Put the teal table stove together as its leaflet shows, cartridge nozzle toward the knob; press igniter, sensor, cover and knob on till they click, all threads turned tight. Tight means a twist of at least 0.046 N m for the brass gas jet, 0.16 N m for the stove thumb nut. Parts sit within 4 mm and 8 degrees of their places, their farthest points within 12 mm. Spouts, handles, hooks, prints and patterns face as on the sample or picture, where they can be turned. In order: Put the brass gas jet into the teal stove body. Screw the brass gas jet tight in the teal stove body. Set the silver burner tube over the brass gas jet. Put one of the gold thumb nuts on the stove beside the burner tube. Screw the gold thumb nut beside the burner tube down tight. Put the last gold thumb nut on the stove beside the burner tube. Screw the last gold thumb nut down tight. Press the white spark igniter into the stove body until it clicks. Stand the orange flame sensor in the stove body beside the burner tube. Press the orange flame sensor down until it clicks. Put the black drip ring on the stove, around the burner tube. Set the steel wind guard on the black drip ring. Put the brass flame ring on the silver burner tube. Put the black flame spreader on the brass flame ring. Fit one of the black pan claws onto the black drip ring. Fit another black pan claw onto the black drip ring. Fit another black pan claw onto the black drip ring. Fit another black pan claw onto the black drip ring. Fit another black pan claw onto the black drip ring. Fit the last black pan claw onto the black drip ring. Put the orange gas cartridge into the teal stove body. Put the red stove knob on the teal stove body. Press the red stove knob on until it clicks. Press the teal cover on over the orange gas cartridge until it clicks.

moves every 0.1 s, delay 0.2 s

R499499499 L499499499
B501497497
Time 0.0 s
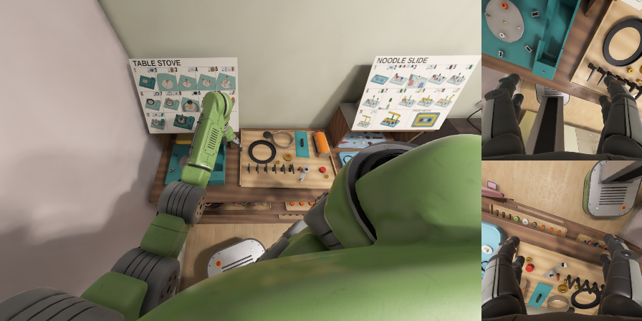C558 R600672305500600500406500466126t518426647i518574647m482574647r482426647e541629258 L483657355500600500594500534126t518574647i518426647m482426647r482574647e464610282

B502490491
B504479482
R503501500 L503500500 B506468473
B507458464
B508451458
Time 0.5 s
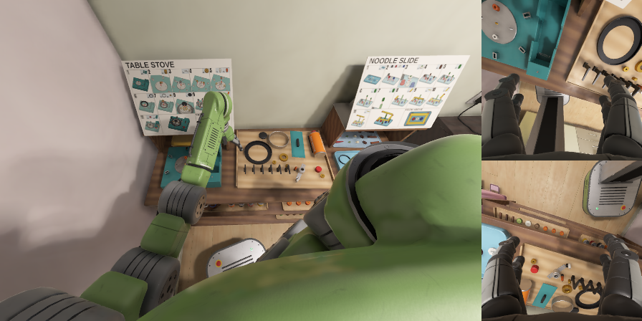C558 R601671305501600500406501466126t518426647i518574647m482574647r482426647e544629260 L485657356501600500594499534126t518574647i518426647m482426647r482574647e467610283

B509446454
B509443451
B509443451
B508445452
B508449456
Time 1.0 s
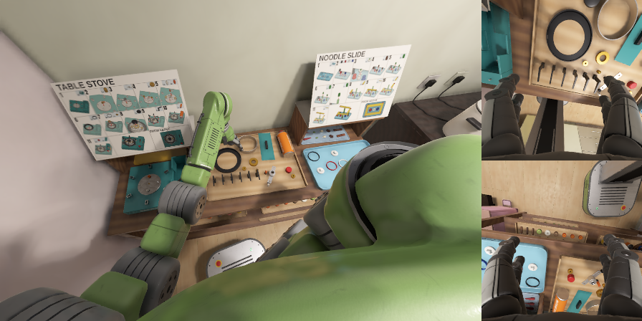C558 R600672304500600500406500466126t518426647i518574647m482574647r482426647e541629257 L483657354500600500594500534126t518574647i518426647m482426647r482574647e464610281

B507455461
B507463468
B505472476
B503483485
hold
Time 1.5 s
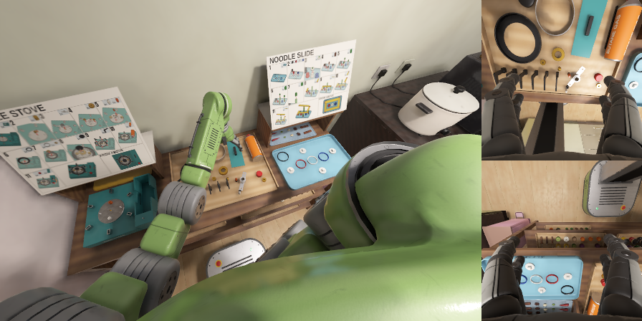C558 R599673304499600500406499466126t518426647i518574647m482574647r482426647e539629257 L482657354499600499594501534126t518574647i518426647m482426647r482574647e462610281

hold
hold
hold
hold
hold
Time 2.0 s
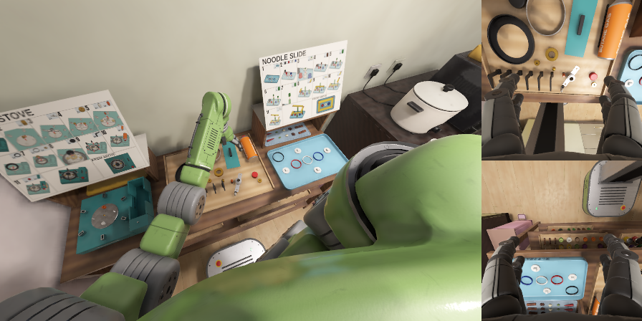C558 R600672305500600500406500466126t518426647i518574647m482574647r482426647e542629259 L484657355500600500594500534126t518574647i518426647m482426647r482574647e465610282

hold
hold
hold
L497499497
Lt500499500i500501500m500501500r500499500
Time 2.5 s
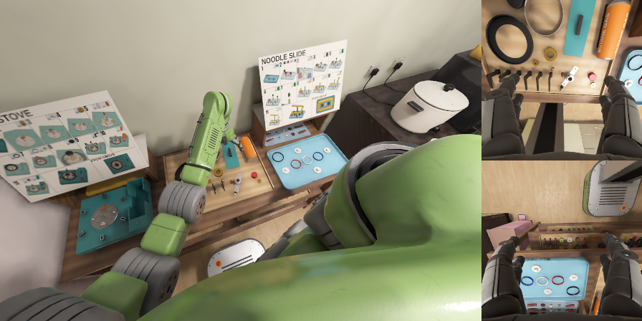C558 R600672304500600500406500466126t518426647i518574647m482574647r482426647e541629258 L483657355500600500594500534126t518574647i518426647m482426647r482574647e464610281

L500499499500498500500t500493500i500507500m500507500r500493500
L501500499499495500500t500488500i500512500m500512500r500488500
L500500498498489499500t500489500i500511500m500511500r500489500
L498501497498482498500t500491500i500511500m500511500r500489500
L496501496497473498500t500494500i500511500m500511500r500489500
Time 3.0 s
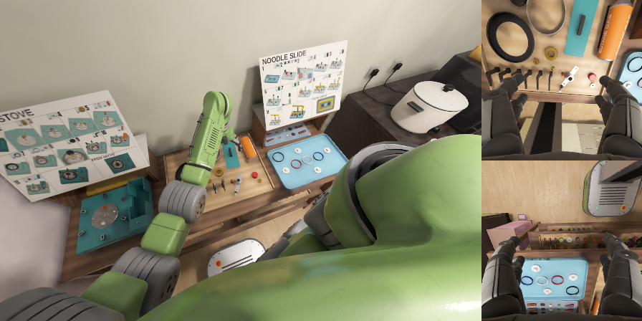C558 R600672305500600500406500466126t518426647i518574647m482574647r482426647e541629258 L484657354500600498591500541110t518563647i518437647m482437647r482563647e464610282

L496502495496467497500t500495500i500511500m500511500r500489500
L496502494496462495500t500495500i500511500m500511500r500489500
L496503494496459494500t500493500i500511500m500511500r500489500
L496503494496457494500t500492500i500511500m500511500r500489500
L496503494497457493500t500492500i500512500m500512500r500488500
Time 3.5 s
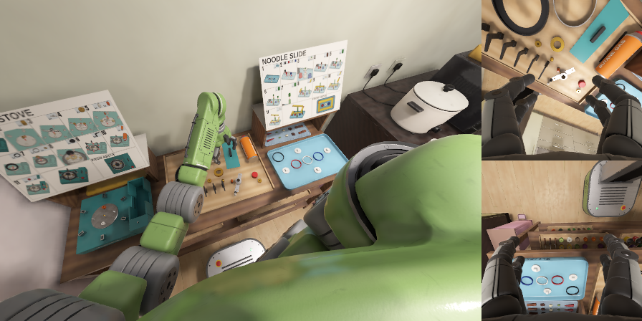C558 R600672305500600500406500466126t518426647i518574647m482574647r482426647e541629258 L482658353510599495553500585084t518553647i518453647m482453647r482547647e461614282

L495503493499457493500t500492500i500512500m500512500r500488500
L496503492500457493500t500491500i500512500m500512500r500488500
L496503492501457493500t500491500i500512500m500512500r500488500
L496504492502457493500t500489500i500512500m500512500r500488500
L496505492503457493500t500488500i500506500m500506500r500494500
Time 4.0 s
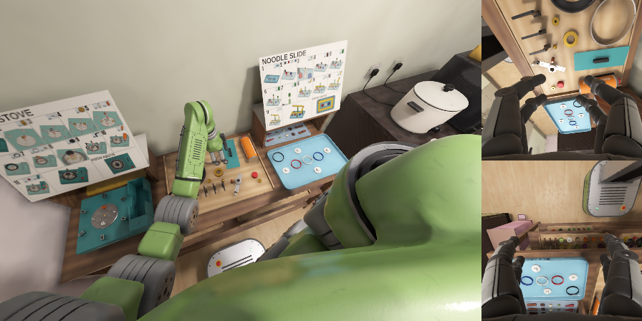C558 R600672305500600500406500466126t518426647i518574647m482574647r482426647e541629258 L481660350522597505479499598053t518539647i518471647m482471647r482529647e457625275

L497506493503457493500t500487500i500505500m500505500r500495500
L498507493504459494500t500493499i500503499m500503499r500497499
L498507493504461496500t500490497i500518494m500518494r500482494
L498508494504467497500t500496500i500501500m500501500r500499500
L499509495504474498500t500494499i500508498m500508498r500492498
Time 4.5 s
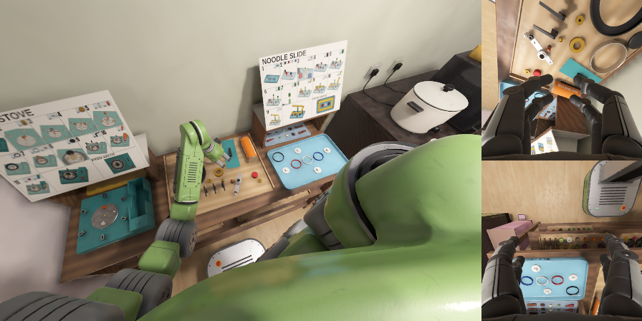C558 R600672305500600500406500466126t518426647i518574647m482574647r482426647e542629259 L479663348520594528419500559025t518524646i518482646m482482646r482518646e456637261

L499509497503483498500t500500501i500492502m500492502r500508502
L499508498502491499500
L499505498501496500500i500494502m500494502r500506502
L499502498500499500500
hold
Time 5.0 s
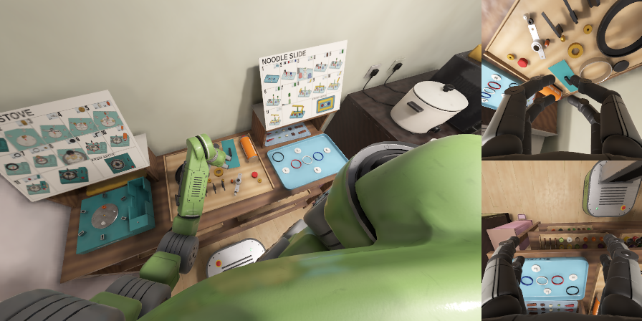C558 R600672305500600500406500466126t518426647i518574647m482574647r482426647e541629259 L479668347513592537406500535024t518520646i518480646m482480646r482520646e456640255

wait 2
L500499499
R500500499
R500504499e500505500 L500504499e500505500
R500511499e500512500 L500511498e500512500
R499518498e500519500 L500519498e500519500
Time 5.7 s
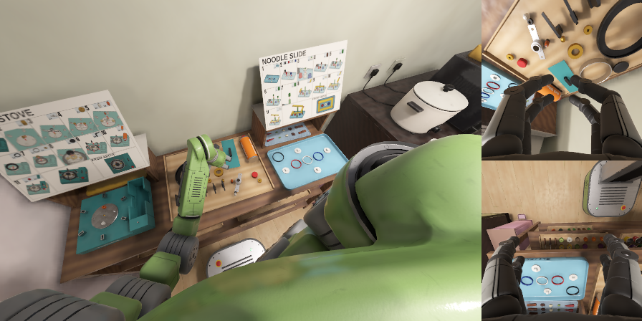C558 R600672305500600500406500466126t518426647i518574647m482574647r482426647e542629259 L479668347513592537406500535025t518520646i518480647m482480647r482520647e456640255

R499524498e499523500 L499524499e500522499
R499527499e499525499 L499527499e500524498
R500526499e500525500 L499526499e500524499
R500523499e500524500 L500523498e500524500
R500522499e500524500 L500522498e500524500
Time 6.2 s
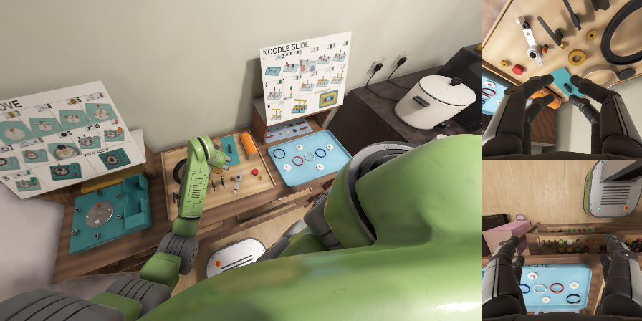C558 R600674305500600500406500466126t518426647i518574647m482574647r482426647e541630258 L479669347513592536406500535025t518520646i518480647m482480647r482520647e456641254

R499523499e500524500 L500523498e500524500
R500523498e500524500 L499523499e500524500
R500523498e500524500 L499523499e500524500
R500522499e500524500 L499522499e500524500
R499521499e500523500 L500521499e500523501
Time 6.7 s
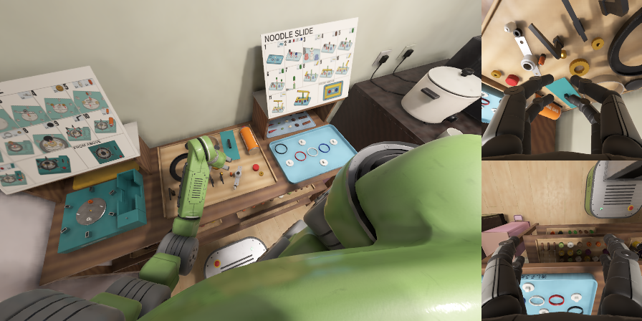C558 R600674305500600500406500466126t518426647i518574647m482574647r482426647e541630259 L479669347513592536406500535025t518520646i518480647m482480647r482520647e456641254

R499516499e500520500 L500517499e501522502
R499510499e501513500 L500510499e501515502
R500503499
hold
hold
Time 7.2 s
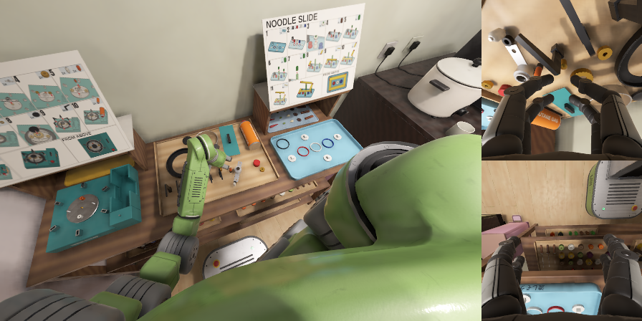C558 R600672305500600500406500466126t518426647i518574647m482574647r482426647e542629259 L479667347513592537406500535025t518520646i518480647m482480647r482520647e456640255

L499500498
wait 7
L500499498
hold
hold
hold
L499505500
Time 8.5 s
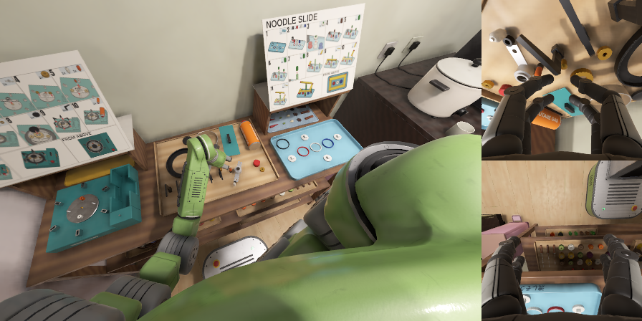C558 R600672305500600500406500466126t518426647i518574647m482574647r482426647e542629259 L479668347513592536406500535025t518520646i518480647m482480647r482520647e456640255

L499510502
L499516502
L499518501
L499516499
L499513499t500498501i500503500m500503500r500497500
L499509499t500496501i500506500m500506500r500494500
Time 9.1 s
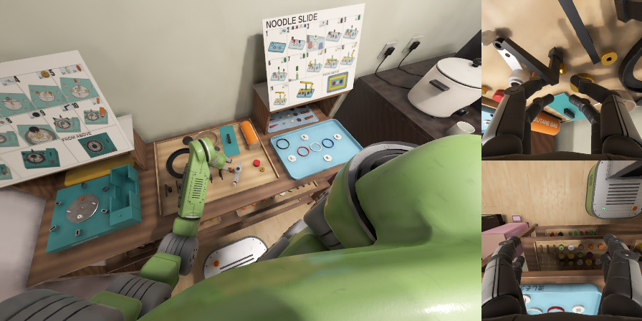C558 R600672305500600500406500466126t518426647i518574647m482574647r482426647e542629259 L479674348513592536406500535025t518520646i518480647m482480647r482520647e455642254

L499505499t500495500
L499502499t500494500i500506500m500506500r500494500
Lt500495498i500506498m500506498r500494498
Lt500488495i500517493m500517493r500483493
Lt500485493i500521490m500520490r500480490
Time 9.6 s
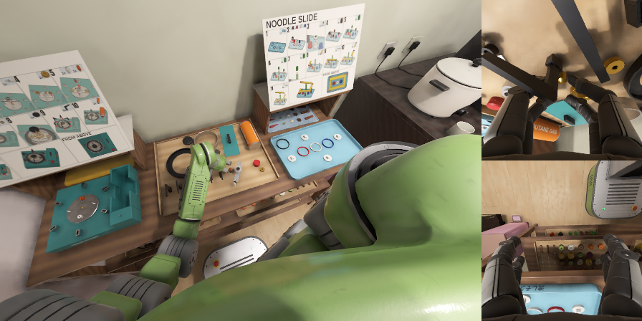C558 R600672305500600500406500466126t518426647i518574647m482574647r482426647e542629259 L479678348513592536406500535013t518515647i518486647m482486647r482514647e455642253

Lm500515493r500485493
hold
Lt500487495i500519492m500511495r500489495
Li500518492
L500498498t500488495m500510495r500490495
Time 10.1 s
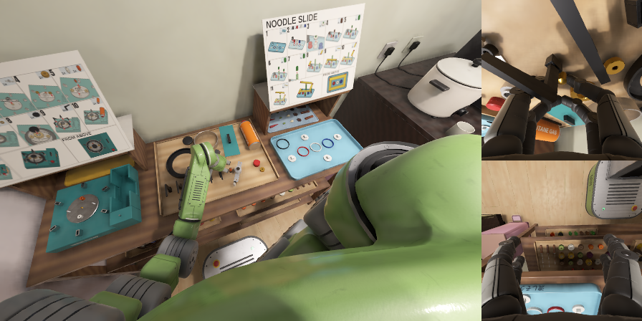C558 R600672305500600500406500466126t518426647i518574647m482574647r482426647e542629259 L479678348513592536406500535009t518513646i518487646m482494643r482506643e455642253

L500495498t500489495i500516493m500509496r500491496
L499489499t500490496i500515494m500508497r500492497
L498479499500499500500i500514494m500507497r500493497
L495469498500497500500t500491496
L488461496500493500500i500513494m500506497r500494497
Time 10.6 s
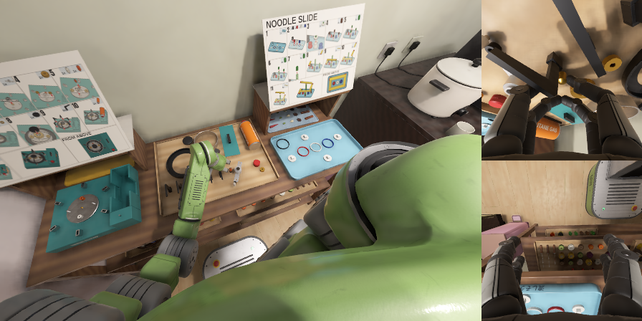C558 R600672305500600500406500466126t518426647i518574647m482574647r482426647e542629259 L478674348513592537406500534010t518513646i518487646m482494644r482506644e455642254

L479458494500489500500t500492497i500512495m500505498r500495498
L468462492500483500500
L459471489500477500500
L449482486500471500500
L442491483500467500500i500511496m500505498r500495498
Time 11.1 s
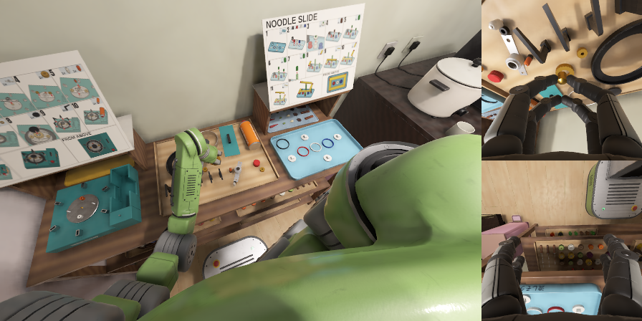C558 R600672305500600500406500466126t518426647i518574647m482574647r482426647e542629259 L466655345505592539401500511010t518513646i518487646m482494644r482506644e454638256

L438497480499465500500m500504498r500496498
L438499478499464500500t500492497
L439500477500464501500
L439500476500464501500t500493497i500511496
L439500475499464501500
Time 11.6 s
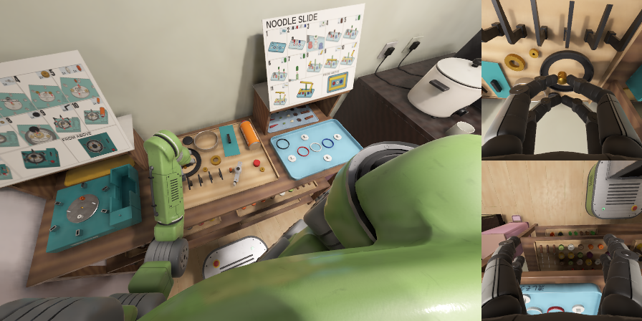C558 R600672305500600500406500466126t518426647i518574647m482574647r482426647e542629259 L436653336483592535411501454010t518513646i518487646m482494644r482506644e449639251

L439500474499464501500
L440501473499464501500t500492497
L440501473500464501500
L440500472500463501500
L440500472500463501500
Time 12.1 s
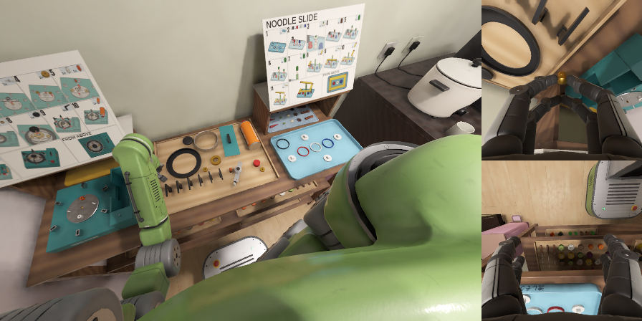C558 R600672305500600500406500466126t518426647i518574647m482574647r482426647e542629259 L405653324466592518455501411010t518513646i518487646m482494644r482506644e443638251

L440500472500464500500
L440500471499464500500
Re500501500 L440500472499464501500e474485512
L440500472499464501500
L439500472500464501500
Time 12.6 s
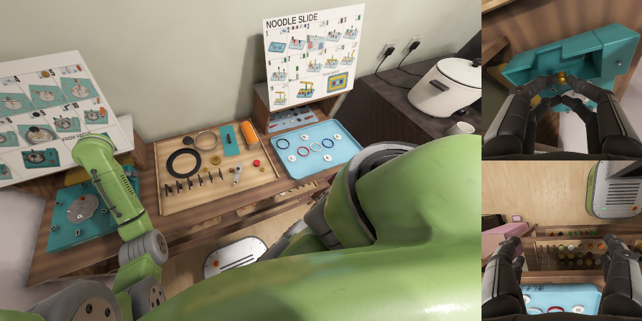C558 R600673305500600500406500466126t518426647i518574647m482574647r482426647e542629259 L374654310462592494516500401010t518513646i518487646m482494644r482506644e432634256

L440502473500465501500
L444506475500467501500
L451511479500471501500
L464516484500478501500
L477519489500486501500
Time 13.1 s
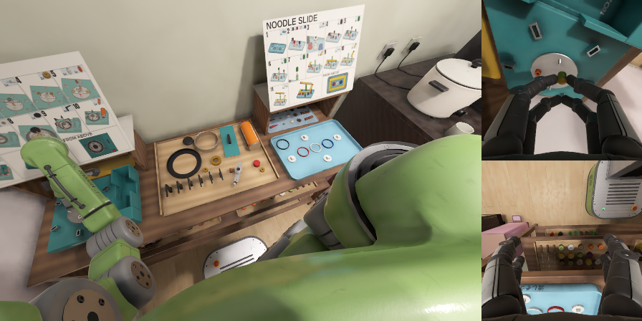C558 R600673305500600500406500466126t518426647i518574647m482574647r482426647e542630259 L346657297472592473568499427010t518513646i518487646m482494644r482506644e414627263

L489516494
L496510498501498501500
hold
hold
hold
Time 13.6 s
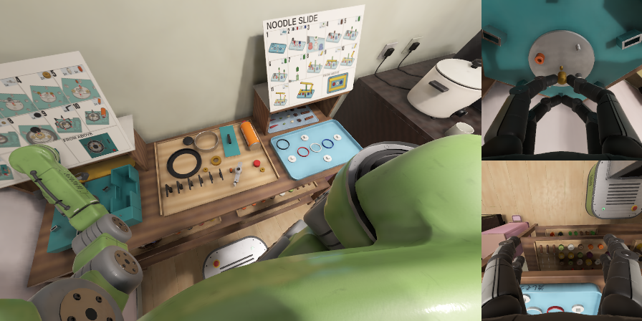C558 R600673305500600500406500466126t518426647i518574647m482574647r482426647e542630259 L339664294475592470578500437010t518513646i518487646m482494644r482506644e410627263

hold
hold
hold
L502499500
hold
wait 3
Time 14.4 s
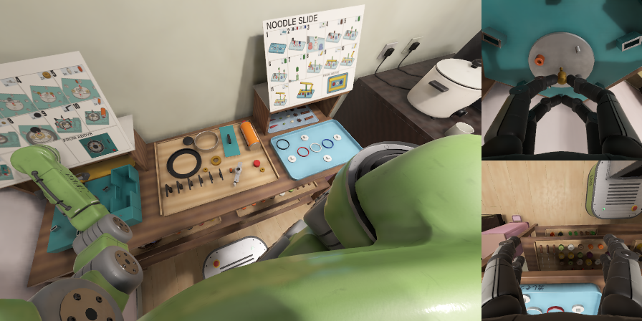C558 R600673305500600500406500466126t518426647i518574647m482574647r482426647e542630259 L340664295475592470577500437010t518513646i518487646m482494644r482506644e410627263

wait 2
L499501499
L499503499
L499506499500500499500
L500508500
L501507500
L501504499
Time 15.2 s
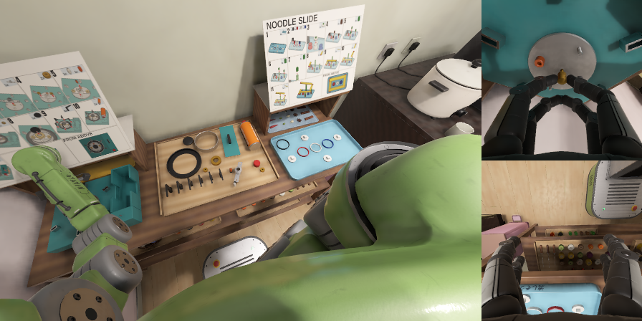C558 R600673305500600500406500466126t518426647i518574647m482574647r482426647e542630259 L339666295476592470577499437010t518513646i518487646m482494644r482506644e409627263

L501502499
hold
hold
L499500501500523500500
L498500502500546500500
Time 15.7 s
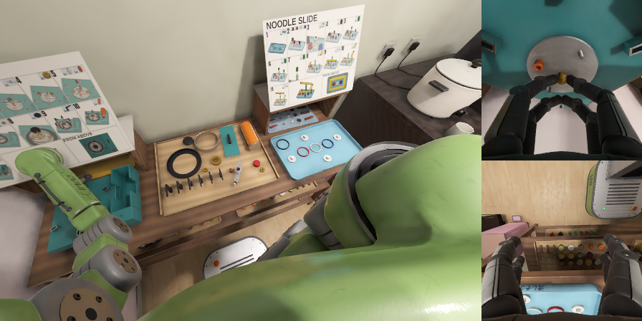C558 R600673305500600500406500466126t518426647i518574647m482574647r482426647e542630259 L339667295476592470577500437010t518513646i518487646m482494644r482506644e410627263

L499500503500559500500
L499500503500560501500
L500500504500560501500
L501500504500560500500
L502501504500560500500
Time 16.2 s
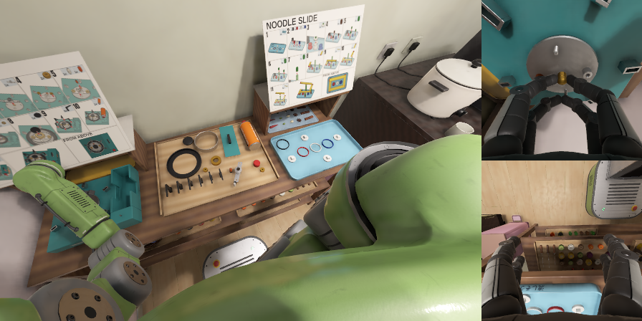C558 R600673305500600500406500466126t518426647i518574647m482574647r482426647e542630259 L338667298461592501496500400010t518513646i518487646m482494644r482506644e418637252

L503501503501560500500t500493497i500510496m500503499r500497499
L504500502501560500500
L504500502500560500500
L505501501500560500500
L505500500501560500500
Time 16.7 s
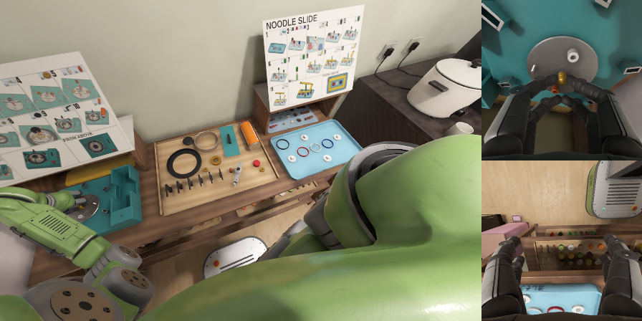C558 R600673305500600500406500466126t518426647i518574647m482574647r482426647e542630259 L340667301482592534411500454010t518513646i518487646m482493644r482507644e414636245

L505500499501560500500t500492497i500511496m500505498r500495498
L505500498500559500500t500491497
L505500497500559501500i500512495m500506497r500494497
L505500497500559501500
L504500496500560500500i500511496m500505498r500495498
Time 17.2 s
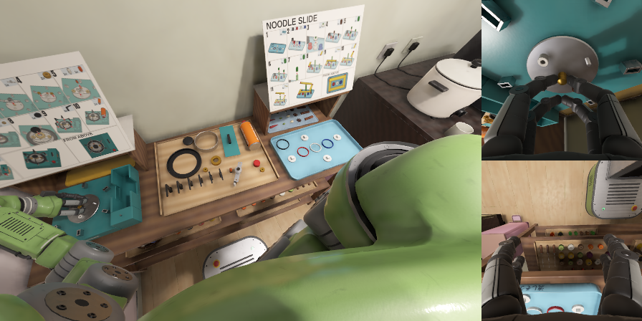C558 R600673305500600500406500466126t518426647i518574647m482574647r482426647e542630259 L343668301521592533416500554010t518513646i518487646m482494644r482506644e399624249

L503500495500560500500
L502500495500560500500
L502500495500556500500t500493497i500510496m500503498r500497498
L502500496500537500500t500494498m500503499r500497499
Li500509497m500502499r500498499
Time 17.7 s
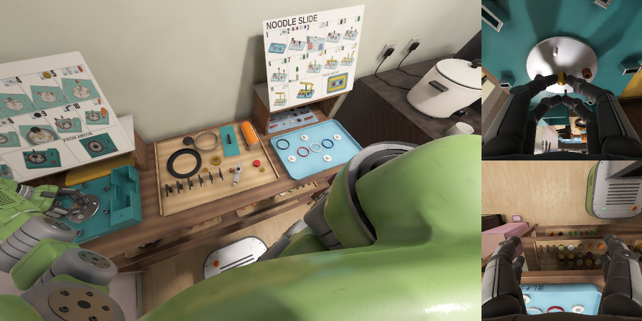C558 R600673305500600500406500466126t518426647i518574647m482574647r482426647e542630259 L345668298539592499502500600010t518513646i518487646m482494644r482506644e387603261

hold
hold
L501500499500500500500t500497499i500505499m500501500r500499500
L501499499500501500500t500499500i500501500m500501500r500499500
L501499499500502500500t500501500i500499500m500499500r500501500
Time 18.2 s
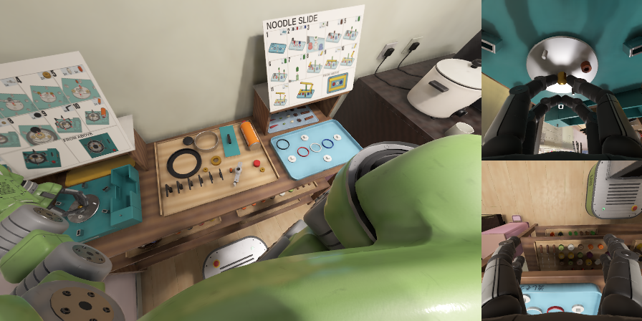C558 R600673305500600500406500466126t518426647i518574647m482574647r482426647e542630259 L345667297539592494516500599011t518513647i518487647m482493644r482507644e387600263

L501499499500498500500t500502500i500498500m500498500r500502500
L501498501500477501500i500498500m500497500r500503500
L501498503500455501500t500503500i500497500m500497500r500503500
L501498503501443501500t500502500m500497500r500503500
L500498503501441500500i500499500m500495501r500505501
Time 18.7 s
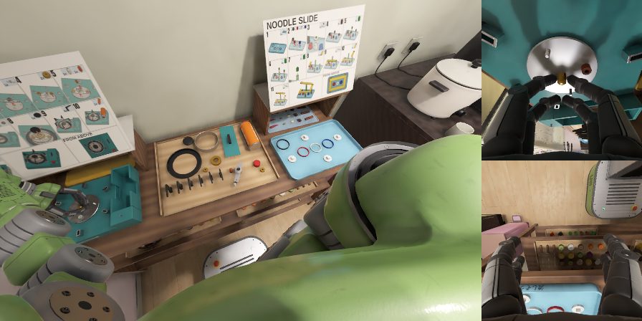C558 R600673305500600500406500466126t518426647i518574647m482574647r482426647e542630258 L345667298538592504487500599016t518516647i518484647m482490644r482510644e389606258

L499499503500440500500m500495502r500505502
L498499504500440500500m500495502r500505502
L497500503499440500500
L496499502499440500500
L496499501500440500500r500501500
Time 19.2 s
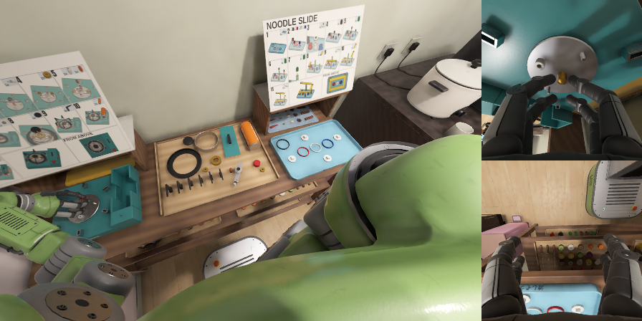C558 R600673305500600500406500466126t518426647i518574647m482574647r482426647e542630259 L343667301514593534408500539019t518517647i518483647m482484646r482516646e402627248

L496499499500440500500m500499500r500501500
L496499498500440500500
L496498498500440500500
L497499496500440499500
L497500495500440499500
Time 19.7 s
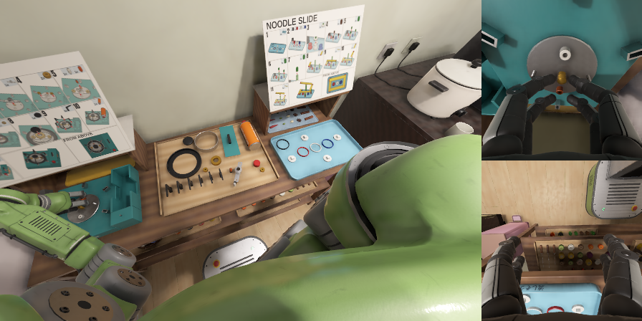C558 R600673305500600500406500466126t518426647i518574647m482574647r482426647e542630259 L339667301478593529421500439019t518517647i518483647m482483647r482517647e415636247

L498500495500440499500
L499499495500439499500
L500500494500440499500
L501500494500440500500t500496500i500504500m500503500r500497500
L503500494500440500500t500497499i500504499m500503499r500497499
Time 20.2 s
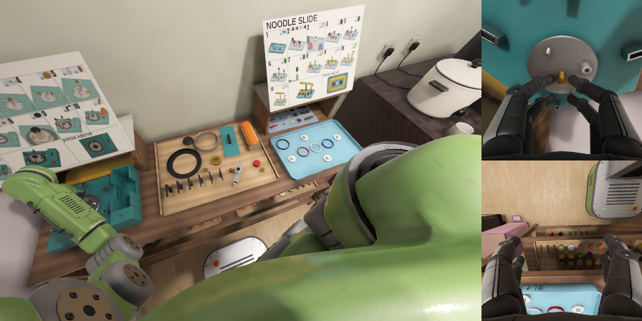C558 R600673305500600500406500466126t518426647i518574647m482574647r482426647e542630259 L338667297466594495514500401019t518517647i518483647m482483647r482517647e415634254

L503499495500444500500t500493497i500509496m500508497r500492497
L503499497500465499500t500499500i500502500m500501500r500499500
L501499498500490500500t500496499i500506498m500504499r500496499
L500499500501522500500t500491497i500511496m500508497r500492497
L499499502501545500500t500489495i500514494m500512495r500488495
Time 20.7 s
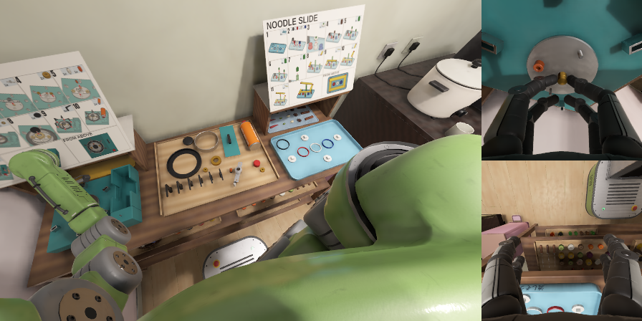C558 R600673305500600500406500466126t518426647i518574647m482574647r482426647e542630258 L339668295478594473576500435012t518514647i518486646m482488645r482512645e409627262

L498499504500557500500
L499499505500560500500t500491496i500514494m500506498r500494498
L500499505500559500500t500491497i500514495m500505498r500495498
L501499505500559500500
L502499504500559500500i500513495m500504498
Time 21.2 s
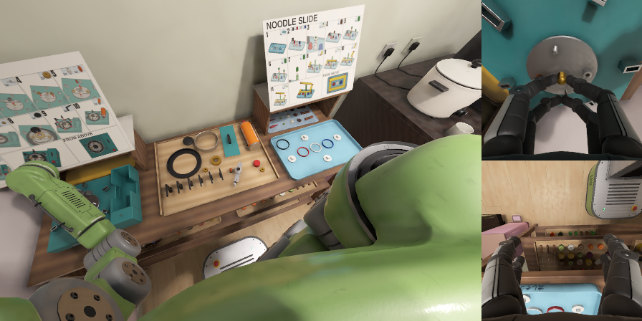C558 R600673305500600500406500466126t518426647i518574647m482574647r482426647e542630259 L338668298466594502495500400010t518513646i518487646m482494643r482506643e416635253

L503499504500559500500t500492497i500511496m500503499r500497499
L504499503500559500500t500493498i500509497m500501500r500499500
L505499502500560500500t500494498i500508497m500500501r500500501
L506500501501560500500t500495498i500506498m500499501r500501501
L506500500501560500500t500496498i500505498m500498501r500503501
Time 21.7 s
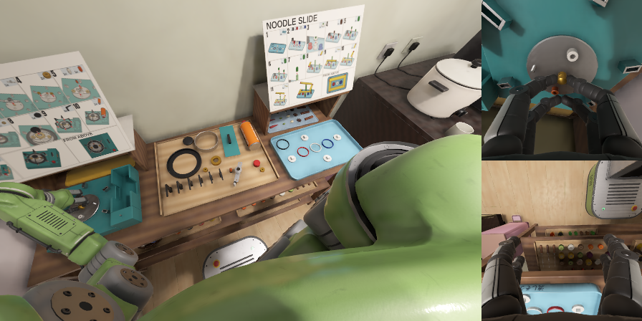C558 R600673305500600500406500466126t518426647i518574647m482574647r482426647e542630259 L340668301485594530411500454010t518513647i518487647m482493644r482507644e413634247

L506500499500560500500t500497499i500504499m500497501r500503501
L506500498500559500500t500498499i500503499m500496501r500504501
L506499497500559500500
L505499496500559501500i500503499
L504499496500560501500t500496498i500505498m500501499r500499499
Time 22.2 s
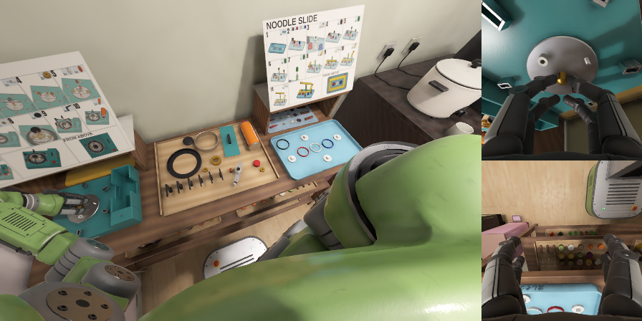C558 R600673305500600500406500466126t518426647i518574647m482574647r482426647e542630259 L343668301519594529416501554012t518514647i518486647m482489645r482511645e400623250

L504500495500560500500t500494498i500509497m500505498r500495498
L503499494500560500500t500493497i500511495m500507497r500493497
L502499494501556500500t500491497i500513495m500508497r500492497
L501499496500537500500m500505498r500495498
L501499498500515500500t500492497i500511496m500503499r500497499
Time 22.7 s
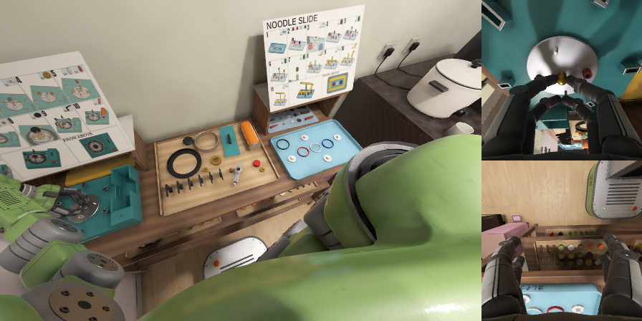C558 R600673305500600500406500466126t518426647i518574647m482574647r482426647e542630259 L345668298534594499503500600010t518513646i518487646m482493643r482507643e391605260

Lt500493497i500510496m500502499r500498499
Lt500495498i500508497m500500501r500499500
Lt500496499i500506498r500501500
Lt500498500i500502500m500501500r500499500
L501499499500501500500t500500499i500499500m500500499r500500499
Lt500501500i500499500m500499499r500501500
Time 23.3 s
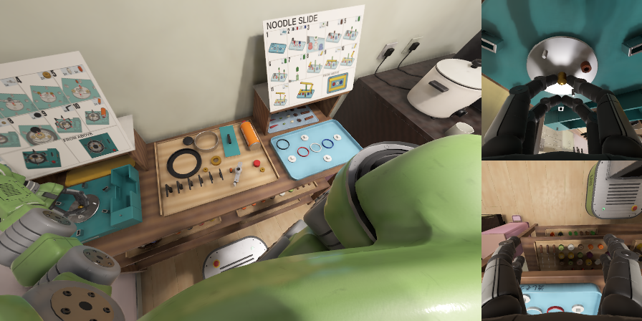C558 R600673305500600500406500466126t518426647i518574647m482574647r482426647e542630259 L345668297534594495516500599011t518514647i518486647m482493645r482507644e390603261

L501500499500498500500t500502500i500498500m500498500r500502500
L501499501500478501500t500502500i500498500m500497500r500503500
L501498503500456501500i500498500
L500498504500443500500m500496501r500504501
L499498504501440500500t500501500m500495502r500505502
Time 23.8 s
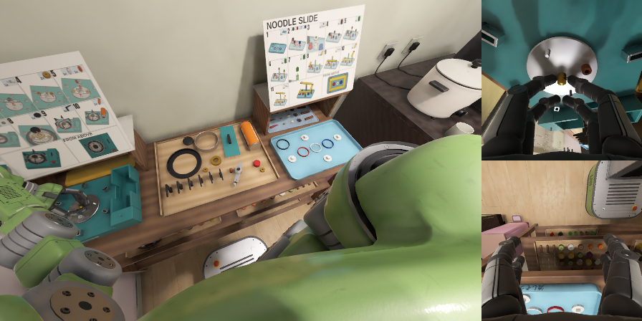C558 R600673305500600500406500466126t518426647i518574647m482574647r482426647e542630259 L345668298533594504488500599017t518516647i518484647m482490644r482510644e392608258

L499499504501440500500m500495502r500505502
L498499503500440500500m500496502r500504502
L496499503500440500500m500497501r500503501
L495499502500440500500r500502501
L496499500501440500500
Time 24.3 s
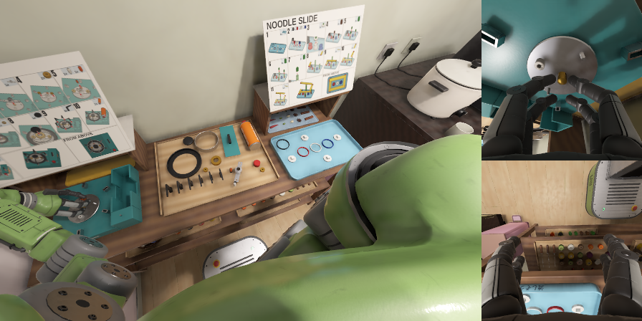C558 R600673305500600500406500466126t518426647i518574647m482574647r482426647e542630259 L343668301512594531408499538018t518517647i518483647m482484646r482516646e403626249

L496499499501440500500m500499500
L496499498501440500500
L495499497501440500500
L496499496500440500500
L498500495500440499500
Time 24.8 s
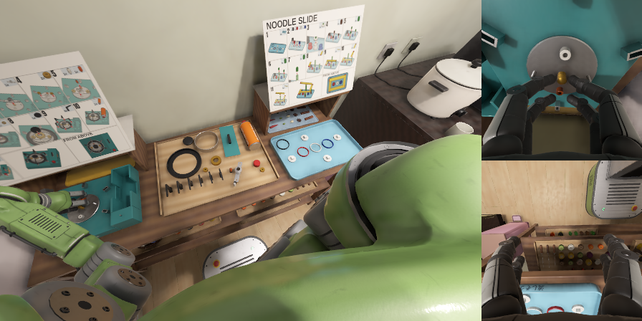C558 R600673305500600500406500466126t518426647i518574647m482574647r482426647e542630259 L339667301479594527421499439018t518517647i518483647m482483647r482517647e415635247

L499499495500440500500
L499499494500440500500
L500500494500440500500
L501500494501440500500t500497500i500503500m500503500r500497500
L503500495500440500500t500498499i500504499m500503499r500497499
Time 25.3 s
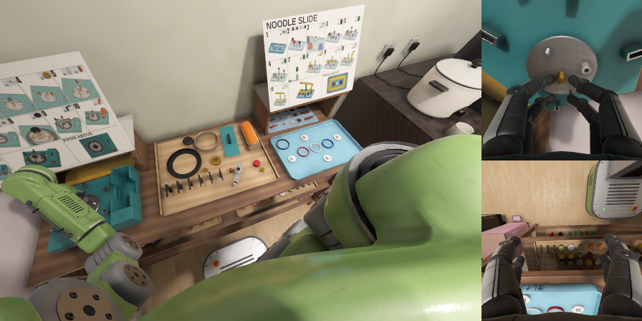C558 R600673305500600500406500466126t518426647i518574647m482574647r482426647e542630259 L338668297467594495514499401018t518517647i518483647m482483647r482517647e415634254

L504499495500444500500t500494498i500509497m500508497r500492497
L503499497500464501500t501500500i500501500m500500501r500499500
L501499499500490501500t500497499i500505498m500504499r500496499
L500499500500522500500t500493497i500510496m500508497r500492497
L498499502500545499500t500489496i500514494m500513494r500488495
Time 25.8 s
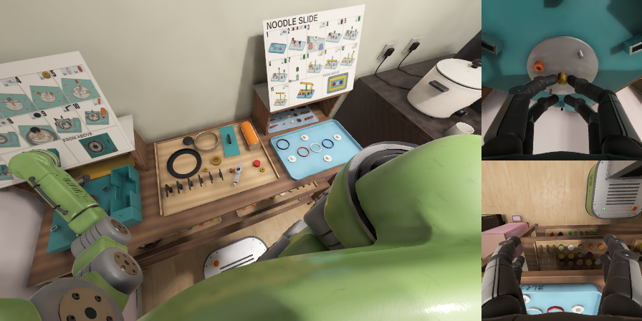C558 R600673305500600500406500466126t518426647i518574647m482574647r482426647e542630258 L339668295478594474576500435013t518515646i518486646m482487646r482512646e410627262

L498499503500557500500t500490496
L499499504500560500500t500491497i500514495m500506498
L500499505500560500500m500506498
L501499505500559500500
L502499504501559500500
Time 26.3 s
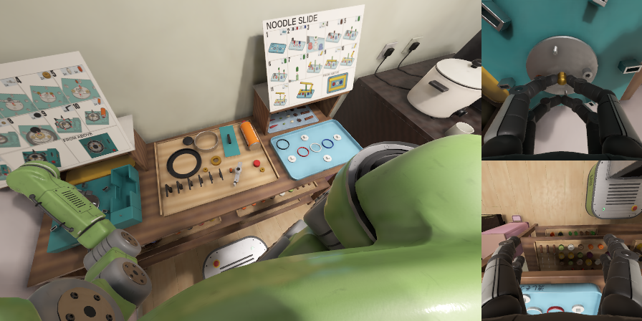C558 R600673305500600500406500466126t518426647i518574647m482574647r482426647e542630259 L338668298466594501494499400010t518513646i518487646m482494643r482506643e416635253

L503499504501559500500
L504500503500559500500t500492497i500512495m500504498r500496498
L505500502500559500500i500511496m500503499r500497499
L505500501500559500500t500493497i500510496
L506500501500560500500m500502499r500497499
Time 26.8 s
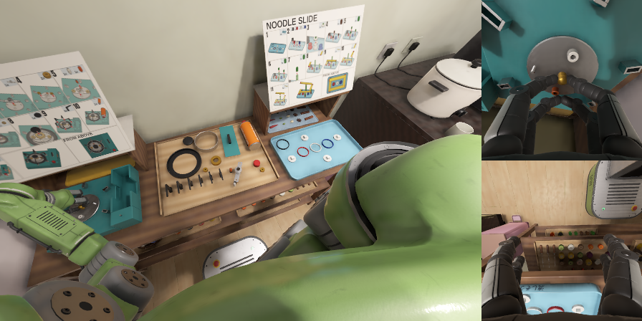C558 R600673305500600500406500466126t518426647i518574647m482574647r482426647e542630259 L340668301485594530411500454010t518513646i518487646m482494643r482506643e413634247

L506499500500560500500r500497499
L506499498501560500500i501509496r500498499
L505499497501560500500i501510496r500497499
L505499496500560501500i501510496m500503499
L504499496500560501500i501512495m500504498r500496498
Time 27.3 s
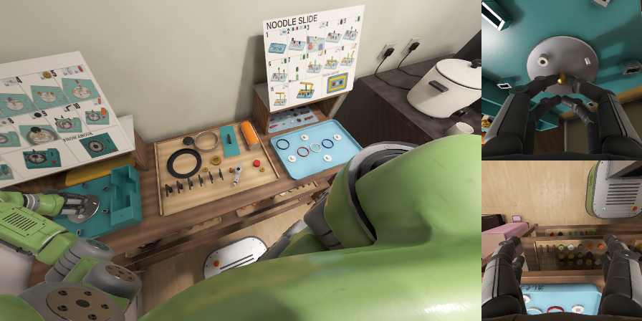C558 R600673305500600500406500466126t518426647i518574647m482574647r482426647e542630259 L343668301519594529416500554010t518513646i518487646m482493644r482506644e400623250

L504499495500559500500t500493497i501512495r500495498
L502499494500559500500i501513495
L502499494500556500500t500492497i501513495m500505498
L501499496500537500500i501513495r500495498
L501499498i501513495
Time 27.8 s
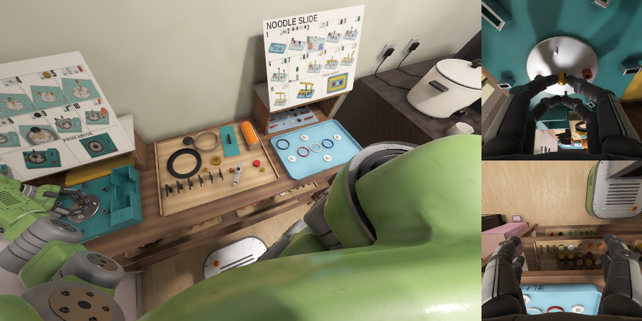C558 R600673305500600500406500466126t518426647i518574647m482574647r482426647e542630259 L345668298535594499503500600010t518513646i518487646m482493643r482506643e391605260

L501499499501502501500i501513495
L501499499501500501500
Li501512495m500504498r500496498
Lt500494498i501509497m500503499r500497499
Lt500498499i500503499m500501500r500499500
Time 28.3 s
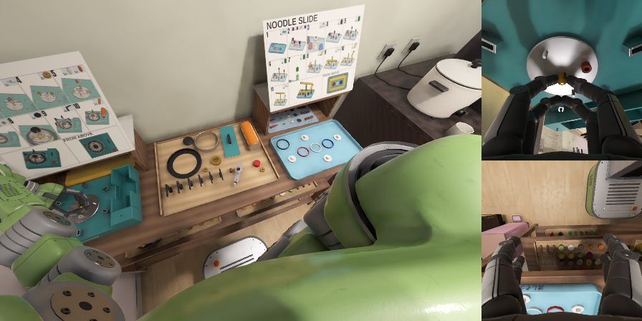C558 R600673305500600500406500466126t518426647i518574647m482574647r482426647e542630259 L345668297534594495516500599010t518513646i518487646m482493644r482506644e390603261

L501499500500501500500t500501500i500499500m500499500r500501500
L501500499500502500500t500501500i500499500m500499500r500501500
L501500500500498500500t500502500i500498500m500498500r500502500
L501499502500478500500t500502500m500498500r500502500
L501498503500455500500
L500498503500443500500t500500499
L499498504500440500500t500499500
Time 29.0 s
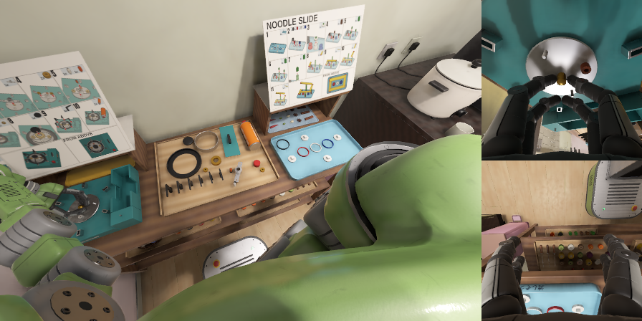C558 R600673305500600500406500466126t518426647i518574647m482574647r482426647e542630259 L345668298534594501498500600016t518516646i518484647m482491644r482508644e392607258

L498499504500440500500t500500501i500499500m500496501r500504501
L498499503501440500500t500501501m500495502r500506502
L497499502501440500500m500494502r500506502
L496499502500440500500r500505502
L495499501500440500500m500497501
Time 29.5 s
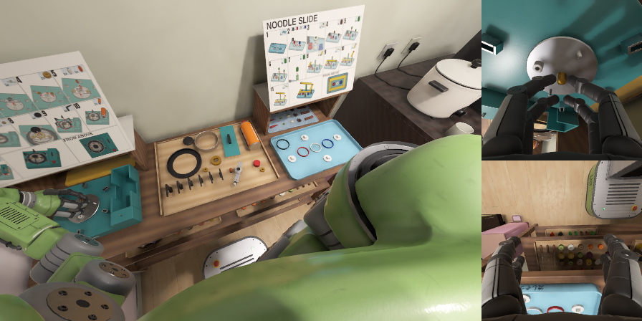C558 R600673305500600500406500466126t518426647i518574647m482574647r482426647e542630259 L343668301516594530412499548017t518516647i518483647m482487645r482513645e403626249

L495499499500440500500
L496499498501440500500r500501500
L496499497501440500500
L497499496500440500500
L497499495500439500500
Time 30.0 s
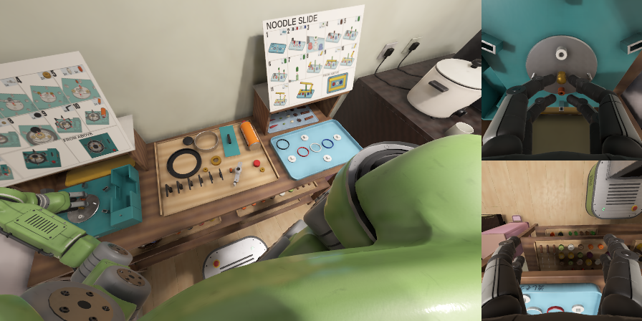C558 R600673305500600500406500466126t518426647i518574647m482574647r482426647e542630259 L339668301482594529414500448018t518517647i518483647m482483646r482517646e415635247

L498499495500440500500
L499500495501440500500
L501500494500440500500
L502500494500440500500t500497500i500503500m500502500r500498500
L503500494500440500500t500498499i500503499m500503499r500497499
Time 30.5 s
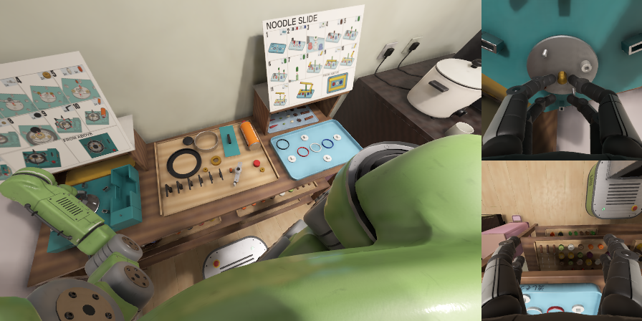C558 R600673305500600500406500466126t518426647i518574647m482574647r482426647e542630259 L338668298466594499504500400018t518517647i518483647m482483646r482517646e415634254

L503499495500444500500t500494498i500509497m500508497r500492497
L502499497500464500500t500499500i500501500m500500501r500500501
L501499499500490500500t500496499i500505498m500503499r500497499
L500499500500522500500t500492497i500509496m500507497r500493497
L499499502500546500500t500489496i500513495m500512495r500488495
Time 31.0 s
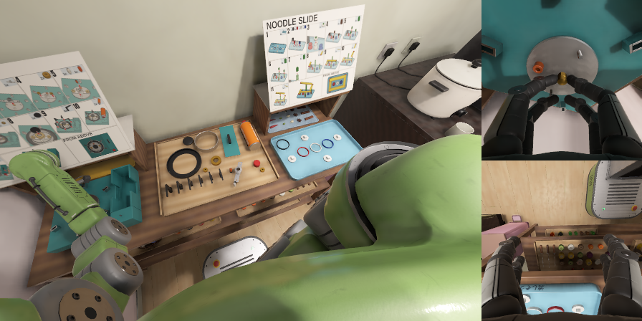C558 R600673305500600500406500466126t518426647i518574647m482574647r482426647e542630259 L339668295479594473577499436013t518515647i518486646m482487646r482513646e409627262

L498499504501557500500
L499499504501559500500t500490496i500514495
L500499505500559501500m500506498r500494498
L501499505500559501500
L502499505500560500500t500491496i500513495m500505498r500495498
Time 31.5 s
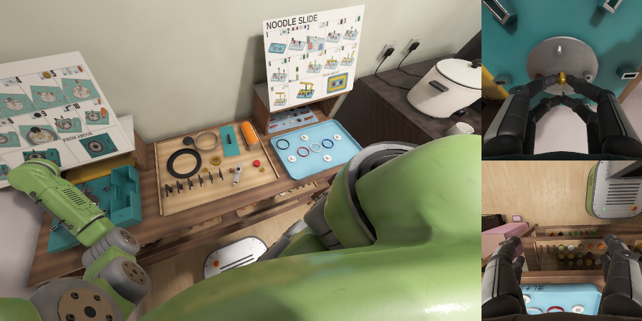C558 R600673305500600500406500466126t518426647i518574647m482574647r482426647e542630259 L338668298467594498505500400010t518513646i518487646m482494643r482506643e416635252

L503500504500559500500i500512495m500504498r500496498
L504499503500559500500t500492497i500511496m500503499r500497499e488500492
L505499502500559500500
L505500502500559500500t500493497i500510496m500502499r500498499
L506500501500560500500
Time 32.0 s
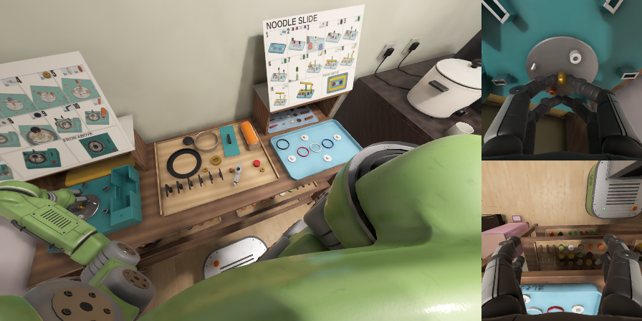C558 R600672305500600500406500466126t518426647i518574647m482574647r482426647e542630259 L339667301481594528416500445010t519513646i518487646m482494643r482507643e413634247

L506499499500560500500i500509497m500501500
L506499498500560500500
L506500497500559500500i500510496m500503499
L505499496500559500500
L504499495500560500500
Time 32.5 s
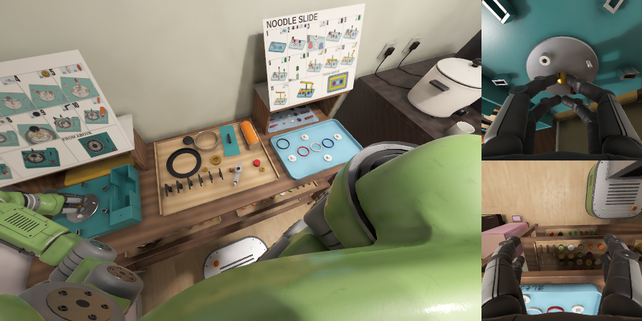C558 R600672305500600500406500466126t518426647i518574647m482574647r482426647e542629259 L343667301515594530411500545010t519513646i518487646m482493644r482507643e400623250

L504499495501560500500
L503499494501560500500
L502499494500556500500
L501499496500536501500
L501499498500515501500r500497499
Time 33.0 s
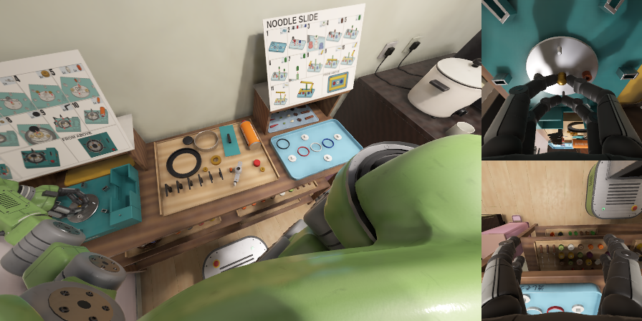C558 R600672305500600500406500466126t518426647i518574647m482574647r482426647e542629259 L345667298535594502494500600010t519513646i518487646m482493644r482507643e390604260

Lt500492497i500511496
hold
Lt500494498i500508497
L501499499500500500500t500498499i500503499m500501499r500499499
L501499499500501500500t500501500i500499500m500499500r500501500
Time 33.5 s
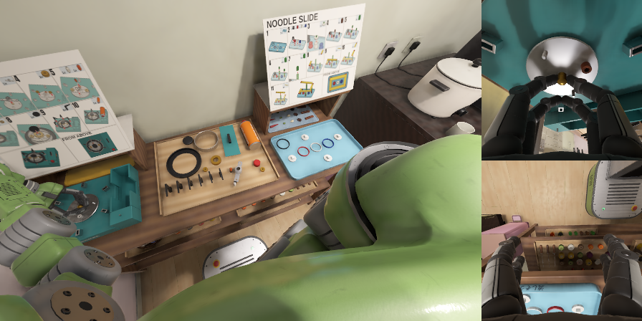C558 R600672305500600500406500466126t518426647i518574647m482574647r482426647e542629259 L345667297534594494516500599011t519514646i518487646m482493644r482507643e390603261

Lt500501500i500499500m500498500r500502500
L501499500500497500500t500502500i500498500m500498500r500502500
L501499502500478500500i500498500m500498500r500502500
L501498503500456500500
L500499503500443500500
L499499503501440500500m500497501r500502501
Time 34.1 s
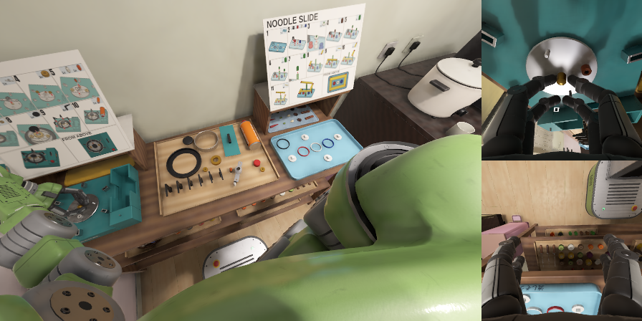C558 R600672305500600500406500466126t518426647i518574647m482574647r482426647e542629259 L345667298534594504487500599016t519516646i518484646m482491644r482509644e392607258

L499499504501440500500m500495502r500505502
L498499504500440500500t500501500i500499500m500494502r500506502
L496499503500440500500m500495502r500505502
L495499501500440500500
L495499500501440500500m500498501r500502501
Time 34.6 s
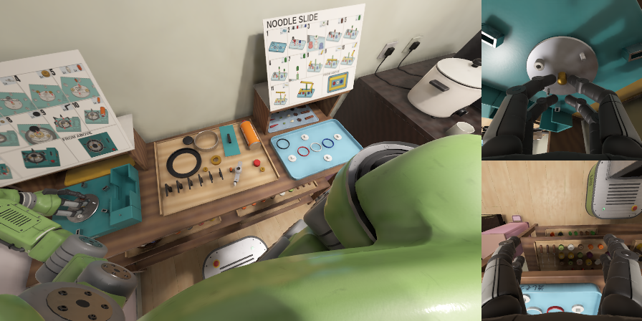C558 R600672305500600500406500466126t518426647i518574647m482574647r482426647e542629259 L343667301513594531408500538018t519517646i518483646m482485646r482515646e403626249

L496499499501440500500
L496499498500440500500
L496499497500440499500r500501500
L496499497500440500500
L497499496500440500500
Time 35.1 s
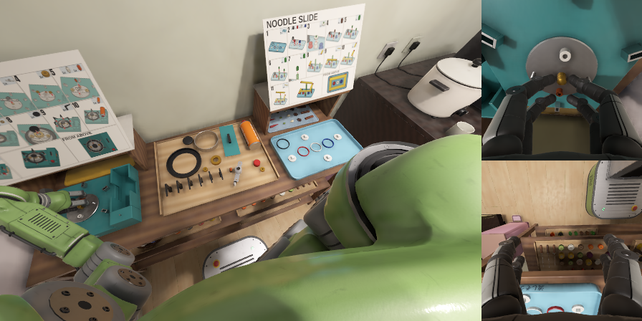C558 R600672305500600500406500466126t518426647i518574647m482574647r482426647e542629259 L339667301479594527421500439018t519517646i518483646m482483647r482517647e414635247

L499499495500440500500
L500499494501440500500
L501500494500440500500
L501500494500440500500t500498500i500502500m500503500r500497500
L502500494500440500500t500499500m500503499r500498499
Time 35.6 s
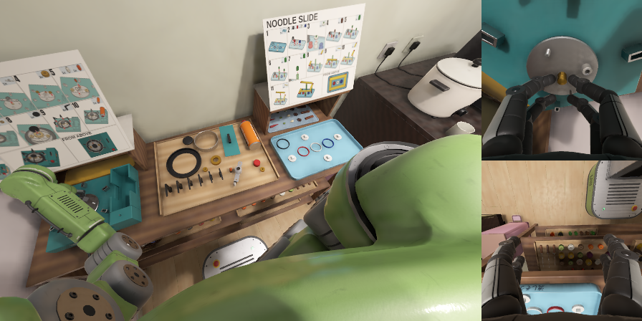C558 R600672305500600500406500466126t518426647i518574647m482574647r482426647e542629259 L338667297467594495514500401018t519517646i518483646m482483647r482517646e415633255

L503500495500444501500t500495499i500507498m500508497r500493498
L503499497500465501500t500497500i500503500m500502500r500497500
L502499499500490500500t500497499i500504499m500504499r500496499
L500499500500518500500t500494497i500508497m500508497r500493497
L499499502500537500500t500491496i500513494m500512495r500488495
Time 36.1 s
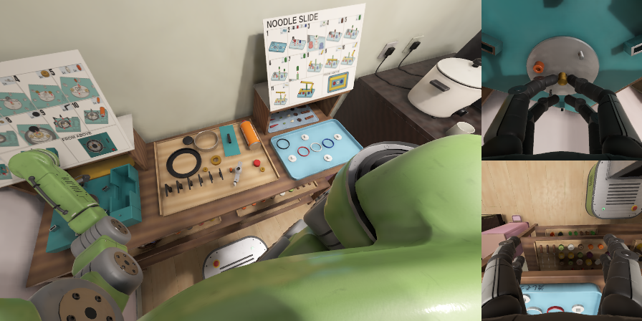C558 R600672305500600500406500466126t518426647i518574647m482574647r482426647e542629259 L339667295478594474576500435013t519515646i518486646m482488646r482512646e409627262

L499499503500547500500r500491496
L499499503500549500500t500491497i500513495m500507497r500493497
L499499504500549500500
L500498503500546500500i500513495
L501499502500530500500
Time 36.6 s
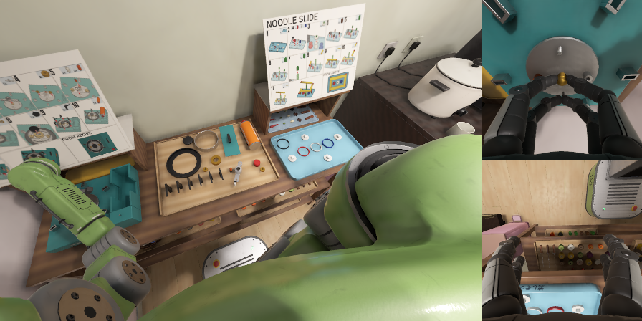C558 R600672305500600500406500466126t518426647i518574647m482574647r482426647e542629259 L338668297466594496510499401010t519513646i518487646m482495643r482507643e416634254

L500499500501512500500
Lt500493498i500511496m500504499r500496499
L501499500500500500500t500497499i500506498m500500501r500500501
Li500504498m500498501r500502501
Lt499498499i500504499
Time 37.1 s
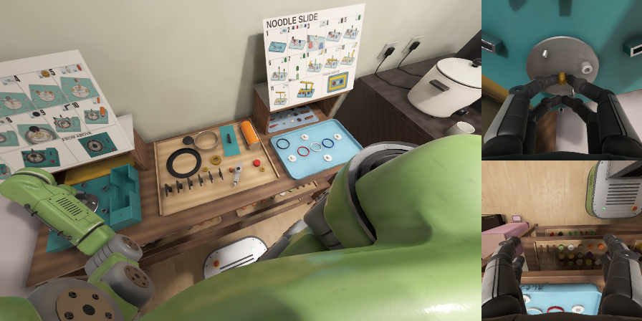C558 R600672305500600500406500466126t518426647i518574647m482574647r482426647e542629259 L338667298466594506483500401011t519514646i518487646m482494644r482507644e416635251

L500499500500504500500i500503499r500502501
L501499501500523500500m500499500
L502499503500544500500
L503500503500557500500t500496498i500504498m500501500r500499499
L504499503501556500500t500495498i500506498m500502499r500497499
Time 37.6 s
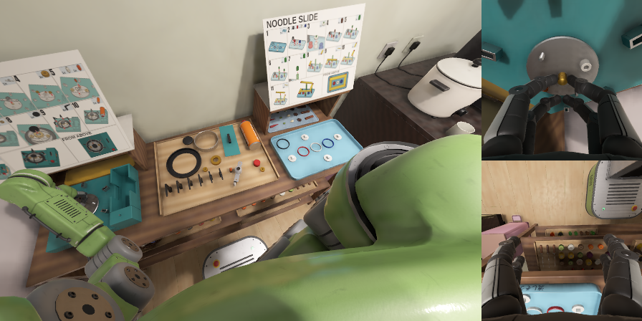C558 R600672305500600500406500466126t518426647i518574647m482574647r482426647e542629259 L338667300470594515454499411012t518515646i518487646m482492644r482510645e416635249

L503499502501536500500t500494498i500508497m500504499r500496498
L501499500500515500500t500493497i500510496m500506497r500494497
Lt500492497i500511495
Li500512495m500506497r500494497
L501499500500503500500t500492497i500513495m500506498r500493498
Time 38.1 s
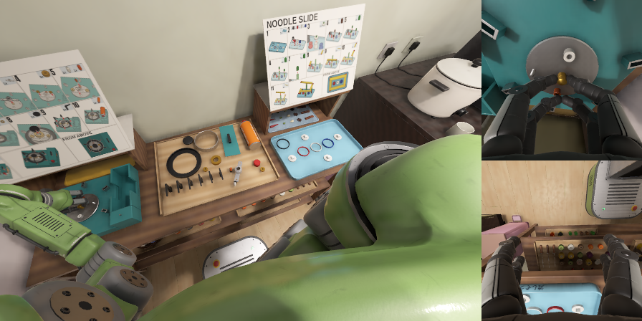C558 R600672305500600500406500466126t518426647i518574647m482574647r482426647e542629259 L339668301482594529415500447010t518513646i518487646m482495644r482507644e414634247

L503499500500523500500t500491497m500507497r500493497
L505499501500545500500i500513495
L506499500501557500500
L506499500501555500500t500492497i500511496m500505498r500495498
L504499499500536500500t500493498i500509497m500504499r500497499
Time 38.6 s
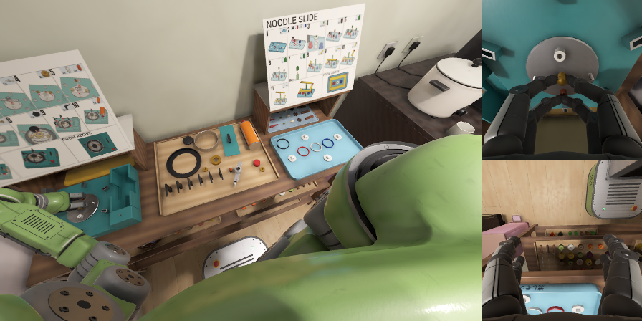C558 R600672305500600500406500466126t518426647i518574647m482574647r482426647e542629259 L341668302498594534400500495010t519513646i518487646m482495644r482507644e408631247

L502499499500515500500t500495498i500508497m500502499r500498499
Li500507497m500501499r500499499
Lt500497499i499506498m500499500r500501500
L501499499500504501500t500497499i499504499r500501501
L503500499500523500500t500496498i499506498m500501500r500499500
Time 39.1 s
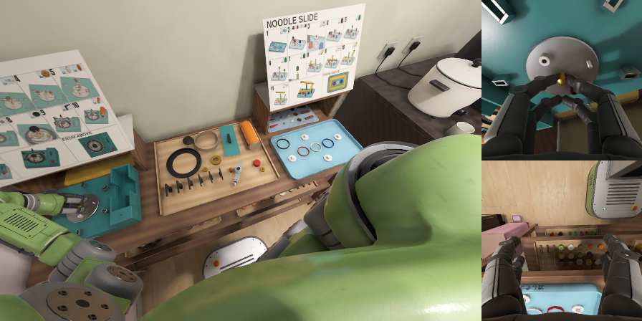C558 R600672305500600500406500466126t518426647i518574647m482574647r482426647e542629259 L342667301509594533404500527011t519514646i518487646m482494644r482508644e404627248

L504500498500544500500t500495498i499507497
L505500496500556500500
L504499496500556500500m500502499r500498499
L503499497500537500500i499509497m500503499r500497499
L503499499500516500500
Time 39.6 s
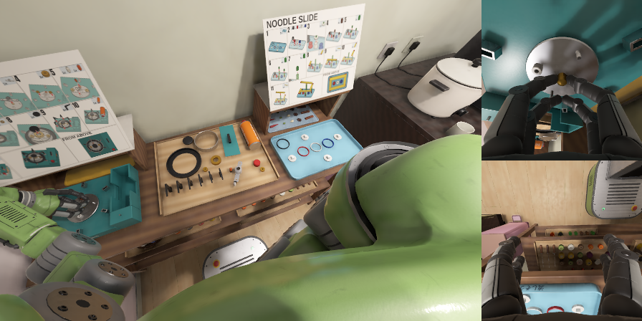C558 R600672305500600500406500466126t518426647i518574647m482574647r482426647e542629259 L344668300528594519443500582010t519513646i518487646m482494644r482508644e395616254

Lt499497499i499507498m500501500r500499500
hold
Lt499498499i500506498m500499500r500501500
Lt500497499r500500499
L501499499501503500500i500505498
L502499498501518500500i500507497m500502499r500498499
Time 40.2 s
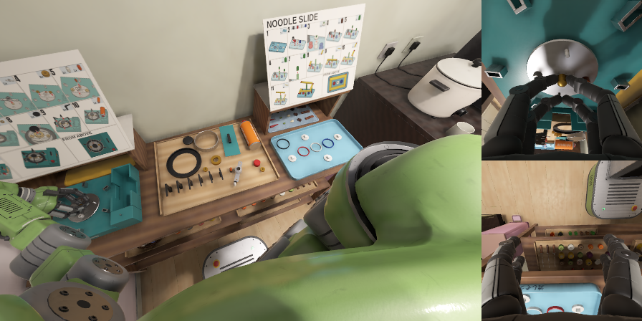C558 R600672305500600500406500466126t518426647i518574647m482574647r482426647e542629259 L345668300531594515456500590010t519513646i518487646m482493644r482508645e394613255

L502499496500534500500t500495499i500508497m500503499
L502499496500543501500
L502499496500542501500t499495498i500508497m500503499r500497499
L502499497500528500500i500507497
Lt499498499i500504498m500501500r500499500
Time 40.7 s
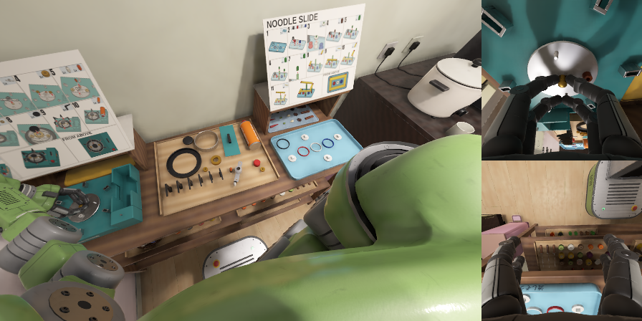C558 R600672305500600500406500466126t518426647i518574647m482574647r482426647e543629259 L345668298534594500501499600008t519512646i518489646m482494644r482508644e391604260

Lt500499500i500501500m500498501r500502501
hold
Lt500499500m500499500r500501500
Lt500499500i500501500m500501500r500499500
Lt500500499i500500499m500501500r500499500
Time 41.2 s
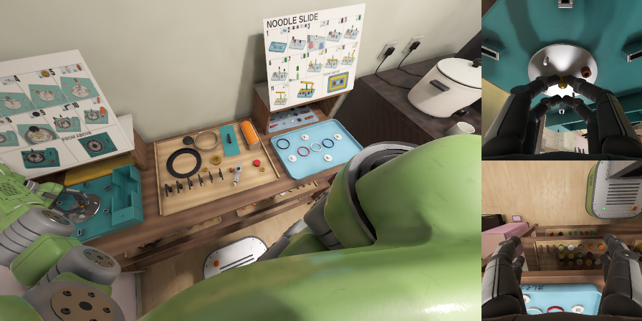C558 R600672305500600500406500466126t518426647i518574647m482574647r482426647e542629259 L345668297534594494517499598007t519512646i518489646m482493645r482509645e390602261

Lt500501500i500499500m500499500r500501500
Lt500502500i500498500m500498500r500502500
Lt500503500i500497500m500497500r500503500
Lt500505500i500496500m500496500r500504500
hold
Li500496501m500493501r500505501
Li500496501m500493501r500505501
Lr500505502
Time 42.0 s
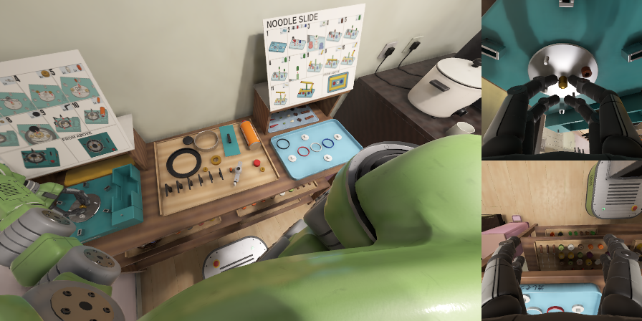C558 R600672305500600500406500466126t518426647i518574647m482574647r482426647e542629259 L345668297534594494517500598017t519518646i518485645m482489645r482513645e390602262

Lm500496501
Lt500501501
Lr500501500
hold
L502499499500497500500
L504498501499479500500
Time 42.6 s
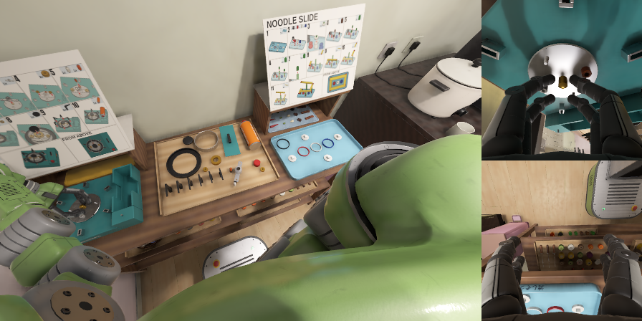C558 R600672305500600500406500466126t518426647i518574647m482574647r482426647e542629259 L345668297534594494517500598021t519519647i518482646m482481646r482518646e390602262

L507497504499459501500t500497500i500502500m500502500r500498500
L506498504500448500500t500494499i500504500m500504500r500495500
L502499503501448500500m500504500
L500499502500466499500t500495500i500504500m500504500r500495500
L501499501500486500500t500501500i500504500m500505500r500495500
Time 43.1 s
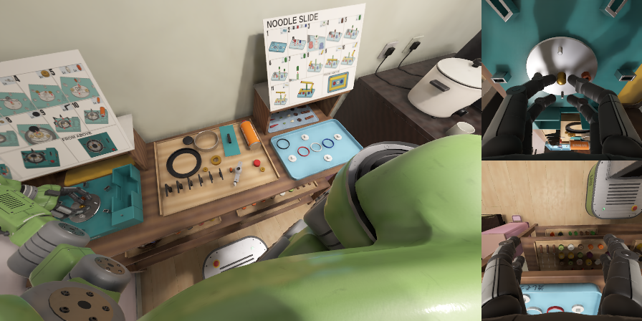C558 R600672305500600500406500466126t518426647i518574647m482574647r482426647e542629259 L346667300530594516454500589014t519515646i518485646m482484646r482515646e396615254

L501500500i500504500r500495500
L501502499500500500500i500499500m500505500r500495500
L501502499i500499500m500505500r500495500
L501503500m500505500r500495500
L500503500m500505500r500496500
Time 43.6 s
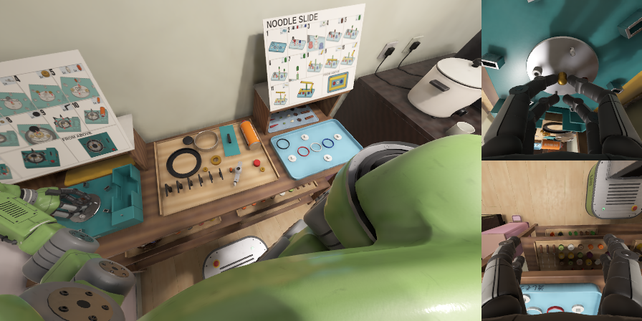C558 R600672305500600500406500466126t518426647i518574647m482574647r482426647e542629259 L346668300528594519443500582014t519516646i518486647m482491647r482508647e397617253

L501503499500501500500t500495499i500508498m500507497r500493497
L501503499500506500500t500485494i500523490m500521488r500479488
L501503498500512500500t500476488i500534480m500532478r500467477
L501503498500515499500t500475486i500536478m500534476r500466475
L502503498500515499500t500476487r500466476
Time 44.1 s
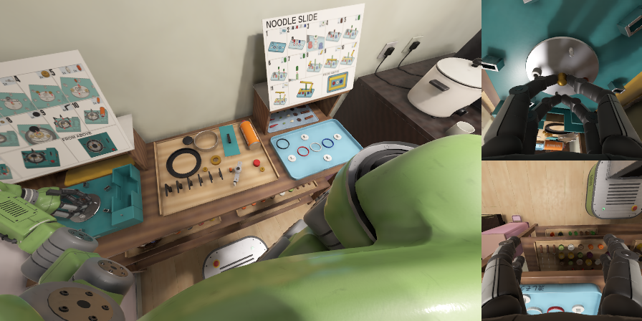C558 R600672305500600500406500466126t518426647i518574647m482574647r482426647e542629259 L346668300529594517450500586009t519512645i518488646m482495645r482505646e396616254

L502502498500515500500
L502502498500515500500
L502502498500516500500
L502502498500516499500
L502502498500516499500
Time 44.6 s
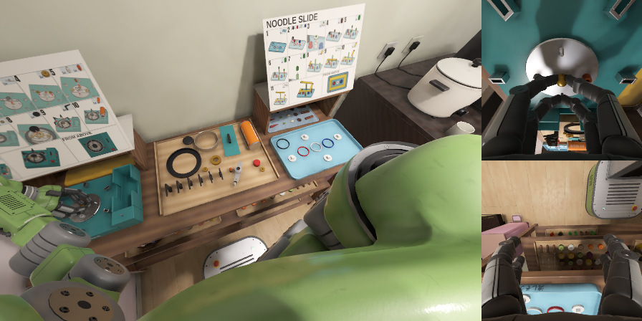C558 R600672305500600500406500466126t518426647i518574647m482574647r482426647e542629259 L346668299532594509473500596008t519511645i518488645m482495645r482504645e394611257

L502502498500514499500
L502502498500510500500
hold
hold
L502503498500505499500
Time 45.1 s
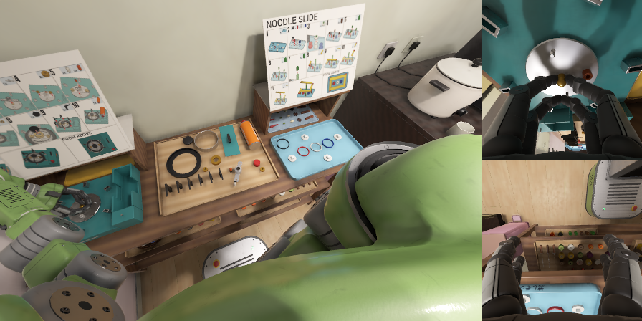C558 R600672305500600500406500466126t518426647i518574647m482574647r482426647e542629259 L347668298533594502492500600007t520511645i518488645m482495645r482504645e393608259

L502503498500509499500
L502503498500512500500
L502503498500513500500
L502503498500513499500t498478489i501536478
L501503498500512499500
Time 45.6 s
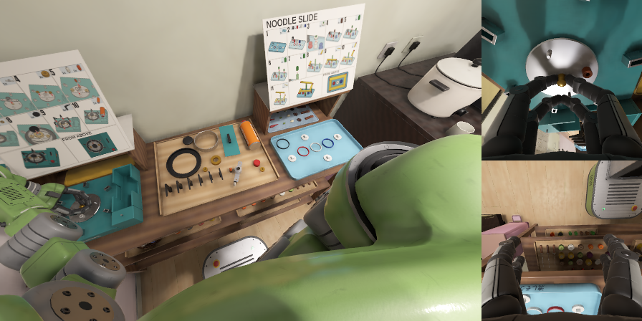C558 R600672305500600500406500466126t518426647i518574647m482574647r482426647e542629259 L346668298533594498506500600007t520511645i518488645m482495645r482504645e392606260

hold
Li501536478
L503502498500502499500i501536478
Li501536478
L503502499i502533479
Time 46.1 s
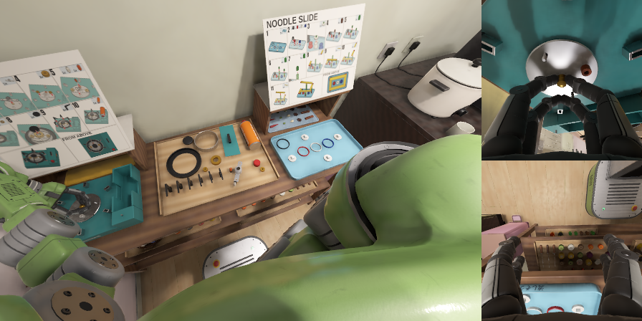C558 R600672305500600500406500466126t518426647i518574647m482574647r482426647e542629259 L346668298533594494516500599004t519510645i518490645m482495645r482504645e392604261

Li502532480m500534477r500466476
L503502499500500500500i502532480
Li502532480
Li502532480
Lt500485492i501525486m500527484r500473483
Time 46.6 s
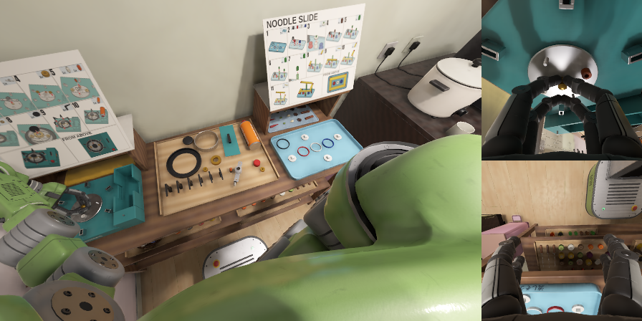C558 R600672305500600500406500466126t518426647i518574647m482574647r482426647e542629259 L346668297533594494516500599001t519509644i518492645m482495645r482504645e392604261

L503500499t500495498i500509496m500510496r500490496
L503499499t500501500i500499500m500499500r500501500
L502499499t500501500
Lt500502500i500498500m500499499r500501499
Lt500502500i500498500m500498499r500501499
Lt500506500i500494500m500494500r500506500
L501498499t499509501i500492501m500491500r500510500
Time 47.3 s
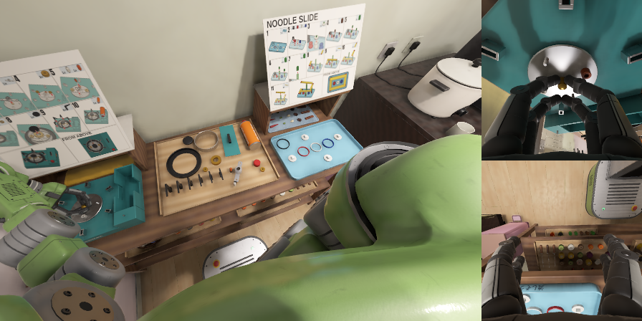C558 R600672305500600500406500466126t518426647i518574647m482574647r482426647e542629259 L347668297533594494517500599006t519511644i518490645m482492645r482507646e392604261

Lt499510502i500491502m500492501r500509501
Li500495502m500494501r500506501
L501499500t500500501i500498501
Lt500499500m500499500
L502495499t500494498i500509497m500509497r500491497
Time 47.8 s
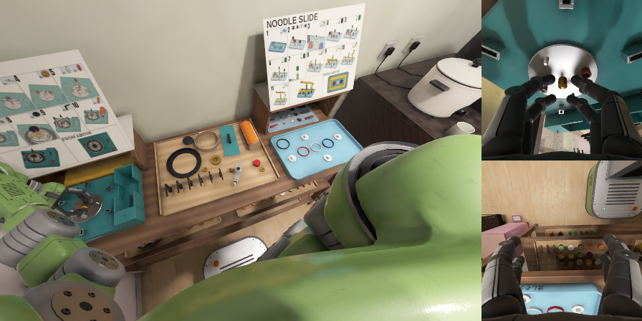C558 R600672305500600500406500466126t518426647i518574647m482574647r482426647e542629259 L347668297533594494517500599023t518521646i518482646m482483646r482517647e392604261

L503490500t500492497i500513495m500513495r500488495
L508481502t500496498i500507497m500506497r500494497
L515475504500499501500t500505501i500493501m500492501r500508501
L529474507500497502500t500511503i500484504m500483504r500517504
L542478511500496502500t500510502i500485503m500484503r500516503
L553486515500495503500m500490502
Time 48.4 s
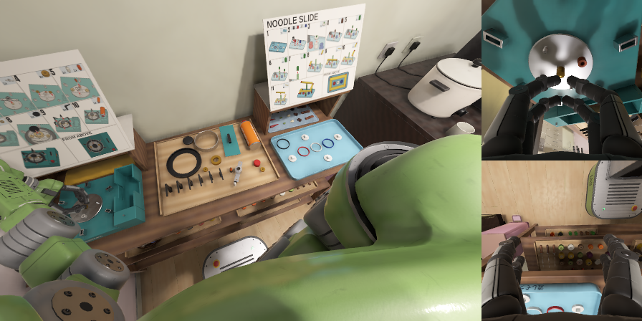C558 R600672305500600500406500466126t518426647i518574647m482574647r482426647e543629259 L351660298532595495515500599015t518518645i518487644m482487644r482513644e398601260

L560492518500495503500
L564498519500494503500
L564500519500494503500
L564502519500494503500
L564502519500494503500
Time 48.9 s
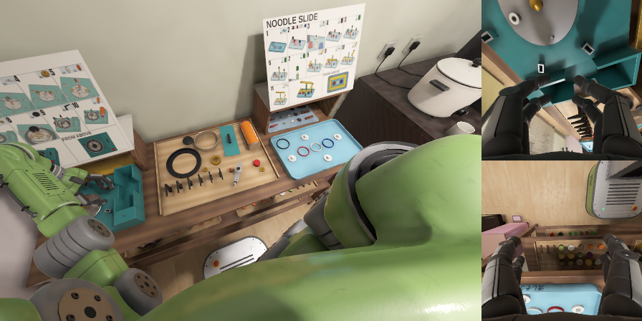C558 R600672305500600500406500466126t518426647i518574647m482574647r482426647e542629259 L378655307526597498506500600035t518526646i518474646m482474647r482526646e420608256

L564502519500494503500
L564502519500494503500
L564501519500494503500
L564502518500494503500
L564502518500494503500
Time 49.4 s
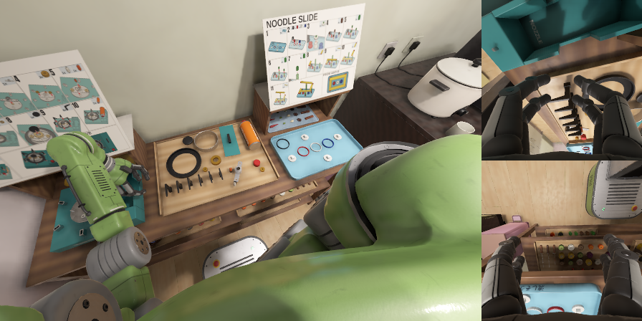C558 R600672305500600500406500466126t518426647i518574647m482574647r482426647e542629259 L410656316519598501496500600036t518526646i518474646m482474647r482526646e436617252

L563502518500494503500
L563501519499494503500
L563501519499495503500
L563501519500495503500
L562501518500494503500
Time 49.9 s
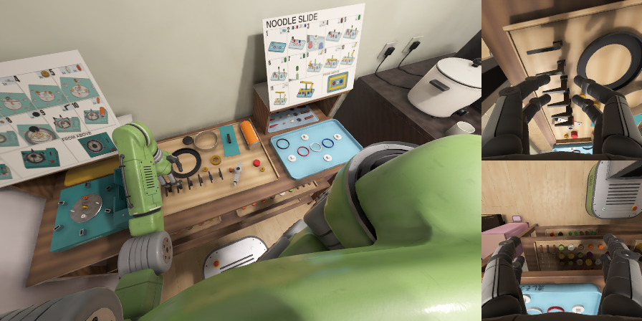C558 R600672305500600500406500466126t518426647i518574647m482574647r482426647e542629259 L442657326512599501485501599036t518526646i518474646m482474647r482526646e447622255

L562501518500494503500
L563501519500494503500
L562503519500494503500
L561505518500494503500
L555511516500495502500
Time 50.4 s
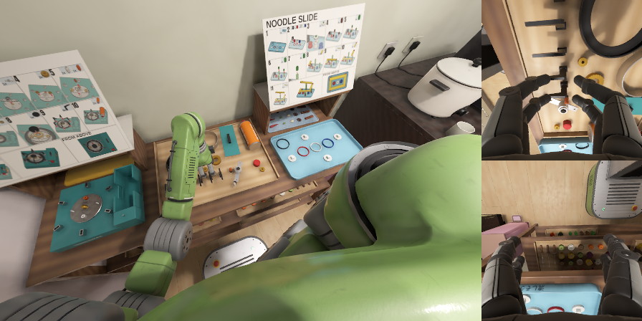C558 R600672305500600500406500466126t518426647i518574647m482574647r482426647e542629259 L474658336505600501475500597036t518526646i518474646m482474647r482526646e459624266

L547516514500496502500
L532521509500497501500
L519522505500498500500
L508518502
L502511500
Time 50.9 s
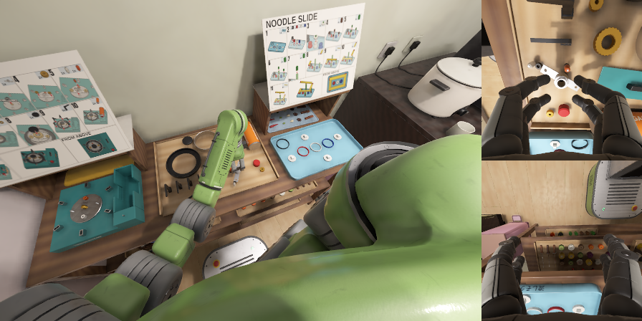C558 R600672305500600500406500466126t518426647i518574647m482574647r482426647e541629258 L497666342500600499468501595036t518526646i518474646m482474647r482526646e470626274

hold
hold
hold
L499500499
hold
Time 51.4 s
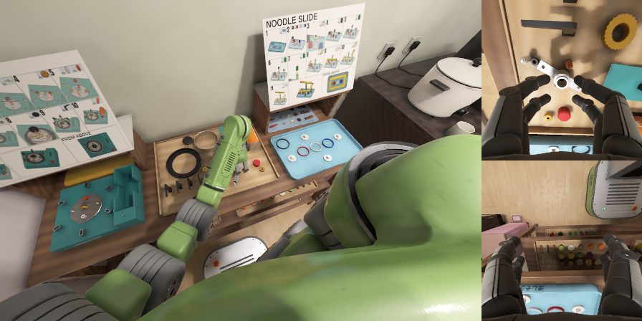C558 R600672305500600500406500466126t518426647i518574647m482574647r482426647e542629259 L499670343500600500468500595036t518526646i518474646m482474647r482526646e470627274

L498504499
L498508499
L498512498
L498513498
L498512499
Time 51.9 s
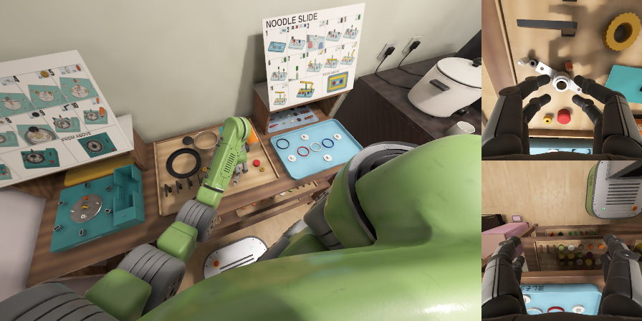C558 R600672305500600500406500466126t518426647i518574647m482574647r482426647e542629259 L498673343500600500468501595036t518526646i518474646m482474647r482526646e469628274

L499510499t500498500i500502500m500503500r500498500
L500507499t500493500i500508500m500508500r500492500
L500504499501500501500t500489500i500511500m500512500r500488500
Lt500497500i500502500m500502500r500498500
Lt500491497i500514495m500515495r500486495
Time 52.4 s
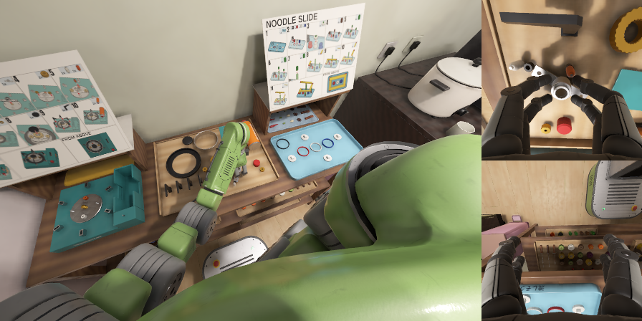C558 R600672305500600500406500466126t518426647i518574647m482574647r482426647e542629259 L498678343500600500468500595023t518519646i518480646m482480647r482520647e469630273

Lt500499500i500502500m500503500r500498500
Lt500497501i500502501m500500501r500497501
Lt500494498i500509497m500510496r500490496
L499500498t500481491i500528485m500529484r500471485
Lt500474484i500538475m500539474r500463475
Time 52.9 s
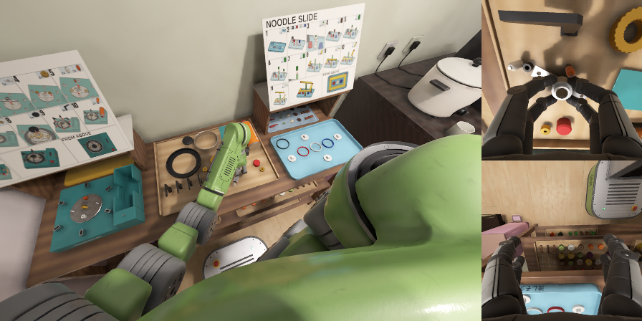C558 R600672305500600500406500466126t518426647i518574647m482574647r482426647e542629259 L498678343499600500468500595013t518514646i518486646m482486646r482514646e469630273

Lt500479488i500531481m500532481r500468481
Lt499481490i500529484m500528484r500471483
Lt498483492i500527485m500523487r500475486
Lm500522487r500476486
Lt498484492i500526486m500521488r500477487
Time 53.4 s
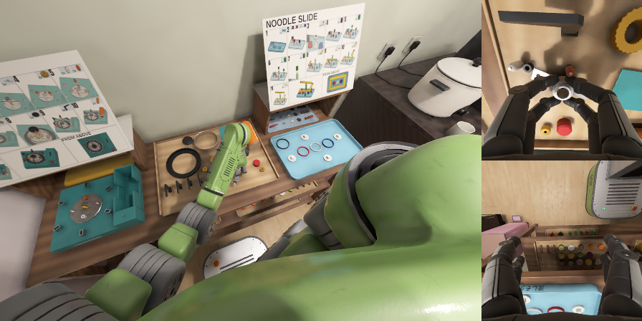C558 R600672305500600500406500466126t518426647i518574647m482574647r482426647e541629259 L498678343499600500468500595008t520512644i518488644m482492644r482510644e469630272

Li500525487m500520489r500478488
L498499498t498485492i500524487m501519489
Lt498485493m501518490r501479489
Li501524488m501518490r501479489
hold
hold
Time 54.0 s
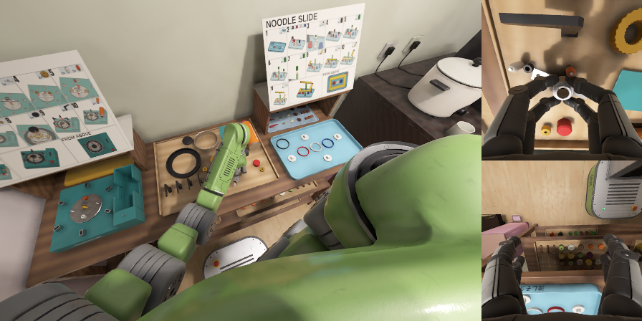C558 R600672305500600500406500466126t518426647i518574647m482574647r482426647e541629259 L498678342499600500468500595008t520512644i518488644m482492644r482510644e469630272

L499495499
L499489499t497486493i501523488m501517491r501480489
L497479498500499499500i501523488m501517491r501480490
L495470497500498499500i501523488m501517491r501480490
L489462496500496500500i501524488m501517491r501480490
L481458494500493500500i501524488m501517491r501480490
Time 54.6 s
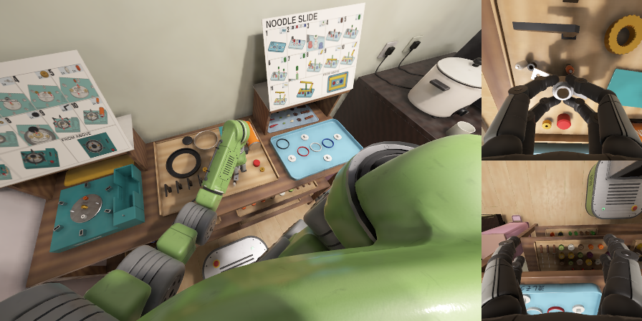C558 R600672305500600500406500466126t518426647i518574647m482574647r482426647e541629258 L497671342500600500466500594008t520513645i518488644m482492644r482510644e469629273

L470462491500489500500i502524488m502517491r502480490
L461469487499485500500i502524487m502517491r502480489
L450480483499482500500i502524487m502517491r502480489
L442488481499479501500i502523487m502517491r502480489
L438495480499477501500i502524487m502517491r502480489
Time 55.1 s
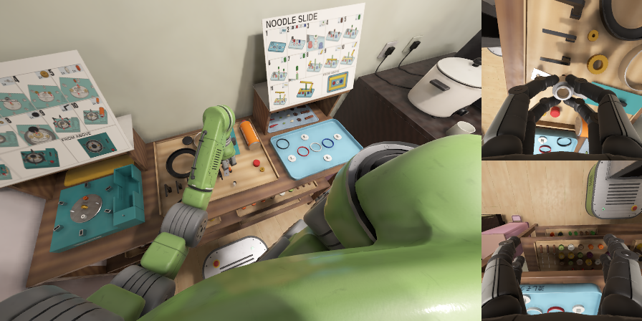C558 R600672305500600500406500466126t518426647i518574647m482574647r482426647e541629259 L481654338501600501448500585008t520513645i518488644m482492644r482510644e461620268

L438498481499477500500i502524487m502517491r502480489
L438500481499477500500t498485493i502524487m502517491r502479489
L438500481499477501500i502524487m502517491r502479489
L437500480500477501500i502524487m502517491r502479489
L438500480500477501500i502524487m502517491r502479489
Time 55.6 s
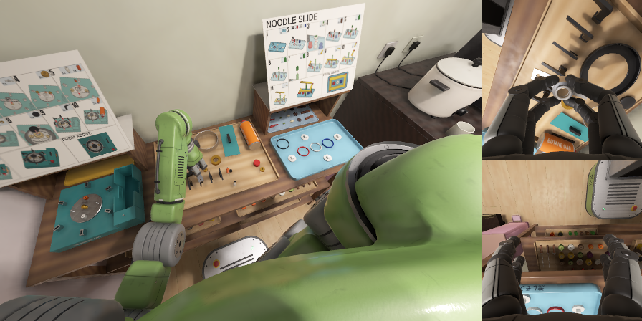C558 R600672305500600500406500466126t518426647i518574647m482574647r482426647e542629259 L450653329501600500418501558008t520513645i518488644m482492644r482510644e450618257

L438500480499477501500i502523487m502517491r502480489
L437500480499477501500i502523487m502517491r502480489
L437500480500477500500i502524487m503517491r502480489
L438500480500477500500i502524487m503517491r503480489
L438500480500477501500t497485492i503524487m503517491r503479489
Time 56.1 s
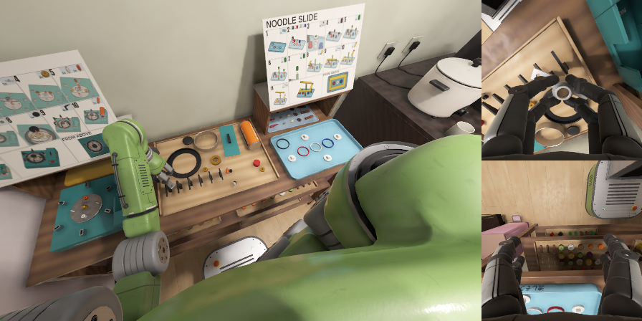C558 R600672305500600500406500466126t518426647i518574647m482574647r482426647e542629259 L419653320501600500402501521008t520513645i518488644m482492644r482510644e441619252

L438500480499477501500i503524487m503517491r503479489
L438500480499476501500i503524487m503517491r503479489
L439499480500477501500t498484492i503525486m503518490r503479488
L439499480500477501500t498483492i503526486m503519490r503478488
L439499480500477501500i503526485m503519489r503477487
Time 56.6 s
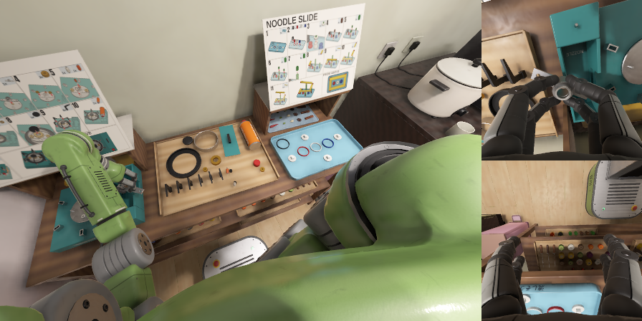C558 R600672305500600500406500466126t518426647i518574647m482574647r482426647e542629259 L387653310501600500402501481008t520513644i518488644m482492644r482510644e430618253

L439500481500477501500t497483491i503526485m503519489r503477487
L439501481500477501500i503526485m503519489r503477487
L444503482500479501500i503526485m503519489r503477487
L451506484500482501500i503527485m503519489r503477487
L463511488500486501500i503527485m503520489r503477487
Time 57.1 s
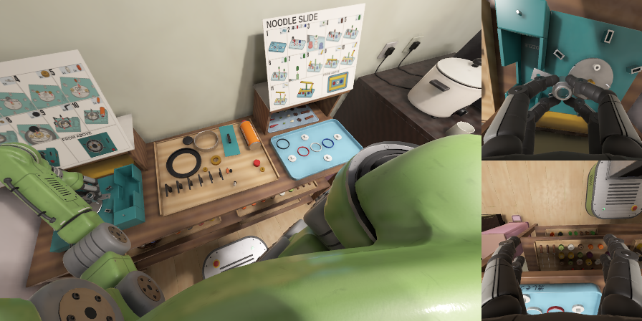C558 R600672305500600500406500466126t518426647i518574647m482574647r482426647e542629259 L357654301501600500417501444008t519513644i518488644m482492644r482510644e413618256

L475513492500490502500i503527484m503520489r503476486
L487512496i503527484m503520489r503476486
L495508498500498501500i503527484m503520489r503476486
L500504499i503527484m504520489r503476486
Li503527484m504520489r503476486
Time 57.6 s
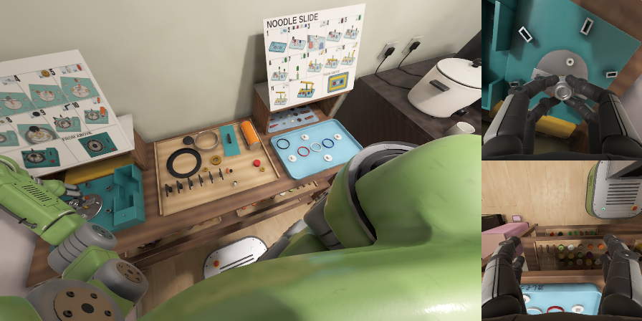C558 R600672305500600500406500466126t518426647i518574647m482574647r482426647e542629259 L345660298500600500426500432008t519513644i518488644m482492644r482510644e405621257

Li503527484m504520489r504476486
Li504527484m504520489r504476486
Li504527484m504520489r504476486
Li504527484m504519489r504476486
Li504527484m504519489r504476486e506480496
L502499500i504527484m504519489r504476486
Li504527484m504520489r504476486
Li504527484m504520489r504476486
Li504527484m504519489r504476486
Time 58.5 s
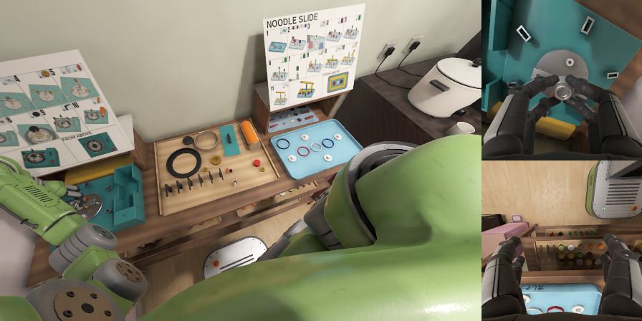C558 R600672305500600500406500466126t518426647i518574647m482574647r482426647e542629259 L345661298500600500427500432008t519513644i518488644m482492644r482510644e406621257

Li504527484m504519489r504476486
L501500499i504527484m504519489r504476486
L502502499501499500500i504527484m504519489r504476486
L502505499t497482491i504527484m504519489r504476486
L501509499500499500500i504527484m504519489r504476486
L501511500i504527484m505519490r504476487
L501511500i504527485m505519490r504476487
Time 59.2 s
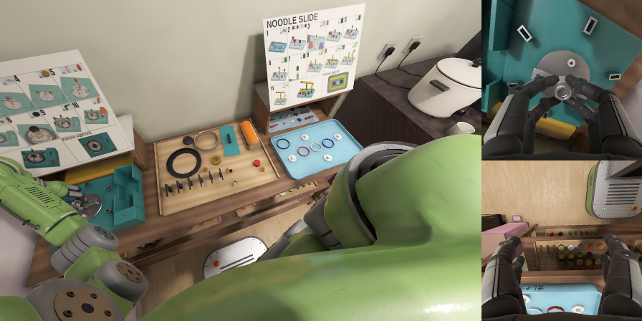C558 R600672305500600500406500466126t518426647i518574647m482574647r482426647e542629259 L345662298500600501427501431008t519513644i518488644m482492644r482510644e406623256

L501509499i504527485m505519490r504477487
L500506499t497483491i504527485m505519490r505477487
L501503499i504527485m505519490r505477487
Li505526485m505519490r505477487
L501500499i505527485m505519490r505477487
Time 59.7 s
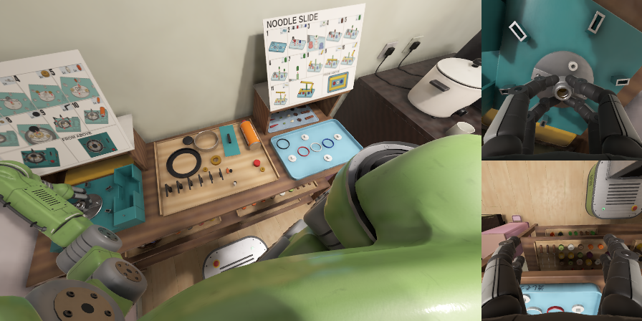C558 R600672305500600500406500466126t518426647i518574647m482574647r482426647e542629259 L345667298500600500427500431008t519513644i518488644m482492644r482510644e407625256

Li505527485m505519490r505477487
Li505527485m505519490r505477487
Lt499491496i503514493m503510495r503488494
Lt500500501i500501500m500501500r500499500
L501499499t500501500i500499500m500499500r500501500
Lt499502500i500499500m500499500r500502500
L500499499i500499500m500498500r500502500
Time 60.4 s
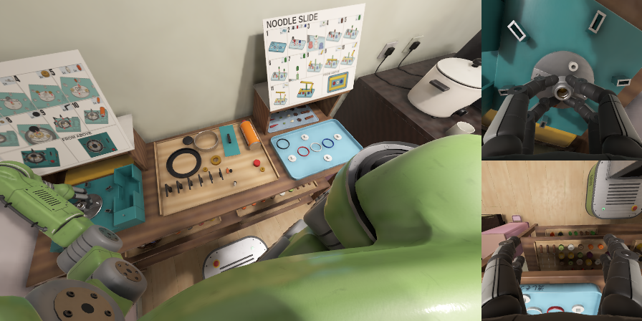C558 R600672305500600500406500466126t518426647i518574647m482574647r482426647e542629259 L345667298500600500427500431011t520513645i518487645m482491645r482511645e407625256

Lt499502500i500498500m500498500r500503500
Lt499509501i500492501m500488501r500511501
Lt499511501i500490501m500486501r500514502
Lt499511501i500492501m500489501r500514502
Lt500503501i500496501m500495501r500505501
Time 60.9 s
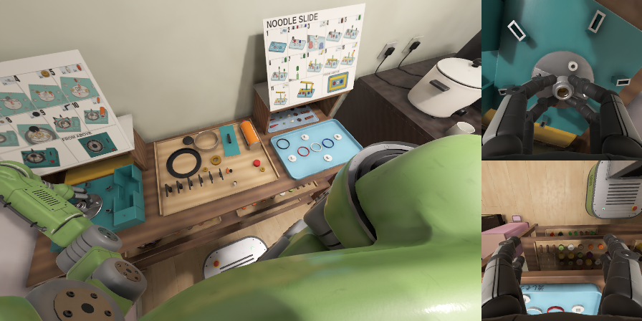C558 R600672305500600500406500466126t518426647i518574647m482574647r482426647e542629259 L345667298500600500427500431023t519520645i518481645m482484645r482518645e407624256

L501499500t500499501
L501496500t500497500r500498500
L502492500t500498500
L505484500500502500500
L509475501500505500500
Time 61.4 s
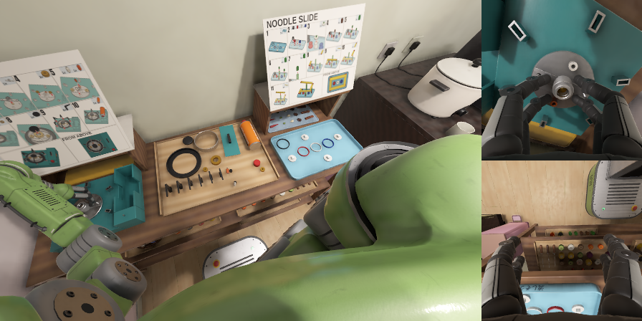C558 R600672305500600500406500466126t518426647i518574647m482574647r482426647e542629259 L345666298500600500427500431033t519525647i518476646m482476647r482525646e407624256

L519470504500511500500
L532472507500518500500
L547480510500526500500
L558488513500533500500
L564495514499537499500
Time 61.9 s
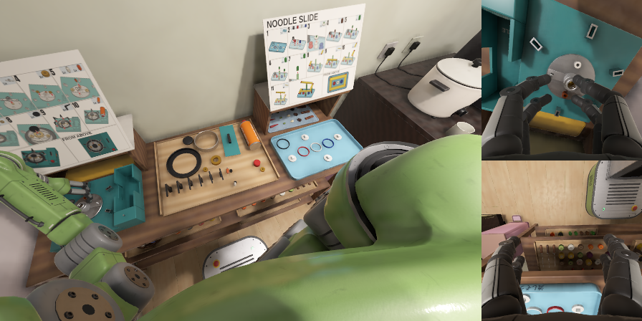C558 R600672305500600500406500466126t518426647i518574647m482574647r482426647e542629259 L355655300500600501416500446033t519524647i518476646m482476647r482524646e414619255

L567500515499539499500
L566503515500539499500
L566503515500539499500
L567503515500539499500
L567503515500539499500
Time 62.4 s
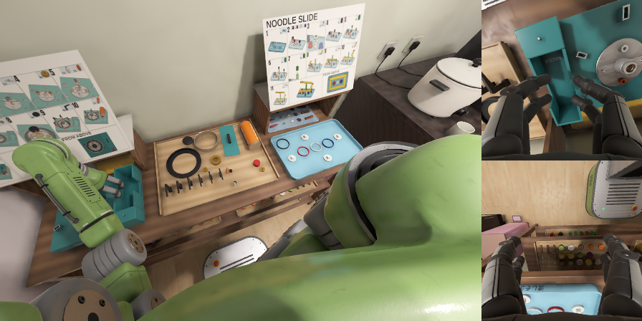C558 R600672305500600500406500466126t518426647i518574647m482574647r482426647e542629259 L387653308499600501400499508033t519524647i518476646m482476647r482524646e432618250

L566504515500539499500
L566504515500539499500
L567504515500539499500
L567503515500538499500
L567503515500539499500
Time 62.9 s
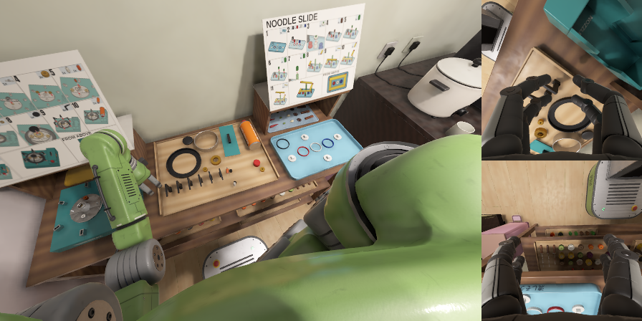C558 R600672305500600500406500466126t518426647i518574647m482574647r482426647e542629259 L420655315499600500428499569033t519524647i518476646m482476647r482524646e444618246

Re500501500 L566503514500539499500e514490505
L566503515500539499500
L566503515500538499500
L566504515500538499500
L566503515501539499500
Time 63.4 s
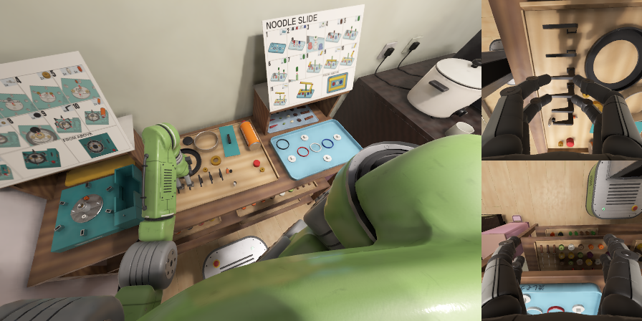C558 R600673305500600500406500466126t518426647i518574647m482574647r482426647e542631259 L453657323499600499487501599033t519524647i518476646m482476647r482524646e452616250

L567503515501539499500
L567502515501539499500
L566502515500539498500
L566502515500539498500
L566504515501538499500
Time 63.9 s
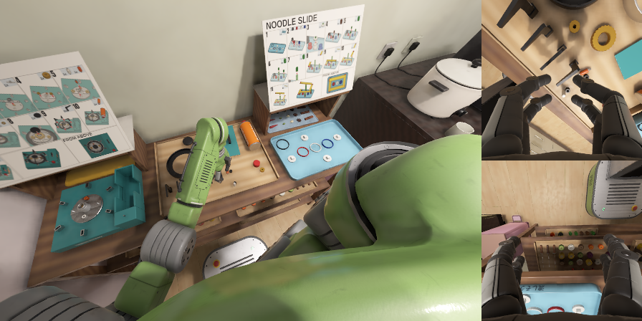C558 R600673305500600500406500466126t518426647i518574647m482574647r482426647e542631259 L487659330499600499553501585033t519524647i518476646m482476647r482524646e464613261

L566506514501538499500
L561512513501535498500
L553519511501531498500
L539525508501524498500
L526527505501515498500
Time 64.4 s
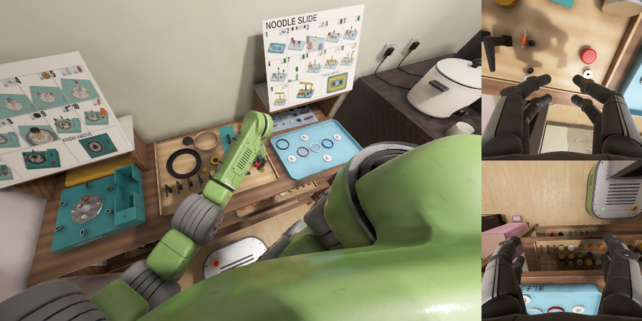C558 R600673305500600500406500466126t518426647i518574647m482574647r482426647e541631259 L519663337499600499593501536033t519524647i518476646m482476647r482524646e480607274

L513524503501508499500
L505517501
L501509500
hold
L499500499501500499500
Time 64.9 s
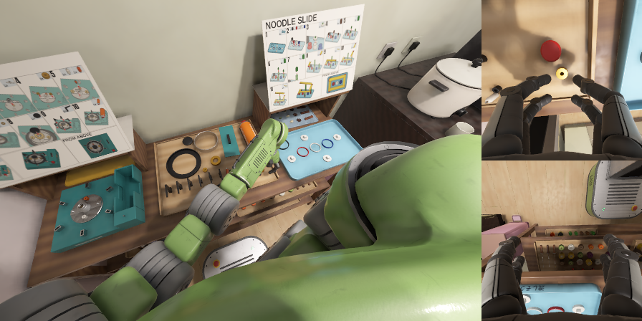C558 R600673305500600500406500466126t518426647i518574647m482574647r482426647e541631258 L528674339499600499599501517033t519524647i518476646m482476647r482524646e485608277

hold
L499500499
L499502499
L499507499
L498511498
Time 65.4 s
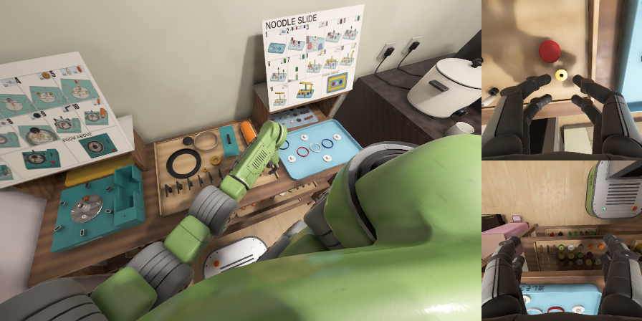C558 R600673305500600500406500466126t518426647i518574647m482574647r482426647e541631259 L528675340500600500599500517033t519524647i518476646m482476647r482524646e484609276

L498512498
L499510498t500495500i500505500m500505500r500496500
L500506499
L499504499501500500500t500495500m500505500r500496500
L499502499t500496500i500504500m500504500r500496500
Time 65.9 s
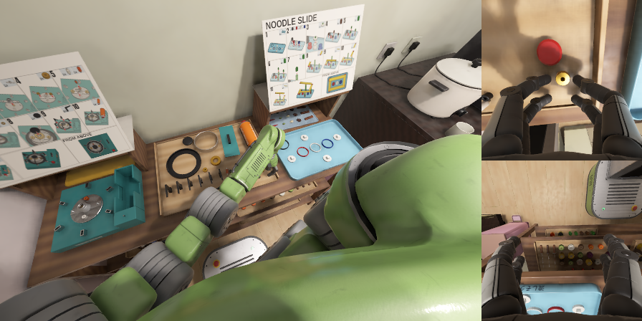C558 R600673305500600500406500466126t518426647i518574647m482574647r482426647e541631259 L528680339500600500599500517028t519522647i518478646m482478647r482523646e484611276

Lt500499500i500501500m500501500r500499500
Lt500493498i500510497m500510497r500490497
Lt500486494i500521491m500520491r500480492
Lt500482492i500526488m500525488r500476489
Lt500485494i500521491m500514494r500487494
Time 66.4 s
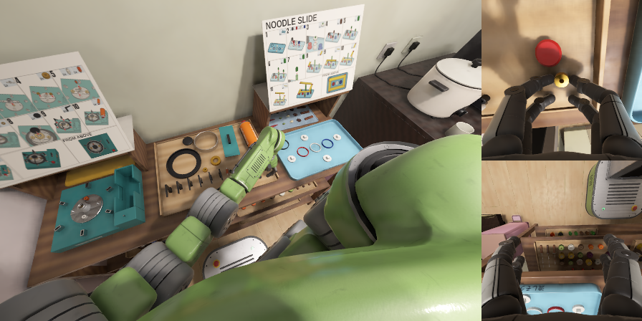C558 R600673305500600500406500466126t518426647i518574647m482574647r482426647e541631259 L528681339500600500599500517019t519517646i518482646m482486645r482515645e484612276

Lt500487495i500518493m500506498r500494498
Lt500489496i500515495m500503500r500497500
Lt500491497i500512496m500501500r500499500
Lt500493498i500510497m500499501r500501501
L498499498t500495499i500508498m500497502r500503502
Lt500496499i500506499m500495502r500505502
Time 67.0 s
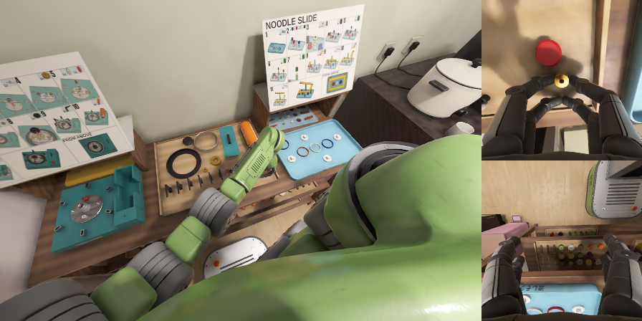C558 R600673305500600500406500466126t518426647i518574647m482574647r482426647e541631259 L528681339500600500599500517018t519516646i518483646m482494643r482508643e484612276

Lt500496499i500505499m500495502r500505502
Lt500497499i500504499m500495501r500505501
Lt500498499i500503499m500496501r500504501
L499498499m500496501r500504501
L499494499i500502499
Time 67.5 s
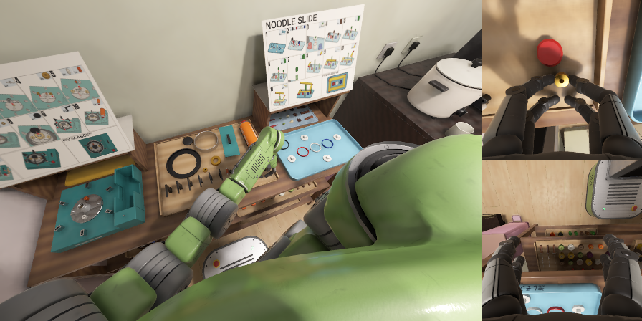C558 R600673305500600500406500466126t518426647i518574647m482574647r482426647e541631259 L528681339500600500599500517019t519517647i518482647m482488645r482514645e484612276

L499489499500499500500i500503499m500499500r500501500
L497479498500497500500t500496499i500506498m500502499r500498499
L493471496500494500500t500495498i500508497m500505498r500495498
L483465494500487500500t500494498i500510497m500506498r500494498
L474464492500479500500i500509497m500504499r500496499
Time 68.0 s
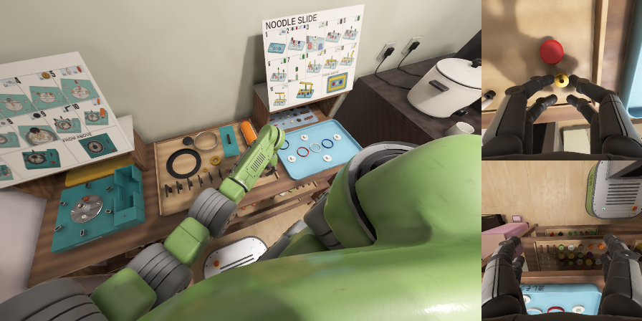C558 R600673305500600500406500466126t518426647i518574647m482574647r482426647e541631258 L527675339500600500598500520019t519517647i518482647m482486645r482515645e483610275

L463469490500470500500
L455477487499463500500i500507498m500499500r500501500
L450487485499459500500t500496499i500506499m500498501r500502501
L449493485499457501500t500497499i500504499m500496501r500504501
L448496486499457501500
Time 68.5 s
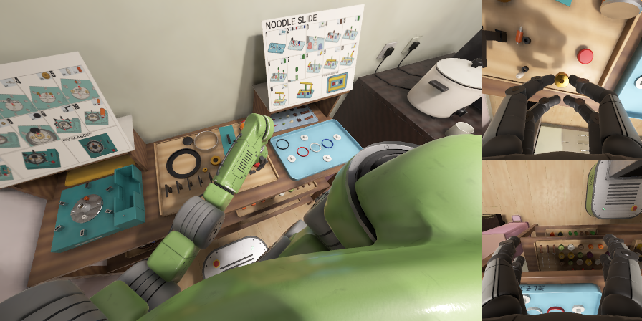C558 R600673305500600500406500466126t518426647i518574647m482574647r482426647e541631259 L510660335501600501578499562019t519517646i518482646m482491644r482511644e471612267

L448497486499456501500t500498499i500504499m500497501r500503501
L448498485499456501500
L448499485499457501500t500496499i500506498m500501500r500499500
L448498485499457500500t500494498i500508497m500503499r500497499
L448498486500457500500m500504499r500496499
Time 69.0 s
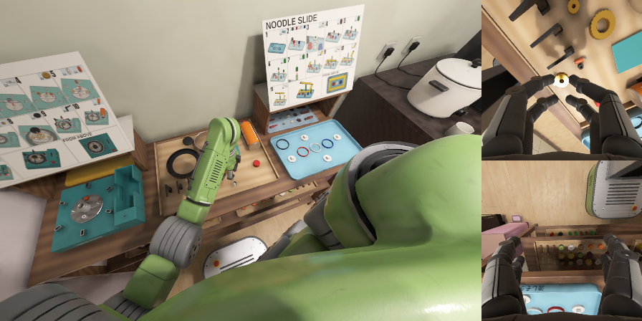C558 R600673305500600500406500466126t518426647i518574647m482574647r482426647e542631259 L485658328500600501514499599020t519517647i518482647m482487645r482515645e459618257

L448498485500456501500m500502499r500498499
L447498485499456501500t500496499i500506498m500500501r500501500
L448498485499457501500i500505499m500498501
L448499486499457501500t500497499i500504499m500497501r500503501
L448499486499457501500t500497499i500503499r500503501
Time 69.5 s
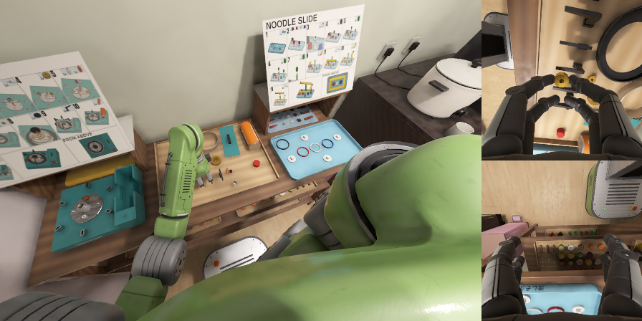C558 R600673305500600500406500466126t518426647i518574647m482574647r482426647e542631259 L459657322500600501442500582019t519517647i518482646m482489645r482513645e451621248

L448498485499457500500t500498499m500497500
L448498485500457500500i500503499m500498501r500502501
L448498485500457501500i500504499m500499500r500501500
L449498485499457501500t500495499i500507498m500503499r500497499
L449498486499457501500t500494498i500509497m500505498r500495498
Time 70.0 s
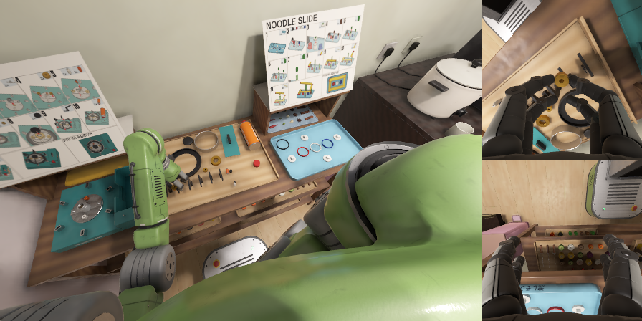C558 R600673305500600500406500466126t518426647i518574647m482574647r482426647e542631259 L432656315501600501402500519020t519517647i518482647m482486646r482516646e446622245

L449498486499457501500i500509497m500505498
L449498486500458501500m500503499
L449497486500458501500t500496499i500507498m500500501r500501501
L449497485500458501500i500506498m500498501r500502501
L450497485500457501500t500497499i500505498m500497501r500503501
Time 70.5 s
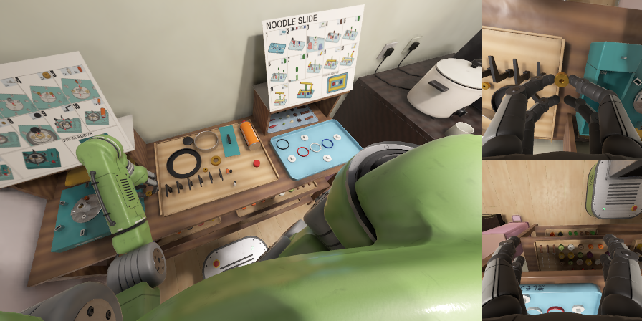C558 R600673305500600500406500466126t518426647i518574647m482574647r482426647e542631259 L406656309500600500415500447019t519517647i518482647m482491644r482511644e439621246

L450497486500457501500t500497499i500504499m500497501r500503501
L449497486500458501500i500503499m500497501r500503501
L449497486500458501500t500498499
L450497486500458501500
L450497486500457501500m500498500
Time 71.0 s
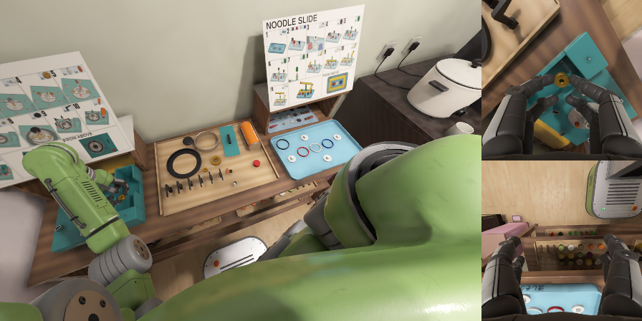C558 R600673305500600500406500466126t518426647i518574647m482574647r482426647e542631259 L380655302500600499475499403020t519517647i518482647m482487646r482515646e427619250

L450497485500457501500t500496499i500505499m500501500r500499500
L450497485500458501500t500495499i500507498m500503499r500497499
L450499486501458501500t500494498i500508497m500505498r500496498
L451502487501458501500t500495498i500507498m500503499r500497499
L454507487500461501500t500496498i500506498m500499500r500500501
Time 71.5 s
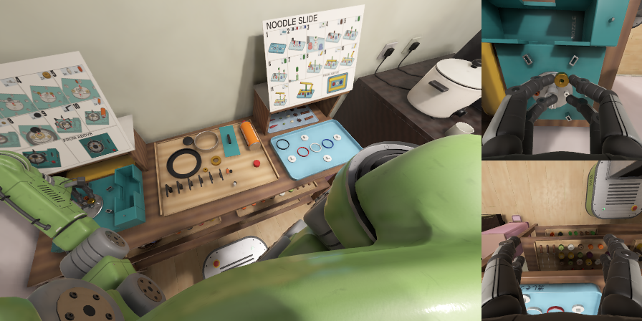C558 R600673305500600500406500466126t518426647i518574647m482574647r482426647e542631259 L354654295501600499548499413019t519517647i518482647m482487645r482514645e410618254

L460512488500466501500t500497499i500505499r500502501
L471518492500475501500t500498499i500504499m500497501r500503501
L483521496500484502500
L493517498500492502500
L499511499t500496499i500506498m500501500r500499500
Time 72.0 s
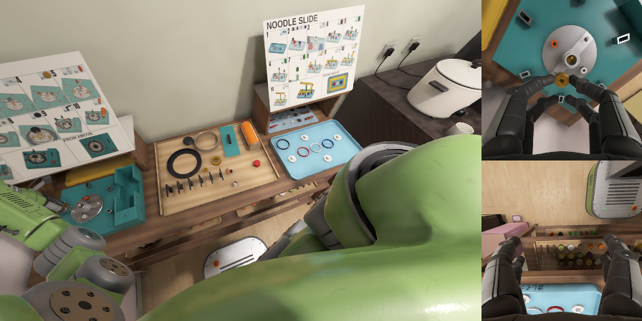C558 R600673305500600500406500466126t518426647i518574647m482574647r482426647e543631259 L334660290502600499589498454020t519517647i518482647m482487645r482515646e398621255

L501504500t500495499i500508498m500503499r500497499
Lt500494499m500504499r500496499
Lt500495498m500502499r500498499
Lt500496498i500506498m500499500r500501500
Lt500497499i500505498m500498501r500502501
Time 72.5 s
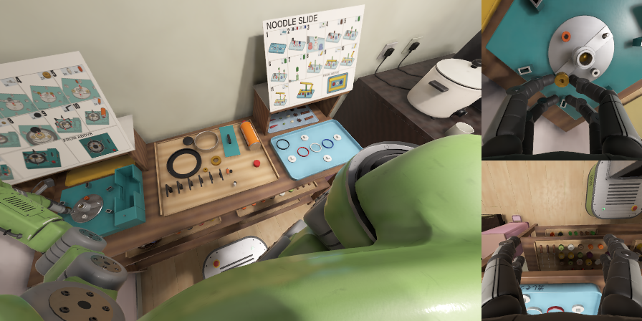C558 R600673305500600500406500466126t518426647i518574647m482574647r482426647e542631259 L332664290500600499591500458019t519517647i518482647m482489645r482512645e398623255

Li500504498m500497501r500503501
L502499500t500498500i500503499m500497501r500503501
L503498500
hold
Li500503499r500501500
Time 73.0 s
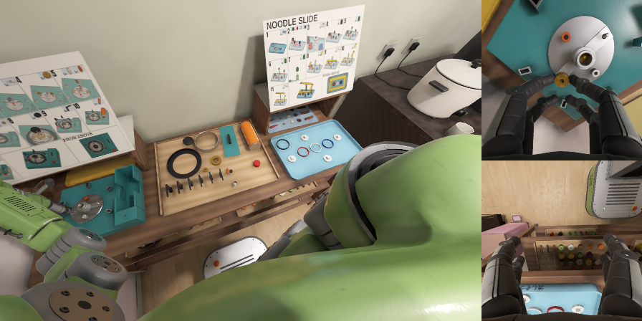C558 R600673305500600500406500466126t518426647i518574647m482574647r482426647e542631259 L333665290500600499591500458020t519518647i518482647m482487645r482515646e398623255

L501499500m500499500r500501500
hold
L501500499t500498499
L501502499501500500500i500502499r500501500
L501505499
L500508499t500497499i500504499m500501500r500499500
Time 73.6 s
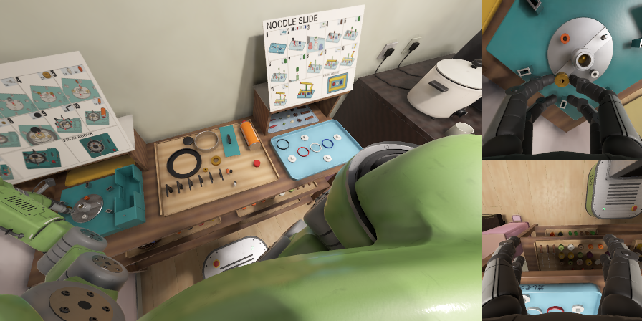C558 R600673305500600500406500466126t518426647i518574647m482574647r482426647e542631259 L333665290500600500591500458020t519518647i518481647m482485646r482517646e398623255

L501509499t500495498i500507498m500503499r500496499
L501507499t500494498i500509498m500505499r500494499
L501503499i500508498m500504499r500496499
Lt500496499i500507498m500502500
Li500505498m500499500r500502500
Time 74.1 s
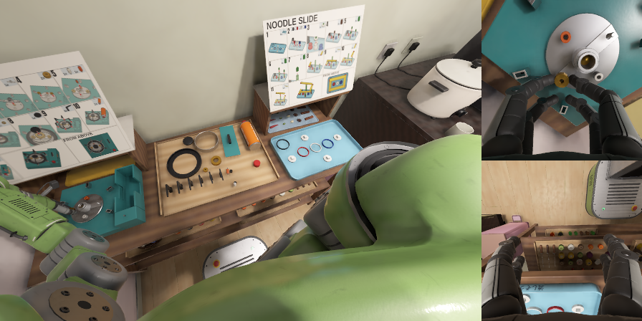C558 R600673305500600500406500466126t518426647i518574647m482574647r482426647e542631259 L333668290500600500591500458019t519517647i518482647m482489645r482512645e399624254

Lt500497499i500504499m500497501
Lr500503501
L500500500500512500500t500498499i500503499m500497501r500503501
L497500502500533500500
L495500505500550500500
L495500506500557500500i500505499m500501500r500499500
L496499507500558500500t500495499i500508498m500503499r500496499
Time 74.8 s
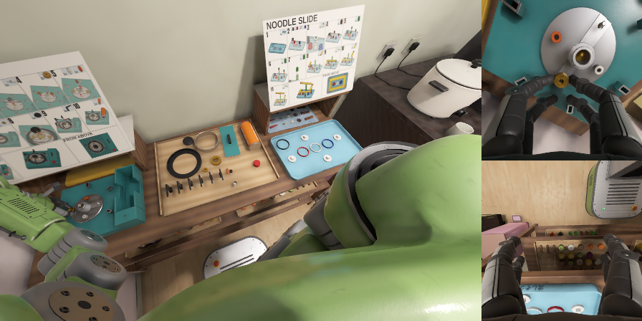C558 R600673305500600500406500466126t518426647i518574647m482574647r482426647e542631259 L332669291501600500568500427020t519517646i518481647m482486646r482516646e397623255

L498499508500558500500t500494498i500509497m500505498r500495498
L500499508500557500500t500497499i500504499m500502499r500498499
L502500508500557500500t500500499i500499500m500498501r500503501
L502499506500546500500t500501500i500498500m500495501r500505501
L502498504500525501500t500502500i500498500m500495501r500505501
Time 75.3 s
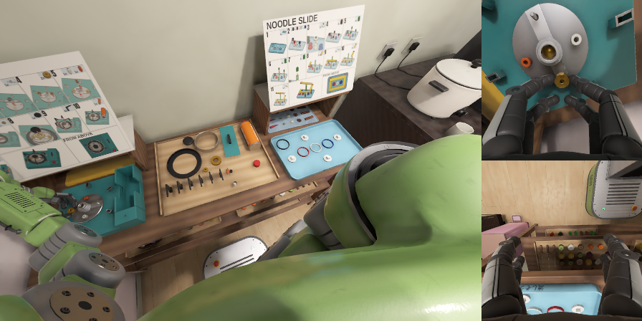C558 R600673305500600500406500466126t518426647i518574647m482574647r482426647e542631259 L330669295501600499474500403020t519518647i518482646m482489645r482513645e396619257

L501497499501495501500t500502500i500497500m500496500r500504500
L499497495501466500500t500503500i500497500m500496500r500504500
L499497491500448500500i500498500
L500498490500441500500m500496501r500503501
L503500490500440500500m500496501
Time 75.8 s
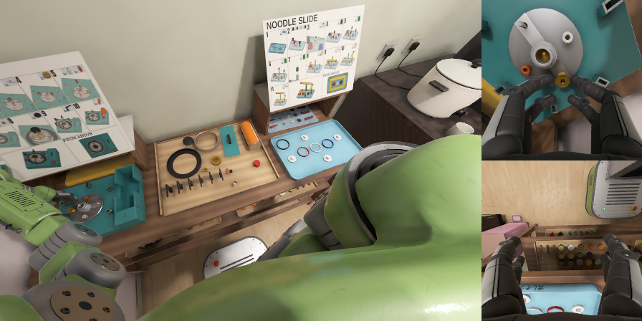C558 R600673305500600500406500466126t518426647i518574647m482574647r482426647e542631259 L330668295501600500492500400027t519521647i518478647m482482645r482519646e396619257

L505500491500440500500
L506500492500440500500t500495500i500505500m500502500r500497500
L507499493500440500500t500496499i500506499m500506499r500494499
L507499495500453500500t500498500i500502500m500501500r500498500
L504499498500476500500t500497499i500503499m500503499r500497499
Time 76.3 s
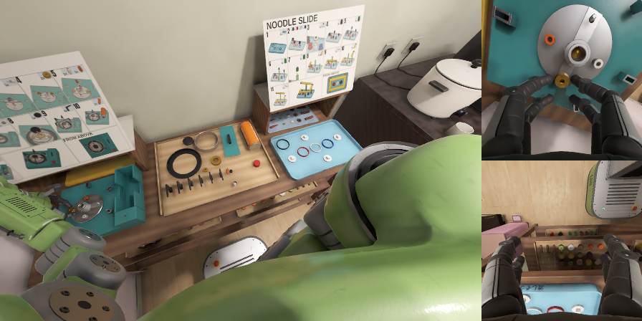C558 R600673305500600500406500466126t518426647i518574647m482574647r482426647e542631259 L332668290500600500583500444022t519519647i518481646m482482646r482519646e398623254

L500500500500506500500t500492498i500512496m500509497r500490497
L496499502500534500500t500487495i500520492m500517493r500482493
L495499504500552500500t500486494m500516493r500484493
L495499506500559500500t500488496i500517494m500509497r500492497
L496499507500559500500t500491498i500513496m500501501r500500501
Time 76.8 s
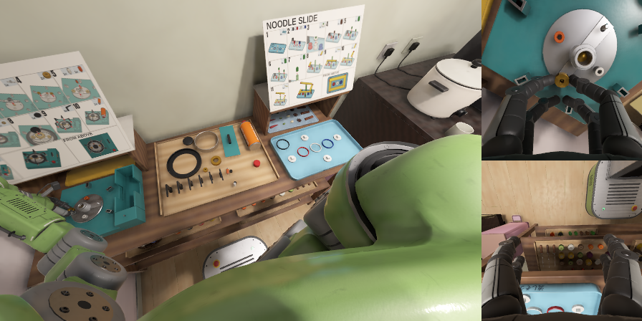C558 R600673305500600500406500466126t518426647i518574647m482574647r482426647e542631259 L332668291501600500570500429018t519517646i518483646m482494642r482506642e397622255

L498499508500559500500t499493498i500510497m500498501r500502501
L500499508500559500500t500496499i500505499m500499500r500501500
L501499509500560500500t500499499i500500499m500501499r500499499
L502499507501547500500t500500499i500499500m500500499r500499499
L502499503501526500500t500501499i500499499m500499499r500500499
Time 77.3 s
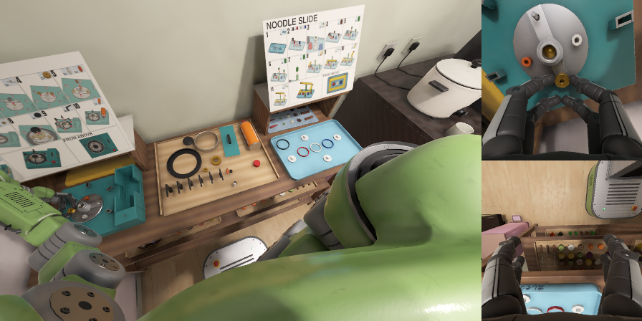C558 R600673305500600500406500466126t518426647i518574647m482574647r482426647e542631259 L330668295501600499474500403020t519518647i518482647m482492643r482507643e396618258

L501499499500496501500t500501500i500498500m500498500r500502500
L499498494500466501500t500502500i500497500m500497500r500503500
L500498491500447500500t500503500
L501498490500440500500i500499500m500497500r500503500
L503500491500440500500t500501500m500493502r500508502
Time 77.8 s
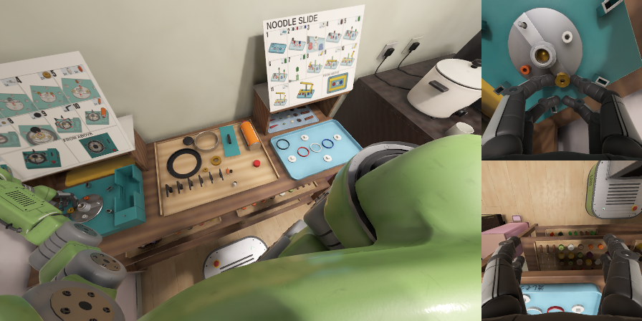C558 R600673305500600500406500466126t518426647i518574647m482574647r482426647e542631259 L330668294500600500492500400026t519521646i518479646m482490642r482509642e396619257

L504500491500440500500m500491503r500509503
L506500491500440500500t499496500i500504500m500495504r500505504
L507499493500440500500
L507500495500454500500t500497499i500505499m500503500r500497500
L504500498500476500500t500491497i500514495m500513495r500487495
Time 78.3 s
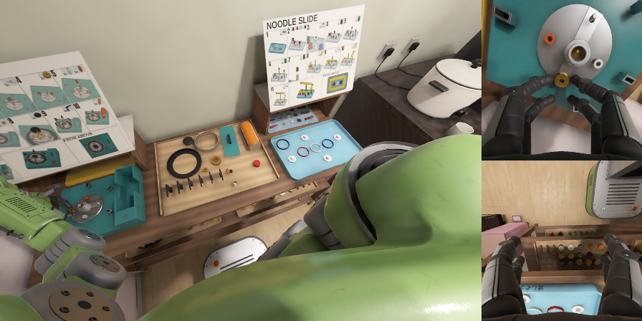C558 R600673305500600500406500466126t518426647i518574647m482574647r482426647e542631259 L332668290500600500583500444022t518519646i518481646m482482646r482518646e398623254

L500499500500506500500t500486494i500521491m500520491r500480491
L496499502500535500500i500521491r500483492
L495499504500553500500t500487495i500520492m500509496r500490496
L495498506500558500500t500489496i500517494m500506499r500494498
L496499507500559500500t500490497i500515495m500504499r500496499
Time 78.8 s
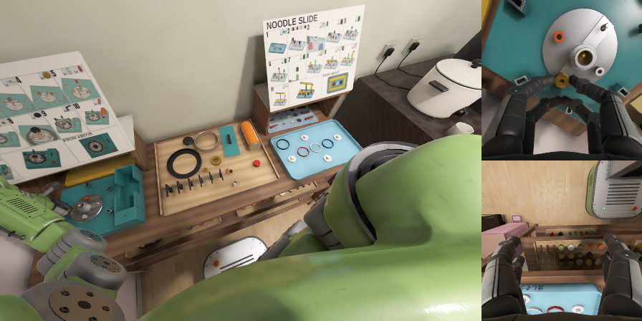C558 R600673305500600500406500466126t518426647i518574647m482574647r482426647e542631259 L332669291501600500570500429018t518517645i518483645m482494641r482506642e397622255

L498499508501559500500t500491497i500514495m500503499r500497499
L500499508501559500500t500493498i500511497m500501500r500499500
L502499508500559500500t500494498i500508498m500498501r500502501
L502499506500547501500t500496499i500506499m500496502r500504502
L502499503500525501500t500497499i500504499m500495502r500505502
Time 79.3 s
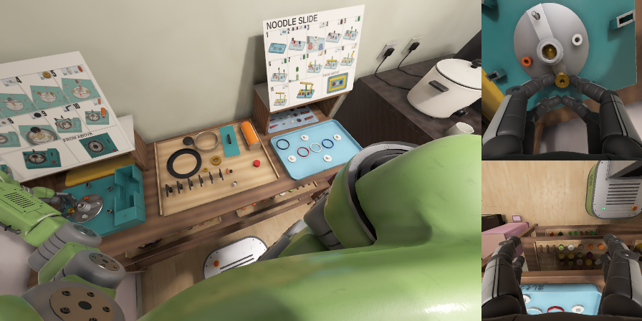C558 R600673305500600500406500466126t518426647i518574647m482574647r482426647e542631259 L330669295501600500474500403019t519518646i518483646m482493643r482507643e396618257

Lt500498500i500503499m500495502r500505502
Li500503499m500495501r500504501
Lt500498500i500502499m500496501r500503501
Lr500503501
Lt500499499i500501499r500502500
Lt500499500i500501500m500501500r500499500
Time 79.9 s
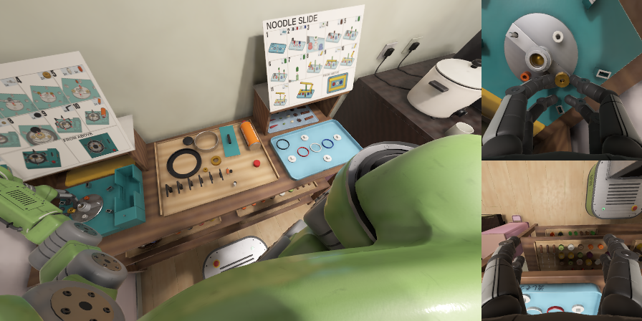C558 R600673305500600500406500466126t518426647i518574647m482574647r482426647e542631259 L331668296500600499454500411021t519518647i518481646m482485646r482514646e396618258

L501499500500501500500t500501500i500500501
L501499500500502500500t500501500i500499500m500500499r500500499
L501499499500498500500t500502500i500498500m500498500r500502500
L500499496500477500500t500503500i500497500m500497500r500503500
L499498492500455500500t500503500m500496500r500504500
L499498490500443500500m500495501r500505501
L501499490501440500500r500505501
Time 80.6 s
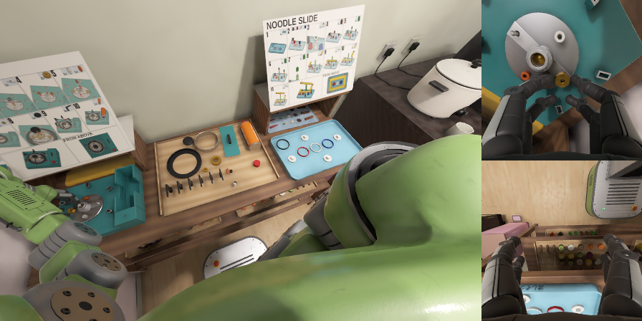C558 R600673305500600500406500466126t518426647i518574647m482574647r482426647e542631259 L331668295501600499472500404026t519521647i518479647m482484645r482515645e396619257

L504500491500440500500m500497501r500504501
L506500491500440500500t500497500i500503500m500501501r500498501
L507500493500440500500t500498499i500503499m500502500r500498500
L508499494500443500500t500492498i500511497m500510497r500490497
L506499496500464500500t500499500i500501500m500501500r500499500
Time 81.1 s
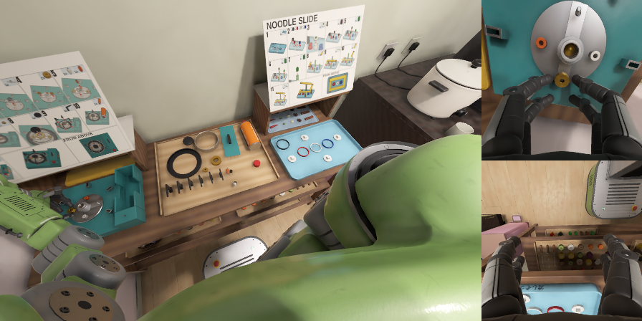C558 R600673305500600500406500466126t518426647i518574647m482574647r482426647e542631259 L332669291501600500569500428026t519521647i518479647m482480647r482519647e398623255

L502500498500490500500t500495499i500509498m500507498r500492498
L498499501500521500500t500490496i500517493m500513495r500486494
L495499503500545500500t500487495i500521491m500518492r500482492
L495499505500557500500t500490496i500517493m500510496r500490496
L495499506500559500500t500490497i500515495m500505499r500496499
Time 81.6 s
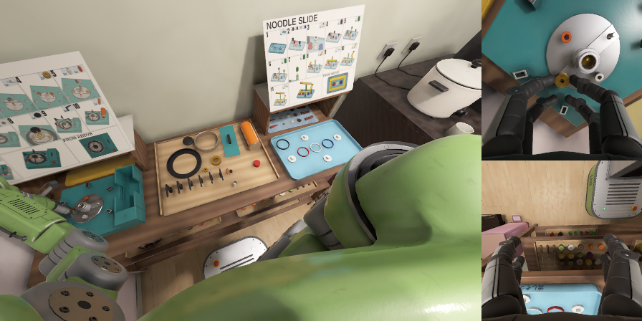C558 R600673305500600500406500466126t518426647i518574647m482574647r482426647e542631259 L332669290501600500583500445018t519517646i518483646m482492643r482506642e398623255

L497499507500559501500t499492498i500513496m500502500r500498500
L498499508500559501500t500495499i500509498m500501500r500499500
L501499508500559500500t500498499i500503499
L502499508500556500500t500500499i500500499m500500499r500500499
L502500505500537500500t500501499i500499499m500499499r500501499
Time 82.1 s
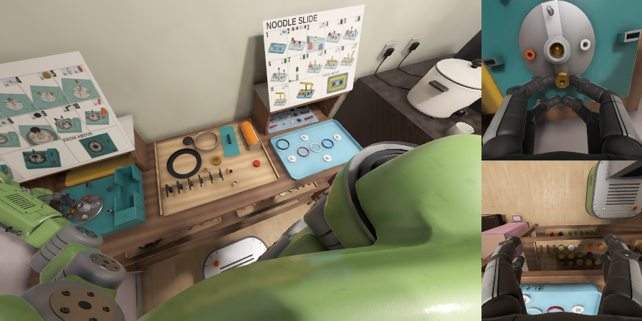C558 R600673305500600500406500466126t518426647i518574647m482574647r482426647e542631259 L330669294500600500495500400019t519518646i518483646m482493643r482506643e396619257

L501499501500512500500t500501499i500498499m500498499r500502499
L500498496501480500500t500502500i500498500m500497500r500502500
L499498493501455500500t500502500i500498500r500502500
L500498491500443500500m500496501r500504501
L501498490500440500500m500492503r500509503
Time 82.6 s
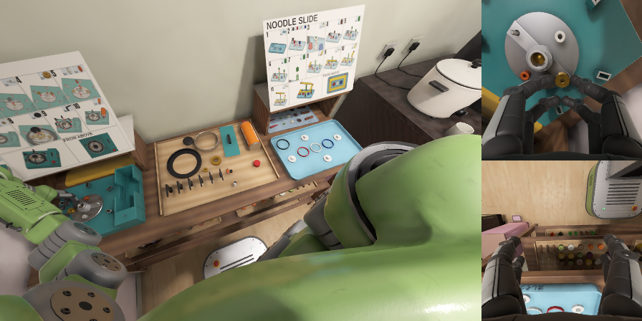C558 R600673305500600500406500466126t518426647i518574647m482574647r482426647e542631259 L330668295501600500472500404024t519520646i518481646m482490642r482508642e396619257

L504500490500440500500t500500501i500499501m500491503r500510503
L505500491500440500500t499499501i500501501m500496503r500506503
L507500493500440500500t499497501i500503501r500502502
L508500494500444500500t500499500i500502500m500500501
L506500496500464500500t500493498i500510497m500509497r500491497
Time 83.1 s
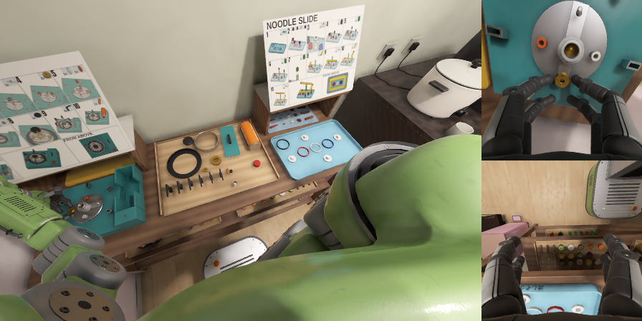C558 R600673305500600500406500466126t518426647i518574647m482574647r482426647e542631259 L331669291500600500569500428025t519521647i518479647m482482646r482518646e398623255

L502499499500490500500t500498499i500503499m500502499r500498499
L498499502500522500500t500494498i500510497m500508497r500493498
L495499503500545500500t500490497i500515494m500511496r500490496
L495499505500557500500t500489496i500516494m500512496r500489496
L495499506500559500500t500490497i500515495m500507498
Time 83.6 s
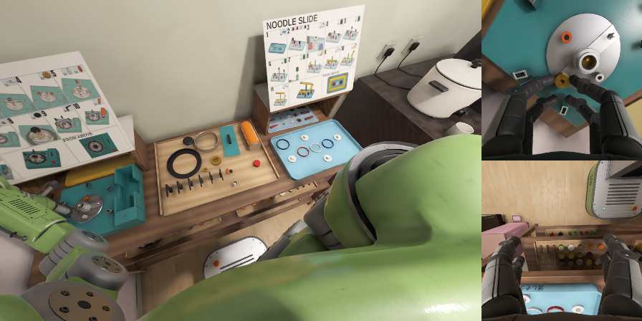C558 R600673305500600500406500466126t518426647i518574647m482574647r482426647e542631259 L332669290500600500583500444019t519518646i518483646m482489644r482512644e398623255

L497498508500559500500t500493497i500511496m500501500r500499500
L498498508500559500500t500495498i500508498m500498501r500502501
L500499508500559501500t500496499i500505499m500496502r500504502
L502499508500555501500t500497499i500504499m500495502r500505502
L503499505500537500500i500503499m500495502r500505502
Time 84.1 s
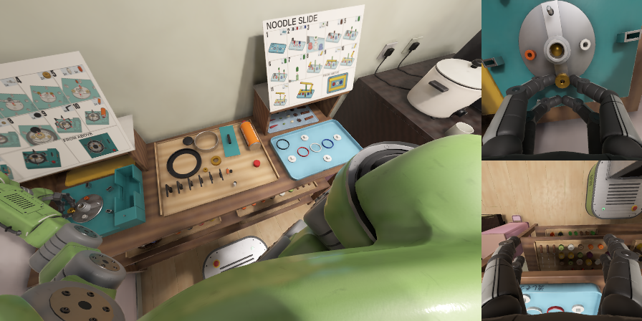C558 R600673305500600500406500466126t518426647i518574647m482574647r482426647e542631259 L330669294501600500495500400019t519518646i518483646m482493643r482508643e396619257

Lt499498499m500496501r500504501
Lt499498500i500502500m500497501r500503501
hold
Li500502499r500501500
L501499499500501500500t500499500i500501500m500501500r500499500
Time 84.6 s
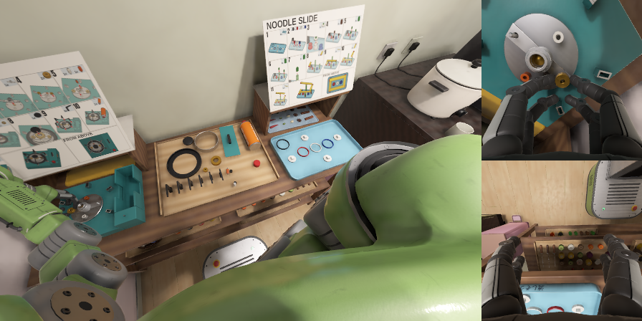C558 R600673305500600500406500466126t518426647i518574647m482574647r482426647e542631259 L331669296501600499454500411021t518519647i518482647m482487646r482514646e396618258

Lt500500499i500500499m500500499r500499500
L500499500500501500500t500501500i500499500m500499500r500501500
L500499499500497500500t500502500i500498500m500498500r500502500
L500498496500478500500t500503500i500497500m500497500r500503500
L500498492500455500500m500497500r500503500
L500498490500442501500t500501500i500498500m500494501r500505501
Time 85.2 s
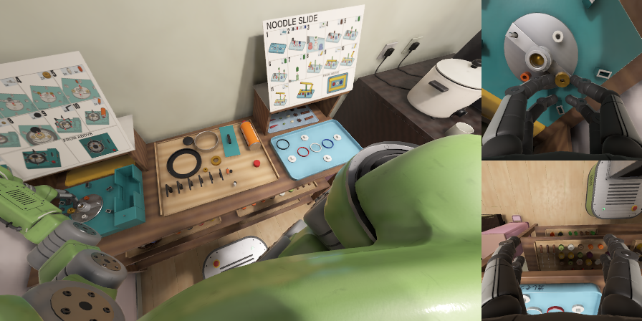C558 R600673305500600500406500466126t518426647i518574647m482574647r482426647e542631259 L331669296501600499456500410024t518521647i518481647m482486646r482515646e396618258

L501499490500440501500m500494501r500505501
L504500491501440500500i500499500
L505500492501440500500t500497500i500503500m500502501r500498501
L507500493500440500500t500497499i500504499m500503499r500497499
L508500494500444500500t500492498i500511497m500511497r500489497
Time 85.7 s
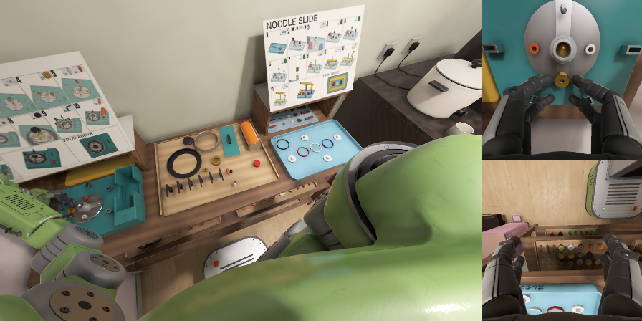C558 R600673305500600500406500466126t518426647i518574647m482574647r482426647e542631259 L331668292501600501552500415028t518522647i518478647m482479646r482521647e397622255

L506499496500464500500t500499500i500502500m500502500r500498500
L502499498500489500500t500494498i500509497m500508497r500492497
L498499501500521500500t500489496i500518493m500513495r500486494
L495500503500545500500i500519492m500515493r500485493
L495499505500557500500i500517494m500509497r500491497
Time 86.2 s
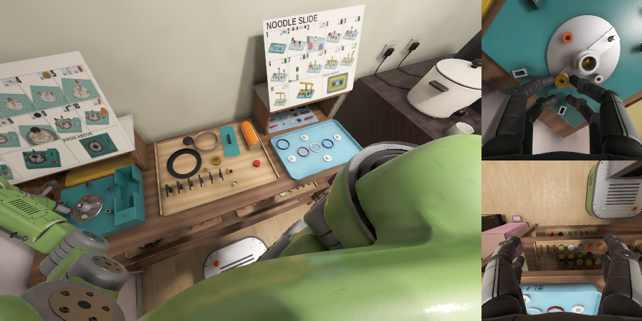C558 R600673305500600500406500466126t518426647i518574647m482574647r482426647e542631259 L333669290500600501591500459019t518517646i518482646m482488644r482512644e398624254

L496499506500559500500t500492498i500513496m500503500r500498500
L497499508500559500500t500494498i500510497m500500501r500500501
L499499508500560500500t500496499i500507498m500499501r500501501
L501499508500559500500t500498499i500502499m500500499r500500499
L502499508500555501500t500500499i500499500
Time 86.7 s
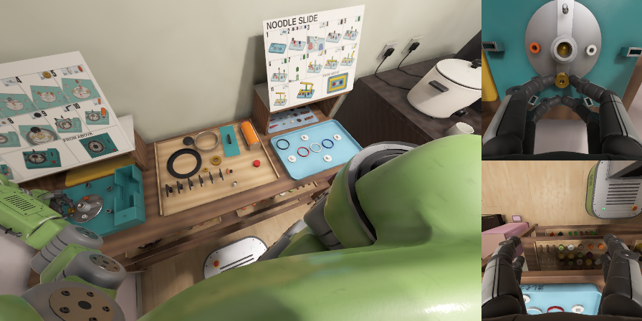C558 R600673305500600500406500466126t518426647i518574647m482574647r482426647e542631259 L330669293501600500515500401018t518517646i518483646m482493643r482507643e396619257

L502499505500537501500t500501500i500499500m500500499r500500499
L502499501500512500500t500501500i500498500m500498500r500501500
L501498496500480500500t500502500i500498500m500497500r500502500
L499498493500455500500t500503500i500497500m500497500r500503500
L500498491500443500500i500499500
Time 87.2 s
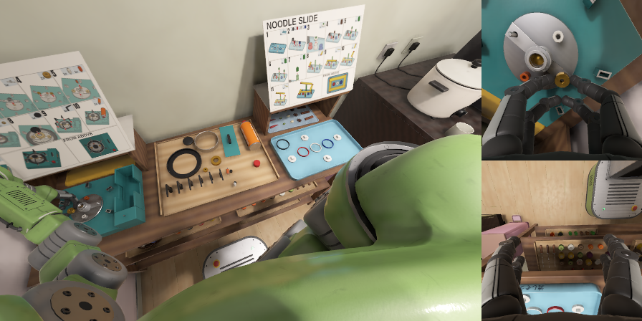C558 R600673305500600500406500466126t518426647i518574647m482574647r482426647e542631259 L331669296501600499457500410022t519519646i518481646m482492643r482508643e396618258

L501499490500440500500t500501500i500499500m500494502r500507502
L504500490500440500500m500492503r500509503
L505500491500440501500t500498500i500502500m500494503r500506503
L507500493500440501500t500496500i500504500m500497502r500503502
L508500494500444500500
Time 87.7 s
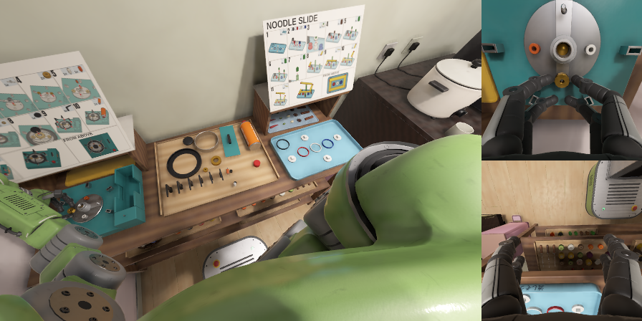C558 R600673305500600500406500466126t518426647i518574647m482574647r482426647e542631259 L331669292501600500552499415027t519522646i518479646m482484645r482516645e397622255

L506499496500464500500t500497499i500505498m500505499r500495499
L502499498500490500500t500493497i500513495m500514495r500487495
L498499501500521500500t500487495i500521491m500521491r500480492
L495499503500545500500t500489495m500516493r500485493
L495499506500557500500t500489496i500519493m500509497r500491497
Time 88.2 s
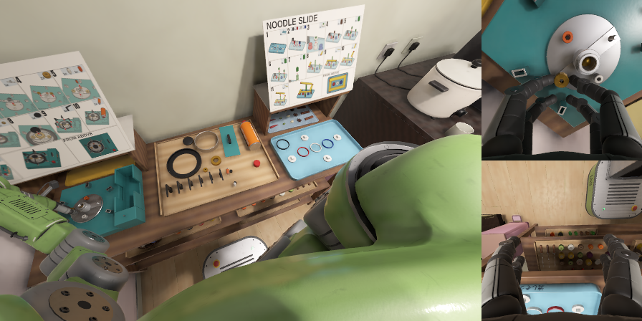C558 R600673305500600500406500466126t518426647i518574647m482574647r482426647e542631259 L333669290500600500591500459019t519517645i518482646m482491644r482510643e398624254

L496498507500560500500t500491497i500516494m500505498r500495498
L498498508500560500500t500492498i500513496m500503499r500497499
L499499508500559500500t500494498i500511497m500501500r500499500
L501499508501559500500t500495499i500508498m500499501r500501501
L503499508501555500500t500497499i500506498m500497501r500503501
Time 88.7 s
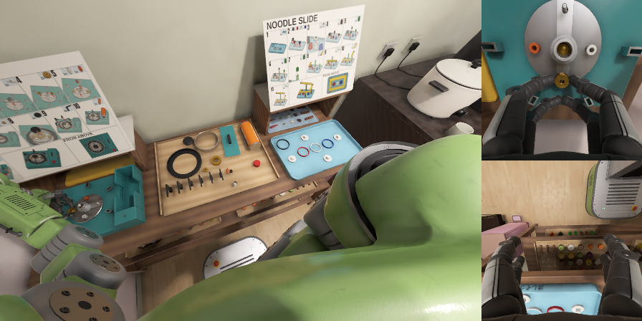C558 R600673305500600500406500466126t518426647i518574647m482574647r482426647e543631259 L330669293501600499515499401018t519517646i518483646m482494643r482507643e396619257

L503499505500536500500i500504499m500496502r500504502
Lt500498499i500503499m500495501r500505501
Lt500498500i500502500m500496502r500504502
Lt500499500i500501500m500496501r500503501
L501499499500500500500m500498501
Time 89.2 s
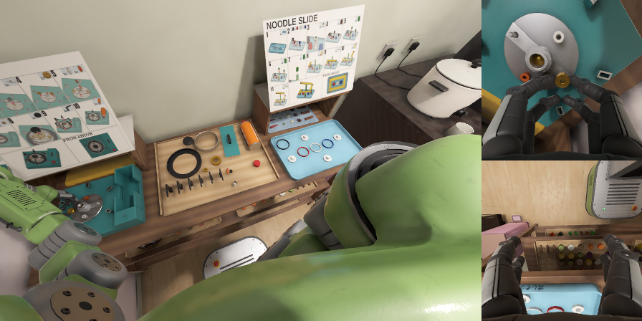C558 R600673305500600500406500466126t518426647i518574647m482574647r482426647e542631259 L331669296501600499454500411020t519518646i518483646m482489645r482511645e396618258

L501499499500501500500t500499500i500501500m500501500r500499500
Lt500500499i500500499m500502499r500499499
L501499500500501500500t500501499i500499499m500500499r500500499
L501499499500498500500t500502500i500498500r500502500
L500498496500478501500t500503500i500497500m500497500r500503500
L499498492500455501500t500503500m500497500r500503500
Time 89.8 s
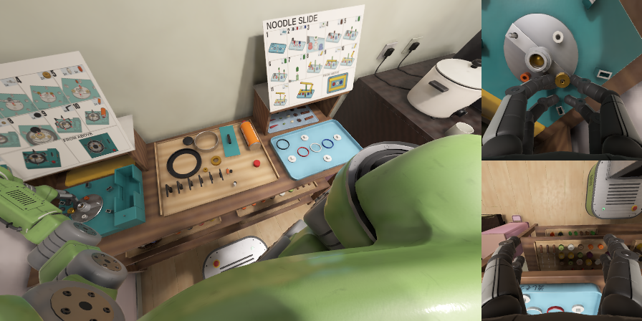C558 R600673305500600500406500466126t518426647i518574647m482574647r482426647e542631259 L331669296501600499453500412022t519520646i518482646m482488645r482512645e396618258

L500498490500442500500t500501500i500498500m500493501r500506501
L501499490501440500500m500493501r500506501
L503499491501440500500i500499500m500494501r500505501
L505501491500440500500t500498500i500502500m500501501r500499501
L507500493500440500500t500496500i500504500
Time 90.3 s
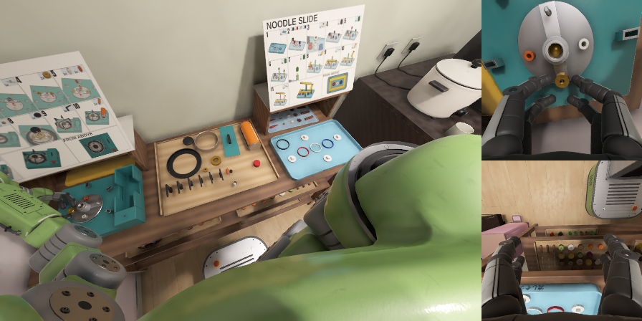C558 R600673305500600500406500466126t518426647i518574647m482574647r482426647e542631259 L331669293501600500533500406027t519522646i518479646m482481646r482519646e397621255

L508500494500444500500
L506499496500463500500t500496499i500506498m500505498r500495498
L502499498500490500500t500492497i500514495m500512495r500487495
L498499501500521500500t500489496i500518493m500516493r500483493
L495499504500545500500r500487495
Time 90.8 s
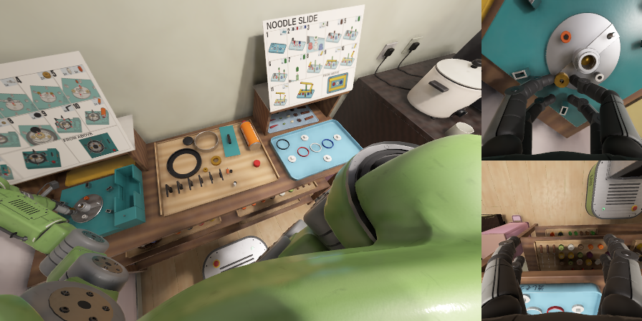C558 R600673305500600500406500466126t518426647i518574647m482574647r482426647e542631259 L333669290500600501593500463020t519518646i518482646m482485645r482516645e399624254

L495499506500557500500t500489497i500517494m500507498
L496499507500560500500t500491497i500514495m500504499r500497499
L498499508500559500500t500493497i500512496m500501500r500499500
L499499508500559500500t500495499i500508498m500500501r500500501
L501499508500559500500t500498499i500503499m500501500r500499500
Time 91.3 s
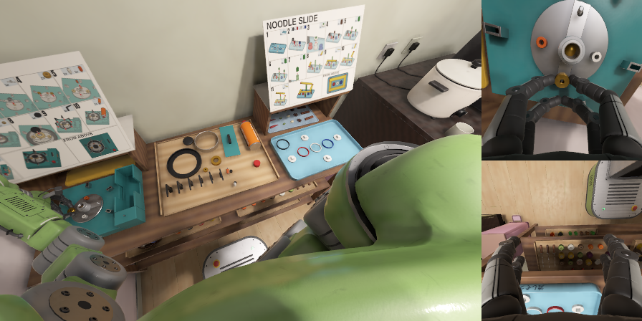C558 R600673305500600500406500466126t518426647i518574647m482574647r482426647e542631259 L330669293501600500535500406018t519517646i518483646m482493642r482506642e396620256

L503499507500556501500t500499500i500499500m500500499r500500499
L503499505500537501500t500501500i500499500m500499499r500500499
L502499501500512500500t500502500i500499500m500498500r500502500
L500498497500480500500t500502500i500498500m500497500r500503500
L499498493501455500500t500503500i500497500m500497500r500503500
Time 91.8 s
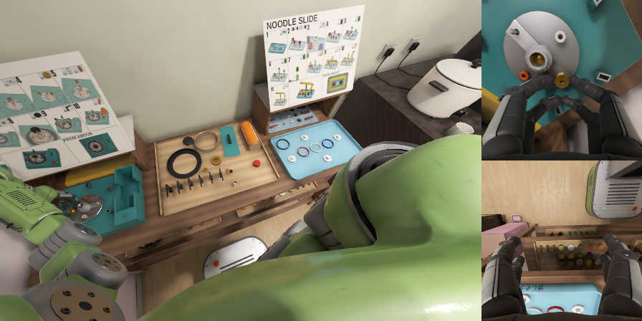C558 R600673305500600500406500466126t518426647i518574647m482574647r482426647e542631259 L331669296500600499454499411021t519519646i518481646m482492642r482507642e396618258

L500498491501442500500i500498500
L501499489500440500500
L503499490500440500500t500499500m500494502r500507502
L505500491500440500500t500497500i500502500m500494504r500507504
L507500493500440500500t500498499m500495503r500505503
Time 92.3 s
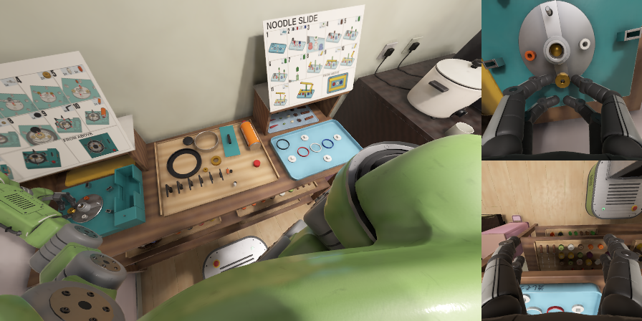C558 R600673305500600500406500466126t518426647i518574647m482574647r482426647e542631259 L330669292501600500534500406027t519522647i518479646m482489642r482510643e397621255

L508500494500445500500t500494498i500510497m500506499r500494499
L506499497500464500500t499500500i500501500m500499501r500501501
L502499498500490500500t500495499i500508497m500506498r500494498
L498499501500521500500t500490497i500516494m500512495r500488495
L495499503500545500500t500486495i500521491m500518492r500482492
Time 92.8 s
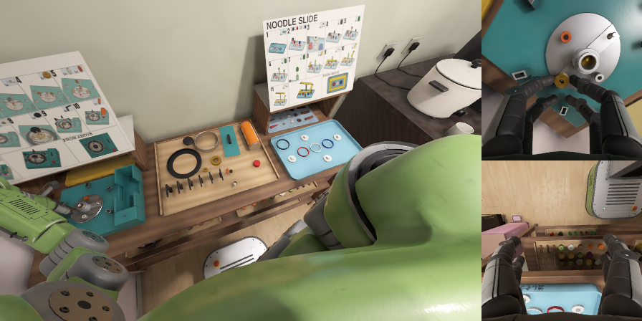C558 R600673305500600500406500466126t518426647i518574647m482574647r482426647e542631259 L333669290500600501593500463021t518518646i518481646m482486645r482514645e399624254

L495499505500557500500t500489496i500519493m500511495r500489495
L496499507500560500500i500516494m500506498r500494498
L497499508500560500500t500493498i500512496m500502500r500498500
L499499508500559500500t500494498i500509497m500499501r500501501
L501499508500559501500t500496499i500507498m500497501r500503501
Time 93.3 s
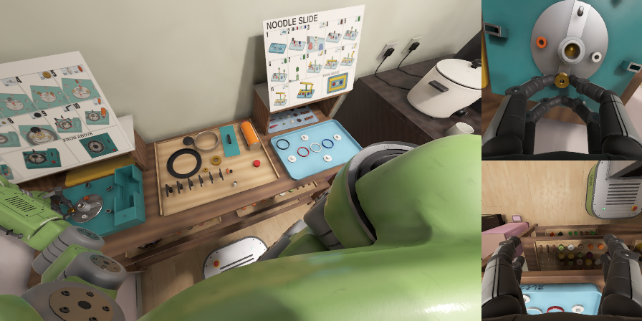C558 R600673305500600500406500466126t518426647i518574647m482574647r482426647e542631259 L331669292501600500535500406018t519517646i518483646m482494642r482506642e396620256

L503499508500555501500t500497499i500505499m500496502r500504502
L503499505500536500500i500504500m500496502r500504502
Lt500498500i500503500m500496502r500504502
Li500502500m500496501r500504501
Lt500498500
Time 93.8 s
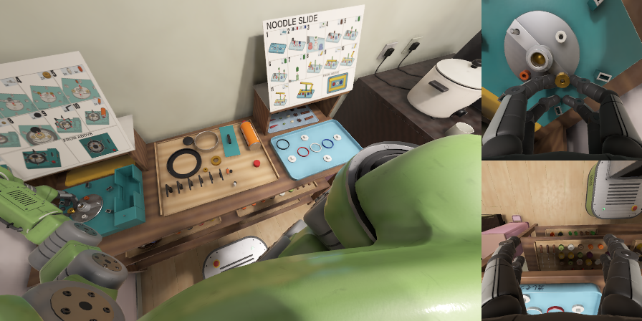C558 R600673305500600500406500466126t518426647i518574647m482574647r482426647e542631259 L331669296501600499454500411020t519518646i518482647m482489645r482510645e396618258

Lt500499499i500501499
L501500499500501500500i500501500m500501500r500499500
Lt500501500i500499500
L501499500501501500500i500499500m500501500r500499500
L500499499501497500500t500502500i500498500m500498500r500502500
L499498496500478500500t500503500i500497500m500497500r500503500
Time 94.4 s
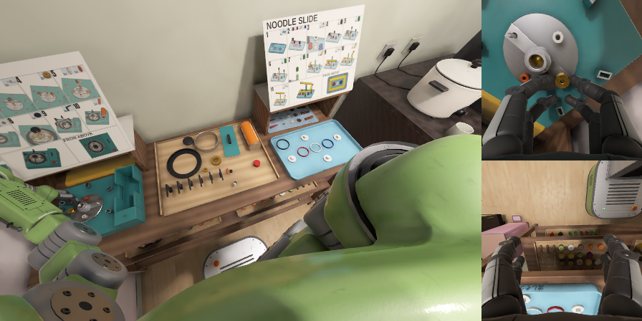C558 R600673305500600500406500466126t518426647i518574647m482574647r482426647e542631259 L331669296501600499453500412022t519519646i518481647m482487646r482513646e396618258

L499498493500456500500t500504500i500497500m500496500r500504500
L500498491500443501500t500502500m500494500r500507500
L502499490500440500500m500494501r500506501
L504499490500439500500t500499500m500495501r500505501
L505500491500440500500t500497500i500503500m500501501r500498501
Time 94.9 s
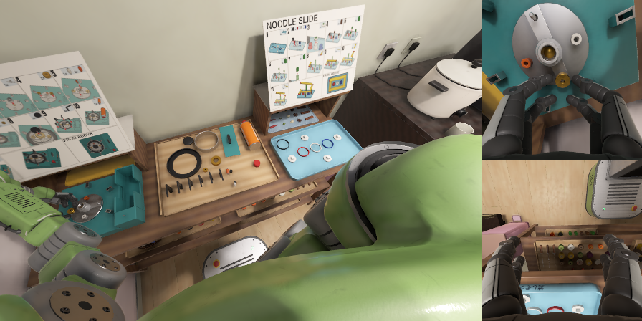C558 R600673305500600500406500466126t518426647i518574647m482574647r482426647e542631259 L330669294500600500512500401029t519523647i518478647m482482646r482518646e396620256

L507500493500440500500t500495500i500505500m500503500
L508500494500444500500t500498499i500503499m500503499r500497499
L506499496500464500500t500493498i500511497m500510497r500490497
L502499498500490500500t500489496i500518493m500517494r500483493
L498499501500521500500t500485494i500524490m500521491r500479491
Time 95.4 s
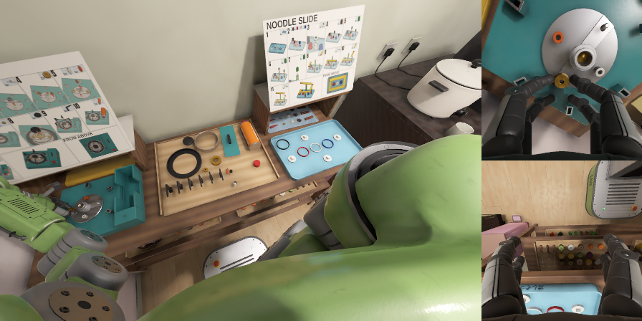C558 R600673305500600500406500466126t518426647i518574647m482574647r482426647e542631259 L333669290500600501591500458022t519519646i518481647m482482646r482517646e399624254

L495499503500545500500t500488495i500521491m500513494r500487494
L495499505500557500500t499490496i500517493m500506498r500495498
L496499507500559500500t499492498i500513496m500502500r500499500
L497499508500559500500t500494499i500510497m500499501r500501501
L499499508500559500500t500496499i500507498r500501501
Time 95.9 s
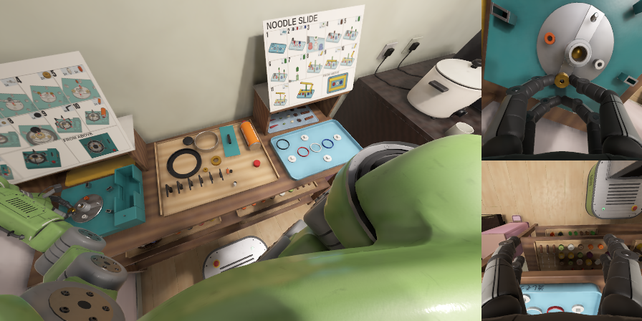C558 R600673305500600500406500466126t518426647i518574647m482574647r482426647e542631259 L331669292501600500554500416018t519517645i518483646m482494643r482506642e397621255

L501499508500559500500t500498499i500502499r500499500
L502500508500555501500t500500499i500499500r500499499
L502499505500537501500t500501499i500499500m500500499r500500499
L502499501500512500500t500501499i500498499m500499499r500502499
L500498496501480500500t500502500i500498500m500498500r500503500
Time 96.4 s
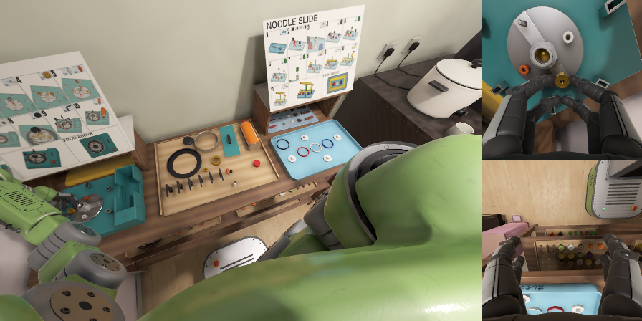C558 R600673305500600500406500466126t518426647i518574647m482574647r482426647e542631259 L330669296500600499459500409021t519518646i518482646m482492643r482507643e396618258

L499498493501455500500t500502500i500497500m500497500
L500498491500442500500i500499500
L502498490500440500500i500499500m500492502r500508502
L503499490500440500500t500500501i500499500m500490503r500510503
L505501491500440500500i500502501m500494504r500506504
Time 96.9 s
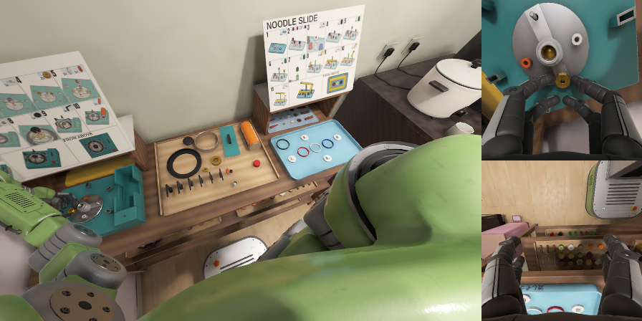C558 R600673305500600500406500466126t518426647i518574647m482574647r482426647e542631259 L330669294501600500513500401026t519521646i518479646m482490643r482510643e396620256

L507500493500441500500t500497501i500504500m500498502
L508500494500444500500t500498499i500503499m500501500r500499500
L506499496500464500500t500492497i500511496m500511496r500490496
L502499498500490500500t500488495i500518493m500518493r500483493
L498499501500522500500t500486495i500521492m500520492r500481492
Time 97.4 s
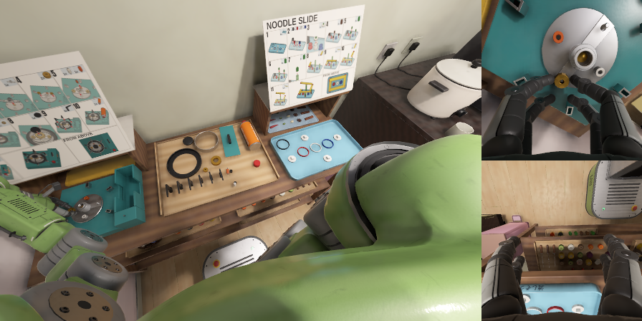C558 R600673305500600500406500466126t518426647i518574647m482574647r482426647e542631259 L333669290500600501591500458022t519519646i518481646m482483646r482517646e399624254

L495499503500545500500m500513494
L495499505500557500500t500490496i500517493m500506497r500493497
L496499507500559500500t500492497i500514495m500503499r500497499
L497499508500559500500t500494498i500511496m500501500r500499500
L499499508500559500500t500495499i500509497m500499501r500501501
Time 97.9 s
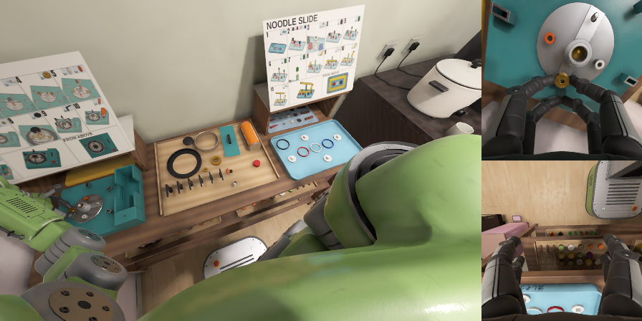C558 R600673305500600500406500466126t518426647i518574647m482574647r482426647e542631259 L331669292501600500554500416018t519517645i518483646m482494642r482506642e397621255

L501499508500559500500t500495499i500508498m500498501r500501501
L503499507500555500500t500496499i500506498m500498501r500502501
L503499505501536500500t500497499i500505499m500496501r500504501
L502499502501515500500t500498499i500503499m500495501r500505501
Lt500499500i500502500m500495502r500505502
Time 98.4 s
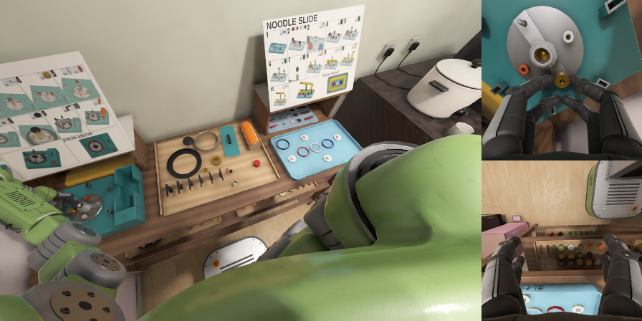C558 R600673305500600500406500466126t518426647i518574647m482574647r482426647e542631259 L331669296501600499459500409019t519518646i518483646m482492644r482508644e396618258

Lt500498499i500502499m500497501r500503501
Lt500497499i500504499m500501500r500499500
L501499499500500501500t500499499i500501499
L501499499500501501500t500501500i500499500m500501499r500499499
Li500499500m500499499r500501499
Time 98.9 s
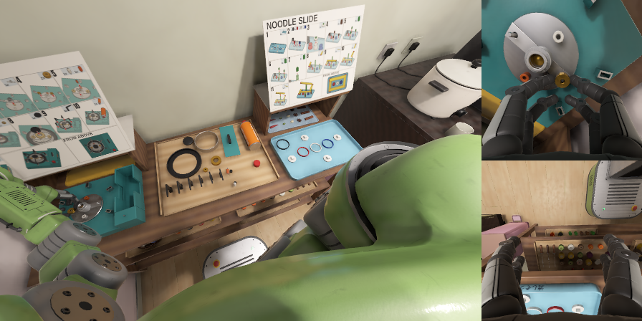C558 R600673305500600500406500466126t518426647i518574647m482574647r482426647e542631259 L331669296501600500454500411020t519518646i518482646m482488645r482512645e396618258

L501499499500498500500t500502500i500498500m500497500r500503500
L500499496500478500500t500503500i500497500m500496500r500504500
L499498493500455500500i500498500
L500498491500442500500t500501500m500494501r500505501
L501498490500440500500i500499500m500494502r500506502
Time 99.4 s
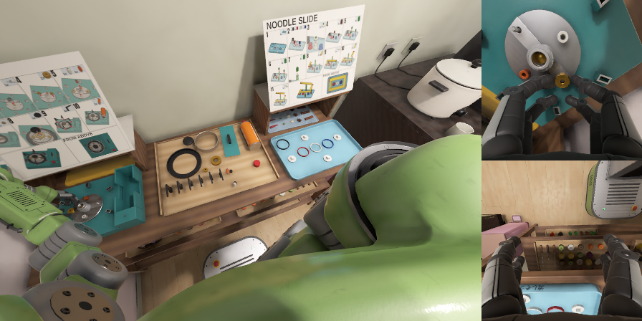C558 R600673305500600500406500466126t518426647i518574647m482574647r482426647e542631259 L330669295500600500481500402027t519522646i518479646m482485644r482515644e396619257

L503500490500440500500
L505501491500440500500t500498500i500502500m500500501r500500501
L507500493500440500500t500496501i500504501m500503501r500498501
L508499494500444500500i500504500
L506499496500464500500t500499499i500503499m500503499r500497499
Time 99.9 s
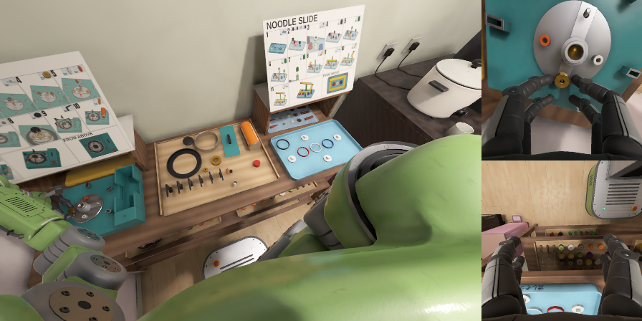C558 R600673305500600500406500466126t518426647i518574647m482574647r482426647e542631259 L332669291500600500576500435024t519520646i518480647m482481646r482519646e398623255

L502499498500490500500t500494498i500510497m500509497r500490497
L498499502500521500500t500493497i500511496m500510496r500489496
L495499504500545500500t500492497i500514495m500511496r500488496
L495499506500557500500
L496499507500559500500t500494498i500511496m500502499r500498499
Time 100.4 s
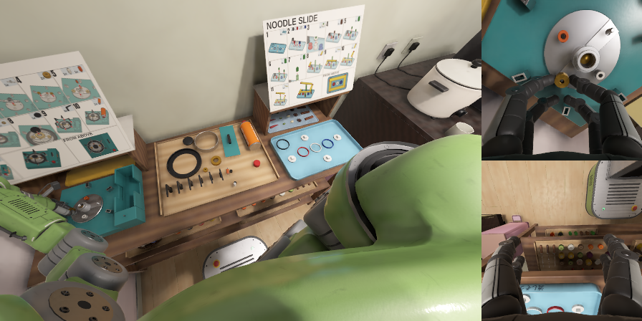C558 R600673305500600500406500466126t518426647i518574647m482574647r482426647e542631259 L332669291501600500577500436018t519517646i518483646m482492643r482508643e398622255

L498499508500559500500t500496499i500508498m500498501r500502501
L499499508501559500500t500497499i500505498
L501499508501559500500t500499499i500502499m500500501r500500501
L503499507500556500500t500500499i500499500m500501500r500499500
L503499505500537500500t500501500i500499500m500500499r500500499
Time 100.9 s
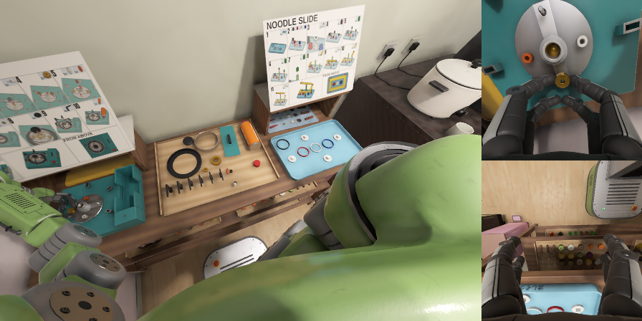C558 R600673305500600500406500466126t518426647i518574647m482574647r482426647e542631259 L330670295501600500484500401020t519518646i518483646m482491644r482508644e396619257

L502499501500512500500t500502500i500498500m500498499r500502499
L500498496500480501500t500502500i500498500m500497500r500503500
L499498492500455501500t500502500i500497500m500497500r500503500
L500498491500442500500i500498500m500493501r500508501
L501498490500440500500m500491502r500509502
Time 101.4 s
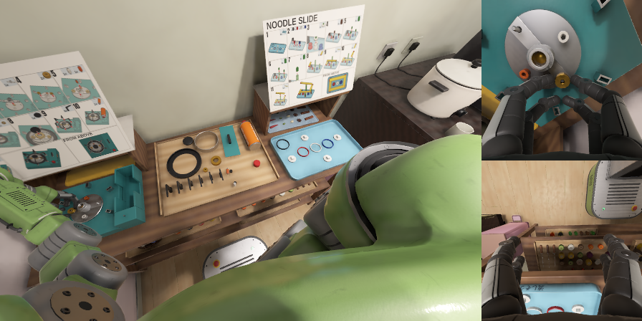C558 R600673305500600500406500466126t518426647i518574647m482574647r482426647e542631259 L330669295500600500482500402025t519521646i518480646m482490643r482510643e396619257

L503499490500440500500m500491503r500509503
L506501491500440500500t499499501i500502501m500498503r500502503
L507500493500441500500t499497501i500504501r500500502
L508500494500445500500t500496500i500504500
L506499496500464500500t500497499i500505498m500504499r500495499
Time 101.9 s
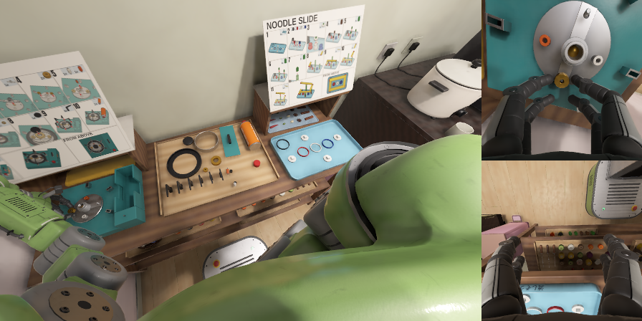C558 R600673305500600500406500466126t518426647i518574647m482574647r482426647e542631259 L332669291501600500576500436024t518521647i518480647m482482647r482518647e398623255

L502499498500489500500t500498500i500502499m500501500r500499500
L498499501500517500500m500499500
L496499503500536500500
L495499504500546500500i500503500m500499500r500501500
L496499505500548500500
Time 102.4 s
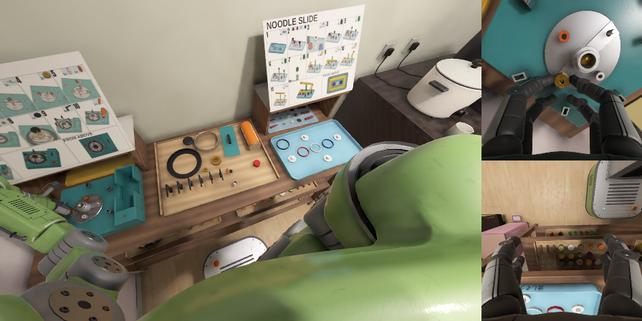C558 R600673305500600500406500466126t518426647i518574647m482574647r482426647e542631259 L332669290501600500581500441021t518518647i518481647m482483647r482516647e398623254

L497499506500548500500
L498500506500548500500t500498500i500503499
L499499506501548500500
L500499506501545500500i500503499
L501499504500529501500t500497499i500503499
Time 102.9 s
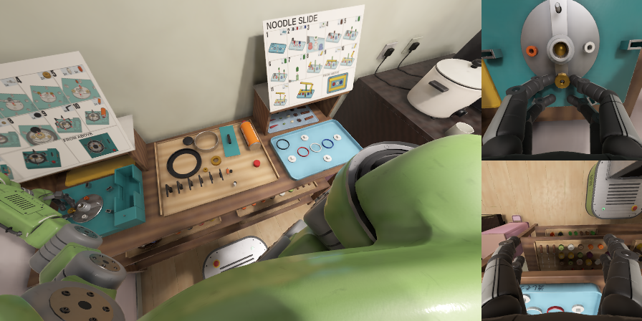C558 R600673305500600500406500466126t518426647i518574647m482574647r482426647e542631259 L330670294501600500510500400020t518519647i518482647m482483647r482517647e396619257

L501499501
hold
Lt500497498
Lt500499498i500501499m500498500r500503500
L501499500500501500500t500503499i500498499m500495500r500505500
Li500497499
L501499500500501500500t500503499
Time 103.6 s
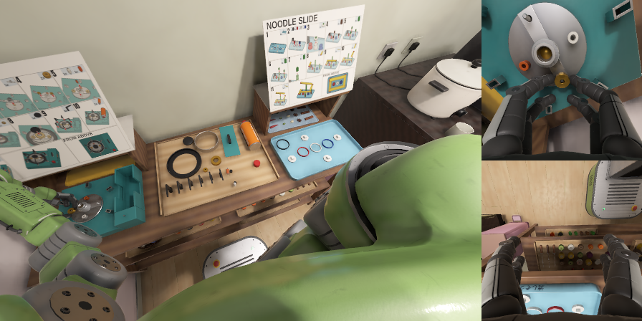C558 R600673305500600500406500466126t518426647i518574647m482574647r482426647e542631259 L330670295500600500484500401021t519518646i518482647m482482647r482518647e396619257

L501499499500498500500t500502500i500498500
L501498496500482500500t500501501i500498501
L501497493501464500500
L502498492501454500500
L503499492500452500500
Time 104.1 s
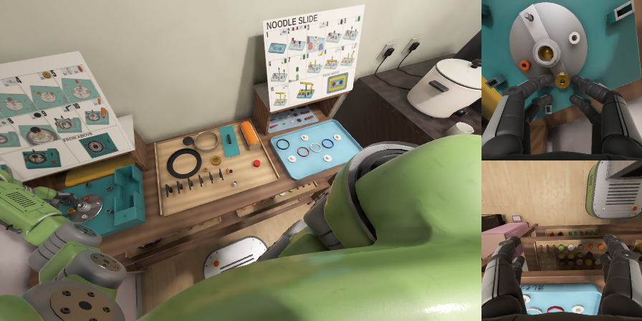C558 R600673305500600500406500466126t518426647i518574647m482574647r482426647e542631259 L330669294501600500499500400028t519522646i518478646m482478647r482522647e396619256

L505500492500451500500
L505500493500451500500t500497500i500503500m500503500r500497500
L506500494500451500500t500498499i500503499m500503499r500497499
L506500496500454500500t500493498i500511497m500510497r500490497
L505500497500471500500t500497500i500503500m500503500r500497500
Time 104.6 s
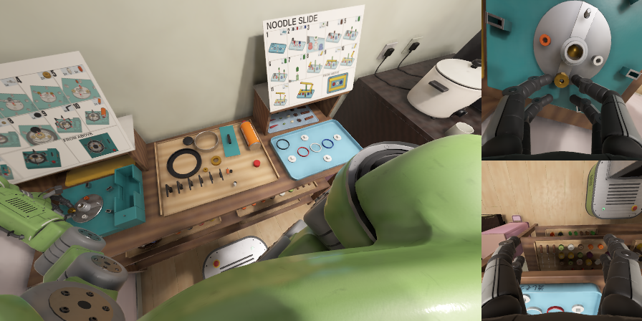C558 R600673305500600500406500466126t518426647i518574647m482574647r482426647e542631259 L332669291500600501575500434026t519520647i518479647m482479647r482521647e398623254

L502499499500493500500t500495499i500507498m500506498r500494498
L498499501500522500500t500490497i500514495m500511496r500489496
L495499504500545500500t500493497i500511496m500507497r500492497
L494499506500557500500t500497499i500507498m500501500r500499500
L496499506500556500500i500505498m500496502r500504502
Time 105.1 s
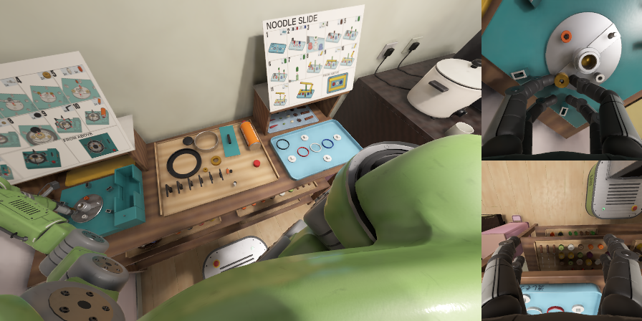C558 R600673305500600500406500466126t518426647i518574647m482574647r482426647e542631259 L332670290500600501583500444018t519517646i518483646m482490643r482509643e398623254

L498499504500537500500i500505498
Li500506498
Lt500499499i500502499m500496501r500504501
hold
L501499500500504501500t499497499i500504499m500498500r500502500
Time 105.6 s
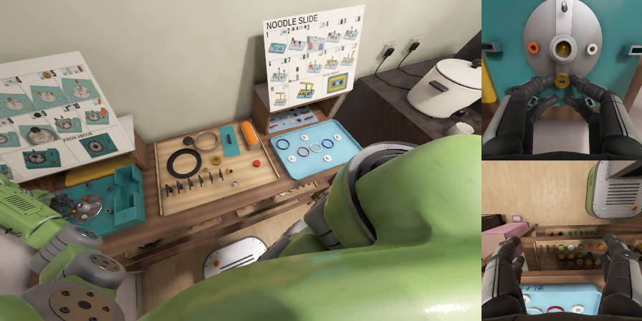C558 R600673305500600500406500466126t518426647i518574647m482574647r482426647e542631259 L330670292501600500534500406019t519518646i518483646m482488644r482512644e396620256

L501499503500523501500t499496499i500506498m500502499r500498499
L501499506500545500500t500495499i500508498m500504499r500496499
L501499508500557500500m500504499r500496499
L501499508500555500500t500493498i500510497m500505499r500495499
L502499505500536500500t499495498i500508498m500501500r500499500e500499503
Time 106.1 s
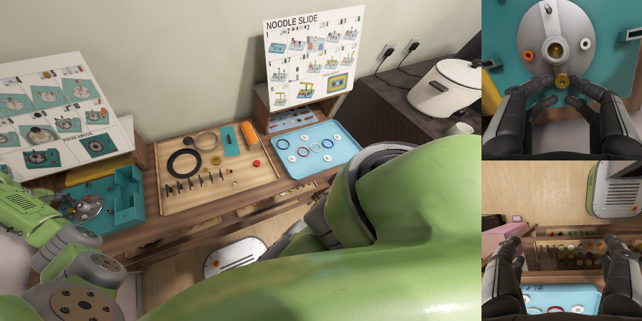C558 R600673305500600500406500466126t518426647i518574647m482574647r482426647e542631259 L330670294501600500494500400019t519517646i518483646m482488644r482512644e396619257

L501499501500515500500i500506499m500499501r500501501e501502502
Lt499497499i500504499m500496501r500504501
hold
Li500504499m500499500r500501500
Lt500499500i500501500m500501500r500499500
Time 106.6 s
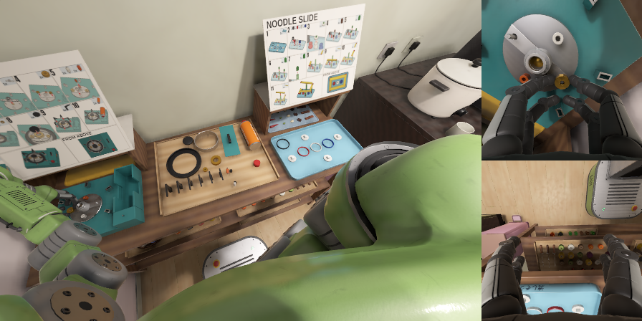C558 R600672305500600500406500466126t518426647i518574647m482574647r482426647e542630259 L331669296501600500453500412019t519517646i518483646m482488644r482511644e396618258

Lt500501500i500499500
Lm500501500r500499500
Lt500502500i500498500m500499500r500501500
Lt500503500i500497500m500497500r500503500
Lt500505500i500495500m500493501r500507501
Lt500503500i500494500m500491501r500509501
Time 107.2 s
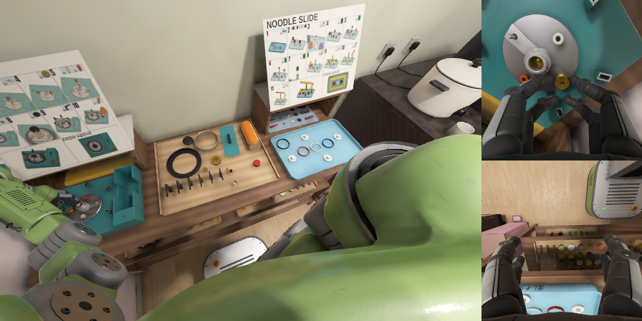C558 R600672305500600500406500466126t518426647i518574647m482574647r482426647e542630259 L331669296501600500453500412023t519520646i518481646m482487644r482512644e396618258

Li500494501m500492502r500508502
L501499500i500495501m500494501r500506501
Li500496501r500504501
hold
Li500499500
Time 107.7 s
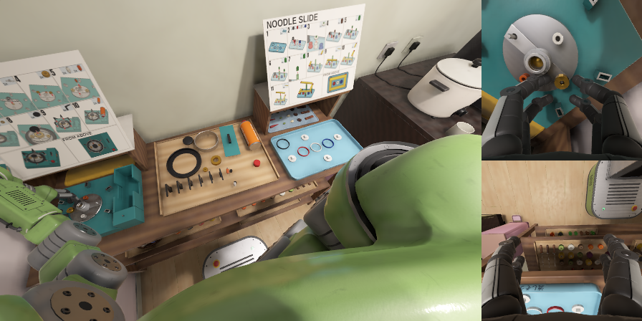C558 R600672305500600500406500466126t518426647i518574647m482574647r482426647e542630259 L331669296501600500453500412033t519523646i518475647m482477646r482522646e396618258

Li500502500m500499501
Li500503500
L501498499500497500500t500499500m500501500r500499500
L499497496500478501500t500498499i500503499m500503499r500497499
L497495493501456501500t500493498i500509497m500510497r500490497
L498496491501443501500t500489497i500515495m500516495r500484495
L500498490500440500500t500501501i500500501m500498501r500502501
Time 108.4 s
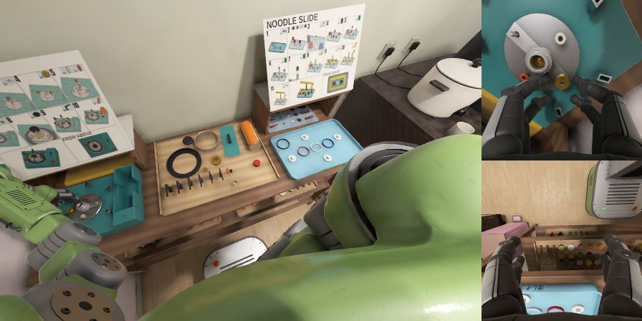C558 R600672305500600500406500466126t518426647i518574647m482574647r482426647e542630259 L330668295500600500471500404029t519522646i518477646m482478646r482521646e396618257

L503500491500440500500t500505502i500496502
L505500492500440500500t500504501m500496503r500505503
L507500493500440500500t500495498i500507498m500508498r500493498
L508499494500444500500t500487496i500517494m500518494r500482494
L506499496500464500500t500497501i500503501m500500501r500500501
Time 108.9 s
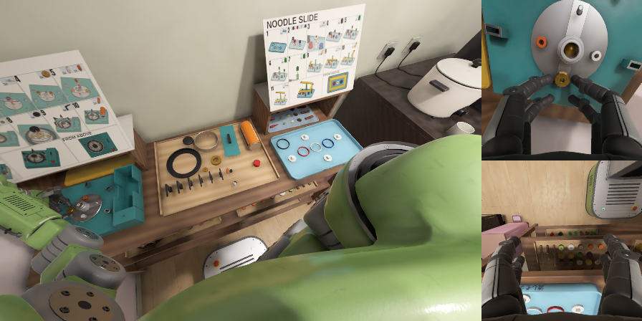C558 R600672305500600500406500466126t518426647i518574647m482574647r482426647e542630259 L331668291500600500569500428027t519522646i518479646m482481646r482519646e397622255

L502500498500490500500t500498500i500505499m500502500r500499500
L498500501500522500500t500493497i500514495m500506498r500495498
L495500503500545500500t500496498i500507497m500504498r500497498
L495499506500557500500t500500499i500503499m500497501r500503501
L496499506500556500500i500502499
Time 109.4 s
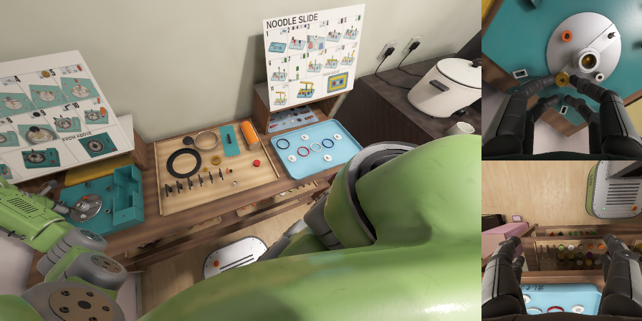C558 R600672305500600500406500466126t518426647i518574647m482574647r482426647e542630259 L331668291500600500583500444019t519518646i518483646m482493643r482508643e397622255

L498499504500537500500
L500499501500515500500t500498500i500504499m500499500r500501500
Lt500495498i500508497m500504498r500496498
Li500509497m500505498r500495498
L501499500500503501500t500494498i500510497m500506498r500494498
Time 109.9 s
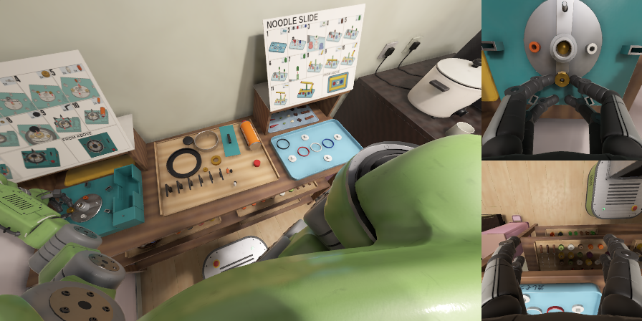C558 R600672305500600500406500466126t518426647i518574647m482574647r482426647e543630259 L330668293500600500533500406021t519519646i518482646m482488645r482512644e396620256

L501498503500523500500
L501498506500545500500r500498500
L501498508500557500500i500508498m500500501r500500501
L502499507500555500500t500496499i500507498m500498501r500501501
L502499504500536500500t499497500i500506498m500498501r500502501
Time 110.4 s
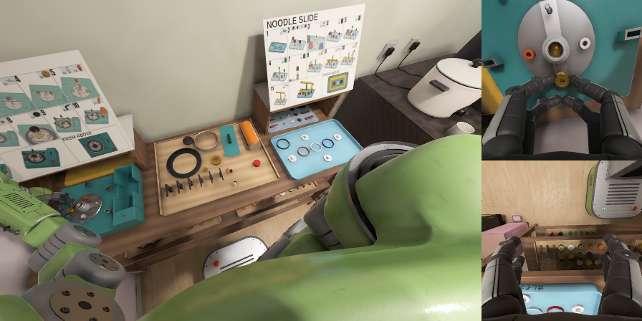C558 R600672305500600500406500466126t518426647i518574647m482574647r482426647e543630259 L330668295500600500493500400019t519518645i518483646m482493643r482508643e396618257

L502499501500515500500t499498500i500505498m500497501r500503501
Li500504499m500497501r500503501
Lr500503501
L501499499
hold
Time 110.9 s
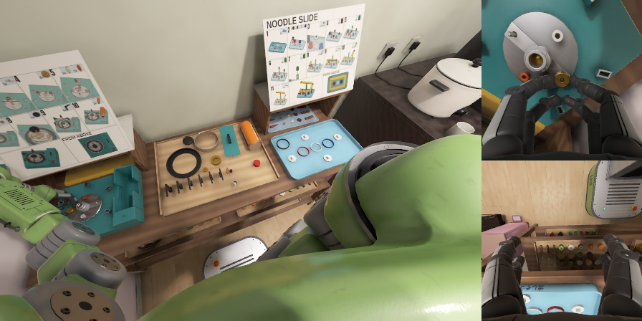C558 R600672305500600500406500466126t518426647i518574647m482574647r482426647e542630259 L330668296500600500452500412020t518518646i518482646m482489645r482511645e396617258

Lt500499500i500502499
Lt501500500i500501500r500499500
Lt500501500i500499500m500499500r500500499
Lt500502500i500498500m500498500r500501500
Lt500503500i500497500m500497500r500503500
Lt500503500i500497500m500497500r500504500
Lt500503500i500497500m500491501r500509501
Lm500491501r500509501
Lm500492501
Lt500501500i500499500r500504501
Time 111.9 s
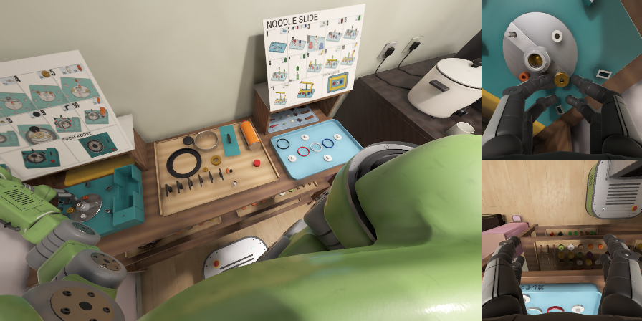C558 R600672305500600500406500466126t518426647i518574647m482574647r482426647e542630259 L330668296500600500452500412029t519522646i518478647m482483645r482518645e396617258

hold
Lr500502501
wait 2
L500499497501480500500m500499501
L499499494501459500500
L500499492500449500500
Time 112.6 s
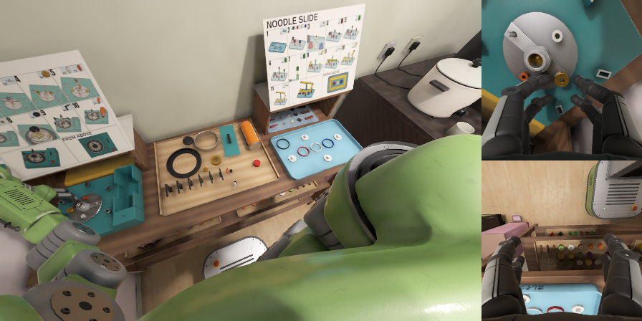C558 R600672305500600500406500466126t518426647i518574647m482574647r482426647e542630259 L330668296500600500461500408031t519524646i518476647m482477646r482524647e396618258

L501499491500449500500
L503499491500449501500
L504500491500448500500t500498500i500503500m500503500r500497500
L505499493500448500500t500492500i500508500m500509500r500492500
L505499494500452500500t500497500i500505499m500505499r500495499
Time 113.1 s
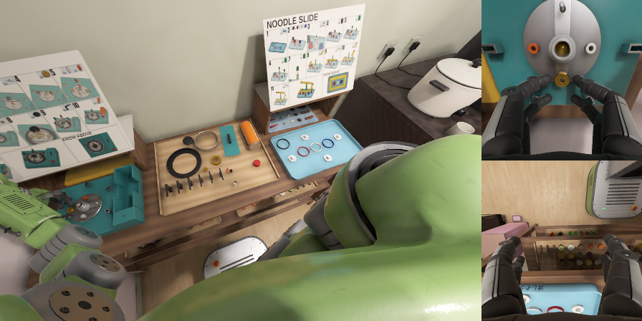C558 R600672305500600500406500466126t518426647i518574647m482574647r482426647e542630259 L330668292500600500548500412030t519523646i518477647m482477647r482523647e397621256

L504499496500469500500t500486495i500521492m500522491r500479492
L503499498500487500500t500501500i500501500m500504500r500497500
L501500499i500498501m500501502r500499502
L501500500t500492498i500512496m500504499r500496499
L501502499t500477490i500532484m500526485r500474485
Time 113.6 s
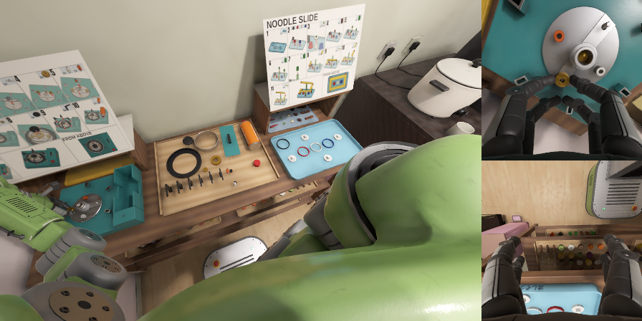C558 R600672305500600500406500466126t518426647i518574647m482574647r482426647e543630259 L331668291499600500582500443021t519519646i518482646m482489645r482512645e398623255

L501502499t500467481i500545469m500539470r500460470
L501503499i500543470m500532475r500467475
L501503500500501500500t500469483i500543472m500532478r500468478
L500503500500506500500m500531478
L500503501500511500500t500469483i500543472
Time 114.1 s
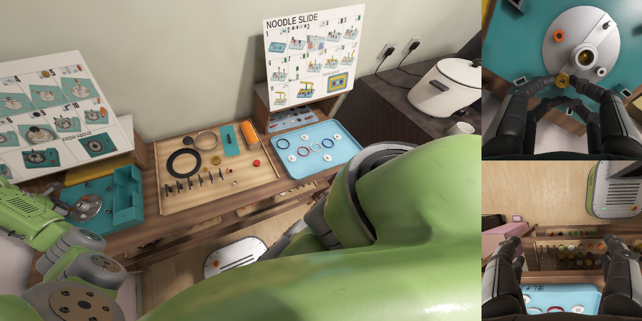C558 R600672305500600500406500466126t518426647i518574647m482574647r482426647e542630259 L331669291499600500582501443016t519516645i518484645m482496641r482505642e397623255

L499503501500513500500
L499503501500514500500
L500503501499514500500t499470483i500542473m500531478r500469478
L500503501499514500500t499470484r500469479
L500502501500514500500i500542474m500530479
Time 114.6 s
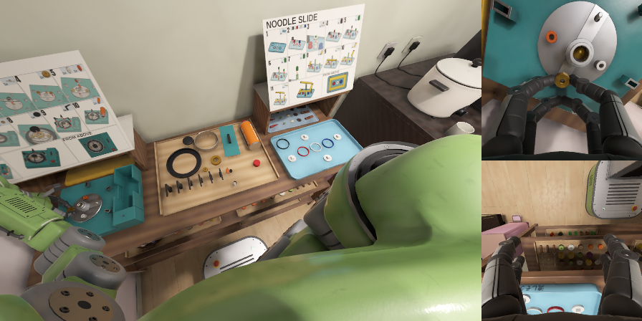C558 R600672305500600500406500466126t518426647i518574647m482574647r482426647e542630259 L330669292499600500569501427016t519516645i518484645m482496642r482505642e397622255

L500502501500514500500
L500503501500510500500
hold
hold
L501503500499506500500t499471484i501541474r500470479
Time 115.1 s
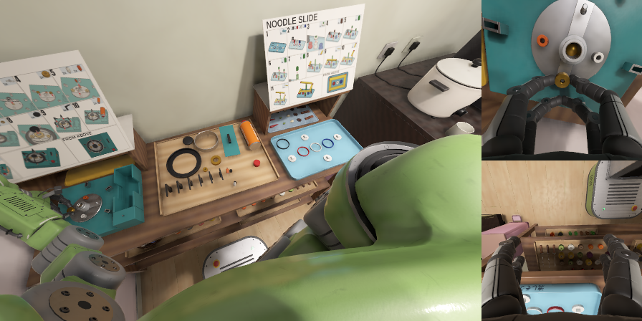C558 R600672305500600500406500466126t518426647i518574647m482574647r482426647e542630259 L330669292500600501555501417016t519516645i518484645m482496642r482505642e396621256

L500502501499511500500
L500503502500514500500
L500502502500515500500
L500502501500515501500
L501503501500515501500
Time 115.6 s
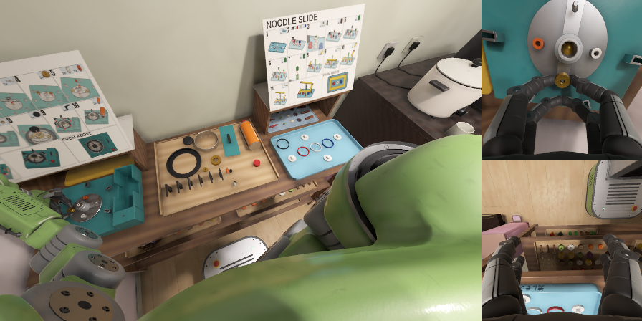C558 R600672305500600500406500466126t518426647i518574647m482574647r482426647e542630259 L329669293500600500541500409016t519516645i518484645m482496642r482505642e396620256

L501503502500515500500
L501503502500514500500
L500502500500509500500i501542474
L500502499i501541474
Li501541474
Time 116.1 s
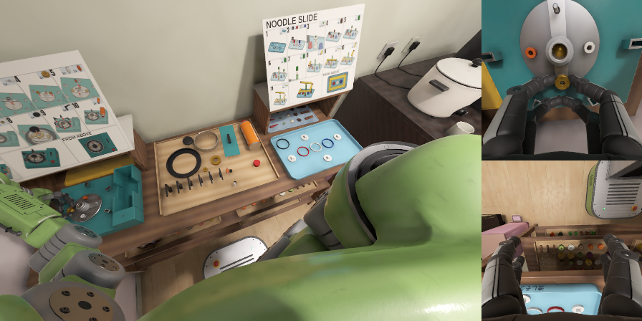C558 R600672305500600500406500466126t518426647i518574647m482574647r482426647e542630259 L329669294500600501520501402015t519516645i518485645m482496642r482505642e395620257

Li501541474
Li501541474
Li502541474
L500502499500502500500i502542474
L500502500500506500500i502542474
L499502500500511501500i502542474
L499502501500514501500i502541474
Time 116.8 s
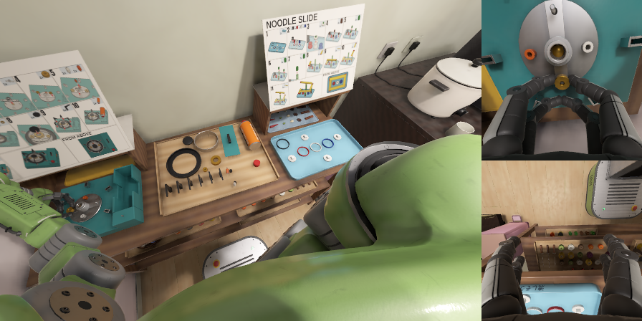C558 R600672305500600500406500466126t518426647i518574647m482574647r482426647e542630259 L329669294500600501517501401015t519516645i518485645m482496642r482505642e395619257

L500502501500515500500i502541474
L500502501500514500500i502541474
L499502501500514501500i502541474
L500502501500515501500i502542473
L501502501499515500500t498472485i502542473
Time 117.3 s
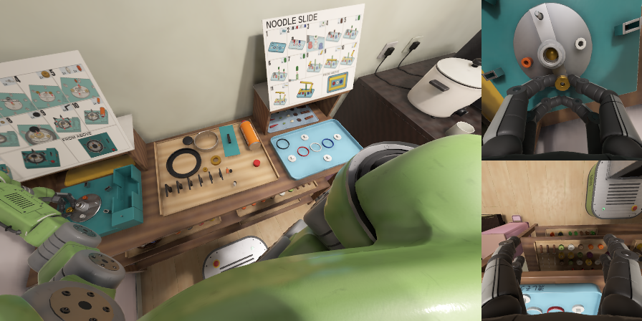C558 R600672305500600500406500466126t518426647i518574647m482574647r482426647e542630259 L329669295500600501495501400015t520515645i518484646m482496642r482505642e395619257

L501502500499510500500i502542472
Li503542472
Lt497473486i503542473m500530480r500470480
Li503541473m500529480r500471480
Lt498474487i503541474m500529481r500471481
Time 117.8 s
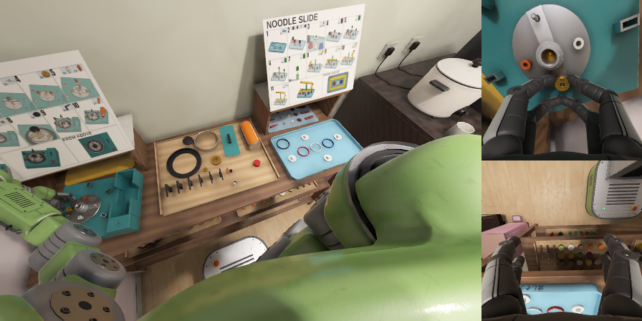C558 R600672305500600500406500466126t518426647i518574647m482574647r482426647e542630259 L329669295499600501483501401015t520515645i518484646m482496642r482505642e396619257

Li503541474m500528481r500472481
Lt499480491i503532483m500522487r500478487
L501501499t500493497i501512495m500508496r500492496
L501499499t500501500i500499500m500500501r500501500
Lt500501500m500499500
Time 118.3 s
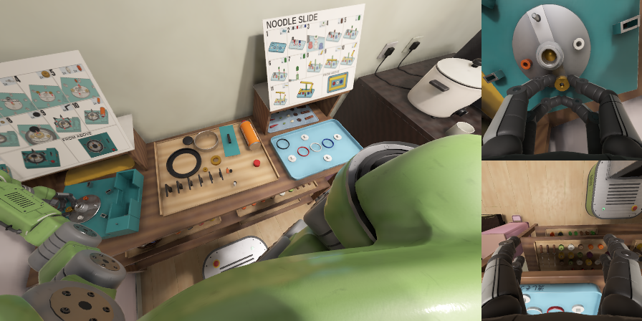C558 R600672305500600500406500466126t518426647i518574647m482574647r482426647e542630259 L329669295499600501483501402015t519515645i518484646m482495642r482505642e396619257

L501499499t500502500i500498500m500499500r500501500
L501498499500501500500t500502500i500498500m500498499r500501500
Lt500505500i500496499m500494500r500506500
Lt499506501i500496500m500489502r500511502
Lt499504501m500488503r500512503
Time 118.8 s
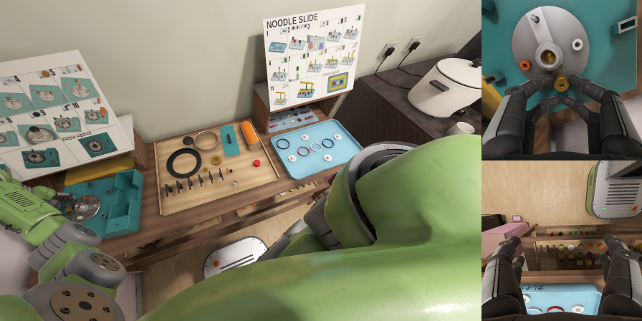C558 R600672305500600500406500466126t518426647i518574647m482574647r482426647e542630259 L329669295500600500481500402022t519519645i518480646m482492643r482509643e396619257

Lm500490503r500509503
Lm500494502r500505502
Lr500503501
L498498500
L495496501t500498500i500503500m500502500r500498500
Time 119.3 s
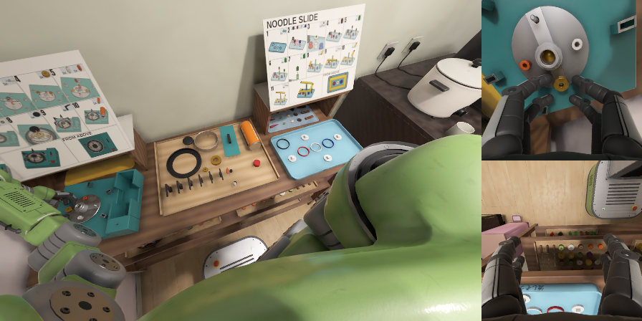C558 R600672305500600500406500466126t518426647i518574647m482574647r482426647e542630259 L329669295500600500481500402029t519523646i518477647m482479646r482521646e396619257

Lt500496500i500505500m500505500r500495500
L499498500
Lt500496500m500503500r500497500
Lt500496499i500507498m500506498r500494498
Lt500491496i500515494m500514494r500486494
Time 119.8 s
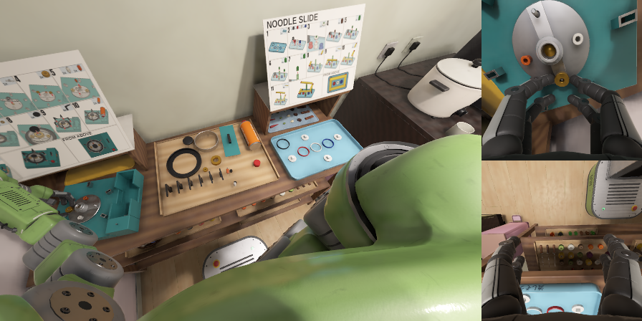C558 R600672305500600500406500466126t518426647i518574647m482574647r482426647e543630259 L328668296500600500481500402022t519519646i518481647m482483646r482517646e394617258

Lt500487494i500522490m500520491r500480491
Lt500489495i500519492m500513494r500486494
Lt500489496i500518493m500507497r500493497
Lt500490497i500517494m500505499r500494499
Li500516495r500495499
L501499498500499499500t500491497i500515495m500504499r500496499
L502499496t500493498i500512496m500501500r500499500
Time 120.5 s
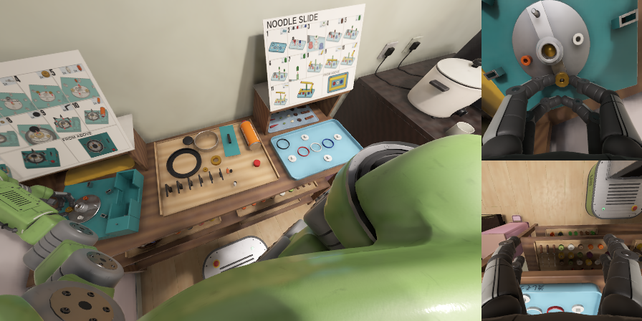C558 R600672305500600500406500466126t518426647i518574647m482574647r482426647e543630259 L328668296500600500481500402018t519517646i518483646m482494643r482506643e395617258

L503499493500499500500t500496499i500509497m500498501r500502501
L504499491500498500500t500497499i500507498m500496501r500504501
L505499489500497500500t500498499i500505498m500495501r500505501
L506499488500497500500t500499500i500504499m500495502r500505502
L506499488500498500500i500504499m500496502r500504502
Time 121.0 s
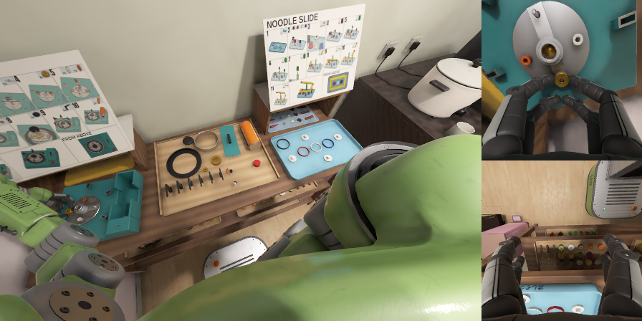C558 R600672305500600500406500466126t518426647i518574647m482574647r482426647e543630259 L329668293500600500484501401019t518517646i518482647m482490644r482509644e396619256

L505500488499498500500i500506499m500499501r500502501
L504499489499497500500i500505498m500499500
L504500490t500500499m500499500r500501500
L504500492500498500500i500504499m500498500r500502500
L503499494t500501500i500503499m500499500r500501500
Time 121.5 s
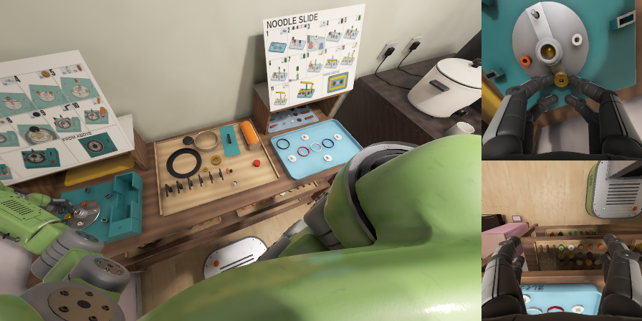C558 R600672305500600500406500466126t518426647i518574647m482574647r482426647e542630259 L331668288500600500489500401020t518517646i518481647m482487646r482513646e398621253

Lt500500501i500501500
Li500499500m500501500r500499500
Lt500501500m500499500r500501500
Lt500502500i500498500m500498500r500502500
Lt500503500i500498500m500497500r500503500
Lt500504500i500496500m500496500r500504500
Li500498500m500494501r500506501
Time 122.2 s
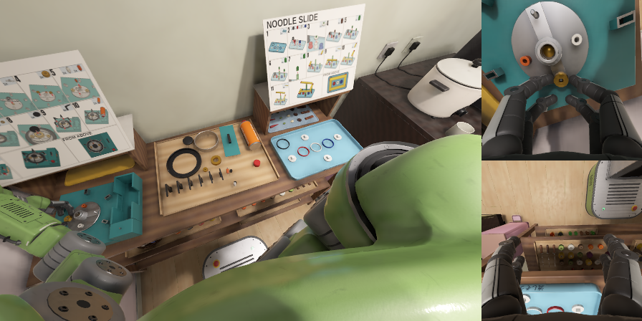C558 R600672305500600500406500466126t518426647i518574647m482574647r482426647e542630259 L331668286500600500490500400024t518519646i518479647m482485646r482515646e398622252

Lr500506501
Lm500496501
hold
hold
Lm500499500
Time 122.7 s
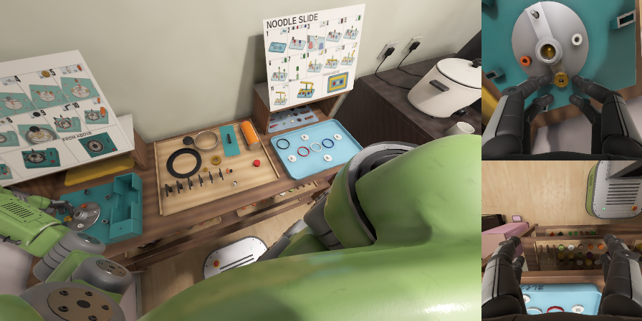C558 R600672305500600500406500466126t518426647i518574647m482574647r482426647e542630259 L331668286500600500490500401030t518523646i518477647m482478647r482522647e398622252

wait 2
L501494499t500502500i500499499m500498500r500503500
L502489500
L506480502500501501500i500499500m500498500r500502500
L512474504500502501500
L522472509501505502500
L532476515501507502500
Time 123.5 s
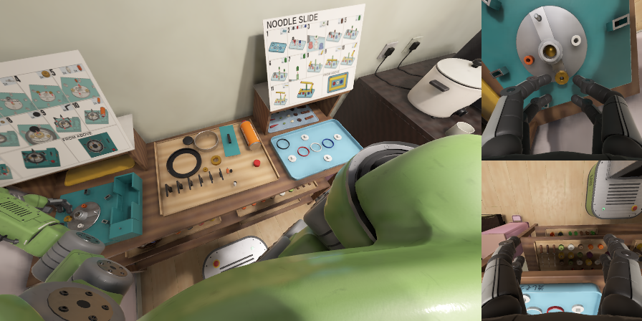C558 R600672305500600500406500466126t518426647i518574647m482574647r482426647e543630259 L333663287499600500489500401033t518524646i518476646m482476647r482525647e399621253

Re500501500 L544484521500510503500e532499502
L553491525500512504500
L558498527501514505500
L559503528502514504500
L558504528502514504500
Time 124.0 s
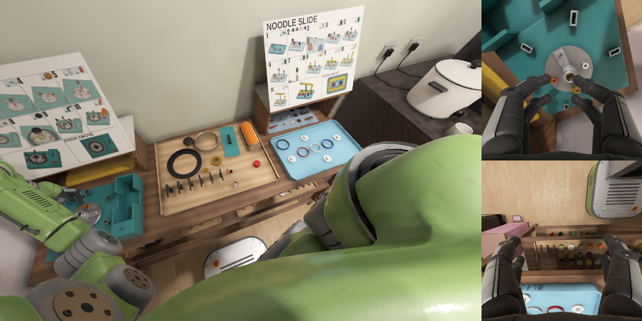C558 R600674305500600500406500466126t518426647i518574647m482574647r482426647e542632259 L352656296493600502474500404033t518525646i518475647m482475647r482525647e416625253

L558505528502513504500
L558505528502513504500
L559506527502514504500
L559505527503514503500
L558505527503514503500
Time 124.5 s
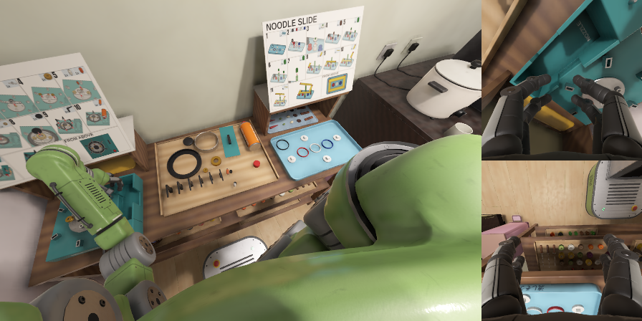C558 R600674305500600500406500466126t518426647i518574647m482574647r482426647e542632259 L381658311485599507451499413033t518524646i518475647m482475647r482525647e433632251

L557504528504514503500
L557505527504514503500
L557505527504513503500
L557505527504513503500
L557504527504513503500
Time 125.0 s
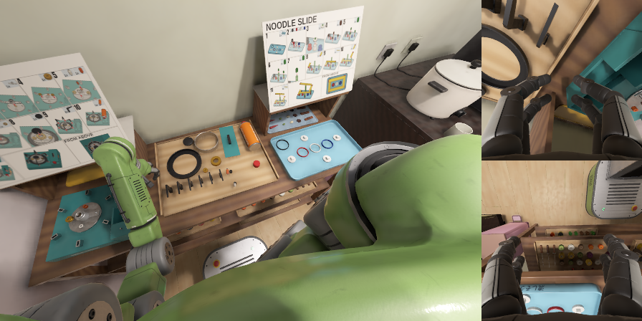C558 R600674305500600500406500466126t518426647i518574647m482574647r482426647e542632259 L411660325482597517431500427033t518524646i518475647m482475647r482525647e443638250

L557504527505514503500
L557505526505514502500
L556507526505514502500
L550511524505512502500
L543515520504511501500
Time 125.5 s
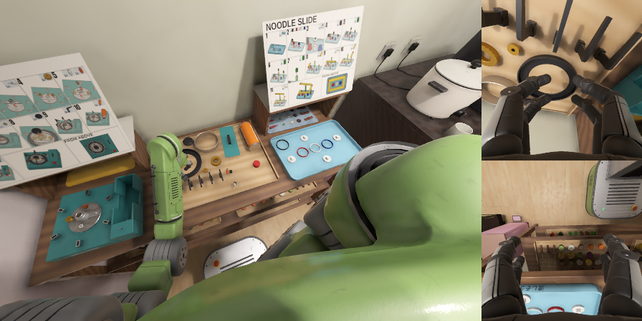C558 R600674305500600500406500466126t518426647i518574647m482574647r482426647e542632259 L440663339481594528416500445033t518524646i518475647m482475647r482525647e451640254

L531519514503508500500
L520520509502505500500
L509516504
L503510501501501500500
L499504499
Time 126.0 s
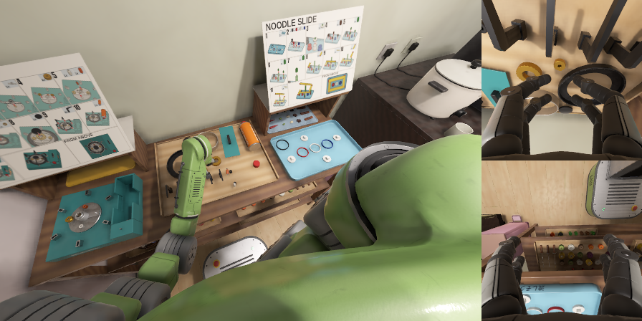C558 R600674305500600500406500466126t518426647i518574647m482574647r482426647e542632259 L458672347483592535409499458033t518524646i518475647m482475647r482525647e455641255

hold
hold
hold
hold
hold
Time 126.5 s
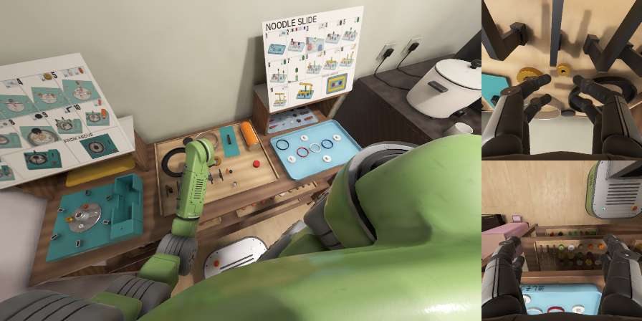C558 R600674305500600500406500466126t518426647i518574647m482574647r482426647e542632259 L458674348483592535409500458033t518524646i518475647m482475647r482525647e455641254

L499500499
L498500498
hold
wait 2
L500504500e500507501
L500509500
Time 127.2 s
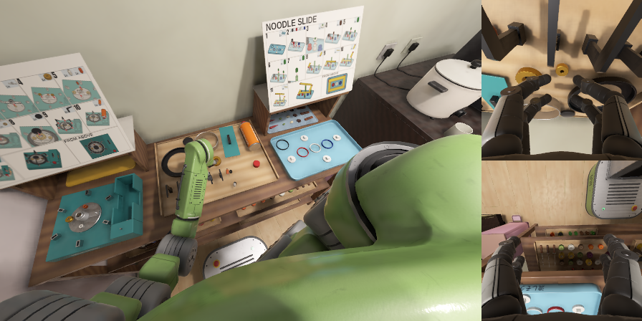C558 R600674305500600500406500466126t518426647i518574647m482574647r482426647e542632259 L457674348483592535409500458033t518524646i518475647m482475647r482525647e455642254

L500512499
L500509500t500498500i500503500m500503500r500497500
L500509499t500495500i500505500m500505500r500495500
L500505499i500505500m500505500r500495500
Lt500495500i500506500m500505500r500495500
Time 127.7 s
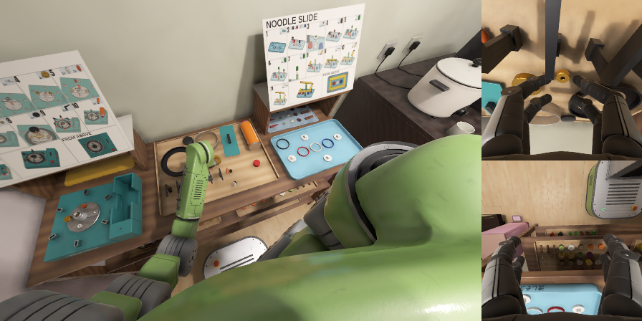C558 R600672305500600500406500466126t518426647i518574647m482574647r482426647e542631259 L458678348483592535409500458029t518522646i518478647m482477647r482522647e455642253

L499500499t500497499i500505498m500505498r500495498
Lt500488496i500518493m500518493r500482493
Lt500482492i500527487m500526488r500474488
Lt500482492
Lt500483493i500523490m500512495r500488495
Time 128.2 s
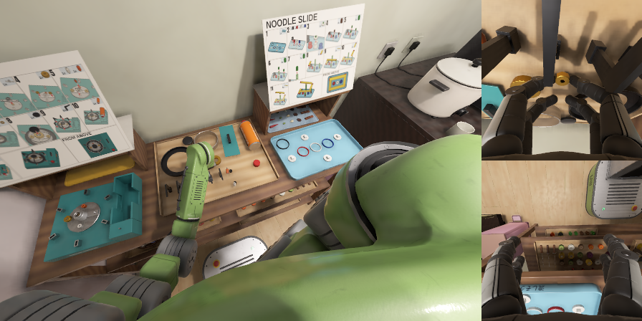C558 R600672305500600500406500466126t518426647i518574647m482574647r482426647e542631259 L457678348483592535409500458017t518517646i518484645m482494641r482506641e455642253

Lt500485495i500520492m500509497r500491497
Lt500487495i500518493m500507498r500493498
Lt500490497i500515495m500504499r500496499
L499495499t500492497i500511496m500501500r500499500
L498489498t500494498i500508498m500498501r500503501
L493480496501502500500t500496498i500506498m500496501r500504501
L486473494500503499500t500497499i500505499m500495502r500505502
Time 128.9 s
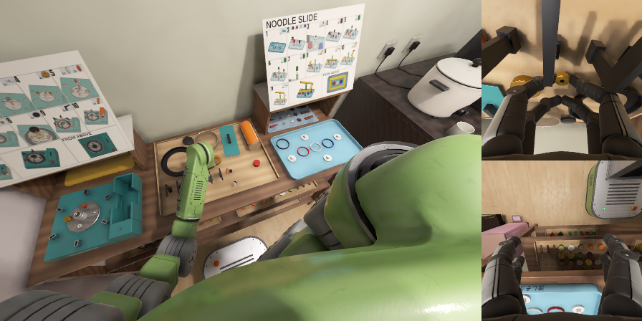C558 R600672305500600500406500466126t518426647i518574647m482574647r482426647e542631259 L457677348483592535409500458018t518517646i518483646m482493643r482507643e455642253

L472470490500506500500i500504499m500494502r500505502
L459471487500509500500i500505499m500497501r500503501
L448477483500512500500r500501500
L441482480500514500500i500506498m500501500
L438487478500515500500t500496499i500507498r500499500
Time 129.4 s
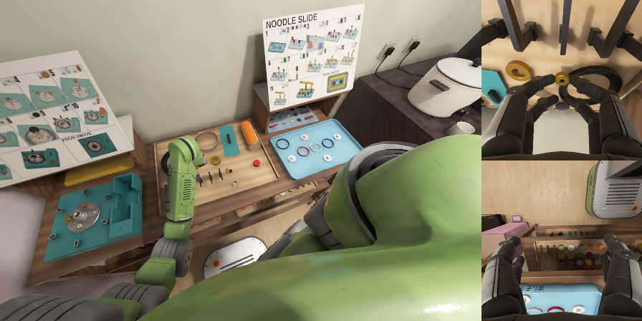C558 R600673305500600500406500466126t518426647i518574647m482574647r482426647e542631259 L445664344488592538405501468019t518518646i518482647m482487645r482512645e449641251

L438489478500515501500
L439490477499515501500
L439490476499515501500i500505498
L439490475500515501500t500497499i500504498m500498500r500502500
L440490474500516500500i500503499
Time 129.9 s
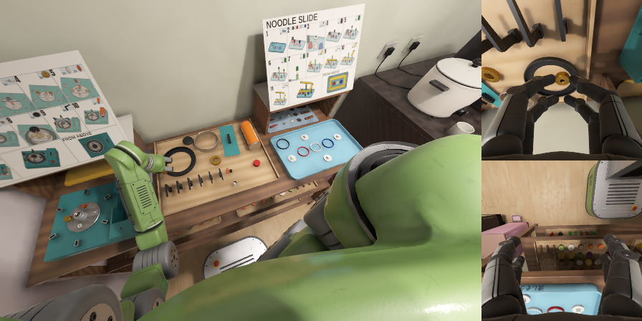C558 R600672305500600500406500466126t518426647i518574647m482574647r482426647e542631259 L414658334499592539400501494019t518518647i518483647m482488645r482512645e439639248

L441490472500516500500t500498499i500503499m500497500r500503500
L441489470500516501500t500496499i500505499m500501500r500499500
L443490467500516501500t500494498i500508497m500504499r500497499
L445491465499516501500t500492497i500512496m500507497r500493497
L450494462499515501500i500511496m500505498r500495498
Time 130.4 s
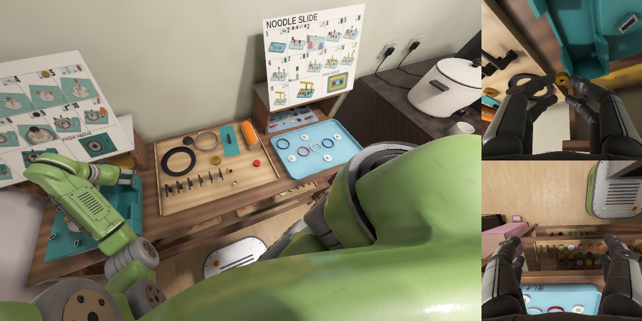C558 R600672305500600500406500466126t518426647i518574647m482574647r482426647e543631259 L384653320510592539402501521019t518518646i518482647m482487645r482513645e424632249

L456497460500514501500t500493498i500510497
L467506462500512501500t500494498i500509497m500499501r500500501
L477513466500509501500t500495499i500508498r500502502
L488520475500506501500t500496499i500507499m500497502r500503502
L495523484i500505498m500496501r500504501
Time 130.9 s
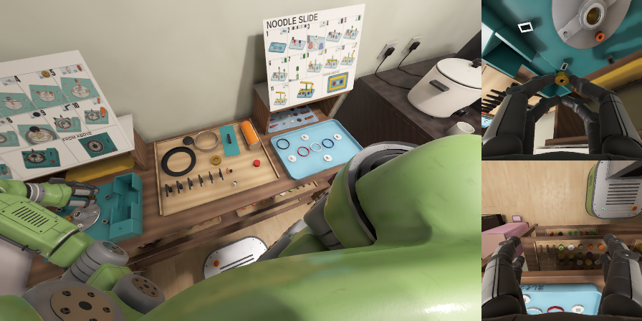C558 R600672305500600500406500466126t518426647i518574647m482574647r482426647e543631259 L361653302519592535410501544018t518517646i518483647m482492644r482508644e413624245

L499518493t500497499i500504499
L501511497m500496501r500503501
L501504499t500498499i500503499r500503501
hold
Lm500498501
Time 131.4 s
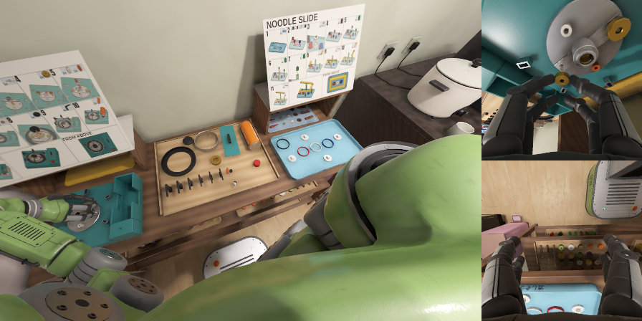C558 R600672305500600500406500466126t518426647i518574647m482574647r482426647e543631259 L359662296520592535412501547020t518518647i518482647m482487645r482513645e413627243

Li500504499m500500501
Lt500496499i500506498m500502499r500498499
Lt500495499i500507498m500504499r500497499
Lm500503499
L502499500t500496499i500506498m500501500r500499500
Lt500497499i500505498m500499500r500501500
Li500504499m500498501r500502501
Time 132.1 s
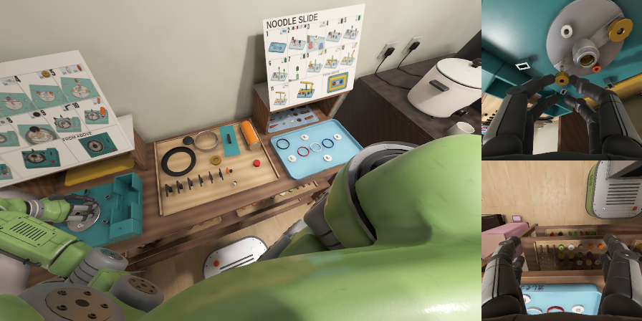C558 R600672305500600500406500466126t518426647i518574647m482574647r482426647e543631259 L359662296519592535412501547019t518517647i518482647m482488645r482512645e413627243

Lt500498499m500497501
Li500503499r500502501
L500501499
L500502498499501501500i500503499
L500505498m500499500r500501500
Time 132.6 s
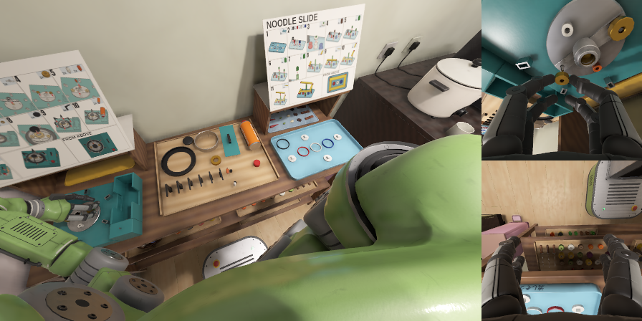C558 R600672305500600500406500466126t518426647i518574647m482574647r482426647e543631259 L359662296519592535412501547020t518518647i518482647m482486646r482514646e413628243

L500507499
L500508499
L500506499i500504499m500501500r500499500
L501504499t500497499i500505498m500502499r500498499
Li500506498
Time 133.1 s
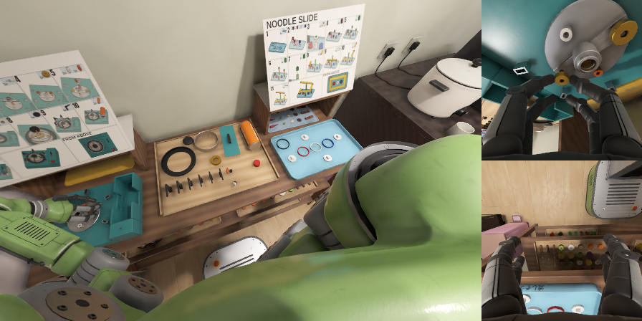C558 R600672305500600500406500466126t518426647i518574647m482574647r482426647e543631259 L359665296519592534412501548020t518518647i518482647m482485646r482515646e414629243

hold
Lt500496499m500502500r500498500
Li500507498m500503499r500498499
Lt500495498r500498499
L501499499500503500500t500496499i500506499m500501500r500499500
L502499498500518500500t500497499i500505499m500498501r500501501
L503500497500536500500r500502501
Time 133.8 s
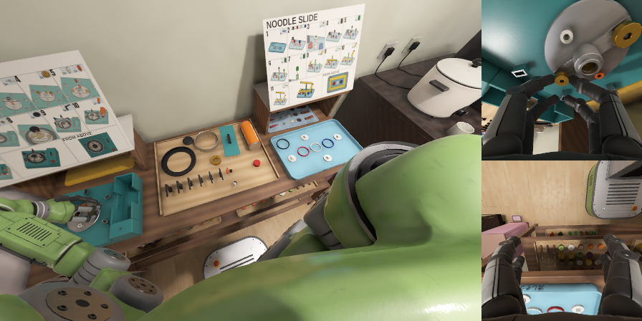C558 R600672305500600500406500466126t518426647i518574647m482574647r482426647e543631259 L359666296519592533412500548019t518517646i518482647m482489645r482511644e414629243

L503500497500546500500t500497499i500504499
L502500496500548500500i500503499m500498500r500502500
L502500496500549500500t500498499
L502500496501549500500i500503499m500499500
L502500495501549500500t500499500i500501500
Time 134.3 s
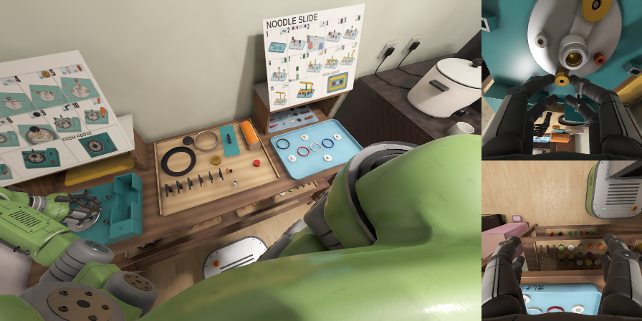C558 R600672305500600500406500466126t518426647i518574647m482574647r482426647e543631259 L360666294536592515461501592020t518518646i518482647m482487645r482513645e405613250

L501499495500545500500t500501500i500499500m500501500
L501499496500530500500t500502500m500499500
L501500498500510501500t500502500i500498500m500498500r500502500
L503500500500483506500t500503500i500498500m500497500r500503500
L504499502501462511500t500503500i500496500m500496500r500505500e524527481
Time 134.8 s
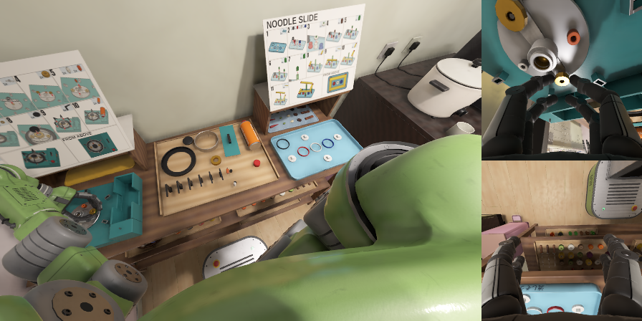C558 R600672305500600500406500466126t518426647i518574647m482574647r482426647e543631259 L361666291537592489529500596023t518519646i518481647m482486645r482514645e402602257

L504499503500452514500t500502500i500498500m500495501r500505501
L503500505498450514500i500499499m500495501r500505501
L501502506495449513500
L499503507493449512500t500497500i500504499m500502500r500498500
L497503507490449510500t500498500m500502500r500498500
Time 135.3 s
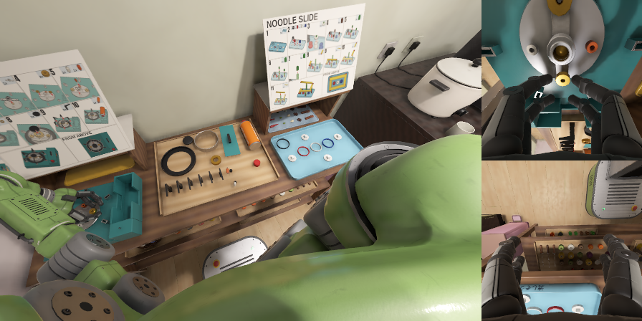C558 R600672305500600500406500466126t518426647i518574647m482574647r482426647e542631260 L361666294518598507461500592028t518522646i518478647m482480646r482520646e415618249

L497502506490453508500t500494498i500510497m500510497r500491497
L497500503493470505500t500497500i500502500m500502500r500498500
L500500500497492503500t500495498i500507498m500506498r500494498
L503499497500522501500t500490497i500515495m500512496r500488496
L506499495500545500500t500486494i500522491m500518492r500482492
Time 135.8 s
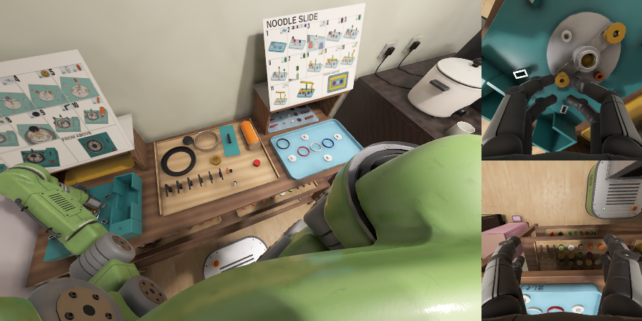C558 R600672305500600500406500466126t518426647i518574647m482574647r482426647e543631259 L359667296500600499410501544021t518518646i518482646m482485645r482516645e418623251

L506499493500556500500t500488495i500520491m500513494r500487494
L505499492500559500500t500488496i500518493m500507498r500493498
L504499491500559500500t500490497i500514495m500503500r500497500
L502499490500559500500t500493498i500510497m500502500r500498500
L500499490500559500500t500497499i500504499m500501499r500499499
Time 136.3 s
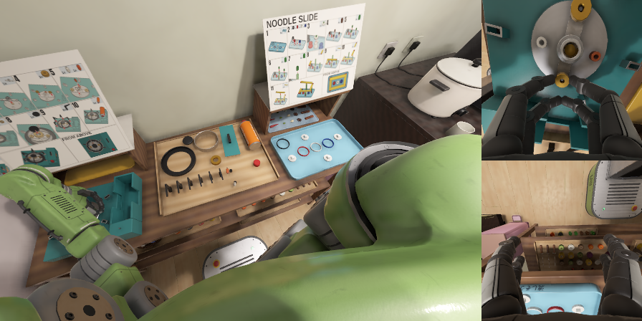C558 R600672305500600500406500466126t518426647i518574647m482574647r482426647e543631259 L361667294500600500472500596018t519517646i518484646m482494642r482506642e422620248

L499499491500556500500t500500499i500500499m500500499r500500499
L499500494500537500500t500501500i500499500m500499499r500501499
L500500497500512500500t500502499i500499499m500498499r500502499
L501499502500480500500t500502500i500498500m500498500r500502500
L502498506500455500500t500502500m500498500r500502500
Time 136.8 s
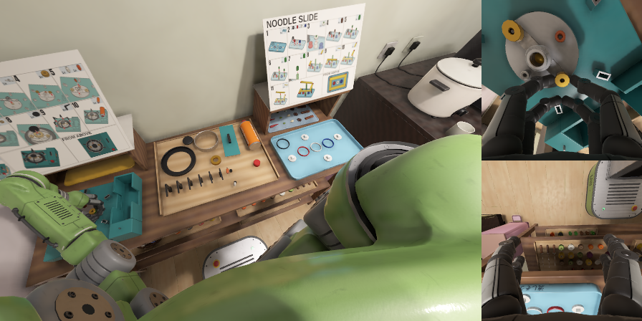C558 R600672305500600500406500466126t518426647i518574647m482574647r482426647e543631259 L361667290499600500552500585021t519519646i518482646m482493642r482508642e423617246

L502498508500442500500t500501500
L501499508500440500500i500499500m500493502r500507502
L499500508500440500500i500498500m500490503r500509503
L497500508500440500500t500499501i500501501m500493504r500506504
L495500506500440500500t500497501i500503501r500503503
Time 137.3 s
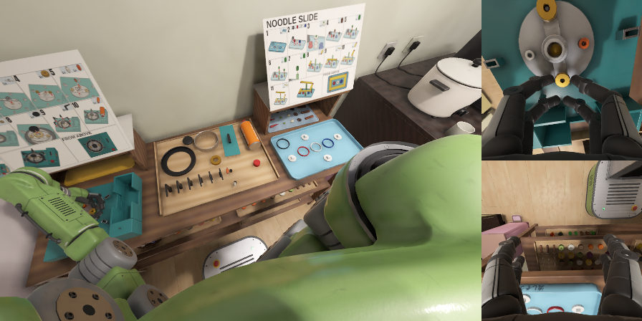C558 R600672305500600500406500466126t518426647i518574647m482574647r482426647e543631259 L361667294500600499473500596025t519521646i518480646m482488643r482513643e421621249

L494500505500444500500t500496501
L496499502500464500500t500496499i500506498m500506499r500495499
L499499500501490500500t500492497i500512496m500512496r500488496
L503499497501522500500t500494497i500510496m500510496r500490496
L506499494500545500500t500494498i500508497m500505498r500495498
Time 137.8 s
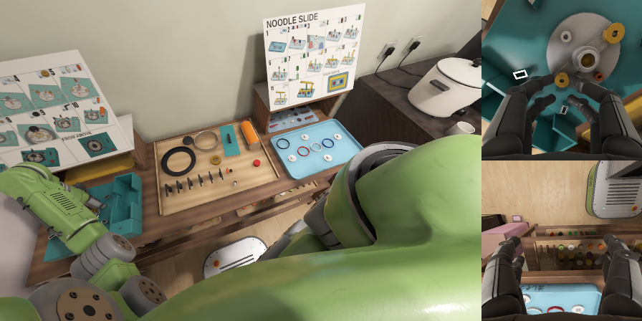C558 R600672305500600500406500466126t518426647i518574647m482574647r482426647e543631259 L359667296501600499410501544020t519518647i518482646m482485646r482515646e418623251

L507499493500557501500t500497499i500506498m500499501r500501501
L505499492500559501500i500504499m500497502r500504502
L504499491500559500500t500497499i500503499m500496502r500504502
L502499490500559500500t500498500m500496502r500504502
L500499490500559500500i500502500
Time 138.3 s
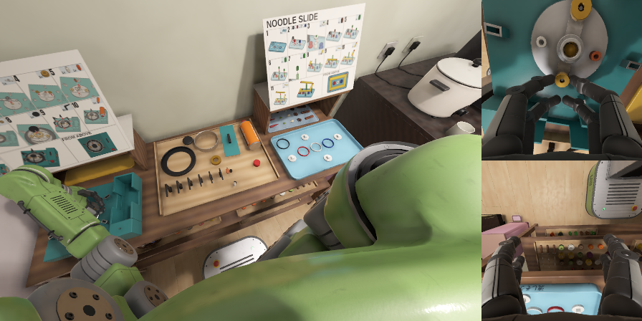C558 R600672305500600500406500466126t518426647i518574647m482574647r482426647e542631259 L361667294500600500471500596019t519518646i518483646m482491644r482510644e422620248

L498499491500556500500t500498500m500498501r500502501
L499499494500536500500m500498500r500502500
L500500497500515500500i500502499
Lt500498499
hold
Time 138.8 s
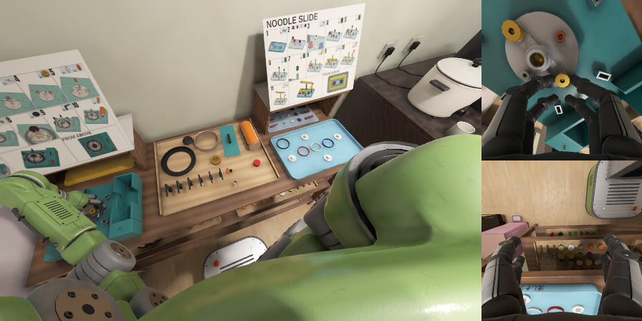C558 R600672305500600500406500466126t518426647i518574647m482574647r482426647e543631259 L361667290500600500552500585020t519518647i518482647m482487646r482514646e423617246

Lt500499499i500501499
Lt500499500i500501500
L501499499500501500500t500501500i500499500
Lt500502500m500499500r500501500
L501499499500498500500t500502500i500498500m500497500r500503500
L501499502500477500500t500503500i500497500
L502498506500455500500t500503500i500497500m500494500r500505500
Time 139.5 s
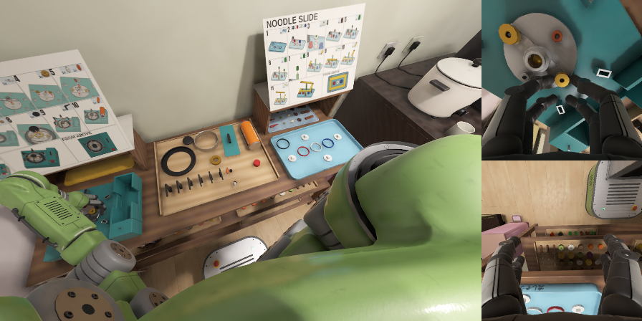C558 R600672305500600500406500466126t518426647i518574647m482574647r482426647e543631259 L361667290500600500553500585023t519520647i518481647m482486646r482515646e423617246

L502498508500443500500t500502500r500505501
L500498508500440500500m500496501
L498500508500439500500
L497501508500440501500t500497500i500503500m500501501r500498500
L495501506500440500500t500497499i500503499m500502499r500497499
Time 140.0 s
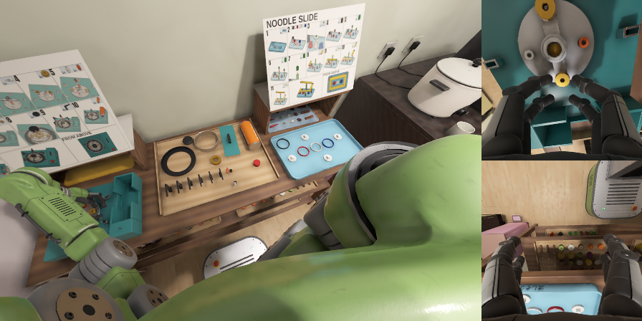C558 R600672305500600500406500466126t518426647i518574647m482574647r482426647e543631259 L361667294500600499474501596029t519523647i518478647m482479646r482521647e421621249

L494499505500444500500t500492498i500510497m500510497r500489497
L496499502500464500500t500497500i500503500m500503500r500498500
L500499500500490500500t500496499i500507498m500507498r500494498
L504499497500521500500t500491496i500515494m500512495r500489495
L506499495500544500500t500487495i500519492m500517493r500484493
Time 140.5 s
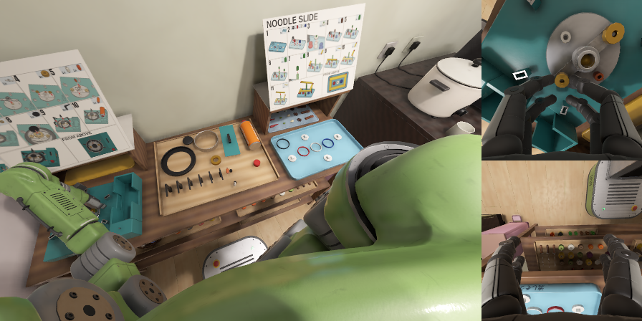C558 R600672305500600500406500466126t518426647i518574647m482574647r482426647e543631259 L359668296500600499411501545020t519518646i518482646m482485646r482515645e418623251

L506499493500557500500t499489496i500516494m500511496r500489496
L506499491501560500500t499488496
L504499490501559500500t500490496i500514495m500503499r500496499
L502499490500559500500t500493497i500509497m500502499r500498499
Re500501500 L500499491500559500500t500497499i500503499m500501500r500499500e505488494
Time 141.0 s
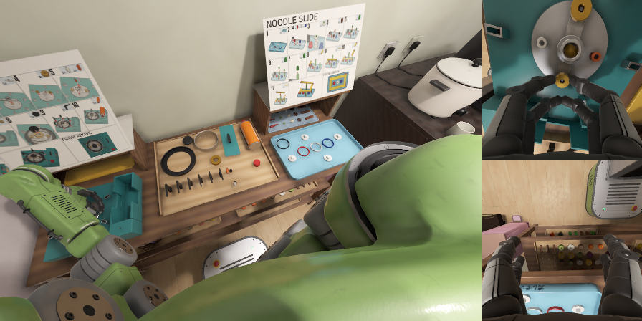C558 R600672305500600500406500466126t518426647i518574647m482574647r482426647e543631259 L361668294500600500472500596018t518517646i518484645m482494642r482506642e422621248

L499499491500555500500t499500500i500499500m500500499r500501500
L499500494500537500500t500501500i500499500m500499500
L500500497500512500500t500502500i500498500m500498500r500502500
L502499502500480501500t500502500i500498500m500498500r500502500
L503498506500455500500t500502500i500498500m500498500r500502500
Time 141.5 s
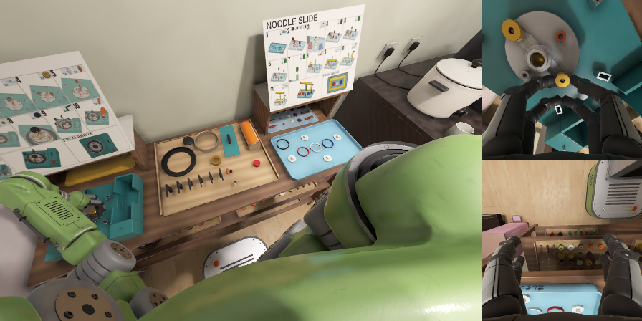C558 R600673305500600500406500466126t518426647i518574647m482574647r482426647e543632259 L361668290500600500552500585022t518519646i518482646m482493642r482508643e423617246

L502498508500443500500i500499500r500502500
L500498508500440500500i500499500m500492502r500508502
L498500508500440500500m500490503r500510503
L497500508500440500500t500498501i500501501m500493504r500506504
L495501507500440500500t500499500i500501500m500498502r500502502
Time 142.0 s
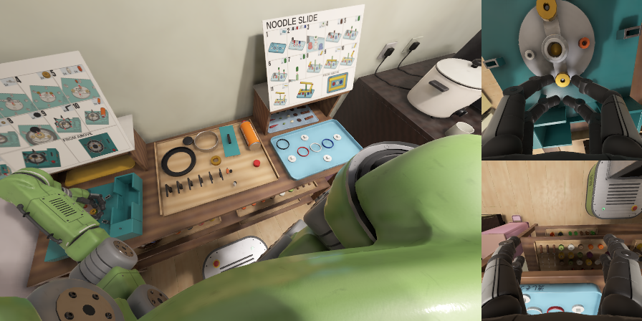C558 R600673305500600500406500466126t518426647i518574647m482574647r482426647e543632259 L361668294500600499473501596026t518522646i518480646m482487643r482513644e421621248

L494500505500445500500t500494498i500509498m500508498r500492498
L496499502500464500500t500499500i500501500m500500501r500499500
L499499499500490501500t500494499i500508498m500507498r500493498
L504499497500521501500t500489496i500516494m500513495r500487495
L507499495500545500500t500486495i500520492m500517492r500483493
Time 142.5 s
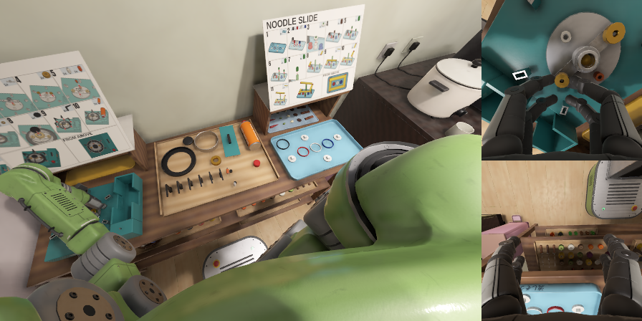C558 R600673305500600500406500466126t518426647i518574647m482574647r482426647e543632259 L359668296501600499410501544021t518519646i518482646m482485646r482514645e418624251

L507499493500557500500t500490496i500514494m500508496r500492496
L506499492500559500500t500493498i500509497m500499500r500500499
L504499491500559500500t500496498i500506498m500497501r500503501
L502499490500559500500t500497499i500503499m500495502r500505502
L500499490500559500500t500498499i500502499m500494502r500506502
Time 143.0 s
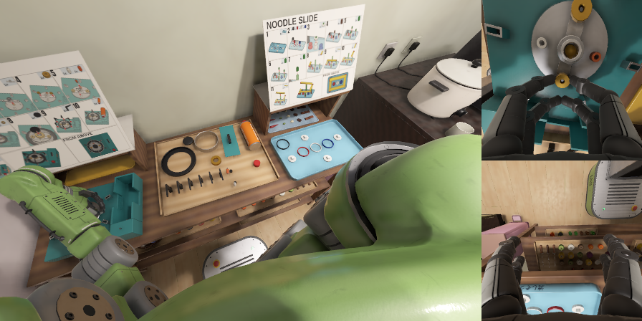C558 R600673305500600500406500466126t518426647i518574647m482574647r482426647e543632259 L361668294499600499471500596018t519518646i518483646m482493643r482507642e422621248

L499499491500555500500m500496502r500504502
L499499494500537500500t500496498i500504498m500499500r500501500
Lt500493498i500507498m500504499r500496499
Li500509497m500506498r500494498
L501499499t499491497i500512496m500507497r500493497
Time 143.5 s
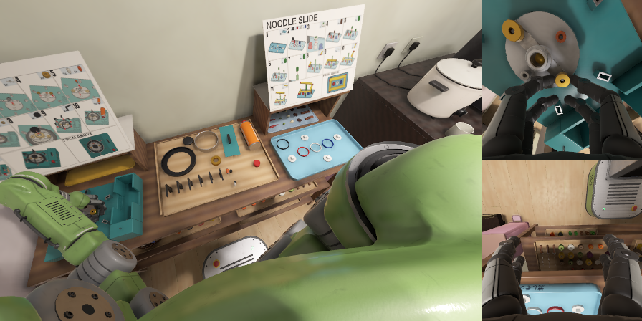C558 R600673305500600500406500466126t518426647i518574647m482574647r482426647e543632259 L361668290499600500552500585020t519518646i518482646m482488645r482512644e423618246

L501499499500500500500t500494498i500508498m500503499r500497499
Lt500498499i500503499m500499500r500501500
L501499498500501500500t500501500i500499500m500496501r500504501
Lt500502500i500498500m500496501r500504501
L501499499500498500500t500502500i500498500m500495501r500505501
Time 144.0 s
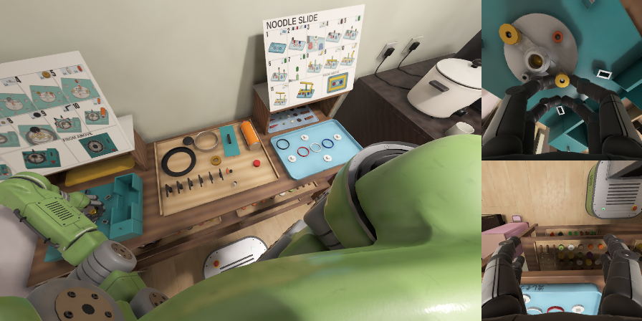C558 R600673305500600500406500466126t518426647i518574647m482574647r482426647e543632259 L361668290500600500553500585020t519518646i518482646m482492643r482508643e423618246

L502499503500478500500t500502500i500497500m500496501r500504501
L502498506500455500500i500499500
L502498508500442500500i500499500m500496501r500504501
L500499508500440500500i500499500m500494501r500506501
L498500508500440500500m500493501r500507501
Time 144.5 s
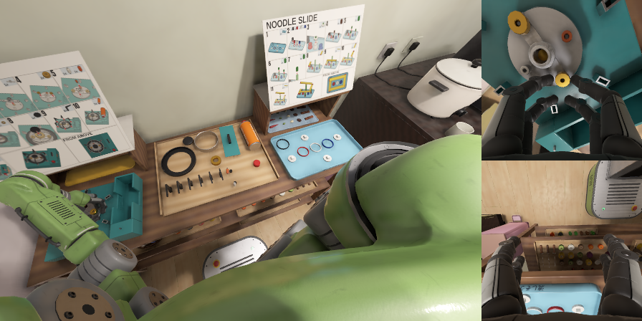C558 R600673305500600500406500466126t518426647i518574647m482574647r482426647e543632259 L361668292500600500516500599026t519521646i518480646m482486644r482513644e422620247

L497501508500440500500t500498500i500502501m500498502r500502502
L495500507500440500500i500502500m500501501r500499501
L494500505500444500500t500494498i500509497m500510498r500491498
L496499502500464500500t499497500i500502500m500501500r500499500
L499499500500490501500t500495499i500508498m500506498r500494498
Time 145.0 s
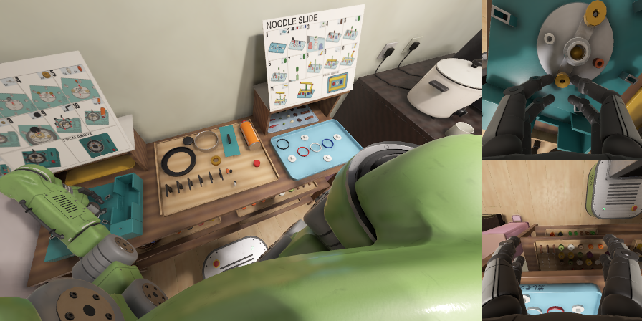C558 R600673305500600500406500466126t518426647i518574647m482574647r482426647e543632259 L360669296500600499422501562023t519520646i518481646m482482646r482518646e418624251

L504499497500521500500t500490496i500516494m500512495r500488495
L507499495500545500500t500487494i500522491m500517492r500483492
L507499493500556500500t500490496i500517493m500510496r500490496
L505499492501559500500t500490497i500515495m500504499r500496499
L504499491500559500500t500491497i500513496m500502500r500498500
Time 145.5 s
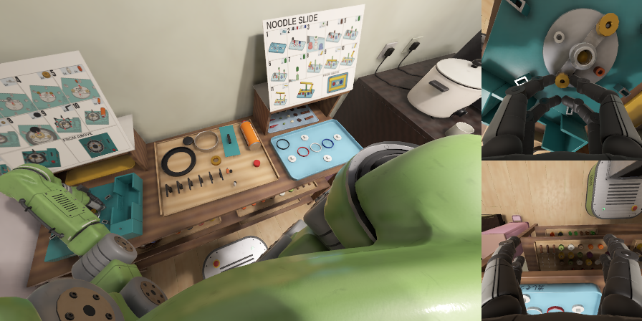C558 R600673305500600500406500466126t518426647i518574647m482574647r482426647e543632259 L361669295500600499435501576018t519517646i518484646m482494642r482506642e420623249

L502499490500559500500t500494498i500509497m500501500r500499500
L500499490500560500500t500498499i500503499
L499500491500556500500t500500499i500500499m500500499r500500499
L500500494500536500500t500501499i500499499m500499499r500501499
L500499497500512500500t500501500i500498500m500498500r500502500
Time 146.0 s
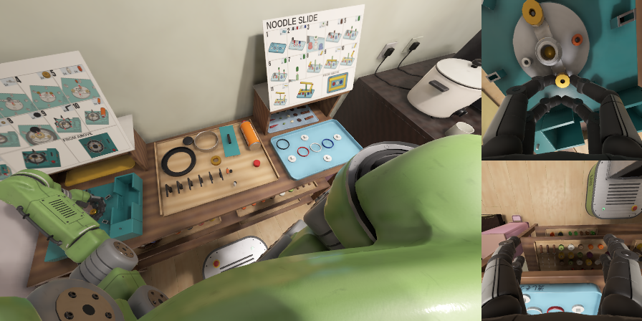C558 R600673305500600500406500466126t518426647i518574647m482574647r482426647e543632259 L361669291500600500533500594020t519518646i518483646m482493643r482507643e423619246

L502499502500480500500t500502500i500498500m500497500r500503500
L503498506500455500500i500498500
L502498508500443500500
L500498508500440500500m500493502r500507502
L498500508500440500500i500499500m500491503r500509503
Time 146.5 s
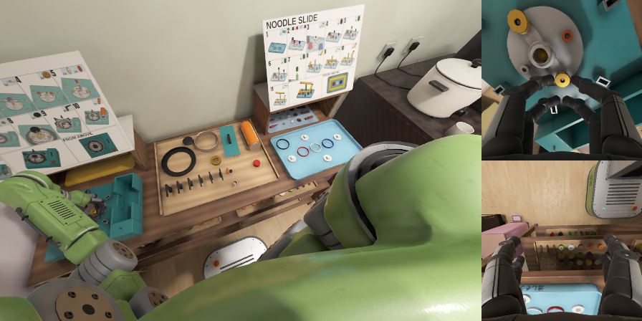C558 R600673305500600500406500466126t518426647i518574647m482574647r482426647e543632259 L362668292500600500515500599025t519521646i518480646m482490642r482510642e422620247

L497501508500440500500t499499501i500501501m500494504r500506504
L495500506500440500500t499497501i500503501
L494499505500444500500
L496499502500464500500t500497499i500504499m500504499r500497499
L500500500500490500500t500494497i500510496m500510496r500490496
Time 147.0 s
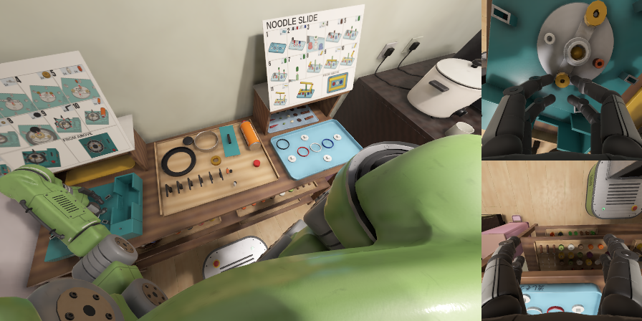C558 R600673305500600500406500466126t518426647i518574647m482574647r482426647e543632259 L360669296500600499421501562023t518520647i518481647m482482647r482518646e418624251

L503499497500522501500t500492497i500513495m500513495r500487495
L506499495500545501500
L507499493500557500500i500510496m500504499r500496499
L506499492500559500500
L504499491500559500500t500494498i500508497m500500501r500500501
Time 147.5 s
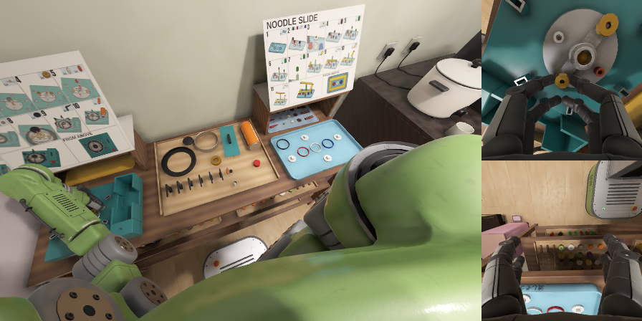C558 R600673305500600500406500466126t518426647i518574647m482574647r482426647e543632259 L361669295500600499435500576019t518518646i518483646m482493643r482507642e420623249

L502499490500559500500t500495499i500506498m500498501r500502501
L500499490500559500500t500497499i500505499m500497501r500503501
L499499491500555500500t500498499i500503499m500496501r500504501
L500500494500536500500t500498499i500502499m500495501r500505501
L500499497500515500500t500499499i500501499m500496501r500504501
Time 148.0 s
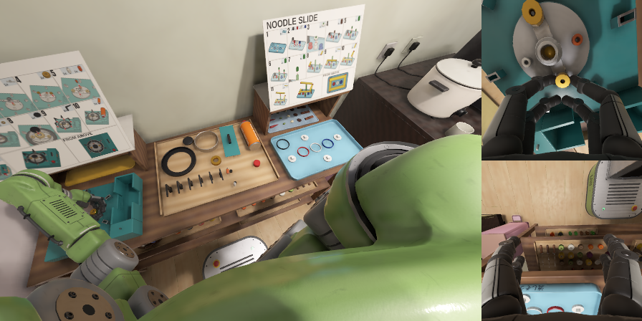C558 R600673305500600500406500466126t518426647i518574647m482574647r482426647e543632259 L361669291499600500532500595020t518519646i518483646m482491644r482509644e423619246

Lt500496499i500505499m500501500r500499500
L501499499t500493498i500510497m500506498r500494498
Lt500494498i500508497r500494498
L501499499500500500500t500498499i500502499m500500499r500501500
L501499499500501500500t500501500i500499500m500495501r500505501
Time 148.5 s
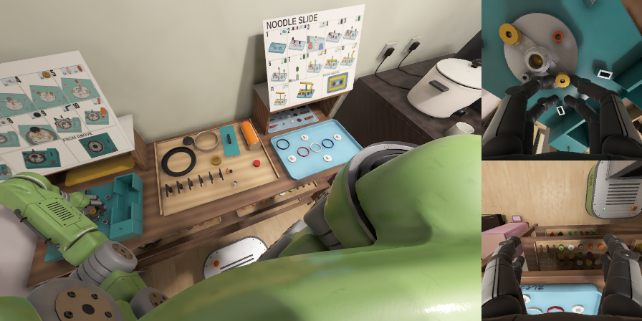C558 R600673305500600500406500466126t518426647i518574647m482574647r482426647e543632259 L361669290499600500553500585019t519518646i518483646m482491644r482509644e423619245

Lt500502500i500498500m500493502r500506502
L501499499500498500500t500503500i500497500r500505501
L502499502500478500500m500496501r500504501
L503498506500455500500m500496500r500504500
L502498508500443500500i500499500m500494501r500505501
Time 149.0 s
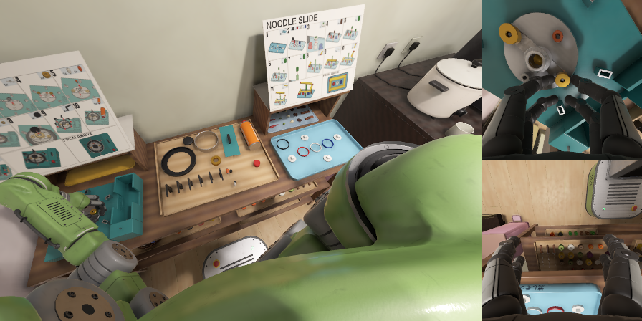C558 R600673305500600500406500466126t518426647i518574647m482574647r482426647e543632259 L361669290499600500550500587025t519521646i518480646m482486645r482514645e423619246

L500499508500440500500i500499500m500494501r500505501
L498500508500440500500r500505501
L496501508500440500500t500498500i500502500m500501501r500500501
L495500506500440500500t500496501i500504501m500503501r500497501
L494500505500443500500
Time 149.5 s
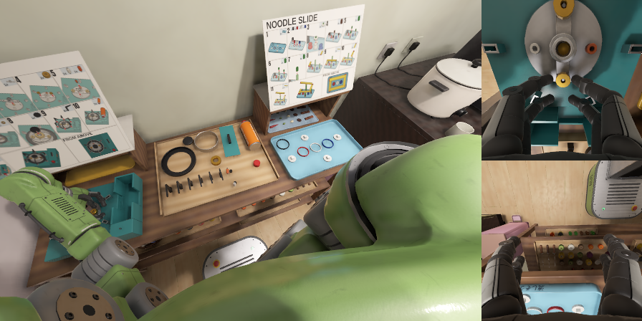C558 R600673305500600500406500466126t518426647i518574647m482574647r482426647e543632259 L361668294500600499454501589027t519522646i518479646m482479646r482520646e420623249

L496499502500464501500t500498499i500503499m500503499r500497499
L500499500500490500500t500493498i500510497m500510497r500490497
L504499497500521500500t500492497i500512495m500512496r500489496
L506499495501545500500t500491497i500513495m500511496r500489496
L507499493501557500500t500493497i500510496m500505498r500496498
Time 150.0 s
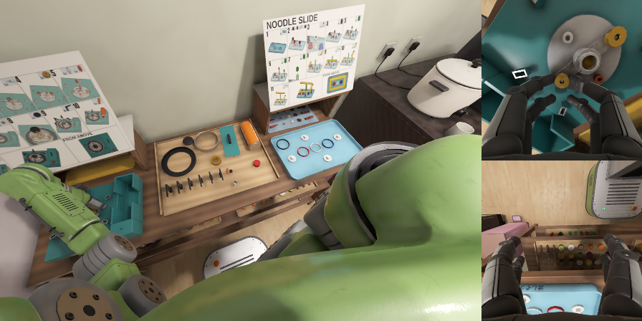C558 R600673305500600500406500466126t518426647i518574647m482574647r482426647e543632259 L359669296500600499412501548019t519518646i518483646m482487645r482513645e419624251

L506499492500559500500t499495498i500507498m500498501r500502501
L504499491500559500500t499496499i500504499m500496502r500504502
L502499490500559500500t500497499i500503499
L501499490500559500500t500499500i500501500m500501500r500499500
L500499491500555500500t501500500i500500499m500502499r500498499
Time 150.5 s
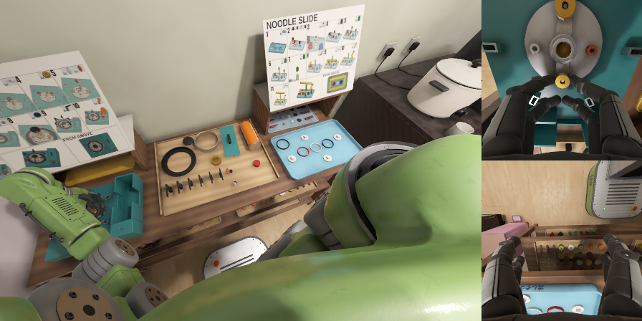C558 R600673305500600500406500466126t518426647i518574647m482574647r482426647e543632259 L361669293500600500492500600019t518518646i518483646m482491644r482510644e422621247

L499499494500537500500t500501500i500499500m500501499r500499499
Re500501500 L500499497500512500500t500502500i500499500m500499499r500501499e501494499
L501499502500480500500i500498500m500498500r500503500
L503499506500455500500t500502500i500497500m500497500r500503500
L502498508500443501500i500498500
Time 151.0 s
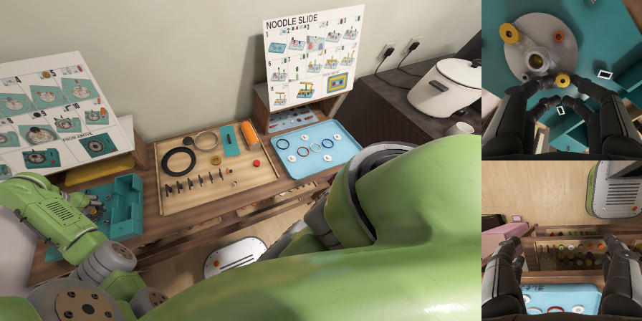C558 R600673305500600500406500466126t518426647i518574647m482574647r482426647e543633259 L361669290500600500549500587023t519521647i518482646m482491643r482509643e423618246

L500498509500440501500t500500499i500498500m500492502r500507502
L498500508500440500500m500491502r500508502
L496501507500440500500t499497500i500502500m500495503r500505503
L495500506500440500500t499499500i500503499m500500501r500500501
L495499505500444500500t500494498i500510497m500510498r500491498
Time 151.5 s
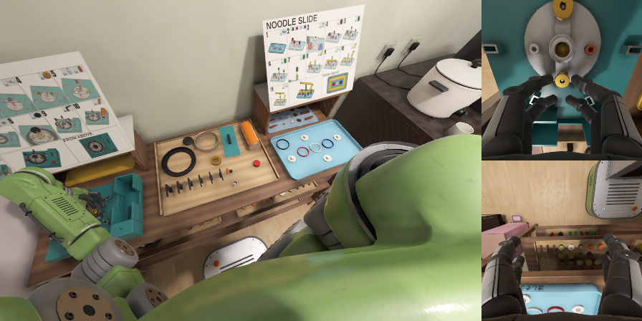C558 R600673305500600500406500466126t518426647i518574647m482574647r482426647e543633259 L361669294500600499454501589027t519521646i518479646m482483645r482517645e420622249

L496499503501464500500t500497500i500502500m500501500r500500501
L499499500500490500500t500495499i500506498m500506498r500495498
L503499497500521500500t500490497i500515495m500511495r500489495
L506500495500545500500t500488495i500520492m500516493r500483492
L507500493500557500500t500490496i500516494m500510496r500490496
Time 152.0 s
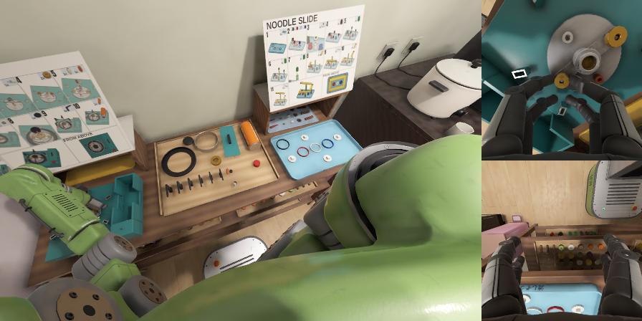C558 R600673305500600500406500466126t518426647i518574647m482574647r482426647e543633259 L359669296501600499412501548020t518518646i518482646m482488645r482513645e419624251

L506499492500559500500t500490497i500514495m500504499r500495499
L504499491500559500500t500492497i500511496m500502500r500498500
L502500490500559500500t500493498i500509498m500500501r500500501
L500500490500559500500t500495498i500506498m500498501r500502501
L499500490500556500500t500496499i500504499m500496501r500504501
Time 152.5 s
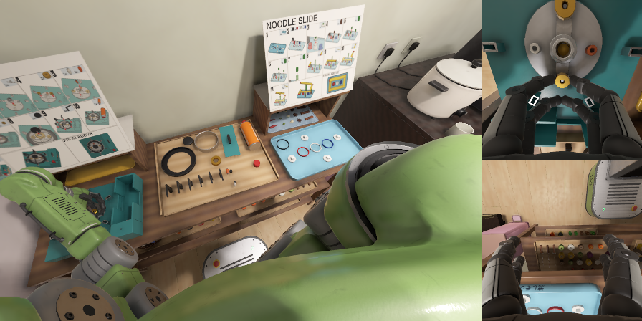C558 R600673305500600500406500466126t518426647i518574647m482574647r482426647e543633259 L362669293500600499492501600018t519518646i518484646m482493643r482507643e422620247

L499500493500536500500t500497499i500503499m500495501r500505501
L500500497500515500500t500497500i500502500m500495502r500505502
Lt499498500i500501500
Lt499497499i500503499m500499500r500501500
Lt500498499i500503499
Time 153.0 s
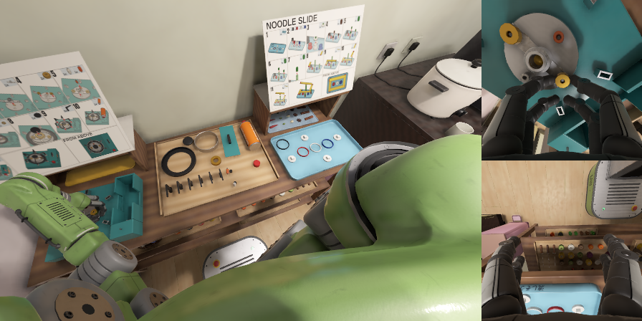C558 R600673305500600500406500466126t518426647i518574647m482574647r482426647e543633259 L361669290499600500553501585020t519518647i518483646m482488645r482512645e423618246

Lt500499500i500501500
L500500498500501500500t501501500i500499500
Lt500501500i500498500m500498500r500502500
L501499499500498500500t500502500i500498500m500497501r500503501
L502498503500477500500t500502500i500497500m500497501r500503501
L503498506500455500500t500503500m500497500r500503500
L501498508501443500500t500501499i500498500m500495500r500505500
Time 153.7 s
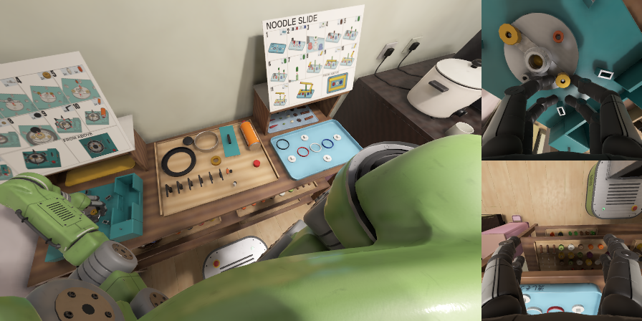C558 R600673305500600500406500466126t518426647i518574647m482574647r482426647e543633259 L361669290499600500550501586024t519521647i518481646m482486645r482514645e423619246

L500499508501440500500m500494501r500506501
L498500508500440500500
L497500507500440500500t500498500i500502500m500501501r500499501
L495500507500440500500t500496501i500504501
L494500505500444500500i500504500
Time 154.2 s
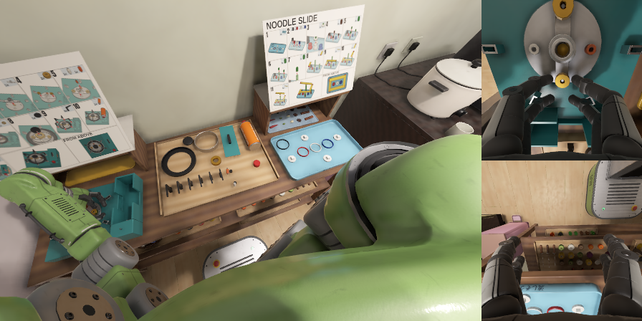C558 R600673305500600500406500466126t518426647i518574647m482574647r482426647e543633259 L361669294500600499454501589027t519522646i518479646m482480646r482521646e420623249

L496499503500463500500t500499499m500503499r500497499
L499499500500490500500t500495498i500510497m500510497r500490497
L503499497501521500500t500499500i500502500m500500501r500499500
L506499495501545500500t500497500i500505499m500502500r500498500
L507499493500557501500t499493498i500512496m500506498r500494498
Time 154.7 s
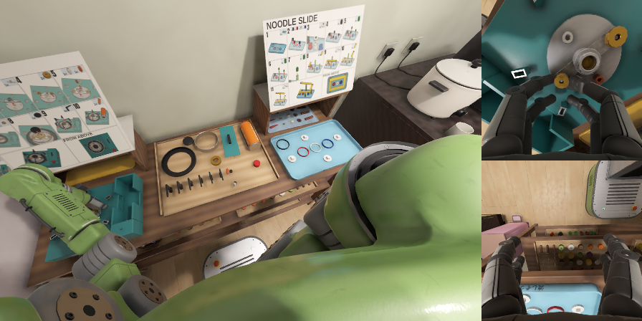C558 R600673305500600500406500466126t518426647i518574647m482574647r482426647e543633259 L359669296501600499412501548020t519518646i518482647m482487645r482513645e419624250

L506499492500559501500t499492497i500514495m500510496r500491497
L504500491500559500500t500494498i500509496m500505498r500496498
L502499490500559500500t500496499i500505498m500499500r500501500
L500499490500559500500t500499500i500502500m500497501
L499499491500556500500t500501500i500499500m500497501r500502501
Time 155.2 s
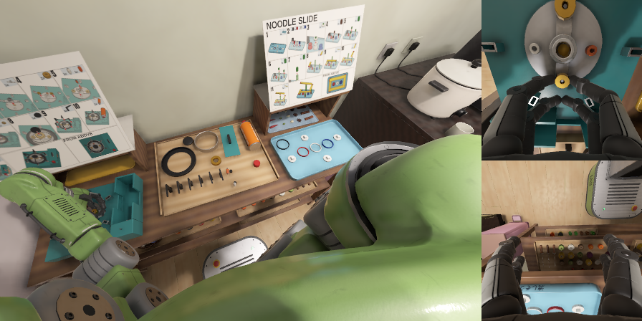C558 R600673305500600500406500466126t518426647i518574647m482574647r482426647e543633259 L362669293500600500492500600018t519518646i518483646m482493643r482508643e423621247

L499500493500537500500i500499500m500497501r500503501
L500500497500512500500t500501500i500498500m500497501r500504501
L501499502500480500500t500502500i500497500m500496501
L502498506500455500500t500503499i500496500m500496500r500504500
L502498508500443500500t500503499
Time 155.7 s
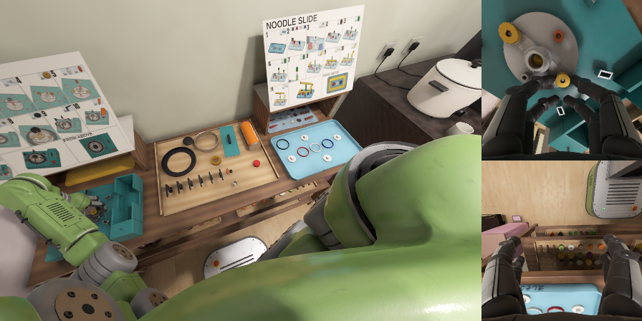C558 R600673305500600500406500466126t518426647i518574647m482574647r482426647e543633259 L361669290500600500550500587023t519520647i518481647m482488645r482512644e423619246

L500499509500440500500t500501500m500495501r500505501
L499500508500440500500m500494501r500506501
L497500507500440500500t500498501i500504500m500498502r500502502
L495500506500440500500t500495500i500505499
L494500505500444500500t500498499i500503499m500501500r500499500
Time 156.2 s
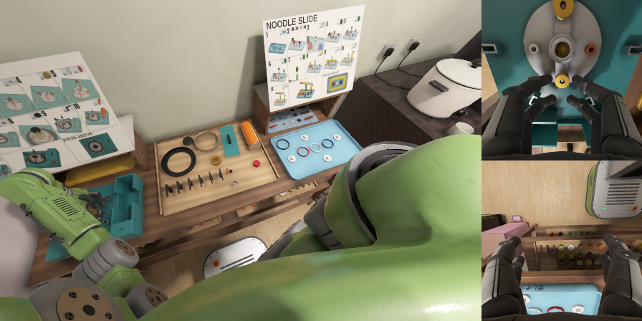C558 R600673305500600500406500466126t518426647i518574647m482574647r482426647e543633259 L361669294500600500454500589029t519522647i518478647m482482645r482518645e421623249

L496499503500464500500t500492498i500511497m500510497r500490497
L499499500500490500500t500498499i500502499m500503499r500498499
L503499497500521500500t500493498i500510497m500509497r500492498
L506499495500545500500t500489496i500518493m500513495r500488495
L507499493500557500500r500487495
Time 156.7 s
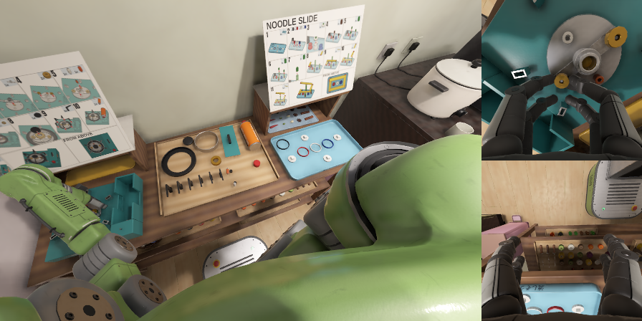C558 R600673305500600500406500466126t518426647i518574647m482574647r482426647e543633259 L359669296500600499412501548020t519518646i518482646m482487645r482513645e419624250

L506499492500559500500i500515495m500507498r500493498
L504499491501559500500t499493497i500510496m500500501r500499500
L503499491500559500500t499495498i500507498m500498501r500502501
L501499490500559500500t500496499i500505498m500496501r500504501
L499499491500556500500t500497500i500504499m500495502r500505502
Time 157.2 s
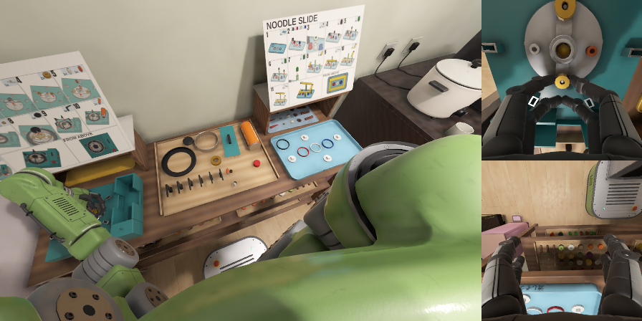C558 R600673305500600500406500466126t518426647i518574647m482574647r482426647e543633259 L362669292500600500492500600018t519517646i518483646m482494643r482507643e423621247

L499500493500536500500i500503500m500495502r500505502
L500500497500514500500t500497499i500502499m500496501
Li500501500m500497501r500503501
L501500499500500500500t500498499
Li500501500
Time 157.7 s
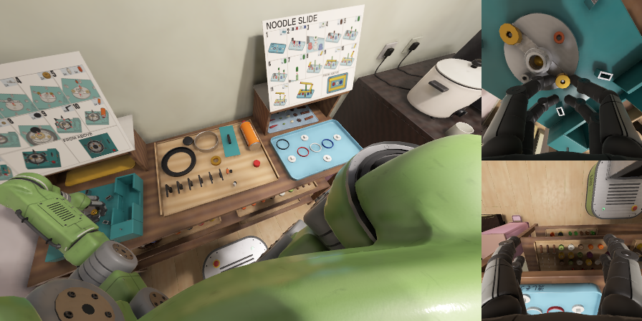C558 R600673305500600500406500466126t518426647i518574647m482574647r482426647e543633259 L361669290500600500552500585020t519518647i518482647m482487646r482514646e423619245

Lt500499500i500501500m500501500r500499500
Lt500500501i500500499r500499500
Lt500501500i500499500m500499500r500501500
Lt500502500i500498500m500498500r500502500
L500499499t500503499i500497500m500496500r500503500
L500499499t500505500i500494500m500493500r500507500
Lt500503500m500492500r500507500
Li500497500r500506501
Lt499500500m500496501r500504501
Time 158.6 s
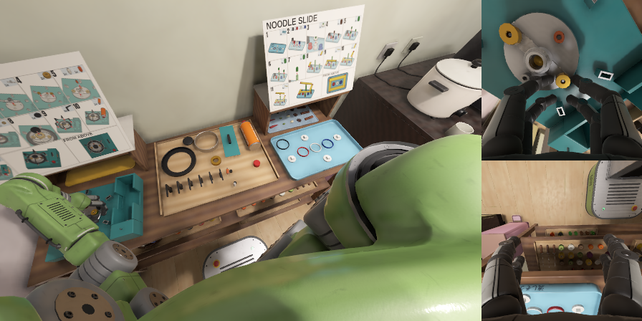C558 R600673305500600500406500466126t518426647i518574647m482574647r482426647e543633259 L361669290500600500552500585029t519523647i518478646m482482646r482518646e423619246

hold
hold
L503497503500477500500t500498499i500502499m500502499r500497499
L504496507500453500500t500494498i500508498m500508498r500492498
L503496509500441500500t500498500i500502500m500502500r500498500
L501498508500441500500t500495499i500506499m500507499r500494499
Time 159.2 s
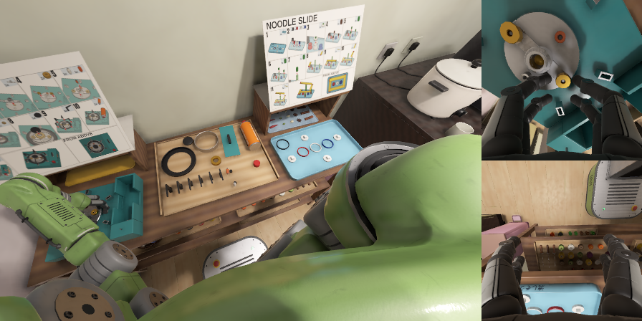C558 R600673305500600500406500466126t518426647i518574647m482574647r482426647e543633259 L362669291500600500534500594030t518523646i518477646m482478646r482522646e423620246

L499500508500441500500t500502501i500497501m500497501r500504501
L497501507501441500500t500499501i500500501m500501501r500499501
L495500506501440500500t500499500i500502500m500502500r500498500
L494499505500444500500t500492497i500512496m500512496r500488496
L496499503500464500500t500485495i500521492m500521492r500479492
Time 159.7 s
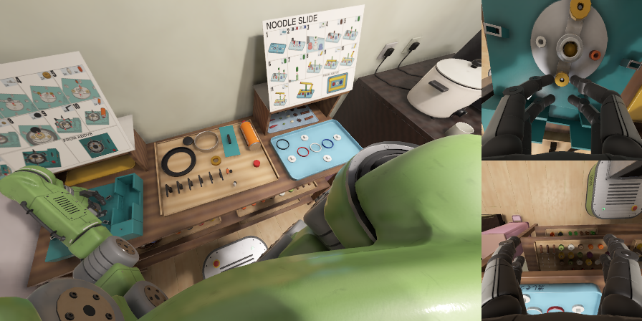C558 R600673305500600500406500466126t518426647i518574647m482574647r482426647e543633259 L361669295500600500436500577024t518520647i518480646m482481646r482519646e420624249

L499499500500490500500t500485494i500522491m500520491r500480491
L503499497500521500500m500513495r500487495
L506499495500545501500t500488496i500517494m500507498r500493498
L507499493500557501500t500491497i500514495m500503499r500497499
L505499491500559500500t500493498i500511497m500501500r500499500
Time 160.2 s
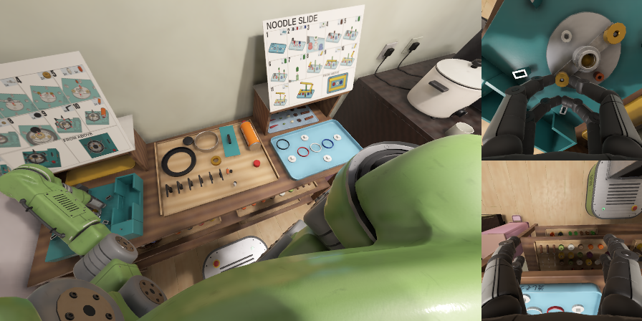C558 R600673305500600500406500466126t518426647i518574647m482574647r482426647e543633259 L361669296500600500421500561018t518517646i518483645m482494642r482506642e420624250

L504500490500559499500t500495499i500508498m500498501r500502501
L502500490500559500500t500497499i500505499m500498501r500502501
L500500491500559500500t500498499i500502499m500500499r500500499
L498500491500556500500t500500499i500500499m500501499r500499499
L499500494500537500500t500501500i500499500m500500499r500500499
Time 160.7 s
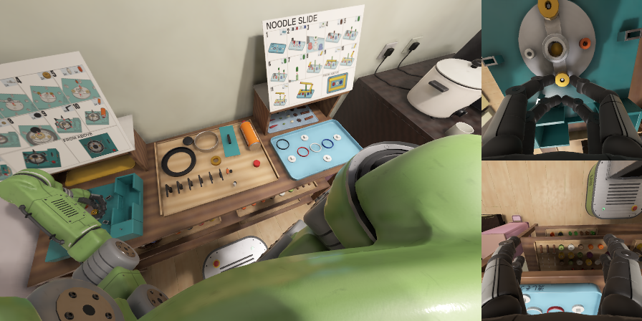C558 R600673305500600500406500466126t518426647i518574647m482574647r482426647e543633259 L362669292500600500512500599020t518518647i518482646m482492644r482508644e423620246

L500499497500512500500t500502500i500499500m500498500r500502500
L502499502500480500500t500502500i500498500m500497500r500503500
L502498506500455500500t500503500i500497500r500503501
L502498508500443500500t500502500m500494501r500506501
L500498509500441500500i500499500m500491502r500509502
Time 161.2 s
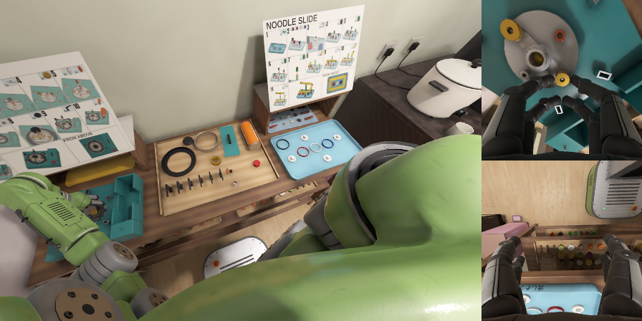C558 R600673305500600500406500466126t518426647i518574647m482574647r482426647e543633259 L362669291500600500535500594024t518521646i518480646m482491643r482509643e423620246

L498500508500440500500m500491502r500509502
L497501508500440500500t500498501i500502501m500496503r500503503
L495501506500440500500t500496500i500504500
L494499505500444500500t500499500i500501500m500498501r500501501
L496499502500464501500t500494498i500508498m500507498r500493498
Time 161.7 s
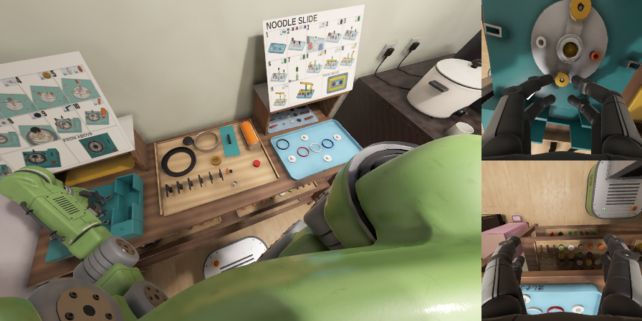C558 R600673305500600500406500466126t518426647i518574647m482574647r482426647e543633259 L361669295500600500436501577026t518521647i518479647m482481646r482519646e420624250

L500499500500490501500t500498500i500502500m500501500r500499500
L504499497500522500500t500495499i500507498m500507498r500493498
L506499495500545500500t500490496i500514495m500512495r500487495
L506500493500556500500t500488495i500517493m500516493r500484493
L505499491500559500500t500491496i500513495m500508497r500492496
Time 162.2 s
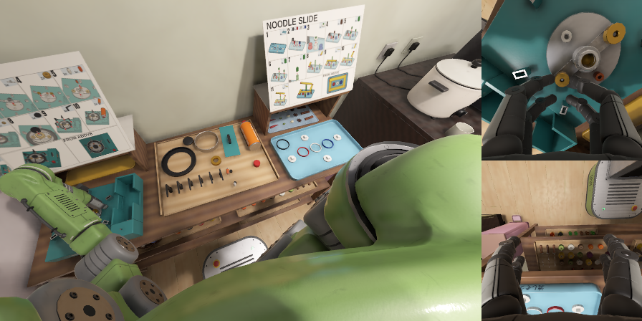C558 R600673305500600500406500466126t518426647i518574647m482574647r482426647e543633259 L361669296500600499421500561020t518518647i518482646m482486645r482513645e420624250

L504499490500559500500t500493498i500511497m500501501r500499500
L502499490500559500500t500494499i500508498m500498502r500502502
L500499491500559500500t500495499i500506499m500497502r500503502
L499500491500555500500t500496499i500504499m500496502r500504502
L499500494500536500500t500497499i500504499m500496501r500504501
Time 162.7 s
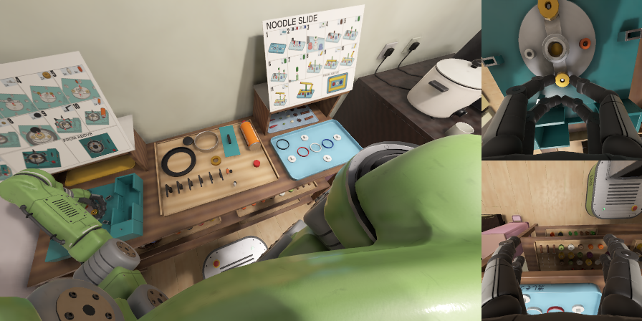C558 R600673305500600500406500466126t518426647i518574647m482574647r482426647e543633259 L362669292500600500512500599019t518518647i518483646m482492644r482507644e423621246

L500500497500515500500t500498499i500503499m500496501r500504501
Li500502499m500497501r500503501
Lt500498499m500497501
Lt500499500r500502501
Li500502500
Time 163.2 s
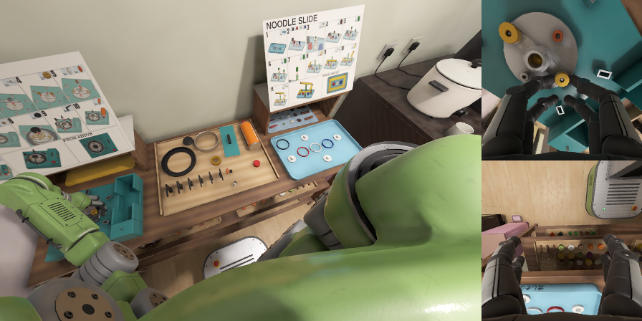C558 R600673305500600500406500466126t518426647i518574647m482574647r482426647e543633259 L362669290499600500552500585020t519518646i518482647m482486646r482512646e424619245

Li500501500
Lt500499500r500499500
L500499499500501500500t500500499i500499500r500500499
L500499499500502500500t500501500m500499500r500501500
L500499499500498500500t500502500i500498500m500498500r500502500
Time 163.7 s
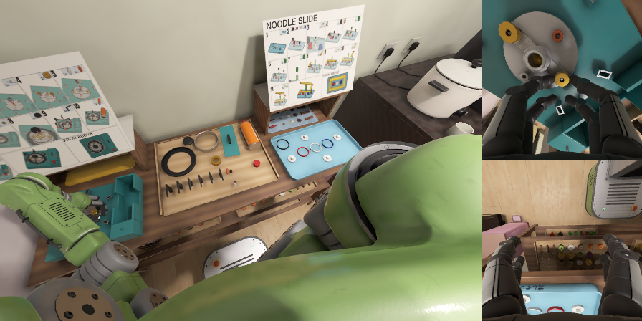C558 R600673305500600500406500466126t518426647i518574647m482574647r482426647e543633259 L362669290499600500553500585021t519518647i518481647m482485646r482513646e423619245

Re500501500 L502499502500477500500t500503500i500497500m500497500r500503500e499499502
L503498506500455500500t500503500m500497500r500503500
L502498508500443500500m500496500r500505500
L500499508500440500500m500496500r500505501
L498500508501440500500r500505501
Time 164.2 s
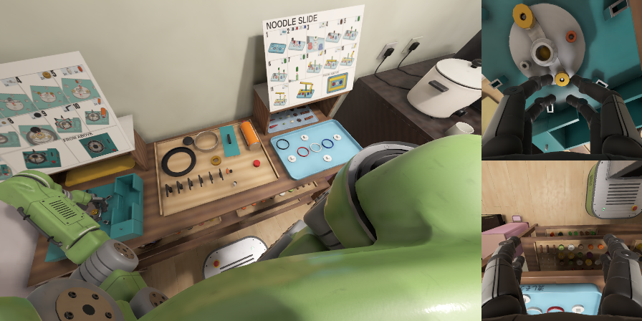C558 R600673305500600500406500466126t518426647i518574647m482574647r482426647e543633259 L362669292500600500505500600028t519522647i518478647m482482646r482517646e423620247

L496501508501440500500t500497500i500503500m500502501r500499501
L495500507500439500500i500504499m500503500r500497500
L495499505500443500500t500493498i500511497m500510497r500489497
L496499502500464500500t500499500i500501500m500501500r500499500
L499500499500490500500t500494498i500508498m500507498r500493498
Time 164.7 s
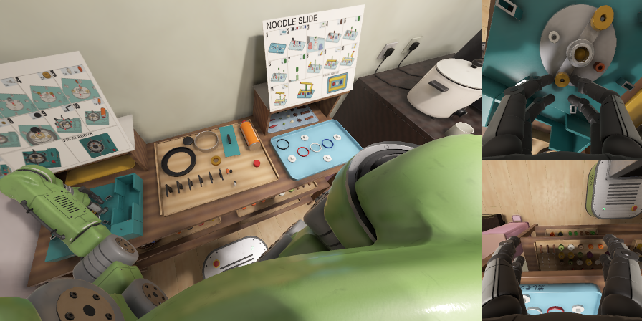C558 R600673305500600500406500466126t518426647i518574647m482574647r482426647e543633259 L360669296500600500416500554021t519519646i518482646m482483646r482516646e419624250

L503499497500521500500t500489496i500514494m500512495r500488495
L506499495500545500500t500488496i500517493m500515494r500485494
L507499493500557500500i500515494m500509496r500491496
L506499491500559500500t500492497i500512496m500502500r500498499
L504499490500559500500t500494498i500508497m500499501r500501501
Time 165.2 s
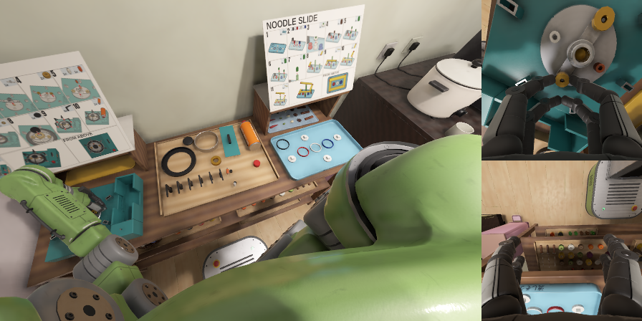C558 R600673305500600500406500466126t518426647i518574647m482574647r482426647e543633259 L361669295500600500443500582018t519517646i518483646m482494642r482506642e421623249

L502499490500559500500t500496499i500506499m500497502r500503502
L500499490500559500500t499496499i500504499m500496502r500505502
L499499491500556500500t499497499i500503499m500495502r500505502
L499499494500536500500t499497499i500502499m500495501r500505501
L500500497500515500500t500498499m500496501r500503501
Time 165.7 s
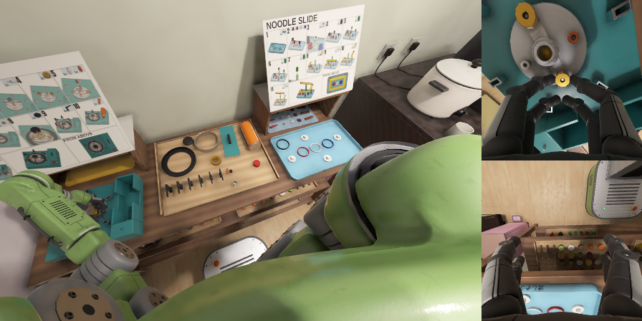C558 R600673305500600500406500466126t518426647i518574647m482574647r482426647e543633259 L362669290500600500541500591020t519518647i518482646m482490645r482510645e423619246

Li500502500r500503501
Li500503499r500501500
Lm500501500r500499500
Lt500499500i500501500m500501500
L500499499500501500500t500501500i500499500m500499500r500500499
Lt500502500i500498500m500498500r500502500
L500499500500498500500t500502500i500498500m500497500r500503500
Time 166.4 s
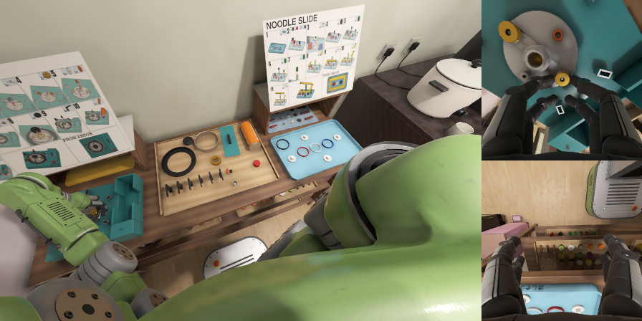C558 R600673305500600500406500466126t518426647i518574647m482574647r482426647e543633259 L362669290500600500553500585021t519519646i518482646m482487645r482513645e423618245

L501499503501478500500t500503500i500497500m500497500r500504501
L503498506501455500500t500502500i500498500m500495500r500506501
L503498507500442500500m500495501r500506501
L500499508500440500500i500499500m500496501
L498500508500440500500m500497501
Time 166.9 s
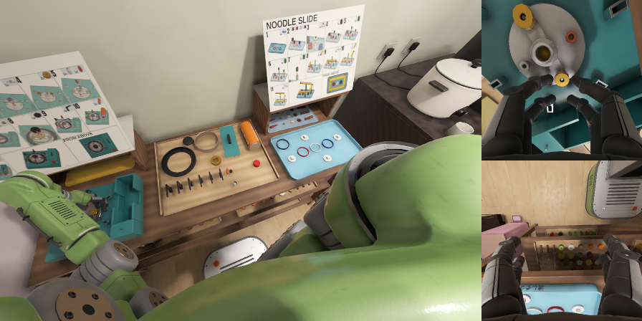C558 R600673305500600500406500466126t518426647i518574647m482574647r482426647e543633259 L362668292500600500504500600027t519522646i518479646m482481646r482519646e423620247

L497501508500440500500t500498500i500502500m500502500r500498500
L495500506500440500500r500498500
L494500505500444500500t500493498i500510497m500510497r500491497
L496499502500464500500t500497500i500503500m500502500r500498500
L499499500500490500500t500495499i500507498m500506498r500493498
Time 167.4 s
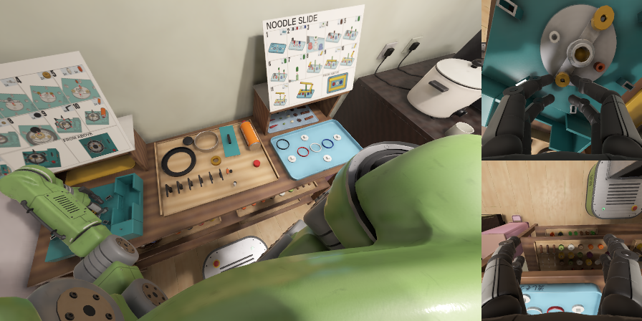C558 R600673305500600500406500466126t518426647i518574647m482574647r482426647e543633259 L360669296500600500416500554022t519519646i518482646m482483646r482518646e419624250

L503499497500522500500t500490497i500515495m500512496r500488496
L506499495500545500500t500486494i500521491m500518492r500482492
L507499492500557500500t500488495i500518492m500512495r500488495
L506499492500556500500t499489496i500516494m500505498r500495498
L504499494500537500500t499491497i500512496m500501500r500499500
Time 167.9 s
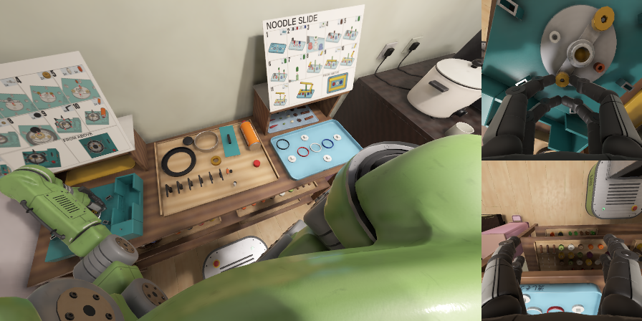C558 R600673305500600500406500466126t518426647i518574647m482574647r482426647e543633259 L361669295500600499443501582018t519517646i518484646m482494642r482506642e421623249

Lt499496499i500505499m500496502r500504502
Lt499497499i500503500m500494503r500506503
hold
Lt500498499i500502499m500498501r500502501
Lt500499500i500501499m500502499r500498499
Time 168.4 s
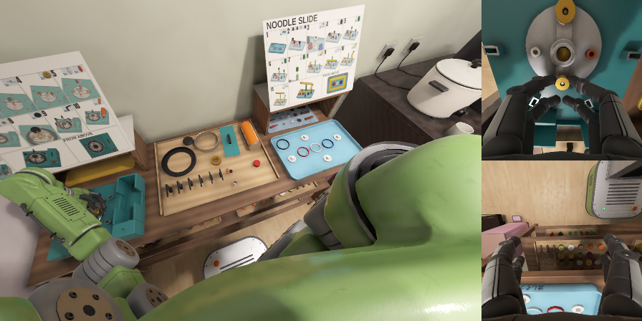C558 R600673305500600500406500466126t518426647i518574647m482574647r482426647e543633259 L362669293500600499472501596017t518517646i518484646m482489645r482511645e422622248

Lt500501500i500500499
Lt500501500i500499500m500501499r500499499
Lt500502500i500498500m500499499r500501499
Lt500503500i500498500m500498500r500502500
Lt500505500i500495500m500492501r500508501
Lm500490502r500510502
Li500496500m500490502r500510502
Li500498501m500493502r500507502
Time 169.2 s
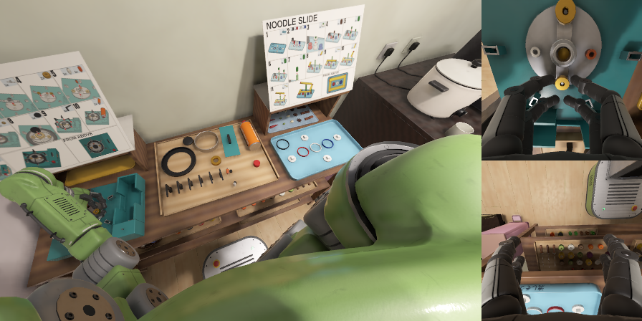C558 R600673305500600500406500466126t518426647i518574647m482574647r482426647e543633259 L362669293500600499472501596027t518522646i518480646m482486644r482514644e422622248

hold
Li500499501m500497501
Lr500502500
Lr500501500
hold
L500500500501498500500
L502500502501487500500
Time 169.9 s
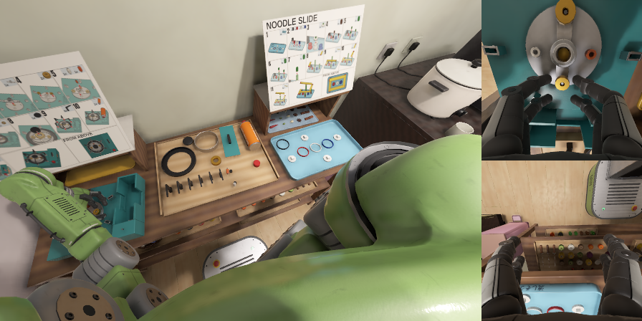C558 R600673305500600500406500466126t518426647i518574647m482574647r482426647e543633259 L362669293500600499472501596031t518524646i518476647m482477647r482523646e422622248

L504500505501475500500t500498500i500503499m500503500r500498500
L503499506500467500500t500492500i500506499m500508500r500493500
L500499504500468501500t500490500i500505500m500510500r500490500
L499499502500479501500t500496500i500504500m500505500r500496500
L500500500t500501500i500504500m500504500r500496500
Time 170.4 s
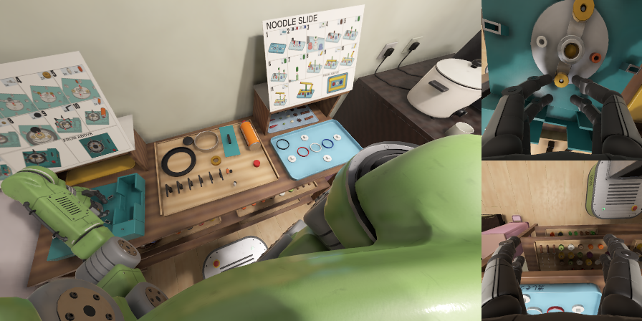C558 R600673305500600500406500466126t518426647i518574647m482574647r482426647e543633259 L363669296500600500440500580023t518519646i518480646m482481647r482520646e422624249

Lt500493497i500510496m500509496r500492497
L500501499t500479491i500527487m500527486r500474487
L500502499t500468483i500540475m500538474r500462475
L500503499t500468482i500541474m500531478r500468478
L501504499t500470484i500540476m500528481r500471481
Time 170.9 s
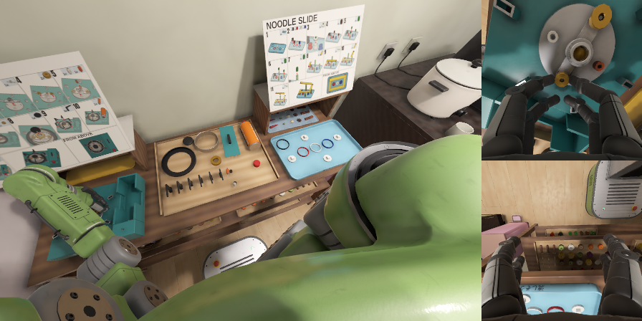C558 R600673305500600500406500466126t518426647i518574647m482574647r482426647e543633259 L363669296499600500431499572017t518515646i518483646m482495642r482506642e421624249

L501504499t500473485i500538478m500526483r500473483
L501504498500505499500t500474486i500537479m500525484r500475484
L502504497500510499500t500475487i500536481m500524485r500475485
L502504497500513499500r500476485
L502504497500514499500m500524486r500476486
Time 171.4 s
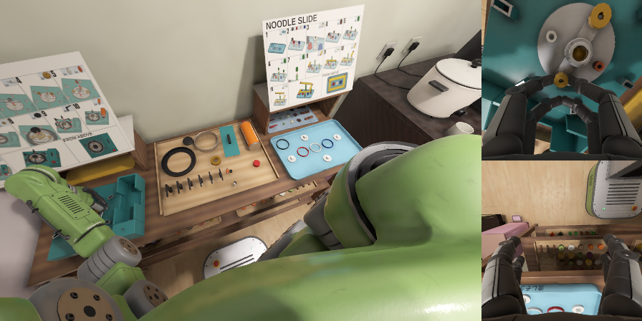C558 R600673305500600500406500466126t518426647i518574647m482574647r482426647e542633260 L362670296499600500434499575016t519515646i518483645m482496642r482506642e421624249

L502504497500515499500i500535482
L502504496500515500500t499476488m500523486
L502504496500514500500
L501504497500513499500i500534482m500522486r500477486
L501504497500509499500
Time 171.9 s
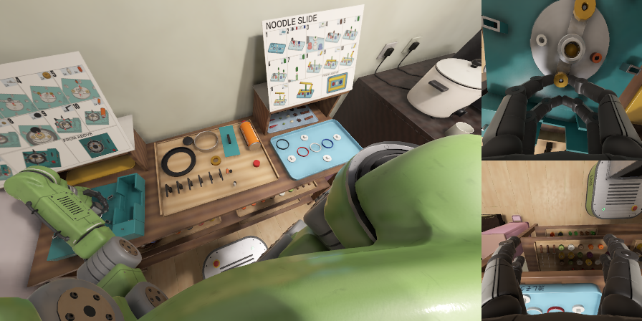C558 R600673305500600500406500466126t518426647i518574647m482574647r482426647e542633260 L363670295499600500453499588016t519515646i518483646m482496642r482506642e423624248

L501504498500505499500t499477489i500533483m500522487r500478487
hold
hold
L500504497500506499500m500521487
L501504497500511499500
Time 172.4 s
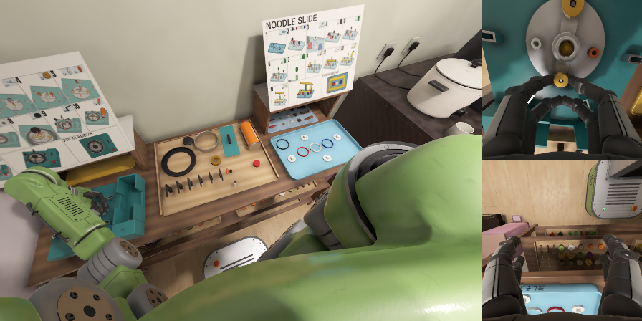C558 R600673305500600500406500466126t518426647i518574647m482574647r482426647e542633260 L363670295499600500462499592016t519515646i518482646m482496642r482506642e423624248

L501504496500514499500i501532484r500479488
L501504496500515499500t499477489i501532484m500521488
L501504496500515499500
L502503497500515499500
L502503497500514499500
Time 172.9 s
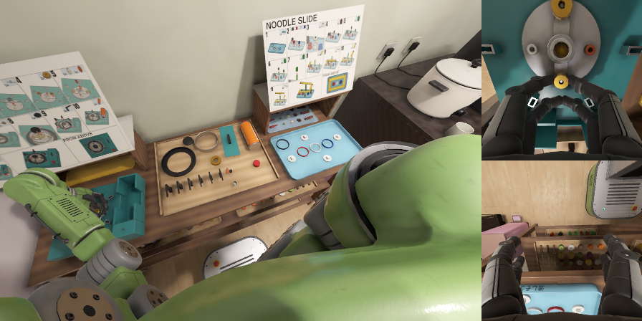C558 R600673305500600500406500466126t518426647i518574647m482574647r482426647e543633260 L363670294499600501480499598016t519514646i518483646m482496642r482506643e423623247

L502503497500514499500t499479490i501531485m500520489r500480489
L502503497t499480490i501530485m500519489
L502503498500505499500
Lt499481491i501529485m500518489r500481489
Li501529486m500518490r500481490
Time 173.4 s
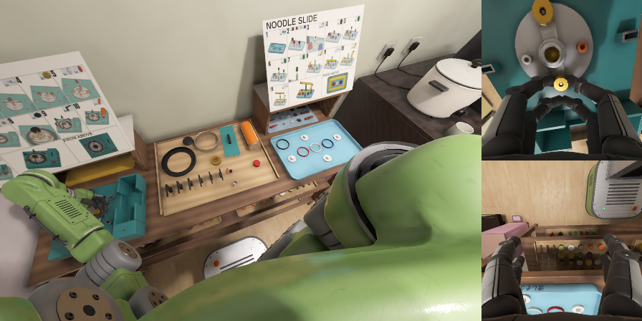C558 R600673305500600500406500466126t518426647i518574647m482574647r482426647e543633260 L363670293499600501499499600015t519514645i518483646m482496642r482506643e424622246

Li501529486
Li501529486r500482490
Lt499486494i501523491m500514493r500486493
L501501499t500495499i500508498m500505498r500495498
L501500499t500501500i500499500m500499500r500501500
L501500499t500501500i500499500r500501500
L501499499500500500500t500502500i500498500m500499500r500501500
Lt500502500i500498500m500498500r500502500
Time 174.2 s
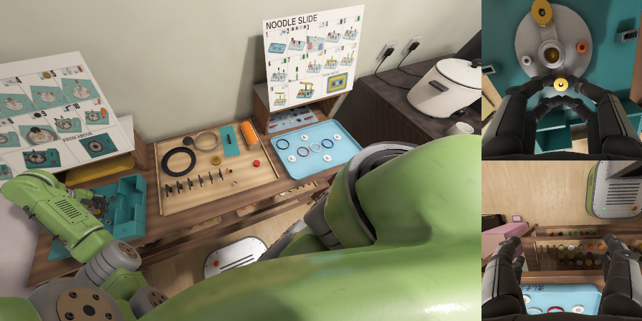C558 R600673305500600500406500466126t518426647i518574647m482574647r482426647e543633259 L364670293500600501500499600018t519515646i518481646m482494643r482508644e424622246

Lt500506500i500495500m500492501r500507501
Lt500506500i500495500m500488502r500510502
Li500497500m500488502r500510502
Li500500501m500491502r500508502
Li500501500r500505501
L501499500500497500500m500496501r500503501
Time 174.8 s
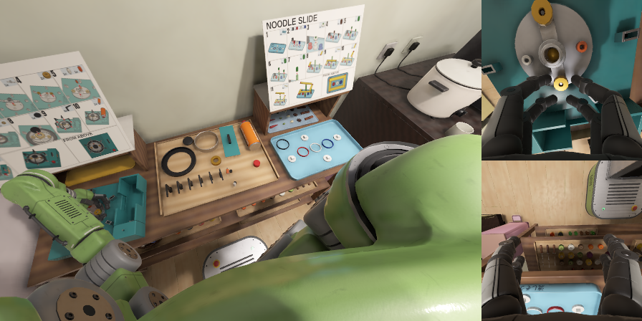C558 R600673305500600500406500466126t518426647i518574647m482574647r482426647e543633259 L364670293500600501500499600030t519522646i518476646m482482645r482518645e424622246

L503498501500481500500
L505497503499463500500
L503498505499454500500r500501500
L499499506500452500500t500499500i500502500m500502500r500497500
L496499505501452500500t500496500i500504500m500504500r500495500
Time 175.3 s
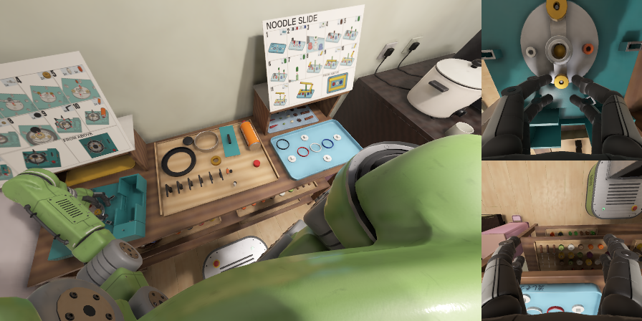C558 R600673305500600500406500466126t518426647i518574647m482574647r482426647e543633259 L365669294500600500467500594029t519522646i518477646m482478646r482522647e424623247

L495500504500455500500i500504500
L497500502500471500500t500496500i500504500m500504500
L499499500500488500500t499494498i500510497m500509497r500490496
L500499499t499487495i500521492m500520492r500479491
Lt500483493i500524489m500523490r500476489
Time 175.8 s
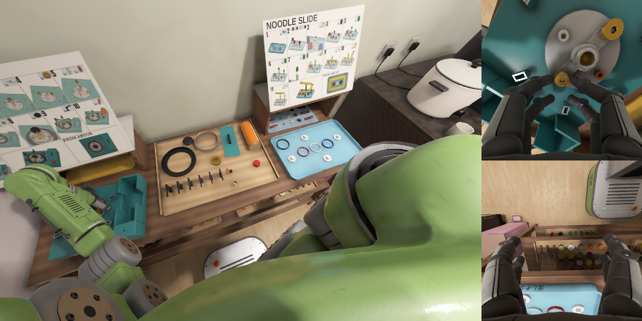C558 R600673305500600500406500466126t518426647i518574647m482574647r482426647e543633259 L363669296500600500415500552021t519518646i518481646m482482646r482517646e422625249

L498499499t500486494i500521491m500514494r500486494
L496499498t500487496i500518493m500508498r500493498
L493498498t500491497i500514495m500504499r500496499
L491499497t500493498i500511496m500501500r500499500
L491499497t500495498i500509497m500498501r500502501
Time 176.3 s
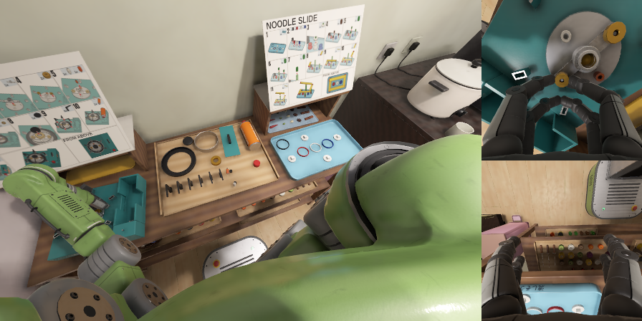C558 R600673305500600500406500466126t518426647i518574647m482574647r482426647e543633259 L362669296500600500414500552017t518516646i518483646m482493643r482505642e420625250

L492499497t500497499i500506498m500496502r500504502
L495499498t500498500i499505499m500495502r500505502
L497499499t500496498i499508497m500499500r500501500
Lt500486494i499521491m500513493r500487493
L501500499t500477488i499534481m500527484r500473484
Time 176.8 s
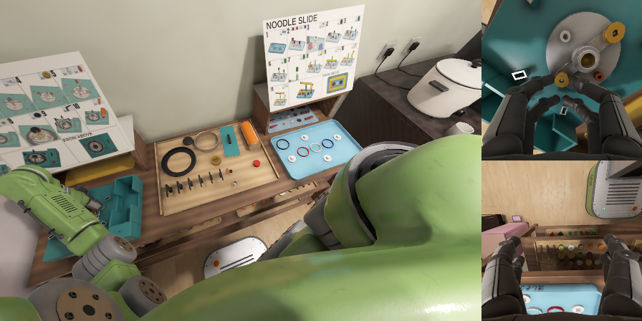C558 R600673305500600500406500466126t518426647i518574647m482574647r482426647e543633259 L359669295500600500414500552019t518517646i518482647m482489645r482509644e418624250

Lt500472485i499541475m500530480r500470480
L501501499t500472485i499541475m500529481
L501502499t500471485i499541475m500529481r500472481
L501502499t500471484i499541475
L501504500i499540475
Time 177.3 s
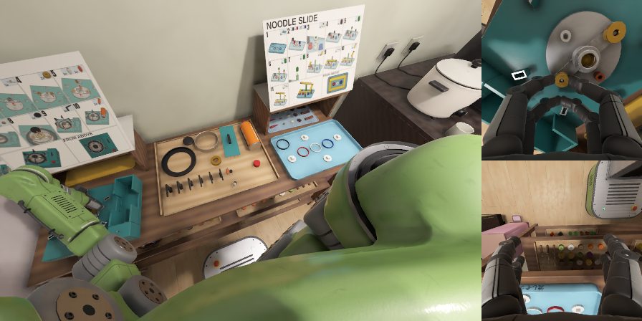C558 R600673305500600500406500466126t518426647i518574647m482574647r482426647e543633259 L358669295500600500414500552016t518516645i518484645m482494642r482504641e418625250

L501505499500501500500
L502504499500506499500t500472485i499540476
L502504498500510499500i499541475
L503504498500513499500
L503504497500514499500
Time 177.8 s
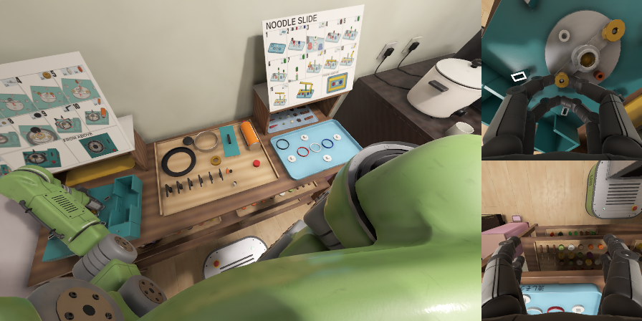C558 R600673305500600500406500466126t518426647i518574647m482574647r482426647e542633260 L358670295500600500418500557016t518515645i518484645m482494642r482504641e418625250

L503504497500515499500
L503504497501515499500
L502504497501514499500
L502504497500513499500
L502504498500510500500
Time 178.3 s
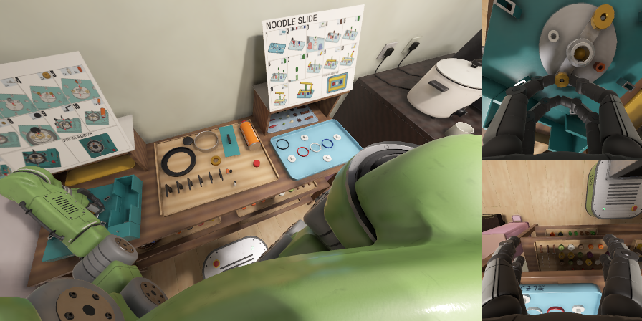C558 R600673305500600500406500466126t518426647i518574647m482574647r482426647e542633259 L359670295500600500434500575016t519516645i518484645m482494642r482504641e419624249

L502504499
hold
hold
L502503499500506499500
L503503498500511499500
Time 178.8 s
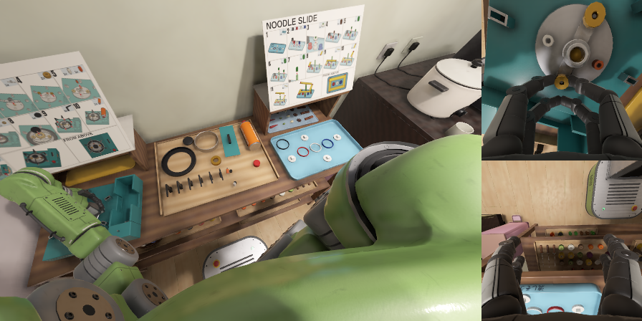C558 R600673305500600500406500466126t518426647i518574647m482574647r482426647e542633260 L359670294499600500440499580015t519515645i518484645m482494642r482504641e420624249

L503503497500514499500
L503503497500514499500i499540476
L503503497500514499500
L503503497500514499500
L503502498500514499500t500481490i500529482m500529482r500472482
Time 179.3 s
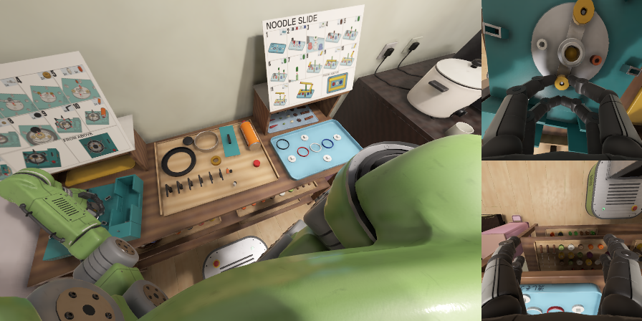C558 R600673305500600500406500466126t518426647i518574647m482574647r482426647e543633260 L360670293499600500458500591000t519507642i518494642m482494642r482504641e421623248

L501500497500513500500t500486493i500521488m500522487r500478487
L501500498500509500500t500492497i500514494m500515493r500486493
Lt500509504i500492504m500493504r500508504
Lt500502501i500502500m500503500r500499500
Lt500495499i500510496m500512495r500490496
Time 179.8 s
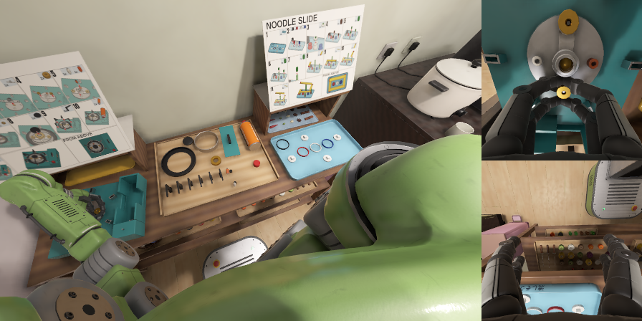C558 R600673305500600500406500466126t518426647i518574647m482574647r482426647e543633259 L360670293500600500475500597000t519507643i518495643m482493644r482505643e421623248

Lt500499500i500504499m500506498r500496499
Lt500501502i500499501m500501500r500500501
Lt500503502i500496502m500498501r500503502
L500499498t500505502i500493502m500495501r500506502
L500498498m500496501
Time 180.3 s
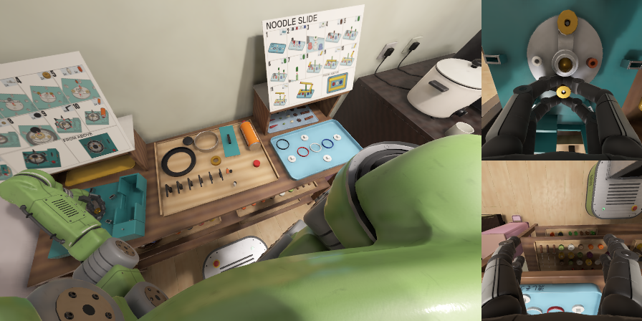C558 R600673305500600500406500466126t518426647i518574647m482574647r482426647e542633259 L360670293499600500475500597000t519508644i518494644m482492645r482507645e421623248

L498497498
L497498498t500502501i500497501m500497501r500504501
L494498497m500498501
L492499495r500503501
L492499495
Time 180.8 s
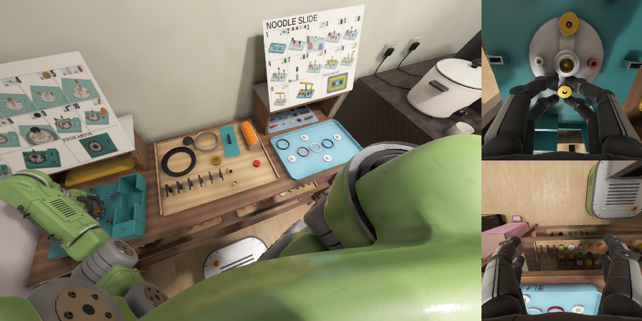C558 R600673305500600500406500466126t518426647i518574647m482574647r482426647e543633259 L359669292500600500475500597010t519513646i518487646m482488646r482512646e420622248

L494499496t500503500i500496500m500496500r500505500
Lt500509500i500491500m500491500r500511500
Lt500509500i500491500m500491500r500513500
L500499499m500493500r500512500
Lr500503500
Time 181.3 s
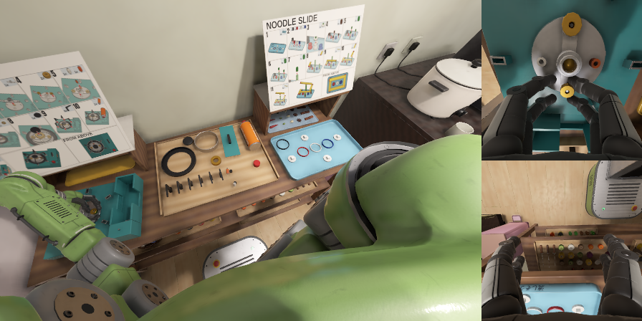C558 R600673305500600500406500466126t518426647i518574647m482574647r482426647e543633259 L357669291500600500475500597024t519520646i518480646m482481647r482522647e419622248

Lr500498500
Lr500496500
hold
hold
hold
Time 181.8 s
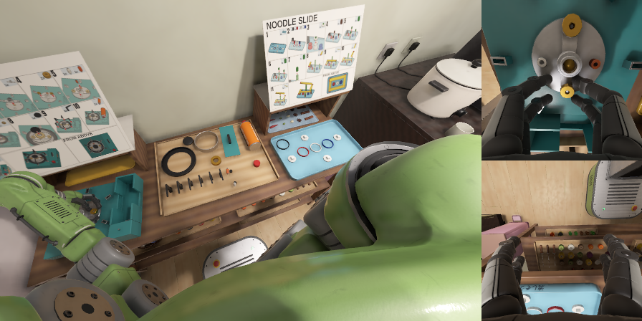C558 R600673305500600500406500466126t518426647i518574647m482574647r482426647e543633259 L357669291500600500475500597029t519523646i518478646m482477647r482523647e419622248

hold
L500498499
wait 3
L501495500
L503489500
L507481502500499500500
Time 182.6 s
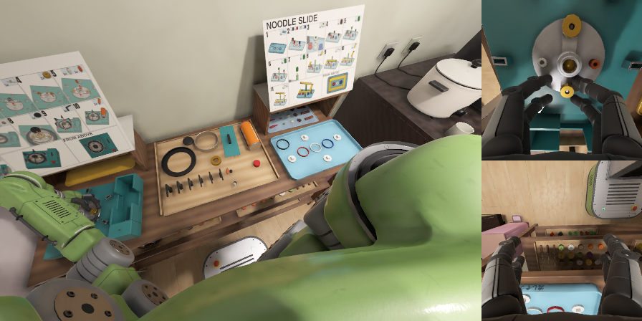C558 R600673305500600500406500466126t518426647i518574647m482574647r482426647e543633259 L357668291500600500475500597029t519523646i518478646m482477647r482523647e419621248

L514475506500498500500t500498500i500502500m500503500r500497500
L527474512500496500500i500505499m500505499r500494499
L539478518500494499500t500487496i500519493m500519493r500480493
L550486522500493499500t500499500i500501500m500501500r500498500
L557493525500492499500t500491497i500512496m500512496r500488496
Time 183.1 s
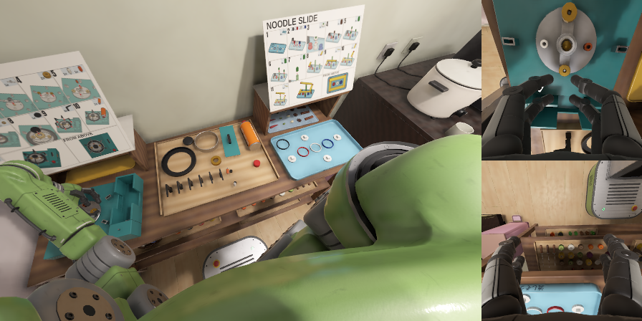C558 R600673305500600500406500466126t518426647i518574647m482574647r482426647e543633259 L367658295500600500469500595018t519518645i518484645m482484645r482516645e424617248

L560498525500491500500t500505502i500492503m500492503r500508503
L561500524500491500500
L562501523500491499500i500492503m500492503
L562501522500491499500t500502501
L562501520500491499500
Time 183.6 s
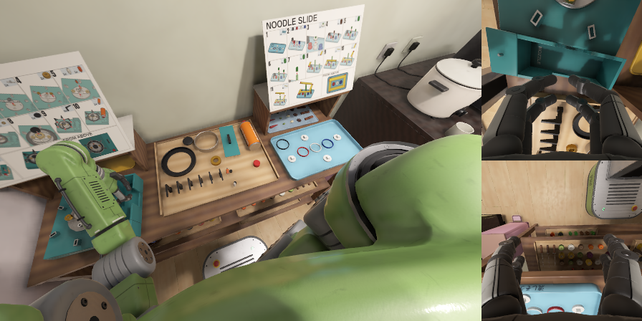C558 R600673305500600500406500466126t518426647i518574647m482574647r482426647e542633259 L397656308499600500455500589020t519519646i518482646m482482646r482517646e436620247

L563501519500491499500
L563501518500491499500
L563501517501491499500
L563501516501491499500
L564501515500491498500
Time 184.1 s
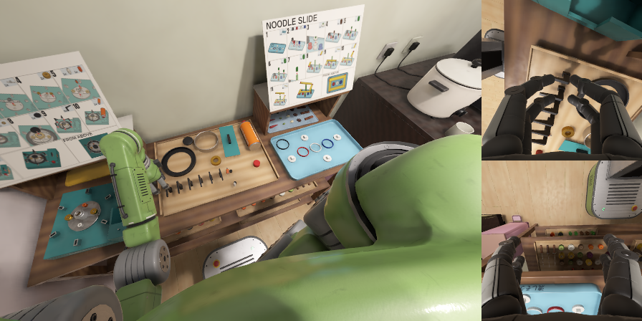C558 R600673305500600500406500466126t518426647i518574647m482574647r482426647e542633259 L428656317499600500442500581022t519519647i518481646m482481646r482518646e445622248

L565501513500491498500
L565501512501491499500
L565501511501491499500
L564501510500491499500
L564502509500491499500
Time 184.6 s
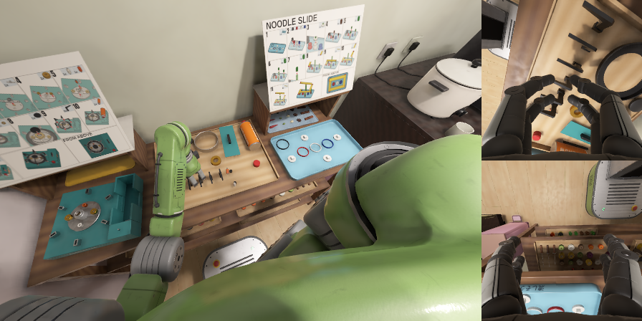C558 R600673305500600500406500466126t518426647i518574647m482574647r482426647e542633259 L461657324499600500430499571022t519519647i518481646m482481646r482518646e453623253

L564505507500491499500
L558510505501492499500
L550516504501493499500
L535521503501495499500
L521523501
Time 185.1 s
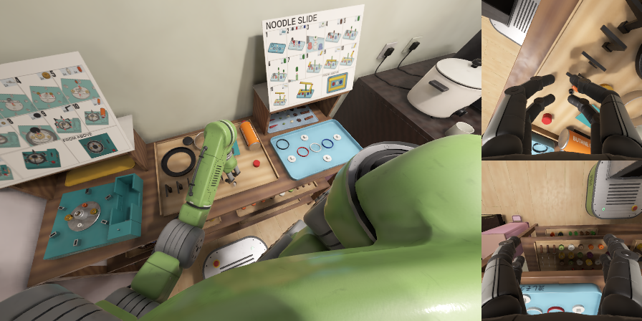C558 R600673305500600500406500466126t518426647i518574647m482574647r482426647e542633259 L491661327499600500420499560022t519519647i518481646m482481646r482518646e464626261

L509518500
L502511499
hold
L499501499500499499500
hold
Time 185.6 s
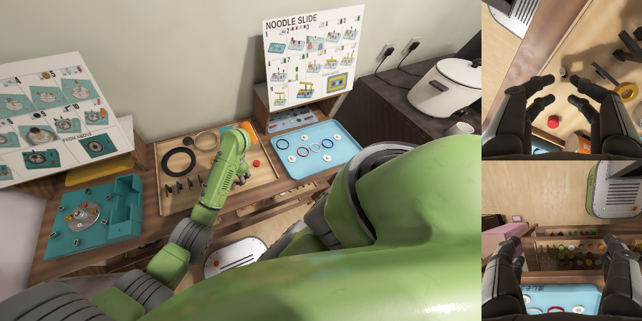C558 R600673305500600500406500466126t518426647i518574647m482574647r482426647e542633259 L497669328500600500419500558022t519519647i518481646m482481646r482518646e466632261

L500500499500500500500
hold
L499504499
L499508499
L499512499
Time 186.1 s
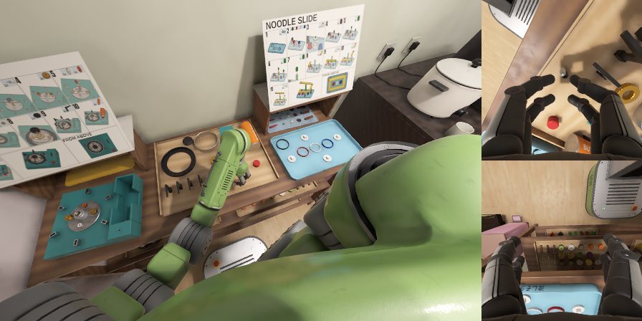C558 R600673305500600500406500466126t518426647i518574647m482574647r482426647e542633259 L497670328500600500418500558022t519519647i518481646m482481646r482518646e466632262

L499513499
L499513499
L499511499t500497500i500502500m500502500r500498500
L499507499t500495500i500504500m500505500r500496500
L499504499t500495500i500504500r500496500
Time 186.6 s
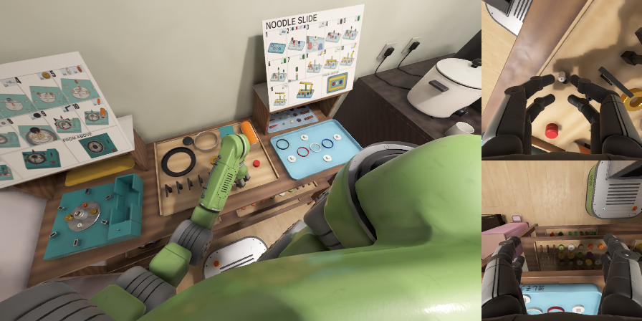C558 R600673305500600500406500466126t518426647i518574647m482574647r482426647e542633259 L497677328500600500418500558021t519519647i518482646m482482646r482518646e466635261

Lt500495500i500504500m500505500r500496500
L500500499t500496500i500504500m500505500r500496500
Lt500499500i500501500m500501500r500499500
Lt500490496i500514494m500514494r500486494
Lt500482490i500526486m500525486r500475486
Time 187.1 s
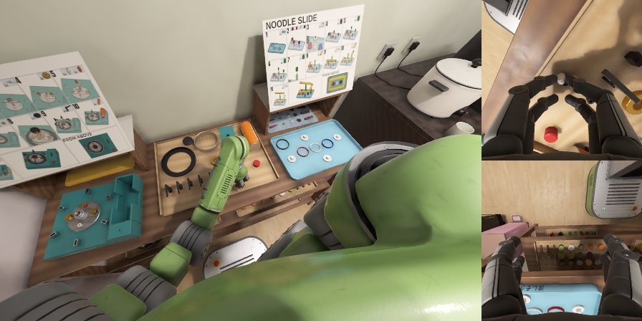C558 R600673305500600500406500466126t518426647i518574647m482574647r482426647e542633259 L497678328500600500418500558010t519512647i518486647m482488647r482513646e466635260

Lt500479489i500529484m500527484r500473485
Lt500481490i500527486m500520488r500480489
Lt500482492i500526487m500519490r500481490
Lt500483492
Li500525487
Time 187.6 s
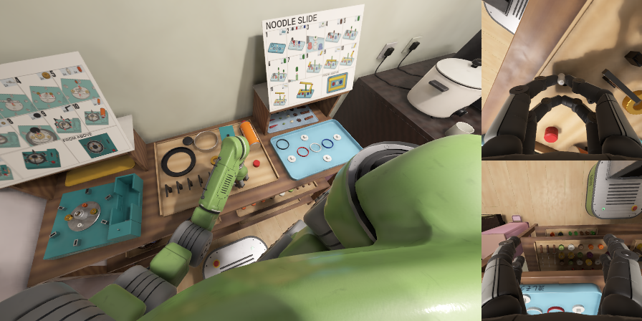C558 R600673305500600500406500466126t518426647i518574647m482574647r482426647e542633259 L497678328500600500418500558006t519510646i518488645m482495643r482505643e466635260

L499499498t500484492i500524488m500517491r500483491
L498499498t500485493i500522490m500516492r500484493
Lt500486493i500521490m500515492r500486493
Li500520491m500514493
Lt500487494m500513493r500487493
Li500519492m500513494r500488494
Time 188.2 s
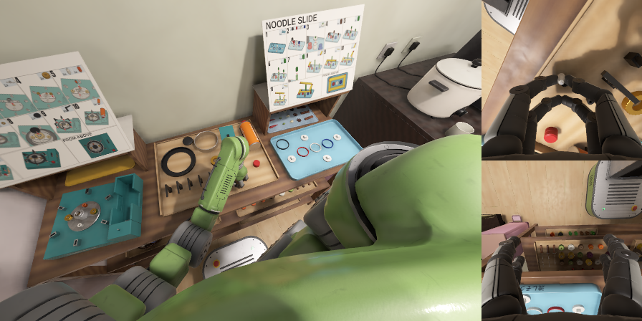C558 R600673305500600500406500466126t518426647i518574647m482574647r482426647e542633259 L497678328500600500418500558006t519510646i518488646m482495644r482506644e465635260

L500497499t500488494i500518492m500512494
L500493499
L499485499t500489495m500511494r500489495
L497476499
L492466499500502500500
L486459499500504500500m500511495
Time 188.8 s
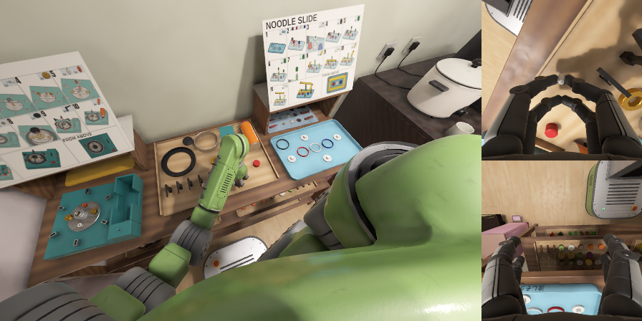C558 R600673305500600500406500466126t518426647i518574647m482574647r482426647e542633259 L496672328500600500418500558007t519510646i518488646m482495644r482506644e466633261

L477458499500506500500i500517493
L468463499500508500500r500490495
L457472498499511501500
L448481497500514501500
L441490496500516500500
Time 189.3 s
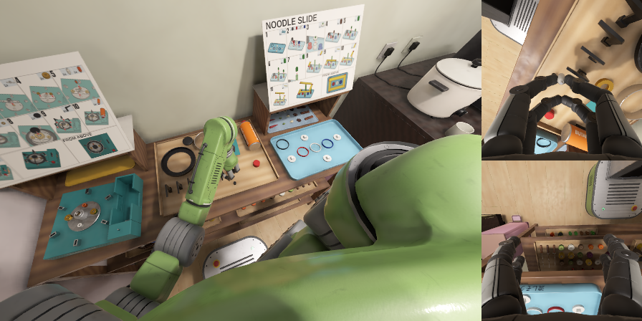C558 R600673305500600500406500466126t518426647i518574647m482574647r482426647e542633259 L483654328500600500426500567007t519510646i518488646m482495644r482506644e461619260

L437497494500517500500
L437501492500517501500
L436502490500517501500
L437501488500518501500
L437501486500518501500
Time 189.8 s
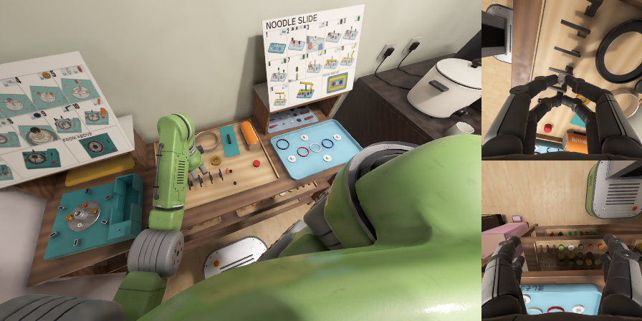C558 R600673305500600500406500466126t518426647i518574647m482574647r482426647e542633259 L452652325501600500449500586007t519510646i518488646m482495644r482506644e450616253

L438502484500518501500
L439502482500518501500
L439501480500518501500e487498493
L440501478500518501500e486501495
L441501476500518501500e486501496
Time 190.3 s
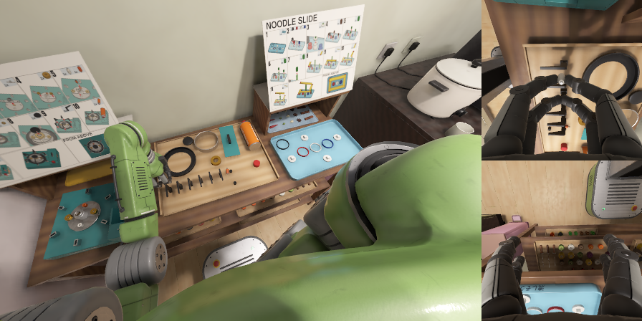C558 R600673305500600500406500466126t518426647i518574647m482574647r482426647e542633259 L421653318501600500478500598007t519510646i518488646m482495644r482506644e443613248

L442501474500518501500e486500496
L442501472500517501500e485499497
L443501470500517501500e483500498
L445501468500518501500e482499498
L446501467500518501500
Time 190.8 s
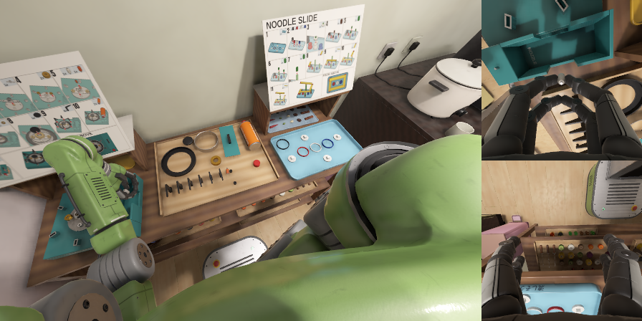C558 R600673305500600500406500466126t518426647i518574647m482574647r482426647e543633259 L391654305501600500509500600007t519510646i518488646m482495644r482506644e435613246

L447502466500517501500
L448502464500517501500
L451504464500517501500
L456507466500515501500
L465511471500512501500
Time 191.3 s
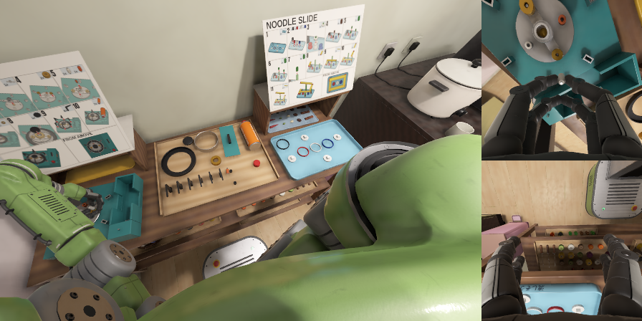C558 R600673305500600500406500466126t518426647i518574647m482574647r482426647e543633259 L364655288501600500539499592007t519510646i518488646m482495644r482506644e424610244

L476514479500509501500
L486514487500505501500
L494510494500502501500
L498506498
hold
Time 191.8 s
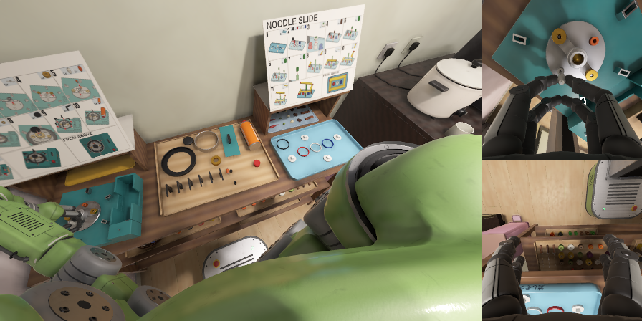C558 R600673305500600500406500466126t518426647i518574647m482574647r482426647e543633260 L352661279501600500551499586007t519510646i518488646m482495644r482506644e419612243

L501500499500500501500
hold
hold
hold
hold
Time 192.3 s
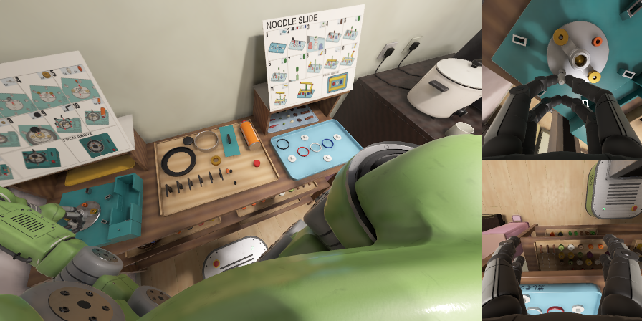C558 R600673305500600500406500466126t518426647i518574647m482574647r482426647e543633259 L352662279500600500551500586007t519510646i518488646m482495644r482506644e419612243

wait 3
L501499500
hold
hold
L501499499
hold
hold
L501501499
L501503499
L501507499
L501508500e501501500
L501508499
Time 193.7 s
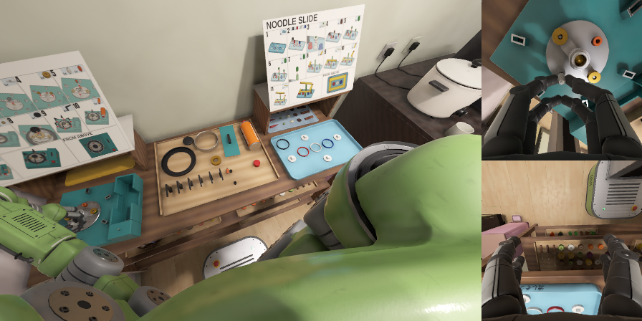C558 R600673305500600500406500466126t518426647i518574647m482574647r482426647e543633259 L352664279500600500551500586007t519510646i518488646m482495644r482506644e419613243

L501505499
Lt500490495m500510495
hold
hold
hold
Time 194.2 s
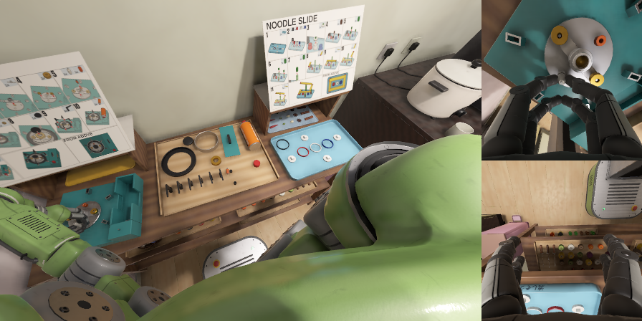C558 R600673305500600500406500466126t518426647i518574647m482574647r482426647e543633259 L352667279500600500551500586007t519511646i518488646m482494644r482506644e420614242

L501502499t500480490i500529484m500523487r500478487
L501505499t500469481i500542470m500536473r500465474
L501508499t500467478i500544466m500538469r500463470
L501511499i500545466m500538469r500462470
L501514499
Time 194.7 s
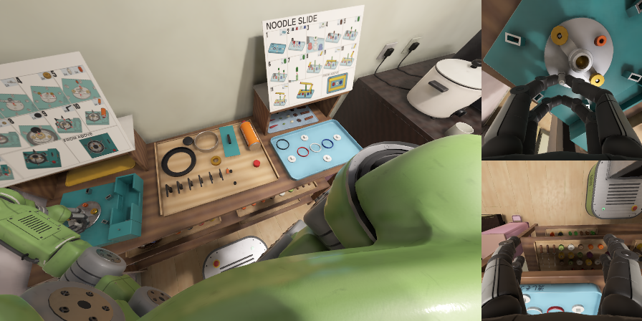C558 R600673305500600500406500466126t518426647i518574647m482574647r482426647e542633260 L352667279499600501551500586005t519510645i518489645m482496643r482505643e420614242

L501518499t500469480
L501520499t500468479i500545467
L501523499
L501525499
L501525498
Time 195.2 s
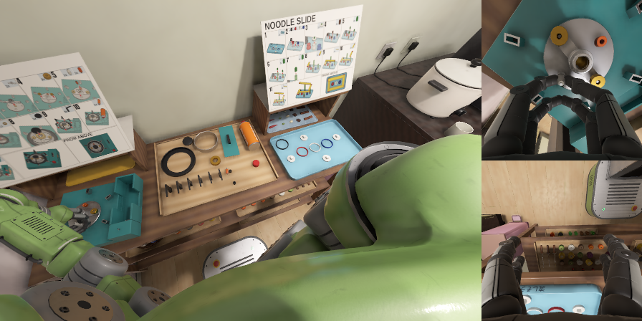C558 R599674305499600500406499466126t518426647i518574647m482574647r482426647e541633260 L350668280497600502551500586004t519509645i518488644m482496643r482505643e418616243

L500525498
hold
hold
L501519498
L501513499
L501508499
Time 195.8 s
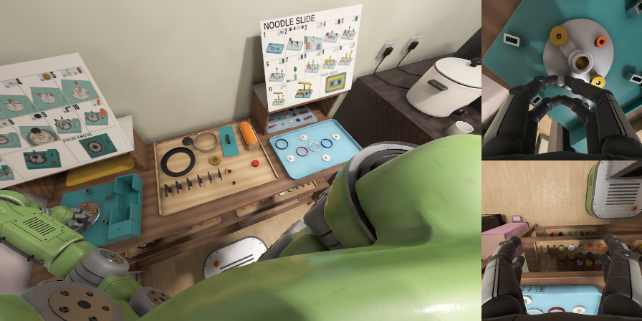C558 R599674305500600500406500466126t518426647i518574647m482574647r482426647e540633260 L350668280496600503551500586004t519509644i518488644m482496643r482505643e418616243

L501503499
L501500499
L501497499
L500496499
L500496499
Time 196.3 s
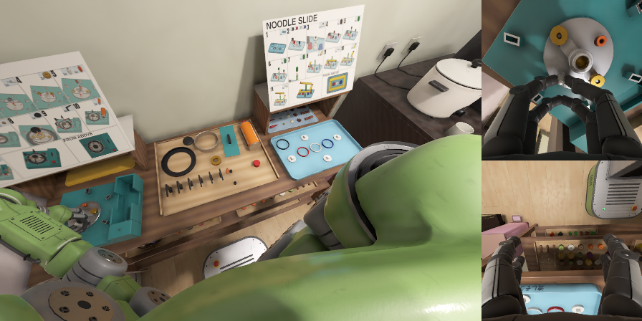C558 R600673305500600500406500466126t518426647i518574647m482574647r482426647e543633259 L353667279499600501551500586005t519509645i518488645m482496643r482505643e420614242

L501496499
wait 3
L501498499t500482491i500526487m500522487r500479488
L501500499t500499500i500501500m500501500r500499500
Lt500501500i500499500m500499500r500501500
Lt500501500i500499500m500499500r500501500
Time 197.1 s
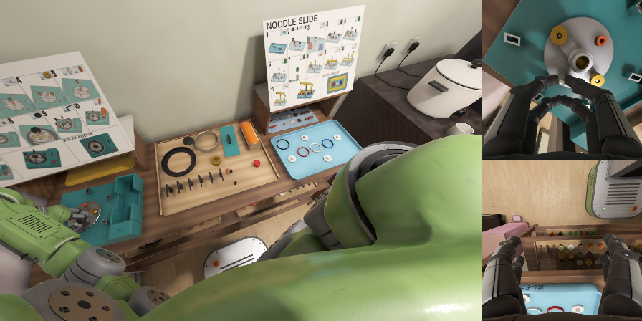C558 R600673305500600500406500466126t518426647i518574647m482574647r482426647e543633259 L352667279500600500551500586007t519510646i518488646m482495644r482506644e420614242

Lt500501499i500499499m500499499r500501499
Lt500502499i500498499m500498499r500502499
Lt500503499i500497499m500498499
L501499499m500498500r500502500
Lt500502501i500499501m500494502r500505502
Lt500502501i500499501m500493502r500506502
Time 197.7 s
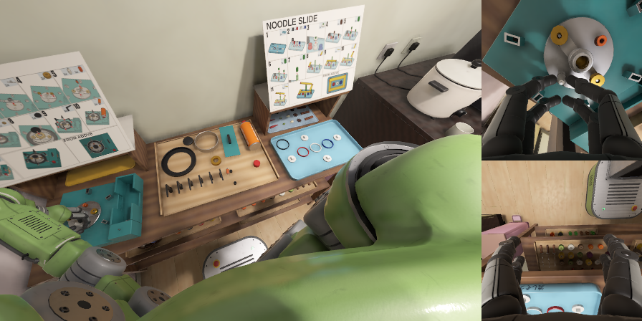C558 R600673305500600500406500466126t518426647i518574647m482574647r482426647e543633259 L352667279500600500551500586015t519515645i518484645m482491643r482509643e420614242

L500499499t500502501m500493502r500506502
L500495499m500495502r500505502
L501489500
L503482501500501500500m500498501
L507477502t500498500i500501500m500502500r500498500
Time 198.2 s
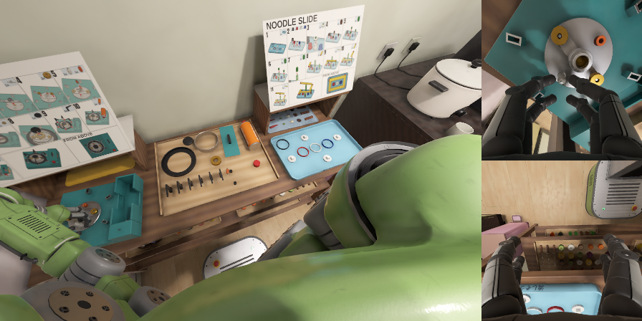C558 R600673305500600500406500466126t518426647i518574647m482574647r482426647e543633259 L352665279500600500551500586018t519517646i518483646m482483646r482517646e420613242

L517479508500503500500t500496501i500504501m500505500r500495500
L529484515501506499500
L542490522501509498500t500496500i500504500m500505500r500495500e521504500
Re500500500 L551493527502510498500t500494500i500506500m500505500r500495500e524511499
L557497530502511498500i500506500m500505500r500495500e526510498
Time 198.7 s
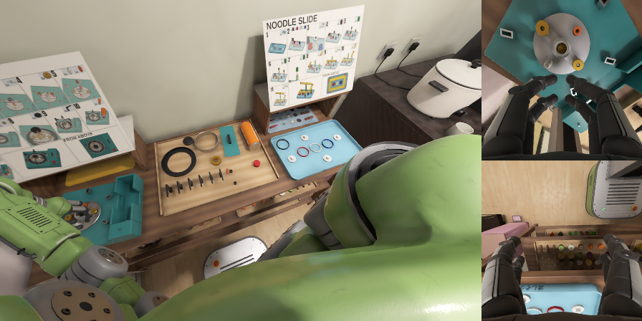C558 R600673305500600500406500466126t518426647i518574647m482574647r482426647e543633260 L363656284501600501558499582011t519513647i518486647m482488647r482512646e426610242

L559497531502512498500t500495500i500505500m500505500r500495500
L560499531502512498500t500495500i500506500m500505500r500495500
L559500531502512497500t500496498i500506497m500506497r500495497
L559500531502512497500t500485492i500522488m500522488r500479488
L558499531502512497500t500480489i500528483m500528483r500472484
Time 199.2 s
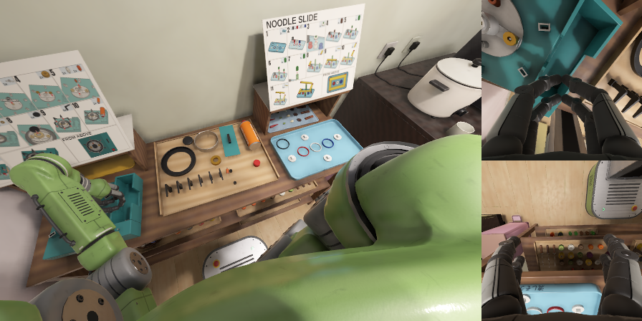C558 R600672305500600500406500466126t518426647i518574647m482574647r482426647e542632259 L393654300503600504573495568000t519506647i518493647m482493647r482507647e438613241

L559499532502512497500t500487494i500518491m500518491r500482492
L559500532502512497500t500496498i500507497m500507497r500494497
L559500532502512497500t500499499i500504499m500503499r500497499
L558500531502512497500i500503498r500497498
L559499532502512497500
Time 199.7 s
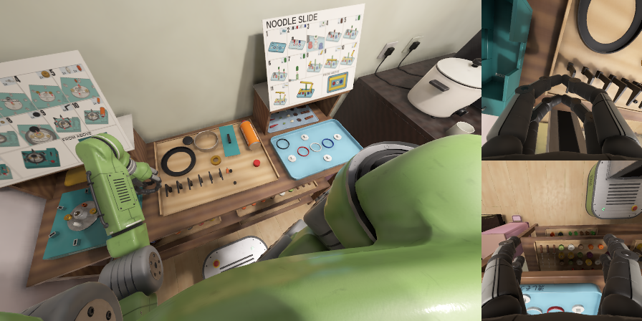C558 R600672305500600500406500466126t518426647i518574647m482574647r482426647e542632259 L423654316508600505585491551000t519506646i518494646m482494646r482506646e443615244

L559499532501512497500
L559499532501512497500i500504499
L558499532502512496500
L558500531502512496500
L558502531502512497500m500503498r500497499
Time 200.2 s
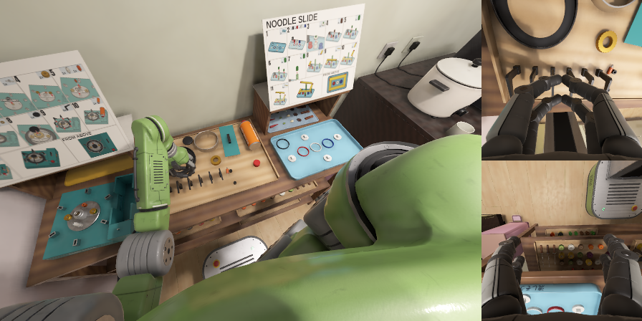C558 R600672305500600500406500466126t518426647i518574647m482574647r482426647e542632259 L453654332513599504594487532000t519506646i518493646m482494646r482507646e448615256

L555508529502511497500
L550516527501510497500
L539526521501508497500
L529533516501506498500
L517535509
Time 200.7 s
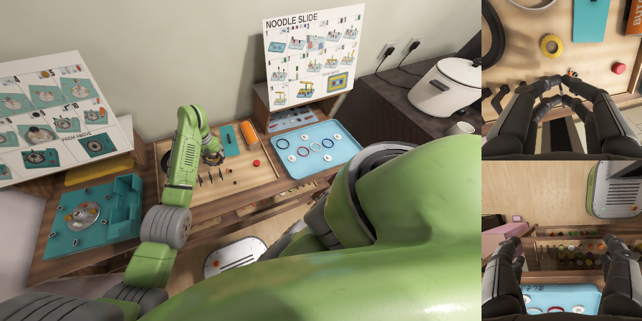C558 R600672305500600500406500466126t518426647i518574647m482574647r482426647e542632259 L479660345517599501598483514000t519506646i518493646m482494646r482507646e456616270

L508531505502501499500
L502523501
L500513500i500503498
Lt500498498
hold
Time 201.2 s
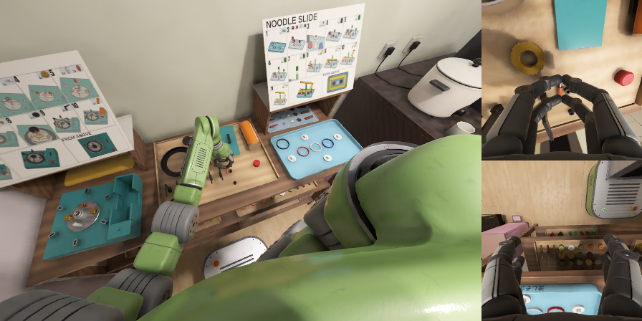C558 R600672305500600500406500466126t518426647i518574647m482574647r482426647e542632259 L484674348518598502598482511000t519506646i518493646m482494646r482507646e458621272

Lt500498499
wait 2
Lr500496498
hold
L499500498
hold
Lr500497499
L499499499
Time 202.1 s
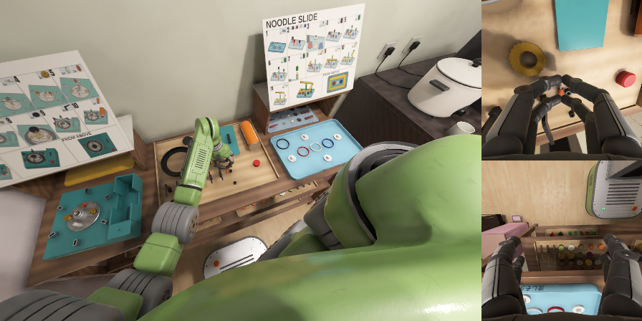C558 R600672305500600500406500466126t518426647i518574647m482574647r482426647e542632259 L484675348518598502598482511000t519506646i518493646m482493646r482506646e458621271

hold
L499501499500500498500
L499505499501500496500
L499508499501500496500
L499508499
L499506499
L499504499
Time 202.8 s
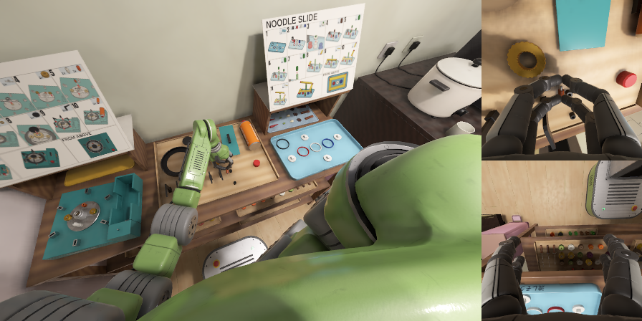C558 R600672305500600500406500466126t518426647i518574647m482574647r482426647e542632259 L484677348522597502597477511000t519506646i518493646m482493646r482506646e457623271

L500502500
L499501502501499501500
L499500504501499502500
L499499507502499504500
L501499509502499505500m500504498
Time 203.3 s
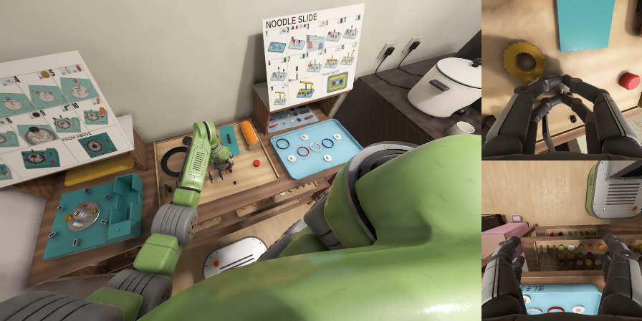C558 R600672305500600500406500466126t518426647i518574647m482574647r482426647e542632259 L484678349522598503597478512000t519506646i518493646m482493646r482507646e457623271

L502500510502499505500r500495498
L504499511503498505500
L505498511503498506500m500504499
L507498510503498506500i500504499
L508498510503499506500
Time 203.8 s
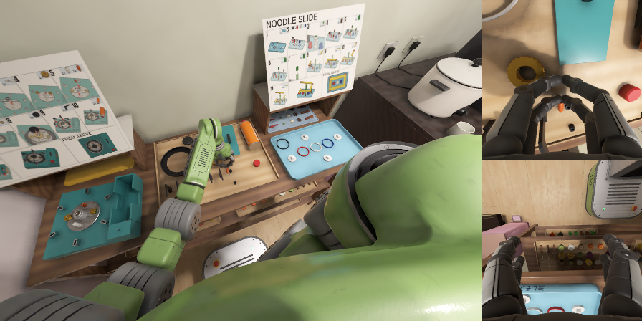C558 R600672305500600500406500466126t518426647i518574647m482574647r482426647e542632259 L485678354513599507598486513000t519506646i518493646m482494646r482507646e461621275

L509499509503498506500
L511498508503498506500
L511499506503499505500
L510498505502499504500
L507499503501499503500
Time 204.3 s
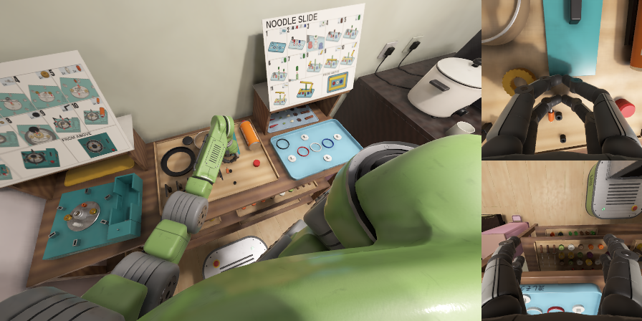C558 R600672305500600500406500466126t518426647i518574647m482574647r482426647e542632259 L489678359502599511599496516000t519507646i518494646m482494646r482507646e466618279

L505498502501500502500
L502500500501500502500
hold
L500498499
L500495499
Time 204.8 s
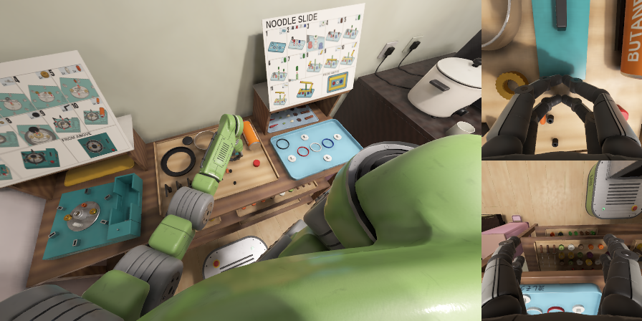C558 R600672305500600500406500466126t518426647i518574647m482574647r482426647e542632259 L492678361497599513599500517000t519507646i518494646m482494646r482507646e468617280

L500492499
L499490499
L499490499
L499492499
hold
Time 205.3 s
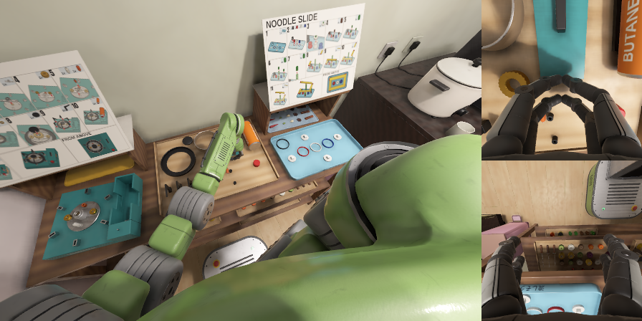C558 R600672305500600500406500466126t518426647i518574647m482574647r482426647e542632259 L492675361498599513599500517000t519507646i518494646m482494646r482507646e468616280

hold
hold
L500498498500497499500t500500499i500500499m500501499r500499499
L500497496499494499500t500511501i500489501m500490501r500510501
L499497494498488499500t500523501i500477501m500477501r500523501
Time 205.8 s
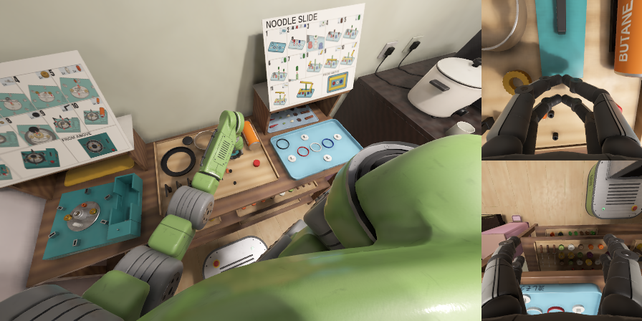C558 R600672305500600500406500466126t518426647i518574647m482574647r482426647e542632259 L492674361498599513598500518000t519507646i518493646m482494646r482507646e468615280

L498496492498482499500t500524501i500475501m500475501r500525501
L498494490497474499500m500482500r500518500
L498493488496469498500i500492500
L498492486495464497500t500501500r500503500
L497492484495461496500m500499500
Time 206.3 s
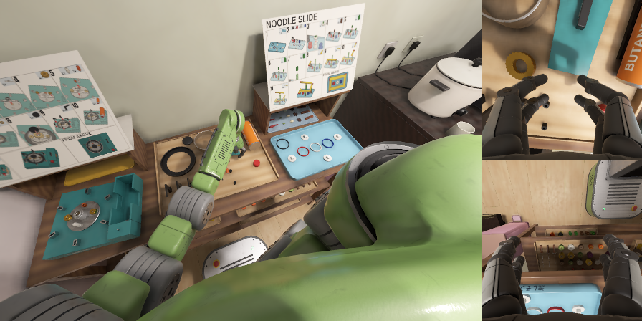C558 R600672305500600500406500466126t518426647i518574647m482574647r482426647e542632259 L492671357496600508586499552049t519533647i518468647m482468647r482532647e468615280

L497492484496459495500r500499500
L497493484497459495500m500501500r500499500
L496494484497460494500t500499500i500501500
L497497484498461494500
L497501485499464495500
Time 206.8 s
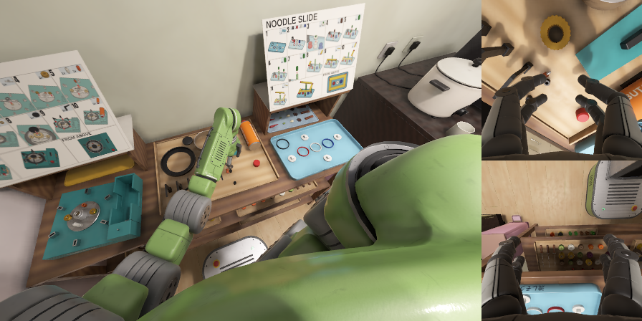C558 R600672305500600500406500466126t518426647i518574647m482574647r482426647e542632259 L490668350503600500531499595048t519532647i518468647m482468647r482532647e466618277

L498506487499469496500
L498511490499477496500
L498514493500484497500
L499512496500491499500
L500509498
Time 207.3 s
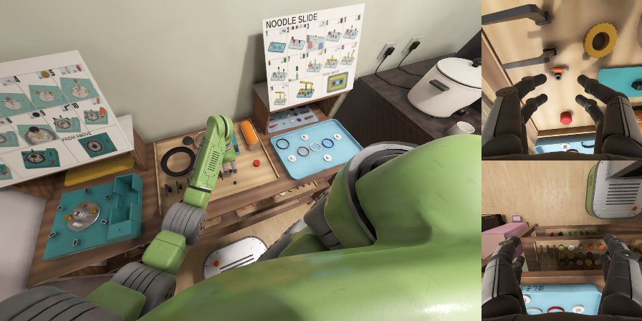C558 R600672305500600500406500466126t518426647i518574647m482574647r482426647e542632259 L490672344510599502482499598047t519532647i518468647m482468647r482532647e463625270

Le500505500
L499501499
hold
hold
L500504498501501499500m500501500r500499500
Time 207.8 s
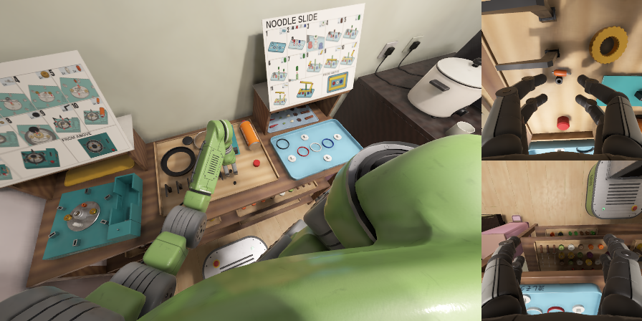C558 R600672305500600500406500466126t518426647i518574647m482574647r482426647e542632259 L490674344510600502480500598047t519532647i518468647m482468647r482532647e462627270

L500509498500502499500
L500512498500502499500
L500510499t500497500i500504500m500503500r500497500
L500507499t500494500i500506500m500505500r500495500
L500504499i500506500m500505500r500495500
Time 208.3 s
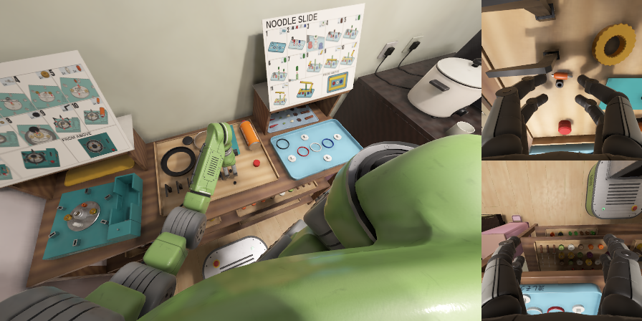C558 R600672305500600500406500466126t518426647i518574647m482574647r482426647e542632259 L490679344511599502482500598046t519531647i518469647m482469647r482531647e462628269

Lt500495500i500505500m500506500r500494500
Lt500496499i500506499m500506499r500494499
Lt500492498i500512497m500510497r500490497
Lt500490497i500515495m500513496r500487496
Lt500492498i500511497m500508498r500492498
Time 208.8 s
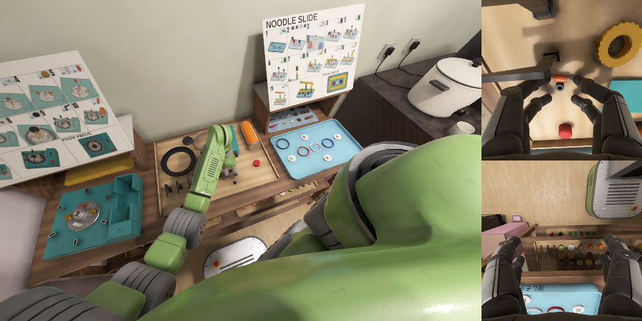C558 R600672305500600500406500466126t518426647i518574647m482574647r482426647e542632259 L490680344511599502482500598032t519524646i518476647m482479646r482521646e462629269

Lt500495499i500508498m500501500r500499500
L499499499t500497499i500505499m500495501r500505501
L499497499t500498500i500504500m500494502r500506502
L500494499t500499500i500503500m500495502r500505502
L500492499i500502499m500496501r500504501
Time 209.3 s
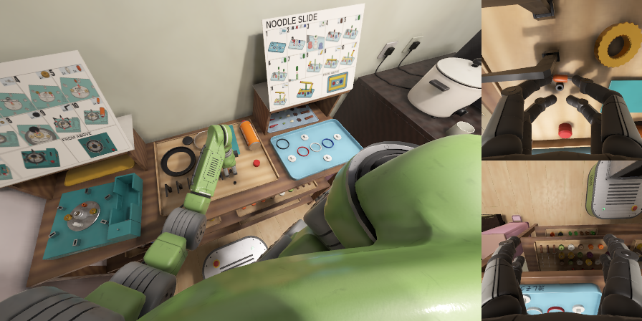C558 R600672305500600500406500466126t518426647i518574647m482574647r482426647e542632259 L490679344511599502482500598030t519523646i518477646m482482645r482518645e462629269

L500492499m500498501r500502501
L499493499t500502500i500497500m500496501r500503501
L499495499i500497501m500497501
hold
Lr500501500
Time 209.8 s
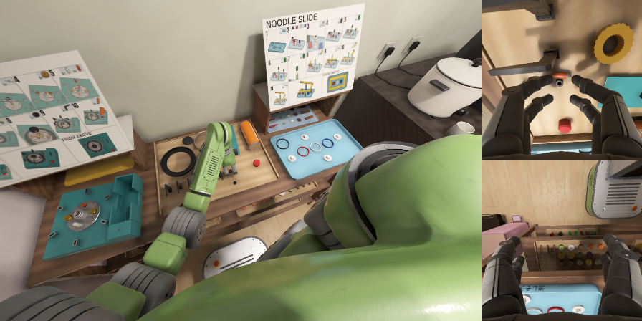C558 R600672305500600500406500466126t518426647i518574647m482574647r482426647e542632259 L490676344511599502482500598030t519523646i518477646m482477647r482522647e462628270

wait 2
L500500498500503500500t500505500i500495500m500495500r500506500
L501501497500506501500
L501503497
L500504498
L499506499
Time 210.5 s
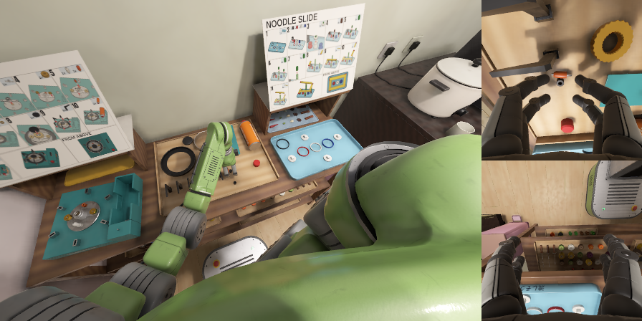C558 R600672305500600500406500466126t518426647i518574647m482574647r482426647e542632259 L490677343510599502487500599040t519529647i518472647m482472647r482528647e463628270

L499506499t500497500i500503500m500503500r500497500
L499506499t500495500i500505500m500506500r500495500
L500504499i500505500r500495500
L500502499t500495500i500505500m500506500r500495500
Lt500499500i500501500m500501500r500499500
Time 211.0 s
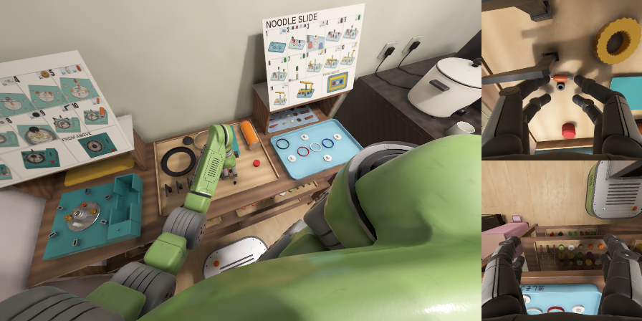C558 R600672305500600500406500466126t518426647i518574647m482574647r482426647e542632259 L490680343510599501487500599034t519525647i518475647m482476647r482525647e462629269

L499501499t500496499i500508498m500507498r500494498
Lt500491497i500514496m500512496r500488496
Lt500488496i500518494m500515494r500485495
hold
Lt500488497i500518495m500507498r500493498
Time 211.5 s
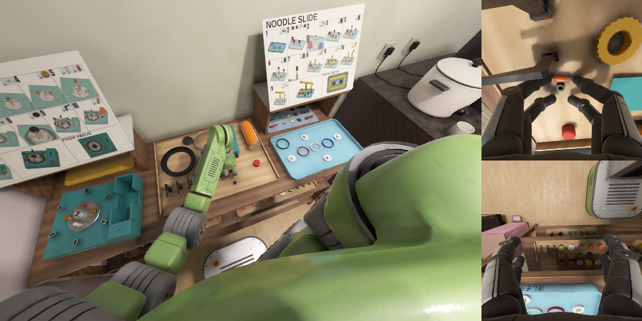C558 R600672305500600500406500466126t518426647i518574647m482574647r482426647e542632259 L490680344510599502487500599030t519523646i518477646m482489643r482513643e462629269

Lt500493499i500511498m500497502r500502502
Lt500496499i500508499m500494503r500506503
Lt500497499i500506499
hold
Li500505499
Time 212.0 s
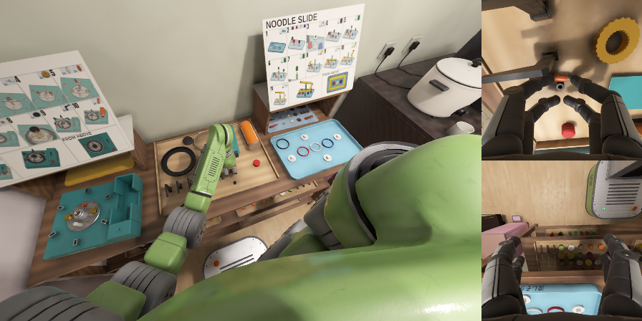C558 R600672305500600500406500466126t518426647i518574647m482574647r482426647e542632260 L490679344510600502487500599024t519520646i518481645m482489644r482513644e462628270

L499503498t500497499i500504499
L499501498t500499500i500501500
L499500498t500501500i500499500
L499499499t500501500i500498500m500499500r500501500
Lt500502500i500497500m500498500r500502500
L500500498t500503500i500497500m500497500r500503500
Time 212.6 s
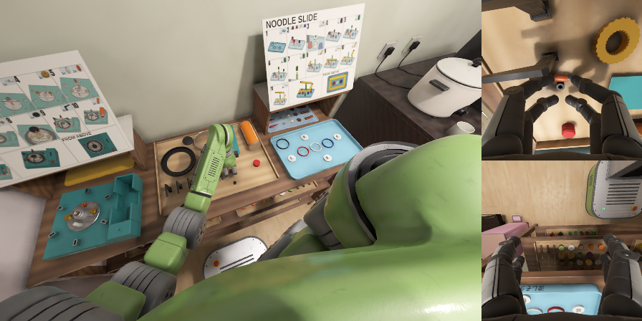C558 R600672305500600500406500466126t518426647i518574647m482574647r482426647e542632259 L490679344510600501487500599025t519522646i518481645m482488644r482514645e462628269

Lt500506500i500494501m500492501r500508501
L500501499t500507500i500493501m500489501r500510501
L499502499m500490502r500509501
Lt500500501i500498501m500493502r500506501
L499500500m500496501
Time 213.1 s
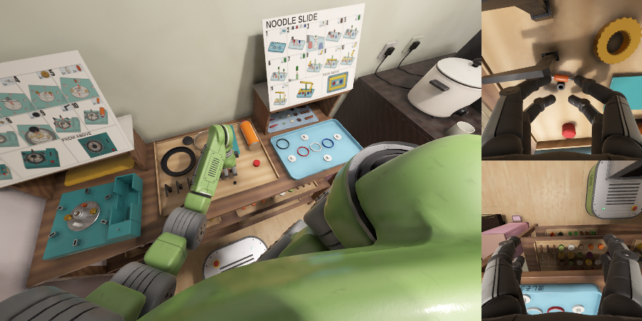C558 R600672305500600500406500466126t518426647i518574647m482574647r482426647e542632259 L490680343510599501487500599039t519528646i518474646m482479645r482522645e462628269

L499499501r500502501
L498500502m500498500
L497500505
L497500507
L497500508
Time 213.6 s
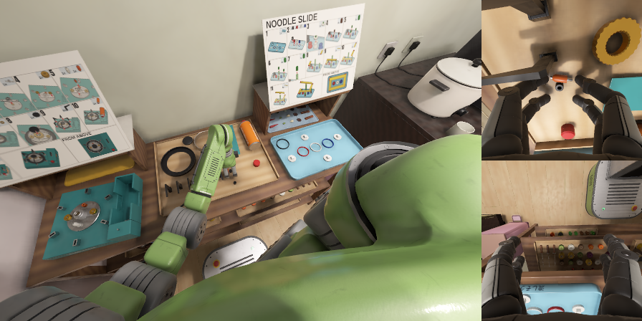C558 R600672305500600500406500466126t518426647i518574647m482574647r482426647e542632259 L490680344510599501487500599040t519527647i518471647m482473646r482527647e462628271

L497500508i500503500
L497500508
L498500508i500504499
L498500507i500504499
L499500506i500506499
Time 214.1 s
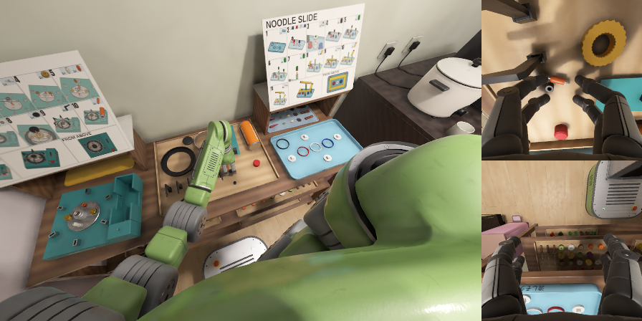C558 R600672305500600500406500466126t518426647i518574647m482574647r482426647e542632259 L489680349510600501487500599042t519527647i518470647m482473646r482527647e463626275

L499500503i500502500
Li500500501
Lt499501500i500499500
Li500499500
hold
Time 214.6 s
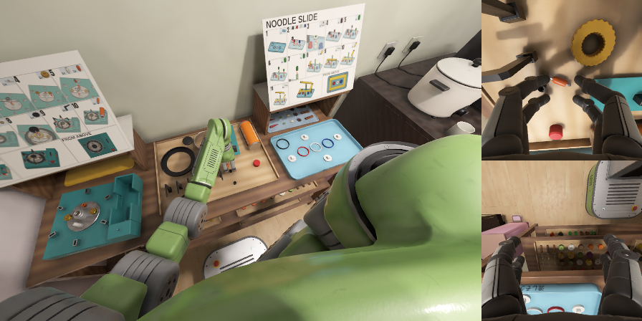C558 R600672305500600500406500466126t518426647i518574647m482574647r482426647e542632259 L488680351510599501487500599038t518527647i518473646m482473646r482527647e463625276

hold
L499495499500501500500
L499490499500502500500
L500483500500508500500
L500480500500515501500t501497500i500502500m500502500r500497500
L499481501500523503500t501495500i500505500m500504500r500495500
L499485501500530504500t500495500m500504500r500495500
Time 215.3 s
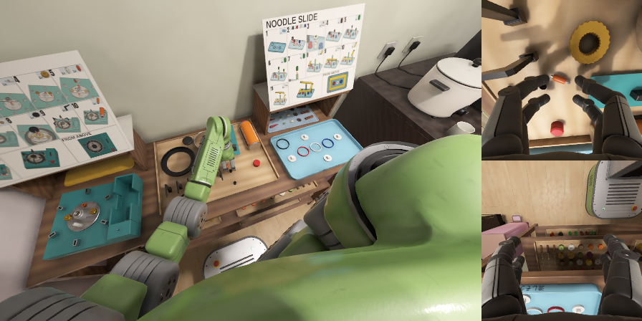C558 R600672305500600500406500466126t518426647i518574647m482574647r482426647e542632259 L488675351510600500494500600038t518527647i518473646m482473646r482527647e463622277

L499489501501537505500t500495500i500504500m500504500r500495500
L499492501502540505500i500504500m500504500r500496500
L499495500503541504500t500499500i500501500m500501500r500498500
L499497500503542504500t500494498i500508498m500508498r500491497
L498500500504542504500t500499500i500501500m500501500r500499500
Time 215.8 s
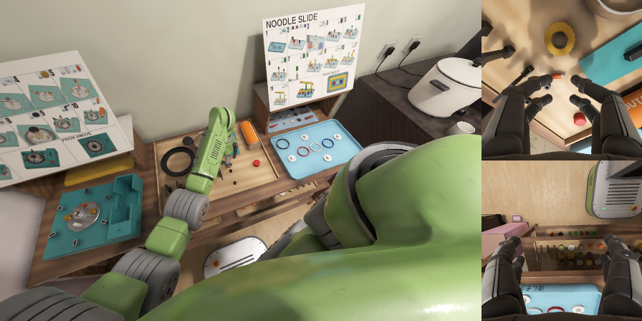C558 R600672305500600500406500466126t518426647i518574647m482574647r482426647e542632259 L488669352502600499551500586025t519520647i518479646m482478646r482520647e465617279

L498501501504542503500t500497499i500504499m500504499r500495499
L498502501505542502500t500502501i500498501m500499501r500503501
L498502501505541502500r500503501
L498504500505538501500
L498505500504535500500
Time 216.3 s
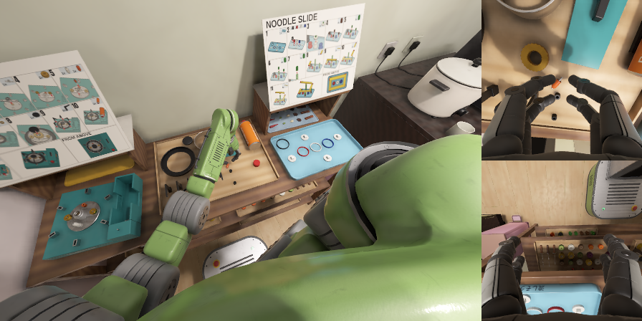C558 R600672305500600500406500466126t518426647i518574647m482574647r482426647e542632259 L487670353498600507596500529020t518518646i518482646m482481646r482517646e465617276

L498507499504528500500
L498507500503521500500
L499508500502513500500
L499507499501507500500
hold
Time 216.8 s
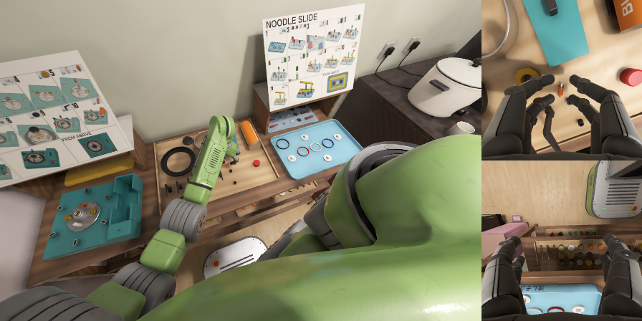C558 R600672305500600500406500466126t518426647i518574647m482574647r482426647e542632259 L487673354503599513598500478022t518519647i518481646m482481646r482519647e463620273

hold
L500499499
hold
L500500499
L499504498500501499500
L499508498
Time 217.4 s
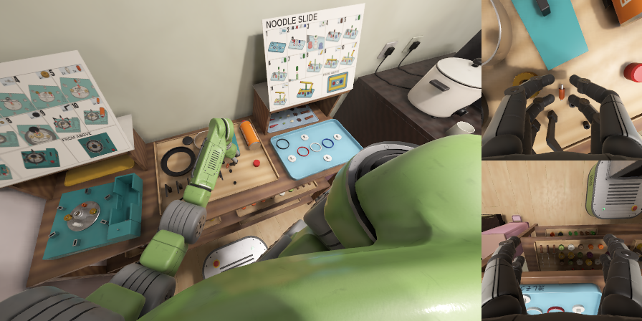C558 R600672305500600500406500466126t518426647i518574647m482574647r482426647e542632259 L487675354503599513597501475022t518519647i518481646m482481646r482519647e463621272

L499510498
L500508499500501500500t500497500i500502500m500502500r500497500
L500507498t500495500i500504500m500504500r500495500
L500504499t500495500i500505500m500504500r500495500
Lt500495500i500505500m500504500r500495500
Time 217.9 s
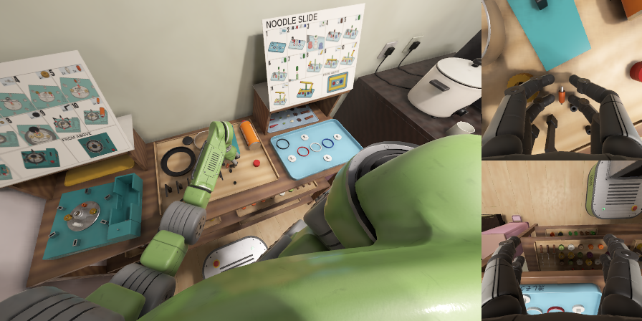C558 R600672305500600500406500466126t518426647i518574647m482574647r482426647e542632259 L487679354504599513596500473018t518516647i518482646m482482646r482517647e463622272

Lt500495500i500505500m500504500r500495500
Li500505500m500504500r500494500
Lm500504500
Lt500497499i500504499m500504499r500494498
L499501499501500500500t500493497i500509496m500510496r500488495
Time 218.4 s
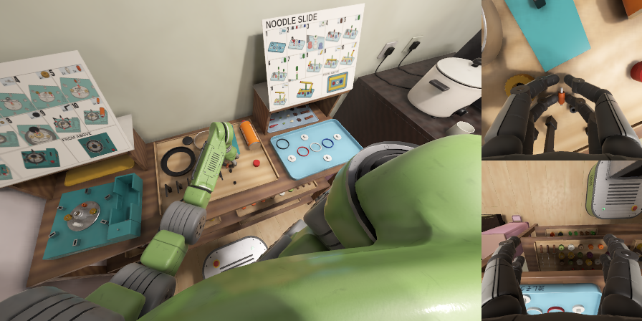C558 R600672305500600500406500466126t518426647i518574647m482574647r482426647e542632259 L487679354504599513596500473004t519510647i518489647m482487647r482513648e463622272

Lt500501500i500500501m500503500r500497499
Lt500502501i500498501r500497500
Lm500503500
Lm500504499
Lm500504499r500496499
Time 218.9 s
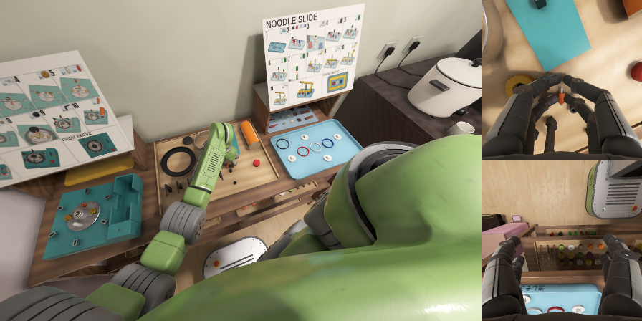C558 R600672305500600500406500466126t518426647i518574647m482574647r482426647e542632259 L487680354504599513596500473003t519509647i518491646m482488647r482511647e463622272

L500500499500499500500m500505499
L501499500500498500500
L505499501500495500500m500506499r500495498
L509498502500493500500
L513499503501489500500m500507498
L516499503501486499500r500494498
L517499502500485499500m500507497
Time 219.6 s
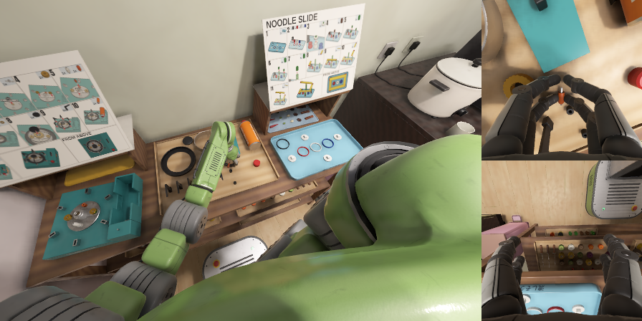C558 R600672305500600500406500466126t518426647i518574647m482574647r482426647e542632259 L489679355503599513598500481003t519509647i518491646m482488648r482511647e465621273

L517499501500485500500m500508497
L516499500500485500500
L515499499501485500500m500508496r500493497
L513500498501487500500r500492497
L510500497501490500500m500508496
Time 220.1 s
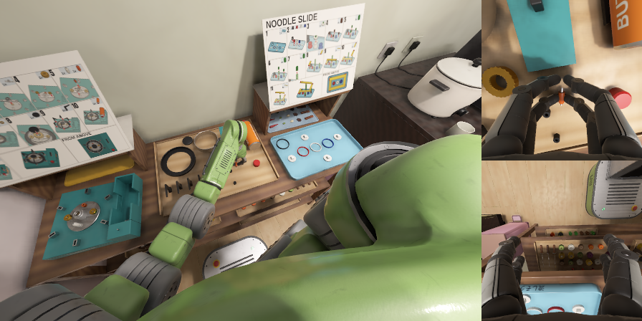C558 R600672305500600500406500466126t518426647i518574647m482574647r482426647e542632259 L498679356499599513600500507003t519509647i518491646m482489648r482512647e470620276

L506501497500494500500
L503501498500497500500t500503500i500497500m500506497r500494497
Lt500509500i500491500m500500497r500501497
L501500498500499499500t500510500i500490500m500496497r500505497
Lm500495498r500506498
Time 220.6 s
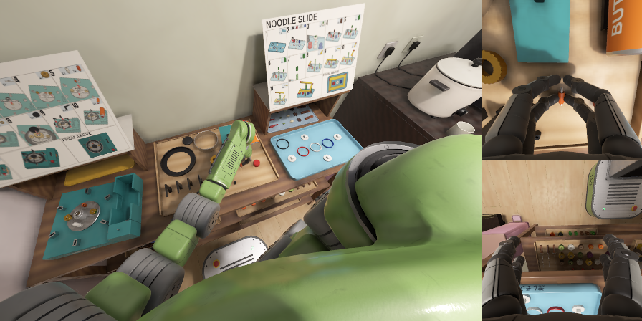C558 R600672305500600500406500466126t518426647i518574647m482574647r482426647e542632259 L502680356497599514598500520006t519511647i518489646m482488647r482511647e472619276

Lm500494499r500506499
Lm500495502r500505502
Lm500496502
Lm500498502r500502502
hold
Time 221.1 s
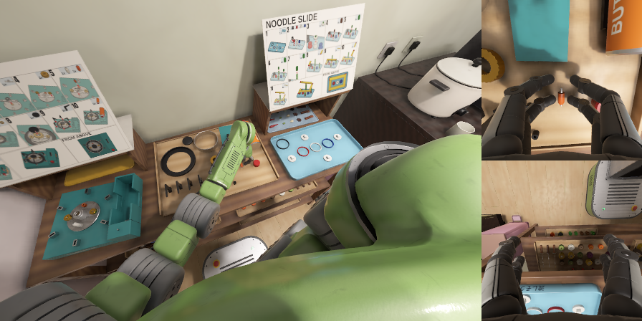C558 R600672305500600500406500466126t518426647i518574647m482574647r482426647e542632259 L502680355498599514598499521023t518520647i518480646m482481645r482519645e472620276

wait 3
L499499499
L499496499502500501500
L500493498505500501500
L501491497509500502500
L500492496513500503500
L500492495517500504500
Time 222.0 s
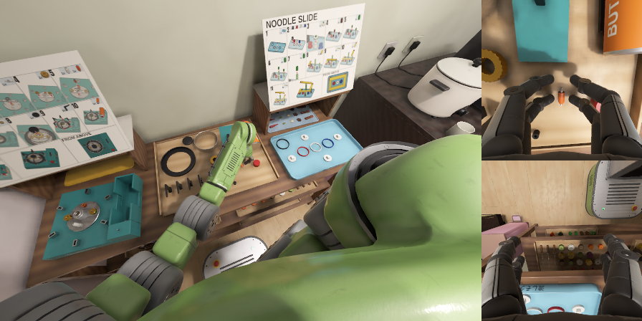C558 R600672305500600500406500466126t518426647i518574647m482574647r482426647e542632259 L502678355496598520598499521024t518520647i518480646m482480646r482520646e471621272

L500494494519500504500
L501495494519500504500
L501496495519500504500
L500498495519500505500
L500499494519500505500
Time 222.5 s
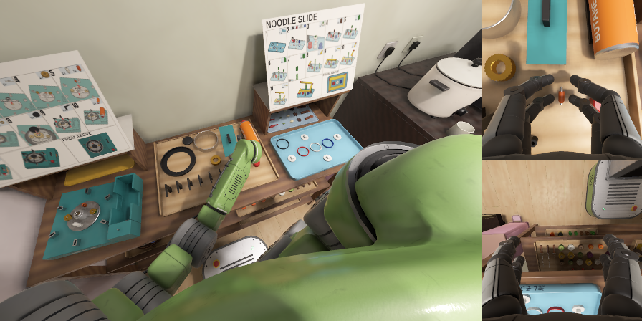C558 R600672305500600500406500466126t518426647i518574647m482574647r482426647e542632259 L502674354490586549598499521024t518520647i518480646m482480646r482520646e469631258

L501499494520500504500
L501499494520500504500
L500500494520500504500
L500501494519500504500
L500501495518500504500
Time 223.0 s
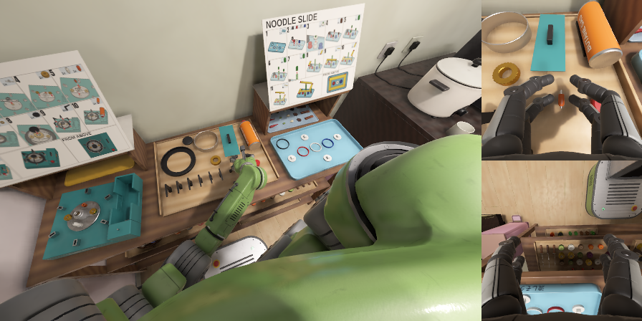C558 R600672305500600500406500466126t518426647i518574647m482574647r482426647e542632259 L502673353485564575598499521024t518520647i518480646m482480646r482520646e464638245

L501500496516500504500
L501500496512500503500
L500500497508501502500
hold
hold
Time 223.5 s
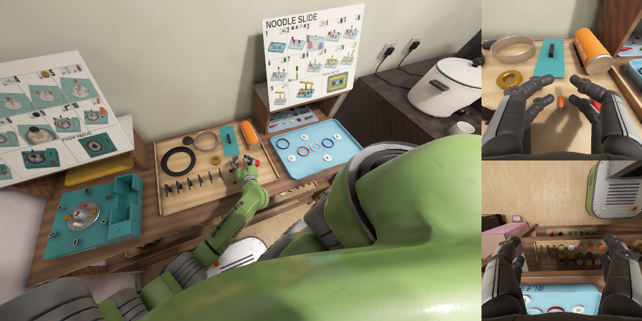C558 R600672305500600500406500466126t518426647i518574647m482574647r482426647e542632259 L503673351482543588598500520024t518520647i518480646m482480646r482520646e462642239

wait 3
L499500499
hold
hold
L499503499500498500500
L499506499500497500500
L500507499
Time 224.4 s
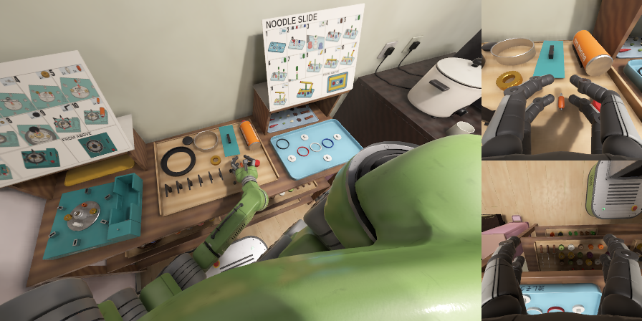C558 R600672305500600500406500466126t518426647i518574647m482574647r482426647e542632259 L503674351481542589598500521024t518520647i518480646m482480646r482520646e462642239

L500506499501498499500t500497500i500502500m500502500r500498500
L499506498t500495500i500505500m500504500r500495500
L499504498t500495500m500504500
Lt500495500i500505500m500504500r500495500
Lt500495500i500505500m500504500r500495500
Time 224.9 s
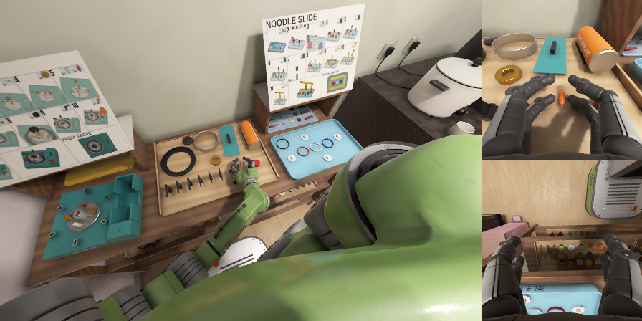C558 R600672305500600500406500466126t518426647i518574647m482574647r482426647e542632259 L502677351479542588597499524016t518515647i518484646m482483646r482516647e463642240

Lt500495500i500505500m500504500r500495500
Lt500495500i500505500m500505500r500495500
Lt500495500i500505500m500505500r500495500
Lt500495500i500505500m500499500r500500499
Li500505500m500499499r500500499
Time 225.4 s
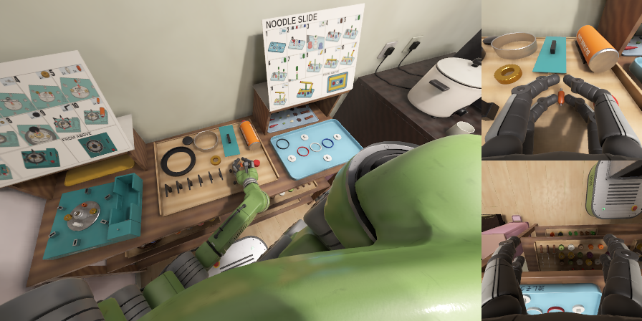C558 R600672305500600500406500466126t518426647i518574647m482574647r482426647e542632259 L503677351479542588597499523001t519508647i518491647m482487647r482512647e463642240

Lt500498499i500504499m500506498r500493498
Lt500492496i500512494m500516494r500484494
Lt500498498i500504497m500508498r500492498
hold
L499498500t500498499
L499496500
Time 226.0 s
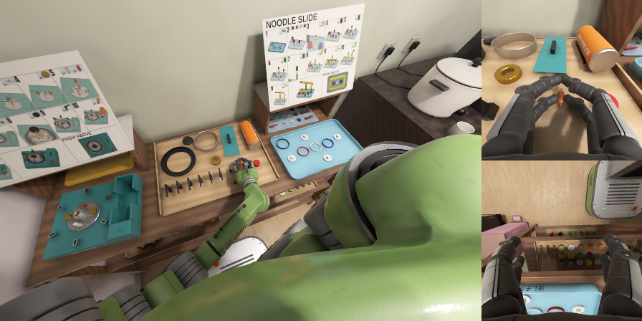C558 R600672305500600500406500466126t518426647i518574647m482574647r482426647e542632259 L503677351479542588597499523000t519506646i518493646m482487647r482511647e463642240

L499495499
L500494499
L500493499
L499492499
L499494499
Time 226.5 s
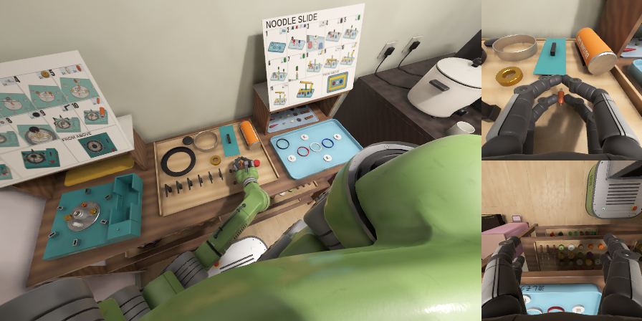C558 R600672305500600500406500466126t518426647i518574647m482574647r482426647e542632259 L503675351479542588597499523000t519506646i518493646m482487647r482511647e463642240

L499496499
hold
hold
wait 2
L499494499
L499489499499499500500t500498499i500503499
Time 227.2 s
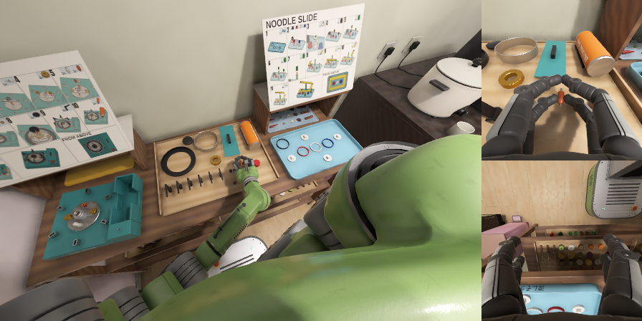C558 R600672305500600500406500466126t518426647i518574647m482574647r482426647e542632259 L503673351479542588597499523000t519506646i518493646m482487647r482511647e463642240

L496479498499496500500
L492472497498492500500
L484467495496484499500
L476468493494475497500i500504498
L468474490493467495500
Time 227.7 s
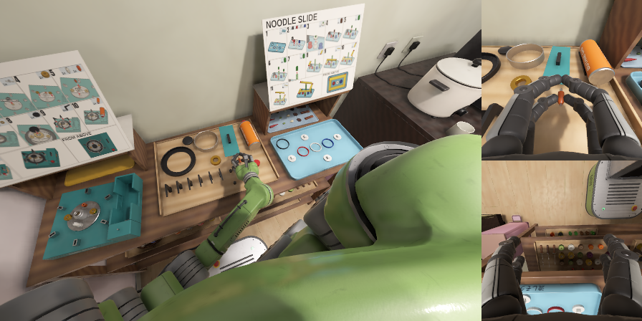C558 R600672305500600500406500466126t518426647i518574647m482574647r482426647e542632259 L499663350469545584594500534000t519506646i518493646m482487647r482511647e465639242

L463481489492461493500
L460489489493458492500
L459493489495457491500
L457497488496458490500
L457496488498458488500
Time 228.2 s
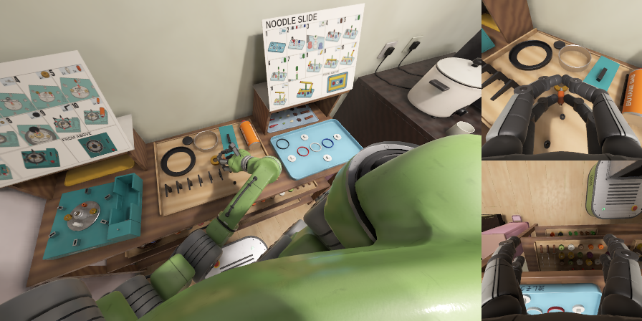C558 R600672305500600500406500466126t518426647i518574647m482574647r482426647e542632259 L480655344433559545554497584000t519506646i518493646m482487647r482511647e474630256

L457497488500458487500
Re500501500 L456497489503459486500e485468526
L455498488505459486500
L455497487506459486500
L455498487507459486500
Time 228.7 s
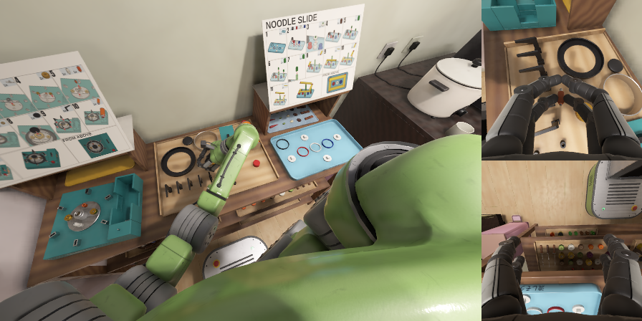C558 R600674305500600500406500466126t518426647i518574647m482574647r482426647e542634259 L458655337435576496484491598000t519506646i518493646m482487647r482511647e468617269

L455497487509460486500
L455497486510460486500
L455498485511461487500i500503499
L455497485512461488500
L455497485512461490500
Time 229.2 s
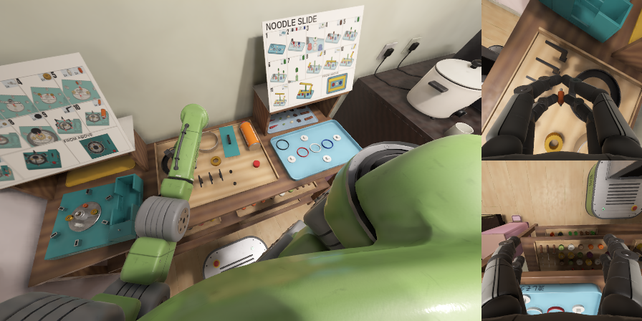C558 R600674305500600500406500466126t518426647i518574647m482574647r482426647e542634259 L436655331468591474422490562000t519506646i518493646m482487647r482511647e452606270

L455497485512460491500
L456498485513460493500e474506483
L456499484512460494500e478507481
L457498484512460496500e481507481
L457498484511460498500e483509482
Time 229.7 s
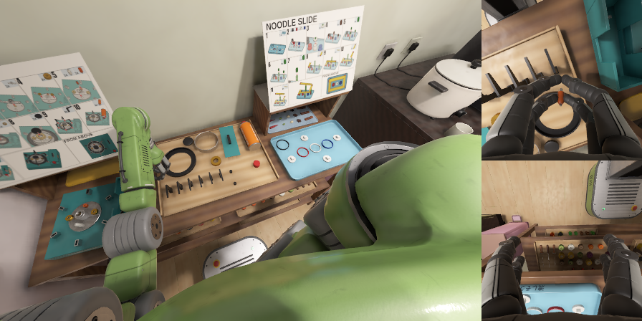C558 R600674305500600500406500466126t518426647i518574647m482574647r482426647e543634259 L415654324500599484400499494000t519506646i518493646m482487647r482511647e438608262

Re500500500 L458498485510459499500e486511483
L458499485508459501500e488510485
L458499485507459503500
L459498485506459505500
L460498485504458506500
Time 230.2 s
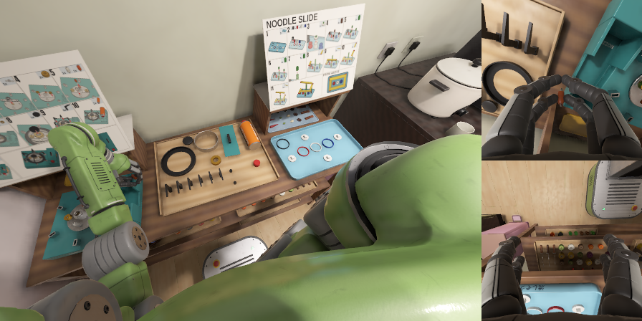C558 R600672305500600500406500466126t518426647i518574647m482574647r482426647e543632259 L393652318505600504429506430000t519506646i518493646m482487647r482511647e431612254

L460498485503458508500
L459498486501459509500e492507500
L460499486499459510500
L460499487498459510500
L459501487497458511500
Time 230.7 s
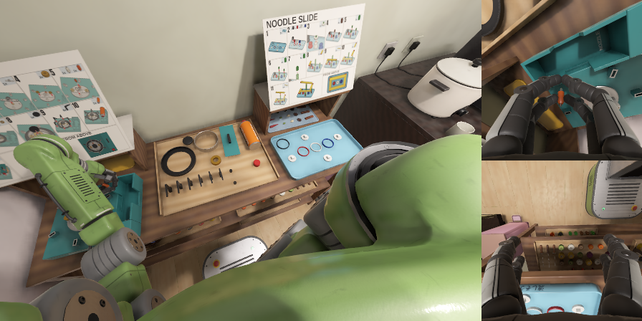C558 R600672305500600500406500466126t518426647i518574647m482574647r482426647e543632259 L372652311487599505493504400000t519506646i518493646m482487647r482511647e427617253

L459504488496459511500
L463509488495462510500
L467514490495467509500
L475519492495475507500
L484521494496483505500
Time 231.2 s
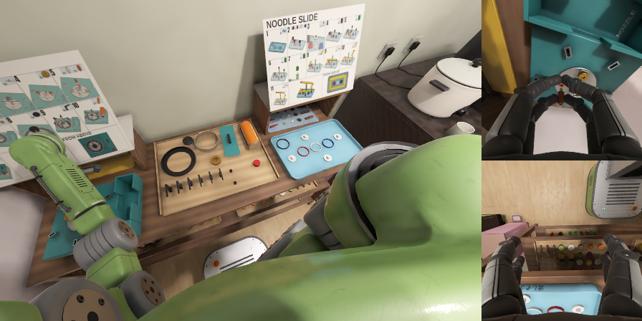C558 R600672305500600500406500466126t518426647i518574647m482574647r482426647e543632259 L351655305474595484557502418000t519506646i518493646m482487647r482511647e418618260

L493517497498491502500
L498511498500497501500
hold
L501502499
hold
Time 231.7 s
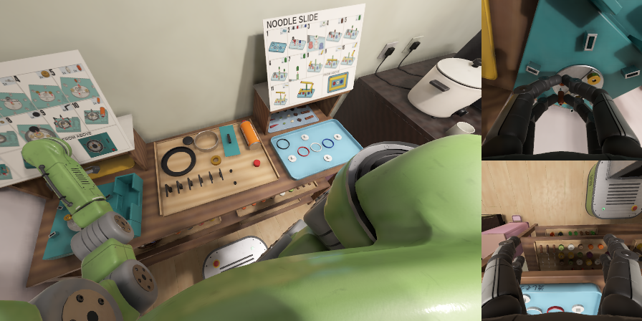C558 R600672305500600500406500466126t518426647i518574647m482574647r482426647e543632259 L347663303473593476570502429000t519506646i518493646m482487647r482511647e415620263

hold
hold
hold
L502498499
L503498499
hold
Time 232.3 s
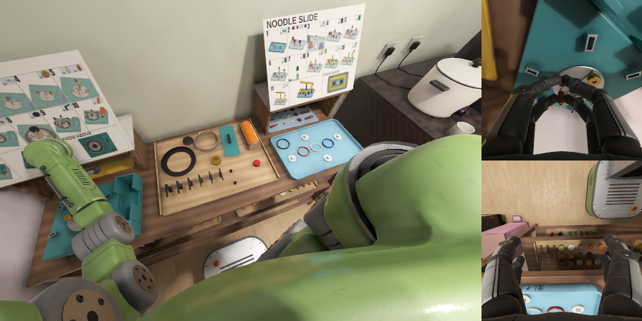C558 R600672305500600500406500466126t518426647i518574647m482574647r482426647e543632259 L347663303473593477570502428000t519506646i518493646m482487647r482511647e416620263

hold
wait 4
L500500499500500499500
L500501499
L500502499499500499500
L500502499499500499500
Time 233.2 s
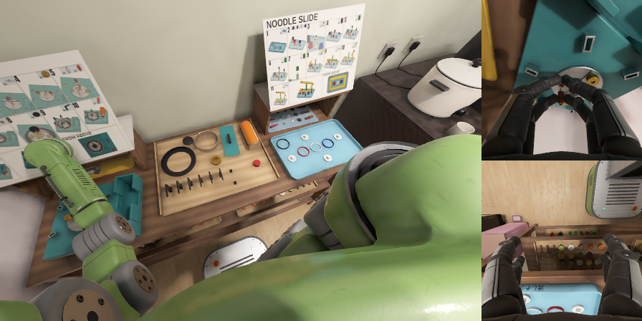C558 R600672305500600500406500466126t518426647i518574647m482574647r482426647e543632259 L347663303474594477570502428000t519506646i518493646m482487647r482511647e415620263

L500501499
hold
hold
hold
hold
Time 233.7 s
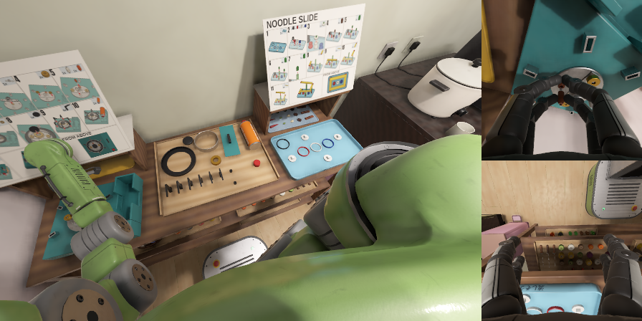C558 R600672305500600500406500466126t518426647i518574647m482574647r482426647e543632259 L347664303475594476570500428000t519506646i518493646m482487647r482511647e415620263

L501502500
L501505499
L500505499
L500504499
L501503499
hold
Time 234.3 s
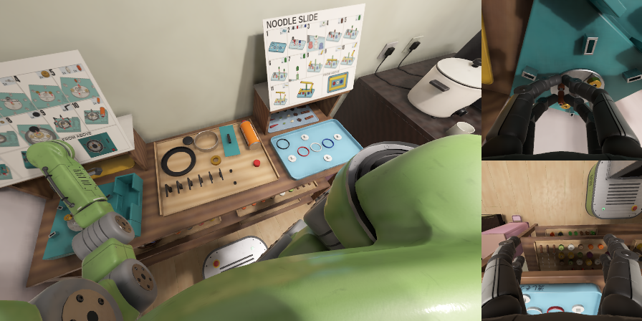C558 R600672305500600500406500466126t518426647i518574647m482574647r482426647e543632259 L347666303475594476570500428000t519506646i518493646m482487647r482511647e415620263

hold
L500500499
hold
hold
hold
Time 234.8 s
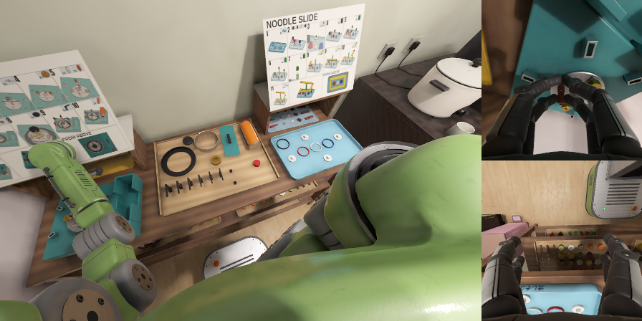C558 R600672305500600500406500466126t518426647i518574647m482574647r482426647e543632259 L347666303475594476570500428000t519506646i518493646m482487647r482511647e415621263

L500500499
L500502499
hold
hold
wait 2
L500500499
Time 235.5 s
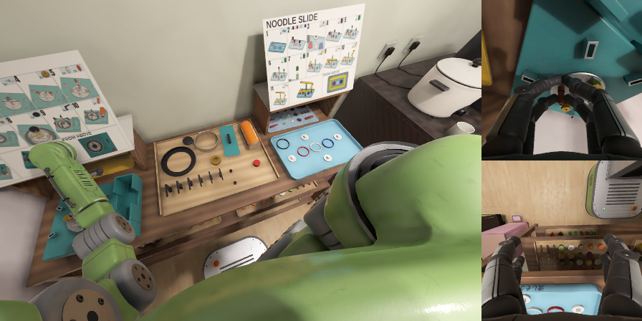C558 R600672305500600500406500466126t518426647i518574647m482574647r482426647e543632259 L347667303474594476570500428000t519506646i518493646m482487647r482511647e415621263

L501499499t500502499i500500499m500503498r500497498
Lt500509500i500493500m500497499r500504499
L500499499t500513501i500488501m500493500r500509500
L500498499t500511501i500488501m500493500r500509500
hold
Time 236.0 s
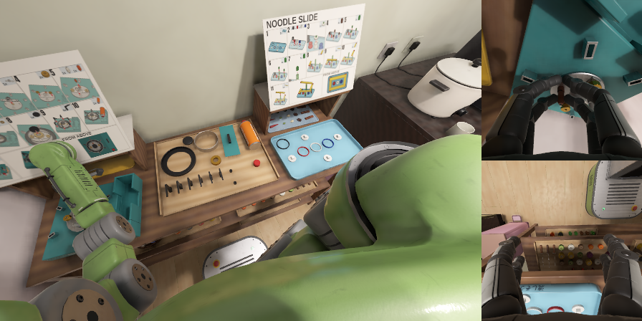C558 R600672305500600500406500466126t518426647i518574647m482574647r482426647e543632259 L347667303475594476570500428006t519511646i518490646m482486646r482513646e415621263

Li500497500
Lr500501500
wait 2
L503499502
L505498504
L507496506
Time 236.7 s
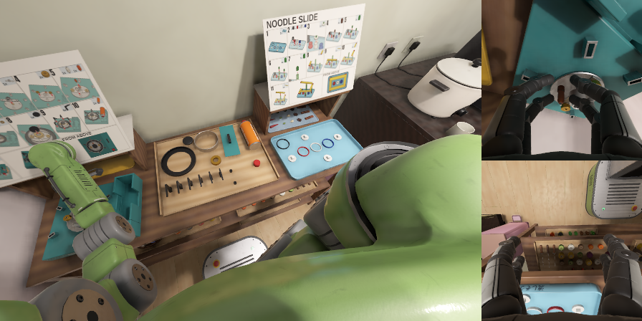C558 R600672305500600500406500466126t518426647i518574647m482574647r482426647e543632259 L347666303475594476570500428023t518520647i518480647m482480646r482520647e415621263

L508495506
L507493506
L506491504
L504492502
L502495501
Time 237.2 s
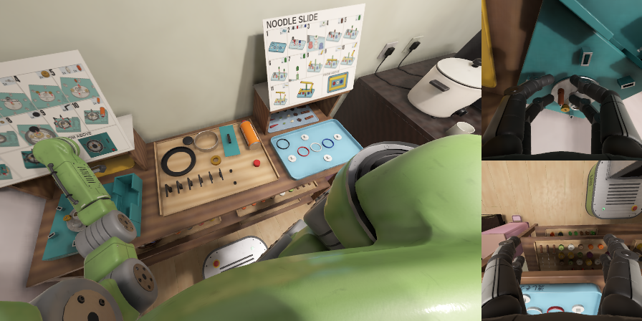C558 R600672305500600500406500466126t518426647i518574647m482574647r482426647e543632259 L350664306475594476570500428024t518520647i518480647m482480646r482520647e416620265

hold
hold
hold
L500496498501502500500t500499500i500501500m500501500r500499500
L500492498501505499500
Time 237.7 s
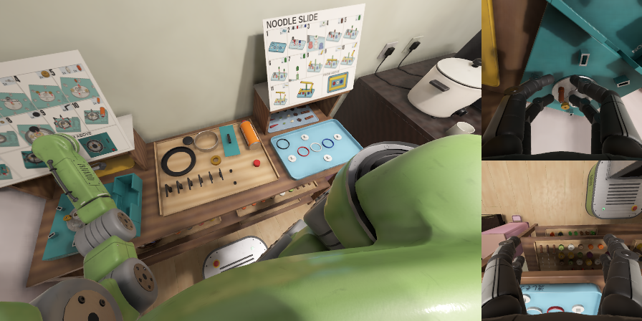C558 R600672305500600500406500466126t518426647i518574647m482574647r482426647e543632259 L351663307475594476570500428024t518520647i518480647m482480646r482520647e416619265

L498490497501510498500
L497489497502516497500r500499500
L495490496503523495500e500497489
L493490495503529494500e498496487
L491491495503534493500e494495488
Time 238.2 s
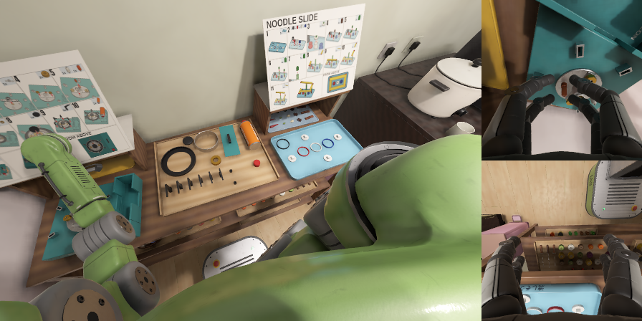C558 R600673305500600500406500466126t518426647i518574647m482574647r482426647e543633259 L350659306474595484552500415022t518519647i518481647m482481646r482519647e417619262

Re500501500 L491492495503537492500e492494489
L490493495502539491500
L490494494500539491500
L490495495499539491500
L490496496498538492500
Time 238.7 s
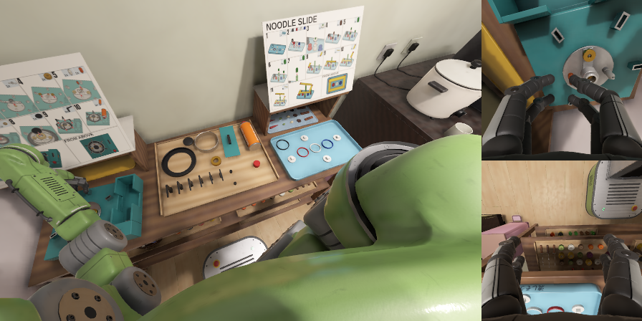C558 R600674305500600500406500466126t518426647i518574647m482574647r482426647e543634259 L345657304485599501490500401022t518519647i518481647m482481646r482519647e412616257

L491498496497535493500
L493500496496531494500
L495503497497525495500
L496505498498519497500
L498505498498511498500
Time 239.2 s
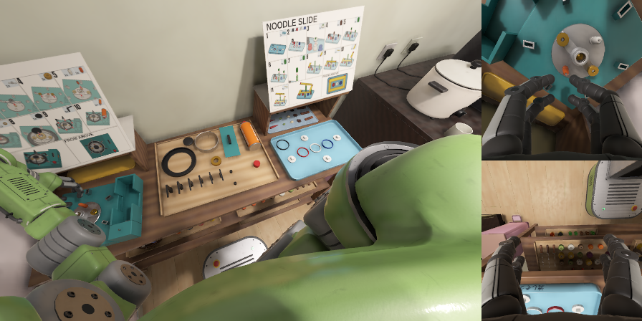C558 R600674305500600500406500466126t518426647i518574647m482574647r482426647e543634259 L341657303499600501437500422022t518519647i518481647m482481646r482519647e404608259

L500505498499505499500
L500502499500502500500
hold
hold
hold
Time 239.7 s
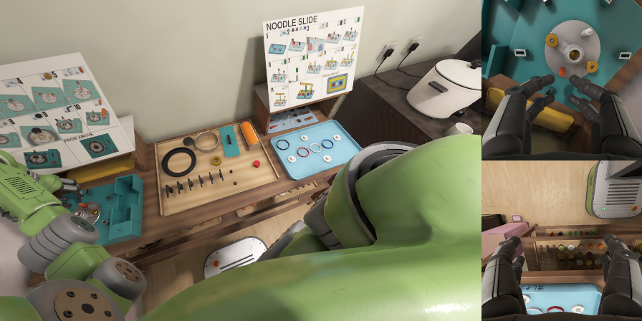C558 R600674305500600500406500466126t518426647i518574647m482574647r482426647e543634259 L340659303501600500429500430022t518519647i518481647m482481646r482519647e402607259

L502504500
L502508500500500501500
L502513500
L501514500
L501513500
L500510500t500497500i500503500m500502500r500497500
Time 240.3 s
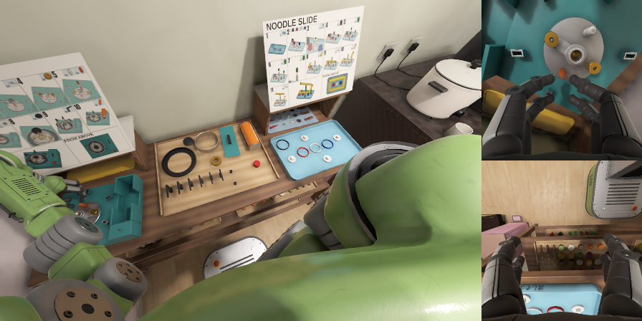C558 R600674305500600500406500466126t518426647i518574647m482574647r482426647e543634259 L340664303500600500429500430022t518519647i518481647m482481646r482519647e403609259

L501506500t500495500i500505500m500505500r500495500
L501503499t500495500i500505500r500495500
L501501499t500495500i500505500m500505500r500495500
Lt500501500i500505500m500505500r500495500
Lt500497499i500504499m500503499r500496499
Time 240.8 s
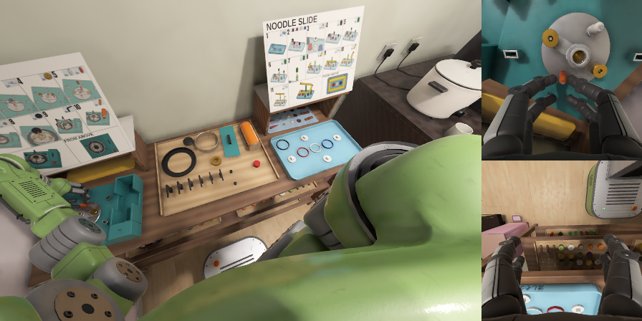C558 R600674305500600500406500466126t518426647i518574647m482574647r482426647e543634259 L340667303500600500429500430012t518514647i518486647m482485646r482514647e403611259

Lt500490495i500513494m500513494r500487494
Lt500482492i500522488m500521489r500479488
Lt500480491i500525486m500522488r500478487
Lt500480490i500526485m500520488r500480488
Lt500480490m500520488r500480488
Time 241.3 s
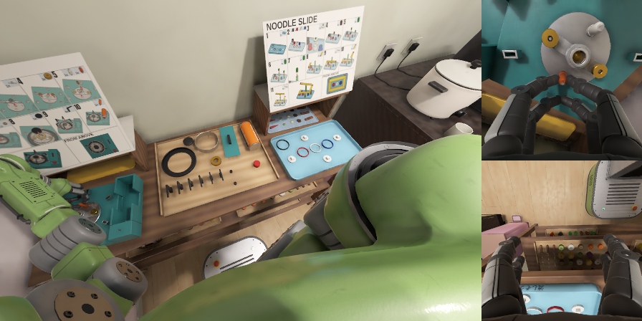C558 R600674305500600500406500466126t518426647i518574647m482574647r482426647e543634259 L340667303500600500429500430006t519512646i518490645m482494643r482505643e403611259

Lt500477487i500531481m500524485r500475484
L501502500t500469481i500541470m500534475r500466474
L501506500t500468479i500542468m500535473r500465472
L502509499t500467479i500543467m500536472r500464472
L502512499
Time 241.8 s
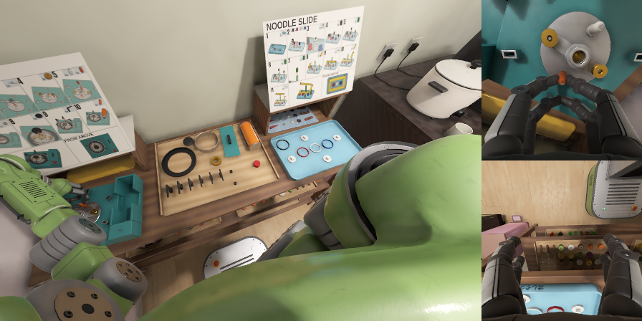C558 R600674305500600500406500466126t518426647i518574647m482574647r482426647e543634259 L340668303500600500429500430005t519511645i518490645m482495642r482504643e403611259

L502515500
L502518500
L502522500
L502525499
L502526499
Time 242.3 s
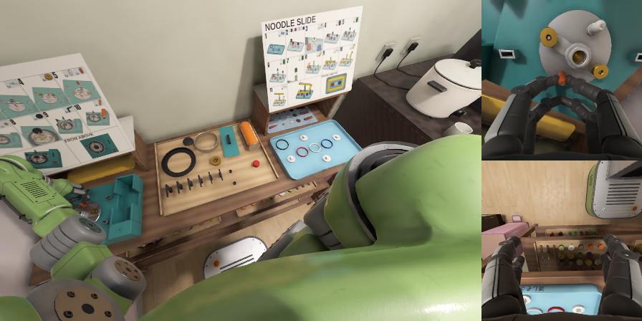C558 R600674305500600500406500466126t518426647i518574647m482574647r482426647e541634260 L338669304499600500429499430004t519511645i518490644m482495642r482504642e401612261

L502526499i500541470
hold
Li500540473
hold
hold
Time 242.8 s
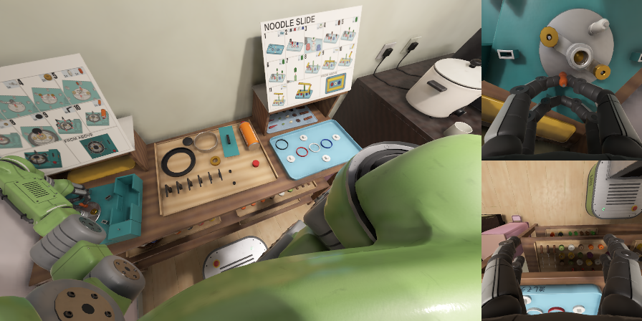C558 R599674305500600500406500466126t518426647i518574647m482574647r482426647e541634260 L338670304499600499429499430004t519512645i518492641m482495642r482504642e400612261

L502518499
L502512499
L502507499
L502502499
L502499499
L502496499
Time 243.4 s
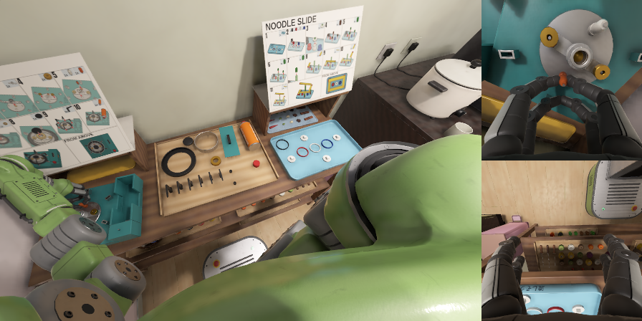C558 R600674305500600500406500466126t518426647i518574647m482574647r482426647e543634260 L340669303500600499429499430005t519512646i518492642m482495642r482504642e403612260

L501495499
L501495499
L501495499t500465478i500540470
L501495499
hold
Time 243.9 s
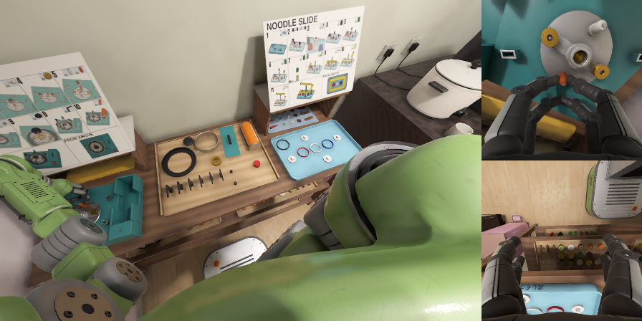C558 R600674305500600500406500466126t518426647i518574647m482574647r482426647e543634259 L341668303500600500429500430005t519512646i518492643m482495642r482504642e404612259

hold
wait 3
L501496499
L501495499
hold
hold
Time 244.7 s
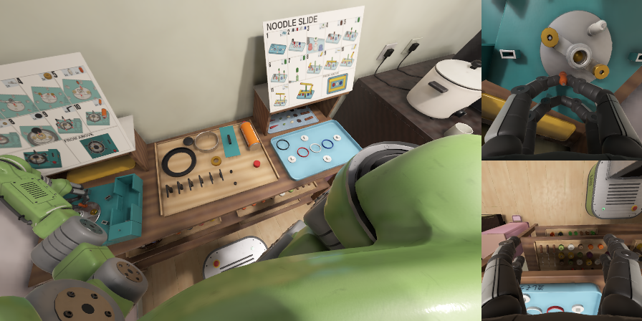C558 R600674305500600500406500466126t518426647i518574647m482574647r482426647e543634259 L340668303500600500429500430005t519512646i518492643m482495642r482504642e404612259

hold
L502499500t500481491i500524487m500520488r500480488
L502500500t500499500i500501500m500501500r500499500
Lt500501500i500499500m500499500r500501500
L501498499t500501499i500499500m500499500r500501500
Lt500501499i500499499m500499499r500501499
Lt500501499i500498499m500498499r500502499
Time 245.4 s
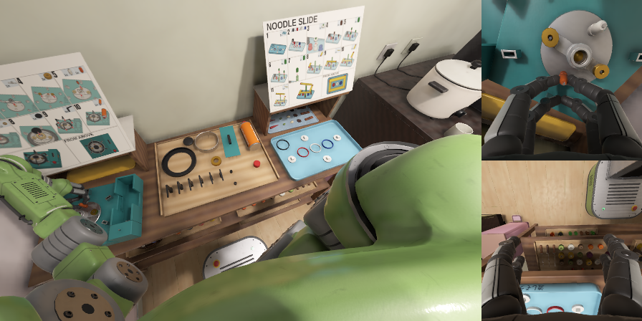C558 R600674305500600500406500466126t518426647i518574647m482574647r482426647e543634259 L340668303500600500429500430010t519515647i518489644m482493643r482506643e404612259

Lt500502500m500498500
Lt500501500m500499500r500501500
Li500498501m500496502r500504502
Li500497502m500494503r500507503
Lt500501500i500496502m500493503r500508503
Li500496502m500495502r500506502
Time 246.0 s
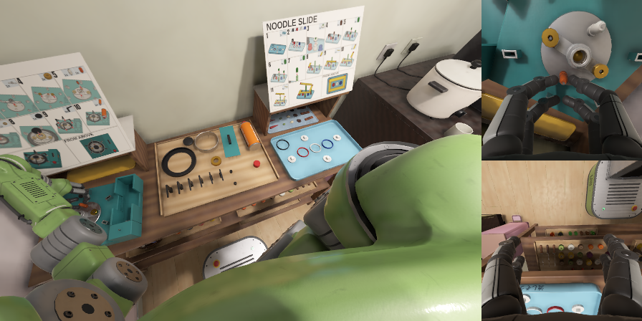C558 R600674305500600500406500466126t518426647i518574647m482574647r482426647e543634259 L340668303500600500429500430015t519517646i518486644m482488644r482511644e403612259

L501500499m500497501
L501501499m500498501r500502501
hold
hold
Lm500499500
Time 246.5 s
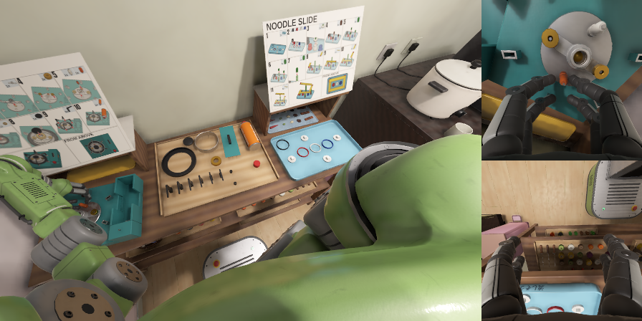C558 R600674305500600500406500466126t518426647i518574647m482574647r482426647e543634259 L340668303500600500429500430019t519518646i518483646m482483647r482517647e404612259

hold
L501497499
L501494499
L502487499500499500500
L505479500500498500500
L512475502500496500500t500505500i500494500m500495500r500506500
L523477504500492500500t500511500i500489500m500489500r500511500
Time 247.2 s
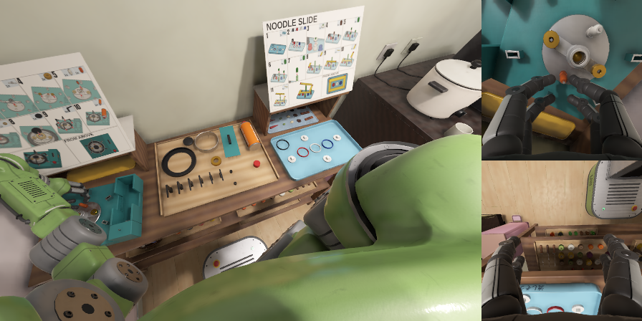C558 R600674305500600500406500466126t518426647i518574647m482574647r482426647e543634259 L341663303500600500430500429019t519518646i518483646m482482647r482517647e404610259

L537482507500487500500t500515500i500484500m500484500r500516500
L550488508500483500500t500517500i500482500m500482500r500518500
L559494508500480499500t500517500i500481500m500482500r500519500
L563499507500478499500t500518500i500481500m500482500r500519500
L563502507500478499500t500518500i500481500m500481500r500519500e537510488
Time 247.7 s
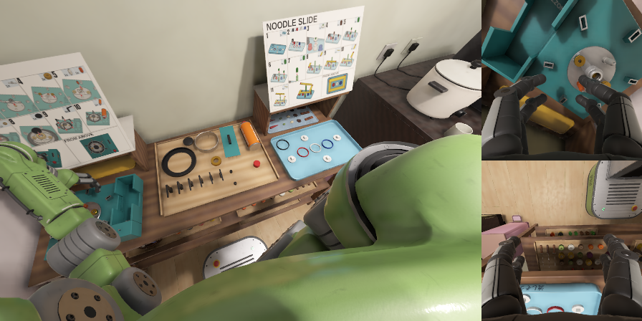C558 R600674305500600500406500466126t518426647i518574647m482574647r482426647e543634259 L361656306499600500448500414061t519539647i518462647m482462647r482538647e417613256

L564503507500478499500t500518500i500481500m500481500r500518500
L563502508500478499500t500517500i500482500m500481500r500518500
L563503510500477499500t500514500i500482499m500482499r500518499
L562503513500477499500t500512500i500488500r500513499
L561504516500477498500t500508500i500493500
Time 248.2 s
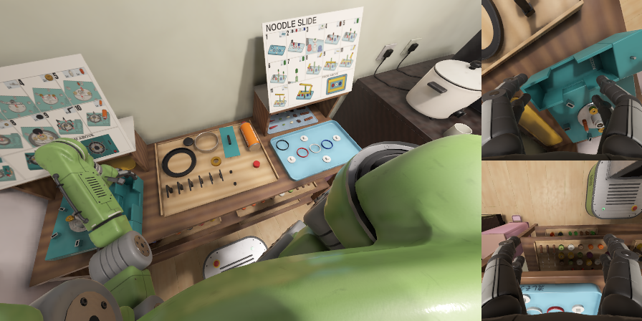C558 R600675305500600500406500466126t518426647i518574647m482574647r482426647e542634259 L392657310498600501485500401118t519567647i518433647m482432647r482567647e434620250

L558503521500478498500t500503500m500498500
L554503527500479499500
L546502533500481499500
L536502537500483499500
L525502542500486499500
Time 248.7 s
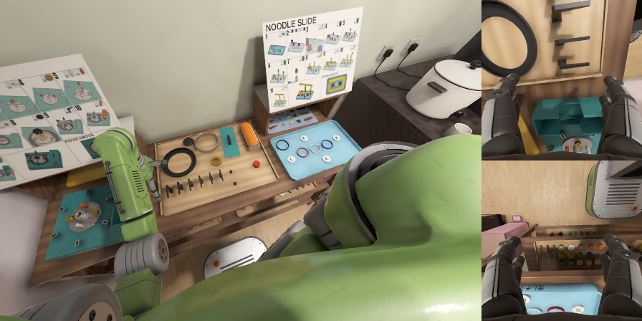C558 R600675305500600500406500466126t518426647i518574647m482574647r482426647e542634259 L420659322499600500523500403126t519574647i518426647m482426646r482574646e441624254

L515503546501489499500
L506507549501492500500
L498513549501495500500
L493520544501497500500
L491527535
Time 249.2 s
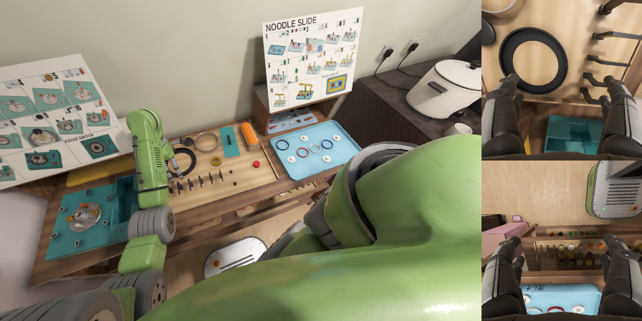C558 R600675305500600500406500466126t518426647i518574647m482574647r482426647e542634259 L428662345499600498540499409126t519574647i518426647m482426646r482574646e441625275

L492531523502499500500
L494530513
L496524505
L497516501
L498508500
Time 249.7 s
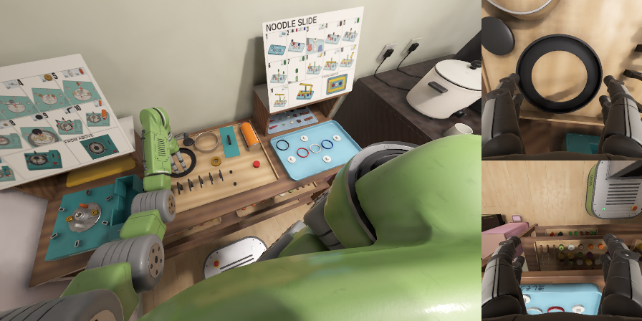C558 R600675304500600500406500466126t518426647i518574647m482574647r482426647e542634259 L425676357500600499542499409126t519574647i518426647m482426646r482574646e439625282

L499503499
hold
hold
hold
hold
hold
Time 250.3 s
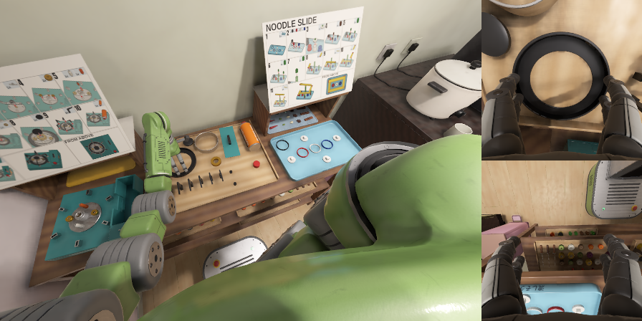C558 R600675305500600500406500466126t518426647i518574647m482574647r482426647e542634259 L425679357500600500542500409126t519574647i518426647m482426646r482574646e439626282

L499499499
hold
L499499499
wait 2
Lt500502499i500499499m500499499r500501499
Lt500508495i500492496m500492496r500508496
Lt500518489i500482490m500482490r500518490
Lt500522484i500476485m500476485r500524485
Lt500519485i500479485m500479486r500521486
hold
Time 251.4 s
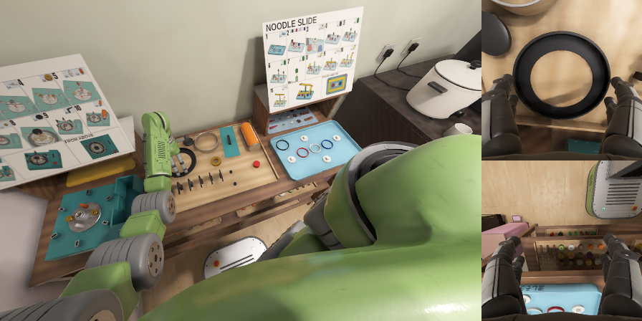C558 R600675305500600500406500466126t518426647i518574647m482574647r482426647e542634259 L425679357500600500542500409126t519591637i518410638m482411638r482590638e439626282

hold
Lm500498498
hold
L499502499t500499501i500502502m500501501r500499501e499507501
L500507499t500495504i500507506m500507506r500493506
L500511498501500499500t500499501i500502501m500502501r500498501
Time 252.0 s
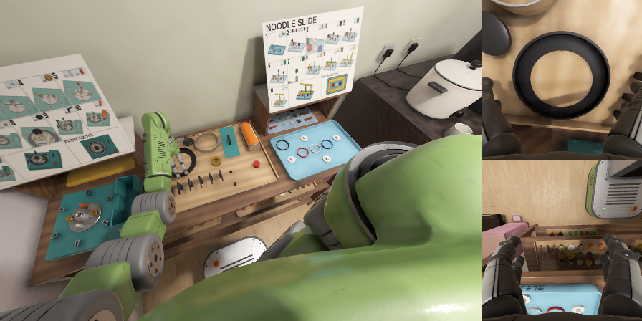C558 R600675305500600500406500466126t518426647i518574647m482574647r482426647e542634259 L425679357500600500542500409126t519601627i518398628m482398629r482602629e439626282

L500511499t500495504i500508506m500508506r500492506
L500512498i500501500m500501500r500499500
L500508499500500500500t500491507i500507503m500507503r500493503
L500504499t500488509i500509505m500509505r500492504
L500501499t500488509i500510506m500510506r500491505
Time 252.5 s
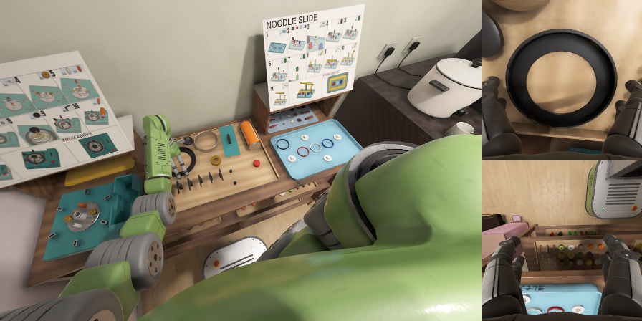C558 R600673305500600500406500466126t518426647i518574647m482574647r482426647e543633259 L425682357500600500542500409126t519595632i518404634m482404634r482596634e439627281

Lt500498502i500504503m500499500r500493505
Lt500491504i500517508m500518508r500482508
Lt500476508i500540513m500541513r500461512
Lt500462511i500562512m500563512r500440511
hold
Lt499463510r500441510
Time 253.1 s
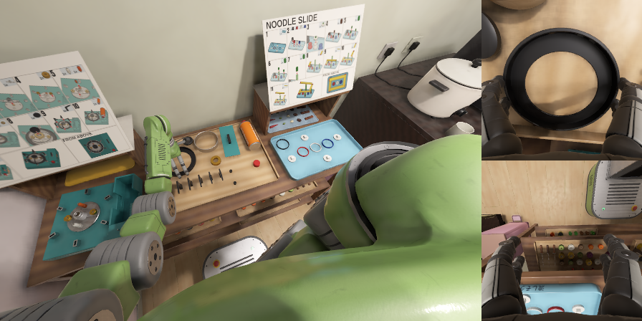C558 R600673305500600500406500466126t518426647i518574647m482574647r482426647e542633259 L425683357500600500542500409126t520587638i518412637m482412637r482587638e439627282

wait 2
L500497498
L500490498
L500478497
L501467494t498464510i500558511m500559511r500443510
L504459486t498466510i500556512m500557512r500446511
L507455477t498467510i501554512m501555512r501448511
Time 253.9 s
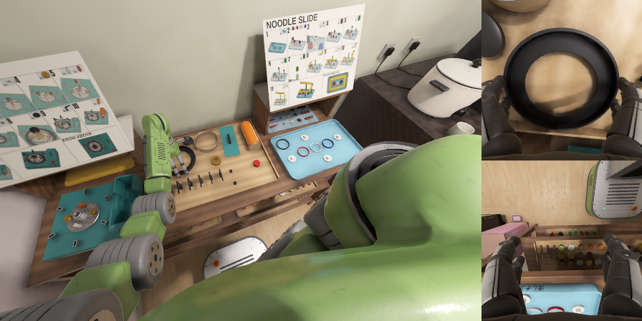C558 R600673304500600500406500466126t518426647i518574647m482574647r482426647e543633259 L425677356500600500542500409126t520586638i518412637m482412637r482587638e439626281

L508460465t498468510i501552512m501553512r501450511
L507469456t498469510i501551512m501552512r501451511
L501481449499501500500i501550512m501551512r501452511
L494488446t498470509i501550512m501551512r501453511
L483494447499502500500
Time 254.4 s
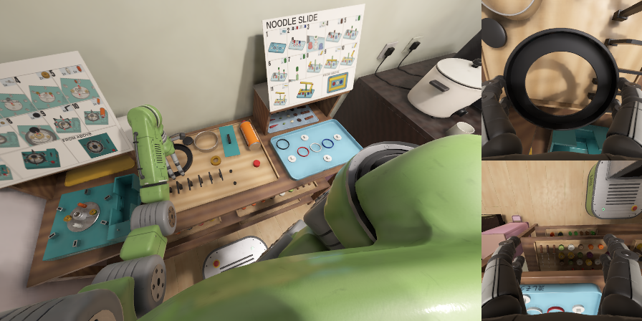C558 R600673304500600500406500466126t518426647i518574647m482574647r482426647e543633259 L428659341500600502542501409126t519587638i518412637m482411637r482587638e442625267

L473497451499502500500t498469510i501551512m501552512r501452512
L460498456498503500500t498465510i501558511m501558511r501445511
L450498461498503500500t499463510i501560511m501560511r501443510
L442498467499503500500i501560511m501561511r501443510
L438497472499503500500i501560511m501561511r501443510
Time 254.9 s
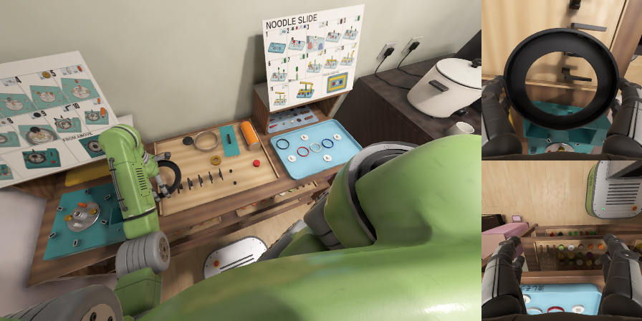C558 R600673305500600500406500466126t518426647i518574647m482574647r482426647e543633260 L415657318500600501538501408126t519587638i518412637m482412637r482587638e440622250

L436497475499504500500
L434497478499504501500
L434497479500503501500t498464510i501558511m501559511r501445511
L434497479500503501500t498466510i501556511m501557511r501447511
L435498478500503501500t498467510i501554512m501555512r501449511
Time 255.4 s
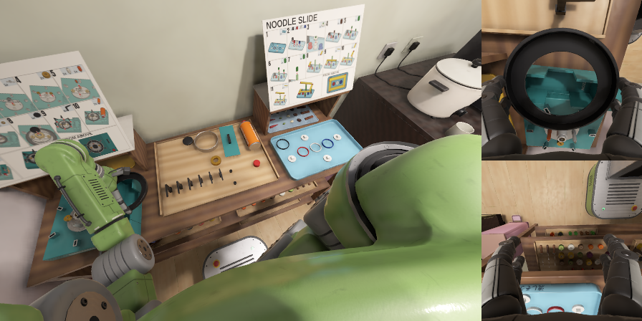C558 R600673305500600500406500466126t518426647i518574647m482574647r482426647e543633259 L383656305501600500532500405126t520586638i518412637m482412637r482587638e428619250

L437500476500503502500t498468510i501553512m501554512r501450511
L444505474500503502500i501552512m501553512r501451511
L453512475500503501500t498469510i501551512m501552512r501452511
L467519480500502501500i501550512m501552512r501453512
L480521486i501550512m501551512r501453512
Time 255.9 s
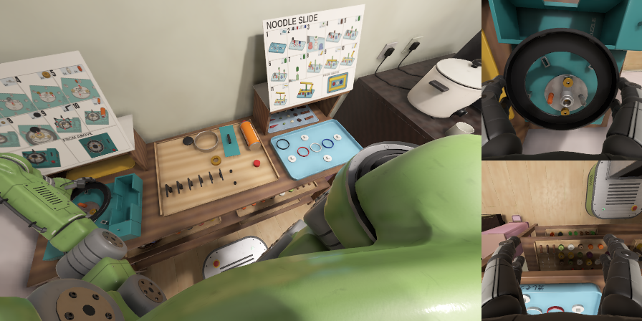C558 R600673305500600500406500466126t518426647i518574647m482574647r482426647e543633259 L353657294501600500527500404126t519587638i518412637m482412637r482587638e412617252

L492517492i501551512m501552512r501453512
L498510496t498468510i501551512m501552512r501452512
L500504498t498466510i501555511m501556511r501448511
Lt498464510i501558511m501559511r501446511
Lt498463510i501559511m501560511r501444511
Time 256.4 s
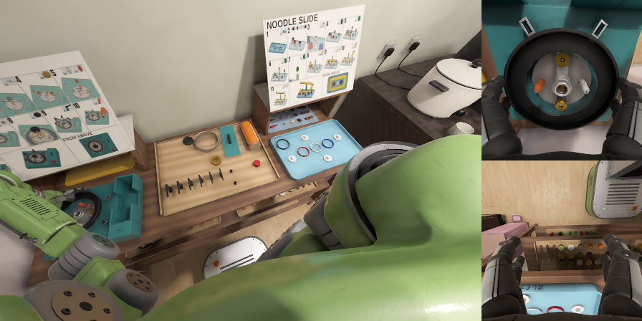C558 R600673305500600500406500466126t518426647i518574647m482574647r482426647e543633259 L346666290501600500526500403126t519587638i518412637m482412637r482587638e410620251

Lt498462511i501560511m501561511r501443511
Li501560511m501561511r501443511
Li501560511m501561511r501444511
L502499500t498464510i501557511m501558511r502446511
Lt498465510i502555511m502556511r502448511
Lt498466510i502554511m502555511r502449511
Li502553511m502554511r502450511
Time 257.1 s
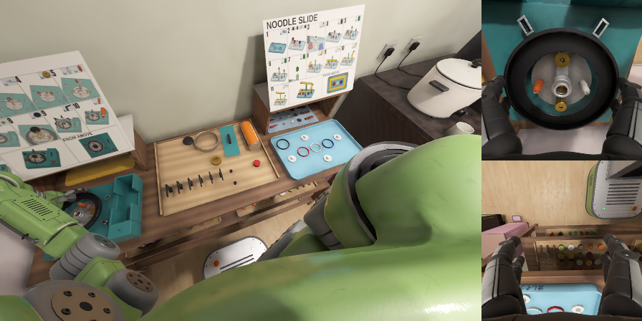C558 R600673305500600500406500466126t518426647i518574647m482574647r482426647e543633259 L346666290500600500526500403126t519587638i518412637m482412637r482587638e410621251

Lt498467510i502553512m502554512r502450511
Li502552512m502553512r502451512
L501500499i502552512m502553512r502451512
L502502500i502552512m502553512r502451512
L502505500i502552512m502553512r502451512
L501508499i502552512m502553512r502451512
L500511499i502552512m502553512r502451512
L500511499i502552512m502553512r502451512
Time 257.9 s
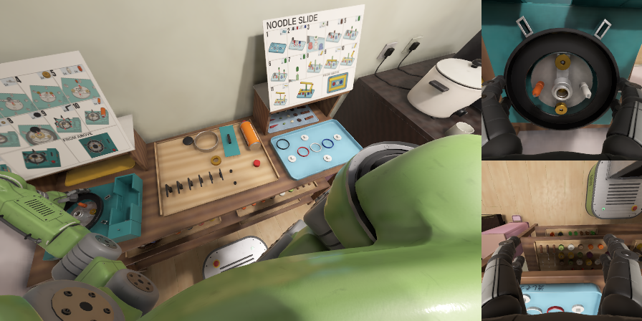C558 R600673305500600500406500466126t518426647i518574647m482574647r482426647e543633259 L346669290500600500526500403126t519587638i518412637m482412637r482587638e410622251

L501509499i502551512m502553512r502451512
L501506499i502551512m502553512r502452512
L501503500i502551512m502553512r502452512
Li502551512m502553512r502452512
L501500499i502552512m502553512r502452512
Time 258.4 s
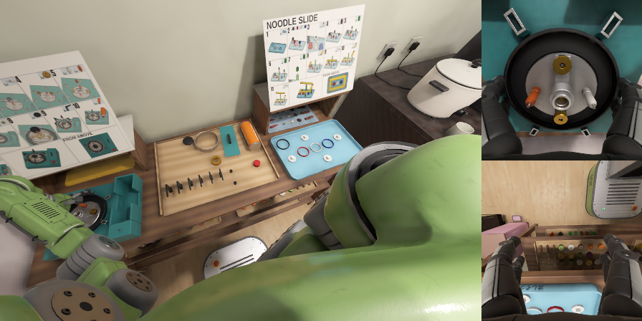C558 R600673305500600500406500466126t518426647i518574647m482574647r482426647e543633259 L346673290500600500526500403126t519587638i518412637m482412637r482587638e410624250

Li502552512m502553512r502452512
Lt497466510i502552512m502553512r502452512
Lt498484507i501525510m501526510r501476509
L501499499t501500500i500500501m500500501r500500501
Lt500501499i500499499m500499499r500501499
L500498500t500501499i500499499m500499499r500501499
Lt500501499i500499499m500499499r500501499
Lt500502499i500498499m500498499r500502499
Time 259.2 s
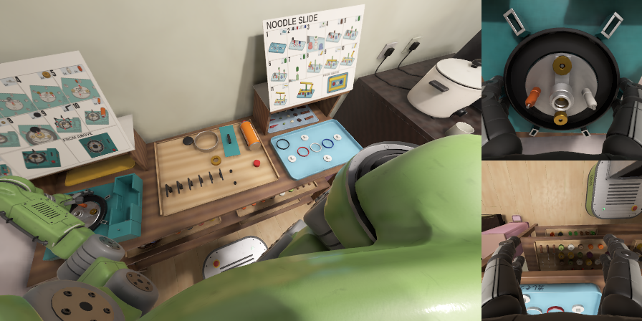C558 R600673305500600500406500466126t518426647i518574647m482574647r482426647e543633259 L346673290500600500526500403126t519590636i518409636m482409636r482590636e411624250

Lt500510492i500490494m500490494r500510494
L501498499t499508493
Lt499504496i500495497m500495497r500505497
Li500501500m500501500r500499500
Lt500499501i500503501m500503501
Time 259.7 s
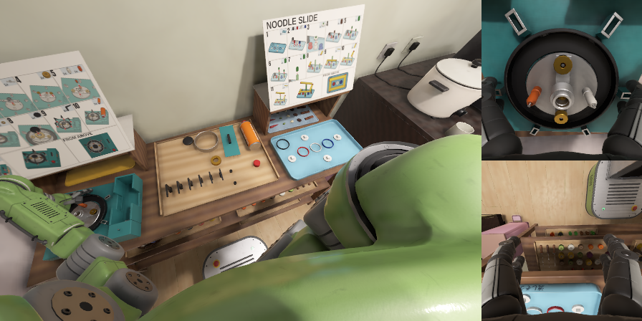C558 R600673305500600500406500466126t518426647i518574647m482574647r482426647e543633259 L346673290500600500526500403126t518597630i518402631m482402631r482597632e410624250

Lt500499501i500502501m500502501
hold
L501498499
L501495499
L501491499
L500488500
L501485500
L500480499
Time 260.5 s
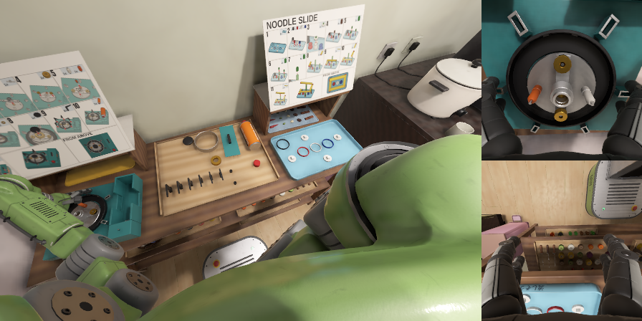C558 R600673305500600500406500466126t518426647i518574647m482574647r482426647e543633259 L346670290500600500526500403126t519596631i518404632m482403632r482596633e410622251

L501480499
L501482499
L501488499
hold
L501498499
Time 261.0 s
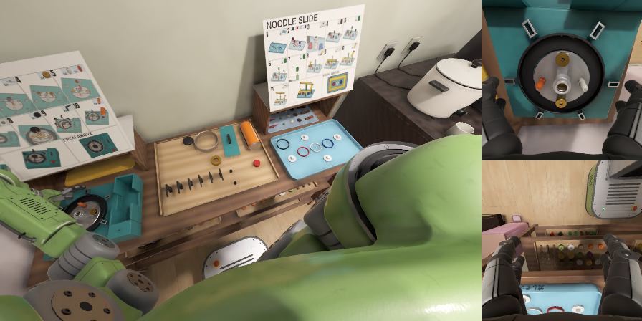C558 R600673305500600500406500466126t518426647i518574647m482574647r482426647e543633259 L346662290500600500526500403126t519596631i518404632m482403632r482596633e409618251

hold
hold
B500496500
B500486500
B500471500
L504497501 B500457499
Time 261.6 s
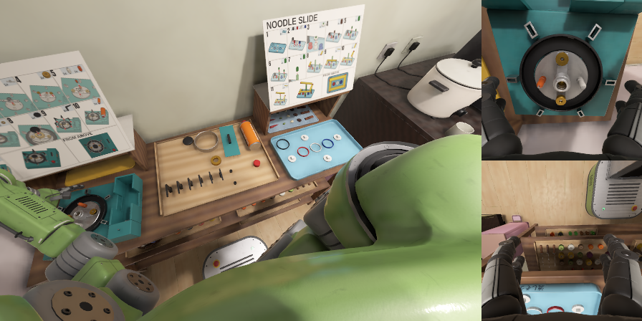C558 R601672305500600500406500466126t518426647i518574647m482574647r482426647e545633260 L346661290500600500526500403126t519596631i518404632m482403632r482596633e411618252

B499447499
B499442499
B499443499
B500449499
B500460499
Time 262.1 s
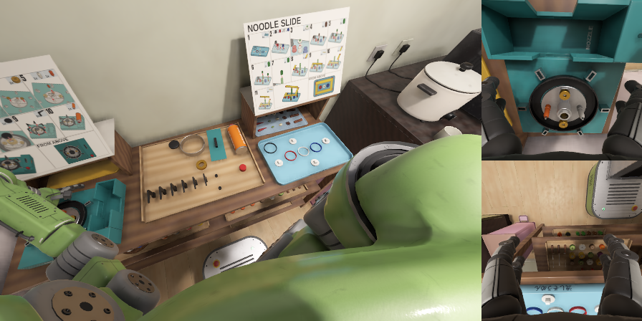C558 R600673305500600500406500466126t518426647i518574647m482574647r482426647e545633260 L346660290500600500526500403126t519596631i518404632m482403632r482596633e411618252

B500475500
B500490500
hold
hold
hold
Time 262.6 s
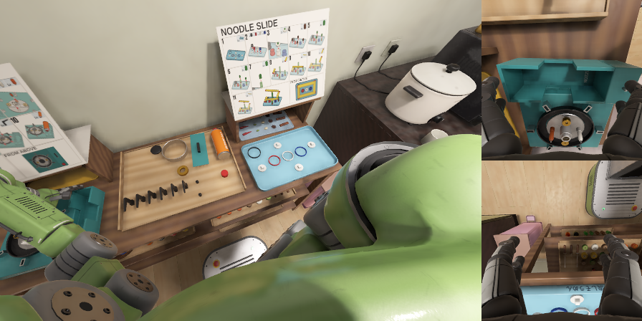C558 R599673304500600500406499466126t518426647i518574647m482574647r482426647e541633258 L344660289500600500526500403126t519596631i518404632m482403632r482596633e407618250

hold
hold
L504494500t500497503i500504502m500504502r500496502 B500500500
L505491500500501500500t500492507i500510506m500510506r500491506
L513488502500502500500t500488509i500512508m500512508r500488508
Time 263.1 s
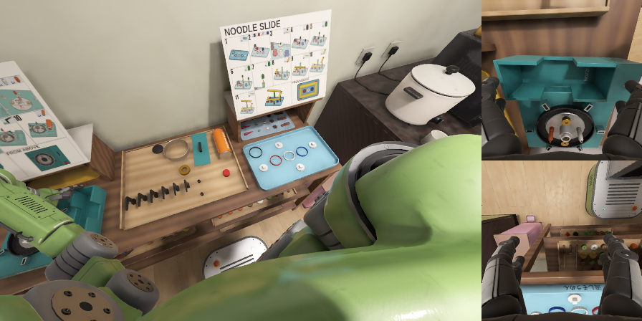C558 R600673305500600500406500466126t518426647i518574647m482574647r482426647e543633259 L346661290500600500526500403126t519596631i518404632m482403632r482596633e409618251

L524488505500504500500t500488509i500512508m500512508r500489508
L538490511500507500500t500489508i500511508m500511508r500488508
L548493516500509500500t500490506i500510506m500510506r500493504
L555497522500510500500t500492502i500513505m500513505r500486505
L557501525500511499500t500501499i500502501m500502501r500498501
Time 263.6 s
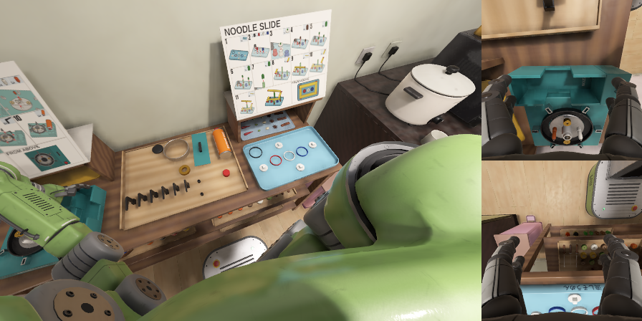C558 R600673305500600500406500466126t518426647i518574647m482574647r482426647e543633260 L358656293500600500519500402126t519580643i518419643m482419643r482580643e419618250

L556503529500511499500t500501500i500500501m500500501r500499501
L555504532500511499500i500498500m500498500
L553503536500511499500t500498501i500507503m500507503r500493503
L551503539500511499500t500498501i500501500m500501500r500500501
L547503543500511499500r500501500
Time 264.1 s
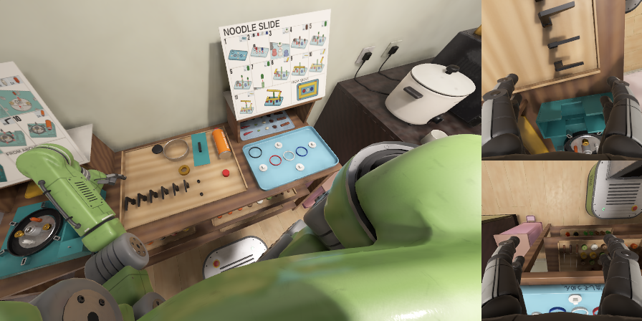C558 R600673305500600500406500466126t518426647i518574647m482574647r482426647e543633260 L385657307499600500500500400126t519577645i518425646m482424646r482575646e432620251

L544504545501510499500i500497499
L540503549501510499500
L536503551501509500500
L530503555501509500500
L525503557501508500500
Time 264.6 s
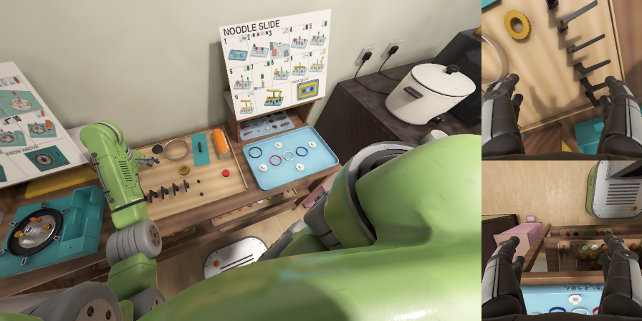C558 R600673305500600500406500466126t518426647i518574647m482574647r482426647e543633259 L408658330500600499481499402126t519575646i518425646m482425646r482575646e436621265

L520503560501507500500
L515505560502506499500
L509509556502505499500
L503513549502504500500
L500517536
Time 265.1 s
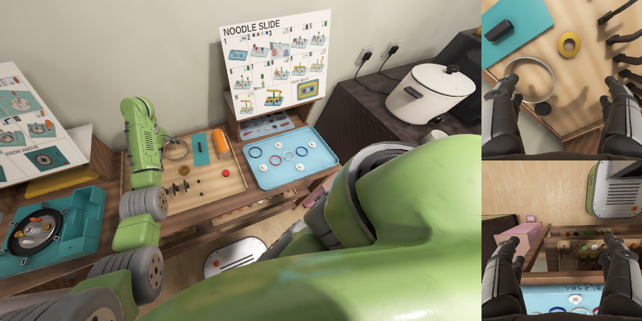C558 R600673305500600500406500466126t518426647i518574647m482574647r482426647e543633259 L420661359500600499469499405126t519575646i518425646m482425646r482575646e436613288

L499519523502501500500
L498515510
L498509503
L498504500
hold
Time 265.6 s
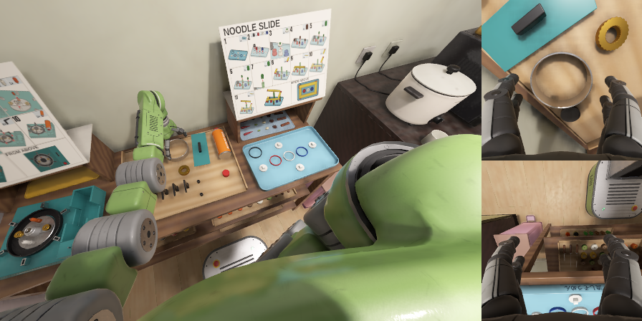C558 R600673304500600500406500466126t518426647i518574647m482574647r482426647e543633259 L421670373500600499466499406126t519575646i518425646m482425646r482575646e436605297

hold
hold
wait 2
L499500497
L498500497
hold
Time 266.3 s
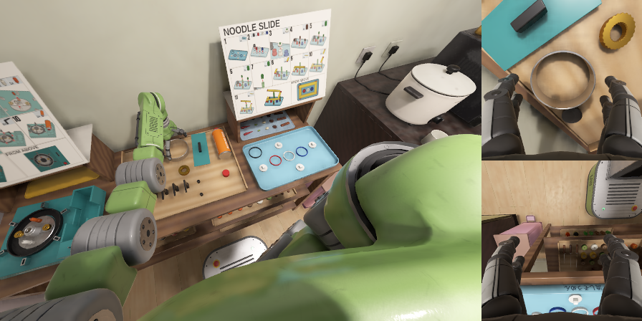C558 R600673304500600500406500466126t518426647i518574647m482574647r482426647e543633259 L420670373500600500466500406126t519575646i518425646m482425646r482575646e436606297

hold
hold
L499503498
L499506498
L499510498
L499511499
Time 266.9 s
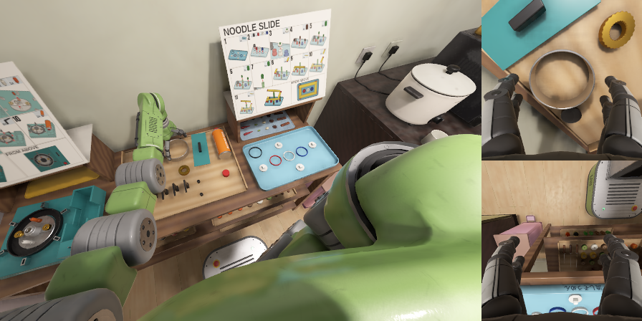C558 R600673304500600500406500466126t518426647i518574647m482574647r482426647e543633259 L420672373500600500466500406126t519575646i518425646m482425646r482575646e435606297

L499511498
L499509498t500495501i500503501m500505501r500496501
L499506498t500490501i500509501m500510501r500491501
L500503499t500487500i500512500m500513500r500488500
Lt500494500i500504500m500501500r500496500
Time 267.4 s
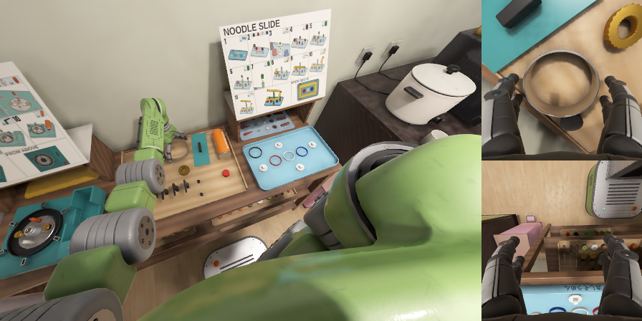C558 R600673304500600500406500466126t518426647i518574647m482574647r482426647e543633259 L419677373500600500466500406126t519572646i518426647m482428646r482573647e435606297

Lt500492503i500513504m500516504r500486504
Lt500476505i500539505m500541504r500462505
L500499498t500459502i500562498m500564496r500439497
Lt500458501r500438496
hold
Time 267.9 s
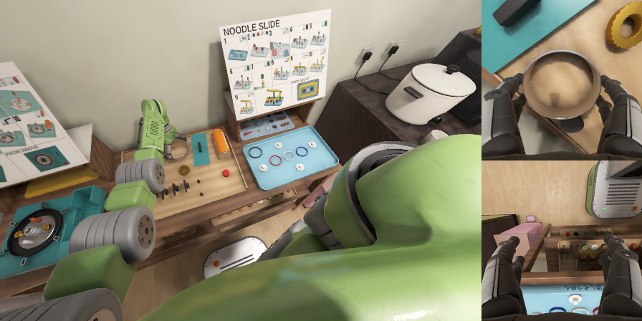C558 R600673304500600500406500466126t518426647i518574647m482574647r482426647e543633259 L419677373500600500466500406113t519565648i518436649m482436648r482565648e435606298

Li500559496
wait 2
L500496498
L500490497
L499479495
L498470489
L497465479
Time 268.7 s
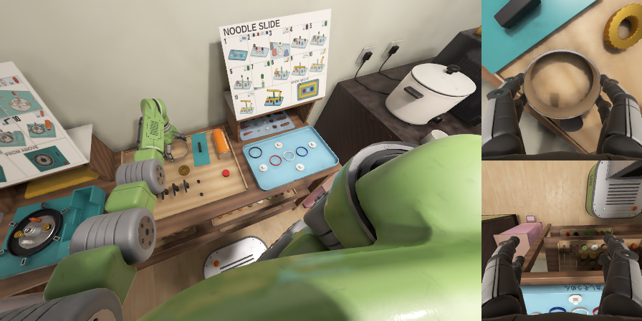C558 R600673304500600500406500466126t518426647i518574647m482574647r482426647e543633259 L420675372500600500466500406112t519564648i518436649m482436648r482564649e435608296

L495465467
L489472455
L483479446
L476487442499499499500
L469491442
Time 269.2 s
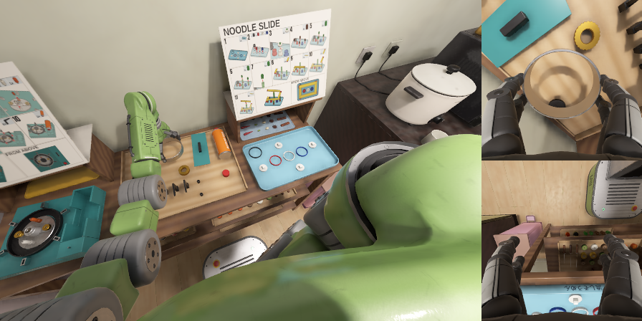C558 R600673304500600500406500466126t518426647i518574647m482574647r482426647e542633259 L416660358500600501466501406112t520564648i518436649m482436648r482564649e435617282

L463494444
L459495447499499500500
L455495451499498500500
L452495454
L449495456t498459500i501560496m501562494r501440495
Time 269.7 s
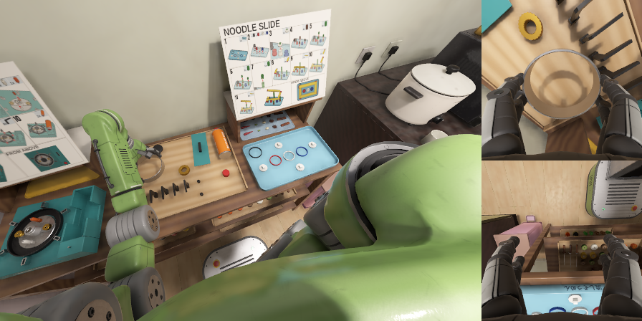C558 R600673305500600500406500466126t518426647i518574647m482574647r482426647e543633259 L399656331500600502468502405112t520564648i518436649m482436648r482564649e430620264

L447495458499499500500
L446495461
L445494463499498501500
L445494465i501560496m501562495r501440496
L444494466i501560496m501562495r501440496
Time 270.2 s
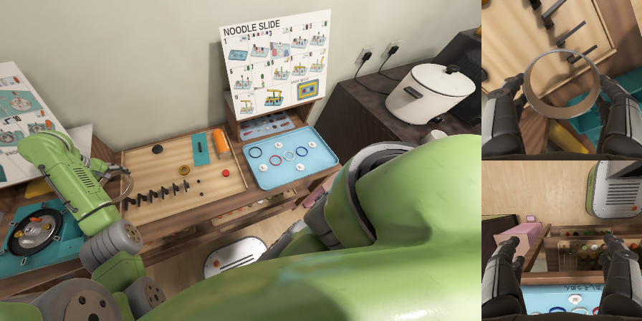C558 R600673305500600500406500466126t518426647i518574647m482574647r482426647e543633259 L373653311501600501469502405112t519564648i518436649m482436648r482564649e420617257

L443494467500499501500i501560495m501562494r501440495
L442494467i501560495m501562494r501440495
L443494468500498501500i501560495m501562494r501440495
L442494469i501560496m501562494r501440496
L442495470i501560496m501562494r501440496
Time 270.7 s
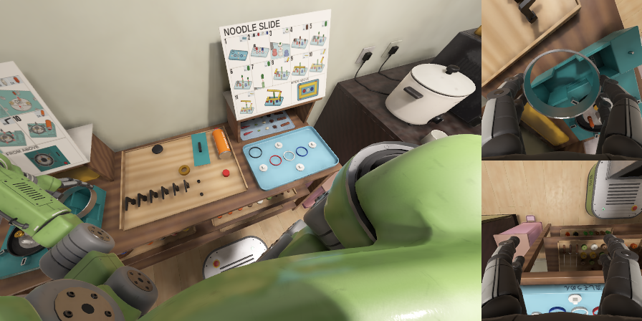C558 R600673305500600500406500466126t518426647i518574647m482574647r482426647e543633259 L343651294501600501471501404112t519564648i518436649m482436648r482564649e403611254

L443497470500499501500i501560496m501562494r501440496
L449504472i501560496m501562494r501441496
L457511476500499501500i501560496m501562494r501441496
L470517483i501560496m501562494r501441496
L482519490500499502500i502560496m501562494r502441496
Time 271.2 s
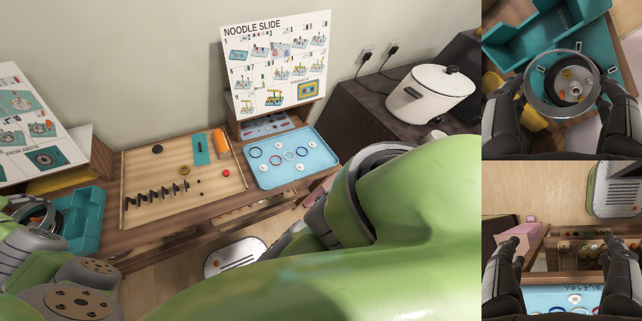C558 R600673305500600500406500466126t518426647i518574647m482574647r482426647e543633259 L316652280502600500473501404112t519564648i518436649m482436648r482564649e384602251

L493516495i502560496m501562494r502441496
L498510499i502560496m502562494r502441496
Li502560496m502562494r502441496
Li502560496m502562494r502441496
Li502560496m502562494r502441496
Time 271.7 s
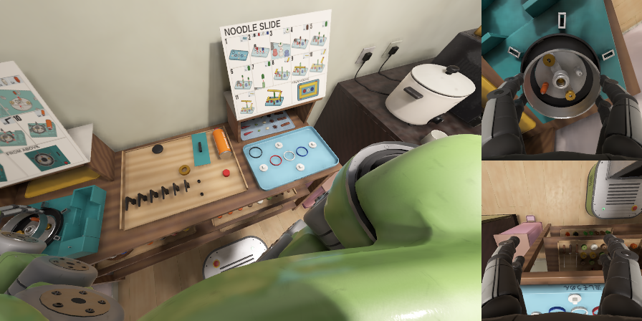C558 R601673305500600500406500466126t518426647i518574647m482574647r482426647e543633260 L308660276501600500474501403112t519564648i518436649m482436648r482564649e381601250

Li502560496m502562494r502441496
Li502560496m502562494r502441496
L502499499i502560496m502562494r502441496
L502500499i502560496m502562494r502441496
L503502500i502560496m502562494r502441496
L503505500i502560496m502562494r502441496
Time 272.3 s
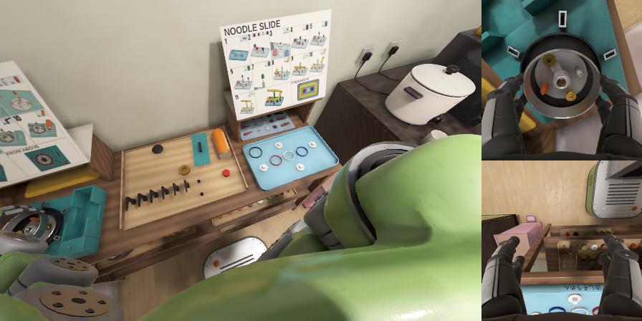C558 R600673305500600500406500466126t518426647i518574647m482574647r482426647e543633259 L308660276500600500474500403112t519564648i518436649m482436648r482564649e381602250

L503509500i502560496m502562494r502441496
L502511500i502560496m502562494r502441496
L501512500i502560496m502562494r502441496
L501510499i502560496m502562494r502441496
L502506499i502560496m502562494r502441496
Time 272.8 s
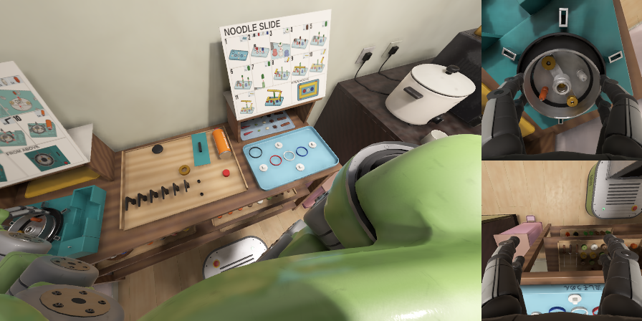C558 R600673305500600500406500466126t518426647i518574647m482574647r482426647e543633260 L309665276500600500474500403112t519564648i518436649m482436648r482564649e381603250

L501502499i502560496m502562494r502441496
Li502560496m502562494r502441496
Li502560496m502562494r502441496
Li502560496m502562494r502442496
Li502561496m502562494r502442496
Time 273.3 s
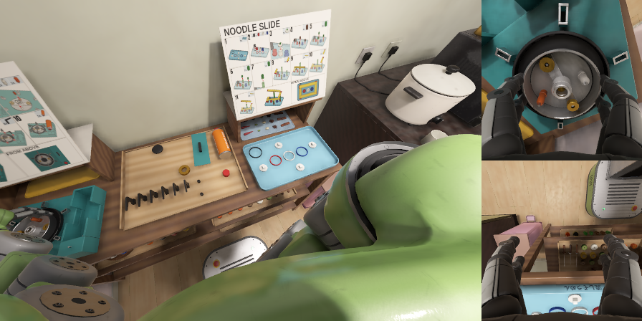C558 R600673305500600500406500466126t518426647i518574647m482574647r482426647e543633259 L308667276500600500474500403112t519564648i518436649m482436648r482564649e381604250

Lt499479503i501531503m501532503r501470503
Lt500499500i500500501m500500501r500500501
L502499500t500501500i500499500m500499500r500501500
Lt500501500i500499500m500499500r500501500
Lt500502500i500500501m500499500r500501500
L501498499i500499501m500499501r500502501
Lt500502500i500499500m500498501r500502500
Lm500500501
Lm500501500r500498500
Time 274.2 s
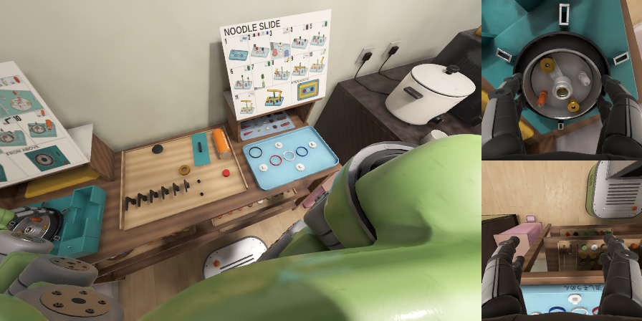C558 R600673305500600500406500466126t518426647i518574647m482574647r482426647e543633259 L309667276500600500474500403121t519568648i518432649m482432648r482569649e381604250

Lr500497500
hold
Li500501500
hold
L502498500
L503498500i500501501r500499501
hold
Lr500498501
hold
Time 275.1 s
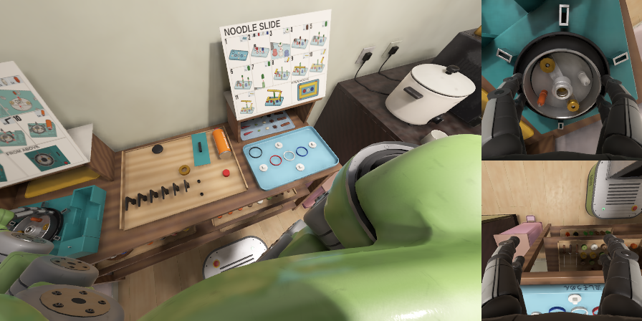C558 R600673305500600500406500466126t518426647i518574647m482574647r482426647e543633260 L309667276500600500474500403122t519570648i518432649m482432648r482567649e382605250

L501498500i500501500
L501494500
L502489500r500497501
L503480500
L505474501t499498499i500496497m500498498r500505498
L514474504500499500500t499493499i500502497m500504498r500507497
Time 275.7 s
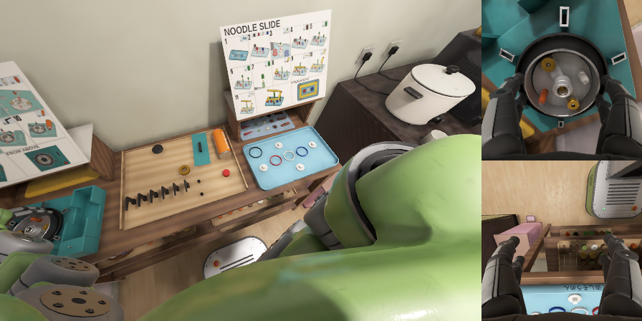C558 R601673305500600500406500466126t518426647i518574647m482574647r482426647e543633260 L309664276500600500474500403121t519570648i518433649m482432648r482566649e382604250

L527480508500497500500t499489499i500506498m500508499r500507497
L542487514500496500500t500489499i500510499m500510499
L552492519499495499500t500492500i500511500m500511500
L559497524499495499500t500495500i500511500m500511500
Re500501500 L561500527500494499500t500496500i500512500m500512500e542515505
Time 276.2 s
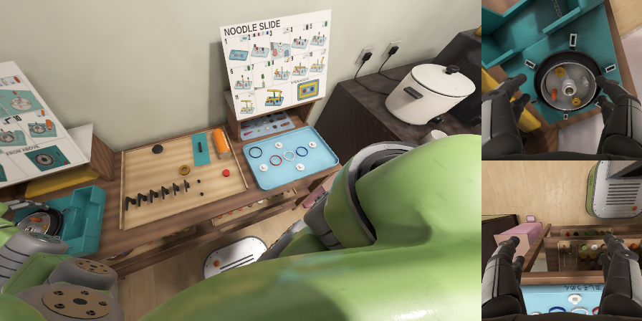C558 R601673305500600500406500466126t518426647i518574647m482574647r482426647e543633260 L321654281499600501478501402101t518557647i518440647m482441647r482572647e393611251

L562502529500494499500t500496500i500511500m500512500
L561502530500494499500t500496500i500511500m500512500
L560503532500494499500t500495500i500511500m500510500
L558503533500494499500t500495500i500505500m500505500
L558503534500494499500t500494500i500505500m500503500
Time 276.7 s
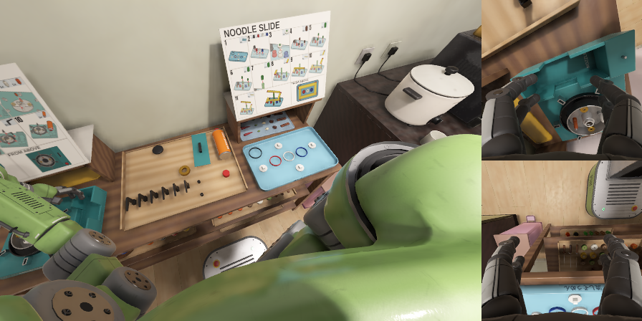C558 R600674305500600500406500466126t518426647i518574647m482574647r482426647e543634259 L351656295499600500488500401077t518550647i518457647m482459647r482573646e413619253

L558503535500494499500t500494500
L557502535500494499500t500494500i500502500
L556502535500494498500t500494500m500501500
L556502536500495499500t500495500
L556502536500495499500t500493499i500513498m500514498r500484504
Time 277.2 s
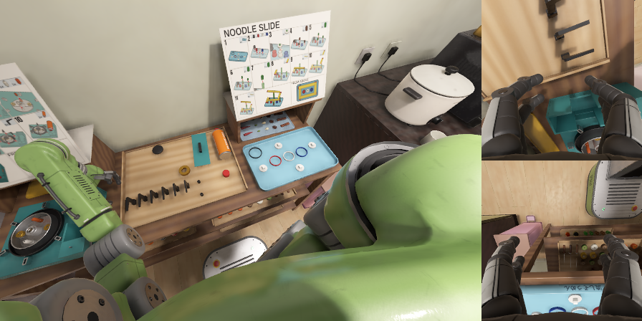C558 R600674305500600500406500466126t518426647i518574647m482574647r482426647e543634259 L380657312499600500499500400062t518541647i518463647m482463647r482573646e427622257

L556502535501494499500t500499500i500501500m500501500r500497500
L555502535501494499500t500499500i500498500m500498500r500495499
L556503535500494499500t500501501r500495498
L555503534500495499500r500491499
L552507531501495499500r500489500
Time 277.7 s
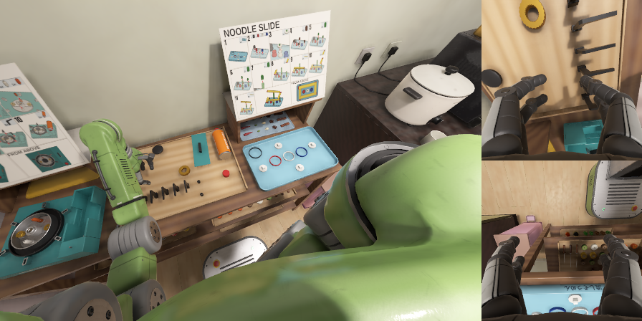C558 R600674305500600500406500466126t518426647i518574647m482574647r482426647e543634259 L409658330500600500509500400055t518536646i518465647m482466647r482565647e436623265

L547512527501495500500r500489500
L535518520r500488500
L522523512501498499500r500489500
L509527504r500488500
L502527500t500493499i500509499m500509499
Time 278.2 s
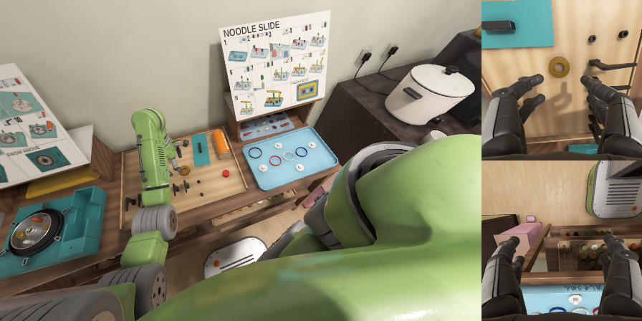C558 R600674305500600500406500466126t518426647i518574647m482574647r482426647e542634259 L432665344499600499516499401057t518537647i518464647m482464646r482548647e443629273

L499521499t500500499i500499500m500499500r500493500
L499512499i500498500m500498500
L499505499t500504500r500498500
hold
hold
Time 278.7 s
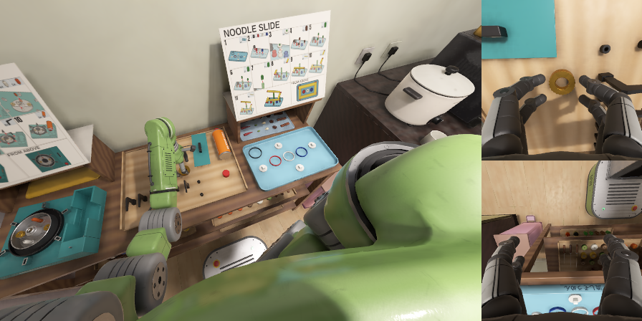C558 R600674305500600500406500466126t518426647i518574647m482574647r482426647e543634259 L434675345501600500517500401055t518536646i518465646m482465646r482537647e444633271

hold
hold
hold
L499500498
L498500498
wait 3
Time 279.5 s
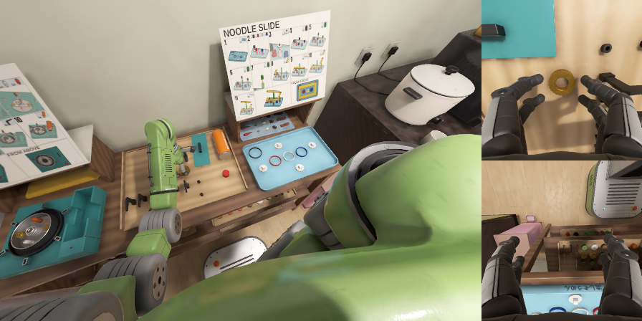C558 R600674305500600500406500466126t518426647i518574647m482574647r482426647e543634259 L433675345501600500517500401057t518537646i518464646m482464646r482537647e443633271

L500505498e501507501
L500510498500500501500e501508499
L500512498
L500509500t500497500i500503500m500503500r500497500
L500508499t500492500i500508500m500508500r500491500
L500505499t500488500i500512500m500512500r500488500
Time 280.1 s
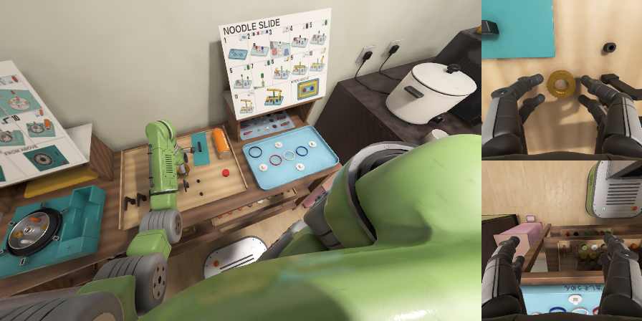C558 R600672305500600500406500466126t518426647i518574647m482574647r482426647e543633259 L433678344500600500517500401057t518537646i518464646m482464646r482537647e444634270

L500502499t500489500i500512500m500512500r500488500
Lt500491498i500513497m500513497r500487497
Lt500480493i500529489m500529489r500471488
Lt500468484i500544476m500544476r500456475
Lt500474488i500537482m500537482r500463482
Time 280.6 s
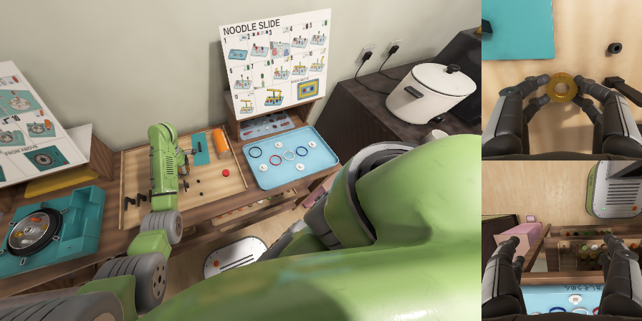C558 R600672305500600500406500466126t518426647i518574647m482574647r482426647e543633259 L433680345500600500517500401035t518526646i518474646m482474646r482525647e444634270

Lt500480492i500529488m500530488r500471488
Lm500529488r500472488
Lt499481493
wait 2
L499494498
L498489498
L492481495
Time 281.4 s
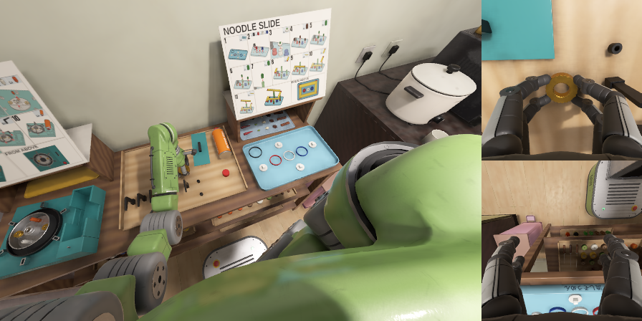C558 R600672305500600500406500466126t518426647i518574647m482574647r482426647e543633259 L433679344500600500517500401033t519524646i518475646m482475646r482524646e444634270

L486476491
L473474484500499500500t499477491i500533485m500533485r500468486
L462475478t499474489i500537482m500537482r500464483
L452480472500499500500t499472487i500540479m500541479r500460479
L447484469500499500500r500461480
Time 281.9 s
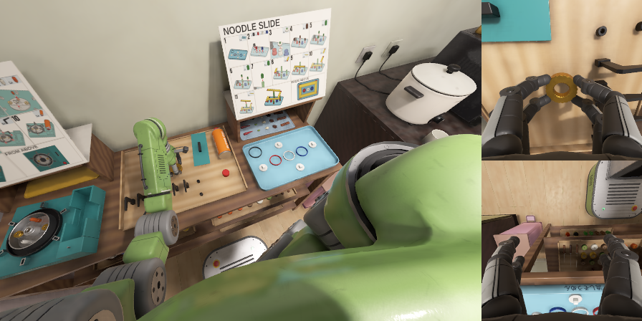C558 R600672305500600500406500466126t518426647i518574647m482574647r482426647e543633259 L423668339500600500518500402033t519524646i518476646m482475646r482524646e440632268

L444488468m500540479
L444489468499499500500
L444490468
L444490467499498501500
L445490467
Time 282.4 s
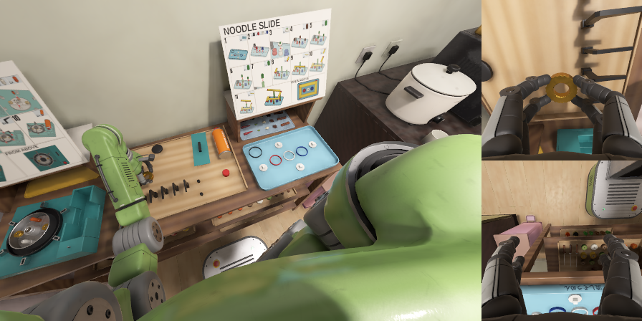C558 R600672305500600500406500466126t518426647i518574647m482574647r482426647e543633259 L396662324501600500519500402032t519524645i518476646m482475646r482524646e430628261

L445490468
L445490469500499500500
L445490468
L445489468500499501500
L445489468500499501500
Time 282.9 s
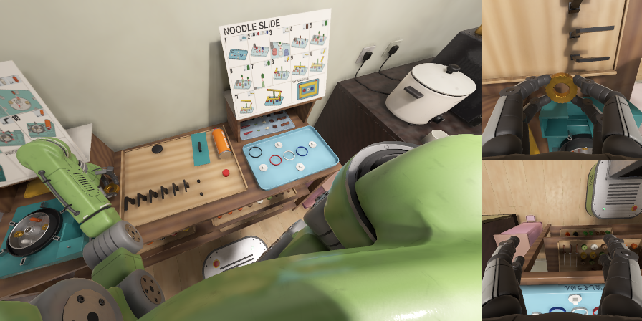C558 R600672305500600500406500466126t518426647i518574647m482574647r482426647e543633260 L367658308501600500522500402032t519524645i518476646m482475646r482524646e418622258

L445489468500498501500
L446489468
L446489468
L446489468500499501500
L446491469
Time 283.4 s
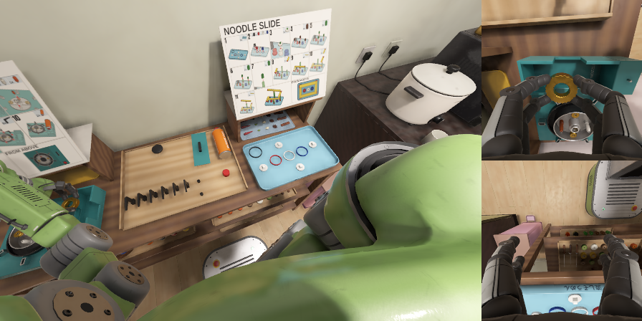C558 R600672305500600500406500466126t518426647i518574647m482574647r482426647e543633260 L339653292501600500523500403032t519524645i518476646m482475646r482524646e401615255

L447494469500499501500
L452500472500499501500
L460507477
L473515485501499501500
L484518491
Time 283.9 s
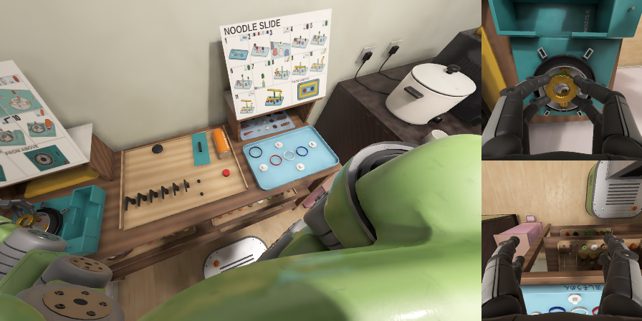C558 R601672305500600500406500466126t518426647i518574647m482574647r482426647e544633260 L313653278501600500525500403032t519524645i518476646m482475646r482524646e383605251

L493515496
L499509499
L501503501
L502501500
L501498500500500501500
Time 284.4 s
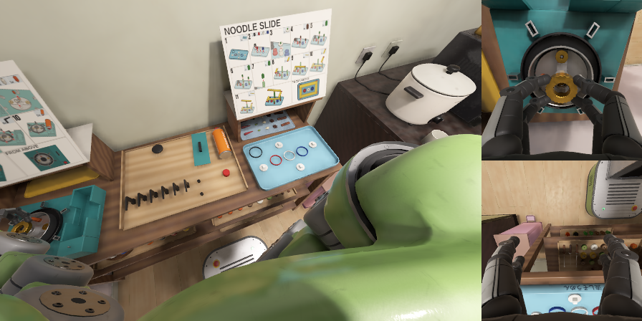C558 R601672305500600500406500466126t518426647i518574647m482574647r482426647e544633260 L308660276501600501526501403032t519524645i518476646m482475646r482524646e381604250

hold
L502498500
L503500501
L503503501499500501500
L502506501
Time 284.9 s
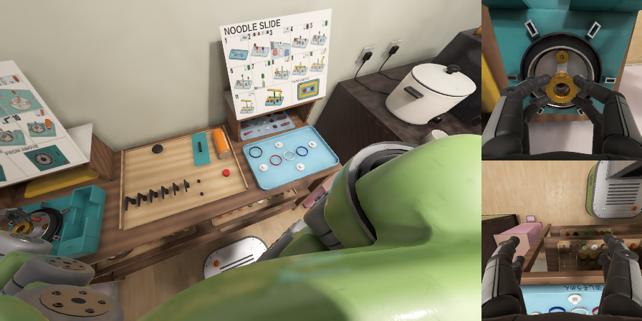C558 R601672305500600500406500466126t518426647i518574647m482574647r482426647e544634260 L308660276500600501526501403032t519524645i518476646m482475646r482524646e381604250

L502508500
L502506499
L502504499
L501503500i501540478m501541478r501461480
hold
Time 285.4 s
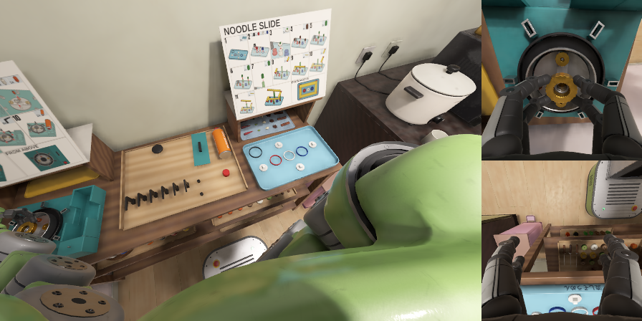C558 R600672305500600500406500466126t518426647i518574647m482574647r482426647e543634260 L309663276499600500526500403032t519524645i518476646m482475646r482524646e381606251

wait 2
Lt500485495i501522492m501523492r501478492
L502499500t500501500i500501500m500501500r500499500
Li500499500m500499500r500501500
L501499499t500501500i500499500m500499500r500501500
Lt500501500i500499500m500499500r500501500
L501498499t500502500i500498500m500498500r500501500
Lt500507500i500493500m500493500r500507500
Lt499507500i500492500m500492500r500509500
Lt499505501i500494501m500494501r500507501
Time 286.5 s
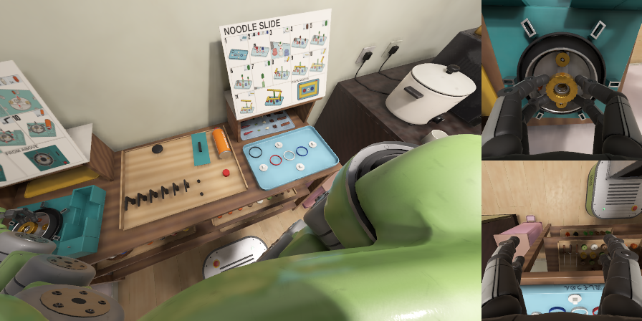C558 R600672305500600500406500466126t518426647i518574647m482574647r482426647e543633260 L309663276499600500526500403040t519528646i518472646m482472646r482527646e382606250

Lm500498501r500503501
hold
Lr500499500
L502499500i500501500
L503498500
L503498500
hold
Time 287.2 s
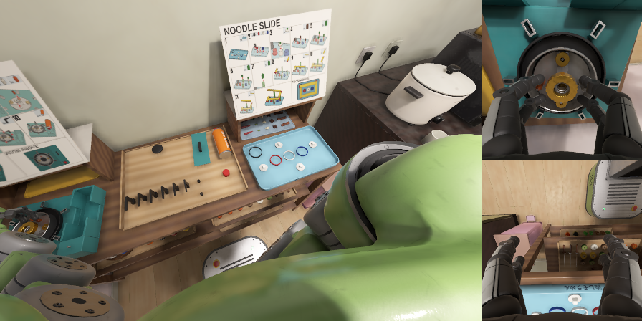C558 R600672305500600500406500466126t518426647i518574647m482574647r482426647e543633260 L309663276499600500526500403053t518535647i518465647m482466647r482535647e382606250

hold
hold
L501495499
L502490498
L504483492
L507479484
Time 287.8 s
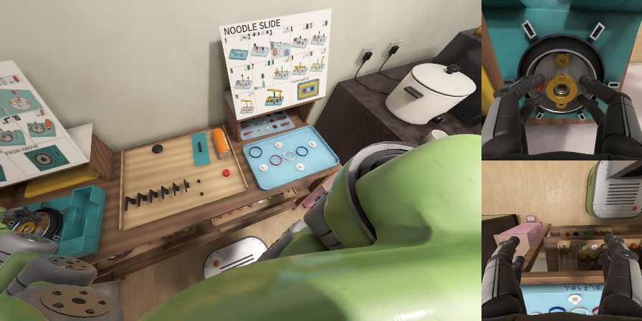C558 R600672305500600500406500466126t518426647i518574647m482574647r482426647e543633260 L309662276499600500526500403053t518535647i518466647m482466647r482534647e382606250

L511480472
L516486461
L520494450
L522499443
L523503440
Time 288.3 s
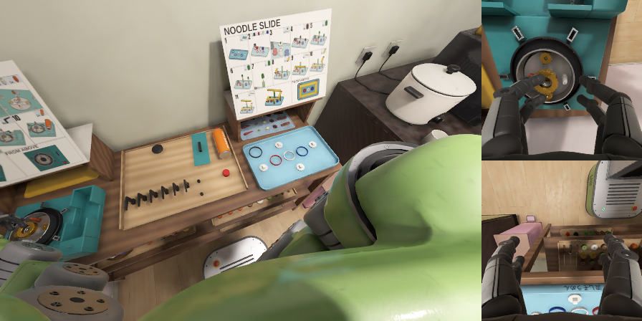C558 R600672305500600500406500466126t518426647i518574647m482574647r482426647e543633260 L314654264499600500526501403053t518534647i518466647m482466647r482534647e387612242

L523505441
L522506445
L519505451
L516504460
L512503470499500499500
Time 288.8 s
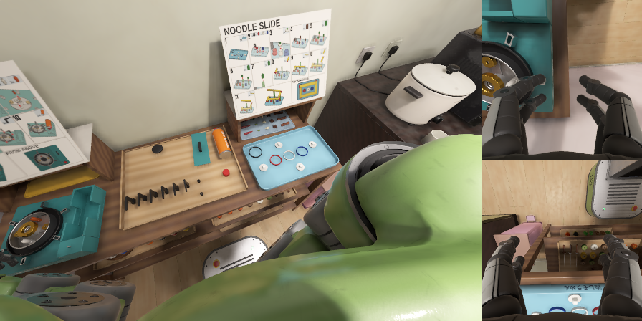C558 R600672305500600500406500466126t518426647i518574647m482574647r482426647e543634260 L324656235499600501526501403053t518535647i518466647m482466647r482534647e398619229

L508502481
L505501489
L502500495
L501499498
hold
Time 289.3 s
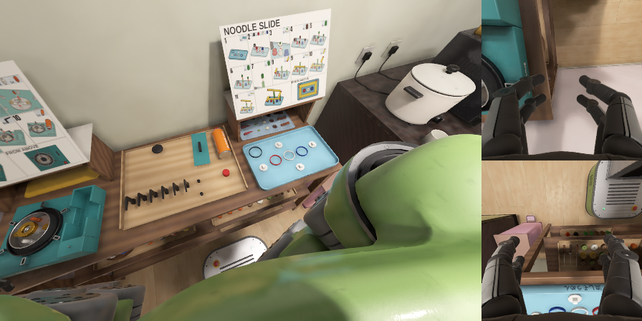C558 R600672305500600500406500466126t518426647i518574647m482574647r482426647e543634260 L328657224499600500526500403053t518535647i518466647m482466647r482534647e401620225

hold
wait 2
B499501497
B498504486
B496508471
B493513456
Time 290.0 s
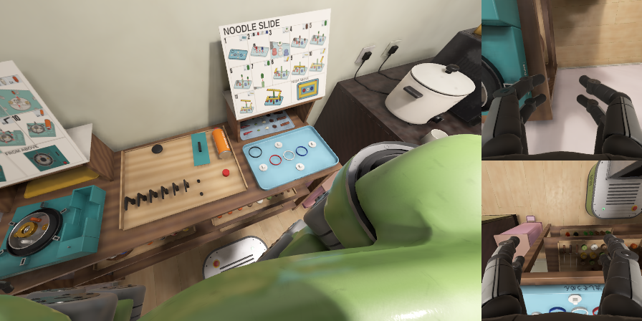C558 R600672305500600500406500466126t518426647i518574647m482574647r482426647e543634260 L328657224500600500526500403053t518535647i518466647m482466647r482534647e401620225

B491517443
B490520433
B489521426
B488522423
B489522423
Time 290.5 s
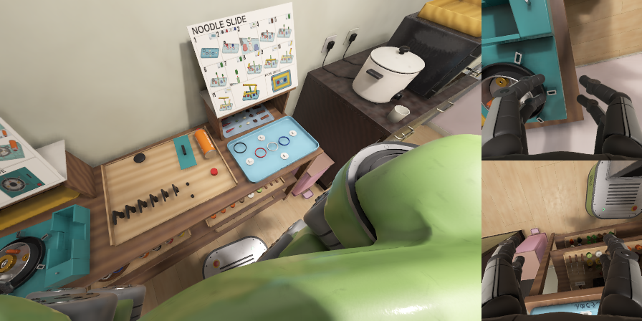C558 R600672305500600500406500466126t518426647i518574647m482574647r482426647e543634260 L328657224500600500526500403053t518535647i518466647m482466647r482534647e401620226

B490522427
B491519435
B491516445
B493512457
B496508472
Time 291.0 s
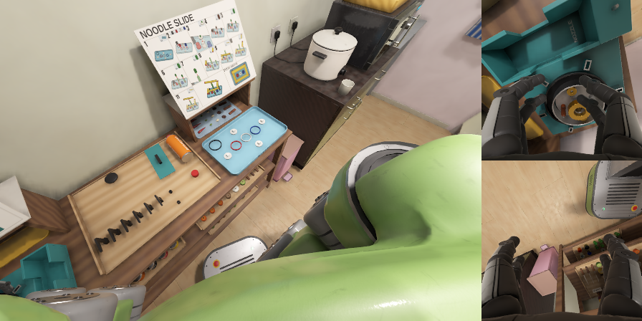C558 R601672305500600500406500466126t518426647i518574647m482574647r482426647e544634260 L328657224500600500526500403053t518534647i518466647m482466647r482534647e401620226

B499503488
hold
hold
hold
hold
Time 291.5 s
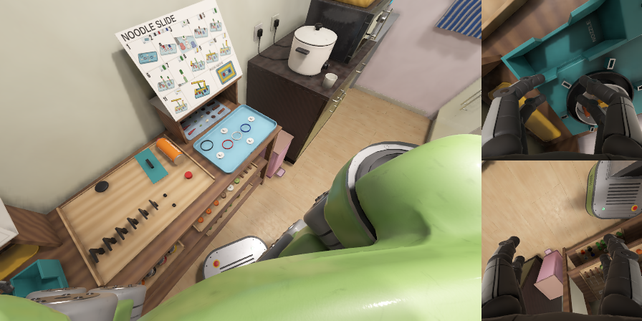C558 R600672305500600500406500466126t518426647i518574647m482574647r482426647e543634260 L328657224500600499526500403053t518534647i518466647m482466647r482534647e401620225

hold
L503496501500501500500t500503500i500497500m500497500r500503500
L506493505500502500500
L513492512500505500500i500497500
L521495519500508500500
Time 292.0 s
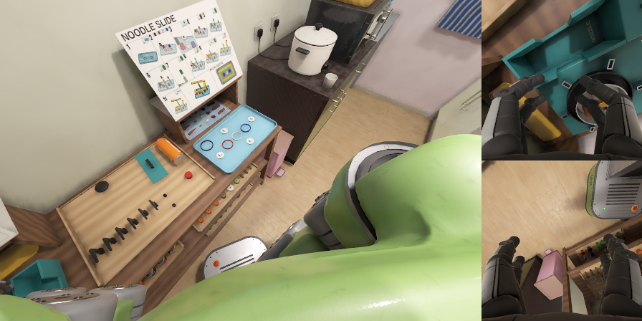C558 R600672305500600500406500466126t518426647i518574647m482574647r482426647e543634260 L329656225500600500524500403056t518537647i518464647m482464647r482536647e402619226

L529498529500512500500
L533502537500514500500
L534505545500516499500
L534508551500518499500
L530509555501518499500
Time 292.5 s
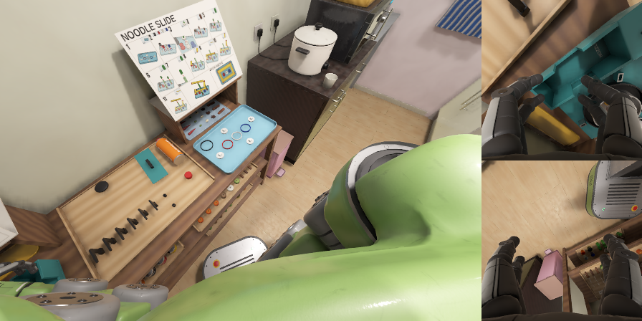C558 R600672305500600500406500466126t518426647i518574647m482574647r482426647e543634260 L343656240499600499504499400058t518537647i518463647m482463647r482537647e414621231

L527509557501518499500
L521509559501517499500
L516510560501517499500
L510509561501516500500
L505508562501515500500
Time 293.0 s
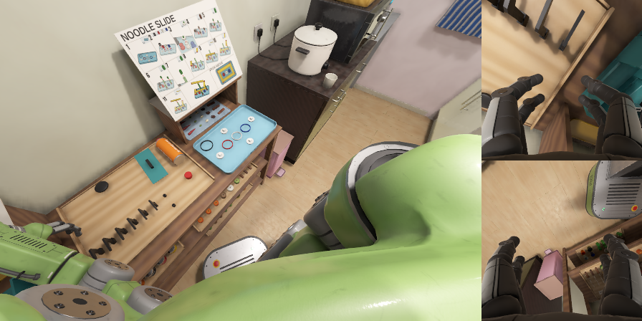C558 R600672305500600500406500466126t518426647i518574647m482574647r482426647e543634260 L355661269500600499473499404058t518537647i518463647m482463647r482537647e421625240

L498508562501514500500
L492508562501513500500
L486509560501511500500
L482509558501509500500
L479509552501508501500
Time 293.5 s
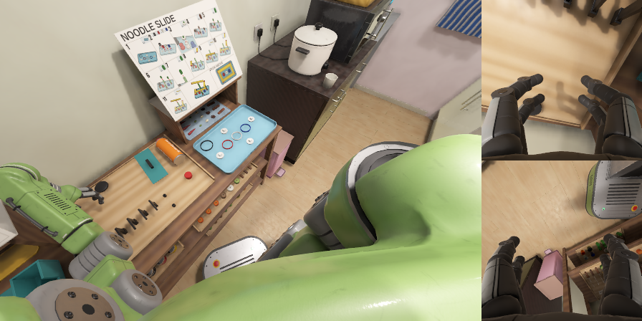C558 R600672305500600500406500466126t518426647i518574647m482574647r482426647e543633260 L354666301501600499450499413058t518537647i518463647m482463647r482537647e412625256

L478510545502506501500
L480512534502504501500
L484512523502502501500
L490510512
L495506504
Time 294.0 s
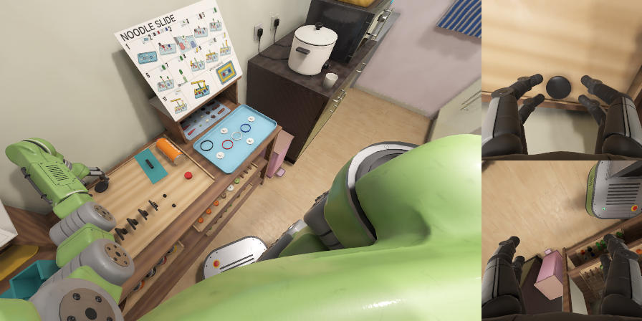C558 R600672305500600500406500466126t518426647i518574647m482574647r482426647e543633259 L345672322501600499442500419059t518537647i518463647m482463647r482537647e402615270

L498503500501500501500
hold
hold
hold
hold
hold
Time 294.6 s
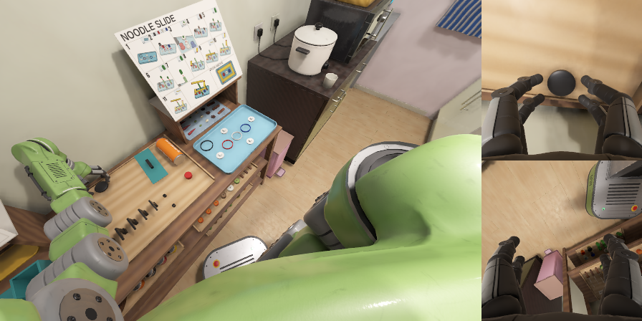C558 R600672305500600500406500466126t518426647i518574647m482574647r482426647e543633259 L344674323500600500442500419059t518537647i518463647m482463647r482537647e401614271

L500499499
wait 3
L501504499
L501509499
L501512499
L501510500t500497500i500503500m500503500r500497500
L501508500t500492500i500509500m500509500r500491500
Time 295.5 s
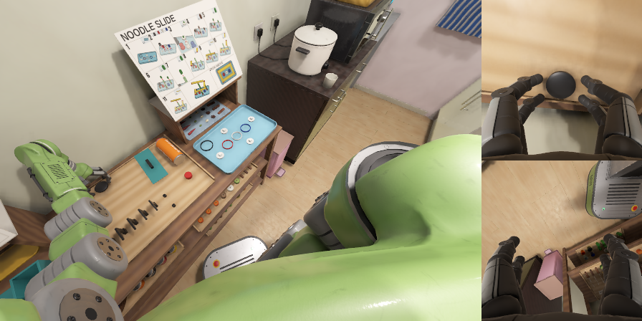C558 R600672305500600500406500466126t518426647i518574647m482574647r482426647e543633259 L343677323500600500442500419059t518537647i518463647m482463647r482537647e400614271

L501505500t500488500i500512500m500512500r500488500
Lt500492500i500508500m500508500r500492500
Lt500490497i500514496m500515496r500485496
Lt500478492i500532487m500532487r500468487
Lt500467484i500546475m500547474r500454474
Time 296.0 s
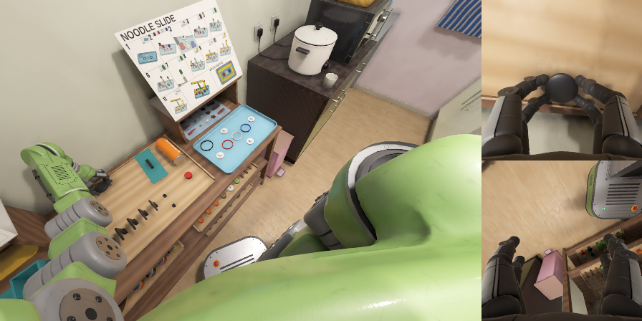C558 R600672305500600500406500466126t518426647i518574647m482574647r482426647e543633259 L344680323500600500442500419038t518527646i518473646m482473647r482527647e401615271

hold
Li500543477m500544476r500456476
Lt500470486m500543477r500457477
hold
Lt499471487
hold
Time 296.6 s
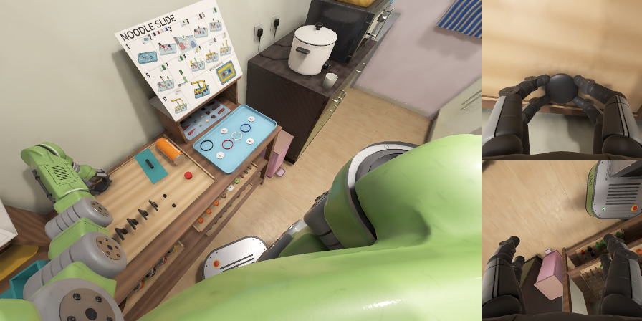C558 R600672305500600500406500466126t518426647i518574647m482574647r482426647e543633259 L344680323500600500442500419034t519525645i518474646m482475646r482525645e401615271

hold
L501495498
L503490498
L509484495
L516478492
L525475487
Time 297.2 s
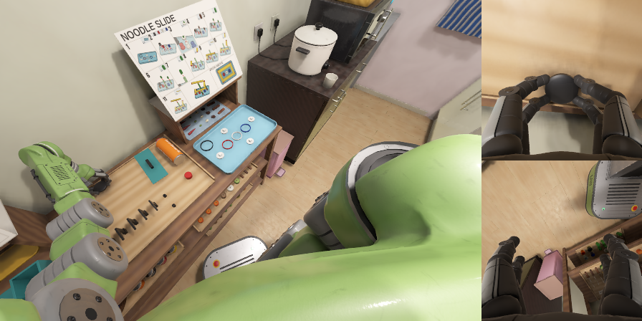C558 R600672305500600500406500466126t518426647i518574647m482574647r482426647e543633259 L345677323500600500442500419035t519525645i518474646m482475646r482525645e402616270

L534473483
L543474479
L547475477
L545477478
L540480481i501543477m501543477r501458478
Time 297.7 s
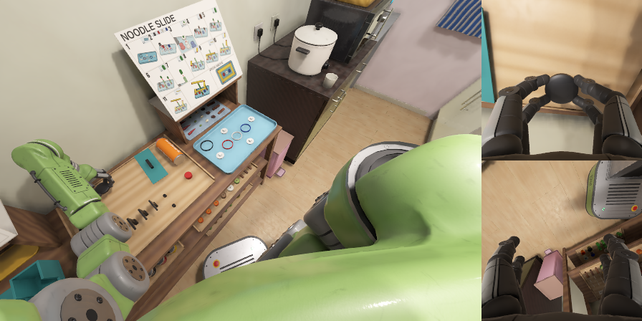C558 R600672305500600500406500466126t518426647i518574647m482574647r482426647e543633259 L362664314499600501442500419035t519525645i518474646m482475646r482525645e415625261

L532485484
L525489488
L516493492
L509496495
L504498497
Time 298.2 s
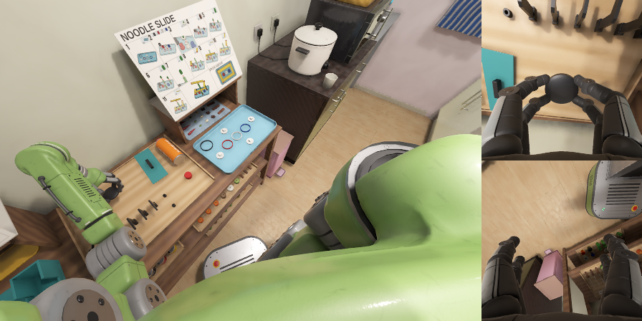C558 R600672305500600500406500466126t518426647i518574647m482574647r482426647e543633260 L377657307499600501442500419034t519525645i518474646m482475646r482525645e425623253

hold
hold
Le501489499
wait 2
Li501543477m501543477r501458478 B500500501
Li501543477m501543477r501458478 B498503508
Li501543477m501543477r501458478 B494508521
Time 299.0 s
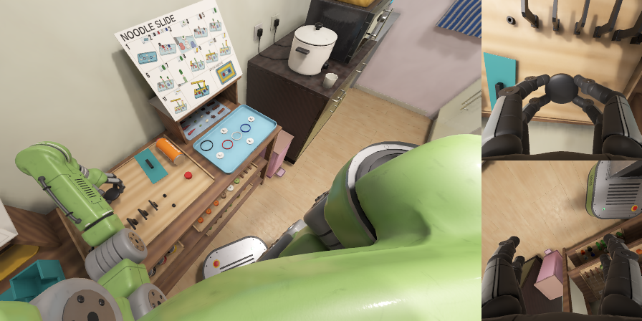C558 R600672305500600500406500466126t518426647i518574647m482574647r482426647e543633260 L378657306500600500442500419034t519525645i518474646m482475646r482525645e426622253

Li501543477m501543477r501458478 B490513537
Li501543477m501543477r501458478 B485518551
Li502543477m501543477r502458478 B482522562
Li502543477m502543477r502458478 B479526570
Li502543477m502543477r502458478 B478527576
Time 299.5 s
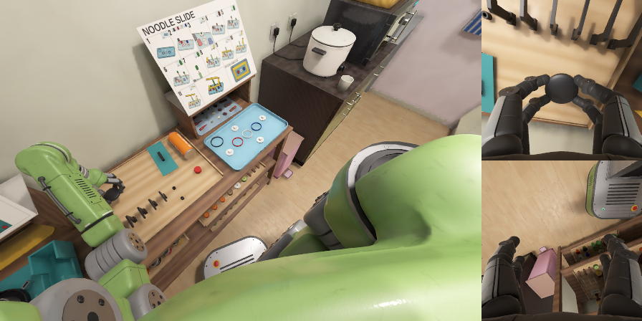C558 R600672304500600500406500466126t518426647i518574647m482574647r482426647e540633258 L377657305500600500442500419035t519525645i518474646m482475646r482525645e424622248

Li502543477m502543477r502458478 B477527577
Li502543477m502543477r502458478 B478526575
Li502543477m502543477r502458478 B480524569
Li502543477m502543477r502458478 B483521560
Li502543477m502543477r502458478 B486517548
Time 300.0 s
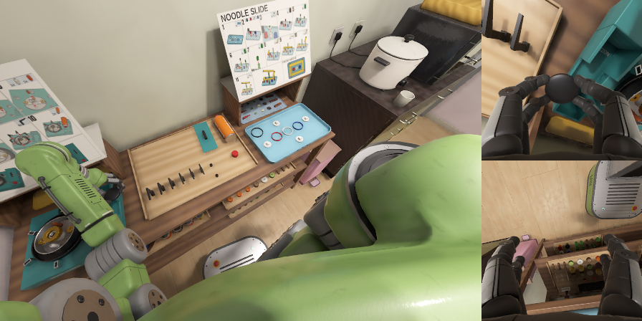C558 R600672305500600500406500466126t518426647i518574647m482574647r482426647e542633259 L378657306500600500442500419034t519525645i518474646m482475646r482525645e425622250

Li502543477m502543477r502458478 B490512534
Li502543477m502543477r502458478 B495506518
Li502543477m502543477r502458478
Li502543477m502543477r502458478
Li502543477m502543477r502458478
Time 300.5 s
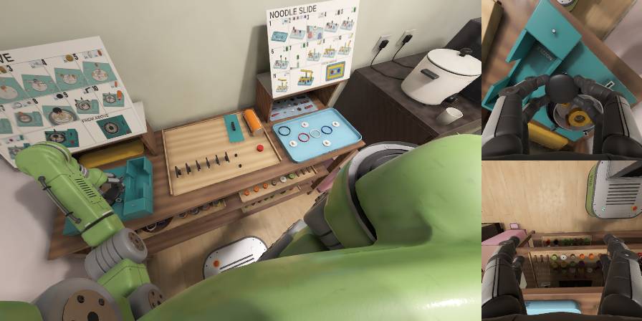C558 R601672305500600500406500466126t518426647i518574647m482574647r482426647e544634261 L378657307500600501442501419034t519525645i518474646m482475646r482525645e427622254

Li502543477m502543477r502458478
Li502543477m502543477r502458478
Li502543477m502543477r502458478
Li502543477m502543477r502458478
Li502543477m502543477r502458478
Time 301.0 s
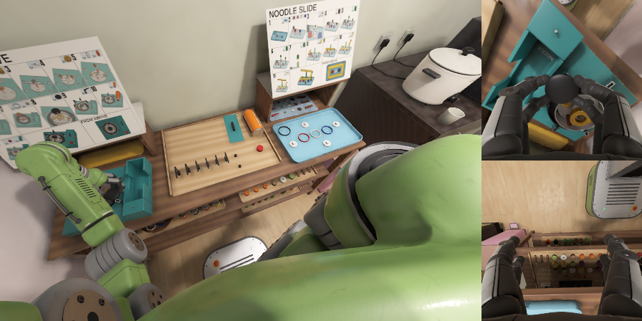C558 R600672305500600500406500466126t518426647i518574647m482574647r482426647e543633259 L378657306500600500442500419034t519525645i518474646m482475646r482525645e426622253

Li502543477m502543477r502458478
Li502543477m502543477r502458478
L500498499i502543477m502543477r502458478
L498496499i502543477m502543477r503458478
L494495499500501500500i503543477m503543477r503458478
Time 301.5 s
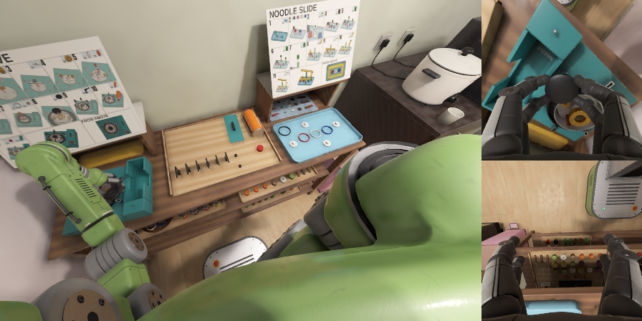C558 R600672305500600500406500466126t518426647i518574647m482574647r482426647e543633259 L378657306500600500442500419034t519525645i518474646m482475646r482525645e426622253

L487494501500503500500i503543477m503543477r503458478
L478494503500504500500i503543477m503543477r503458478e486488508
Re500500500 L468494505500506500500i503543477m503543476r503458478e480482511
Re500501500 L463495506500507500500i503543477m503543476r503458478e477480512
L461498505501507501500t498471487i503543477m503543477r503458478e475484512
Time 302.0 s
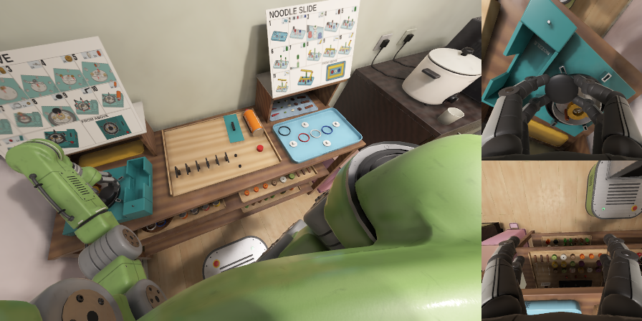C558 R600673305500600500406500466126t518426647i518574647m482574647r482426647e543634260 L371655307500600500438500421034t519525645i518474646m482475646r482525645e420617256

L464501505501506501500i503543477m503543477r503458478e476490511
L472506504501505501500i503543477m503543477r503458478e481495509
L481508502t499471487i503543477m503543477r503458478
L491508501500502501500i503543477m503543477r503458478
L498505500i503543476m503543476r503458478
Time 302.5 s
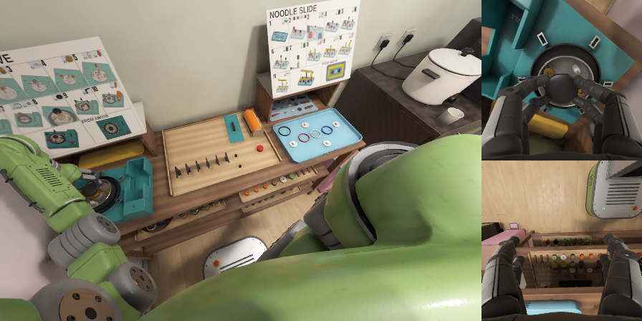C558 R600672305500600500406500466126t518426647i518574647m482574647r482426647e543634260 L354656310501600500430500428035t518525645i518474646m482474646r482525645e410611261

L501502499i503543476m503543476r503458478
L501500499i503543477m503543477r503458478
Li503543477m503543476r503457478
Li503543477m503544476r503457478
Li503543477m503543476r503457478
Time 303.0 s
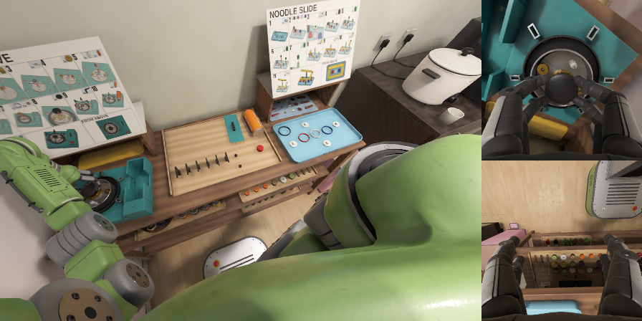C558 R600672305500600500406500466126t518426647i518574647m482574647r482426647e543634260 L352658311500600500430500429035t518525645i518474646m482475646r482525646e409612262

L501501499i503543477m503543476r503458478
L501504499i503543477m503543476r503458478
L501508499i503543477m503543476r503458478
L500509499i503543477m503543476r503458478
L501507499i503543477m503543476r503458478
L501504500501500500500i503543477m503543476r503457478
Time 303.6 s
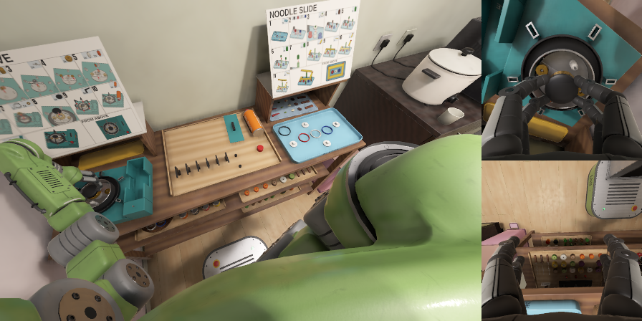C558 R600672305500600500406500466126t518426647i518574647m482574647r482426647e543634260 L352661311500600500430500429035t518525645i518475646m482475646r482525645e409614261

L501502500i503543477m503543476r503457478
Li503543477m503543477r503457478
Li503543477m503543476r503457478
Li503543477m503543476r503457478
Lt499478492i502532486m502532486r502468487
L501500499t500494499i501510498m501510498r501490498
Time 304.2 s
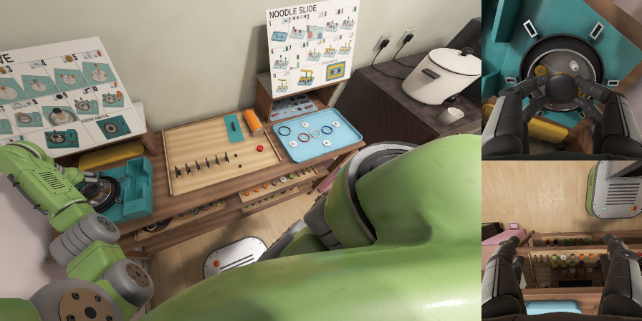C558 R600672305500600500406500466126t518426647i518574647m482574647r482426647e543634260 L352662311500600501430500429035t518525645i518475645m482475646r482525646e409615261

L501499499t500501500i500500501m500500501r500500501
Lt500501500i500499500m500499500r500501500
Lt500501499i500499499m500499499r500501499
Lt500501499i500498499m500498499r500501499
Lt500505500i500494500m500493500r500506500
Lt500507501i500492501m500492501r500507501
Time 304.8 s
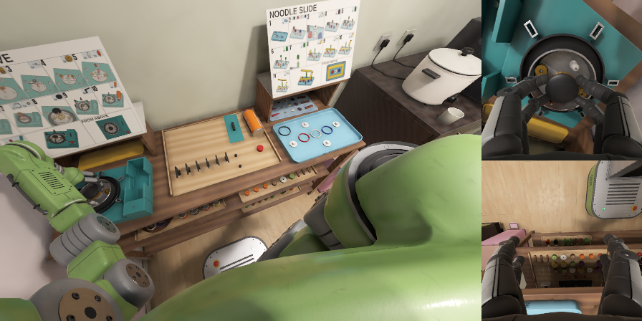C558 R600672305500600500406500466126t518426647i518574647m482574647r482426647e543634260 L352662311500600501430500429041t519529645i518472646m482472646r482529646e409614261

Li500494501
Lt500502501m500498501
Lr500501500
L501497499
L501493499r500499500
L501488500500501500500
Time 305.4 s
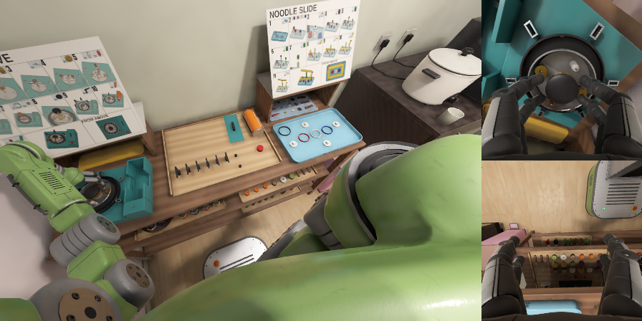C558 R600672305500600500406500466126t518426647i518574647m482574647r482426647e543634260 L352662311500600501430500429054t519535647i518465647m482465647r482536647e410614261

L505483501500506500500
L511480503500513500500t500497500i500503500m500504500r500497500
L519482505501523501500t500491500i500509500m500509500r500491500
L524486507502532501500t500488500i500512500m500513500r500488500
L530492509502539501500t500488500i500512500m500513500r500487500
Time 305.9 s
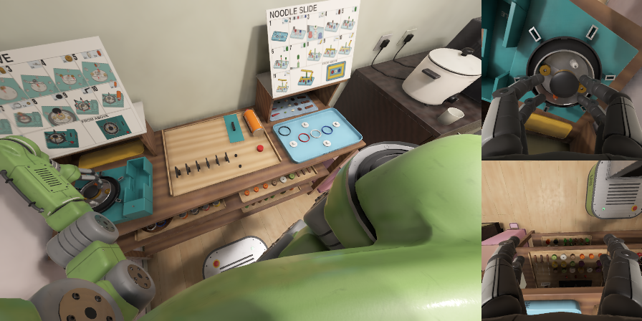C558 R600672305500600500406500466126t518426647i518574647m482574647r482426647e543634260 L355654312500600501421500438051t519533647i518466647m482467647r482534647e412611261

L532495510502542501500t500495500i500510500m500506500r500494500
L533498510502544500500t500495500i500505500m500505500r500494500
L532500510502544500500t500498499m500504498r500497499
L533501511502544499500t500492498i500509497m500512496r500489497
L533502510502544499500t500499500i500501500m500502500r500499500
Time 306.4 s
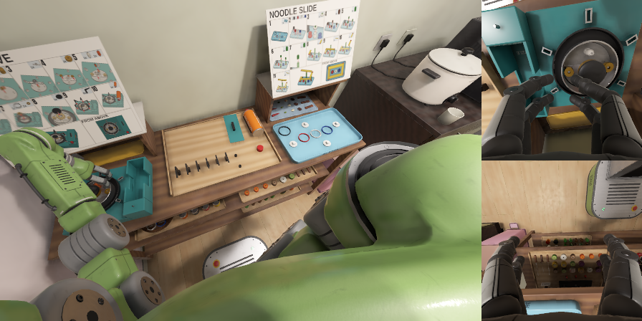C558 R600672305500600500406500466126t518426647i518574647m482574647r482426647e543634260 L370651317500600505400500505023t519520647i518480647m482480647r482520647e421610259

L533502510502544498500t500495499i500508498m500507498r500492498
L532502510502544498500t500502501i500497501m500495502r500503501
L532501511502544498500m500496501
L532501511502544497500
L533502511502544497500
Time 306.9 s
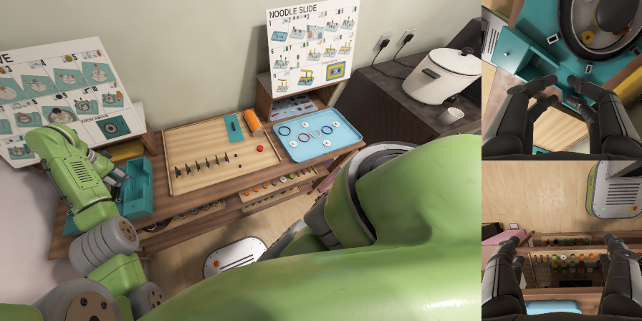C558 R600672305500600500406500466126t518426647i518574647m482574647r482426647e543634260 L387653322507600506432500573015t519516646i518485646m482486646r482515645e427608258

L533502510501544497500
L533502510501544497500
L532501511500544497500
L532501512500544497500
L533502512500544497500e509492514
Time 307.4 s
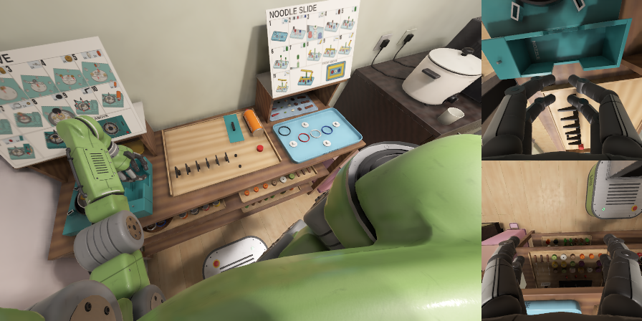C558 R600672305500600500406500466126t518426647i518574647m482574647r482426647e543634260 L404654328514599499504500600019t519517646i518482646m482482646r482517646e432603262

L533503511500544498500e510496515
L532504510499543498500e511497516
L531504510498541498500e511498516
L528506509498537498500e511499515
L523508507499530499500e510503511
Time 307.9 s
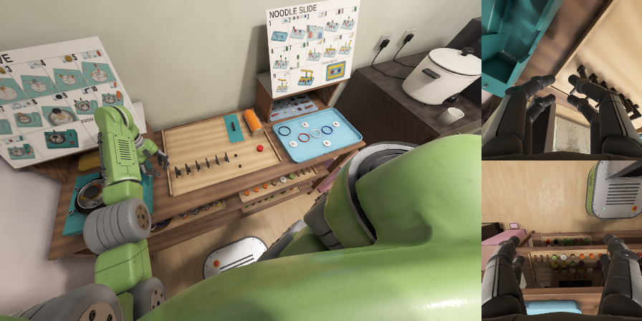C558 R600673305500600500406500466126t518426647i518574647m482574647r482426647e543634259 L420656333512598487572500569019t519517646i518482646m482482646r482517646e437600269

L517509505500523499500e508503507
L510508502500514499500e505504504
L504506501500507499500e502503503
hold
hold
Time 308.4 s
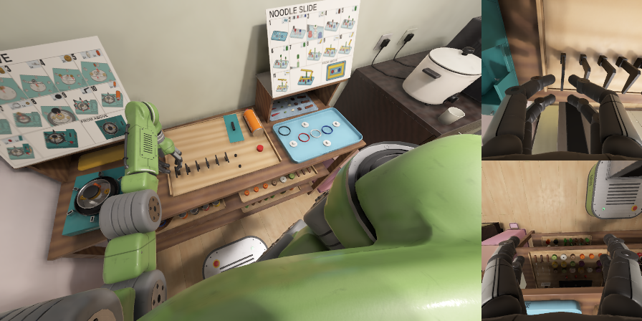C558 R600672305500600500406500466126t518426647i518574647m482574647r482426647e543634259 L429659336507598480594500533019t519517646i518482646m482482646r482517646e440601273

hold
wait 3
L499500498
hold
hold
L500500499
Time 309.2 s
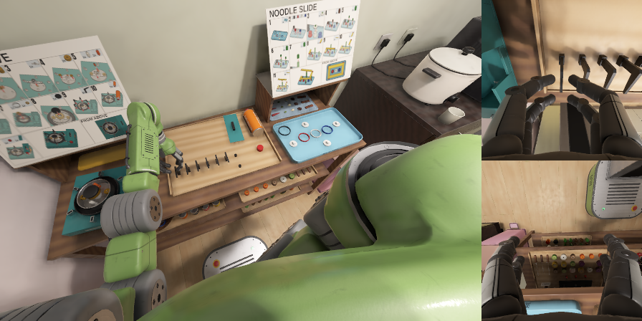C558 R600672305500600500406500466126t518426647i518574647m482574647r482426647e543634260 L429660336507598480595500532019t519517646i518482646m482482646r482517646e440601273

L500504499
L500508500
L500512499
L500514499
L500514499501500501500
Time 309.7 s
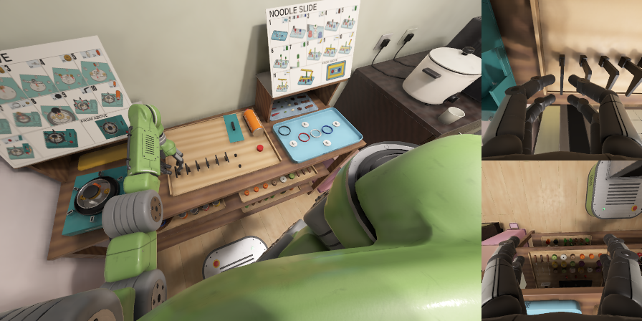C558 R600672305500600500406500466126t518426647i518574647m482574647r482426647e543634260 L429663336507598480595500532019t519517646i518482646m482482646r482517646e440603273

L500511499t500498500i500502500m500502500r500498500
L500507499t500495500i500504500m500505500r500496500
L500503499
L499501499t500495500i500504500m500505500r500496500
Lt500496500i500504500m500505500r500496500
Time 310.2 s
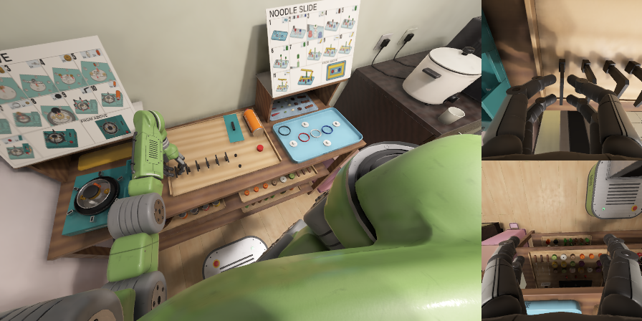C558 R600672305500600500406500466126t518426647i518574647m482574647r482426647e543634260 L430668337506598481595500532012t519513646i518485646m482486646r482515646e441606273

Lt500496500i500504500m500505500r500496500
Lt500496500i500504500m500505500r500496500
Lt500495500i500504500m500505500r500496500
Lt500501500i500504500m500500499r500498500
Lt500493497i500510496m500511495r500490496
L500500499t500479488i500528483m500529482r500472483
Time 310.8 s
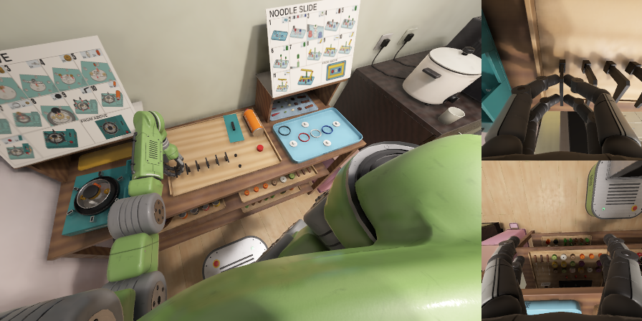C558 R600672305500600500406500466126t518426647i518574647m482574647r482426647e543634260 L429668336506598481595500532003t519508647i518490647m482491647r482510647e441606273

Lt500468478i500540469m500543467r500459468
Lt500467476i500543465m500544463r500456464
L500498499m500544465r500457466
L500494499
L499489499t499469478
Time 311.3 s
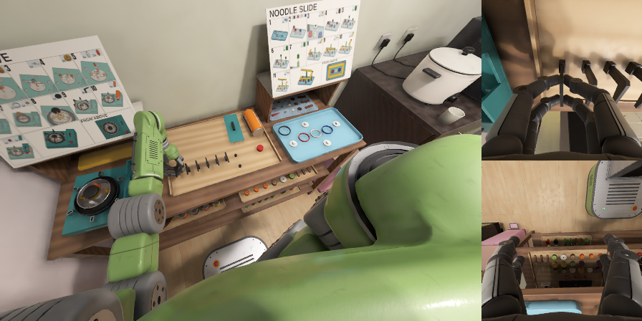C558 R600672305500600500406500466126t518426647i518574647m482574647r482426647e543634259 L430668336506598481595500532000t519506645i518492645m482493645r482508645e441606273

L498479499500497500500
L497471498500493500500
L494464497500485500500
L490462496499477499500
L486466496500469499500
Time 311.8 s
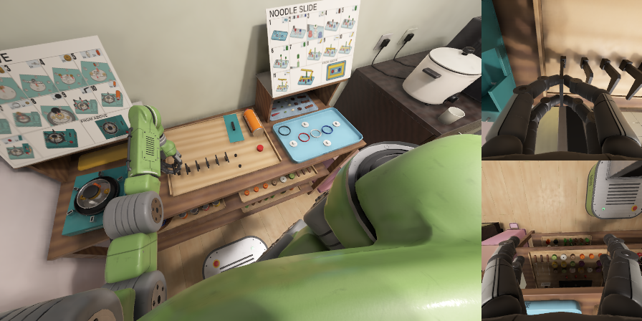C558 R600672305500600500406500466126t518426647i518574647m482574647r482426647e543634259 L429659336507598481592500538000t518506645i518492645m482493645r482508645e440600272

L484473495500463500500
L482481494499460500500
L482486494499458499500
L482491494499457499500e491504490
L482494494500458500500e493505488
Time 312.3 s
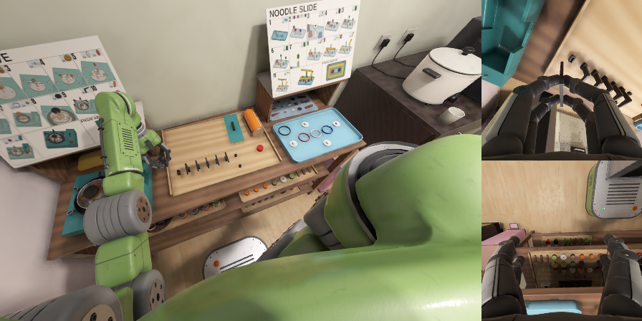C558 R600672305500600500406500466126t518426647i518574647m482574647r482426647e543634260 L422645335517598489554500584000t518506645i518492645m482493645r482508645e434598269

L482496494500458500500
L483498494500458500500
L484500494499457500500e497513488
L483501494499457500500
Re500499500 L483501494500458500500e499515488
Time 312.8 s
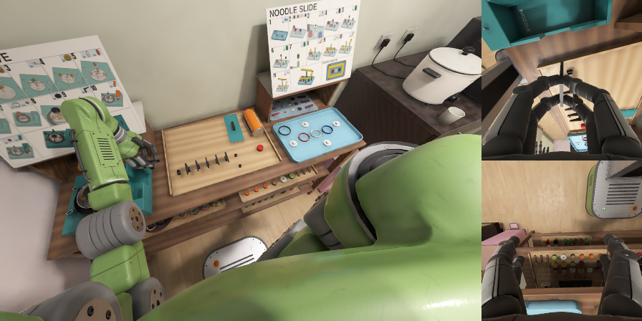C558 R600672305500600500406500466126t518426647i518574647m482574647r482426647e543633260 L413642333521598504482500598000t518506645i518492645m482493645r482508645e432603263

Re500498500 L483501494501458500500e500516488
L484501494501457500500
L484501494500457500500
L484501495500457499500
L484501495500458499500
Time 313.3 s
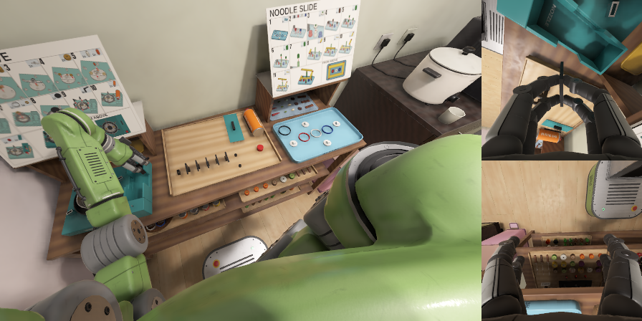C558 R600671305500600500406500466126t518426647i518574647m482574647r482426647e543633260 L404643331513598518419500559000t518506645i518492645m482493645r482508645e432612258

L484501495500458500500
L484501495500457500500
L484501495500457500500
L484501495500457500500
L484500496500458501500
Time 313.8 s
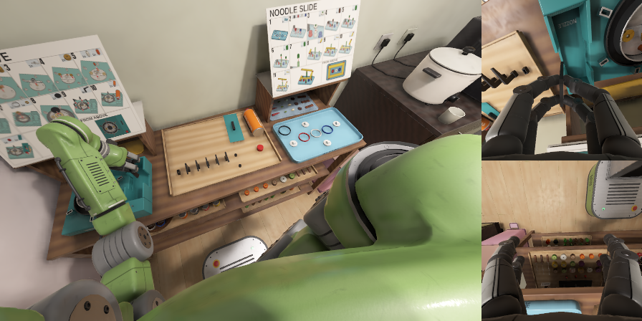C558 R600671305500600500406500466126t518426647i518574647m482574647r482426647e543633260 L395644329498597522401501488000t518506645i518492645m482493645r482508645e432619257

L484501496500458501500e500501504
Re500498500 L484501496501457501500e498500506
L484501495501457500500
L484501496501457500500
L484501496500458500500
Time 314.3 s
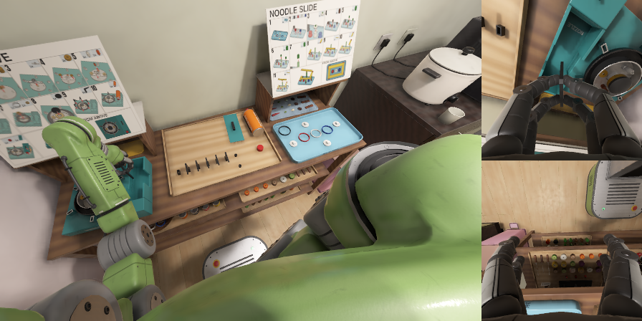C558 R600672305500600500406500466126t518426647i518574647m482574647r482426647e543633260 L386645327482597515436500423000t518506645i518492645m482493645r482508645e431621259

L484502496500458501500
L483502496500458501500e492490512
L483503496500457501500t500469478i500543464e491486513
Re500500500 L483503496500458500500e489482512
L484505496501461500500e488486511
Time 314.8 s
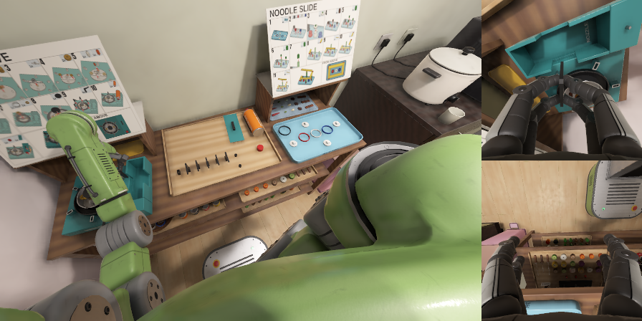C558 R600672305500600500406500466126t518426647i518574647m482574647r482426647e543633259 L377647325476597499505500400000t518506645i518492645m482493645r482508645e427618266

L486505497501465501500
L489507497500471501500
L491506497500478501500
L495506498500486500500
L498505498501493500500
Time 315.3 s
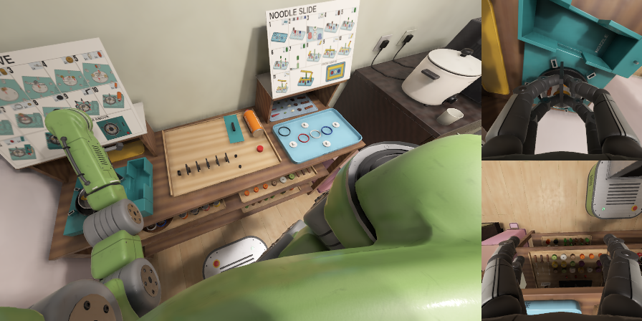C558 R600673305500600500406500466126t518426647i518574647m482574647r482426647e543634259 L370651323481597485562500422000t519506645i518492645m482493645r482508645e421614271

hold
L500500499
L500499499500500500500
hold
L500499500
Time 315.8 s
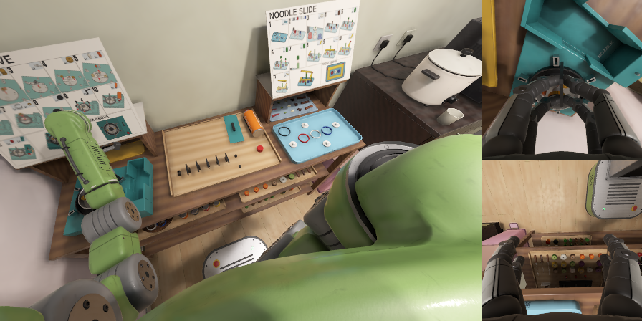C558 R600673305500600500406500466126t518426647i518574647m482574647r482426647e543634259 L369653323482597484570501428000t519506645i518492645m482493645r482508645e420615272

L497500503501500500500
L494502505502501500500
L495504504
L497504502
L499507500
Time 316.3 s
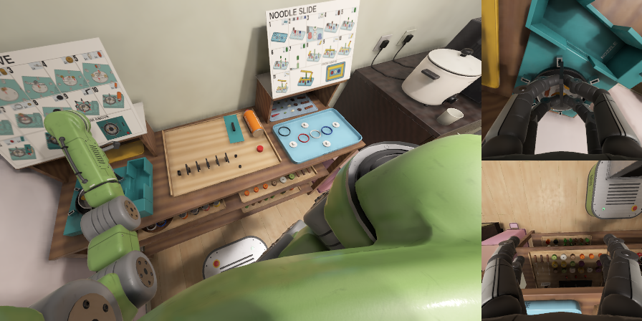C558 R600673305500600500406500466126t518426647i518574647m482574647r482426647e543634259 L367654325482597485569501428000t519506645i518492645m482493645r482508645e419615273

L500509499
L501511499
L501510499
L500508499
L500505499
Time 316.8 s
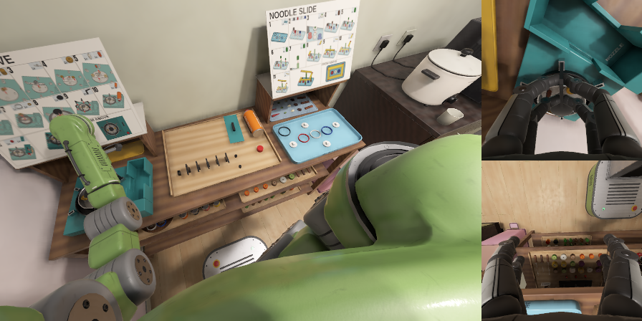C558 R600673305500600500406500466126t518426647i518574647m482574647r482426647e543634259 L367659325482597485569502428000t519506645i518492645m482493645r482508645e419618272

L500502499
hold
hold
L501500499t500483490i500525485m500525486r500476486
L501499499t500501500i500501500m500501500r500499500
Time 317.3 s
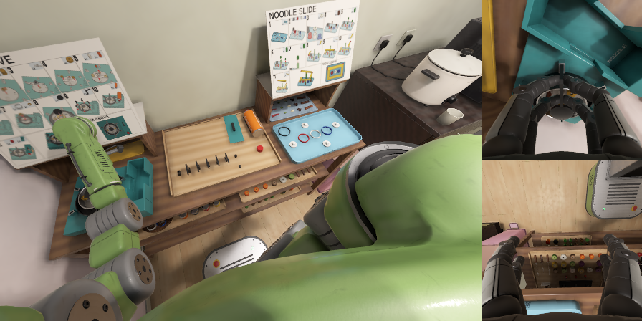C558 R600673305500600500406500466126t518426647i518574647m482574647r482426647e543634259 L367661325482597485569502428000t519506645i518492645m482493645r482508645e419619272

Li500499500m500499500r500501500
Lt500501500i500499500m500499500r500501500
Lt500501499i500499499m500499499r500501499
Lt500502500i500498500m500498500r500502500
Lt500506500i500494500m500493500r500506500
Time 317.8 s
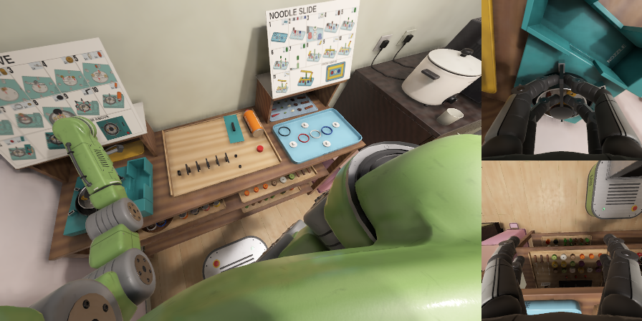C558 R600673305500600500406500466126t518426647i518574647m482574647r482426647e543634259 L367660325482597485569502428004t519509646i518489646m482490646r482511646e419619272

L500499499t500506501i500493501m500493501r500506501
Li500496501
L500498499t500503500i500497500m500497500
L500494499t500502500i500499500m500498500r500502500
L501489499500501500500
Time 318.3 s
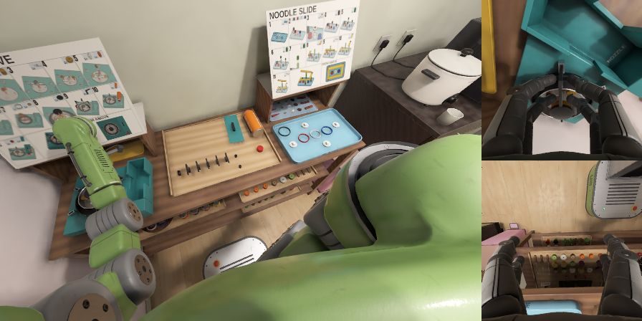C558 R600673305500600500406500466126t518426647i518574647m482574647r482426647e543634259 L367660325482597485569502428017t519516646i518483646m482483647r482516646e419619272

L503481499500505500500r500501500
L506477500500511500500
L511478501500521500500
L516484502500530500500
L520490502500538500500
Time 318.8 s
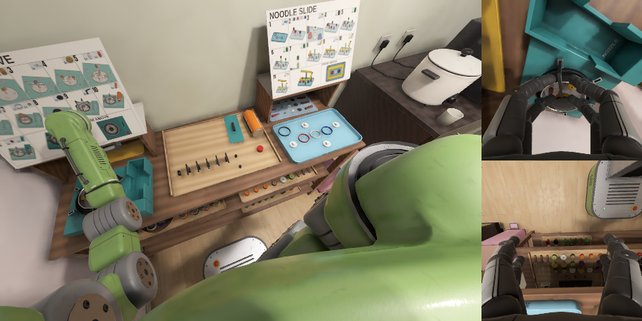C558 R600673305500600500406500466126t518426647i518574647m482574647r482426647e543634259 L369652326480597488557502418019t519517646i518483646m482482646r482518646e421616271

L521494502500541500500
L522497503499543499500
L522498503499544499500
L521500503500544500500
L521501503500544500500
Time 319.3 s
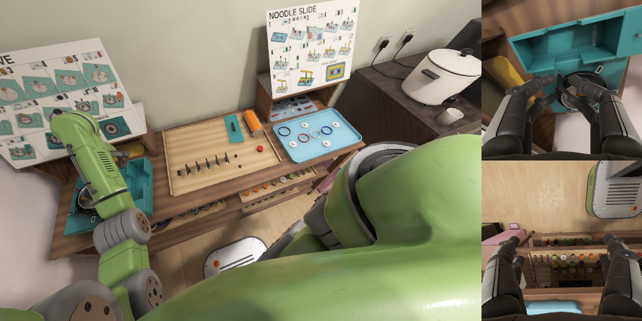C558 R600673305500600500406500466126t518426647i518574647m482574647r482426647e543634259 L380649328478597504488501401019t519517646i518483646m482482646r482518646e428619264

L521502503500544500500
Re500501500 L522502503499544499500e507499488
L521502503499544499500e506498491
Re500501500 L521502503500544500500e505497492
L520503503500544500500
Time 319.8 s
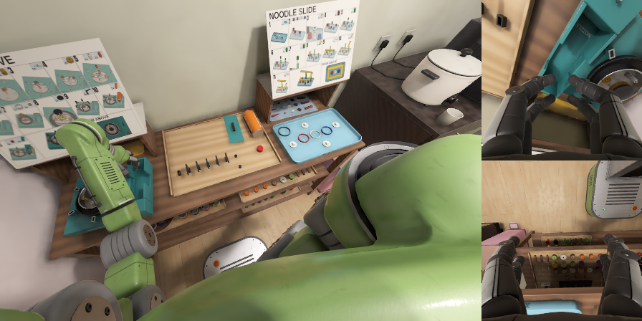C558 R600674305500600500406500466126t518426647i518574647m482574647r482426647e543635259 L391650330487598518422501438019t519517646i518483646m482482646r482518646e433621258

L521503503500544500500
L521502504500544500500
L521502504500544500500
L520502504500544500500
L520502504500544500500
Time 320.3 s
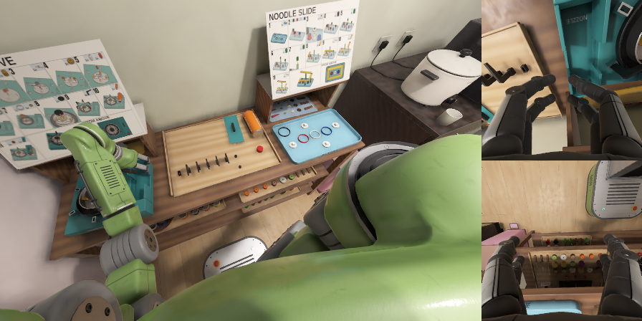C558 R600674305500600500406500466126t518426647i518574647m482574647r482426647e543635260 L402652333503598521401501511019t519517646i518483646m482482646r482518646e434619256

L521502504500544500500
L521502504500544500500
L521502504500544500500
L521502505500544500500
L522502505500544500500
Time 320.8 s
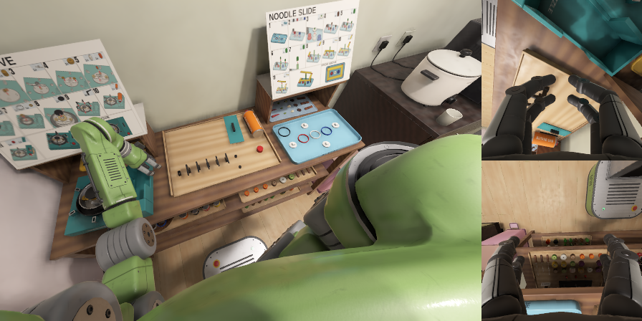C558 R600674305500600500406500466126t518426647i518574647m482574647r482426647e543635260 L413654335517598513437501578019t519517646i518483646m482482646r482518646e434614260

L522502505500544500500
L522502504500544500500
L521502504501544500500
L522503504501544500500
L522503505501544500500
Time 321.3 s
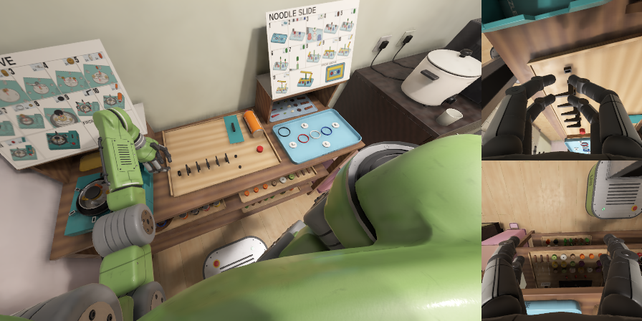C558 R600674305500600500406500466126t518426647i518574647m482574647r482426647e543635259 L424655337521598497510501600019t519517646i518483646m482482646r482518646e436605267

L522503505501544500500
L522504505501543500500e511496514
L521506504500541500500e511501512
L519507503500537500500e511503510
L515507502500531500500e510501507
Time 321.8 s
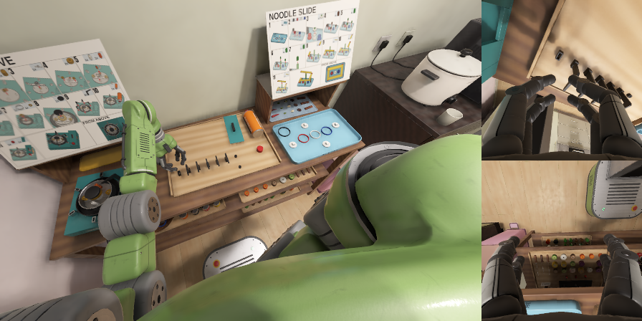C558 R600674305500600500406500466126t518426647i518574647m482574647r482426647e543635259 L435657339513598484576501565019t519517646i518483646m482482646r482518646e441601274

L512508501501524500500
L507507501501515500500
L503507500500507499500
L501504499500503499500
hold
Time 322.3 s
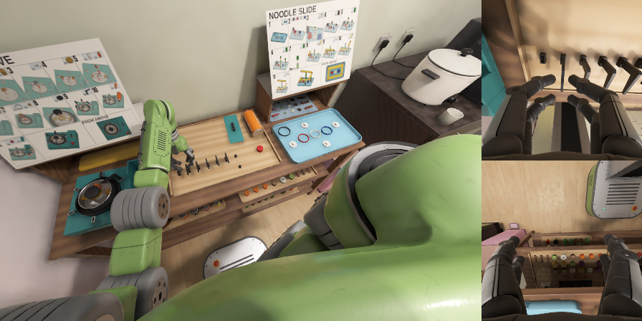C558 R600673305500600500406500466126t518426647i518574647m482574647r482426647e543635259 L440661340506598480594501533019t519517646i518483646m482482646r482518646e444601276

hold
hold
L500503499
L500508499
L499513499
L499514499
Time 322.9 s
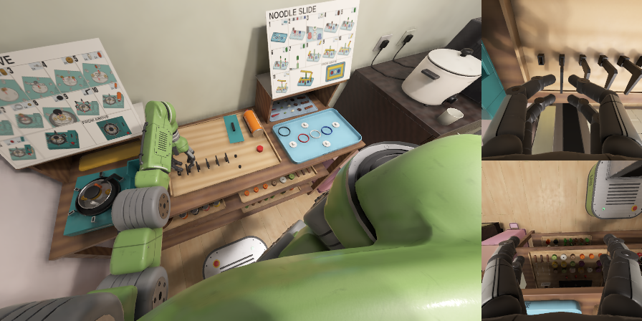C558 R600673305500600500406500466126t518426647i518574647m482574647r482426647e543635259 L441663340507598480595500532019t519517646i518483646m482482646r482518646e445602276

L499512499
L500510499t500498500i500502500m500502500r500498500
L500507499t500496500i500504500m500505500r500496500
L500504499t500496500r500496500
Lt500496500i500504500m500505500r500496500
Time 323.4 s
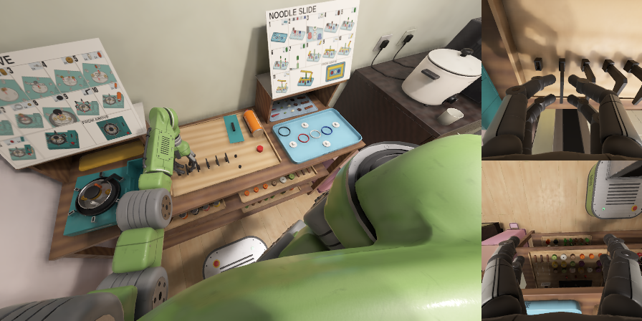C558 R600673305500600500406500466126t518426647i518574647m482574647r482426647e543635259 L441669340507598480595500532015t519515646i518484646m482484647r482516646e445606276

Lt500496500i500504500m500505500r500496500
Lt500496500i500504500m500505500r500496500
Lt500496500i500504500m500505500r500496500
Lt500496500i500504500m500505500r500495500
Lt499500500i500501500m500501500r500499500
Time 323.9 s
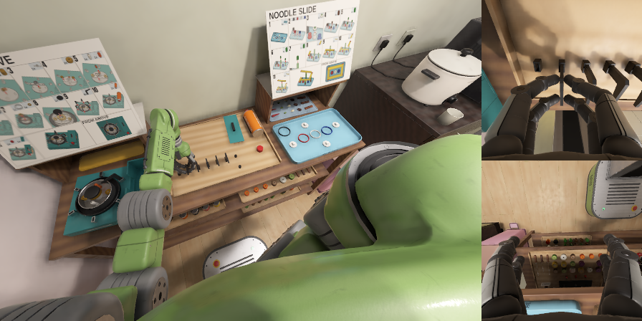C558 R600673305500600500406500466126t518426647i518574647m482574647r482426647e543635259 L441669340507598480595500532004t519509646i518489646m482491647r482511647e445606276

Lt500487493i500519490m500520489r500481490
Lt500475484i500536476m500536475r500465476
Lt500467477i500544464m500545462r500456464
Lt500469478i500543465m500544464
Lr500457466
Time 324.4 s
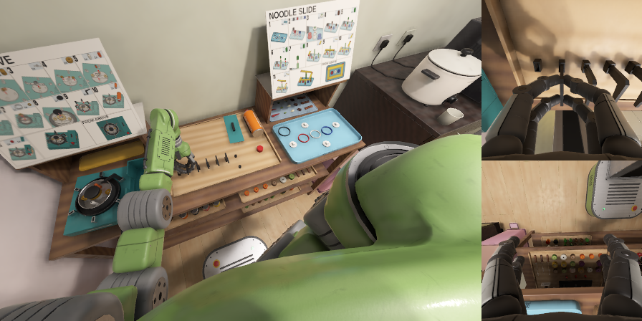C558 R600673305500600500406500466126t518426647i518574647m482574647r482426647e543635259 L441670340507598480595500532000t519507645i518492645m482493646r482508645e445606276

L500495499m500543465
L499489499t500470479
L498479498501498500500
L496472497501495500500
L492469495500486500500
L486472492499477500500
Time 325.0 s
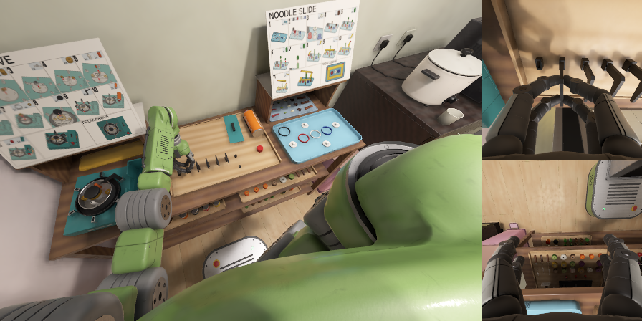C558 R600673305500600500406500466126t518426647i518574647m482574647r482426647e543635259 L440664340507598481594500534000t519507645i518492645m482493645r482508645e444603275

L481476490499468500500
L477481488499463500500
L476485486499460500500
L475488486500458499500
L476491486500458499500
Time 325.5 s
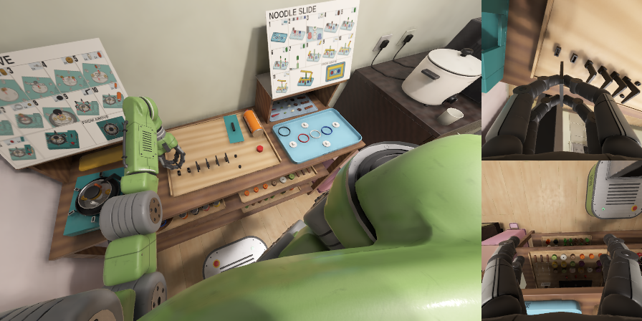C558 R600673305500600500406500466126t518426647i518574647m482574647r482426647e543635259 L432652336515598486567500574000t519507645i518492645m482493645r482508645e439601269

L476493486500459500500
L476494487499459500500e493509484
L476495487499458499500e494509484
Re500500500 L476495487500458499500e495512484
Re500499500 L476496486500458500500e497513483
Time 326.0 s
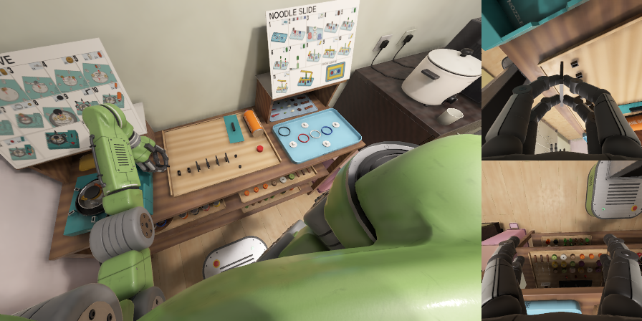C558 R600673305500600500406500466126t518426647i518574647m482574647r482426647e543635260 L420648331522598500499500600000t519507645i518492645m482493645r482508645e435607261

L476495486500459500500
Re500499500 L477495486500459500500e499510486
L478495487500458500500
L477496487500458500500
L477496487500458499500e501507489
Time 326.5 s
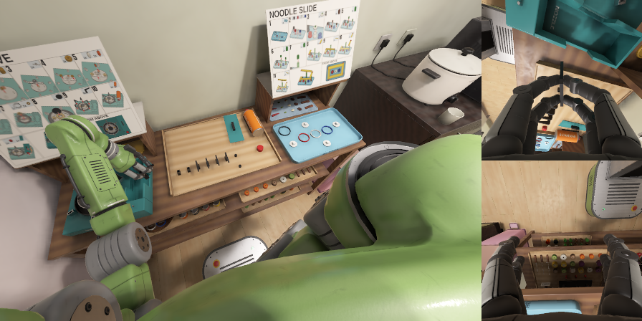C558 R600672305500600500406500466126t518426647i518574647m482574647r482426647e543633260 L408644325516597516432500573000t519507645i518492645m482493645r482508645e434612253

L477496487500458499500
L477494488500458500500
L478496487500458500500
L477495488500457501500
L478496488500458501500
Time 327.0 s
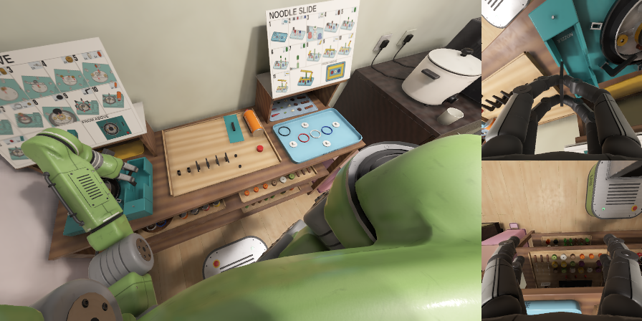C558 R600673305500600500406500466126t518426647i518574647m482574647r482426647e543634260 L395643319502597523400500508000t519507645i518492645m482493645r482508645e434618249

L478497488500458500500
L478499488500458500500e498501500
L477501488500458500500e497499501
L478505488500459501500
L480510489500462501500
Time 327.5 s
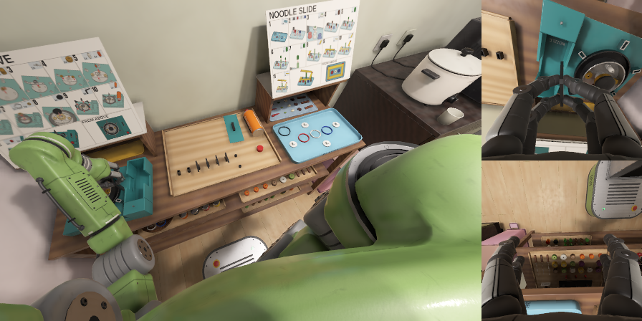C558 R600673305500600500406500466126t518426647i518574647m482574647r482426647e543634260 L383642313485597518422500438000t519507645i518492645m482493645r482508645e433620249

L482513491500468501500
L487518493500476500500
L491521495501484500500
L496517496501491501500
L499510498
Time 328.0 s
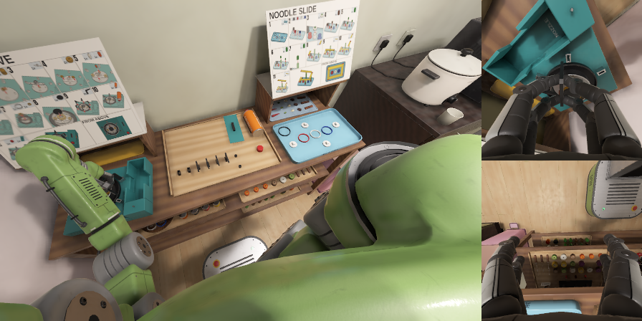C558 R600673305500600500406500466126t518426647i518574647m482574647r482426647e543634259 L374649309478597507467500406000t519507645i518492645m482493645r482508645e430625251

L500503499
L501501499500500500500
hold
hold
L499500494501501499500
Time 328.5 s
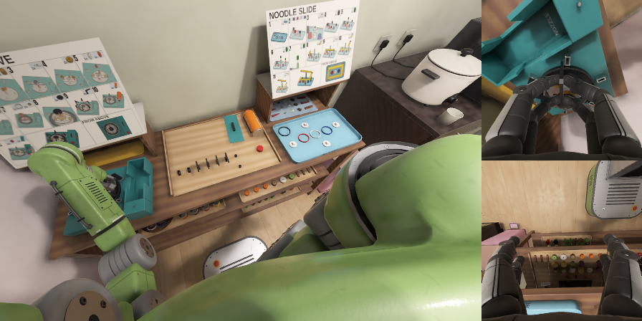C558 R600673305500600500406500466126t518426647i518574647m482574647r482426647e543634260 L373653308476597507472500404000t519507645i518492645m482493645r482508645e431627250

L498502489
L498503490501501499500
L499505494501501500500
L500507498
L500509499
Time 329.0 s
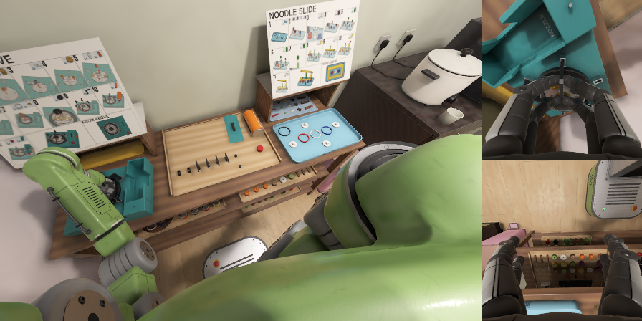C558 R600673305500600500406500466126t518426647i518574647m482574647r482426647e543634260 L372655305477597509471502404000t519507645i518492645m482493645r482508645e431628248

L500510500
L500510499
L500508499
L500505499
hold
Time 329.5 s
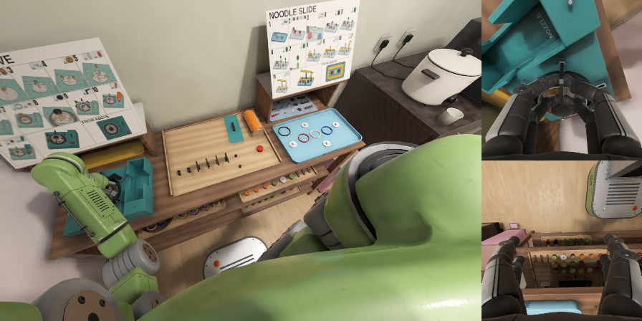C558 R600673305500600500406500466126t518426647i518574647m482574647r482426647e543634260 L372660305477597509471502404000t519506645i518492645m482493645r482508645e432631247

hold
Lt500477486i500535476m500535475r500466477
L500499499t500492496i500514494m500514494r500487494
Lt500501500i500500501m500500501r500500501
L500499499t500501500i500499500m500499500r500501500
Lt500501499i500498499m500499499r500501499
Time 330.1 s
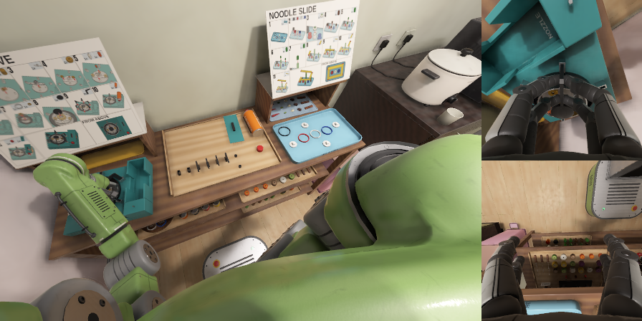C558 R600673305500600500406500466126t518426647i518574647m482574647r482426647e543634260 L372660305477597509471502404001t519508645i518491646m482492646r482509646e432631247

Lt500501499i500498499m500499499r500501499
Lt500505500i500495500m500494500r500504500
Lt500506501i500494501m500492500r500506501
Lr500505501
L501498499t500504501r500504500
L501495499i500498500r500502500
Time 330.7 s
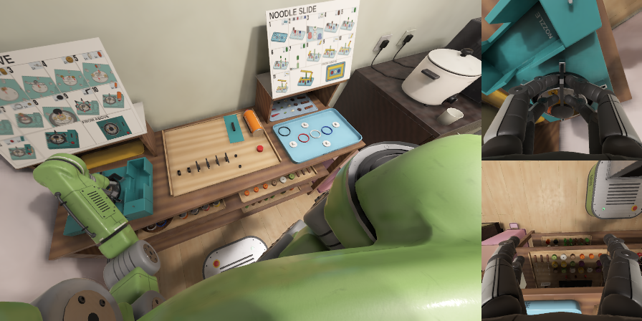C558 R600673305500600500406500466126t518426647i518574647m482574647r482426647e543634260 L372660305477597509471502404013t519514646i518485646m482485646r482515646e432631247

L501490500
L505482501500501499500i500499500
L510475503500503499500
L519474508499507499500
L529478513499510498500
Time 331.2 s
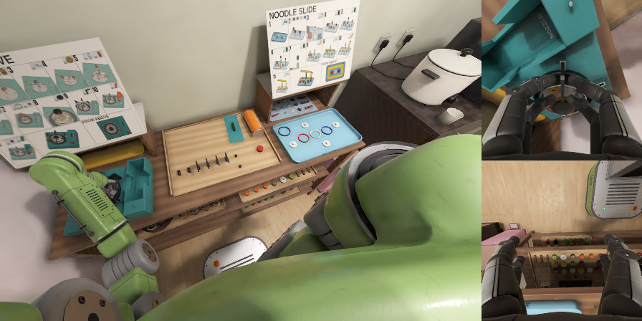C558 R600673305500600500406500466126t518426647i518574647m482574647r482426647e543634260 L374655306478597509470502405019t519517646i518483646m482483646r482517646e432628248

Re500501500 L541487518498514497500e512483501
L549495522498517497500
L554502524498519496500
L556506525498519496500
L556508526497520496500
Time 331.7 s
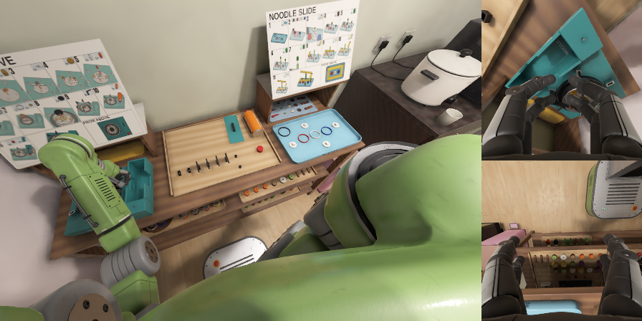C558 R600674305500600500406500466126t518426647i518574647m482574647r482426647e543635260 L392649314483598510449501414019t519517646i518483646m482483646r482517646e438623249

L556509526497520496500
L556509526497520496500
L556508526497519497500
L556509526497519497500
L555510525497519497500
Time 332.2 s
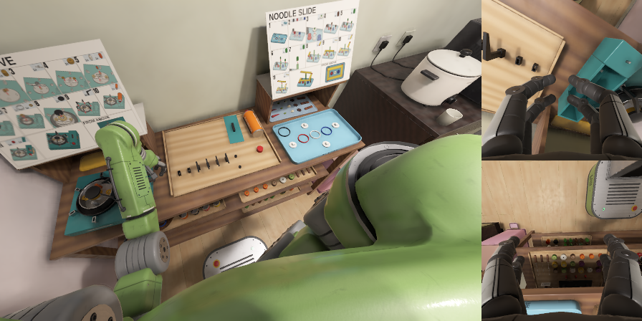C558 R600674305500600500406500466126t518426647i518574647m482574647r482426647e543635260 L421653328493599509423500436019t519517646i518483646m482483646r482517646e444622255

L551510523498518497500
L544511520498516498500
L534513515498512498500
L525513511499509499500
L514510506500505499500
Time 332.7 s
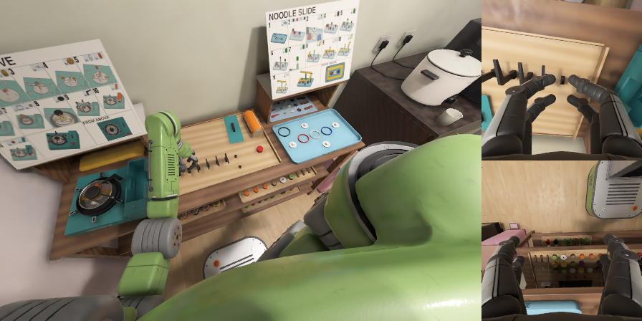C558 R600674305500600500406500466126t518426647i518574647m482574647r482426647e543635259 L447659339498600504407499463019t519517646i518483646m482483646r482517646e450622265

L505507502
L500503500
L499501499
hold
hold
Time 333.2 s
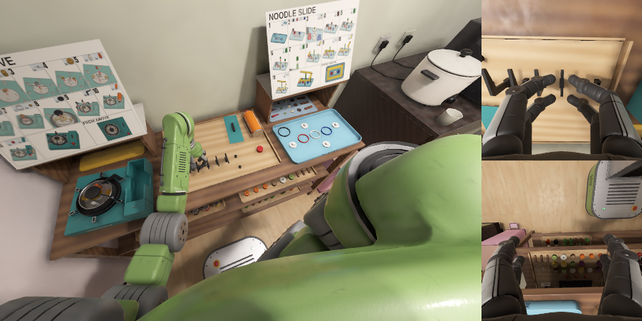C558 R600674305500600500406500466126t518426647i518574647m482574647r482426647e543635259 L453663342499600503405500469019t519517646i518483646m482483646r482517646e451623266

L499505499
L499510498
L499512498e500512500
L499511499t500498500i500502500m500502500r500498500e500511501
L500509499t500496500i500504500m500504500r500496500e500507501
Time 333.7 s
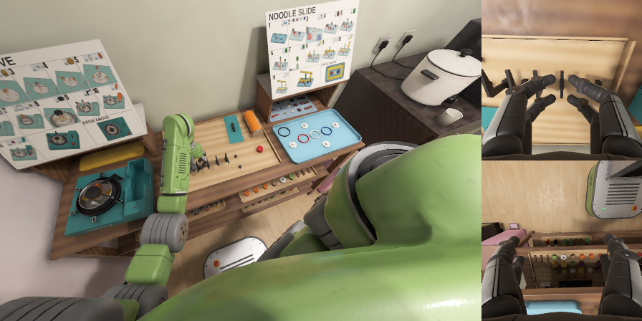C558 R600674305500600500406500466126t518426647i518574647m482574647r482426647e543635259 L452666342499600503405500469019t519517646i518483646m482483646r482517646e451626266

L500505499t500496500e500502500
Lt500496500i500504500m500504500r500496500e500501500
Lt500496500i500504500m500504500r500496500
Lt500496500i500504500m500504500r500496500
Lt500496500i500504500m500504500r500496500
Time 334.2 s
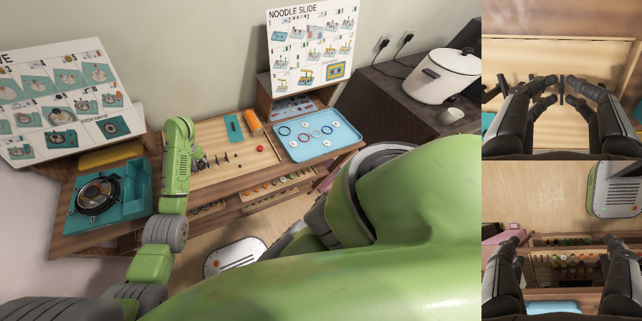C558 R600672305500600500406500466126t518426647i518574647m482574647r482426647e543634260 L453668342499600503405500469010t519512646i518487646m482487646r482513646e451626265

Lt500496500i500504500m500504500r500496500
Lt500501500i500499500m500504500r500496500
Lt500494497i500510496m500510496r500490496
Lt500480489i500529483m500528483r500472483
Lt500469480i500542469m500541468r500459468
Lt500468477i500543465m500543464r500457464
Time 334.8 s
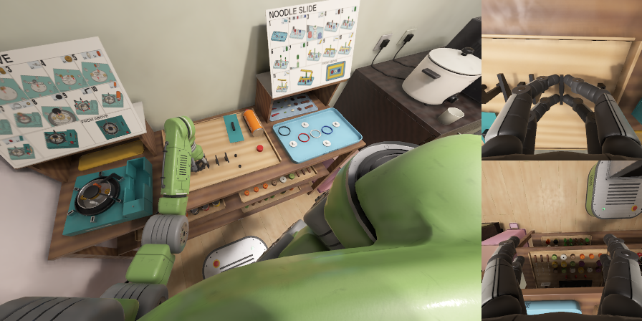C558 R600673305500600500406500466126t518426647i518574647m482574647r482426647e543634260 L452668342499600503405500469002t519509646i518491646m482491646r482509647e451626265

Lt500469478m500542465
L499495499m500542466r500458466
L499489499
L498479499
L495470499
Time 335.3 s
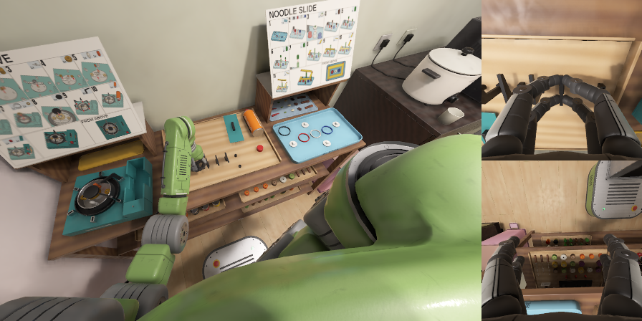C558 R600672305500600500406500466126t518426647i518574647m482574647r482426647e543634260 L452667342499600503405500469000t519506645i518492645m482492645r482507645e451625266

L489461498
L482456496500501500500
L472460495
L463468494499501500500
L452479492
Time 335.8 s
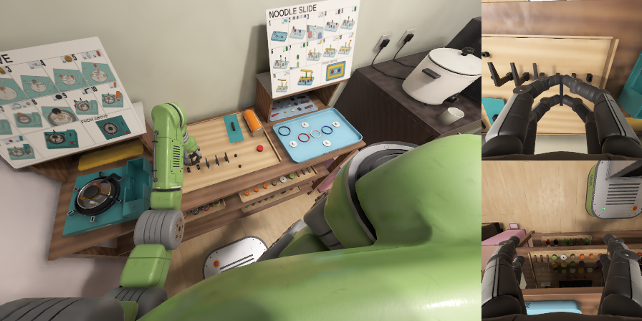C558 R600673305500600500406500466126t518426647i518574647m482574647r482426647e543634259 L447649341499600504405500469000t519506645i518492645m482493645r482507645e448614267

L444487491499501500500
L439495491499501500500
L436499491499501500500
L435502490499501500500
L436501490
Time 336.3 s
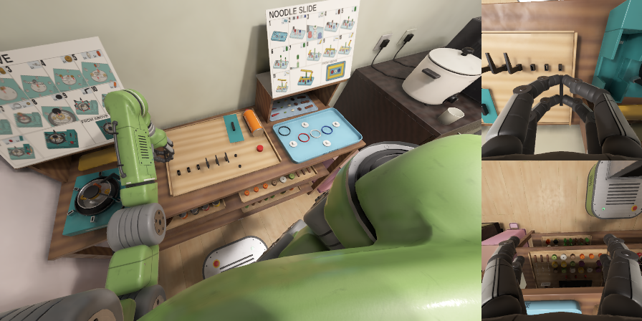C558 R600672305500600500406500466126t518426647i518574647m482574647r482426647e543634260 L421642338500600502404500471000t519506645i518492645m482493645r482507645e438607267

L436501490500501501500
L437501491500502501500
L436502491
L436501491500501500500
L436502490500501500500
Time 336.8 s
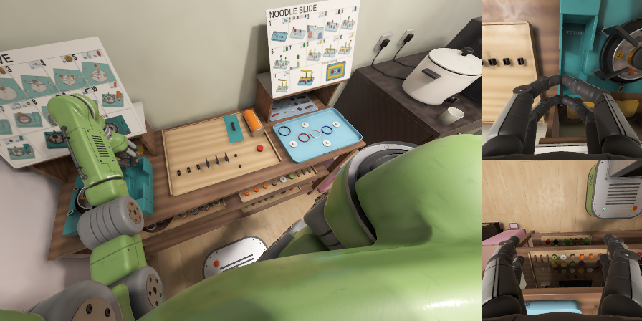C558 R600672305500600500406500466126t518426647i518574647m482574647r482426647e543634260 L388643334501600501404501473000t519506645i518492645m482493645r482507645e423604270

L438503490500501501500
L443506492500501501500
L449508493500501501500
L461512494500501501500
L474514496
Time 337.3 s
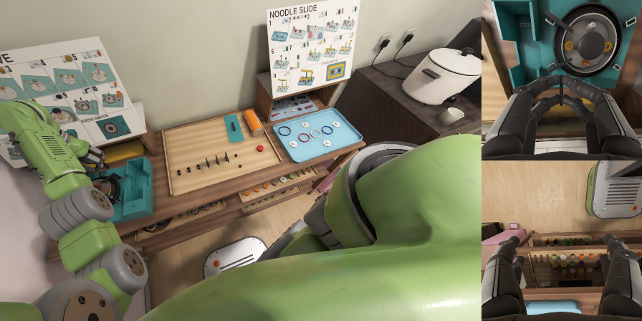C558 R600672305500600500406500466126t518426647i518574647m482574647r482426647e543634260 L357645330502600499403502475000t519506645i518492645m482493645r482507645e405599274

L487512498
L495508500
L501504500
hold
hold
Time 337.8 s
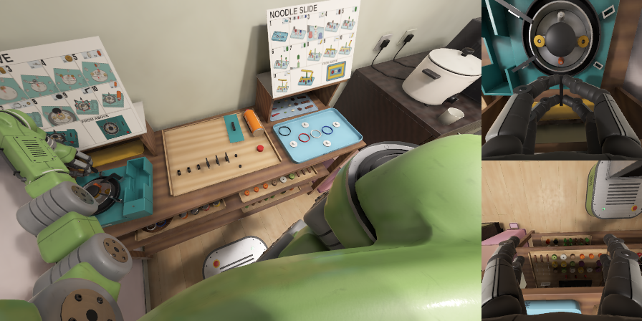C558 R600672305500600500406500466126t518426647i518574647m482574647r482426647e543634259 L347651328501600499403501475000t519506645i518492645m482493645r482507645e400599275

hold
hold
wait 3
L502499499
hold
hold
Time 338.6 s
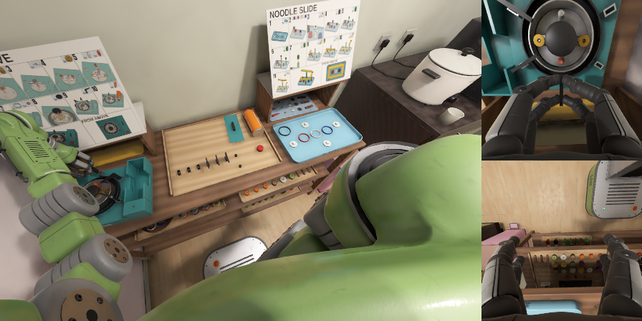C558 R600672305500600500406500466126t518426647i518574647m482574647r482426647e543634259 L347651328501600499403501475000t519506645i518492645m482493645r482507645e401599275

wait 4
L501500500
L500503501
L500506500
L501507499
L501506499
L501504500
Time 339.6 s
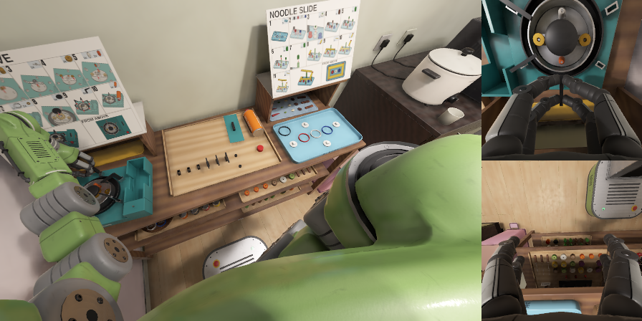C558 R600672305500600500406500466126t518426647i518574647m482574647r482426647e543634259 L347653329501600499403501475000t519506645i518492645m482493645r482507645e401600275

Lt499470480i500543465
hold
hold
hold
L501500499
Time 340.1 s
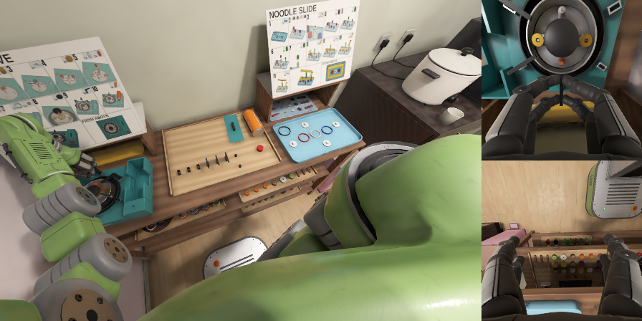C558 R600672305500600500406500466126t518426647i518574647m482574647r482426647e543634260 L347655329501600499403500475000t518506645i518492645m482493645r482507645e400601276

L501498498
L501498498
L501499498
L501500498
L501501499
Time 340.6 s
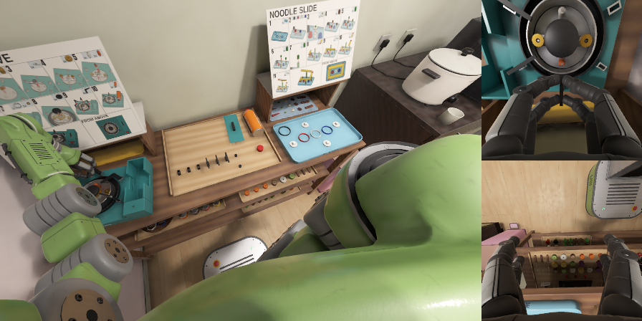C558 R600672305500600500406500466126t518426647i518574647m482574647r482426647e543634259 L347654328501600499403501475000t518506645i518492645m482493645r482507645e401601275

L501501499
L501502499
hold
hold
hold
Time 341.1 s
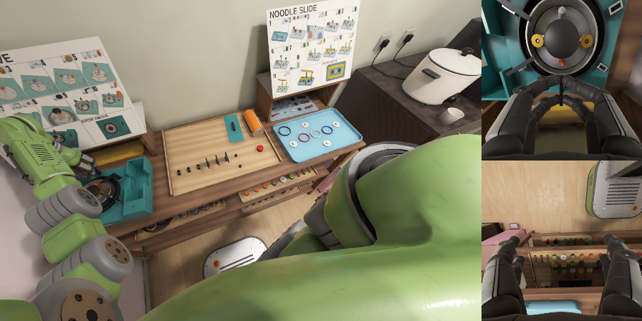C558 R600672305500600500406500466126t518426647i518574647m482574647r482426647e543634259 L347656328501600499403501475000t518506645i518492645m482493645r482507645e401602275

L501500499
L501502499
L501505499
L501506499
L501505499
L501503499
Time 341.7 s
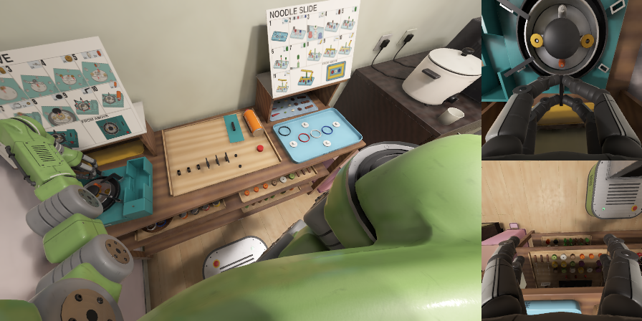C558 R600672305500600500406500466126t518426647i518574647m482574647r482426647e543634259 L347657328501600499403501475000t518507645i518492645m482493645r482507645e401603274

hold
hold
L500500500t500484492i500525486m500525486r500476487
L500499500t500499500i500501500m500501500r500499500
L501499499t500501500i500499500m500499500r500501500
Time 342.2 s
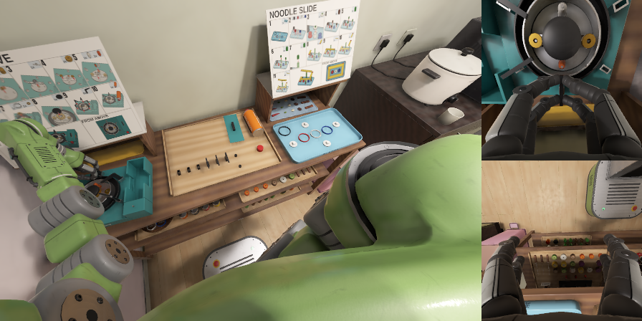C558 R600672305500600500406500466126t518426647i518574647m482574647r482426647e543634260 L347658328501600500403501475000t518507645i518492645m482492645r482507645e401603275

L501499499t500501500i500499500m500499500
Lt500501499i500499499m500499499r500501499
Lt500502499i500498499m500498499r500502499
Lt500506500i500495500m500494500r500506500
Lt500507501i500494501m500494501r500507501
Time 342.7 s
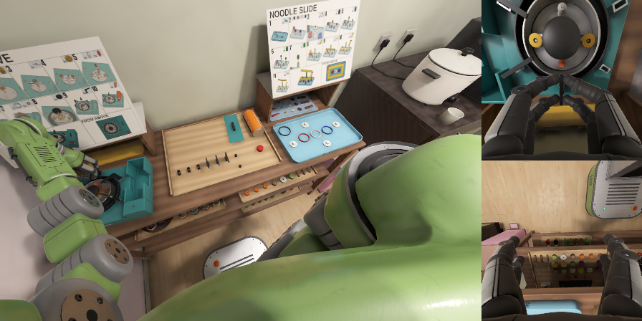C558 R600672305500600500406500466126t518426647i518574647m482574647r482426647e543634260 L347658328501600499403501475005t518510646i518489646m482490646r482510645e401603275

Lt500505501i500496501r500505501
L501498499t500503501i500497501m500497501r500503501
L501495499
L502490499500501501500
L507482500500504501500t500501500i500499500m500499500r500501500
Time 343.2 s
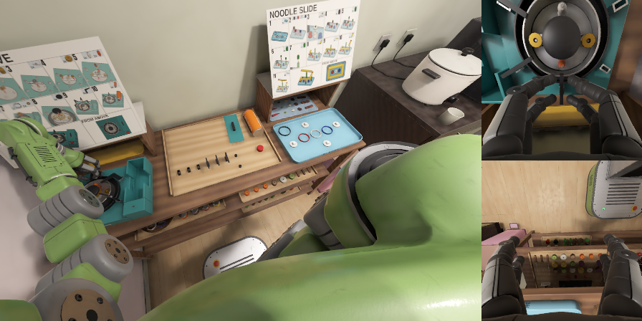C558 R600672305500600500406500466126t518426647i518574647m482574647r482426647e543634259 L347658328501600499403501475017t518517647i518483646m482483646r482516646e401603275

L514476501500510500500
L526476503501519500500
L537481505502527500500
L548489507502535500500
L553495508502539499500
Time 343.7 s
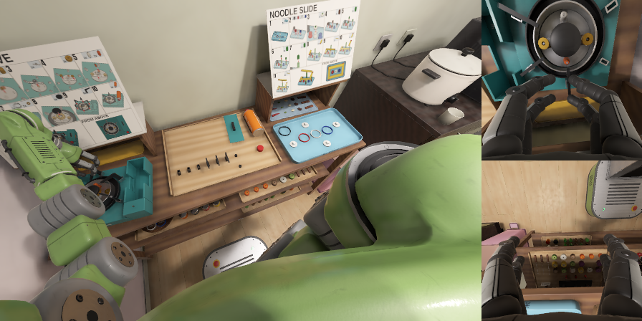C558 R600672305500600500406500466126t518426647i518574647m482574647r482426647e543634259 L354649329500600501400500494019t518518647i518482647m482482646r482517646e408602273

L555501509502542498500
L555504509503542498500
L555505509502542498500
L555505509502542497500
L555504509502542497500
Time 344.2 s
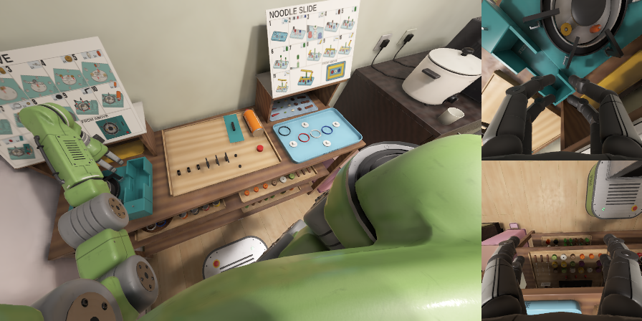C558 R600672305500600500406500466126t518426647i518574647m482574647r482426647e543634260 L381648334503600505420499560020t518518647i518482647m482482646r482518646e422605269

L555505509502542497500
L555505509501542497500
L554505509500542496500
L554505510500542496500
L555505510500542496500
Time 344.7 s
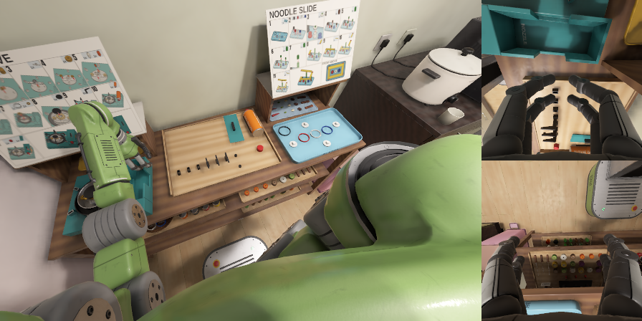C558 R600672305500600500406500466126t518426647i518574647m482574647r482426647e543634260 L409650339510599502482500598020t518518647i518482647m482482646r482518646e433604268

L555504509500542497500
L554504509499542497500e519487513
L555505510499542497500e520489517
L555506510498541497500e521494519
L551507508498538497500e521500519
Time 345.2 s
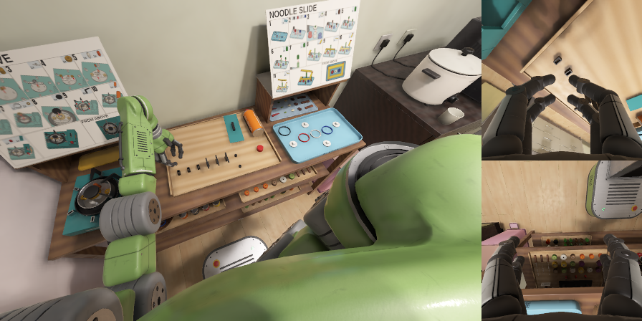C558 R600673305500600500406500466126t518426647i518574647m482574647r482426647e543634259 L437654343513599491554501584020t518518647i518482647m482482646r482518646e443600274

L545507507499534498500e520500517
L536510505499528498500e517500514
L527511504499521498500e513502511
Re500500500 L515510502500512499500e508507507
Re500499500 L506507501501505500500e503509502
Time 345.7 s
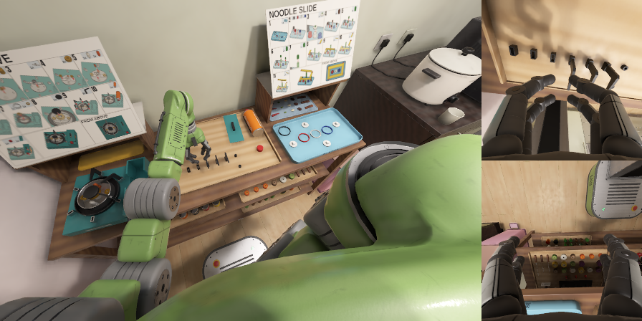C558 R600672305500600500406500466126t518426647i518574647m482574647r482426647e543634259 L460658347508598481592500539020t518518647i518482647m482482646r482518646e453599282

hold
hold
L499500498
hold
hold
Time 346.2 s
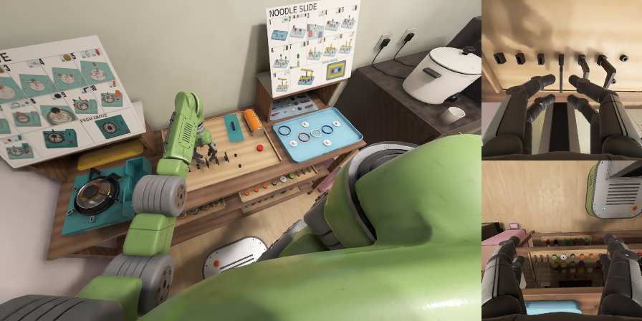C558 R600672305500600500406500466126t518426647i518574647m482574647r482426647e543633259 L463659348507598481595500532020t518518647i518482647m482482646r482518646e454601283

L499503499
L498508499
L498513498
L499514499500499499500
L499513499
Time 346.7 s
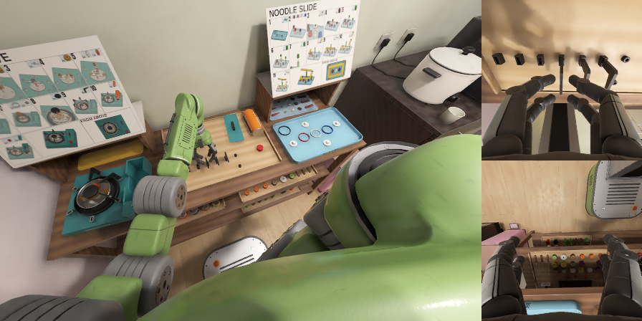C558 R600672305500600500406500466126t518426647i518574647m482574647r482426647e543633259 L463662348507598480595500532020t518518647i518482647m482482646r482518646e454602283

L500510499t500497500i500503500m500503500r500498500
L500507498t500495500i500505500m500505500r500496500
L500504498t500495500i500505500r500496500
Lt500495500i500505500m500505500r500495500
L499500499t500495500i500505500m500505500r500495500
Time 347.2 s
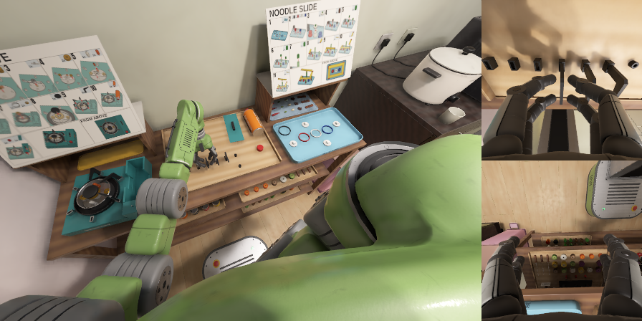C558 R600672305500600500406500466126t518426647i518574647m482574647r482426647e543633259 L463668348507598480595499532013t518514647i518485647m482485647r482515646e453605283

Lt500495500i500505500m500505500r500495500
Lt500495500i500505500m500505500r500495500
Lt500500499i500501500m500505500r500495500
Lt500493497i500511495m500510496r500490496
Lt500479488i500530482m500528482r500472483
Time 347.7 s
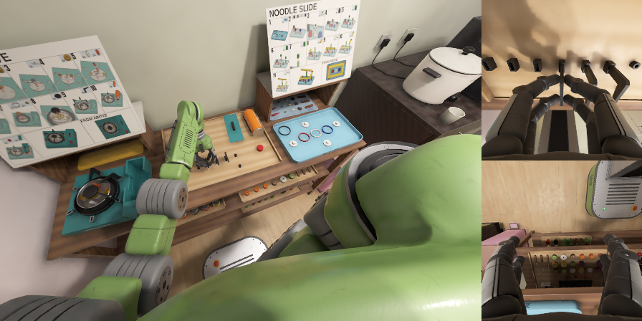C558 R600672305500600500406500466126t518426647i518574647m482574647r482426647e543633259 L463668348508598480595499532003t518509647i518490648m482491647r482510647e453605283

Lt500468479i500543467m500542467r500459468
Lt500467476i500545463m500544463r500456463
Lr500457464
Lt500468477r500457465
Lt500469478
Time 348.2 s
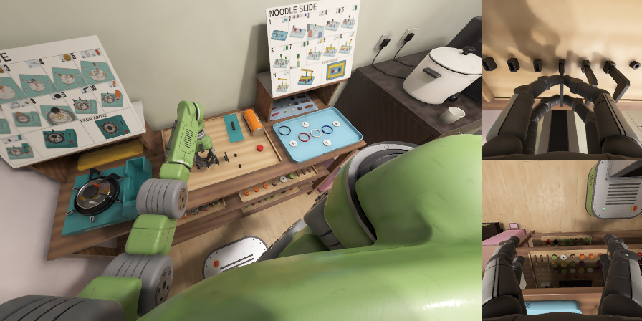C558 R600672305500600500406500466126t518426647i518574647m482574647r482426647e543633259 L463668348507598480595499532000t518507645i518492646m482493646r482507645e453605283

L499499499
hold
hold
L499495498
L498489498
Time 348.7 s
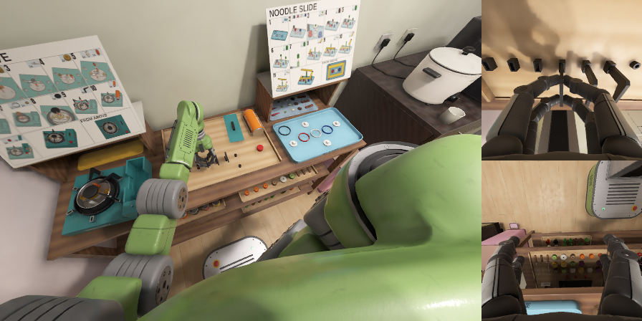C558 R600672305500600500406500466126t518426647i518574647m482574647r482426647e543633259 L463668348507598480595499532000t518506645i518492646m482493646r482507645e453605283

L495480498500498500500
L490472499500494500500
L477469498500484500500
L463471496499474500500
L451476493499466500500
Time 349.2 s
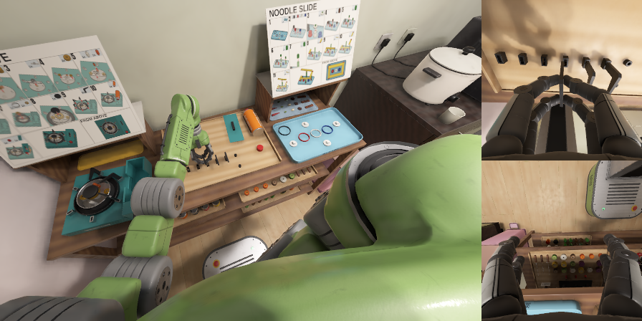C558 R600672305500600500406500466126t518426647i518574647m482574647r482426647e542633259 L458658347509598481591499542000t518506645i518492646m482493646r482507645e451601282

L444481491499460500500
L442485487499458500500e472498485
L443487485499457500500e474497483
L445488482499458500500e477499481
L446489479499458500500e479503480
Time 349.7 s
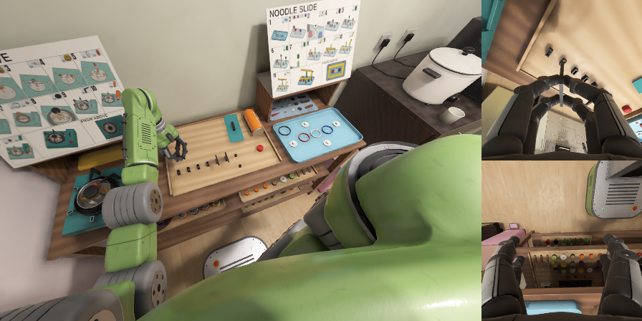C558 R600672305500600500406500466126t518426647i518574647m482574647r482426647e543634259 L432649343520598491543500590000t518506645i518492646m482493646r482507645e438600275

L447489477499458500500e481502478
L448489475500457500500e483504477
L450489472500457500500
L452489469500457500500
L453488466499458499500
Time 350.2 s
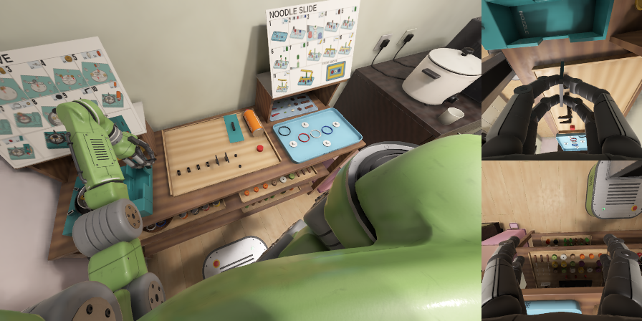C558 R600672305500600500406500466126t518426647i518574647m482574647r482426647e543634259 L405644333522597507469500595000t518506645i518492646m482493646r482507645e428602263

L454488464499458499500
L455488461500458500500
L457489459500457500500
L458490456500457500500
L460492455499458500500
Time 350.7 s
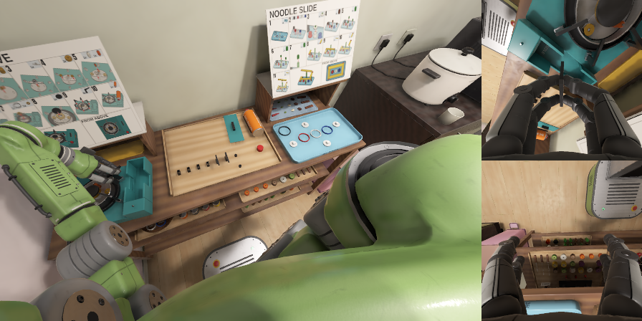C558 R600672305500600500406500466126t518426647i518574647m482574647r482426647e543634260 L381638315512597521412500548000t518506645i518492646m482493646r482507645e424607252

L464500457499462499500
L470508461500467500500e500510484
Re500499500 L477520468500474500500e503517486
L484528476500481500500
L490531486499488500500
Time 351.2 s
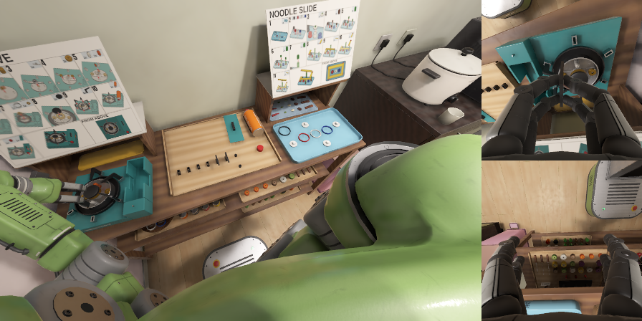C558 R600672305500600500406500466126t518426647i518574647m482574647r482426647e543633260 L363639295498597525401501487000t518506645i518492646m482493646r482507645e423613243

L495528492499494501500
L499520497500498501500
L500512498
L500504499t500469479m500544463
L501501499
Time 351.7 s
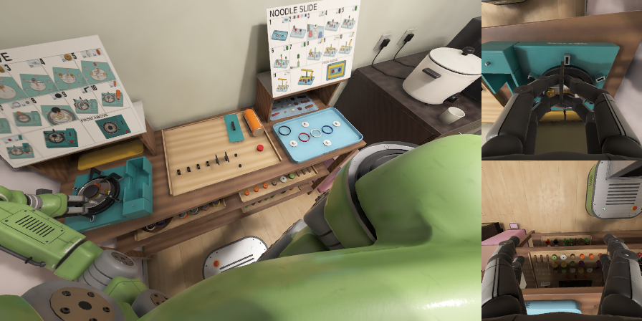C558 R600672305500600500406500466126t518426647i518574647m482574647r482426647e543633260 L360651291495597524403501476000t518506645i518492646m482493646r482507645e424622241

hold
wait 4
L501500500
hold
L501499499
hold
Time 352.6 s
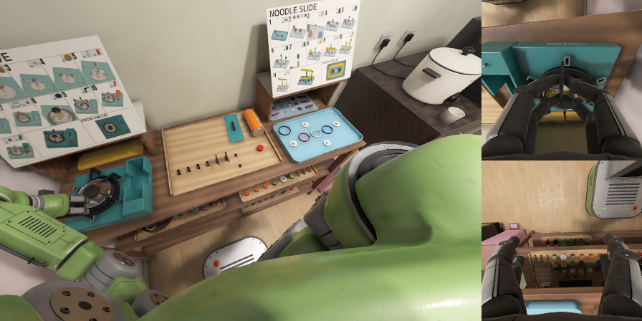C558 R600672305500600500406500466126t518426647i518574647m482574647r482426647e543633260 L360652291495597524403501476000t518506645i518492646m482493646r482507645e424622241

L501499499
L498500499500500499500
L494501497500500498500
L492503496
L494504497501500499500
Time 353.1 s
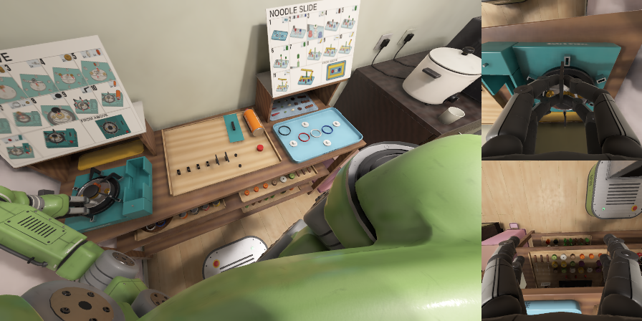C558 R600672305500600500406500466126t518426647i518574647m482574647r482426647e543633260 L359652291496597524403502476000t518506645i518492646m482493646r482507645e423621241

L498506499
L500507499
L501509499
L501510499
L501509500
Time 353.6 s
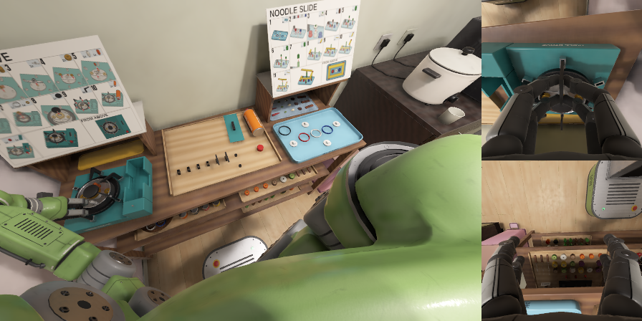C558 R600672305500600500406500466126t518426647i518574647m482574647r482426647e543633260 L357656290497597525403504476000t518506645i518492646m482493646r482507645e422623241

L501506500
hold
hold
hold
Lt500484492i500527485m500526485r500475486
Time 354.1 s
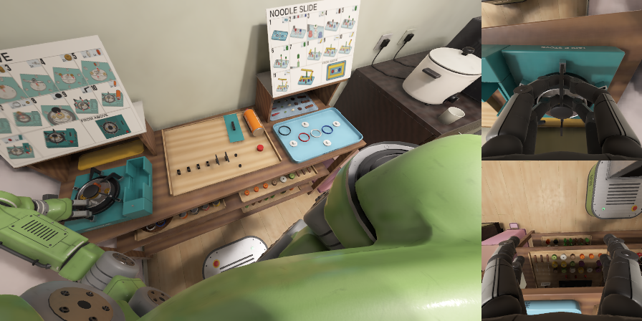C558 R600672305500600500406500466126t518426647i518574647m482574647r482426647e543633260 L357659291497597525403503476000t518506645i518492646m482493646r482507645e423624241

L500499500t500499500i500501500m500501500r500499500
Lt500501500i500499500m500499500r500501500
Lt500501500i500499500m500499500r500501500
Lt500501499i500499499m500499499r500501499
L501499499t500502499i500498499m500499499r500502499
Lt500507500i500494500m500493500r500506500
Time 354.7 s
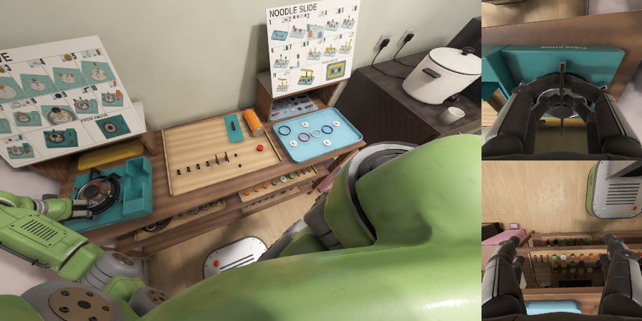C558 R600672305500600500406500466126t518426647i518574647m482574647r482426647e543633260 L357659291497597525403503476004t518509646i518489647m482490647r482510646e423624241

Lt500508500i500494500
Lt500505501r500505501
Lm500498500
L500499499t500501501m500499500r500502501
L500495499i500499500m500499500r500502500
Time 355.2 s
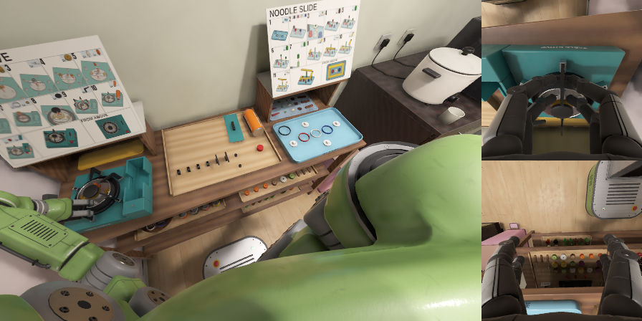C558 R600672305500600500406500466126t518426647i518574647m482574647r482426647e543633260 L357659290497597525403503476018t518517646i518483646m482483647r482516646e423624241

L501489500
L503481502500502500500
L508476505499506500500
L517476513499514500500
L527481522498522500500
L538489531498532500500
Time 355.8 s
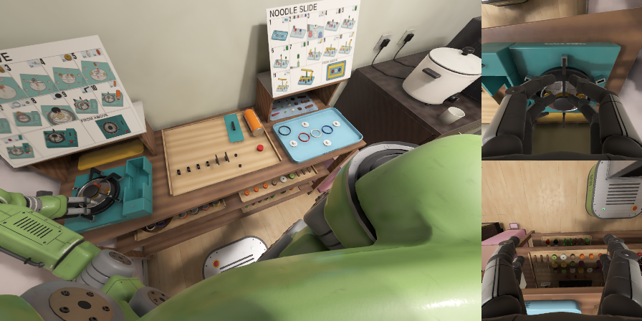C558 R600671305500600500406500466126t518426647i518574647m482574647r482426647e543633260 L359651292498597524402503481019t518517647i518482646m482482647r482518646e422619242

L547495536498539500500
L552500538498542501500
L554503538498543501500
L554505537498543502500
L554504536498543502500
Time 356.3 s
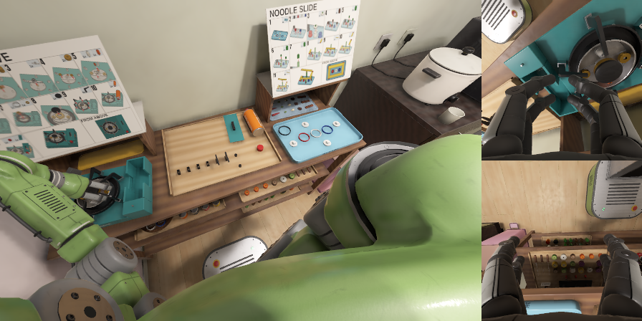C558 R600672305500600500406500466126t518426647i518574647m482574647r482426647e543633260 L381647309510598517409502541019t518517647i518482646m482482647r482518646e428612249

L555504534499543502500
L557504533500543502500
L557504531500543502500
L557504530500543502500
L557504528501543502500
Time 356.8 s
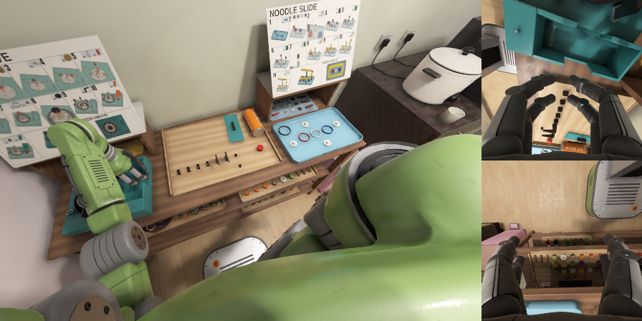C558 R600672305500600500406500466126t518426647i518574647m482574647r482426647e543633259 L410650326514599504463502593019t518517647i518482646m482482647r482518646e435607258

L557505527501543502500
L558504526502543502500
L559504525502543502500
L560504522503543502500
L559505520503542501500e525490518
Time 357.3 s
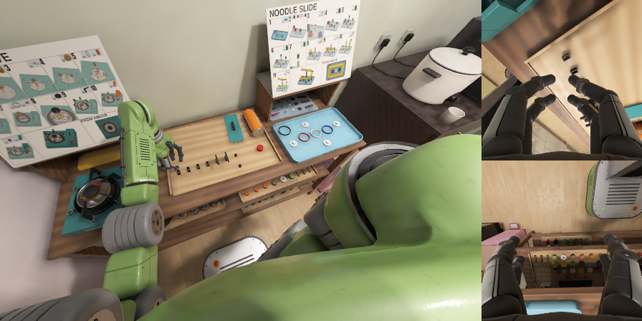C558 R600672305500600500406500466126t518426647i518574647m482574647r482426647e543633259 L440653340509599494539502592019t518517647i518482646m482482647r482518646e445603269

L556506518503540500500e524491516
L551508516503536500500
L541511512503529500500
L529511509503521500500
L516510504502512499500
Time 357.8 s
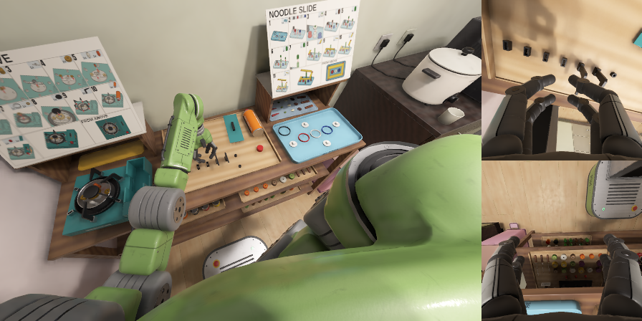C558 R600672305500600500406500466126t518426647i518574647m482574647r482426647e542633259 L468657349502600494589501546019t518517647i518482646m482482647r482518646e457600277

L506507501501505499500
L501504499
hold
L499500499501500500500
hold
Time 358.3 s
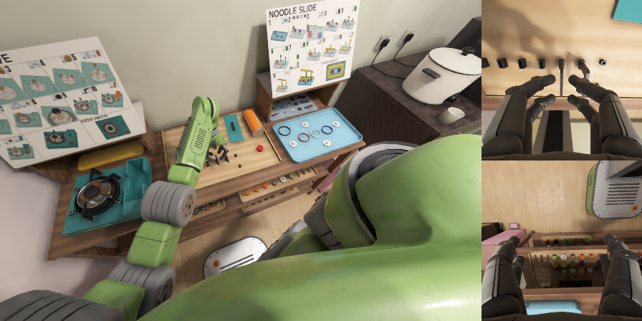C558 R600672305500600500406500466126t518426647i518574647m482574647r482426647e542633259 L474661351502600495595500531019t518517647i518482646m482482647r482518646e459602278

hold
hold
hold
L498499499
hold
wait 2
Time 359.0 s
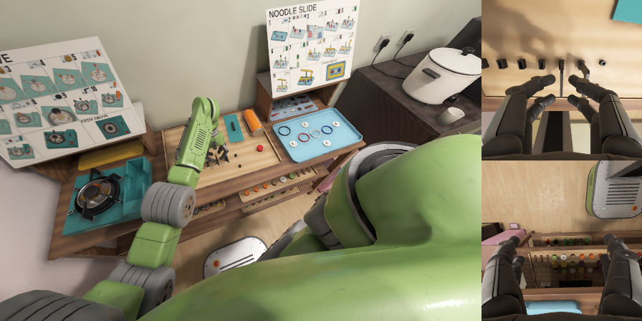C558 R600672305500600500406500466126t518426647i518574647m482574647r482426647e542633259 L474661351501600495595500531019t518517647i518482646m482482647r482518646e459602278

L499505498
L499511498500499500500
L499514498
L500512499t500497500i500502500m500503500r500498500
L500509499t500495500i500504500m500505500r500495500
L500506499t500495500m500505500
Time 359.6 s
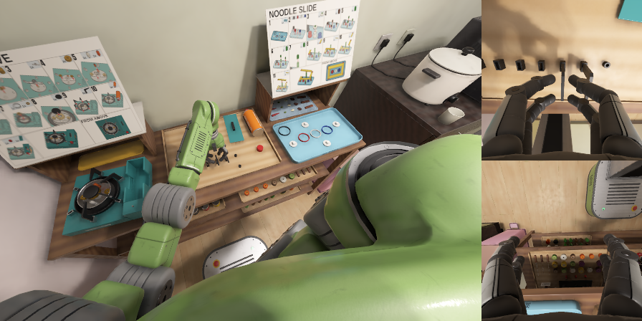C558 R600672305500600500406500466126t518426647i518574647m482574647r482426647e542633259 L474665351501600495595500532019t518517647i518482646m482482647r482518646e459604278

Lt500495500i500504500m500505500r500495500
Lt500495500i500504500m500505500r500495500
Lt500495500i500504500m500505500r500495500
Lt500495500i500504500m500506500r500495500
Lt500499500i500504500m500501500r500495500
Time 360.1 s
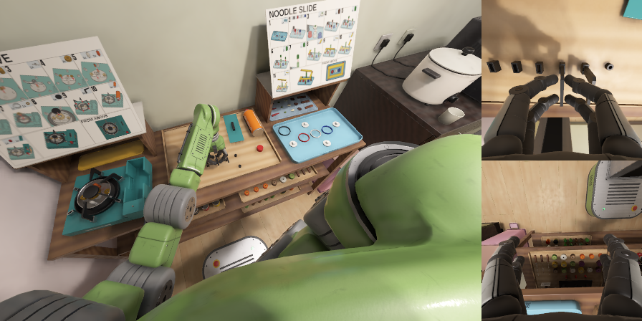C558 R600672305500600500406500466126t518426647i518574647m482574647r482426647e542633259 L474668351501600495595500532006t518509647i518488646m482489647r482511647e459605278

Lt500493496i500508496m500510495r500491496
L499500499t500480489i500527485m500529483r500473484
Lt500469479i500541470m500543467r500459468
Lt500467476i500544465m500546462r500456464
hold
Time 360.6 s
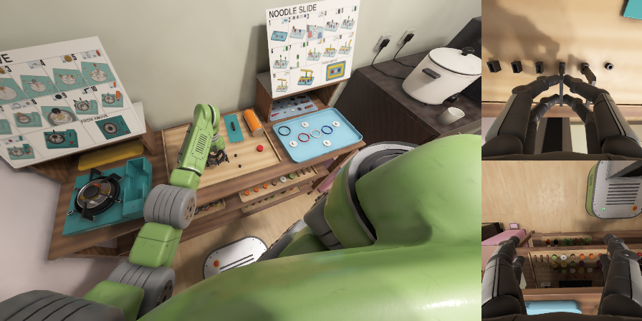C558 R600672305500600500406500466126t518426647i518574647m482574647r482426647e542633259 L474668351501600495595500532000t518507646i518491646m482492646r482507646e459605278

L499498499t500468477m500545463r500457465
L499494499r500458465
L499489499
L497479498500499500500
L494472497500498500500
L484469494500497500500
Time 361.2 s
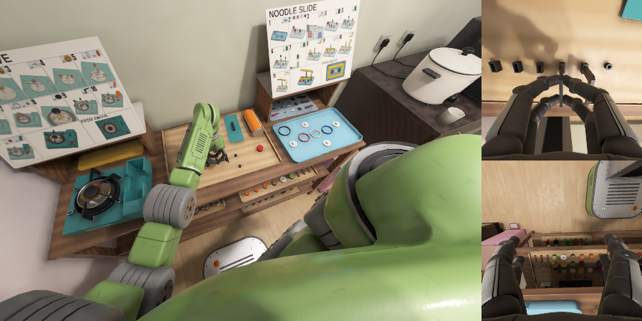C558 R600672305500600500406500466126t518426647i518574647m482574647r482426647e542633259 L474665351502600495595500532000t518506646i518491645m482492646r482507645e459603278

L472470491499495500500
L457473487499492500500
L447477484499490500500
L441484482499488500500e477497487
L439487482499488500500e477500489
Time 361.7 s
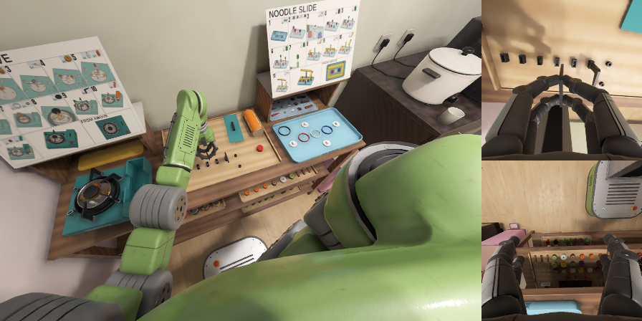C558 R600672305500600500406500466126t518426647i518574647m482574647r482426647e542633259 L460651348502600495591500540000t518506645i518491645m482492646r482507645e452598273

L438490482499488500500e477502491
L438490482499488500500e477499492
L438490481499488501500e478495494
L439490481499488501500e477496496
L439490482499488501500e477496498
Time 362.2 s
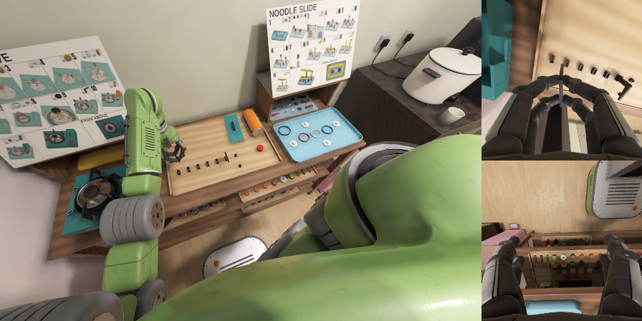C558 R600672305500600500406500466126t518426647i518574647m482574647r482426647e543633259 L430644340504600495581499559000t518506645i518491645m482492646r482507645e441597268

L439490482499488500500e475494500
L439489482499489500500e474491501
Re501503501 L440490482499489500500
L440490482499488501500
L440489482499488501500
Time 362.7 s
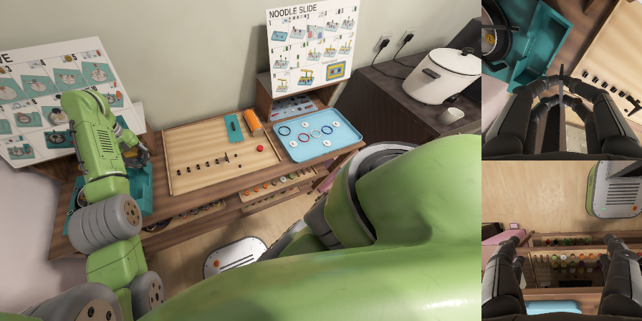C558 R600672305500600500406500466126t518426647i518574647m482574647r482426647e543634259 L399640331506600495567500574000t518506645i518491645m482492646r482507645e428594267

L440488482500488501500
L440489482500489500500
L440490482500489501500
Re500499500 L440490482500488501500e462491505
Re500498500 L441492482500488501500e461493504
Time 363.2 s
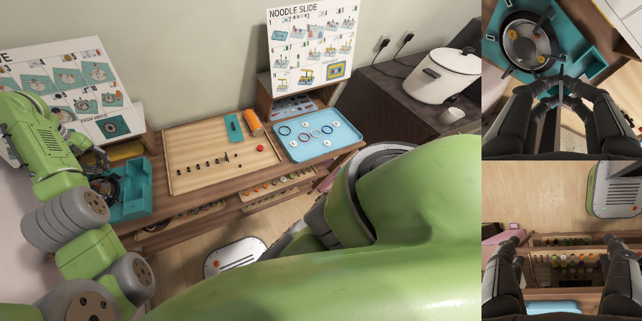C558 R600672305500600500406500466126t518426647i518574647m482574647r482426647e543633260 L368634323507600495550501586000t518506645i518491645m482492646r482507645e411587269

L443496483500489500500
L449505485500490501500
L458515488500491501500
L469526491500494501500t500469478i500544464r500458466
L478533493500496501500
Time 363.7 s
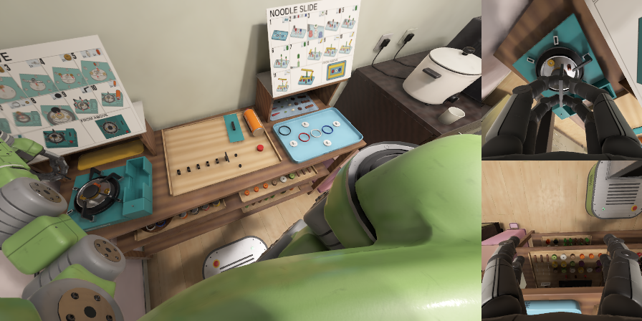C558 R600671305500600500406500466126t518426647i518574647m482574647r482426647e543633259 L340633315509599495533502595000t518506645i518491645m482492646r482507645e393583271

L488534496501497501500
L495529499
L500520501
L501511501
L502504500500500501500
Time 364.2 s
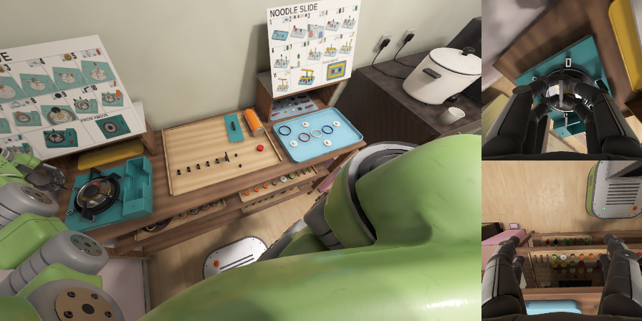C558 R600671305500600500406500466126t518426647i518574647m482574647r482426647e543633259 L331649312509599496527502596000t518506645i518491645m482492646r482507645e388590270

hold
hold
hold
hold
hold
L503499500
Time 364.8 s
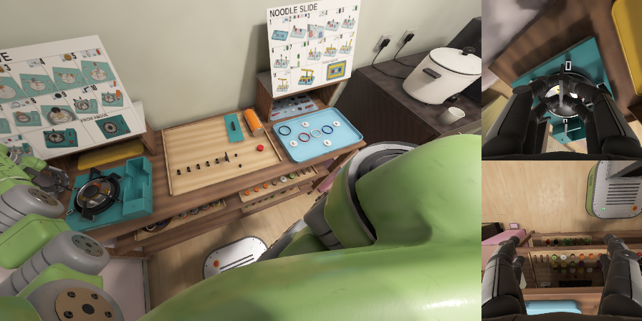C558 R600671305500600500406500466126t518426647i518574647m482574647r482426647e543633259 L331651313508600496527502596000t518506645i518491645m482492646r482507645e388591270

hold
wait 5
L503500504499501501500
L505501509498502502500
L505503509
L502504504499501501500
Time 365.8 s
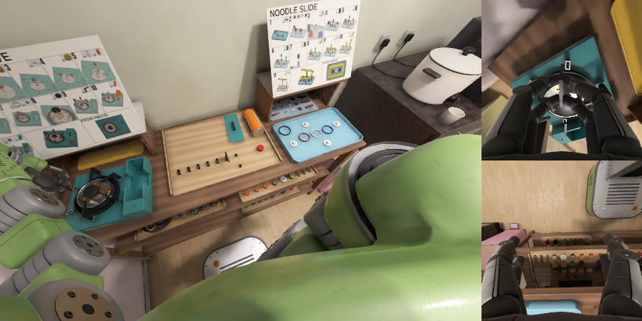C558 R600671305500600500406500466126t518426647i518574647m482574647r482426647e543633260 L332651314508600495527503596000t518506645i518491645m482492646r482507645e389591272

L501506501
L501509499
L501510499
L501510499
L501507499
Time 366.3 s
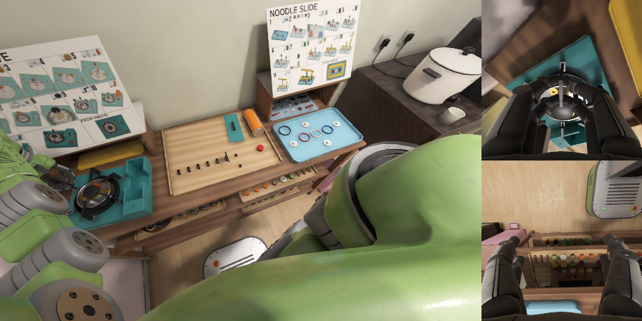C558 R600671305500600500406500466126t518426647i518574647m482574647r482426647e543633259 L332655316506600493529505596000t518506645i518491645m482492646r482507645e389592273

L502504499
L502501499
hold
L501500499
Lt500469479m500545462
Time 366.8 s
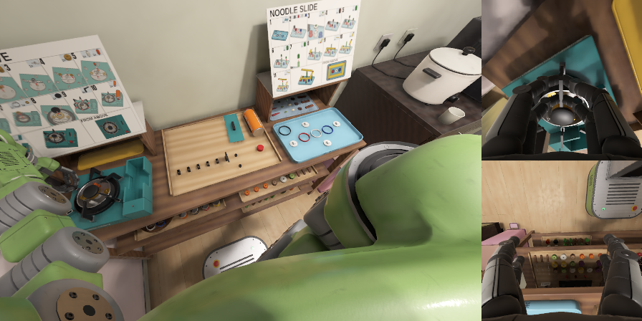C558 R600671305500600500406500466126t518426647i518574647m482574647r482426647e543633259 L332658316506600493529504596000t518506645i518491645m482492646r482507645e389593273

hold
Lt500476486i500536475m500537474r500466477
L501499499t500491496i500514494m500514494r500487494
Lt500501500i500500501m500500501r500500501
L501499499i500499500m500499500r500501500
Lt500501499i500499499m500499499r500501499
Lt500501499i500498499m500499499r500501499
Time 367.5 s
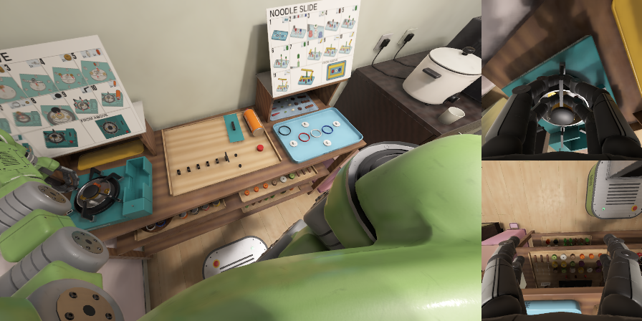C558 R600671305500600500406500466126t518426647i518574647m482574647r482426647e543633260 L332658316506600493529504596003t518508646i518490647m482490647r482509647e389593273

Lt500506500i500495500m500494500r500505500
Lt500508500i500492500m500492500r500507500
Lt500507501i500495501m500494500
L501497499r500504501
L502494499
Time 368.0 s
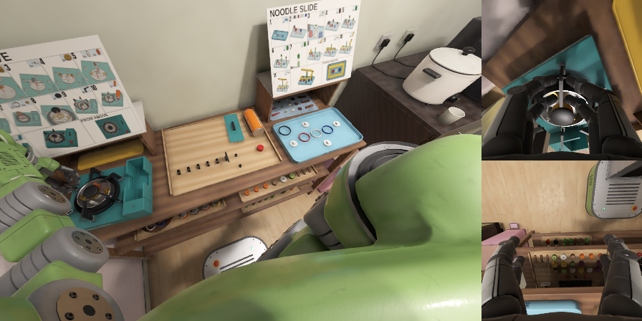C558 R600671305500600500406500466126t518426647i518574647m482574647r482426647e543633259 L332658316507600493529505596017t518516646i518483646m482483646r482515646e389593273

L503489499t500501500
L508482500500501500500r500501500
L515476500500502500500
L528476502500504499500
L541480503500507499500
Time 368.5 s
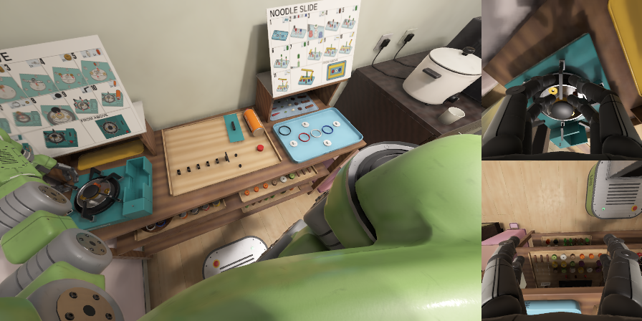C558 R600671305500600500406500466126t518426647i518574647m482574647r482426647e543633259 L335651316506600494530504595019t518518646i518482647m482483646r482518647e392593272

L553487506500509499500
L561494508499510498500
L564500511499511497500e538505496
Re501502501 L564503512499511497500e537502496
L564504513499511497500
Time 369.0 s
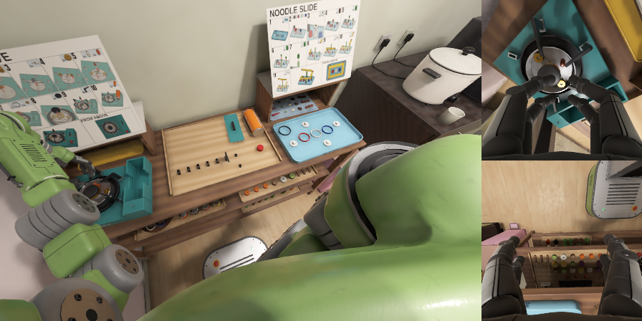C558 R600672305500600500406500466126t518426647i518574647m482574647r482426647e543633259 L360646320507600493544504590019t518518646i518482647m482483646r482518647e409598269

L564505514499512497500e534502497
Re500500500 L562504516499512498500e531499499
L563504516499511498500
L562505517499511498500
L561504518500511497500
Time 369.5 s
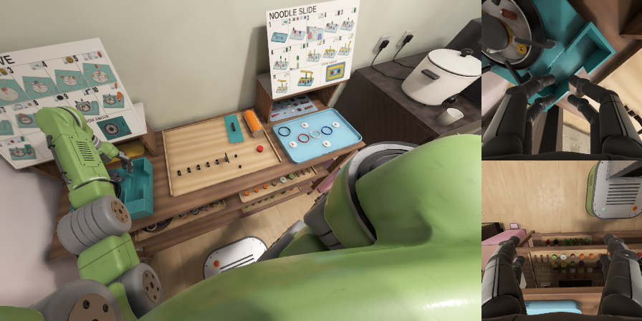C558 R600673305500600500406500466126t518426647i518574647m482574647r482426647e543635260 L392650327507599490561503579019t518518646i518482647m482483646r482518647e426600267

L561504519500511497500
L561503519499511498500
L561503519499511498500
L560504519499511498500
L560504519500511498500
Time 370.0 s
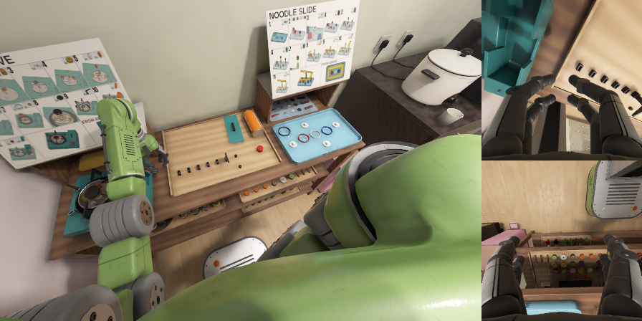C558 R600673305500600500406500466126t518426647i518574647m482574647r482426647e543635260 L423652336508599487576503565019t518518646i518482647m482483646r482518647e438602271

L560503519500511498500
L560503519500511498500
L560504519499511498500
L560504519499511498500
L559504518500511498500
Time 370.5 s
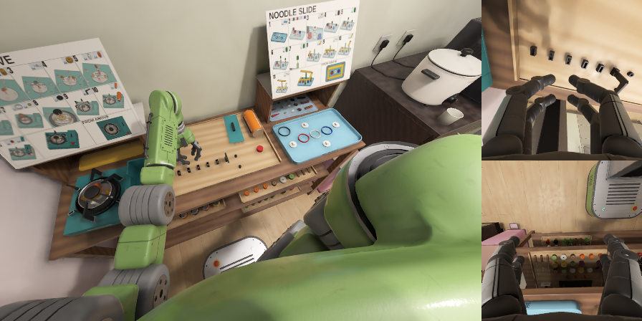C558 R600673305500600500406500466126t518426647i518574647m482574647r482426647e543635259 L454654346507598483587502549019t518518646i518482647m482483646r482518647e450602280

L555505517500510498500
L549507514500509498500
L538509510500507498500
L527511507501505499500
L515510504
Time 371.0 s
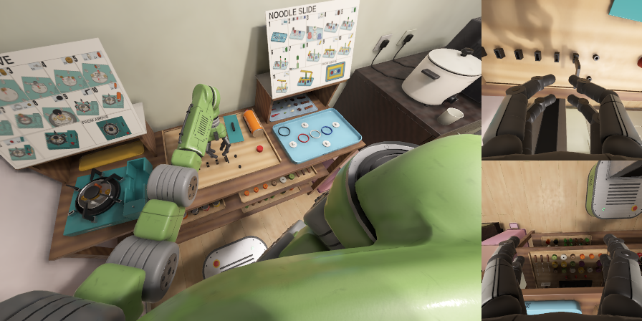C558 R600673305500600500406500466126t518426647i518574647m482574647r482426647e542635259 L481658354506598480594501533019t518518646i518482647m482483646r482518647e462600290

L506507501501501499500
hold
L499501499
hold
hold
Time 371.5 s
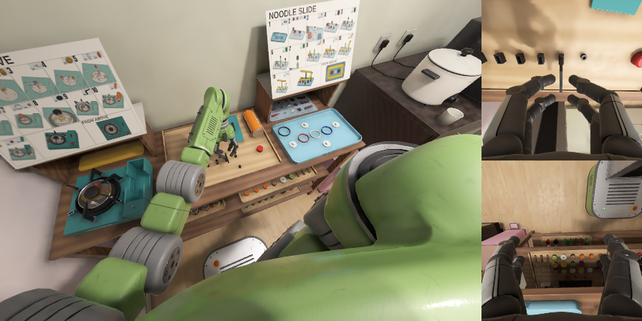C558 R600673305500600500406500466126t518426647i518574647m482574647r482426647e543635259 L485661355507598480595500531019t518518646i518482647m482483646r482518647e465601292

hold
hold
L498499498
L497499498
hold
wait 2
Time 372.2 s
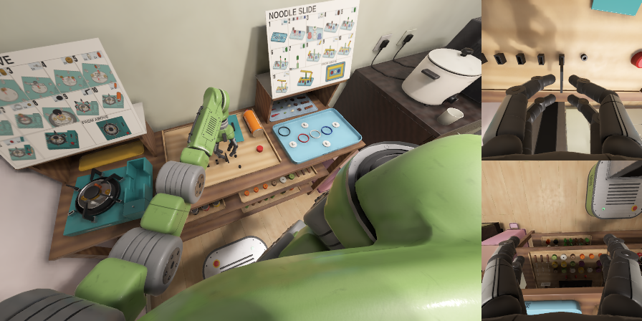C558 R600673305500600500406500466126t518426647i518574647m482574647r482426647e543635259 L485661355507598481595500531019t518518646i518482647m482483646r482518647e464601292

L500504499
L500508499500499500500
L499512499
L499514498
L500513499
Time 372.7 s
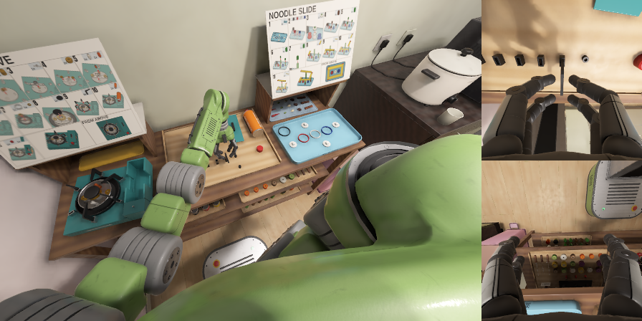C558 R600673305500600500406500466126t518426647i518574647m482574647r482426647e543635259 L485664355507598480595500532019t518518646i518482647m482483646r482518647e464602292

L500510499t500498500i500503500m500502500r500497500
L500506499t500495500i500505500m500505500r500495500
L499504498i500505500r500495500
Lt500495500i500505500m500505500r500495500
Lt500495500i500505500m500505500r500495500
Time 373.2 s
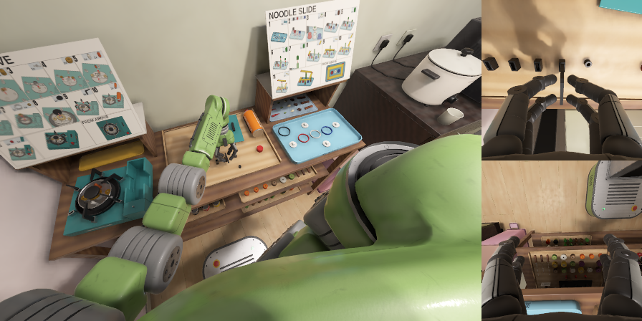C558 R600673305500600500406500466126t518426647i518574647m482574647r482426647e543635259 L485669355507598480595500532012t518514646i518486647m482486647r482514647e464605292

Li500505500m500505500r500495500
Lt500495500i500505500m500505500r500494500
Lt500501500i500501500m500502500r500497500
Lt500487493i500519490m500519490r500481490
Lt500475485i500536476m500536476r500465476
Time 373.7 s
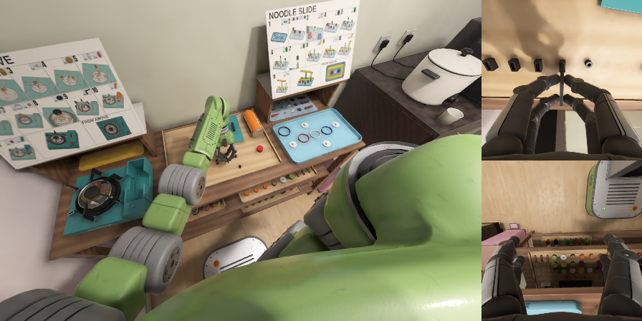C558 R600673305500600500406500466126t518426647i518574647m482574647r482426647e543635259 L485670355507598480595500532003t518509647i518490648m482490647r482509648e464605292

Lt500467476i500545462m500545462r500455461
Lt500468478i500544464m500544464r500456464
L500499499
Lr500457465
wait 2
L499494499
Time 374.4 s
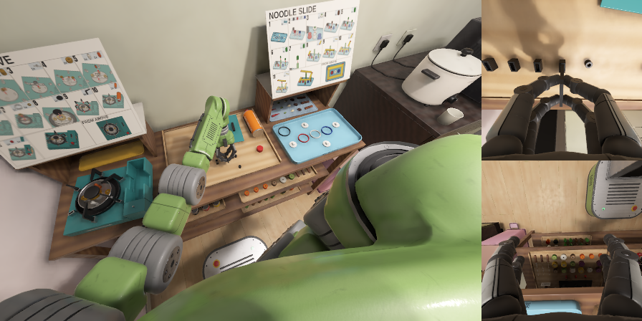C558 R600673305500600500406500466126t518426647i518574647m482574647r482426647e543635259 L485670355507598480595500532000t518507645i518492646m482492646r482507646e464605292

L499489498
L496480498500498500500
L490474496500496500500
L477471493500492500500
L463472490499487500500
L449477486499482500500
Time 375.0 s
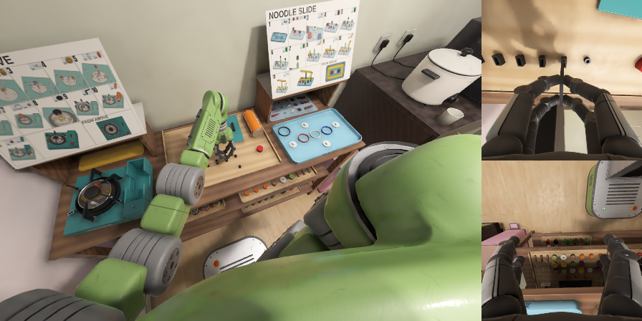C558 R600673304500600500406500466126t518426647i518574647m482574647r482426647e542635259 L482661354507598481594500535000t518507645i518492646m482492646r482507646e461602290

L440482483499478500500
L437487481499476500500
L437489480499476500500
L437490479498476501500
L437490478498476500500
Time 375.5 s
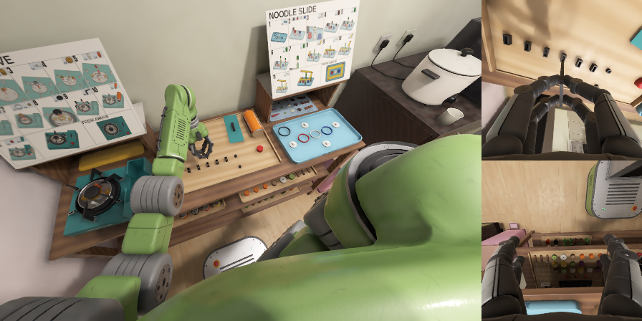C558 R600673305500600500406500466126t518426647i518574647m482574647r482426647e543635259 L456652348514598484576499565000t518507645i518492646m482492646r482507646e447602280

L437491477499476500500
L437491475499476500500
L438490475499476500500
L438490474499476500500
L440491473499477500500
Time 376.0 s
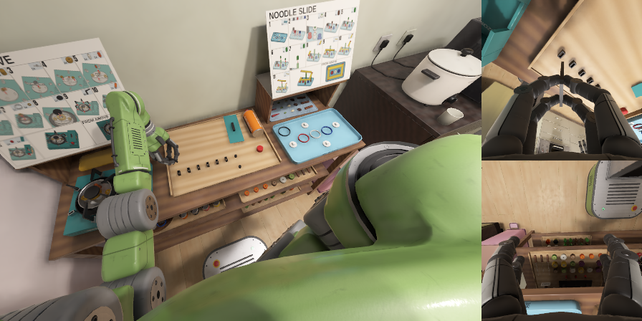C558 R600673305500600500406500466126t518426647i518574647m482574647r482426647e543635259 L424647337520597490542500591000t518507645i518492646m482492646r482507646e434601271

L441490472499477500500
L441490471499476500500
L441490471499476500500
L443490470499477500500
L443490469499477500500
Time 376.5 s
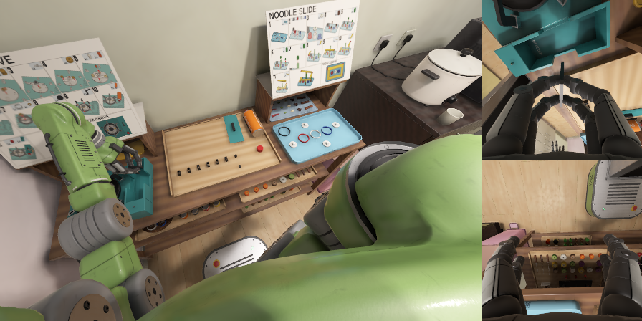C558 R600673305500600500406500466126t518426647i518574647m482574647r482426647e543635260 L394642324524597499501501600000t518507645i518492646m482492646r482507646e421598263

L444490468500476500500
L445490467500476500500
L445491466500477501500
L446493466499477501500
L450501467499479500500
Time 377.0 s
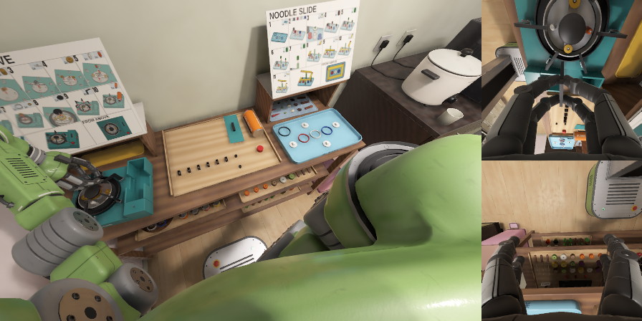C558 R600673305500600500406500466126t518426647i518574647m482574647r482426647e543635260 L365637309524597508460502592000t518507645i518492646m482492646r482507646e407595257

L456509470500481500500
L466521476500485501500
L476529483500489501500
L487532490500493501500
L494529495
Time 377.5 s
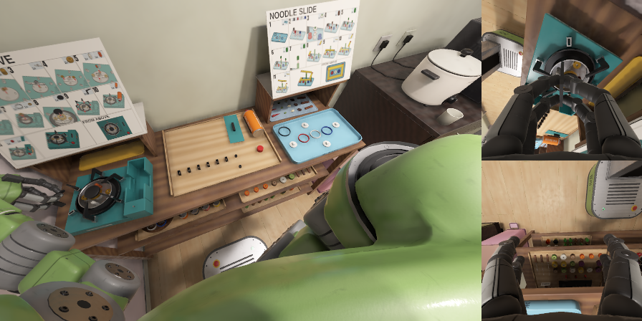C558 R600673305500600500406500466126t518426647i518574647m482574647r482426647e544635260 L342642295520597515432503573000t518507645i518492646m482492646r482507646e396602253

L499521498500499501500
L501512499t500470480i500544464m500544464
hold
hold
hold
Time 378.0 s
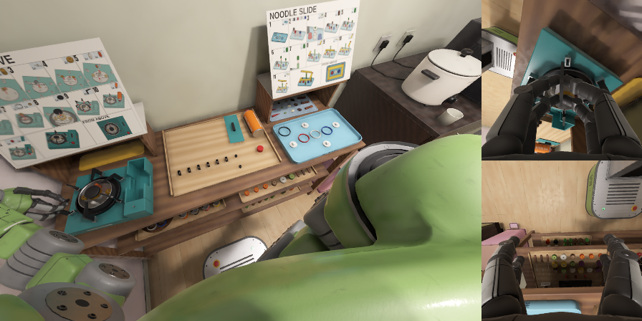C558 R600673305500600500406500466126t518426647i518574647m482574647r482426647e543635260 L339654293519597516429503570000t518507645i518492646m482492646r482507646e395609252

hold
hold
L503499500
L503499501
hold
hold
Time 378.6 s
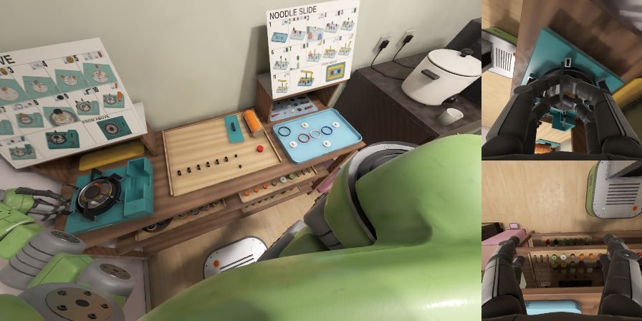C558 R600673305500600500406500466126t518426647i518574647m482574647r482426647e543635260 L339654294519597516429502570000t518507645i518492646m482492646r482507646e396609252

hold
L497500502
L494502505
L495503505
L498504502
L500506500
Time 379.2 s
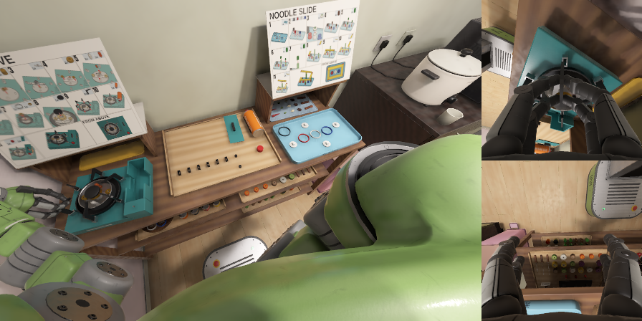C558 R600673305500600500406500466126t518426647i518574647m482574647r482426647e543635260 L337655295519597516429503570000t518507645i518492646m482492646r482507646e394609253

L501508499
L501510499
L501510499
L501507500
L501504500
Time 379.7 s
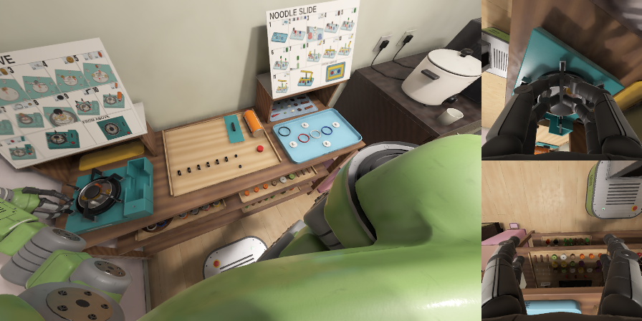C558 R600673305500600500406500466126t518426647i518574647m482574647r482426647e543635260 L337659296519597516429503570000t518507645i518492646m482492646r482507646e394611253

hold
hold
Lt500477486i500536474m500536475r500465476
L501499499t500492496i500514494m500514494r500487494
Lt500501500i500500501m500500501r500500501
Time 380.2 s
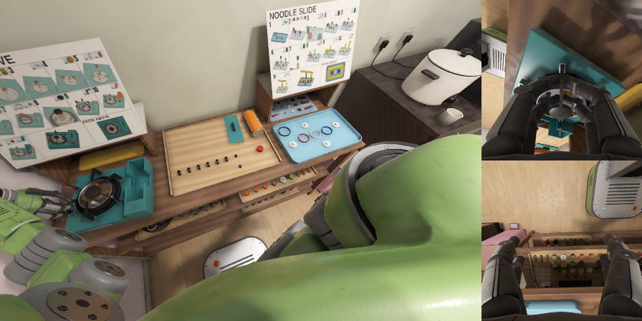C558 R600673305500600500406500466126t518426647i518574647m482574647r482426647e543635260 L337661296519597516429502570000t518507645i518492646m482492646r482507646e394612253

L501499499t500501500i500499500m500499500r500501500
Lt500501499i500498499m500499499r500501499
Lt500501499i500498499m500498499r500501499
Lt500505500i500494500m500494500r500506500
Lt500507501i500493500m500493500r500507500
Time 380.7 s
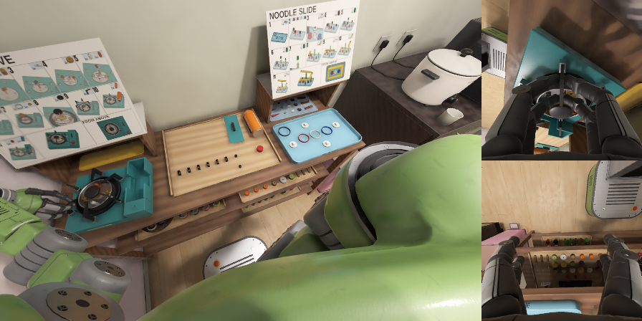C558 R600673305500600500406500466126t518426647i518574647m482574647r482426647e543635260 L337660296519597516429502570005t518510645i518490646m482490646r482510646e394612253

Lt500505501m500495500
Lt500502501i500497500r500503500
hold
L501498500
L501495500
L502491500
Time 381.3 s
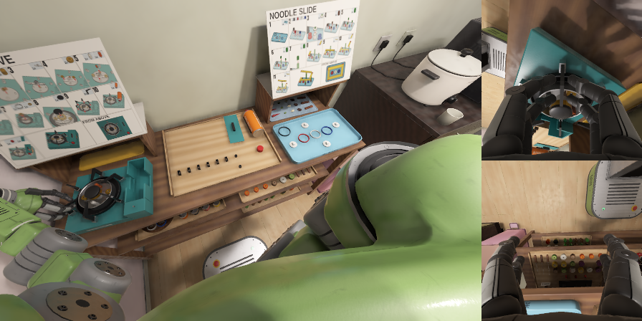C558 R600673305500600500406500466126t518426647i518574647m482574647r482426647e543635260 L337660296519597516429502570017t518516646i518483646m482483646r482517646e394612253

L505484501t500501500
L509478502
L512477503
Re500501500 L513480504e507487502
L511487503499500499500
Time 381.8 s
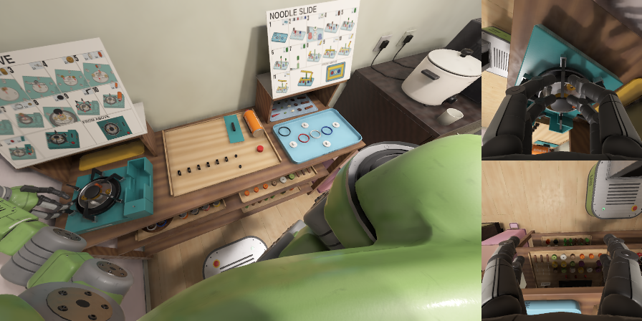C558 R600673305500600500406500466126t518426647i518574647m482574647r482426647e543635260 L339654296519597516429502570018t518517646i518483646m482483646r482517646e396609253

L507492502
hold
hold
L501499499
hold
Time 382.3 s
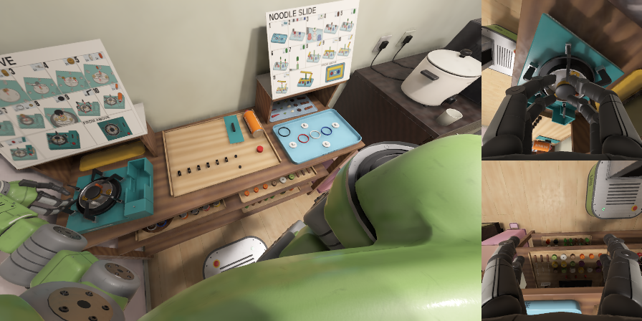C558 R600674305500600500406500466126t518426647i518574647m482574647r482426647e543636260 L343650298519597515429503570018t518517646i518483646m482483646r482517646e397607254

hold
hold
B501495500
B503485500
B506473500
B509462501
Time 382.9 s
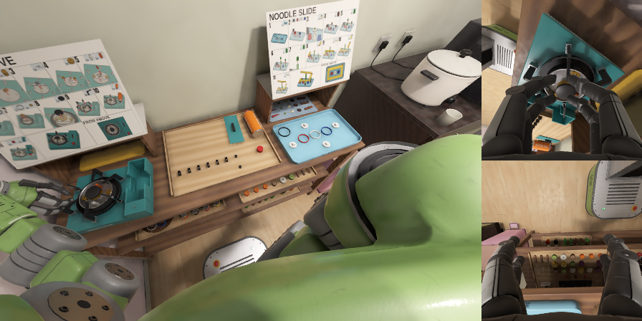C558 R601674305500600500406500466126t518426647i518574647m482574647r482426647e545636261 L343650298520597515429503570018t518517646i518483646m482483646r482517646e399607255

L506496503500500501500 B511453501
B513445501
B514439500
B515434501
L500500498 B516432501
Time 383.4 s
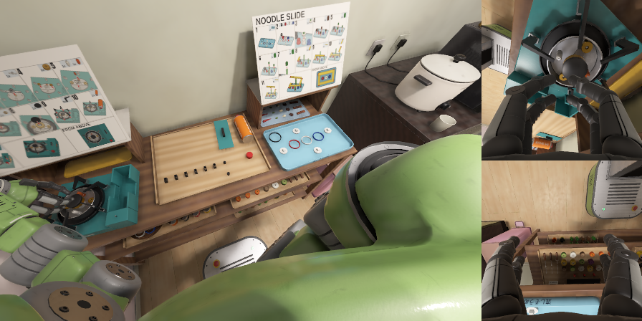C558 R601674305500600500406500466126t518426647i518574647m482574647r482426647e547636262 L343650298519597515429503570018t518517646i518483646m482483646r482517646e400607256

B516431501
B516433501
B515435501
B514440501
B512447501
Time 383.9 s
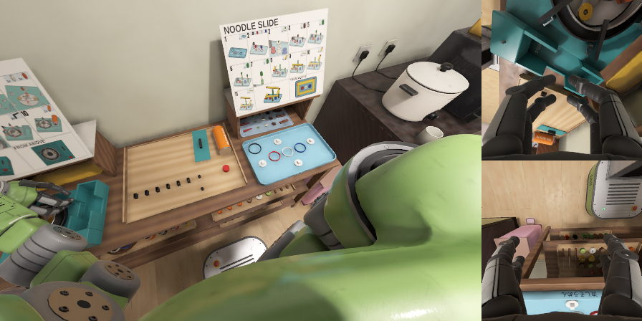C558 R600674305500600500406500466126t518426647i518574647m482574647r482426647e546636261 L342650298519597515429503570018t518517646i518483646m482483646r482517646e400607255

B510455501
B508465500
B506475500
B503486500
hold
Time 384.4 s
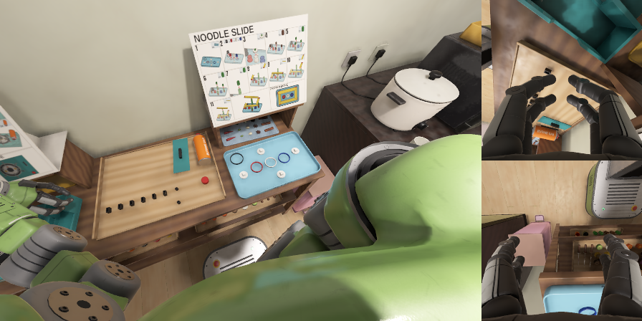C558 R600675304500600500406499466126t518426647i518574647m482574647r482426647e543636259 L342649297519597515429503570018t518517646i518483646m482483646r482517646e397607253

hold
hold
hold
hold
hold
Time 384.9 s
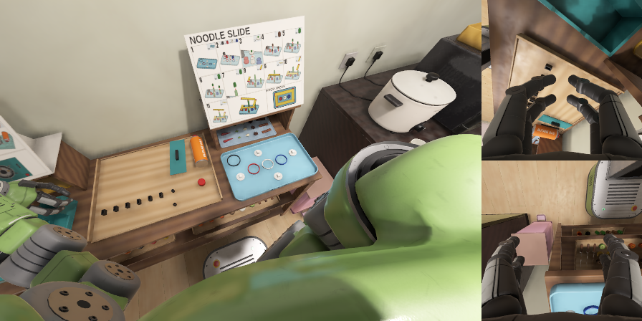C558 R601674305500600500406500466126t518426647i518574647m482574647r482426647e544636260 L343650298519597516429503570018t518517646i518483646m482483646r482517646e398607254

hold
hold
hold
L504500501500502500500t500503500i500496500m500496500r500504500
L510500504500505501500t500509500i500491500m500491500r500510500
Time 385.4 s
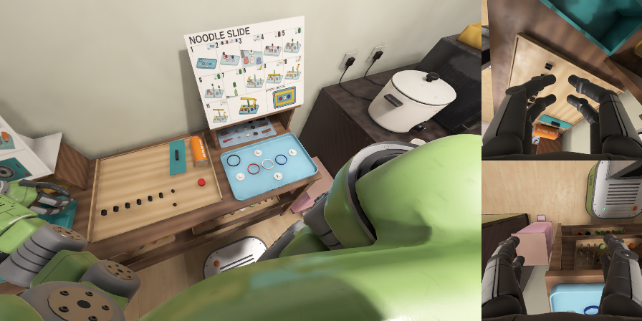C558 R600674305500600500406500466126t518426647i518574647m482574647r482426647e543636260 L343650298519597515429503570018t518517646i518483646m482483646r482517646e397607253

Re500501500 L520500508499510501500t500514500i500486500m500486500r500514500e513495503
L529501513499514501500t500517500i500483500m500483500r500517500
L539502519499520502500t500517500i500482500m500481500r500518500
L546503524499524503500t500513500i500486500r500514500
L552503530499527503500t500507500
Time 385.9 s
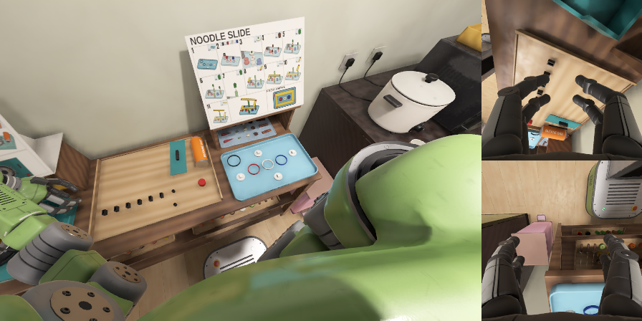C558 R600675305500600500406500466126t518426647i518574647m482574647r482426647e543637260 L351652302520597511441503580050t518534647i518468646m482468646r482532646e405607256

L555504534499529503500
L555504536499530503500
L553504537500530503500
L552504538500529503500
L552504539501529503500
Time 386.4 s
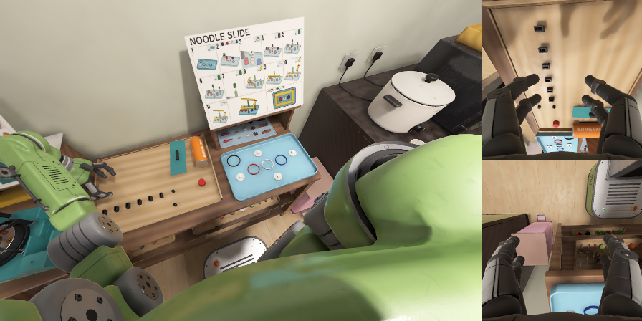C558 R600675305500600500406500466126t518426647i518574647m482574647r482426647e543637260 L378654318516599500486502599071t518543647i518457646m482457646r482543646e419608262

L551503540501529503500
L551504540502529503500
L550504540502528503500
L550504540503528502500
L550503540503528502500
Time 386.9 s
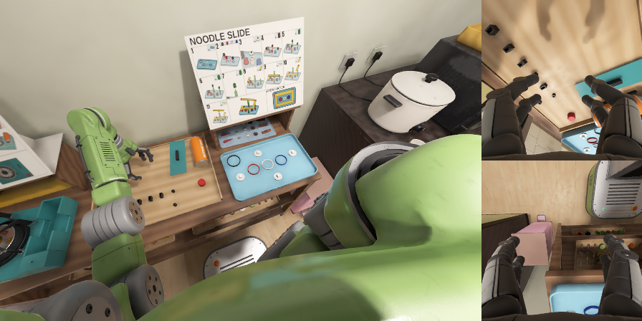C558 R600675305500600500406500466126t518426647i518574647m482574647r482426647e543637260 L404656338509599494537502593071t518543647i518457646m482457646r482543646e430607273

L549504540503528502500
L549504540504529502500
L549505539504529501500
L546506536504526501500
L541507532504523501500
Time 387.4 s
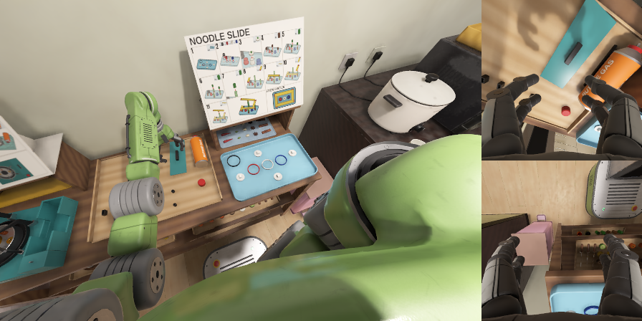C558 R600675305500600500406500466126t518426647i518574647m482574647r482426647e543637259 L429659358502600495578501563071t518543647i518457646m482457646r482543646e441604287

L532509524504518500500
L523511517503514500500
L512510509502508500500
L504507504
L500504500
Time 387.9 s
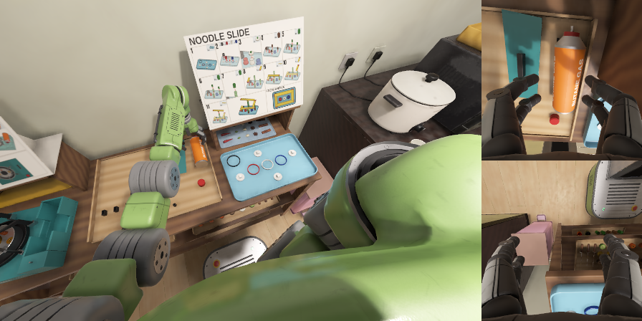C558 R600675304500600500406500466126t518426647i518574647m482574647r482426647e543637259 L447664372499600499595501532071t518543647i518457646m482457646r482543646e449601295

L499501499501500499500
hold
hold
hold
hold
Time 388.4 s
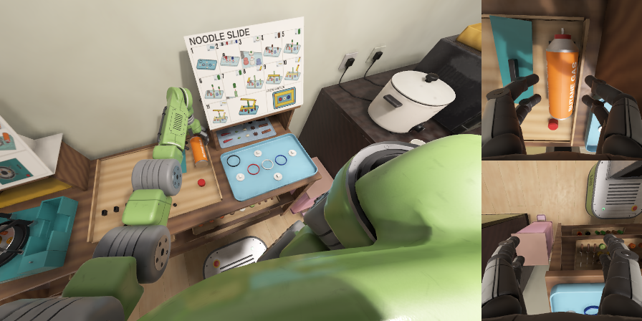C558 R600675305500600500406500466126t518426647i518574647m482574647r482426647e543637259 L448665373500600500595500531071t518543647i518457646m482457646r482543646e449601295

L498499498
L497499497
hold
hold
hold
L500504499e500506502
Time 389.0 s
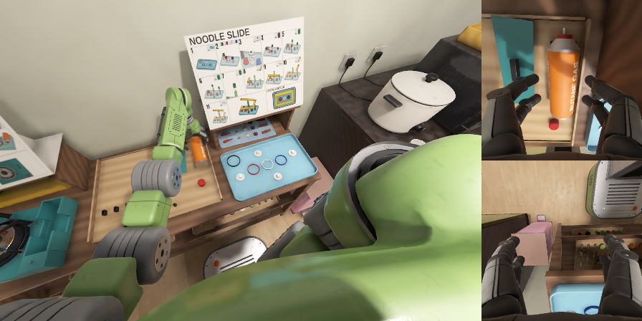C558 R600675305500600500406500466126t518426647i518574647m482574647r482426647e543637259 L447665372500600500595500531071t518543647i518457646m482457646r482543646e448602295

L501509499
L501514499
L500514500
L500514499
L500511498t500497500i500503500m500503500r500497500
L500508498t500492500i500509500m500509500r500491500
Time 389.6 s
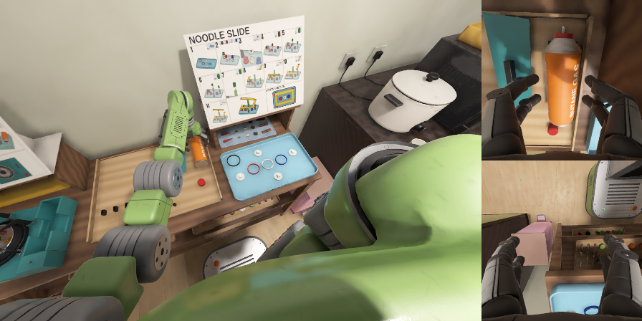C558 R600674304500600500406500466126t518426647i518574647m482574647r482426647e543637259 L447670372500600500595500531071t518543647i518457646m482457646r482543646e449604295

L499504499t500488500i500512500m500512500r500488500
L499501499t500497500i500505500m500505500r500495500
Lt500484496i500522495m500522495r500478495
Lt500471490i500539485m500539485r500460485
Lt500462484i500550475m500550475r500449475
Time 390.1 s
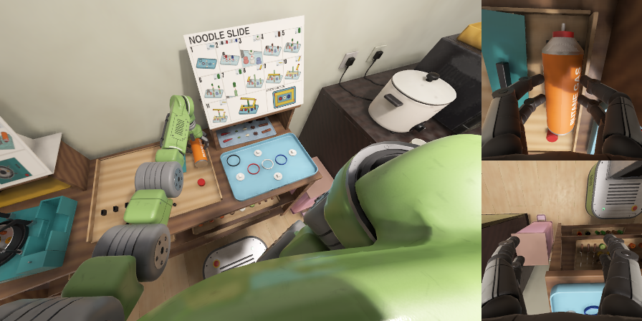C558 R600674305500600500406500466126t518426647i518574647m482574647r482426647e543637259 L447673372500600500595500531053t518535647i518466646m482466646r482535646e449605295

Lt500466487i500546479m500546478r500453478
Lt500470489i500542482m500543481r500457481
Lt500473491i500539485m500539484r500461484
Lt500475492i500536486m500536486r500463486
Lt500476492i500534487m500535487r500465487
Lt500477493i500533488m500534488r500466488
Li500532489m500533489r500467489
hold
Lt500478494m500532489r500468489
L499496498
L498491498
L496482496500497500500
L491475492500494500500i500531490r500469489
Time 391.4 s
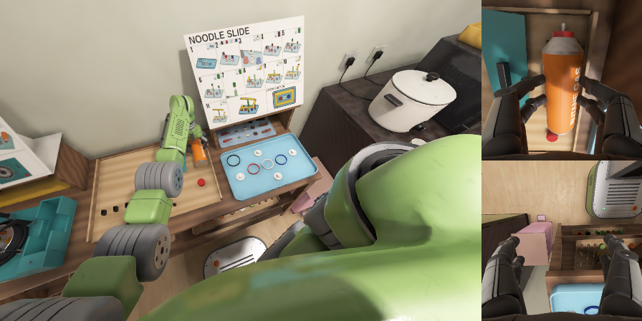C558 R600674304500600500406500466126t518426647i518574647m482574647r482426647e543637259 L447673372500600500595500531047t518532646i518469646m482469646r482532646e448605295

L481471485500487500500
L471472477500481500500t500479494i500530490m500531490
L463477470500475500500r500470490
L458484465499471500500
L456490462499469500500
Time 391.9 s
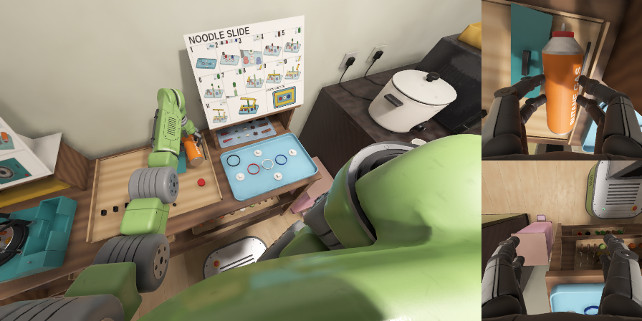C558 R600674304500600500406500466126t518426647i518574647m482574647r482426647e543637259 L438661366500600501586500550047t518532646i518469646m482468646r482532646e444606287

L456493461499469500500
L457495461499470500500
L458494461499470500500
L458494460499469500500
L458494460499469500500
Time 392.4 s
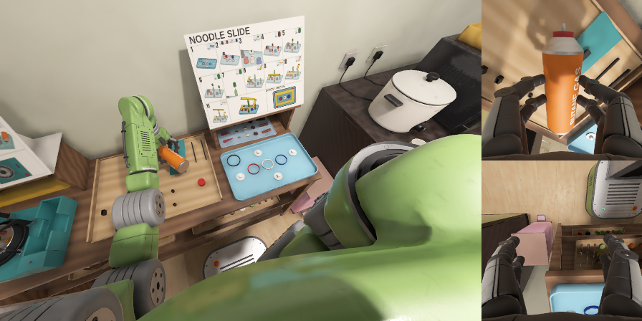C558 R600674305500600500406500466126t518426647i518574647m482574647r482426647e543637260 L417656348500600501549499587047t518532646i518469646m482468646r482532646e436612273

L458495460499470500500
L457495460499470500500
L457495460499469501500e488497480
L457495460499469501500
L457494461499469500500
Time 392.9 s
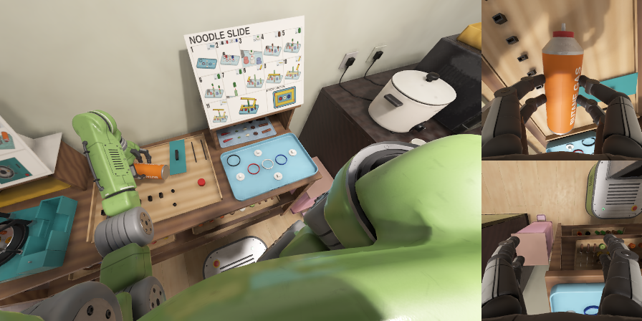C558 R600674305500600500406500466126t518426647i518574647m482574647r482426647e543636260 L396654328501600501498499600047t518532646i518469646m482468646r482532646e430614262

L457494462499469500500
L457495463499470500500
L456495463500470500500
L455494465500469500500
L455494466499469501500
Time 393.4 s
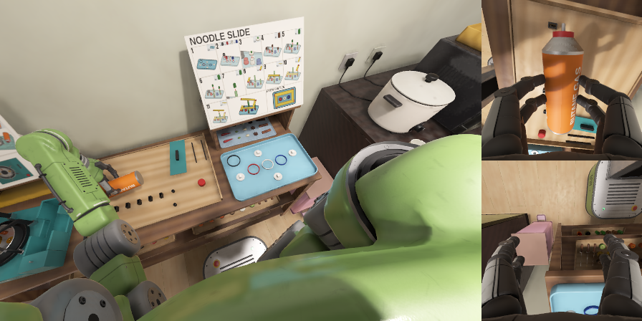C558 R600675305500600500406500466126t518426647i518574647m482574647r482426647e543637260 L373653309501600500446500584047t518532646i518469646m482468646r482532646e422614255

L455494468499469501500
L455494469500469500500
L454494472500469500500
L453494474500470501500
L452495476500470501500
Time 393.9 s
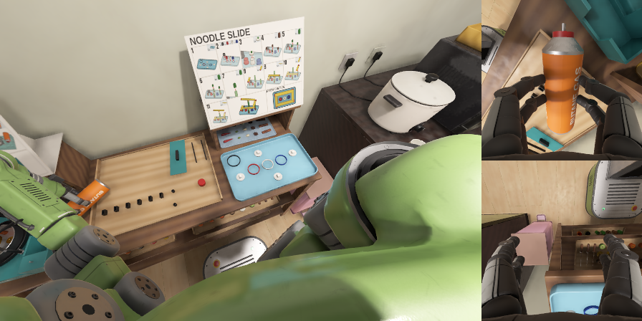C558 R600675305500600500406500466126t518426647i518574647m482574647r482426647e543637260 L350650293501600500410501543047t518532646i518469646m482468646r482532646e408612253

L452496478500470501500
L455499482500472501500
L458502486500474501500
L468507491500480501500
L477510495500486502500
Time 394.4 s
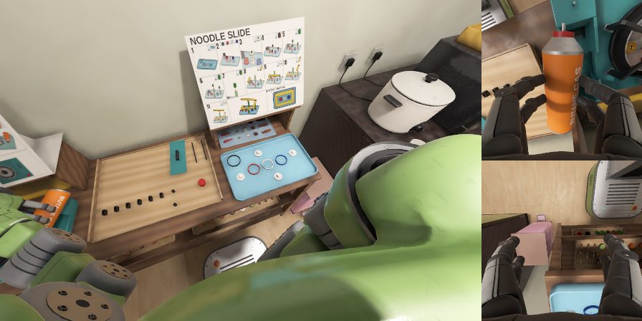C558 R600675305500600500406500466126t518426647i518574647m482574647r482426647e544637260 L326650283502600500400501492047t518532646i518469646m482468646r482532646e391608252

L489510498500493502500
L497506500
L501502500
Lt500480495m500530490
hold
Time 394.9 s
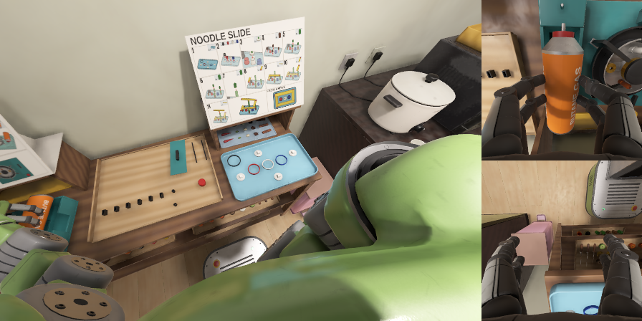C558 R601675305500600500406500466126t518426647i518574647m482574647r482426647e544637260 L317654281501600500403500475047t518532646i518469646m482468646r482532646e387607252

hold
hold
L502498500i500529491r500471491
L503498501
L504498501
Lt500481495i500528492m500529491r500472491
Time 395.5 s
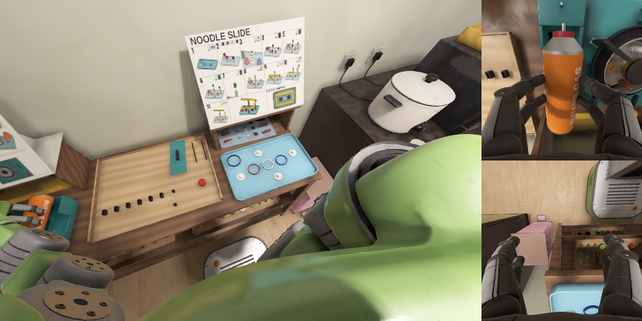C558 R600675305500600500406500466126t518426647i518574647m482574647r482426647e544637260 L317655281500600500403500475047t518532646i518469646m482469646r482532646e387608252

hold
hold
Lm500528491
Lt500482495i500527491
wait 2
L501500499500499500500e497505500
L501503499501498500500e498507500
L501508499e499507499
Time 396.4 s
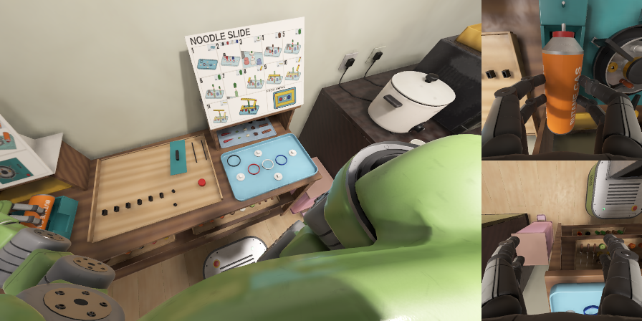C558 R600675305500600500406500466126t518426647i518574647m482574647r482426647e544637260 L317655281500600500403500475048t518532646i518468646m482468646r482532646e387609252

L501512499
L502520499
L502523499
L502523500500500500500
L501521500
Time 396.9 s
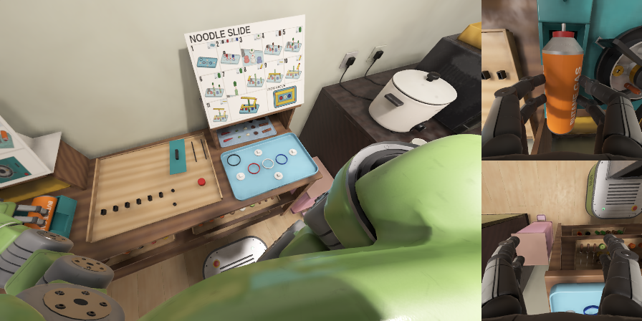C558 R600673305500600500406500466126t518426647i518574647m482574647r482426647e544636260 L317661281500600500404501474048t518532646i518469646m482468646r482532646e388611252

L501517500
L501513499
L501507499
L502504499
hold
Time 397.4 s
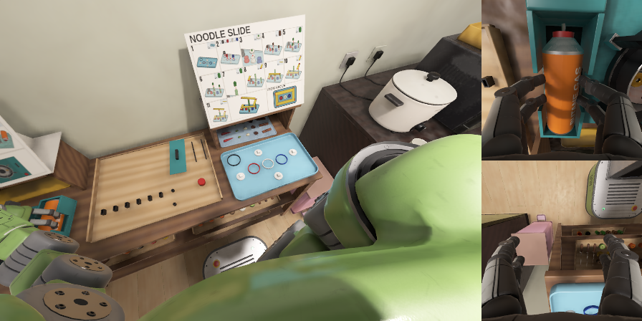C558 R600673305500600500406500466126t518426647i518574647m482574647r482426647e544636260 L317670281501600500404501474048t518532646i518469646m482468646r482532646e388614252

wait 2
L501499499t500490498i500515497m500515497r500485497
L501498499t500499500i500501500m500501500r500499500
Lt500501500i500499500m500499500r500501500
Lt500501500i500499500m500499500r500501500
Lt500502500i500499500m500499500r500502500
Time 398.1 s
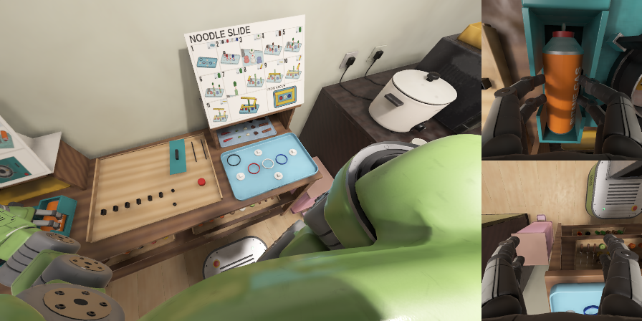C558 R600673305500600500406500466126t518426647i518574647m482574647r482426647e544636260 L317671281501600500404501474050t518533646i518467646m482467646r482533646e388614252

Lt500503500i500498500m500498500r500502500
Lt500505500i500494500m500495500r500505500
Lm500495500
Li500496500m500496500
Lr500502500
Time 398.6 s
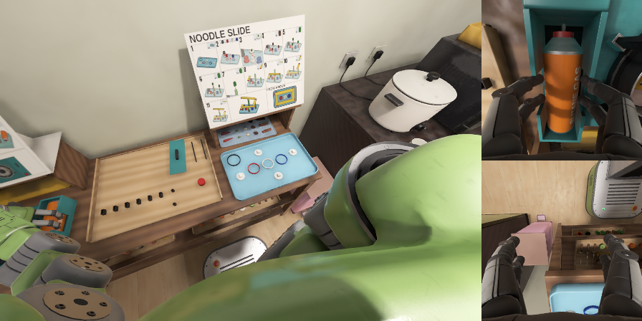C558 R600673305500600500406500466126t518426647i518574647m482574647r482426647e544636260 L317671281501600500404501474060t518538646i518462646m482463646r482538646e388614252

L501498500
L501494500
L502488500
L506478501
L511471503t500497500i500503500m500503500r500497500
L521469507t500495500i500505500m500505500r500495500
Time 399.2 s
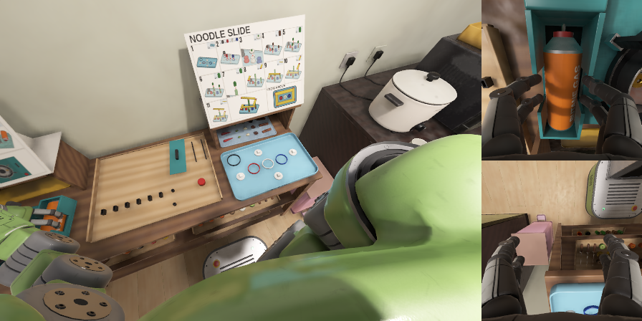C558 R600673305500600500406500466126t518426647i518574647m482574647r482426647e544636260 L318668281500600500404501474062t518539646i518461646m482461646r482539646e389614252

L532472511500501500500t500495500
L545481517t500495500i500505500m500505500r500495500
L555490521499501499500t500495500i500505500m500505500r500495500
L561499524499501499500t500497500
L563503524500502499500t500487497i500519496m500518496r500481496
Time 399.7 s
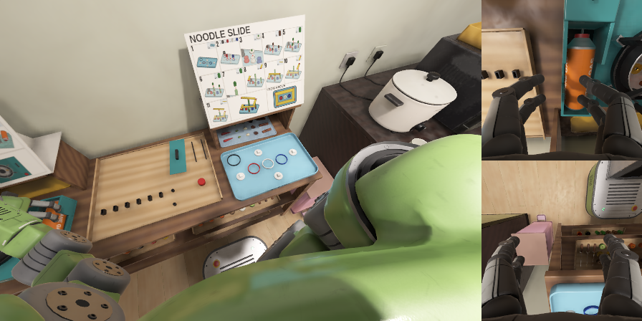C558 R600673305500600500406500466126t518426647i518574647m482574647r482426647e544636260 L332656287499600501403500474051t518533646i518466646m482466646r482534647e400618253

L563506524t500497499i500504499m500504499r500496499
L563507523t500502501i500498501m500498501r500502501
L563507524499501499500i500492502m500492502r500508502
L563507524499502499500
L563508524t500501500
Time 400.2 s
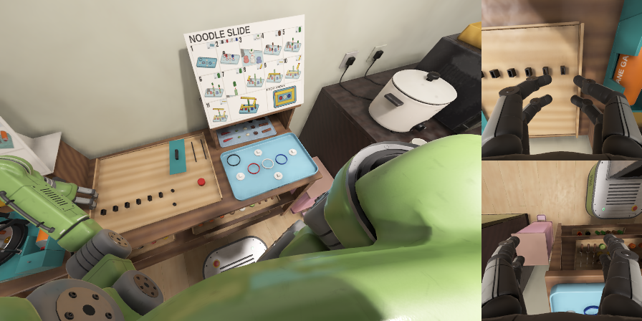C558 R600673305500600500406500466126t518426647i518574647m482574647r482426647e543636260 L363658299499600501403499476039t518528646i518473646m482473646r482527646e421624252

L562508523500502499500
L562507523
L562507524
L562507524500501499500
L563507524500502499500
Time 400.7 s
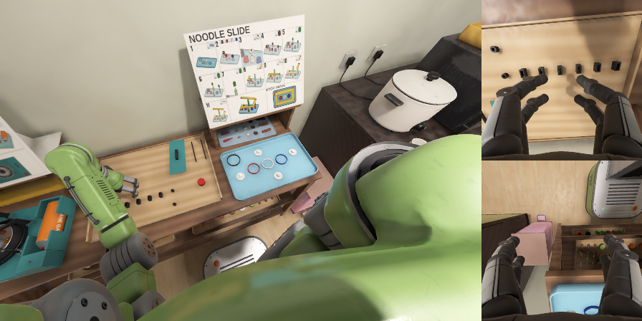C558 R600673305500600500406500466126t518426647i518574647m482574647r482426647e543636260 L395661311499600500402499479044t518530647i518470647m482470646r482530647e435627251

L563507523
L562507523501501499500
L561507523501501499500
L561507523
L557509521500502499500
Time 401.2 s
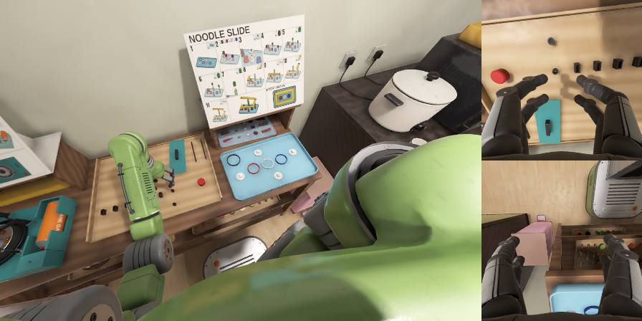C558 R600673305500600500406500466126t518426647i518574647m482574647r482426647e543636260 L426665323499600500402499481044t518530647i518470647m482470646r482530647e444631254

L552510519
L541511515
L530512511
L517511506
L508508502
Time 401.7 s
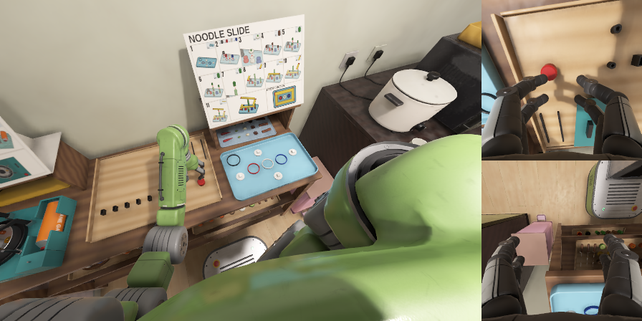C558 R600673305500600500406500466126t518426647i518574647m482574647r482426647e543636260 L452670332499600499402499483044t518530647i518470647m482470646r482530647e451634261

hold
L500501499
hold
hold
hold
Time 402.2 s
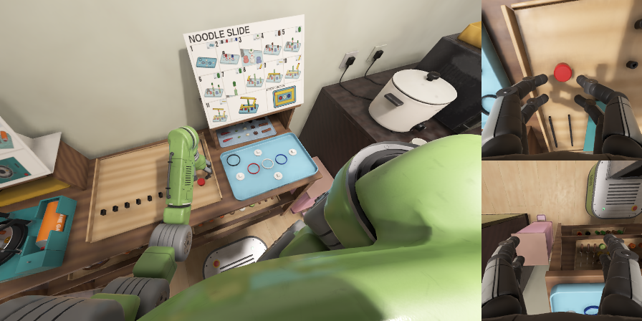C558 R600673305500600500406500466126t518426647i518574647m482574647r482426647e543636260 L455673333500600499402500483044t518530647i518470647m482470646r482530647e452636261

hold
L499499498
L498500498
hold
hold
L499499499
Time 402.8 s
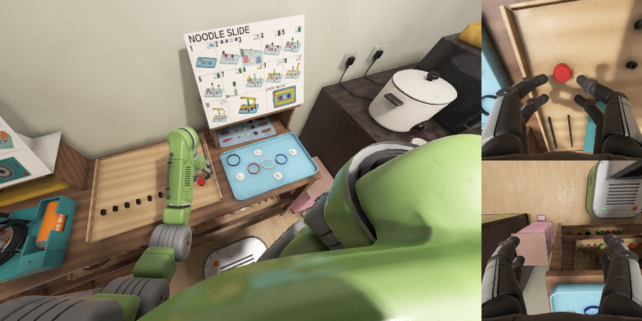C558 R600673305500600500406500466126t518426647i518574647m482574647r482426647e543636260 L455673333500600500402500483044t518530647i518470647m482470646r482530647e451636261

hold
L499502499
L500507499
L500511499
L499513498
L499512498t500495500i500505500m500505500r500495500
L499508499m500510500
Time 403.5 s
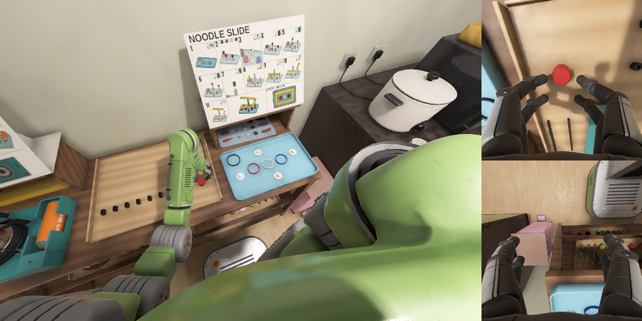C558 R600673305500600500406500466126t518426647i518574647m482574647r482426647e543636260 L455678333500600499402500483044t518530647i518470647m482470646r482530647e451638260

L500504499t500495500i500505500m500505500r500495500
Lt500495500i500505500m500505500r500495500
Lt500495500i500505500m500503500r500495500
Lt500495498i500508498m500508498r500493498
Lt500484494i500524491m500523491r500478491
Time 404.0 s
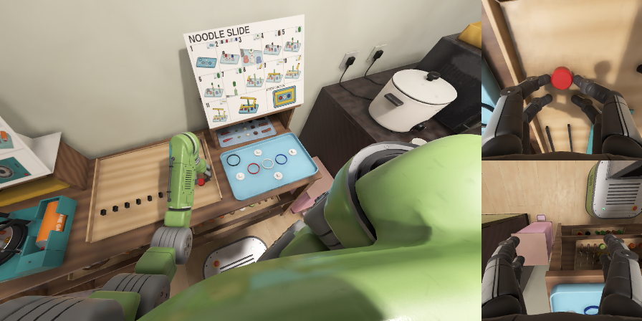C558 R600673305500600500406500466126t518426647i518574647m482574647r482426647e543636260 L455680333500600500402500483031t518523647i518476647m482478646r482523647e451639259

Lt500475489i500536482m500534483r500467483
Lt500478491i500531485m500523488r500477489
Lt500480492i500528488m500511495r500489496
Lt500484495i500523492m500505499r500494499
Lt500486496i500519494m500502500r500498500
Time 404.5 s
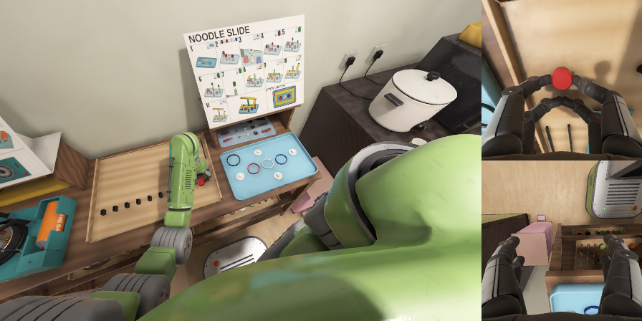C558 R600673305500600500406500466126t518426647i518574647m482574647r482426647e543636260 L455680333500600500402500483028t518522646i518478646m482495641r482507641e451639259

Lt500489497i500516496m500500501r500501501
L499497499t500492498i500511497m500496502r500505502
L498493499t500494499i500509498m500494503r500507503
L494488497t500495499i500507498m500493503r500507503
L486482494t500496499i500506499m500493502r500506502
L474478489i500505499m500495501r500505501
L462479483t500497499i500504499m500496501r500504501
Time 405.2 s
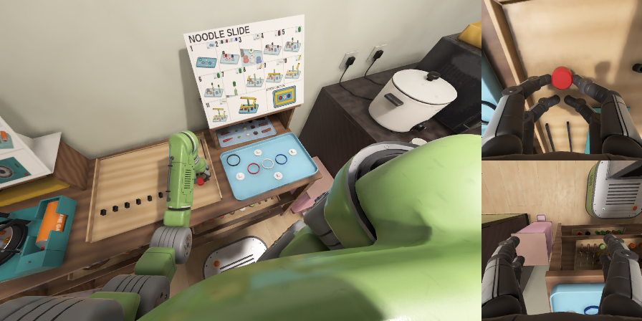C558 R600673305500600500406500466126t518426647i518574647m482574647r482426647e543636260 L453677333500600500402500483029t518523647i518477647m482488645r482514645e450637259

L451483479500499500500m500497501
L444487475i500504499r500502501
L441490473500499500500r500501500
L441492472
L441492471500499501500i500505499
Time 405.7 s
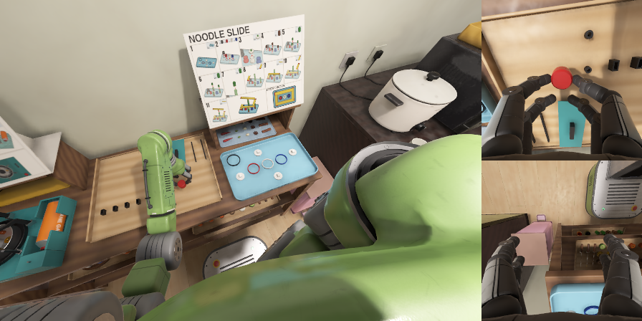C558 R600673305500600500406500466126t518426647i518574647m482574647r482426647e543636260 L431668324501600500402501482030t518523647i518477647m482483646r482519646e444633252

L441492470t500496498i500506498m500501499r500499499
L442492469499499501500m500502499
L442492468499499501500t500495499i500508498m500503499r500497500
L442493467t500492498i500511497m500506498r500494499
L443492466500499501500t500488496i500517494m500511496r500489496
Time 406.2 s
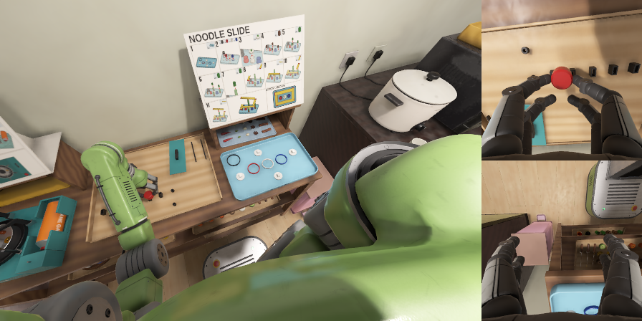C558 R600673305500600500406500466126t518426647i518574647m482574647r482426647e543636260 L401664309501600500402501480030t518523647i518477647m482484645r482518645e436629247

L444492466i500516495m500508497r500492497
L445491465500498501500t500492497i500512496m500502499r500498499
L446492464t500494499i500509498m500495502r500505502
L446492463t500495499i500507498m500493503r500507503
L446492461499499501500t500496499i500506498m500493502r500507502
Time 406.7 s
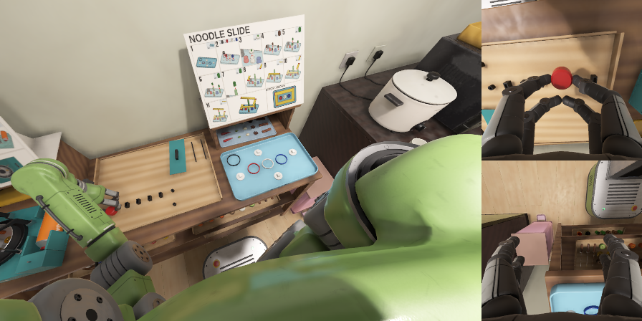C558 R600673305500600500406500466126t518426647i518574647m482574647r482426647e543636260 L373660293501600501402501478029t518522646i518477647m482492642r482509643e426624245

L447491461t500496499i500505499m500495502
L448491460500499501500t500497499i500504499m500496501r500504501
L449492459500499501500t500496498i500506498m500499500r500501500
L452493460t500495499i500508498m500502500r500499500
L456495462500499501500t500493498i500510497m500504499r500496499
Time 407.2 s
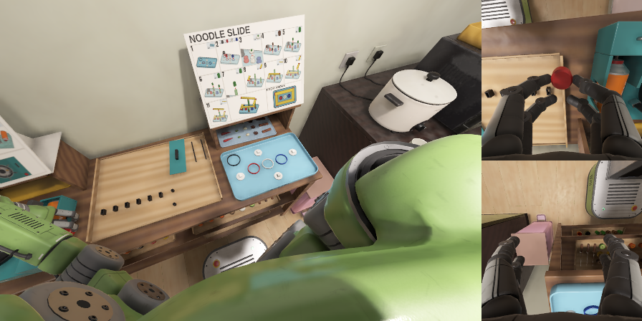C558 R600673305500600500406500466126t518426647i518574647m482574647r482426647e544636260 L345656273501600501403501477030t518523647i518477647m482484646r482517645e410618243

L462499467t500490497i500514496m500508497r500492497
L471503473500499501500i500513496
L480505482t500492498i500511497m500502499r500498499
L490506490t500494498i500509497m500497501r500503501
L497505496t500495499i500507498m500495502r500505502
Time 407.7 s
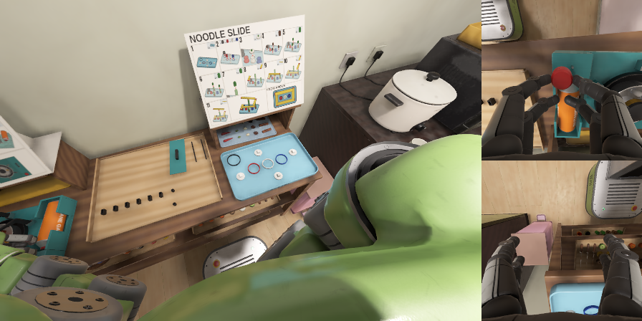C558 R600673305500600500406500466126t518426647i518574647m482574647r482426647e544636260 L326656257501600501403501475029t518522647i518477647m482491643r482511643e397614239

Lt500496499i500506499m500494502r500506502
L501499500
Lr500502501
Lt500495499i500508498m500501500r500499500
Lt500494498i500509497
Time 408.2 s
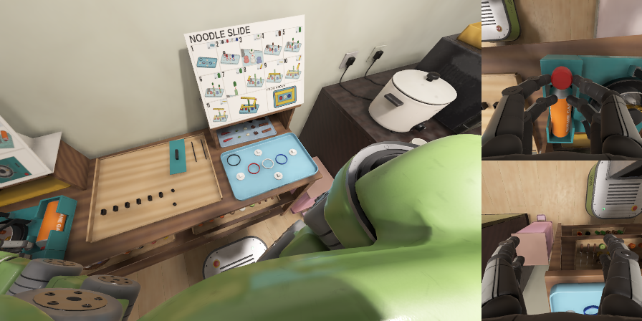C558 R600673305500600500406500466126t518426647i518574647m482574647r482426647e544636260 L324658255500600501403501475030t518523647i518477647m482485645r482517645e396615238

hold
L502499500i500507498
Lt500495499m500499500
hold
hold
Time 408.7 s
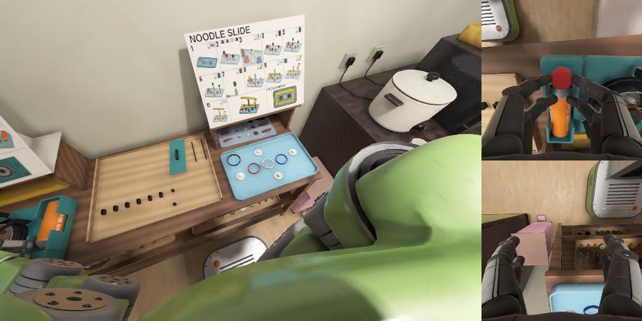C558 R600673305500600500406500466126t518426647i518574647m482574647r482426647e544636260 L324658256500600501403501475029t518522647i518477647m482486645r482516645e396615239

L502501499499500500500
L502503499i500506498r500501500
L502507500t500496498m500499500r500502500
L501509500t500496499i500505499
L501508499i500506499
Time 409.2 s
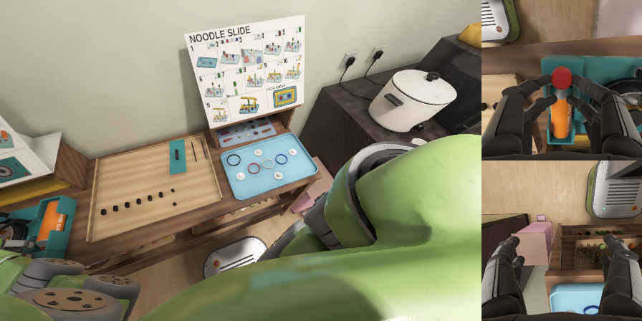C558 R600673305500600500406500466126t518426647i518574647m482574647r482426647e544636260 L324659256500600500403500475030t518522647i518477647m482485645r482516645e397616239

L501505499t500492498i500510497m500504499r500496499
L501502499t500489497i500513496m500508498r500492498
Lt500490497m500506498r500493498
Lt500492497i500511497m500502499r500498499
Lt500494498i500508498m500497501r500503501
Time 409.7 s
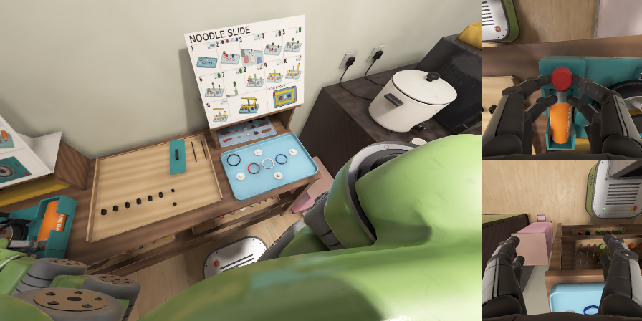C558 R600673305500600500406500466126t518426647i518574647m482574647r482426647e544636260 L324662256500600500403500475028t518522647i518478647m482489644r482513644e397617239

Lt500496499i500506499r500503501
Lt500499500i500502500m500499500r500500501
L501499500t500501500i500499500m500502499r500498499
L501498500t500501500m500501499r500499499
Lt500501500i500498500m500499500r500501500
Lt500502500i500498500m500497500r500503500
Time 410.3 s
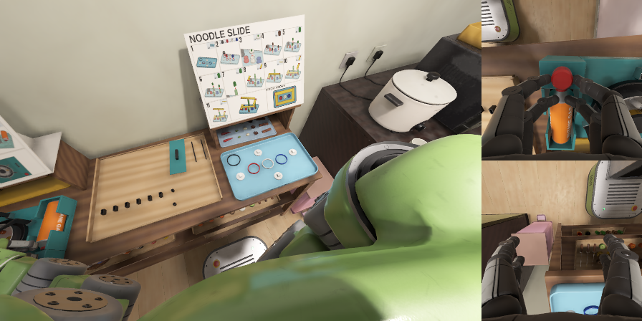C558 R600673305500600500406500466126t518426647i518574647m482574647r482426647e544636260 L324662256500600500403500475032t518524647i518476647m482489643r482512644e397617239

L501498499t500505500i500495500m500492501r500509501
L502493498m500487502r500512502
L502489498t500495500i500504500m500497503r500502503
L502488499t500494499m500500502r500499502
L501490499t500494500m500502501r500497501
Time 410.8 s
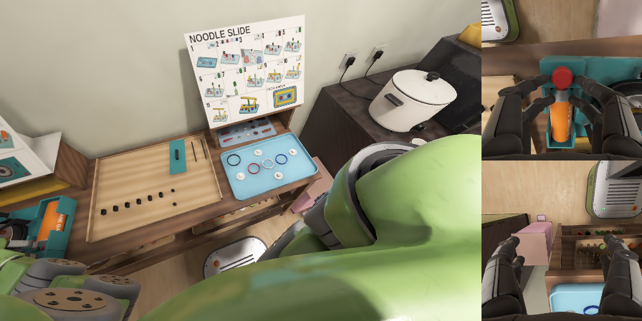C558 R600673305500600500406500466126t518426647i518574647m482574647r482426647e544636260 L324660256500600500403500475039t518527647i518473647m482479645r482522646e397616239

L501493499t500494500i500506500m500504500r500495500
L500495499t500495500i500506500m500504500r500495500
Lt500494500i500506500m500504500r500495500
Lt500494500i500506500m500504500r500495500
Lt500495500i500506500m500504500r500495500
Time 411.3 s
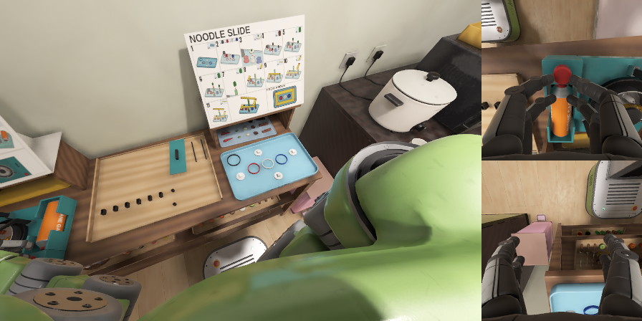C558 R600673305500600500406500466126t518426647i518574647m482574647r482426647e544636260 L324657255500600500403500475019t518517647i518482647m482485646r482515647e396614239

Lt500494500i500506500m500504500r500495500
Lt500494500i500506500m500505500r500495500
Lt500494500i500506500m500505500r500495500
Lt500494500i500506500m500505500r500495500
Li500505499m500505500
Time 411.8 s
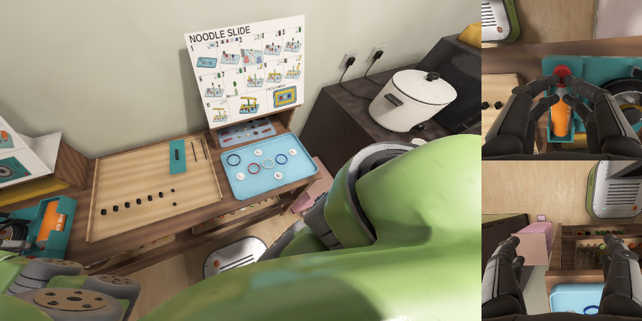C558 R600673305500600500406500466126t518426647i518574647m482574647r482426647e544636260 L324657255500600500403500475001t518508647i518491647m482491647r482508647e396614239

L502500500t500495497i500508496m500507497r500492496
L502501500t500491496i500513494m500512495r500487494
L501501499t500495498i500508497m500506497r500493497
L501502499
L501504499i500507498m500505498
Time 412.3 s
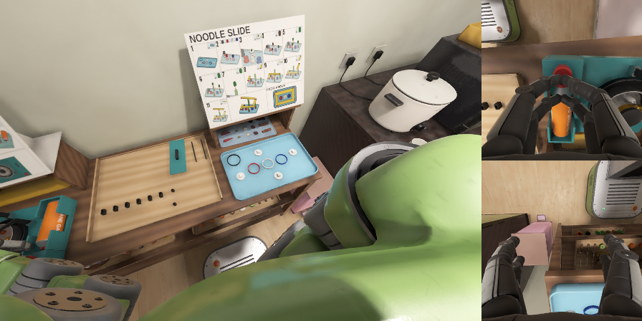C558 R600673305500600500406500466126t518426647i518574647m482574647r482426647e544636260 L324657256501600500403500475000t518505647i518493647m482493647r482505647e397614239

L501507499t500496498
L501510499t500490495i500515493m500513493r500486493
L501514499t500478486i500532479m500531480r500468479
L501517499500500500500t500467476i500545463m500544464r500456463
L500520499t500467475i500546461m500545462r500455460
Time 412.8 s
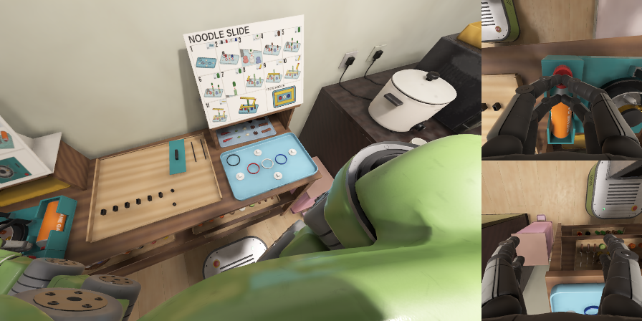C558 R600674305500600500406500466126t518426647i518574647m482574647r482426647e542636260 L323658256499600500403499475000t518504646i518494646m482494646r482504646e395615239

L501524499t500468476i500545462r500456461
L501526499t500468477i500545463m500544463
L501528499
L501529499501500497500
hold
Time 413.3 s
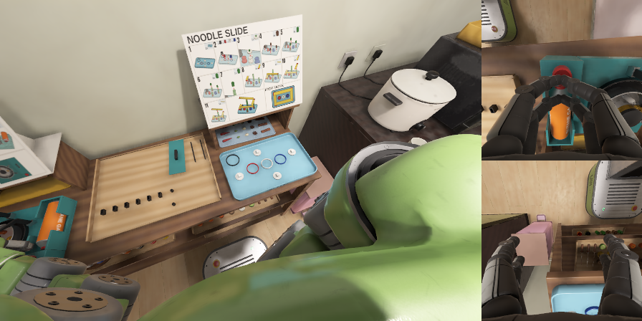C558 R599674305499600500406499466126t518426647i518574647m482574647r482426647e541636260 L321659256497600499403497475000t518503645i518494645m482495646r482504646e394616240

hold
Li500546464
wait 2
L502521499
L502513499t500470478i500545465m500543464r500456462
L502504499t500481488i500532479m500531478r500469477
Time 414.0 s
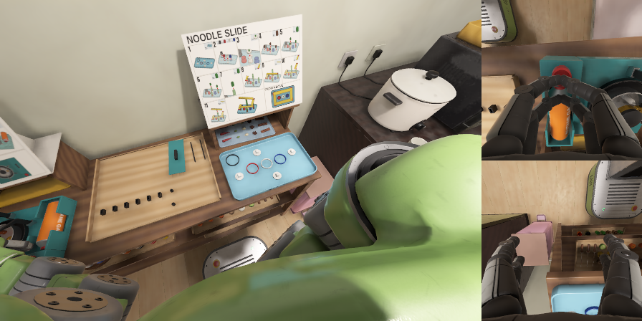C558 R599674305499600500406499466126t518426647i518574647m482574647r482426647e541636260 L321659256498600498403497475000t518503644i518494645m482495646r482504646e393616240

L502497499t500507499i500502497m500501496r500499495
L502494499t500525502i500479502m500478501r500523501
L502493500t500525502i500475502m500475501r500526501
hold
L502497499
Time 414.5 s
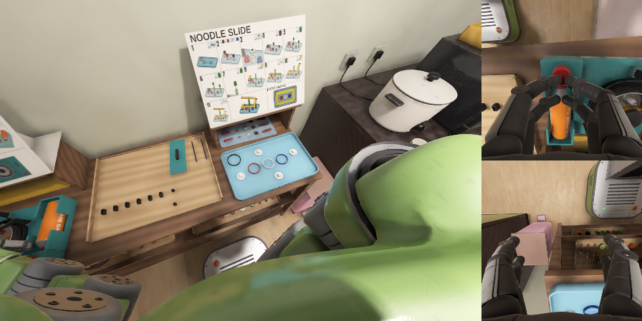C558 R601673305500600500406500466126t518426647i518574647m482574647r482426647e544636260 L324657256500600499403500475026t518523646i518481646m482480646r482519646e397615239

Lr500504500
hold
hold
hold
hold
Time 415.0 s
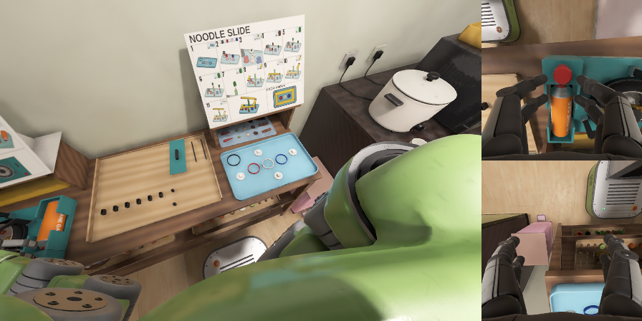C558 R600673305500600500406500466126t518426647i518574647m482574647r482426647e544636260 L324657255500600500403500475044t518530647i518470647m482469646r482530646e397614239

L501500499
hold
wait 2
L501505500
L501511499
L501512499
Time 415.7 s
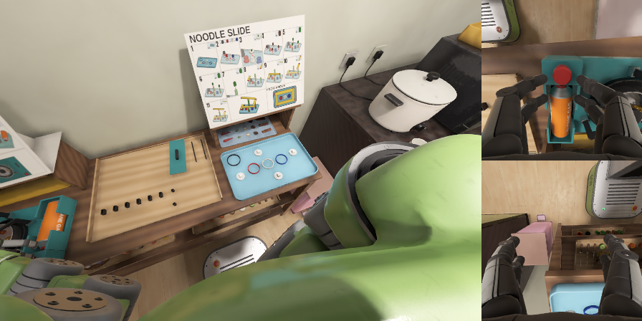C558 R600673305500600500406500466126t518426647i518574647m482574647r482426647e544636260 L324658255500600500403500475044t518530647i518470647m482469646r482530646e397615239

L501509499t500497500i500503500m500502500r500498500
L501505500t500495500i500505500m500508500r500492500
L501503499t500495500i500505500m500510500r500490500
Lt500495500i500505500m500504500r500495500
Lt500495500i500505500m500504500r500496500
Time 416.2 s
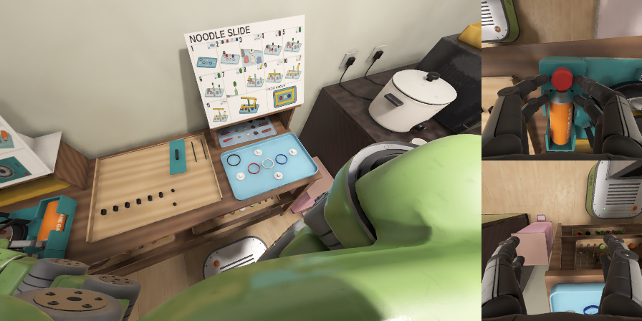C558 R600673305500600500406500466126t518426647i518574647m482574647r482426647e544636260 L324663255500600500403500475036t518526647i518474647m482475646r482524646e397617239

Lt500498500i500502500m500500501r500499500
Lt500493497i500510497m500510497r500490497
Lt500484494i500522492m500522492r500478492
Lt500479491i500529487m500528487r500473487
L501498500t500482493i500526489m500517492r500483492
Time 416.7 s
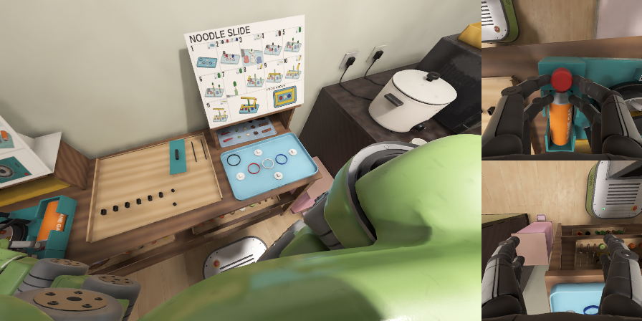C558 R600673305500600500406500466126t518426647i518574647m482574647r482426647e544636260 L324663255500600500403500475028t518522646i518478646m482486644r482513644e397617239

L501497500t500483494i500523491m500507497r500492497
L501495500t500486496i500519494m500503500r500496500
L501494500t500488497i500516495m500501501r500499501
Lt500490497i500514496m500499501r500501501
Lt500492498i500511497m500496502r500504502
Lt500494498i500508498m500494502r500506502
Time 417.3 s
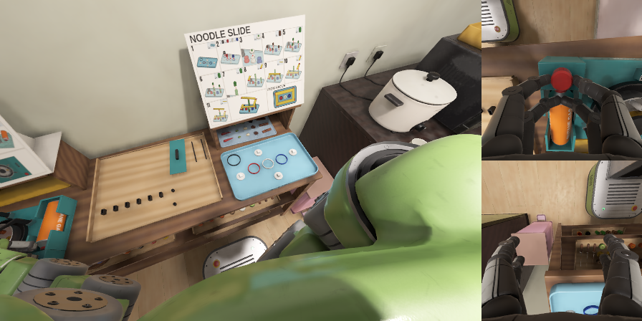C558 R601673305500600500406500466126t518426647i518574647m482574647r482426647e544636260 L324662255500600500403500475028t518522647i518478647m482493642r482506642e398617239

Lt500495498i500507498m500493502r500507502
Lt500496499i500506499m500494502r500506502
Li500505499m500495502r500505502
Lt500497499i500503499m500498501r500502501
L502499499t500499499i500501499m500501499r500499499
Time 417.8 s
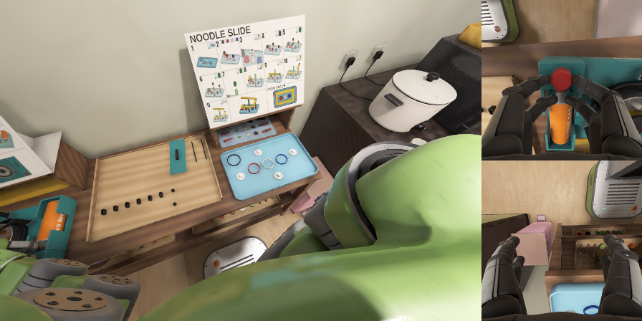C558 R601673305500600500406500466126t518426647i518574647m482574647r482426647e544636260 L324662255500600500403500475030t519522647i518477647m482485645r482514645e397617239

L502500499t500501500i500500499m500502499r500498499
Lt500501500i500499500m500501499r500499499
Lt500502500i500498500m500499500r500501500
Lt500502500i500497500m500498500r500503500
Lt500505500i500495500m500492501r500508501
Lm500489501r500512501
Lm500489501r500511501
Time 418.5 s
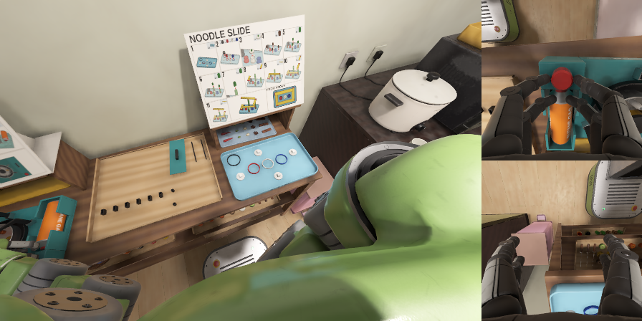C558 R600673305500600500406500466126t518426647i518574647m482574647r482426647e544636260 L324662255500600500403500475037t519526647i518473647m482483645r482517645e397617239

Lt500501499i500499499r500508501
Lm500496501
hold
L501495499r500502500
L501489500r500501500
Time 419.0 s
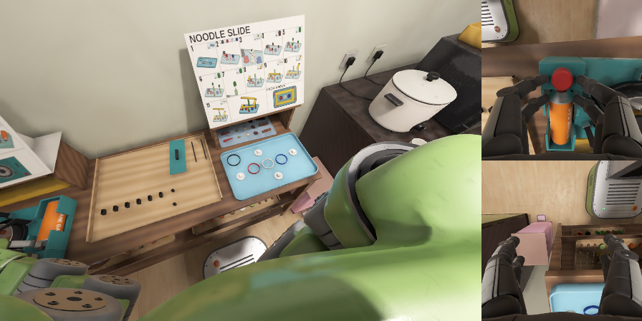C558 R600673305500600500406500466126t518426647i518574647m482574647r482426647e544636260 L324662255500600500403500475043t519529646i518471646m482472647r482528646e397617239

L504482503
L509480509t500498500i500502500m500503500r500497500
L518482519t500496500i500505500m500505500r500495500
Re500501500 L527487530501501500500t500496500m500505500e518494510
L536494540t500496500i500504500m500505500r500496500
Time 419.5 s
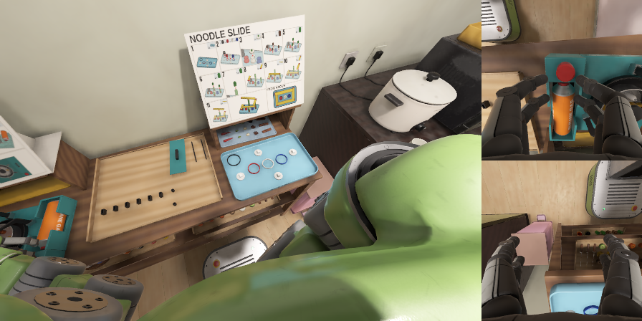C558 R600673305500600500406500466126t518426647i518574647m482574647r482426647e544636260 L327655259500600500403500475039t519528646i518472646m482473647r482527646e399614240

L541500546t500496500i500504500m500504500r500496500
L543504548t500500501i500501500m500501500r500499500
L542505549t500492498i500511497m500512496r500489497
L542507548500501499500t500498500i500501500m500501500r500499500
L543507548t500494498i500507498m500507498r500493498
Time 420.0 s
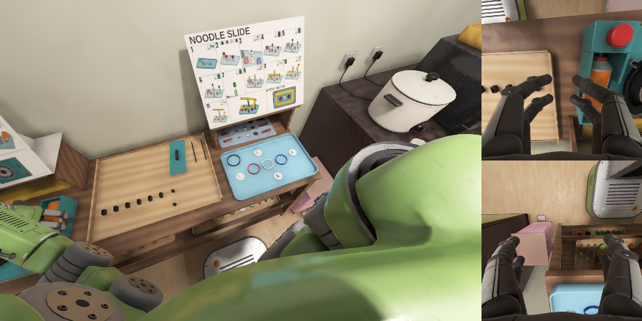C558 R600674305500600500406500466126t518426647i518574647m482574647r482426647e543637260 L347655282499600500403499476028t519522647i518478646m482480646r482521646e411618247

L543507548t500502501i500497502m500495502r500503502
L543507548
L542506548501501500500t500502501
L542506549r500502500
L542506549
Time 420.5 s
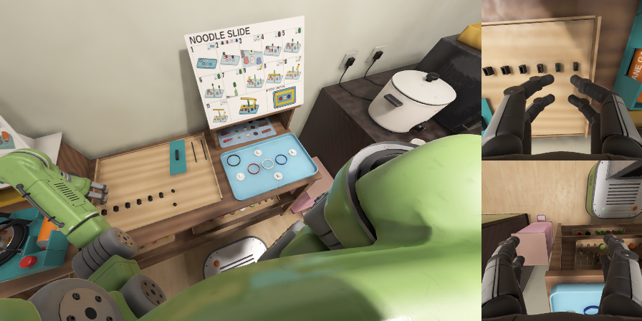C558 R600674305500600500406500466126t518426647i518574647m482574647r482426647e543637260 L369659306499600500403499477025t519521646i518479647m482480647r482520647e421622255

L542507548
L542507548
L542506548
L542506548501501499500
L542506547
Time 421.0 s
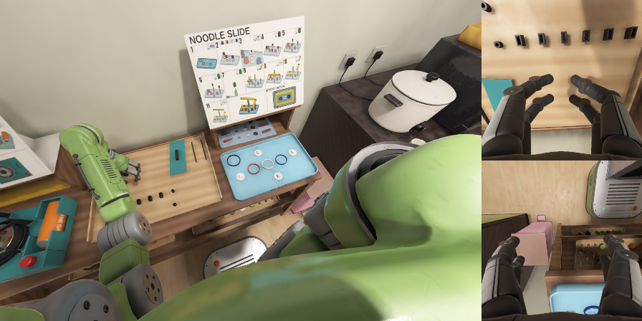C558 R600674305500600500406500466126t518426647i518574647m482574647r482426647e543637260 L391663332499600500403499477026t519521646i518479647m482479647r482521646e427624268

L541506547501501500500
L541507547
L538508544
L534510539
L526511531
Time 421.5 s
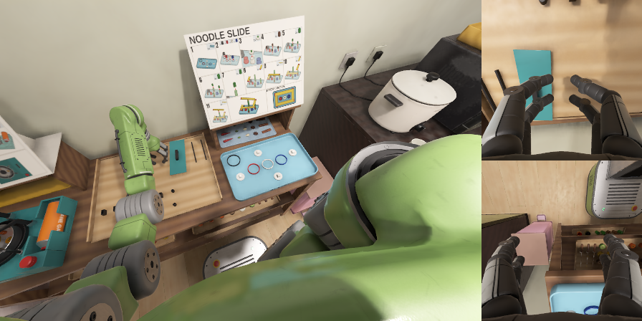C558 R600674305500600500406500466126t518426647i518574647m482574647r482426647e543637260 L412667355499600499402499478026t519521646i518479647m482479647r482521646e433620283

L519512522
L510510512
L503508505
hold
hold
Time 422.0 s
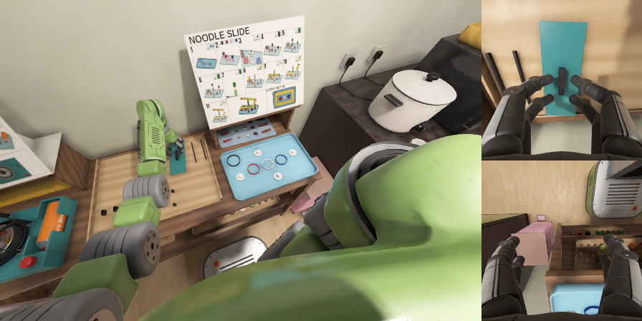C558 R600674304500600500406500466126t518426647i518574647m482574647r482426647e543637259 L421673366500600500402499478026t519521646i518479647m482479647r482521646e437616290

hold
hold
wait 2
L499500498
hold
L499499498
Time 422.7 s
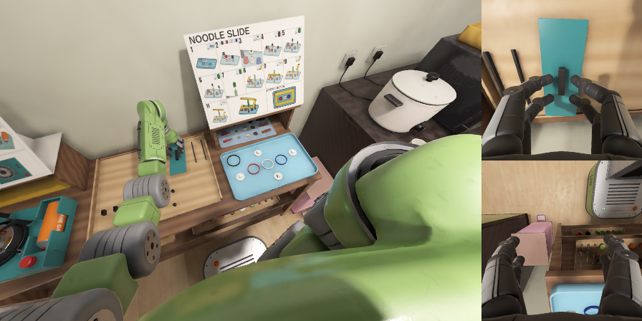C558 R600674305500600500406500466126t518426647i518574647m482574647r482426647e543637260 L421673366500600500402500478026t519521646i518479647m482479647r482521646e437616290

hold
hold
hold
L500505499e499507501
L500510499
L500513498
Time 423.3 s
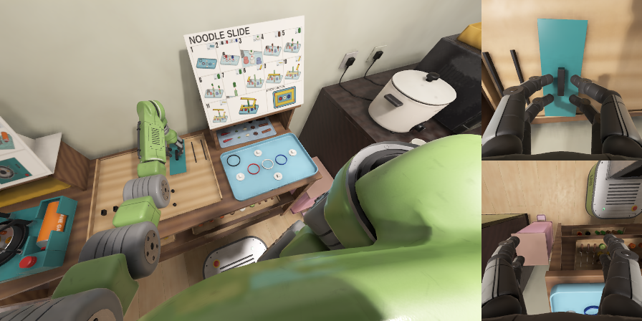C558 R600673305500600500406500466126t518426647i518574647m482574647r482426647e543637260 L421673366500600500402500478026t519521646i518479647m482479647r482521646e436616290

L499510499t500498500i500503500m500503500r500498500
L499509498t500495500i500506500m500505500r500495500
L500505499m500505500
Lt500495500i500506500m500505500r500495500
Lt500495500i500506500m500505500r500495500
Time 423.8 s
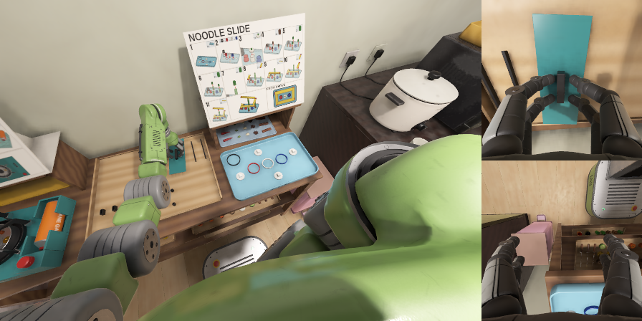C558 R600672304500600500406500466126t518426647i518574647m482574647r482426647e543636260 L421677366500600500402500478017t519517646i518483647m482483647r482517646e437617290

Lt500495500i500506500m500505500r500495500
Lt500498500i500503500m500506500r500495500
Lt500494498i500510496m500509497r500492497
Lt500480490i500529483m500528484r500473485
Lt500469480i500543468m500542469r500458470
Lt500466477i500546463m500545464r500455465
Lm500544466
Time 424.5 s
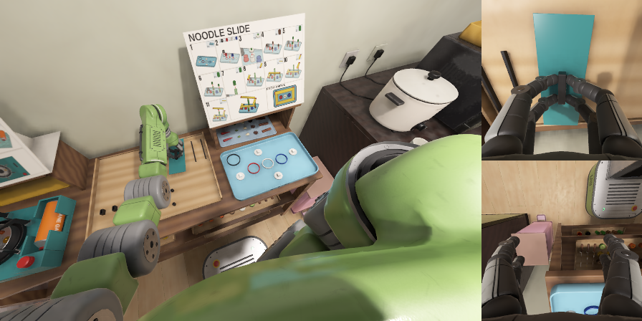C558 R600672305500600500406500466126t518426647i518574647m482574647r482426647e543636260 L421678366500600500402500478007t519512646i518489646m482489646r482512646e437617290

Lt500468479r500456467
Li500546464
L500495499
L499490498
L495485495
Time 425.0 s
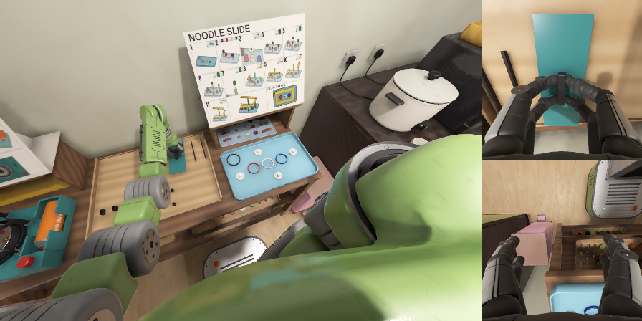C558 R600672304500600500406500466126t518426647i518574647m482574647r482426647e543636260 L421677366500600500402500478006t519511646i518489646m482489646r482511645e437617290

L490483489
L481483481
L472485472
L464486463
L461486456
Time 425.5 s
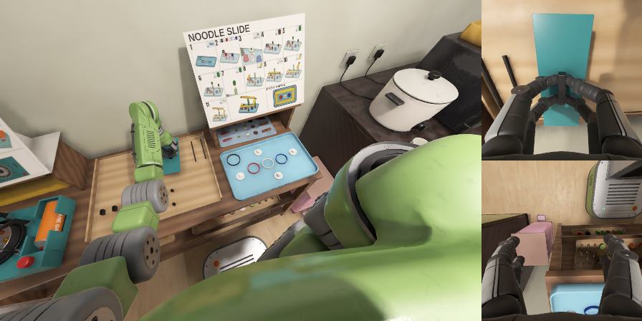C558 R600672304500600500406500466126t518426647i518574647m482574647r482426647e543636260 L413669359500600501402500478006t519511646i518489646m482489646r482511645e434620285

L460487452499500499500
L460488450
L460488450499499500500
L461488450
L461488450
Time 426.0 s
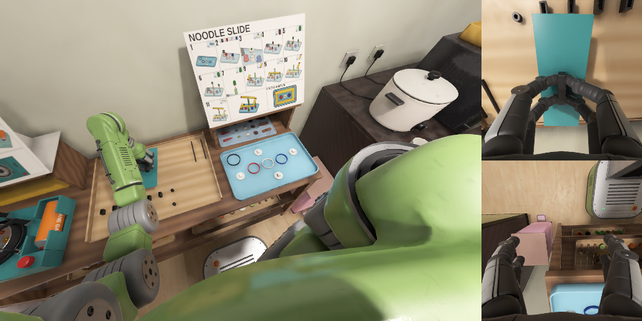C558 R600672305500600500406500466126t518426647i518574647m482574647r482426647e544636260 L394663336500600501402501478006t519511646i518489646m482489646r482511645e427625271

L461488449
L461488449
L461488450
L461488451499499500500
L460488451
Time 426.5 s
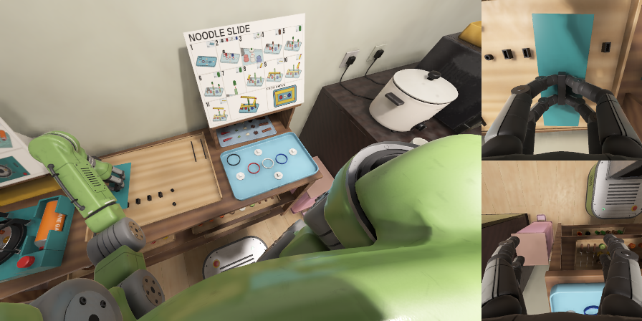C558 R600672305500600500406500466126t518426647i518574647m482574647r482426647e544636260 L374657312500600501403501478006t519511646i518489646m482489646r482511645e422622258

L459488452
L458487453
L456487456
L454487459
L451488465499499500500
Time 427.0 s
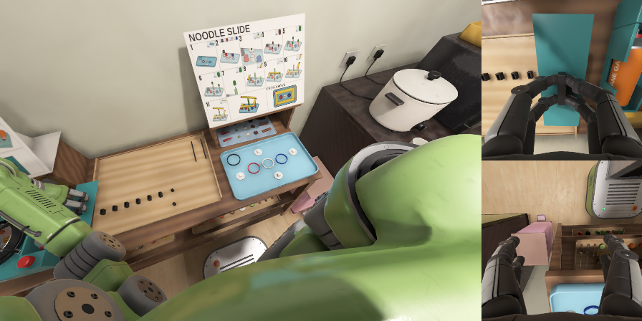C558 R600672305500600500406500466126t518426647i518574647m482574647r482426647e544636260 L352651288501600501403501477006t519511646i518489646m482489646r482511645e413615250

L450490472
L451493482
L456498493
L462505504
L470512510
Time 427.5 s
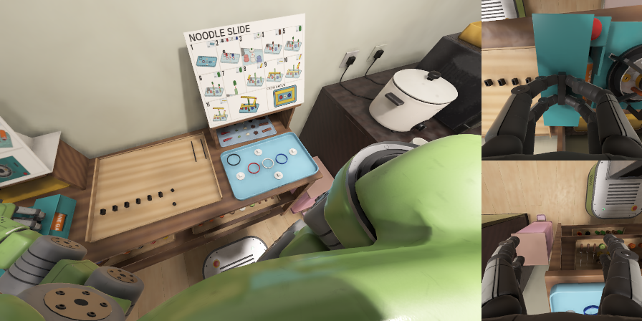C558 R600672305500600500406500466126t518426647i518574647m482574647r482426647e544636260 L327647277502600500403502476006t519511646i518489646m482489646r482511645e394607249

L480518511
L489521509
L496517505
L500510502
L502504501
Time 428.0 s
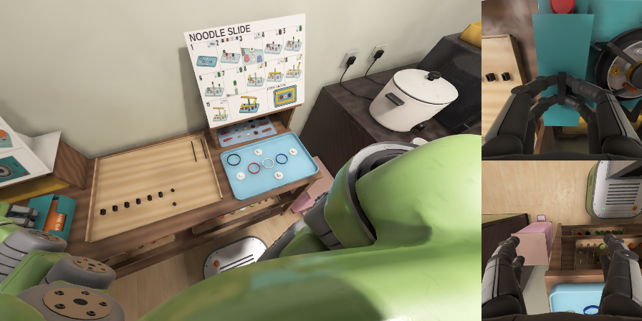C558 R600672305500600500406500466126t518426647i518574647m482574647r482426647e544636260 L317656280502600500403502476006t519511646i518489646m482489646r482511645e387607252

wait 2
Le504483498
hold
L501499499
L502499499
hold
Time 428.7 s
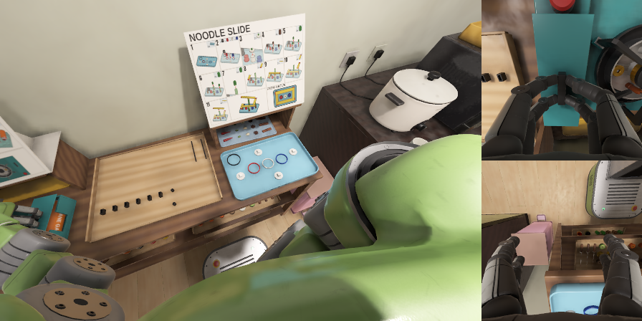C558 R600672305500600500406500466126t518426647i518574647m482574647r482426647e544636260 L317657281501600500403501476006t519511646i518489646m482489646r482511645e387608252

hold
L502498500
hold
hold
hold
hold
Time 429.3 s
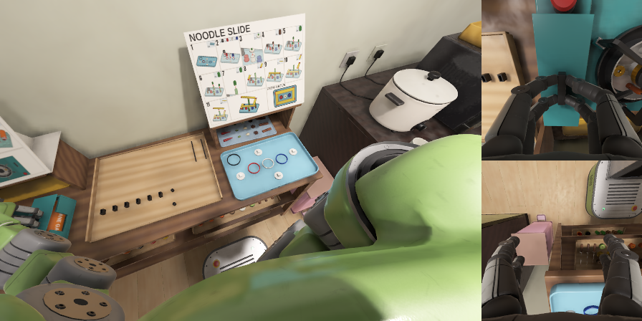C558 R600672305500600500406500466126t518426647i518574647m482574647r482426647e544636260 L318657281501600500403501476006t519511646i518489646m482489646r482511645e387608252

hold
L500501500500499501500
L500503501
L501506501
L501508500
L501507499
L501503499
L501501499
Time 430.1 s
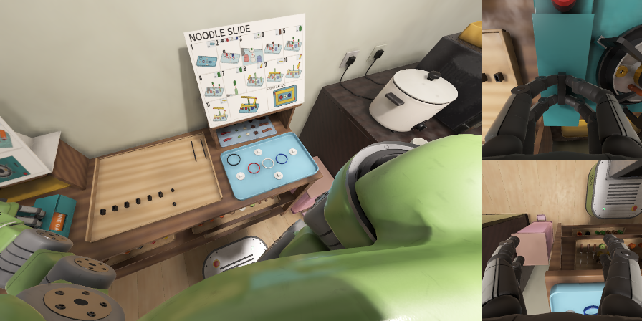C558 R600672305500600500406500466126t518426647i518574647m482574647r482426647e544636260 L317661281500600500403500475006t519511646i518489646m482489646r482511645e388609252

hold
hold
L502503499
L501506499
L501510499
L502515499500500500500
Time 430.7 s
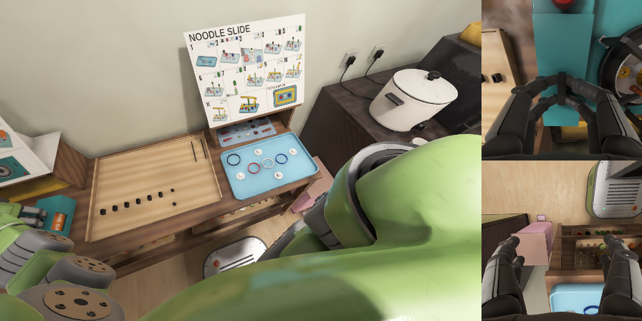C558 R600672305500600500406500466126t518426647i518574647m482574647r482426647e544636260 L317661281500600500403500475006t519511645i518489646m482489646r482511645e387610252

L501519499i500545465m500544465
L501523499
L501525499
L501526499
hold
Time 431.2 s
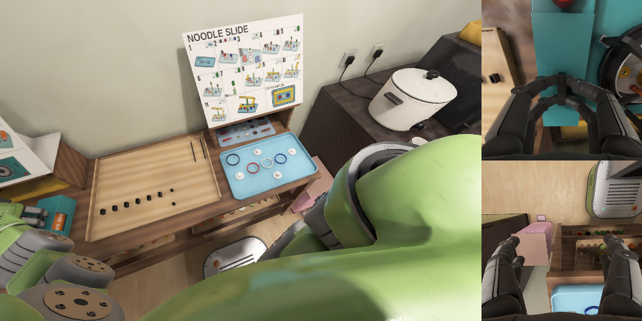C558 R599673305499600500406499466126t518426647i518574647m482574647r482426647e541636261 L315662282498600501403498475006t519511645i518489645m482489645r482511645e385610253

hold
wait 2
L502520499
L502514499
L501509499
L501504499
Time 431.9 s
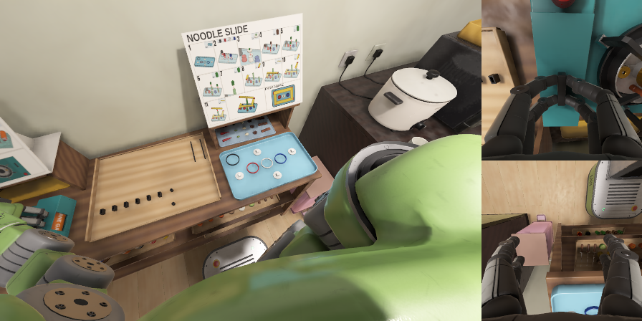C558 R599673305500600500406500466126t518426647i518574647m482574647r482426647e542636261 L315662282498600500403498475006t519511645i518489645m482489645r482511645e386610253

L502500499
L501497499
L501496499
L501495499
hold
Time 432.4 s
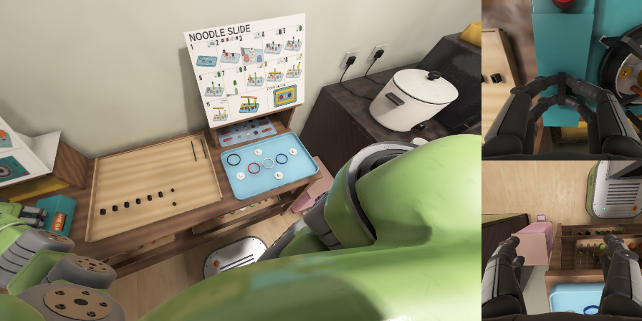C558 R600672305500600500406500466126t518426647i518574647m482574647r482426647e544636260 L317661281500600500403500475006t519511645i518489645m482489645r482511645e388610252

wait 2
L502496499t500483491i500527486m500526487r500475487
L502498499t500499500i500501500m500501500r500499500
Lt500501500i500499500m500499500r500501500
Lt500501500i500499500
Lt500501499i500499499m500499499r500501499
L501499500t500502499i500498499m500498499r500501499
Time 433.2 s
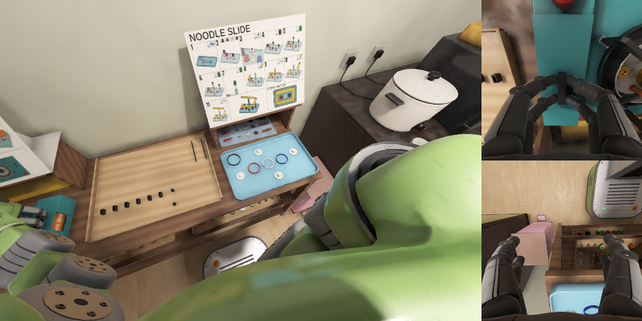C558 R600672305500600500406500466126t518426647i518574647m482574647r482426647e544636260 L317661281500600500403500475012t519514646i518486646m482487646r482514646e388610252

Lt500502499i500498499m500498499r500502499
hold
Lt500501500i500498500m500498500r500502500
Lt500502501i500498501m500498501r500502501
Li500498501m500497501r500502501
Lt500502501i500498501r500502501
L502497499t500508501i500493501m500492501r500508501
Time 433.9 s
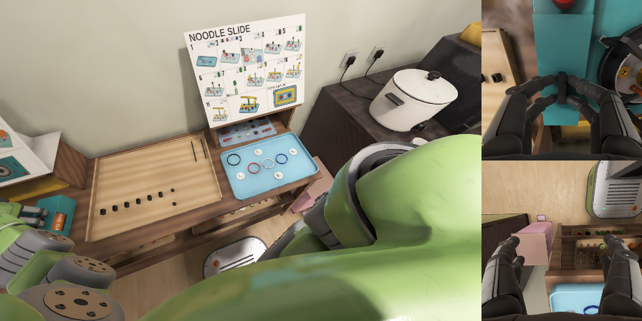C558 R600672305500600500406500466126t518426647i518574647m482574647r482426647e544636260 L317661281500600500403500475019t519517646i518483646m482483646r482517646e388610252

L502493499t500513501i500487501m500487501r500513501
L504487498t500517500i500483500m500483500r500517500
L508480497t500517500i500481500m500482500r500518500
L514472494t500513500i500486500m500486500r500514500
L520465491r500509500
L525462490
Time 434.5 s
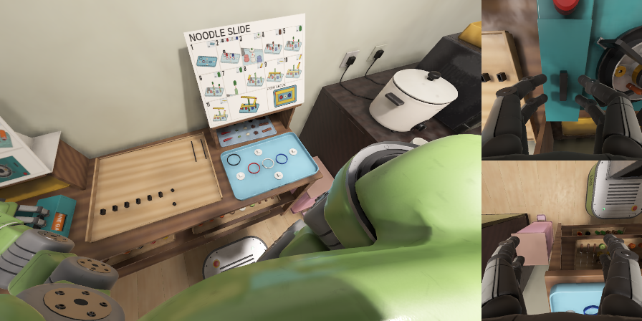C558 R600672305500600500406500466126t518426647i518574647m482574647r482426647e544636260 L319655281500600500403500475059t519538647i518463647m482463647r482536647e390609251

L526464490
L525471491i500499499
L521480491
L515491493
L508500496
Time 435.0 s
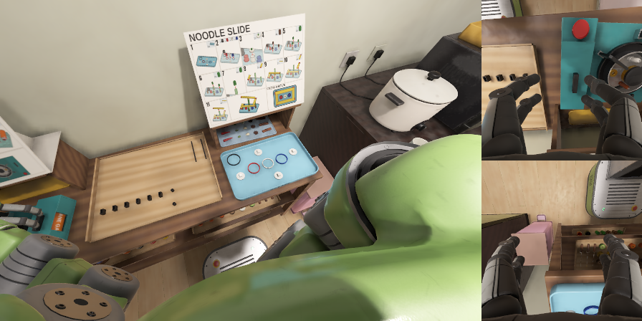C558 R600672305500600500406500466126t518426647i518574647m482574647r482426647e544636260 L330639276499600500403499475069t519543647i518458647m482458647r482542647e398604248

Le508487497
L501502499
Le506486497
hold
Le506486497
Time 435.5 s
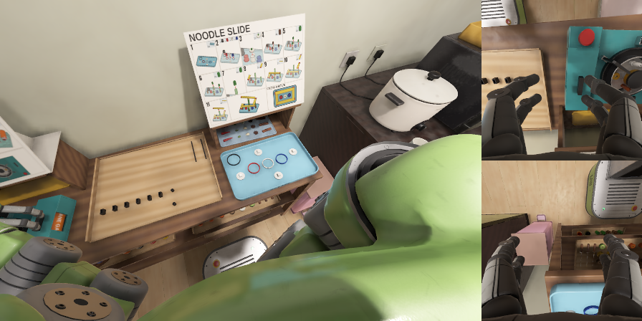C558 R600672305500600500406500466126t518426647i518574647m482574647r482426647e544636260 L333639275500600500403500475069t519543647i518457646m482458647r482543647e400604247

hold
hold
hold
hold
hold
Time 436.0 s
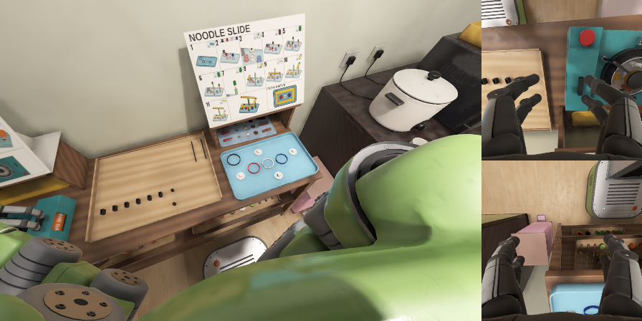C558 R600672305500600500406500466126t518426647i518574647m482574647r482426647e544636260 L333639275500600500403500475069t519543647i518457646m482458647r482543647e400604247

hold
hold
hold
hold
hold
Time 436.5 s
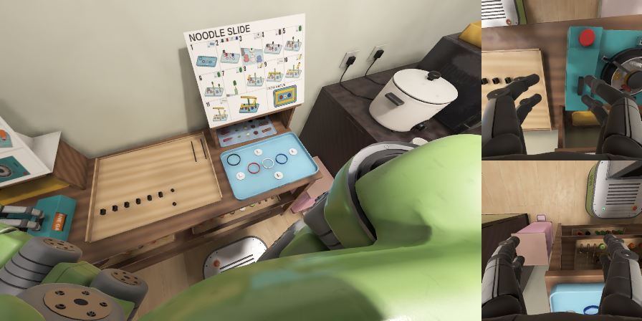C558 R600672305500600500406500466126t518426647i518574647m482574647r482426647e544636260 L333639275500600500403500475069t519543647i518457646m482458647r482543647e400604247

done
